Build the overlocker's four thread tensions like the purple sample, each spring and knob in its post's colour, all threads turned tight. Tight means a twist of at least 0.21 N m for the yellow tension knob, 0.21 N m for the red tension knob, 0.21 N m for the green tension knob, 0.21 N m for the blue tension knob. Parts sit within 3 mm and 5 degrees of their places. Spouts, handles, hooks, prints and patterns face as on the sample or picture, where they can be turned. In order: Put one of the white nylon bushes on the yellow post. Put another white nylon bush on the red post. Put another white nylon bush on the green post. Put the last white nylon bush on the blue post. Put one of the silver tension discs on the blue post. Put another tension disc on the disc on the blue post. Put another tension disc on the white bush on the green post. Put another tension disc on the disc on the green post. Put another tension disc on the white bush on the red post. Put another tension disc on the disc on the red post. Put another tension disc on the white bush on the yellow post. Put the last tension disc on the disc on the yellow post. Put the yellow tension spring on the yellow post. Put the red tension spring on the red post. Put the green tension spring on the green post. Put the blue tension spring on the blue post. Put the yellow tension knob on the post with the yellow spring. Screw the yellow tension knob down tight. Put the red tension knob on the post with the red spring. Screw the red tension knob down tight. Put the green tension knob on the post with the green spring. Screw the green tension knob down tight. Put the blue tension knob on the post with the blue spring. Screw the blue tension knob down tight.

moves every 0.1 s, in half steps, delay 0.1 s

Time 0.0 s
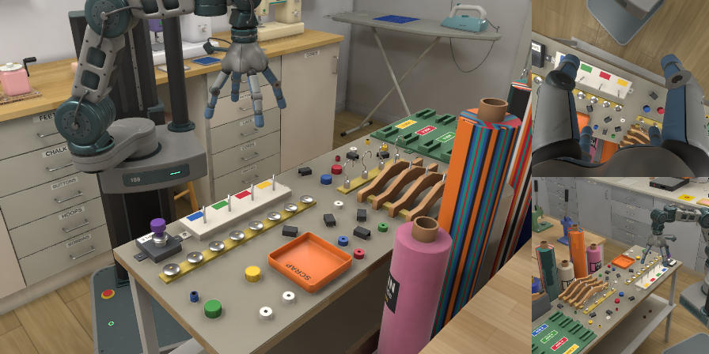C529 R485596514500600500594500534161t500407658i593500658m500593658r407500658e414540511

hold
B500500502
B500500507
B500500514
B500500521
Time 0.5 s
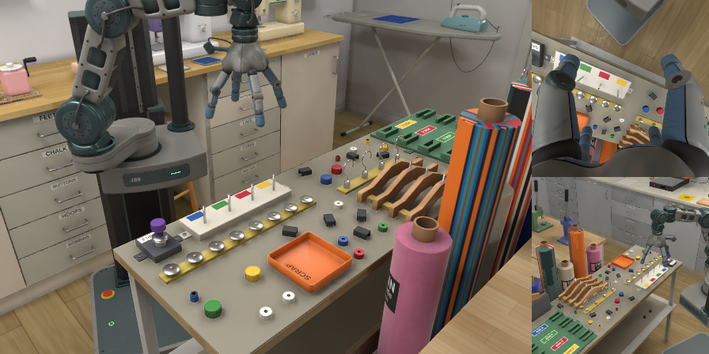C529 R485596515500600500594500535161t500407658i593500658m500593658r407500658e415540511

B500500527
B500500534
B500500540
R500500503 B500500545
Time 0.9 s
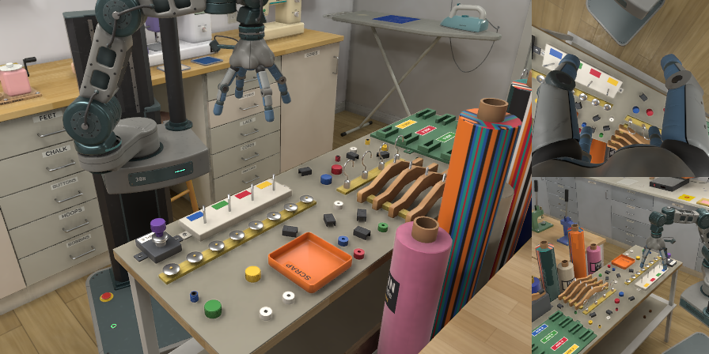C529 R489596523500600500590500544161t500407658i593500658m500593658r407500658e419540513

B500500550
B500500556
B500500561
B500500565
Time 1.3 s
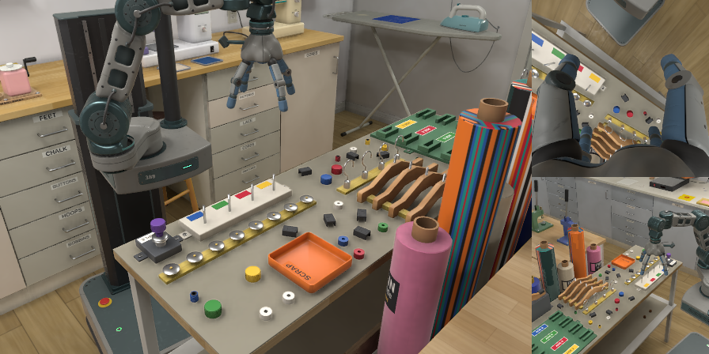C529 R495596538500600500582500557161t500407658i593500658m500593658r407500658e427540517

B500500569
B500500574
B500500577
B500500579
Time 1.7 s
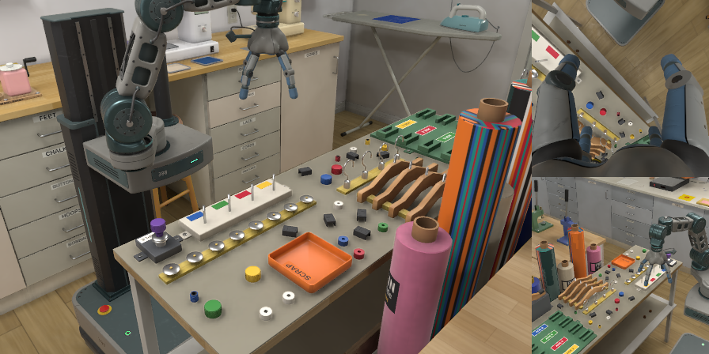C529 R499596560500600500568500573161t500407658i593500658m500593658r407500658e436540524

B500500581
B500500584
B500500585
B500500585
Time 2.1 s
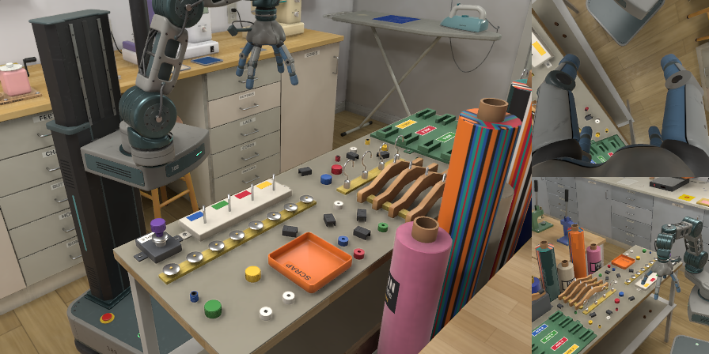C529 R497596586500600500548500588161t500407658i593500658m500593658r407500658e445540535

B500500585
B500500585
B500500584
B500500583
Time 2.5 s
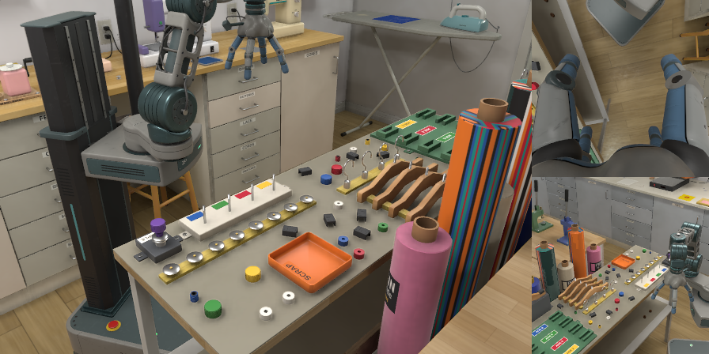C529 R489596611500600500524500597161t500407658i593500658m500593658r407500658e451540549

B500500580
B500500578
B500500574
B500500571
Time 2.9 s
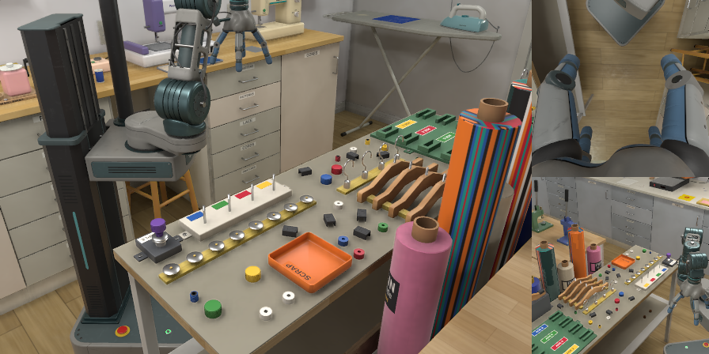C529 R475596631500600500500500600161t500407658i593500658m500593658r407500658e454540563

B500500567
B500500562
B500500557
B500500552
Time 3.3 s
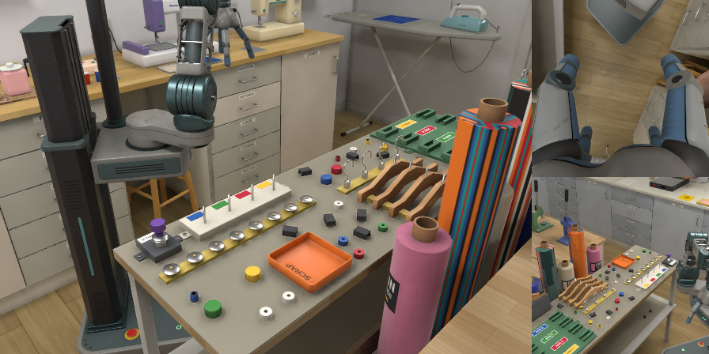C529 R461596646500600500480500598161t500407658i593500658m500593658r407500658e453540575

B500500547
B500500541
B500500534
B500500528
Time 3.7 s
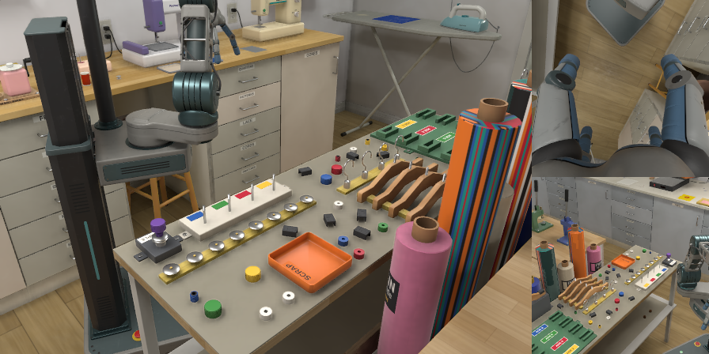C529 R449596654500600500467500594161t500407658i593500658m500593658r407500658e452540583

B500500522
R503500500 B500500516
B500500509
B503500503
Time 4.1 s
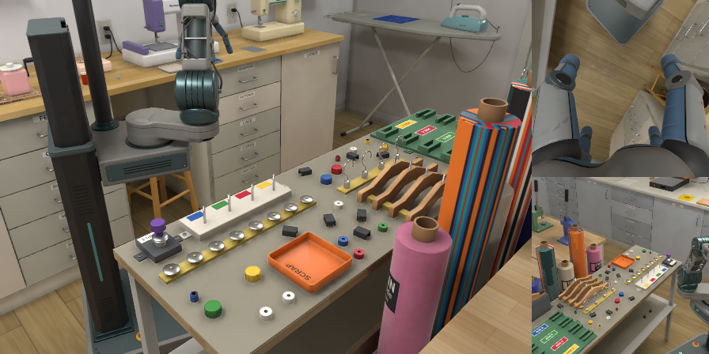C529 R444596657500600500461500592161t500407658i593500658m500593658r407500658e450540587

B514500499
B529500498
B542500498
B547500499
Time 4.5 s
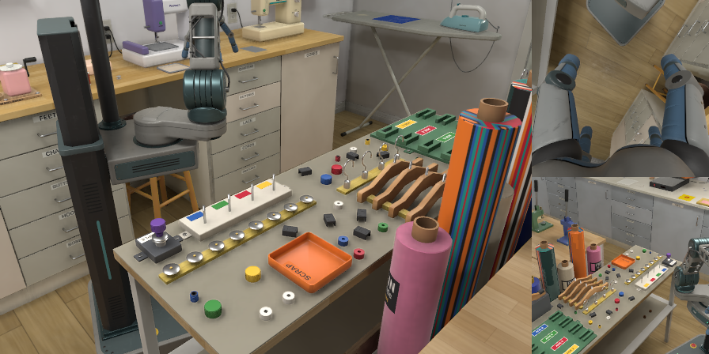C529 R452596660500600500461500592161t500407658i593500658m500593658r407500658e456540589

B544500499
B532500500
B516500500
B504500497
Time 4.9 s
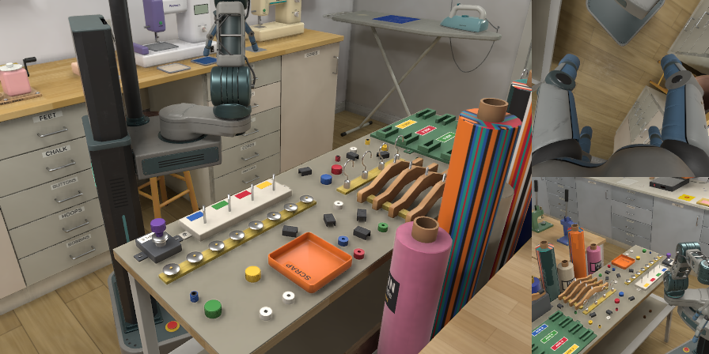C529 R468597667500600500462500592161t500407658i593500658m500593658r407500658e473540596

B500500491
B501500482
B502500473
R501500498 B502500465
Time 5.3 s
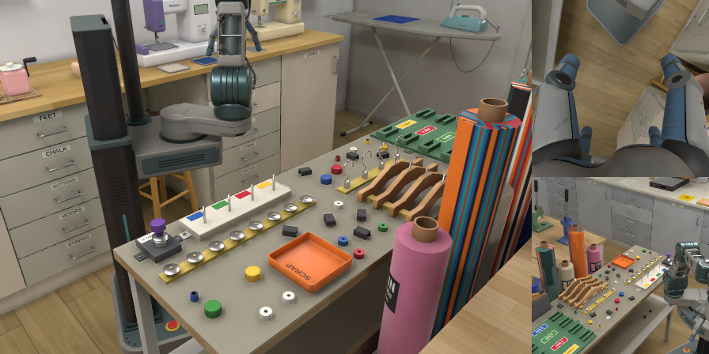C529 R471596665500600500465500594161t500407658i593500658m500593658r407500658e474540595

B503500459
B504500452
R503500500 B505500446
B505500440
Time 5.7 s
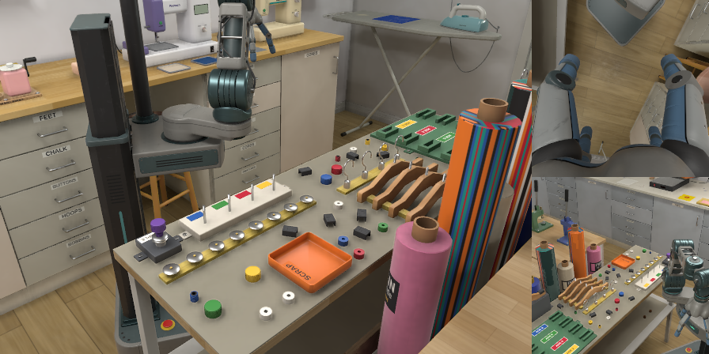C529 R484596658500600500477500597161t500407658i593500658m500593658r407500658e477540589

B505500435
B505500430
B506499426
B507499422
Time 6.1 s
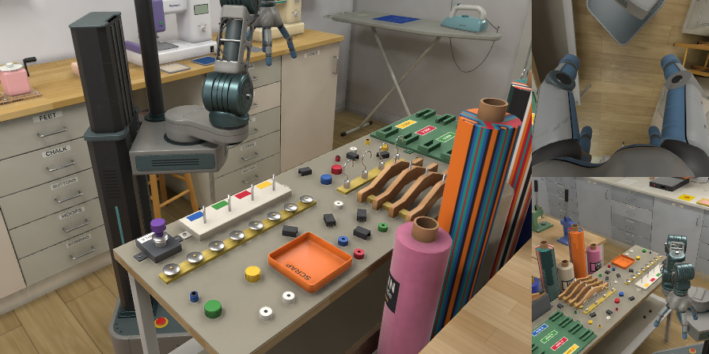C529 R501596644500600500497500600161t500407658i593500658m500593658r407500658e481540578

B507499419
B507499418
B507499417
B506499417
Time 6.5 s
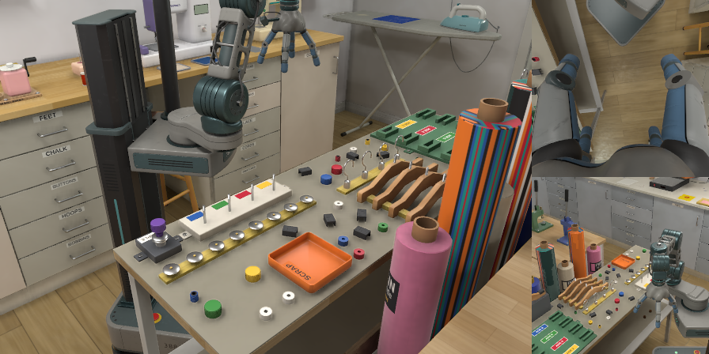C529 R518596623500600500522500598161t500407658i593500658m500593658r407500658e483540564

B506499417
B507499418
B507499421
B506499424
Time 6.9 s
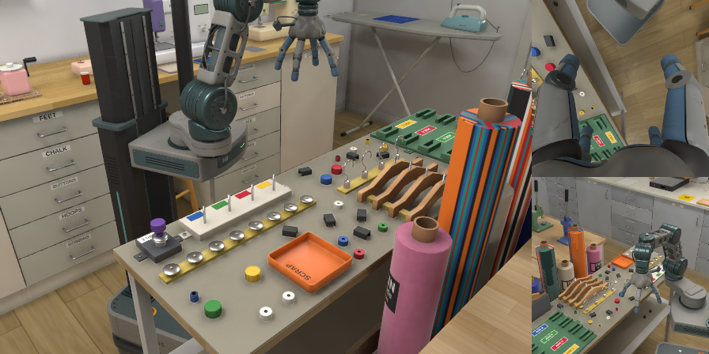C529 R530596597500600500545500589161t500407658i593500658m500593658r407500658e480540549

B506499428
B505499432
B505499437
B505499442
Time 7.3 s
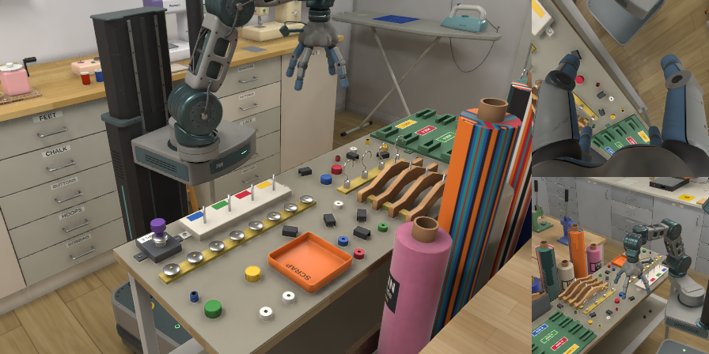C529 R534596574500600500563500577161t500407658i593500658m500593658r407500658e476540537

B504499448
B503499455
B503499462
B502499469
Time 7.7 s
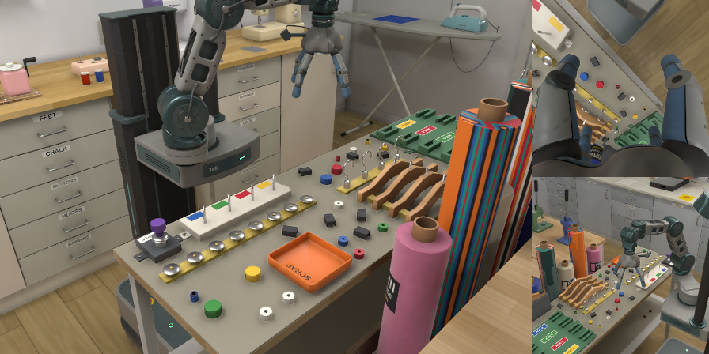C529 R534596557500600500574500567161t500407658i593500658m500593658r407500658e470540529

B502499477
B501500485
R500500503 B500500493
hold
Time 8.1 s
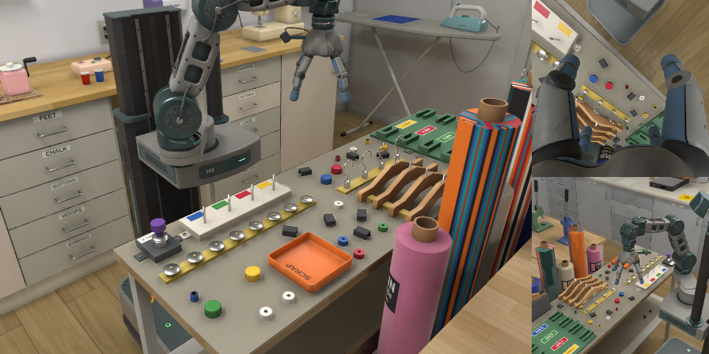C529 R534596550500600500578500562161t500407658i593500658m500593658r407500658e468540526

hold
hold
hold
R492508484500506500500t500502500i498500500m500498500r502500500
R483518462500514500500t500512500i488500500m500488500r512500500
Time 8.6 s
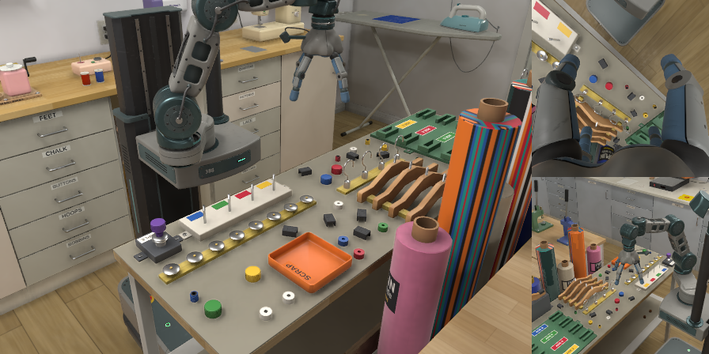C529 R533597550500600500579500562161t500407658i593500658m500593658r407500658e468540526

R470530437500524500500
R462538424500530500500t500511499i489500499m500489499r511500499
R458544416500532500500t500511499i490500499m500490499r510500499
R459544414500534500500t500512500i489500500m500489500r511500500
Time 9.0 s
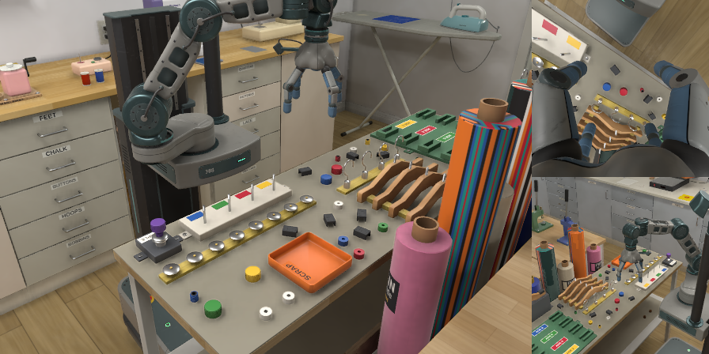C529 R527603537500600500588500547140t500421657i580500658m500580658r420500658e460546526

R459544412500534500500t500513500i488500500m500488500r512500500e471542496
R459542412500534500500t500513500i488500500m500488500r512500500e480540483
R459542412500534500500t500512500i488500500m500488500r512500500e487538470
R459544412500534500500t500512500i488500500m500488500r512500500e488540469
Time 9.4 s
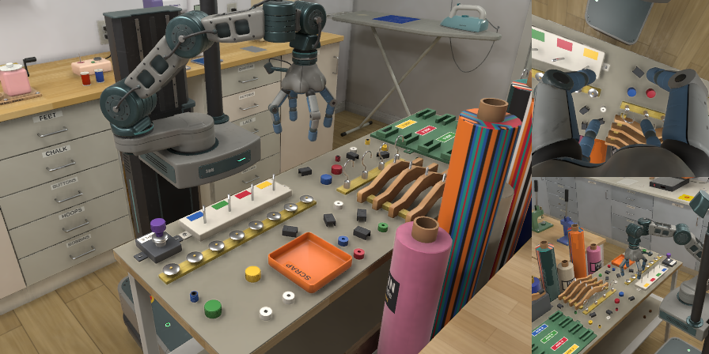C529 R519612519500600500597500525109t500438657i566500657m500566657r434500657e453555526

R459544412502532501500t500512500i488500500m500488500r512500500e486544469
R460542417502532501500t500512500i488500500m500488500r512500500e483540472
R466534432500526500500t500512500i488500500m500488500r512500500e485532476
R477524450499520502500t500512500i488500500m500488500r512500500
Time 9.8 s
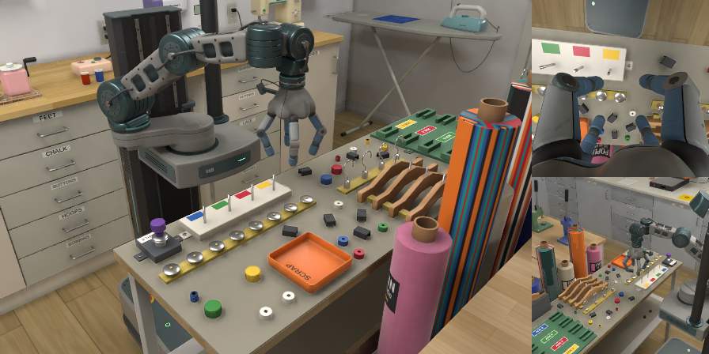C529 R511621502500600501600500501080t500453657i552500658m500552658r448500658e450564519

R488512473t500512500i488500500m500488500r512500500
Rt500512500i488500500m500488500r512500500
Rt500507500i488500500m500488500r512500500
Rt500505500i489500500m500489500r511500500
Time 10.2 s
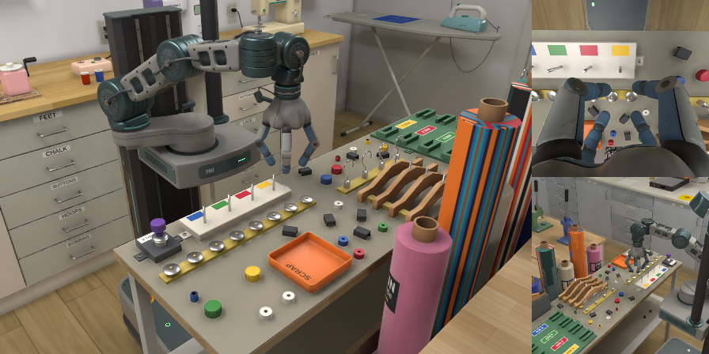C529 R508623497500600500600500495050t500468658i537500658m500537658r463500658e449567517

Rt500504499i494500498m500494498r506500498
Rt500515495i481500492m500481492r519500492
R509500512500498500500t500505498i492500497m500492497r508500497
R524500531500494500500t500509496i484500494m500484494r516500494
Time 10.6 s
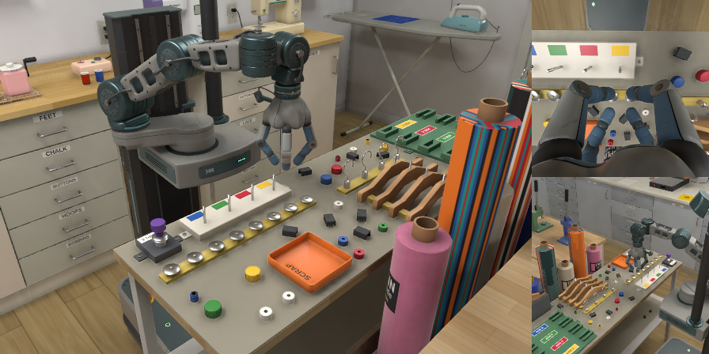C529 R508623497500600500600500495025t500479655i522500654m500522654r478500654e449567517

R544500555500488500500t500493503i507500504m500507504r493500504
R559500574500484500500e543502512
R567500588500484500500e552504514
R570500590500482500500t500497501i505500502m500505502e556500512
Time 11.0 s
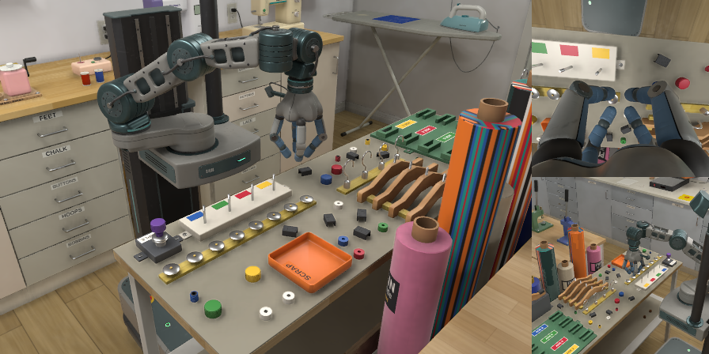C529 R518623509500600500600500504032t500474657i524500656m500524656r475500656e455567519

R570500590501482498500e560504510
R570500590501482498500
R572500591501482498500
R570500593500480500500
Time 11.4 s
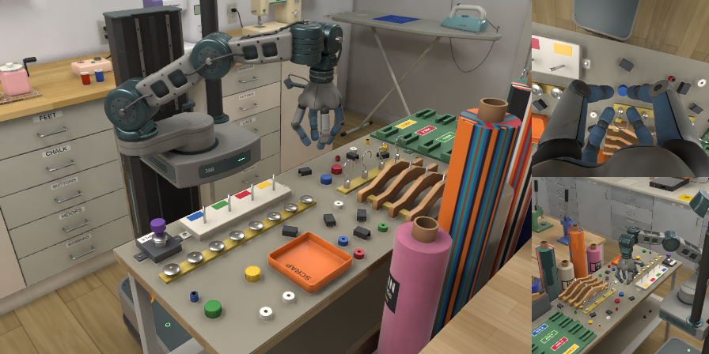C529 R533623528500600500599500517036t500472657i527500657m500527657r473500657e467567522

R572500591500480500500
R572502591500480497500
R568514589500482497500
R565530586500482497500
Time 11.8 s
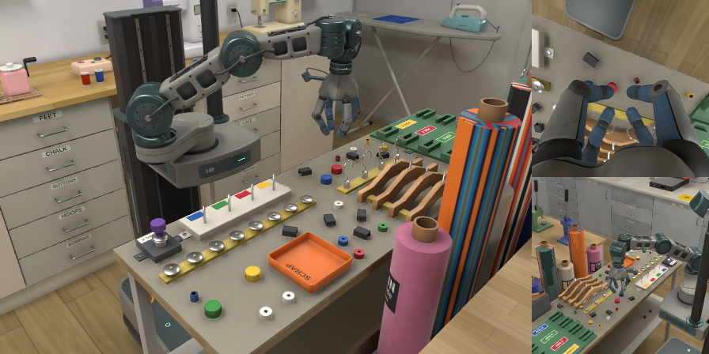C529 R547624547499600500595500531036t500472657i527500657m500527657r473500657e482567526

R563552580500484500500
R558568573501486498500
R549574564500486497500
R541570556500488497500
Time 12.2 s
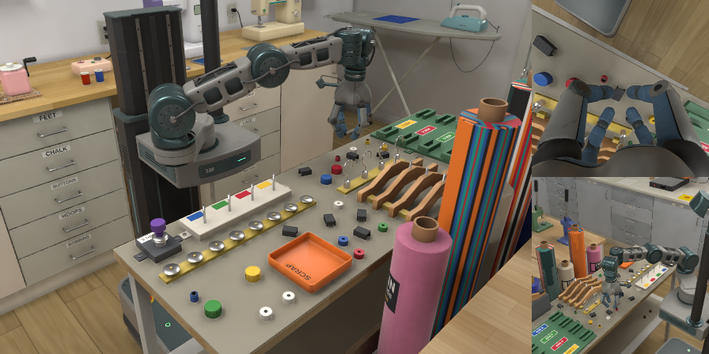C529 R560635564499600500591501541036t500472657i527500657m500527657r473500657e498576534

R531552538501492498500
R517526518501496498500
hold
hold
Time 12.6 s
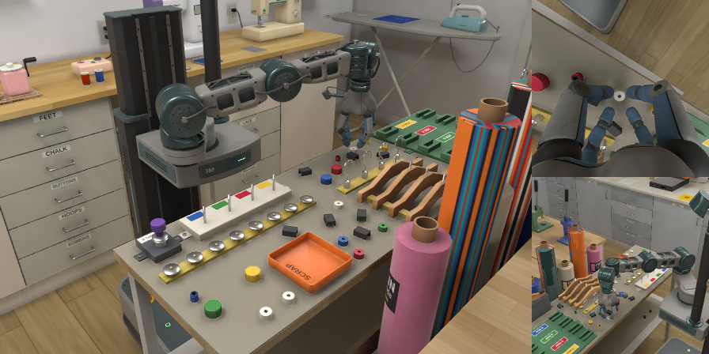C529 R565644571499600500589500546036t500472657i527500657m500527657r473500657e505587539

hold
hold
hold
R498510499
R498520499
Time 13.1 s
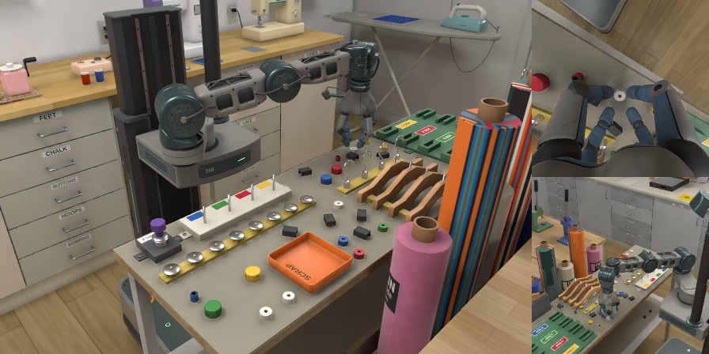C529 R565644571500600500589500546036t500472657i527500657m500527657r473500657e505587538

R500528497
R501528498
R500518500e489520504
Re485506506
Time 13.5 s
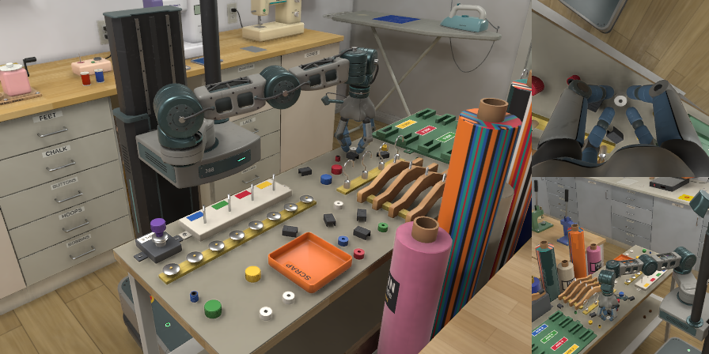C529 R565649570500600500589500545036t500472657i527500657m500527657r473500657e505592538

R497500500e481500508
Re483500510
Re479504514
hold
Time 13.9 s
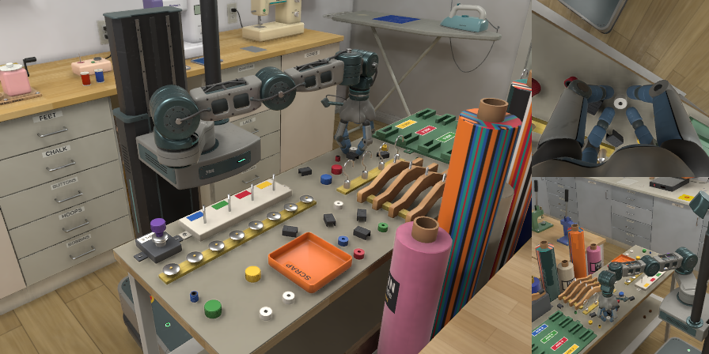C529 R565650570500600500589500546036t500472657i527500657m500527657r473500657e502593540

hold
hold
hold
hold
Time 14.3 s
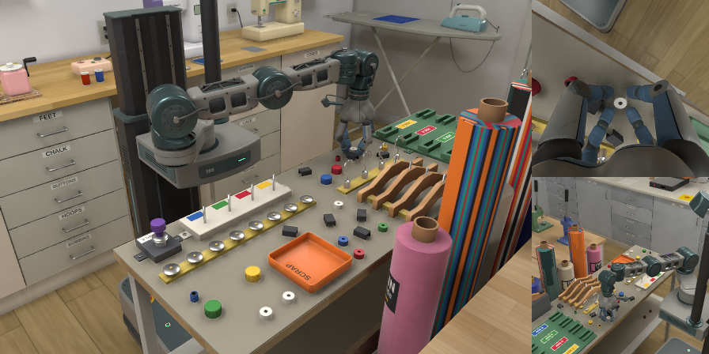C529 R565650570500600500589500546036t500472657i527500657m500527657r473500657e500593541

R500500500e485446514
Re488404513
Re496414505
Re501436498
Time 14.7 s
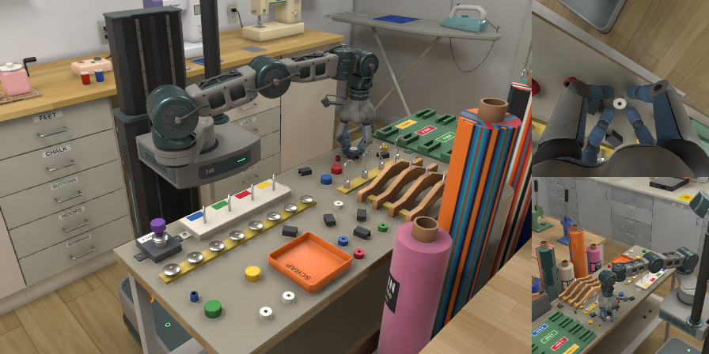C529 R565650571500600500589500546036t500472657i527500657m500527657r473500657e498583543

Re504446498
Re508446499
Re511446498
Re511450498
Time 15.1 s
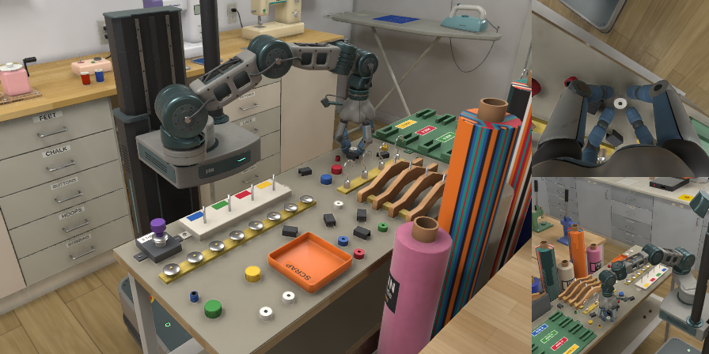C529 R565650570500600500589500546036t500472657i527500657m500527657r473500657e500571542

Re514456501
Re512460501
Rt500501500i499500500m500499500
R500502500t500505500i496500500m500495500r504500500e513468502
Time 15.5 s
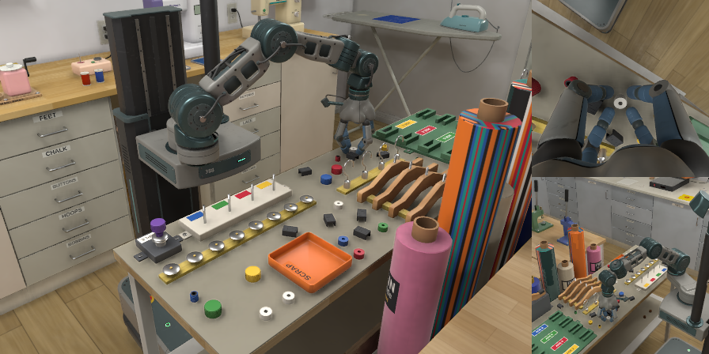C529 R565650570500600500589500546036t500472657i527500657m500527657r473500657e502562542

R500504500e516472505
R500504503t500505500i495500500m500495500r504500500
Rt500505500i495500500m500496500r504500500
R498504499t500505500m500496500r504500500
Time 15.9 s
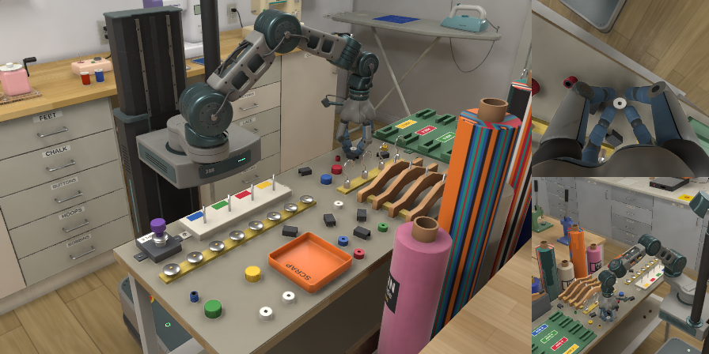C529 R565650570500600500589500546027t500477657i524500657m500523657r476500657e504557543

Rt500505500i495500500m500496500r504500500
Rt500505500i495500500m500496500r504500500
Rt500499500i495500500m500501500r504500500
R501490498t500501499i499500499m500498499r501500499
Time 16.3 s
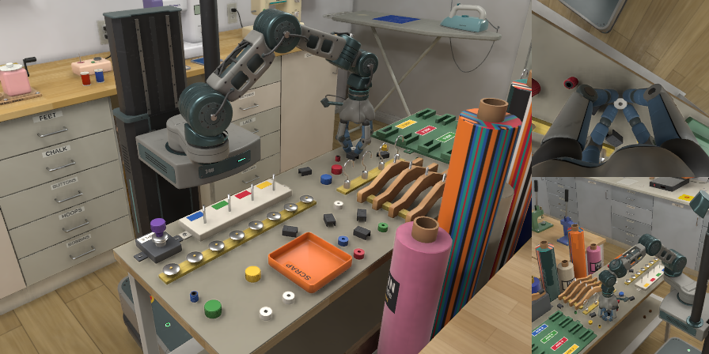C529 R565650570500600500589500546019t500482658i518500658m500520658r480500657e504557543

R501466498t500505497i494500496m500492496r507500496
R492436491500502500500t500510496i488500494m500486494r513500494
R478418479500504500500t500510495i485500492m500484492r515500492
R460426457500510500500m500485493r514500493
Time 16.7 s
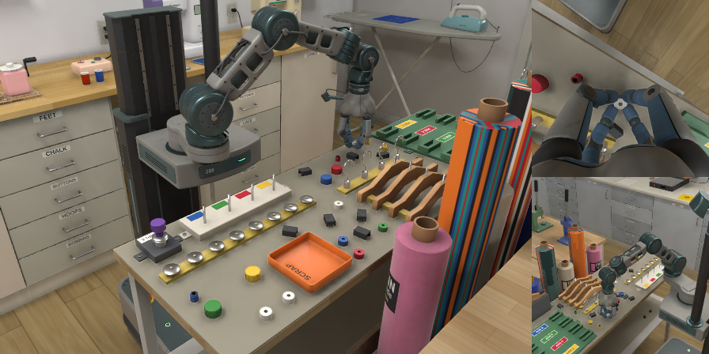C529 R564643570500600500589500545017t500483657i517500657m500519657r481500657e502554542

R441448438500514500500i486500493
R428472426499516502500
R423488422499518502500t500509496
R424498421500518503500
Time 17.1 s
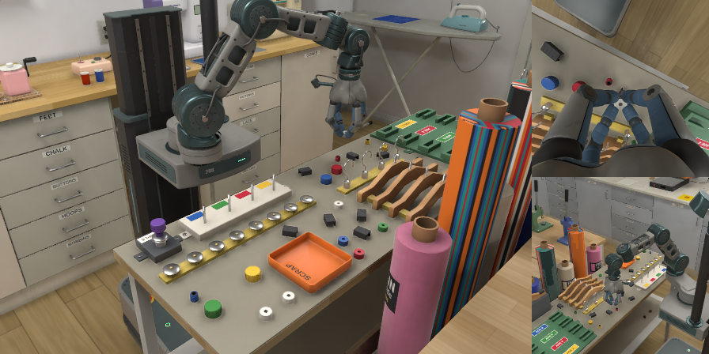C529 R553632558501600500593499537016t500484656i517500657m500518657r482500657e488546534

R424500421502518501500
R423500420500518500500
R422498421499518502500
R423498420499520502500
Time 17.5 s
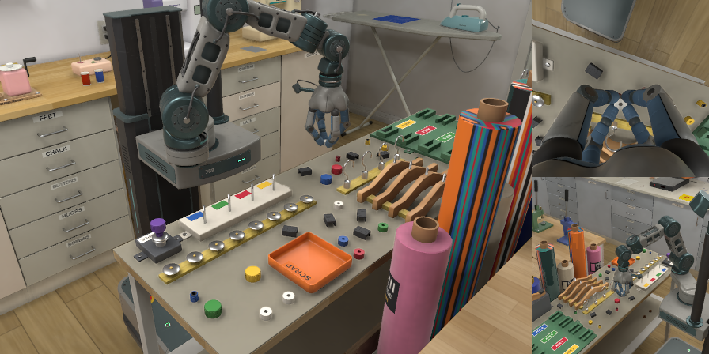C529 R537631542501600500597499525016t500484657i517500657m500518657r482500657e471540526

R423500420499520502500
R423500420499518502500
R423500420500518503500
R424500421502518501500
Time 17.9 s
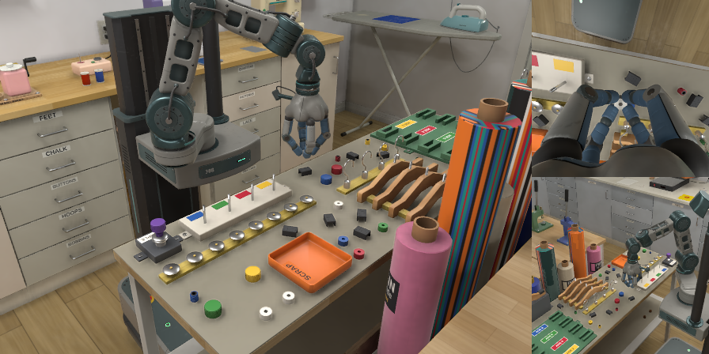C529 R521631525501600500599499511016t500484657i517500657m500518657r482500657e455537521

R426500422500518500500
R433500432499516502500
R446500445499512502500
R466500465499508502500
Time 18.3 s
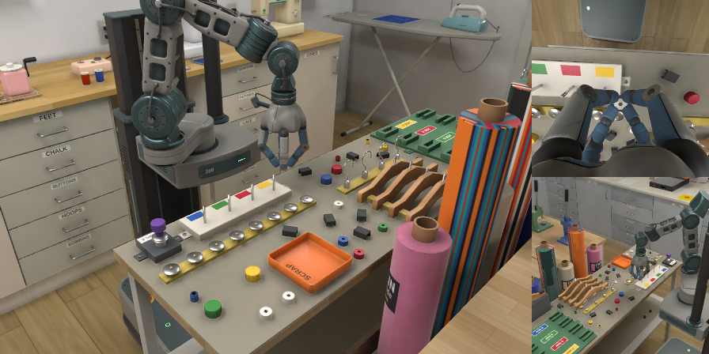C529 R506631509500600500600500498016t500484657i517500657m500518657r482500657e441535519

hold
R497500498
hold
R500500500
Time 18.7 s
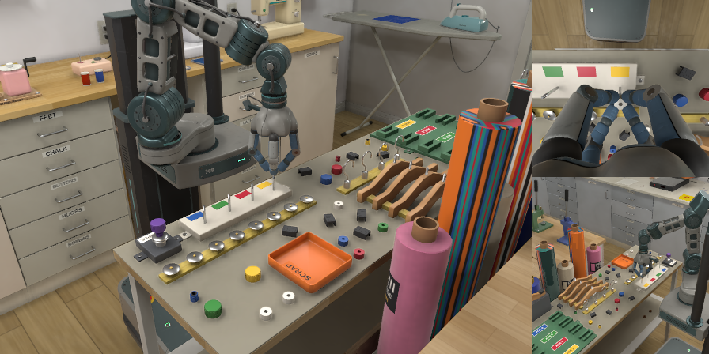C529 R501631504500600500600500495016t500484657i517500657m500518657r482500657e438535519

hold
R500504500
R497508500
R497512500
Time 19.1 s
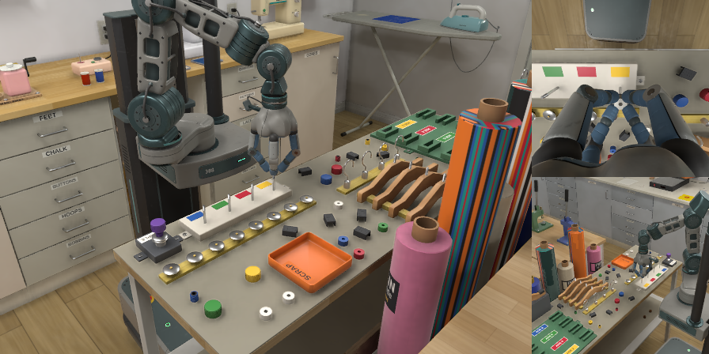C529 R501632504500600500600500495016t500484657i517500657m500518657r482500657e438535519

R500516500
R501522498i487500494m500485492r513500494
R500528500
R500532500
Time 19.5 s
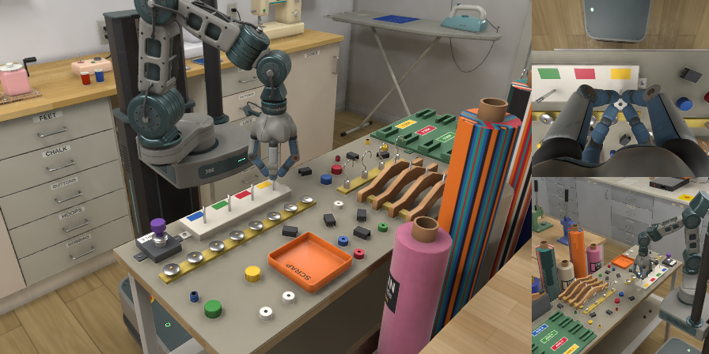C529 R501636504500600500600500495016t500484657i517500657m500518657r482500657e440535519

R500532500e513510500
R500532500
R499530502
R500520500
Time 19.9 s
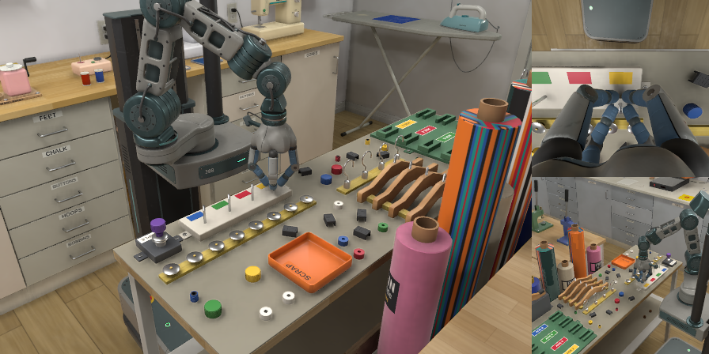C529 R501643504500600500600500495016t500484657i517500657m500518657r482500657e443537518

R500510500t500507497i491500496m500489495r509500496
Rt500502499i497500499m500497499r503500499
R500502500t500499500i501500500m500501500r499500500
Rt500497500i503500500m500503500r497500500
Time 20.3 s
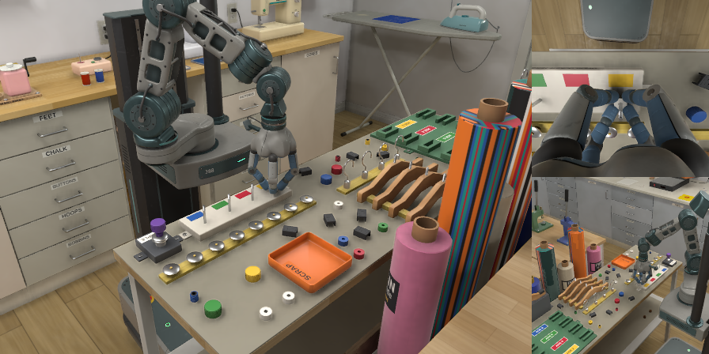C529 R501645504500600500600500495017t500483657i517500657m500519657r481500657e444537518

Rt500494500i506500500m500505500r495500500
Rt500490500i510500500m500509500r491500500
Rt500492500i508500500m500506500r494500500
Rt500496500
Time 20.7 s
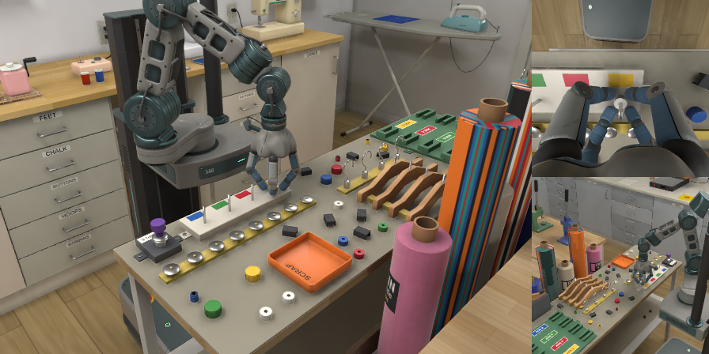C529 R501645504500600500600500495032t500474657i525500657m500526657r474500657e444537518

hold
hold
R500474500
R500448500
R500436500
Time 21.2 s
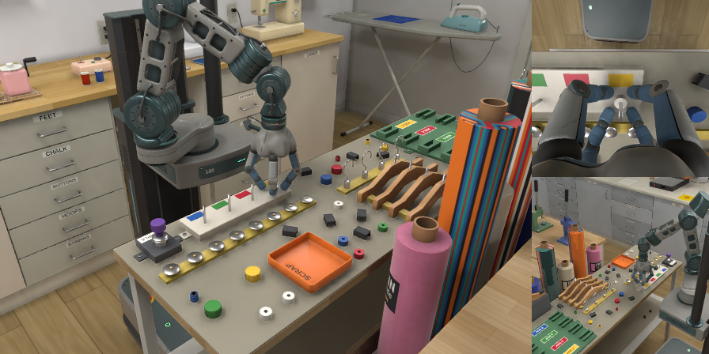C529 R501643504500600500600500495036t500472657i528500657m500527657r473500657e443537518

R504442498
R520462493
R540484487500498500500
R567498478500496500500
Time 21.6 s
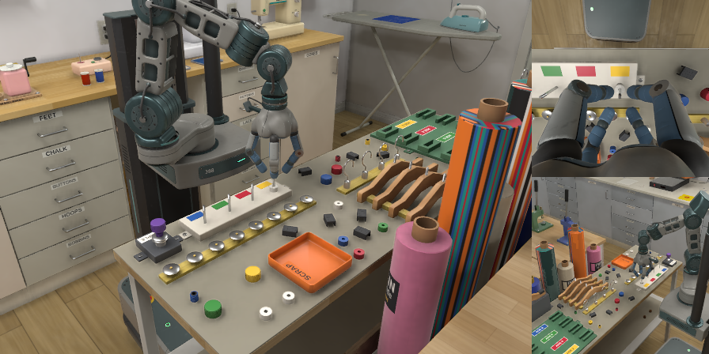C529 R502632504500600500600500495036t500472657i528500657m500527657r473500657e439536519

R587500470500494500500
R598500466500494500500
R601502466500494500500
R600502467498494499500
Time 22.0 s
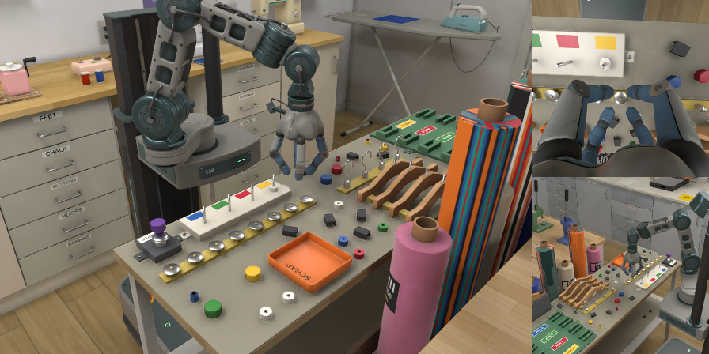C529 R519631498500600500600500499036t500472657i528500657m500527657r473500657e455539514

R594508471498494499500
R575526476498496499500
R552546481498496499500
R524556491e532526491
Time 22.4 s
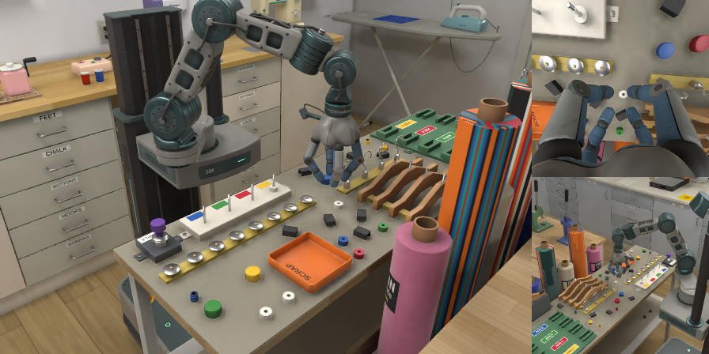C529 R538634492499600500600501503036t500472657i528500657m500527657r473500657e473544510

R507554498e518526493
R500534500e504512498
hold
hold
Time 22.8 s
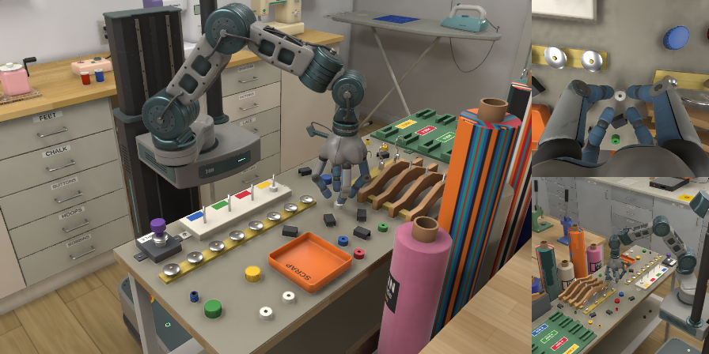C529 R541644491499600500600501504036t500472657i528500657m500527657r473500657e478549508

hold
hold
R500510500
R498520499
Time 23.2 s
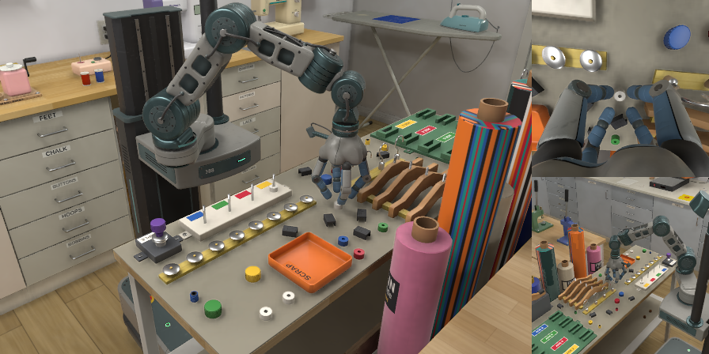C529 R541644491500600500600500504036t500472657i528500657m500527657r473500657e478549508

R500528497
R498528499t500504500i495500500m500495500r504500500
R500520500
R500510500t500504500i495500500m500495500r504500500
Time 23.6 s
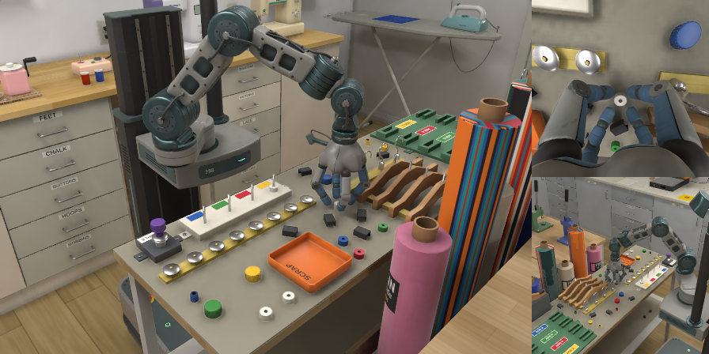C529 R541649490500600500600500504034t500473657i527500657m500527657r473500657e480550508

R500504500t500504500i495500500m500495500r504500500
Rt500504500i495500500m500495500r504500500
Rt500504500i495500500m500495500r504500500
Rt500504500i495500500m500495500r504500500
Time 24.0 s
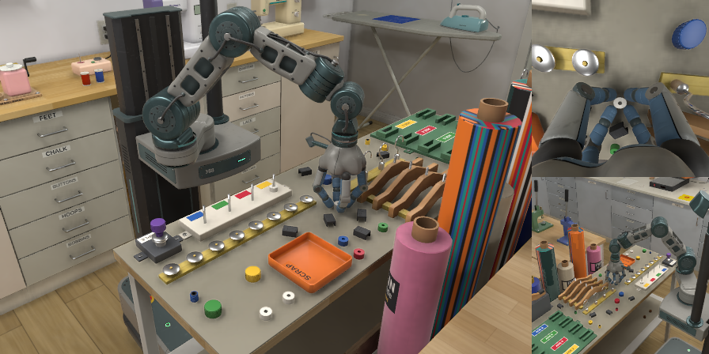C529 R541650491500600500600500504023t500479657i521500657m500520657r478500657e480551508

Rt500504500i495500500m500495500r504500500
R500498500t500499500i499500500m500500499r502500500
R498478499t500503498i494500497m500494497r505500497
R498450499t500507496i489500494m500488494r511500494
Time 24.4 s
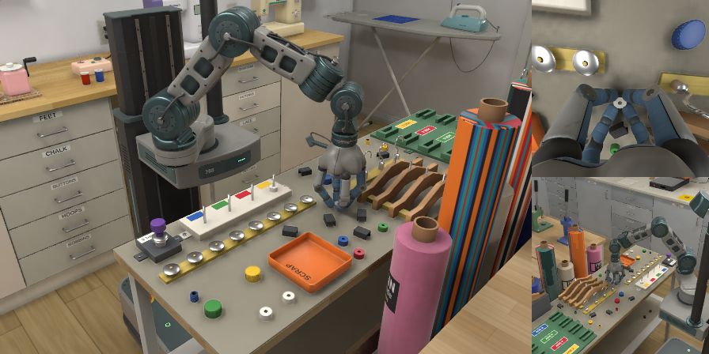C529 R541649491500600500600500504019t500480658i518500658m500518658r481500658e480550508

R494426501t500510495i484500491m500484492r515500492
R484418501i485500492r514500493
R459436502500502500500
R430460503500504500500
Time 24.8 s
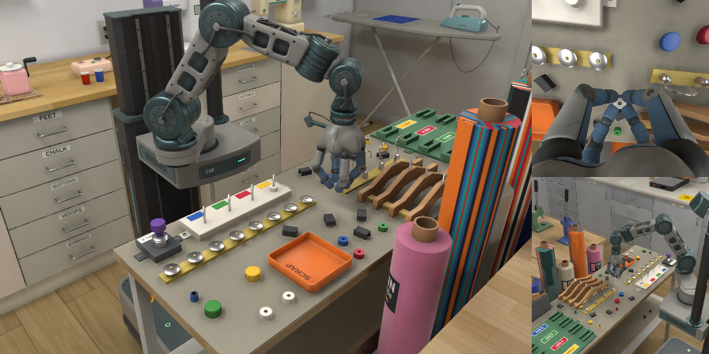C529 R539635491500600500600500504015t500482656i517500657m500516657r482500657e475546509

R405482504502506501500
R390494503502506501500
R383500502
R382500504500504500500
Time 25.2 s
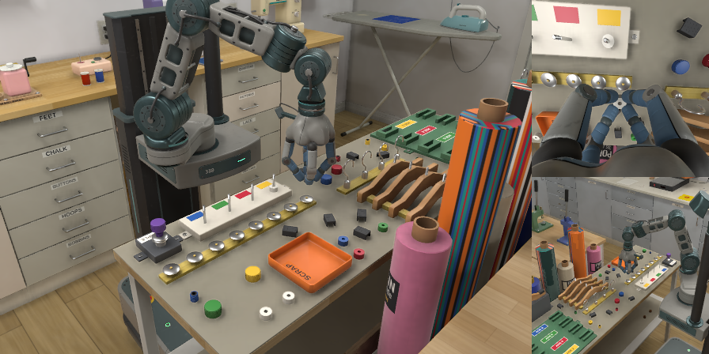C529 R519631491500600500600500500015t500482656i517500657m500516657r482500657e458540512

R385500504502506501500
R389500504502506501500
R408500503
R428500503500504503500
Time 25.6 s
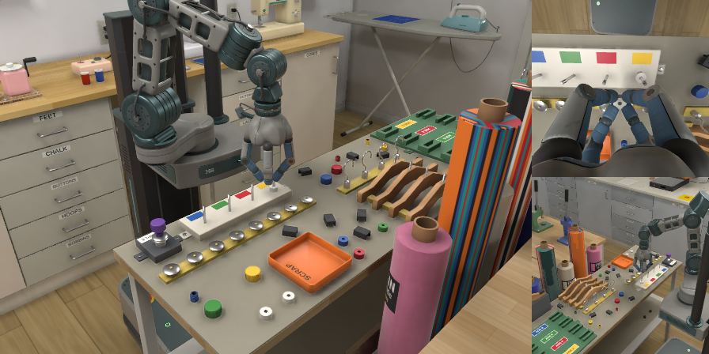C529 R495631492501600500600499496015t500482656i517500657m500516657r482500657e437536518

R460500500
R487500500
hold
hold
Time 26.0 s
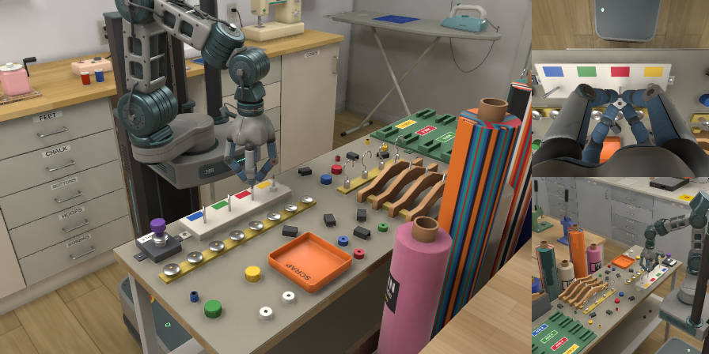C529 R488631492500600500600500495015t500482656i517500657m500516657r482500657e429535521

hold
R500504500
R501508498
R500512500
R500516500
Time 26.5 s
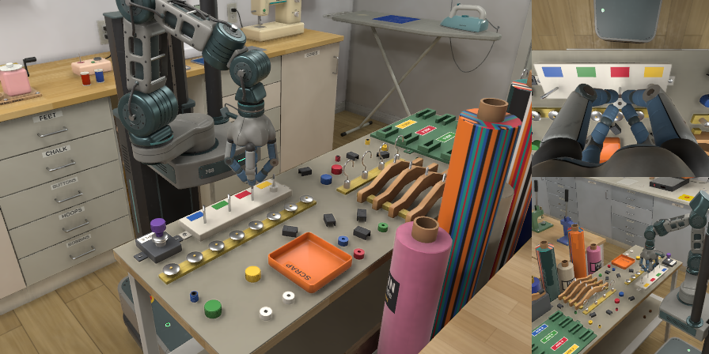C529 R488632492500600500600500495015t500482656i517500657m500516657r482500657e430535520

R500522500
R500528500
R500532500
R500532500
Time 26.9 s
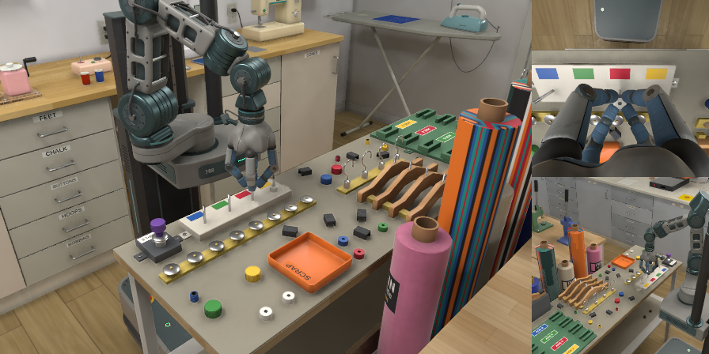C529 R488637492499600500600501495015t500482656i517500657m500516657r482500657e432535519

R500532500
R500530500
R500520500
R500510500t500506498i489500495m500489495r511500495
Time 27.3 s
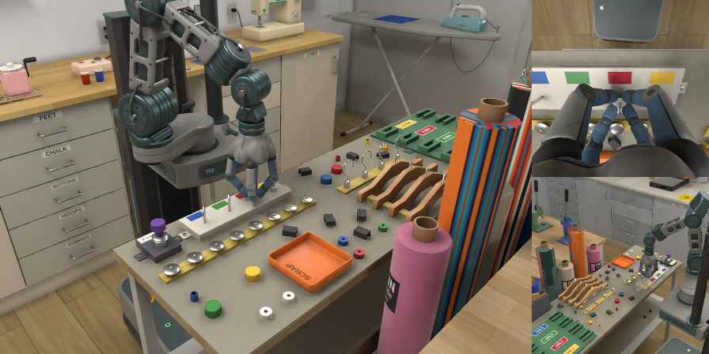C529 R488643492499600500600501495015t500482656i517500657m500516657r482500657e436536517

R500504500t500502499i496500498m500496498r504500498
Rt500499500i501500500m500501500r499500500
Rt500497500i503500500m500503500r497500500
Rt500495500i505500500m500505500r495500500
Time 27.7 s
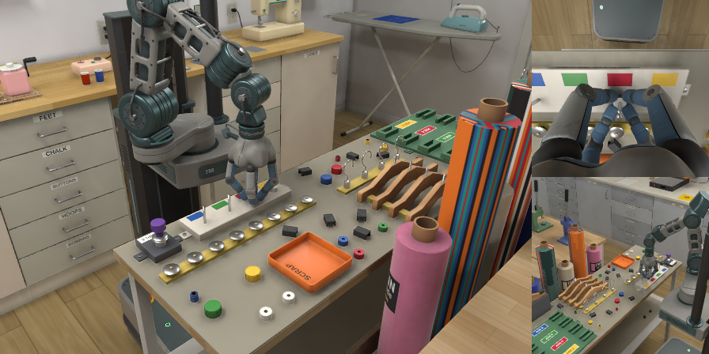C529 R488645492499600500600501495017t500481657i518500657m500517657r481500657e437536517

Rt500491500i510500500m500511500r491500500
Rt500494500i508500500m500508500r493500500
hold
hold
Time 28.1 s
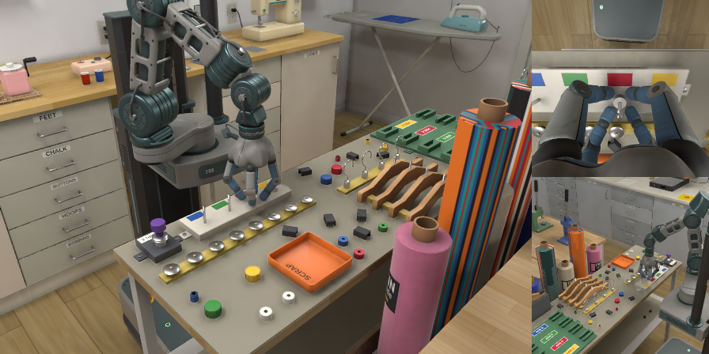C529 R488645492500600500600500495034t500473657i526500657m500526657r474500657e436536517

hold
R500476500
R500450500t500500501
R500436500
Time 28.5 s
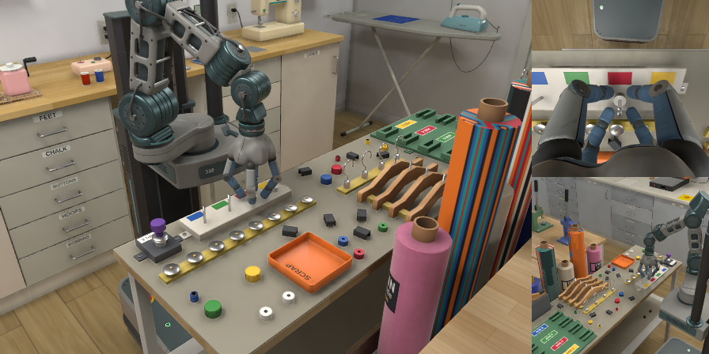C529 R488642492500600500600500495036t500473657i528500657m500527657r472500657e436536518

R501442496
R506462479
R509484462500498500500
R514496435
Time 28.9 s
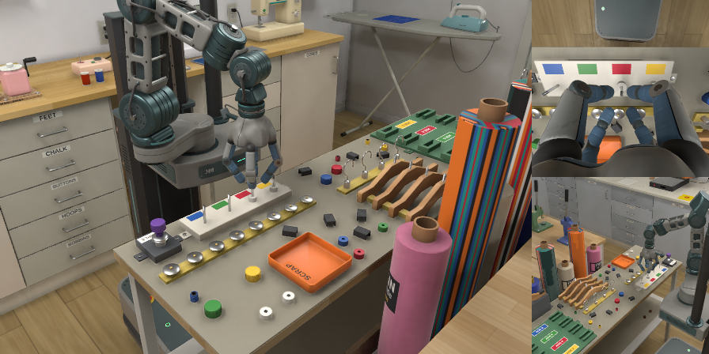C529 R488631489500600500600500495036t500473658i528500657m500527657r472500657e431535520

R519500412500498500500
R521502398500498500500e544520451
R522502394500496500500
R519500394498496499500
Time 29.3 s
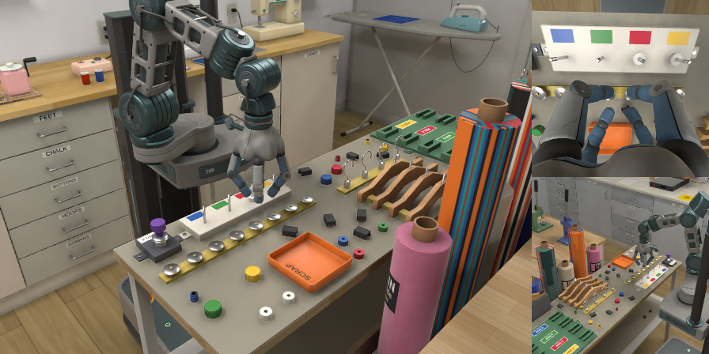C529 R492631471499600501600501497036t500473658i528500657m500527657r472500657e439537512

R523500392498496499500
R525502394
R522500394497496500500
R523500392
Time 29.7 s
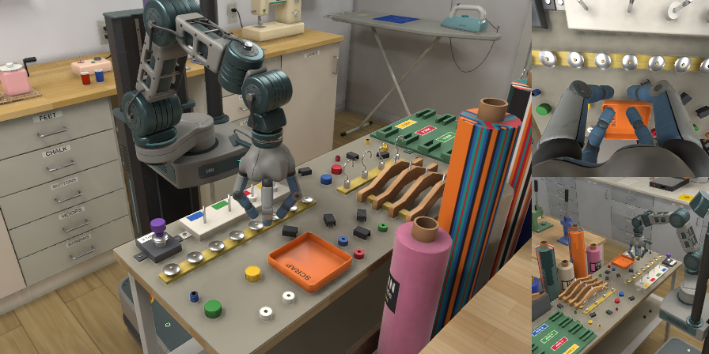C529 R497631449500600501600500499036t500473658i528500657m500527657r472500657e448543499

R523500392498496499500
R523504392
R524510395498498499500
R523528402497498500500
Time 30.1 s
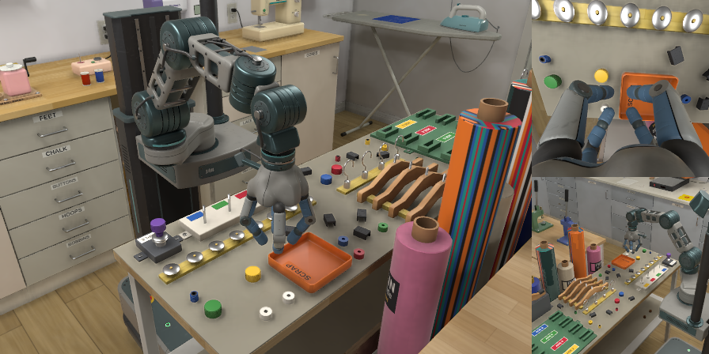C529 R501632427500600501600500502036t500473658i528500657m500527657r472500657e458552485

R519546414497496500500
R514556438
R509554462e517548470
R506534482
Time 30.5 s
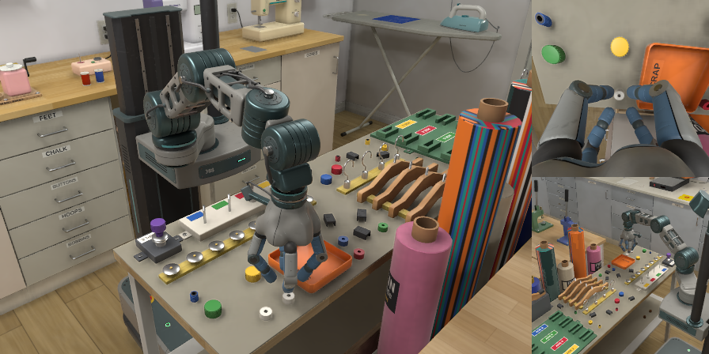C529 R505641411500600501600500504036t500473658i528500657m500527657r472500657e467564472

hold
hold
hold
hold
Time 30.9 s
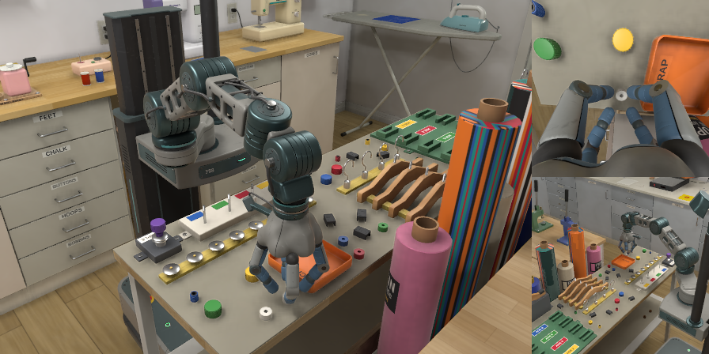C529 R505644409500600500600500503036t500473658i528500657m500527657r472500657e468568470

R500510500
R498520499
R498528499
R500528500t500506500i495500500m500495500r504500501
R502520501
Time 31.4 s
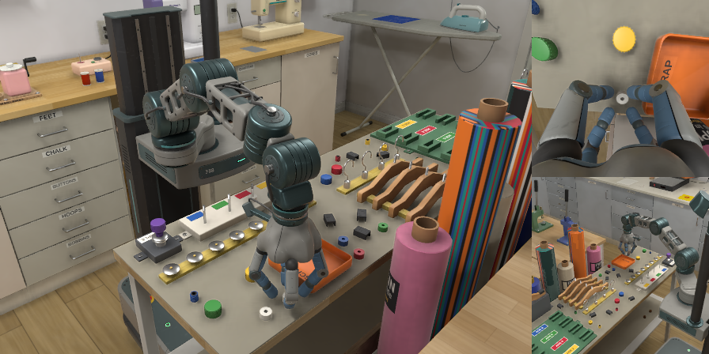C529 R505647409500600500600500503036t500473658i528500657m500527657r472500657e468569470

R499512502t500506500i495500500m500495500r504500500
Rt500506500i495500500m500495500r506500500
Rt500506500i495500500m500495500
Rt500506500i495500500m500495500r505500500
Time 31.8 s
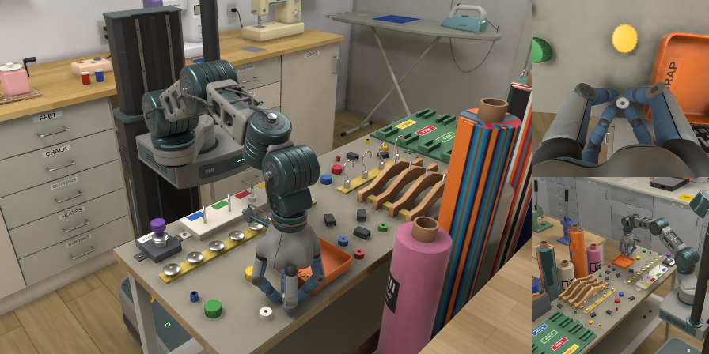C529 R505650409500600500600500503023t500480658i522500657m500522657r477500658e468570469

R504504501t500506500i495500500m500495500r505500500
Rt500500499i500500499m500500499r506500500
R503502500t500500499i500500499m500500499r506500500
R502482501t500506497i493500497m500493497r504500497
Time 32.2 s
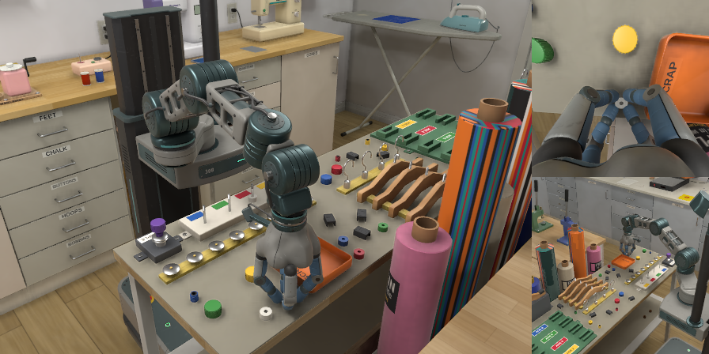C529 R505650409499600500600501503018t500483659i519500658m500520658r482500658e468570469

R499456504t500510496i487500495m500487495r508500495
R495430514t500510496i485500494m500486494r509500494
R487420530i487500494r510500495
R476432555500502500500
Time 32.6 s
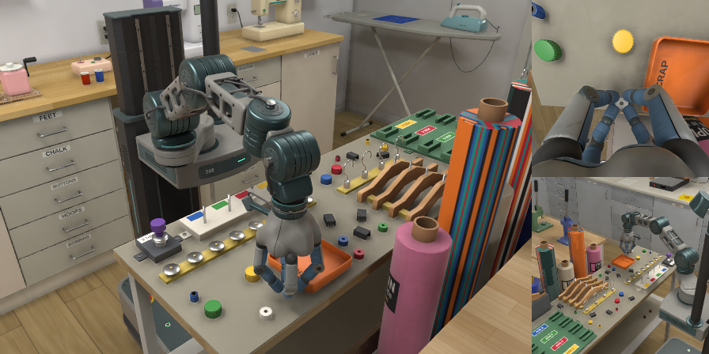C529 R505642410500600500600500503016t500485658i519500658m500519658r484500657e467566471

R466454579500504500500t500510495i486500493m501485493r511500494
R460478593t500511495i484500492m501484492r512500493
R458492599503504500500t500512494i482500491m501482491r514500492e437450568
R457500600503504500500m501483491r514500493
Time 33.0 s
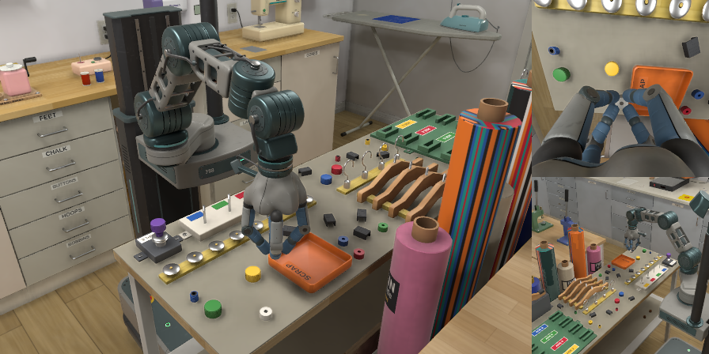C529 R498631425500600499600500502015t500485658i518500658m500519658r484500657e458552484

R454500601502504501500r513500493
R456500602502504501500m501483492
R456500602
R456500602503504500500
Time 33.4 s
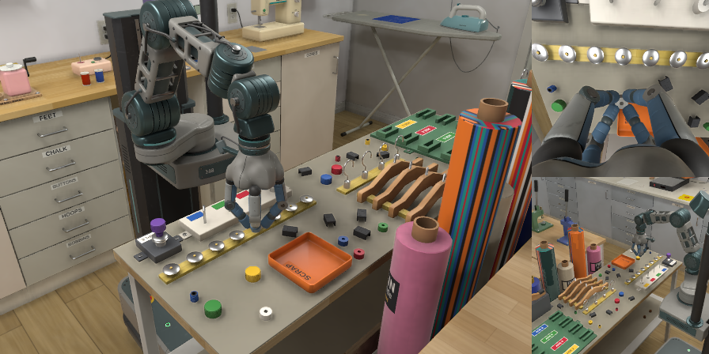C529 R489631446500600499600500499015t500485658i518500658m500519658r484500657e445543499

R457500600
R458500599503504500500
R459500594i483500491m501483491
R464500581502502501500m501483491
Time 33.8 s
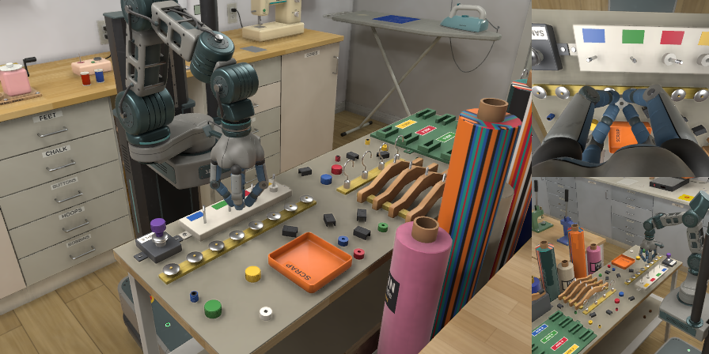C529 R480631467500600499600500496015t500485658i518500658m500519658r484500657e433537513

R474500561502502501500m501483491
R488500533m502483491
Rm502483491
R500500500m502483491
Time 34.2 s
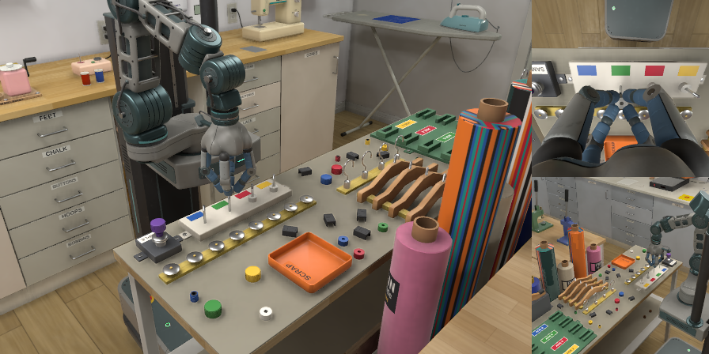C529 R474631480500600499600500495015t500485658i518500658m500519658r484500657e424535522

Rm502483491
Rm502483491
R498502499t500511495m502483492
R497506498m502483492
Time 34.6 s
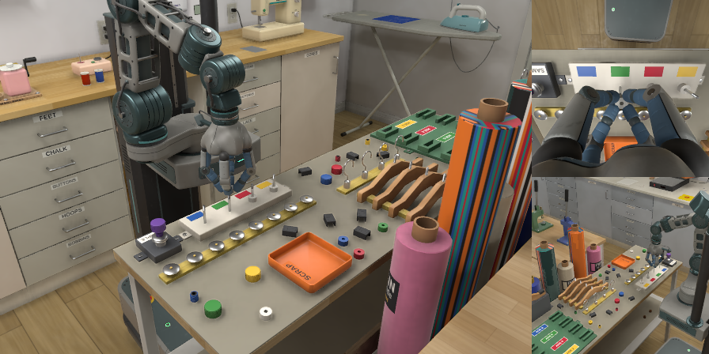C529 R474631480500600500600500495015t500485658i518500658m500519658r484500657e424535522

R496510499m502483492
R497514500m502483492
R500518500m502483492
R500526500i482500491m502483491
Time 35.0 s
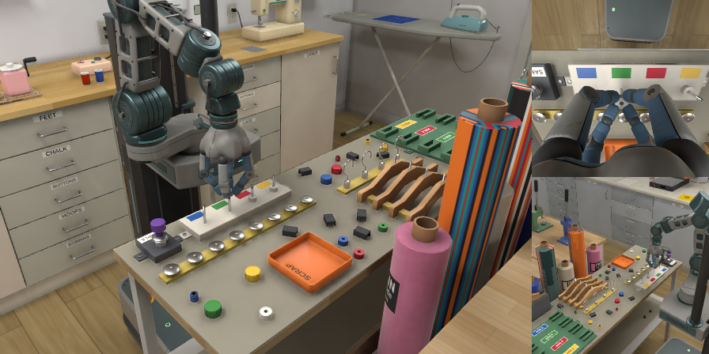C529 R473634480500600500600500495015t500485658i518500658m500519658r484500657e425535521

R501530498m502483491
R500532500m502483491
R500532500m502483492r513500494
R500532500m502483492
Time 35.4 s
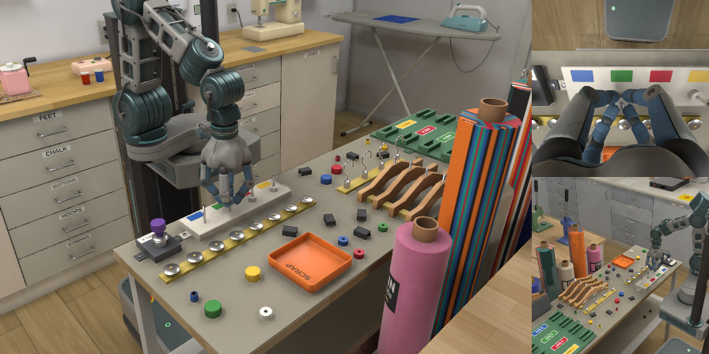C529 R474640480500600500600500495015t500485658i518500658m500519658r484500657e427536519

R500526500m503483492
R500516500t501511495m503483491
R500508500t500506498i491500496m501491496r507500497
Rt500500499i499500500m500500499r500500499
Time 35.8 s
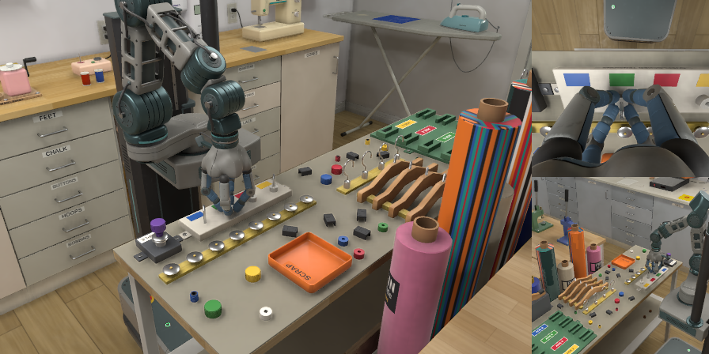C529 R474645480500600500600500495015t500485658i518500658m500519658r484500657e430536517

Rt500498500i502500500m500502500r498500500
Rt500496500i504500500m500504500r496500500
Rt500488500i511500500m500510500r490500500
Rt500486500i512500500m500512500r490500500
Rt500487499i512500499m500511499r493500500
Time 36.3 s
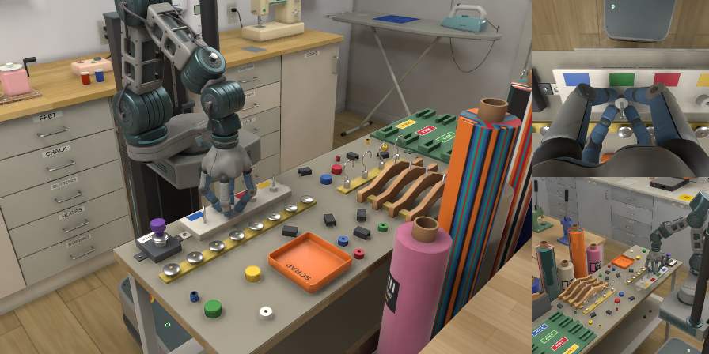C529 R474645480500600500600500495029t500477658i524500658m500525658r477500657e430536517

Rt500492499i509500499m500508499
Rt500497500
Ri499500500m500499500r501500500
Rt500505499i491500498m500491498r507500497
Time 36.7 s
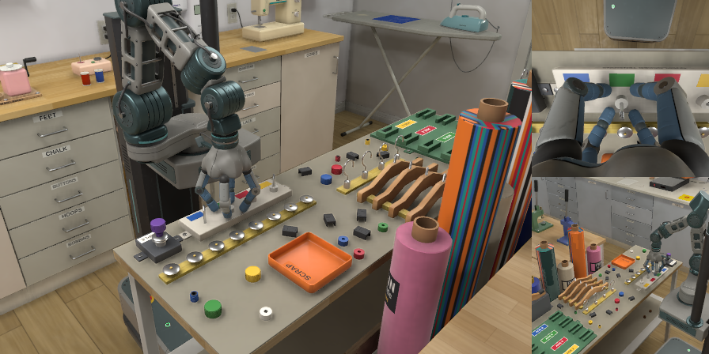C529 R474645480500600500600500495048t500467657i534500657m500534657r473500657e430536517

Rt500509497i485500496m500485496r513500495
Rt500509497i485500495m500485495r513500494
R500500500t500507498i489500496r509500496
Rt500497503i506500504m500506504r489500505
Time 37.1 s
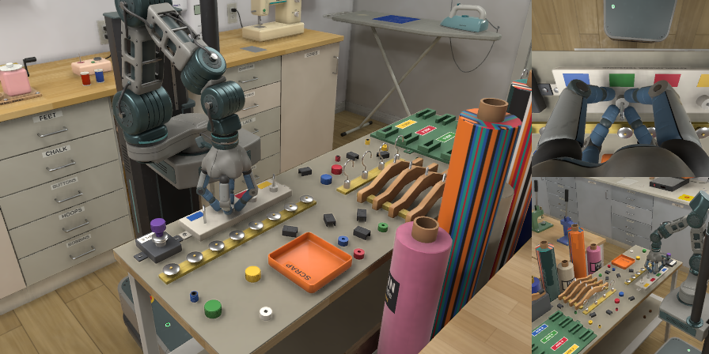C529 R474645480500600500600500495025t500476654i520500653m500520653r484500653e430536517

R500498500t500495502i504500503m500504503r496500503
R500478500t500496503i507500504m500507504r489500504
R500452500
R500438500
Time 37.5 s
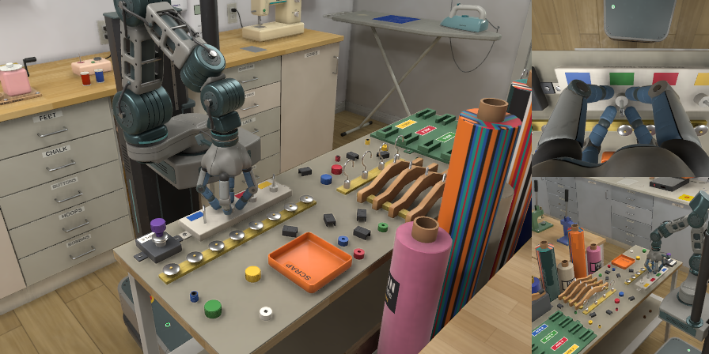C529 R474642480500600500600500495034t500472657i526500657m500525657r476500656e429536517

R500440497r498500501
R506460479
R511482458
R520496430
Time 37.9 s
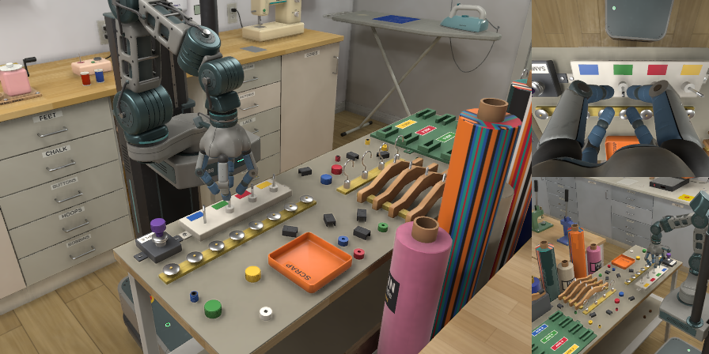C529 R474632477500600500600500495036t500472658i527500658m500527658r472500658e425535521

R524500408
R528502396e550524430
R530502390e548530426
R528500389
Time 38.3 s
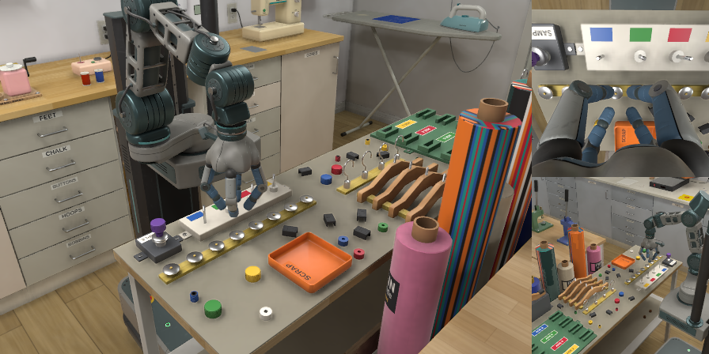C529 R479632458500600501600500495036t500472658i527500658m500527658r472500658e434538510

R531500388
R531502388
R528502389
R530504390
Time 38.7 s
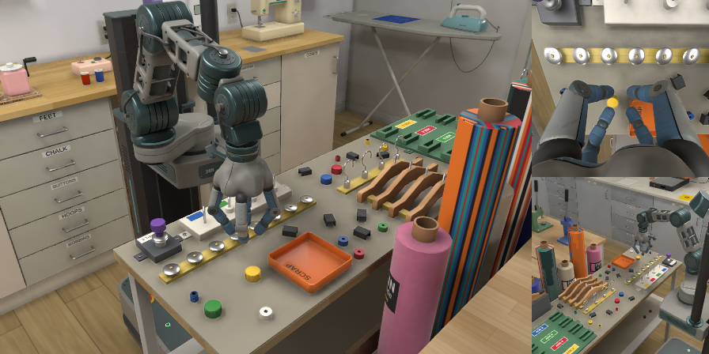C529 R485631435500600501600500495036t500473658i527500658m500527658r472500658e445545493

R530506390
R529522394
R528540399
R525554414
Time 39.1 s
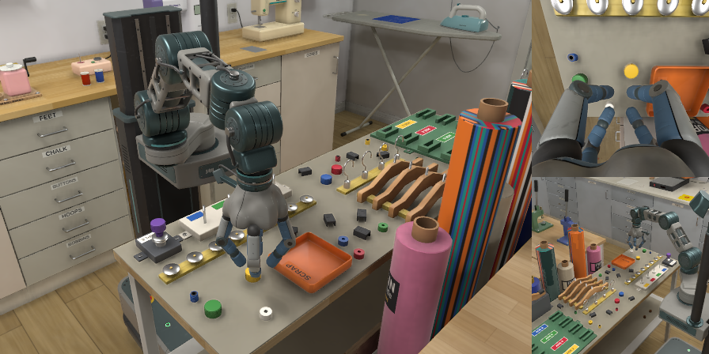C529 R491634413500600501600500495036t500473658i527500658m500527658r472500658e456557477

R520558430
R512542457
hold
R502502497
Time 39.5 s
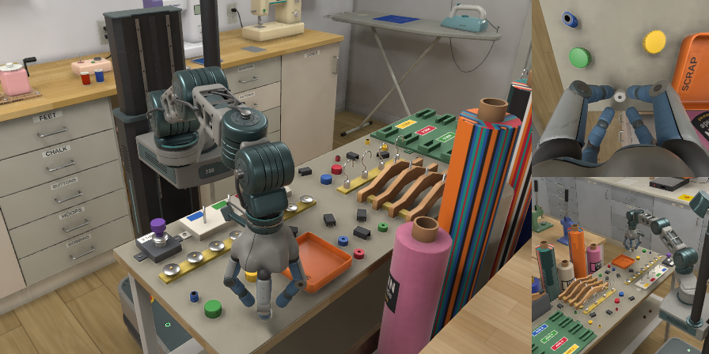C529 R495644400500600501600500495036t500473658i527500658m500527658r472500658e464571465

hold
hold
hold
R500510500
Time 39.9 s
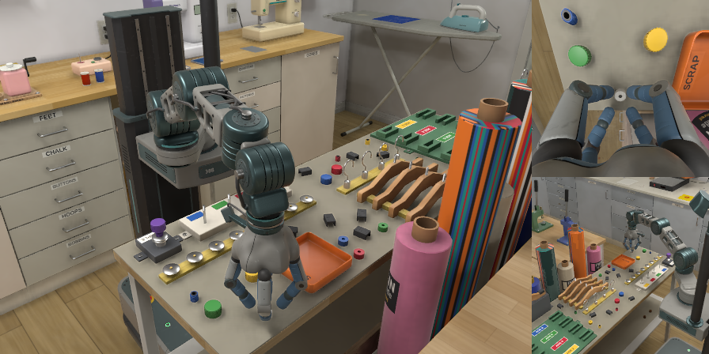C529 R495644400500600500600500495036t500473658i527500658m500527658r472500658e464571465

R500520500
R500526500e496516495
R500526500t500506500i495500500m500495500r506500500
R500520500
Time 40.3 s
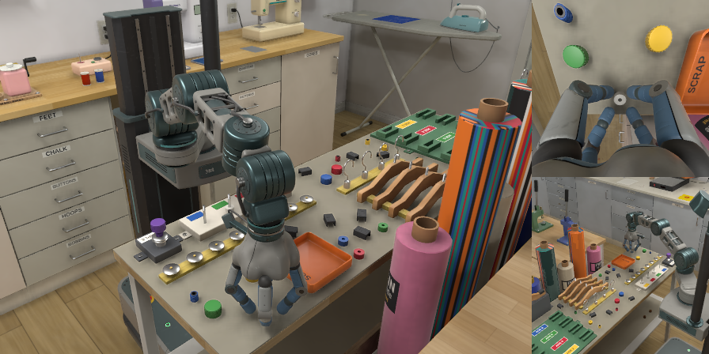C529 R495648400500600500600500495036t500473658i527500658m500527658r473500658e464573465

R502512501t500506500i495500500m500495500r506500500
Rt500506500i495500500m500495500r506500500
R500504500t500506500i495500500m500495500r506500500
Rt500506500i495500500m500495500r506500500
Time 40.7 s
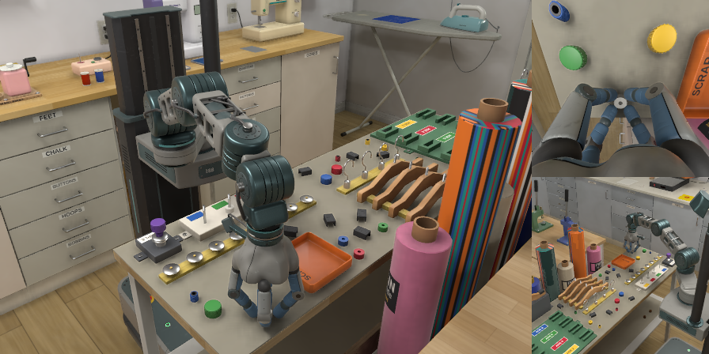C529 R495650400500600500600500495021t500481658i521500658m500521658r480500658e464574465

Ri494500500m500497500r506500500
Rt500503498i496500498m500496498r504500498
R502502501t500507496i491500495m500490495r510500495
R498482509t500510494i485500491m500484491r515500491
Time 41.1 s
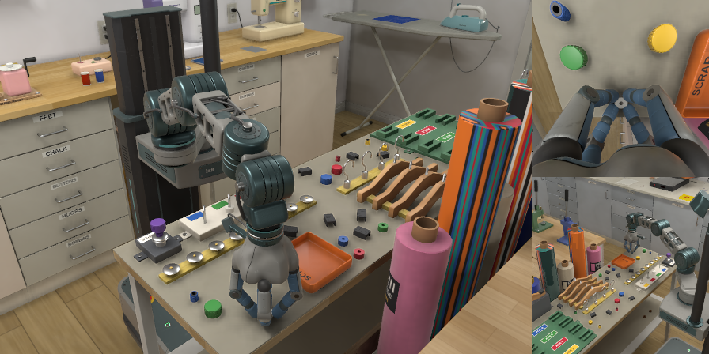C529 R495650400500600500600500495017t500483658i519500658m500519658r482500658e464574465

R492454521t500510494m500484491r516500491
R479428542t500510495
R469422562
R458434579m500485493
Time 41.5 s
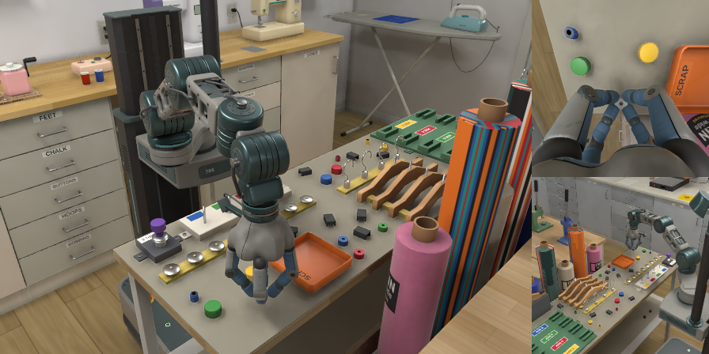C529 R492640406500600499600500495015t500484657i518500657m500518657r484500657e461567469

R454454591
R450476600
R449492602
R448498603
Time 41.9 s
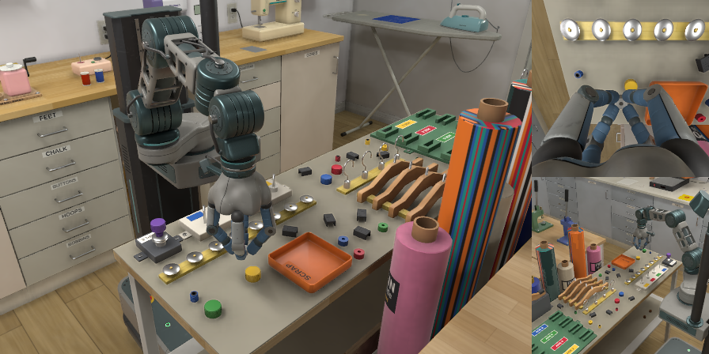C529 R482631425500600499600500495015t500484657i518500657m500518657r484500657e449551484

R449500604
R449500604
R448500603e438472579
R449498602e437478578
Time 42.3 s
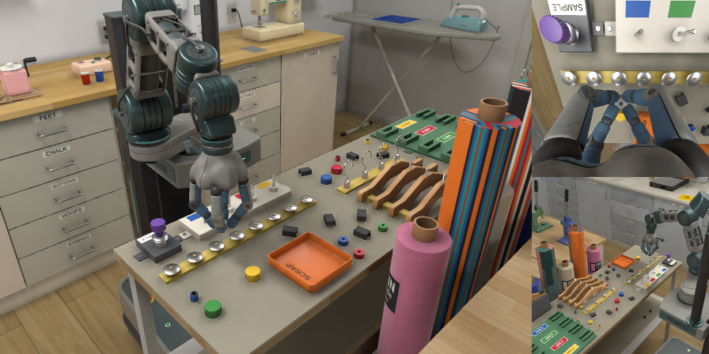C529 R472631446500600499600500495015t500484657i518500657m500518657r484500657e436541501

R451498598
R459500584
R468502563
R482500534
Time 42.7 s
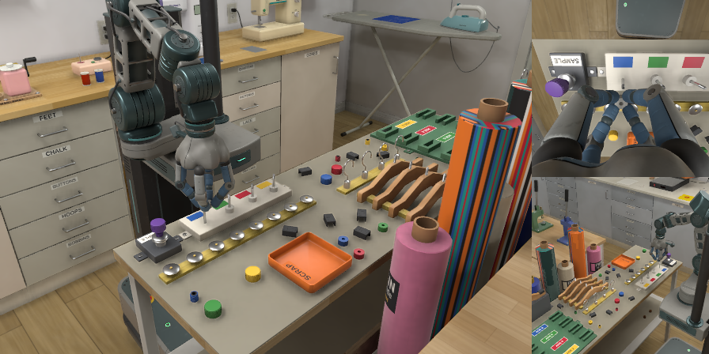C529 R462631465500600499600500495015t500484657i518500657m500518657r484500657e424536517

hold
hold
hold
R500500500
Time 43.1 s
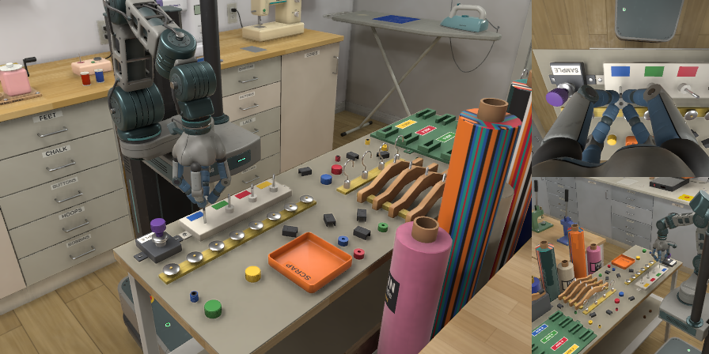C529 R461631468500600500600500495015t500484657i518500657m500518657r484500657e421536520

R500502500
R498506499
R498510499
R498514499
R500520500
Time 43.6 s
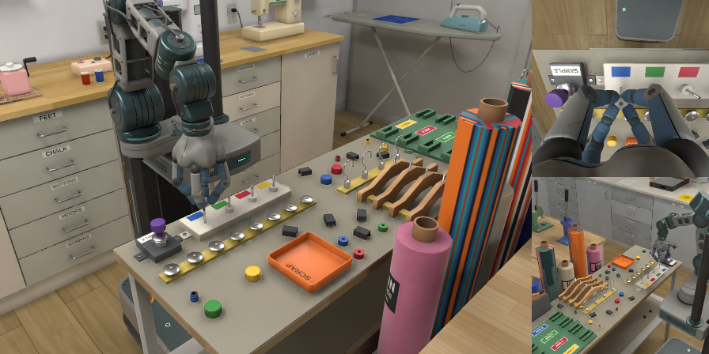C529 R460632468500600500600500495015t500484657i518500657m500518657r484500657e422536520

R500526500
R500530500
R500532500
R500532500
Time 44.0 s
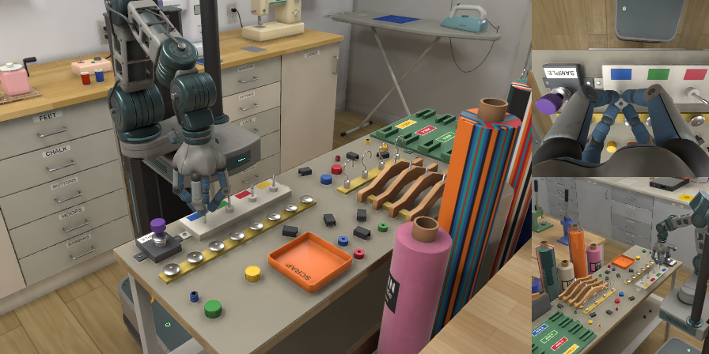C529 R460638468500600500600500495015t500484657i518500657m500518657r484500657e423536518

R500532500
R500526500
R500516500
R500508500t500505498i493500497m500492496r508500496
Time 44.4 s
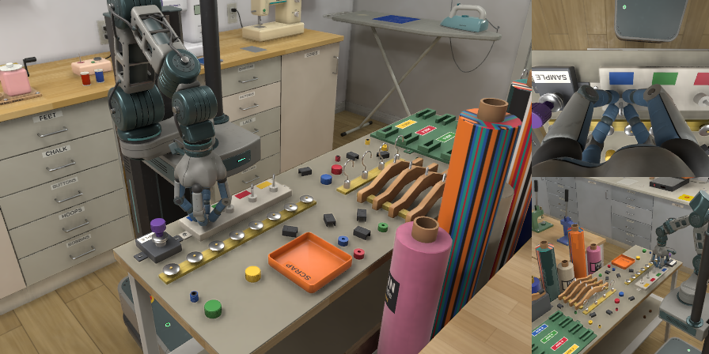C529 R460644468500600500600500495015t500484657i518500657m500518657r484500657e425537515

Rt500501500i499500500m500501500r499500500
Rt500498500i502500500m500502500r498500500
Rt500496500i504500500m500504500r496500500
Rt500489500i511500500m500510500r489500500
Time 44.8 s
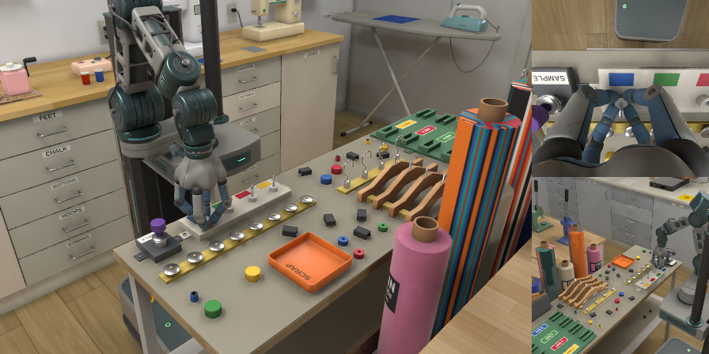C529 R460645468500600500600500495018t500483658i519500658m500520658r482500658e425537514

Rt500483500i516500500m500516500r483500500
Rt500483499i517500499m500516499r483500499
Rt500487499i513500499m500513499r487500499
Rt500498500i503500500m500503500r494500500
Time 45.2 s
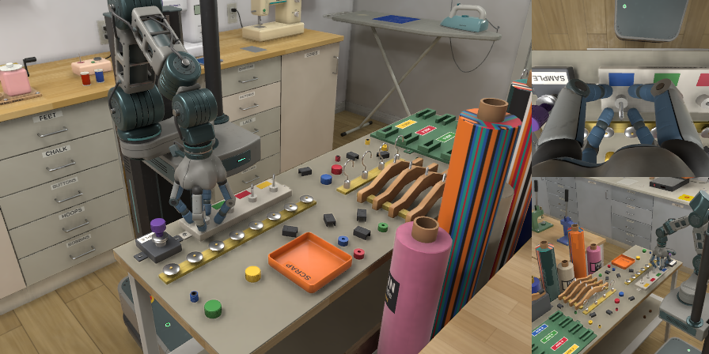C529 R460645468500600500600500495048t500467657i533500657m500533657r468500657e425537514

Rt500504501i496500501m500496501r502500501
Ri494500501m500494501r505500501
Rt500502499i496500499m500496499r505500499
Rt500507498i489500497m500489497r511500497
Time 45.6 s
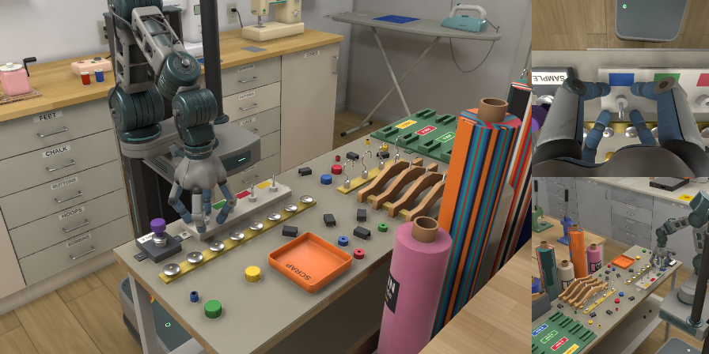C529 R460645468500600500600500495050t500466657i535500657m500535657r465500657e425537514

Rt500511496i484500494m500484494r516500494
Rt500509497
Rt500495502i507500503m500507503r494500503
hold
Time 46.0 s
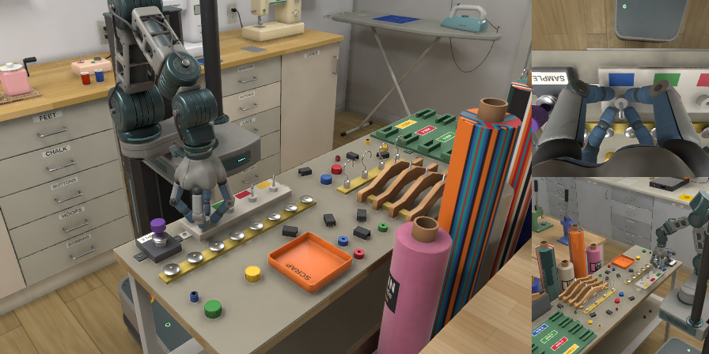C529 R460645468500600500600500495026t500476654i521500653m500521653r479500653e426537514

hold
Rt500498501
Rr497500501
hold
R500498500
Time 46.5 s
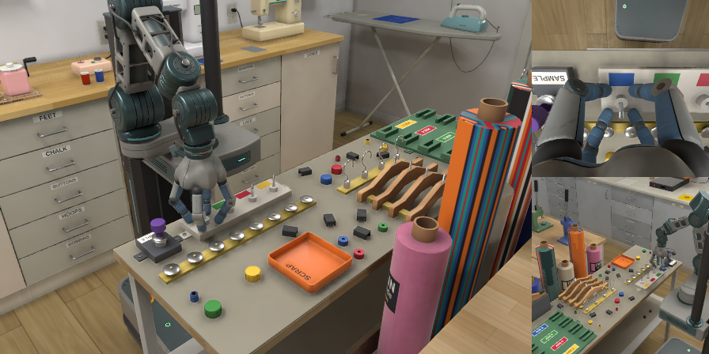C529 R460645468500600500600500495045t500468657i532500657m500532657r469500657e425537514

R500478500r498500500
R500452500
R498426496r500500499
R495416486500502500500r501500500
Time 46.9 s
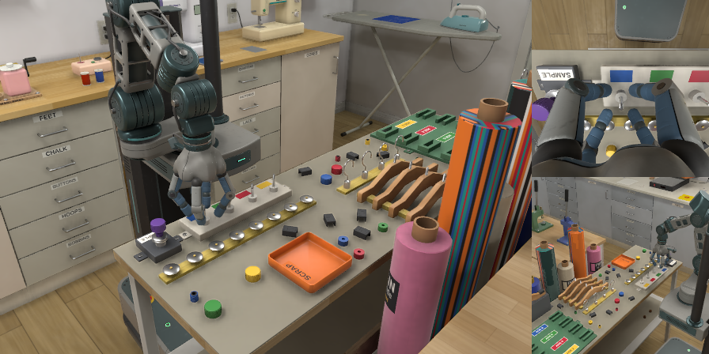C529 R460638468500600500600500495046t500468657i532500658m500532658r467500657e424537517

R489424464502506501500
R484444441502508501500
R477470418502510501500
R470488403500512500500
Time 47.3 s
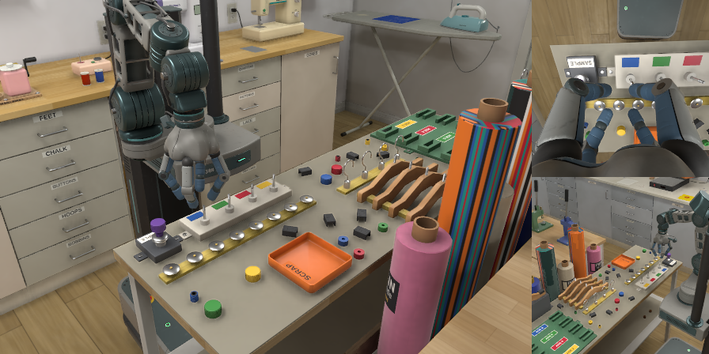C529 R458624459500600500600500491046t500468657i532500658m500532658r468500657e422536518

R468498396500512500500
R468504396499512502500
R472516407497512500500
R476532422497510500500
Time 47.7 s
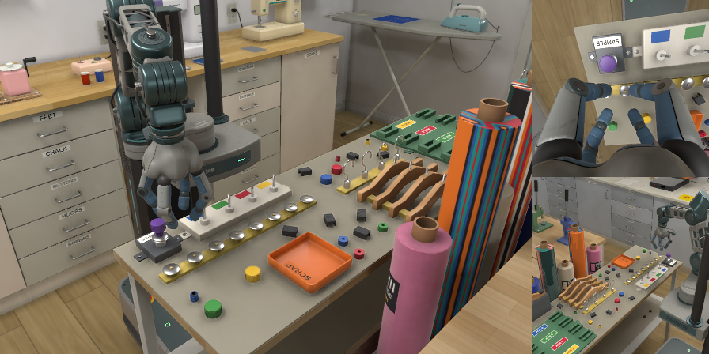C529 R451624438500600501598500482046t500468657i532500658m500532658r468500658e426539504

R482558447497508500500e504532448
R493578470
R498578489
R500562497
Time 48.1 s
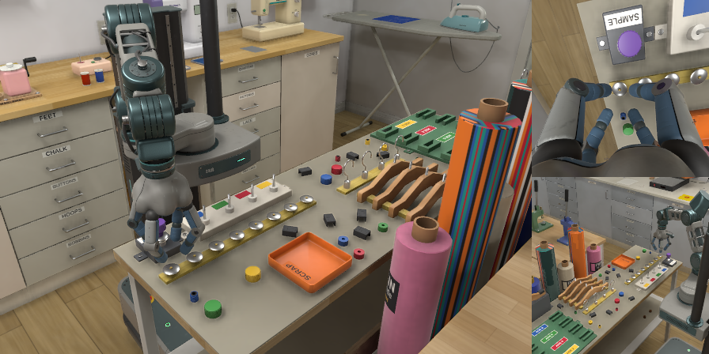C529 R448636428500600501597500478046t500468657i532500658m500532658r468500658e427546493

R499536502
hold
R502502501500500500500
hold
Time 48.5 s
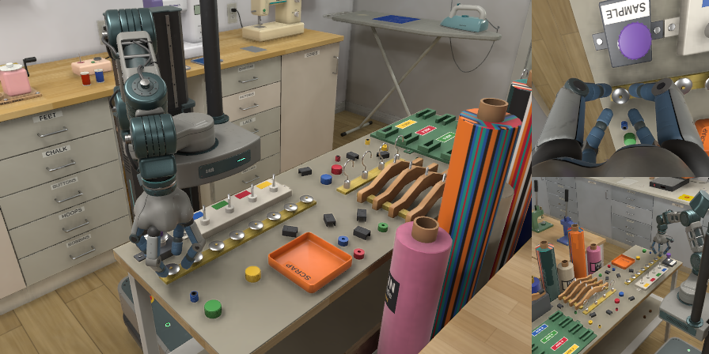C529 R448643428500600500597500478046t500468657i532500658m500532658r468500658e428548490

hold
R499508502
R499516502
R500524500
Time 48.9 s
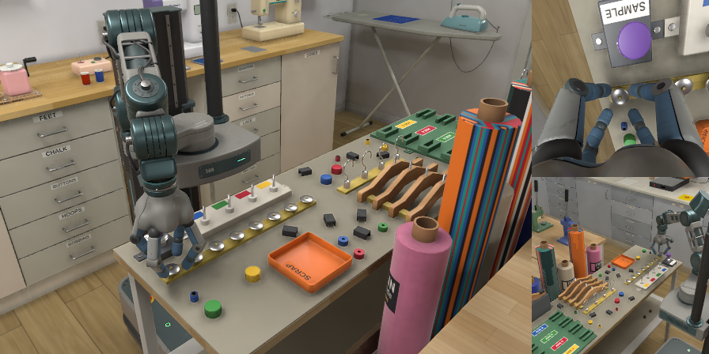C529 R448644428500600500597500478046t500468657i532500658m500532658r468500658e428548490

R500522500t500505500i495500500m500495500r505500500
R500516500
R500510500t500505500i494500500m500494500r505500500
Rt500505500i494500500m500494500r505500500
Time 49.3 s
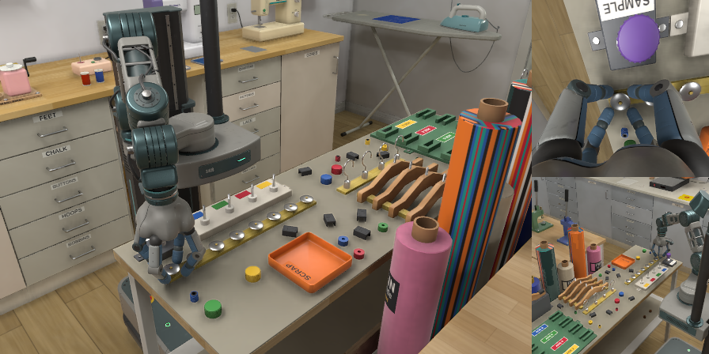C529 R448648428500600500597500478038t500472657i528500658m500529658r472500658e429549489

R500504500t500505500i495500500m500495500r505500500
Rt500505500i494500500m500494500r505500500
R500504500t500499500i494500500m500499500r500500499
Rt500503499i495500498m500494498r505500498
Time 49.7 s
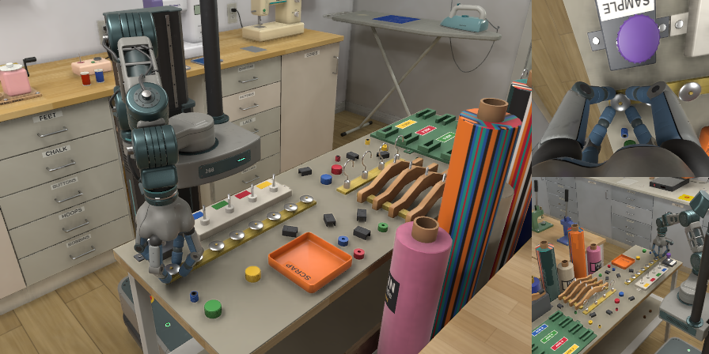C529 R448648428500600500597500478030t500476658i525500658m500525659r475500658e429549489

R500504500t500507497i491500496m500490495r510500496
R501498498t500510496i488500494m500486493r514500494
R500488500
R500468500t500507497i490500496m500489496r510500496
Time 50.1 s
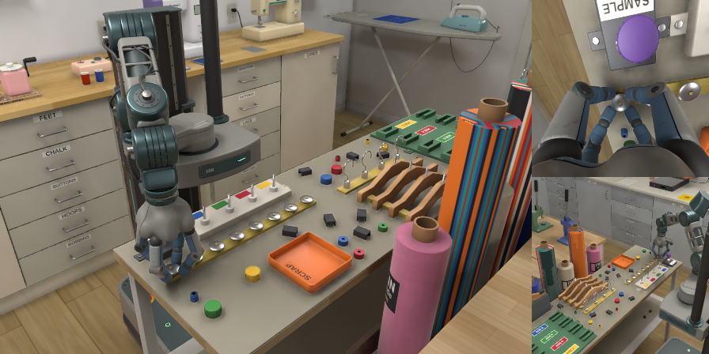C529 R448648428500600500597500478028t500476658i524500657m500523658r476500657e429549489

R500448500t500506498i492500497m500491497r508500497
R500428500m500491496
R501414506
R506420522500498500500t500506497i492500496r509500496
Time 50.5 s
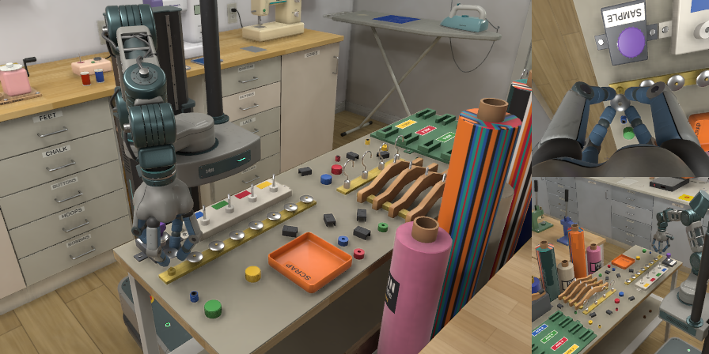C529 R448636428500600500597500478029t500476658i524500658m500524658r476500657e428546492

R514436541500494500500t500507496i490500495m500489495r510500495
R522460567502492501500t500508496i489500495m500488494r512500495
R526480585502490501500m500487494
R529494594501488498500
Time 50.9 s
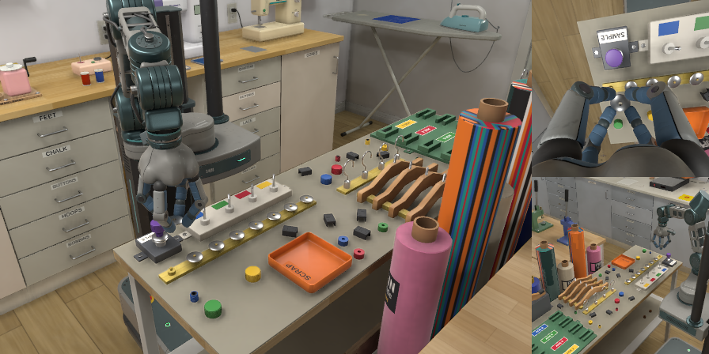C529 R451624439500600500598500482028t500476657i523500657m500524657r476500657e426540502

R531500598501488498500i489500495
R530508597503488500500
R530520590502488501500
R523536572502490501500
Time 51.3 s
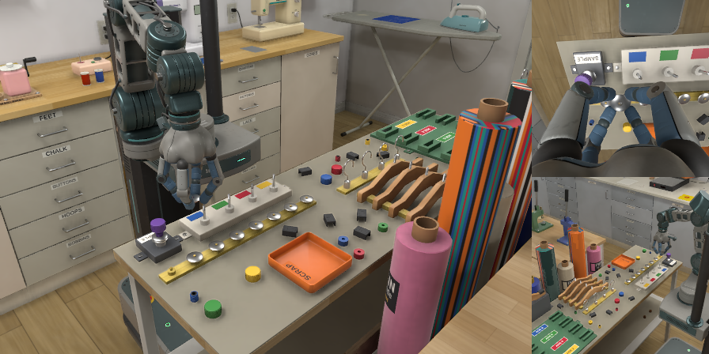C529 R458625459500600500600500490028t500476657i523500657m500524657r476500657e423536516

R518544553503492500500
R508530529
R503512510
Rt500507498i491500496m499489496r510500496
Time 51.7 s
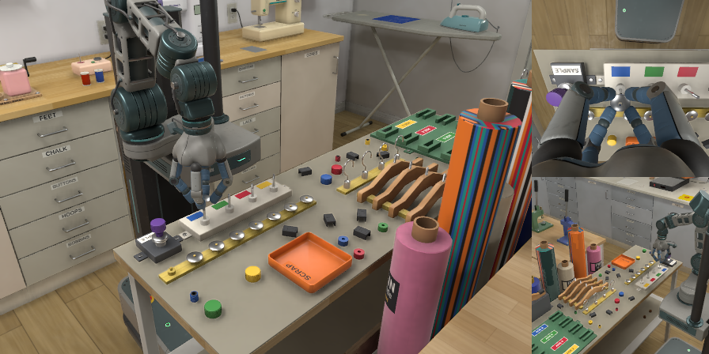C529 R461631468500600500600500495028t500476657i523500657m500524657r476500657e422535520

R500500500t500505498i493500497m499491496r508500497
Rm499491496
R500502500m499491496
R500508500m499491496
R500512500
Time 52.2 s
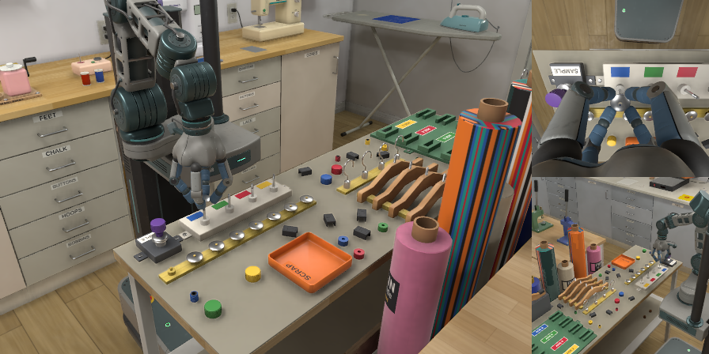C529 R461632468500600500600500495029t500476657i524500657m500524657r476500657e422535520

R500514500
R500514500
R500514500
R500518500
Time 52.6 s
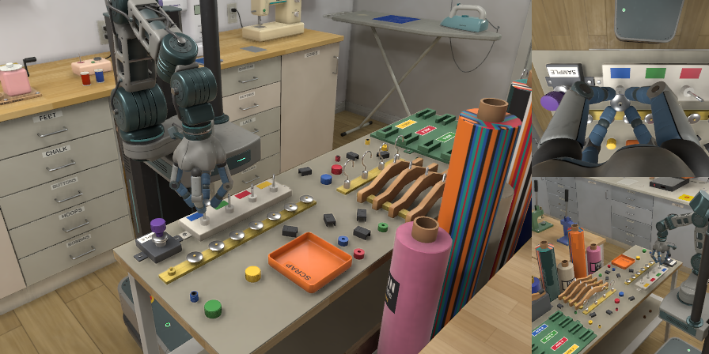C529 R461635468500600501600500495029t500476657i524500657m500524657r476500657e423535519

R500526500e502508491
R500532500
R499534502498500499500
R502528501
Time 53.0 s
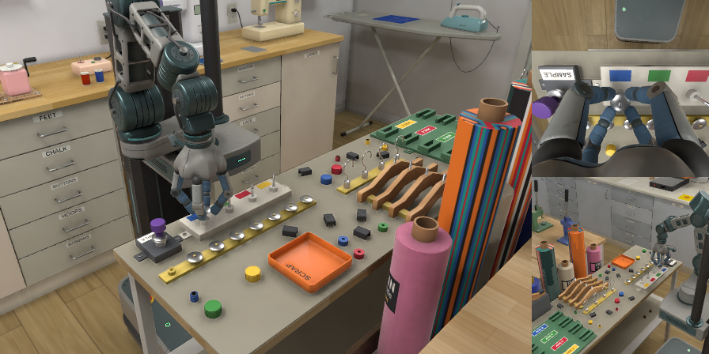C529 R460640468500600501600500495029t500476657i524500657m500524657r476500657e424537517

R500518500
R500508500t500503499i496500498m500495498r504500498
Rt500501500i499500500m500501500r499500500
Rt500498500i502500500m500502500r498500500
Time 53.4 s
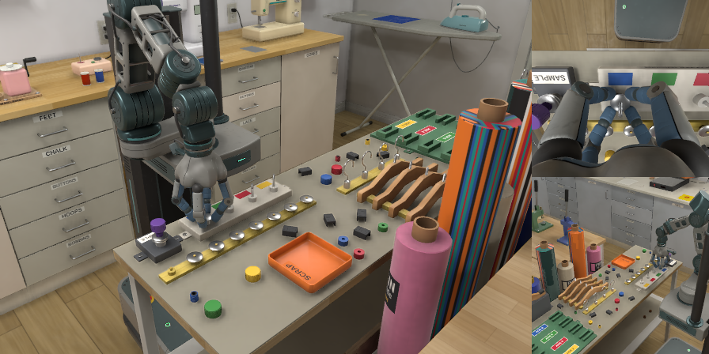C529 R461644468500600500600500495029t500476657i524500657m500524657r476500657e425537515

Rt500496500i504500500m500504500r496500500
Rt500492500i508500500m500507500r493500500
Rr494500500
Rt500496500i504500500
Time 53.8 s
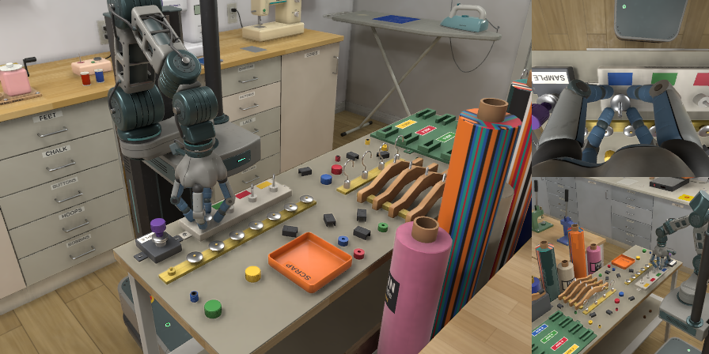C529 R461644468500600500600500495041t500470657i530500657m500530658r470500657e425537515

Rt500499500
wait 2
R500476500
R500450500
R498426493
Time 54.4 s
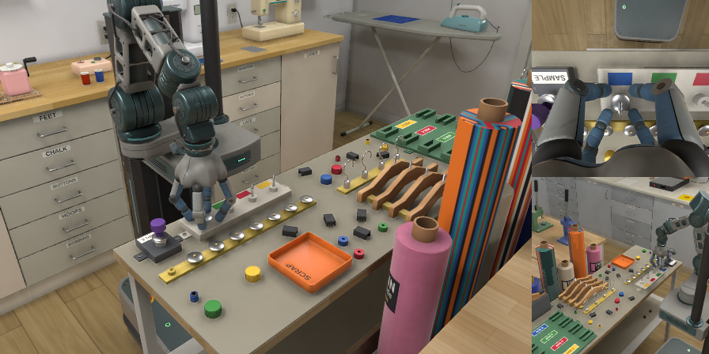C529 R461642468500600500600500495046t500467657i532500657m500532658r467500657e425537516

R499418482
R498430456502496501500
R497450430502494501500
R494474408502492501500
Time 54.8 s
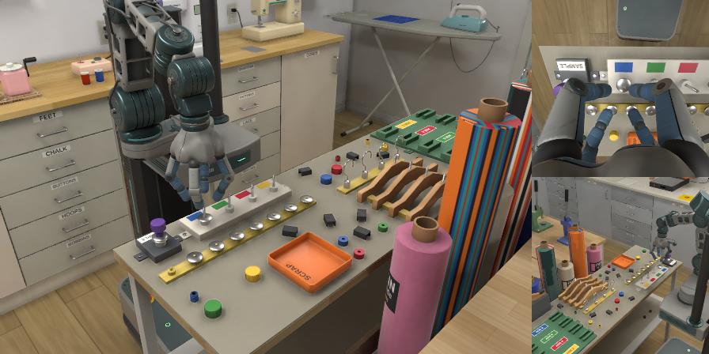C529 R460627464500600500600500496046t500467657i532500657m500533658r467500657e422536519

R494494398500492500500
R494514405500492500500
R494532421497494500500
R497558448497496500500
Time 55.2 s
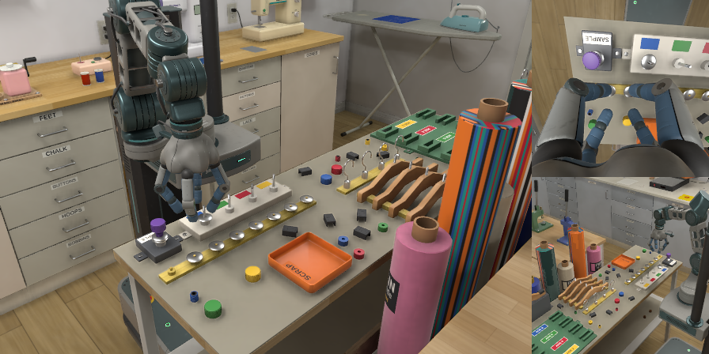C529 R459625445500600501600500501046t500467657i532500657m500533658r467500657e428539506

R499576474
R500576490
R500562500
R500536503
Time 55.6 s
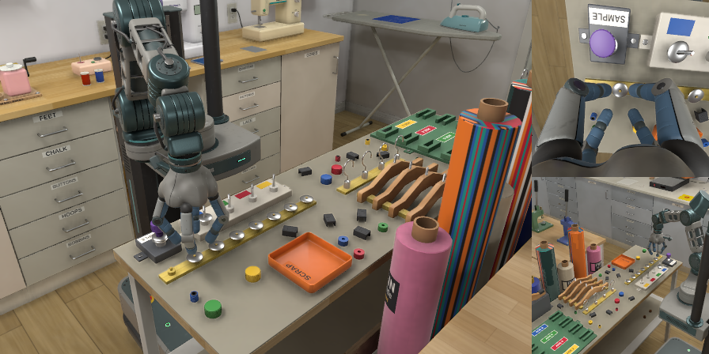C529 R459638437500600501600500503046t500467657i532500657m500533658r467500657e431543497

hold
hold
R500500500
hold
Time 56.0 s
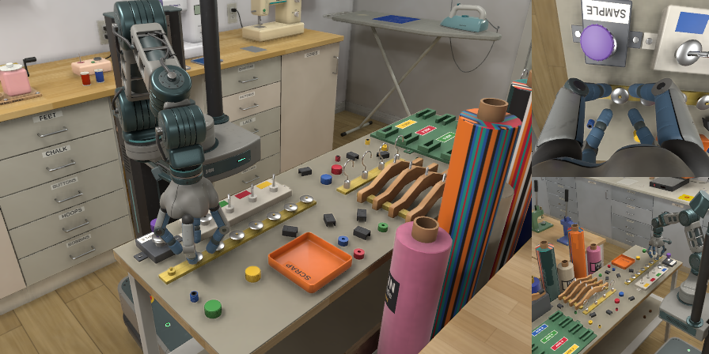C529 R459643437500600500600500503046t500467657i532500657m500533658r467500657e432544495

R500506500e496508499
R500512500
R500520500
R500524500
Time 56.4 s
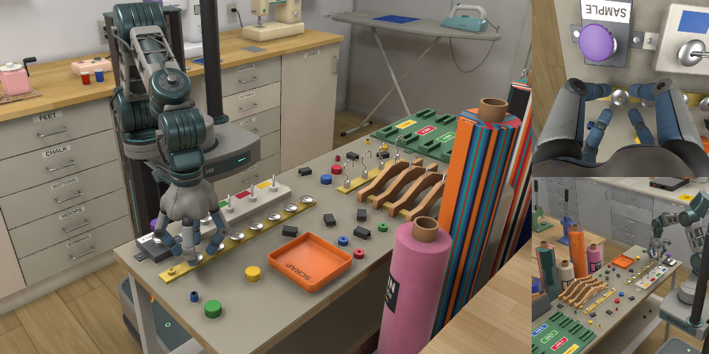C529 R458644437500600500600500503046t500467657i532500657m500533658r467500657e431545495

R500522500t500505500i495500500m500494500r505500500
R500514500
Rt500505500i495500500m500494500r505500500
R502504501t500505500i495500500m500494500r505500500
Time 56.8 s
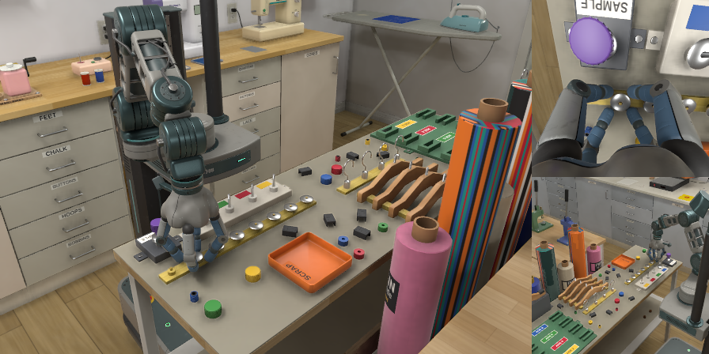C529 R458648437500600500600500503038t500471657i528500657m500528658r471500657e432547494

Rt500505500i495500500m500499499r505500500
Rt500505500i495500500r505500500
Rt500501500i500500499r505500500
R502504501t500502499i495500498m500492498r504500498
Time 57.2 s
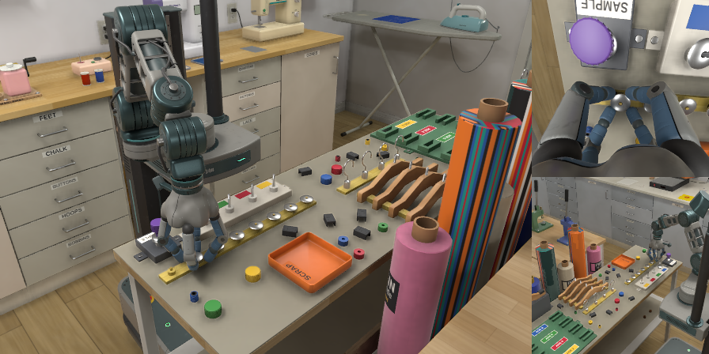C529 R458648437500600500600500503034t500475658i525500658m500528658r475500658e432547494

R502500501t500505498i490500496m500487496r508500496
R502494501t500508496i486500494m500484494r512500494
R499480502
R500460500m500489496
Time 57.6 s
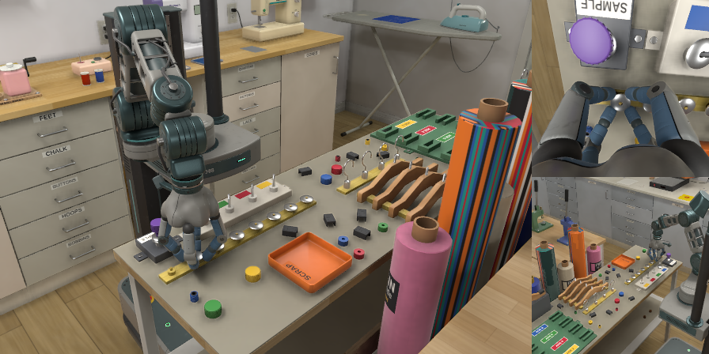C529 R459647437500600500600500503028t500476657i524500657m500524657r477500657e432546494

R500438500
R502420501
R502416511m500489495
R502426527500502500500
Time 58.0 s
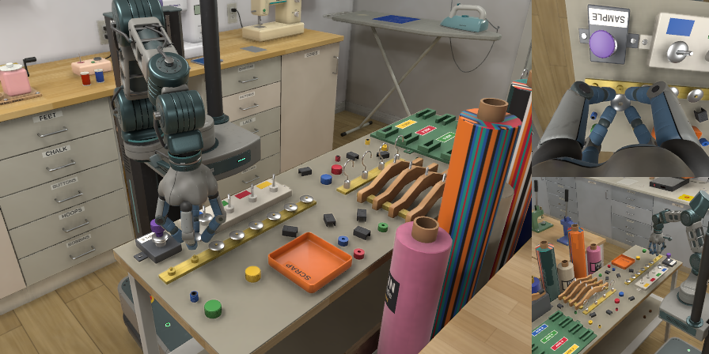C529 R459633438500600500600500503028t500477656i524500657m500524657r477500657e430543498

R503448550500504500500
R505470574502506501500
R506492589502508501500
R505510596502508501500
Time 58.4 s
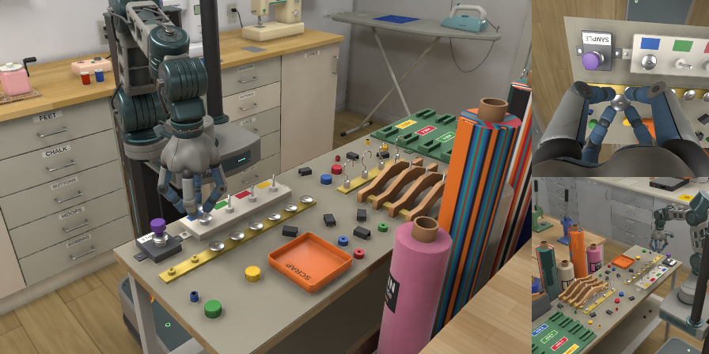C529 R459624450500600499600500500028t500476656i524500657m500524657r477500657e427538508

R506526589501506498500
R505540574501506498500
R504538548
R502522521
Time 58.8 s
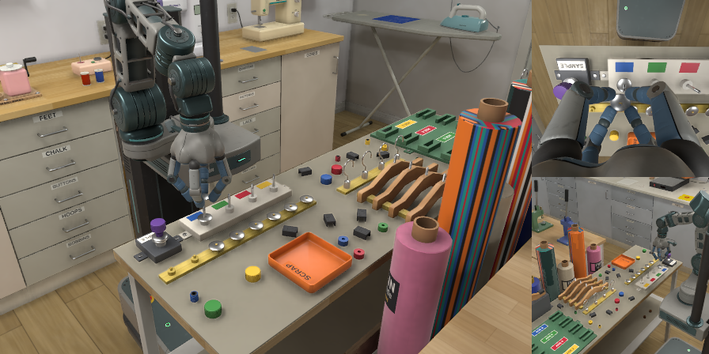C529 R460630467500600499600500495028t500476656i524500657m500524657r477500657e422535520

hold
hold
Rt500506498i488499495m499489495r512499495
Ri488499495m499489495r512499495
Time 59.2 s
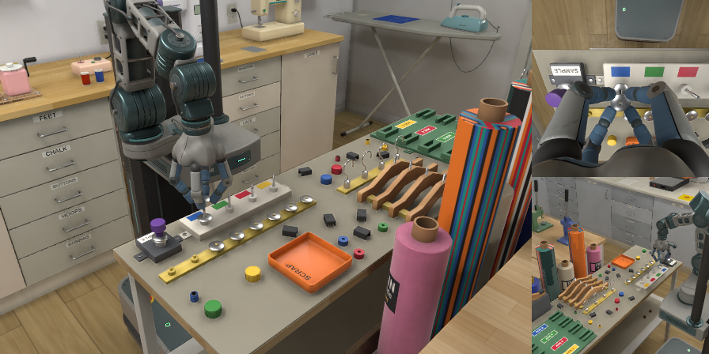C529 R461632468500600500600500495028t500476656i524500657m500524657r477500657e422535520

R500504500i488499495m499489495r512499495
R500510500i488499494m499489495r512499494
R500514500i488498494m499489495r512498494
R500514500i488498494m499489495r512498494
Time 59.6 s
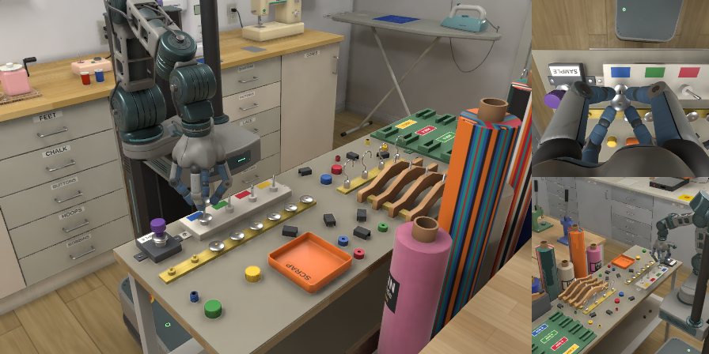C529 R460633468500600500600500495028t500476657i524500657m500523657r477500657e422535520

R500514500i488498495m499489495r511498495
R500514500i488498495m499489495r511498495
R500520500i488498495m499489495r511498495
R500526500i488498495m499489495r511498495
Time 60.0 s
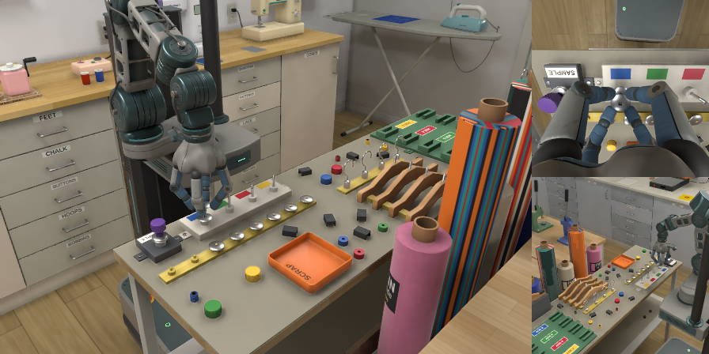C529 R460636468500600500600500495028t500476657i524500657m500523657r477500657e423536518

R500528500i488498495m499490495r511498495
R500526500t500507497i488498495m499490495r511498495
R500520500i488498495m499490496r511498495
R500510500t500505498i491498496m499492497r509498496
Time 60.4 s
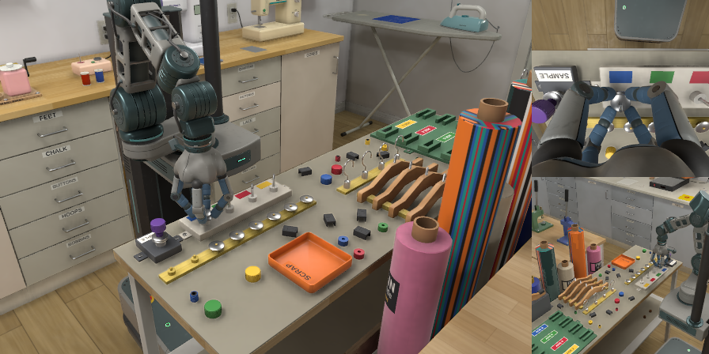C529 R460642468500600500600500495028t500476657i524500657m500523657r477500657e425536516

R500504500t500502500i497499499m500497499r503499499
Rt500499500i501500500m500501500r499500500
Rt500497500i503500500m500503500r497500500
Rt500495500i505500500m500505500r495500500
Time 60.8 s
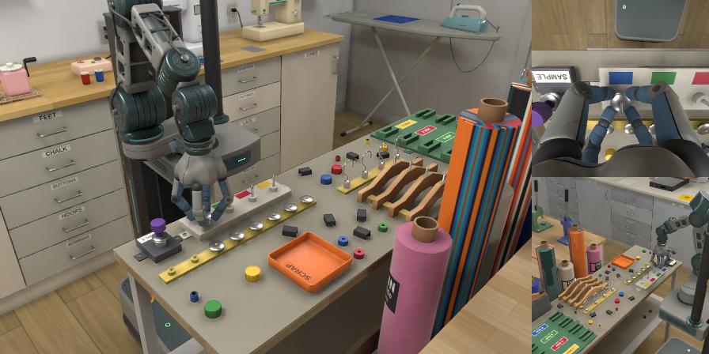C529 R460643468500600500600500495031t500475657i526500657m500525657r476500657e425536515

Rt500493500i507500500m500507500r492500500
Ri505500500r494500500
hold
hold
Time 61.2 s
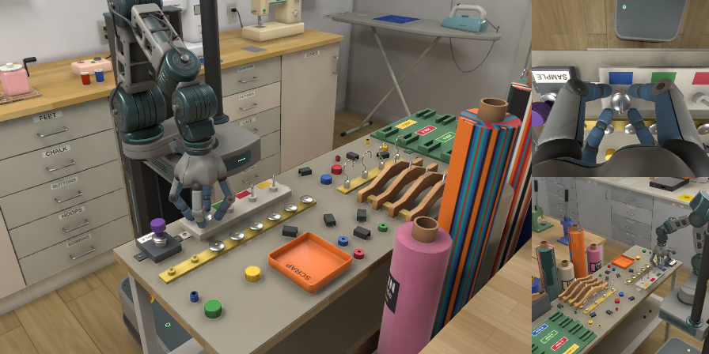C529 R460643468500600500600500495045t500468657i532500657m500532657r468500657e425536515

hold
R500480500
R500458500
R500448500
R502452497
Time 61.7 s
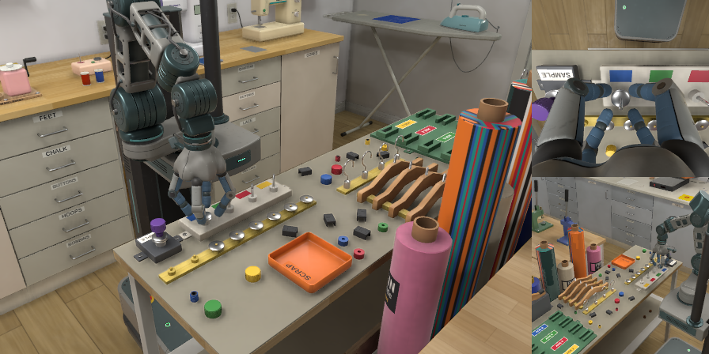C529 R460639468500600500600500495046t500467657i532500657m500532657r468500657e424536517

R508468483502498501500
R513486470502496501500
R521500448500494500500
R527506430500492500500e534518445
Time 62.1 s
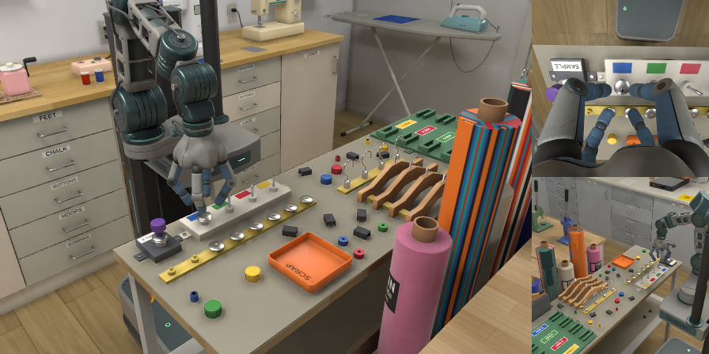C529 R462632465500600500600500496046t500467657i532500657m500532657r468500657e424536517

R529524424500492500500e539526434
R528542433500492500500
R520550453
R512548471497496500500
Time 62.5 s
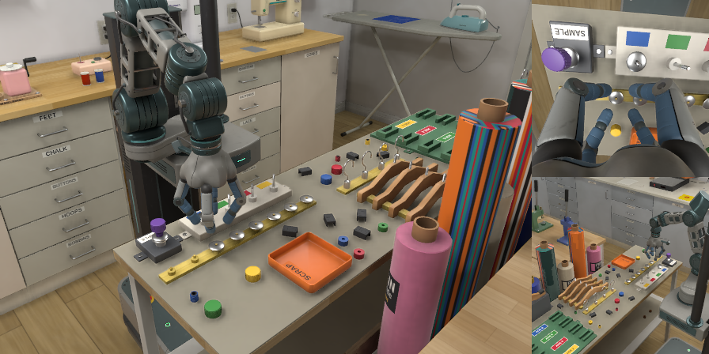C529 R467636451500600501600500502046t500467657i532500657m500532657r468500657e432540504

R504532488
R502512497
hold
hold
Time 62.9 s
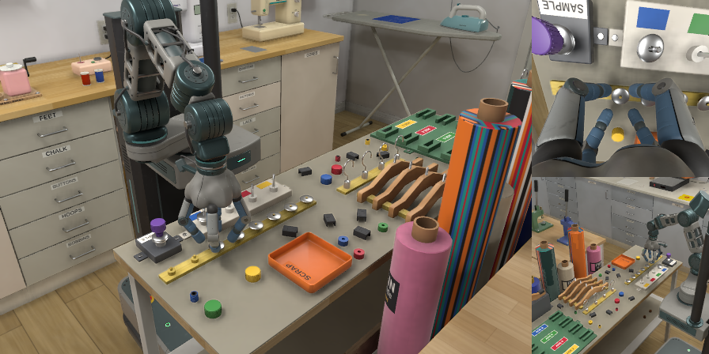C529 R469643447500600500600500504046t500467657i532500657m500532657r468500657e435543500

R500508500
R499516502
R499522502
R500522500t500504500i496500500m500495500r504500500
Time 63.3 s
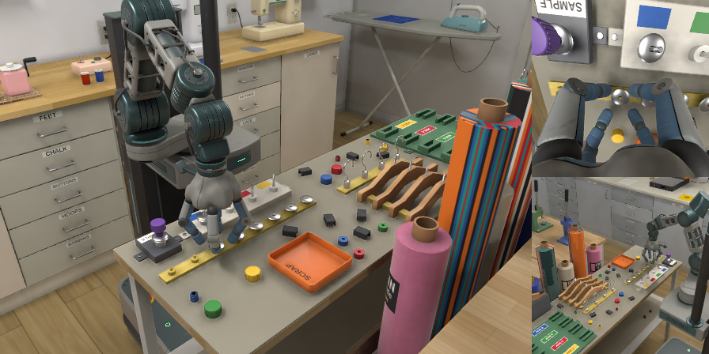C529 R469644447500600500600500504046t500467657i532500657m500532657r468500657e436543499

R500518500
R500510500t500504500i496500500m500495500r504500500
R500504500t500504500i496500500m500495500r504500500
Rt500504500i496500500m500501500r504500500
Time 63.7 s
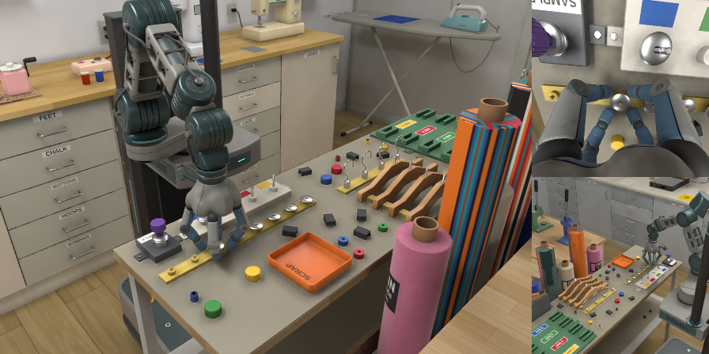C529 R469648447500600500600500504038t500471657i529500657m500528657r472500657e436544498

Rt500504500i496500500r504500500
Rt500504500i495500500m500501499r504500500
R502500501t500504500i498500500r501500500
Rt500501500i497500499m500496499r503500499
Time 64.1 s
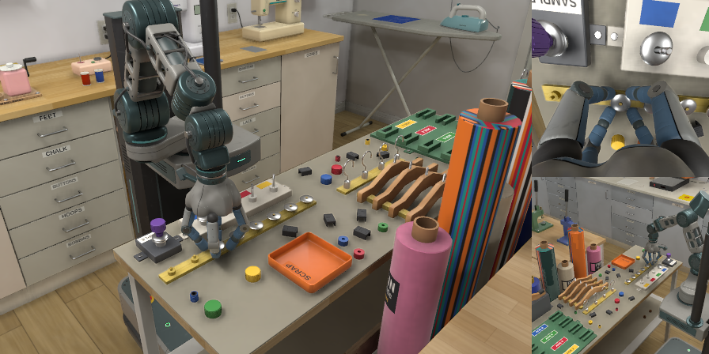C529 R469648447499600500600501503035t500475657i525500658m500529657r475500657e437544498

R502494501t500503498i492500497m500491498r508500497
R502486501t500506496i488500494m500487495r512500494
R502468504t500507496i488500494m500490496
R503454512
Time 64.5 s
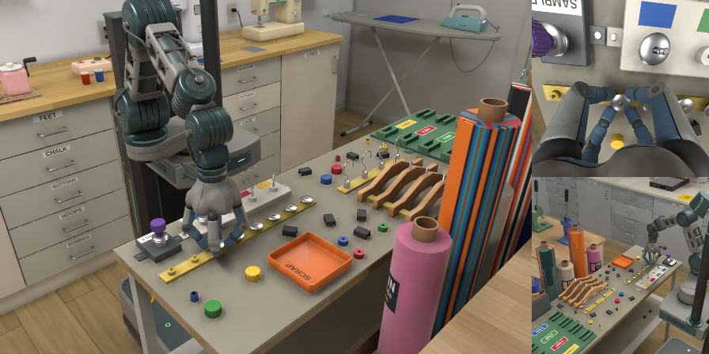C529 R469647447499600500600501504029t500476657i524500657m500524656r476500657e436544499

R505440534500504500500t500506498
R508436556
R511450576500506500500
R513470590503508500500
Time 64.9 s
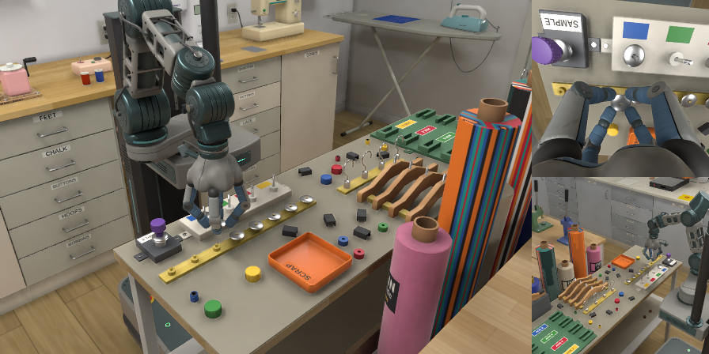C529 R470635453500600499600500502029t500477656i524500657m500524656r476500656e432539507

R513486592503508500500
R514494591502506501500
R511500578500506500500
R508502559
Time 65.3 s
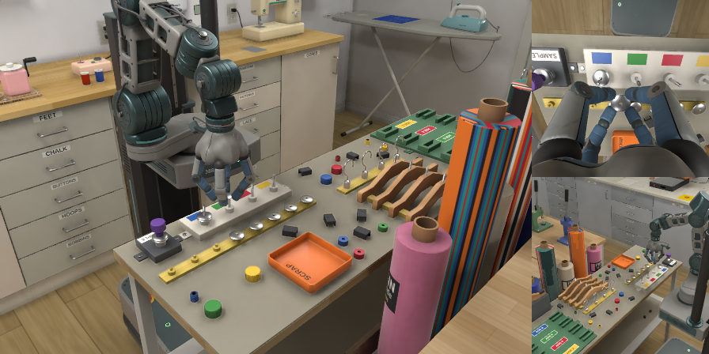C529 R473631472500600499600500497029t500477656i524500657m500524656r476500656e427536518

R503502532503502500500
hold
R502500501
hold
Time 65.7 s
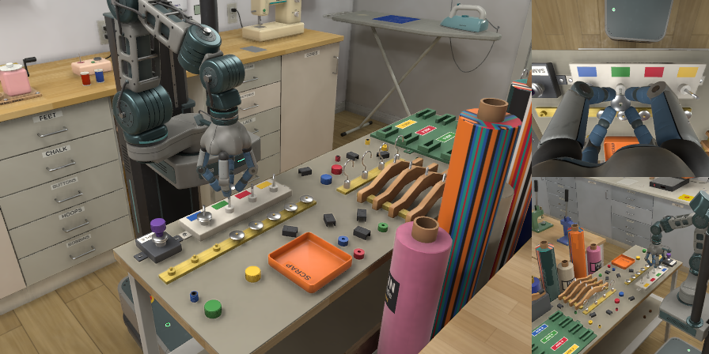C529 R474631480500600500600500495029t500477656i524500657m500524656r476500656e424535522

hold
R500506500
R500512500
R500516500
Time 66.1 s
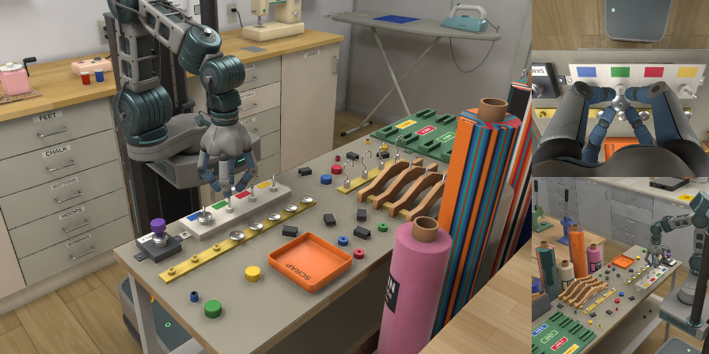C529 R474632480500600500600500495029t500477656i524500657m500524656r476500656e424535521

R501516498
R500514500
R500514500
R500522500
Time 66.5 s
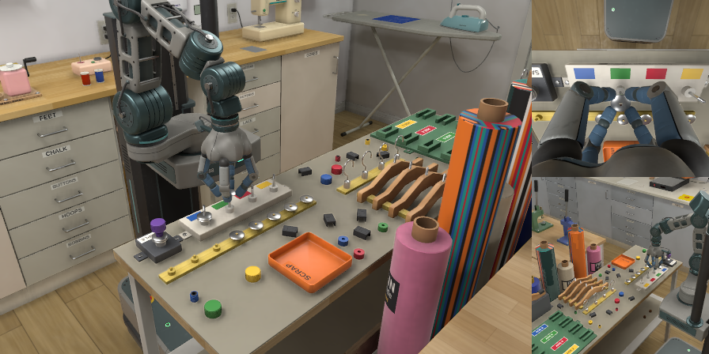C529 R474635480500600500600500495029t500477656i524500657m500524656r476500656e426535520

R500530500
R500534500i489499495r511499496
R500532500
R500522500i489499495r511499496
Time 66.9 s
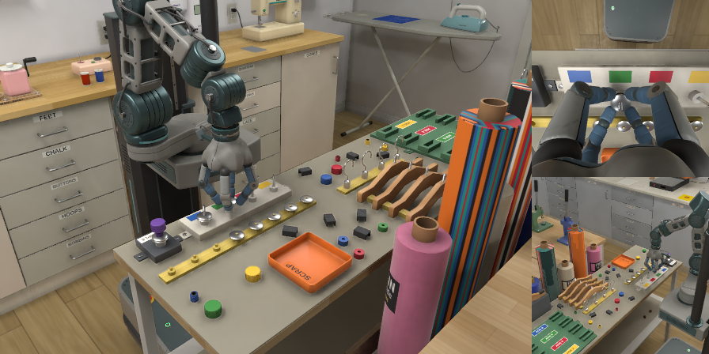C529 R474642480500600500600500495029t500477656i524500657m500524656r476500657e428536518

R500512500t500504498i491499496m500494497r508499496
Rt500501500i497500499m500498499r503500499
R500502500t500499500i501500500m500501500r499500500
Rt500497500i503500500m500503500r497500500
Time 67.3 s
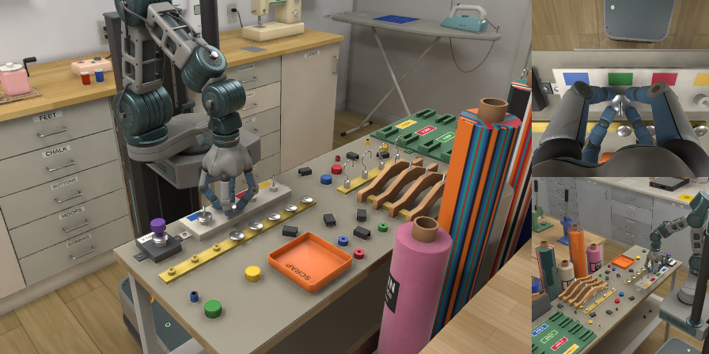C529 R474644480500600500600500495030t500476657i524500657m500525656r476500657e430536517

Rt500495500i505500500m500505500r495500500
Rt500493500i507500500m500507501r493500500
Rm500504501
Rt500497501
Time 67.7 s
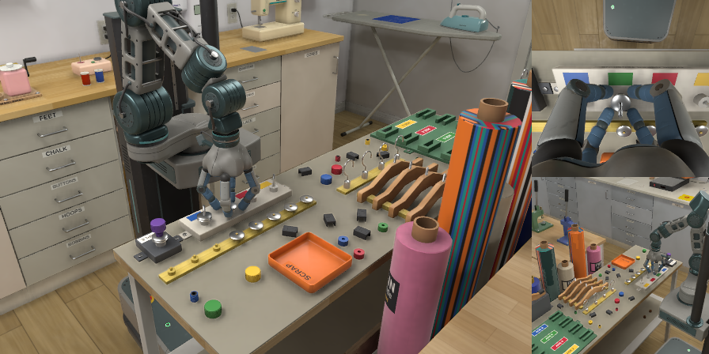C529 R474644480500600500600500495042t500470657i530500657m500531657r470500657e430536517

Rm500501500
Rm500501500
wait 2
R500478500
R500458500
R500444500
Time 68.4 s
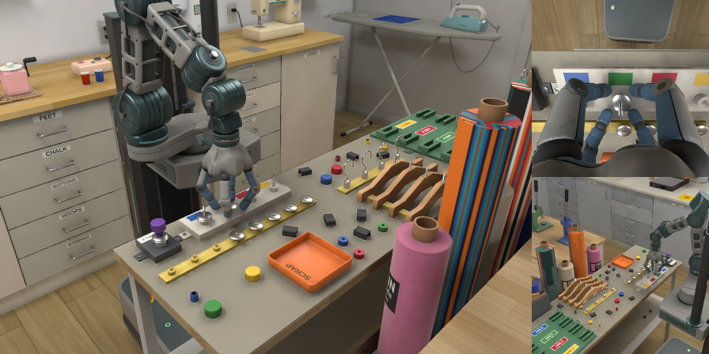C529 R474643480500600500600500495045t500468658i532500657m500532657r468500657e429536518

R501446498
R504462488
R505482474
R511496448
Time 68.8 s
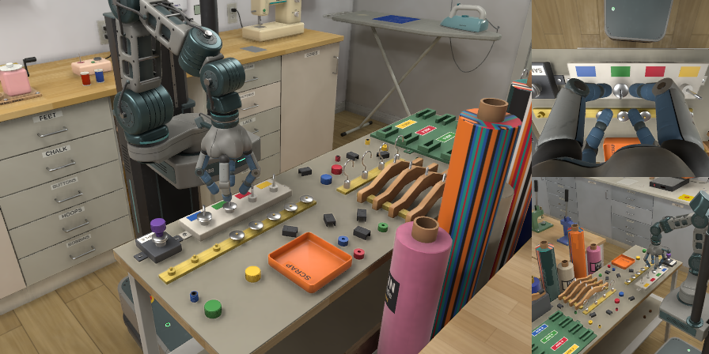C529 R474632479500600500600500495046t500468658i532500657m500532657r468500657e425535521

R516504429
R520524420e542520444
R519540422
R512550437
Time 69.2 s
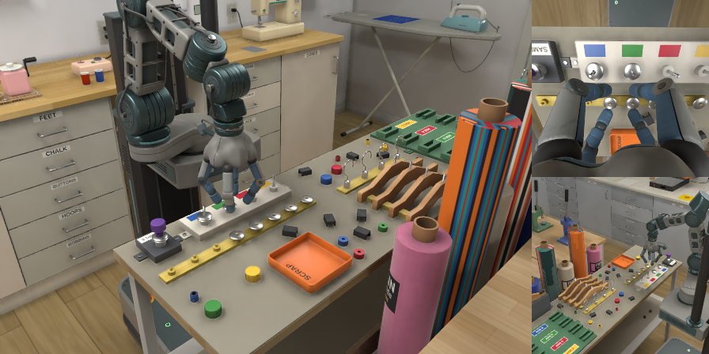C529 R477633466500600501600500495046t500468658i532500657m500532657r468500657e432537512

R511550456
R507532478
R500512493
hold
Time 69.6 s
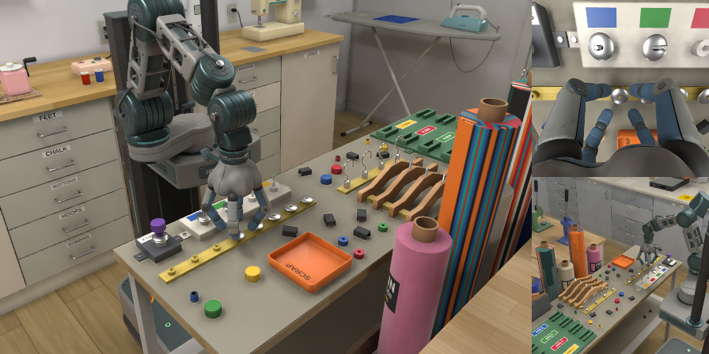C529 R480643456500600501600500495046t500468658i532500657m500532657r468500657e439541503

hold
hold
R500508500
R499518502
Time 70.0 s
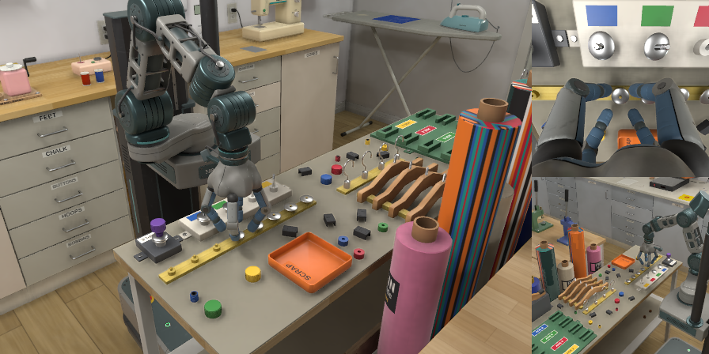C529 R479643456500600500600500495046t500468658i532500657m500532657r468500657e439541503

R499524502
R499522502t500506499i496500500m500496500r504500500
R500516500
R500510500t500505500i496500500m500496500r504500500
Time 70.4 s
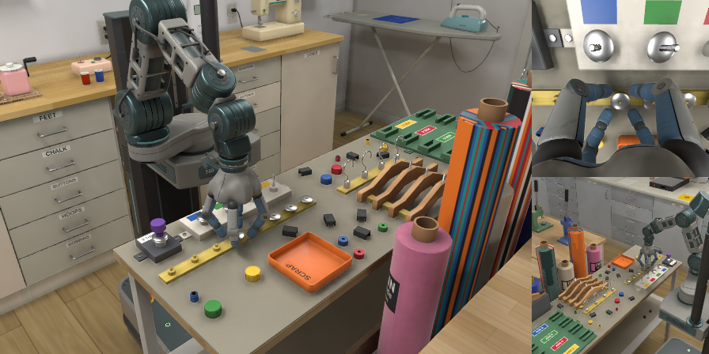C529 R479647456500600500600500495041t500471657i531500657m500531657r469500657e440542502

Rt500504500i496500500m500496500r504500500
R500502500t500504500i496500500m500496500r504500500
Rt500499500i496500500m500496500r504500500
Rt500499500i496500500m500501500r499500500
Rt500501500i501500500m500499500r501500500
R500498500t500505499i495500498m500495498r505500498
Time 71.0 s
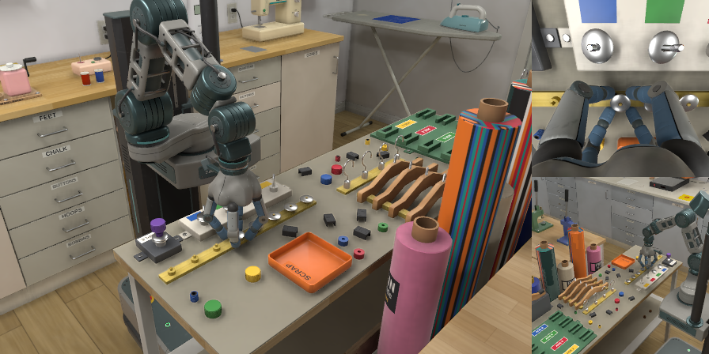C529 R479648456500600500600500495034t500474658i526500658m500527658r473500658e440543501

R500492500t500507497i491500496m500490496r510500496
R502484501
R501466506t500507497i490500496m500489496r511500496
R496450515
R492438534i491500496m500491496r510500496
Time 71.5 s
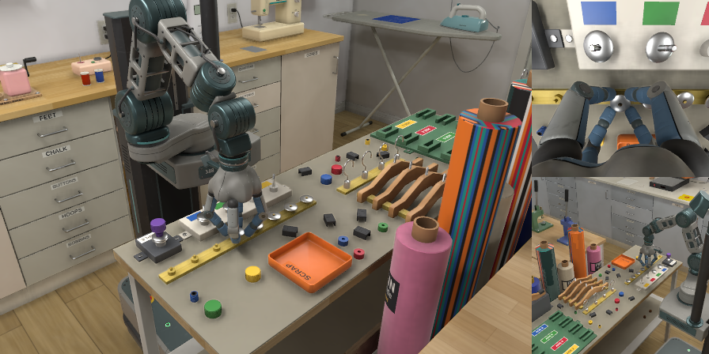C529 R479645457500600500600500495029t500477657i523500656m500524657r475500657e439542503

R487436558t500506498
R484450578i490500495m500489495r511500495
R481472586i490500496m500490496
R482488577
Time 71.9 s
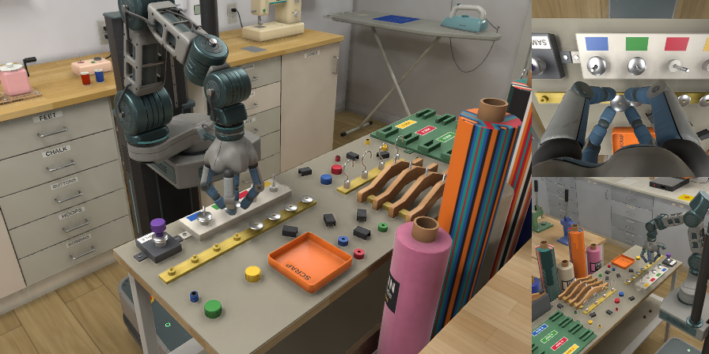C529 R477633467500600500600500495029t500477657i523500656m500524657r475500657e431537514

R486498559t500507497
R492502534
hold
hold
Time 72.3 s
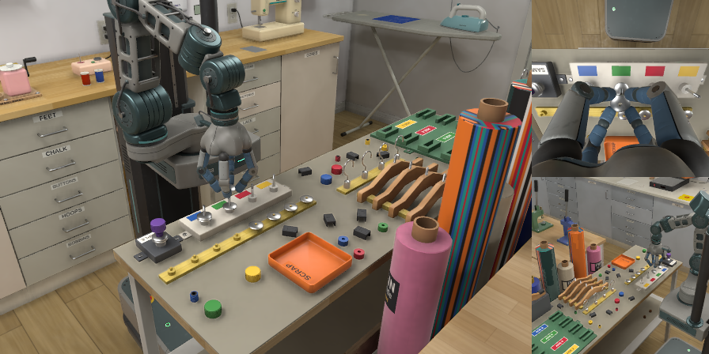C529 R474632480500600500600500495028t500477657i523500656m500524657r476500657e424535522

hold
hold
R500504500
R500510500
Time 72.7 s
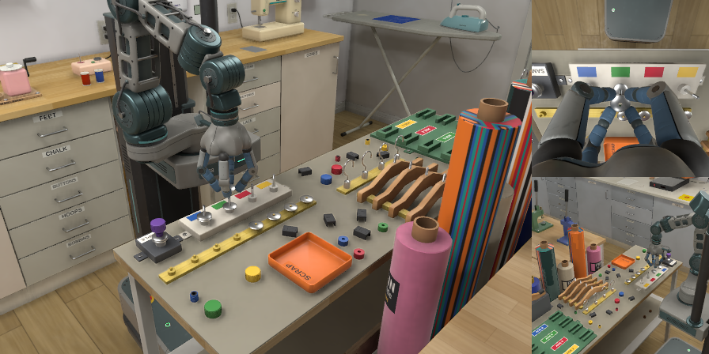C529 R474632480500600500600500495028t500477657i523500656m500524657r476500657e424535521

R499514502
R500514500
R500514500
R500514500
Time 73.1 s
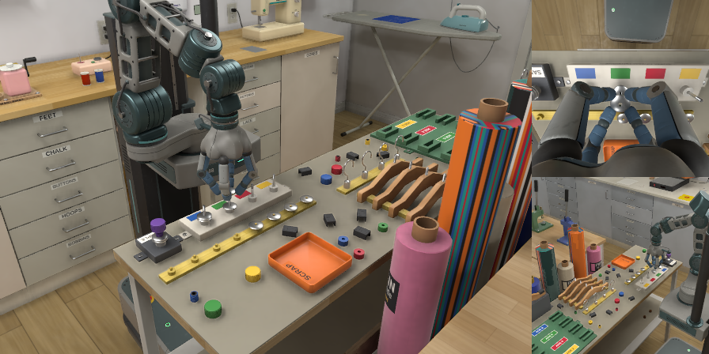C529 R474634480500600500600500495028t500477657i523500656m500524657r476500657e425535521

R500520500
R500526500
R500528500
R500526500
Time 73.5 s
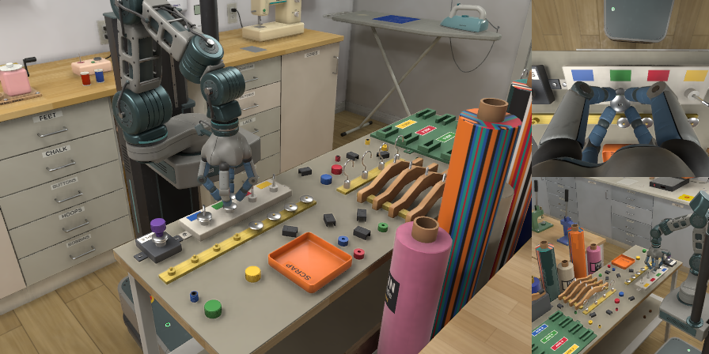C529 R474638480500600500600500495028t500477657i523500656m500524657r476500657e427535519

R500518500
R500510500t500505498i492500497m501492497r508500497
R499504502t500502499i497500499m500497499r503500499
Rt500499500i501500500m500501500r499500500
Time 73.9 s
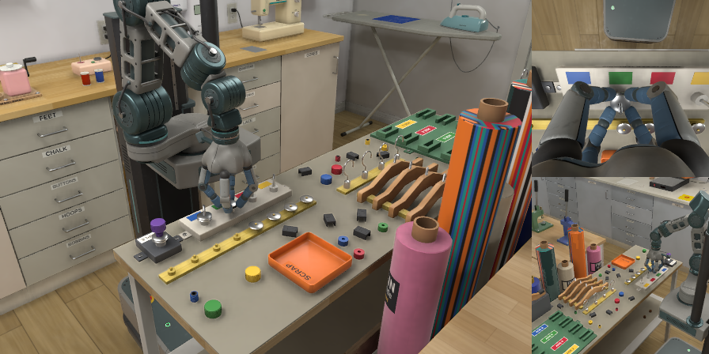C529 R474642480500600500600500495029t500477657i523500656m500524657r476500657e429536518

Rt500497500i503500500m500503500r497500500
Rt500495500i505500500m500505500r495500500
Rt500493500i507500500m500507500r493500500
Rm500505500r496500500
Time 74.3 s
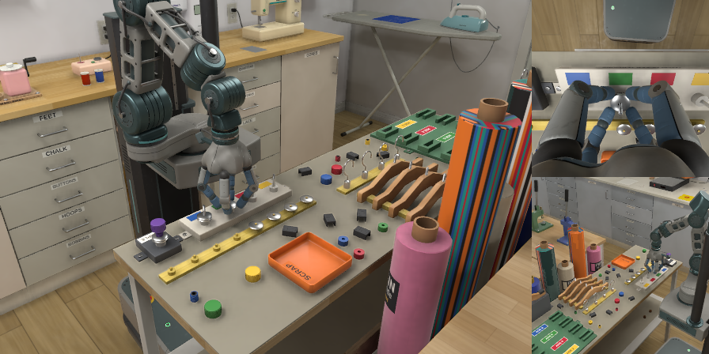C529 R474643480500600500600500495035t500474657i526500657m500527657r472500657e429536518

Rr498500500
hold
hold
R500474500
R501450498
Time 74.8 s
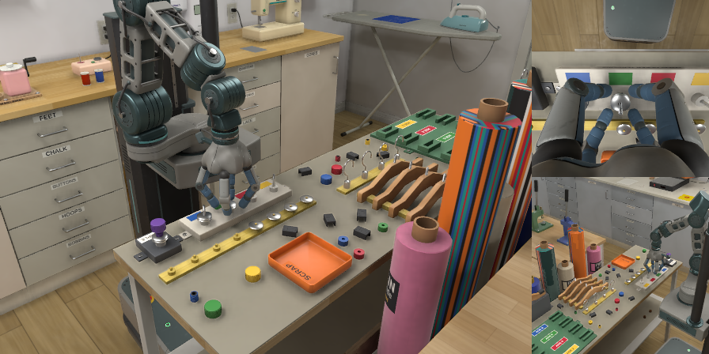C529 R474643480500600500600500495045t500468657i531500657m500532657r468500657e429536518

R504444498r499500500
R510456493
R525474476
R543494460
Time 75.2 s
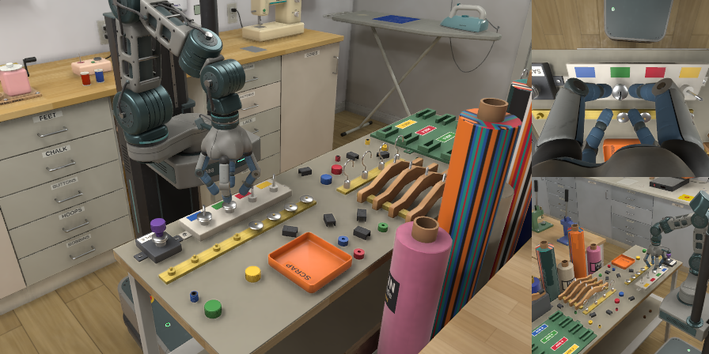C529 R475633480500600500600500495045t500468657i532500657m500532657r468500657e425535521

R561518446
R566536442
R553550452e560526447
R533556470
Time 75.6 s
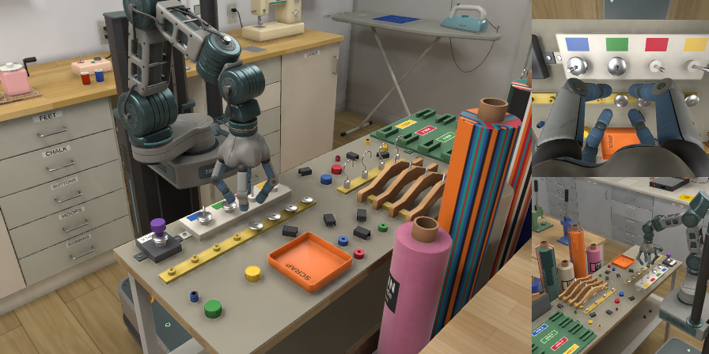C529 R486635470500600501600500495045t500468657i532500657m500532657r467500657e437537511

R512538487
hold
hold
hold
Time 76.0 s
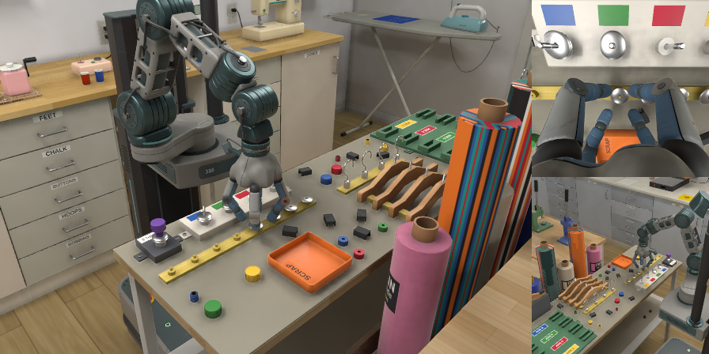C529 R490643465500600501600500495045t500468657i532500657m500532657r467500657e443541506

hold
R500510500
R497518500
R497524500
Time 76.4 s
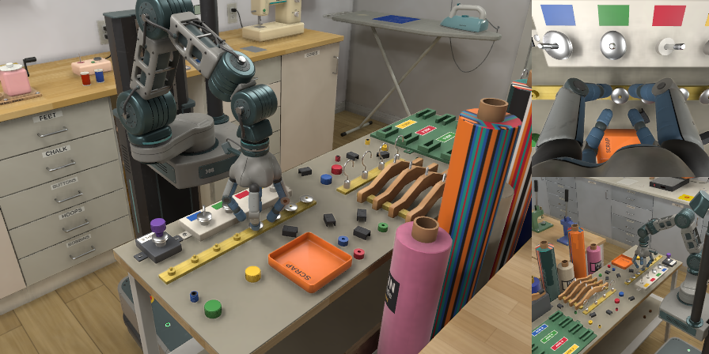C529 R490643465500600500600500495045t500468657i532500657m500532657r467500657e443541506

R500524500t500504500i497500500m500496500r504500500
R500518500
R500510500i497500500r504500500
R500504500t500504500i497500500m500496500r504500500
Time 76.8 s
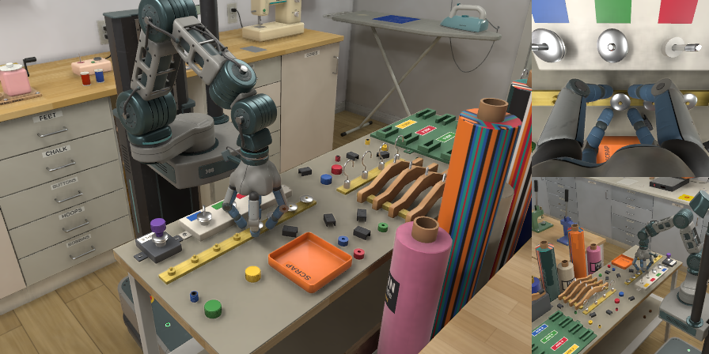C529 R490648465500600500600500495040t500471657i530500657m500530657r470500657e445542504

Rt500504501i497500501m500496501r504500501
Ri497500500m500496500r504500500
Rt500499500i496500500m500495500r505500500
Ri495500500m500500499r501500499
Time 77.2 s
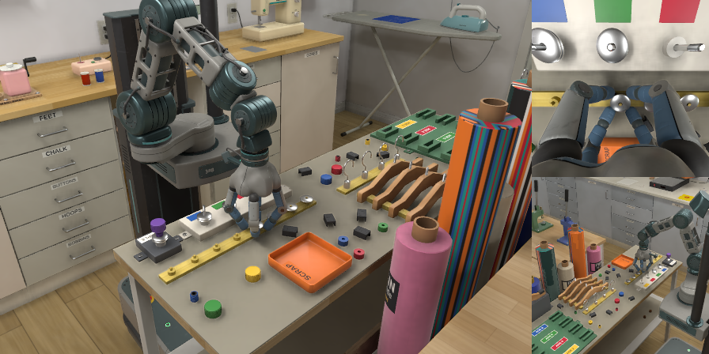C529 R490648465500600500600500495034t500473658i526500658m500526658r474500658e445542504

Rt500504498i497500499m500496498r504500498
R500494500t500508497i492500496m500492496r509500496
R500484500t500511496i488500494m500487494r513500494
R500464507r514500494
R498444519t500508497r512500495
R496436542t500505499i494500498m500492498r507500498
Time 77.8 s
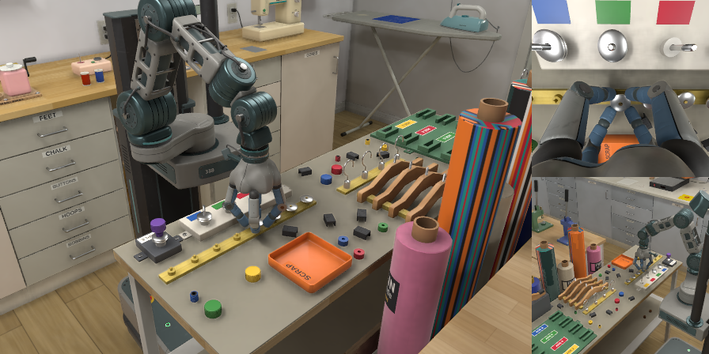C529 R490645466500600500600500495028t500477656i524500656m500524656r477500657e444541505

R495436564t500506498i492500497m500491497r508500497
R492452587i491500496m500490496r510500496
R491474596t500508497i490500496m500488495r512500495
R492492584
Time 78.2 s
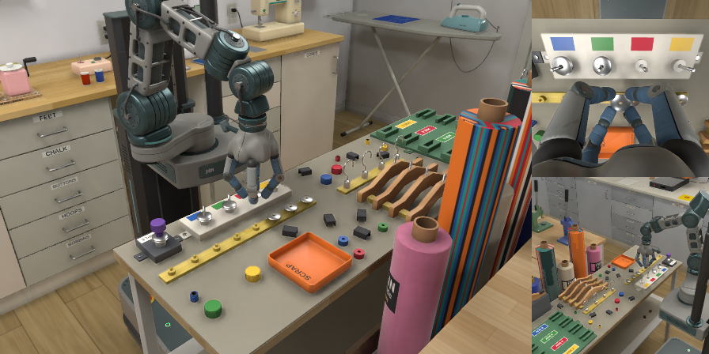C529 R489633478500600500600500495029t500476657i524500657m500524657r476500657e435536515

R494498565r511500495
R497502538
hold
Rt500505498i494500497m500492497r507500497
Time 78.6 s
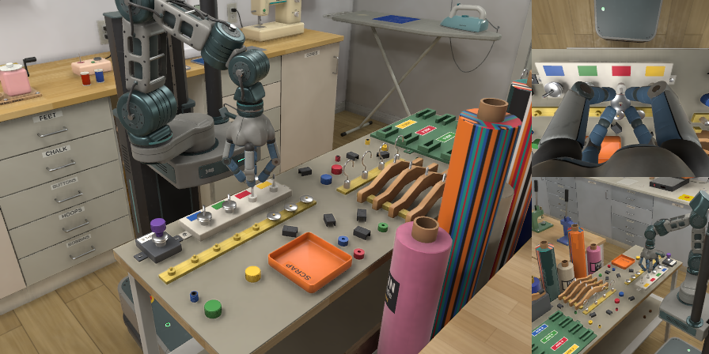C529 R487632492500600500600500495028t500477657i524500657m500524657r477500657e429535521

hold
hold
R501504498
R501510498
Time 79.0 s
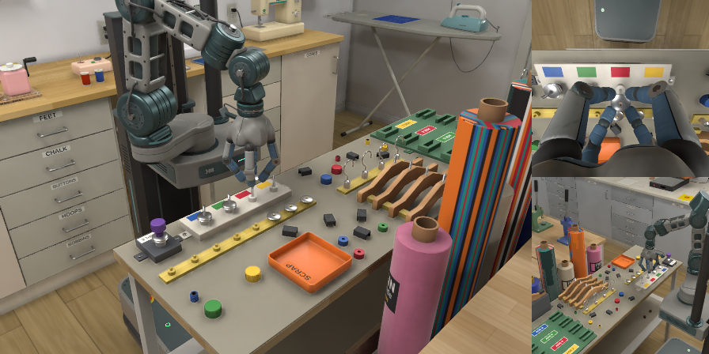C529 R487632492500600500600500495029t500477657i524500656m500524657r476500657e429535520

R501514498
R500514500
R499512502
R500514500
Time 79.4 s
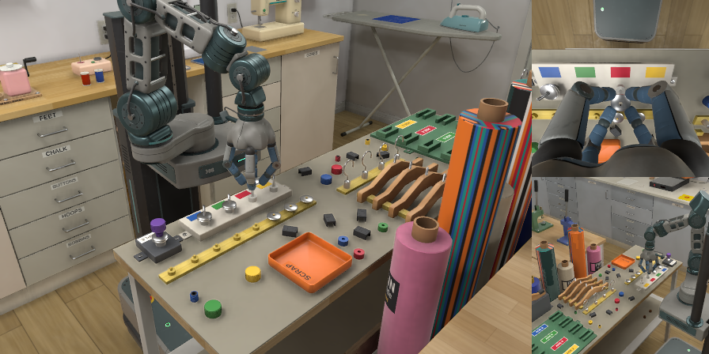C529 R488634492500600500600500495029t500477657i524500656m500524657r476500657e431535520

R500522500
R500530500
R500534500
R500534500
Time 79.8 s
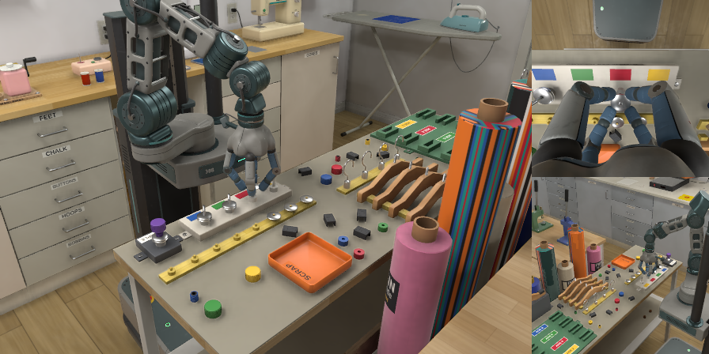C529 R488639492500600500600500495029t500477657i524500656m500524657r476500657e433535519

R500522500
R500512500t500504499i495500499m501494498r505500498
Rt500501499i498500499m500498499r502500499
Rt500499500i501500500m500501500r499500500
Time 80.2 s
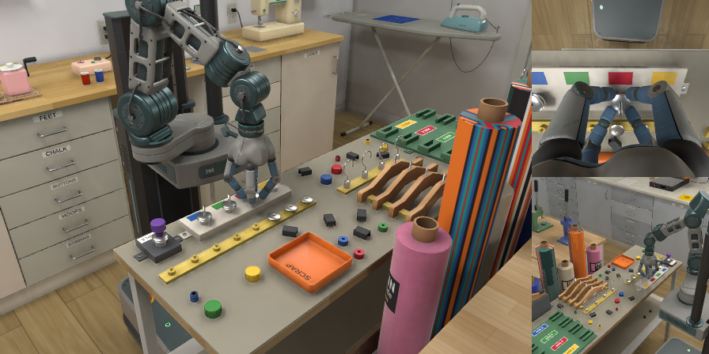C529 R488644492500600500600500495029t500476657i524500657m500524657r476500657e436536517

Rt500497500i503500500m500503500r497500500
Rt500495500i505500500m500505500r495500500
Rt500493500i507500500m500507500r493500500
Ri504500500m500505500
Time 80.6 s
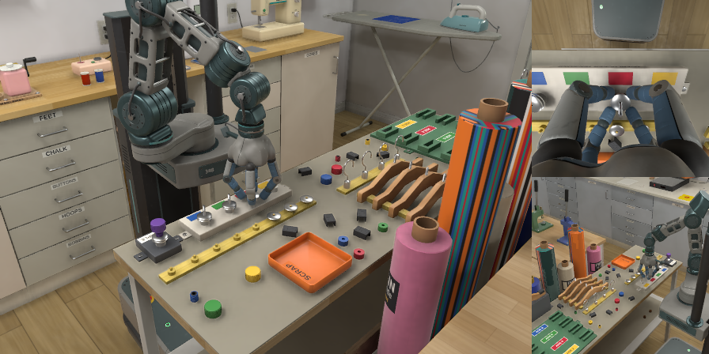C529 R488644492500600500600500495035t500473657i527500657m500527657r473500657e436536517

hold
Ri501500500
hold
hold
R500480500
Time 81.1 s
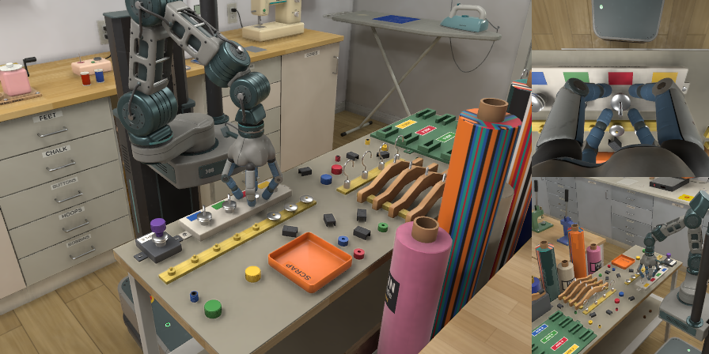C529 R488644492500600500600500495045t500468657i532500657m500532657r468500657e436536517

R500460500
R500446500
R501446498
R507460490
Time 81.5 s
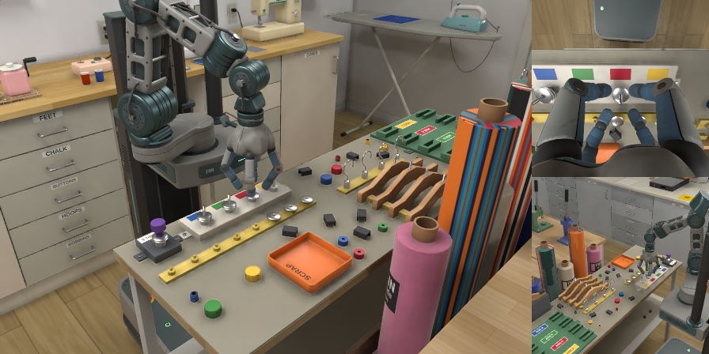C529 R488636492500600500600500495045t500468657i532500657m500532657r468500657e432535519

R514480481
R529496462
R541506446
R546524439
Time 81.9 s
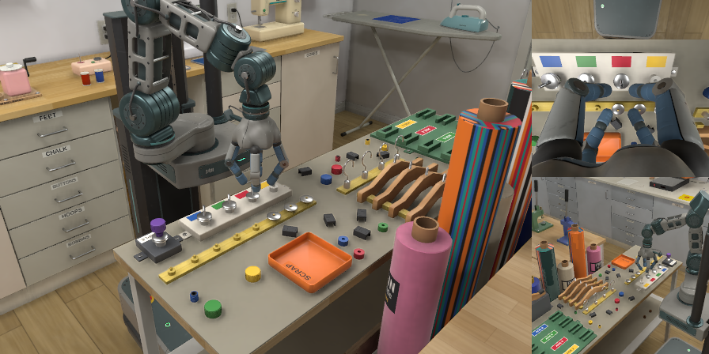C529 R492632486500600500600500495045t500468657i532500657m500532657r468500657e433535518

R543540442e560524457
R532550457
R519548474
R511530488
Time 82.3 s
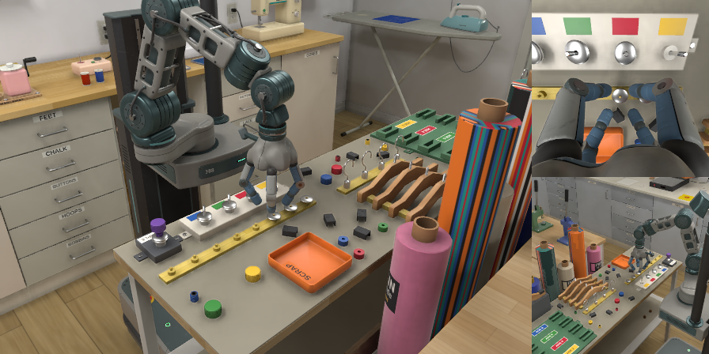C529 R500640476499600501600501495045t500468657i532500657m500532657r468500657e446539509

R504512498
hold
hold
hold
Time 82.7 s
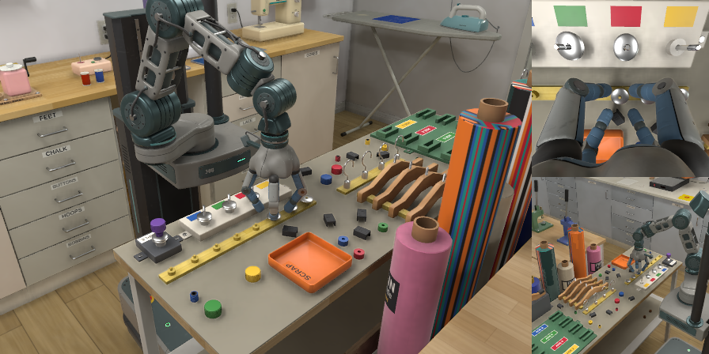C529 R501643475500600500600500495045t500468657i532500657m500532657r468500657e448541508

R500508500
R498518499
R498522499
R500522500t500505500i496500500m500495500r505500500
R499518502
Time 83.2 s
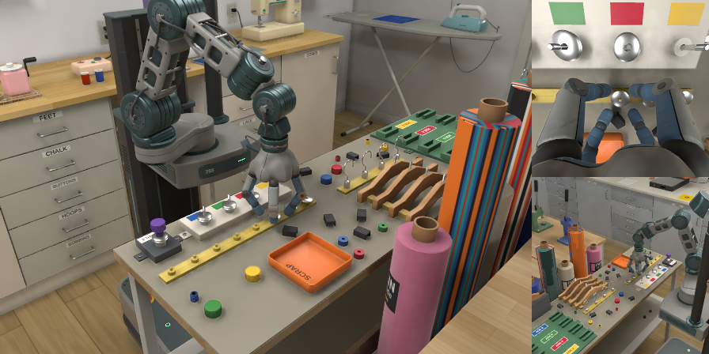C529 R500646475500600500600500495045t500468657i532500657m500532657r468500657e449541507

R500512500t500505500r505500500
R500504500t500505500i496500500m500495500r505500500
Rt500505500m500495500r505500500
Rt500499500i496500501m500495500r505500500
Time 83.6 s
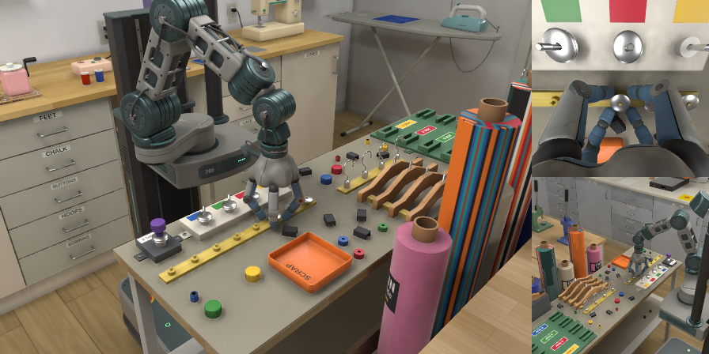C529 R500648475500600500600500495034t500474658i527500657m500526658r474500657e451542506

Ri496500501m500500499r500500499
Rt500504499i499500500m500496499r504500499
R500498500t500507498i494500497m500492497r508500497
R500492500t500510497i489500495m500487495r513500495
R499484502t500510496i488500494m500486494r514500494
R498466503
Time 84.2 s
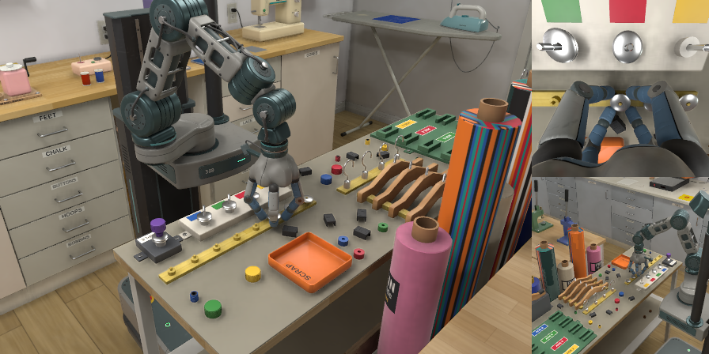C529 R500648475500600500600500495033t500474658i526500658m500526658r474500658e450542507

R494448508t500509496i490500495r513500494
R486440519t500508497m500488495
R474438535
R459450554
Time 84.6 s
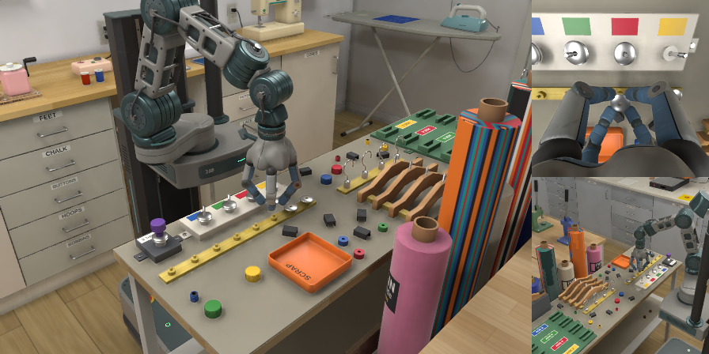C529 R498637478500600500600500495028t500476657i524500656m500523657r476500657e445539510

R452470564
R454488561
R464496548
R480500527
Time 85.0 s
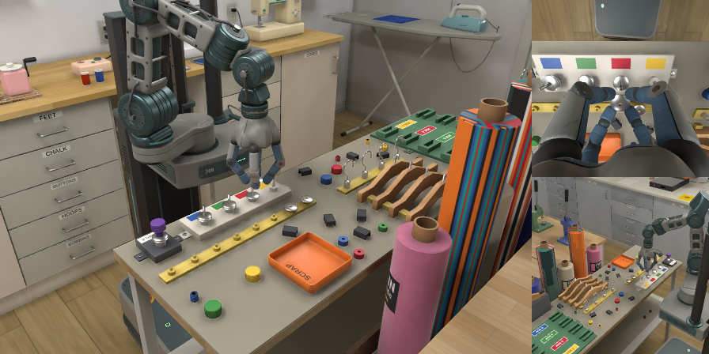C529 R489631490500600500600500495028t500476657i524500656m500523657r476500657e432535519

hold
hold
hold
hold
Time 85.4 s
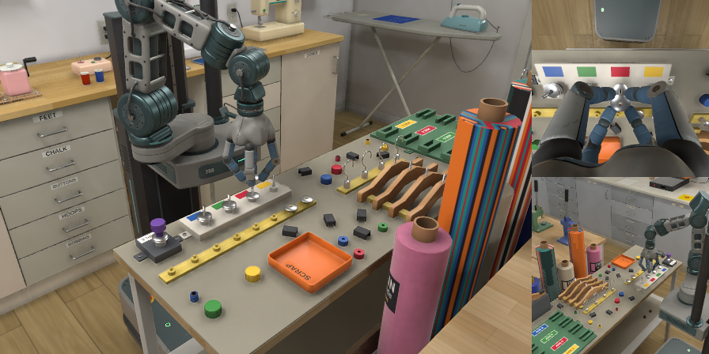C529 R488631492500600500600500495028t500476657i524500656m500523657r476500657e429535521

R500506500
R501512498
R501516498
R501514498
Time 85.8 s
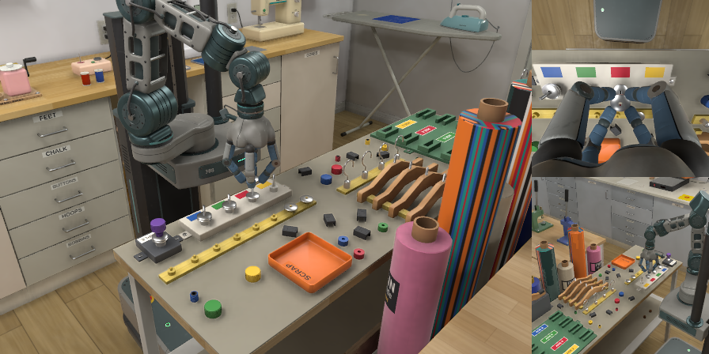C529 R488633492500600500600500495028t500476657i524500656m500523657r476500657e430535520

R500514500
R500516500
R502520501
R499524502
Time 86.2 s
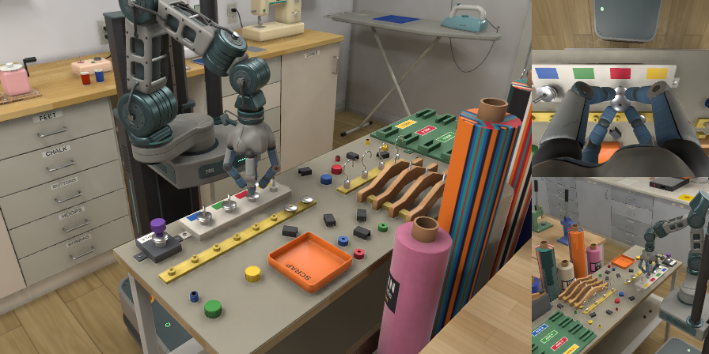C529 R488636492500600500600500495028t500476657i524500656m500523657r476500657e432535519

R500528500
R500528500
R500520500
R500510500t500506498i493500497m501491496r509500496
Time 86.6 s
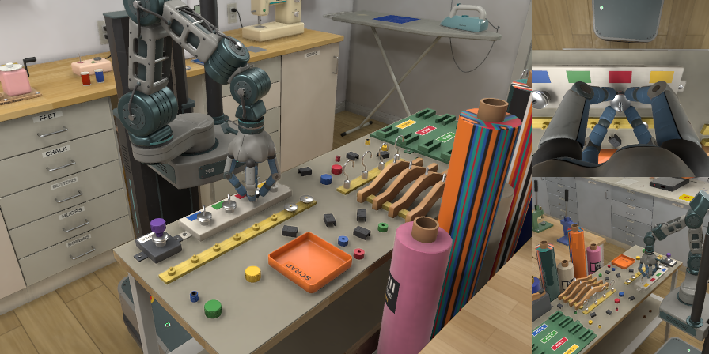C529 R488642492500600500600500495028t500476657i524500656m500523657r476500657e435536518

Rt500502499i497500499m500497499r503500499
R500502500t500499500i501500500m500501500r499500500
Rt500497500i503500500m500503500r497500500
Rt500495500i505500500m500505500r495500500
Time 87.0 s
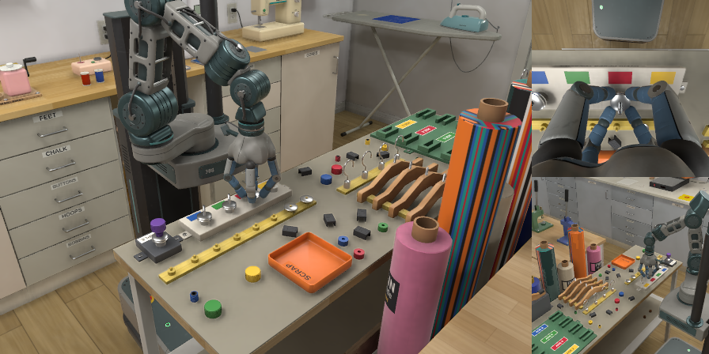C529 R488643492500600500600500495031t500475657i525500657m500525657r475500658e435536518

Rt500492500i508500500m500508500r492500500
Rt500494500i505500501m500506500r494500500
Rt500497500
Rr499500500
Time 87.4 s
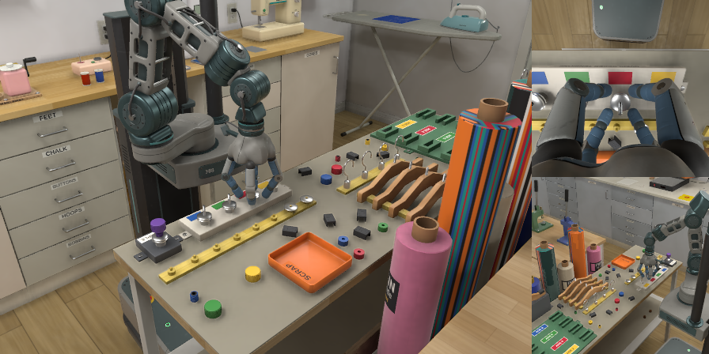C529 R488643492500600500600500495046t500467657i532500657m500532657r468500657e435536518

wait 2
R500474500
R500448500
R503442500
R511454496i501500500
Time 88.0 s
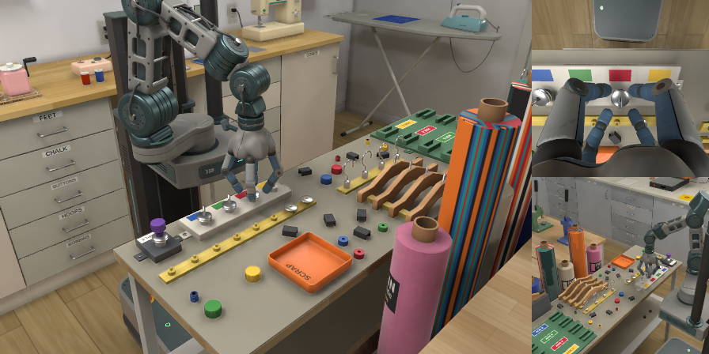C529 R488638492500600500600500495046t500467657i532500658m500532657r468500657e432535519

R534476488
R560494480
R582518474
R590536470
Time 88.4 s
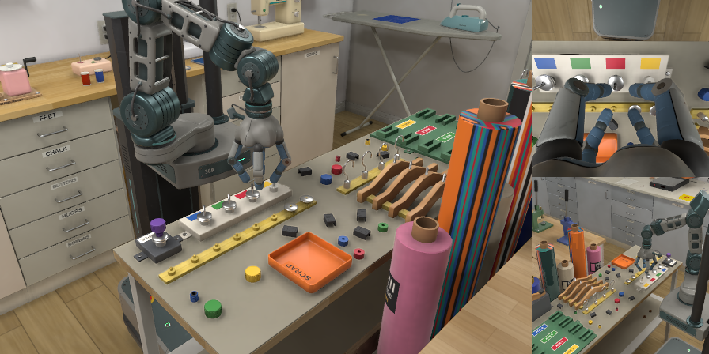C529 R494632490500600500600500495046t500467657i533500658m500532657r468500657e436535517

R576550475e582530464
R554556481
R524538491
R510516497
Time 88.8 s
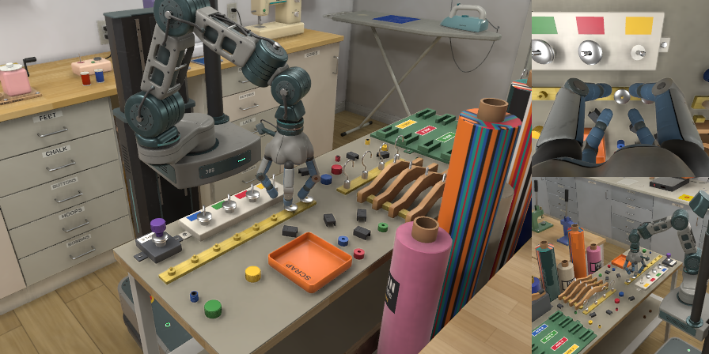C529 R510641485499600501600501495046t500467657i533500658m500532657r468500657e453541510

hold
hold
hold
R500508500
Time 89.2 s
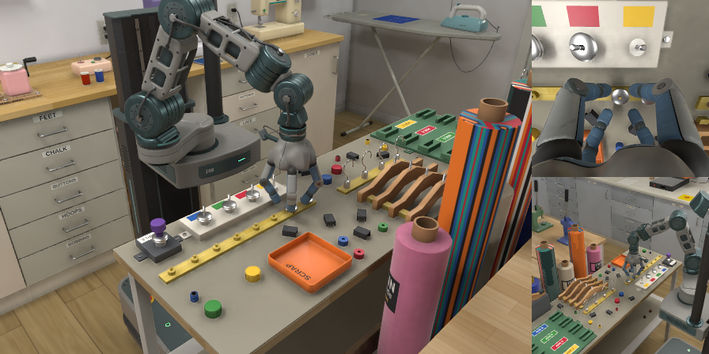C529 R511643484500600500600500495046t500467657i533500658m500532657r468500657e454541510

R499516502
R499522502
R500520500t500505500i495500500m500495500r505500500
R500516500
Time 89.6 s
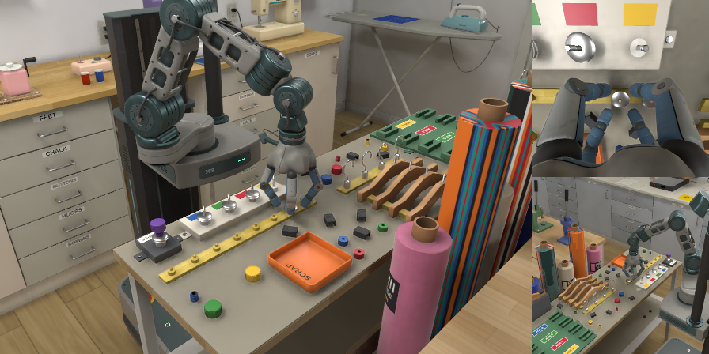C529 R511646484500600500600500495046t500467657i533500658m500532657r468500657e455542509

R500510500t500505500i495500500m500495500r505500500
R500506500t500505500i495500500m500495500r505500500
Rt500505500i495500500m500495500r505500500
Rt500505500i495500500m500498500r505500500
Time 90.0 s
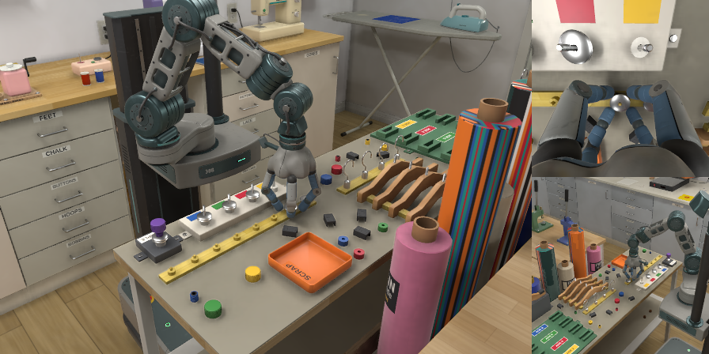C529 R511648484500600500600500495034t500474657i527500658m500527657r473500657e457542509

Rt500502499i498500499m500498499r502500499
R500500500t500505498i494500497m500493497r507500497
R500498500t500508496i489500495m500488495r512500495
R500492500t500509496i487500494m500486494r514500494
R499484502
R498464503
R496442509
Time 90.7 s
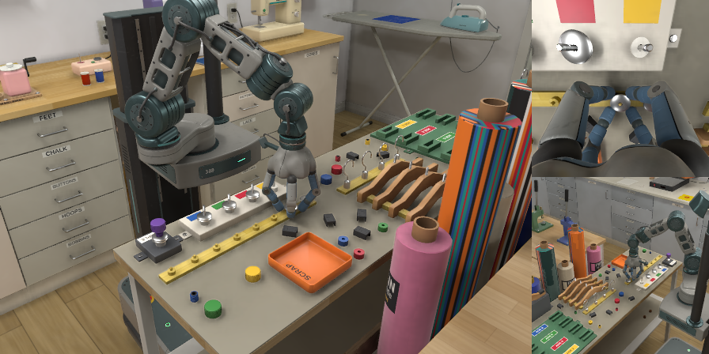C529 R511648484500600500600500495033t500475658i525500657m500526658r474500658e456542509

R488436523
R482438541
R469452562
R464472575
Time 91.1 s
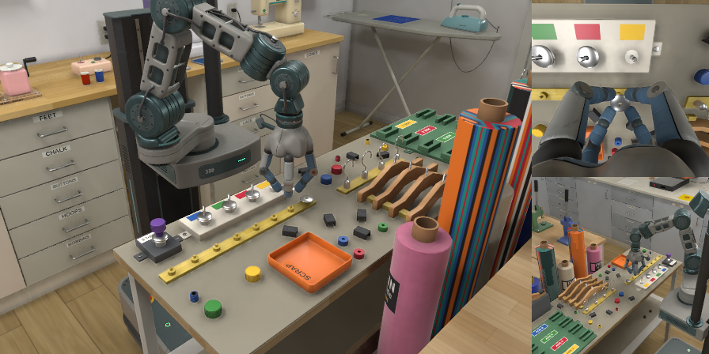C529 R509635489500600500600500495028t500477657i523500657m500524657r476500657e448538513

R466488569
R474496555
R484500531
hold
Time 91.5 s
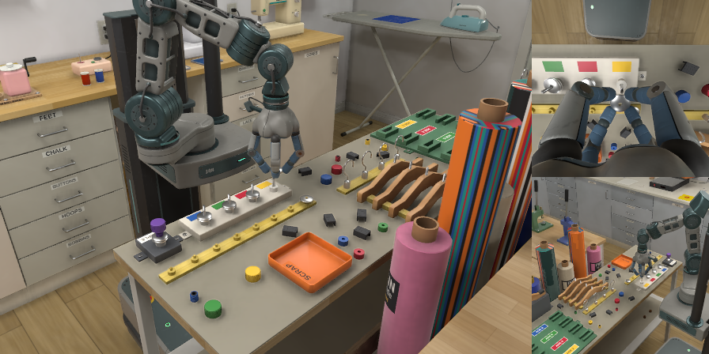C529 R502631503500600500600499495028t500477657i523500657m500524657r476500657e438535519

hold
hold
R500506500
R500512503
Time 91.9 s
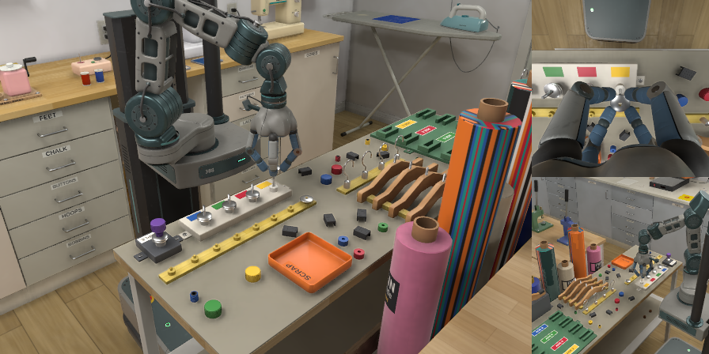C529 R501631504500600500600500495028t500477657i523500657m500524657r476500657e438535519

R499516502
R500516500
R501516498
R500516500
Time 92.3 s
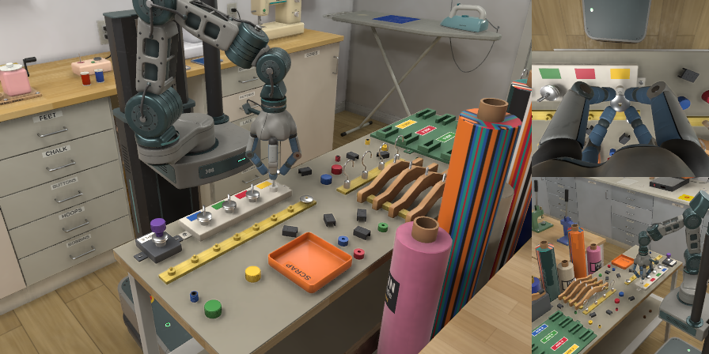C529 R501634504500600500600500495028t500477657i523500657m500524657r476500657e439535519

R500522500
R500530500
R500534500
R500532500
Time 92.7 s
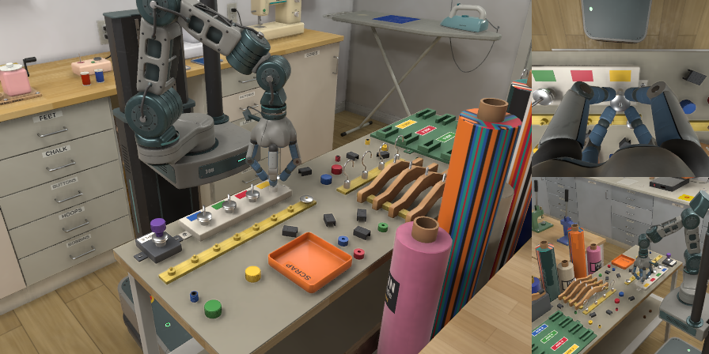C529 R501639504500600500600500495028t500477657i523500657m500524657r476500657e441536518

R499522502
R500512500t500505498i492500497m500492497r509500496
Rt500502499i497500499m500497499r503500499
R500502500t500499500i501500500m500501500r499500500
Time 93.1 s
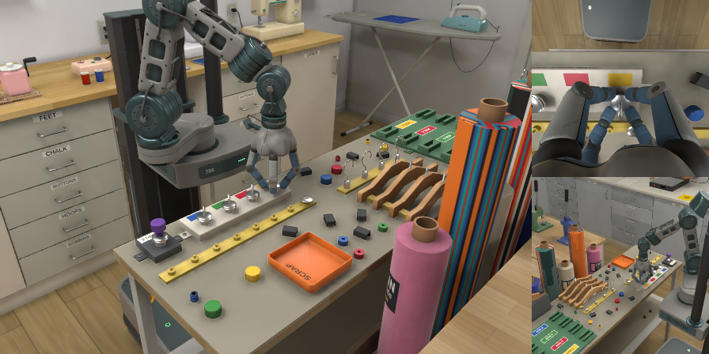C529 R501644504500600500600500495028t500477657i523500657m500524657r476500657e444537518

Rt500497500i503500500m500503500r497500500
Rt500495500i505500500m500505500r495500500
Rt500492500i508500500m500508500r493500500
Rt500494500i506500500m500505500r495500500
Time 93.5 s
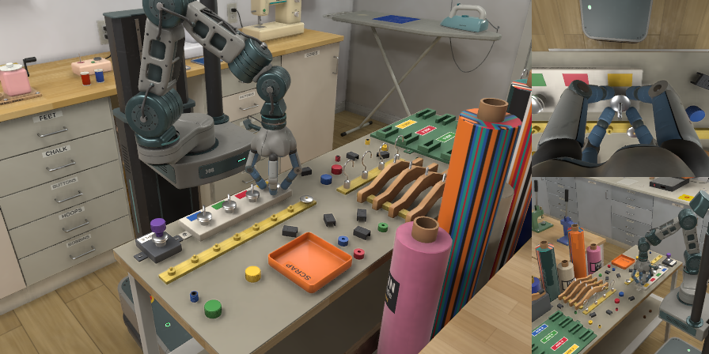C529 R501644504500600500600500495037t500472657i527500657m500528657r472500658e444537518

hold
hold
hold
R500478500
R500456500
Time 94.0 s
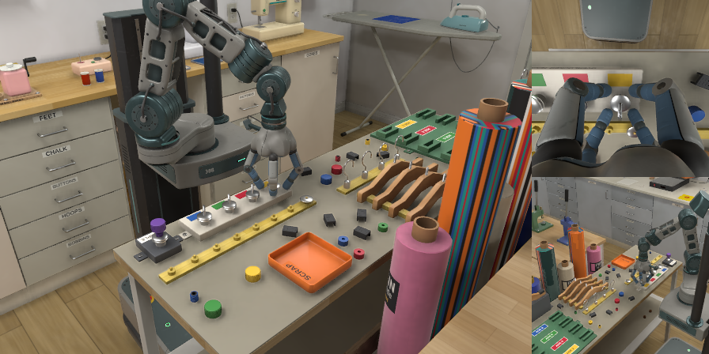C529 R501644504500600500600500495046t500467657i532500657m500532657r468500658e444537518

R500444500
R501446498
R512462494
R525482486
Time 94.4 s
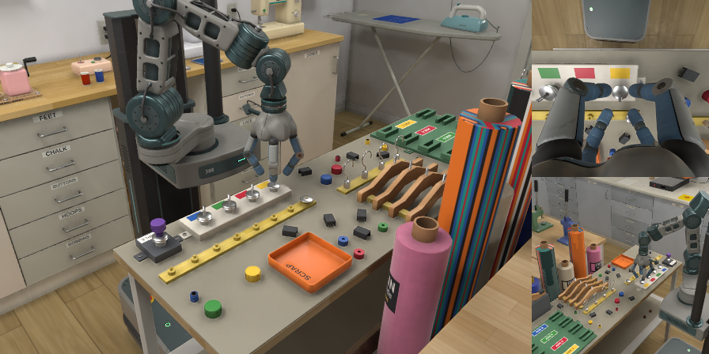C529 R501633504500600500600500495046t500467657i532500657m500532657r468500658e439535519

R549496474
R566506465
R573522462
R569540464
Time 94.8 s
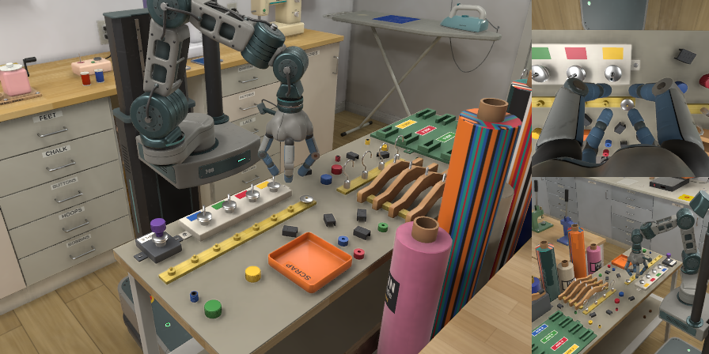C529 R512633499500600501600500495046t500467657i532500657m500532657r468500658e447537516

R550550473e561528478
R530550483
R512532494
R504512498
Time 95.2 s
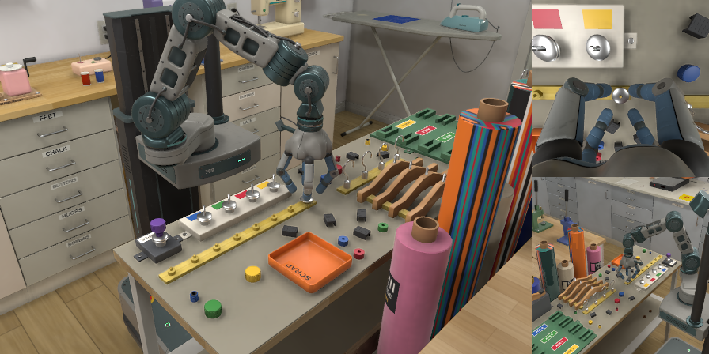C529 R521642494499600501600501495046t500467657i532500657m500532657r468500658e461542512

R500502500
hold
hold
R500508500
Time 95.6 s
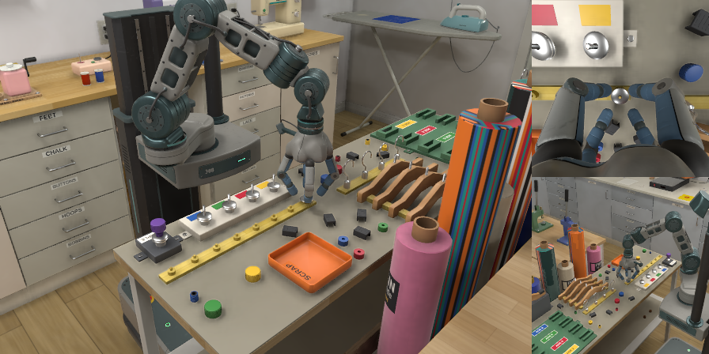C529 R522643494500600500600500495046t500467657i532500657m500532657r468500658e462542511

R498516499
R498522499
R500522500t500504500i496500500m500496500r505500500
R500518500
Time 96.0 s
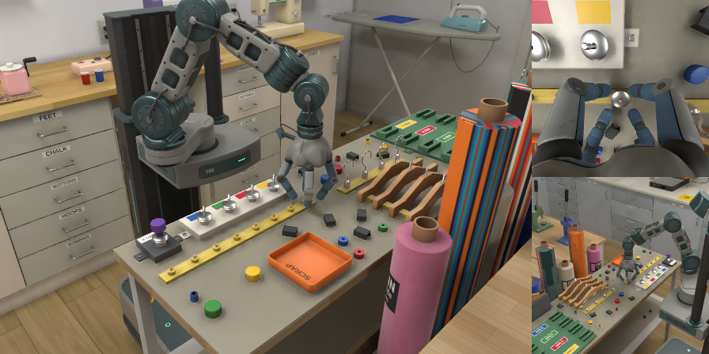C529 R521646493500600500600500495046t500468657i532500657m500532657r468500658e463543511

R500512500t500504500m500496500r505500500
Rt500504500i496500500m500495500r505500500
Rt500504500r505500500
Rt500504500i496500500m500495500r505500500
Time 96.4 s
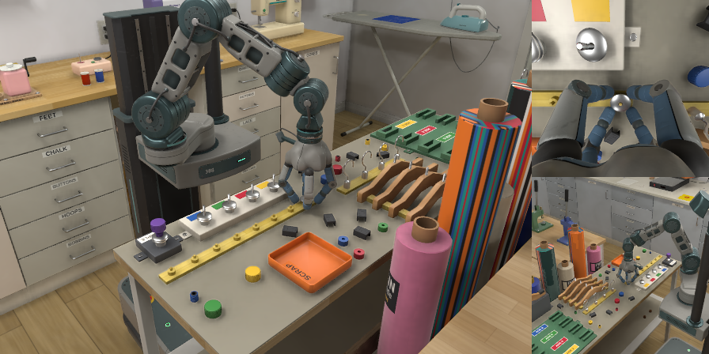C529 R521648493500600500600500495035t500473657i527500657m500526657r474500658e464543511

Rt500499500i496500500m500495500r501500499
Rt500502499i499500499m500498499r504500498
R500498500t500505498i494500497m500493497r508500496
R500492500t500508497i489500495m500489495r513500495
R500484500t500509496i488500495m500488494r514500494
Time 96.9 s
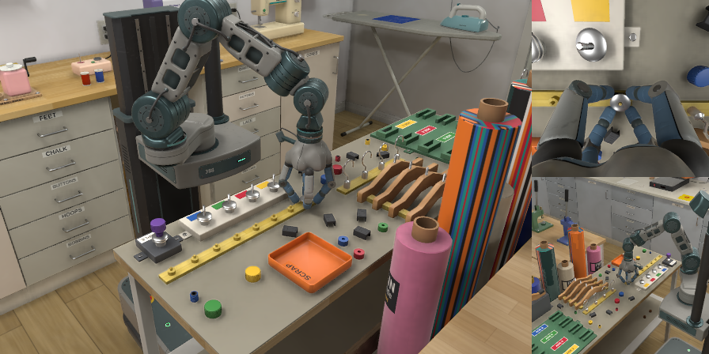C529 R521648494500600500600500495033t500473657i526500657m500525658r475500658e464543511

R497464500
R491450506t500505498i492500496m500492496r511500495
R476438515t500503499i494500497m500494497r509500496
R458436523t500504499i493500497m500493497
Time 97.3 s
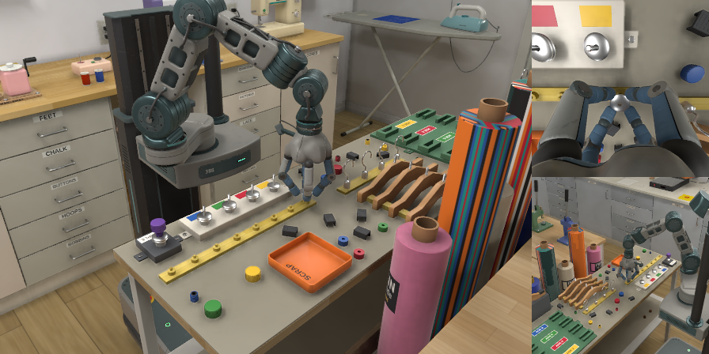C529 R521642494500600500600500495029t500475656i524500656m500523657r477500657e460541512

R435450534
R423472540t500505498i491500497m500492497r510500496
R430490537t500506498i490500496m500491496r512500495
R446498529i489500496m500490496
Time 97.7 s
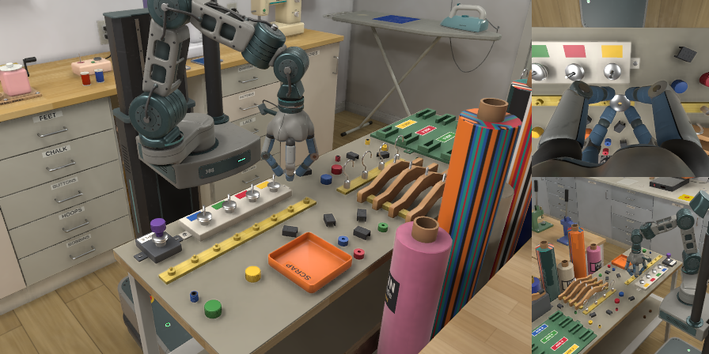C529 R509632500501600500600499495029t500475657i524500656m500523657r477500657e445536517

R468500516
Rt500505498i492500497m500492497r511500496
Rt500504498i493500497m501494497r509500496
hold
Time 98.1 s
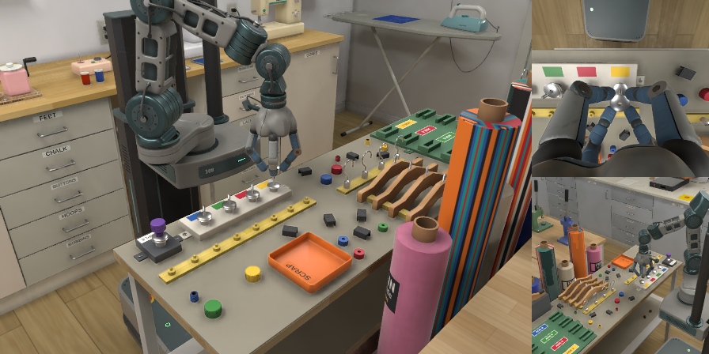C529 R501631504500600500600500495029t500475657i524500656m500523657r476500657e438535519

hold
R503506500t500504499m501494498
R503512500
R503516500
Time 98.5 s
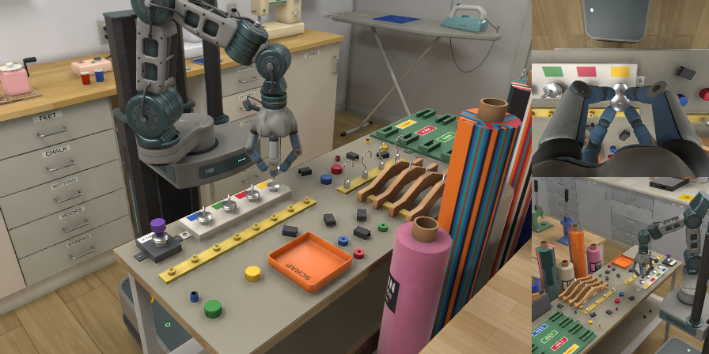C529 R501632504500600500600500495029t500475657i524500656m500523656r476500657e438535519

R500516500
R500514500
R500514500
R500520500
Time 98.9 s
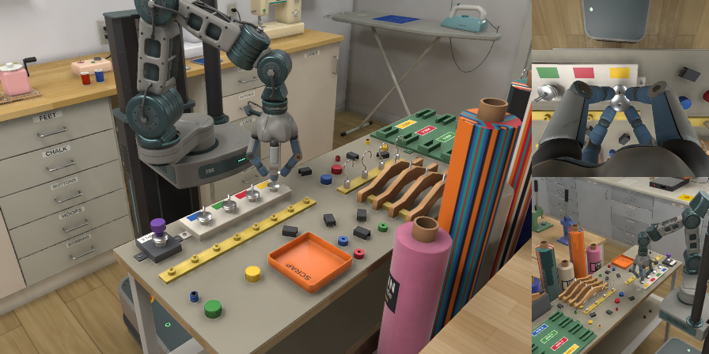C529 R501635504500600500600500495029t500475657i524500656m500523657r476500657e440536519

R500526500
R500528500
R500526500
R500522500
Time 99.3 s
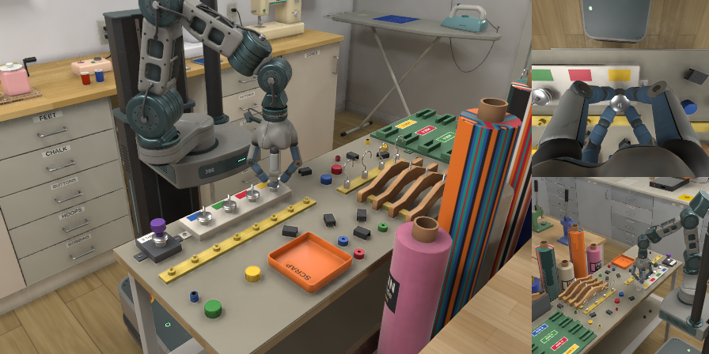C529 R501640504500600500600500495029t500475657i524500656m500523657r476500657e442536518

R500512500t500503499i494500498m501496499r506500498
Rt500501499i498500499m500499499r502500499
R500502500t500499500i501500500m500501500r499500500
Rt500497500i503500500m500503500r497500500
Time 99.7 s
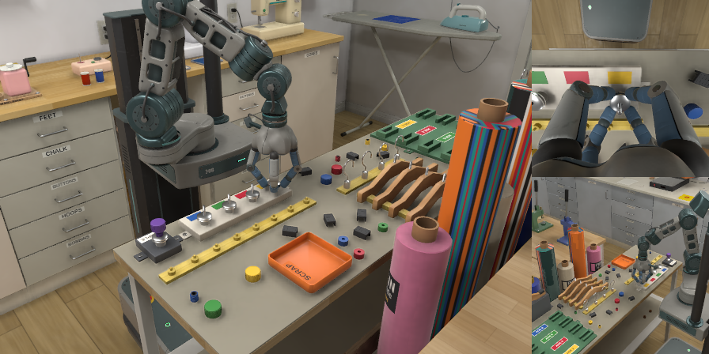C529 R501643504500600500600500495030t500475657i524500656m500523657r476500657e444536518

Rt500496500i504500500m500504500r496500500
hold
Rm500504500r497500500
Ri502500500r498500500
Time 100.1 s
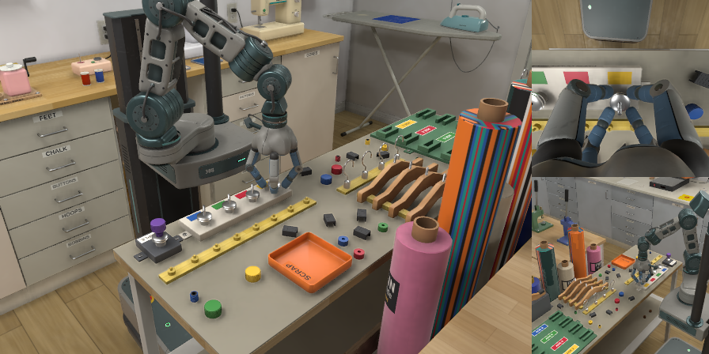C529 R501643504500600500600500495038t500471657i528500657m500528657r472500657e444536518

Ri502500501r498500500
Rt500499501
hold
Rm500501500
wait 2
R500472500t500506500i495500500m500496501r505500500
R500446500
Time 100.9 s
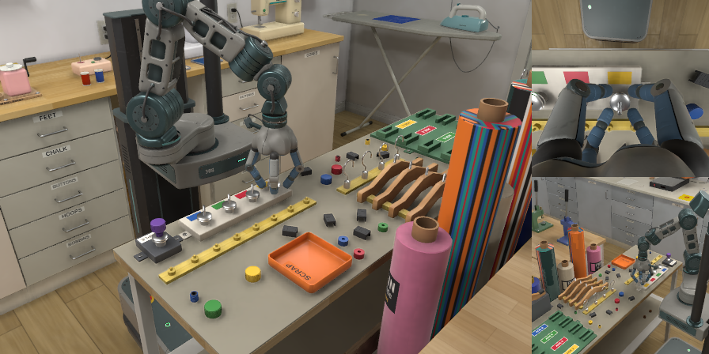C529 R501643504500600500600500495042t500469658i530500658m500530657r470500658e444536518

R503442502i495500500m500495500r505500500
R508456509t500503499i496500499m500496499r504500499
R527476528t500500499i499500500m500498500r501500500
R545492546m500499500
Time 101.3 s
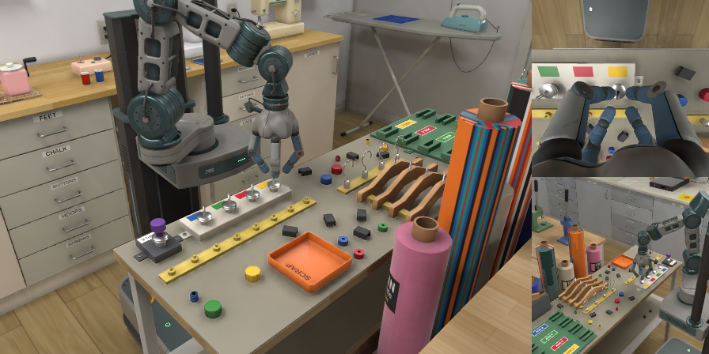C529 R503632505500600500600500495031t500476657i525500657m500525657r475500657e439535519

R564500565t500499500
R574502578
R579500584e570514513
R582500584
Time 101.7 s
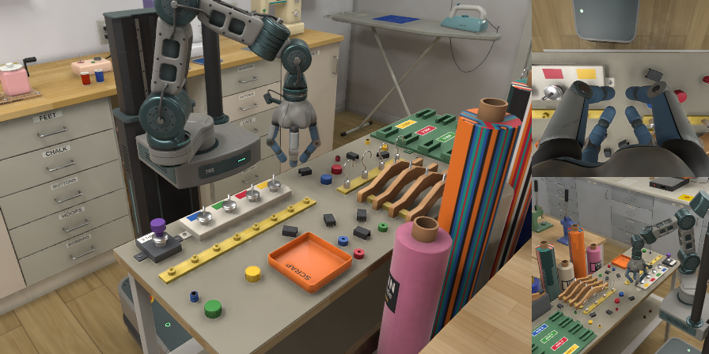C529 R516632520500600500600500495031t500475657i525500657m500525658r475500657e449536519

R580500583
R582500584
R582500584
R580500583
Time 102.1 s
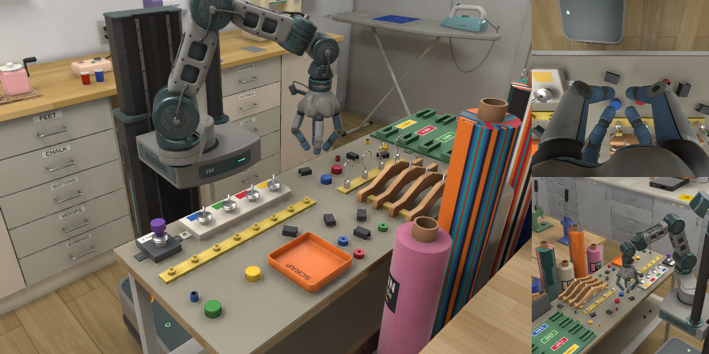C529 R533632537499600500600501495031t500475657i525500657m500525658r475500657e466539523

R580500583
R580500583
R581500586
R582502584
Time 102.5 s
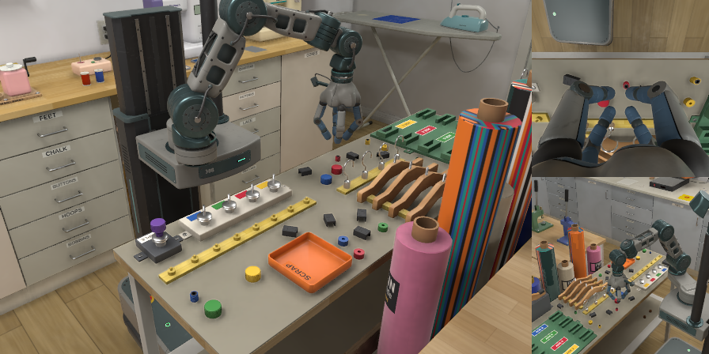C529 R550631555499600500600501495031t500475657i525500657m500525658r475500657e483544531

R580504583e581538548
R579508582e579544552
R576524579
R571542576
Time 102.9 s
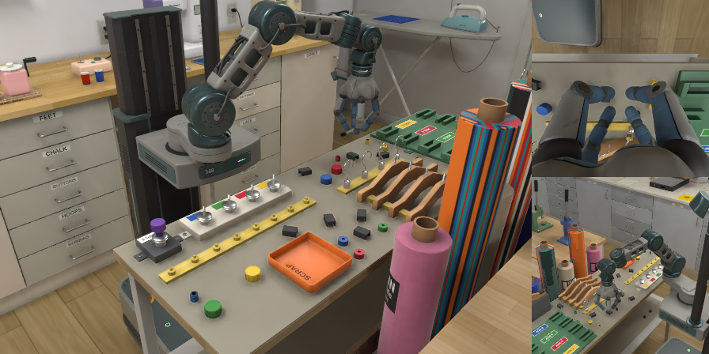C529 R567633572499600500600501495031t500475657i525500657m500525658r475500657e501552541

R560556563
R548556549
R527536528
R508514509
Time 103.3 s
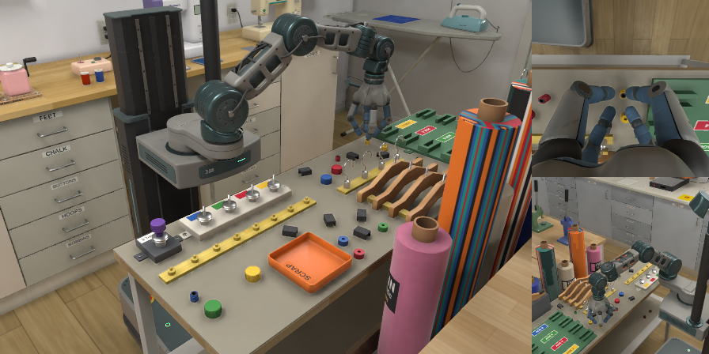C529 R579644585499600500600501495031t500475657i525500657m500525658r475500657e516561552

hold
hold
hold
R500508497
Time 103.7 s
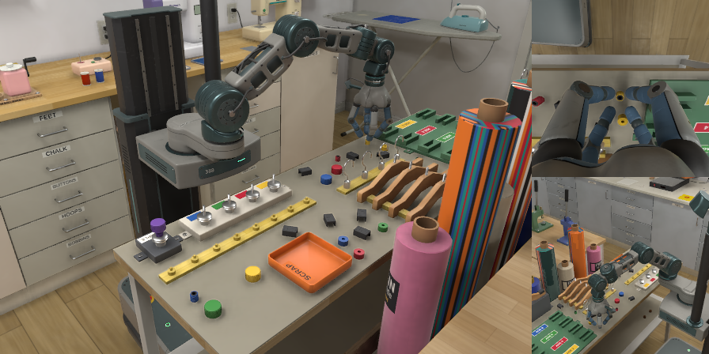C529 R579644585500600500600500495031t500475657i525500657m500525658r475500657e517562553

R498518496
R500526497
R498526499t500504500i495500500m500495500r505500500
R498518499
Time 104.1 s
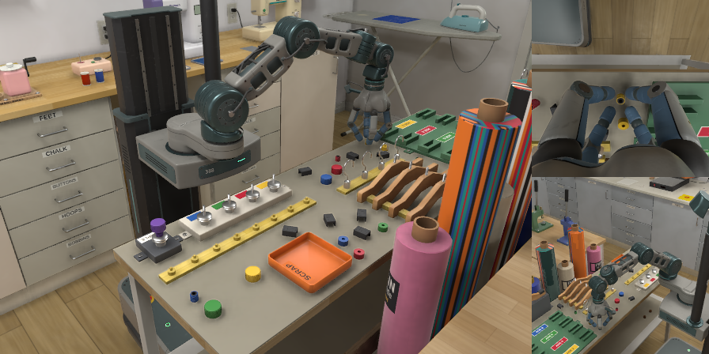C529 R579648584500600500600500495031t500475657i525500657m500525658r475500657e517563553

R500510500t500504500i495500500m500495500r505500500
Rt500504500i495500500m500495500r505500500
R500502500t500504500i495500500m500495500r505500500
Rt500505500i495500500m500495500r505500500
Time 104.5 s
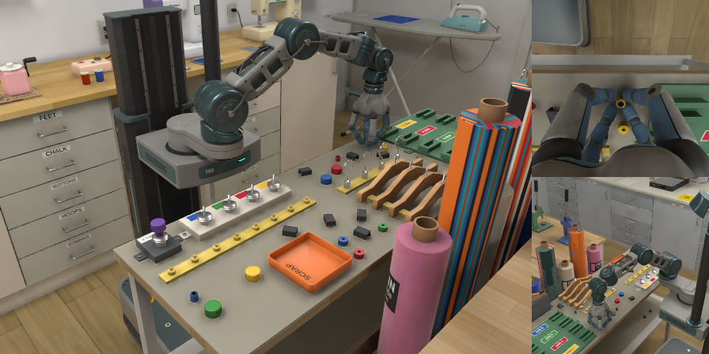C529 R579650584500600500600500495019t500481657i518500658m500518658r482500658e517564553

Rt500505500i495500500m500495500r505500500
Rt500505500i499500500m500499500r501500500
R498500499t500503498i494500497m500494497r506500497
R495478494t500506496i488500493m500488493r512500493
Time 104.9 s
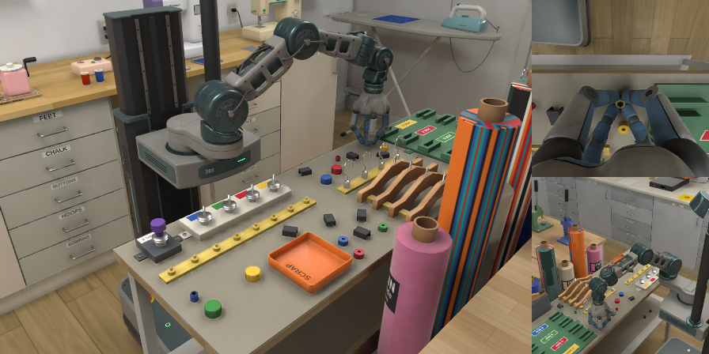C529 R579650584500600500600500495013t500484658i516500658m500516658r484500658e517564553

R486452485t500509495i483500491m500483491r516500491
R470428470i485500492m500485492
R455424454
R438436436e433458450
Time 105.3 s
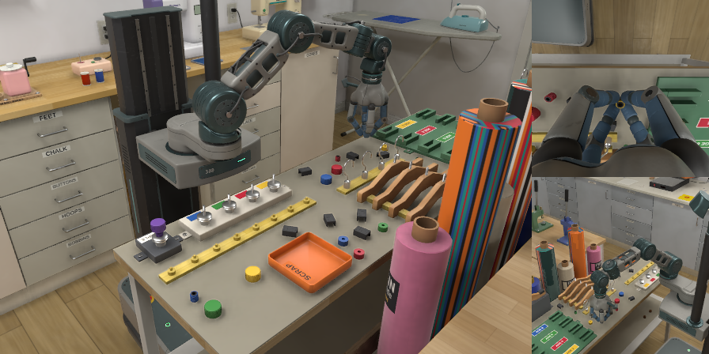C529 R575639580500600501600500495010t500485657i515500657m500514657r485500657e513559550

R428456426499500502500
R423478420
R421492418
R420500417
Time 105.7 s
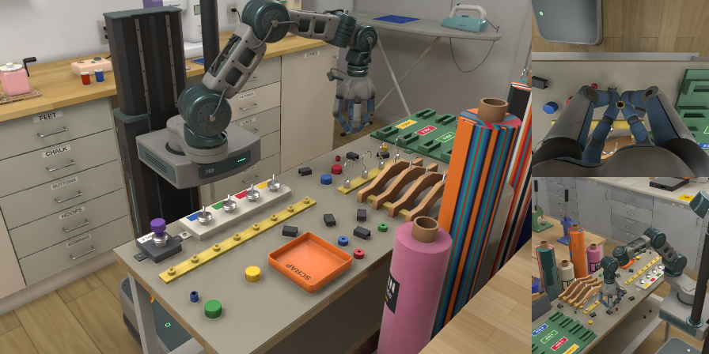C529 R560631565501600500600499495010t500485657i515500657m500514657r485500657e497550539

R420500417
R421500418
R421498418
R420498417
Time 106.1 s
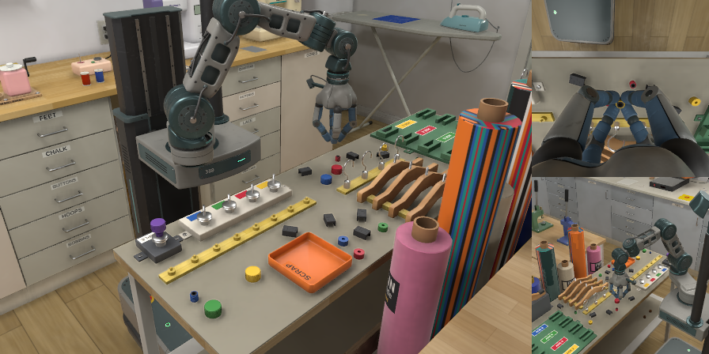C529 R543632547501600500600499495010t500485657i515500657m500514657r485500657e480543529

R420500417
R421500418
R420500420
R421500418
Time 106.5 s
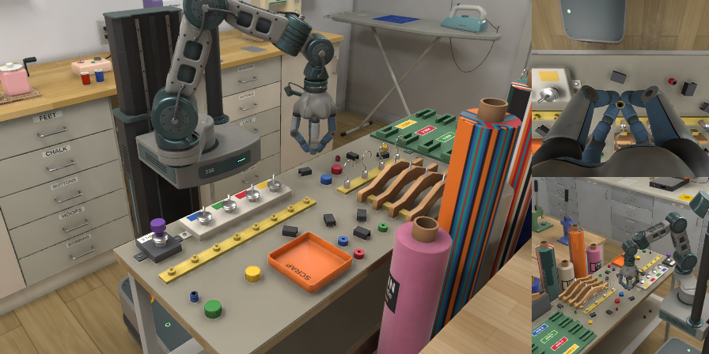C529 R526631530501600500600499495010t500485657i515500657m500514657r485500657e462538522

R420500417
R421500418
R423500422
R436500435
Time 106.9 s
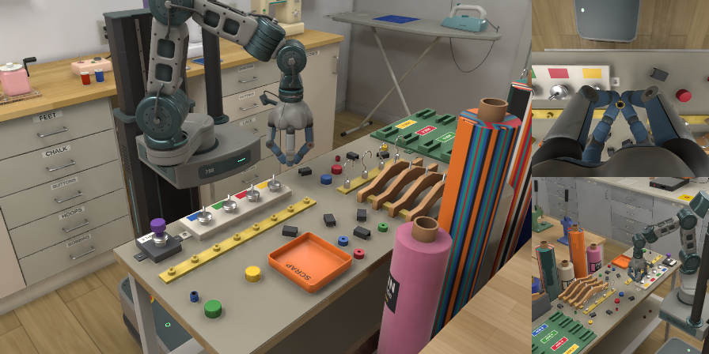C529 R510632513501600500600500495010t500485657i515500657m500514657r485500657e446536519

R453498450
R473500472
R490500490
hold
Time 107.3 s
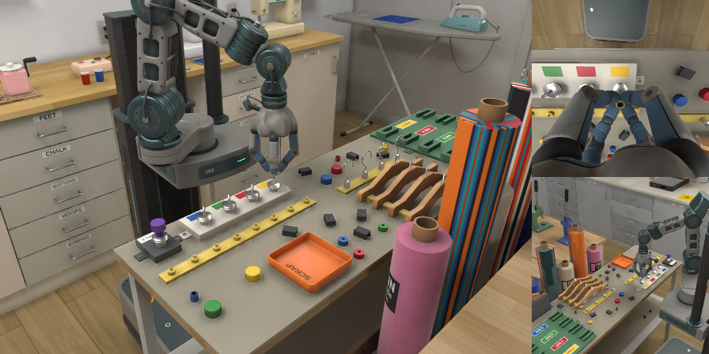C529 R501631504500600500600500495010t500485657i515500657m500514657r485500657e438535519

hold
hold
R502504501
R501508498
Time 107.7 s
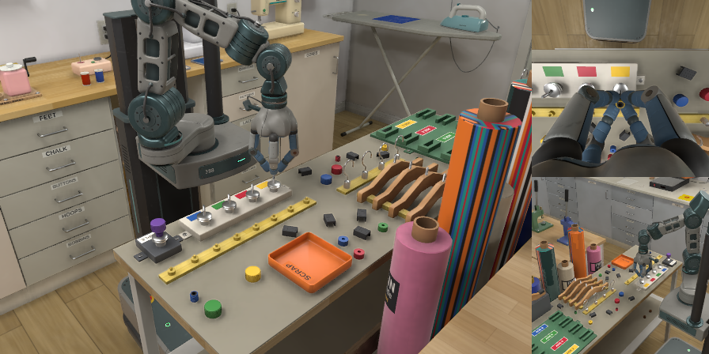C529 R501631504500600500600500495010t500485657i515500657m500514657r485500657e438535519

R501512498
R500514500
R500516500
R500520500
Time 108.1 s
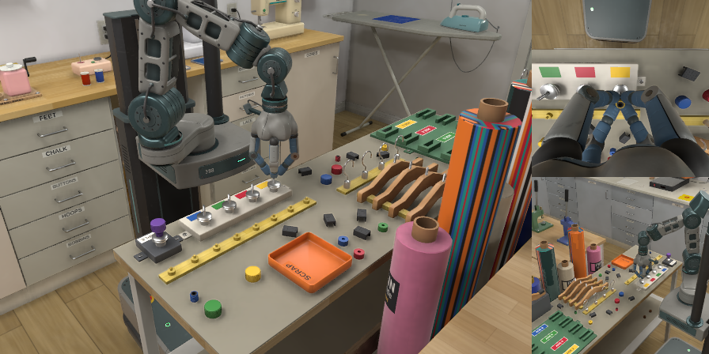C529 R501634504500600500600500495010t500485657i515500657m500514657r485500657e439535519

R500522500t500508495i485501492r514501493
R500522500
R500516500
R500508500t500506497i489501494m500489494r510501494
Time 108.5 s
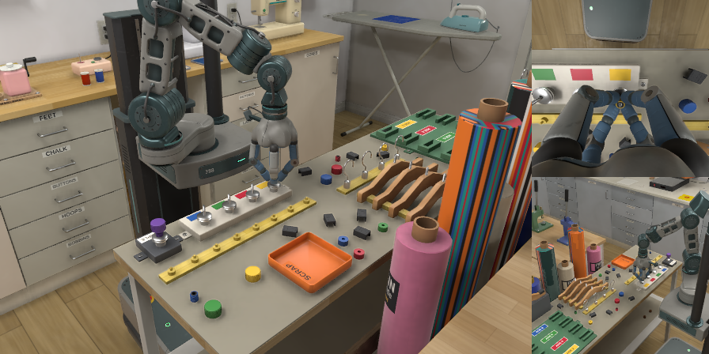C529 R501639504500600500600500495010t500485656i515500657m500514657r485500657e442536518

R500504500t500502499i496500498m500496498r504500498
Rt500499500i501500500m500501500r499500500
Rt500497500i503500500m500503500r497500500
Rt500495500i505500500m500505500r495500500
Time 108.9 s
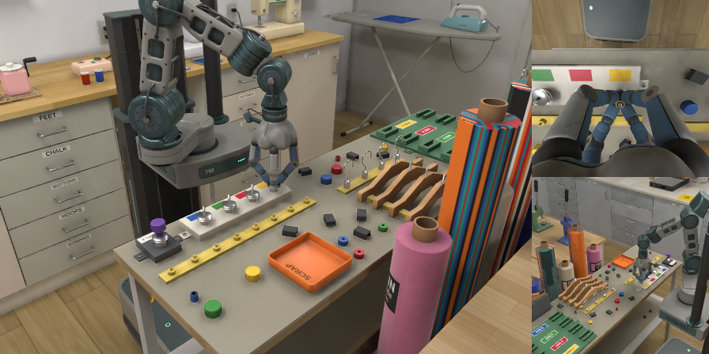C529 R501639504500600500600500495013t500484657i516500657m500516657r484500657e442536518

Rt500491501i510500500m500509500r491500500
Rt500494501i508500500r493500500
Ri505500500m500505500
Ri501500500
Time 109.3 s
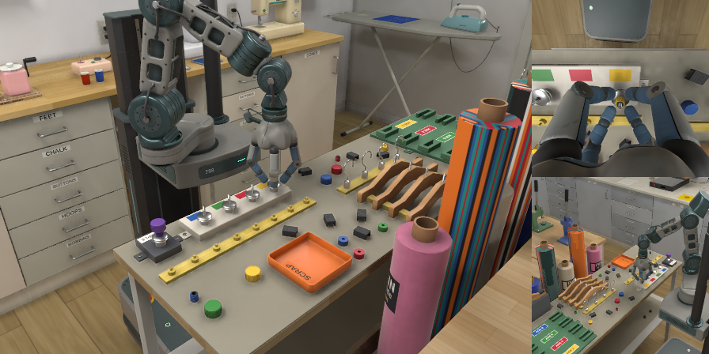C529 R501639504500600500600500495029t500476657i524500657m500524657r476500657e442536518

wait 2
R500478500
R502458501
R505458506
R514474515
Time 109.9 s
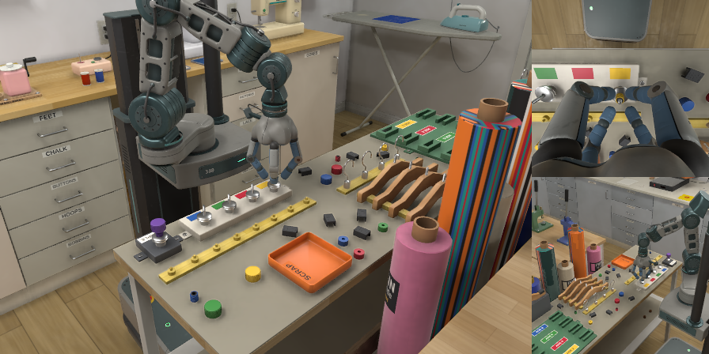C529 R501635504500600500600500495030t500476657i525500657m500525657r475500657e440535519

R533486532500502500500
R550496550
R562500567502504501500e552510507
R572500574
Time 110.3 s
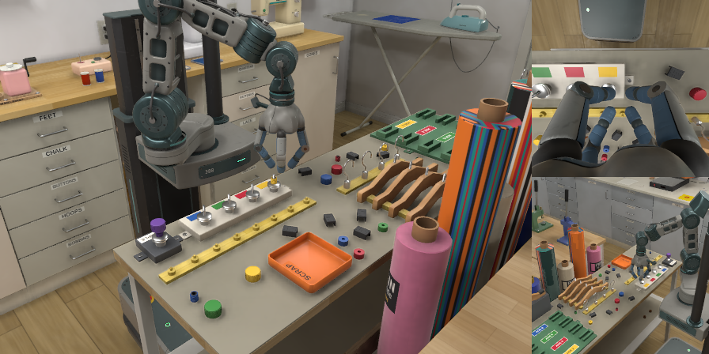C529 R508631510500600500600500494030t500476657i525500657m500525657r475500657e443535519

R572500577500504500500
R575502576
R575502576501504498500
R572500577501504498500
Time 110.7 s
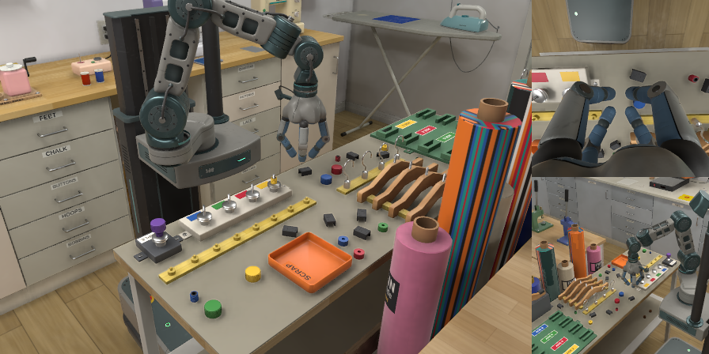C529 R523632526499600500600501491030t500476657i525500657m500525657r475500657e457538521

R574504575501504498500
R574510575501504498500
R570528573
R564544568498502499500
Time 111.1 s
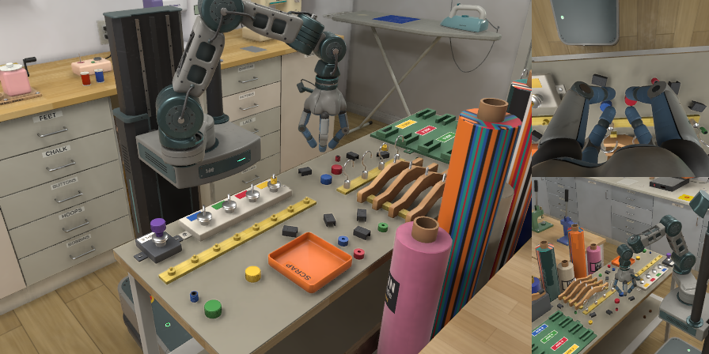C529 R538632542499600500599501488030t500476657i525500657m500525657r475500657e473541526

R554554555498502499500
R540552543501502498500
R523534522501502498500
hold
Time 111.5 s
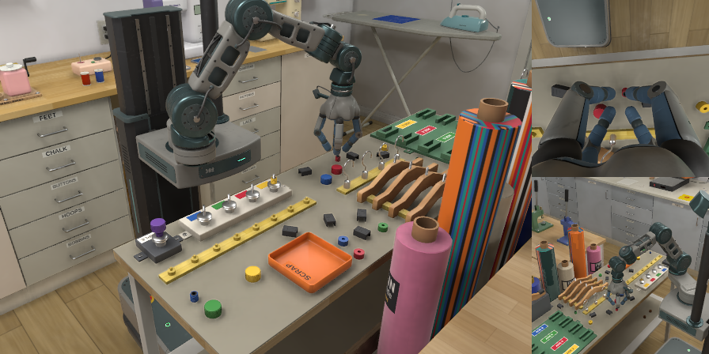C529 R549643554499600500599501487030t500476657i525500657m500525657r475500657e488547533

R500500500
hold
hold
R498508499
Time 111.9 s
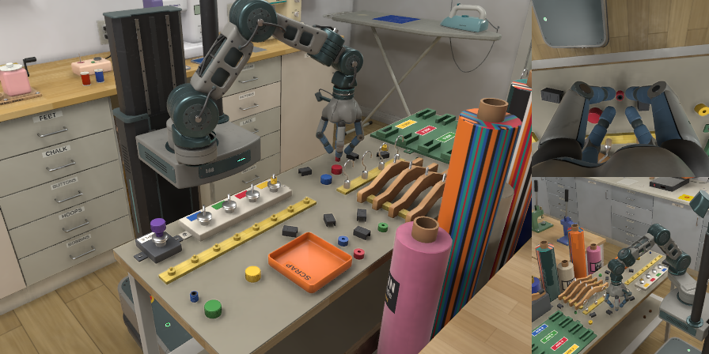C529 R551644555500600500599500486030t500476657i525500657m500525657r475500657e489548534

R500518497
R500526497
R498526499t500505500i495500500m500495500r504500500
R500518500
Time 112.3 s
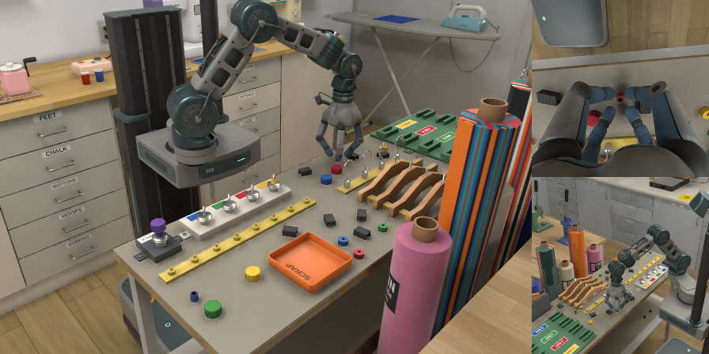C529 R551647555500600500599500486030t500476657i525500657m500525657r475500657e490549534

R500510500t500505500i495500500m500495500r504500500
Rt500505500i495500500m500495500r504500500
Rt500505500i495500500m500495500r504500500
Rt500505500i495500500m500495500r504500500
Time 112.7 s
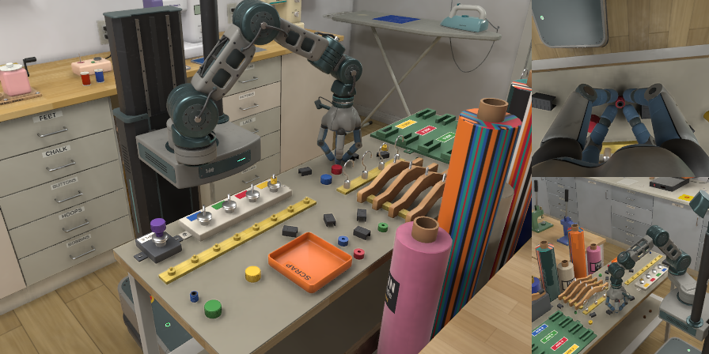C529 R551650555500600500599500486019t500482657i519500657m500519657r480500657e491550534

R500502500t500505500i495500500m500495500r504500500
Rt500500499i499500500m500499500r504500500
R500498500t500499499m500500499r504500500
R498480499t500504499i496500498m500496498r502500499e490502497
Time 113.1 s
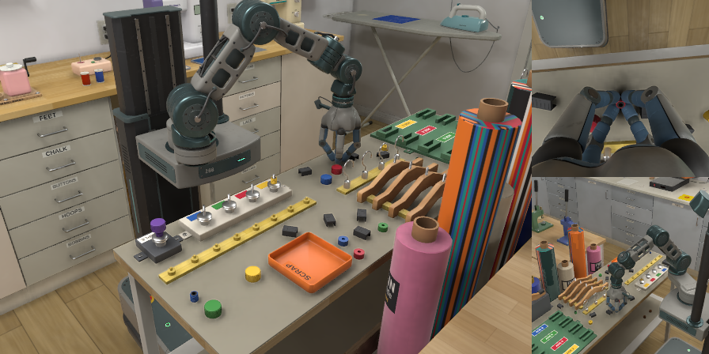C529 R551650555500600500599500486012t500485658i516500658m500516658r484500657e491550534

R494456495t500508497i489500495m500489495r507500496
R482432481t500511495i484500492m500484492r512500493
R468424469500498500500t500511494i483500491m500483491r514500492
R450434450
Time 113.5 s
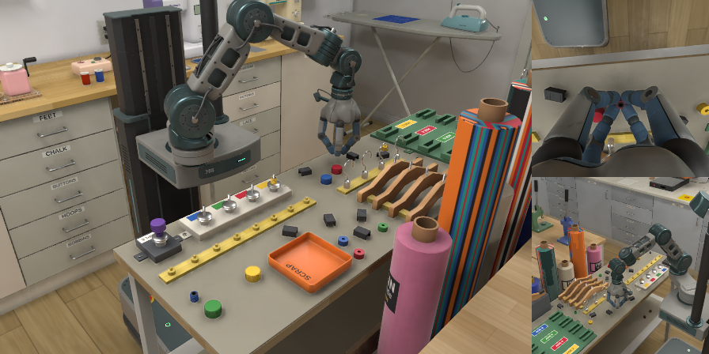C529 R549642553500600500599500486010t500487657i515500658m500516657r485500657e486548532

R435454436500498500500t500510495m500484492
R428476429500498500500
R427492428500496503500
R426498425
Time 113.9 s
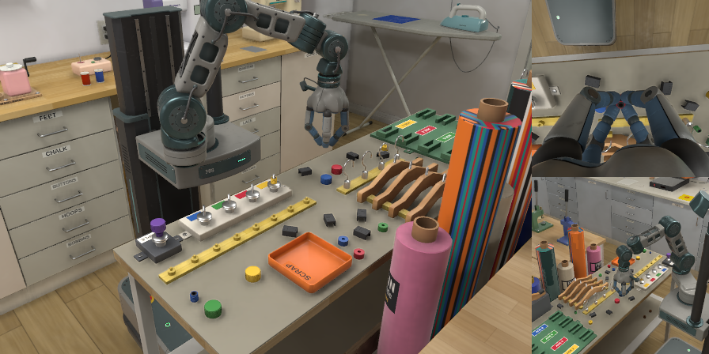C529 R537631541501600500599499488010t500487657i514500657m500515657r486500657e471541526

R425500424499498502500
R424500425500498500500
R425500426500496500500
R425500424
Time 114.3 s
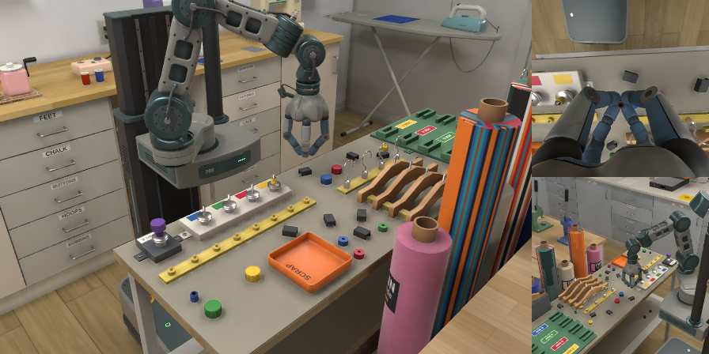C529 R521631525501600500599499490010t500487657i514500657m500515657r486500657e455537521

R425500424499496502500
R425500426
R425500426499498502500
R425500426499498502500
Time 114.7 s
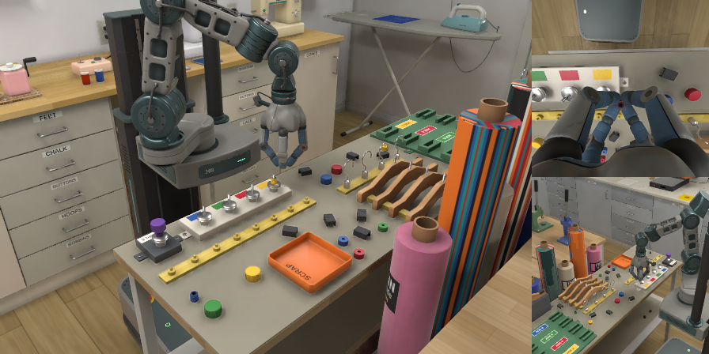C529 R505631510501600500600499493010t500487657i514500657m500515657r486500657e441535519

R428500429
R442500441500498500500
R456500455
R476500475499498502500
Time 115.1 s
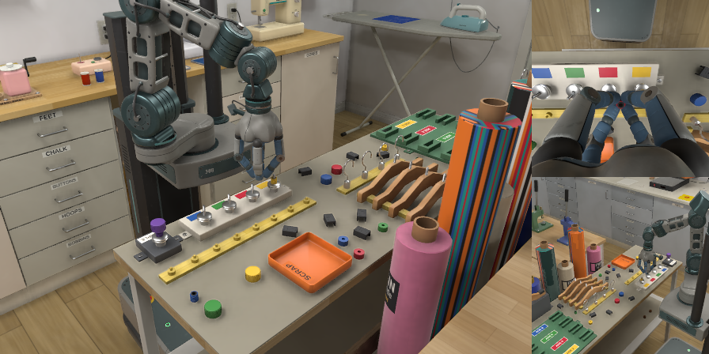C529 R491631495501600500600499494010t500487657i514500657m500515657r486500657e431535520

hold
hold
hold
hold
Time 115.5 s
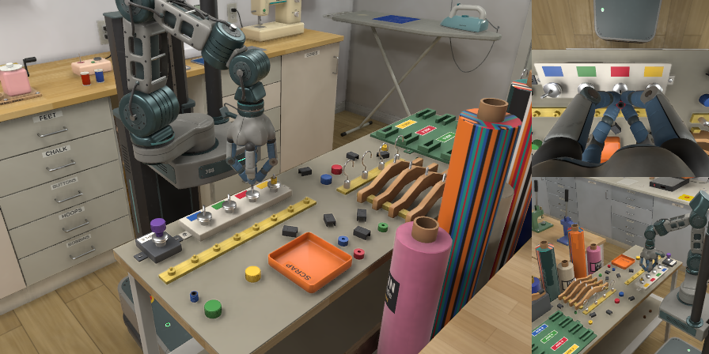C529 R488631492500600500600500495010t500487657i514500657m500515657r486500657e430535520

R500502500
R498508499
R498512499
R500514500
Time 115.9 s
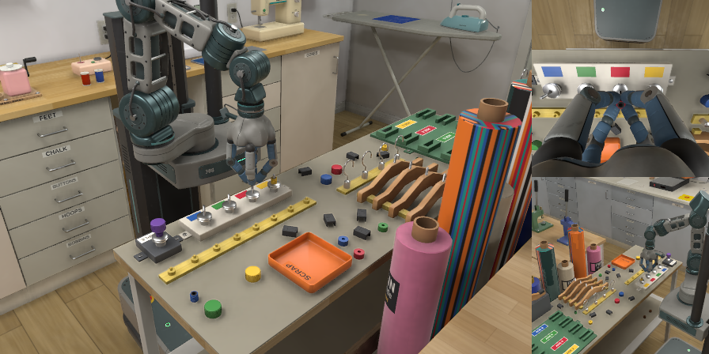C529 R488632492500600500600500495010t500487657i514500657m500515657r486500657e430535520

R500516500
R500522500m501484492
R500524500m501484492
R500522500m501484492
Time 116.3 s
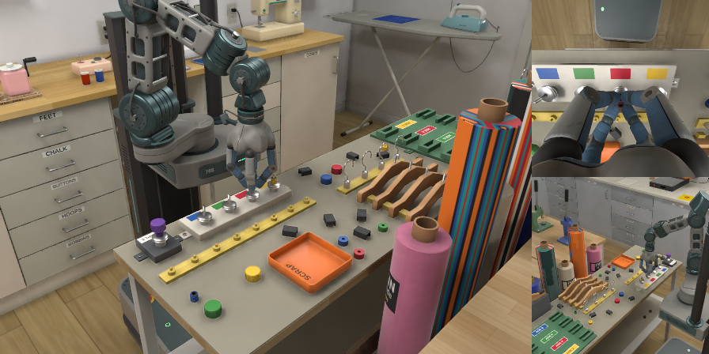C529 R488636492500600500600500495010t500487657i514500657m500515658r486500657e431535520

R500516500m501484491
R500508500t500507497i488500494m501488494r510500495
Rt500502499i496500498m500496498r503500498
R500502500t500499500i501500500m500501500r499500500
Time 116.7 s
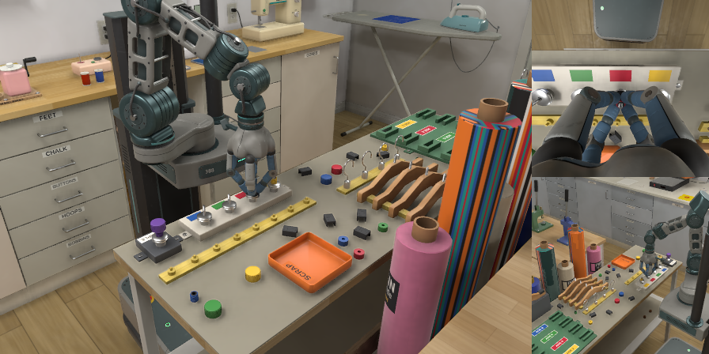C529 R488639492500600500600500495010t500487657i515500658m500515658r486500657e433535519

Rt500497500i503500500m500503500r497500500
Rt500495500i505500500m500505500r495500500
Rt500489500i510500500m500510500r489500500
Rt500491500i508500500m500507500r493500501
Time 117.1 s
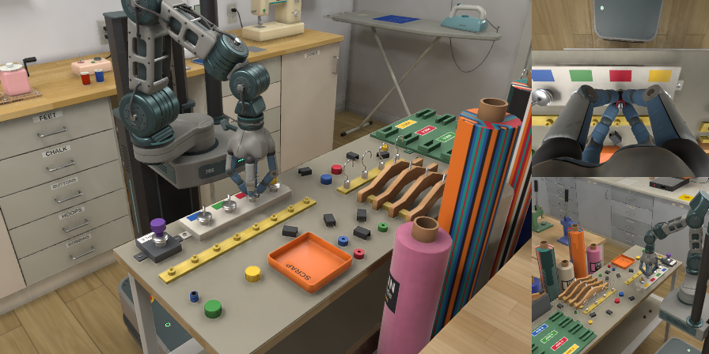C529 R488639492500600500600500495019t500482658i519500658m500520658r481500657e433535519

Rt500495500i505500500m500504500
hold
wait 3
R500474500
R504448501
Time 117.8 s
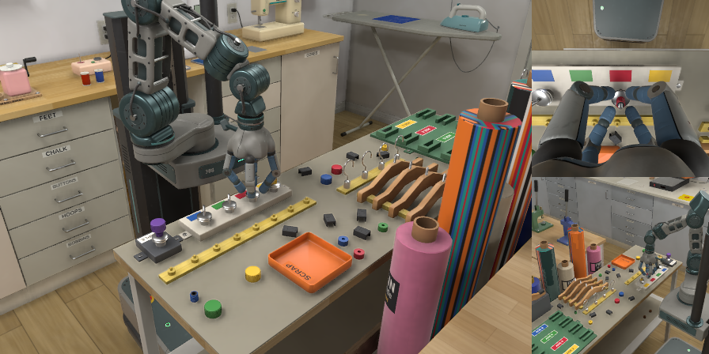C529 R488639492500600500600500495031t500475658i525500658m500525658r475500658e433535519

R518432509500498500500
R537432518500496500500
R564450531500492500500
R586474542502490501500
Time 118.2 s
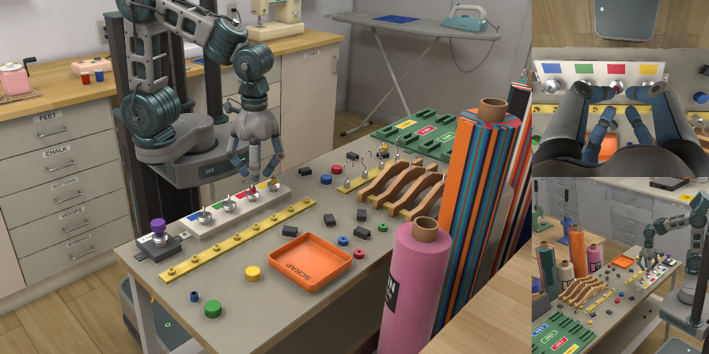C529 R491627494500600500600500496031t500475658i525500658m500525658r475500658e430535521

R603492550502488501500
R606498552500486500500
R603500552500486500500
R603500552500488500500
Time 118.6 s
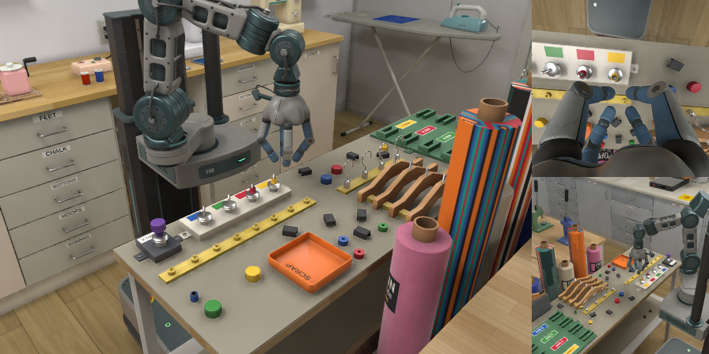C529 R511623503500600500600500505031t500475658i525500658m500525658r475500658e444535518

R604500551501488498500
R604500551500486497500e589526504
R604500551500486497500e591530508
R603502552500488497500e592530514
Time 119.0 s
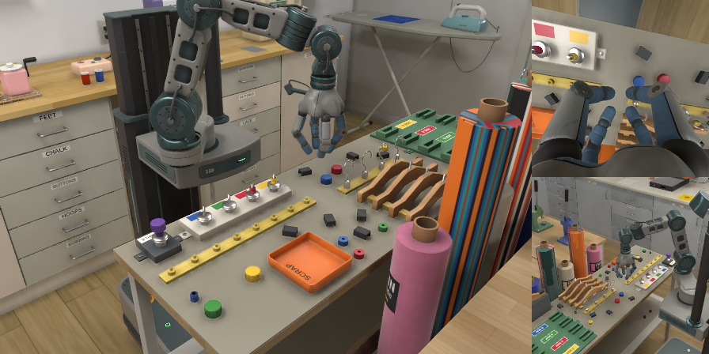C529 R533623514499600500599501514031t500475658i525500658m500525658r475500658e464538518

R606502552501488498500
R604502551500486500500
R604500551500486497500
R603500552500488497500
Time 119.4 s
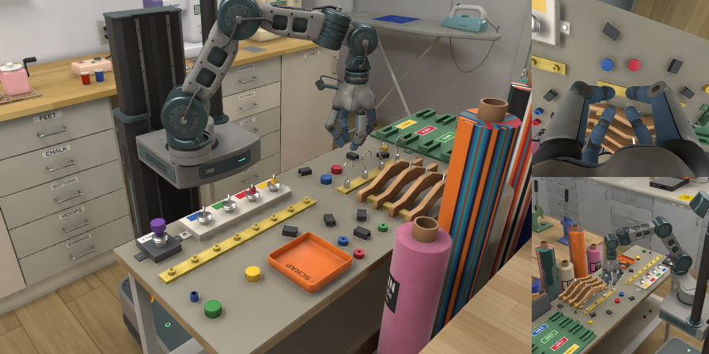C529 R554623525499600500597501523031t500475658i525500658m500525658r475500658e484545521

R603500552500488497500
R604500551500486500500
R604500551500486500500
R604502551500488497500
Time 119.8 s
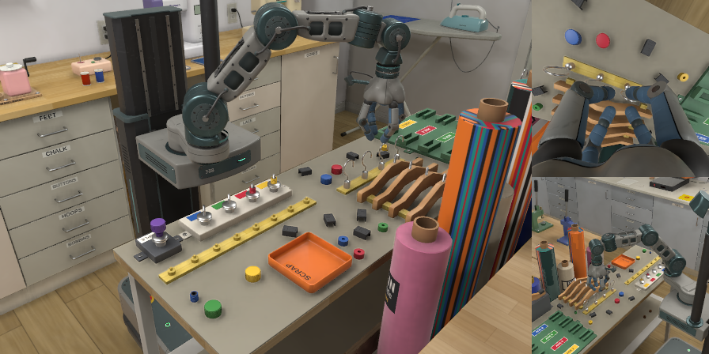C529 R576623536499600500595501532031t500475658i525500658m500525658r475500658e505552528

R603502552500488497500
R602500551500488497500
R592500547500488497500e590542563
R576502539500490497500
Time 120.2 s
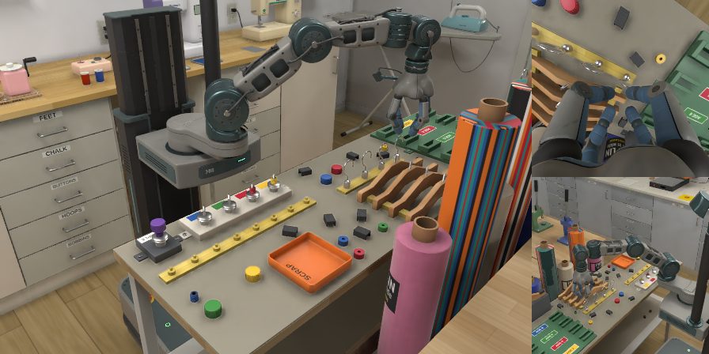C529 R598623547499600500591501541031t500475658i525500658m500525658r475500658e527563538

R548512526501494498500
R526532512
R510558503e504492505
R501580498e496482499
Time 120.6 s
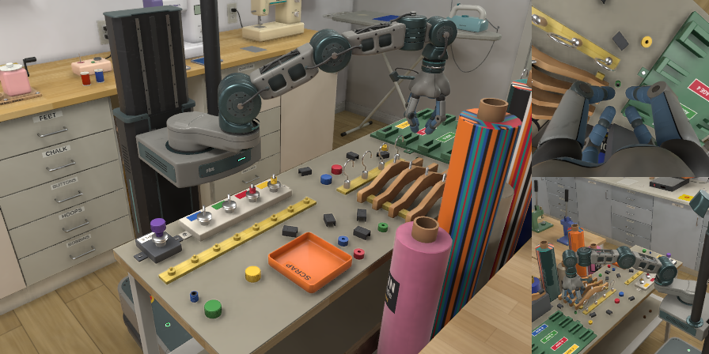C529 R609627553499600500589501545031t500475658i525500658m500525658r475500658e538571547

R499582502e495500496
R498566499
R498538499
hold
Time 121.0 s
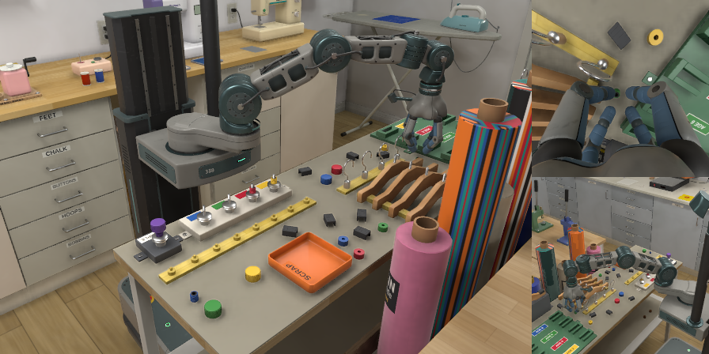C529 R609642553500600500589500545031t500475658i525500658m500525658r475500658e538571546

R500500500
hold
hold
hold
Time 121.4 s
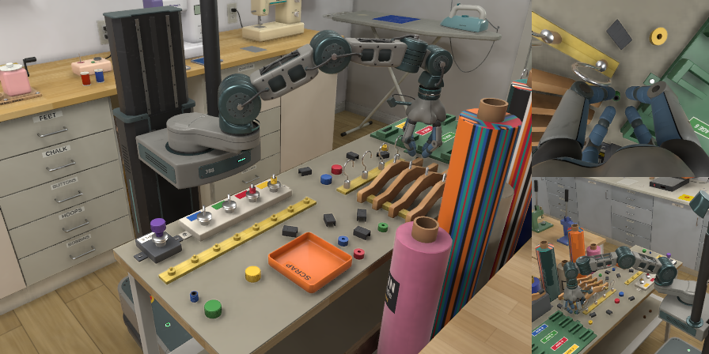C529 R609644553500600500589500545031t500475658i525500658m500525658r475500658e538571546

R500510497
R499520494
R501526496
R501524498t500505500i494500500m500494500r506500500
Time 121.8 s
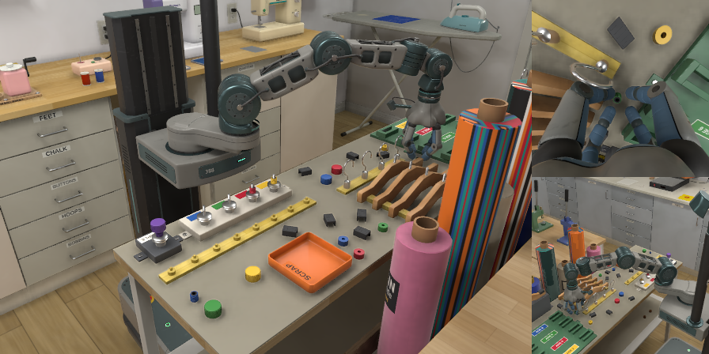C529 R610647552500600500589500545031t500475658i525500658m500525658r475500658e538572546

R500520500
R500512500t500505500i494500500m500494500r506500500
Rt500505500i494500500m500494500r506500500
Rt500505500i494500500m500494500r506500500
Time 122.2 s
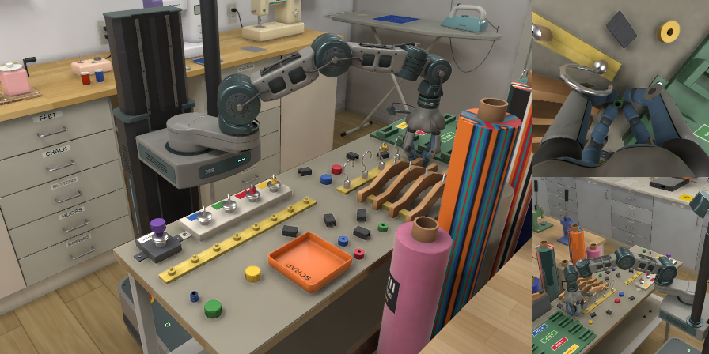C529 R610650552500600500589500545020t500480658i519500658m500519658r481500658e539573546

Rt500505500i494500500m500494500r506500500
Rt500505500m500494500r506500500
Rt500503499i495500498m500496498r505500498
R497500500t500506496i489500494m500490494r510500494
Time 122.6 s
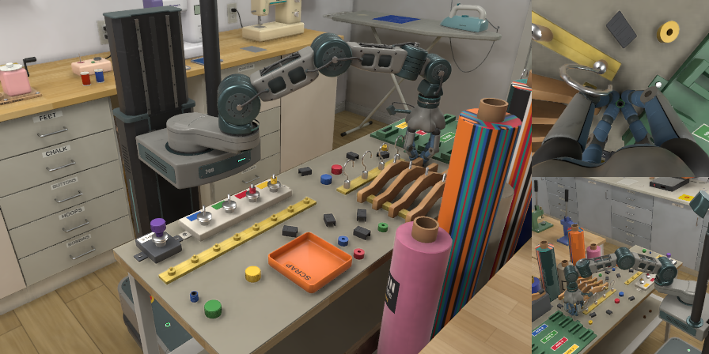C529 R610649552500600500589499545012t500484659i516500659m500515659r485500659e539573546

R497480500t500509494i484500490m500485490r516500490
R500450500t500510494i484500490m500484490r516500490
R500416500i484500491m500485491
R500402500m500485492r515500492
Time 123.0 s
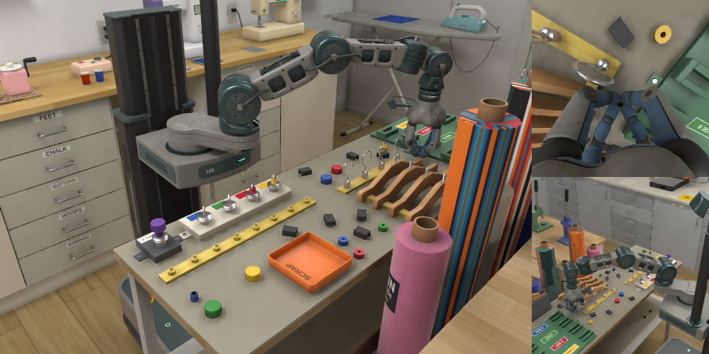C529 R610643552500600500589500545010t500485657i514500657m500514657r486500657e538571546

R500406500
R497424498
R486452492
R470476483499502502500e472484477
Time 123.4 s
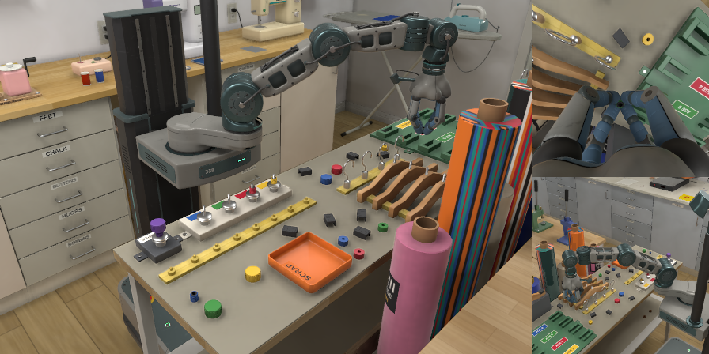C529 R609625552500600500589499545010t500485657i514500657m500514657r486500657e537567547

R444494471499506502500e448480456
R427500460500508500500e427462448
R412498454500510500500e412446447
R406498452500510500500
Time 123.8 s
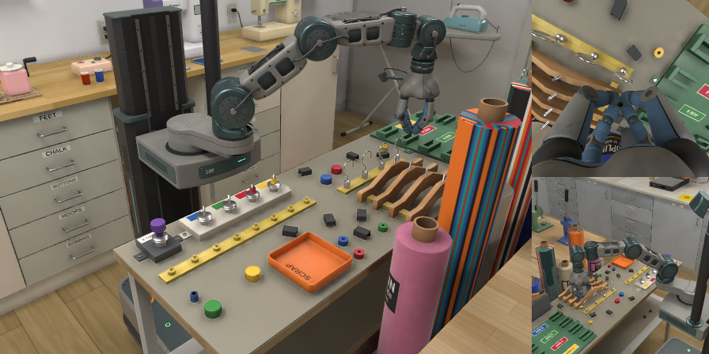C529 R597624545500600500591500541010t500485657i514500657m500514657r486500657e528561540

R400500447502510501500
R398500446502512501500
R398498446502512501500
R398498446500512503500
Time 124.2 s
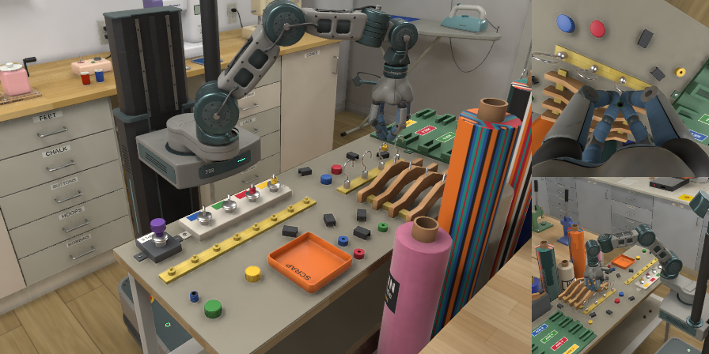C529 R577624534501600500594499534010t500485657i514500657m500514657r486500657e507550530

R398498446500510503500
R400500447500510503500
R400500447500512500500
R398500446500512500500
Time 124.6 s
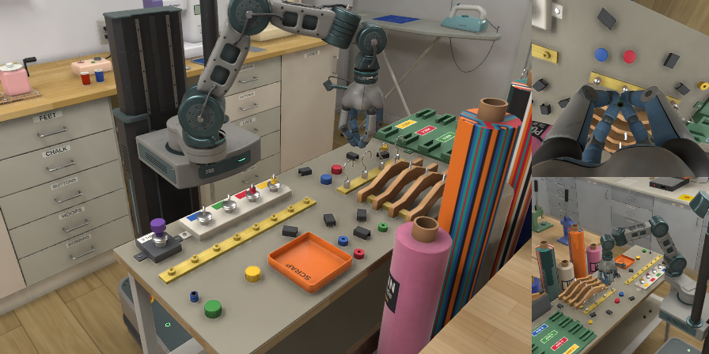C529 R555624523500600500597500526010t500485657i514500657m500514657r486500657e488542523

R398498446500510503500
R400498447500510503500
R400500447500512503500
R398500446500512503500
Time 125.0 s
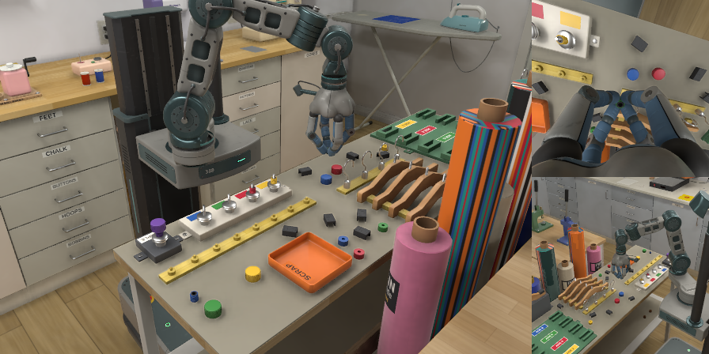C529 R534624512501600500598499518010t500485657i514500657m500514657r486500657e468537518

R398500446500512503500
R400500447500512500500
R400498447500510500500
R400498447499510502500
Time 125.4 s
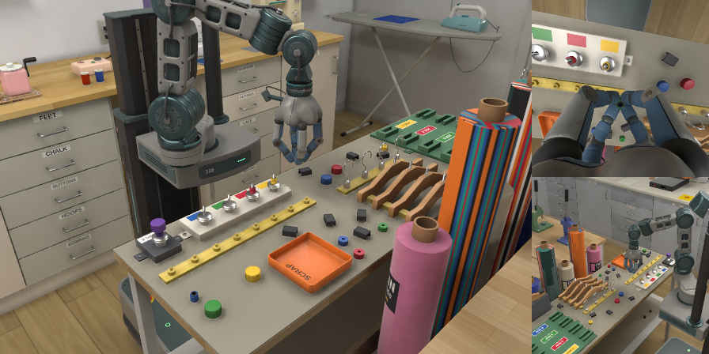C529 R513624500501600500600499510010t500485657i514500657m500514657r486500657e449535517

R401500446500512503500
R401500446500512503500
R400504447500512500500
R401512448500510500500
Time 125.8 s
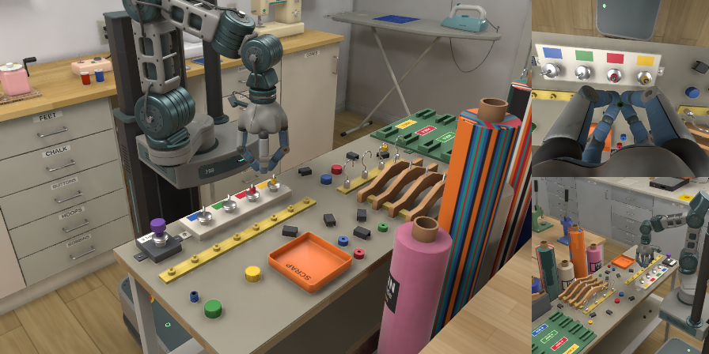C529 R492624489500600500600500502010t500485657i514500657m500514657r486500657e433534520

R414528455499510502500
R430544463499508502500
R460538477
R483518490
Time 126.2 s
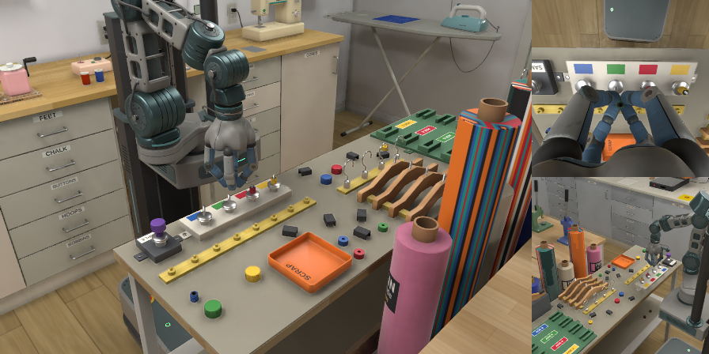C529 R475630480500600500600500495010t500485657i514500657m500514657r486500657e426534523

hold
hold
hold
hold
R502504501
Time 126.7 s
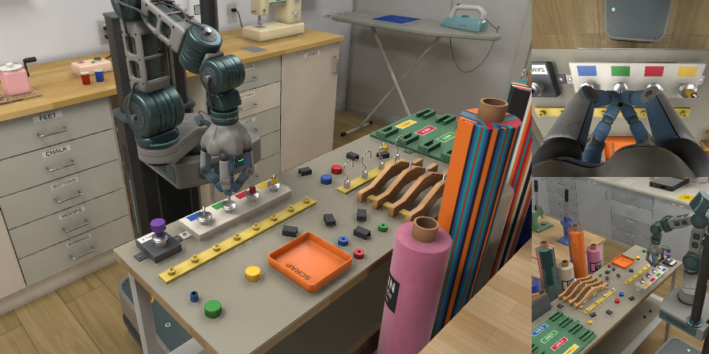C529 R474631480500600500600500495010t500485657i514500657m500514657r486500657e426534523

R502508501
R500512500
R500514500
R499518502
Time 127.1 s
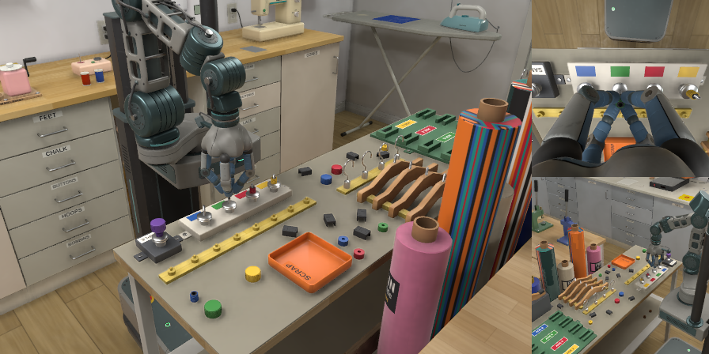C529 R474633480500600500600500495010t500485657i514500657m500514657r486500657e427534522

R500520500
R500522500
R500522500
R500516500
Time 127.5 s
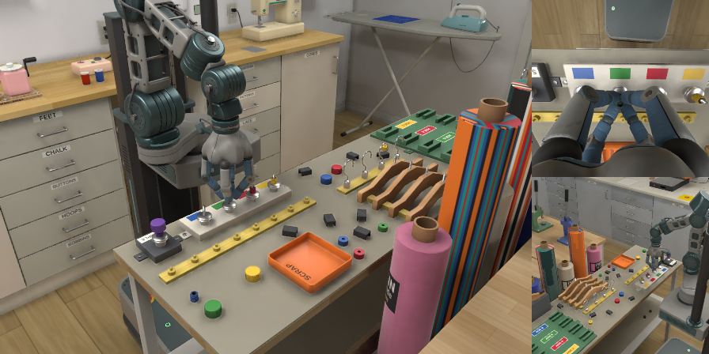C529 R474637480500600500600500495010t500485657i514500657m500514657r486500657e428534521

R500508500t500506497i488500494m500489494r512500494
R500504500t500502499i496500498m500496498r504500498
Rt500499500i501500500m500501500r499500500
Rt500497500i503500500m500503500r497500500
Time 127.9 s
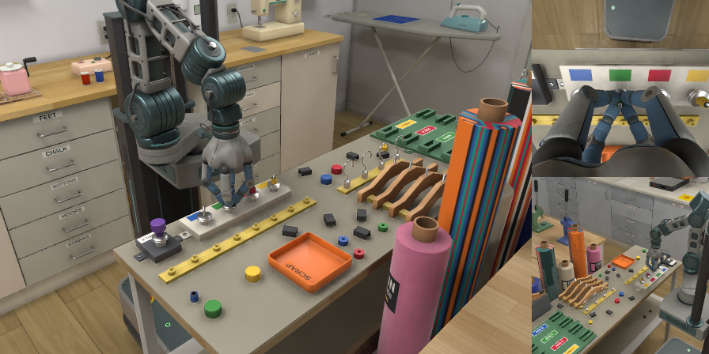C529 R474639480500600500600500495011t500485657i515500658m500514657r486500657e429534520

Rt500495500i505500500m500505500r495500500
Rt500491500i510500500m500510500r490500500
Rt500493500i508500500m500508500r492500500
Ri505500500r495500500
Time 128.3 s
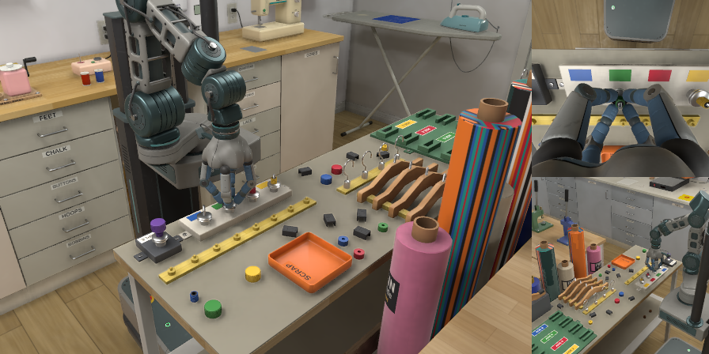C529 R474639480500600500600500495022t500479657i520500658m500520657r480500658e429534520

Rt500499500i501500500
hold
hold
R500478500
R498458499
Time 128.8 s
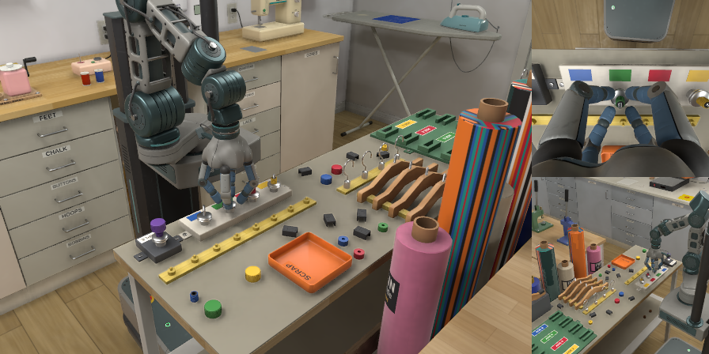C529 R474639480500600500600500495031t500475657i525500658m500525657r475500658e429534520

R499458492
R497472478
R492488454
R487496430
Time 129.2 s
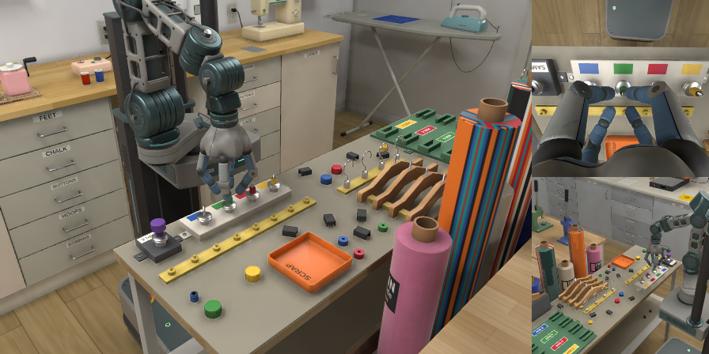C529 R474632477500600500600500495031t500475657i525500658m500525657r475500658e427534522

R483500410
R481502398
R479502394e522516434
R480500393
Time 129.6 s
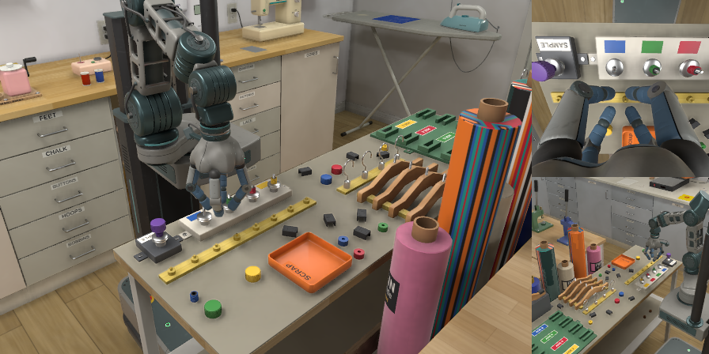C529 R470632458500600501600500495031t500475657i525500658m500525657r475500658e433535513

R479500394
R482502394
R482504394
R481508396
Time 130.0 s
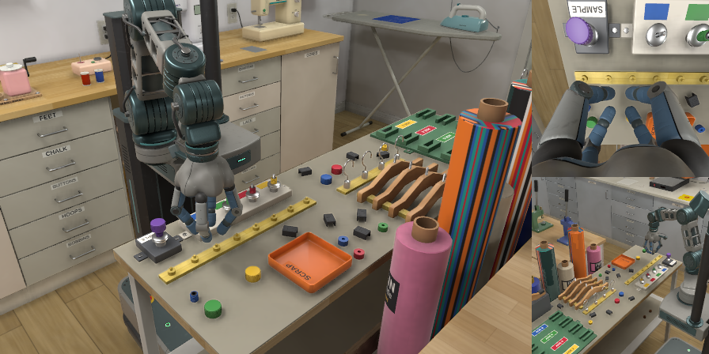C529 R466632436500600501600500495031t500475657i525500658m500525657r475500658e437540498

R482526401
R486546409
R488556429
R494554451
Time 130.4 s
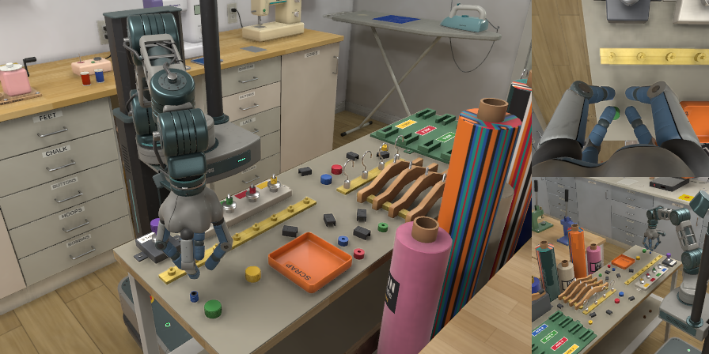C529 R462638416500600501600500495031t500475657i525500658m500525657r475500658e441549482

R498532476
R502512491
hold
hold
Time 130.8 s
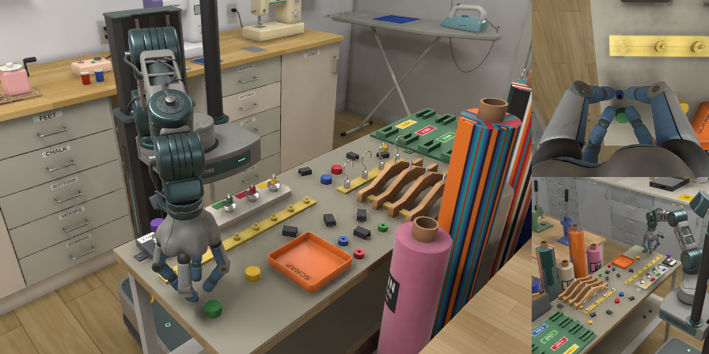C529 R462644411500600500600500495031t500475657i525500658m500525657r475500658e442554476

hold
R500510500
R500520500
R500526500
R500524500t500504500i495500500m500495500r505500500
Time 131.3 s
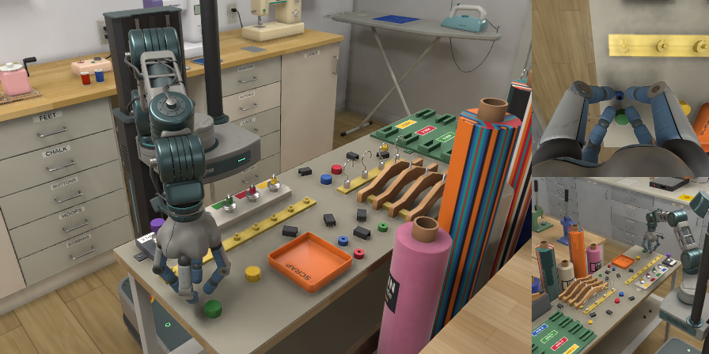C529 R462646411500600500600500495031t500475657i525500658m500525657r475500658e442555475

R500518500
R500512500t500504500i495500500m500495500r505500500
Rt500504500i494500500m500495500r506500500
Rt500504500i495500500m500495500r505500500
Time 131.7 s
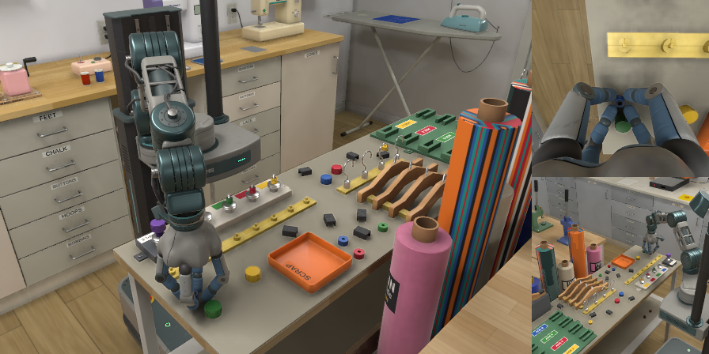C529 R462650411500600500600500495023t500479657i520500658m500521657r480500658e443556474

Rt500504500i494500500m500495500r505500500
Rt500504500i494500500m500495500r506500500
Rt500504500i499500500m500495500r501500500
R500500500t500501500i497500499m500499500r503500499
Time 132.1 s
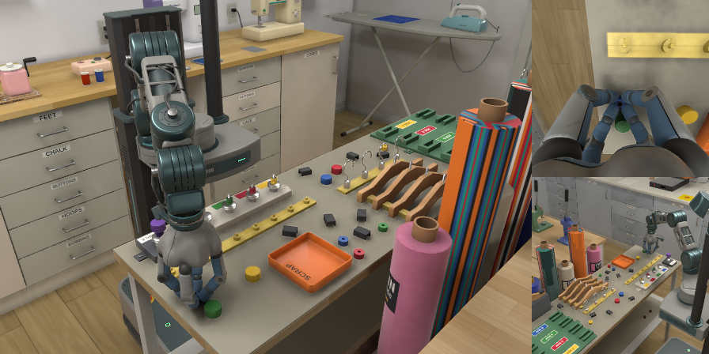C529 R462650411500600500600500495013t500483657i515500658m500515658r484500658e442556474

R500478500t500504497i491500495m500493496r508500495
R502450504t500507496i486500493m500488493r514500493
R501420518t500510495i483500491m500485491r517500491
R498408539
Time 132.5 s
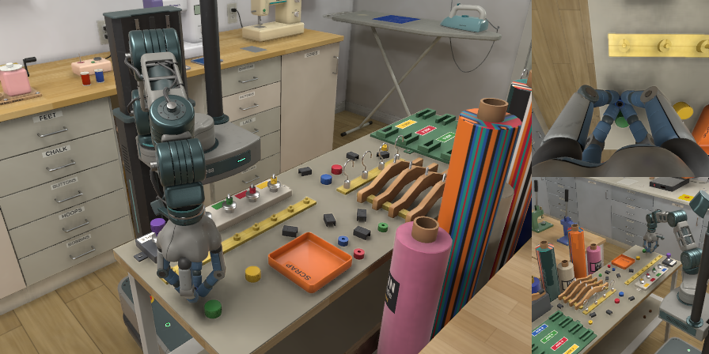C529 R462645411500600500600500495011t500484657i515500658m500514657r485500658e442554476

R498416566
R500436587e471452578
R499464602
R496484609
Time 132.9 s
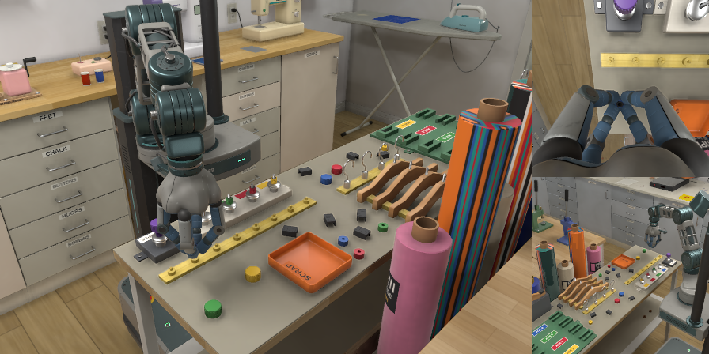C529 R462628424500600499600500495010t500485657i514500658m500513657r486500658e438544490

R499496614
R501500616
R496502615
R497506610
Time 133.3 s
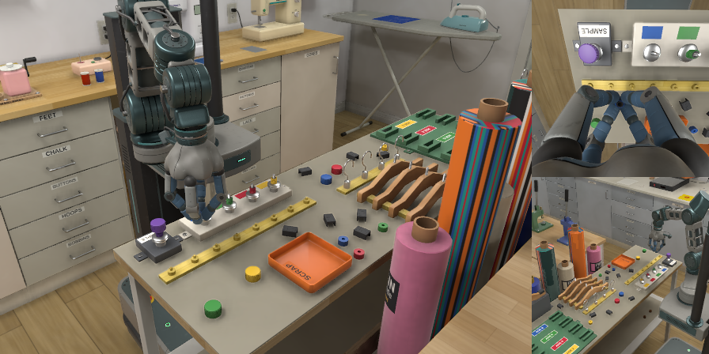C529 R461626447500600499600500495010t500485657i514500658m500513657r486500658e431537508

R498520593
R499534572
R500526540
R501510516
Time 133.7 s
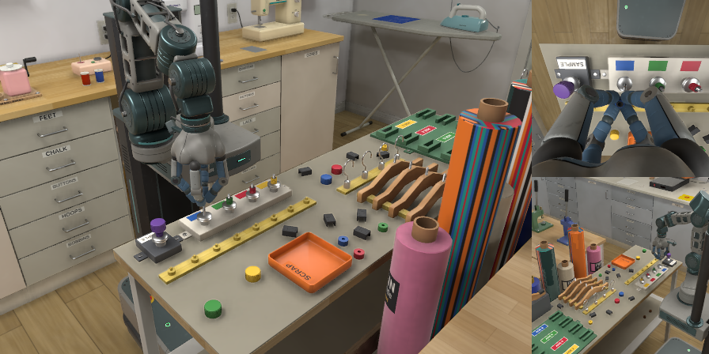C529 R461630466500600499600500495010t500485657i514500658m500513657r486500658e425534521

hold
hold
hold
R500504500
R501508498
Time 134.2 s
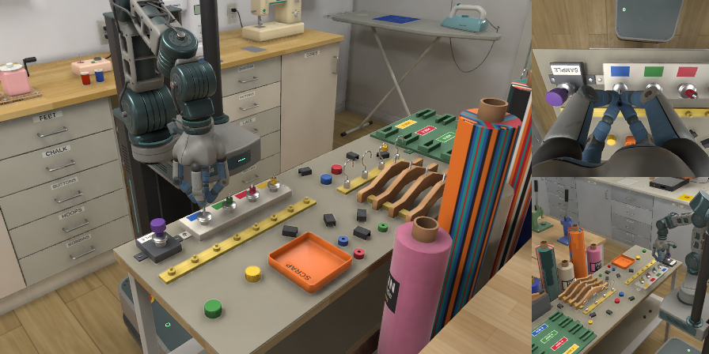C529 R461631468500600500600500495010t500485657i514500658m500513657r486500658e424534521

R501512498
R500514500
R499518502
R500520500
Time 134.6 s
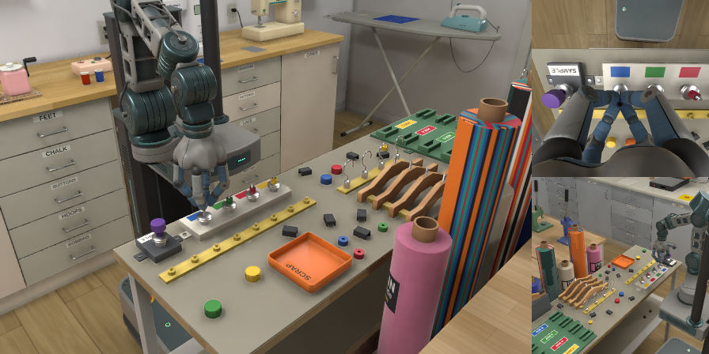C529 R461634468500600500600500495010t500485657i514500658m500513657r486500658e425534520

R500522500
R500522500
R500516500
R500508500t500506497i487499493m500490495r512499494
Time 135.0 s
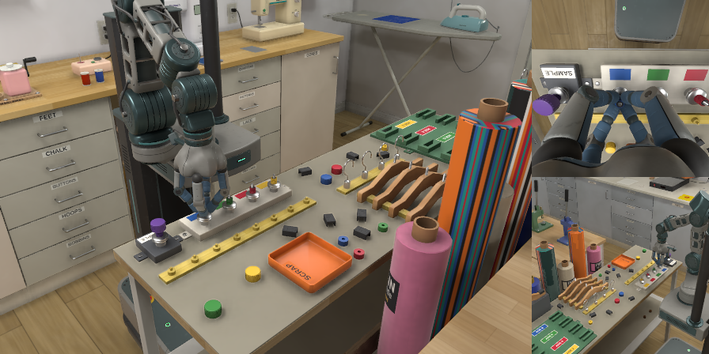C529 R461638468500600500600500495010t500485657i514500658m500513657r486500658e426535518

R500504500t500502499i496500498m500497498r504500498
Rt500499500i501500500m500501500r499500500
Rt500497500i503500500m500503500r497500500
Rt500495500i505500500m500505500r495500500
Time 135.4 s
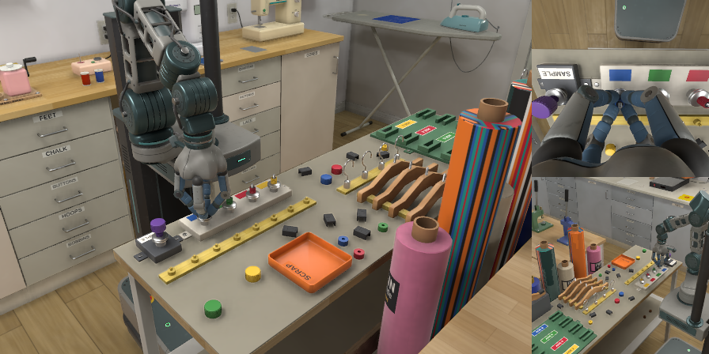C529 R461639468500600500600500495012t500484657i515500658m500515657r484500658e427535518

Rt500483500i519500499m500518500r482500499
Rt500487500i521500499m500515500r485500499
Rt500492500i513500499
Ri503500500r497500500
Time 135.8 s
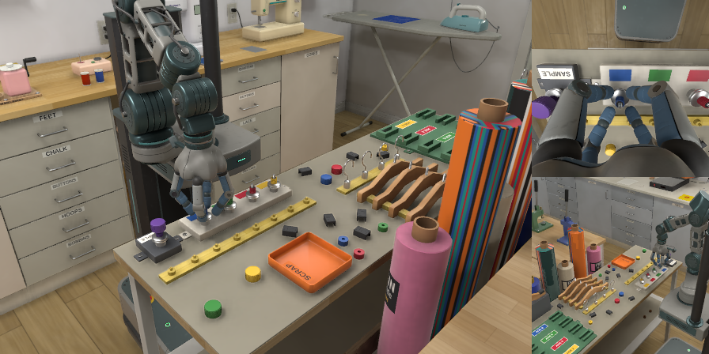C529 R461639468500600500600500495039t500470657i530500657m500528657r471500657e427535518

Ri498500500
hold
hold
R500476500
R501456498
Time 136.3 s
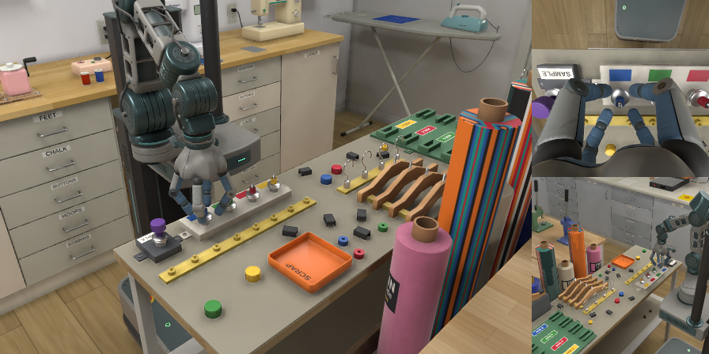C529 R461639468500600500600500495044t500468657i532500657m500531657r468500657e427535518

R506458492500502500500
R514476481500504500500
R531488456500508500500
R544496435502512501500
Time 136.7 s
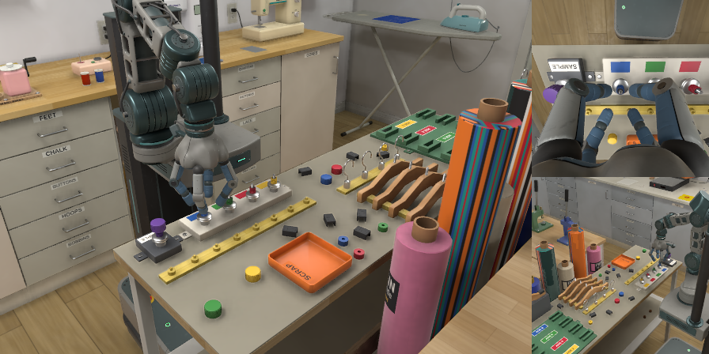C529 R463632465500600500600500493044t500468657i532500657m500531657r468500657e426534519

R554500418502516501500
R560502410500516500500
R562502407497516500500e559528422
R561508408497516500500
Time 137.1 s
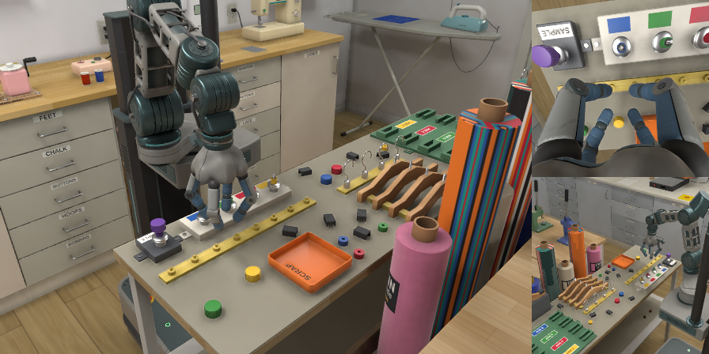C529 R474631448500600501598500483044t500468657i532500657m500531657r468500657e438537505

R558526413498516499500
R553544420498516499500
R541554438498512499500
R527552460497508500500
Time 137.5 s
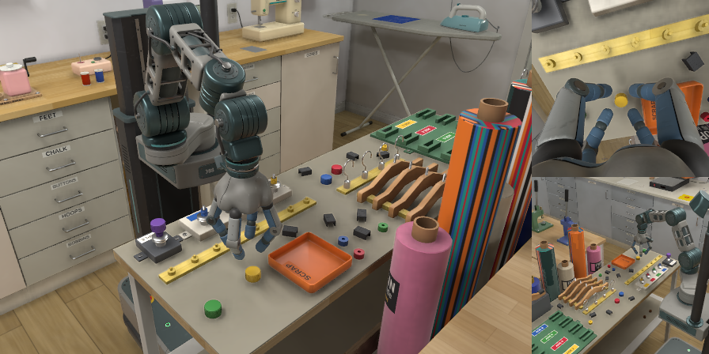C529 R486638430500600501596501471044t500468657i532500657m500532657r468500657e450545489

R512532481
R505512494
hold
hold
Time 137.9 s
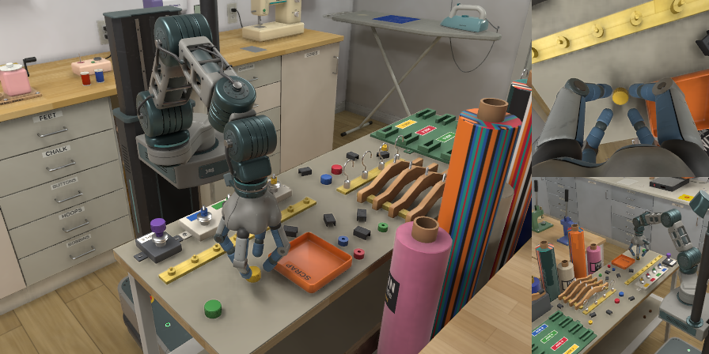C529 R488644427499600500595501469044t500468657i532500657m500532657r468500657e455550483

hold
R499510502
R499520504
R500528503
R500528500t500504500i496500500m500496500r505500500
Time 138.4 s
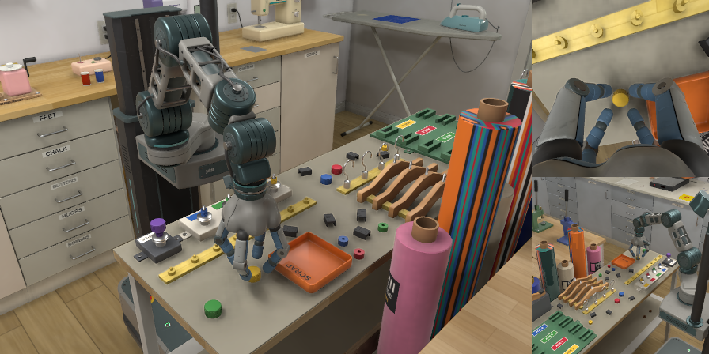C529 R488646427499600500595501469044t500468657i532500657m500532657r468500657e455550483

R500522500
R500512500t500504500m500496500
Rt500504500i496500500m500496500r505500500
Rt500504500m500496500
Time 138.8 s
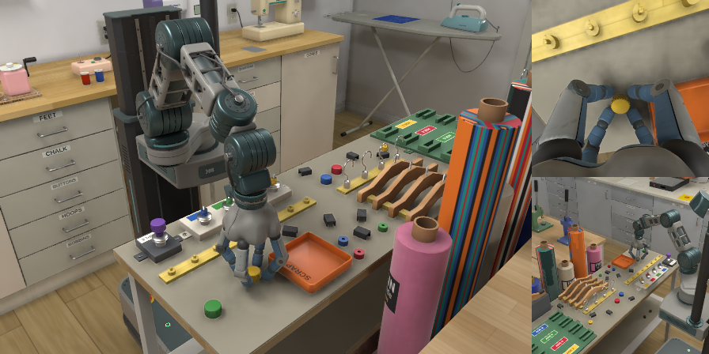C529 R488650427499600500595501469037t500472657i529500657m500528657r472500657e456551482

Rt500504500i496500500m500496500r505500500
Rt500504500i496500500m500496500r505500500
Rt500504500i496500500m500496500r505500500
R500498500t500504500i496500500m500498500r502500500
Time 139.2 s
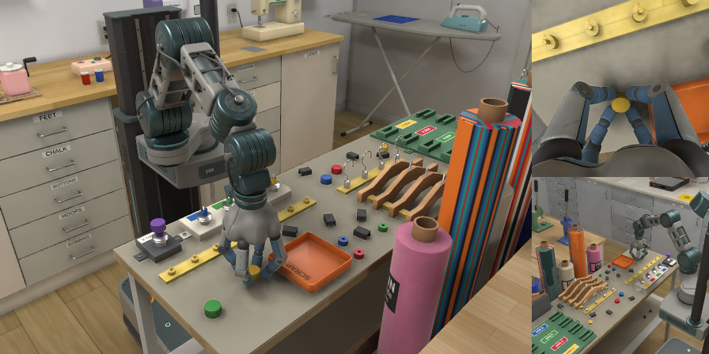C529 R488650427500600500595500469028t500477657i525500657m500524657r477500657e456551482

R499478502t500501499i498500499m500497498r503500498
R500454503t500504498i493500497m500491496r509500496
R504430515498498499500t500508496i487500494m500485493r515500493
R508422533500496500500t500509495i486500493m500485493
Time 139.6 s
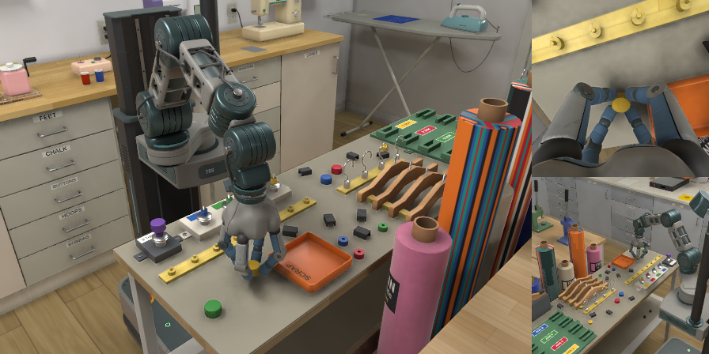C529 R488645427500600500595500469026t500478657i523500657m500523657r479500657e455550484

R510434563500494500500t500509496r514500493
R514456585502492501500i487500494
R517480600503490500500
R520494607503490500500
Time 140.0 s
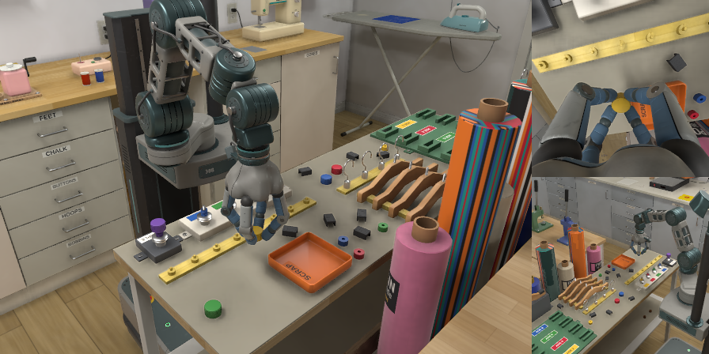C529 R490632439500600499596500473023t500480656i522500656m500522657r480500657e451542495

R518500609500490500500
R517500610500490500500
R518500609502488501500
R518500609503488500500
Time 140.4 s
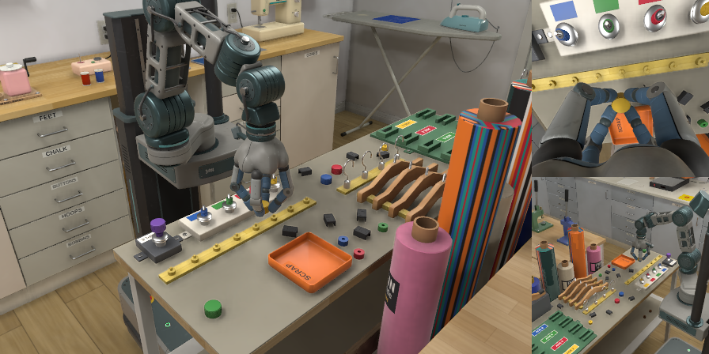C529 R494631461500600499598500480023t500480656i522500656m500522657r480500657e446537508

R520500610503490500500
R520500610503490500500
R520500607502490501500
R518500603502490501500
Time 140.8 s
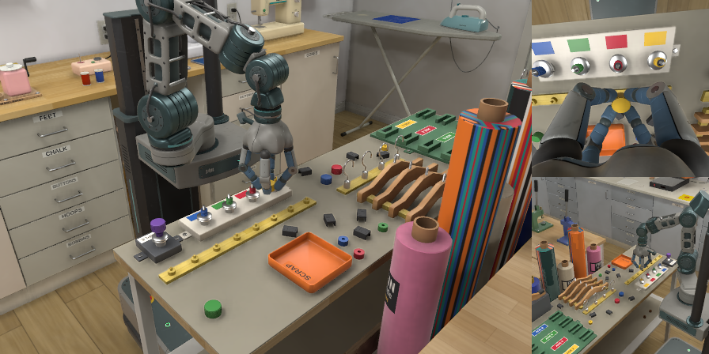C529 R498632484500600499599500488023t500480656i522500656m500522657r480500657e441534517

R514500588502490501500
R512500567503492500500
R508500536
R503500512
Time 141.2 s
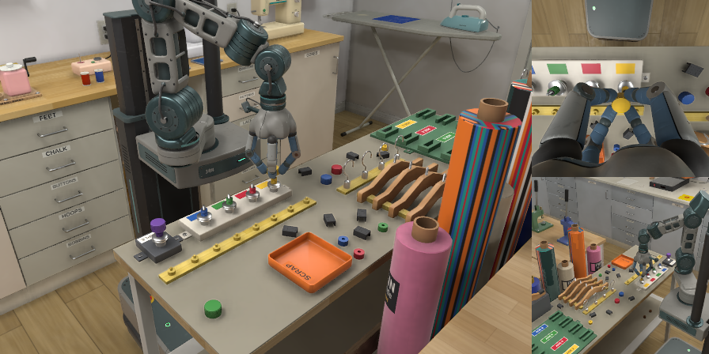C529 R501632503500600499600500495023t500480656i522500656m500522657r480500657e438534520

hold
R500500500
hold
R500502500
R500506497
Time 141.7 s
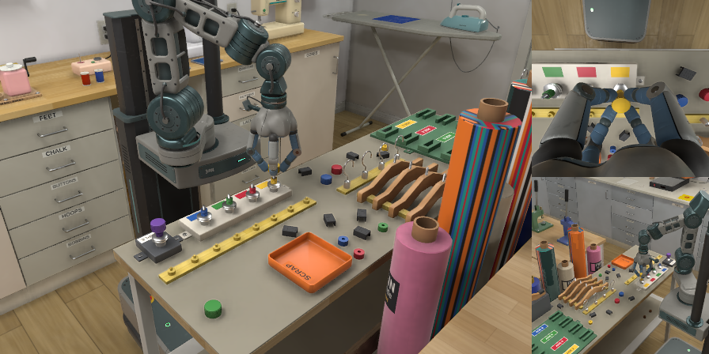C529 R501632504500600500600500495023t500480656i522500656m500522657r480500657e438534520

R500508497
R500510497
R500512500
R500514500
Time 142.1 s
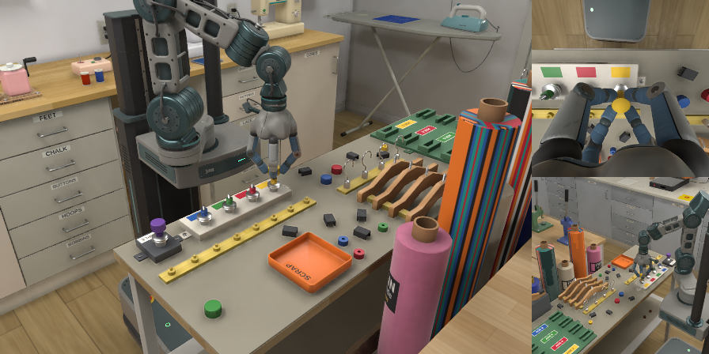C529 R501633504500600500600500495023t500480656i522500656m500522657r480500657e439534519

R500512500500524500500
R499506502500564500500
R499502502500594500500
R499502502500606500500
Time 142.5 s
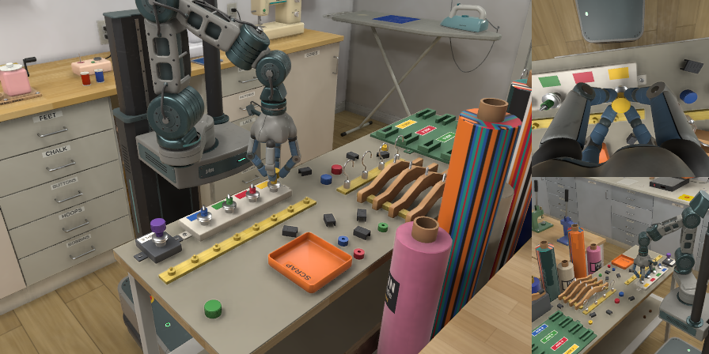C529 R501635504500600500597500475023t500480656i522500656m500522657r480500657e440534519

R500502503500610500500e501500496
R500502503500610500500
R502502501500608500500
R502502501502608501500
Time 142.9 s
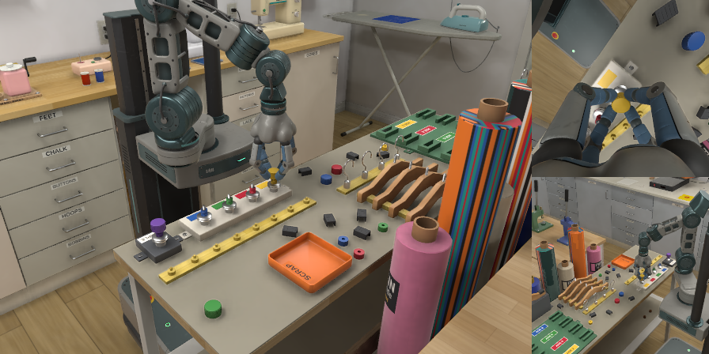C529 R501635504500600500552500415023t500480656i522500656m500522657r480500657e440534519

R502502501500608500500
R502502501500608500500
R502502501500608500500
R502502501500608500500
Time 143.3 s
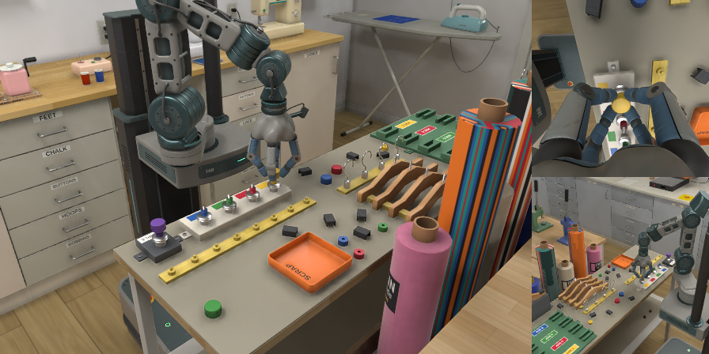C529 R501635504500600500477500403023t500480656i522500656m500522657r480500657e441534519

R502502501500608500500
R502502501500608500500
R502502501500608500500e500500497
R502502501500608500500
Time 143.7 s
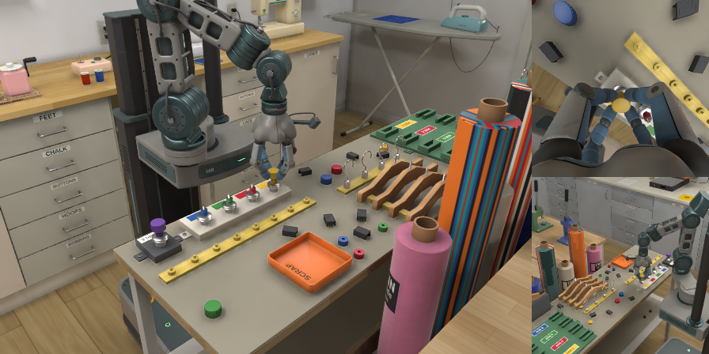C529 R501635504500600500415500447023t500480656i522500656m500522657r480500657e441534520

R500502500500586500500
R500502500500544500500
hold
hold
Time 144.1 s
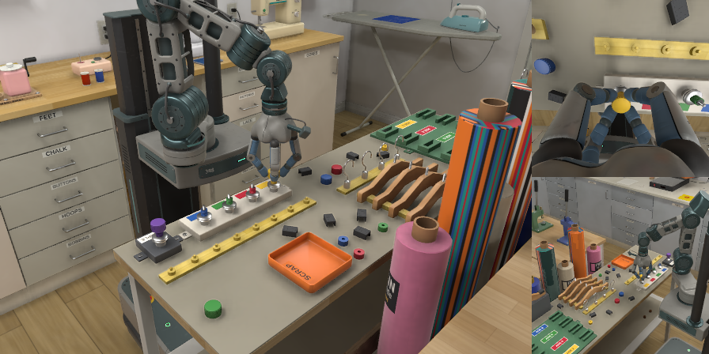C529 R501635504500600500400500502023t500480656i522500656m500522657r480500657e441534520

Rt500506497i490500495m500490495r510500495
Rt500502500i497500499m500496499r503500499
Rt500499500i501500500m500501500r499500500
Rt500497500i503500500m500503500r497500500
Rt500496500i503500500m500504500r496500500
hold
Rt500498500m500501500r497500500
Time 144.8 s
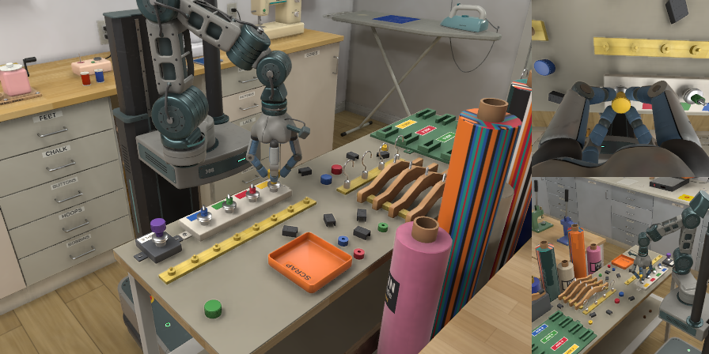C529 R501636504500600500400500502029t500476657i525500657m500525657r477500657e441534520

Rt500498500m500501500r498500500
R500500500500492500500i501500500r498500500
R500500500500454500500
R500498500500412500500t500499501i501500501
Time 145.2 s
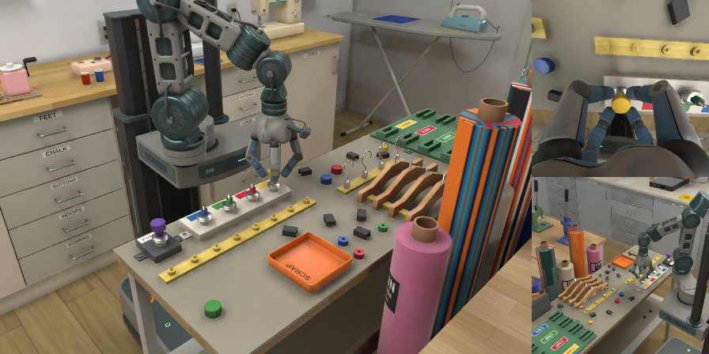C529 R501636504500600500400500496034t500474657i526500657m500527657r474500657e441534520

R500498500500390500500
R500498500500384500500t500499500
R498498499500384500500
R500498497500384500500m500501501
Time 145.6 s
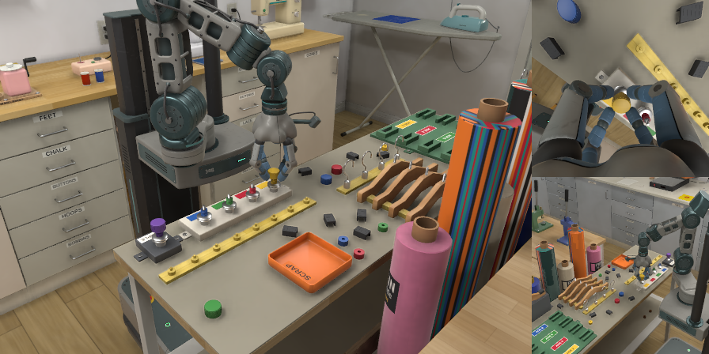C529 R501635504500600500432500427035t500473658i527500658m500527657r473500657e441534520

R500498500500384500500
R500500500500384500500
R500500500500386500500
R500500500501386498500
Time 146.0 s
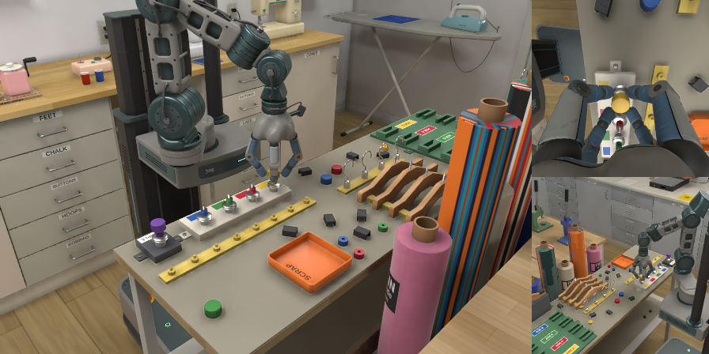C529 R501635504500600500508500400037t500472657i527500658m500528658r473500657e440534519

R500500500502384501500
R500500500500384500500
R500500500500384500500
R500500500500384500500
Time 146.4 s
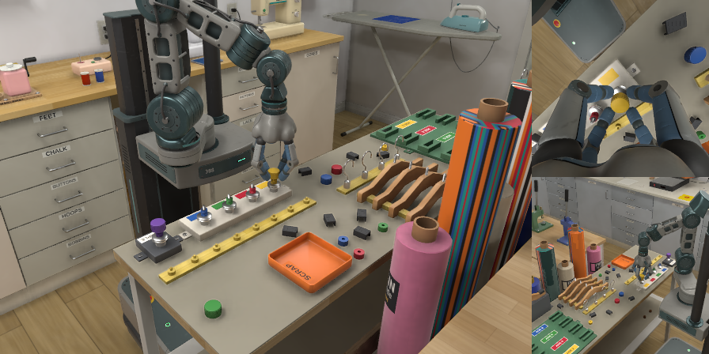C529 R501635504500600500579500439037t500472657i527500658m500528658r473500657e440534519

R500500500500384500500
R500500500500384500500
R500500500500386500500
R500500500500386500500
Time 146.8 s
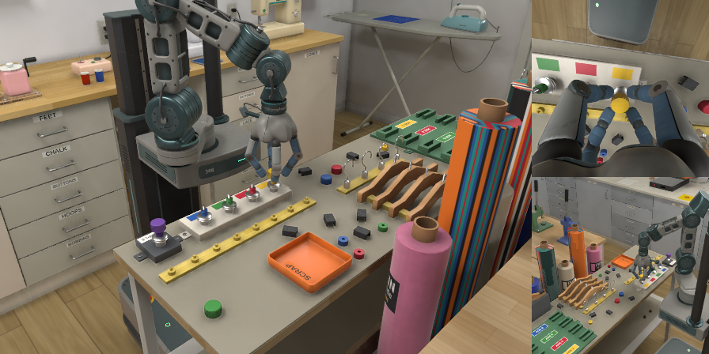C529 R501635504500600500598500518037t500472657i527500658m500528658r473500657e440534519

R500500500500384500500
R500500500500384500500
R500500500500384500500
R500500500500384500500
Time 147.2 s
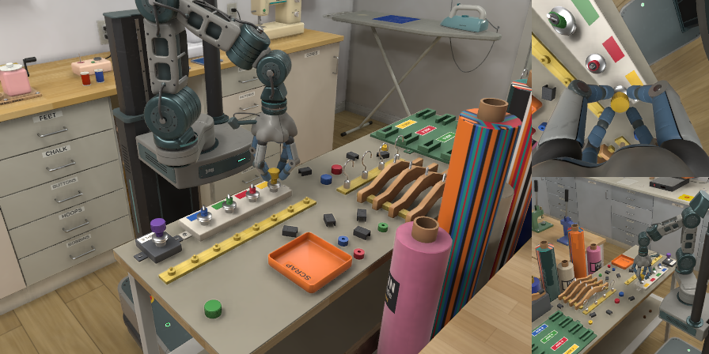C529 R501635504500600500553500585037t500472657i527500658m500528658r473500657e440534519

R500500500500384500500
R500500500500384500500
R500500500500386500500
R500500500500386500500t500504501i494500500m500494500r504500501
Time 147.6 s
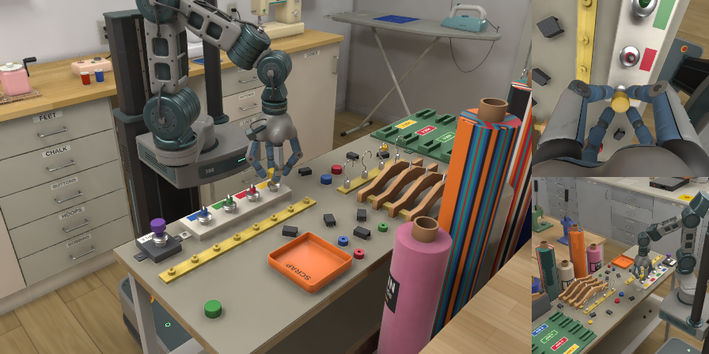C529 R501635504500600500473500596037t500472657i527500658m500528658r473500657e441534519

R500500500501384498500t500504501
R500500500501392498500t500505500i494500500m500494500r504500501
R500498500498430499500t500507500i499500500m500494500r506500500
R500498500498472499500t500506499m500494499r506500499
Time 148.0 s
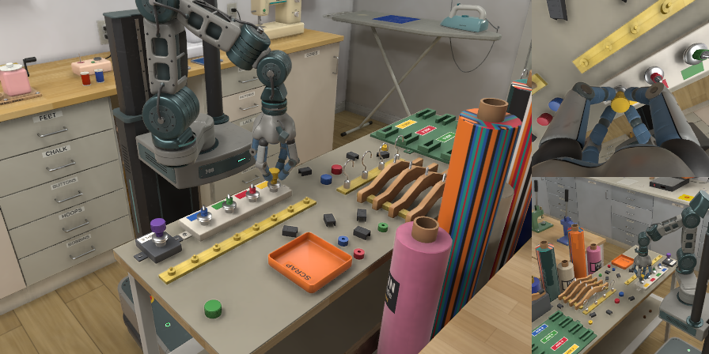C529 R501635504500600500413500550027t500477658i523500658m500522658r477500658e440534519

Rt500502499i497500499m500497499r503500499
R500500500t500506496i488500495m500490495r508500496
Rt500510495i482500492m500484492r515500493
R500500500500526500500i485500493r514500493
R500500500500570500500
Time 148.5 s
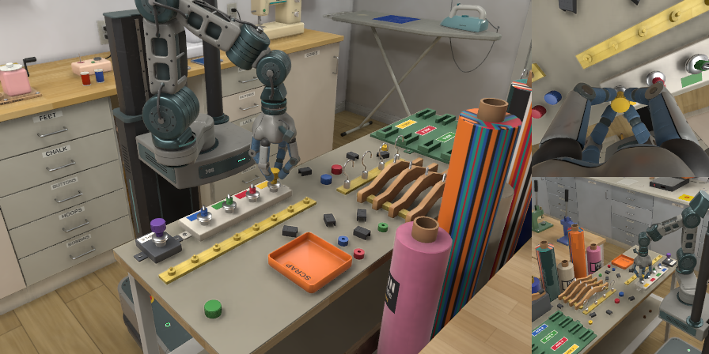C529 R501635504500600500411500545023t500479658i521500658m500521658r479500658e440534519

R500502500500602500500t500510495i484500492m500484492r515500492
R500502500500614500500t500511495i483500492m500483491r516500492
R500500500500616500500t500512494i481500491m500481490r518500491
R500500500500616500500i481500490
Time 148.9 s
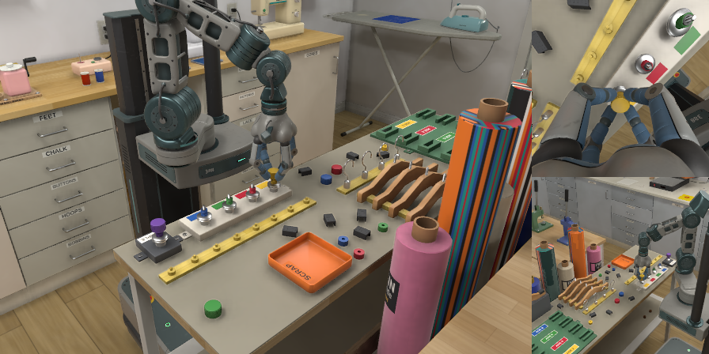C529 R501635504500600500454500589023t500479657i521500658m500520658r479500657e440534519

R500500500500616500500
R500500500500616500500
R500500500500616500500
R500500500502616501500e500502493
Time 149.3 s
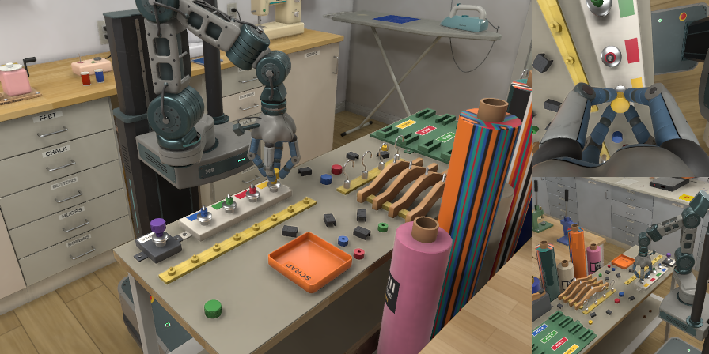C529 R501635504500600500535500594022t500479657i521500657m500520658r479500657e440534519

R500500500502616501500
R499500502500616500500
R500500500499616502500
R500500500500616500500
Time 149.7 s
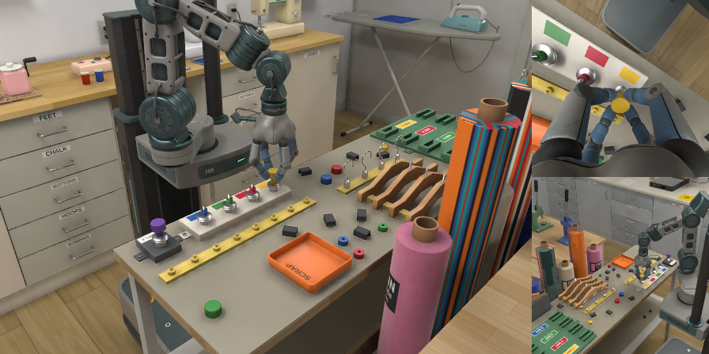C529 R501635504500600500593500537022t500479657i521500657m500520658r479500657e440534518

R499500502500616500500
R499500502500616500500
R500500500500616500500
R500500500500616500500
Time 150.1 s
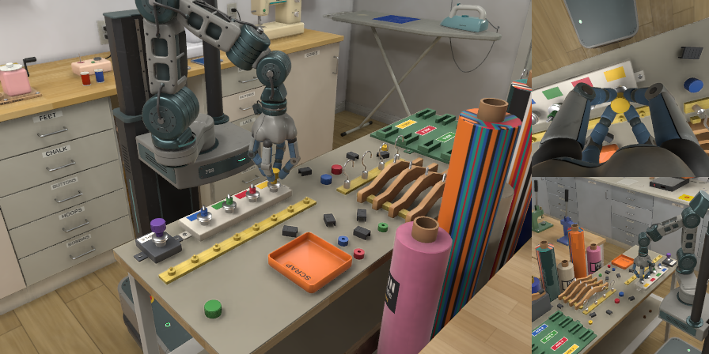C529 R501635504500600500590500456022t500479657i521500657m500520658r479500657e440534519

R502500501500616500500
R500500503500616500500
R502500501500616500500
R502500501500614500500
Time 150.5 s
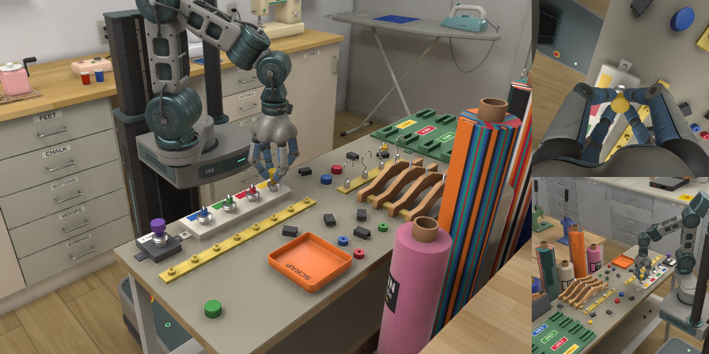C529 R501636504500600499527500404022t500479657i521500657m500520658r479500657e441534519

R502500501500616500500
R502500501501616498500
R502500501501616498500
R502500501500616500500
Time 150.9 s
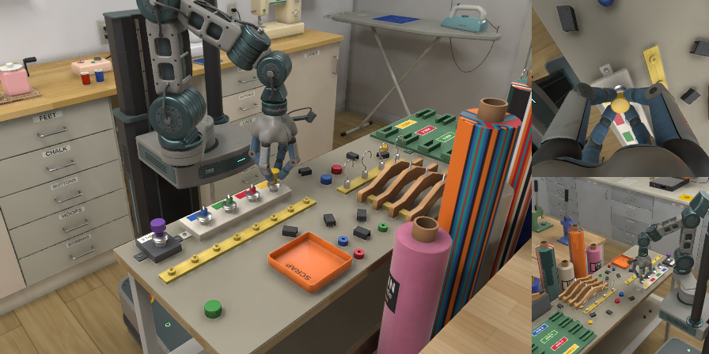C529 R501636504500600500447500415022t500479657i521500657m500520658r479500657e441534519

R502500501500616500500
R502500501500616500500e500500497
R502500501500590500500
R502500501500546500500
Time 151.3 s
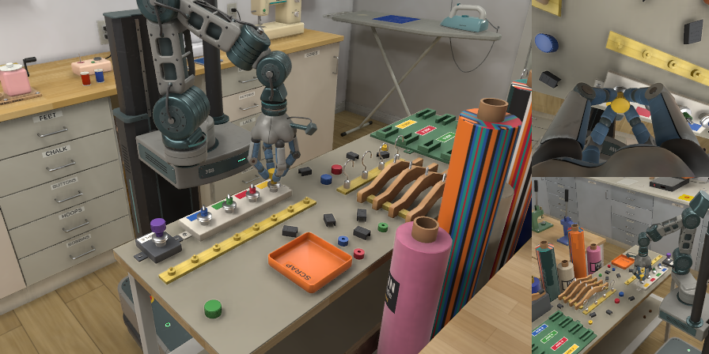C529 R501636504500600500402500482022t500479657i521500657m500520658r480500657e441534520

hold
hold
hold
Rt500506498i490500496m500490496r510500496
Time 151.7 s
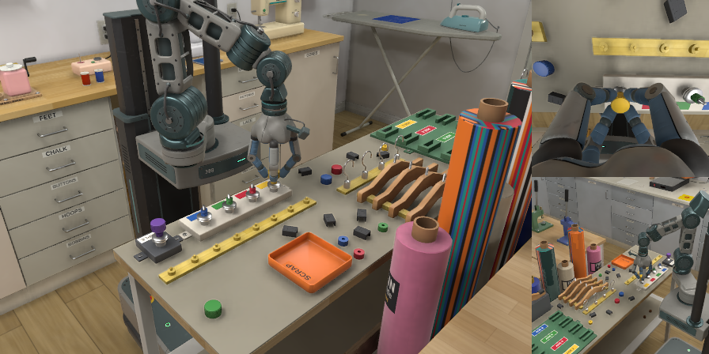C529 R501636504500600500400500503024t500478657i522500658m500521658r479500658e441534520

Rt500499500i499500500m500499500r499500500
Rt500498500i502500500m500502500r498500500
Rt500496500i504500500m500504500r496500500
R500502500t500495499i505500499m500506499r494500499
Rt500496500i505500499m500506499r495500500
Ri503500500m500503499r497500500
Ri501500500m500501500
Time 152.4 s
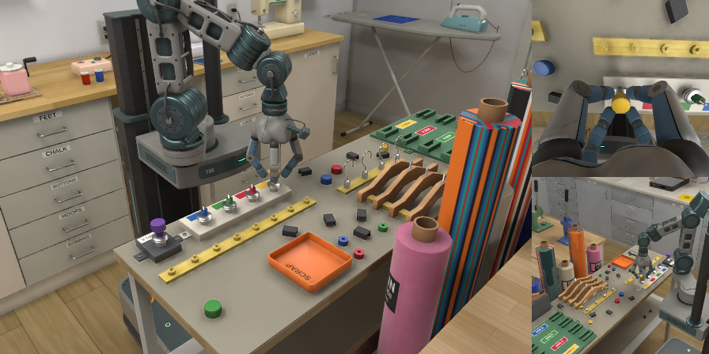C529 R501636504500600500400500503035t500473657i527500657m500527658r473500657e441534520

R500500500500476500500
R500498500500432500500
R500498500500398500500
R500498500500386500500
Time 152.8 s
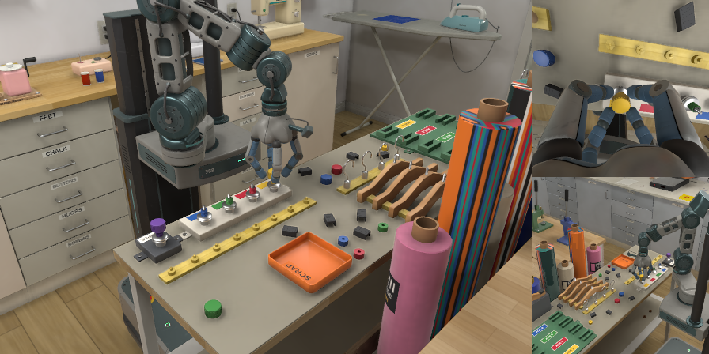C529 R501636504500600500402500481037t500473657i528500657m500528657r473500657e441534519

R500500500500384500500
R500500500501384498500
R500500500501384498500
R500500500500384500500
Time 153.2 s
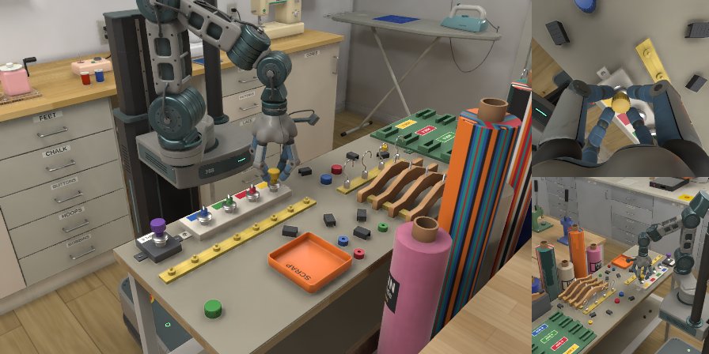C529 R501636504500600500447500415037t500473657i528500657m500528658r473500657e441534519

R500500500500384500500
R500500500500384500500
R500500500500384500500
R500500500500384500500
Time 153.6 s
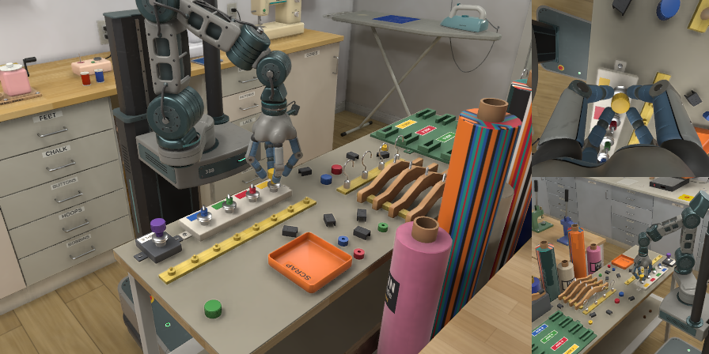C529 R501635504500600500528500404037t500473657i528500657m500528658r473500657e440534519

R500500500500384500500
R500500500500384500500
R500500500500384500500
R501500498500384500500
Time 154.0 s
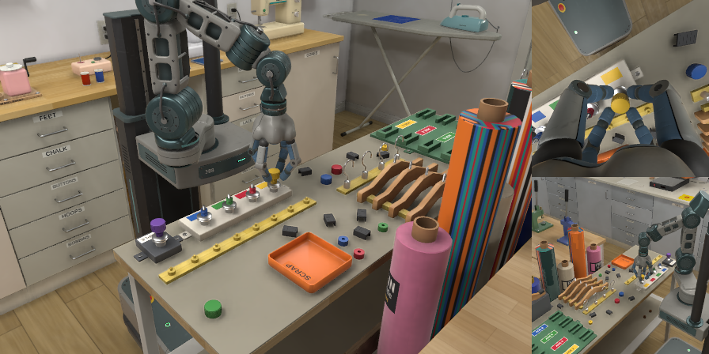C529 R501636504500600500590500456037t500473657i528500657m500528658r473500657e440534519

R500500500500384500500
R500500500500384500500
R500500500500384500500
R500500500500384500500
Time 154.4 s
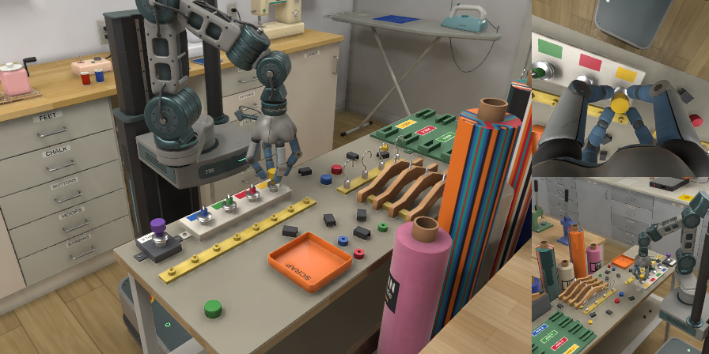C529 R501636504500600500593500538037t500473657i528500657m500528658r473500657e440534519

R500500500500384500500
R500500500500386500500
R500500500500386500500
R500500500500384500500
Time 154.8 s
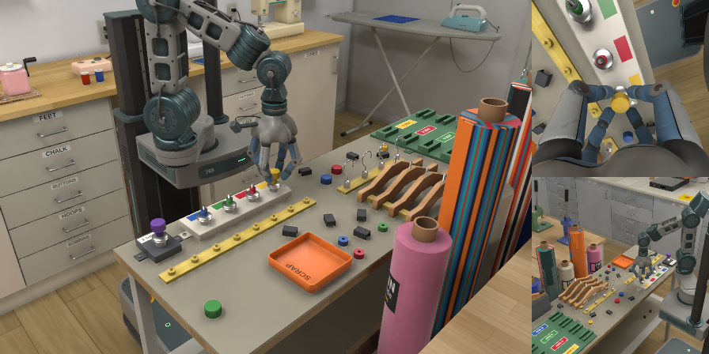C529 R501636504500600500535500594037t500473657i528500657m500528658r473500657e441534519

R500498500500384500500
R500498500500384500500
R500500500501384498500t500505500i495500500m500495500r505500500
R500500500501384498500
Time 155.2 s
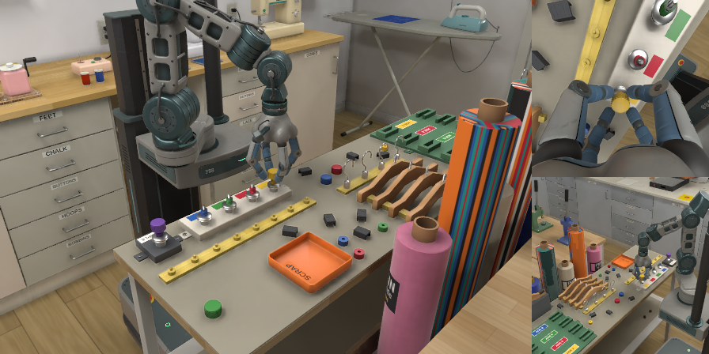C529 R501635504499600500454500589037t500473657i528500657m500528658r473500657e441534519

R500500500498410499500t500505500i495500500m500495500r505500500
R500500500498454499500t500505500i495500500m500495500r505500500
R500500500500486500500t500501499i498500499m500498499r502500499
Rt500507496i488500494m500488494r512500494
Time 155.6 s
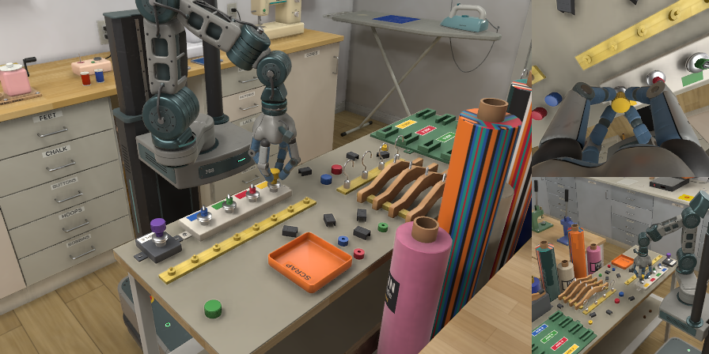C529 R501635504500600500411500546027t500477658i524500658m500523658r477500658e440534519

Rt500515492i477500487m500477487r523500487
R500500500500508500500t500519490i471500483m500471483r529500483
R500500500500548500500
R500500500500590500500i473500484m500473484r527500484
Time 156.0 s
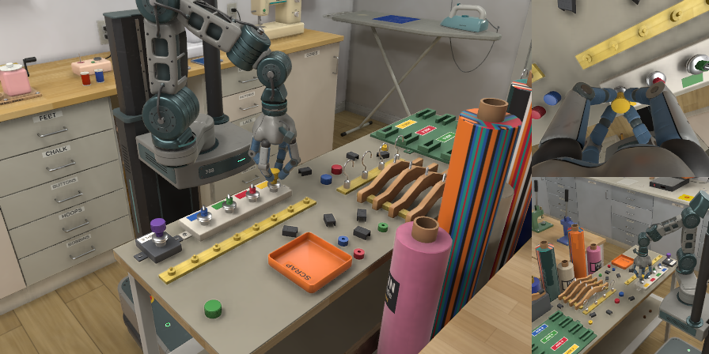C529 R501636504500600500411500546023t500479656i521500657m500521657r479500657e441534519

R500500500500610500500
R499500502500614500500
R499500502500616500500
R500500500499616502500
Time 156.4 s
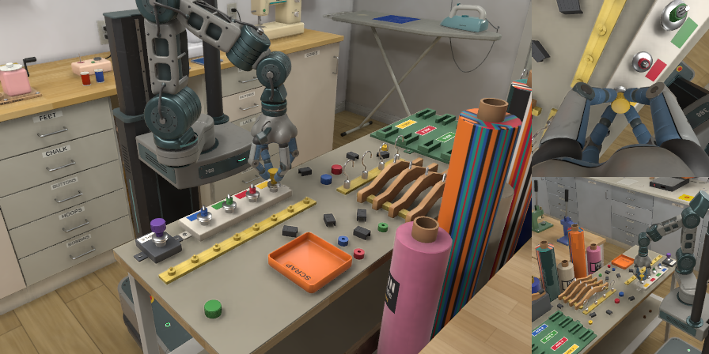C529 R501636504500600500463500593023t500479656i521500656m500521656r479500657e441534519

R500500500499616502500
R499500502500616500500
R499500502500616500500
R502500501502616501500e502500494
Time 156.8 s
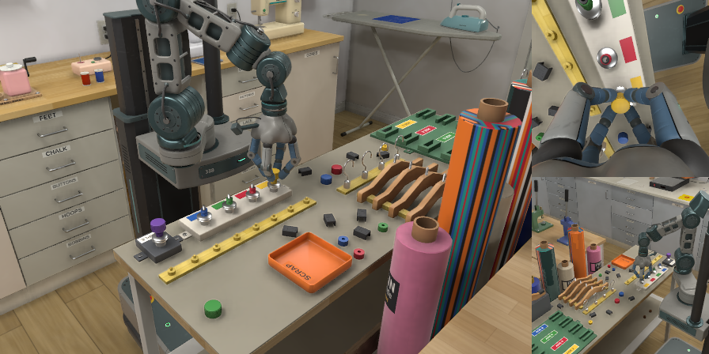C529 R501636504500600500545500590023t500479656i521500656m500521656r479500657e440534519

R502500501502616501500
R499500502500616500500
R502500501500616500500
R502500501500616500500
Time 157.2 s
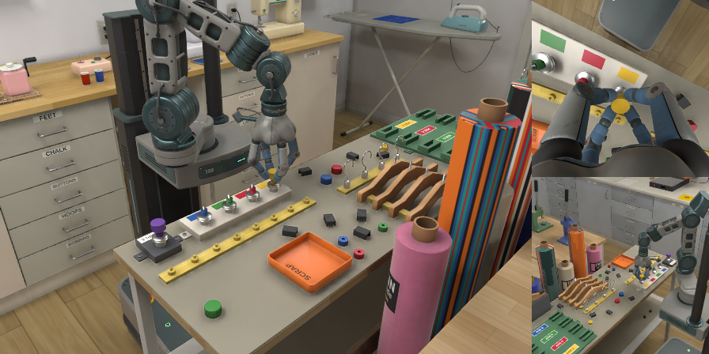C529 R501636504500600500596500527023t500479656i521500656m500521656r479500657e441534519

R502500501500616500500
R502500501500616500500
R502500501500616500500
R502500501500616500500
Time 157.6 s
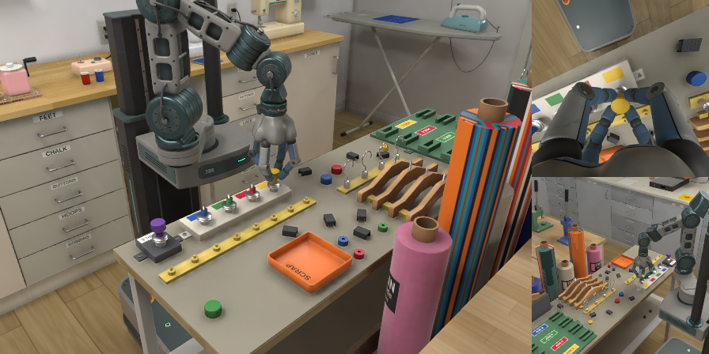C529 R501636504500600500585500447023t500479656i521500656m500521656r479500657e441534519

R502500501500616500500
R502500501500616500500
R502500501500616500500
R500500500500616500500e499500494
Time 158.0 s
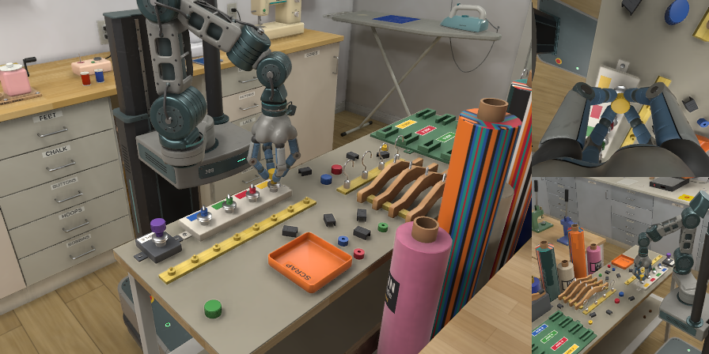C529 R501636504500600500517500401023t500479656i521500656m500521656r479500657e441534520

R500500500500614500500
R500500500498614499500
R502500501500616500500
R500500500500618500500
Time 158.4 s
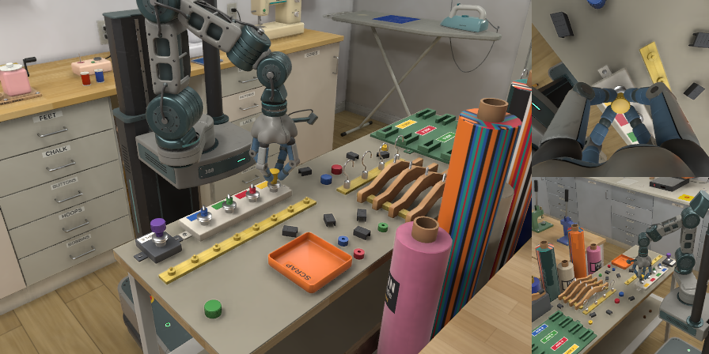C529 R501636504500600500439500421023t500479656i521500656m500521656r479500657e441534519

R500500500500616500500
R500500500500608500500
R500500500500570500500
hold
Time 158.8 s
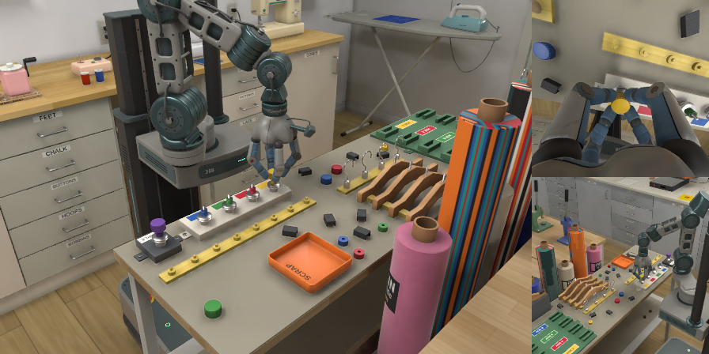C529 R501636504500600500400500490023t500479656i521500656m500521656r479500657e441534520

hold
hold
Rt500509496i486500493m500486493r515500493
Rt500501500i499500500m500499500r501500500
Rt500498500i502500500m500502500r498500500
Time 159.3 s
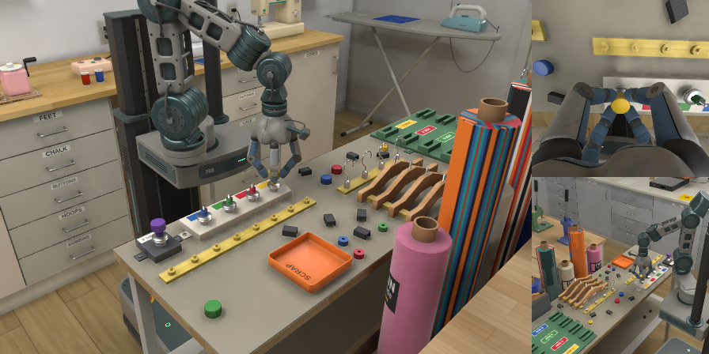C529 R501636504500600500400500502023t500479656i521500656m500521656r479500657e441534520

Rt500497500i503500500m500503500r497500500
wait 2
Rt500499500i501500500m500501500r498500500
Rt500498500i502500500m500502500r497500500
R500500500500476500500
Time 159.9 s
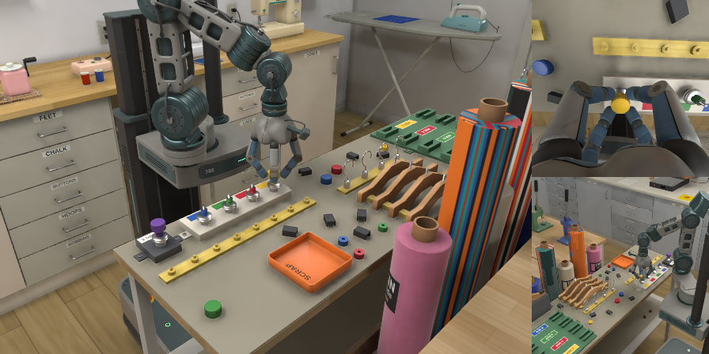C529 R501636504500600500400500502031t500475657i525500657m500525657r476500657e441534520

R500498500500432500500t500498501i502500501
R500498500500398500500m500501501
R500498500500386500500
R500500500501384498500
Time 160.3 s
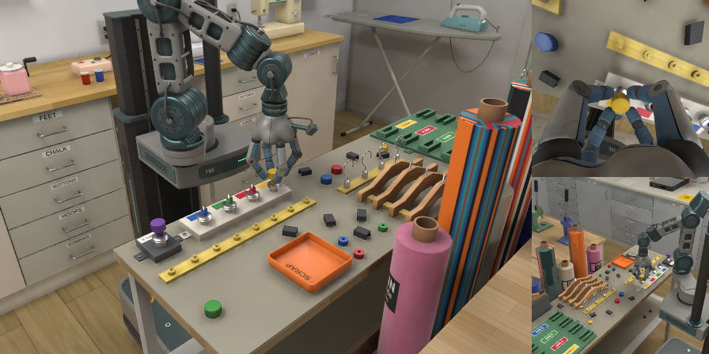C529 R501636504500600500408500461035t500473657i527500657m500527657r473500657e441534520

R500500500501384498500
R500500500500384500500
R500498500500384500500
R500500500500386500500
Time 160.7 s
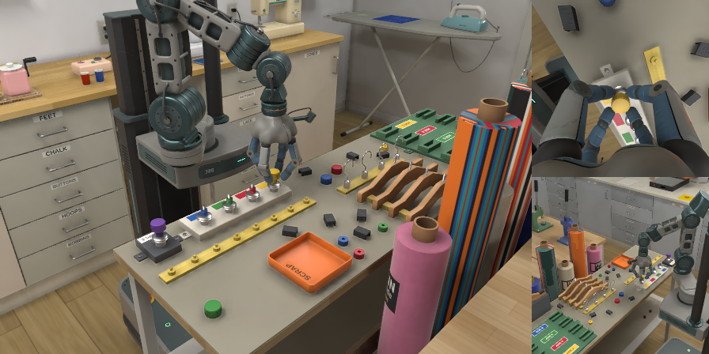C529 R501636504500600500467500406036t500473658i528500658m500527658r473500657e441534519

R500500500500386500500
R500500500500384500500
R500500500500384500500
R500500500500384500500
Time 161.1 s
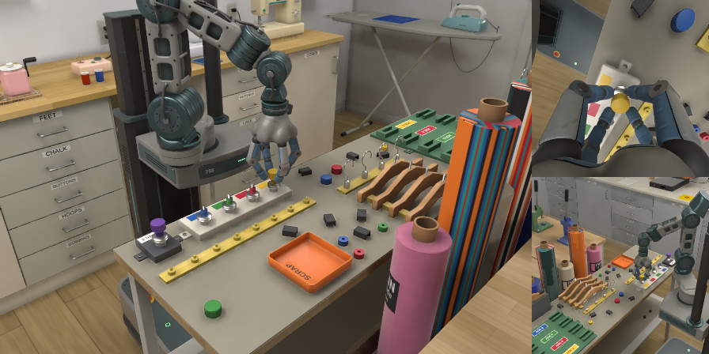C529 R501636504500600500547500412036t500473658i528500658m500527658r473500657e441534519

R500500500500384500500
R500500500502384501500
R500500500500386500500
R500500500500386500500
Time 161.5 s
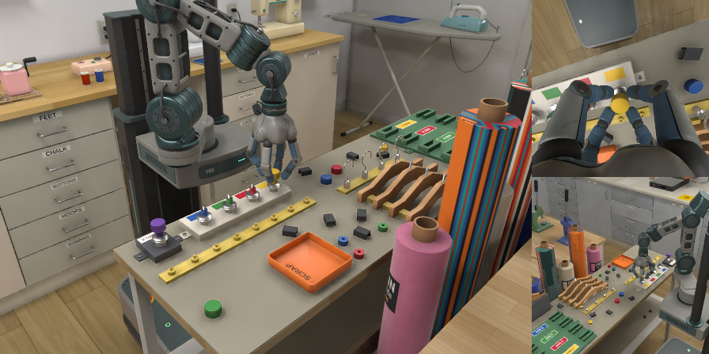C529 R501636504500600500597500476036t500473658i528500658m500527658r473500657e441534519

R500500500500384500500
R500500500500384500500
R500500500500384500500
R500500500500384500500
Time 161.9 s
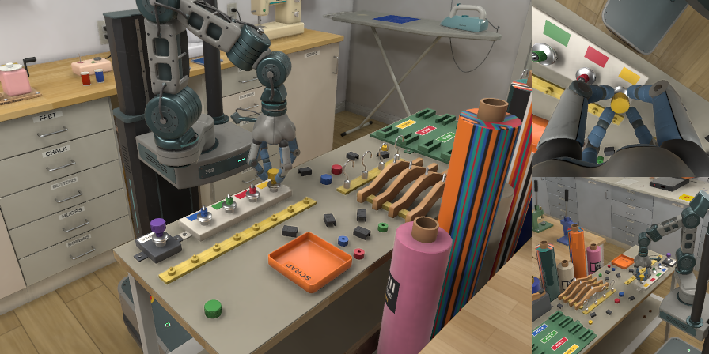C529 R501636504500600500583500555036t500473658i528500658m500527658r473500657e441534519

R500500500500384500500
R500500500500386500500
R500500500500386500500
R500500500500384500500
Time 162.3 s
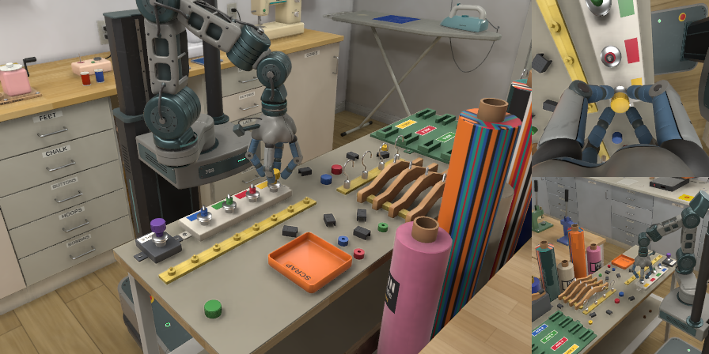C529 R501636504500600500515500599036t500473658i528500658m500527658r473500657e441534519

R500500500500384500500
R500498500500384500500t500505500i494500500m500494500r504500501
R500498500501384498500
R500500500501410498500t500505500i494500500m500494500r505500500
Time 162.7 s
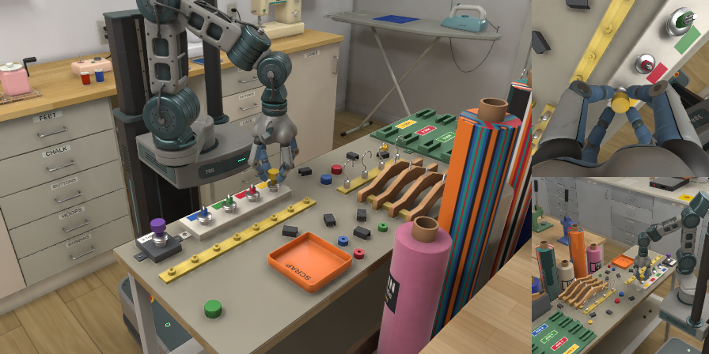C529 R501636504499600500437500578033t500474658i527500658m500526658r474500657e441534519

R500500500500454500500t500501500i499500500m500499500r506500500
Rt500501499i498500499m500498499r502500499
Rt500509496i487500494m500486494r512500495
Rt500515493i477500488m500478488r520500489
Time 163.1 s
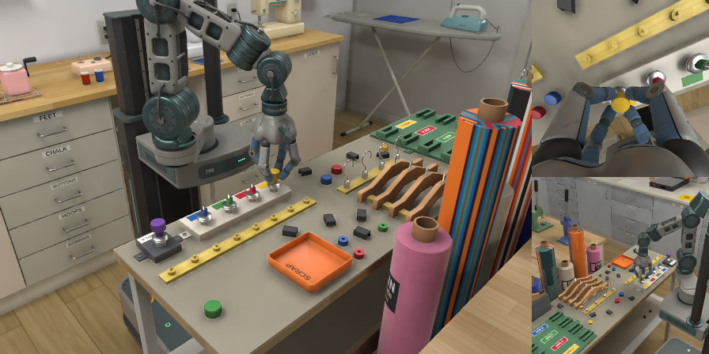C529 R501636504500600500411500546028t500476658i524500658m500523658r477500658e441534519

R500500500500508500500t500515493i477500488m500477488r521500489
R500500500500544500500
R500502500500582500500
R500502500500604500500t500515493i476500488m500477488r521500489
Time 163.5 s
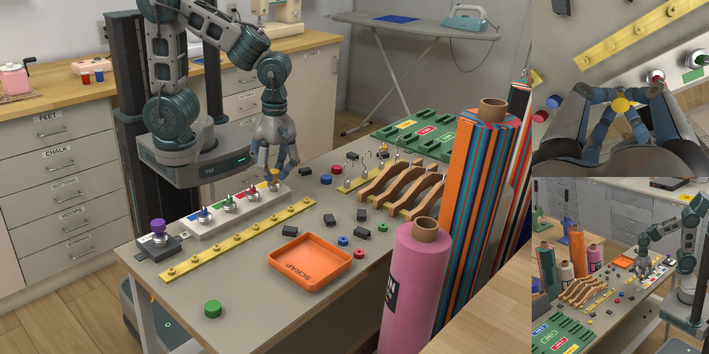C529 R501636504500600500417500556024t500478657i522500657m500521657r479500657e441534519

R500502500500608500500t500517492i474500486m500474486r524500487
R500502500500608500500t500519490i471500483m500472483r527500484
R500502500499608502500i470500482m500470482r528500483
R500502500499608502500
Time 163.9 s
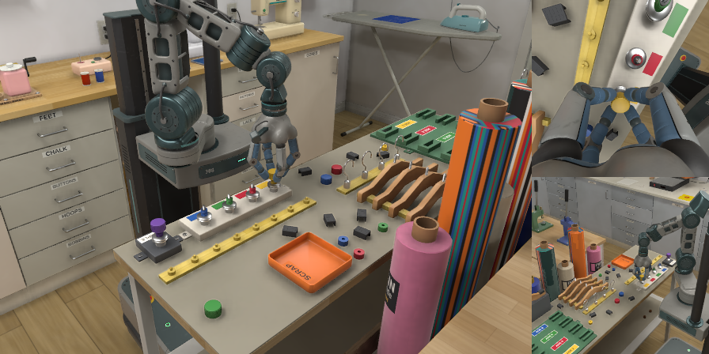C529 R501636504500600500479500598024t500478657i522500657m500521657r479500657e441534519

R500502500500608500500
R500502500500608500500
R500502500500602500500e499500494
R499502502500566500500
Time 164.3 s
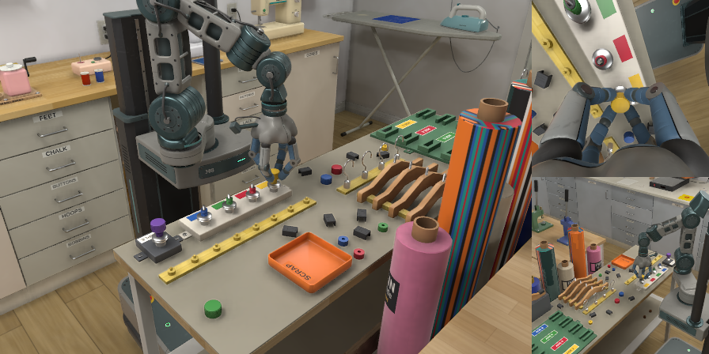C529 R501636504500600500554500584024t500478657i522500657m500521657r479500657e441534519

hold
hold
hold
R499502502500542500500
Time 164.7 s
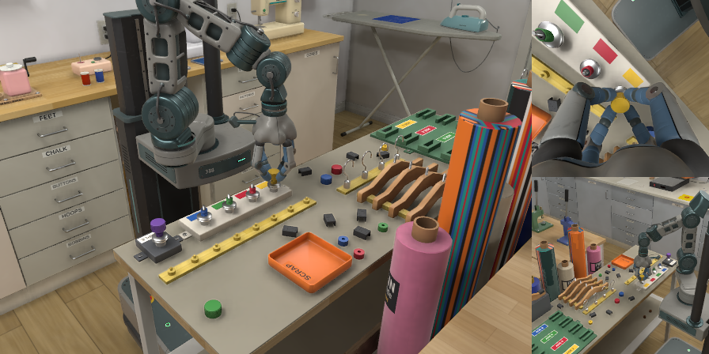C529 R501636504500600500576500565024t500478657i522500657m500521657r479500657e441534519

R499502502502586501500
R499502502502606501500
R499502502500608500500
R499502502499608502500
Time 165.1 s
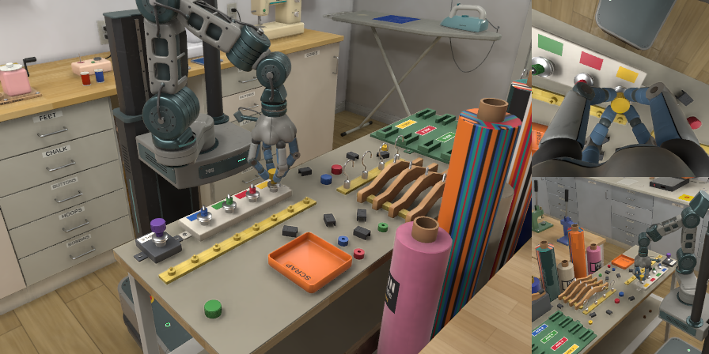C529 R501636504500600500598500522024t500478657i522500657m500521657r479500657e441534519

R499502502502608501500
R500502503502608501500
R500502503500608500500
R500502503500608500500
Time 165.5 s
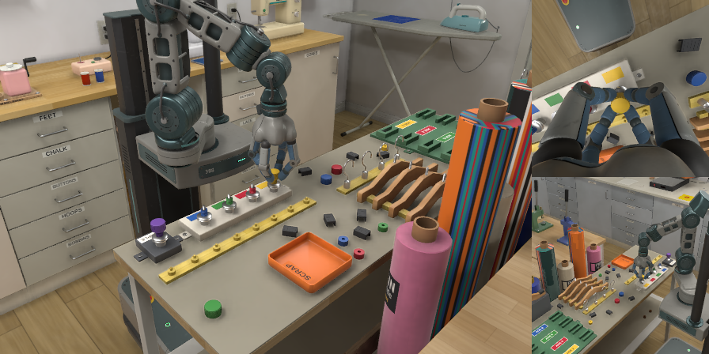C529 R501636504500600500585500447023t500478657i521500657m500521657r479500657e441534519

R500502503500602500500
R502502501500566500500
hold
hold
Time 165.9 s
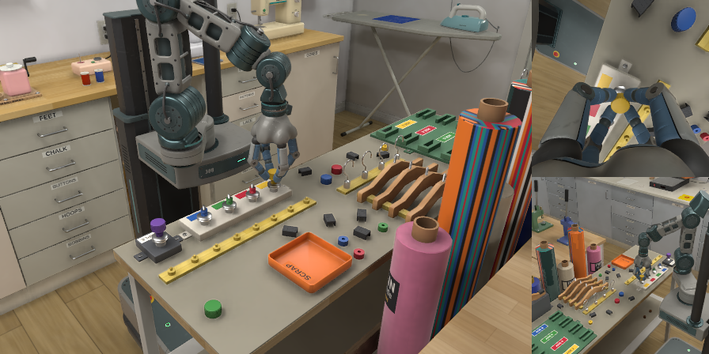C529 R501636504500600500535500406023t500479657i521500657m500521657r479500657e441534519

hold
R502500501502548501500
R502502501502594501500
R502502501500614500500e499500494
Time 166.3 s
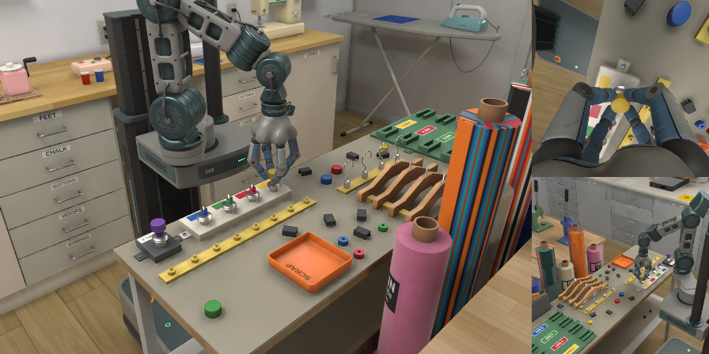C529 R501636504500600500522500403023t500479656i521500657m500521657r479500657e441534519

R500500503500608500500i472499484m501471483
R499500502500572500500
R502500501500530500500
Rm501471482
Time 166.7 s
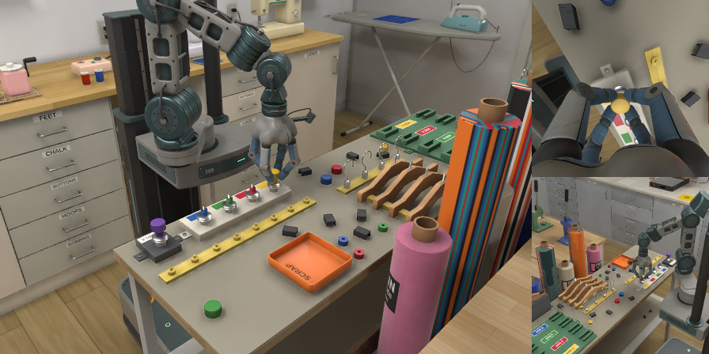C529 R501636504500600500455500410022t500480656i520500657m500520657r480500657e441534519

hold
hold
R500500500500550500500
R500500500500596500500
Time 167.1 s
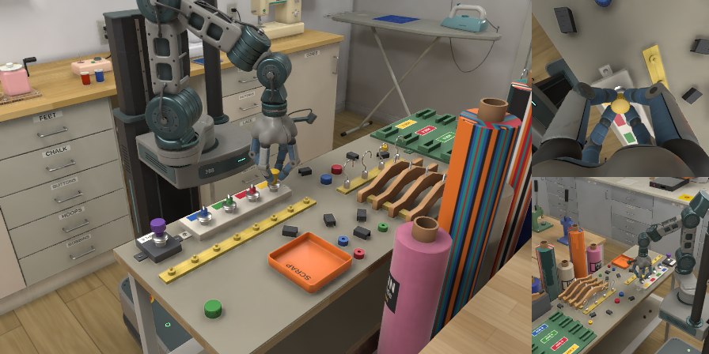C529 R501636504500600500454500411022t500480656i520500657m500520657r480500657e441534519

R500500500500616500500
R500500500500612500500
R502500501500574500500
R502500501500532500500
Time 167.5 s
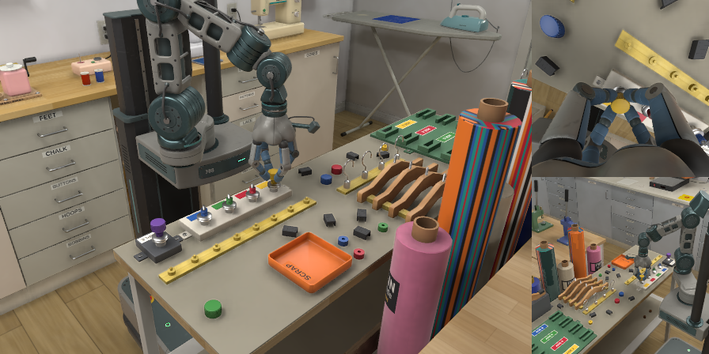C529 R501636504500600500407500462022t500480656i520500657m500520657r480500657e441534519

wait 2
Rt500513494i478500488m501477488r522500488
Rt500504499i492500497m500492497r508500497
Rt500499500i501500500m500501500r499500500
Rt500497500i503500500m500503500r497500500
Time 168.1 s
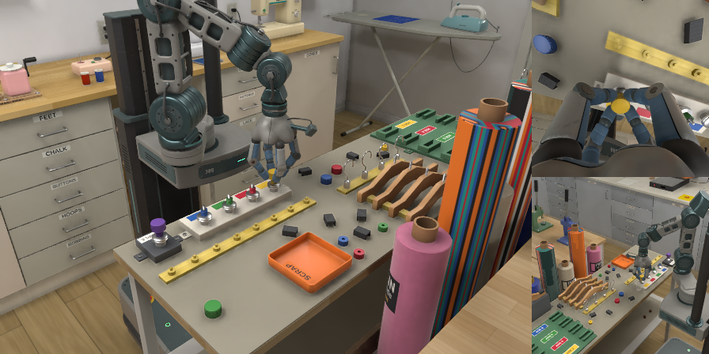C529 R501636504500600500404500474023t500479656i521500657m500521657r479500657e441534519

R500502500t500496499i504500499m500503499r496500499
Rm500502499
Rt500499500
Rt500499500i502500500m500502500r498500500
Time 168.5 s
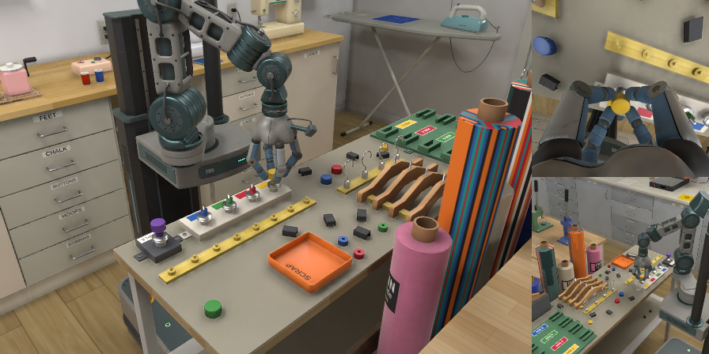C529 R501636504500600500403500475031t500475656i525500656m500525657r475500656e441534519

R500496500t500494501i506500501m500507500r494500501
R500480500r494500501
R502464501t500495501
R506464505500494500500
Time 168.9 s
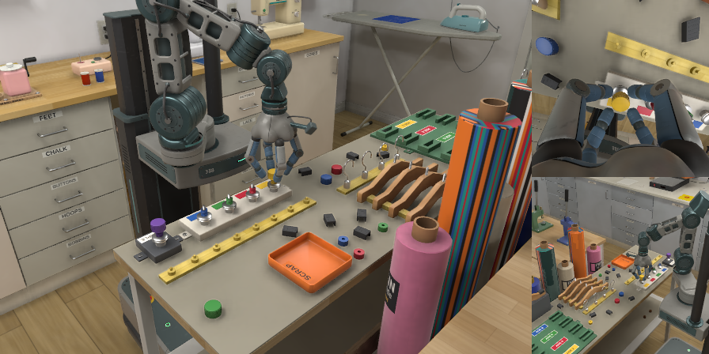C529 R501634504500600500403500476042t500470657i530500657m500531657r470500657e440534519

R514476511500486500500
R532488524500470500500i501500500
R551496538500454500500
R570500550500440500500
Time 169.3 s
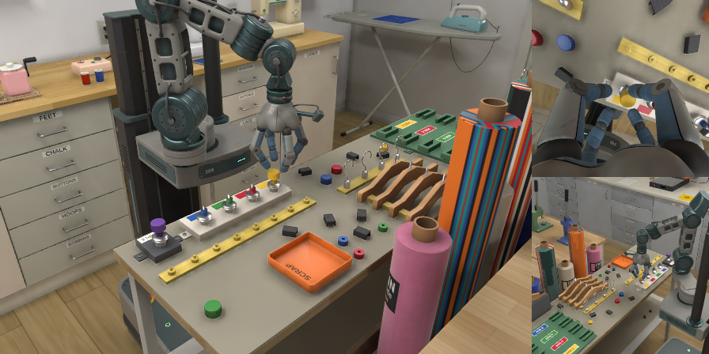C529 R506629508500600500408500461044t500469657i531500657m500532657r469500657e440534520

R578502556500430500500
R583502560500426500500
R583502560500426500500
R583510560501426498500
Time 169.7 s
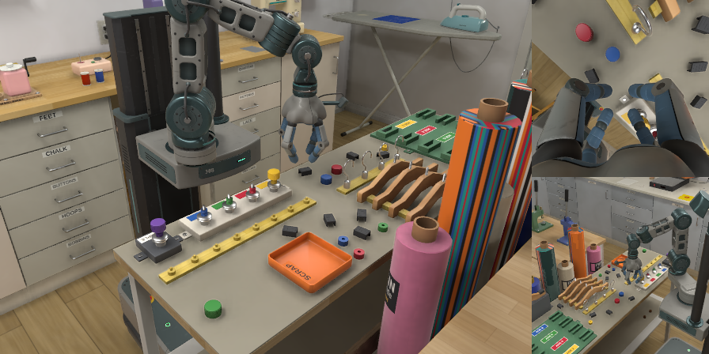C529 R522629520500600500438499421044t500469657i532500657m500532657r469500657e455534520

R580520557501428498500
R575538554501432498500
R570552550500438500500
R558556543500448500500
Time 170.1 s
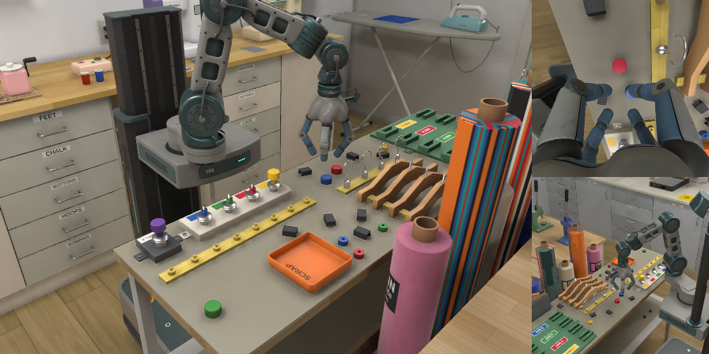C529 R538635531499600500485500401044t500469657i532500657m500532657r469500657e473536523

R545550534501458498500
R524532518501476498500
R508512506
R500500500500500497500
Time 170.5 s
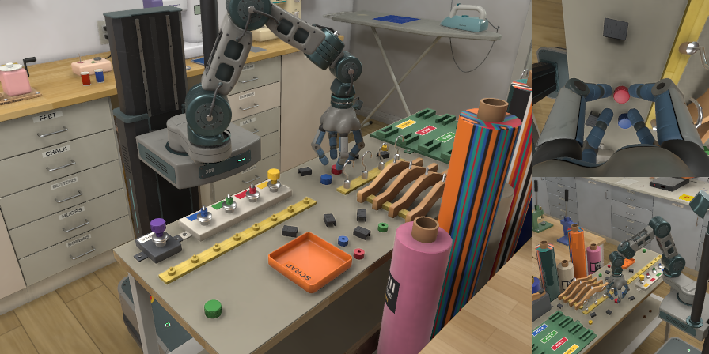C529 R546644537499600500510500400044t500469657i532500657m500532657r469500657e487540527

hold
hold
R501510498
R503520500
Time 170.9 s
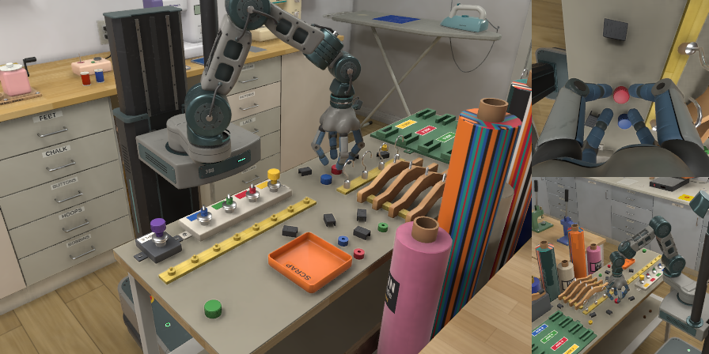C529 R546644537500600500510500400044t500469657i532500657m500532657r469500657e486540527

R501526498
R500526500t500504500i495500500m500496500r505500500
R498518499
R500512500t500504500i495500500r505500500
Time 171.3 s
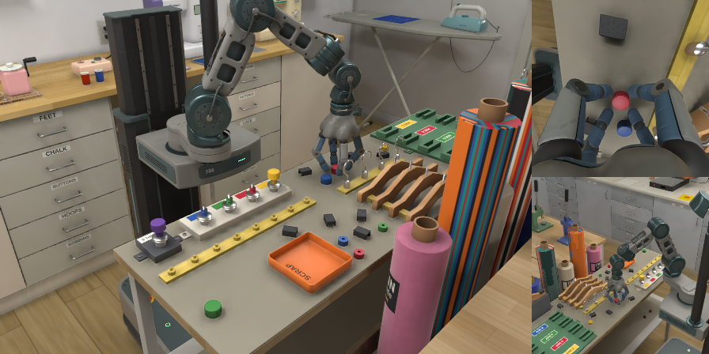C529 R547649537500600500509500400041t500471657i530500657m500530657r471500657e489541528

Rt500504500i495500500m500496500r505500500
Rt500504500i495500500r505500500
Rt500504500i495500500m500496500r505500500
Rt500504500i495500500m500496500r505500500
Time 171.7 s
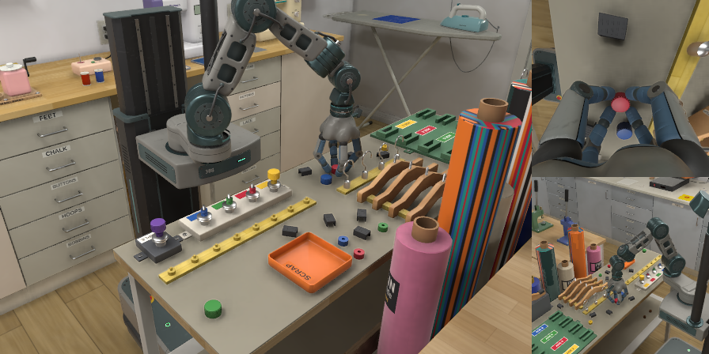C529 R547650537500600500509500400031t500476657i524500657m500526657r476500657e490542528

Rt500504500i499500500r501500500
R500498500t500499500m500496501
R500478500t500502499i495500498m500497499r505500498
R498452499500498500500t500506497i489500495m500492496r511500495
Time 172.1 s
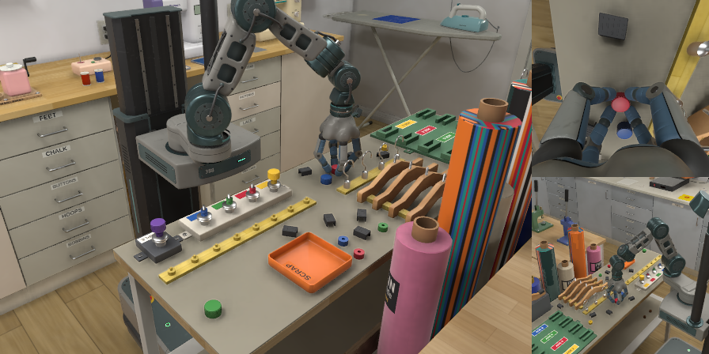C529 R547649537500600500509500400028t500477658i524500658m500523658r477500658e490542528

R489428492500492500500t500511495i483500492m500487493r517500492
R476418482500484500500m500487493
R456426465500470500500
R437446450502456501500
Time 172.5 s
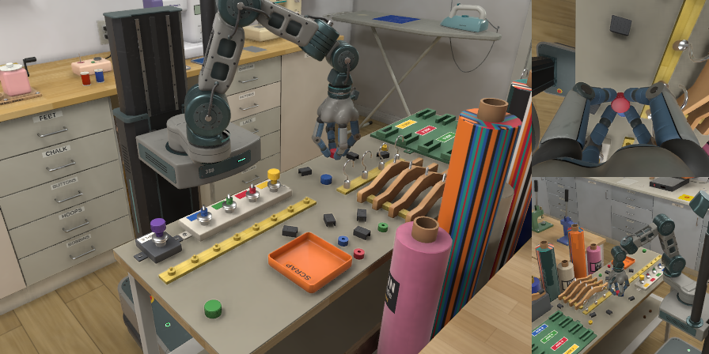C529 R543635535501600500518500402024t500479657i522500657m500521656r479500657e481538526

R423470442500448503500
R418488439499444502500
R415498436500442500500
R414500435500442500500
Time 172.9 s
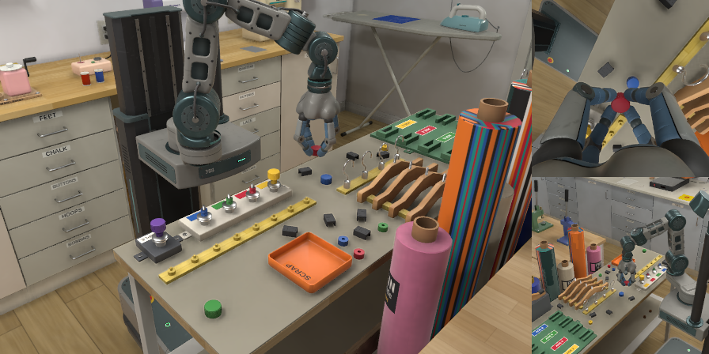C529 R528629522501600500553500415024t500479657i522500657m500521656r479500657e464535521

R414500435499442502500
R415500436499440502500
R415500436500440503500
R415500436500442503500
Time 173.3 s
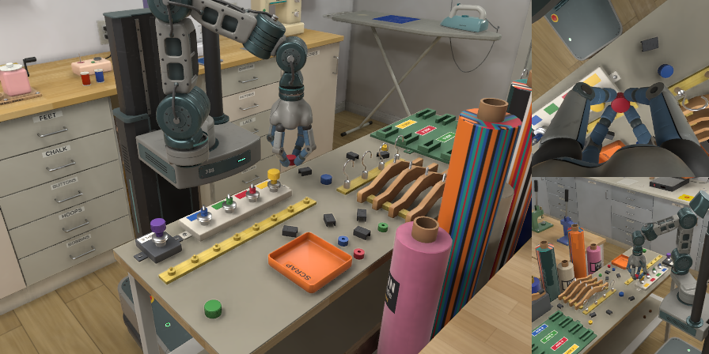C529 R510629509501600500583499445024t500479657i522500657m500521656r479500657e446534519

R417500438499442502500
R423502440500444500500
R433510450500452500500
R449516462499464502500
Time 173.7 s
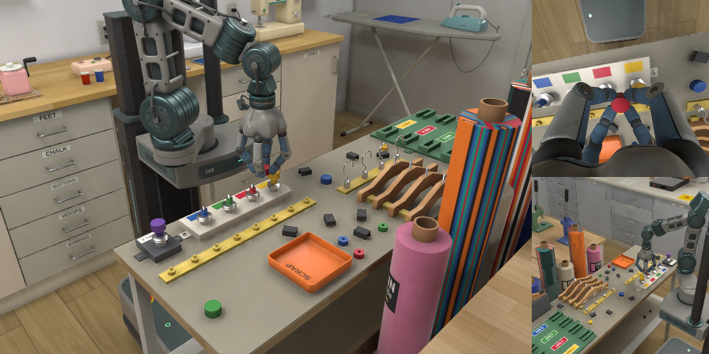C529 R493629496501600501598500482024t500479657i522500657m500521656r479500657e433534521

R473512480499480502500
R490504493
hold
hold
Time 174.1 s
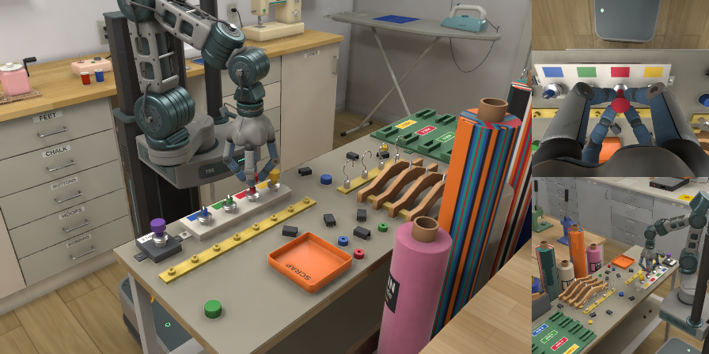C529 R487631492500600500600500495024t500479657i522500657m500521656r479500657e430534522

R501504498
R501510498
R501512498
R501512498
R500514500
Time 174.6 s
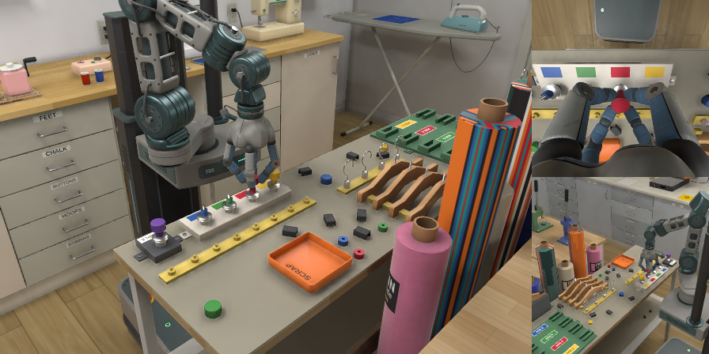C529 R488633492500600500600500494024t500479657i522500657m500521656r479500657e431534521

R500514500500508500500
R500508500500546500500
R500504500500588500500
R500504500500612500500i485499493r515499493e498500496
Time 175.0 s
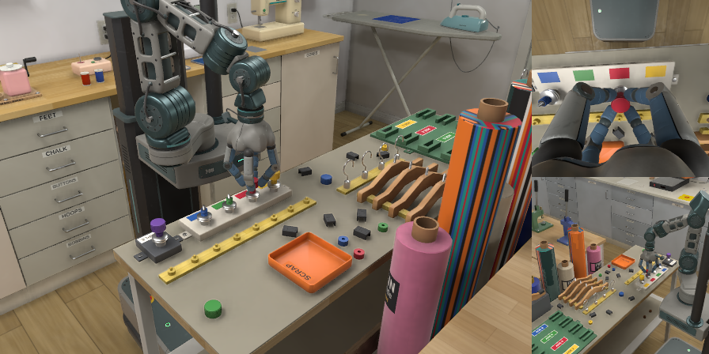C529 R488635492500600500598500482024t500479657i522500657m500521656r479500657e432534521

R498504499500616500500i485499493r515499493
R498504499500616500500i485499493r515499493
R500504500499618502500i485499493r515499493
R500502500500618500500i485499493r515499493
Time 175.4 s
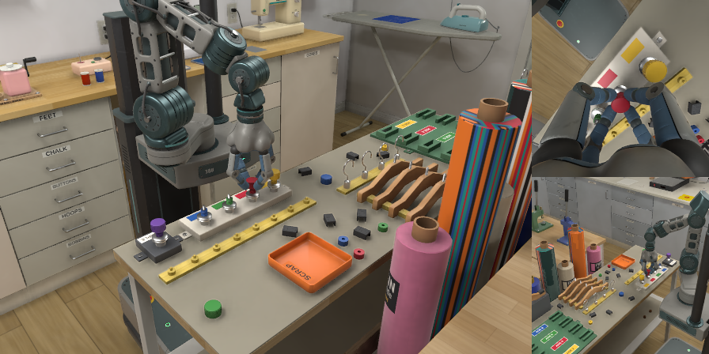C529 R487635492500600500555500417024t500479656i521500657m500521656r479500657e432534521

R500504500500618500500i485499493r515499493
R500504500500618500500i485498493r515498493e498500496
R500504500500618500500i485498493r515498493
R499504502500618500500i485498493r515498493
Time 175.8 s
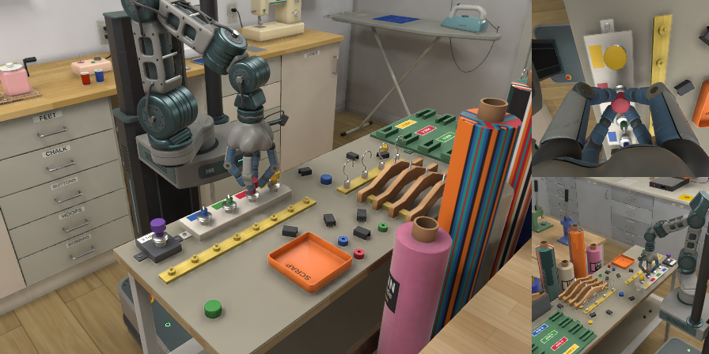C529 R488635492500600500475500403024t500479656i521500657m500521656r479500657e432534521

R500504500500618500500i485498493r515498493
R499504502500616500500i485498493r515498493
R499504502500616500500i485498493r515498493e501498496
R500504500502618501500i485498493r515498493
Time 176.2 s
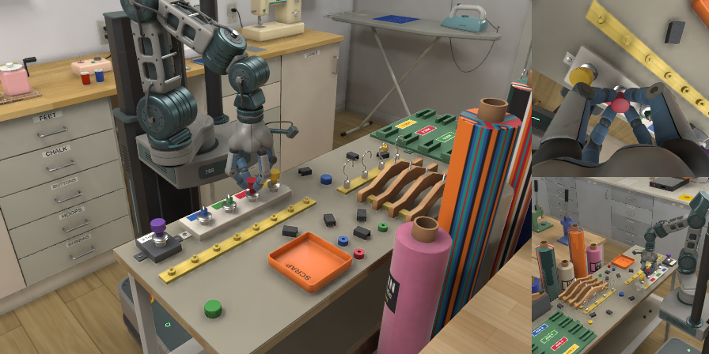C529 R488635492501600500411500454024t500479656i521500657m500521656r479500657e432535522

R500504500500610500500i485498493r515498493
R500504500499572502500i485498493r515498493
Ri485498493r515498493
Ri485498493r515498493
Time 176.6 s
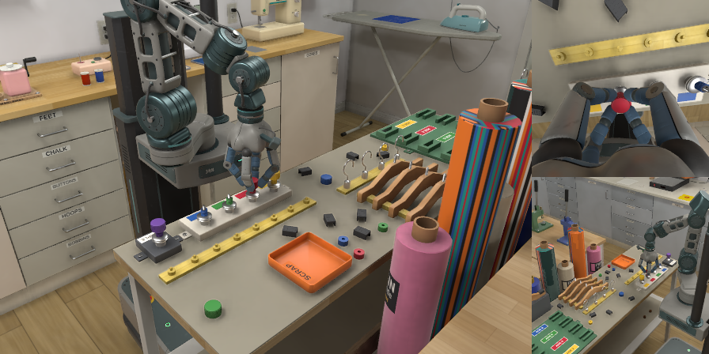C529 R488635492500600500403500523024t500479656i521500657m500521656r479500657e432534521

Ri485498493r515498493
Ri485498493r515498493
Rt500504498i492499497m500494497r508499497
Rt500499500i499500500m500499500r501500500
Rt500498500i502500500m500502500r498500500
Rt500497500i504500500m500504500r496500500
hold
Rm500501500
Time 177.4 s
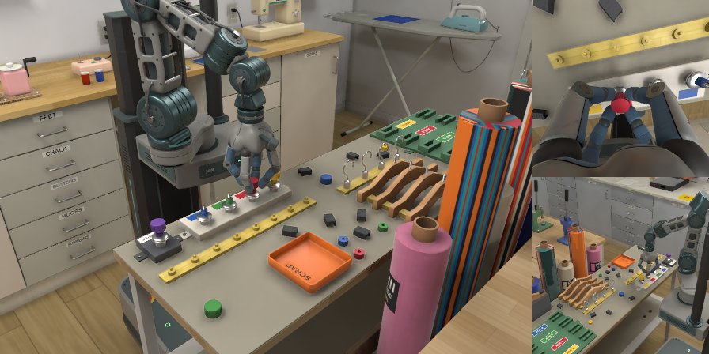C529 R488636492500600500403500525028t500476657i524500657m500524656r477500657e432534521

Rt500498500i502500500m500501500r497500500
Rt500498501m500501501
R502498501500476500500m500502501
R500498500501432498500t500499501i501500500
R500498500501398498500t500499500
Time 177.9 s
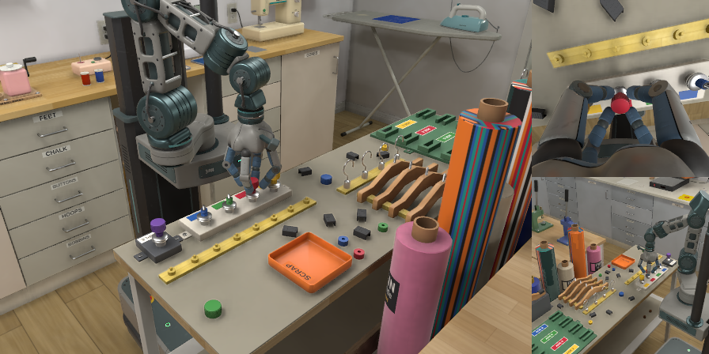C529 R488636492500600500402500519034t500473657i527500657m500526657r473500657e432534521

R498498499500386500500
R500498500500384500500
R500498500500384500500
R500500500500384500500
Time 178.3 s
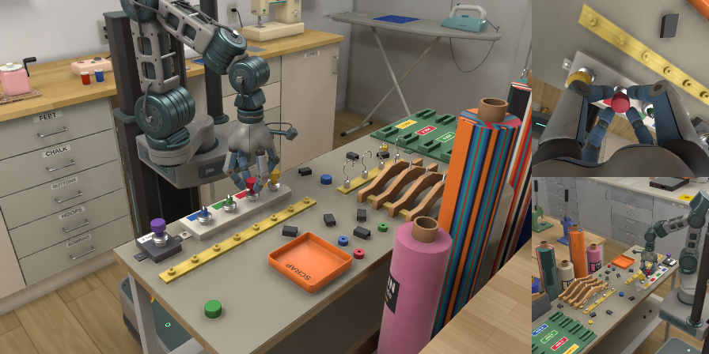C529 R488635492500600500416500445036t500472657i527500657m500527657r473500657e432534521

R500500500500384500500
R501500498500384500500
R500500500500384500500
R500500500500386500500
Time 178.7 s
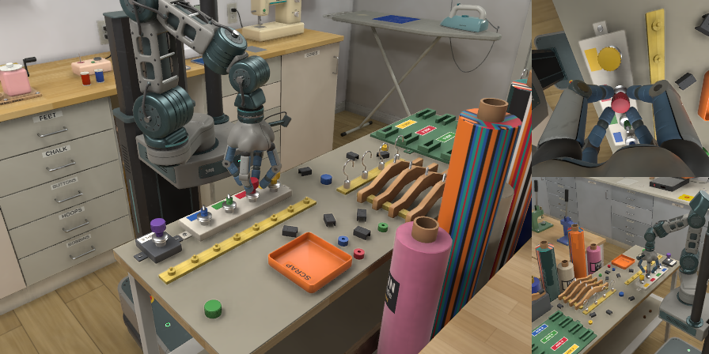C529 R488635492500600500485500401036t500472657i527500657m500527657r473500657e432534521

R500500500500386500500
R500500500500384500500
R500500500500384500500
R500500500500384500500
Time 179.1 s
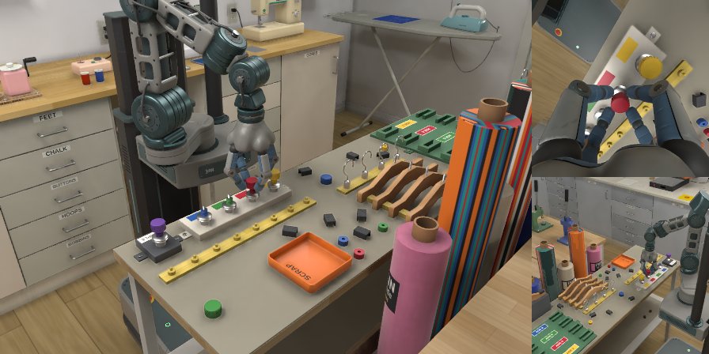C529 R488635492500600500562500422036t500472657i527500657m500527657r473500657e432534520

R500500500500384500500
R500500500500384500500
R500500500500384500500
R500500500500386500500
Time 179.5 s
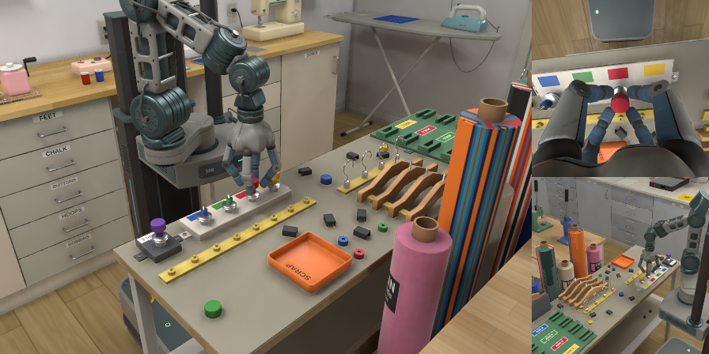C529 R488635492500600500600500494036t500472657i527500657m500527657r473500657e432534520

R500500500500386500500
R500500500500384500500
R500500500500384500500
R500500500500384500500
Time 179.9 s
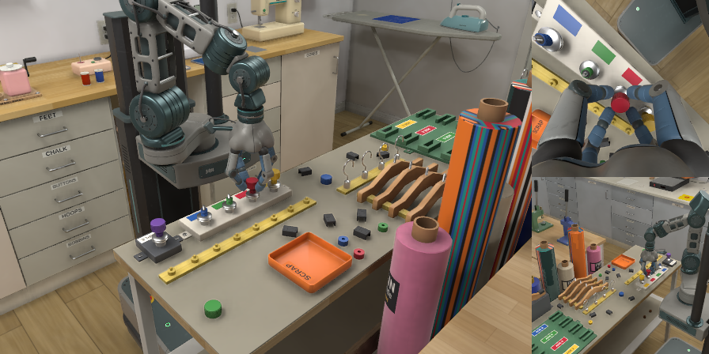C529 R488635492500600500572500570036t500472657i527500657m500527657r473500657e432534520

R500500500500384500500
R500500500500384500500
R500500500498384499500
R500500500498386499500t500505500i495500500m500496500r505500500
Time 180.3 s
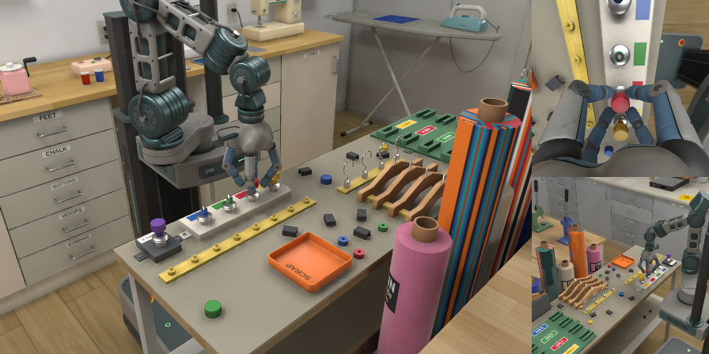C529 R488635492500600500496500600036t500472657i527500657m500527657r473500657e432534520

R500498500500386500500
R500500500500410500500t500505500m500496500r505500500
R500500500500452500500t500505500i495500500m500496500r505500500
Rt500502499i496500499m500497499r504500499
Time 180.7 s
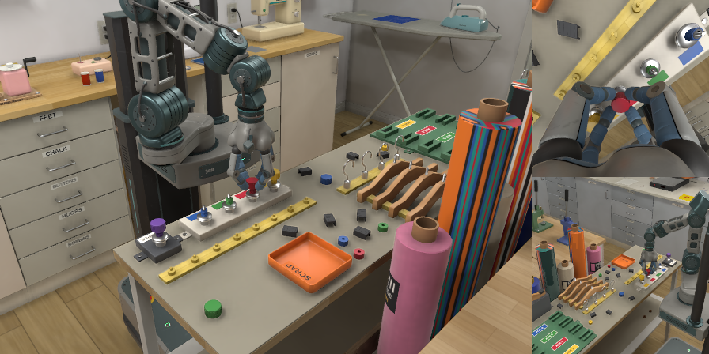C529 R488635492500600500428500569028t500477658i524500658m500524657r477500658e432534520

Rt500506496i489500495m500490495r510500495
Rt500511494i483500491m500484492r517500491
R500500500500508500500i482500490m500483491r518500490
R500500500500546500500i483500491m500484492r517500491
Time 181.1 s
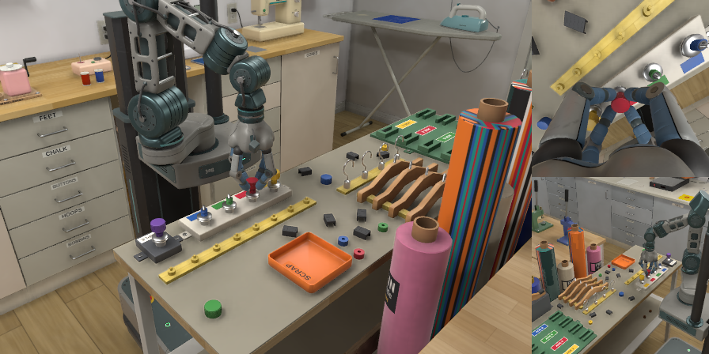C529 R488635492500600500424500565025t500478657i522500657m500522657r478500657e432534520

R500500500500588500500
R500500500500612500500
R500502500500616500500
R500500500500616500500
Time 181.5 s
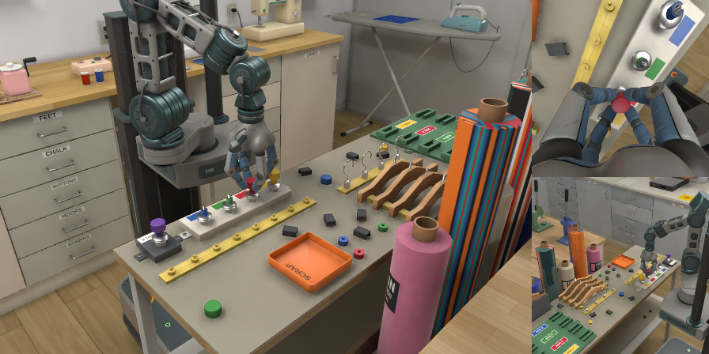C529 R488635492500600500466500594025t500478657i522500657m500522657r479500657e432534520

R500500500500616500500
R500502500500616500500e498502496
R500500500500616500500
R499500502500616500500
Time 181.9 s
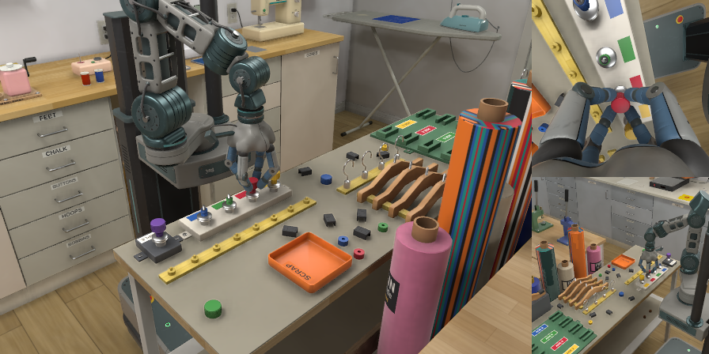C529 R488636492500600500547500588025t500478657i522500657m500522656r479500657e432534520

R500502500502616501500
R500500500500616500500
R500500500500616500500
R500500500500616500500
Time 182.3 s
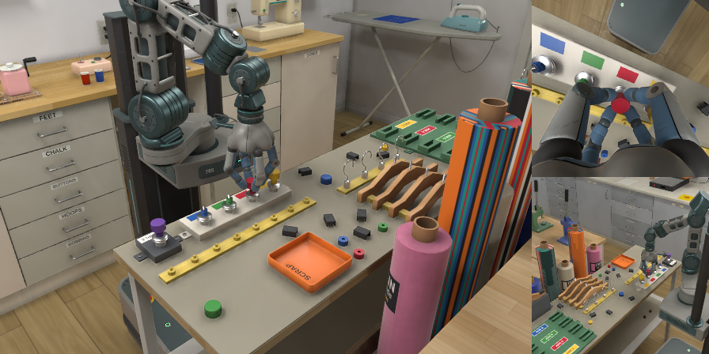C529 R488636492500600500597500524025t500478657i522500657m500522656r479500657e432534520

R500500500500616500500
R500500500500616500500
R500502500500616500500
R500502500500616500500
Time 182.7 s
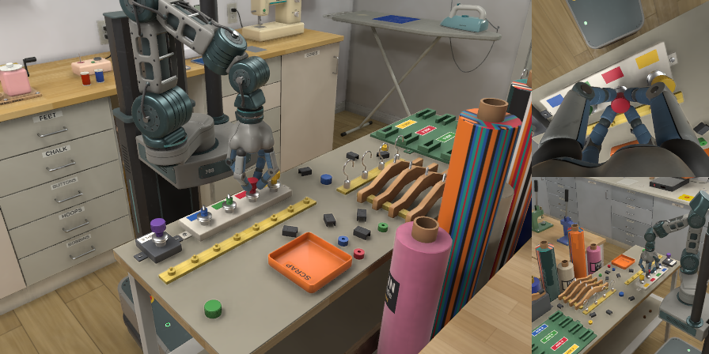C529 R488636492500600500583500444025t500478657i522500657m500522656r478500657e432534520

R500500500500616500500e499500494
R500500500500616500500
R500502500500616500500
R500502500500616500500
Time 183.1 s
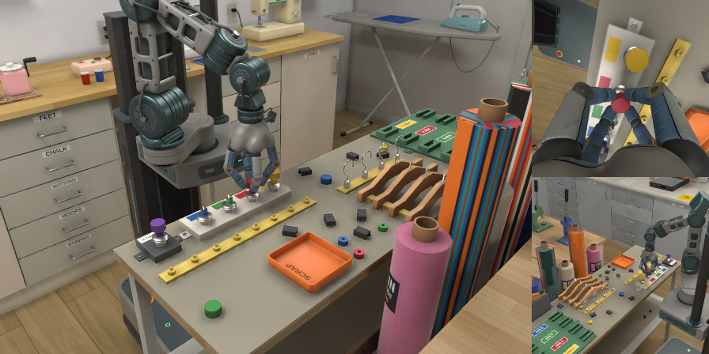C529 R487636492500600500514500401025t500478657i522500657m500522656r479500657e432534520

R500500500500616500500
R500500500500616500500
R500502500500616500500
R500502500500616500500
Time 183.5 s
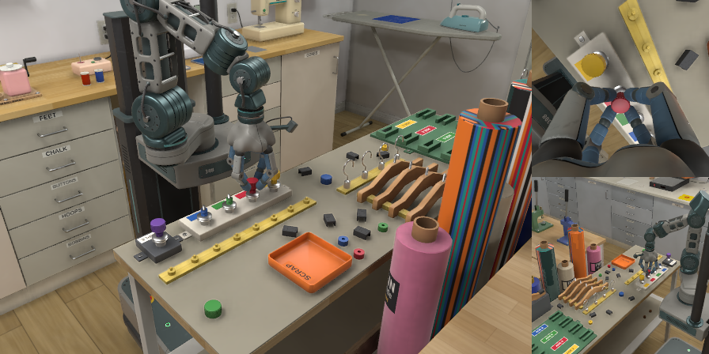C529 R488636492500600500436500423025t500478656i522500657m500522656r479500657e432534520

R500500500500616500500
R500500500500616500500
R500502500500608500500
R500502500500568500500
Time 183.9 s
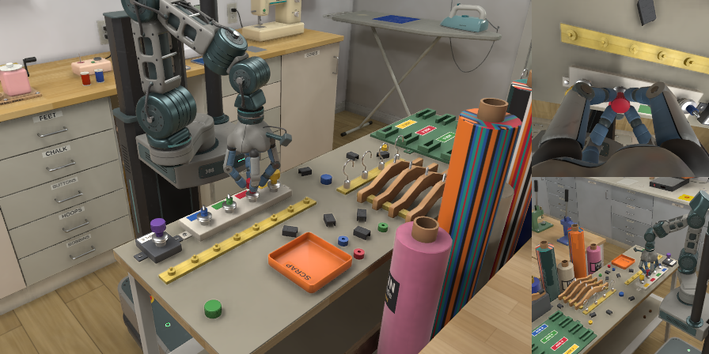C529 R488636492500600500400500496025t500478657i522500657m500522656r479500657e432534521

R500500500500526500500
hold
hold
Rt500508497i487500494m500488495r513500494
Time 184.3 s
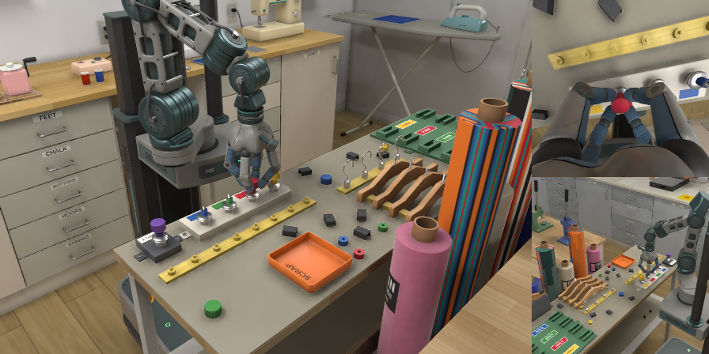C529 R488636492500600500403500526025t500478657i522500657m500522656r479500657e433534522

Rt500503499i496500498m500496498r504500498
Rt500499500i501500500m500501500r499500500
Rt500497500i503500500m500503500r497500500
hold
Rt500498500
R500500500500494500500i501500500m500501500r498500500
R500500500500454500500t500498500i502500500m500502500r498500500
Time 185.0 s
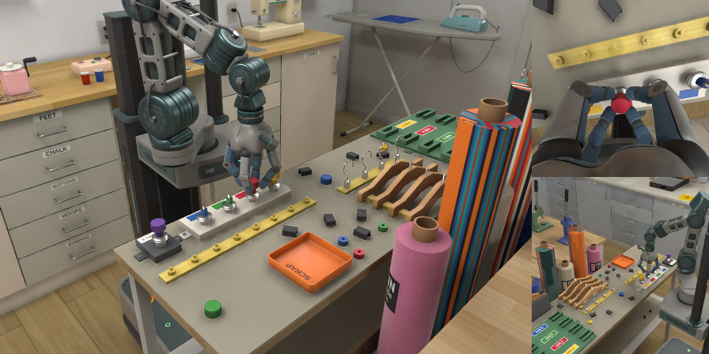C529 R488636492500600500403500525031t500475657i525500657m500525657r475500657e433534521

R500498500500412500500r498500500
R500498500500390500500m500502501
R500498500500384500500t500499501
R500500500500384500500
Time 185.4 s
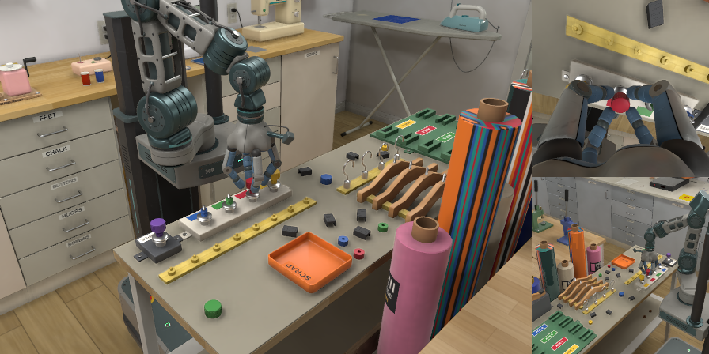C529 R488636492500600500406500465035t500473657i527500657m500527657r473500657e432534521

R500500500500384500500
R500500500500384500500
R500500500501384498500
R500500500501384498500
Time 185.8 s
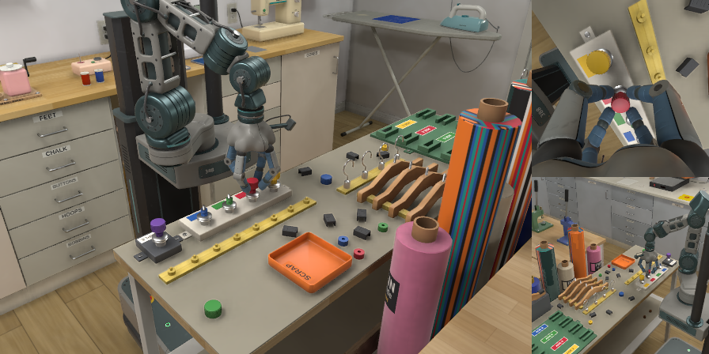C529 R488635492500600500464500407037t500472658i527500657m500528658r473500657e432534521

R500500500500386500500
R500500500500386500500
R501500498500384500500i501500501
R500500500500384500500
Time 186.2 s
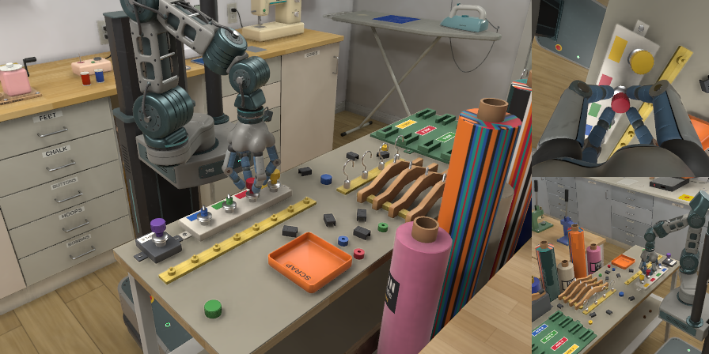C529 R488636492500600500544500410037t500472658i527500657m500528658r473500657e432534521

R500500500500384500500
R500500500500384500500
R500500500500384500500
R500500500500384500500
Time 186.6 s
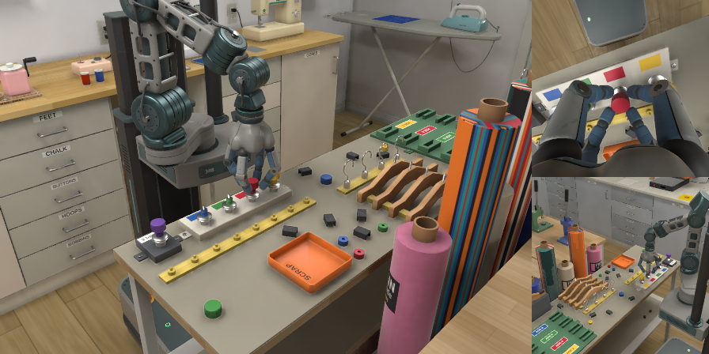C529 R488636492500600500596500473037t500472658i528500658m500528658r473500657e432534520

R500500500500384500500
R500500500500386500500
R500500500500386500500
R500500500500384500500
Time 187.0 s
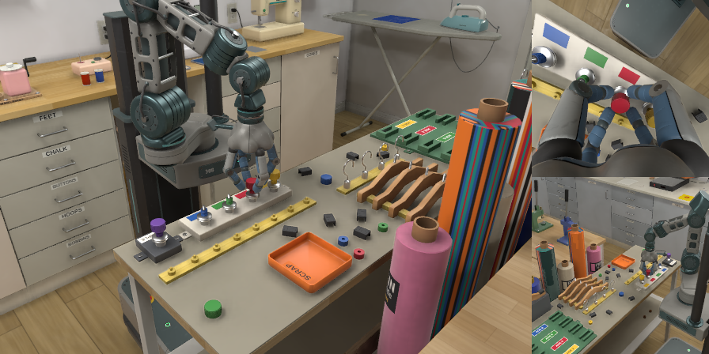C529 R488636492500600500585500553037t500472658i528500658m500528658r473500657e432534520

R500500500500384500500
R500500500500384500500
R500500500500384500500
R500500500500384500500
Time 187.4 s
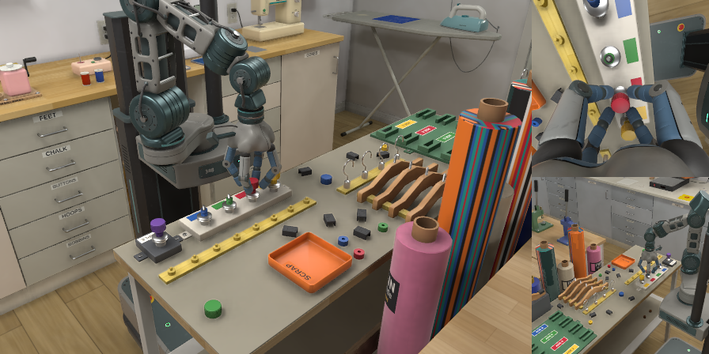C529 R488636492500600500518500598037t500472658i528500658m500528658r473500657e432534520

R500500500500386500500t500506500i494500500m500494500r504500501
R500500500501386498500
R500500500501392498500t500506500i494500500m500494500r504500501
R500498500498430499500t500501500i494500500m500494500r506500500
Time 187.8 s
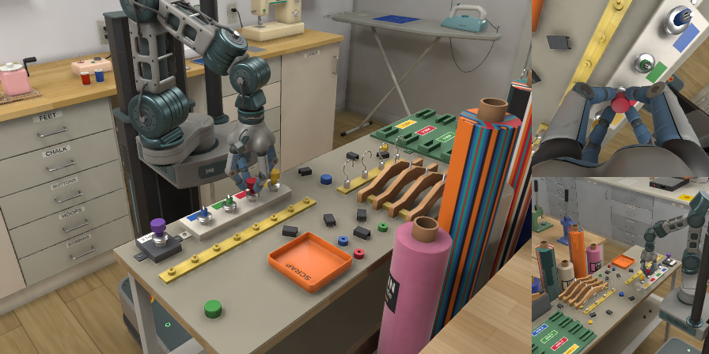C529 R488636492500600501440499580028t500477658i524500658m500524658r476500658e432534520

R500500500498472499500t500504498i496500498m500495498r505500498
R500500500t500508496i489500495m500489495r511500495
Rt500513494i482500491m500482491r517500491
Rt500513494i481500490m500481490r519500490
R500500500500526500500
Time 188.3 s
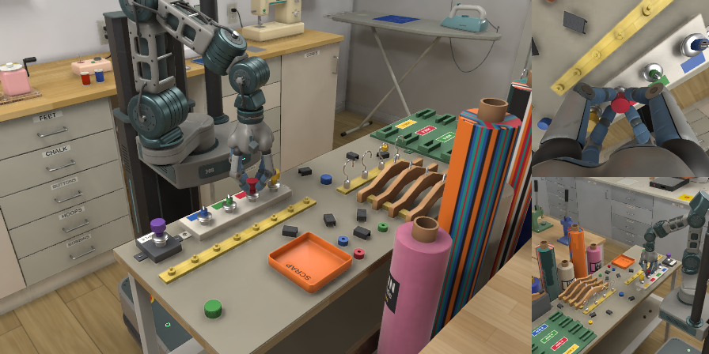C529 R488636492500600500424500565025t500478658i522500658m500522658r478500658e432534520

R500500500500570500500
R500500500500602500500r518500491
R500500500500614500500
R500500500500616500500
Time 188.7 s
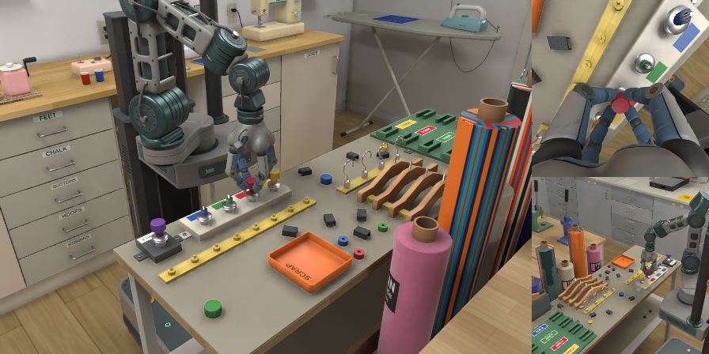C529 R488636492500600500458500591025t500478657i522500658m500522658r478500658e432534520

R500500500502616501500
R500500500502616501500e499502494
R500502500499616502500
R500500500500616500500
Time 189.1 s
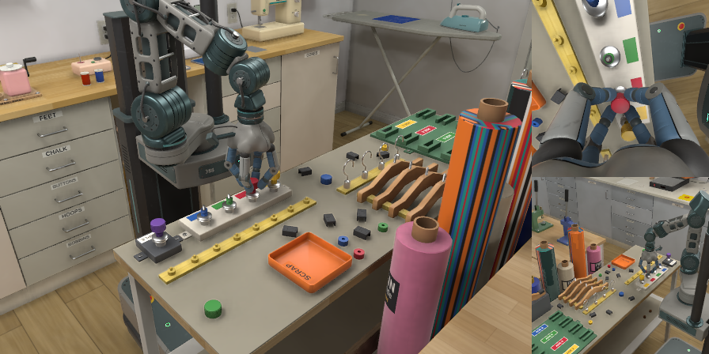C529 R488636492500600500538500592025t500478657i522500658m500522658r478500657e432534520

R500502500500616500500
R500500500500616500500
R500500500500616500500
R500500500502616501500
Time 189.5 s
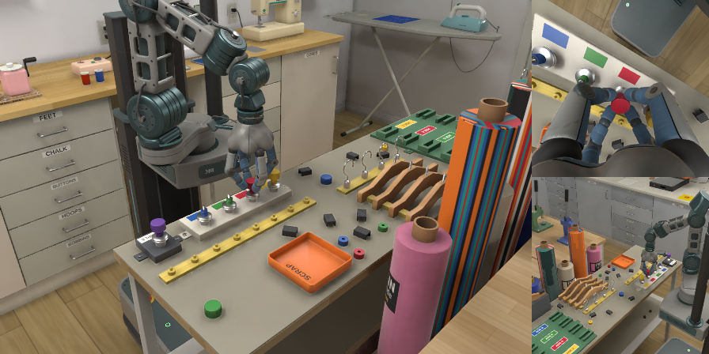C529 R488636492500600500594500533025t500478657i522500657m500522658r478500658e432534520

R500500500500616500500
R500502500500616500500
R500500500500616500500
R500500500500616500500
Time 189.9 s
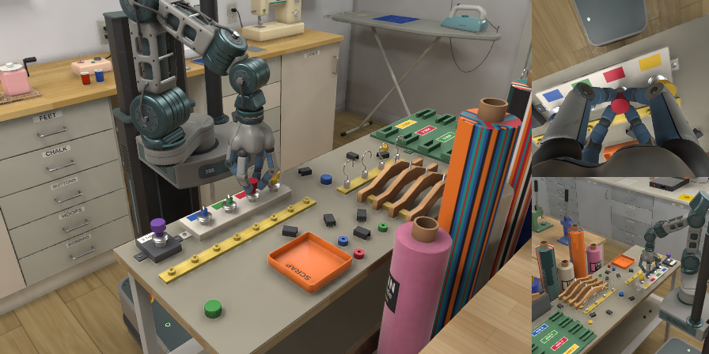C529 R488636492500600500588500453025t500478657i522500657m500522658r478500658e432534520

R500502500500616500500
R500502500500616500500
R500500500500616500500e499500494
R500500500500616500500
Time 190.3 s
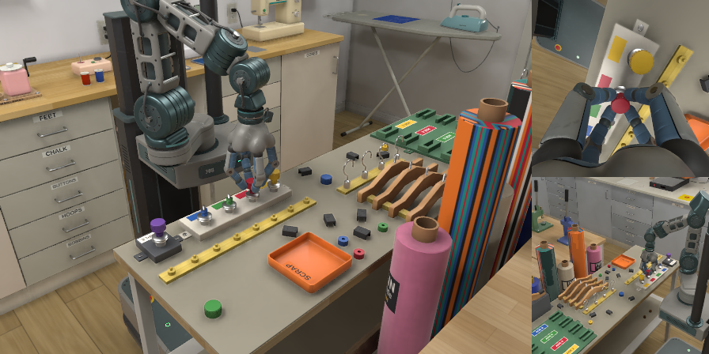C529 R488636492500600500524500403025t500478657i522500657m500522658r478500658e432534521

R500502500500616500500
R500502500500616500500
R500500500500616500500
R500500500500616500500
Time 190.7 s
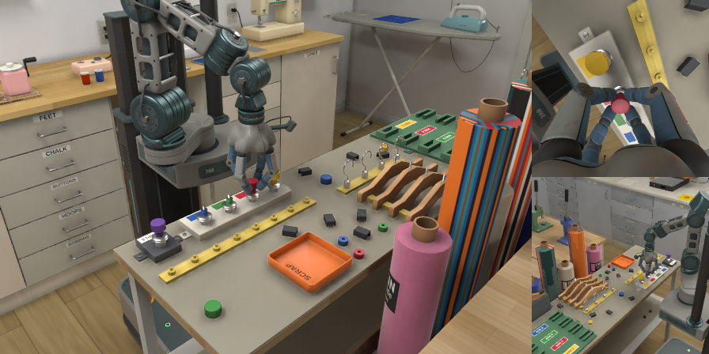C529 R488636492499600500444500417025t500478657i522500657m500522658r478500658e432534520

R500502500500616500500
R500502500498616499500
R500500500500616500500
R500500500500590500500
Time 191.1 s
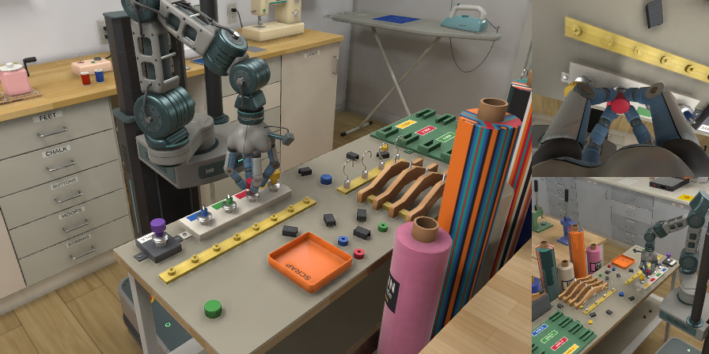C529 R488636492500600500401500486025t500478657i522500657m500522658r478500658e433534521

R500502500500546500500
hold
hold
hold
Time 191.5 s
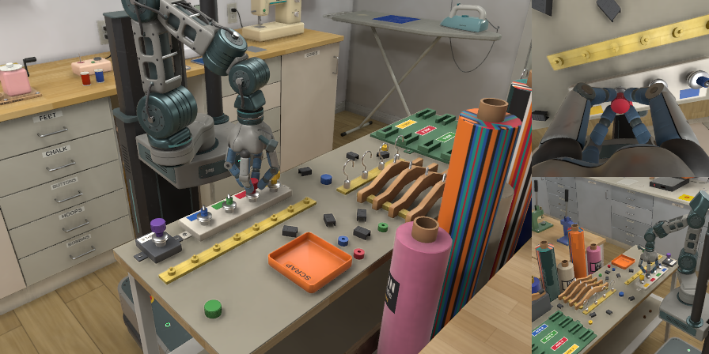C529 R488636492500600500404500527025t500478657i522500657m500522658r478500658e433534521

Rt500506498i491500496m500490496r509500496
Rt500501500i499500500m500501500r499500500
Rt500498500i502500500m500502500r498500500
Rt500496500i504500500m500504500r496500500
Rt500496500i504500500m500504500r496500500
Rt500497500i503500500
hold
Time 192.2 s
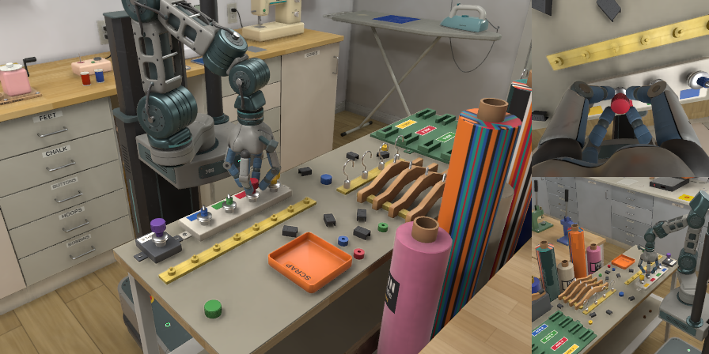C529 R488636492500600500404500527034t500474658i526500658m500527658r473500658e433534521

hold
R500498500500476500500
R500498500500432500500
R500498500500398500500
R500498500500386500500
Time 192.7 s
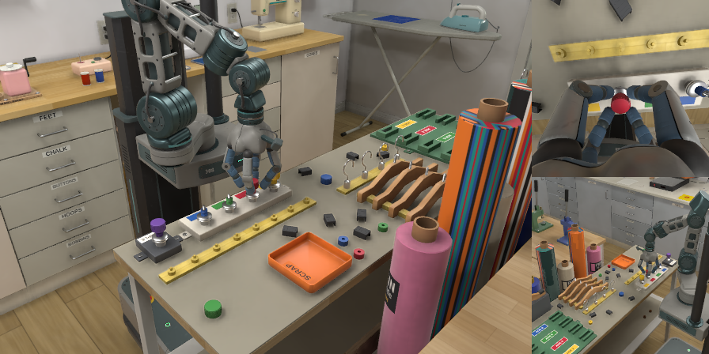C529 R488636492500600500400500506036t500473658i527500658m500528658r472500658e433534521

R500498500500386500500
R500498500500386500500
R500500500500386500500
R500500500500386500500
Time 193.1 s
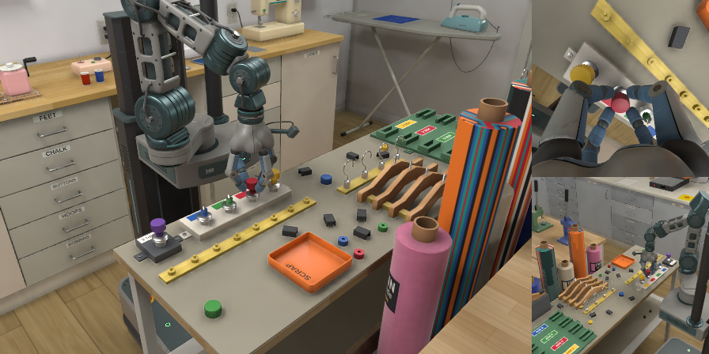C529 R488636492500600500428500431036t500473658i527500658m500528658r472500658e432534521

R500500500500386500500
R500500500501386498500
R500500500501386498500
R500500500500386500500
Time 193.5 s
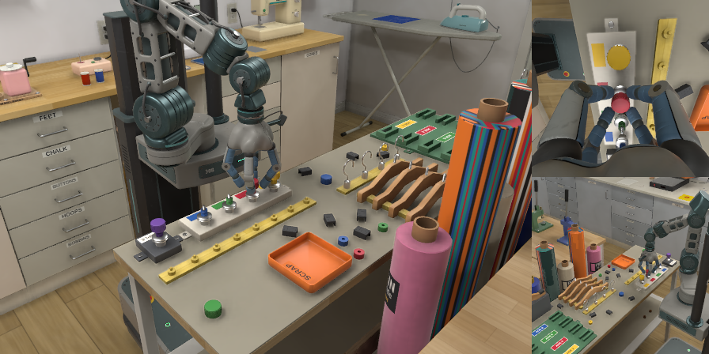C529 R488636492500600500501500400036t500473658i527500658m500528658r472500658e432534520

R500500500500384500500
R500500500500384500500
R500500500500386500500
R500500500500386500500
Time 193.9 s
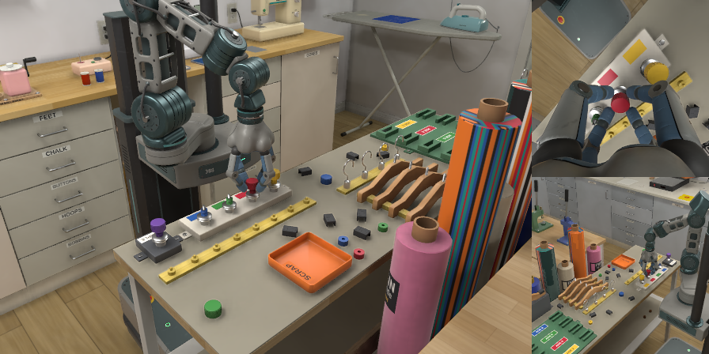C529 R488636492500600500575500434036t500473658i527500658m500528658r472500658e432534520

R500500500500386500500
R500500500500386500500
R500500500500386500500
R500500500500386500500
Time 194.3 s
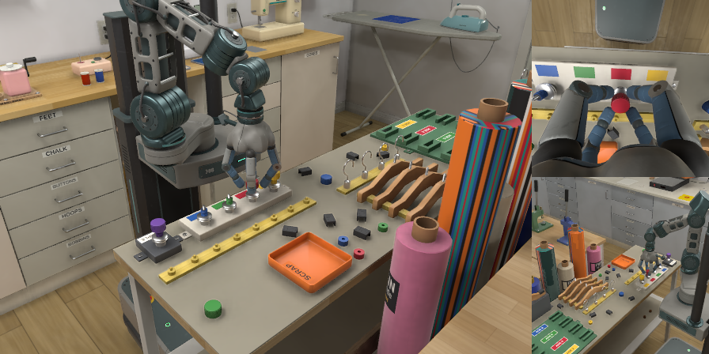C529 R488636492500600500600500510036t500473658i527500658m500528658r472500658e432534520

R500500500500386500500
R500500500500386500500
R500500500500386500500
R500500500498384499500
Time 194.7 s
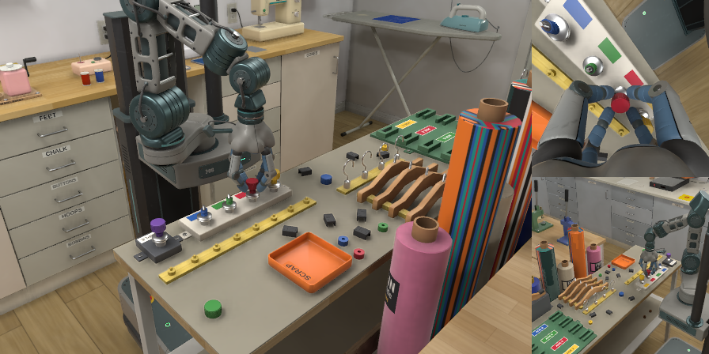C529 R488636492500600500561500579036t500473658i527500658m500528658r472500658e432534520

R500500500498384499500
R500500500500386500500
R500500500500386500500t500506500i494500500m500494500r506500500
R500500500500386500500
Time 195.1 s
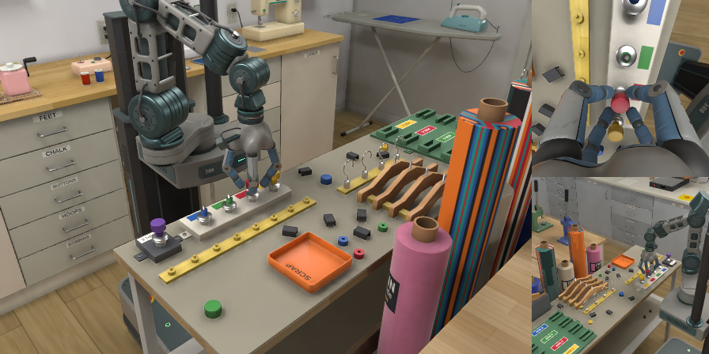C529 R488636492500600500482500598036t500473658i527500658m500528658r472500658e432534520

R500498500500410500500t500506500i494500500m500494500r506500500
R500498500500454500500t500501499i499500499m500493499r502500499
Rt500508496i489500495m500488495r512500495
R500500500t500515492i478500488m500478488r522500488
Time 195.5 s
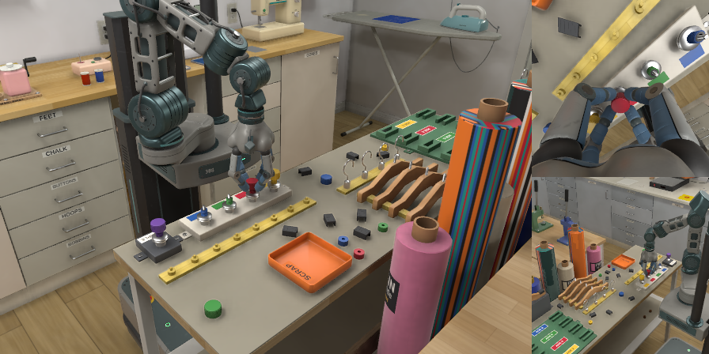C529 R488636492500600500429500570026t500478658i523500658m500523659r477500658e432534520

Rt500521489i470500482m500471481r530500482
R500498500500508500500
R500500500500546500500t500519490i472500483r528500483
R500500500500588500500m500472483
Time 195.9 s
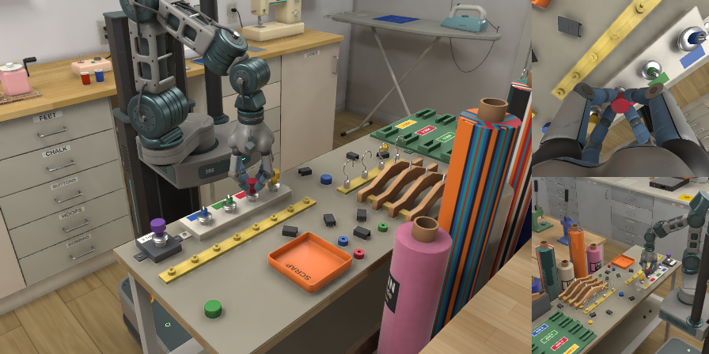C529 R488636492500600500430500571022t500479657i520500657m500520657r479500657e432534520

R500500500500610500500
R500500500500616500500
R500500500500616500500
R500500500500616500500
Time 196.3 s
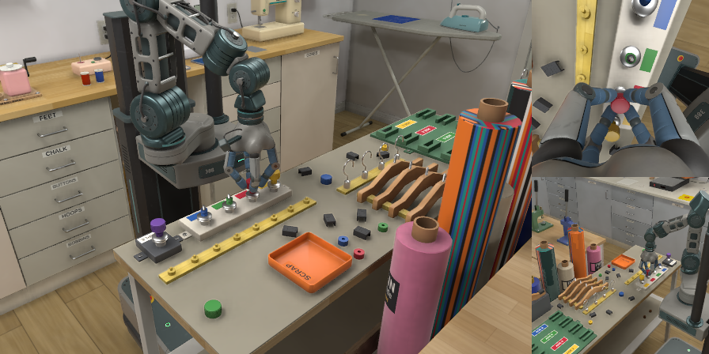C529 R488636492500600500494500600022t500479657i520500657m500520657r479500657e432534520

R500500500500614500500e499502494
R500500500500614500500
R500500500500616500500
R500500500502616501500
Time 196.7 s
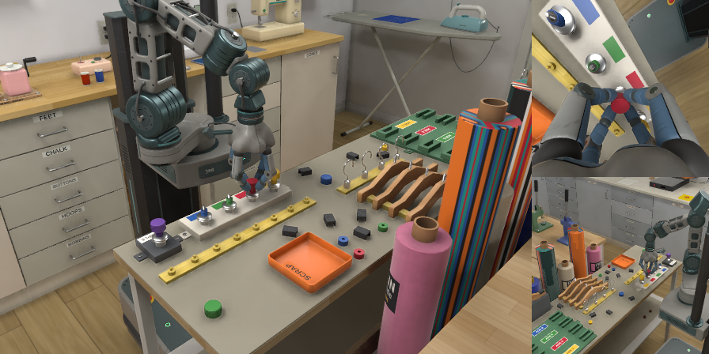C529 R488636492501600500569500572022t500479657i520500657m500520657r479500657e432534520

R500500500502616501500
R500500500500614500500
R500500500500614500500
R500500500500616500500
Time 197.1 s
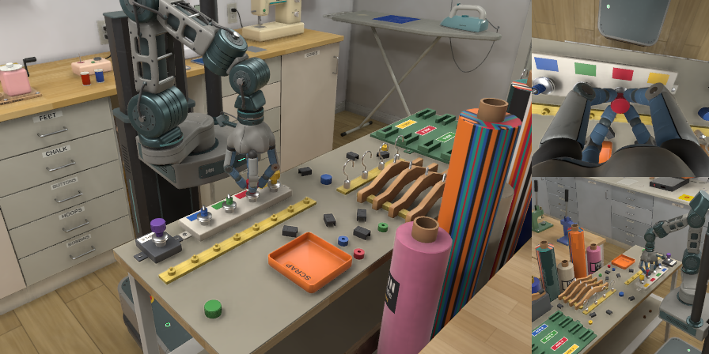C529 R488636492500600500600500498022t500479657i520500657m500520657r479500657e432534520

R500500500500616500500
R500500500500616500500
R500500500500616500500
R500500500502616501500
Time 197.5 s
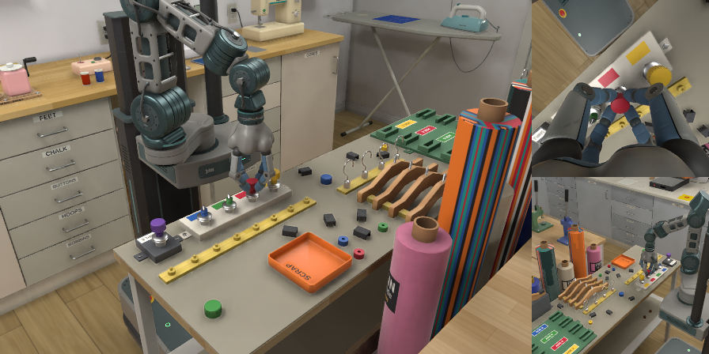C529 R488636492500600500566500425022t500479657i520500657m500520657r479500657e432534520

R500500500500616500500
R500500500500616500500
R500500500500616500500e498500496
R500500500500616500500
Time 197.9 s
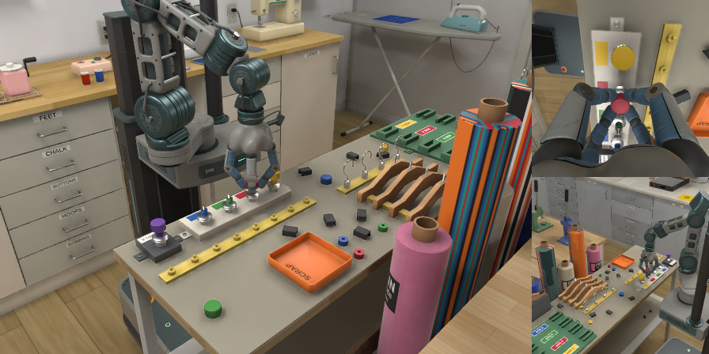C529 R488636492500600500490500401022t500479657i520500657m500520657r479500657e433534521

R500500500500618500500
R500500500500612500500
R500500500500574500500i472499483r528499483
Ri472499483r528499483
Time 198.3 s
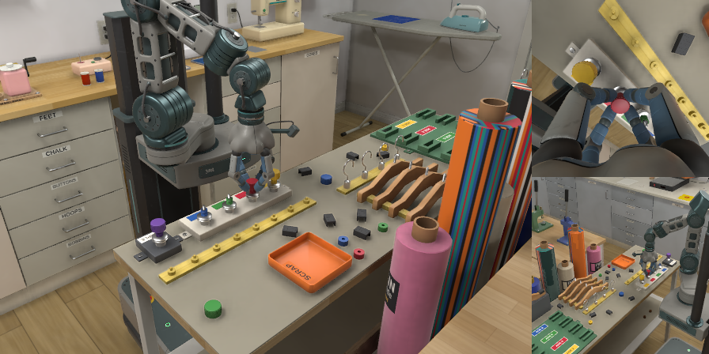C529 R488636492500600500421500438022t500479657i520500657m500521657r479500657e433534520

Ri472499483r528499483
Ri472499483m500471482r528499483
Ri472499483r528499483
Rt500510496i485499493m500485493r515499493
Rt500499500i501500500m500500501r499500500
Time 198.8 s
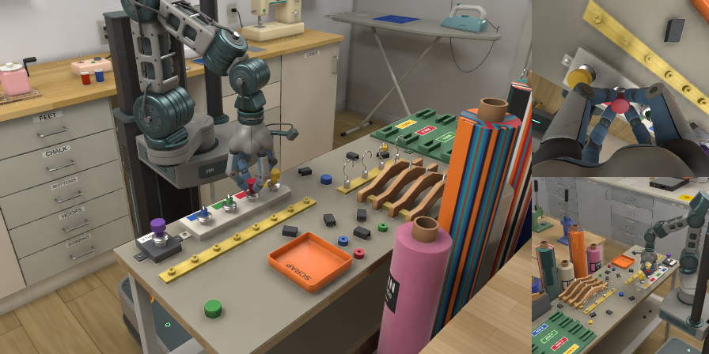C529 R488636492500600500415500447023t500479657i521500657m500521657r479500657e433534520

Rt500498500i502500500m500502500r498500500
Rt500496500i504500500m500504500r496500500
hold
Rt500498500
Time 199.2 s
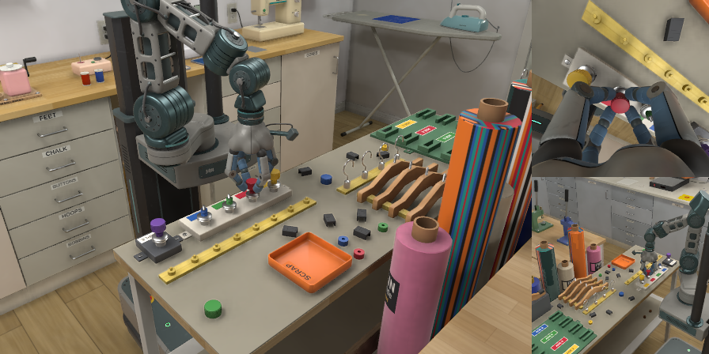C529 R488636492500600500414500449030t500476657i524500657m500524658r475500657e433534520

Rt500498500i502500500m500503500r498500500
Ri502500500
R500488500t500496500i504500500m500504499r496500500
R500468500
R499460494500498500500m500502500
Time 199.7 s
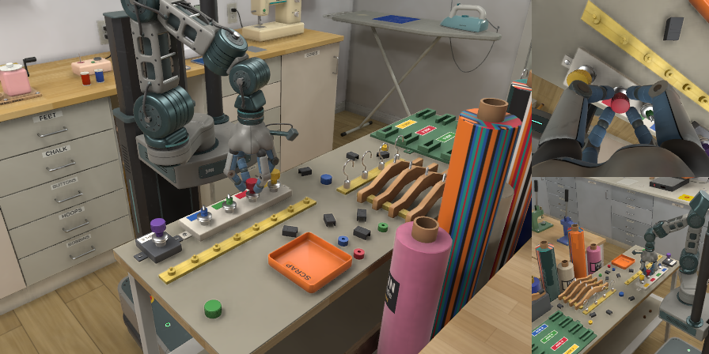C529 R488635492500600500414500449036t500473657i527500657m500528658r473500657e432534521

R496472482500494500500
R492486457500488500500
R487494428500478500500
R482498404500470500500
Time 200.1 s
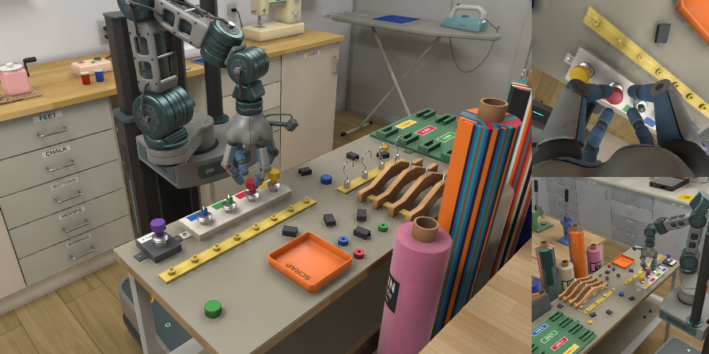C529 R487629488500600500416500445041t500470657i529500657m500530658r470500657e430534521

R479502392500464500500
R477502388500462500500
R478500386497462500500
R478500386497462500500
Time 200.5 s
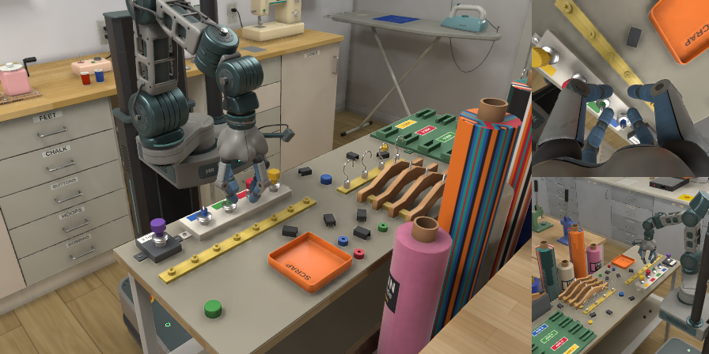C529 R483629467500600501432501427041t500470657i529500657m500530658r470500657e437535513

R478500386498462499500
R478502386498464499500e517530428
R479500384497464500500e515536426
R480504387497462500500
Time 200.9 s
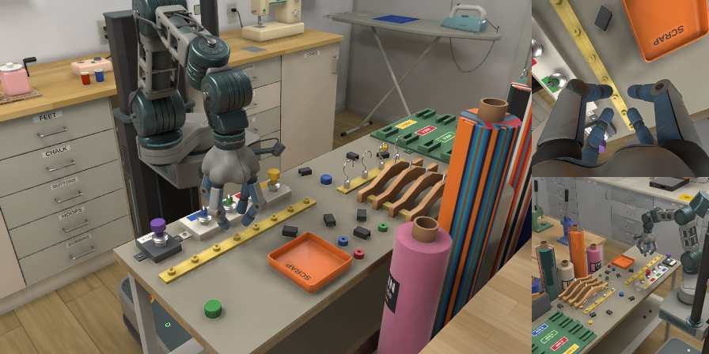C529 R478629443500600501454501411041t500470657i529500657m500530658r470500657e442540499

R480510387497462500500
R480524390498464499500
R482542397498466499500
R486558409497470500500
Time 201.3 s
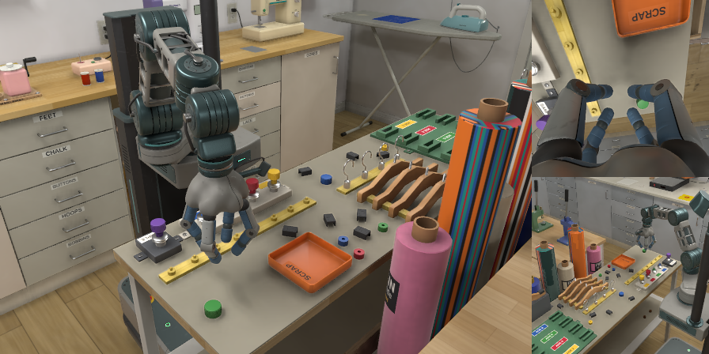C529 R474631419500600501479501402041t500470657i529500657m500530658r470500657e445549483

R489564424497476500500
R491550448497484500500
R498524476497492500500
hold
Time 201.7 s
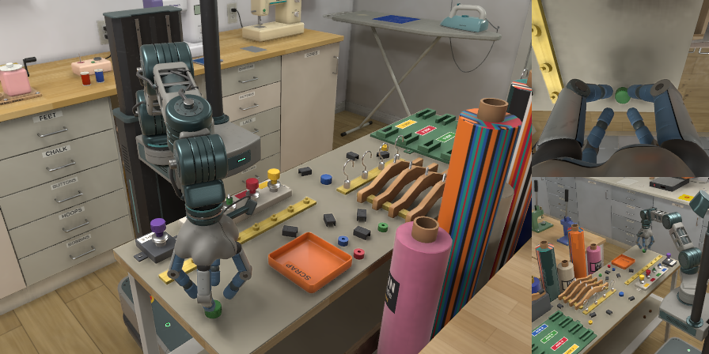C529 R470643403500600501496501400041t500470657i529500657m500530658r470500657e448561470

R504498501
R502500501500500500500
R500500500
hold
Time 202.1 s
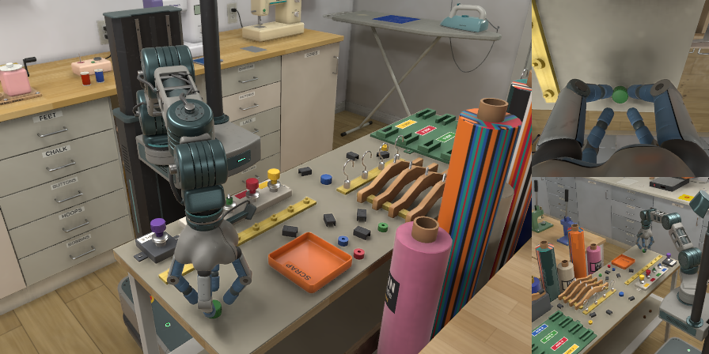C529 R471644403500600500498500400041t500470657i529500657m500530658r470500657e449562469

R502502501
R502510501
R500520503
R500526503
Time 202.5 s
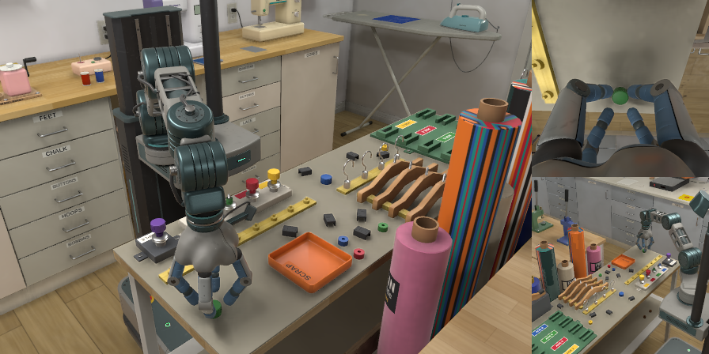C529 R471645403500600500498500400041t500470657i529500657m500530658r470500657e449562469

R499526502t500504500i496500500m500495500r505500500
R500520500
R500512500t500504500i496500500m500495500r505500500
R500504500t500504500i496500500m500495500r505500500
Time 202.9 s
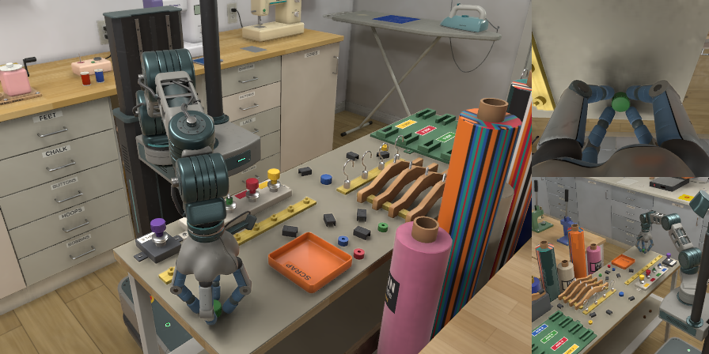C529 R471650403500600500498500400033t500474657i526500657m500526658r474500657e449563468

R500502500t500504500i496500500m500495500r505500500
Rt500504500i496500500m500495500r505500500
Rt500499500i499500500m500499500r501500500
Rt500503498i494500497m500493497r506500497
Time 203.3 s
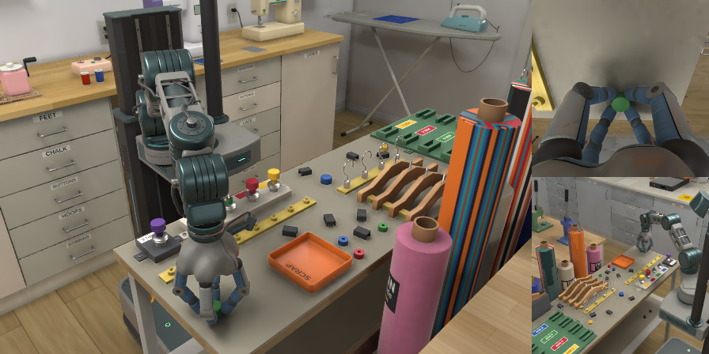C529 R471650403500600500497500400027t500477658i523500658m500523658r478500658e449563468

R499500502t500507496i489500494m500488494r512500494
R499480504500498500500t500510496i485500493m500484492r515500492
R501456508500494500500
R502434527500484500500m500486493
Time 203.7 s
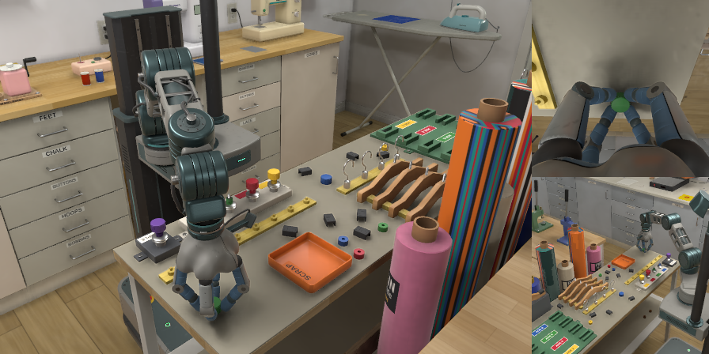C529 R471647403500600500499500400024t500478656i522500656m500521657r479500657e449563469

R504426548500474500500
R503434572500460500500e473448562
R503452590502450501500
R503474600502442501500
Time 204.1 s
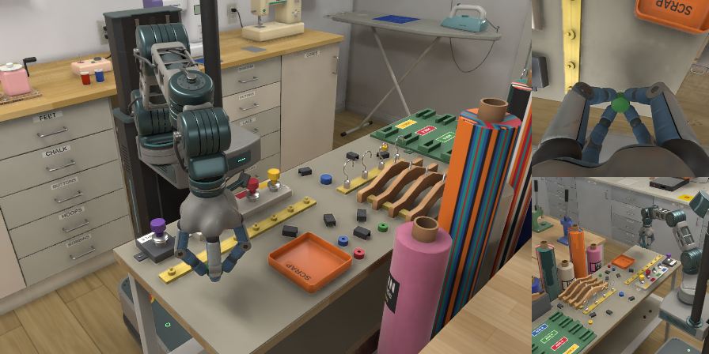C529 R471634415500600499521499402024t500478657i522500657m500521657r479500657e446553478

R506490605503440500500
R507498608503440500500
R505500606503440500500
R506500605502438501500
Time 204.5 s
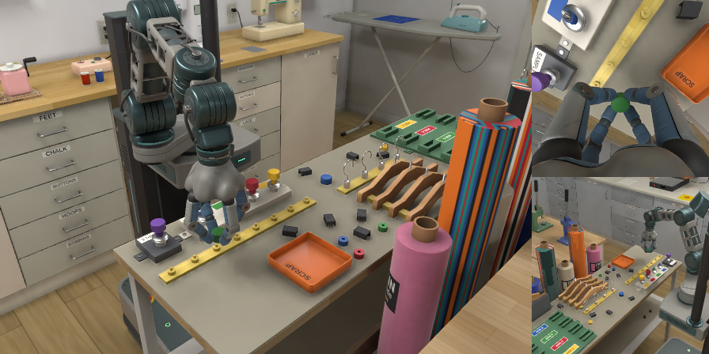C529 R472631436500600499560500420024t500478657i522500657m500521657r479500657e439544494

R506500605502438501500
R505500604503440500500
R504500605503440500500
R505498604503440500500
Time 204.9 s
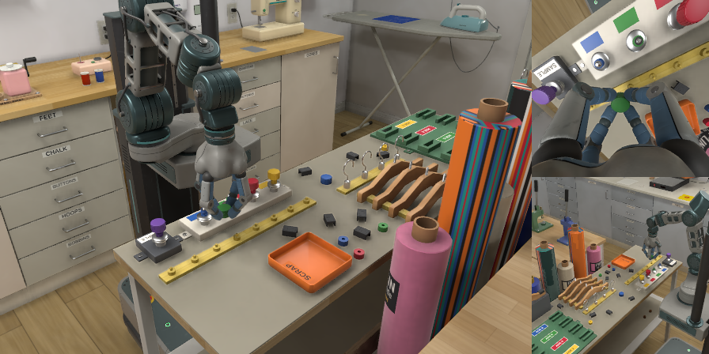C529 R473632458500600499588500453024t500478657i522500657m500521657r479500657e433538509

R506498599502444501500
R505500584502454501500
R503500562503464500500
R502500534503480500500
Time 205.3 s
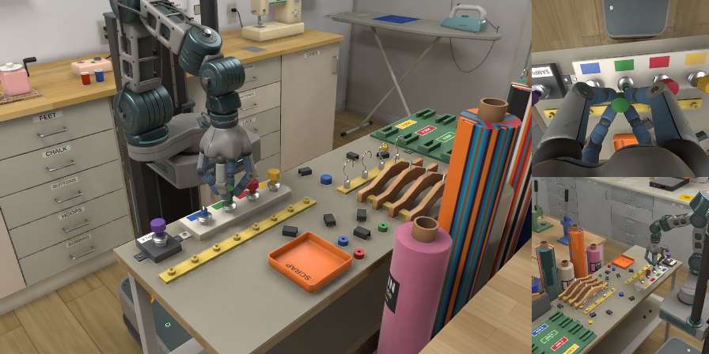C529 R474631477500600499599500489024t500478657i522500657m500521657r479500657e426535520

hold
hold
R501500498
hold
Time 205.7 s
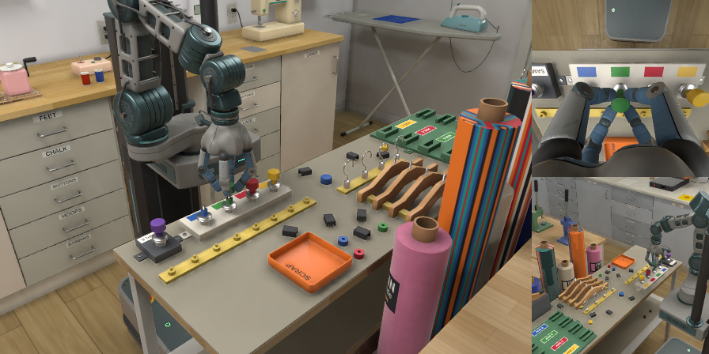C529 R474631480500600500600500494024t500478657i522500657m500521657r479500657e424535522

R501502498
R501506498
R501510498
R501512498
R501514498
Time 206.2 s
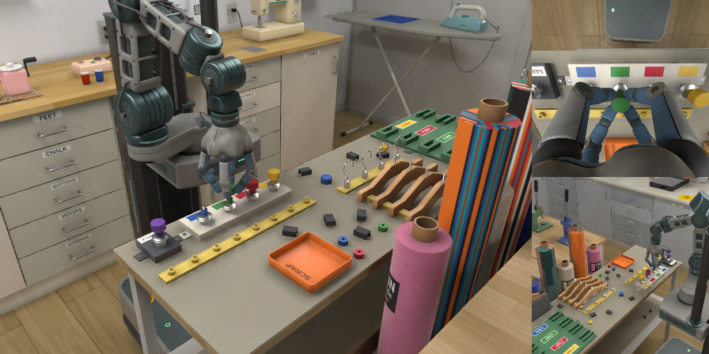C529 R474633480500600500600500494024t500478657i522500657m500521657r479500657e425535521

R500514500
R500512500500522500500
R500506500498564499500
R500502500500596500500
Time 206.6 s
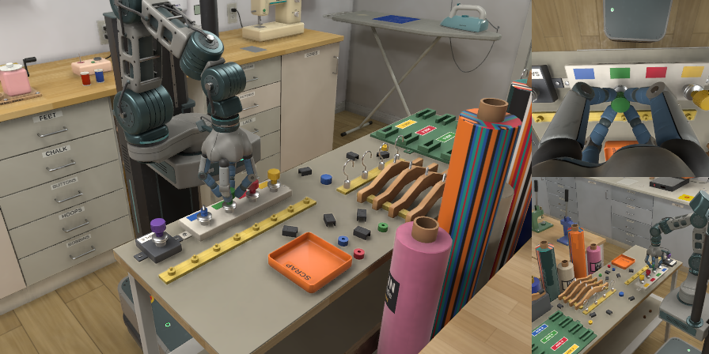C529 R474635480500600500599500489023t500478657i522500657m500521657r480500656e426535520

R500502500500610500500
R500504500500612500500
R500504500500612500500
R500504500500610500500
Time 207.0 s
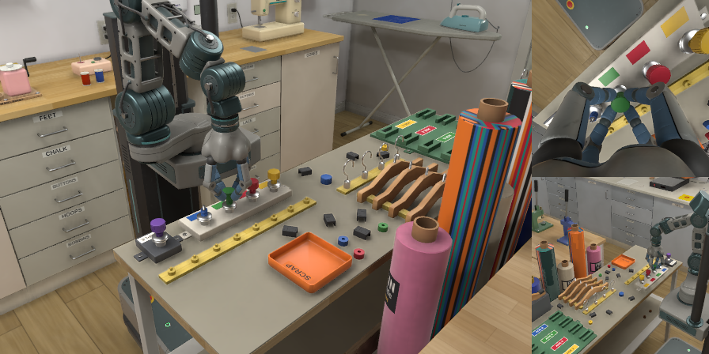C529 R474635480500600500567500425023t500478657i522500657m500521657r480500656e426535520

R500502500500610500500
R500502500500612500500
R500504500500612500500e497504498
R500504500500612500500
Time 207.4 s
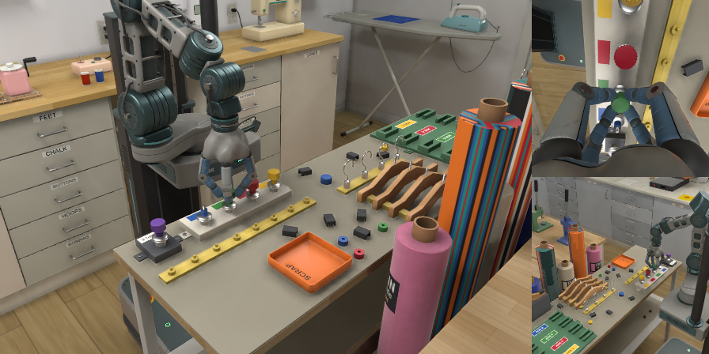C529 R474635480500600500494500400023t500478657i522500657m500521657r479500656e426535521

R500502500500610500500
R502504501500610500500
R502504501500612500500
R502504501500612500500
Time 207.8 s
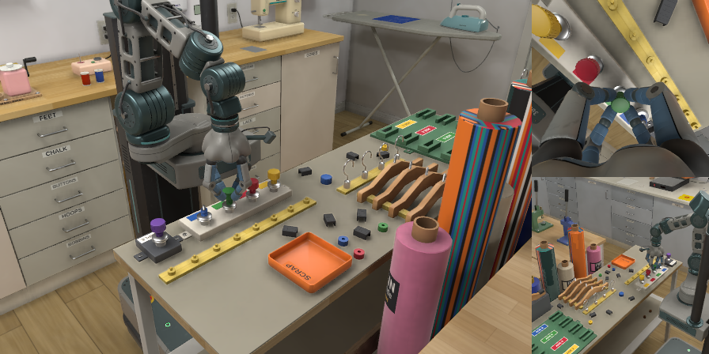C529 R474635480500600500425500434023t500478656i522500657m500521657r479500656e426535520

R502504501500610500500
R502504501500610500500
R502504501500612500500i486499493m500487494r513499494
R502504501502588501500
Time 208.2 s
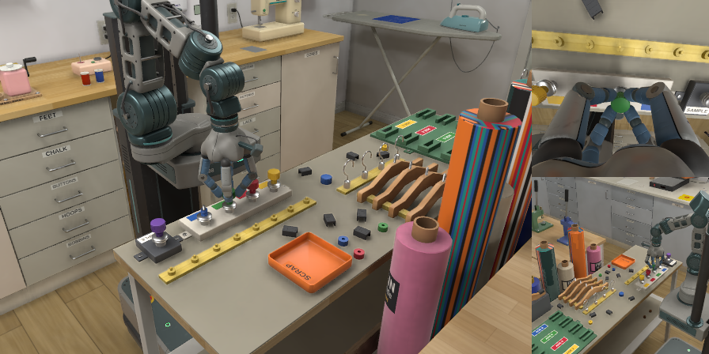C529 R474635480501600500400501507023t500479656i522500657m500521657r479500656e426535521

R502504501502544501500
hold
R502502501499502502500
hold
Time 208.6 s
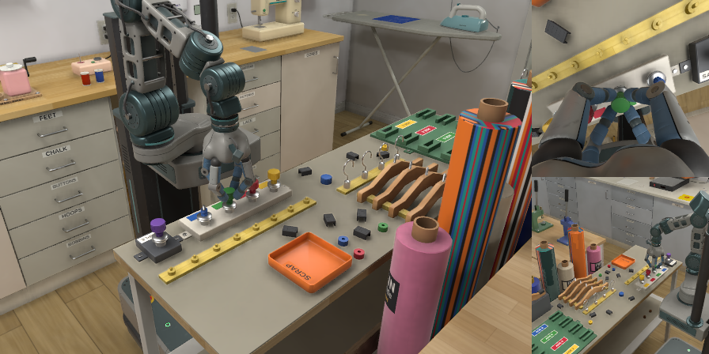C529 R474635480500600500411500545023t500479656i522500656m500521657r479500656e426535521

R502504501500500500500
hold
hold
Rt500506498i490499496m500490496r510499496
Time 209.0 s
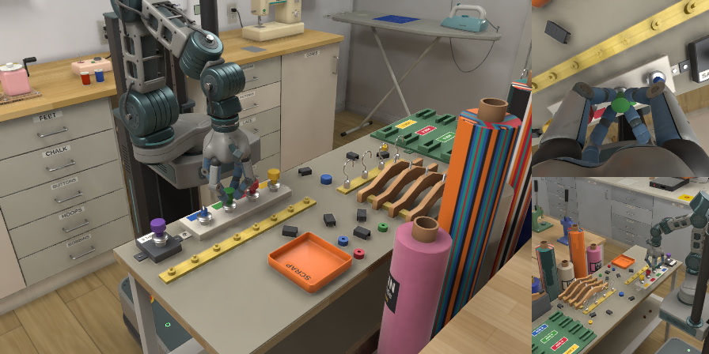C529 R474635480500600500411500546024t500478657i522500657m500521657r479500657e426535521

Rt500502499i496500499m500497499r503500499
Rt500499500i501500500m500501500r499500500
Rt500497500i503500500m500503500r497500500
Rt500497500m500503500r497500500
R500502500i502500500
hold
Rm500501500r499500500
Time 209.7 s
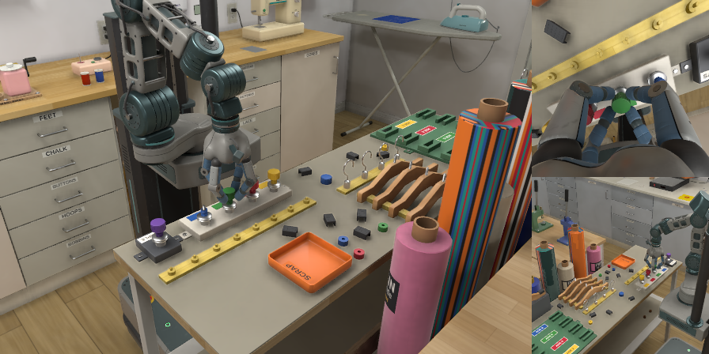C529 R474636480500600500411500545031t500475657i525500657m500525657r476500657e427535521

R500498500500492500500t500499500i501500500m500502500r498500500
R500498500500454500500t500498500m500502500r497500500
R500498500500412500500i501500500m500502500
R500498500500390500500t500499500
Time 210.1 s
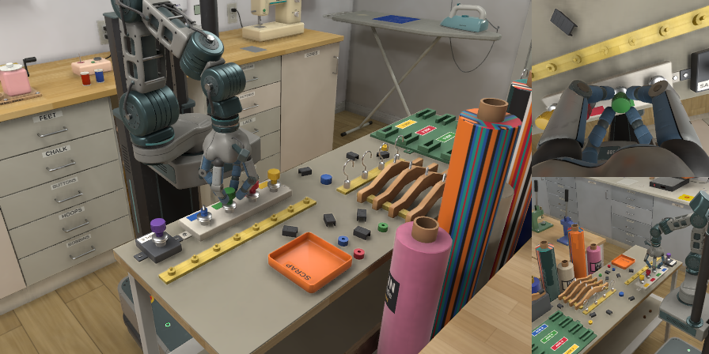C529 R474636480500600500403500525034t500473657i526500657m500526657r474500657e427535521

R501498498500384500500t500499501r499500501
R501498498500384500500
R500498500500384500500i501500500
R500500500500384500500
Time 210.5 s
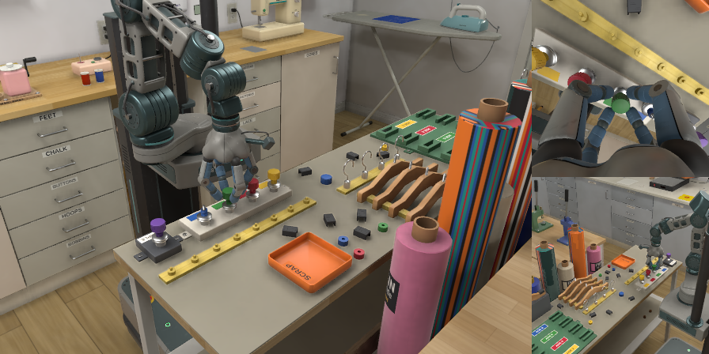C529 R474635480500600500416500446036t500472658i527500657m500527657r472500658e427535521

R500500500500384500500
R500500500500386500500
R498500499500386500500
R498500499502384501500
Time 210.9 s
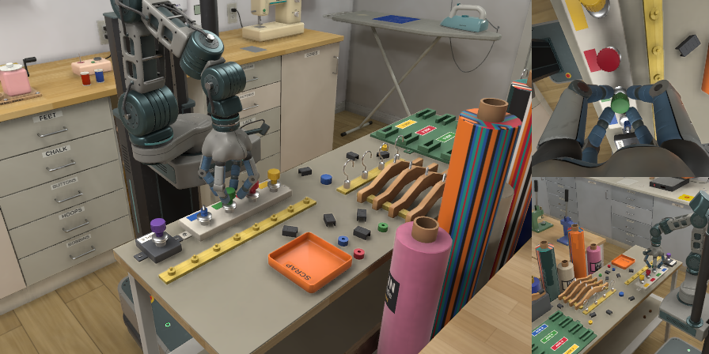C529 R474635480500600500483500401036t500472658i528500657m500527657r472500658e426535521

R500500500502384501500
R502500501500384500500
R500500500500384500500
R500500500500384500500
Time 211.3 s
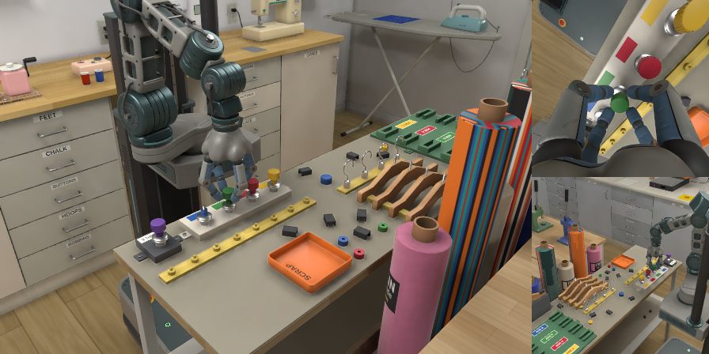C529 R474635480500600500562500422036t500472658i528500657m500527657r472500658e426535521

R500500500500386500500
R500500500500386500500
R500500500500384500500
R500500500500384500500
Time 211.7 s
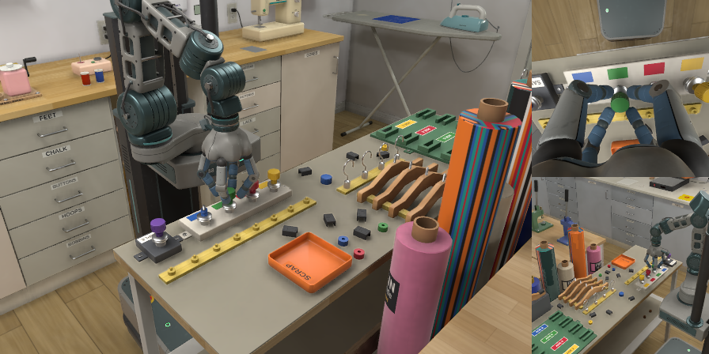C529 R474635480500600500600500493036t500472658i528500657m500527657r472500658e426535521

R500500500500384500500
R500500500500384500500
R500500500500384500500
R500500500500384500500
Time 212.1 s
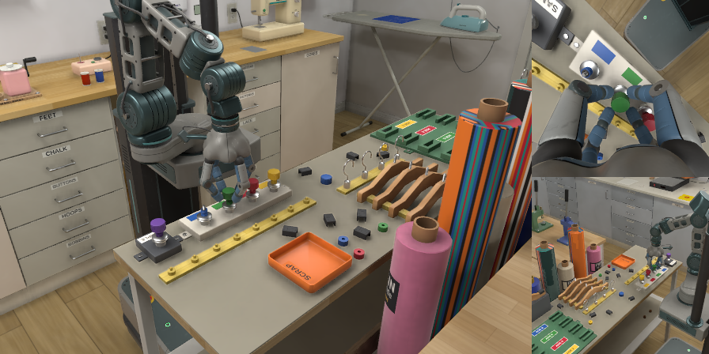C529 R474635480500600500572500569036t500472658i528500657m500527657r472500658e426535520

R500500500500386500500
R500500500500386500500
R500500500500384500500t500505500i496500500m500496500r506500500
R500500500500384500500
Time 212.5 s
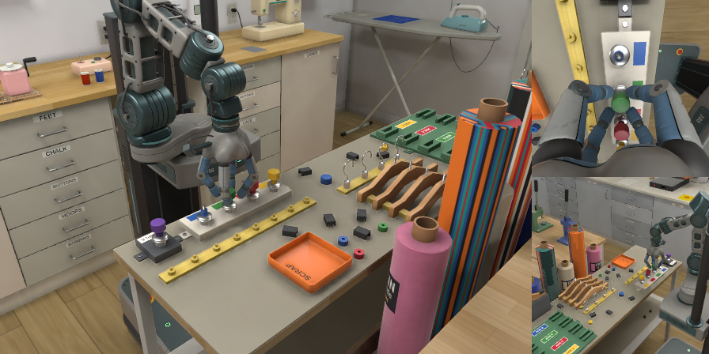C529 R474635480500600500498500600036t500472658i528500657m500527657r472500658e426535520

R500500500500392500500t500505500m500496501r506500500
R500500500498430499500t500505499i496500500m500495500r506500499
Rt500501500m500500499r501500500
R500500500500496500500t500503499i496500499m500495498r506500498
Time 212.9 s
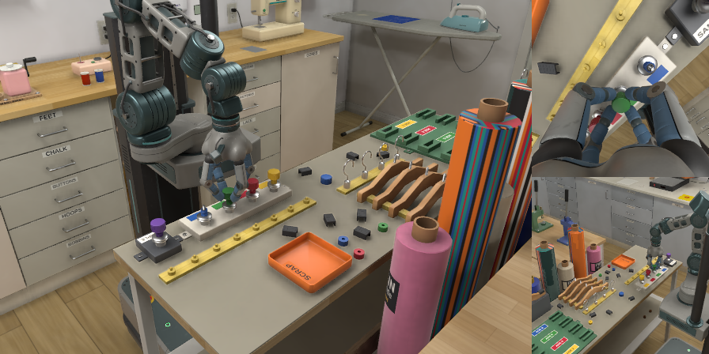C529 R474635480500600500440500580027t500478658i524500658m500524658r478500658e426535520

Rt500508496i490500495m500488494r513500494
Rt500509496i488500494m500486494r515500493
R500500500500526500500
R500500500500570500500
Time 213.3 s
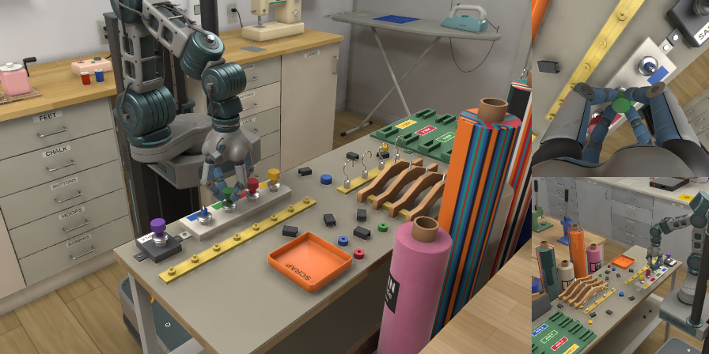C529 R474635480500600500441500581025t500479657i523500657m500522657r479500658e426535520

R500502500500602500500t500508496i488500494m500486494r514500493
R500502500500614500500t500509495i486500493m500485493r516500492
R499500502500616500500t500511495i484500492m500483492r517500491
R499500502500616500500i483500492m500482492r518500491
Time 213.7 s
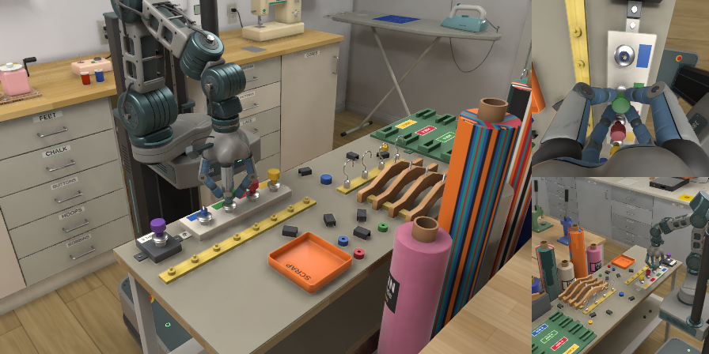C529 R474635480500600500509500600024t500479657i523500657m500522657r479500657e427535520

R502500501500616500500m500483492
R502500501500616500500i484500492
R502500501500616500500
R502500501502616501500
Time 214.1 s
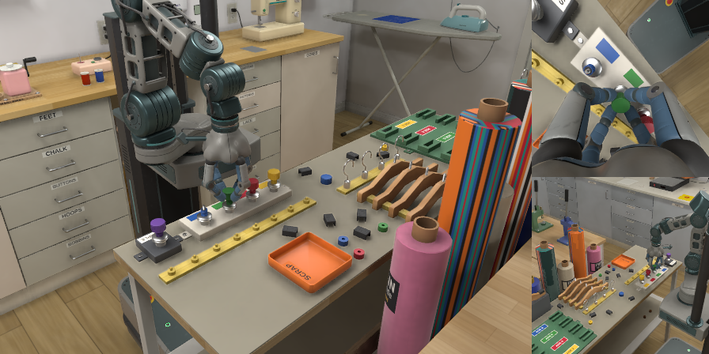C529 R474636480500600500580500560024t500479657i522500656m500522657r479500657e427535521

R502500501502616501500
R502500501500614500500
R502500501500614500500e497500498
R502500501500616500500
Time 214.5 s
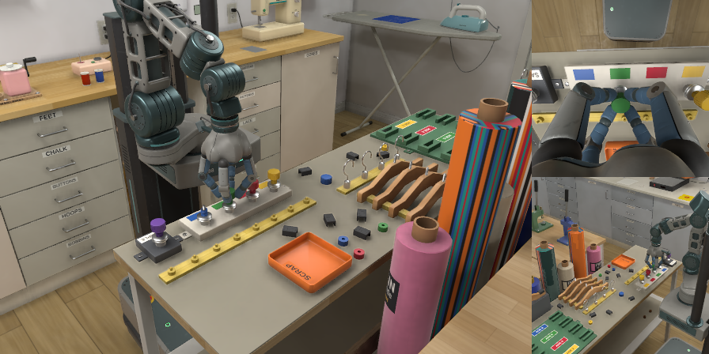C529 R474636480500600500598500482024t500479657i522500656m500522657r479500657e427534522

R502500501500616500500
R503500500500616500500
R503500500500616500500
R503500500500616500500
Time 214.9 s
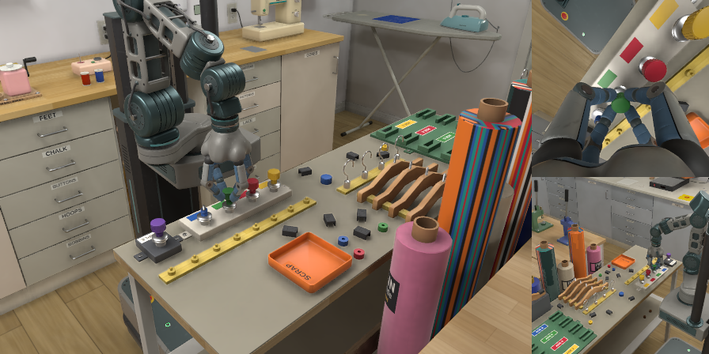C529 R474636480500600500552500415024t500479657i522500656m500522657r479500657e427534521

R503500500500616500500
R503500500500616500500
R503500500500616500500
R503500500500616500500
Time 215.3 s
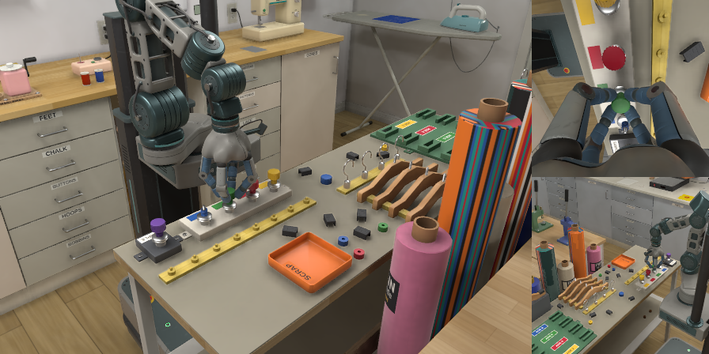C529 R474636480499600500472500404024t500479657i522500656m500522657r479500657e429535522

R503500500498616499500e502500501
R501500498498616499500
R501500498500614500500e497500498
R501502498500616500500
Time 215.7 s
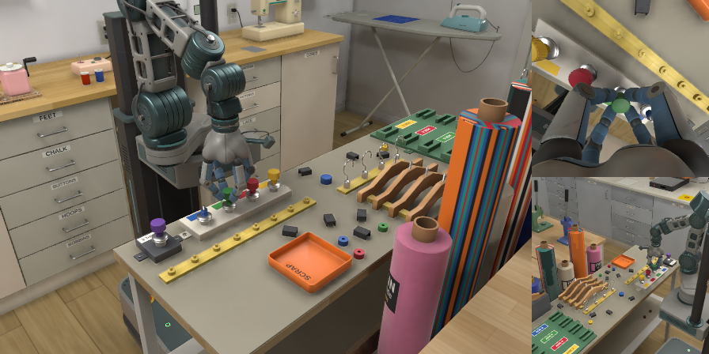C529 R474636480500600500410500456024t500479657i522500656m500522657r479500657e429534523

R501500498500616500500
R501500498500616500500
R500502500500590500500
R500500500500546500500
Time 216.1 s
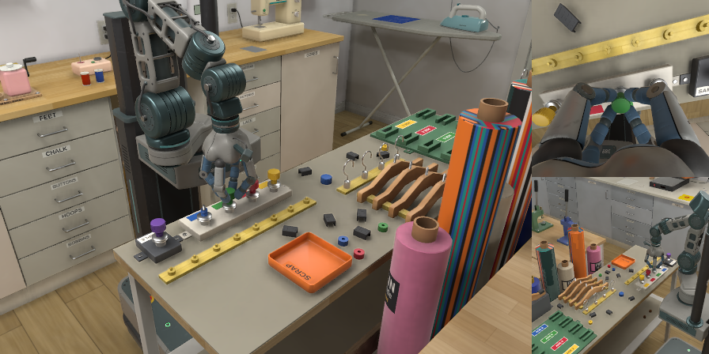C529 R474636480500600501407500536024t500479657i522500656m500522657r479500657e430535524

R500500500500514500500
Rt500509496i486500494m500486493r516500492
Rt500507497i489500495m500488495r513500494
Rt500505498i492500496m500491496r510500495
Rt500502500i497500499m500497499r503500499
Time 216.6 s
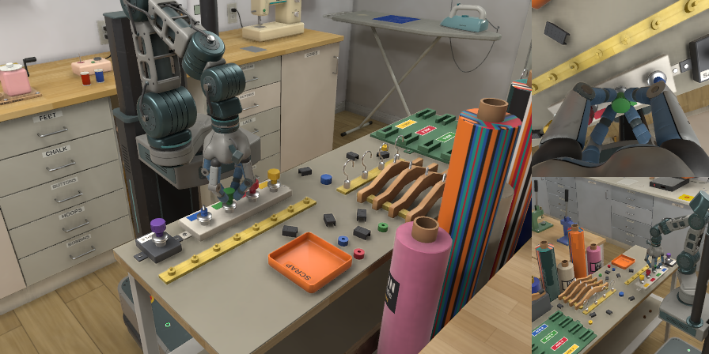C529 R474636480500600500412500547024t500479657i522500657m500522657r479500657e430535525

Rt500499500i501500500m500501500r499500500
Rt500497500i503500500m500503500r497500500
R500502500t500496500i503500500m500504500r497500500
Rt500497500
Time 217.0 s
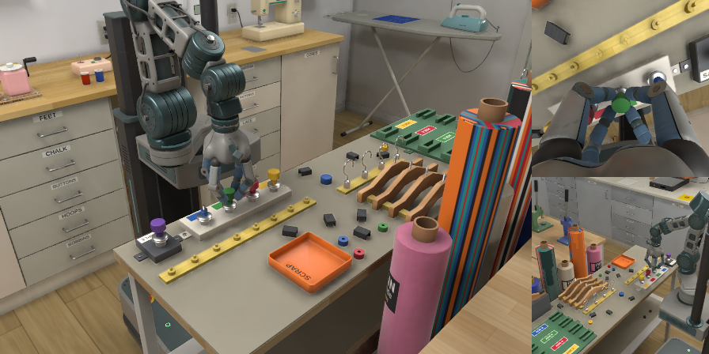C529 R474636480500600500411500547029t500476657i525500657m500524657r477500658e430535525

Ri501500500r496500500
Rt500499500
R500500500500492500500t500499500
R500498500500454500500t500499500i501500501
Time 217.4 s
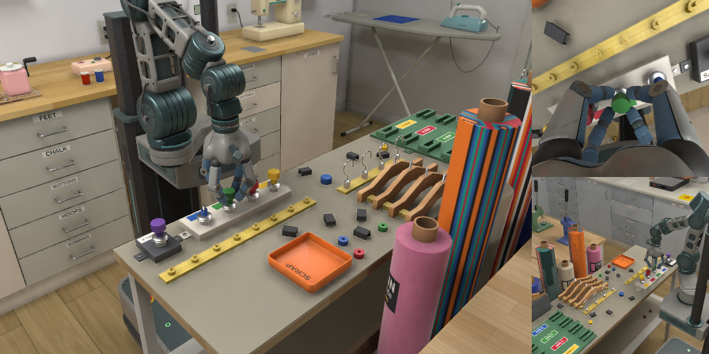C529 R474636480500600500411500546034t500474657i526500657m500527657r473500658e430535524

R500498500500412500500t500499500
R500498500500390500500
R500498500500386500500
R500498500500386500500
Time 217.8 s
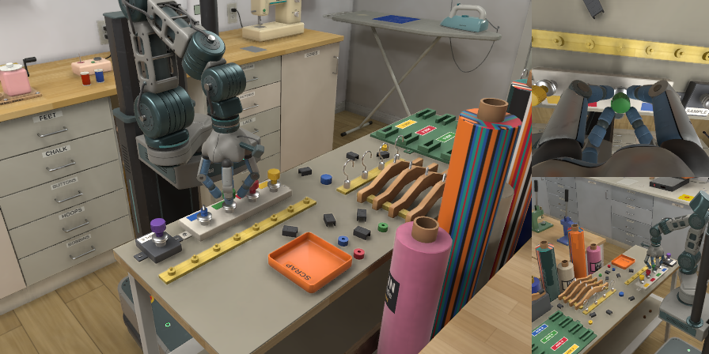C529 R474636480500600500401500486035t500473657i527500658m500527657r472500658e430535524

R500500500500386500500
R500500500501386498500
R500500500501386498500
R498500499500386500500
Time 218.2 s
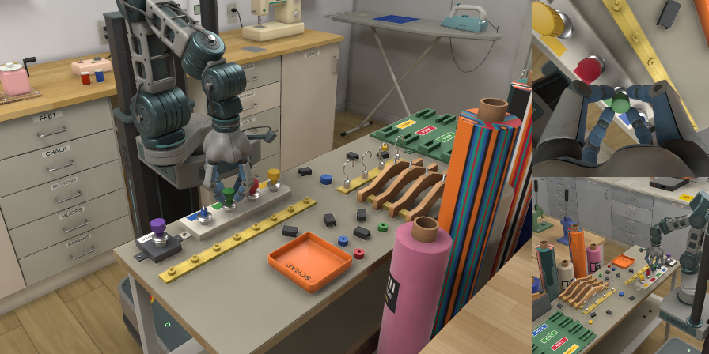C529 R474635480500600500443500418036t500473657i527500658m500527657r472500658e429535523

R500500500500386500500
R501500498500388500500
R500500500501386498500
R500500500500386500500
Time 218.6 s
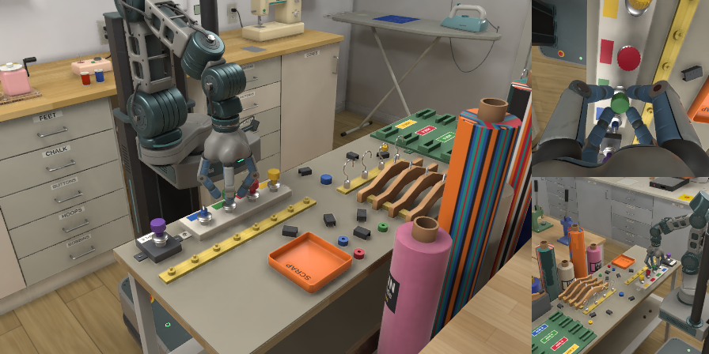C529 R474635480500600500521500402036t500473657i527500658m500527657r472500658e428535522

R500500500500386500500
R500500500500386500500
R500500500500386500500
R500500500500386500500
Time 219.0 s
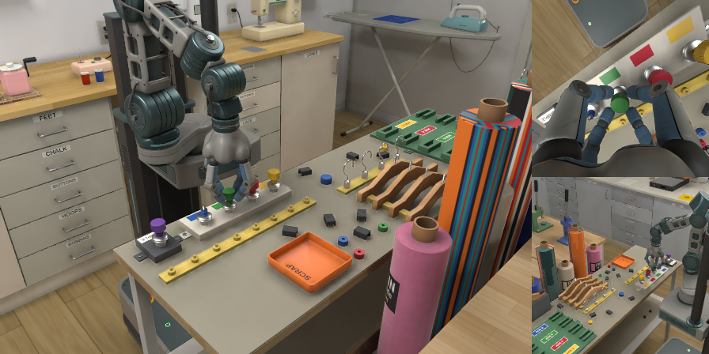C529 R474635480500600500586500449036t500473657i527500658m500527657r472500658e428535521

R500500500500386500500
R500500500500386500500
R500500500500386500500
R502500501500386500500
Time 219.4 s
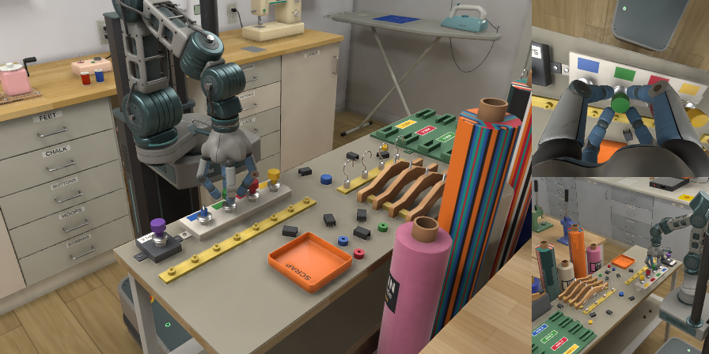C529 R474635480500600500596500528036t500473657i527500658m500527657r472500658e427535521

R500500500500386500500
R500500500500386500500
R500500500500386500500
R500500500500386500500
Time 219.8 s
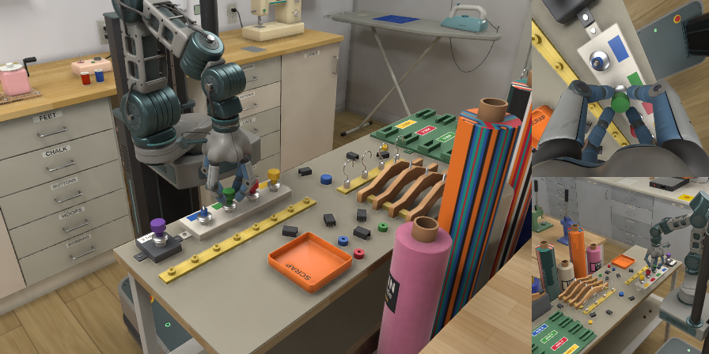C529 R474636480500600500544500590036t500473657i527500658m500527657r472500658e427535521

R500500500500386500500t500505500i494500500m500495500r506500500
R500500500500386500500
R500500500500394500500t500505500i494500500m500495500r506500500
R500498500501432498500t500505500i499500500m500495500r506500500
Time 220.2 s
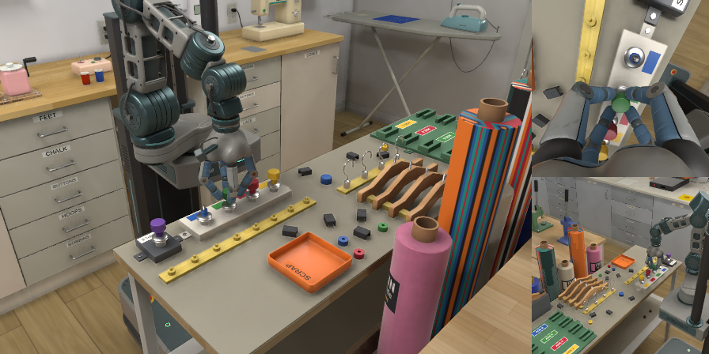C529 R474636480499600500465500594028t500477658i524500658m500523658r477500658e427535521

Rt500501499i497500498m500498499r502500499
R500500500500496500500t500505497i489500495m500492496r509500496
Rt500509495i483500492m500485492r515500492
Ri485500493m500487494r513500493
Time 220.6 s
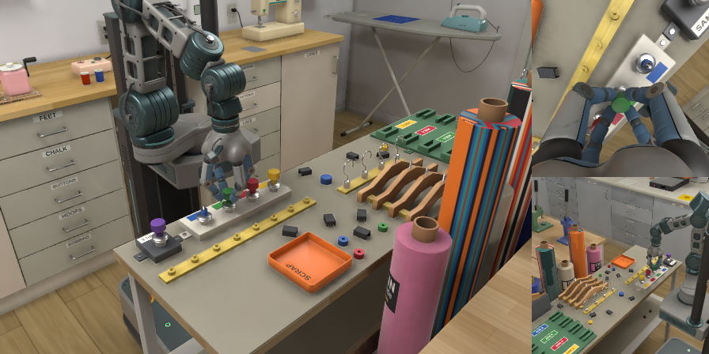C529 R474636480500600500447500585025t500478657i522500658m500522657r479500658e427535521

R500500500500526500500t500508497i486500494
R500500500500570500500
R500500500500602500500i485500493r513500494
R500500500500614500500t500509496i484500492m500486493r515500493e497502498
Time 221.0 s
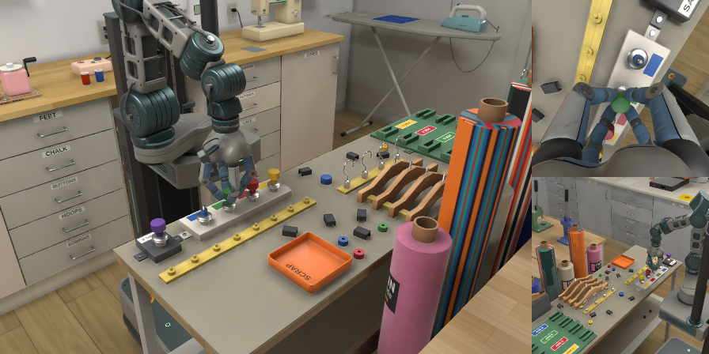C529 R474636480500600500476500597024t500478657i522500657m500521657r479500657e427535521

R500500500500616500500t500510495i482500491m500484492r517500492
R500500500500616500500t500511495i481500491m500483492r518500491
R500500500500616500500
R500500500499616502500
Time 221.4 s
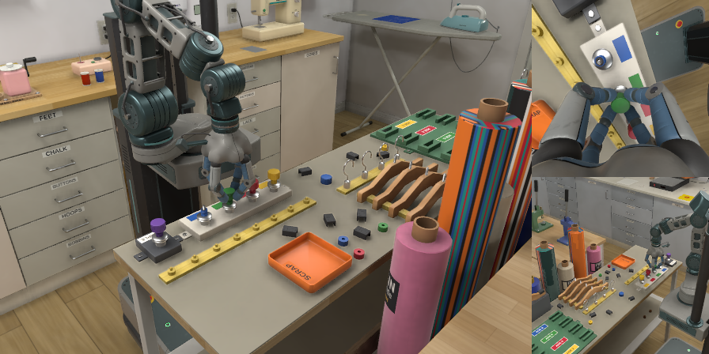C529 R474636480500600500556500583023t500479657i521500657m500521657r479500657e427535520

R500500500500616500500
R502500501500616500500
R502500501500616500500
R502500501502616501500
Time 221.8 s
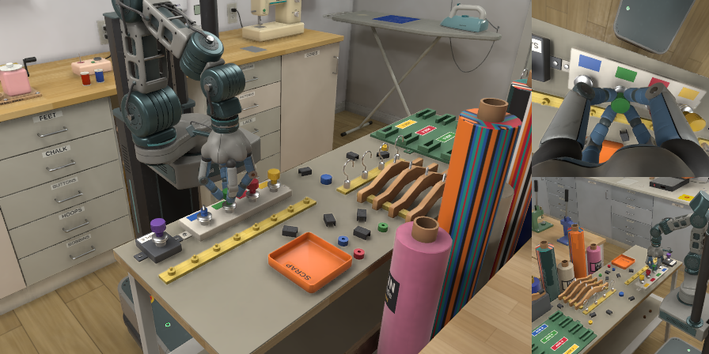C529 R474636480500600500599500515023t500479657i521500657m500521657r479500657e427535521

R502500501500616500500e498500496
R502500501500614500500
R502500501500614500500
R502500501500616500500
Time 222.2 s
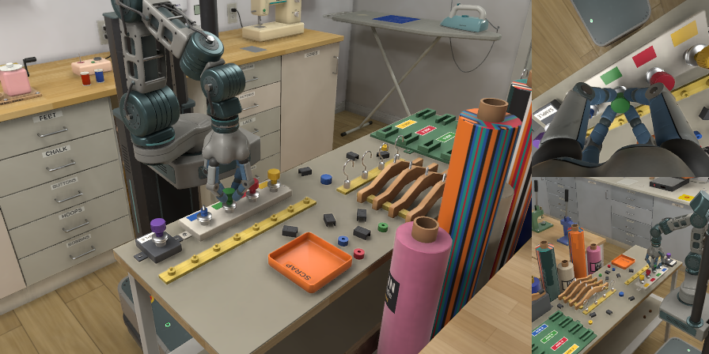C529 R474636480500600500578500437023t500479657i521500657m500521657r479500657e427535521

R502500501500616500500
R502500501500616500500
R502500501500616500500
R502500501500616500500
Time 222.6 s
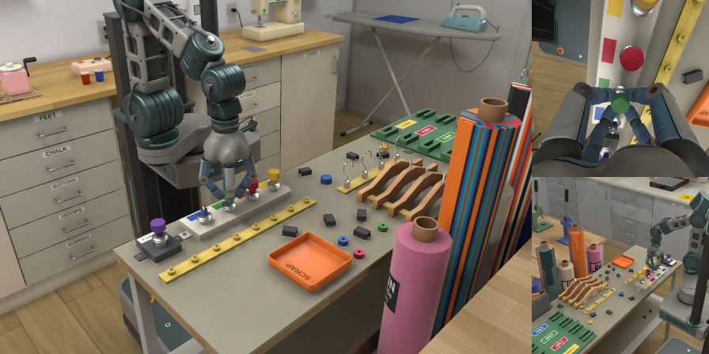C529 R474636480500600500505500400023t500479657i521500657m500521657r479500657e428535521

R502500501500616500500
R503500500500616500500
R503500500500616500500
R503500500500616500500e502500501
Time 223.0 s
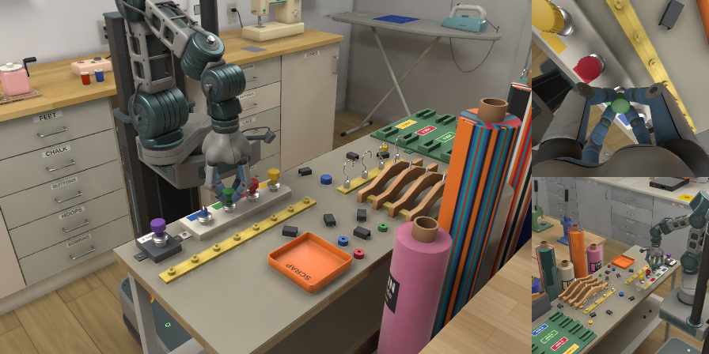C529 R474636480500600500429500429023t500479657i521500657m500521657r479500657e429535522

R503500500500614500500
R503500500500614500500
R503500500500616500500
R501500498500616500500
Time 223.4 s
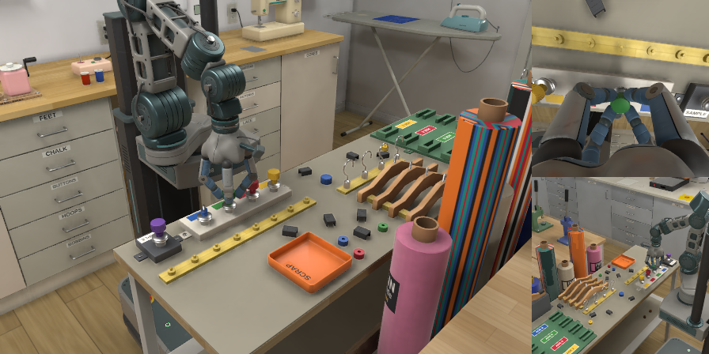C529 R474636480500600500400500504023t500479657i521500657m500521657r479500657e429535523

R500500500500592500500
R502500501499548502500
hold
R500500500500500500500
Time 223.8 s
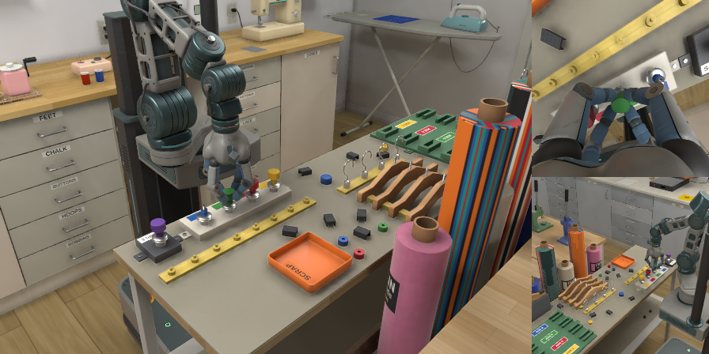C529 R474636480500600500416500554023t500479657i521500657m500521657r479500657e430535525

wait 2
Rt500506498i488500495m500489495r511500495
Rt500502499i496500498m500496498r504500498
Rt500499500i501500500m500501500r499500500
Rt500497500i503500500m500503500r497500500
Rt500496500i504500500m500504500r496500500
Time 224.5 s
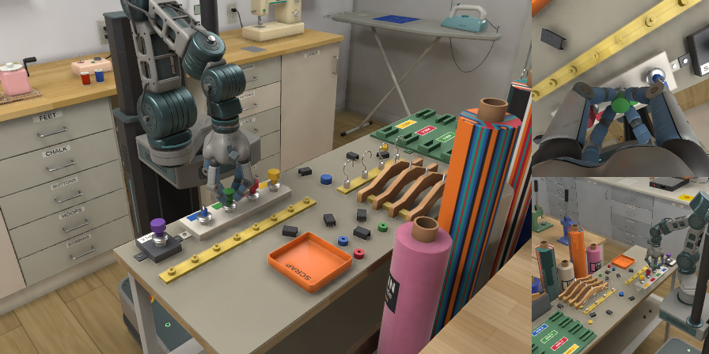C529 R474636480500600500416500554027t500477657i523500658m500523657r478500658e430535525

hold
Ri503500500r497500500
Rt500499500m500502500r498500500
R500500500500492500500t500499500r498500500
R500500500500454500500e493498490
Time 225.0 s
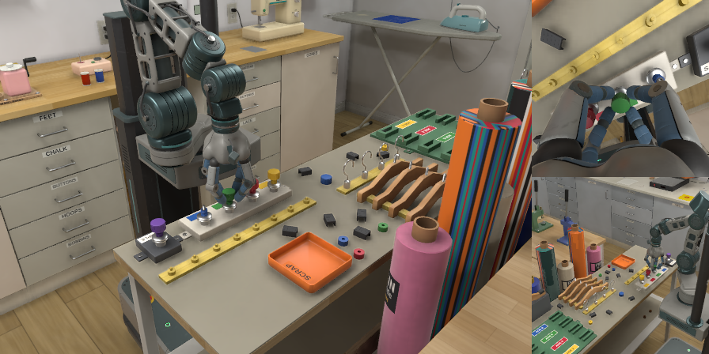C529 R474636480500600500416500554034t500474657i527500658m500526657r474500657e430535524

R500498500500412500500
R500498500500390500500
R503498500500386500500
R501498498501384498500
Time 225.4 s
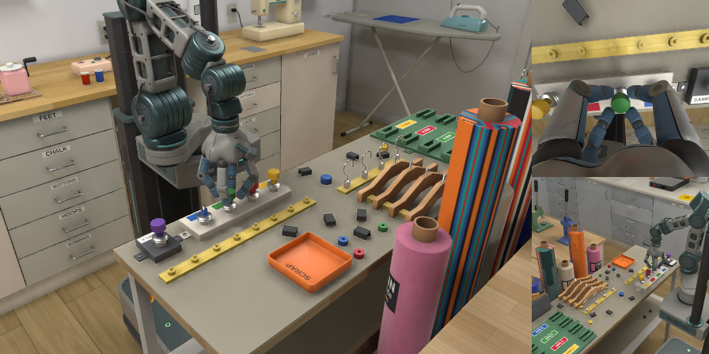C529 R474636480500600500400500504035t500473657i528500658m500527657r473500657e429535523

R498498499501384498500
R499500502500386500500
R502500501500386500500
R500500500500384500500
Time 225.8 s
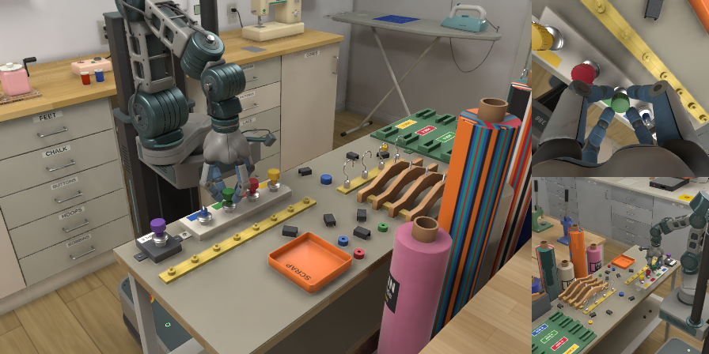C529 R474636480500600500429500429035t500473657i528500658m500527657r472500657e428534522

R498500499500384500500
R500500500500386500500
R500500500501386498500
R500500500501384498500
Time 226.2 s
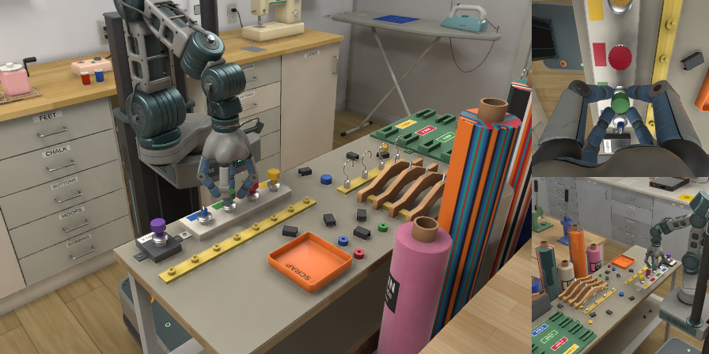C529 R474636480500600500504500400035t500473657i528500658m500527657r472500657e428534522

R500500500500384500500
R503500500500384500500
R500500500500386500500
R498500499500386500500
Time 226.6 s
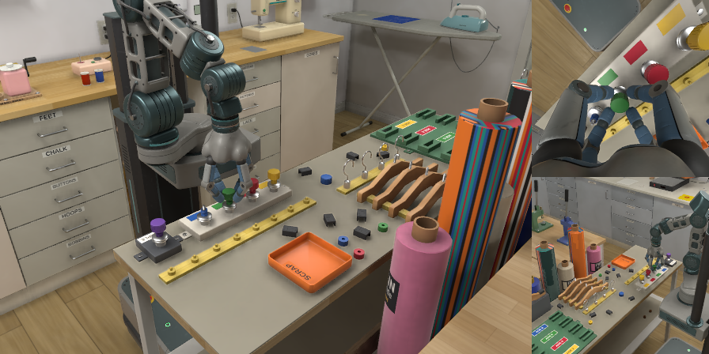C529 R474636480500600500577500436035t500473657i528500658m500527657r472500657e427534521

R500500500500384500500
R502500501500384500500
R500500500500386500500
R500500500500386500500
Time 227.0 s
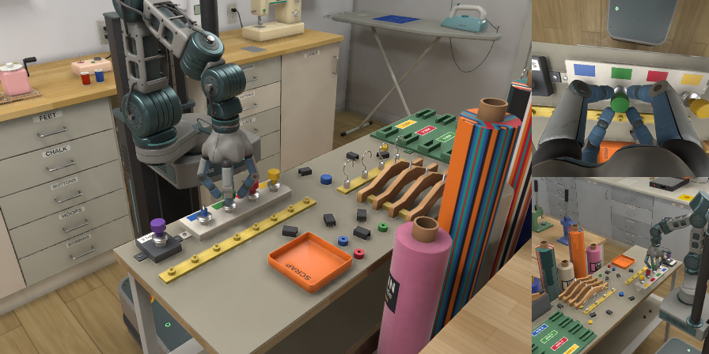C529 R474636480500600500599500514035t500473657i528500658m500527657r472500657e427535521

R500500500500384500500
R500500500500384500500
R500500500498386499500t500504500i494500500m500495500r505500500
R500500500498386499500
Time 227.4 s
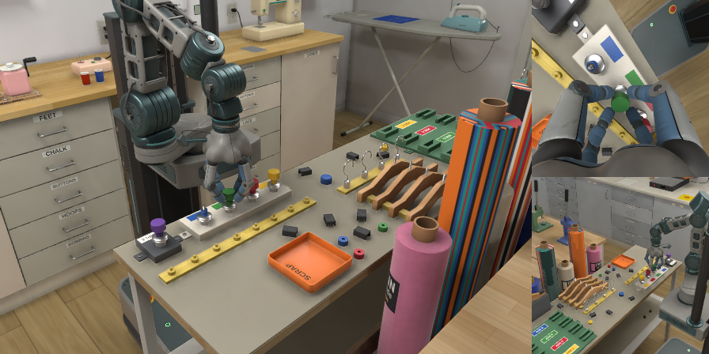C529 R474636480500600500557500582035t500473657i528500658m500527657r472500657e427535520

R500500500500392500500t500504500i494500500r505500500
R500500500500430500500t500504500i499500499m500495500r505500500
Rt500504500m500495500r505500500
R500498500500496500500t500499500i498500499m500499500r501500500
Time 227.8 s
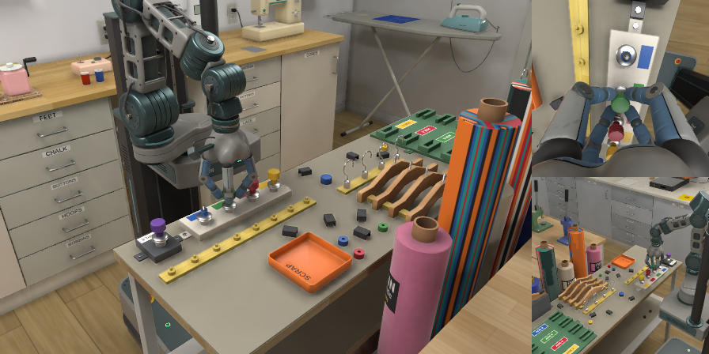C529 R474636480500600500490500599026t500477657i523500658m500523658r478500658e427535520

Rt500507496i486500494m500489494r511500494
Rt500513493i477500489m500480489r520500489
R500500500500526500500t500514493i477500489m500479488r521500488
R500500500500570500500
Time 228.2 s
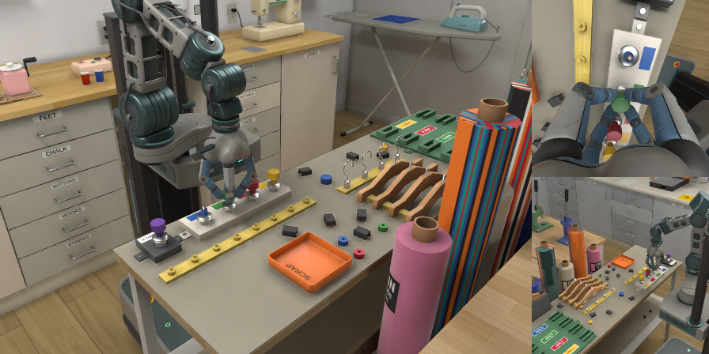C529 R474636480500600500488500599023t500479656i521500657m500521657r480500657e427535520

R500500500500602500500t500514494i477500488m500478488r522500488
R500500500500614500500t500515492i474500486m500476486r525500486
R500500500500616500500t500517491i471500484m500473484r527500484e497502498
R500500500500616500500i471500483m500472483r528500483
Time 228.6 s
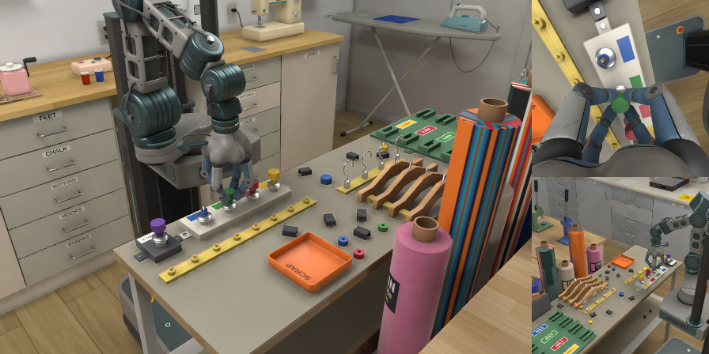C529 R474636480500600500549500587022t500479656i521500657m500520657r480500657e427535521

R500500500500616500500t500517491
R502500501499616502500
R502500501499616502500
R500500500500616500500
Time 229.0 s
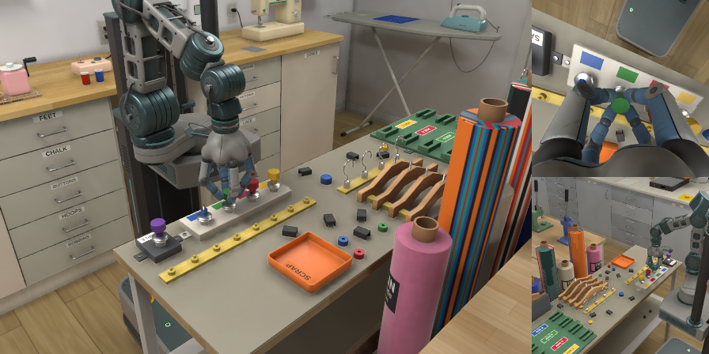C529 R474636480500600500597500522022t500479656i521500657m500520657r480500657e427535521

R502500501500616500500
R502500501500616500500
R502500501500616500500
R502500501500616500500e498500496
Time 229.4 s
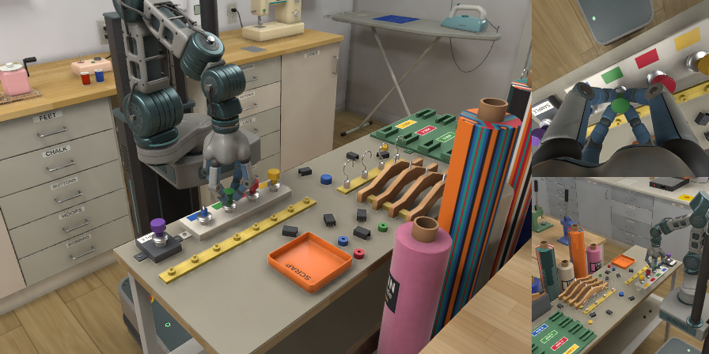C529 R474636480500600500582500443022t500479656i520500657m500520657r480500657e428535521

R502500501500616500500
R502500501500616500500
R502500501500616500500
R502500501500616500500
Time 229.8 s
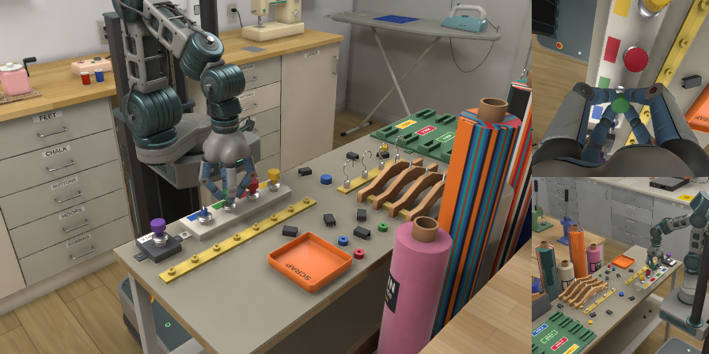C529 R474636480500600500513500401022t500480656i520500657m500520657r480500657e427534521

R502500501500616500500
R503500500500618500500
R503500500500618500500
R503500500500618500500
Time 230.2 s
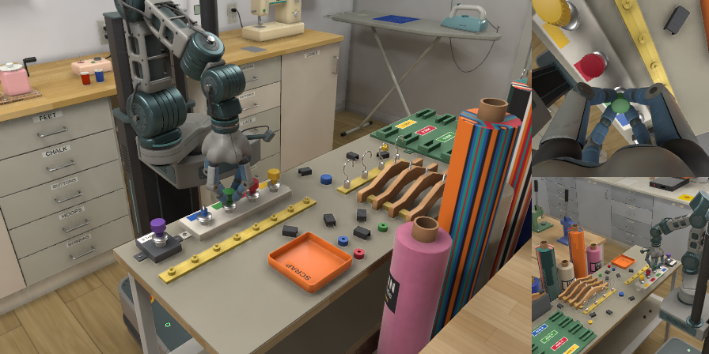C529 R474636480500600500436500424022t500480656i520500657m500520657r480500657e428534522

R503500500500594500500
R503500500500550500500
hold
hold
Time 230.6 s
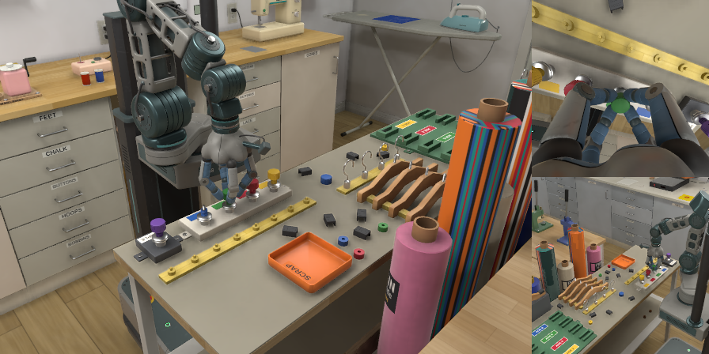C529 R474636480500600500403500475022t500480656i521500657m500520657r480500657e429535523

Rt500513494i478500489m500478488r522500488
Rt500504498i492500497m500492497r508500497
Rt500499500i501500500m500501500r499500500
Rt500497500i503500500m500503500r497500500
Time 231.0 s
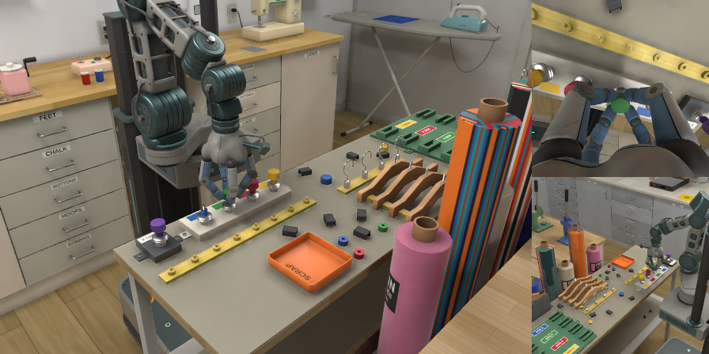C529 R474636480500600500403500475023t500479656i521500657m500521657r479500658e429535523

Rt500496500i504500500m500503500r497500500
Rm500502499r498500499
Rt500499500
hold
R500496500t500496500i506500500m500506500r493500500
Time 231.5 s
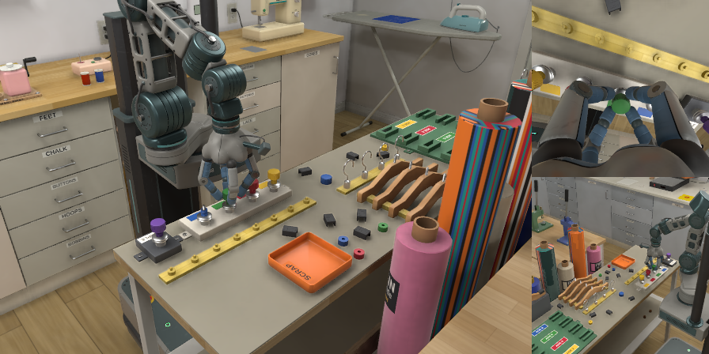C529 R474636480500600500403500476031t500475656i525500657m500525657r476500657e429535523

R497480500t500494501
R502462501i505500500m500505501
R510464507500494500500t500497501
R525478516500484500500m500502500
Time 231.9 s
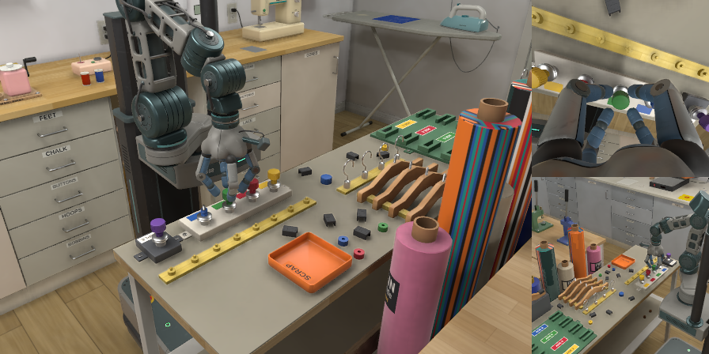C529 R474632480500600500403500476041t500470657i530500657m500530657r470500657e428535524

R549492532500468500500t500499500i501500500m500501500
R571498548500454500500
R587500560502444501500
R595500564502440501500
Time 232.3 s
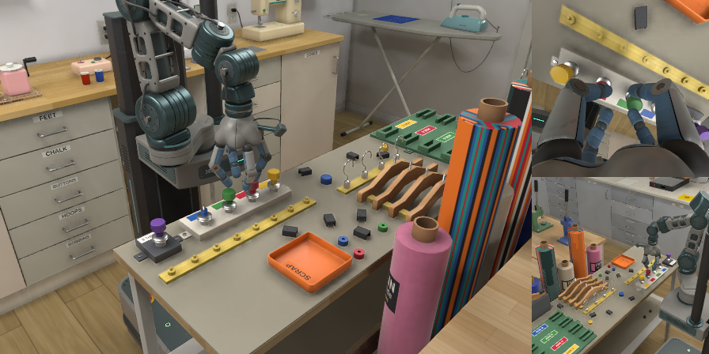C529 R484629486500600500410500457044t500469657i532500657m500532657r469500657e429535524

R596500565500438500500
R596500565501438498500
R595500566501436498500
R596500565501436498500
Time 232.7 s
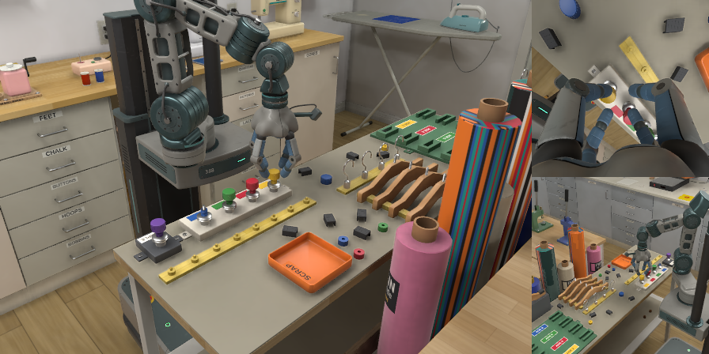C529 R504629500499600500437499422044t500469657i532500658m500532657r469500657e441535520

R596500565501438498500
R595500564501440498500
R590504560500442500500e580510503
R581510556500446500500
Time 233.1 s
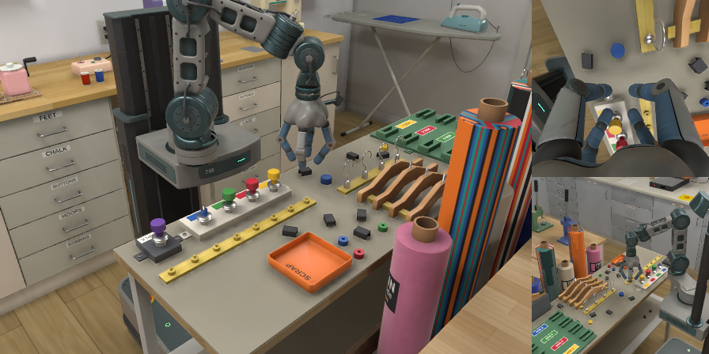C529 R524629514500600500478500402044t500468657i532500658m500532657r469500657e458535520

R559532542501462498500
R538552526501476498500
R516564509
R504560501
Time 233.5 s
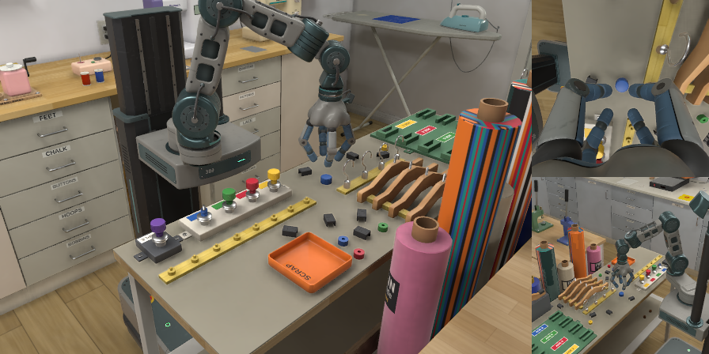C529 R537635523499600500508500400044t500468657i532500658m500532657r469500657e473538521

R498538499500500497500
hold
hold
hold
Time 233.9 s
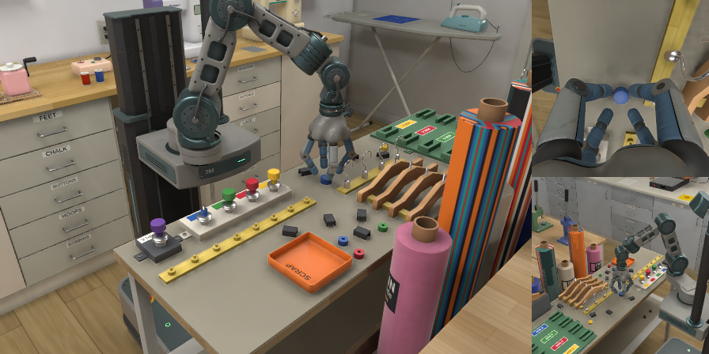C529 R537644523500600500509500400044t500468657i532500658m500532657r469500657e477539521

hold
R501510498
R501520498
R501526498
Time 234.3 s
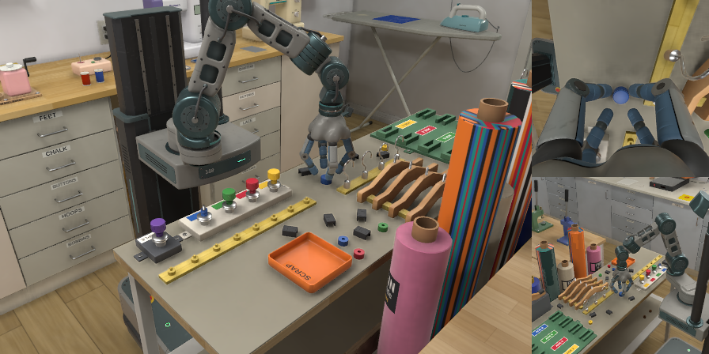C529 R537644523500600500509500400044t500468657i532500658m500532657r469500657e478539521

R500526500t500505500i495500500m500495500r504500500
R500520500
R500512500t500505500i495500500m500495500r504500500
Rt500505500i495500500m500495500r504500500
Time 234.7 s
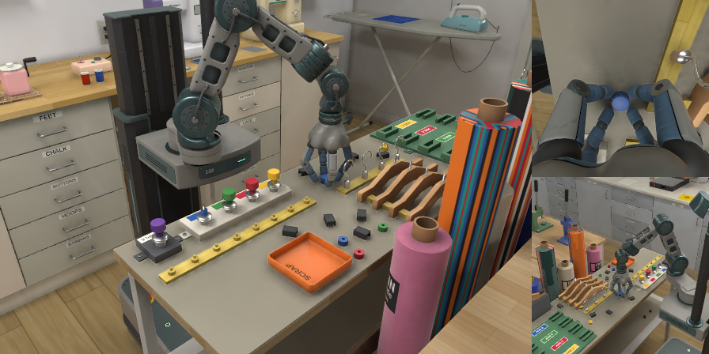C529 R537650523500600500509500400037t500472657i529500658m500528657r471500657e481540521

Rt500505500i495500500m500495500r504500500
Rt500505500i495500500m500495500r504500500
R500502500t500505500i495500500m500495500r504500500
Rt500499500i495500500m500500499r504500501
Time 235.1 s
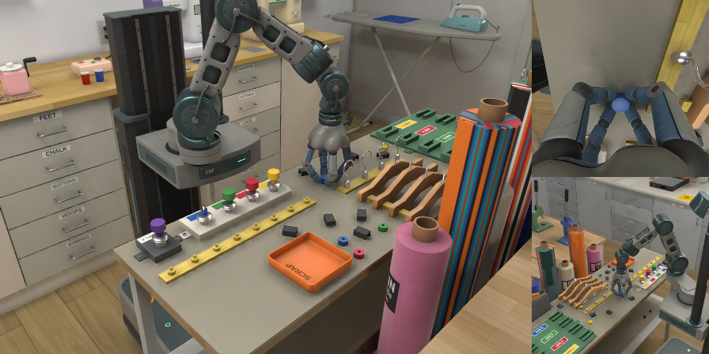C529 R538650523500600500509500400028t500477658i523500658m500524658r476500657e481540521

R500498500t500502499i497500499m500496499r502500500
R500478500t500506497i492500496m500490496r507500496
R500450500t500511495i486500493m500485493r513500493
R498422499t500511495i485500492m500484492r515500492
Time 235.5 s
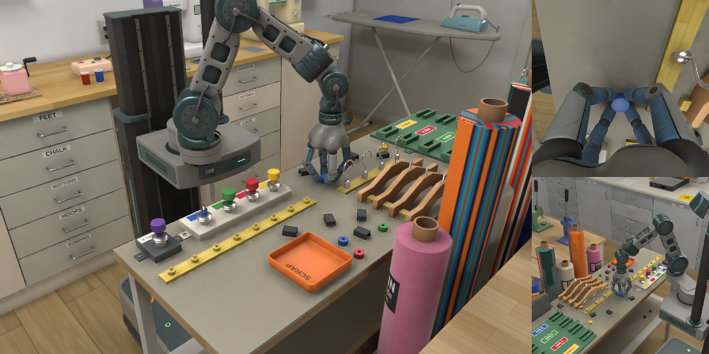C529 R538648523500600500509500400026t500478658i522500658m500523658r477500658e480540521

R495412496500498500500
R481426486500490500500r513500494
R463450472502480501500
R438476456502468501500
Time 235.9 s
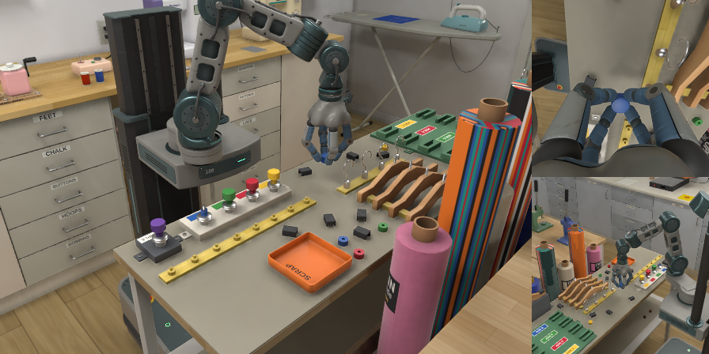C529 R536632522501600500512500401024t500479657i521500657m500522657r478500657e470537521

R422492444500458500500
R411500438499452502500
R408500436499452502500
R409500434500452500500
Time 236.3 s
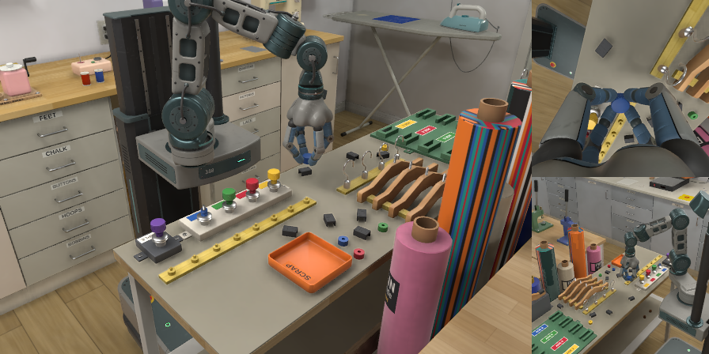C529 R521629511501600500539500408024t500479657i521500657m500522657r478500657e455535519

R408500433500450500500
R408500433499450502500
R408500436499450502500
R408500436499452502500
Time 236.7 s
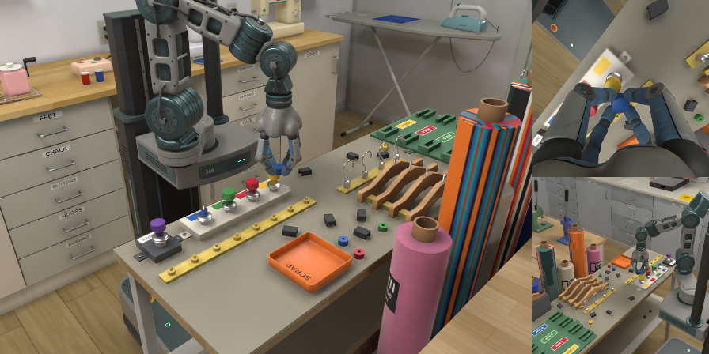C529 R502629497501600500569500427024t500479657i521500657m500522657r478500657e439535519

R408500436500452503500
R409498434499450502500
R409500434500450500500
R409500434500450500500
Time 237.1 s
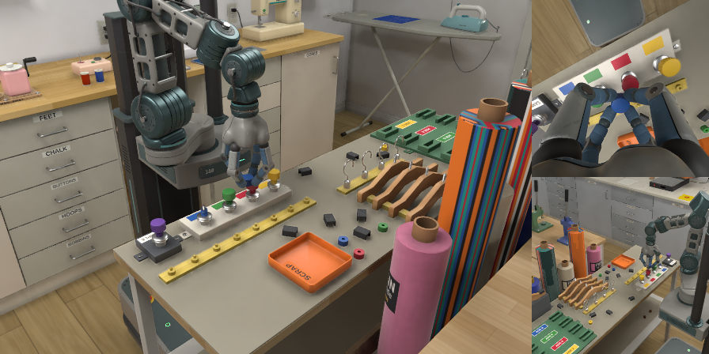C529 R482629483500600500590500456024t500479657i521500657m500522657r478500657e429535522

R414502438499452502500
R427508448499460502500
R444516461499470502500
R470514477499482502500
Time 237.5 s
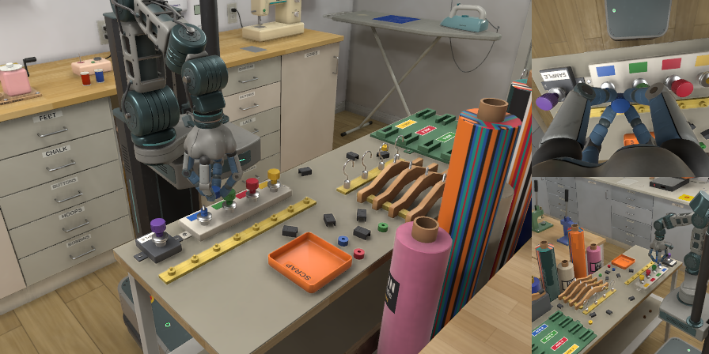C529 R465630471500600501599500487024t500479657i521500657m500522657r478500657e424535522

hold
hold
hold
R500500500
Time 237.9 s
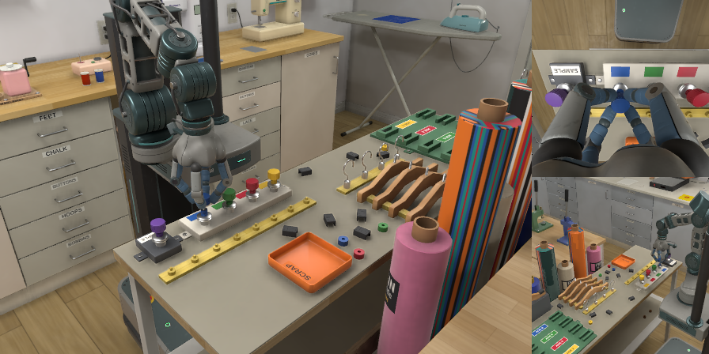C529 R461632468500600500600500495024t500479657i521500657m500522657r478500657e424535521

R500502500
R500506500
R500510500
R500512500
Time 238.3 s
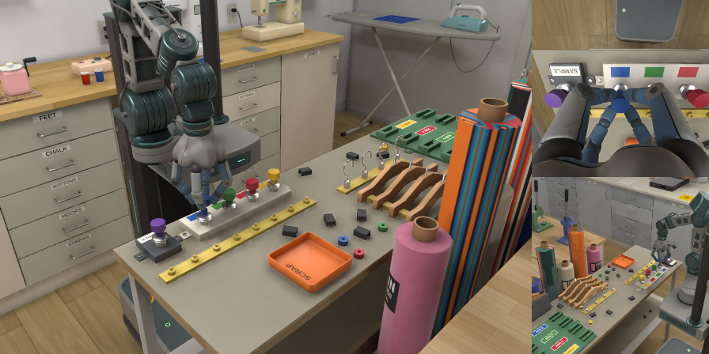C529 R461632468500600500600500495024t500479657i521500657m500522657r478500657e425535521

R500512500
R500512500
R502510501498524499500
R502506501498564499500e498500496
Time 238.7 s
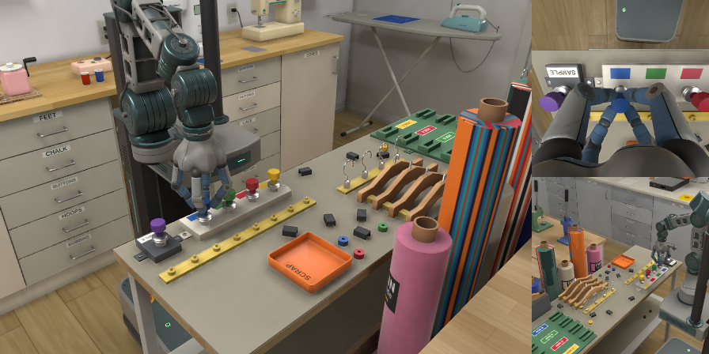C529 R460635468500600500600500493023t500479657i521500657m500522657r478500657e425535520

R502504501500594500500
R503504500500606500500
R503504500500608500500
R501504498500608500500
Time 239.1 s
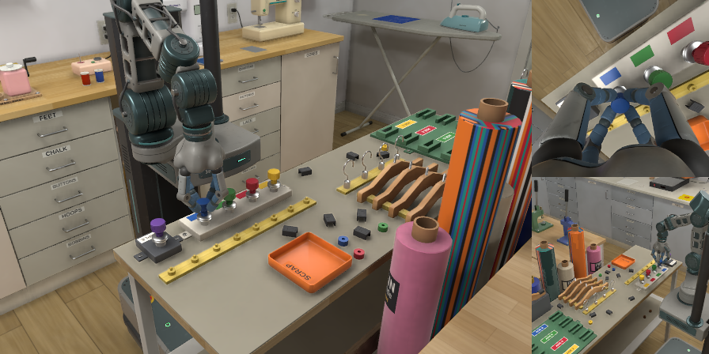C529 R461635468500600500575500434023t500479657i521500657m500522657r478500657e425534520

R501504498500608500500
R500504500500608500500
R500504500500608500500
R501504498500608500500t500509496r514500493e504502498
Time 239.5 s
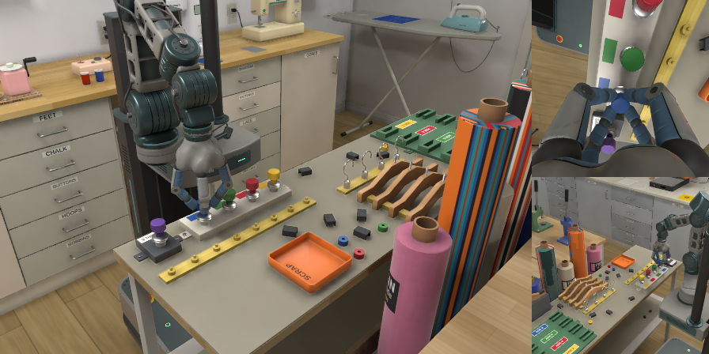C529 R461635468500600499508499400023t500479657i521500657m500522657r478500657e427534521

R501504498500608500500
R500504500500606500500
R500504500500608500500
R500504500500608500500
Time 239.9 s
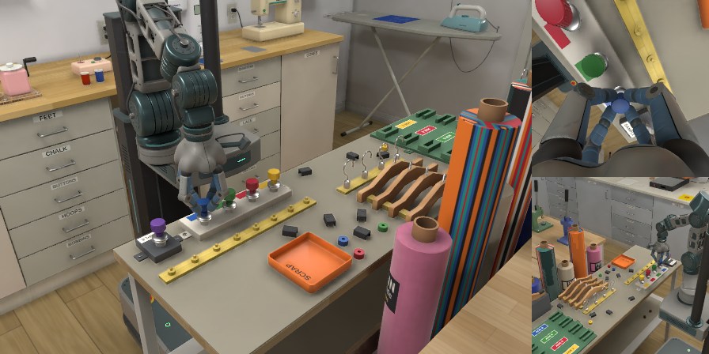C529 R461635468500600500437499423023t500480657i521500657m500522657r478500656e428535521

R500504500500608500500
R500504500500608500500
R500504500500608500500
R502504501500608500500e512500501
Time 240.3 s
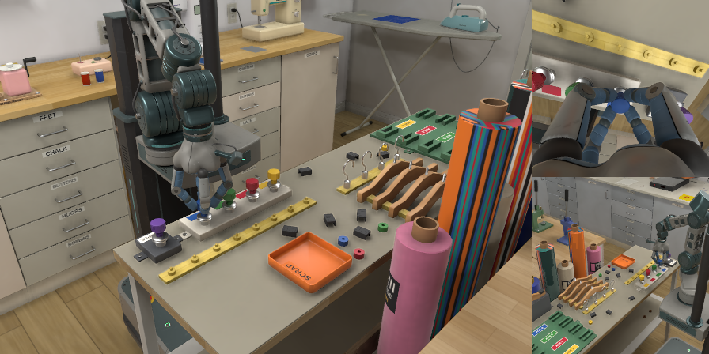C529 R461635468500600500401500489023t500480657i521500657m500522657r478500656e431535523

R502504501500608500500
R500504500500608500500
R502504501500584500500
R502504501500544500500
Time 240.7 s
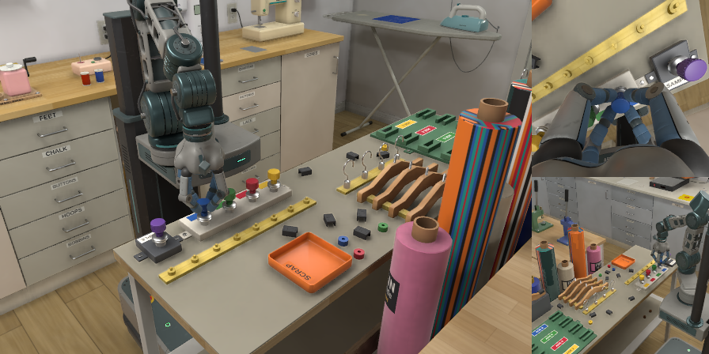C529 R461635468500600500420500560023t500480657i521500657m500522657r479500656e433535524

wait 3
Rt500504498i493500497m500492497r507500497
Rt500501500i501500500m500501500r501500500
Rt500498500i502500500m500502500r498500500
Rt500496500i504500500m500504500r496500500
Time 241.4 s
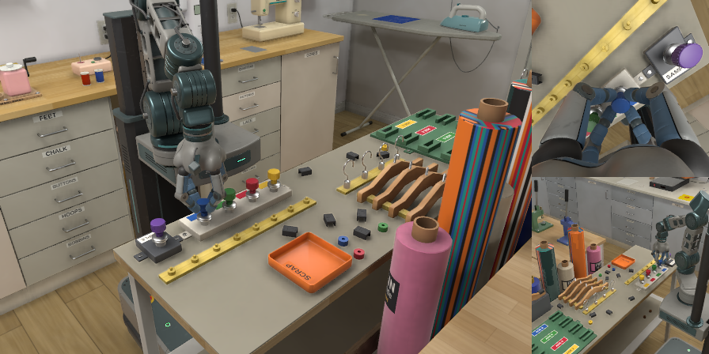C529 R461635468500600499427500568026t500479657i523500657m500523657r478500657e434535525

hold
R500500500r498500500
Rt500498500
Rt500498500i501500500m500501500r499500500
R500500500500476500500i501500500
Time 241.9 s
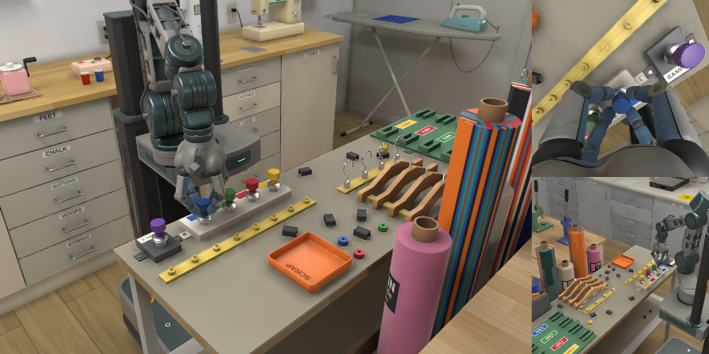C529 R461636468500600500427500568033t500475657i526500657m500526657r475500656e435535525

R500498500500432500500r498500501
R500498500500400500500t500499501i501500501
R500498500501390498500
R500498500503388500500i501500500e480500487
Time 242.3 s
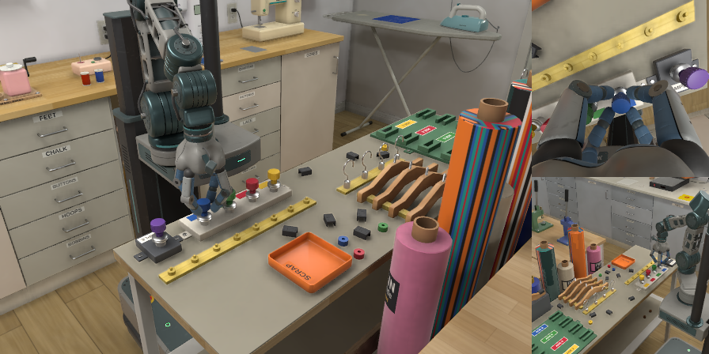C529 R461635468500600499406500534035t500473657i527500657m500527657r473500657e433535524

R500498500500388500500
R499500502500388500500
R500500500500388500500
R500500500500388500500
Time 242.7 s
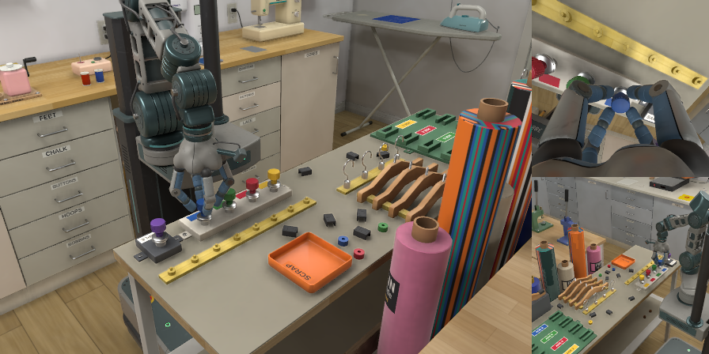C529 R461635468500600500411500455036t500472658i528500657m500527657r473500657e429535522

R498500499500388500500
R500500500500388500500
R500500500501386498500
R500500500501386498500
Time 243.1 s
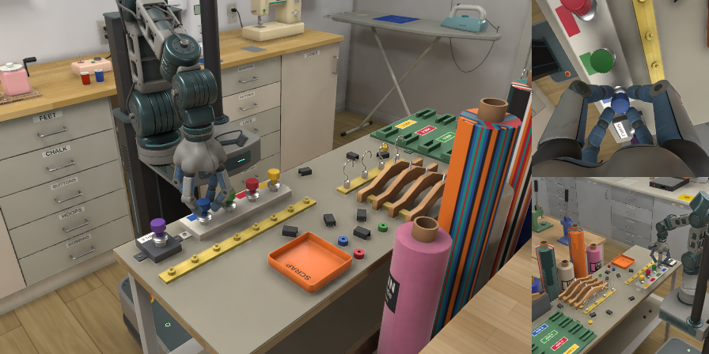C529 R461635468500600500471500404036t500472658i528500657m500527657r473500657e428535521

R500500500500388500500
R500500500500388500500
R500500500500388500500
R500500500500388500500
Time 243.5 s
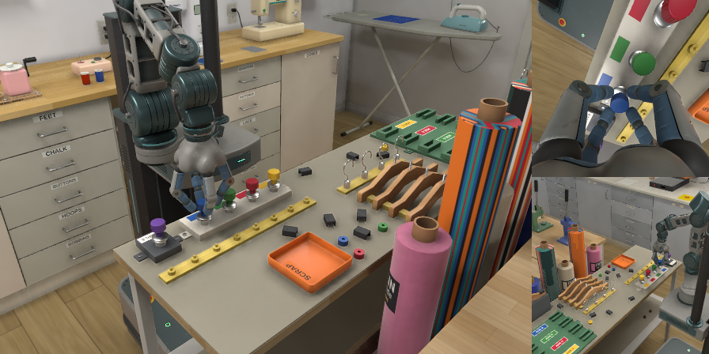C529 R461635468500600500550500413036t500472658i528500657m500527657r473500657e426535520

R500500500500388500500
R500500500500388500500
R500500500500388500500
R500500500500388500500
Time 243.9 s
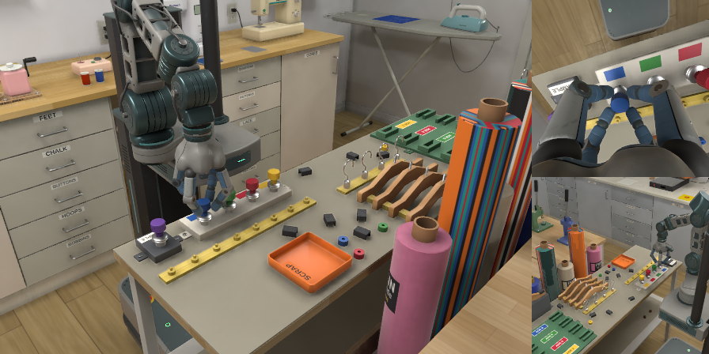C529 R461635468500600500597500476036t500472658i528500657m500527657r473500657e425535520

R500500500500388500500
R500500500500388500500
R500500500500386500500
R500500500500386500500
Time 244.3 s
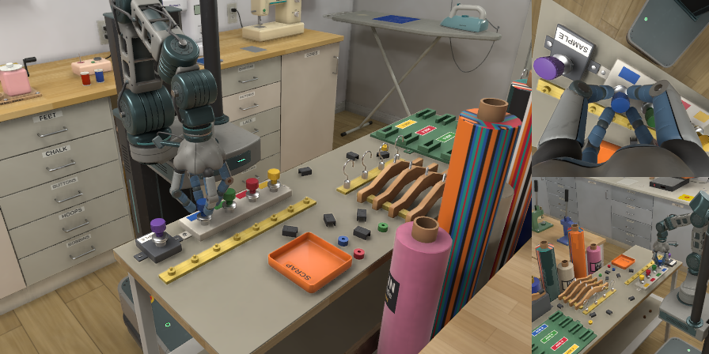C529 R461635468500600500584500554036t500472658i528500657m500527657r473500657e425535519

R500500500500388500500
R500500500498388499500t500506499i496500500m500496500r505500500
R500500500498388499500
R500498500500412500500t500505500i496500500m500496500r505500500
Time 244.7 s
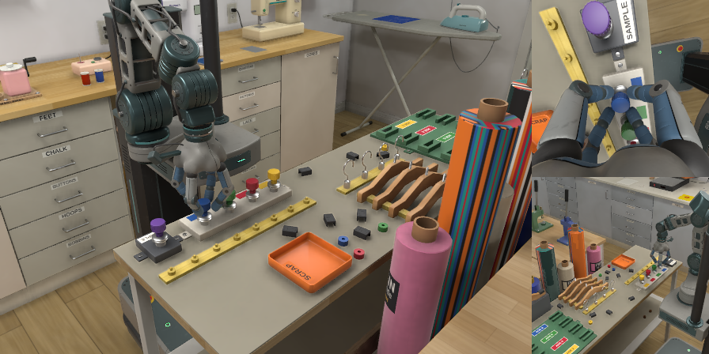C529 R461635468500600500519500598034t500474658i527500657m500526657r473500657e424535519

R500500500500456500500i496500500m500496500r505500500
R502500501500488500500t500499500i496500500m500501500r505500500
Rt500503499i497500499m500497499r503500499
Rt500508497i491500496m500490496r510500495
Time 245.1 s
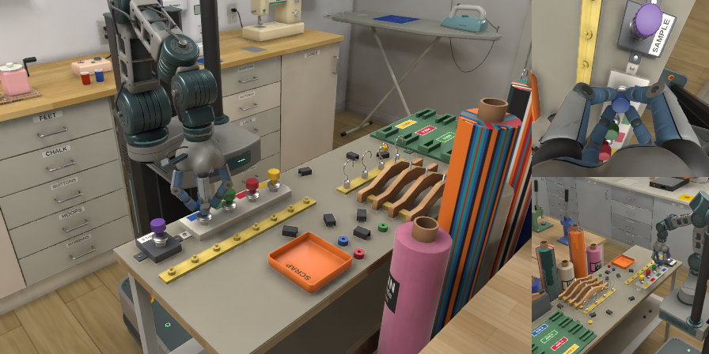C529 R461635468500600500479500598027t500477658i523500658m500524658r478500658e424535519

R500500500500508500500t500512495i484500492m500483492r516500491
R500502500500546500500t500512494i482500491m500482491r518500490
R500502500500588500500r517500491
R499502502500610500500m500484492e497500498
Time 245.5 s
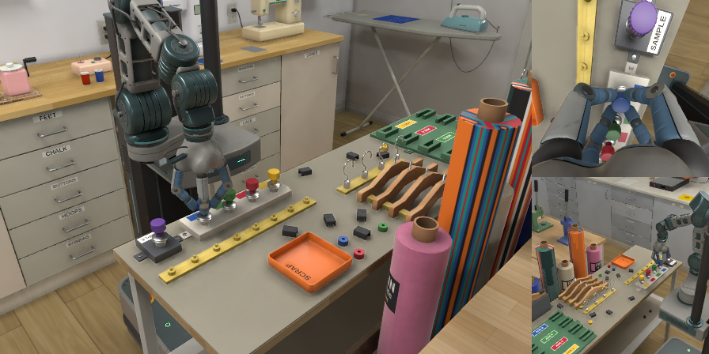C529 R461635468500600500492500600023t500479657i522500657m500522657r480500657e424535519

R499500502500616500500
R499500502500616500500
R502502501502616501500
R502500501500616500500
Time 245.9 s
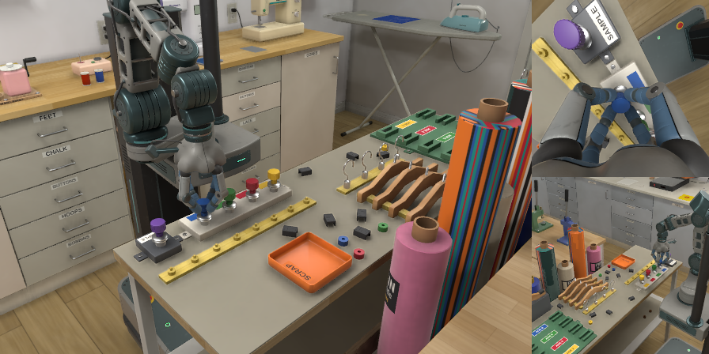C529 R461635468500600500566500575023t500479657i522500657m500521657r480500657e424535519

R502500501500616500500
R502502501500616500500
R502502501500616500500
R502500501500616500500
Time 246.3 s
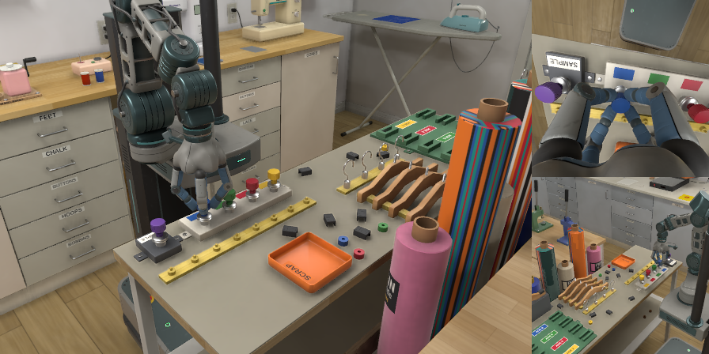C529 R460636468500600500600500501023t500479657i522500657m500521657r480500657e425535519

R502500501500616500500e500500500
R502502501500614500500
R502500501500614500500
R503500500500616500500
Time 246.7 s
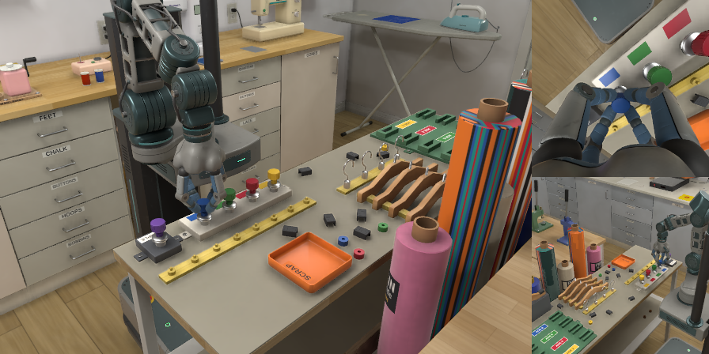C529 R460636468500600500568500427023t500479657i522500657m500521657r480500657e426535520

R503502500500616500500
R503502500500616500500
R503500500500616500500
R503500500500616500500e505500504
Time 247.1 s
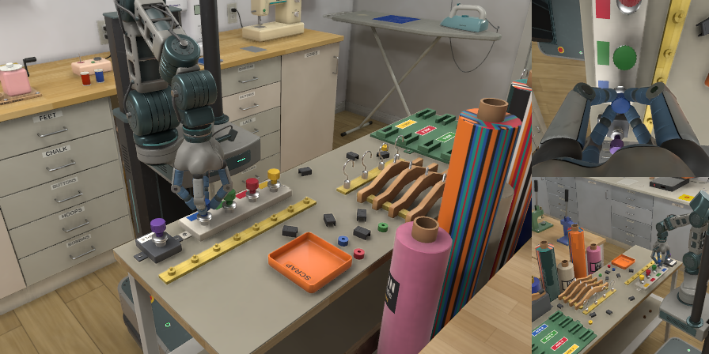C529 R460636468500600500491500400023t500479657i522500657m500521657r480500657e427534520

R503502500500616500500
R501502498500616500500
R501500498499616502500
R501502498499616502500
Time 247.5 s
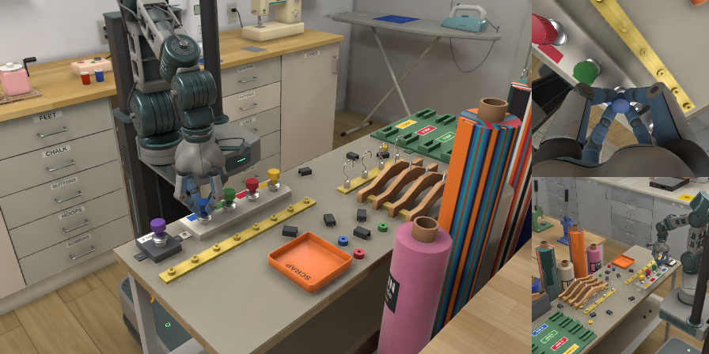C529 R461636468500600501420500440023t500479657i522500657m500522657r480500657e429535521

R501502498500616500500e508500506
R500500500500616500500
R500502500500614500500
R500502500499616502500
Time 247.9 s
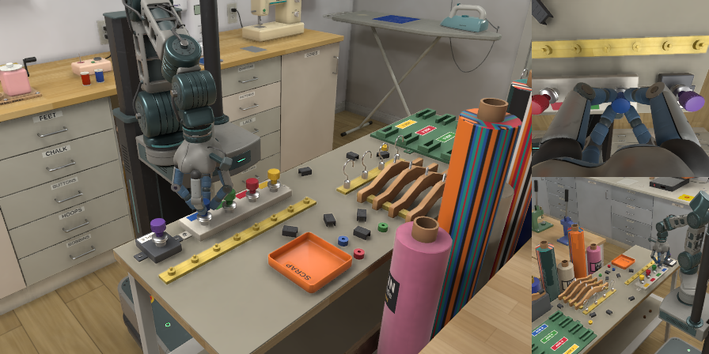C529 R461636468500600500402500519023t500479657i522500657m500522657r480500657e431535523

R500500500499608502500
R500502500500570500500
hold
R500500500500504500500
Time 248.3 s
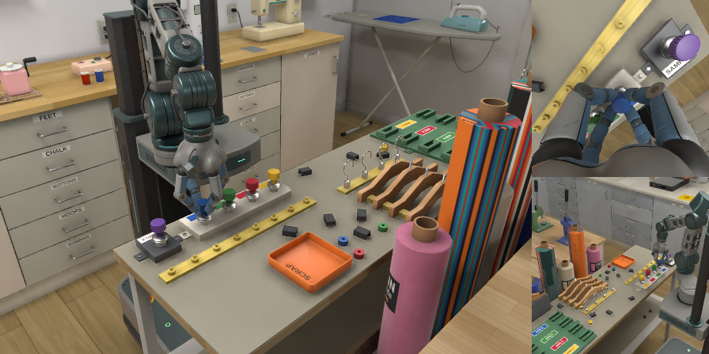C529 R461636468500600500438500578023t500480657i522500657m500522657r480500657e435535525

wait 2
Rt500505498i491500496m500492497r509500496
Rt500501500i501500500m500499500r501500500
Rt500498500i502500500m500502500r498500500
R500502500t500496500i504500500m500504500r496500500
hold
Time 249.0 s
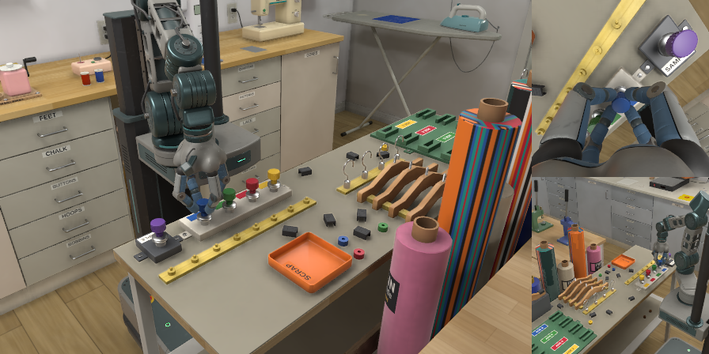C529 R461636468500600500439500579026t500478657i524500657m500523657r478500657e435535525

hold
Rt500498500r497500500
Rt500498500m500501500
R500498500500476500500i501500500m500501500r498500500
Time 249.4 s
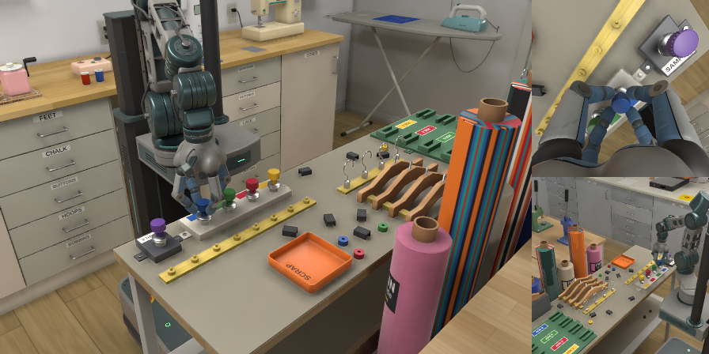C529 R461636468500600500439500579033t500474657i527500657m500526657r474500657e435535525

R500498500500432500500e482498491
R500498500500398500500m500501500r499500500
R500498500500386500500
R500500500500384500500
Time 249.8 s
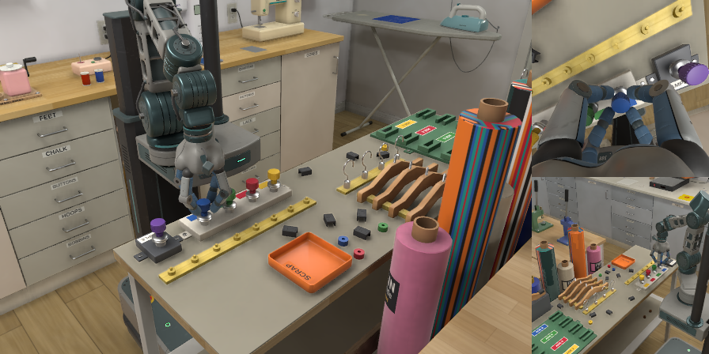C529 R461636468500600500408500539035t500473657i527500657m500527657r473500657e433535524

R500500500501384498500
R500500500501384498500
R500500500500384500500
R500500500500384500500
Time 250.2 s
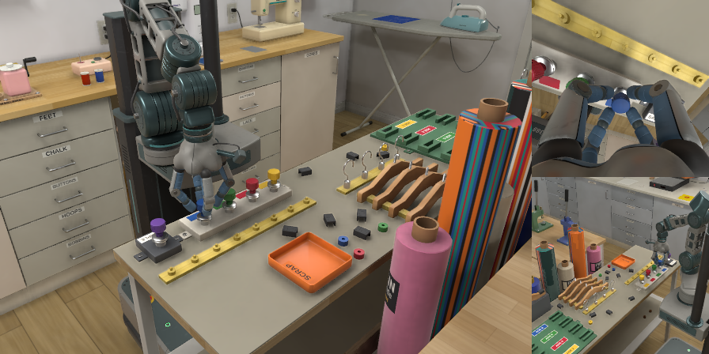C529 R461636468500600500410500457035t500473657i527500657m500527657r473500657e430535522

R500500500500384500500
R500500500501384498500
R500500500501386498500
R500500500500386500500
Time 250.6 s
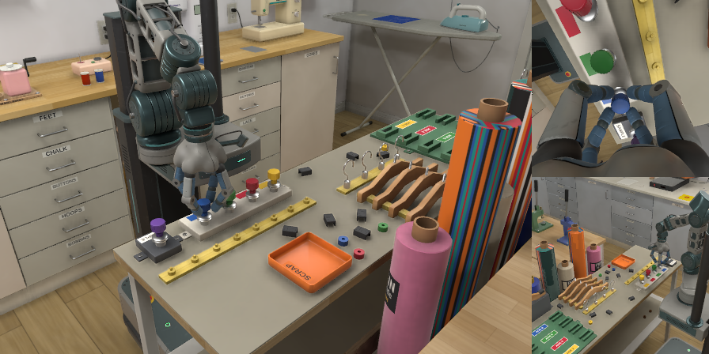C529 R461636468500600500471500404036t500473657i527500657m500527657r472500657e428535521

R500500500500384500500
R500500500500384500500
R500500500500384500500
R500500500500386500500
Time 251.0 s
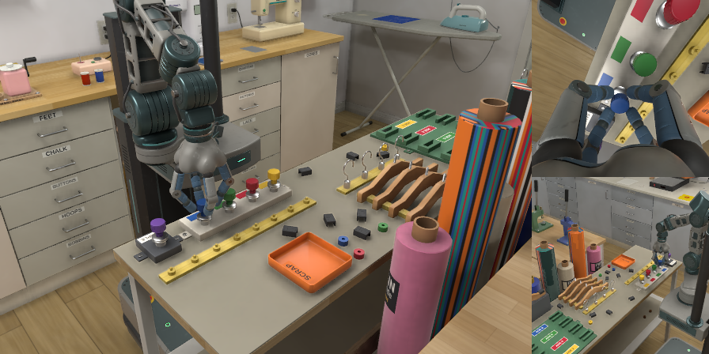C529 R461636468500600500551500414036t500473657i527500657m500527657r472500657e427535520

R500500500500386500500
R500500500500384500500
R500500500500384500500
R500500500500384500500
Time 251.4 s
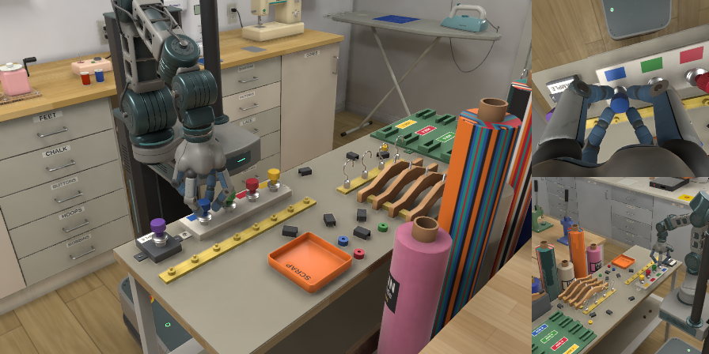C529 R461636468500600500598500480036t500473657i527500657m500527657r472500657e426535520

R500500500500384500500
R500500500500384500500
R500500500500386500500
R500500500500386500500
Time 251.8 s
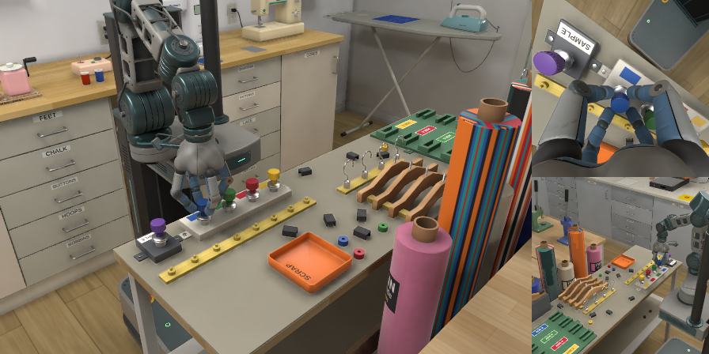C529 R461636468500600500581500559036t500473657i527500657m500527657r472500657e425535519

R500500500500384500500
R500500500500384500500t500504500i496500500m500496500r505500500
R500500500500384500500
R500498500500410500500t500504500i496500500m500496500
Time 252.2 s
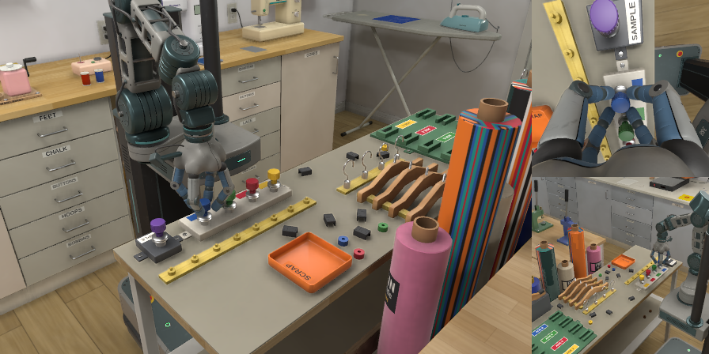C529 R461636468500600500510500599032t500475657i526500657m500526657r475500657e424535519

R500498500500454500500t500504500i496500500m500496500r505500500
Rt500499500i501500500m500495500r505500500
Rt500501500i499500500m500499500r501500500
Rt500505498i492500497m500493497r507500497
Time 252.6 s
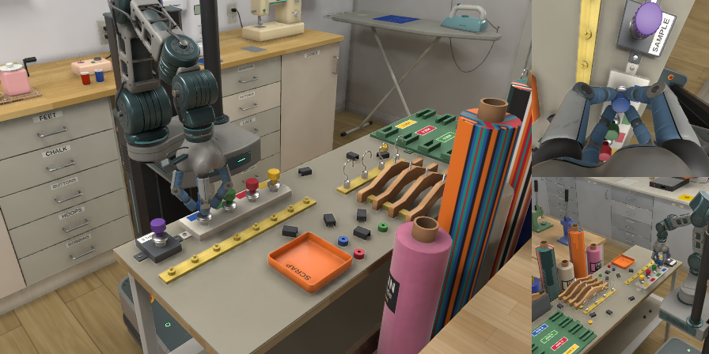C529 R461635468500600500480500598028t500477657i525500658m500523658r478500658e424535519

R500502500500508500500t500507497i489500495m500490495r510500495
R500502500500546500500t500507497i488500495m500488494r512500494e494502498
R500502500500588500500t500507497i488500495m500488494r512500494
R500502500500612500500t500508497i487500494m500487494r513500494
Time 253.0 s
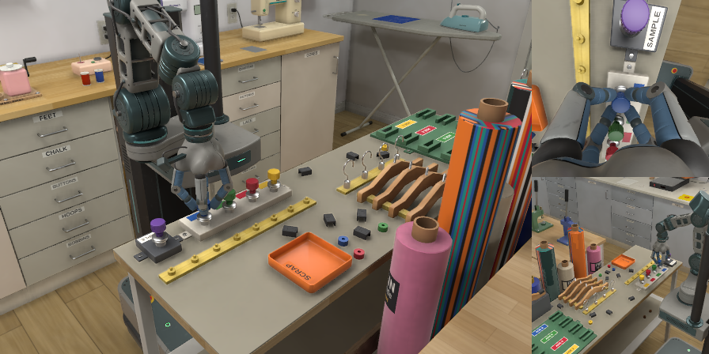C529 R461636468500600500501500600024t500478657i523500657m500522657r479500657e424535519

R500502500500616500500t500509496i485500493m500486493r515500493
R500502500500616500500t500510495i484500492m500484492r516500492
R499502502500616500500i483500492m500483492r517500491
R500502500500616500500t500510495
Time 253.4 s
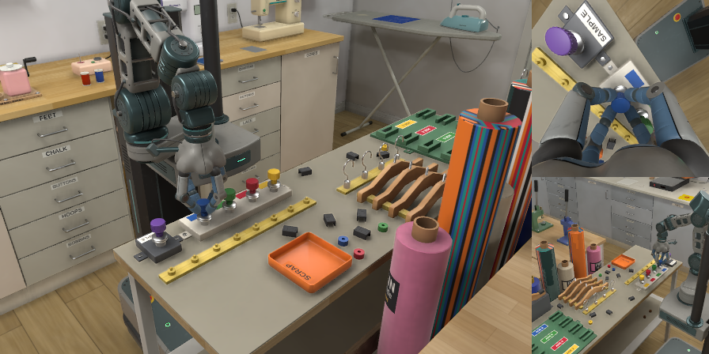C529 R461636468500600500575500567024t500479656i522500657m500521657r480500657e424535519

R502500501500616500500m500484492
R502500501500616500500
R502502501500616500500
R502500501500616500500
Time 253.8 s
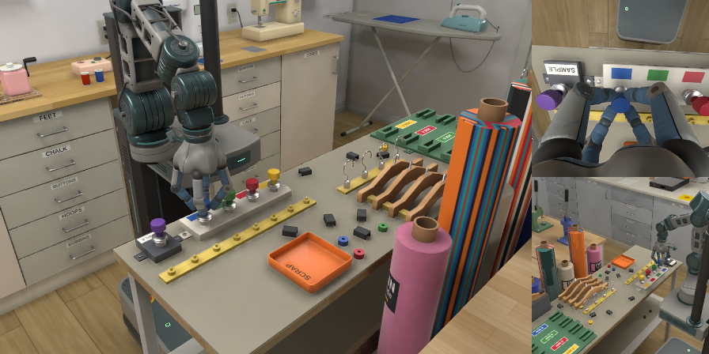C529 R461636468500600500599500489024t500479656i522500657m500521657r480500657e425535519

R502500501500616500500e501500498
R502502501500614500500
R502500501500614500500
R502500501500616500500
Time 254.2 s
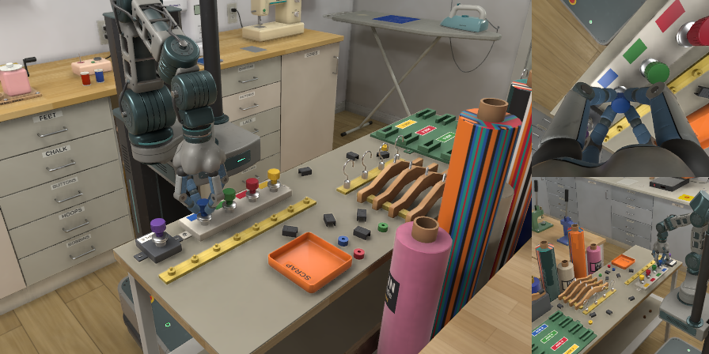C529 R460636468500600499559500419023t500479656i522500657m500521657r480500657e425535520

R502502501500616500500
R502502501500616500500
R503500500500616500500
R503500500500616500500e504500501
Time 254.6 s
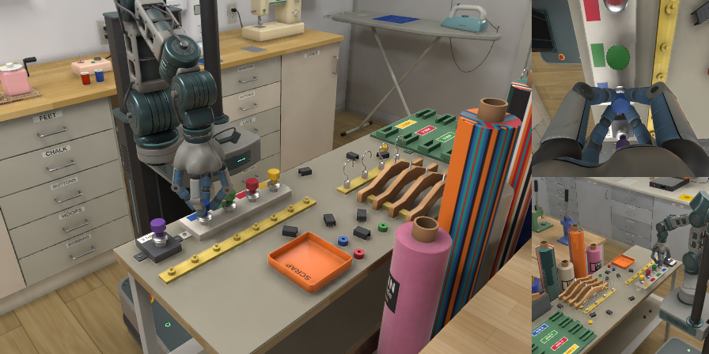C529 R460636468500600500480500402023t500479656i522500657m500521657r479500657e427534520

R503502500500616500500
R503502500500614500500
R503500500500616500500
R503500500498616499500
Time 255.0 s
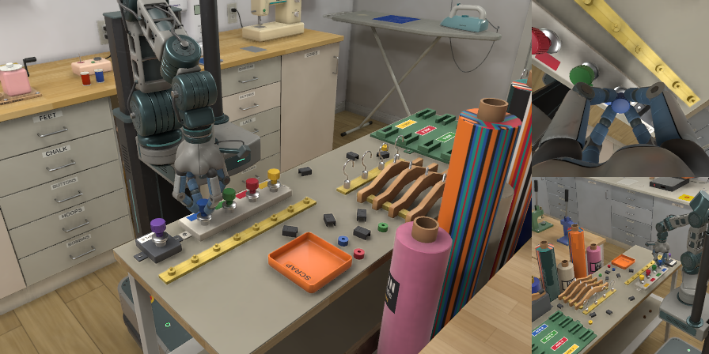C529 R461636468499600500414500449023t500479656i522500657m500521657r479500657e429534521

R503502500498616499500
R501502498500616500500
R501500498500616500500i483501492m499484492r516501492e512502504
R501500498500616500500i483501492m499484492r516501492
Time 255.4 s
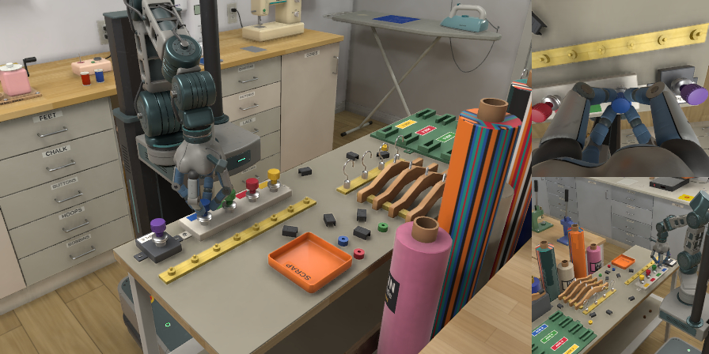C529 R461636468500600500405500530023t500479656i522500657m500521657r480500657e432534523

R501502498500608500500i483501492m499484492r516501492
R501502498500568500500i483501492m499484492r516501492
R500500500500526500500i483501492m498484492r516501492
Ri483501492m498484492r516501492
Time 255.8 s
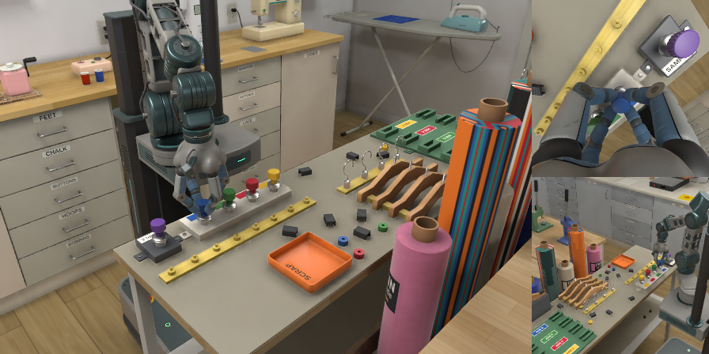C529 R461636468500600500439500580023t500479656i522500657m500521657r480500657e435535524

Ri483501492m498484492r516501492
Ri483501492m498484492r516501492
Rt500505498i491501496m499492496r508501496
Rt500500499i501500500m500501500r501500500
Rt500498500i502500500m500502500r498500500
Rt500497500i503500500m500503500r497500500
R500502500
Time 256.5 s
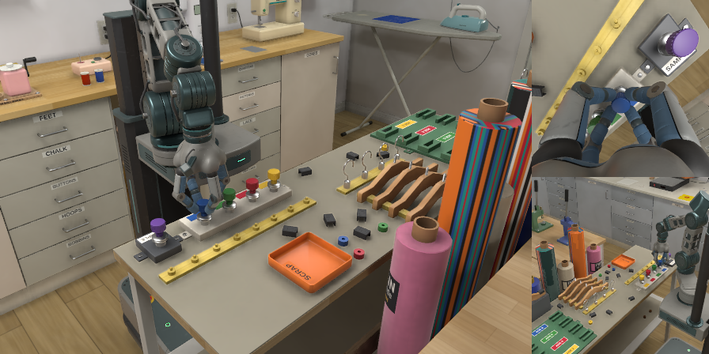C529 R461636468500600500440500580028t500477656i524500657m500524657r478500657e435535525

hold
R500500500500478500500t500499500i501500500m500502500r497500500
R500498500500436500500t500498500i502500500r497500500
R500498500500404500500t500498501m500502500
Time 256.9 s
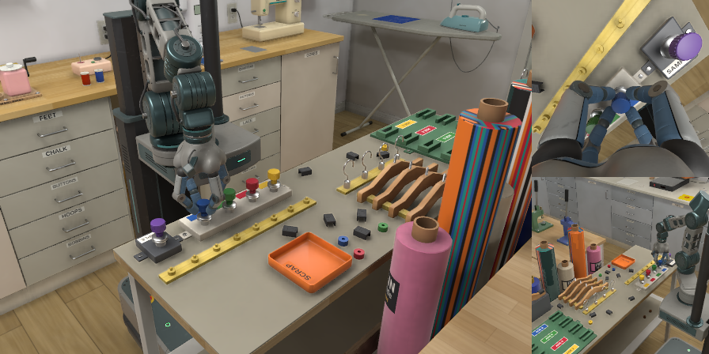C529 R461636468500600500431500572032t500475656i526500657m500526657r475500657e434535524

R500498500500392500500t500498501r498500500e478500489
R500498500500390500500
R498500499500390500500
R500500500500392500500
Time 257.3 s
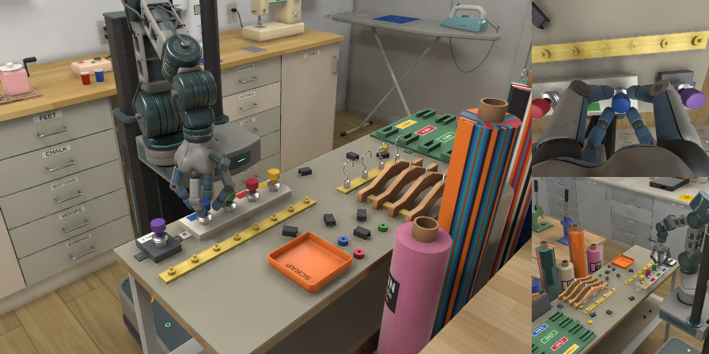C529 R461636468500600500400500503035t500473657i527500657m500527657r473500657e431535523

R500500500500392500500
R500500500501392498500
R500500500501390498500
R500500500500390500500
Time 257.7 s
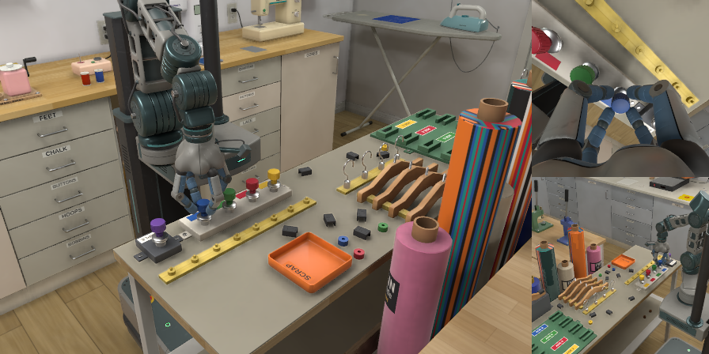C529 R461636468500600500427500432036t500473657i527500657m500527657r472500657e429535521

R500500500500392500500
R500500500500392500500
R500500500501390498500
R500500500500390500500
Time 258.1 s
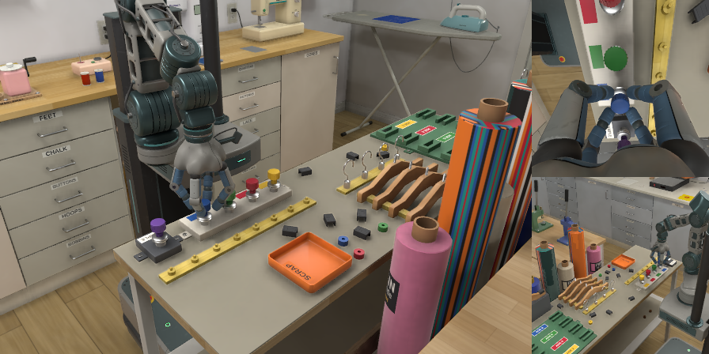C529 R461636468500600500497500400036t500473657i527500657m500527657r472500657e427535521

R500500500500392500500
R500500500500392500500
R500500500500392500500
R500500500500392500500
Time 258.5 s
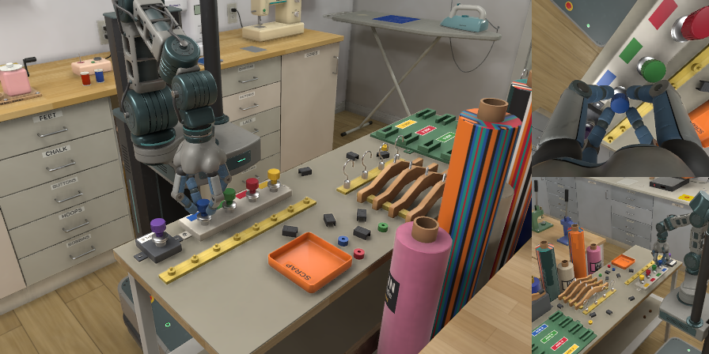C529 R461636468500600500568500427036t500473657i527500657m500527657r472500657e426535520

R500500500500390500500
R500500500500390500500
R500500500500392500500
R500500500500392500500
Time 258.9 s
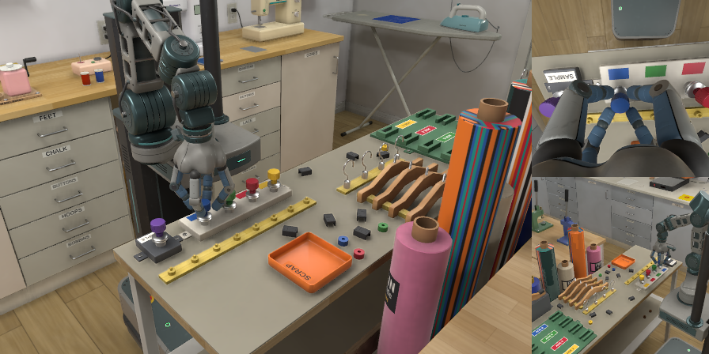C529 R461636468500600500600500497036t500473657i527500657m500527657r472500657e425535519

R500500500500390500500
R500500500500390500500t500504500i496500500m500496500r504500500
R500500500500392500500
R500500500500416500500t500505500r504500500
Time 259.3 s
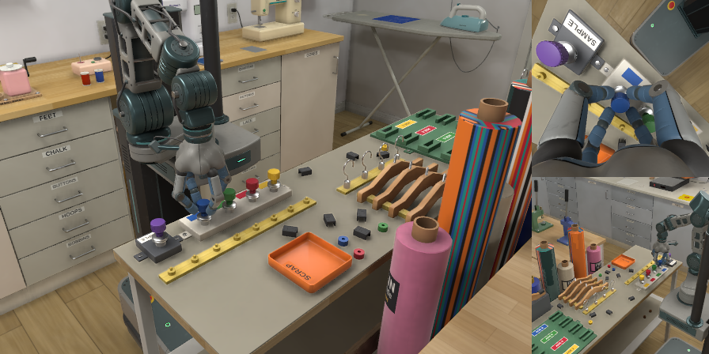C529 R461636468500600500573500569032t500475657i526500657m500526657r474500657e425535519

R500500500500456500500t500505500i496500500m500496500r504500500
Rt500500501m500496500r504500500
Rt500499500i499500501r504500501
Rt500505498i495500498m500495498r505500498
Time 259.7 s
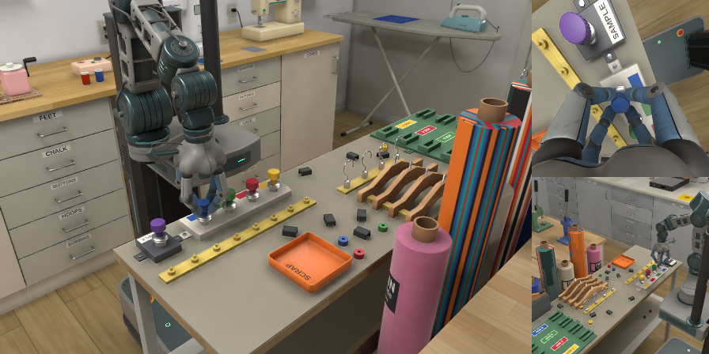C529 R461636468500600500550500587026t500477658i523500657m500522657r478500658e425535519

R500500500500508500500t500513494i484500492m500485492r515500492
R500502500500544500500t500516492i479500488m500480489r520500488
R500502500500582500500i480500490e497502498
R502500501500604500500t500515493i480500489m500480489r520500489
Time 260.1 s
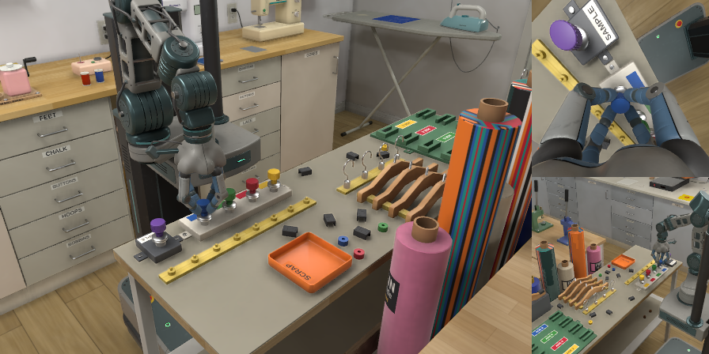C529 R461636468500600500567500575022t500479657i521500656m500521656r480500657e425535519

R502500501500608500500t500516491i477500487m500478487r522500487
R502500501500610500500t500518490i475500485m500475485r525500485
R502500501500610500500t500519490i473500484m500474485r527500484
R502500501500608500500
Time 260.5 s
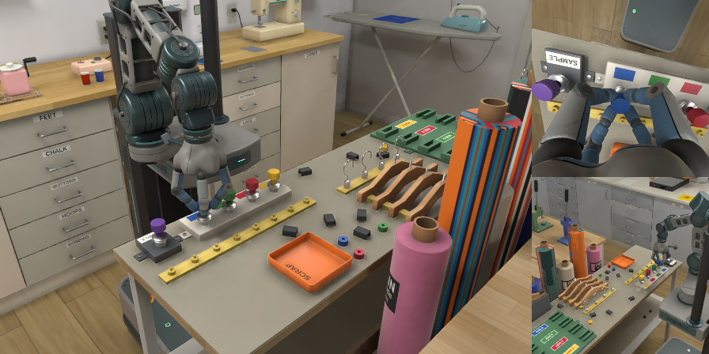C529 R461636468500600500600500506022t500479657i521500656m500520656r480500656e425535519

R502500501500608500500
R502500501500608500500
R502500501500608500500
R502500501500608500500e501500498
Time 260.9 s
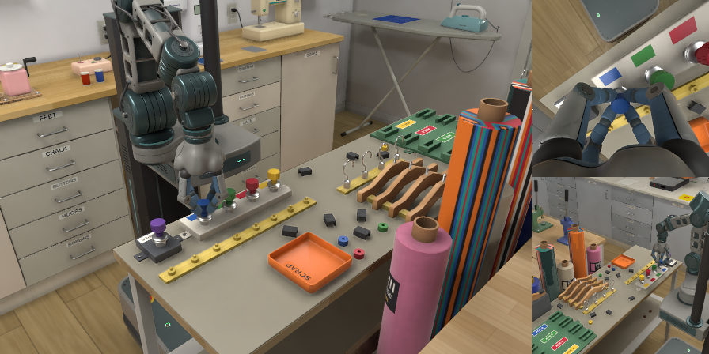C529 R461636468500600500575500434022t500480657i521500656m500520656r480500656e426535520

R502500501500610500500
R502500501500610500500
R502500501500610500500
R502500501500608500500
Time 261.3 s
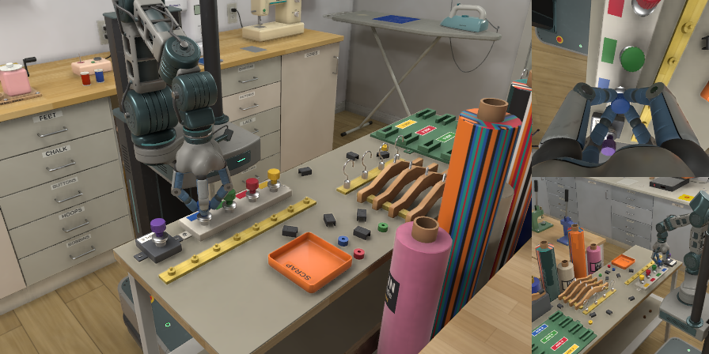C529 R461636468499600500507500400022t500480656i520500656m500520656r480500656e427535520

R502500501500608500500
R502500501500610500500
R502500501500612500500e503500502
R502500501500612500500
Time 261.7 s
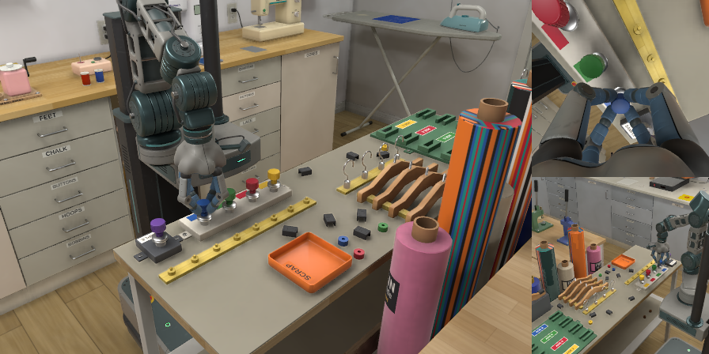C529 R461636468500600500435500424022t500480656i520500656m500520656r480500656e428535521

R502500501500610500500
R503500500500612500500
R500500500500606500500
R500500500500570500500
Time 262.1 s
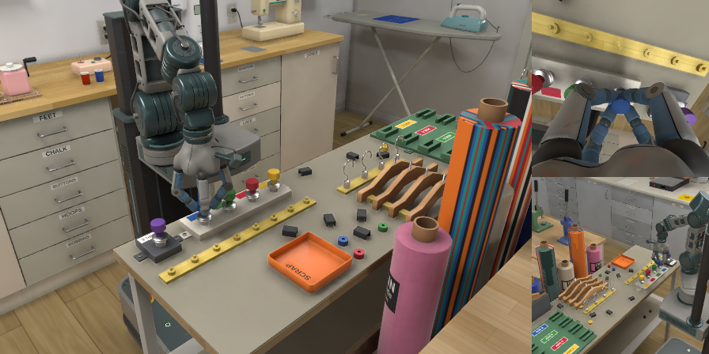C529 R461636468500600500400500491022t500480656i520500656m500521656r480500656e430535522

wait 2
R500500500500506500500
Rt500517491i473499484m500473484r527499484
hold
Rt500509496i486500493m500486493r514500493
Rt500501500i501500500m500501500r501500500
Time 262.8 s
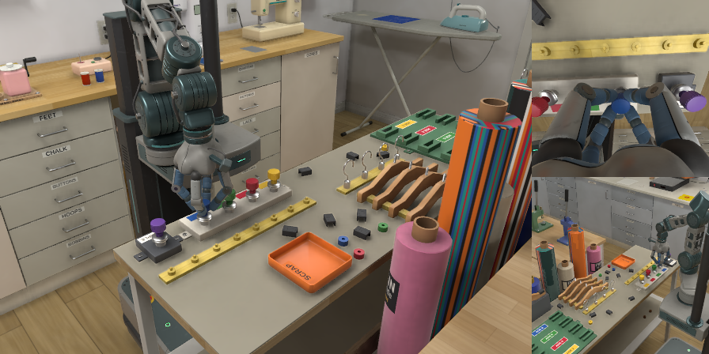C529 R461636468500600500401500510022t500480656i521500656m500521657r480500656e431535522

Rt500498500i502500500m500502500r498500500
Rt500496500i504500500m500504500r496500500
Rt500492500i507500500m500507500r492500500
Rt500491500i508500500m500507500r492500500
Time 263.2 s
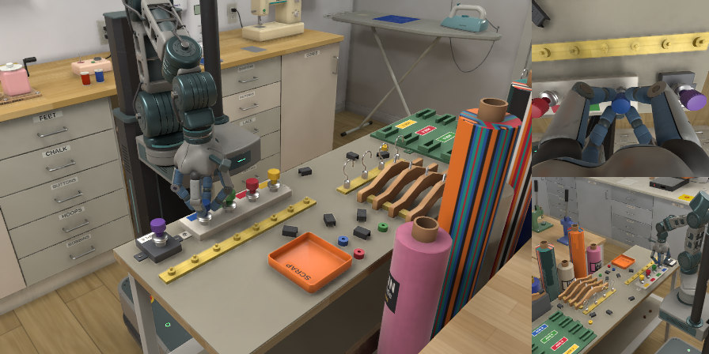C529 R461636468500600500401500512029t500477657i524500657m500525657r476500657e431535522

Rt500494500i505500500m500504500
Ri502500500
R502486501t500500501i500500501
R502462501500498500500
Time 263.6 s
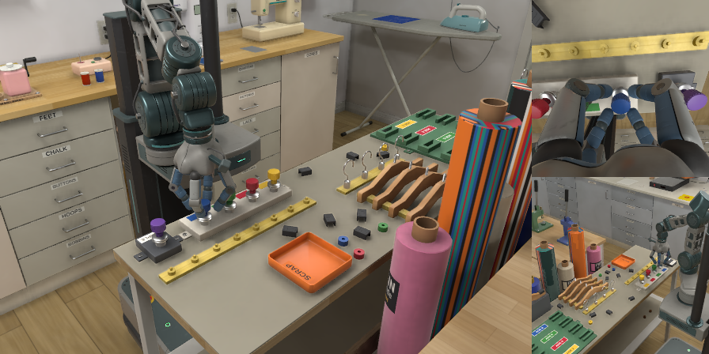C529 R461636468500600500401500513042t500469657i530500657m500530657r469500657e431535522

R509432502500494500500
R521410506500488500500e482502527
R537410510500478500500e487502518
R551424516500468500500
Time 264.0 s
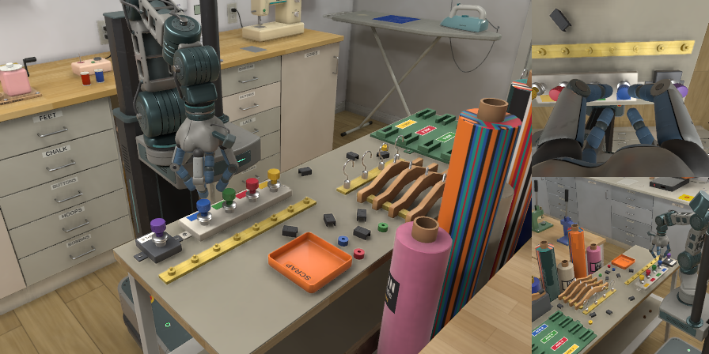C529 R464621469500600500400500506041t500470658i530500658m500530657r469500657e428535527

R555448516502466501500
R551474516502470501500
R534492511500480500500
hold
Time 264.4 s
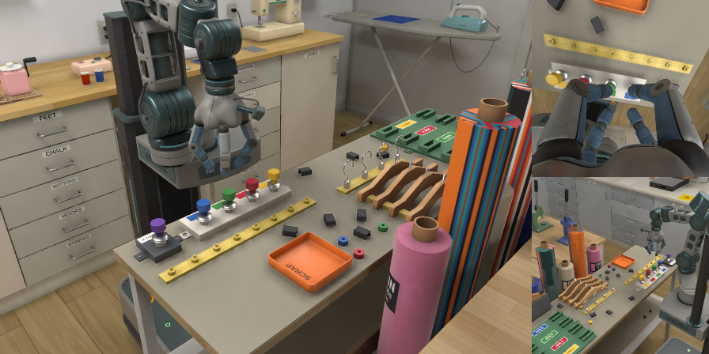C529 R474612472500600500401500484041t500470658i530500658m500530657r469500657e429535528

hold
hold
hold
hold
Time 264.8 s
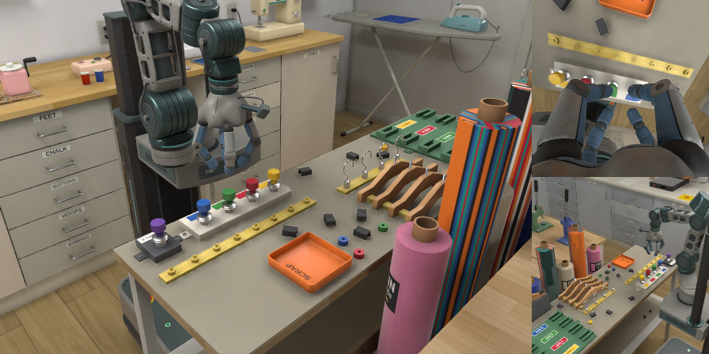C529 R475612472500600500402500483041t500470658i530500658m500530657r469500657e430535527

hold
hold
hold
hold
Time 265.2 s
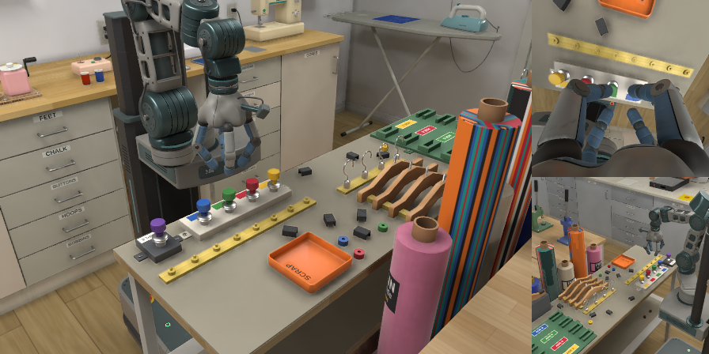C529 R475612472500600500401500483041t500470658i530500658m500530657r469500657e430535527

hold
hold
hold
hold
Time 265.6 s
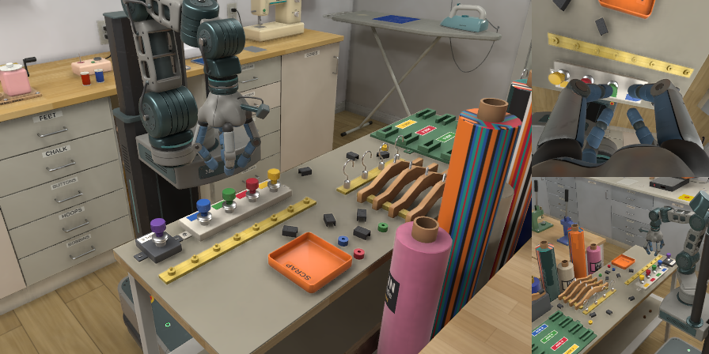C529 R475612472500600500401500483041t500470658i530500658m500530657r469500657e430535527

done
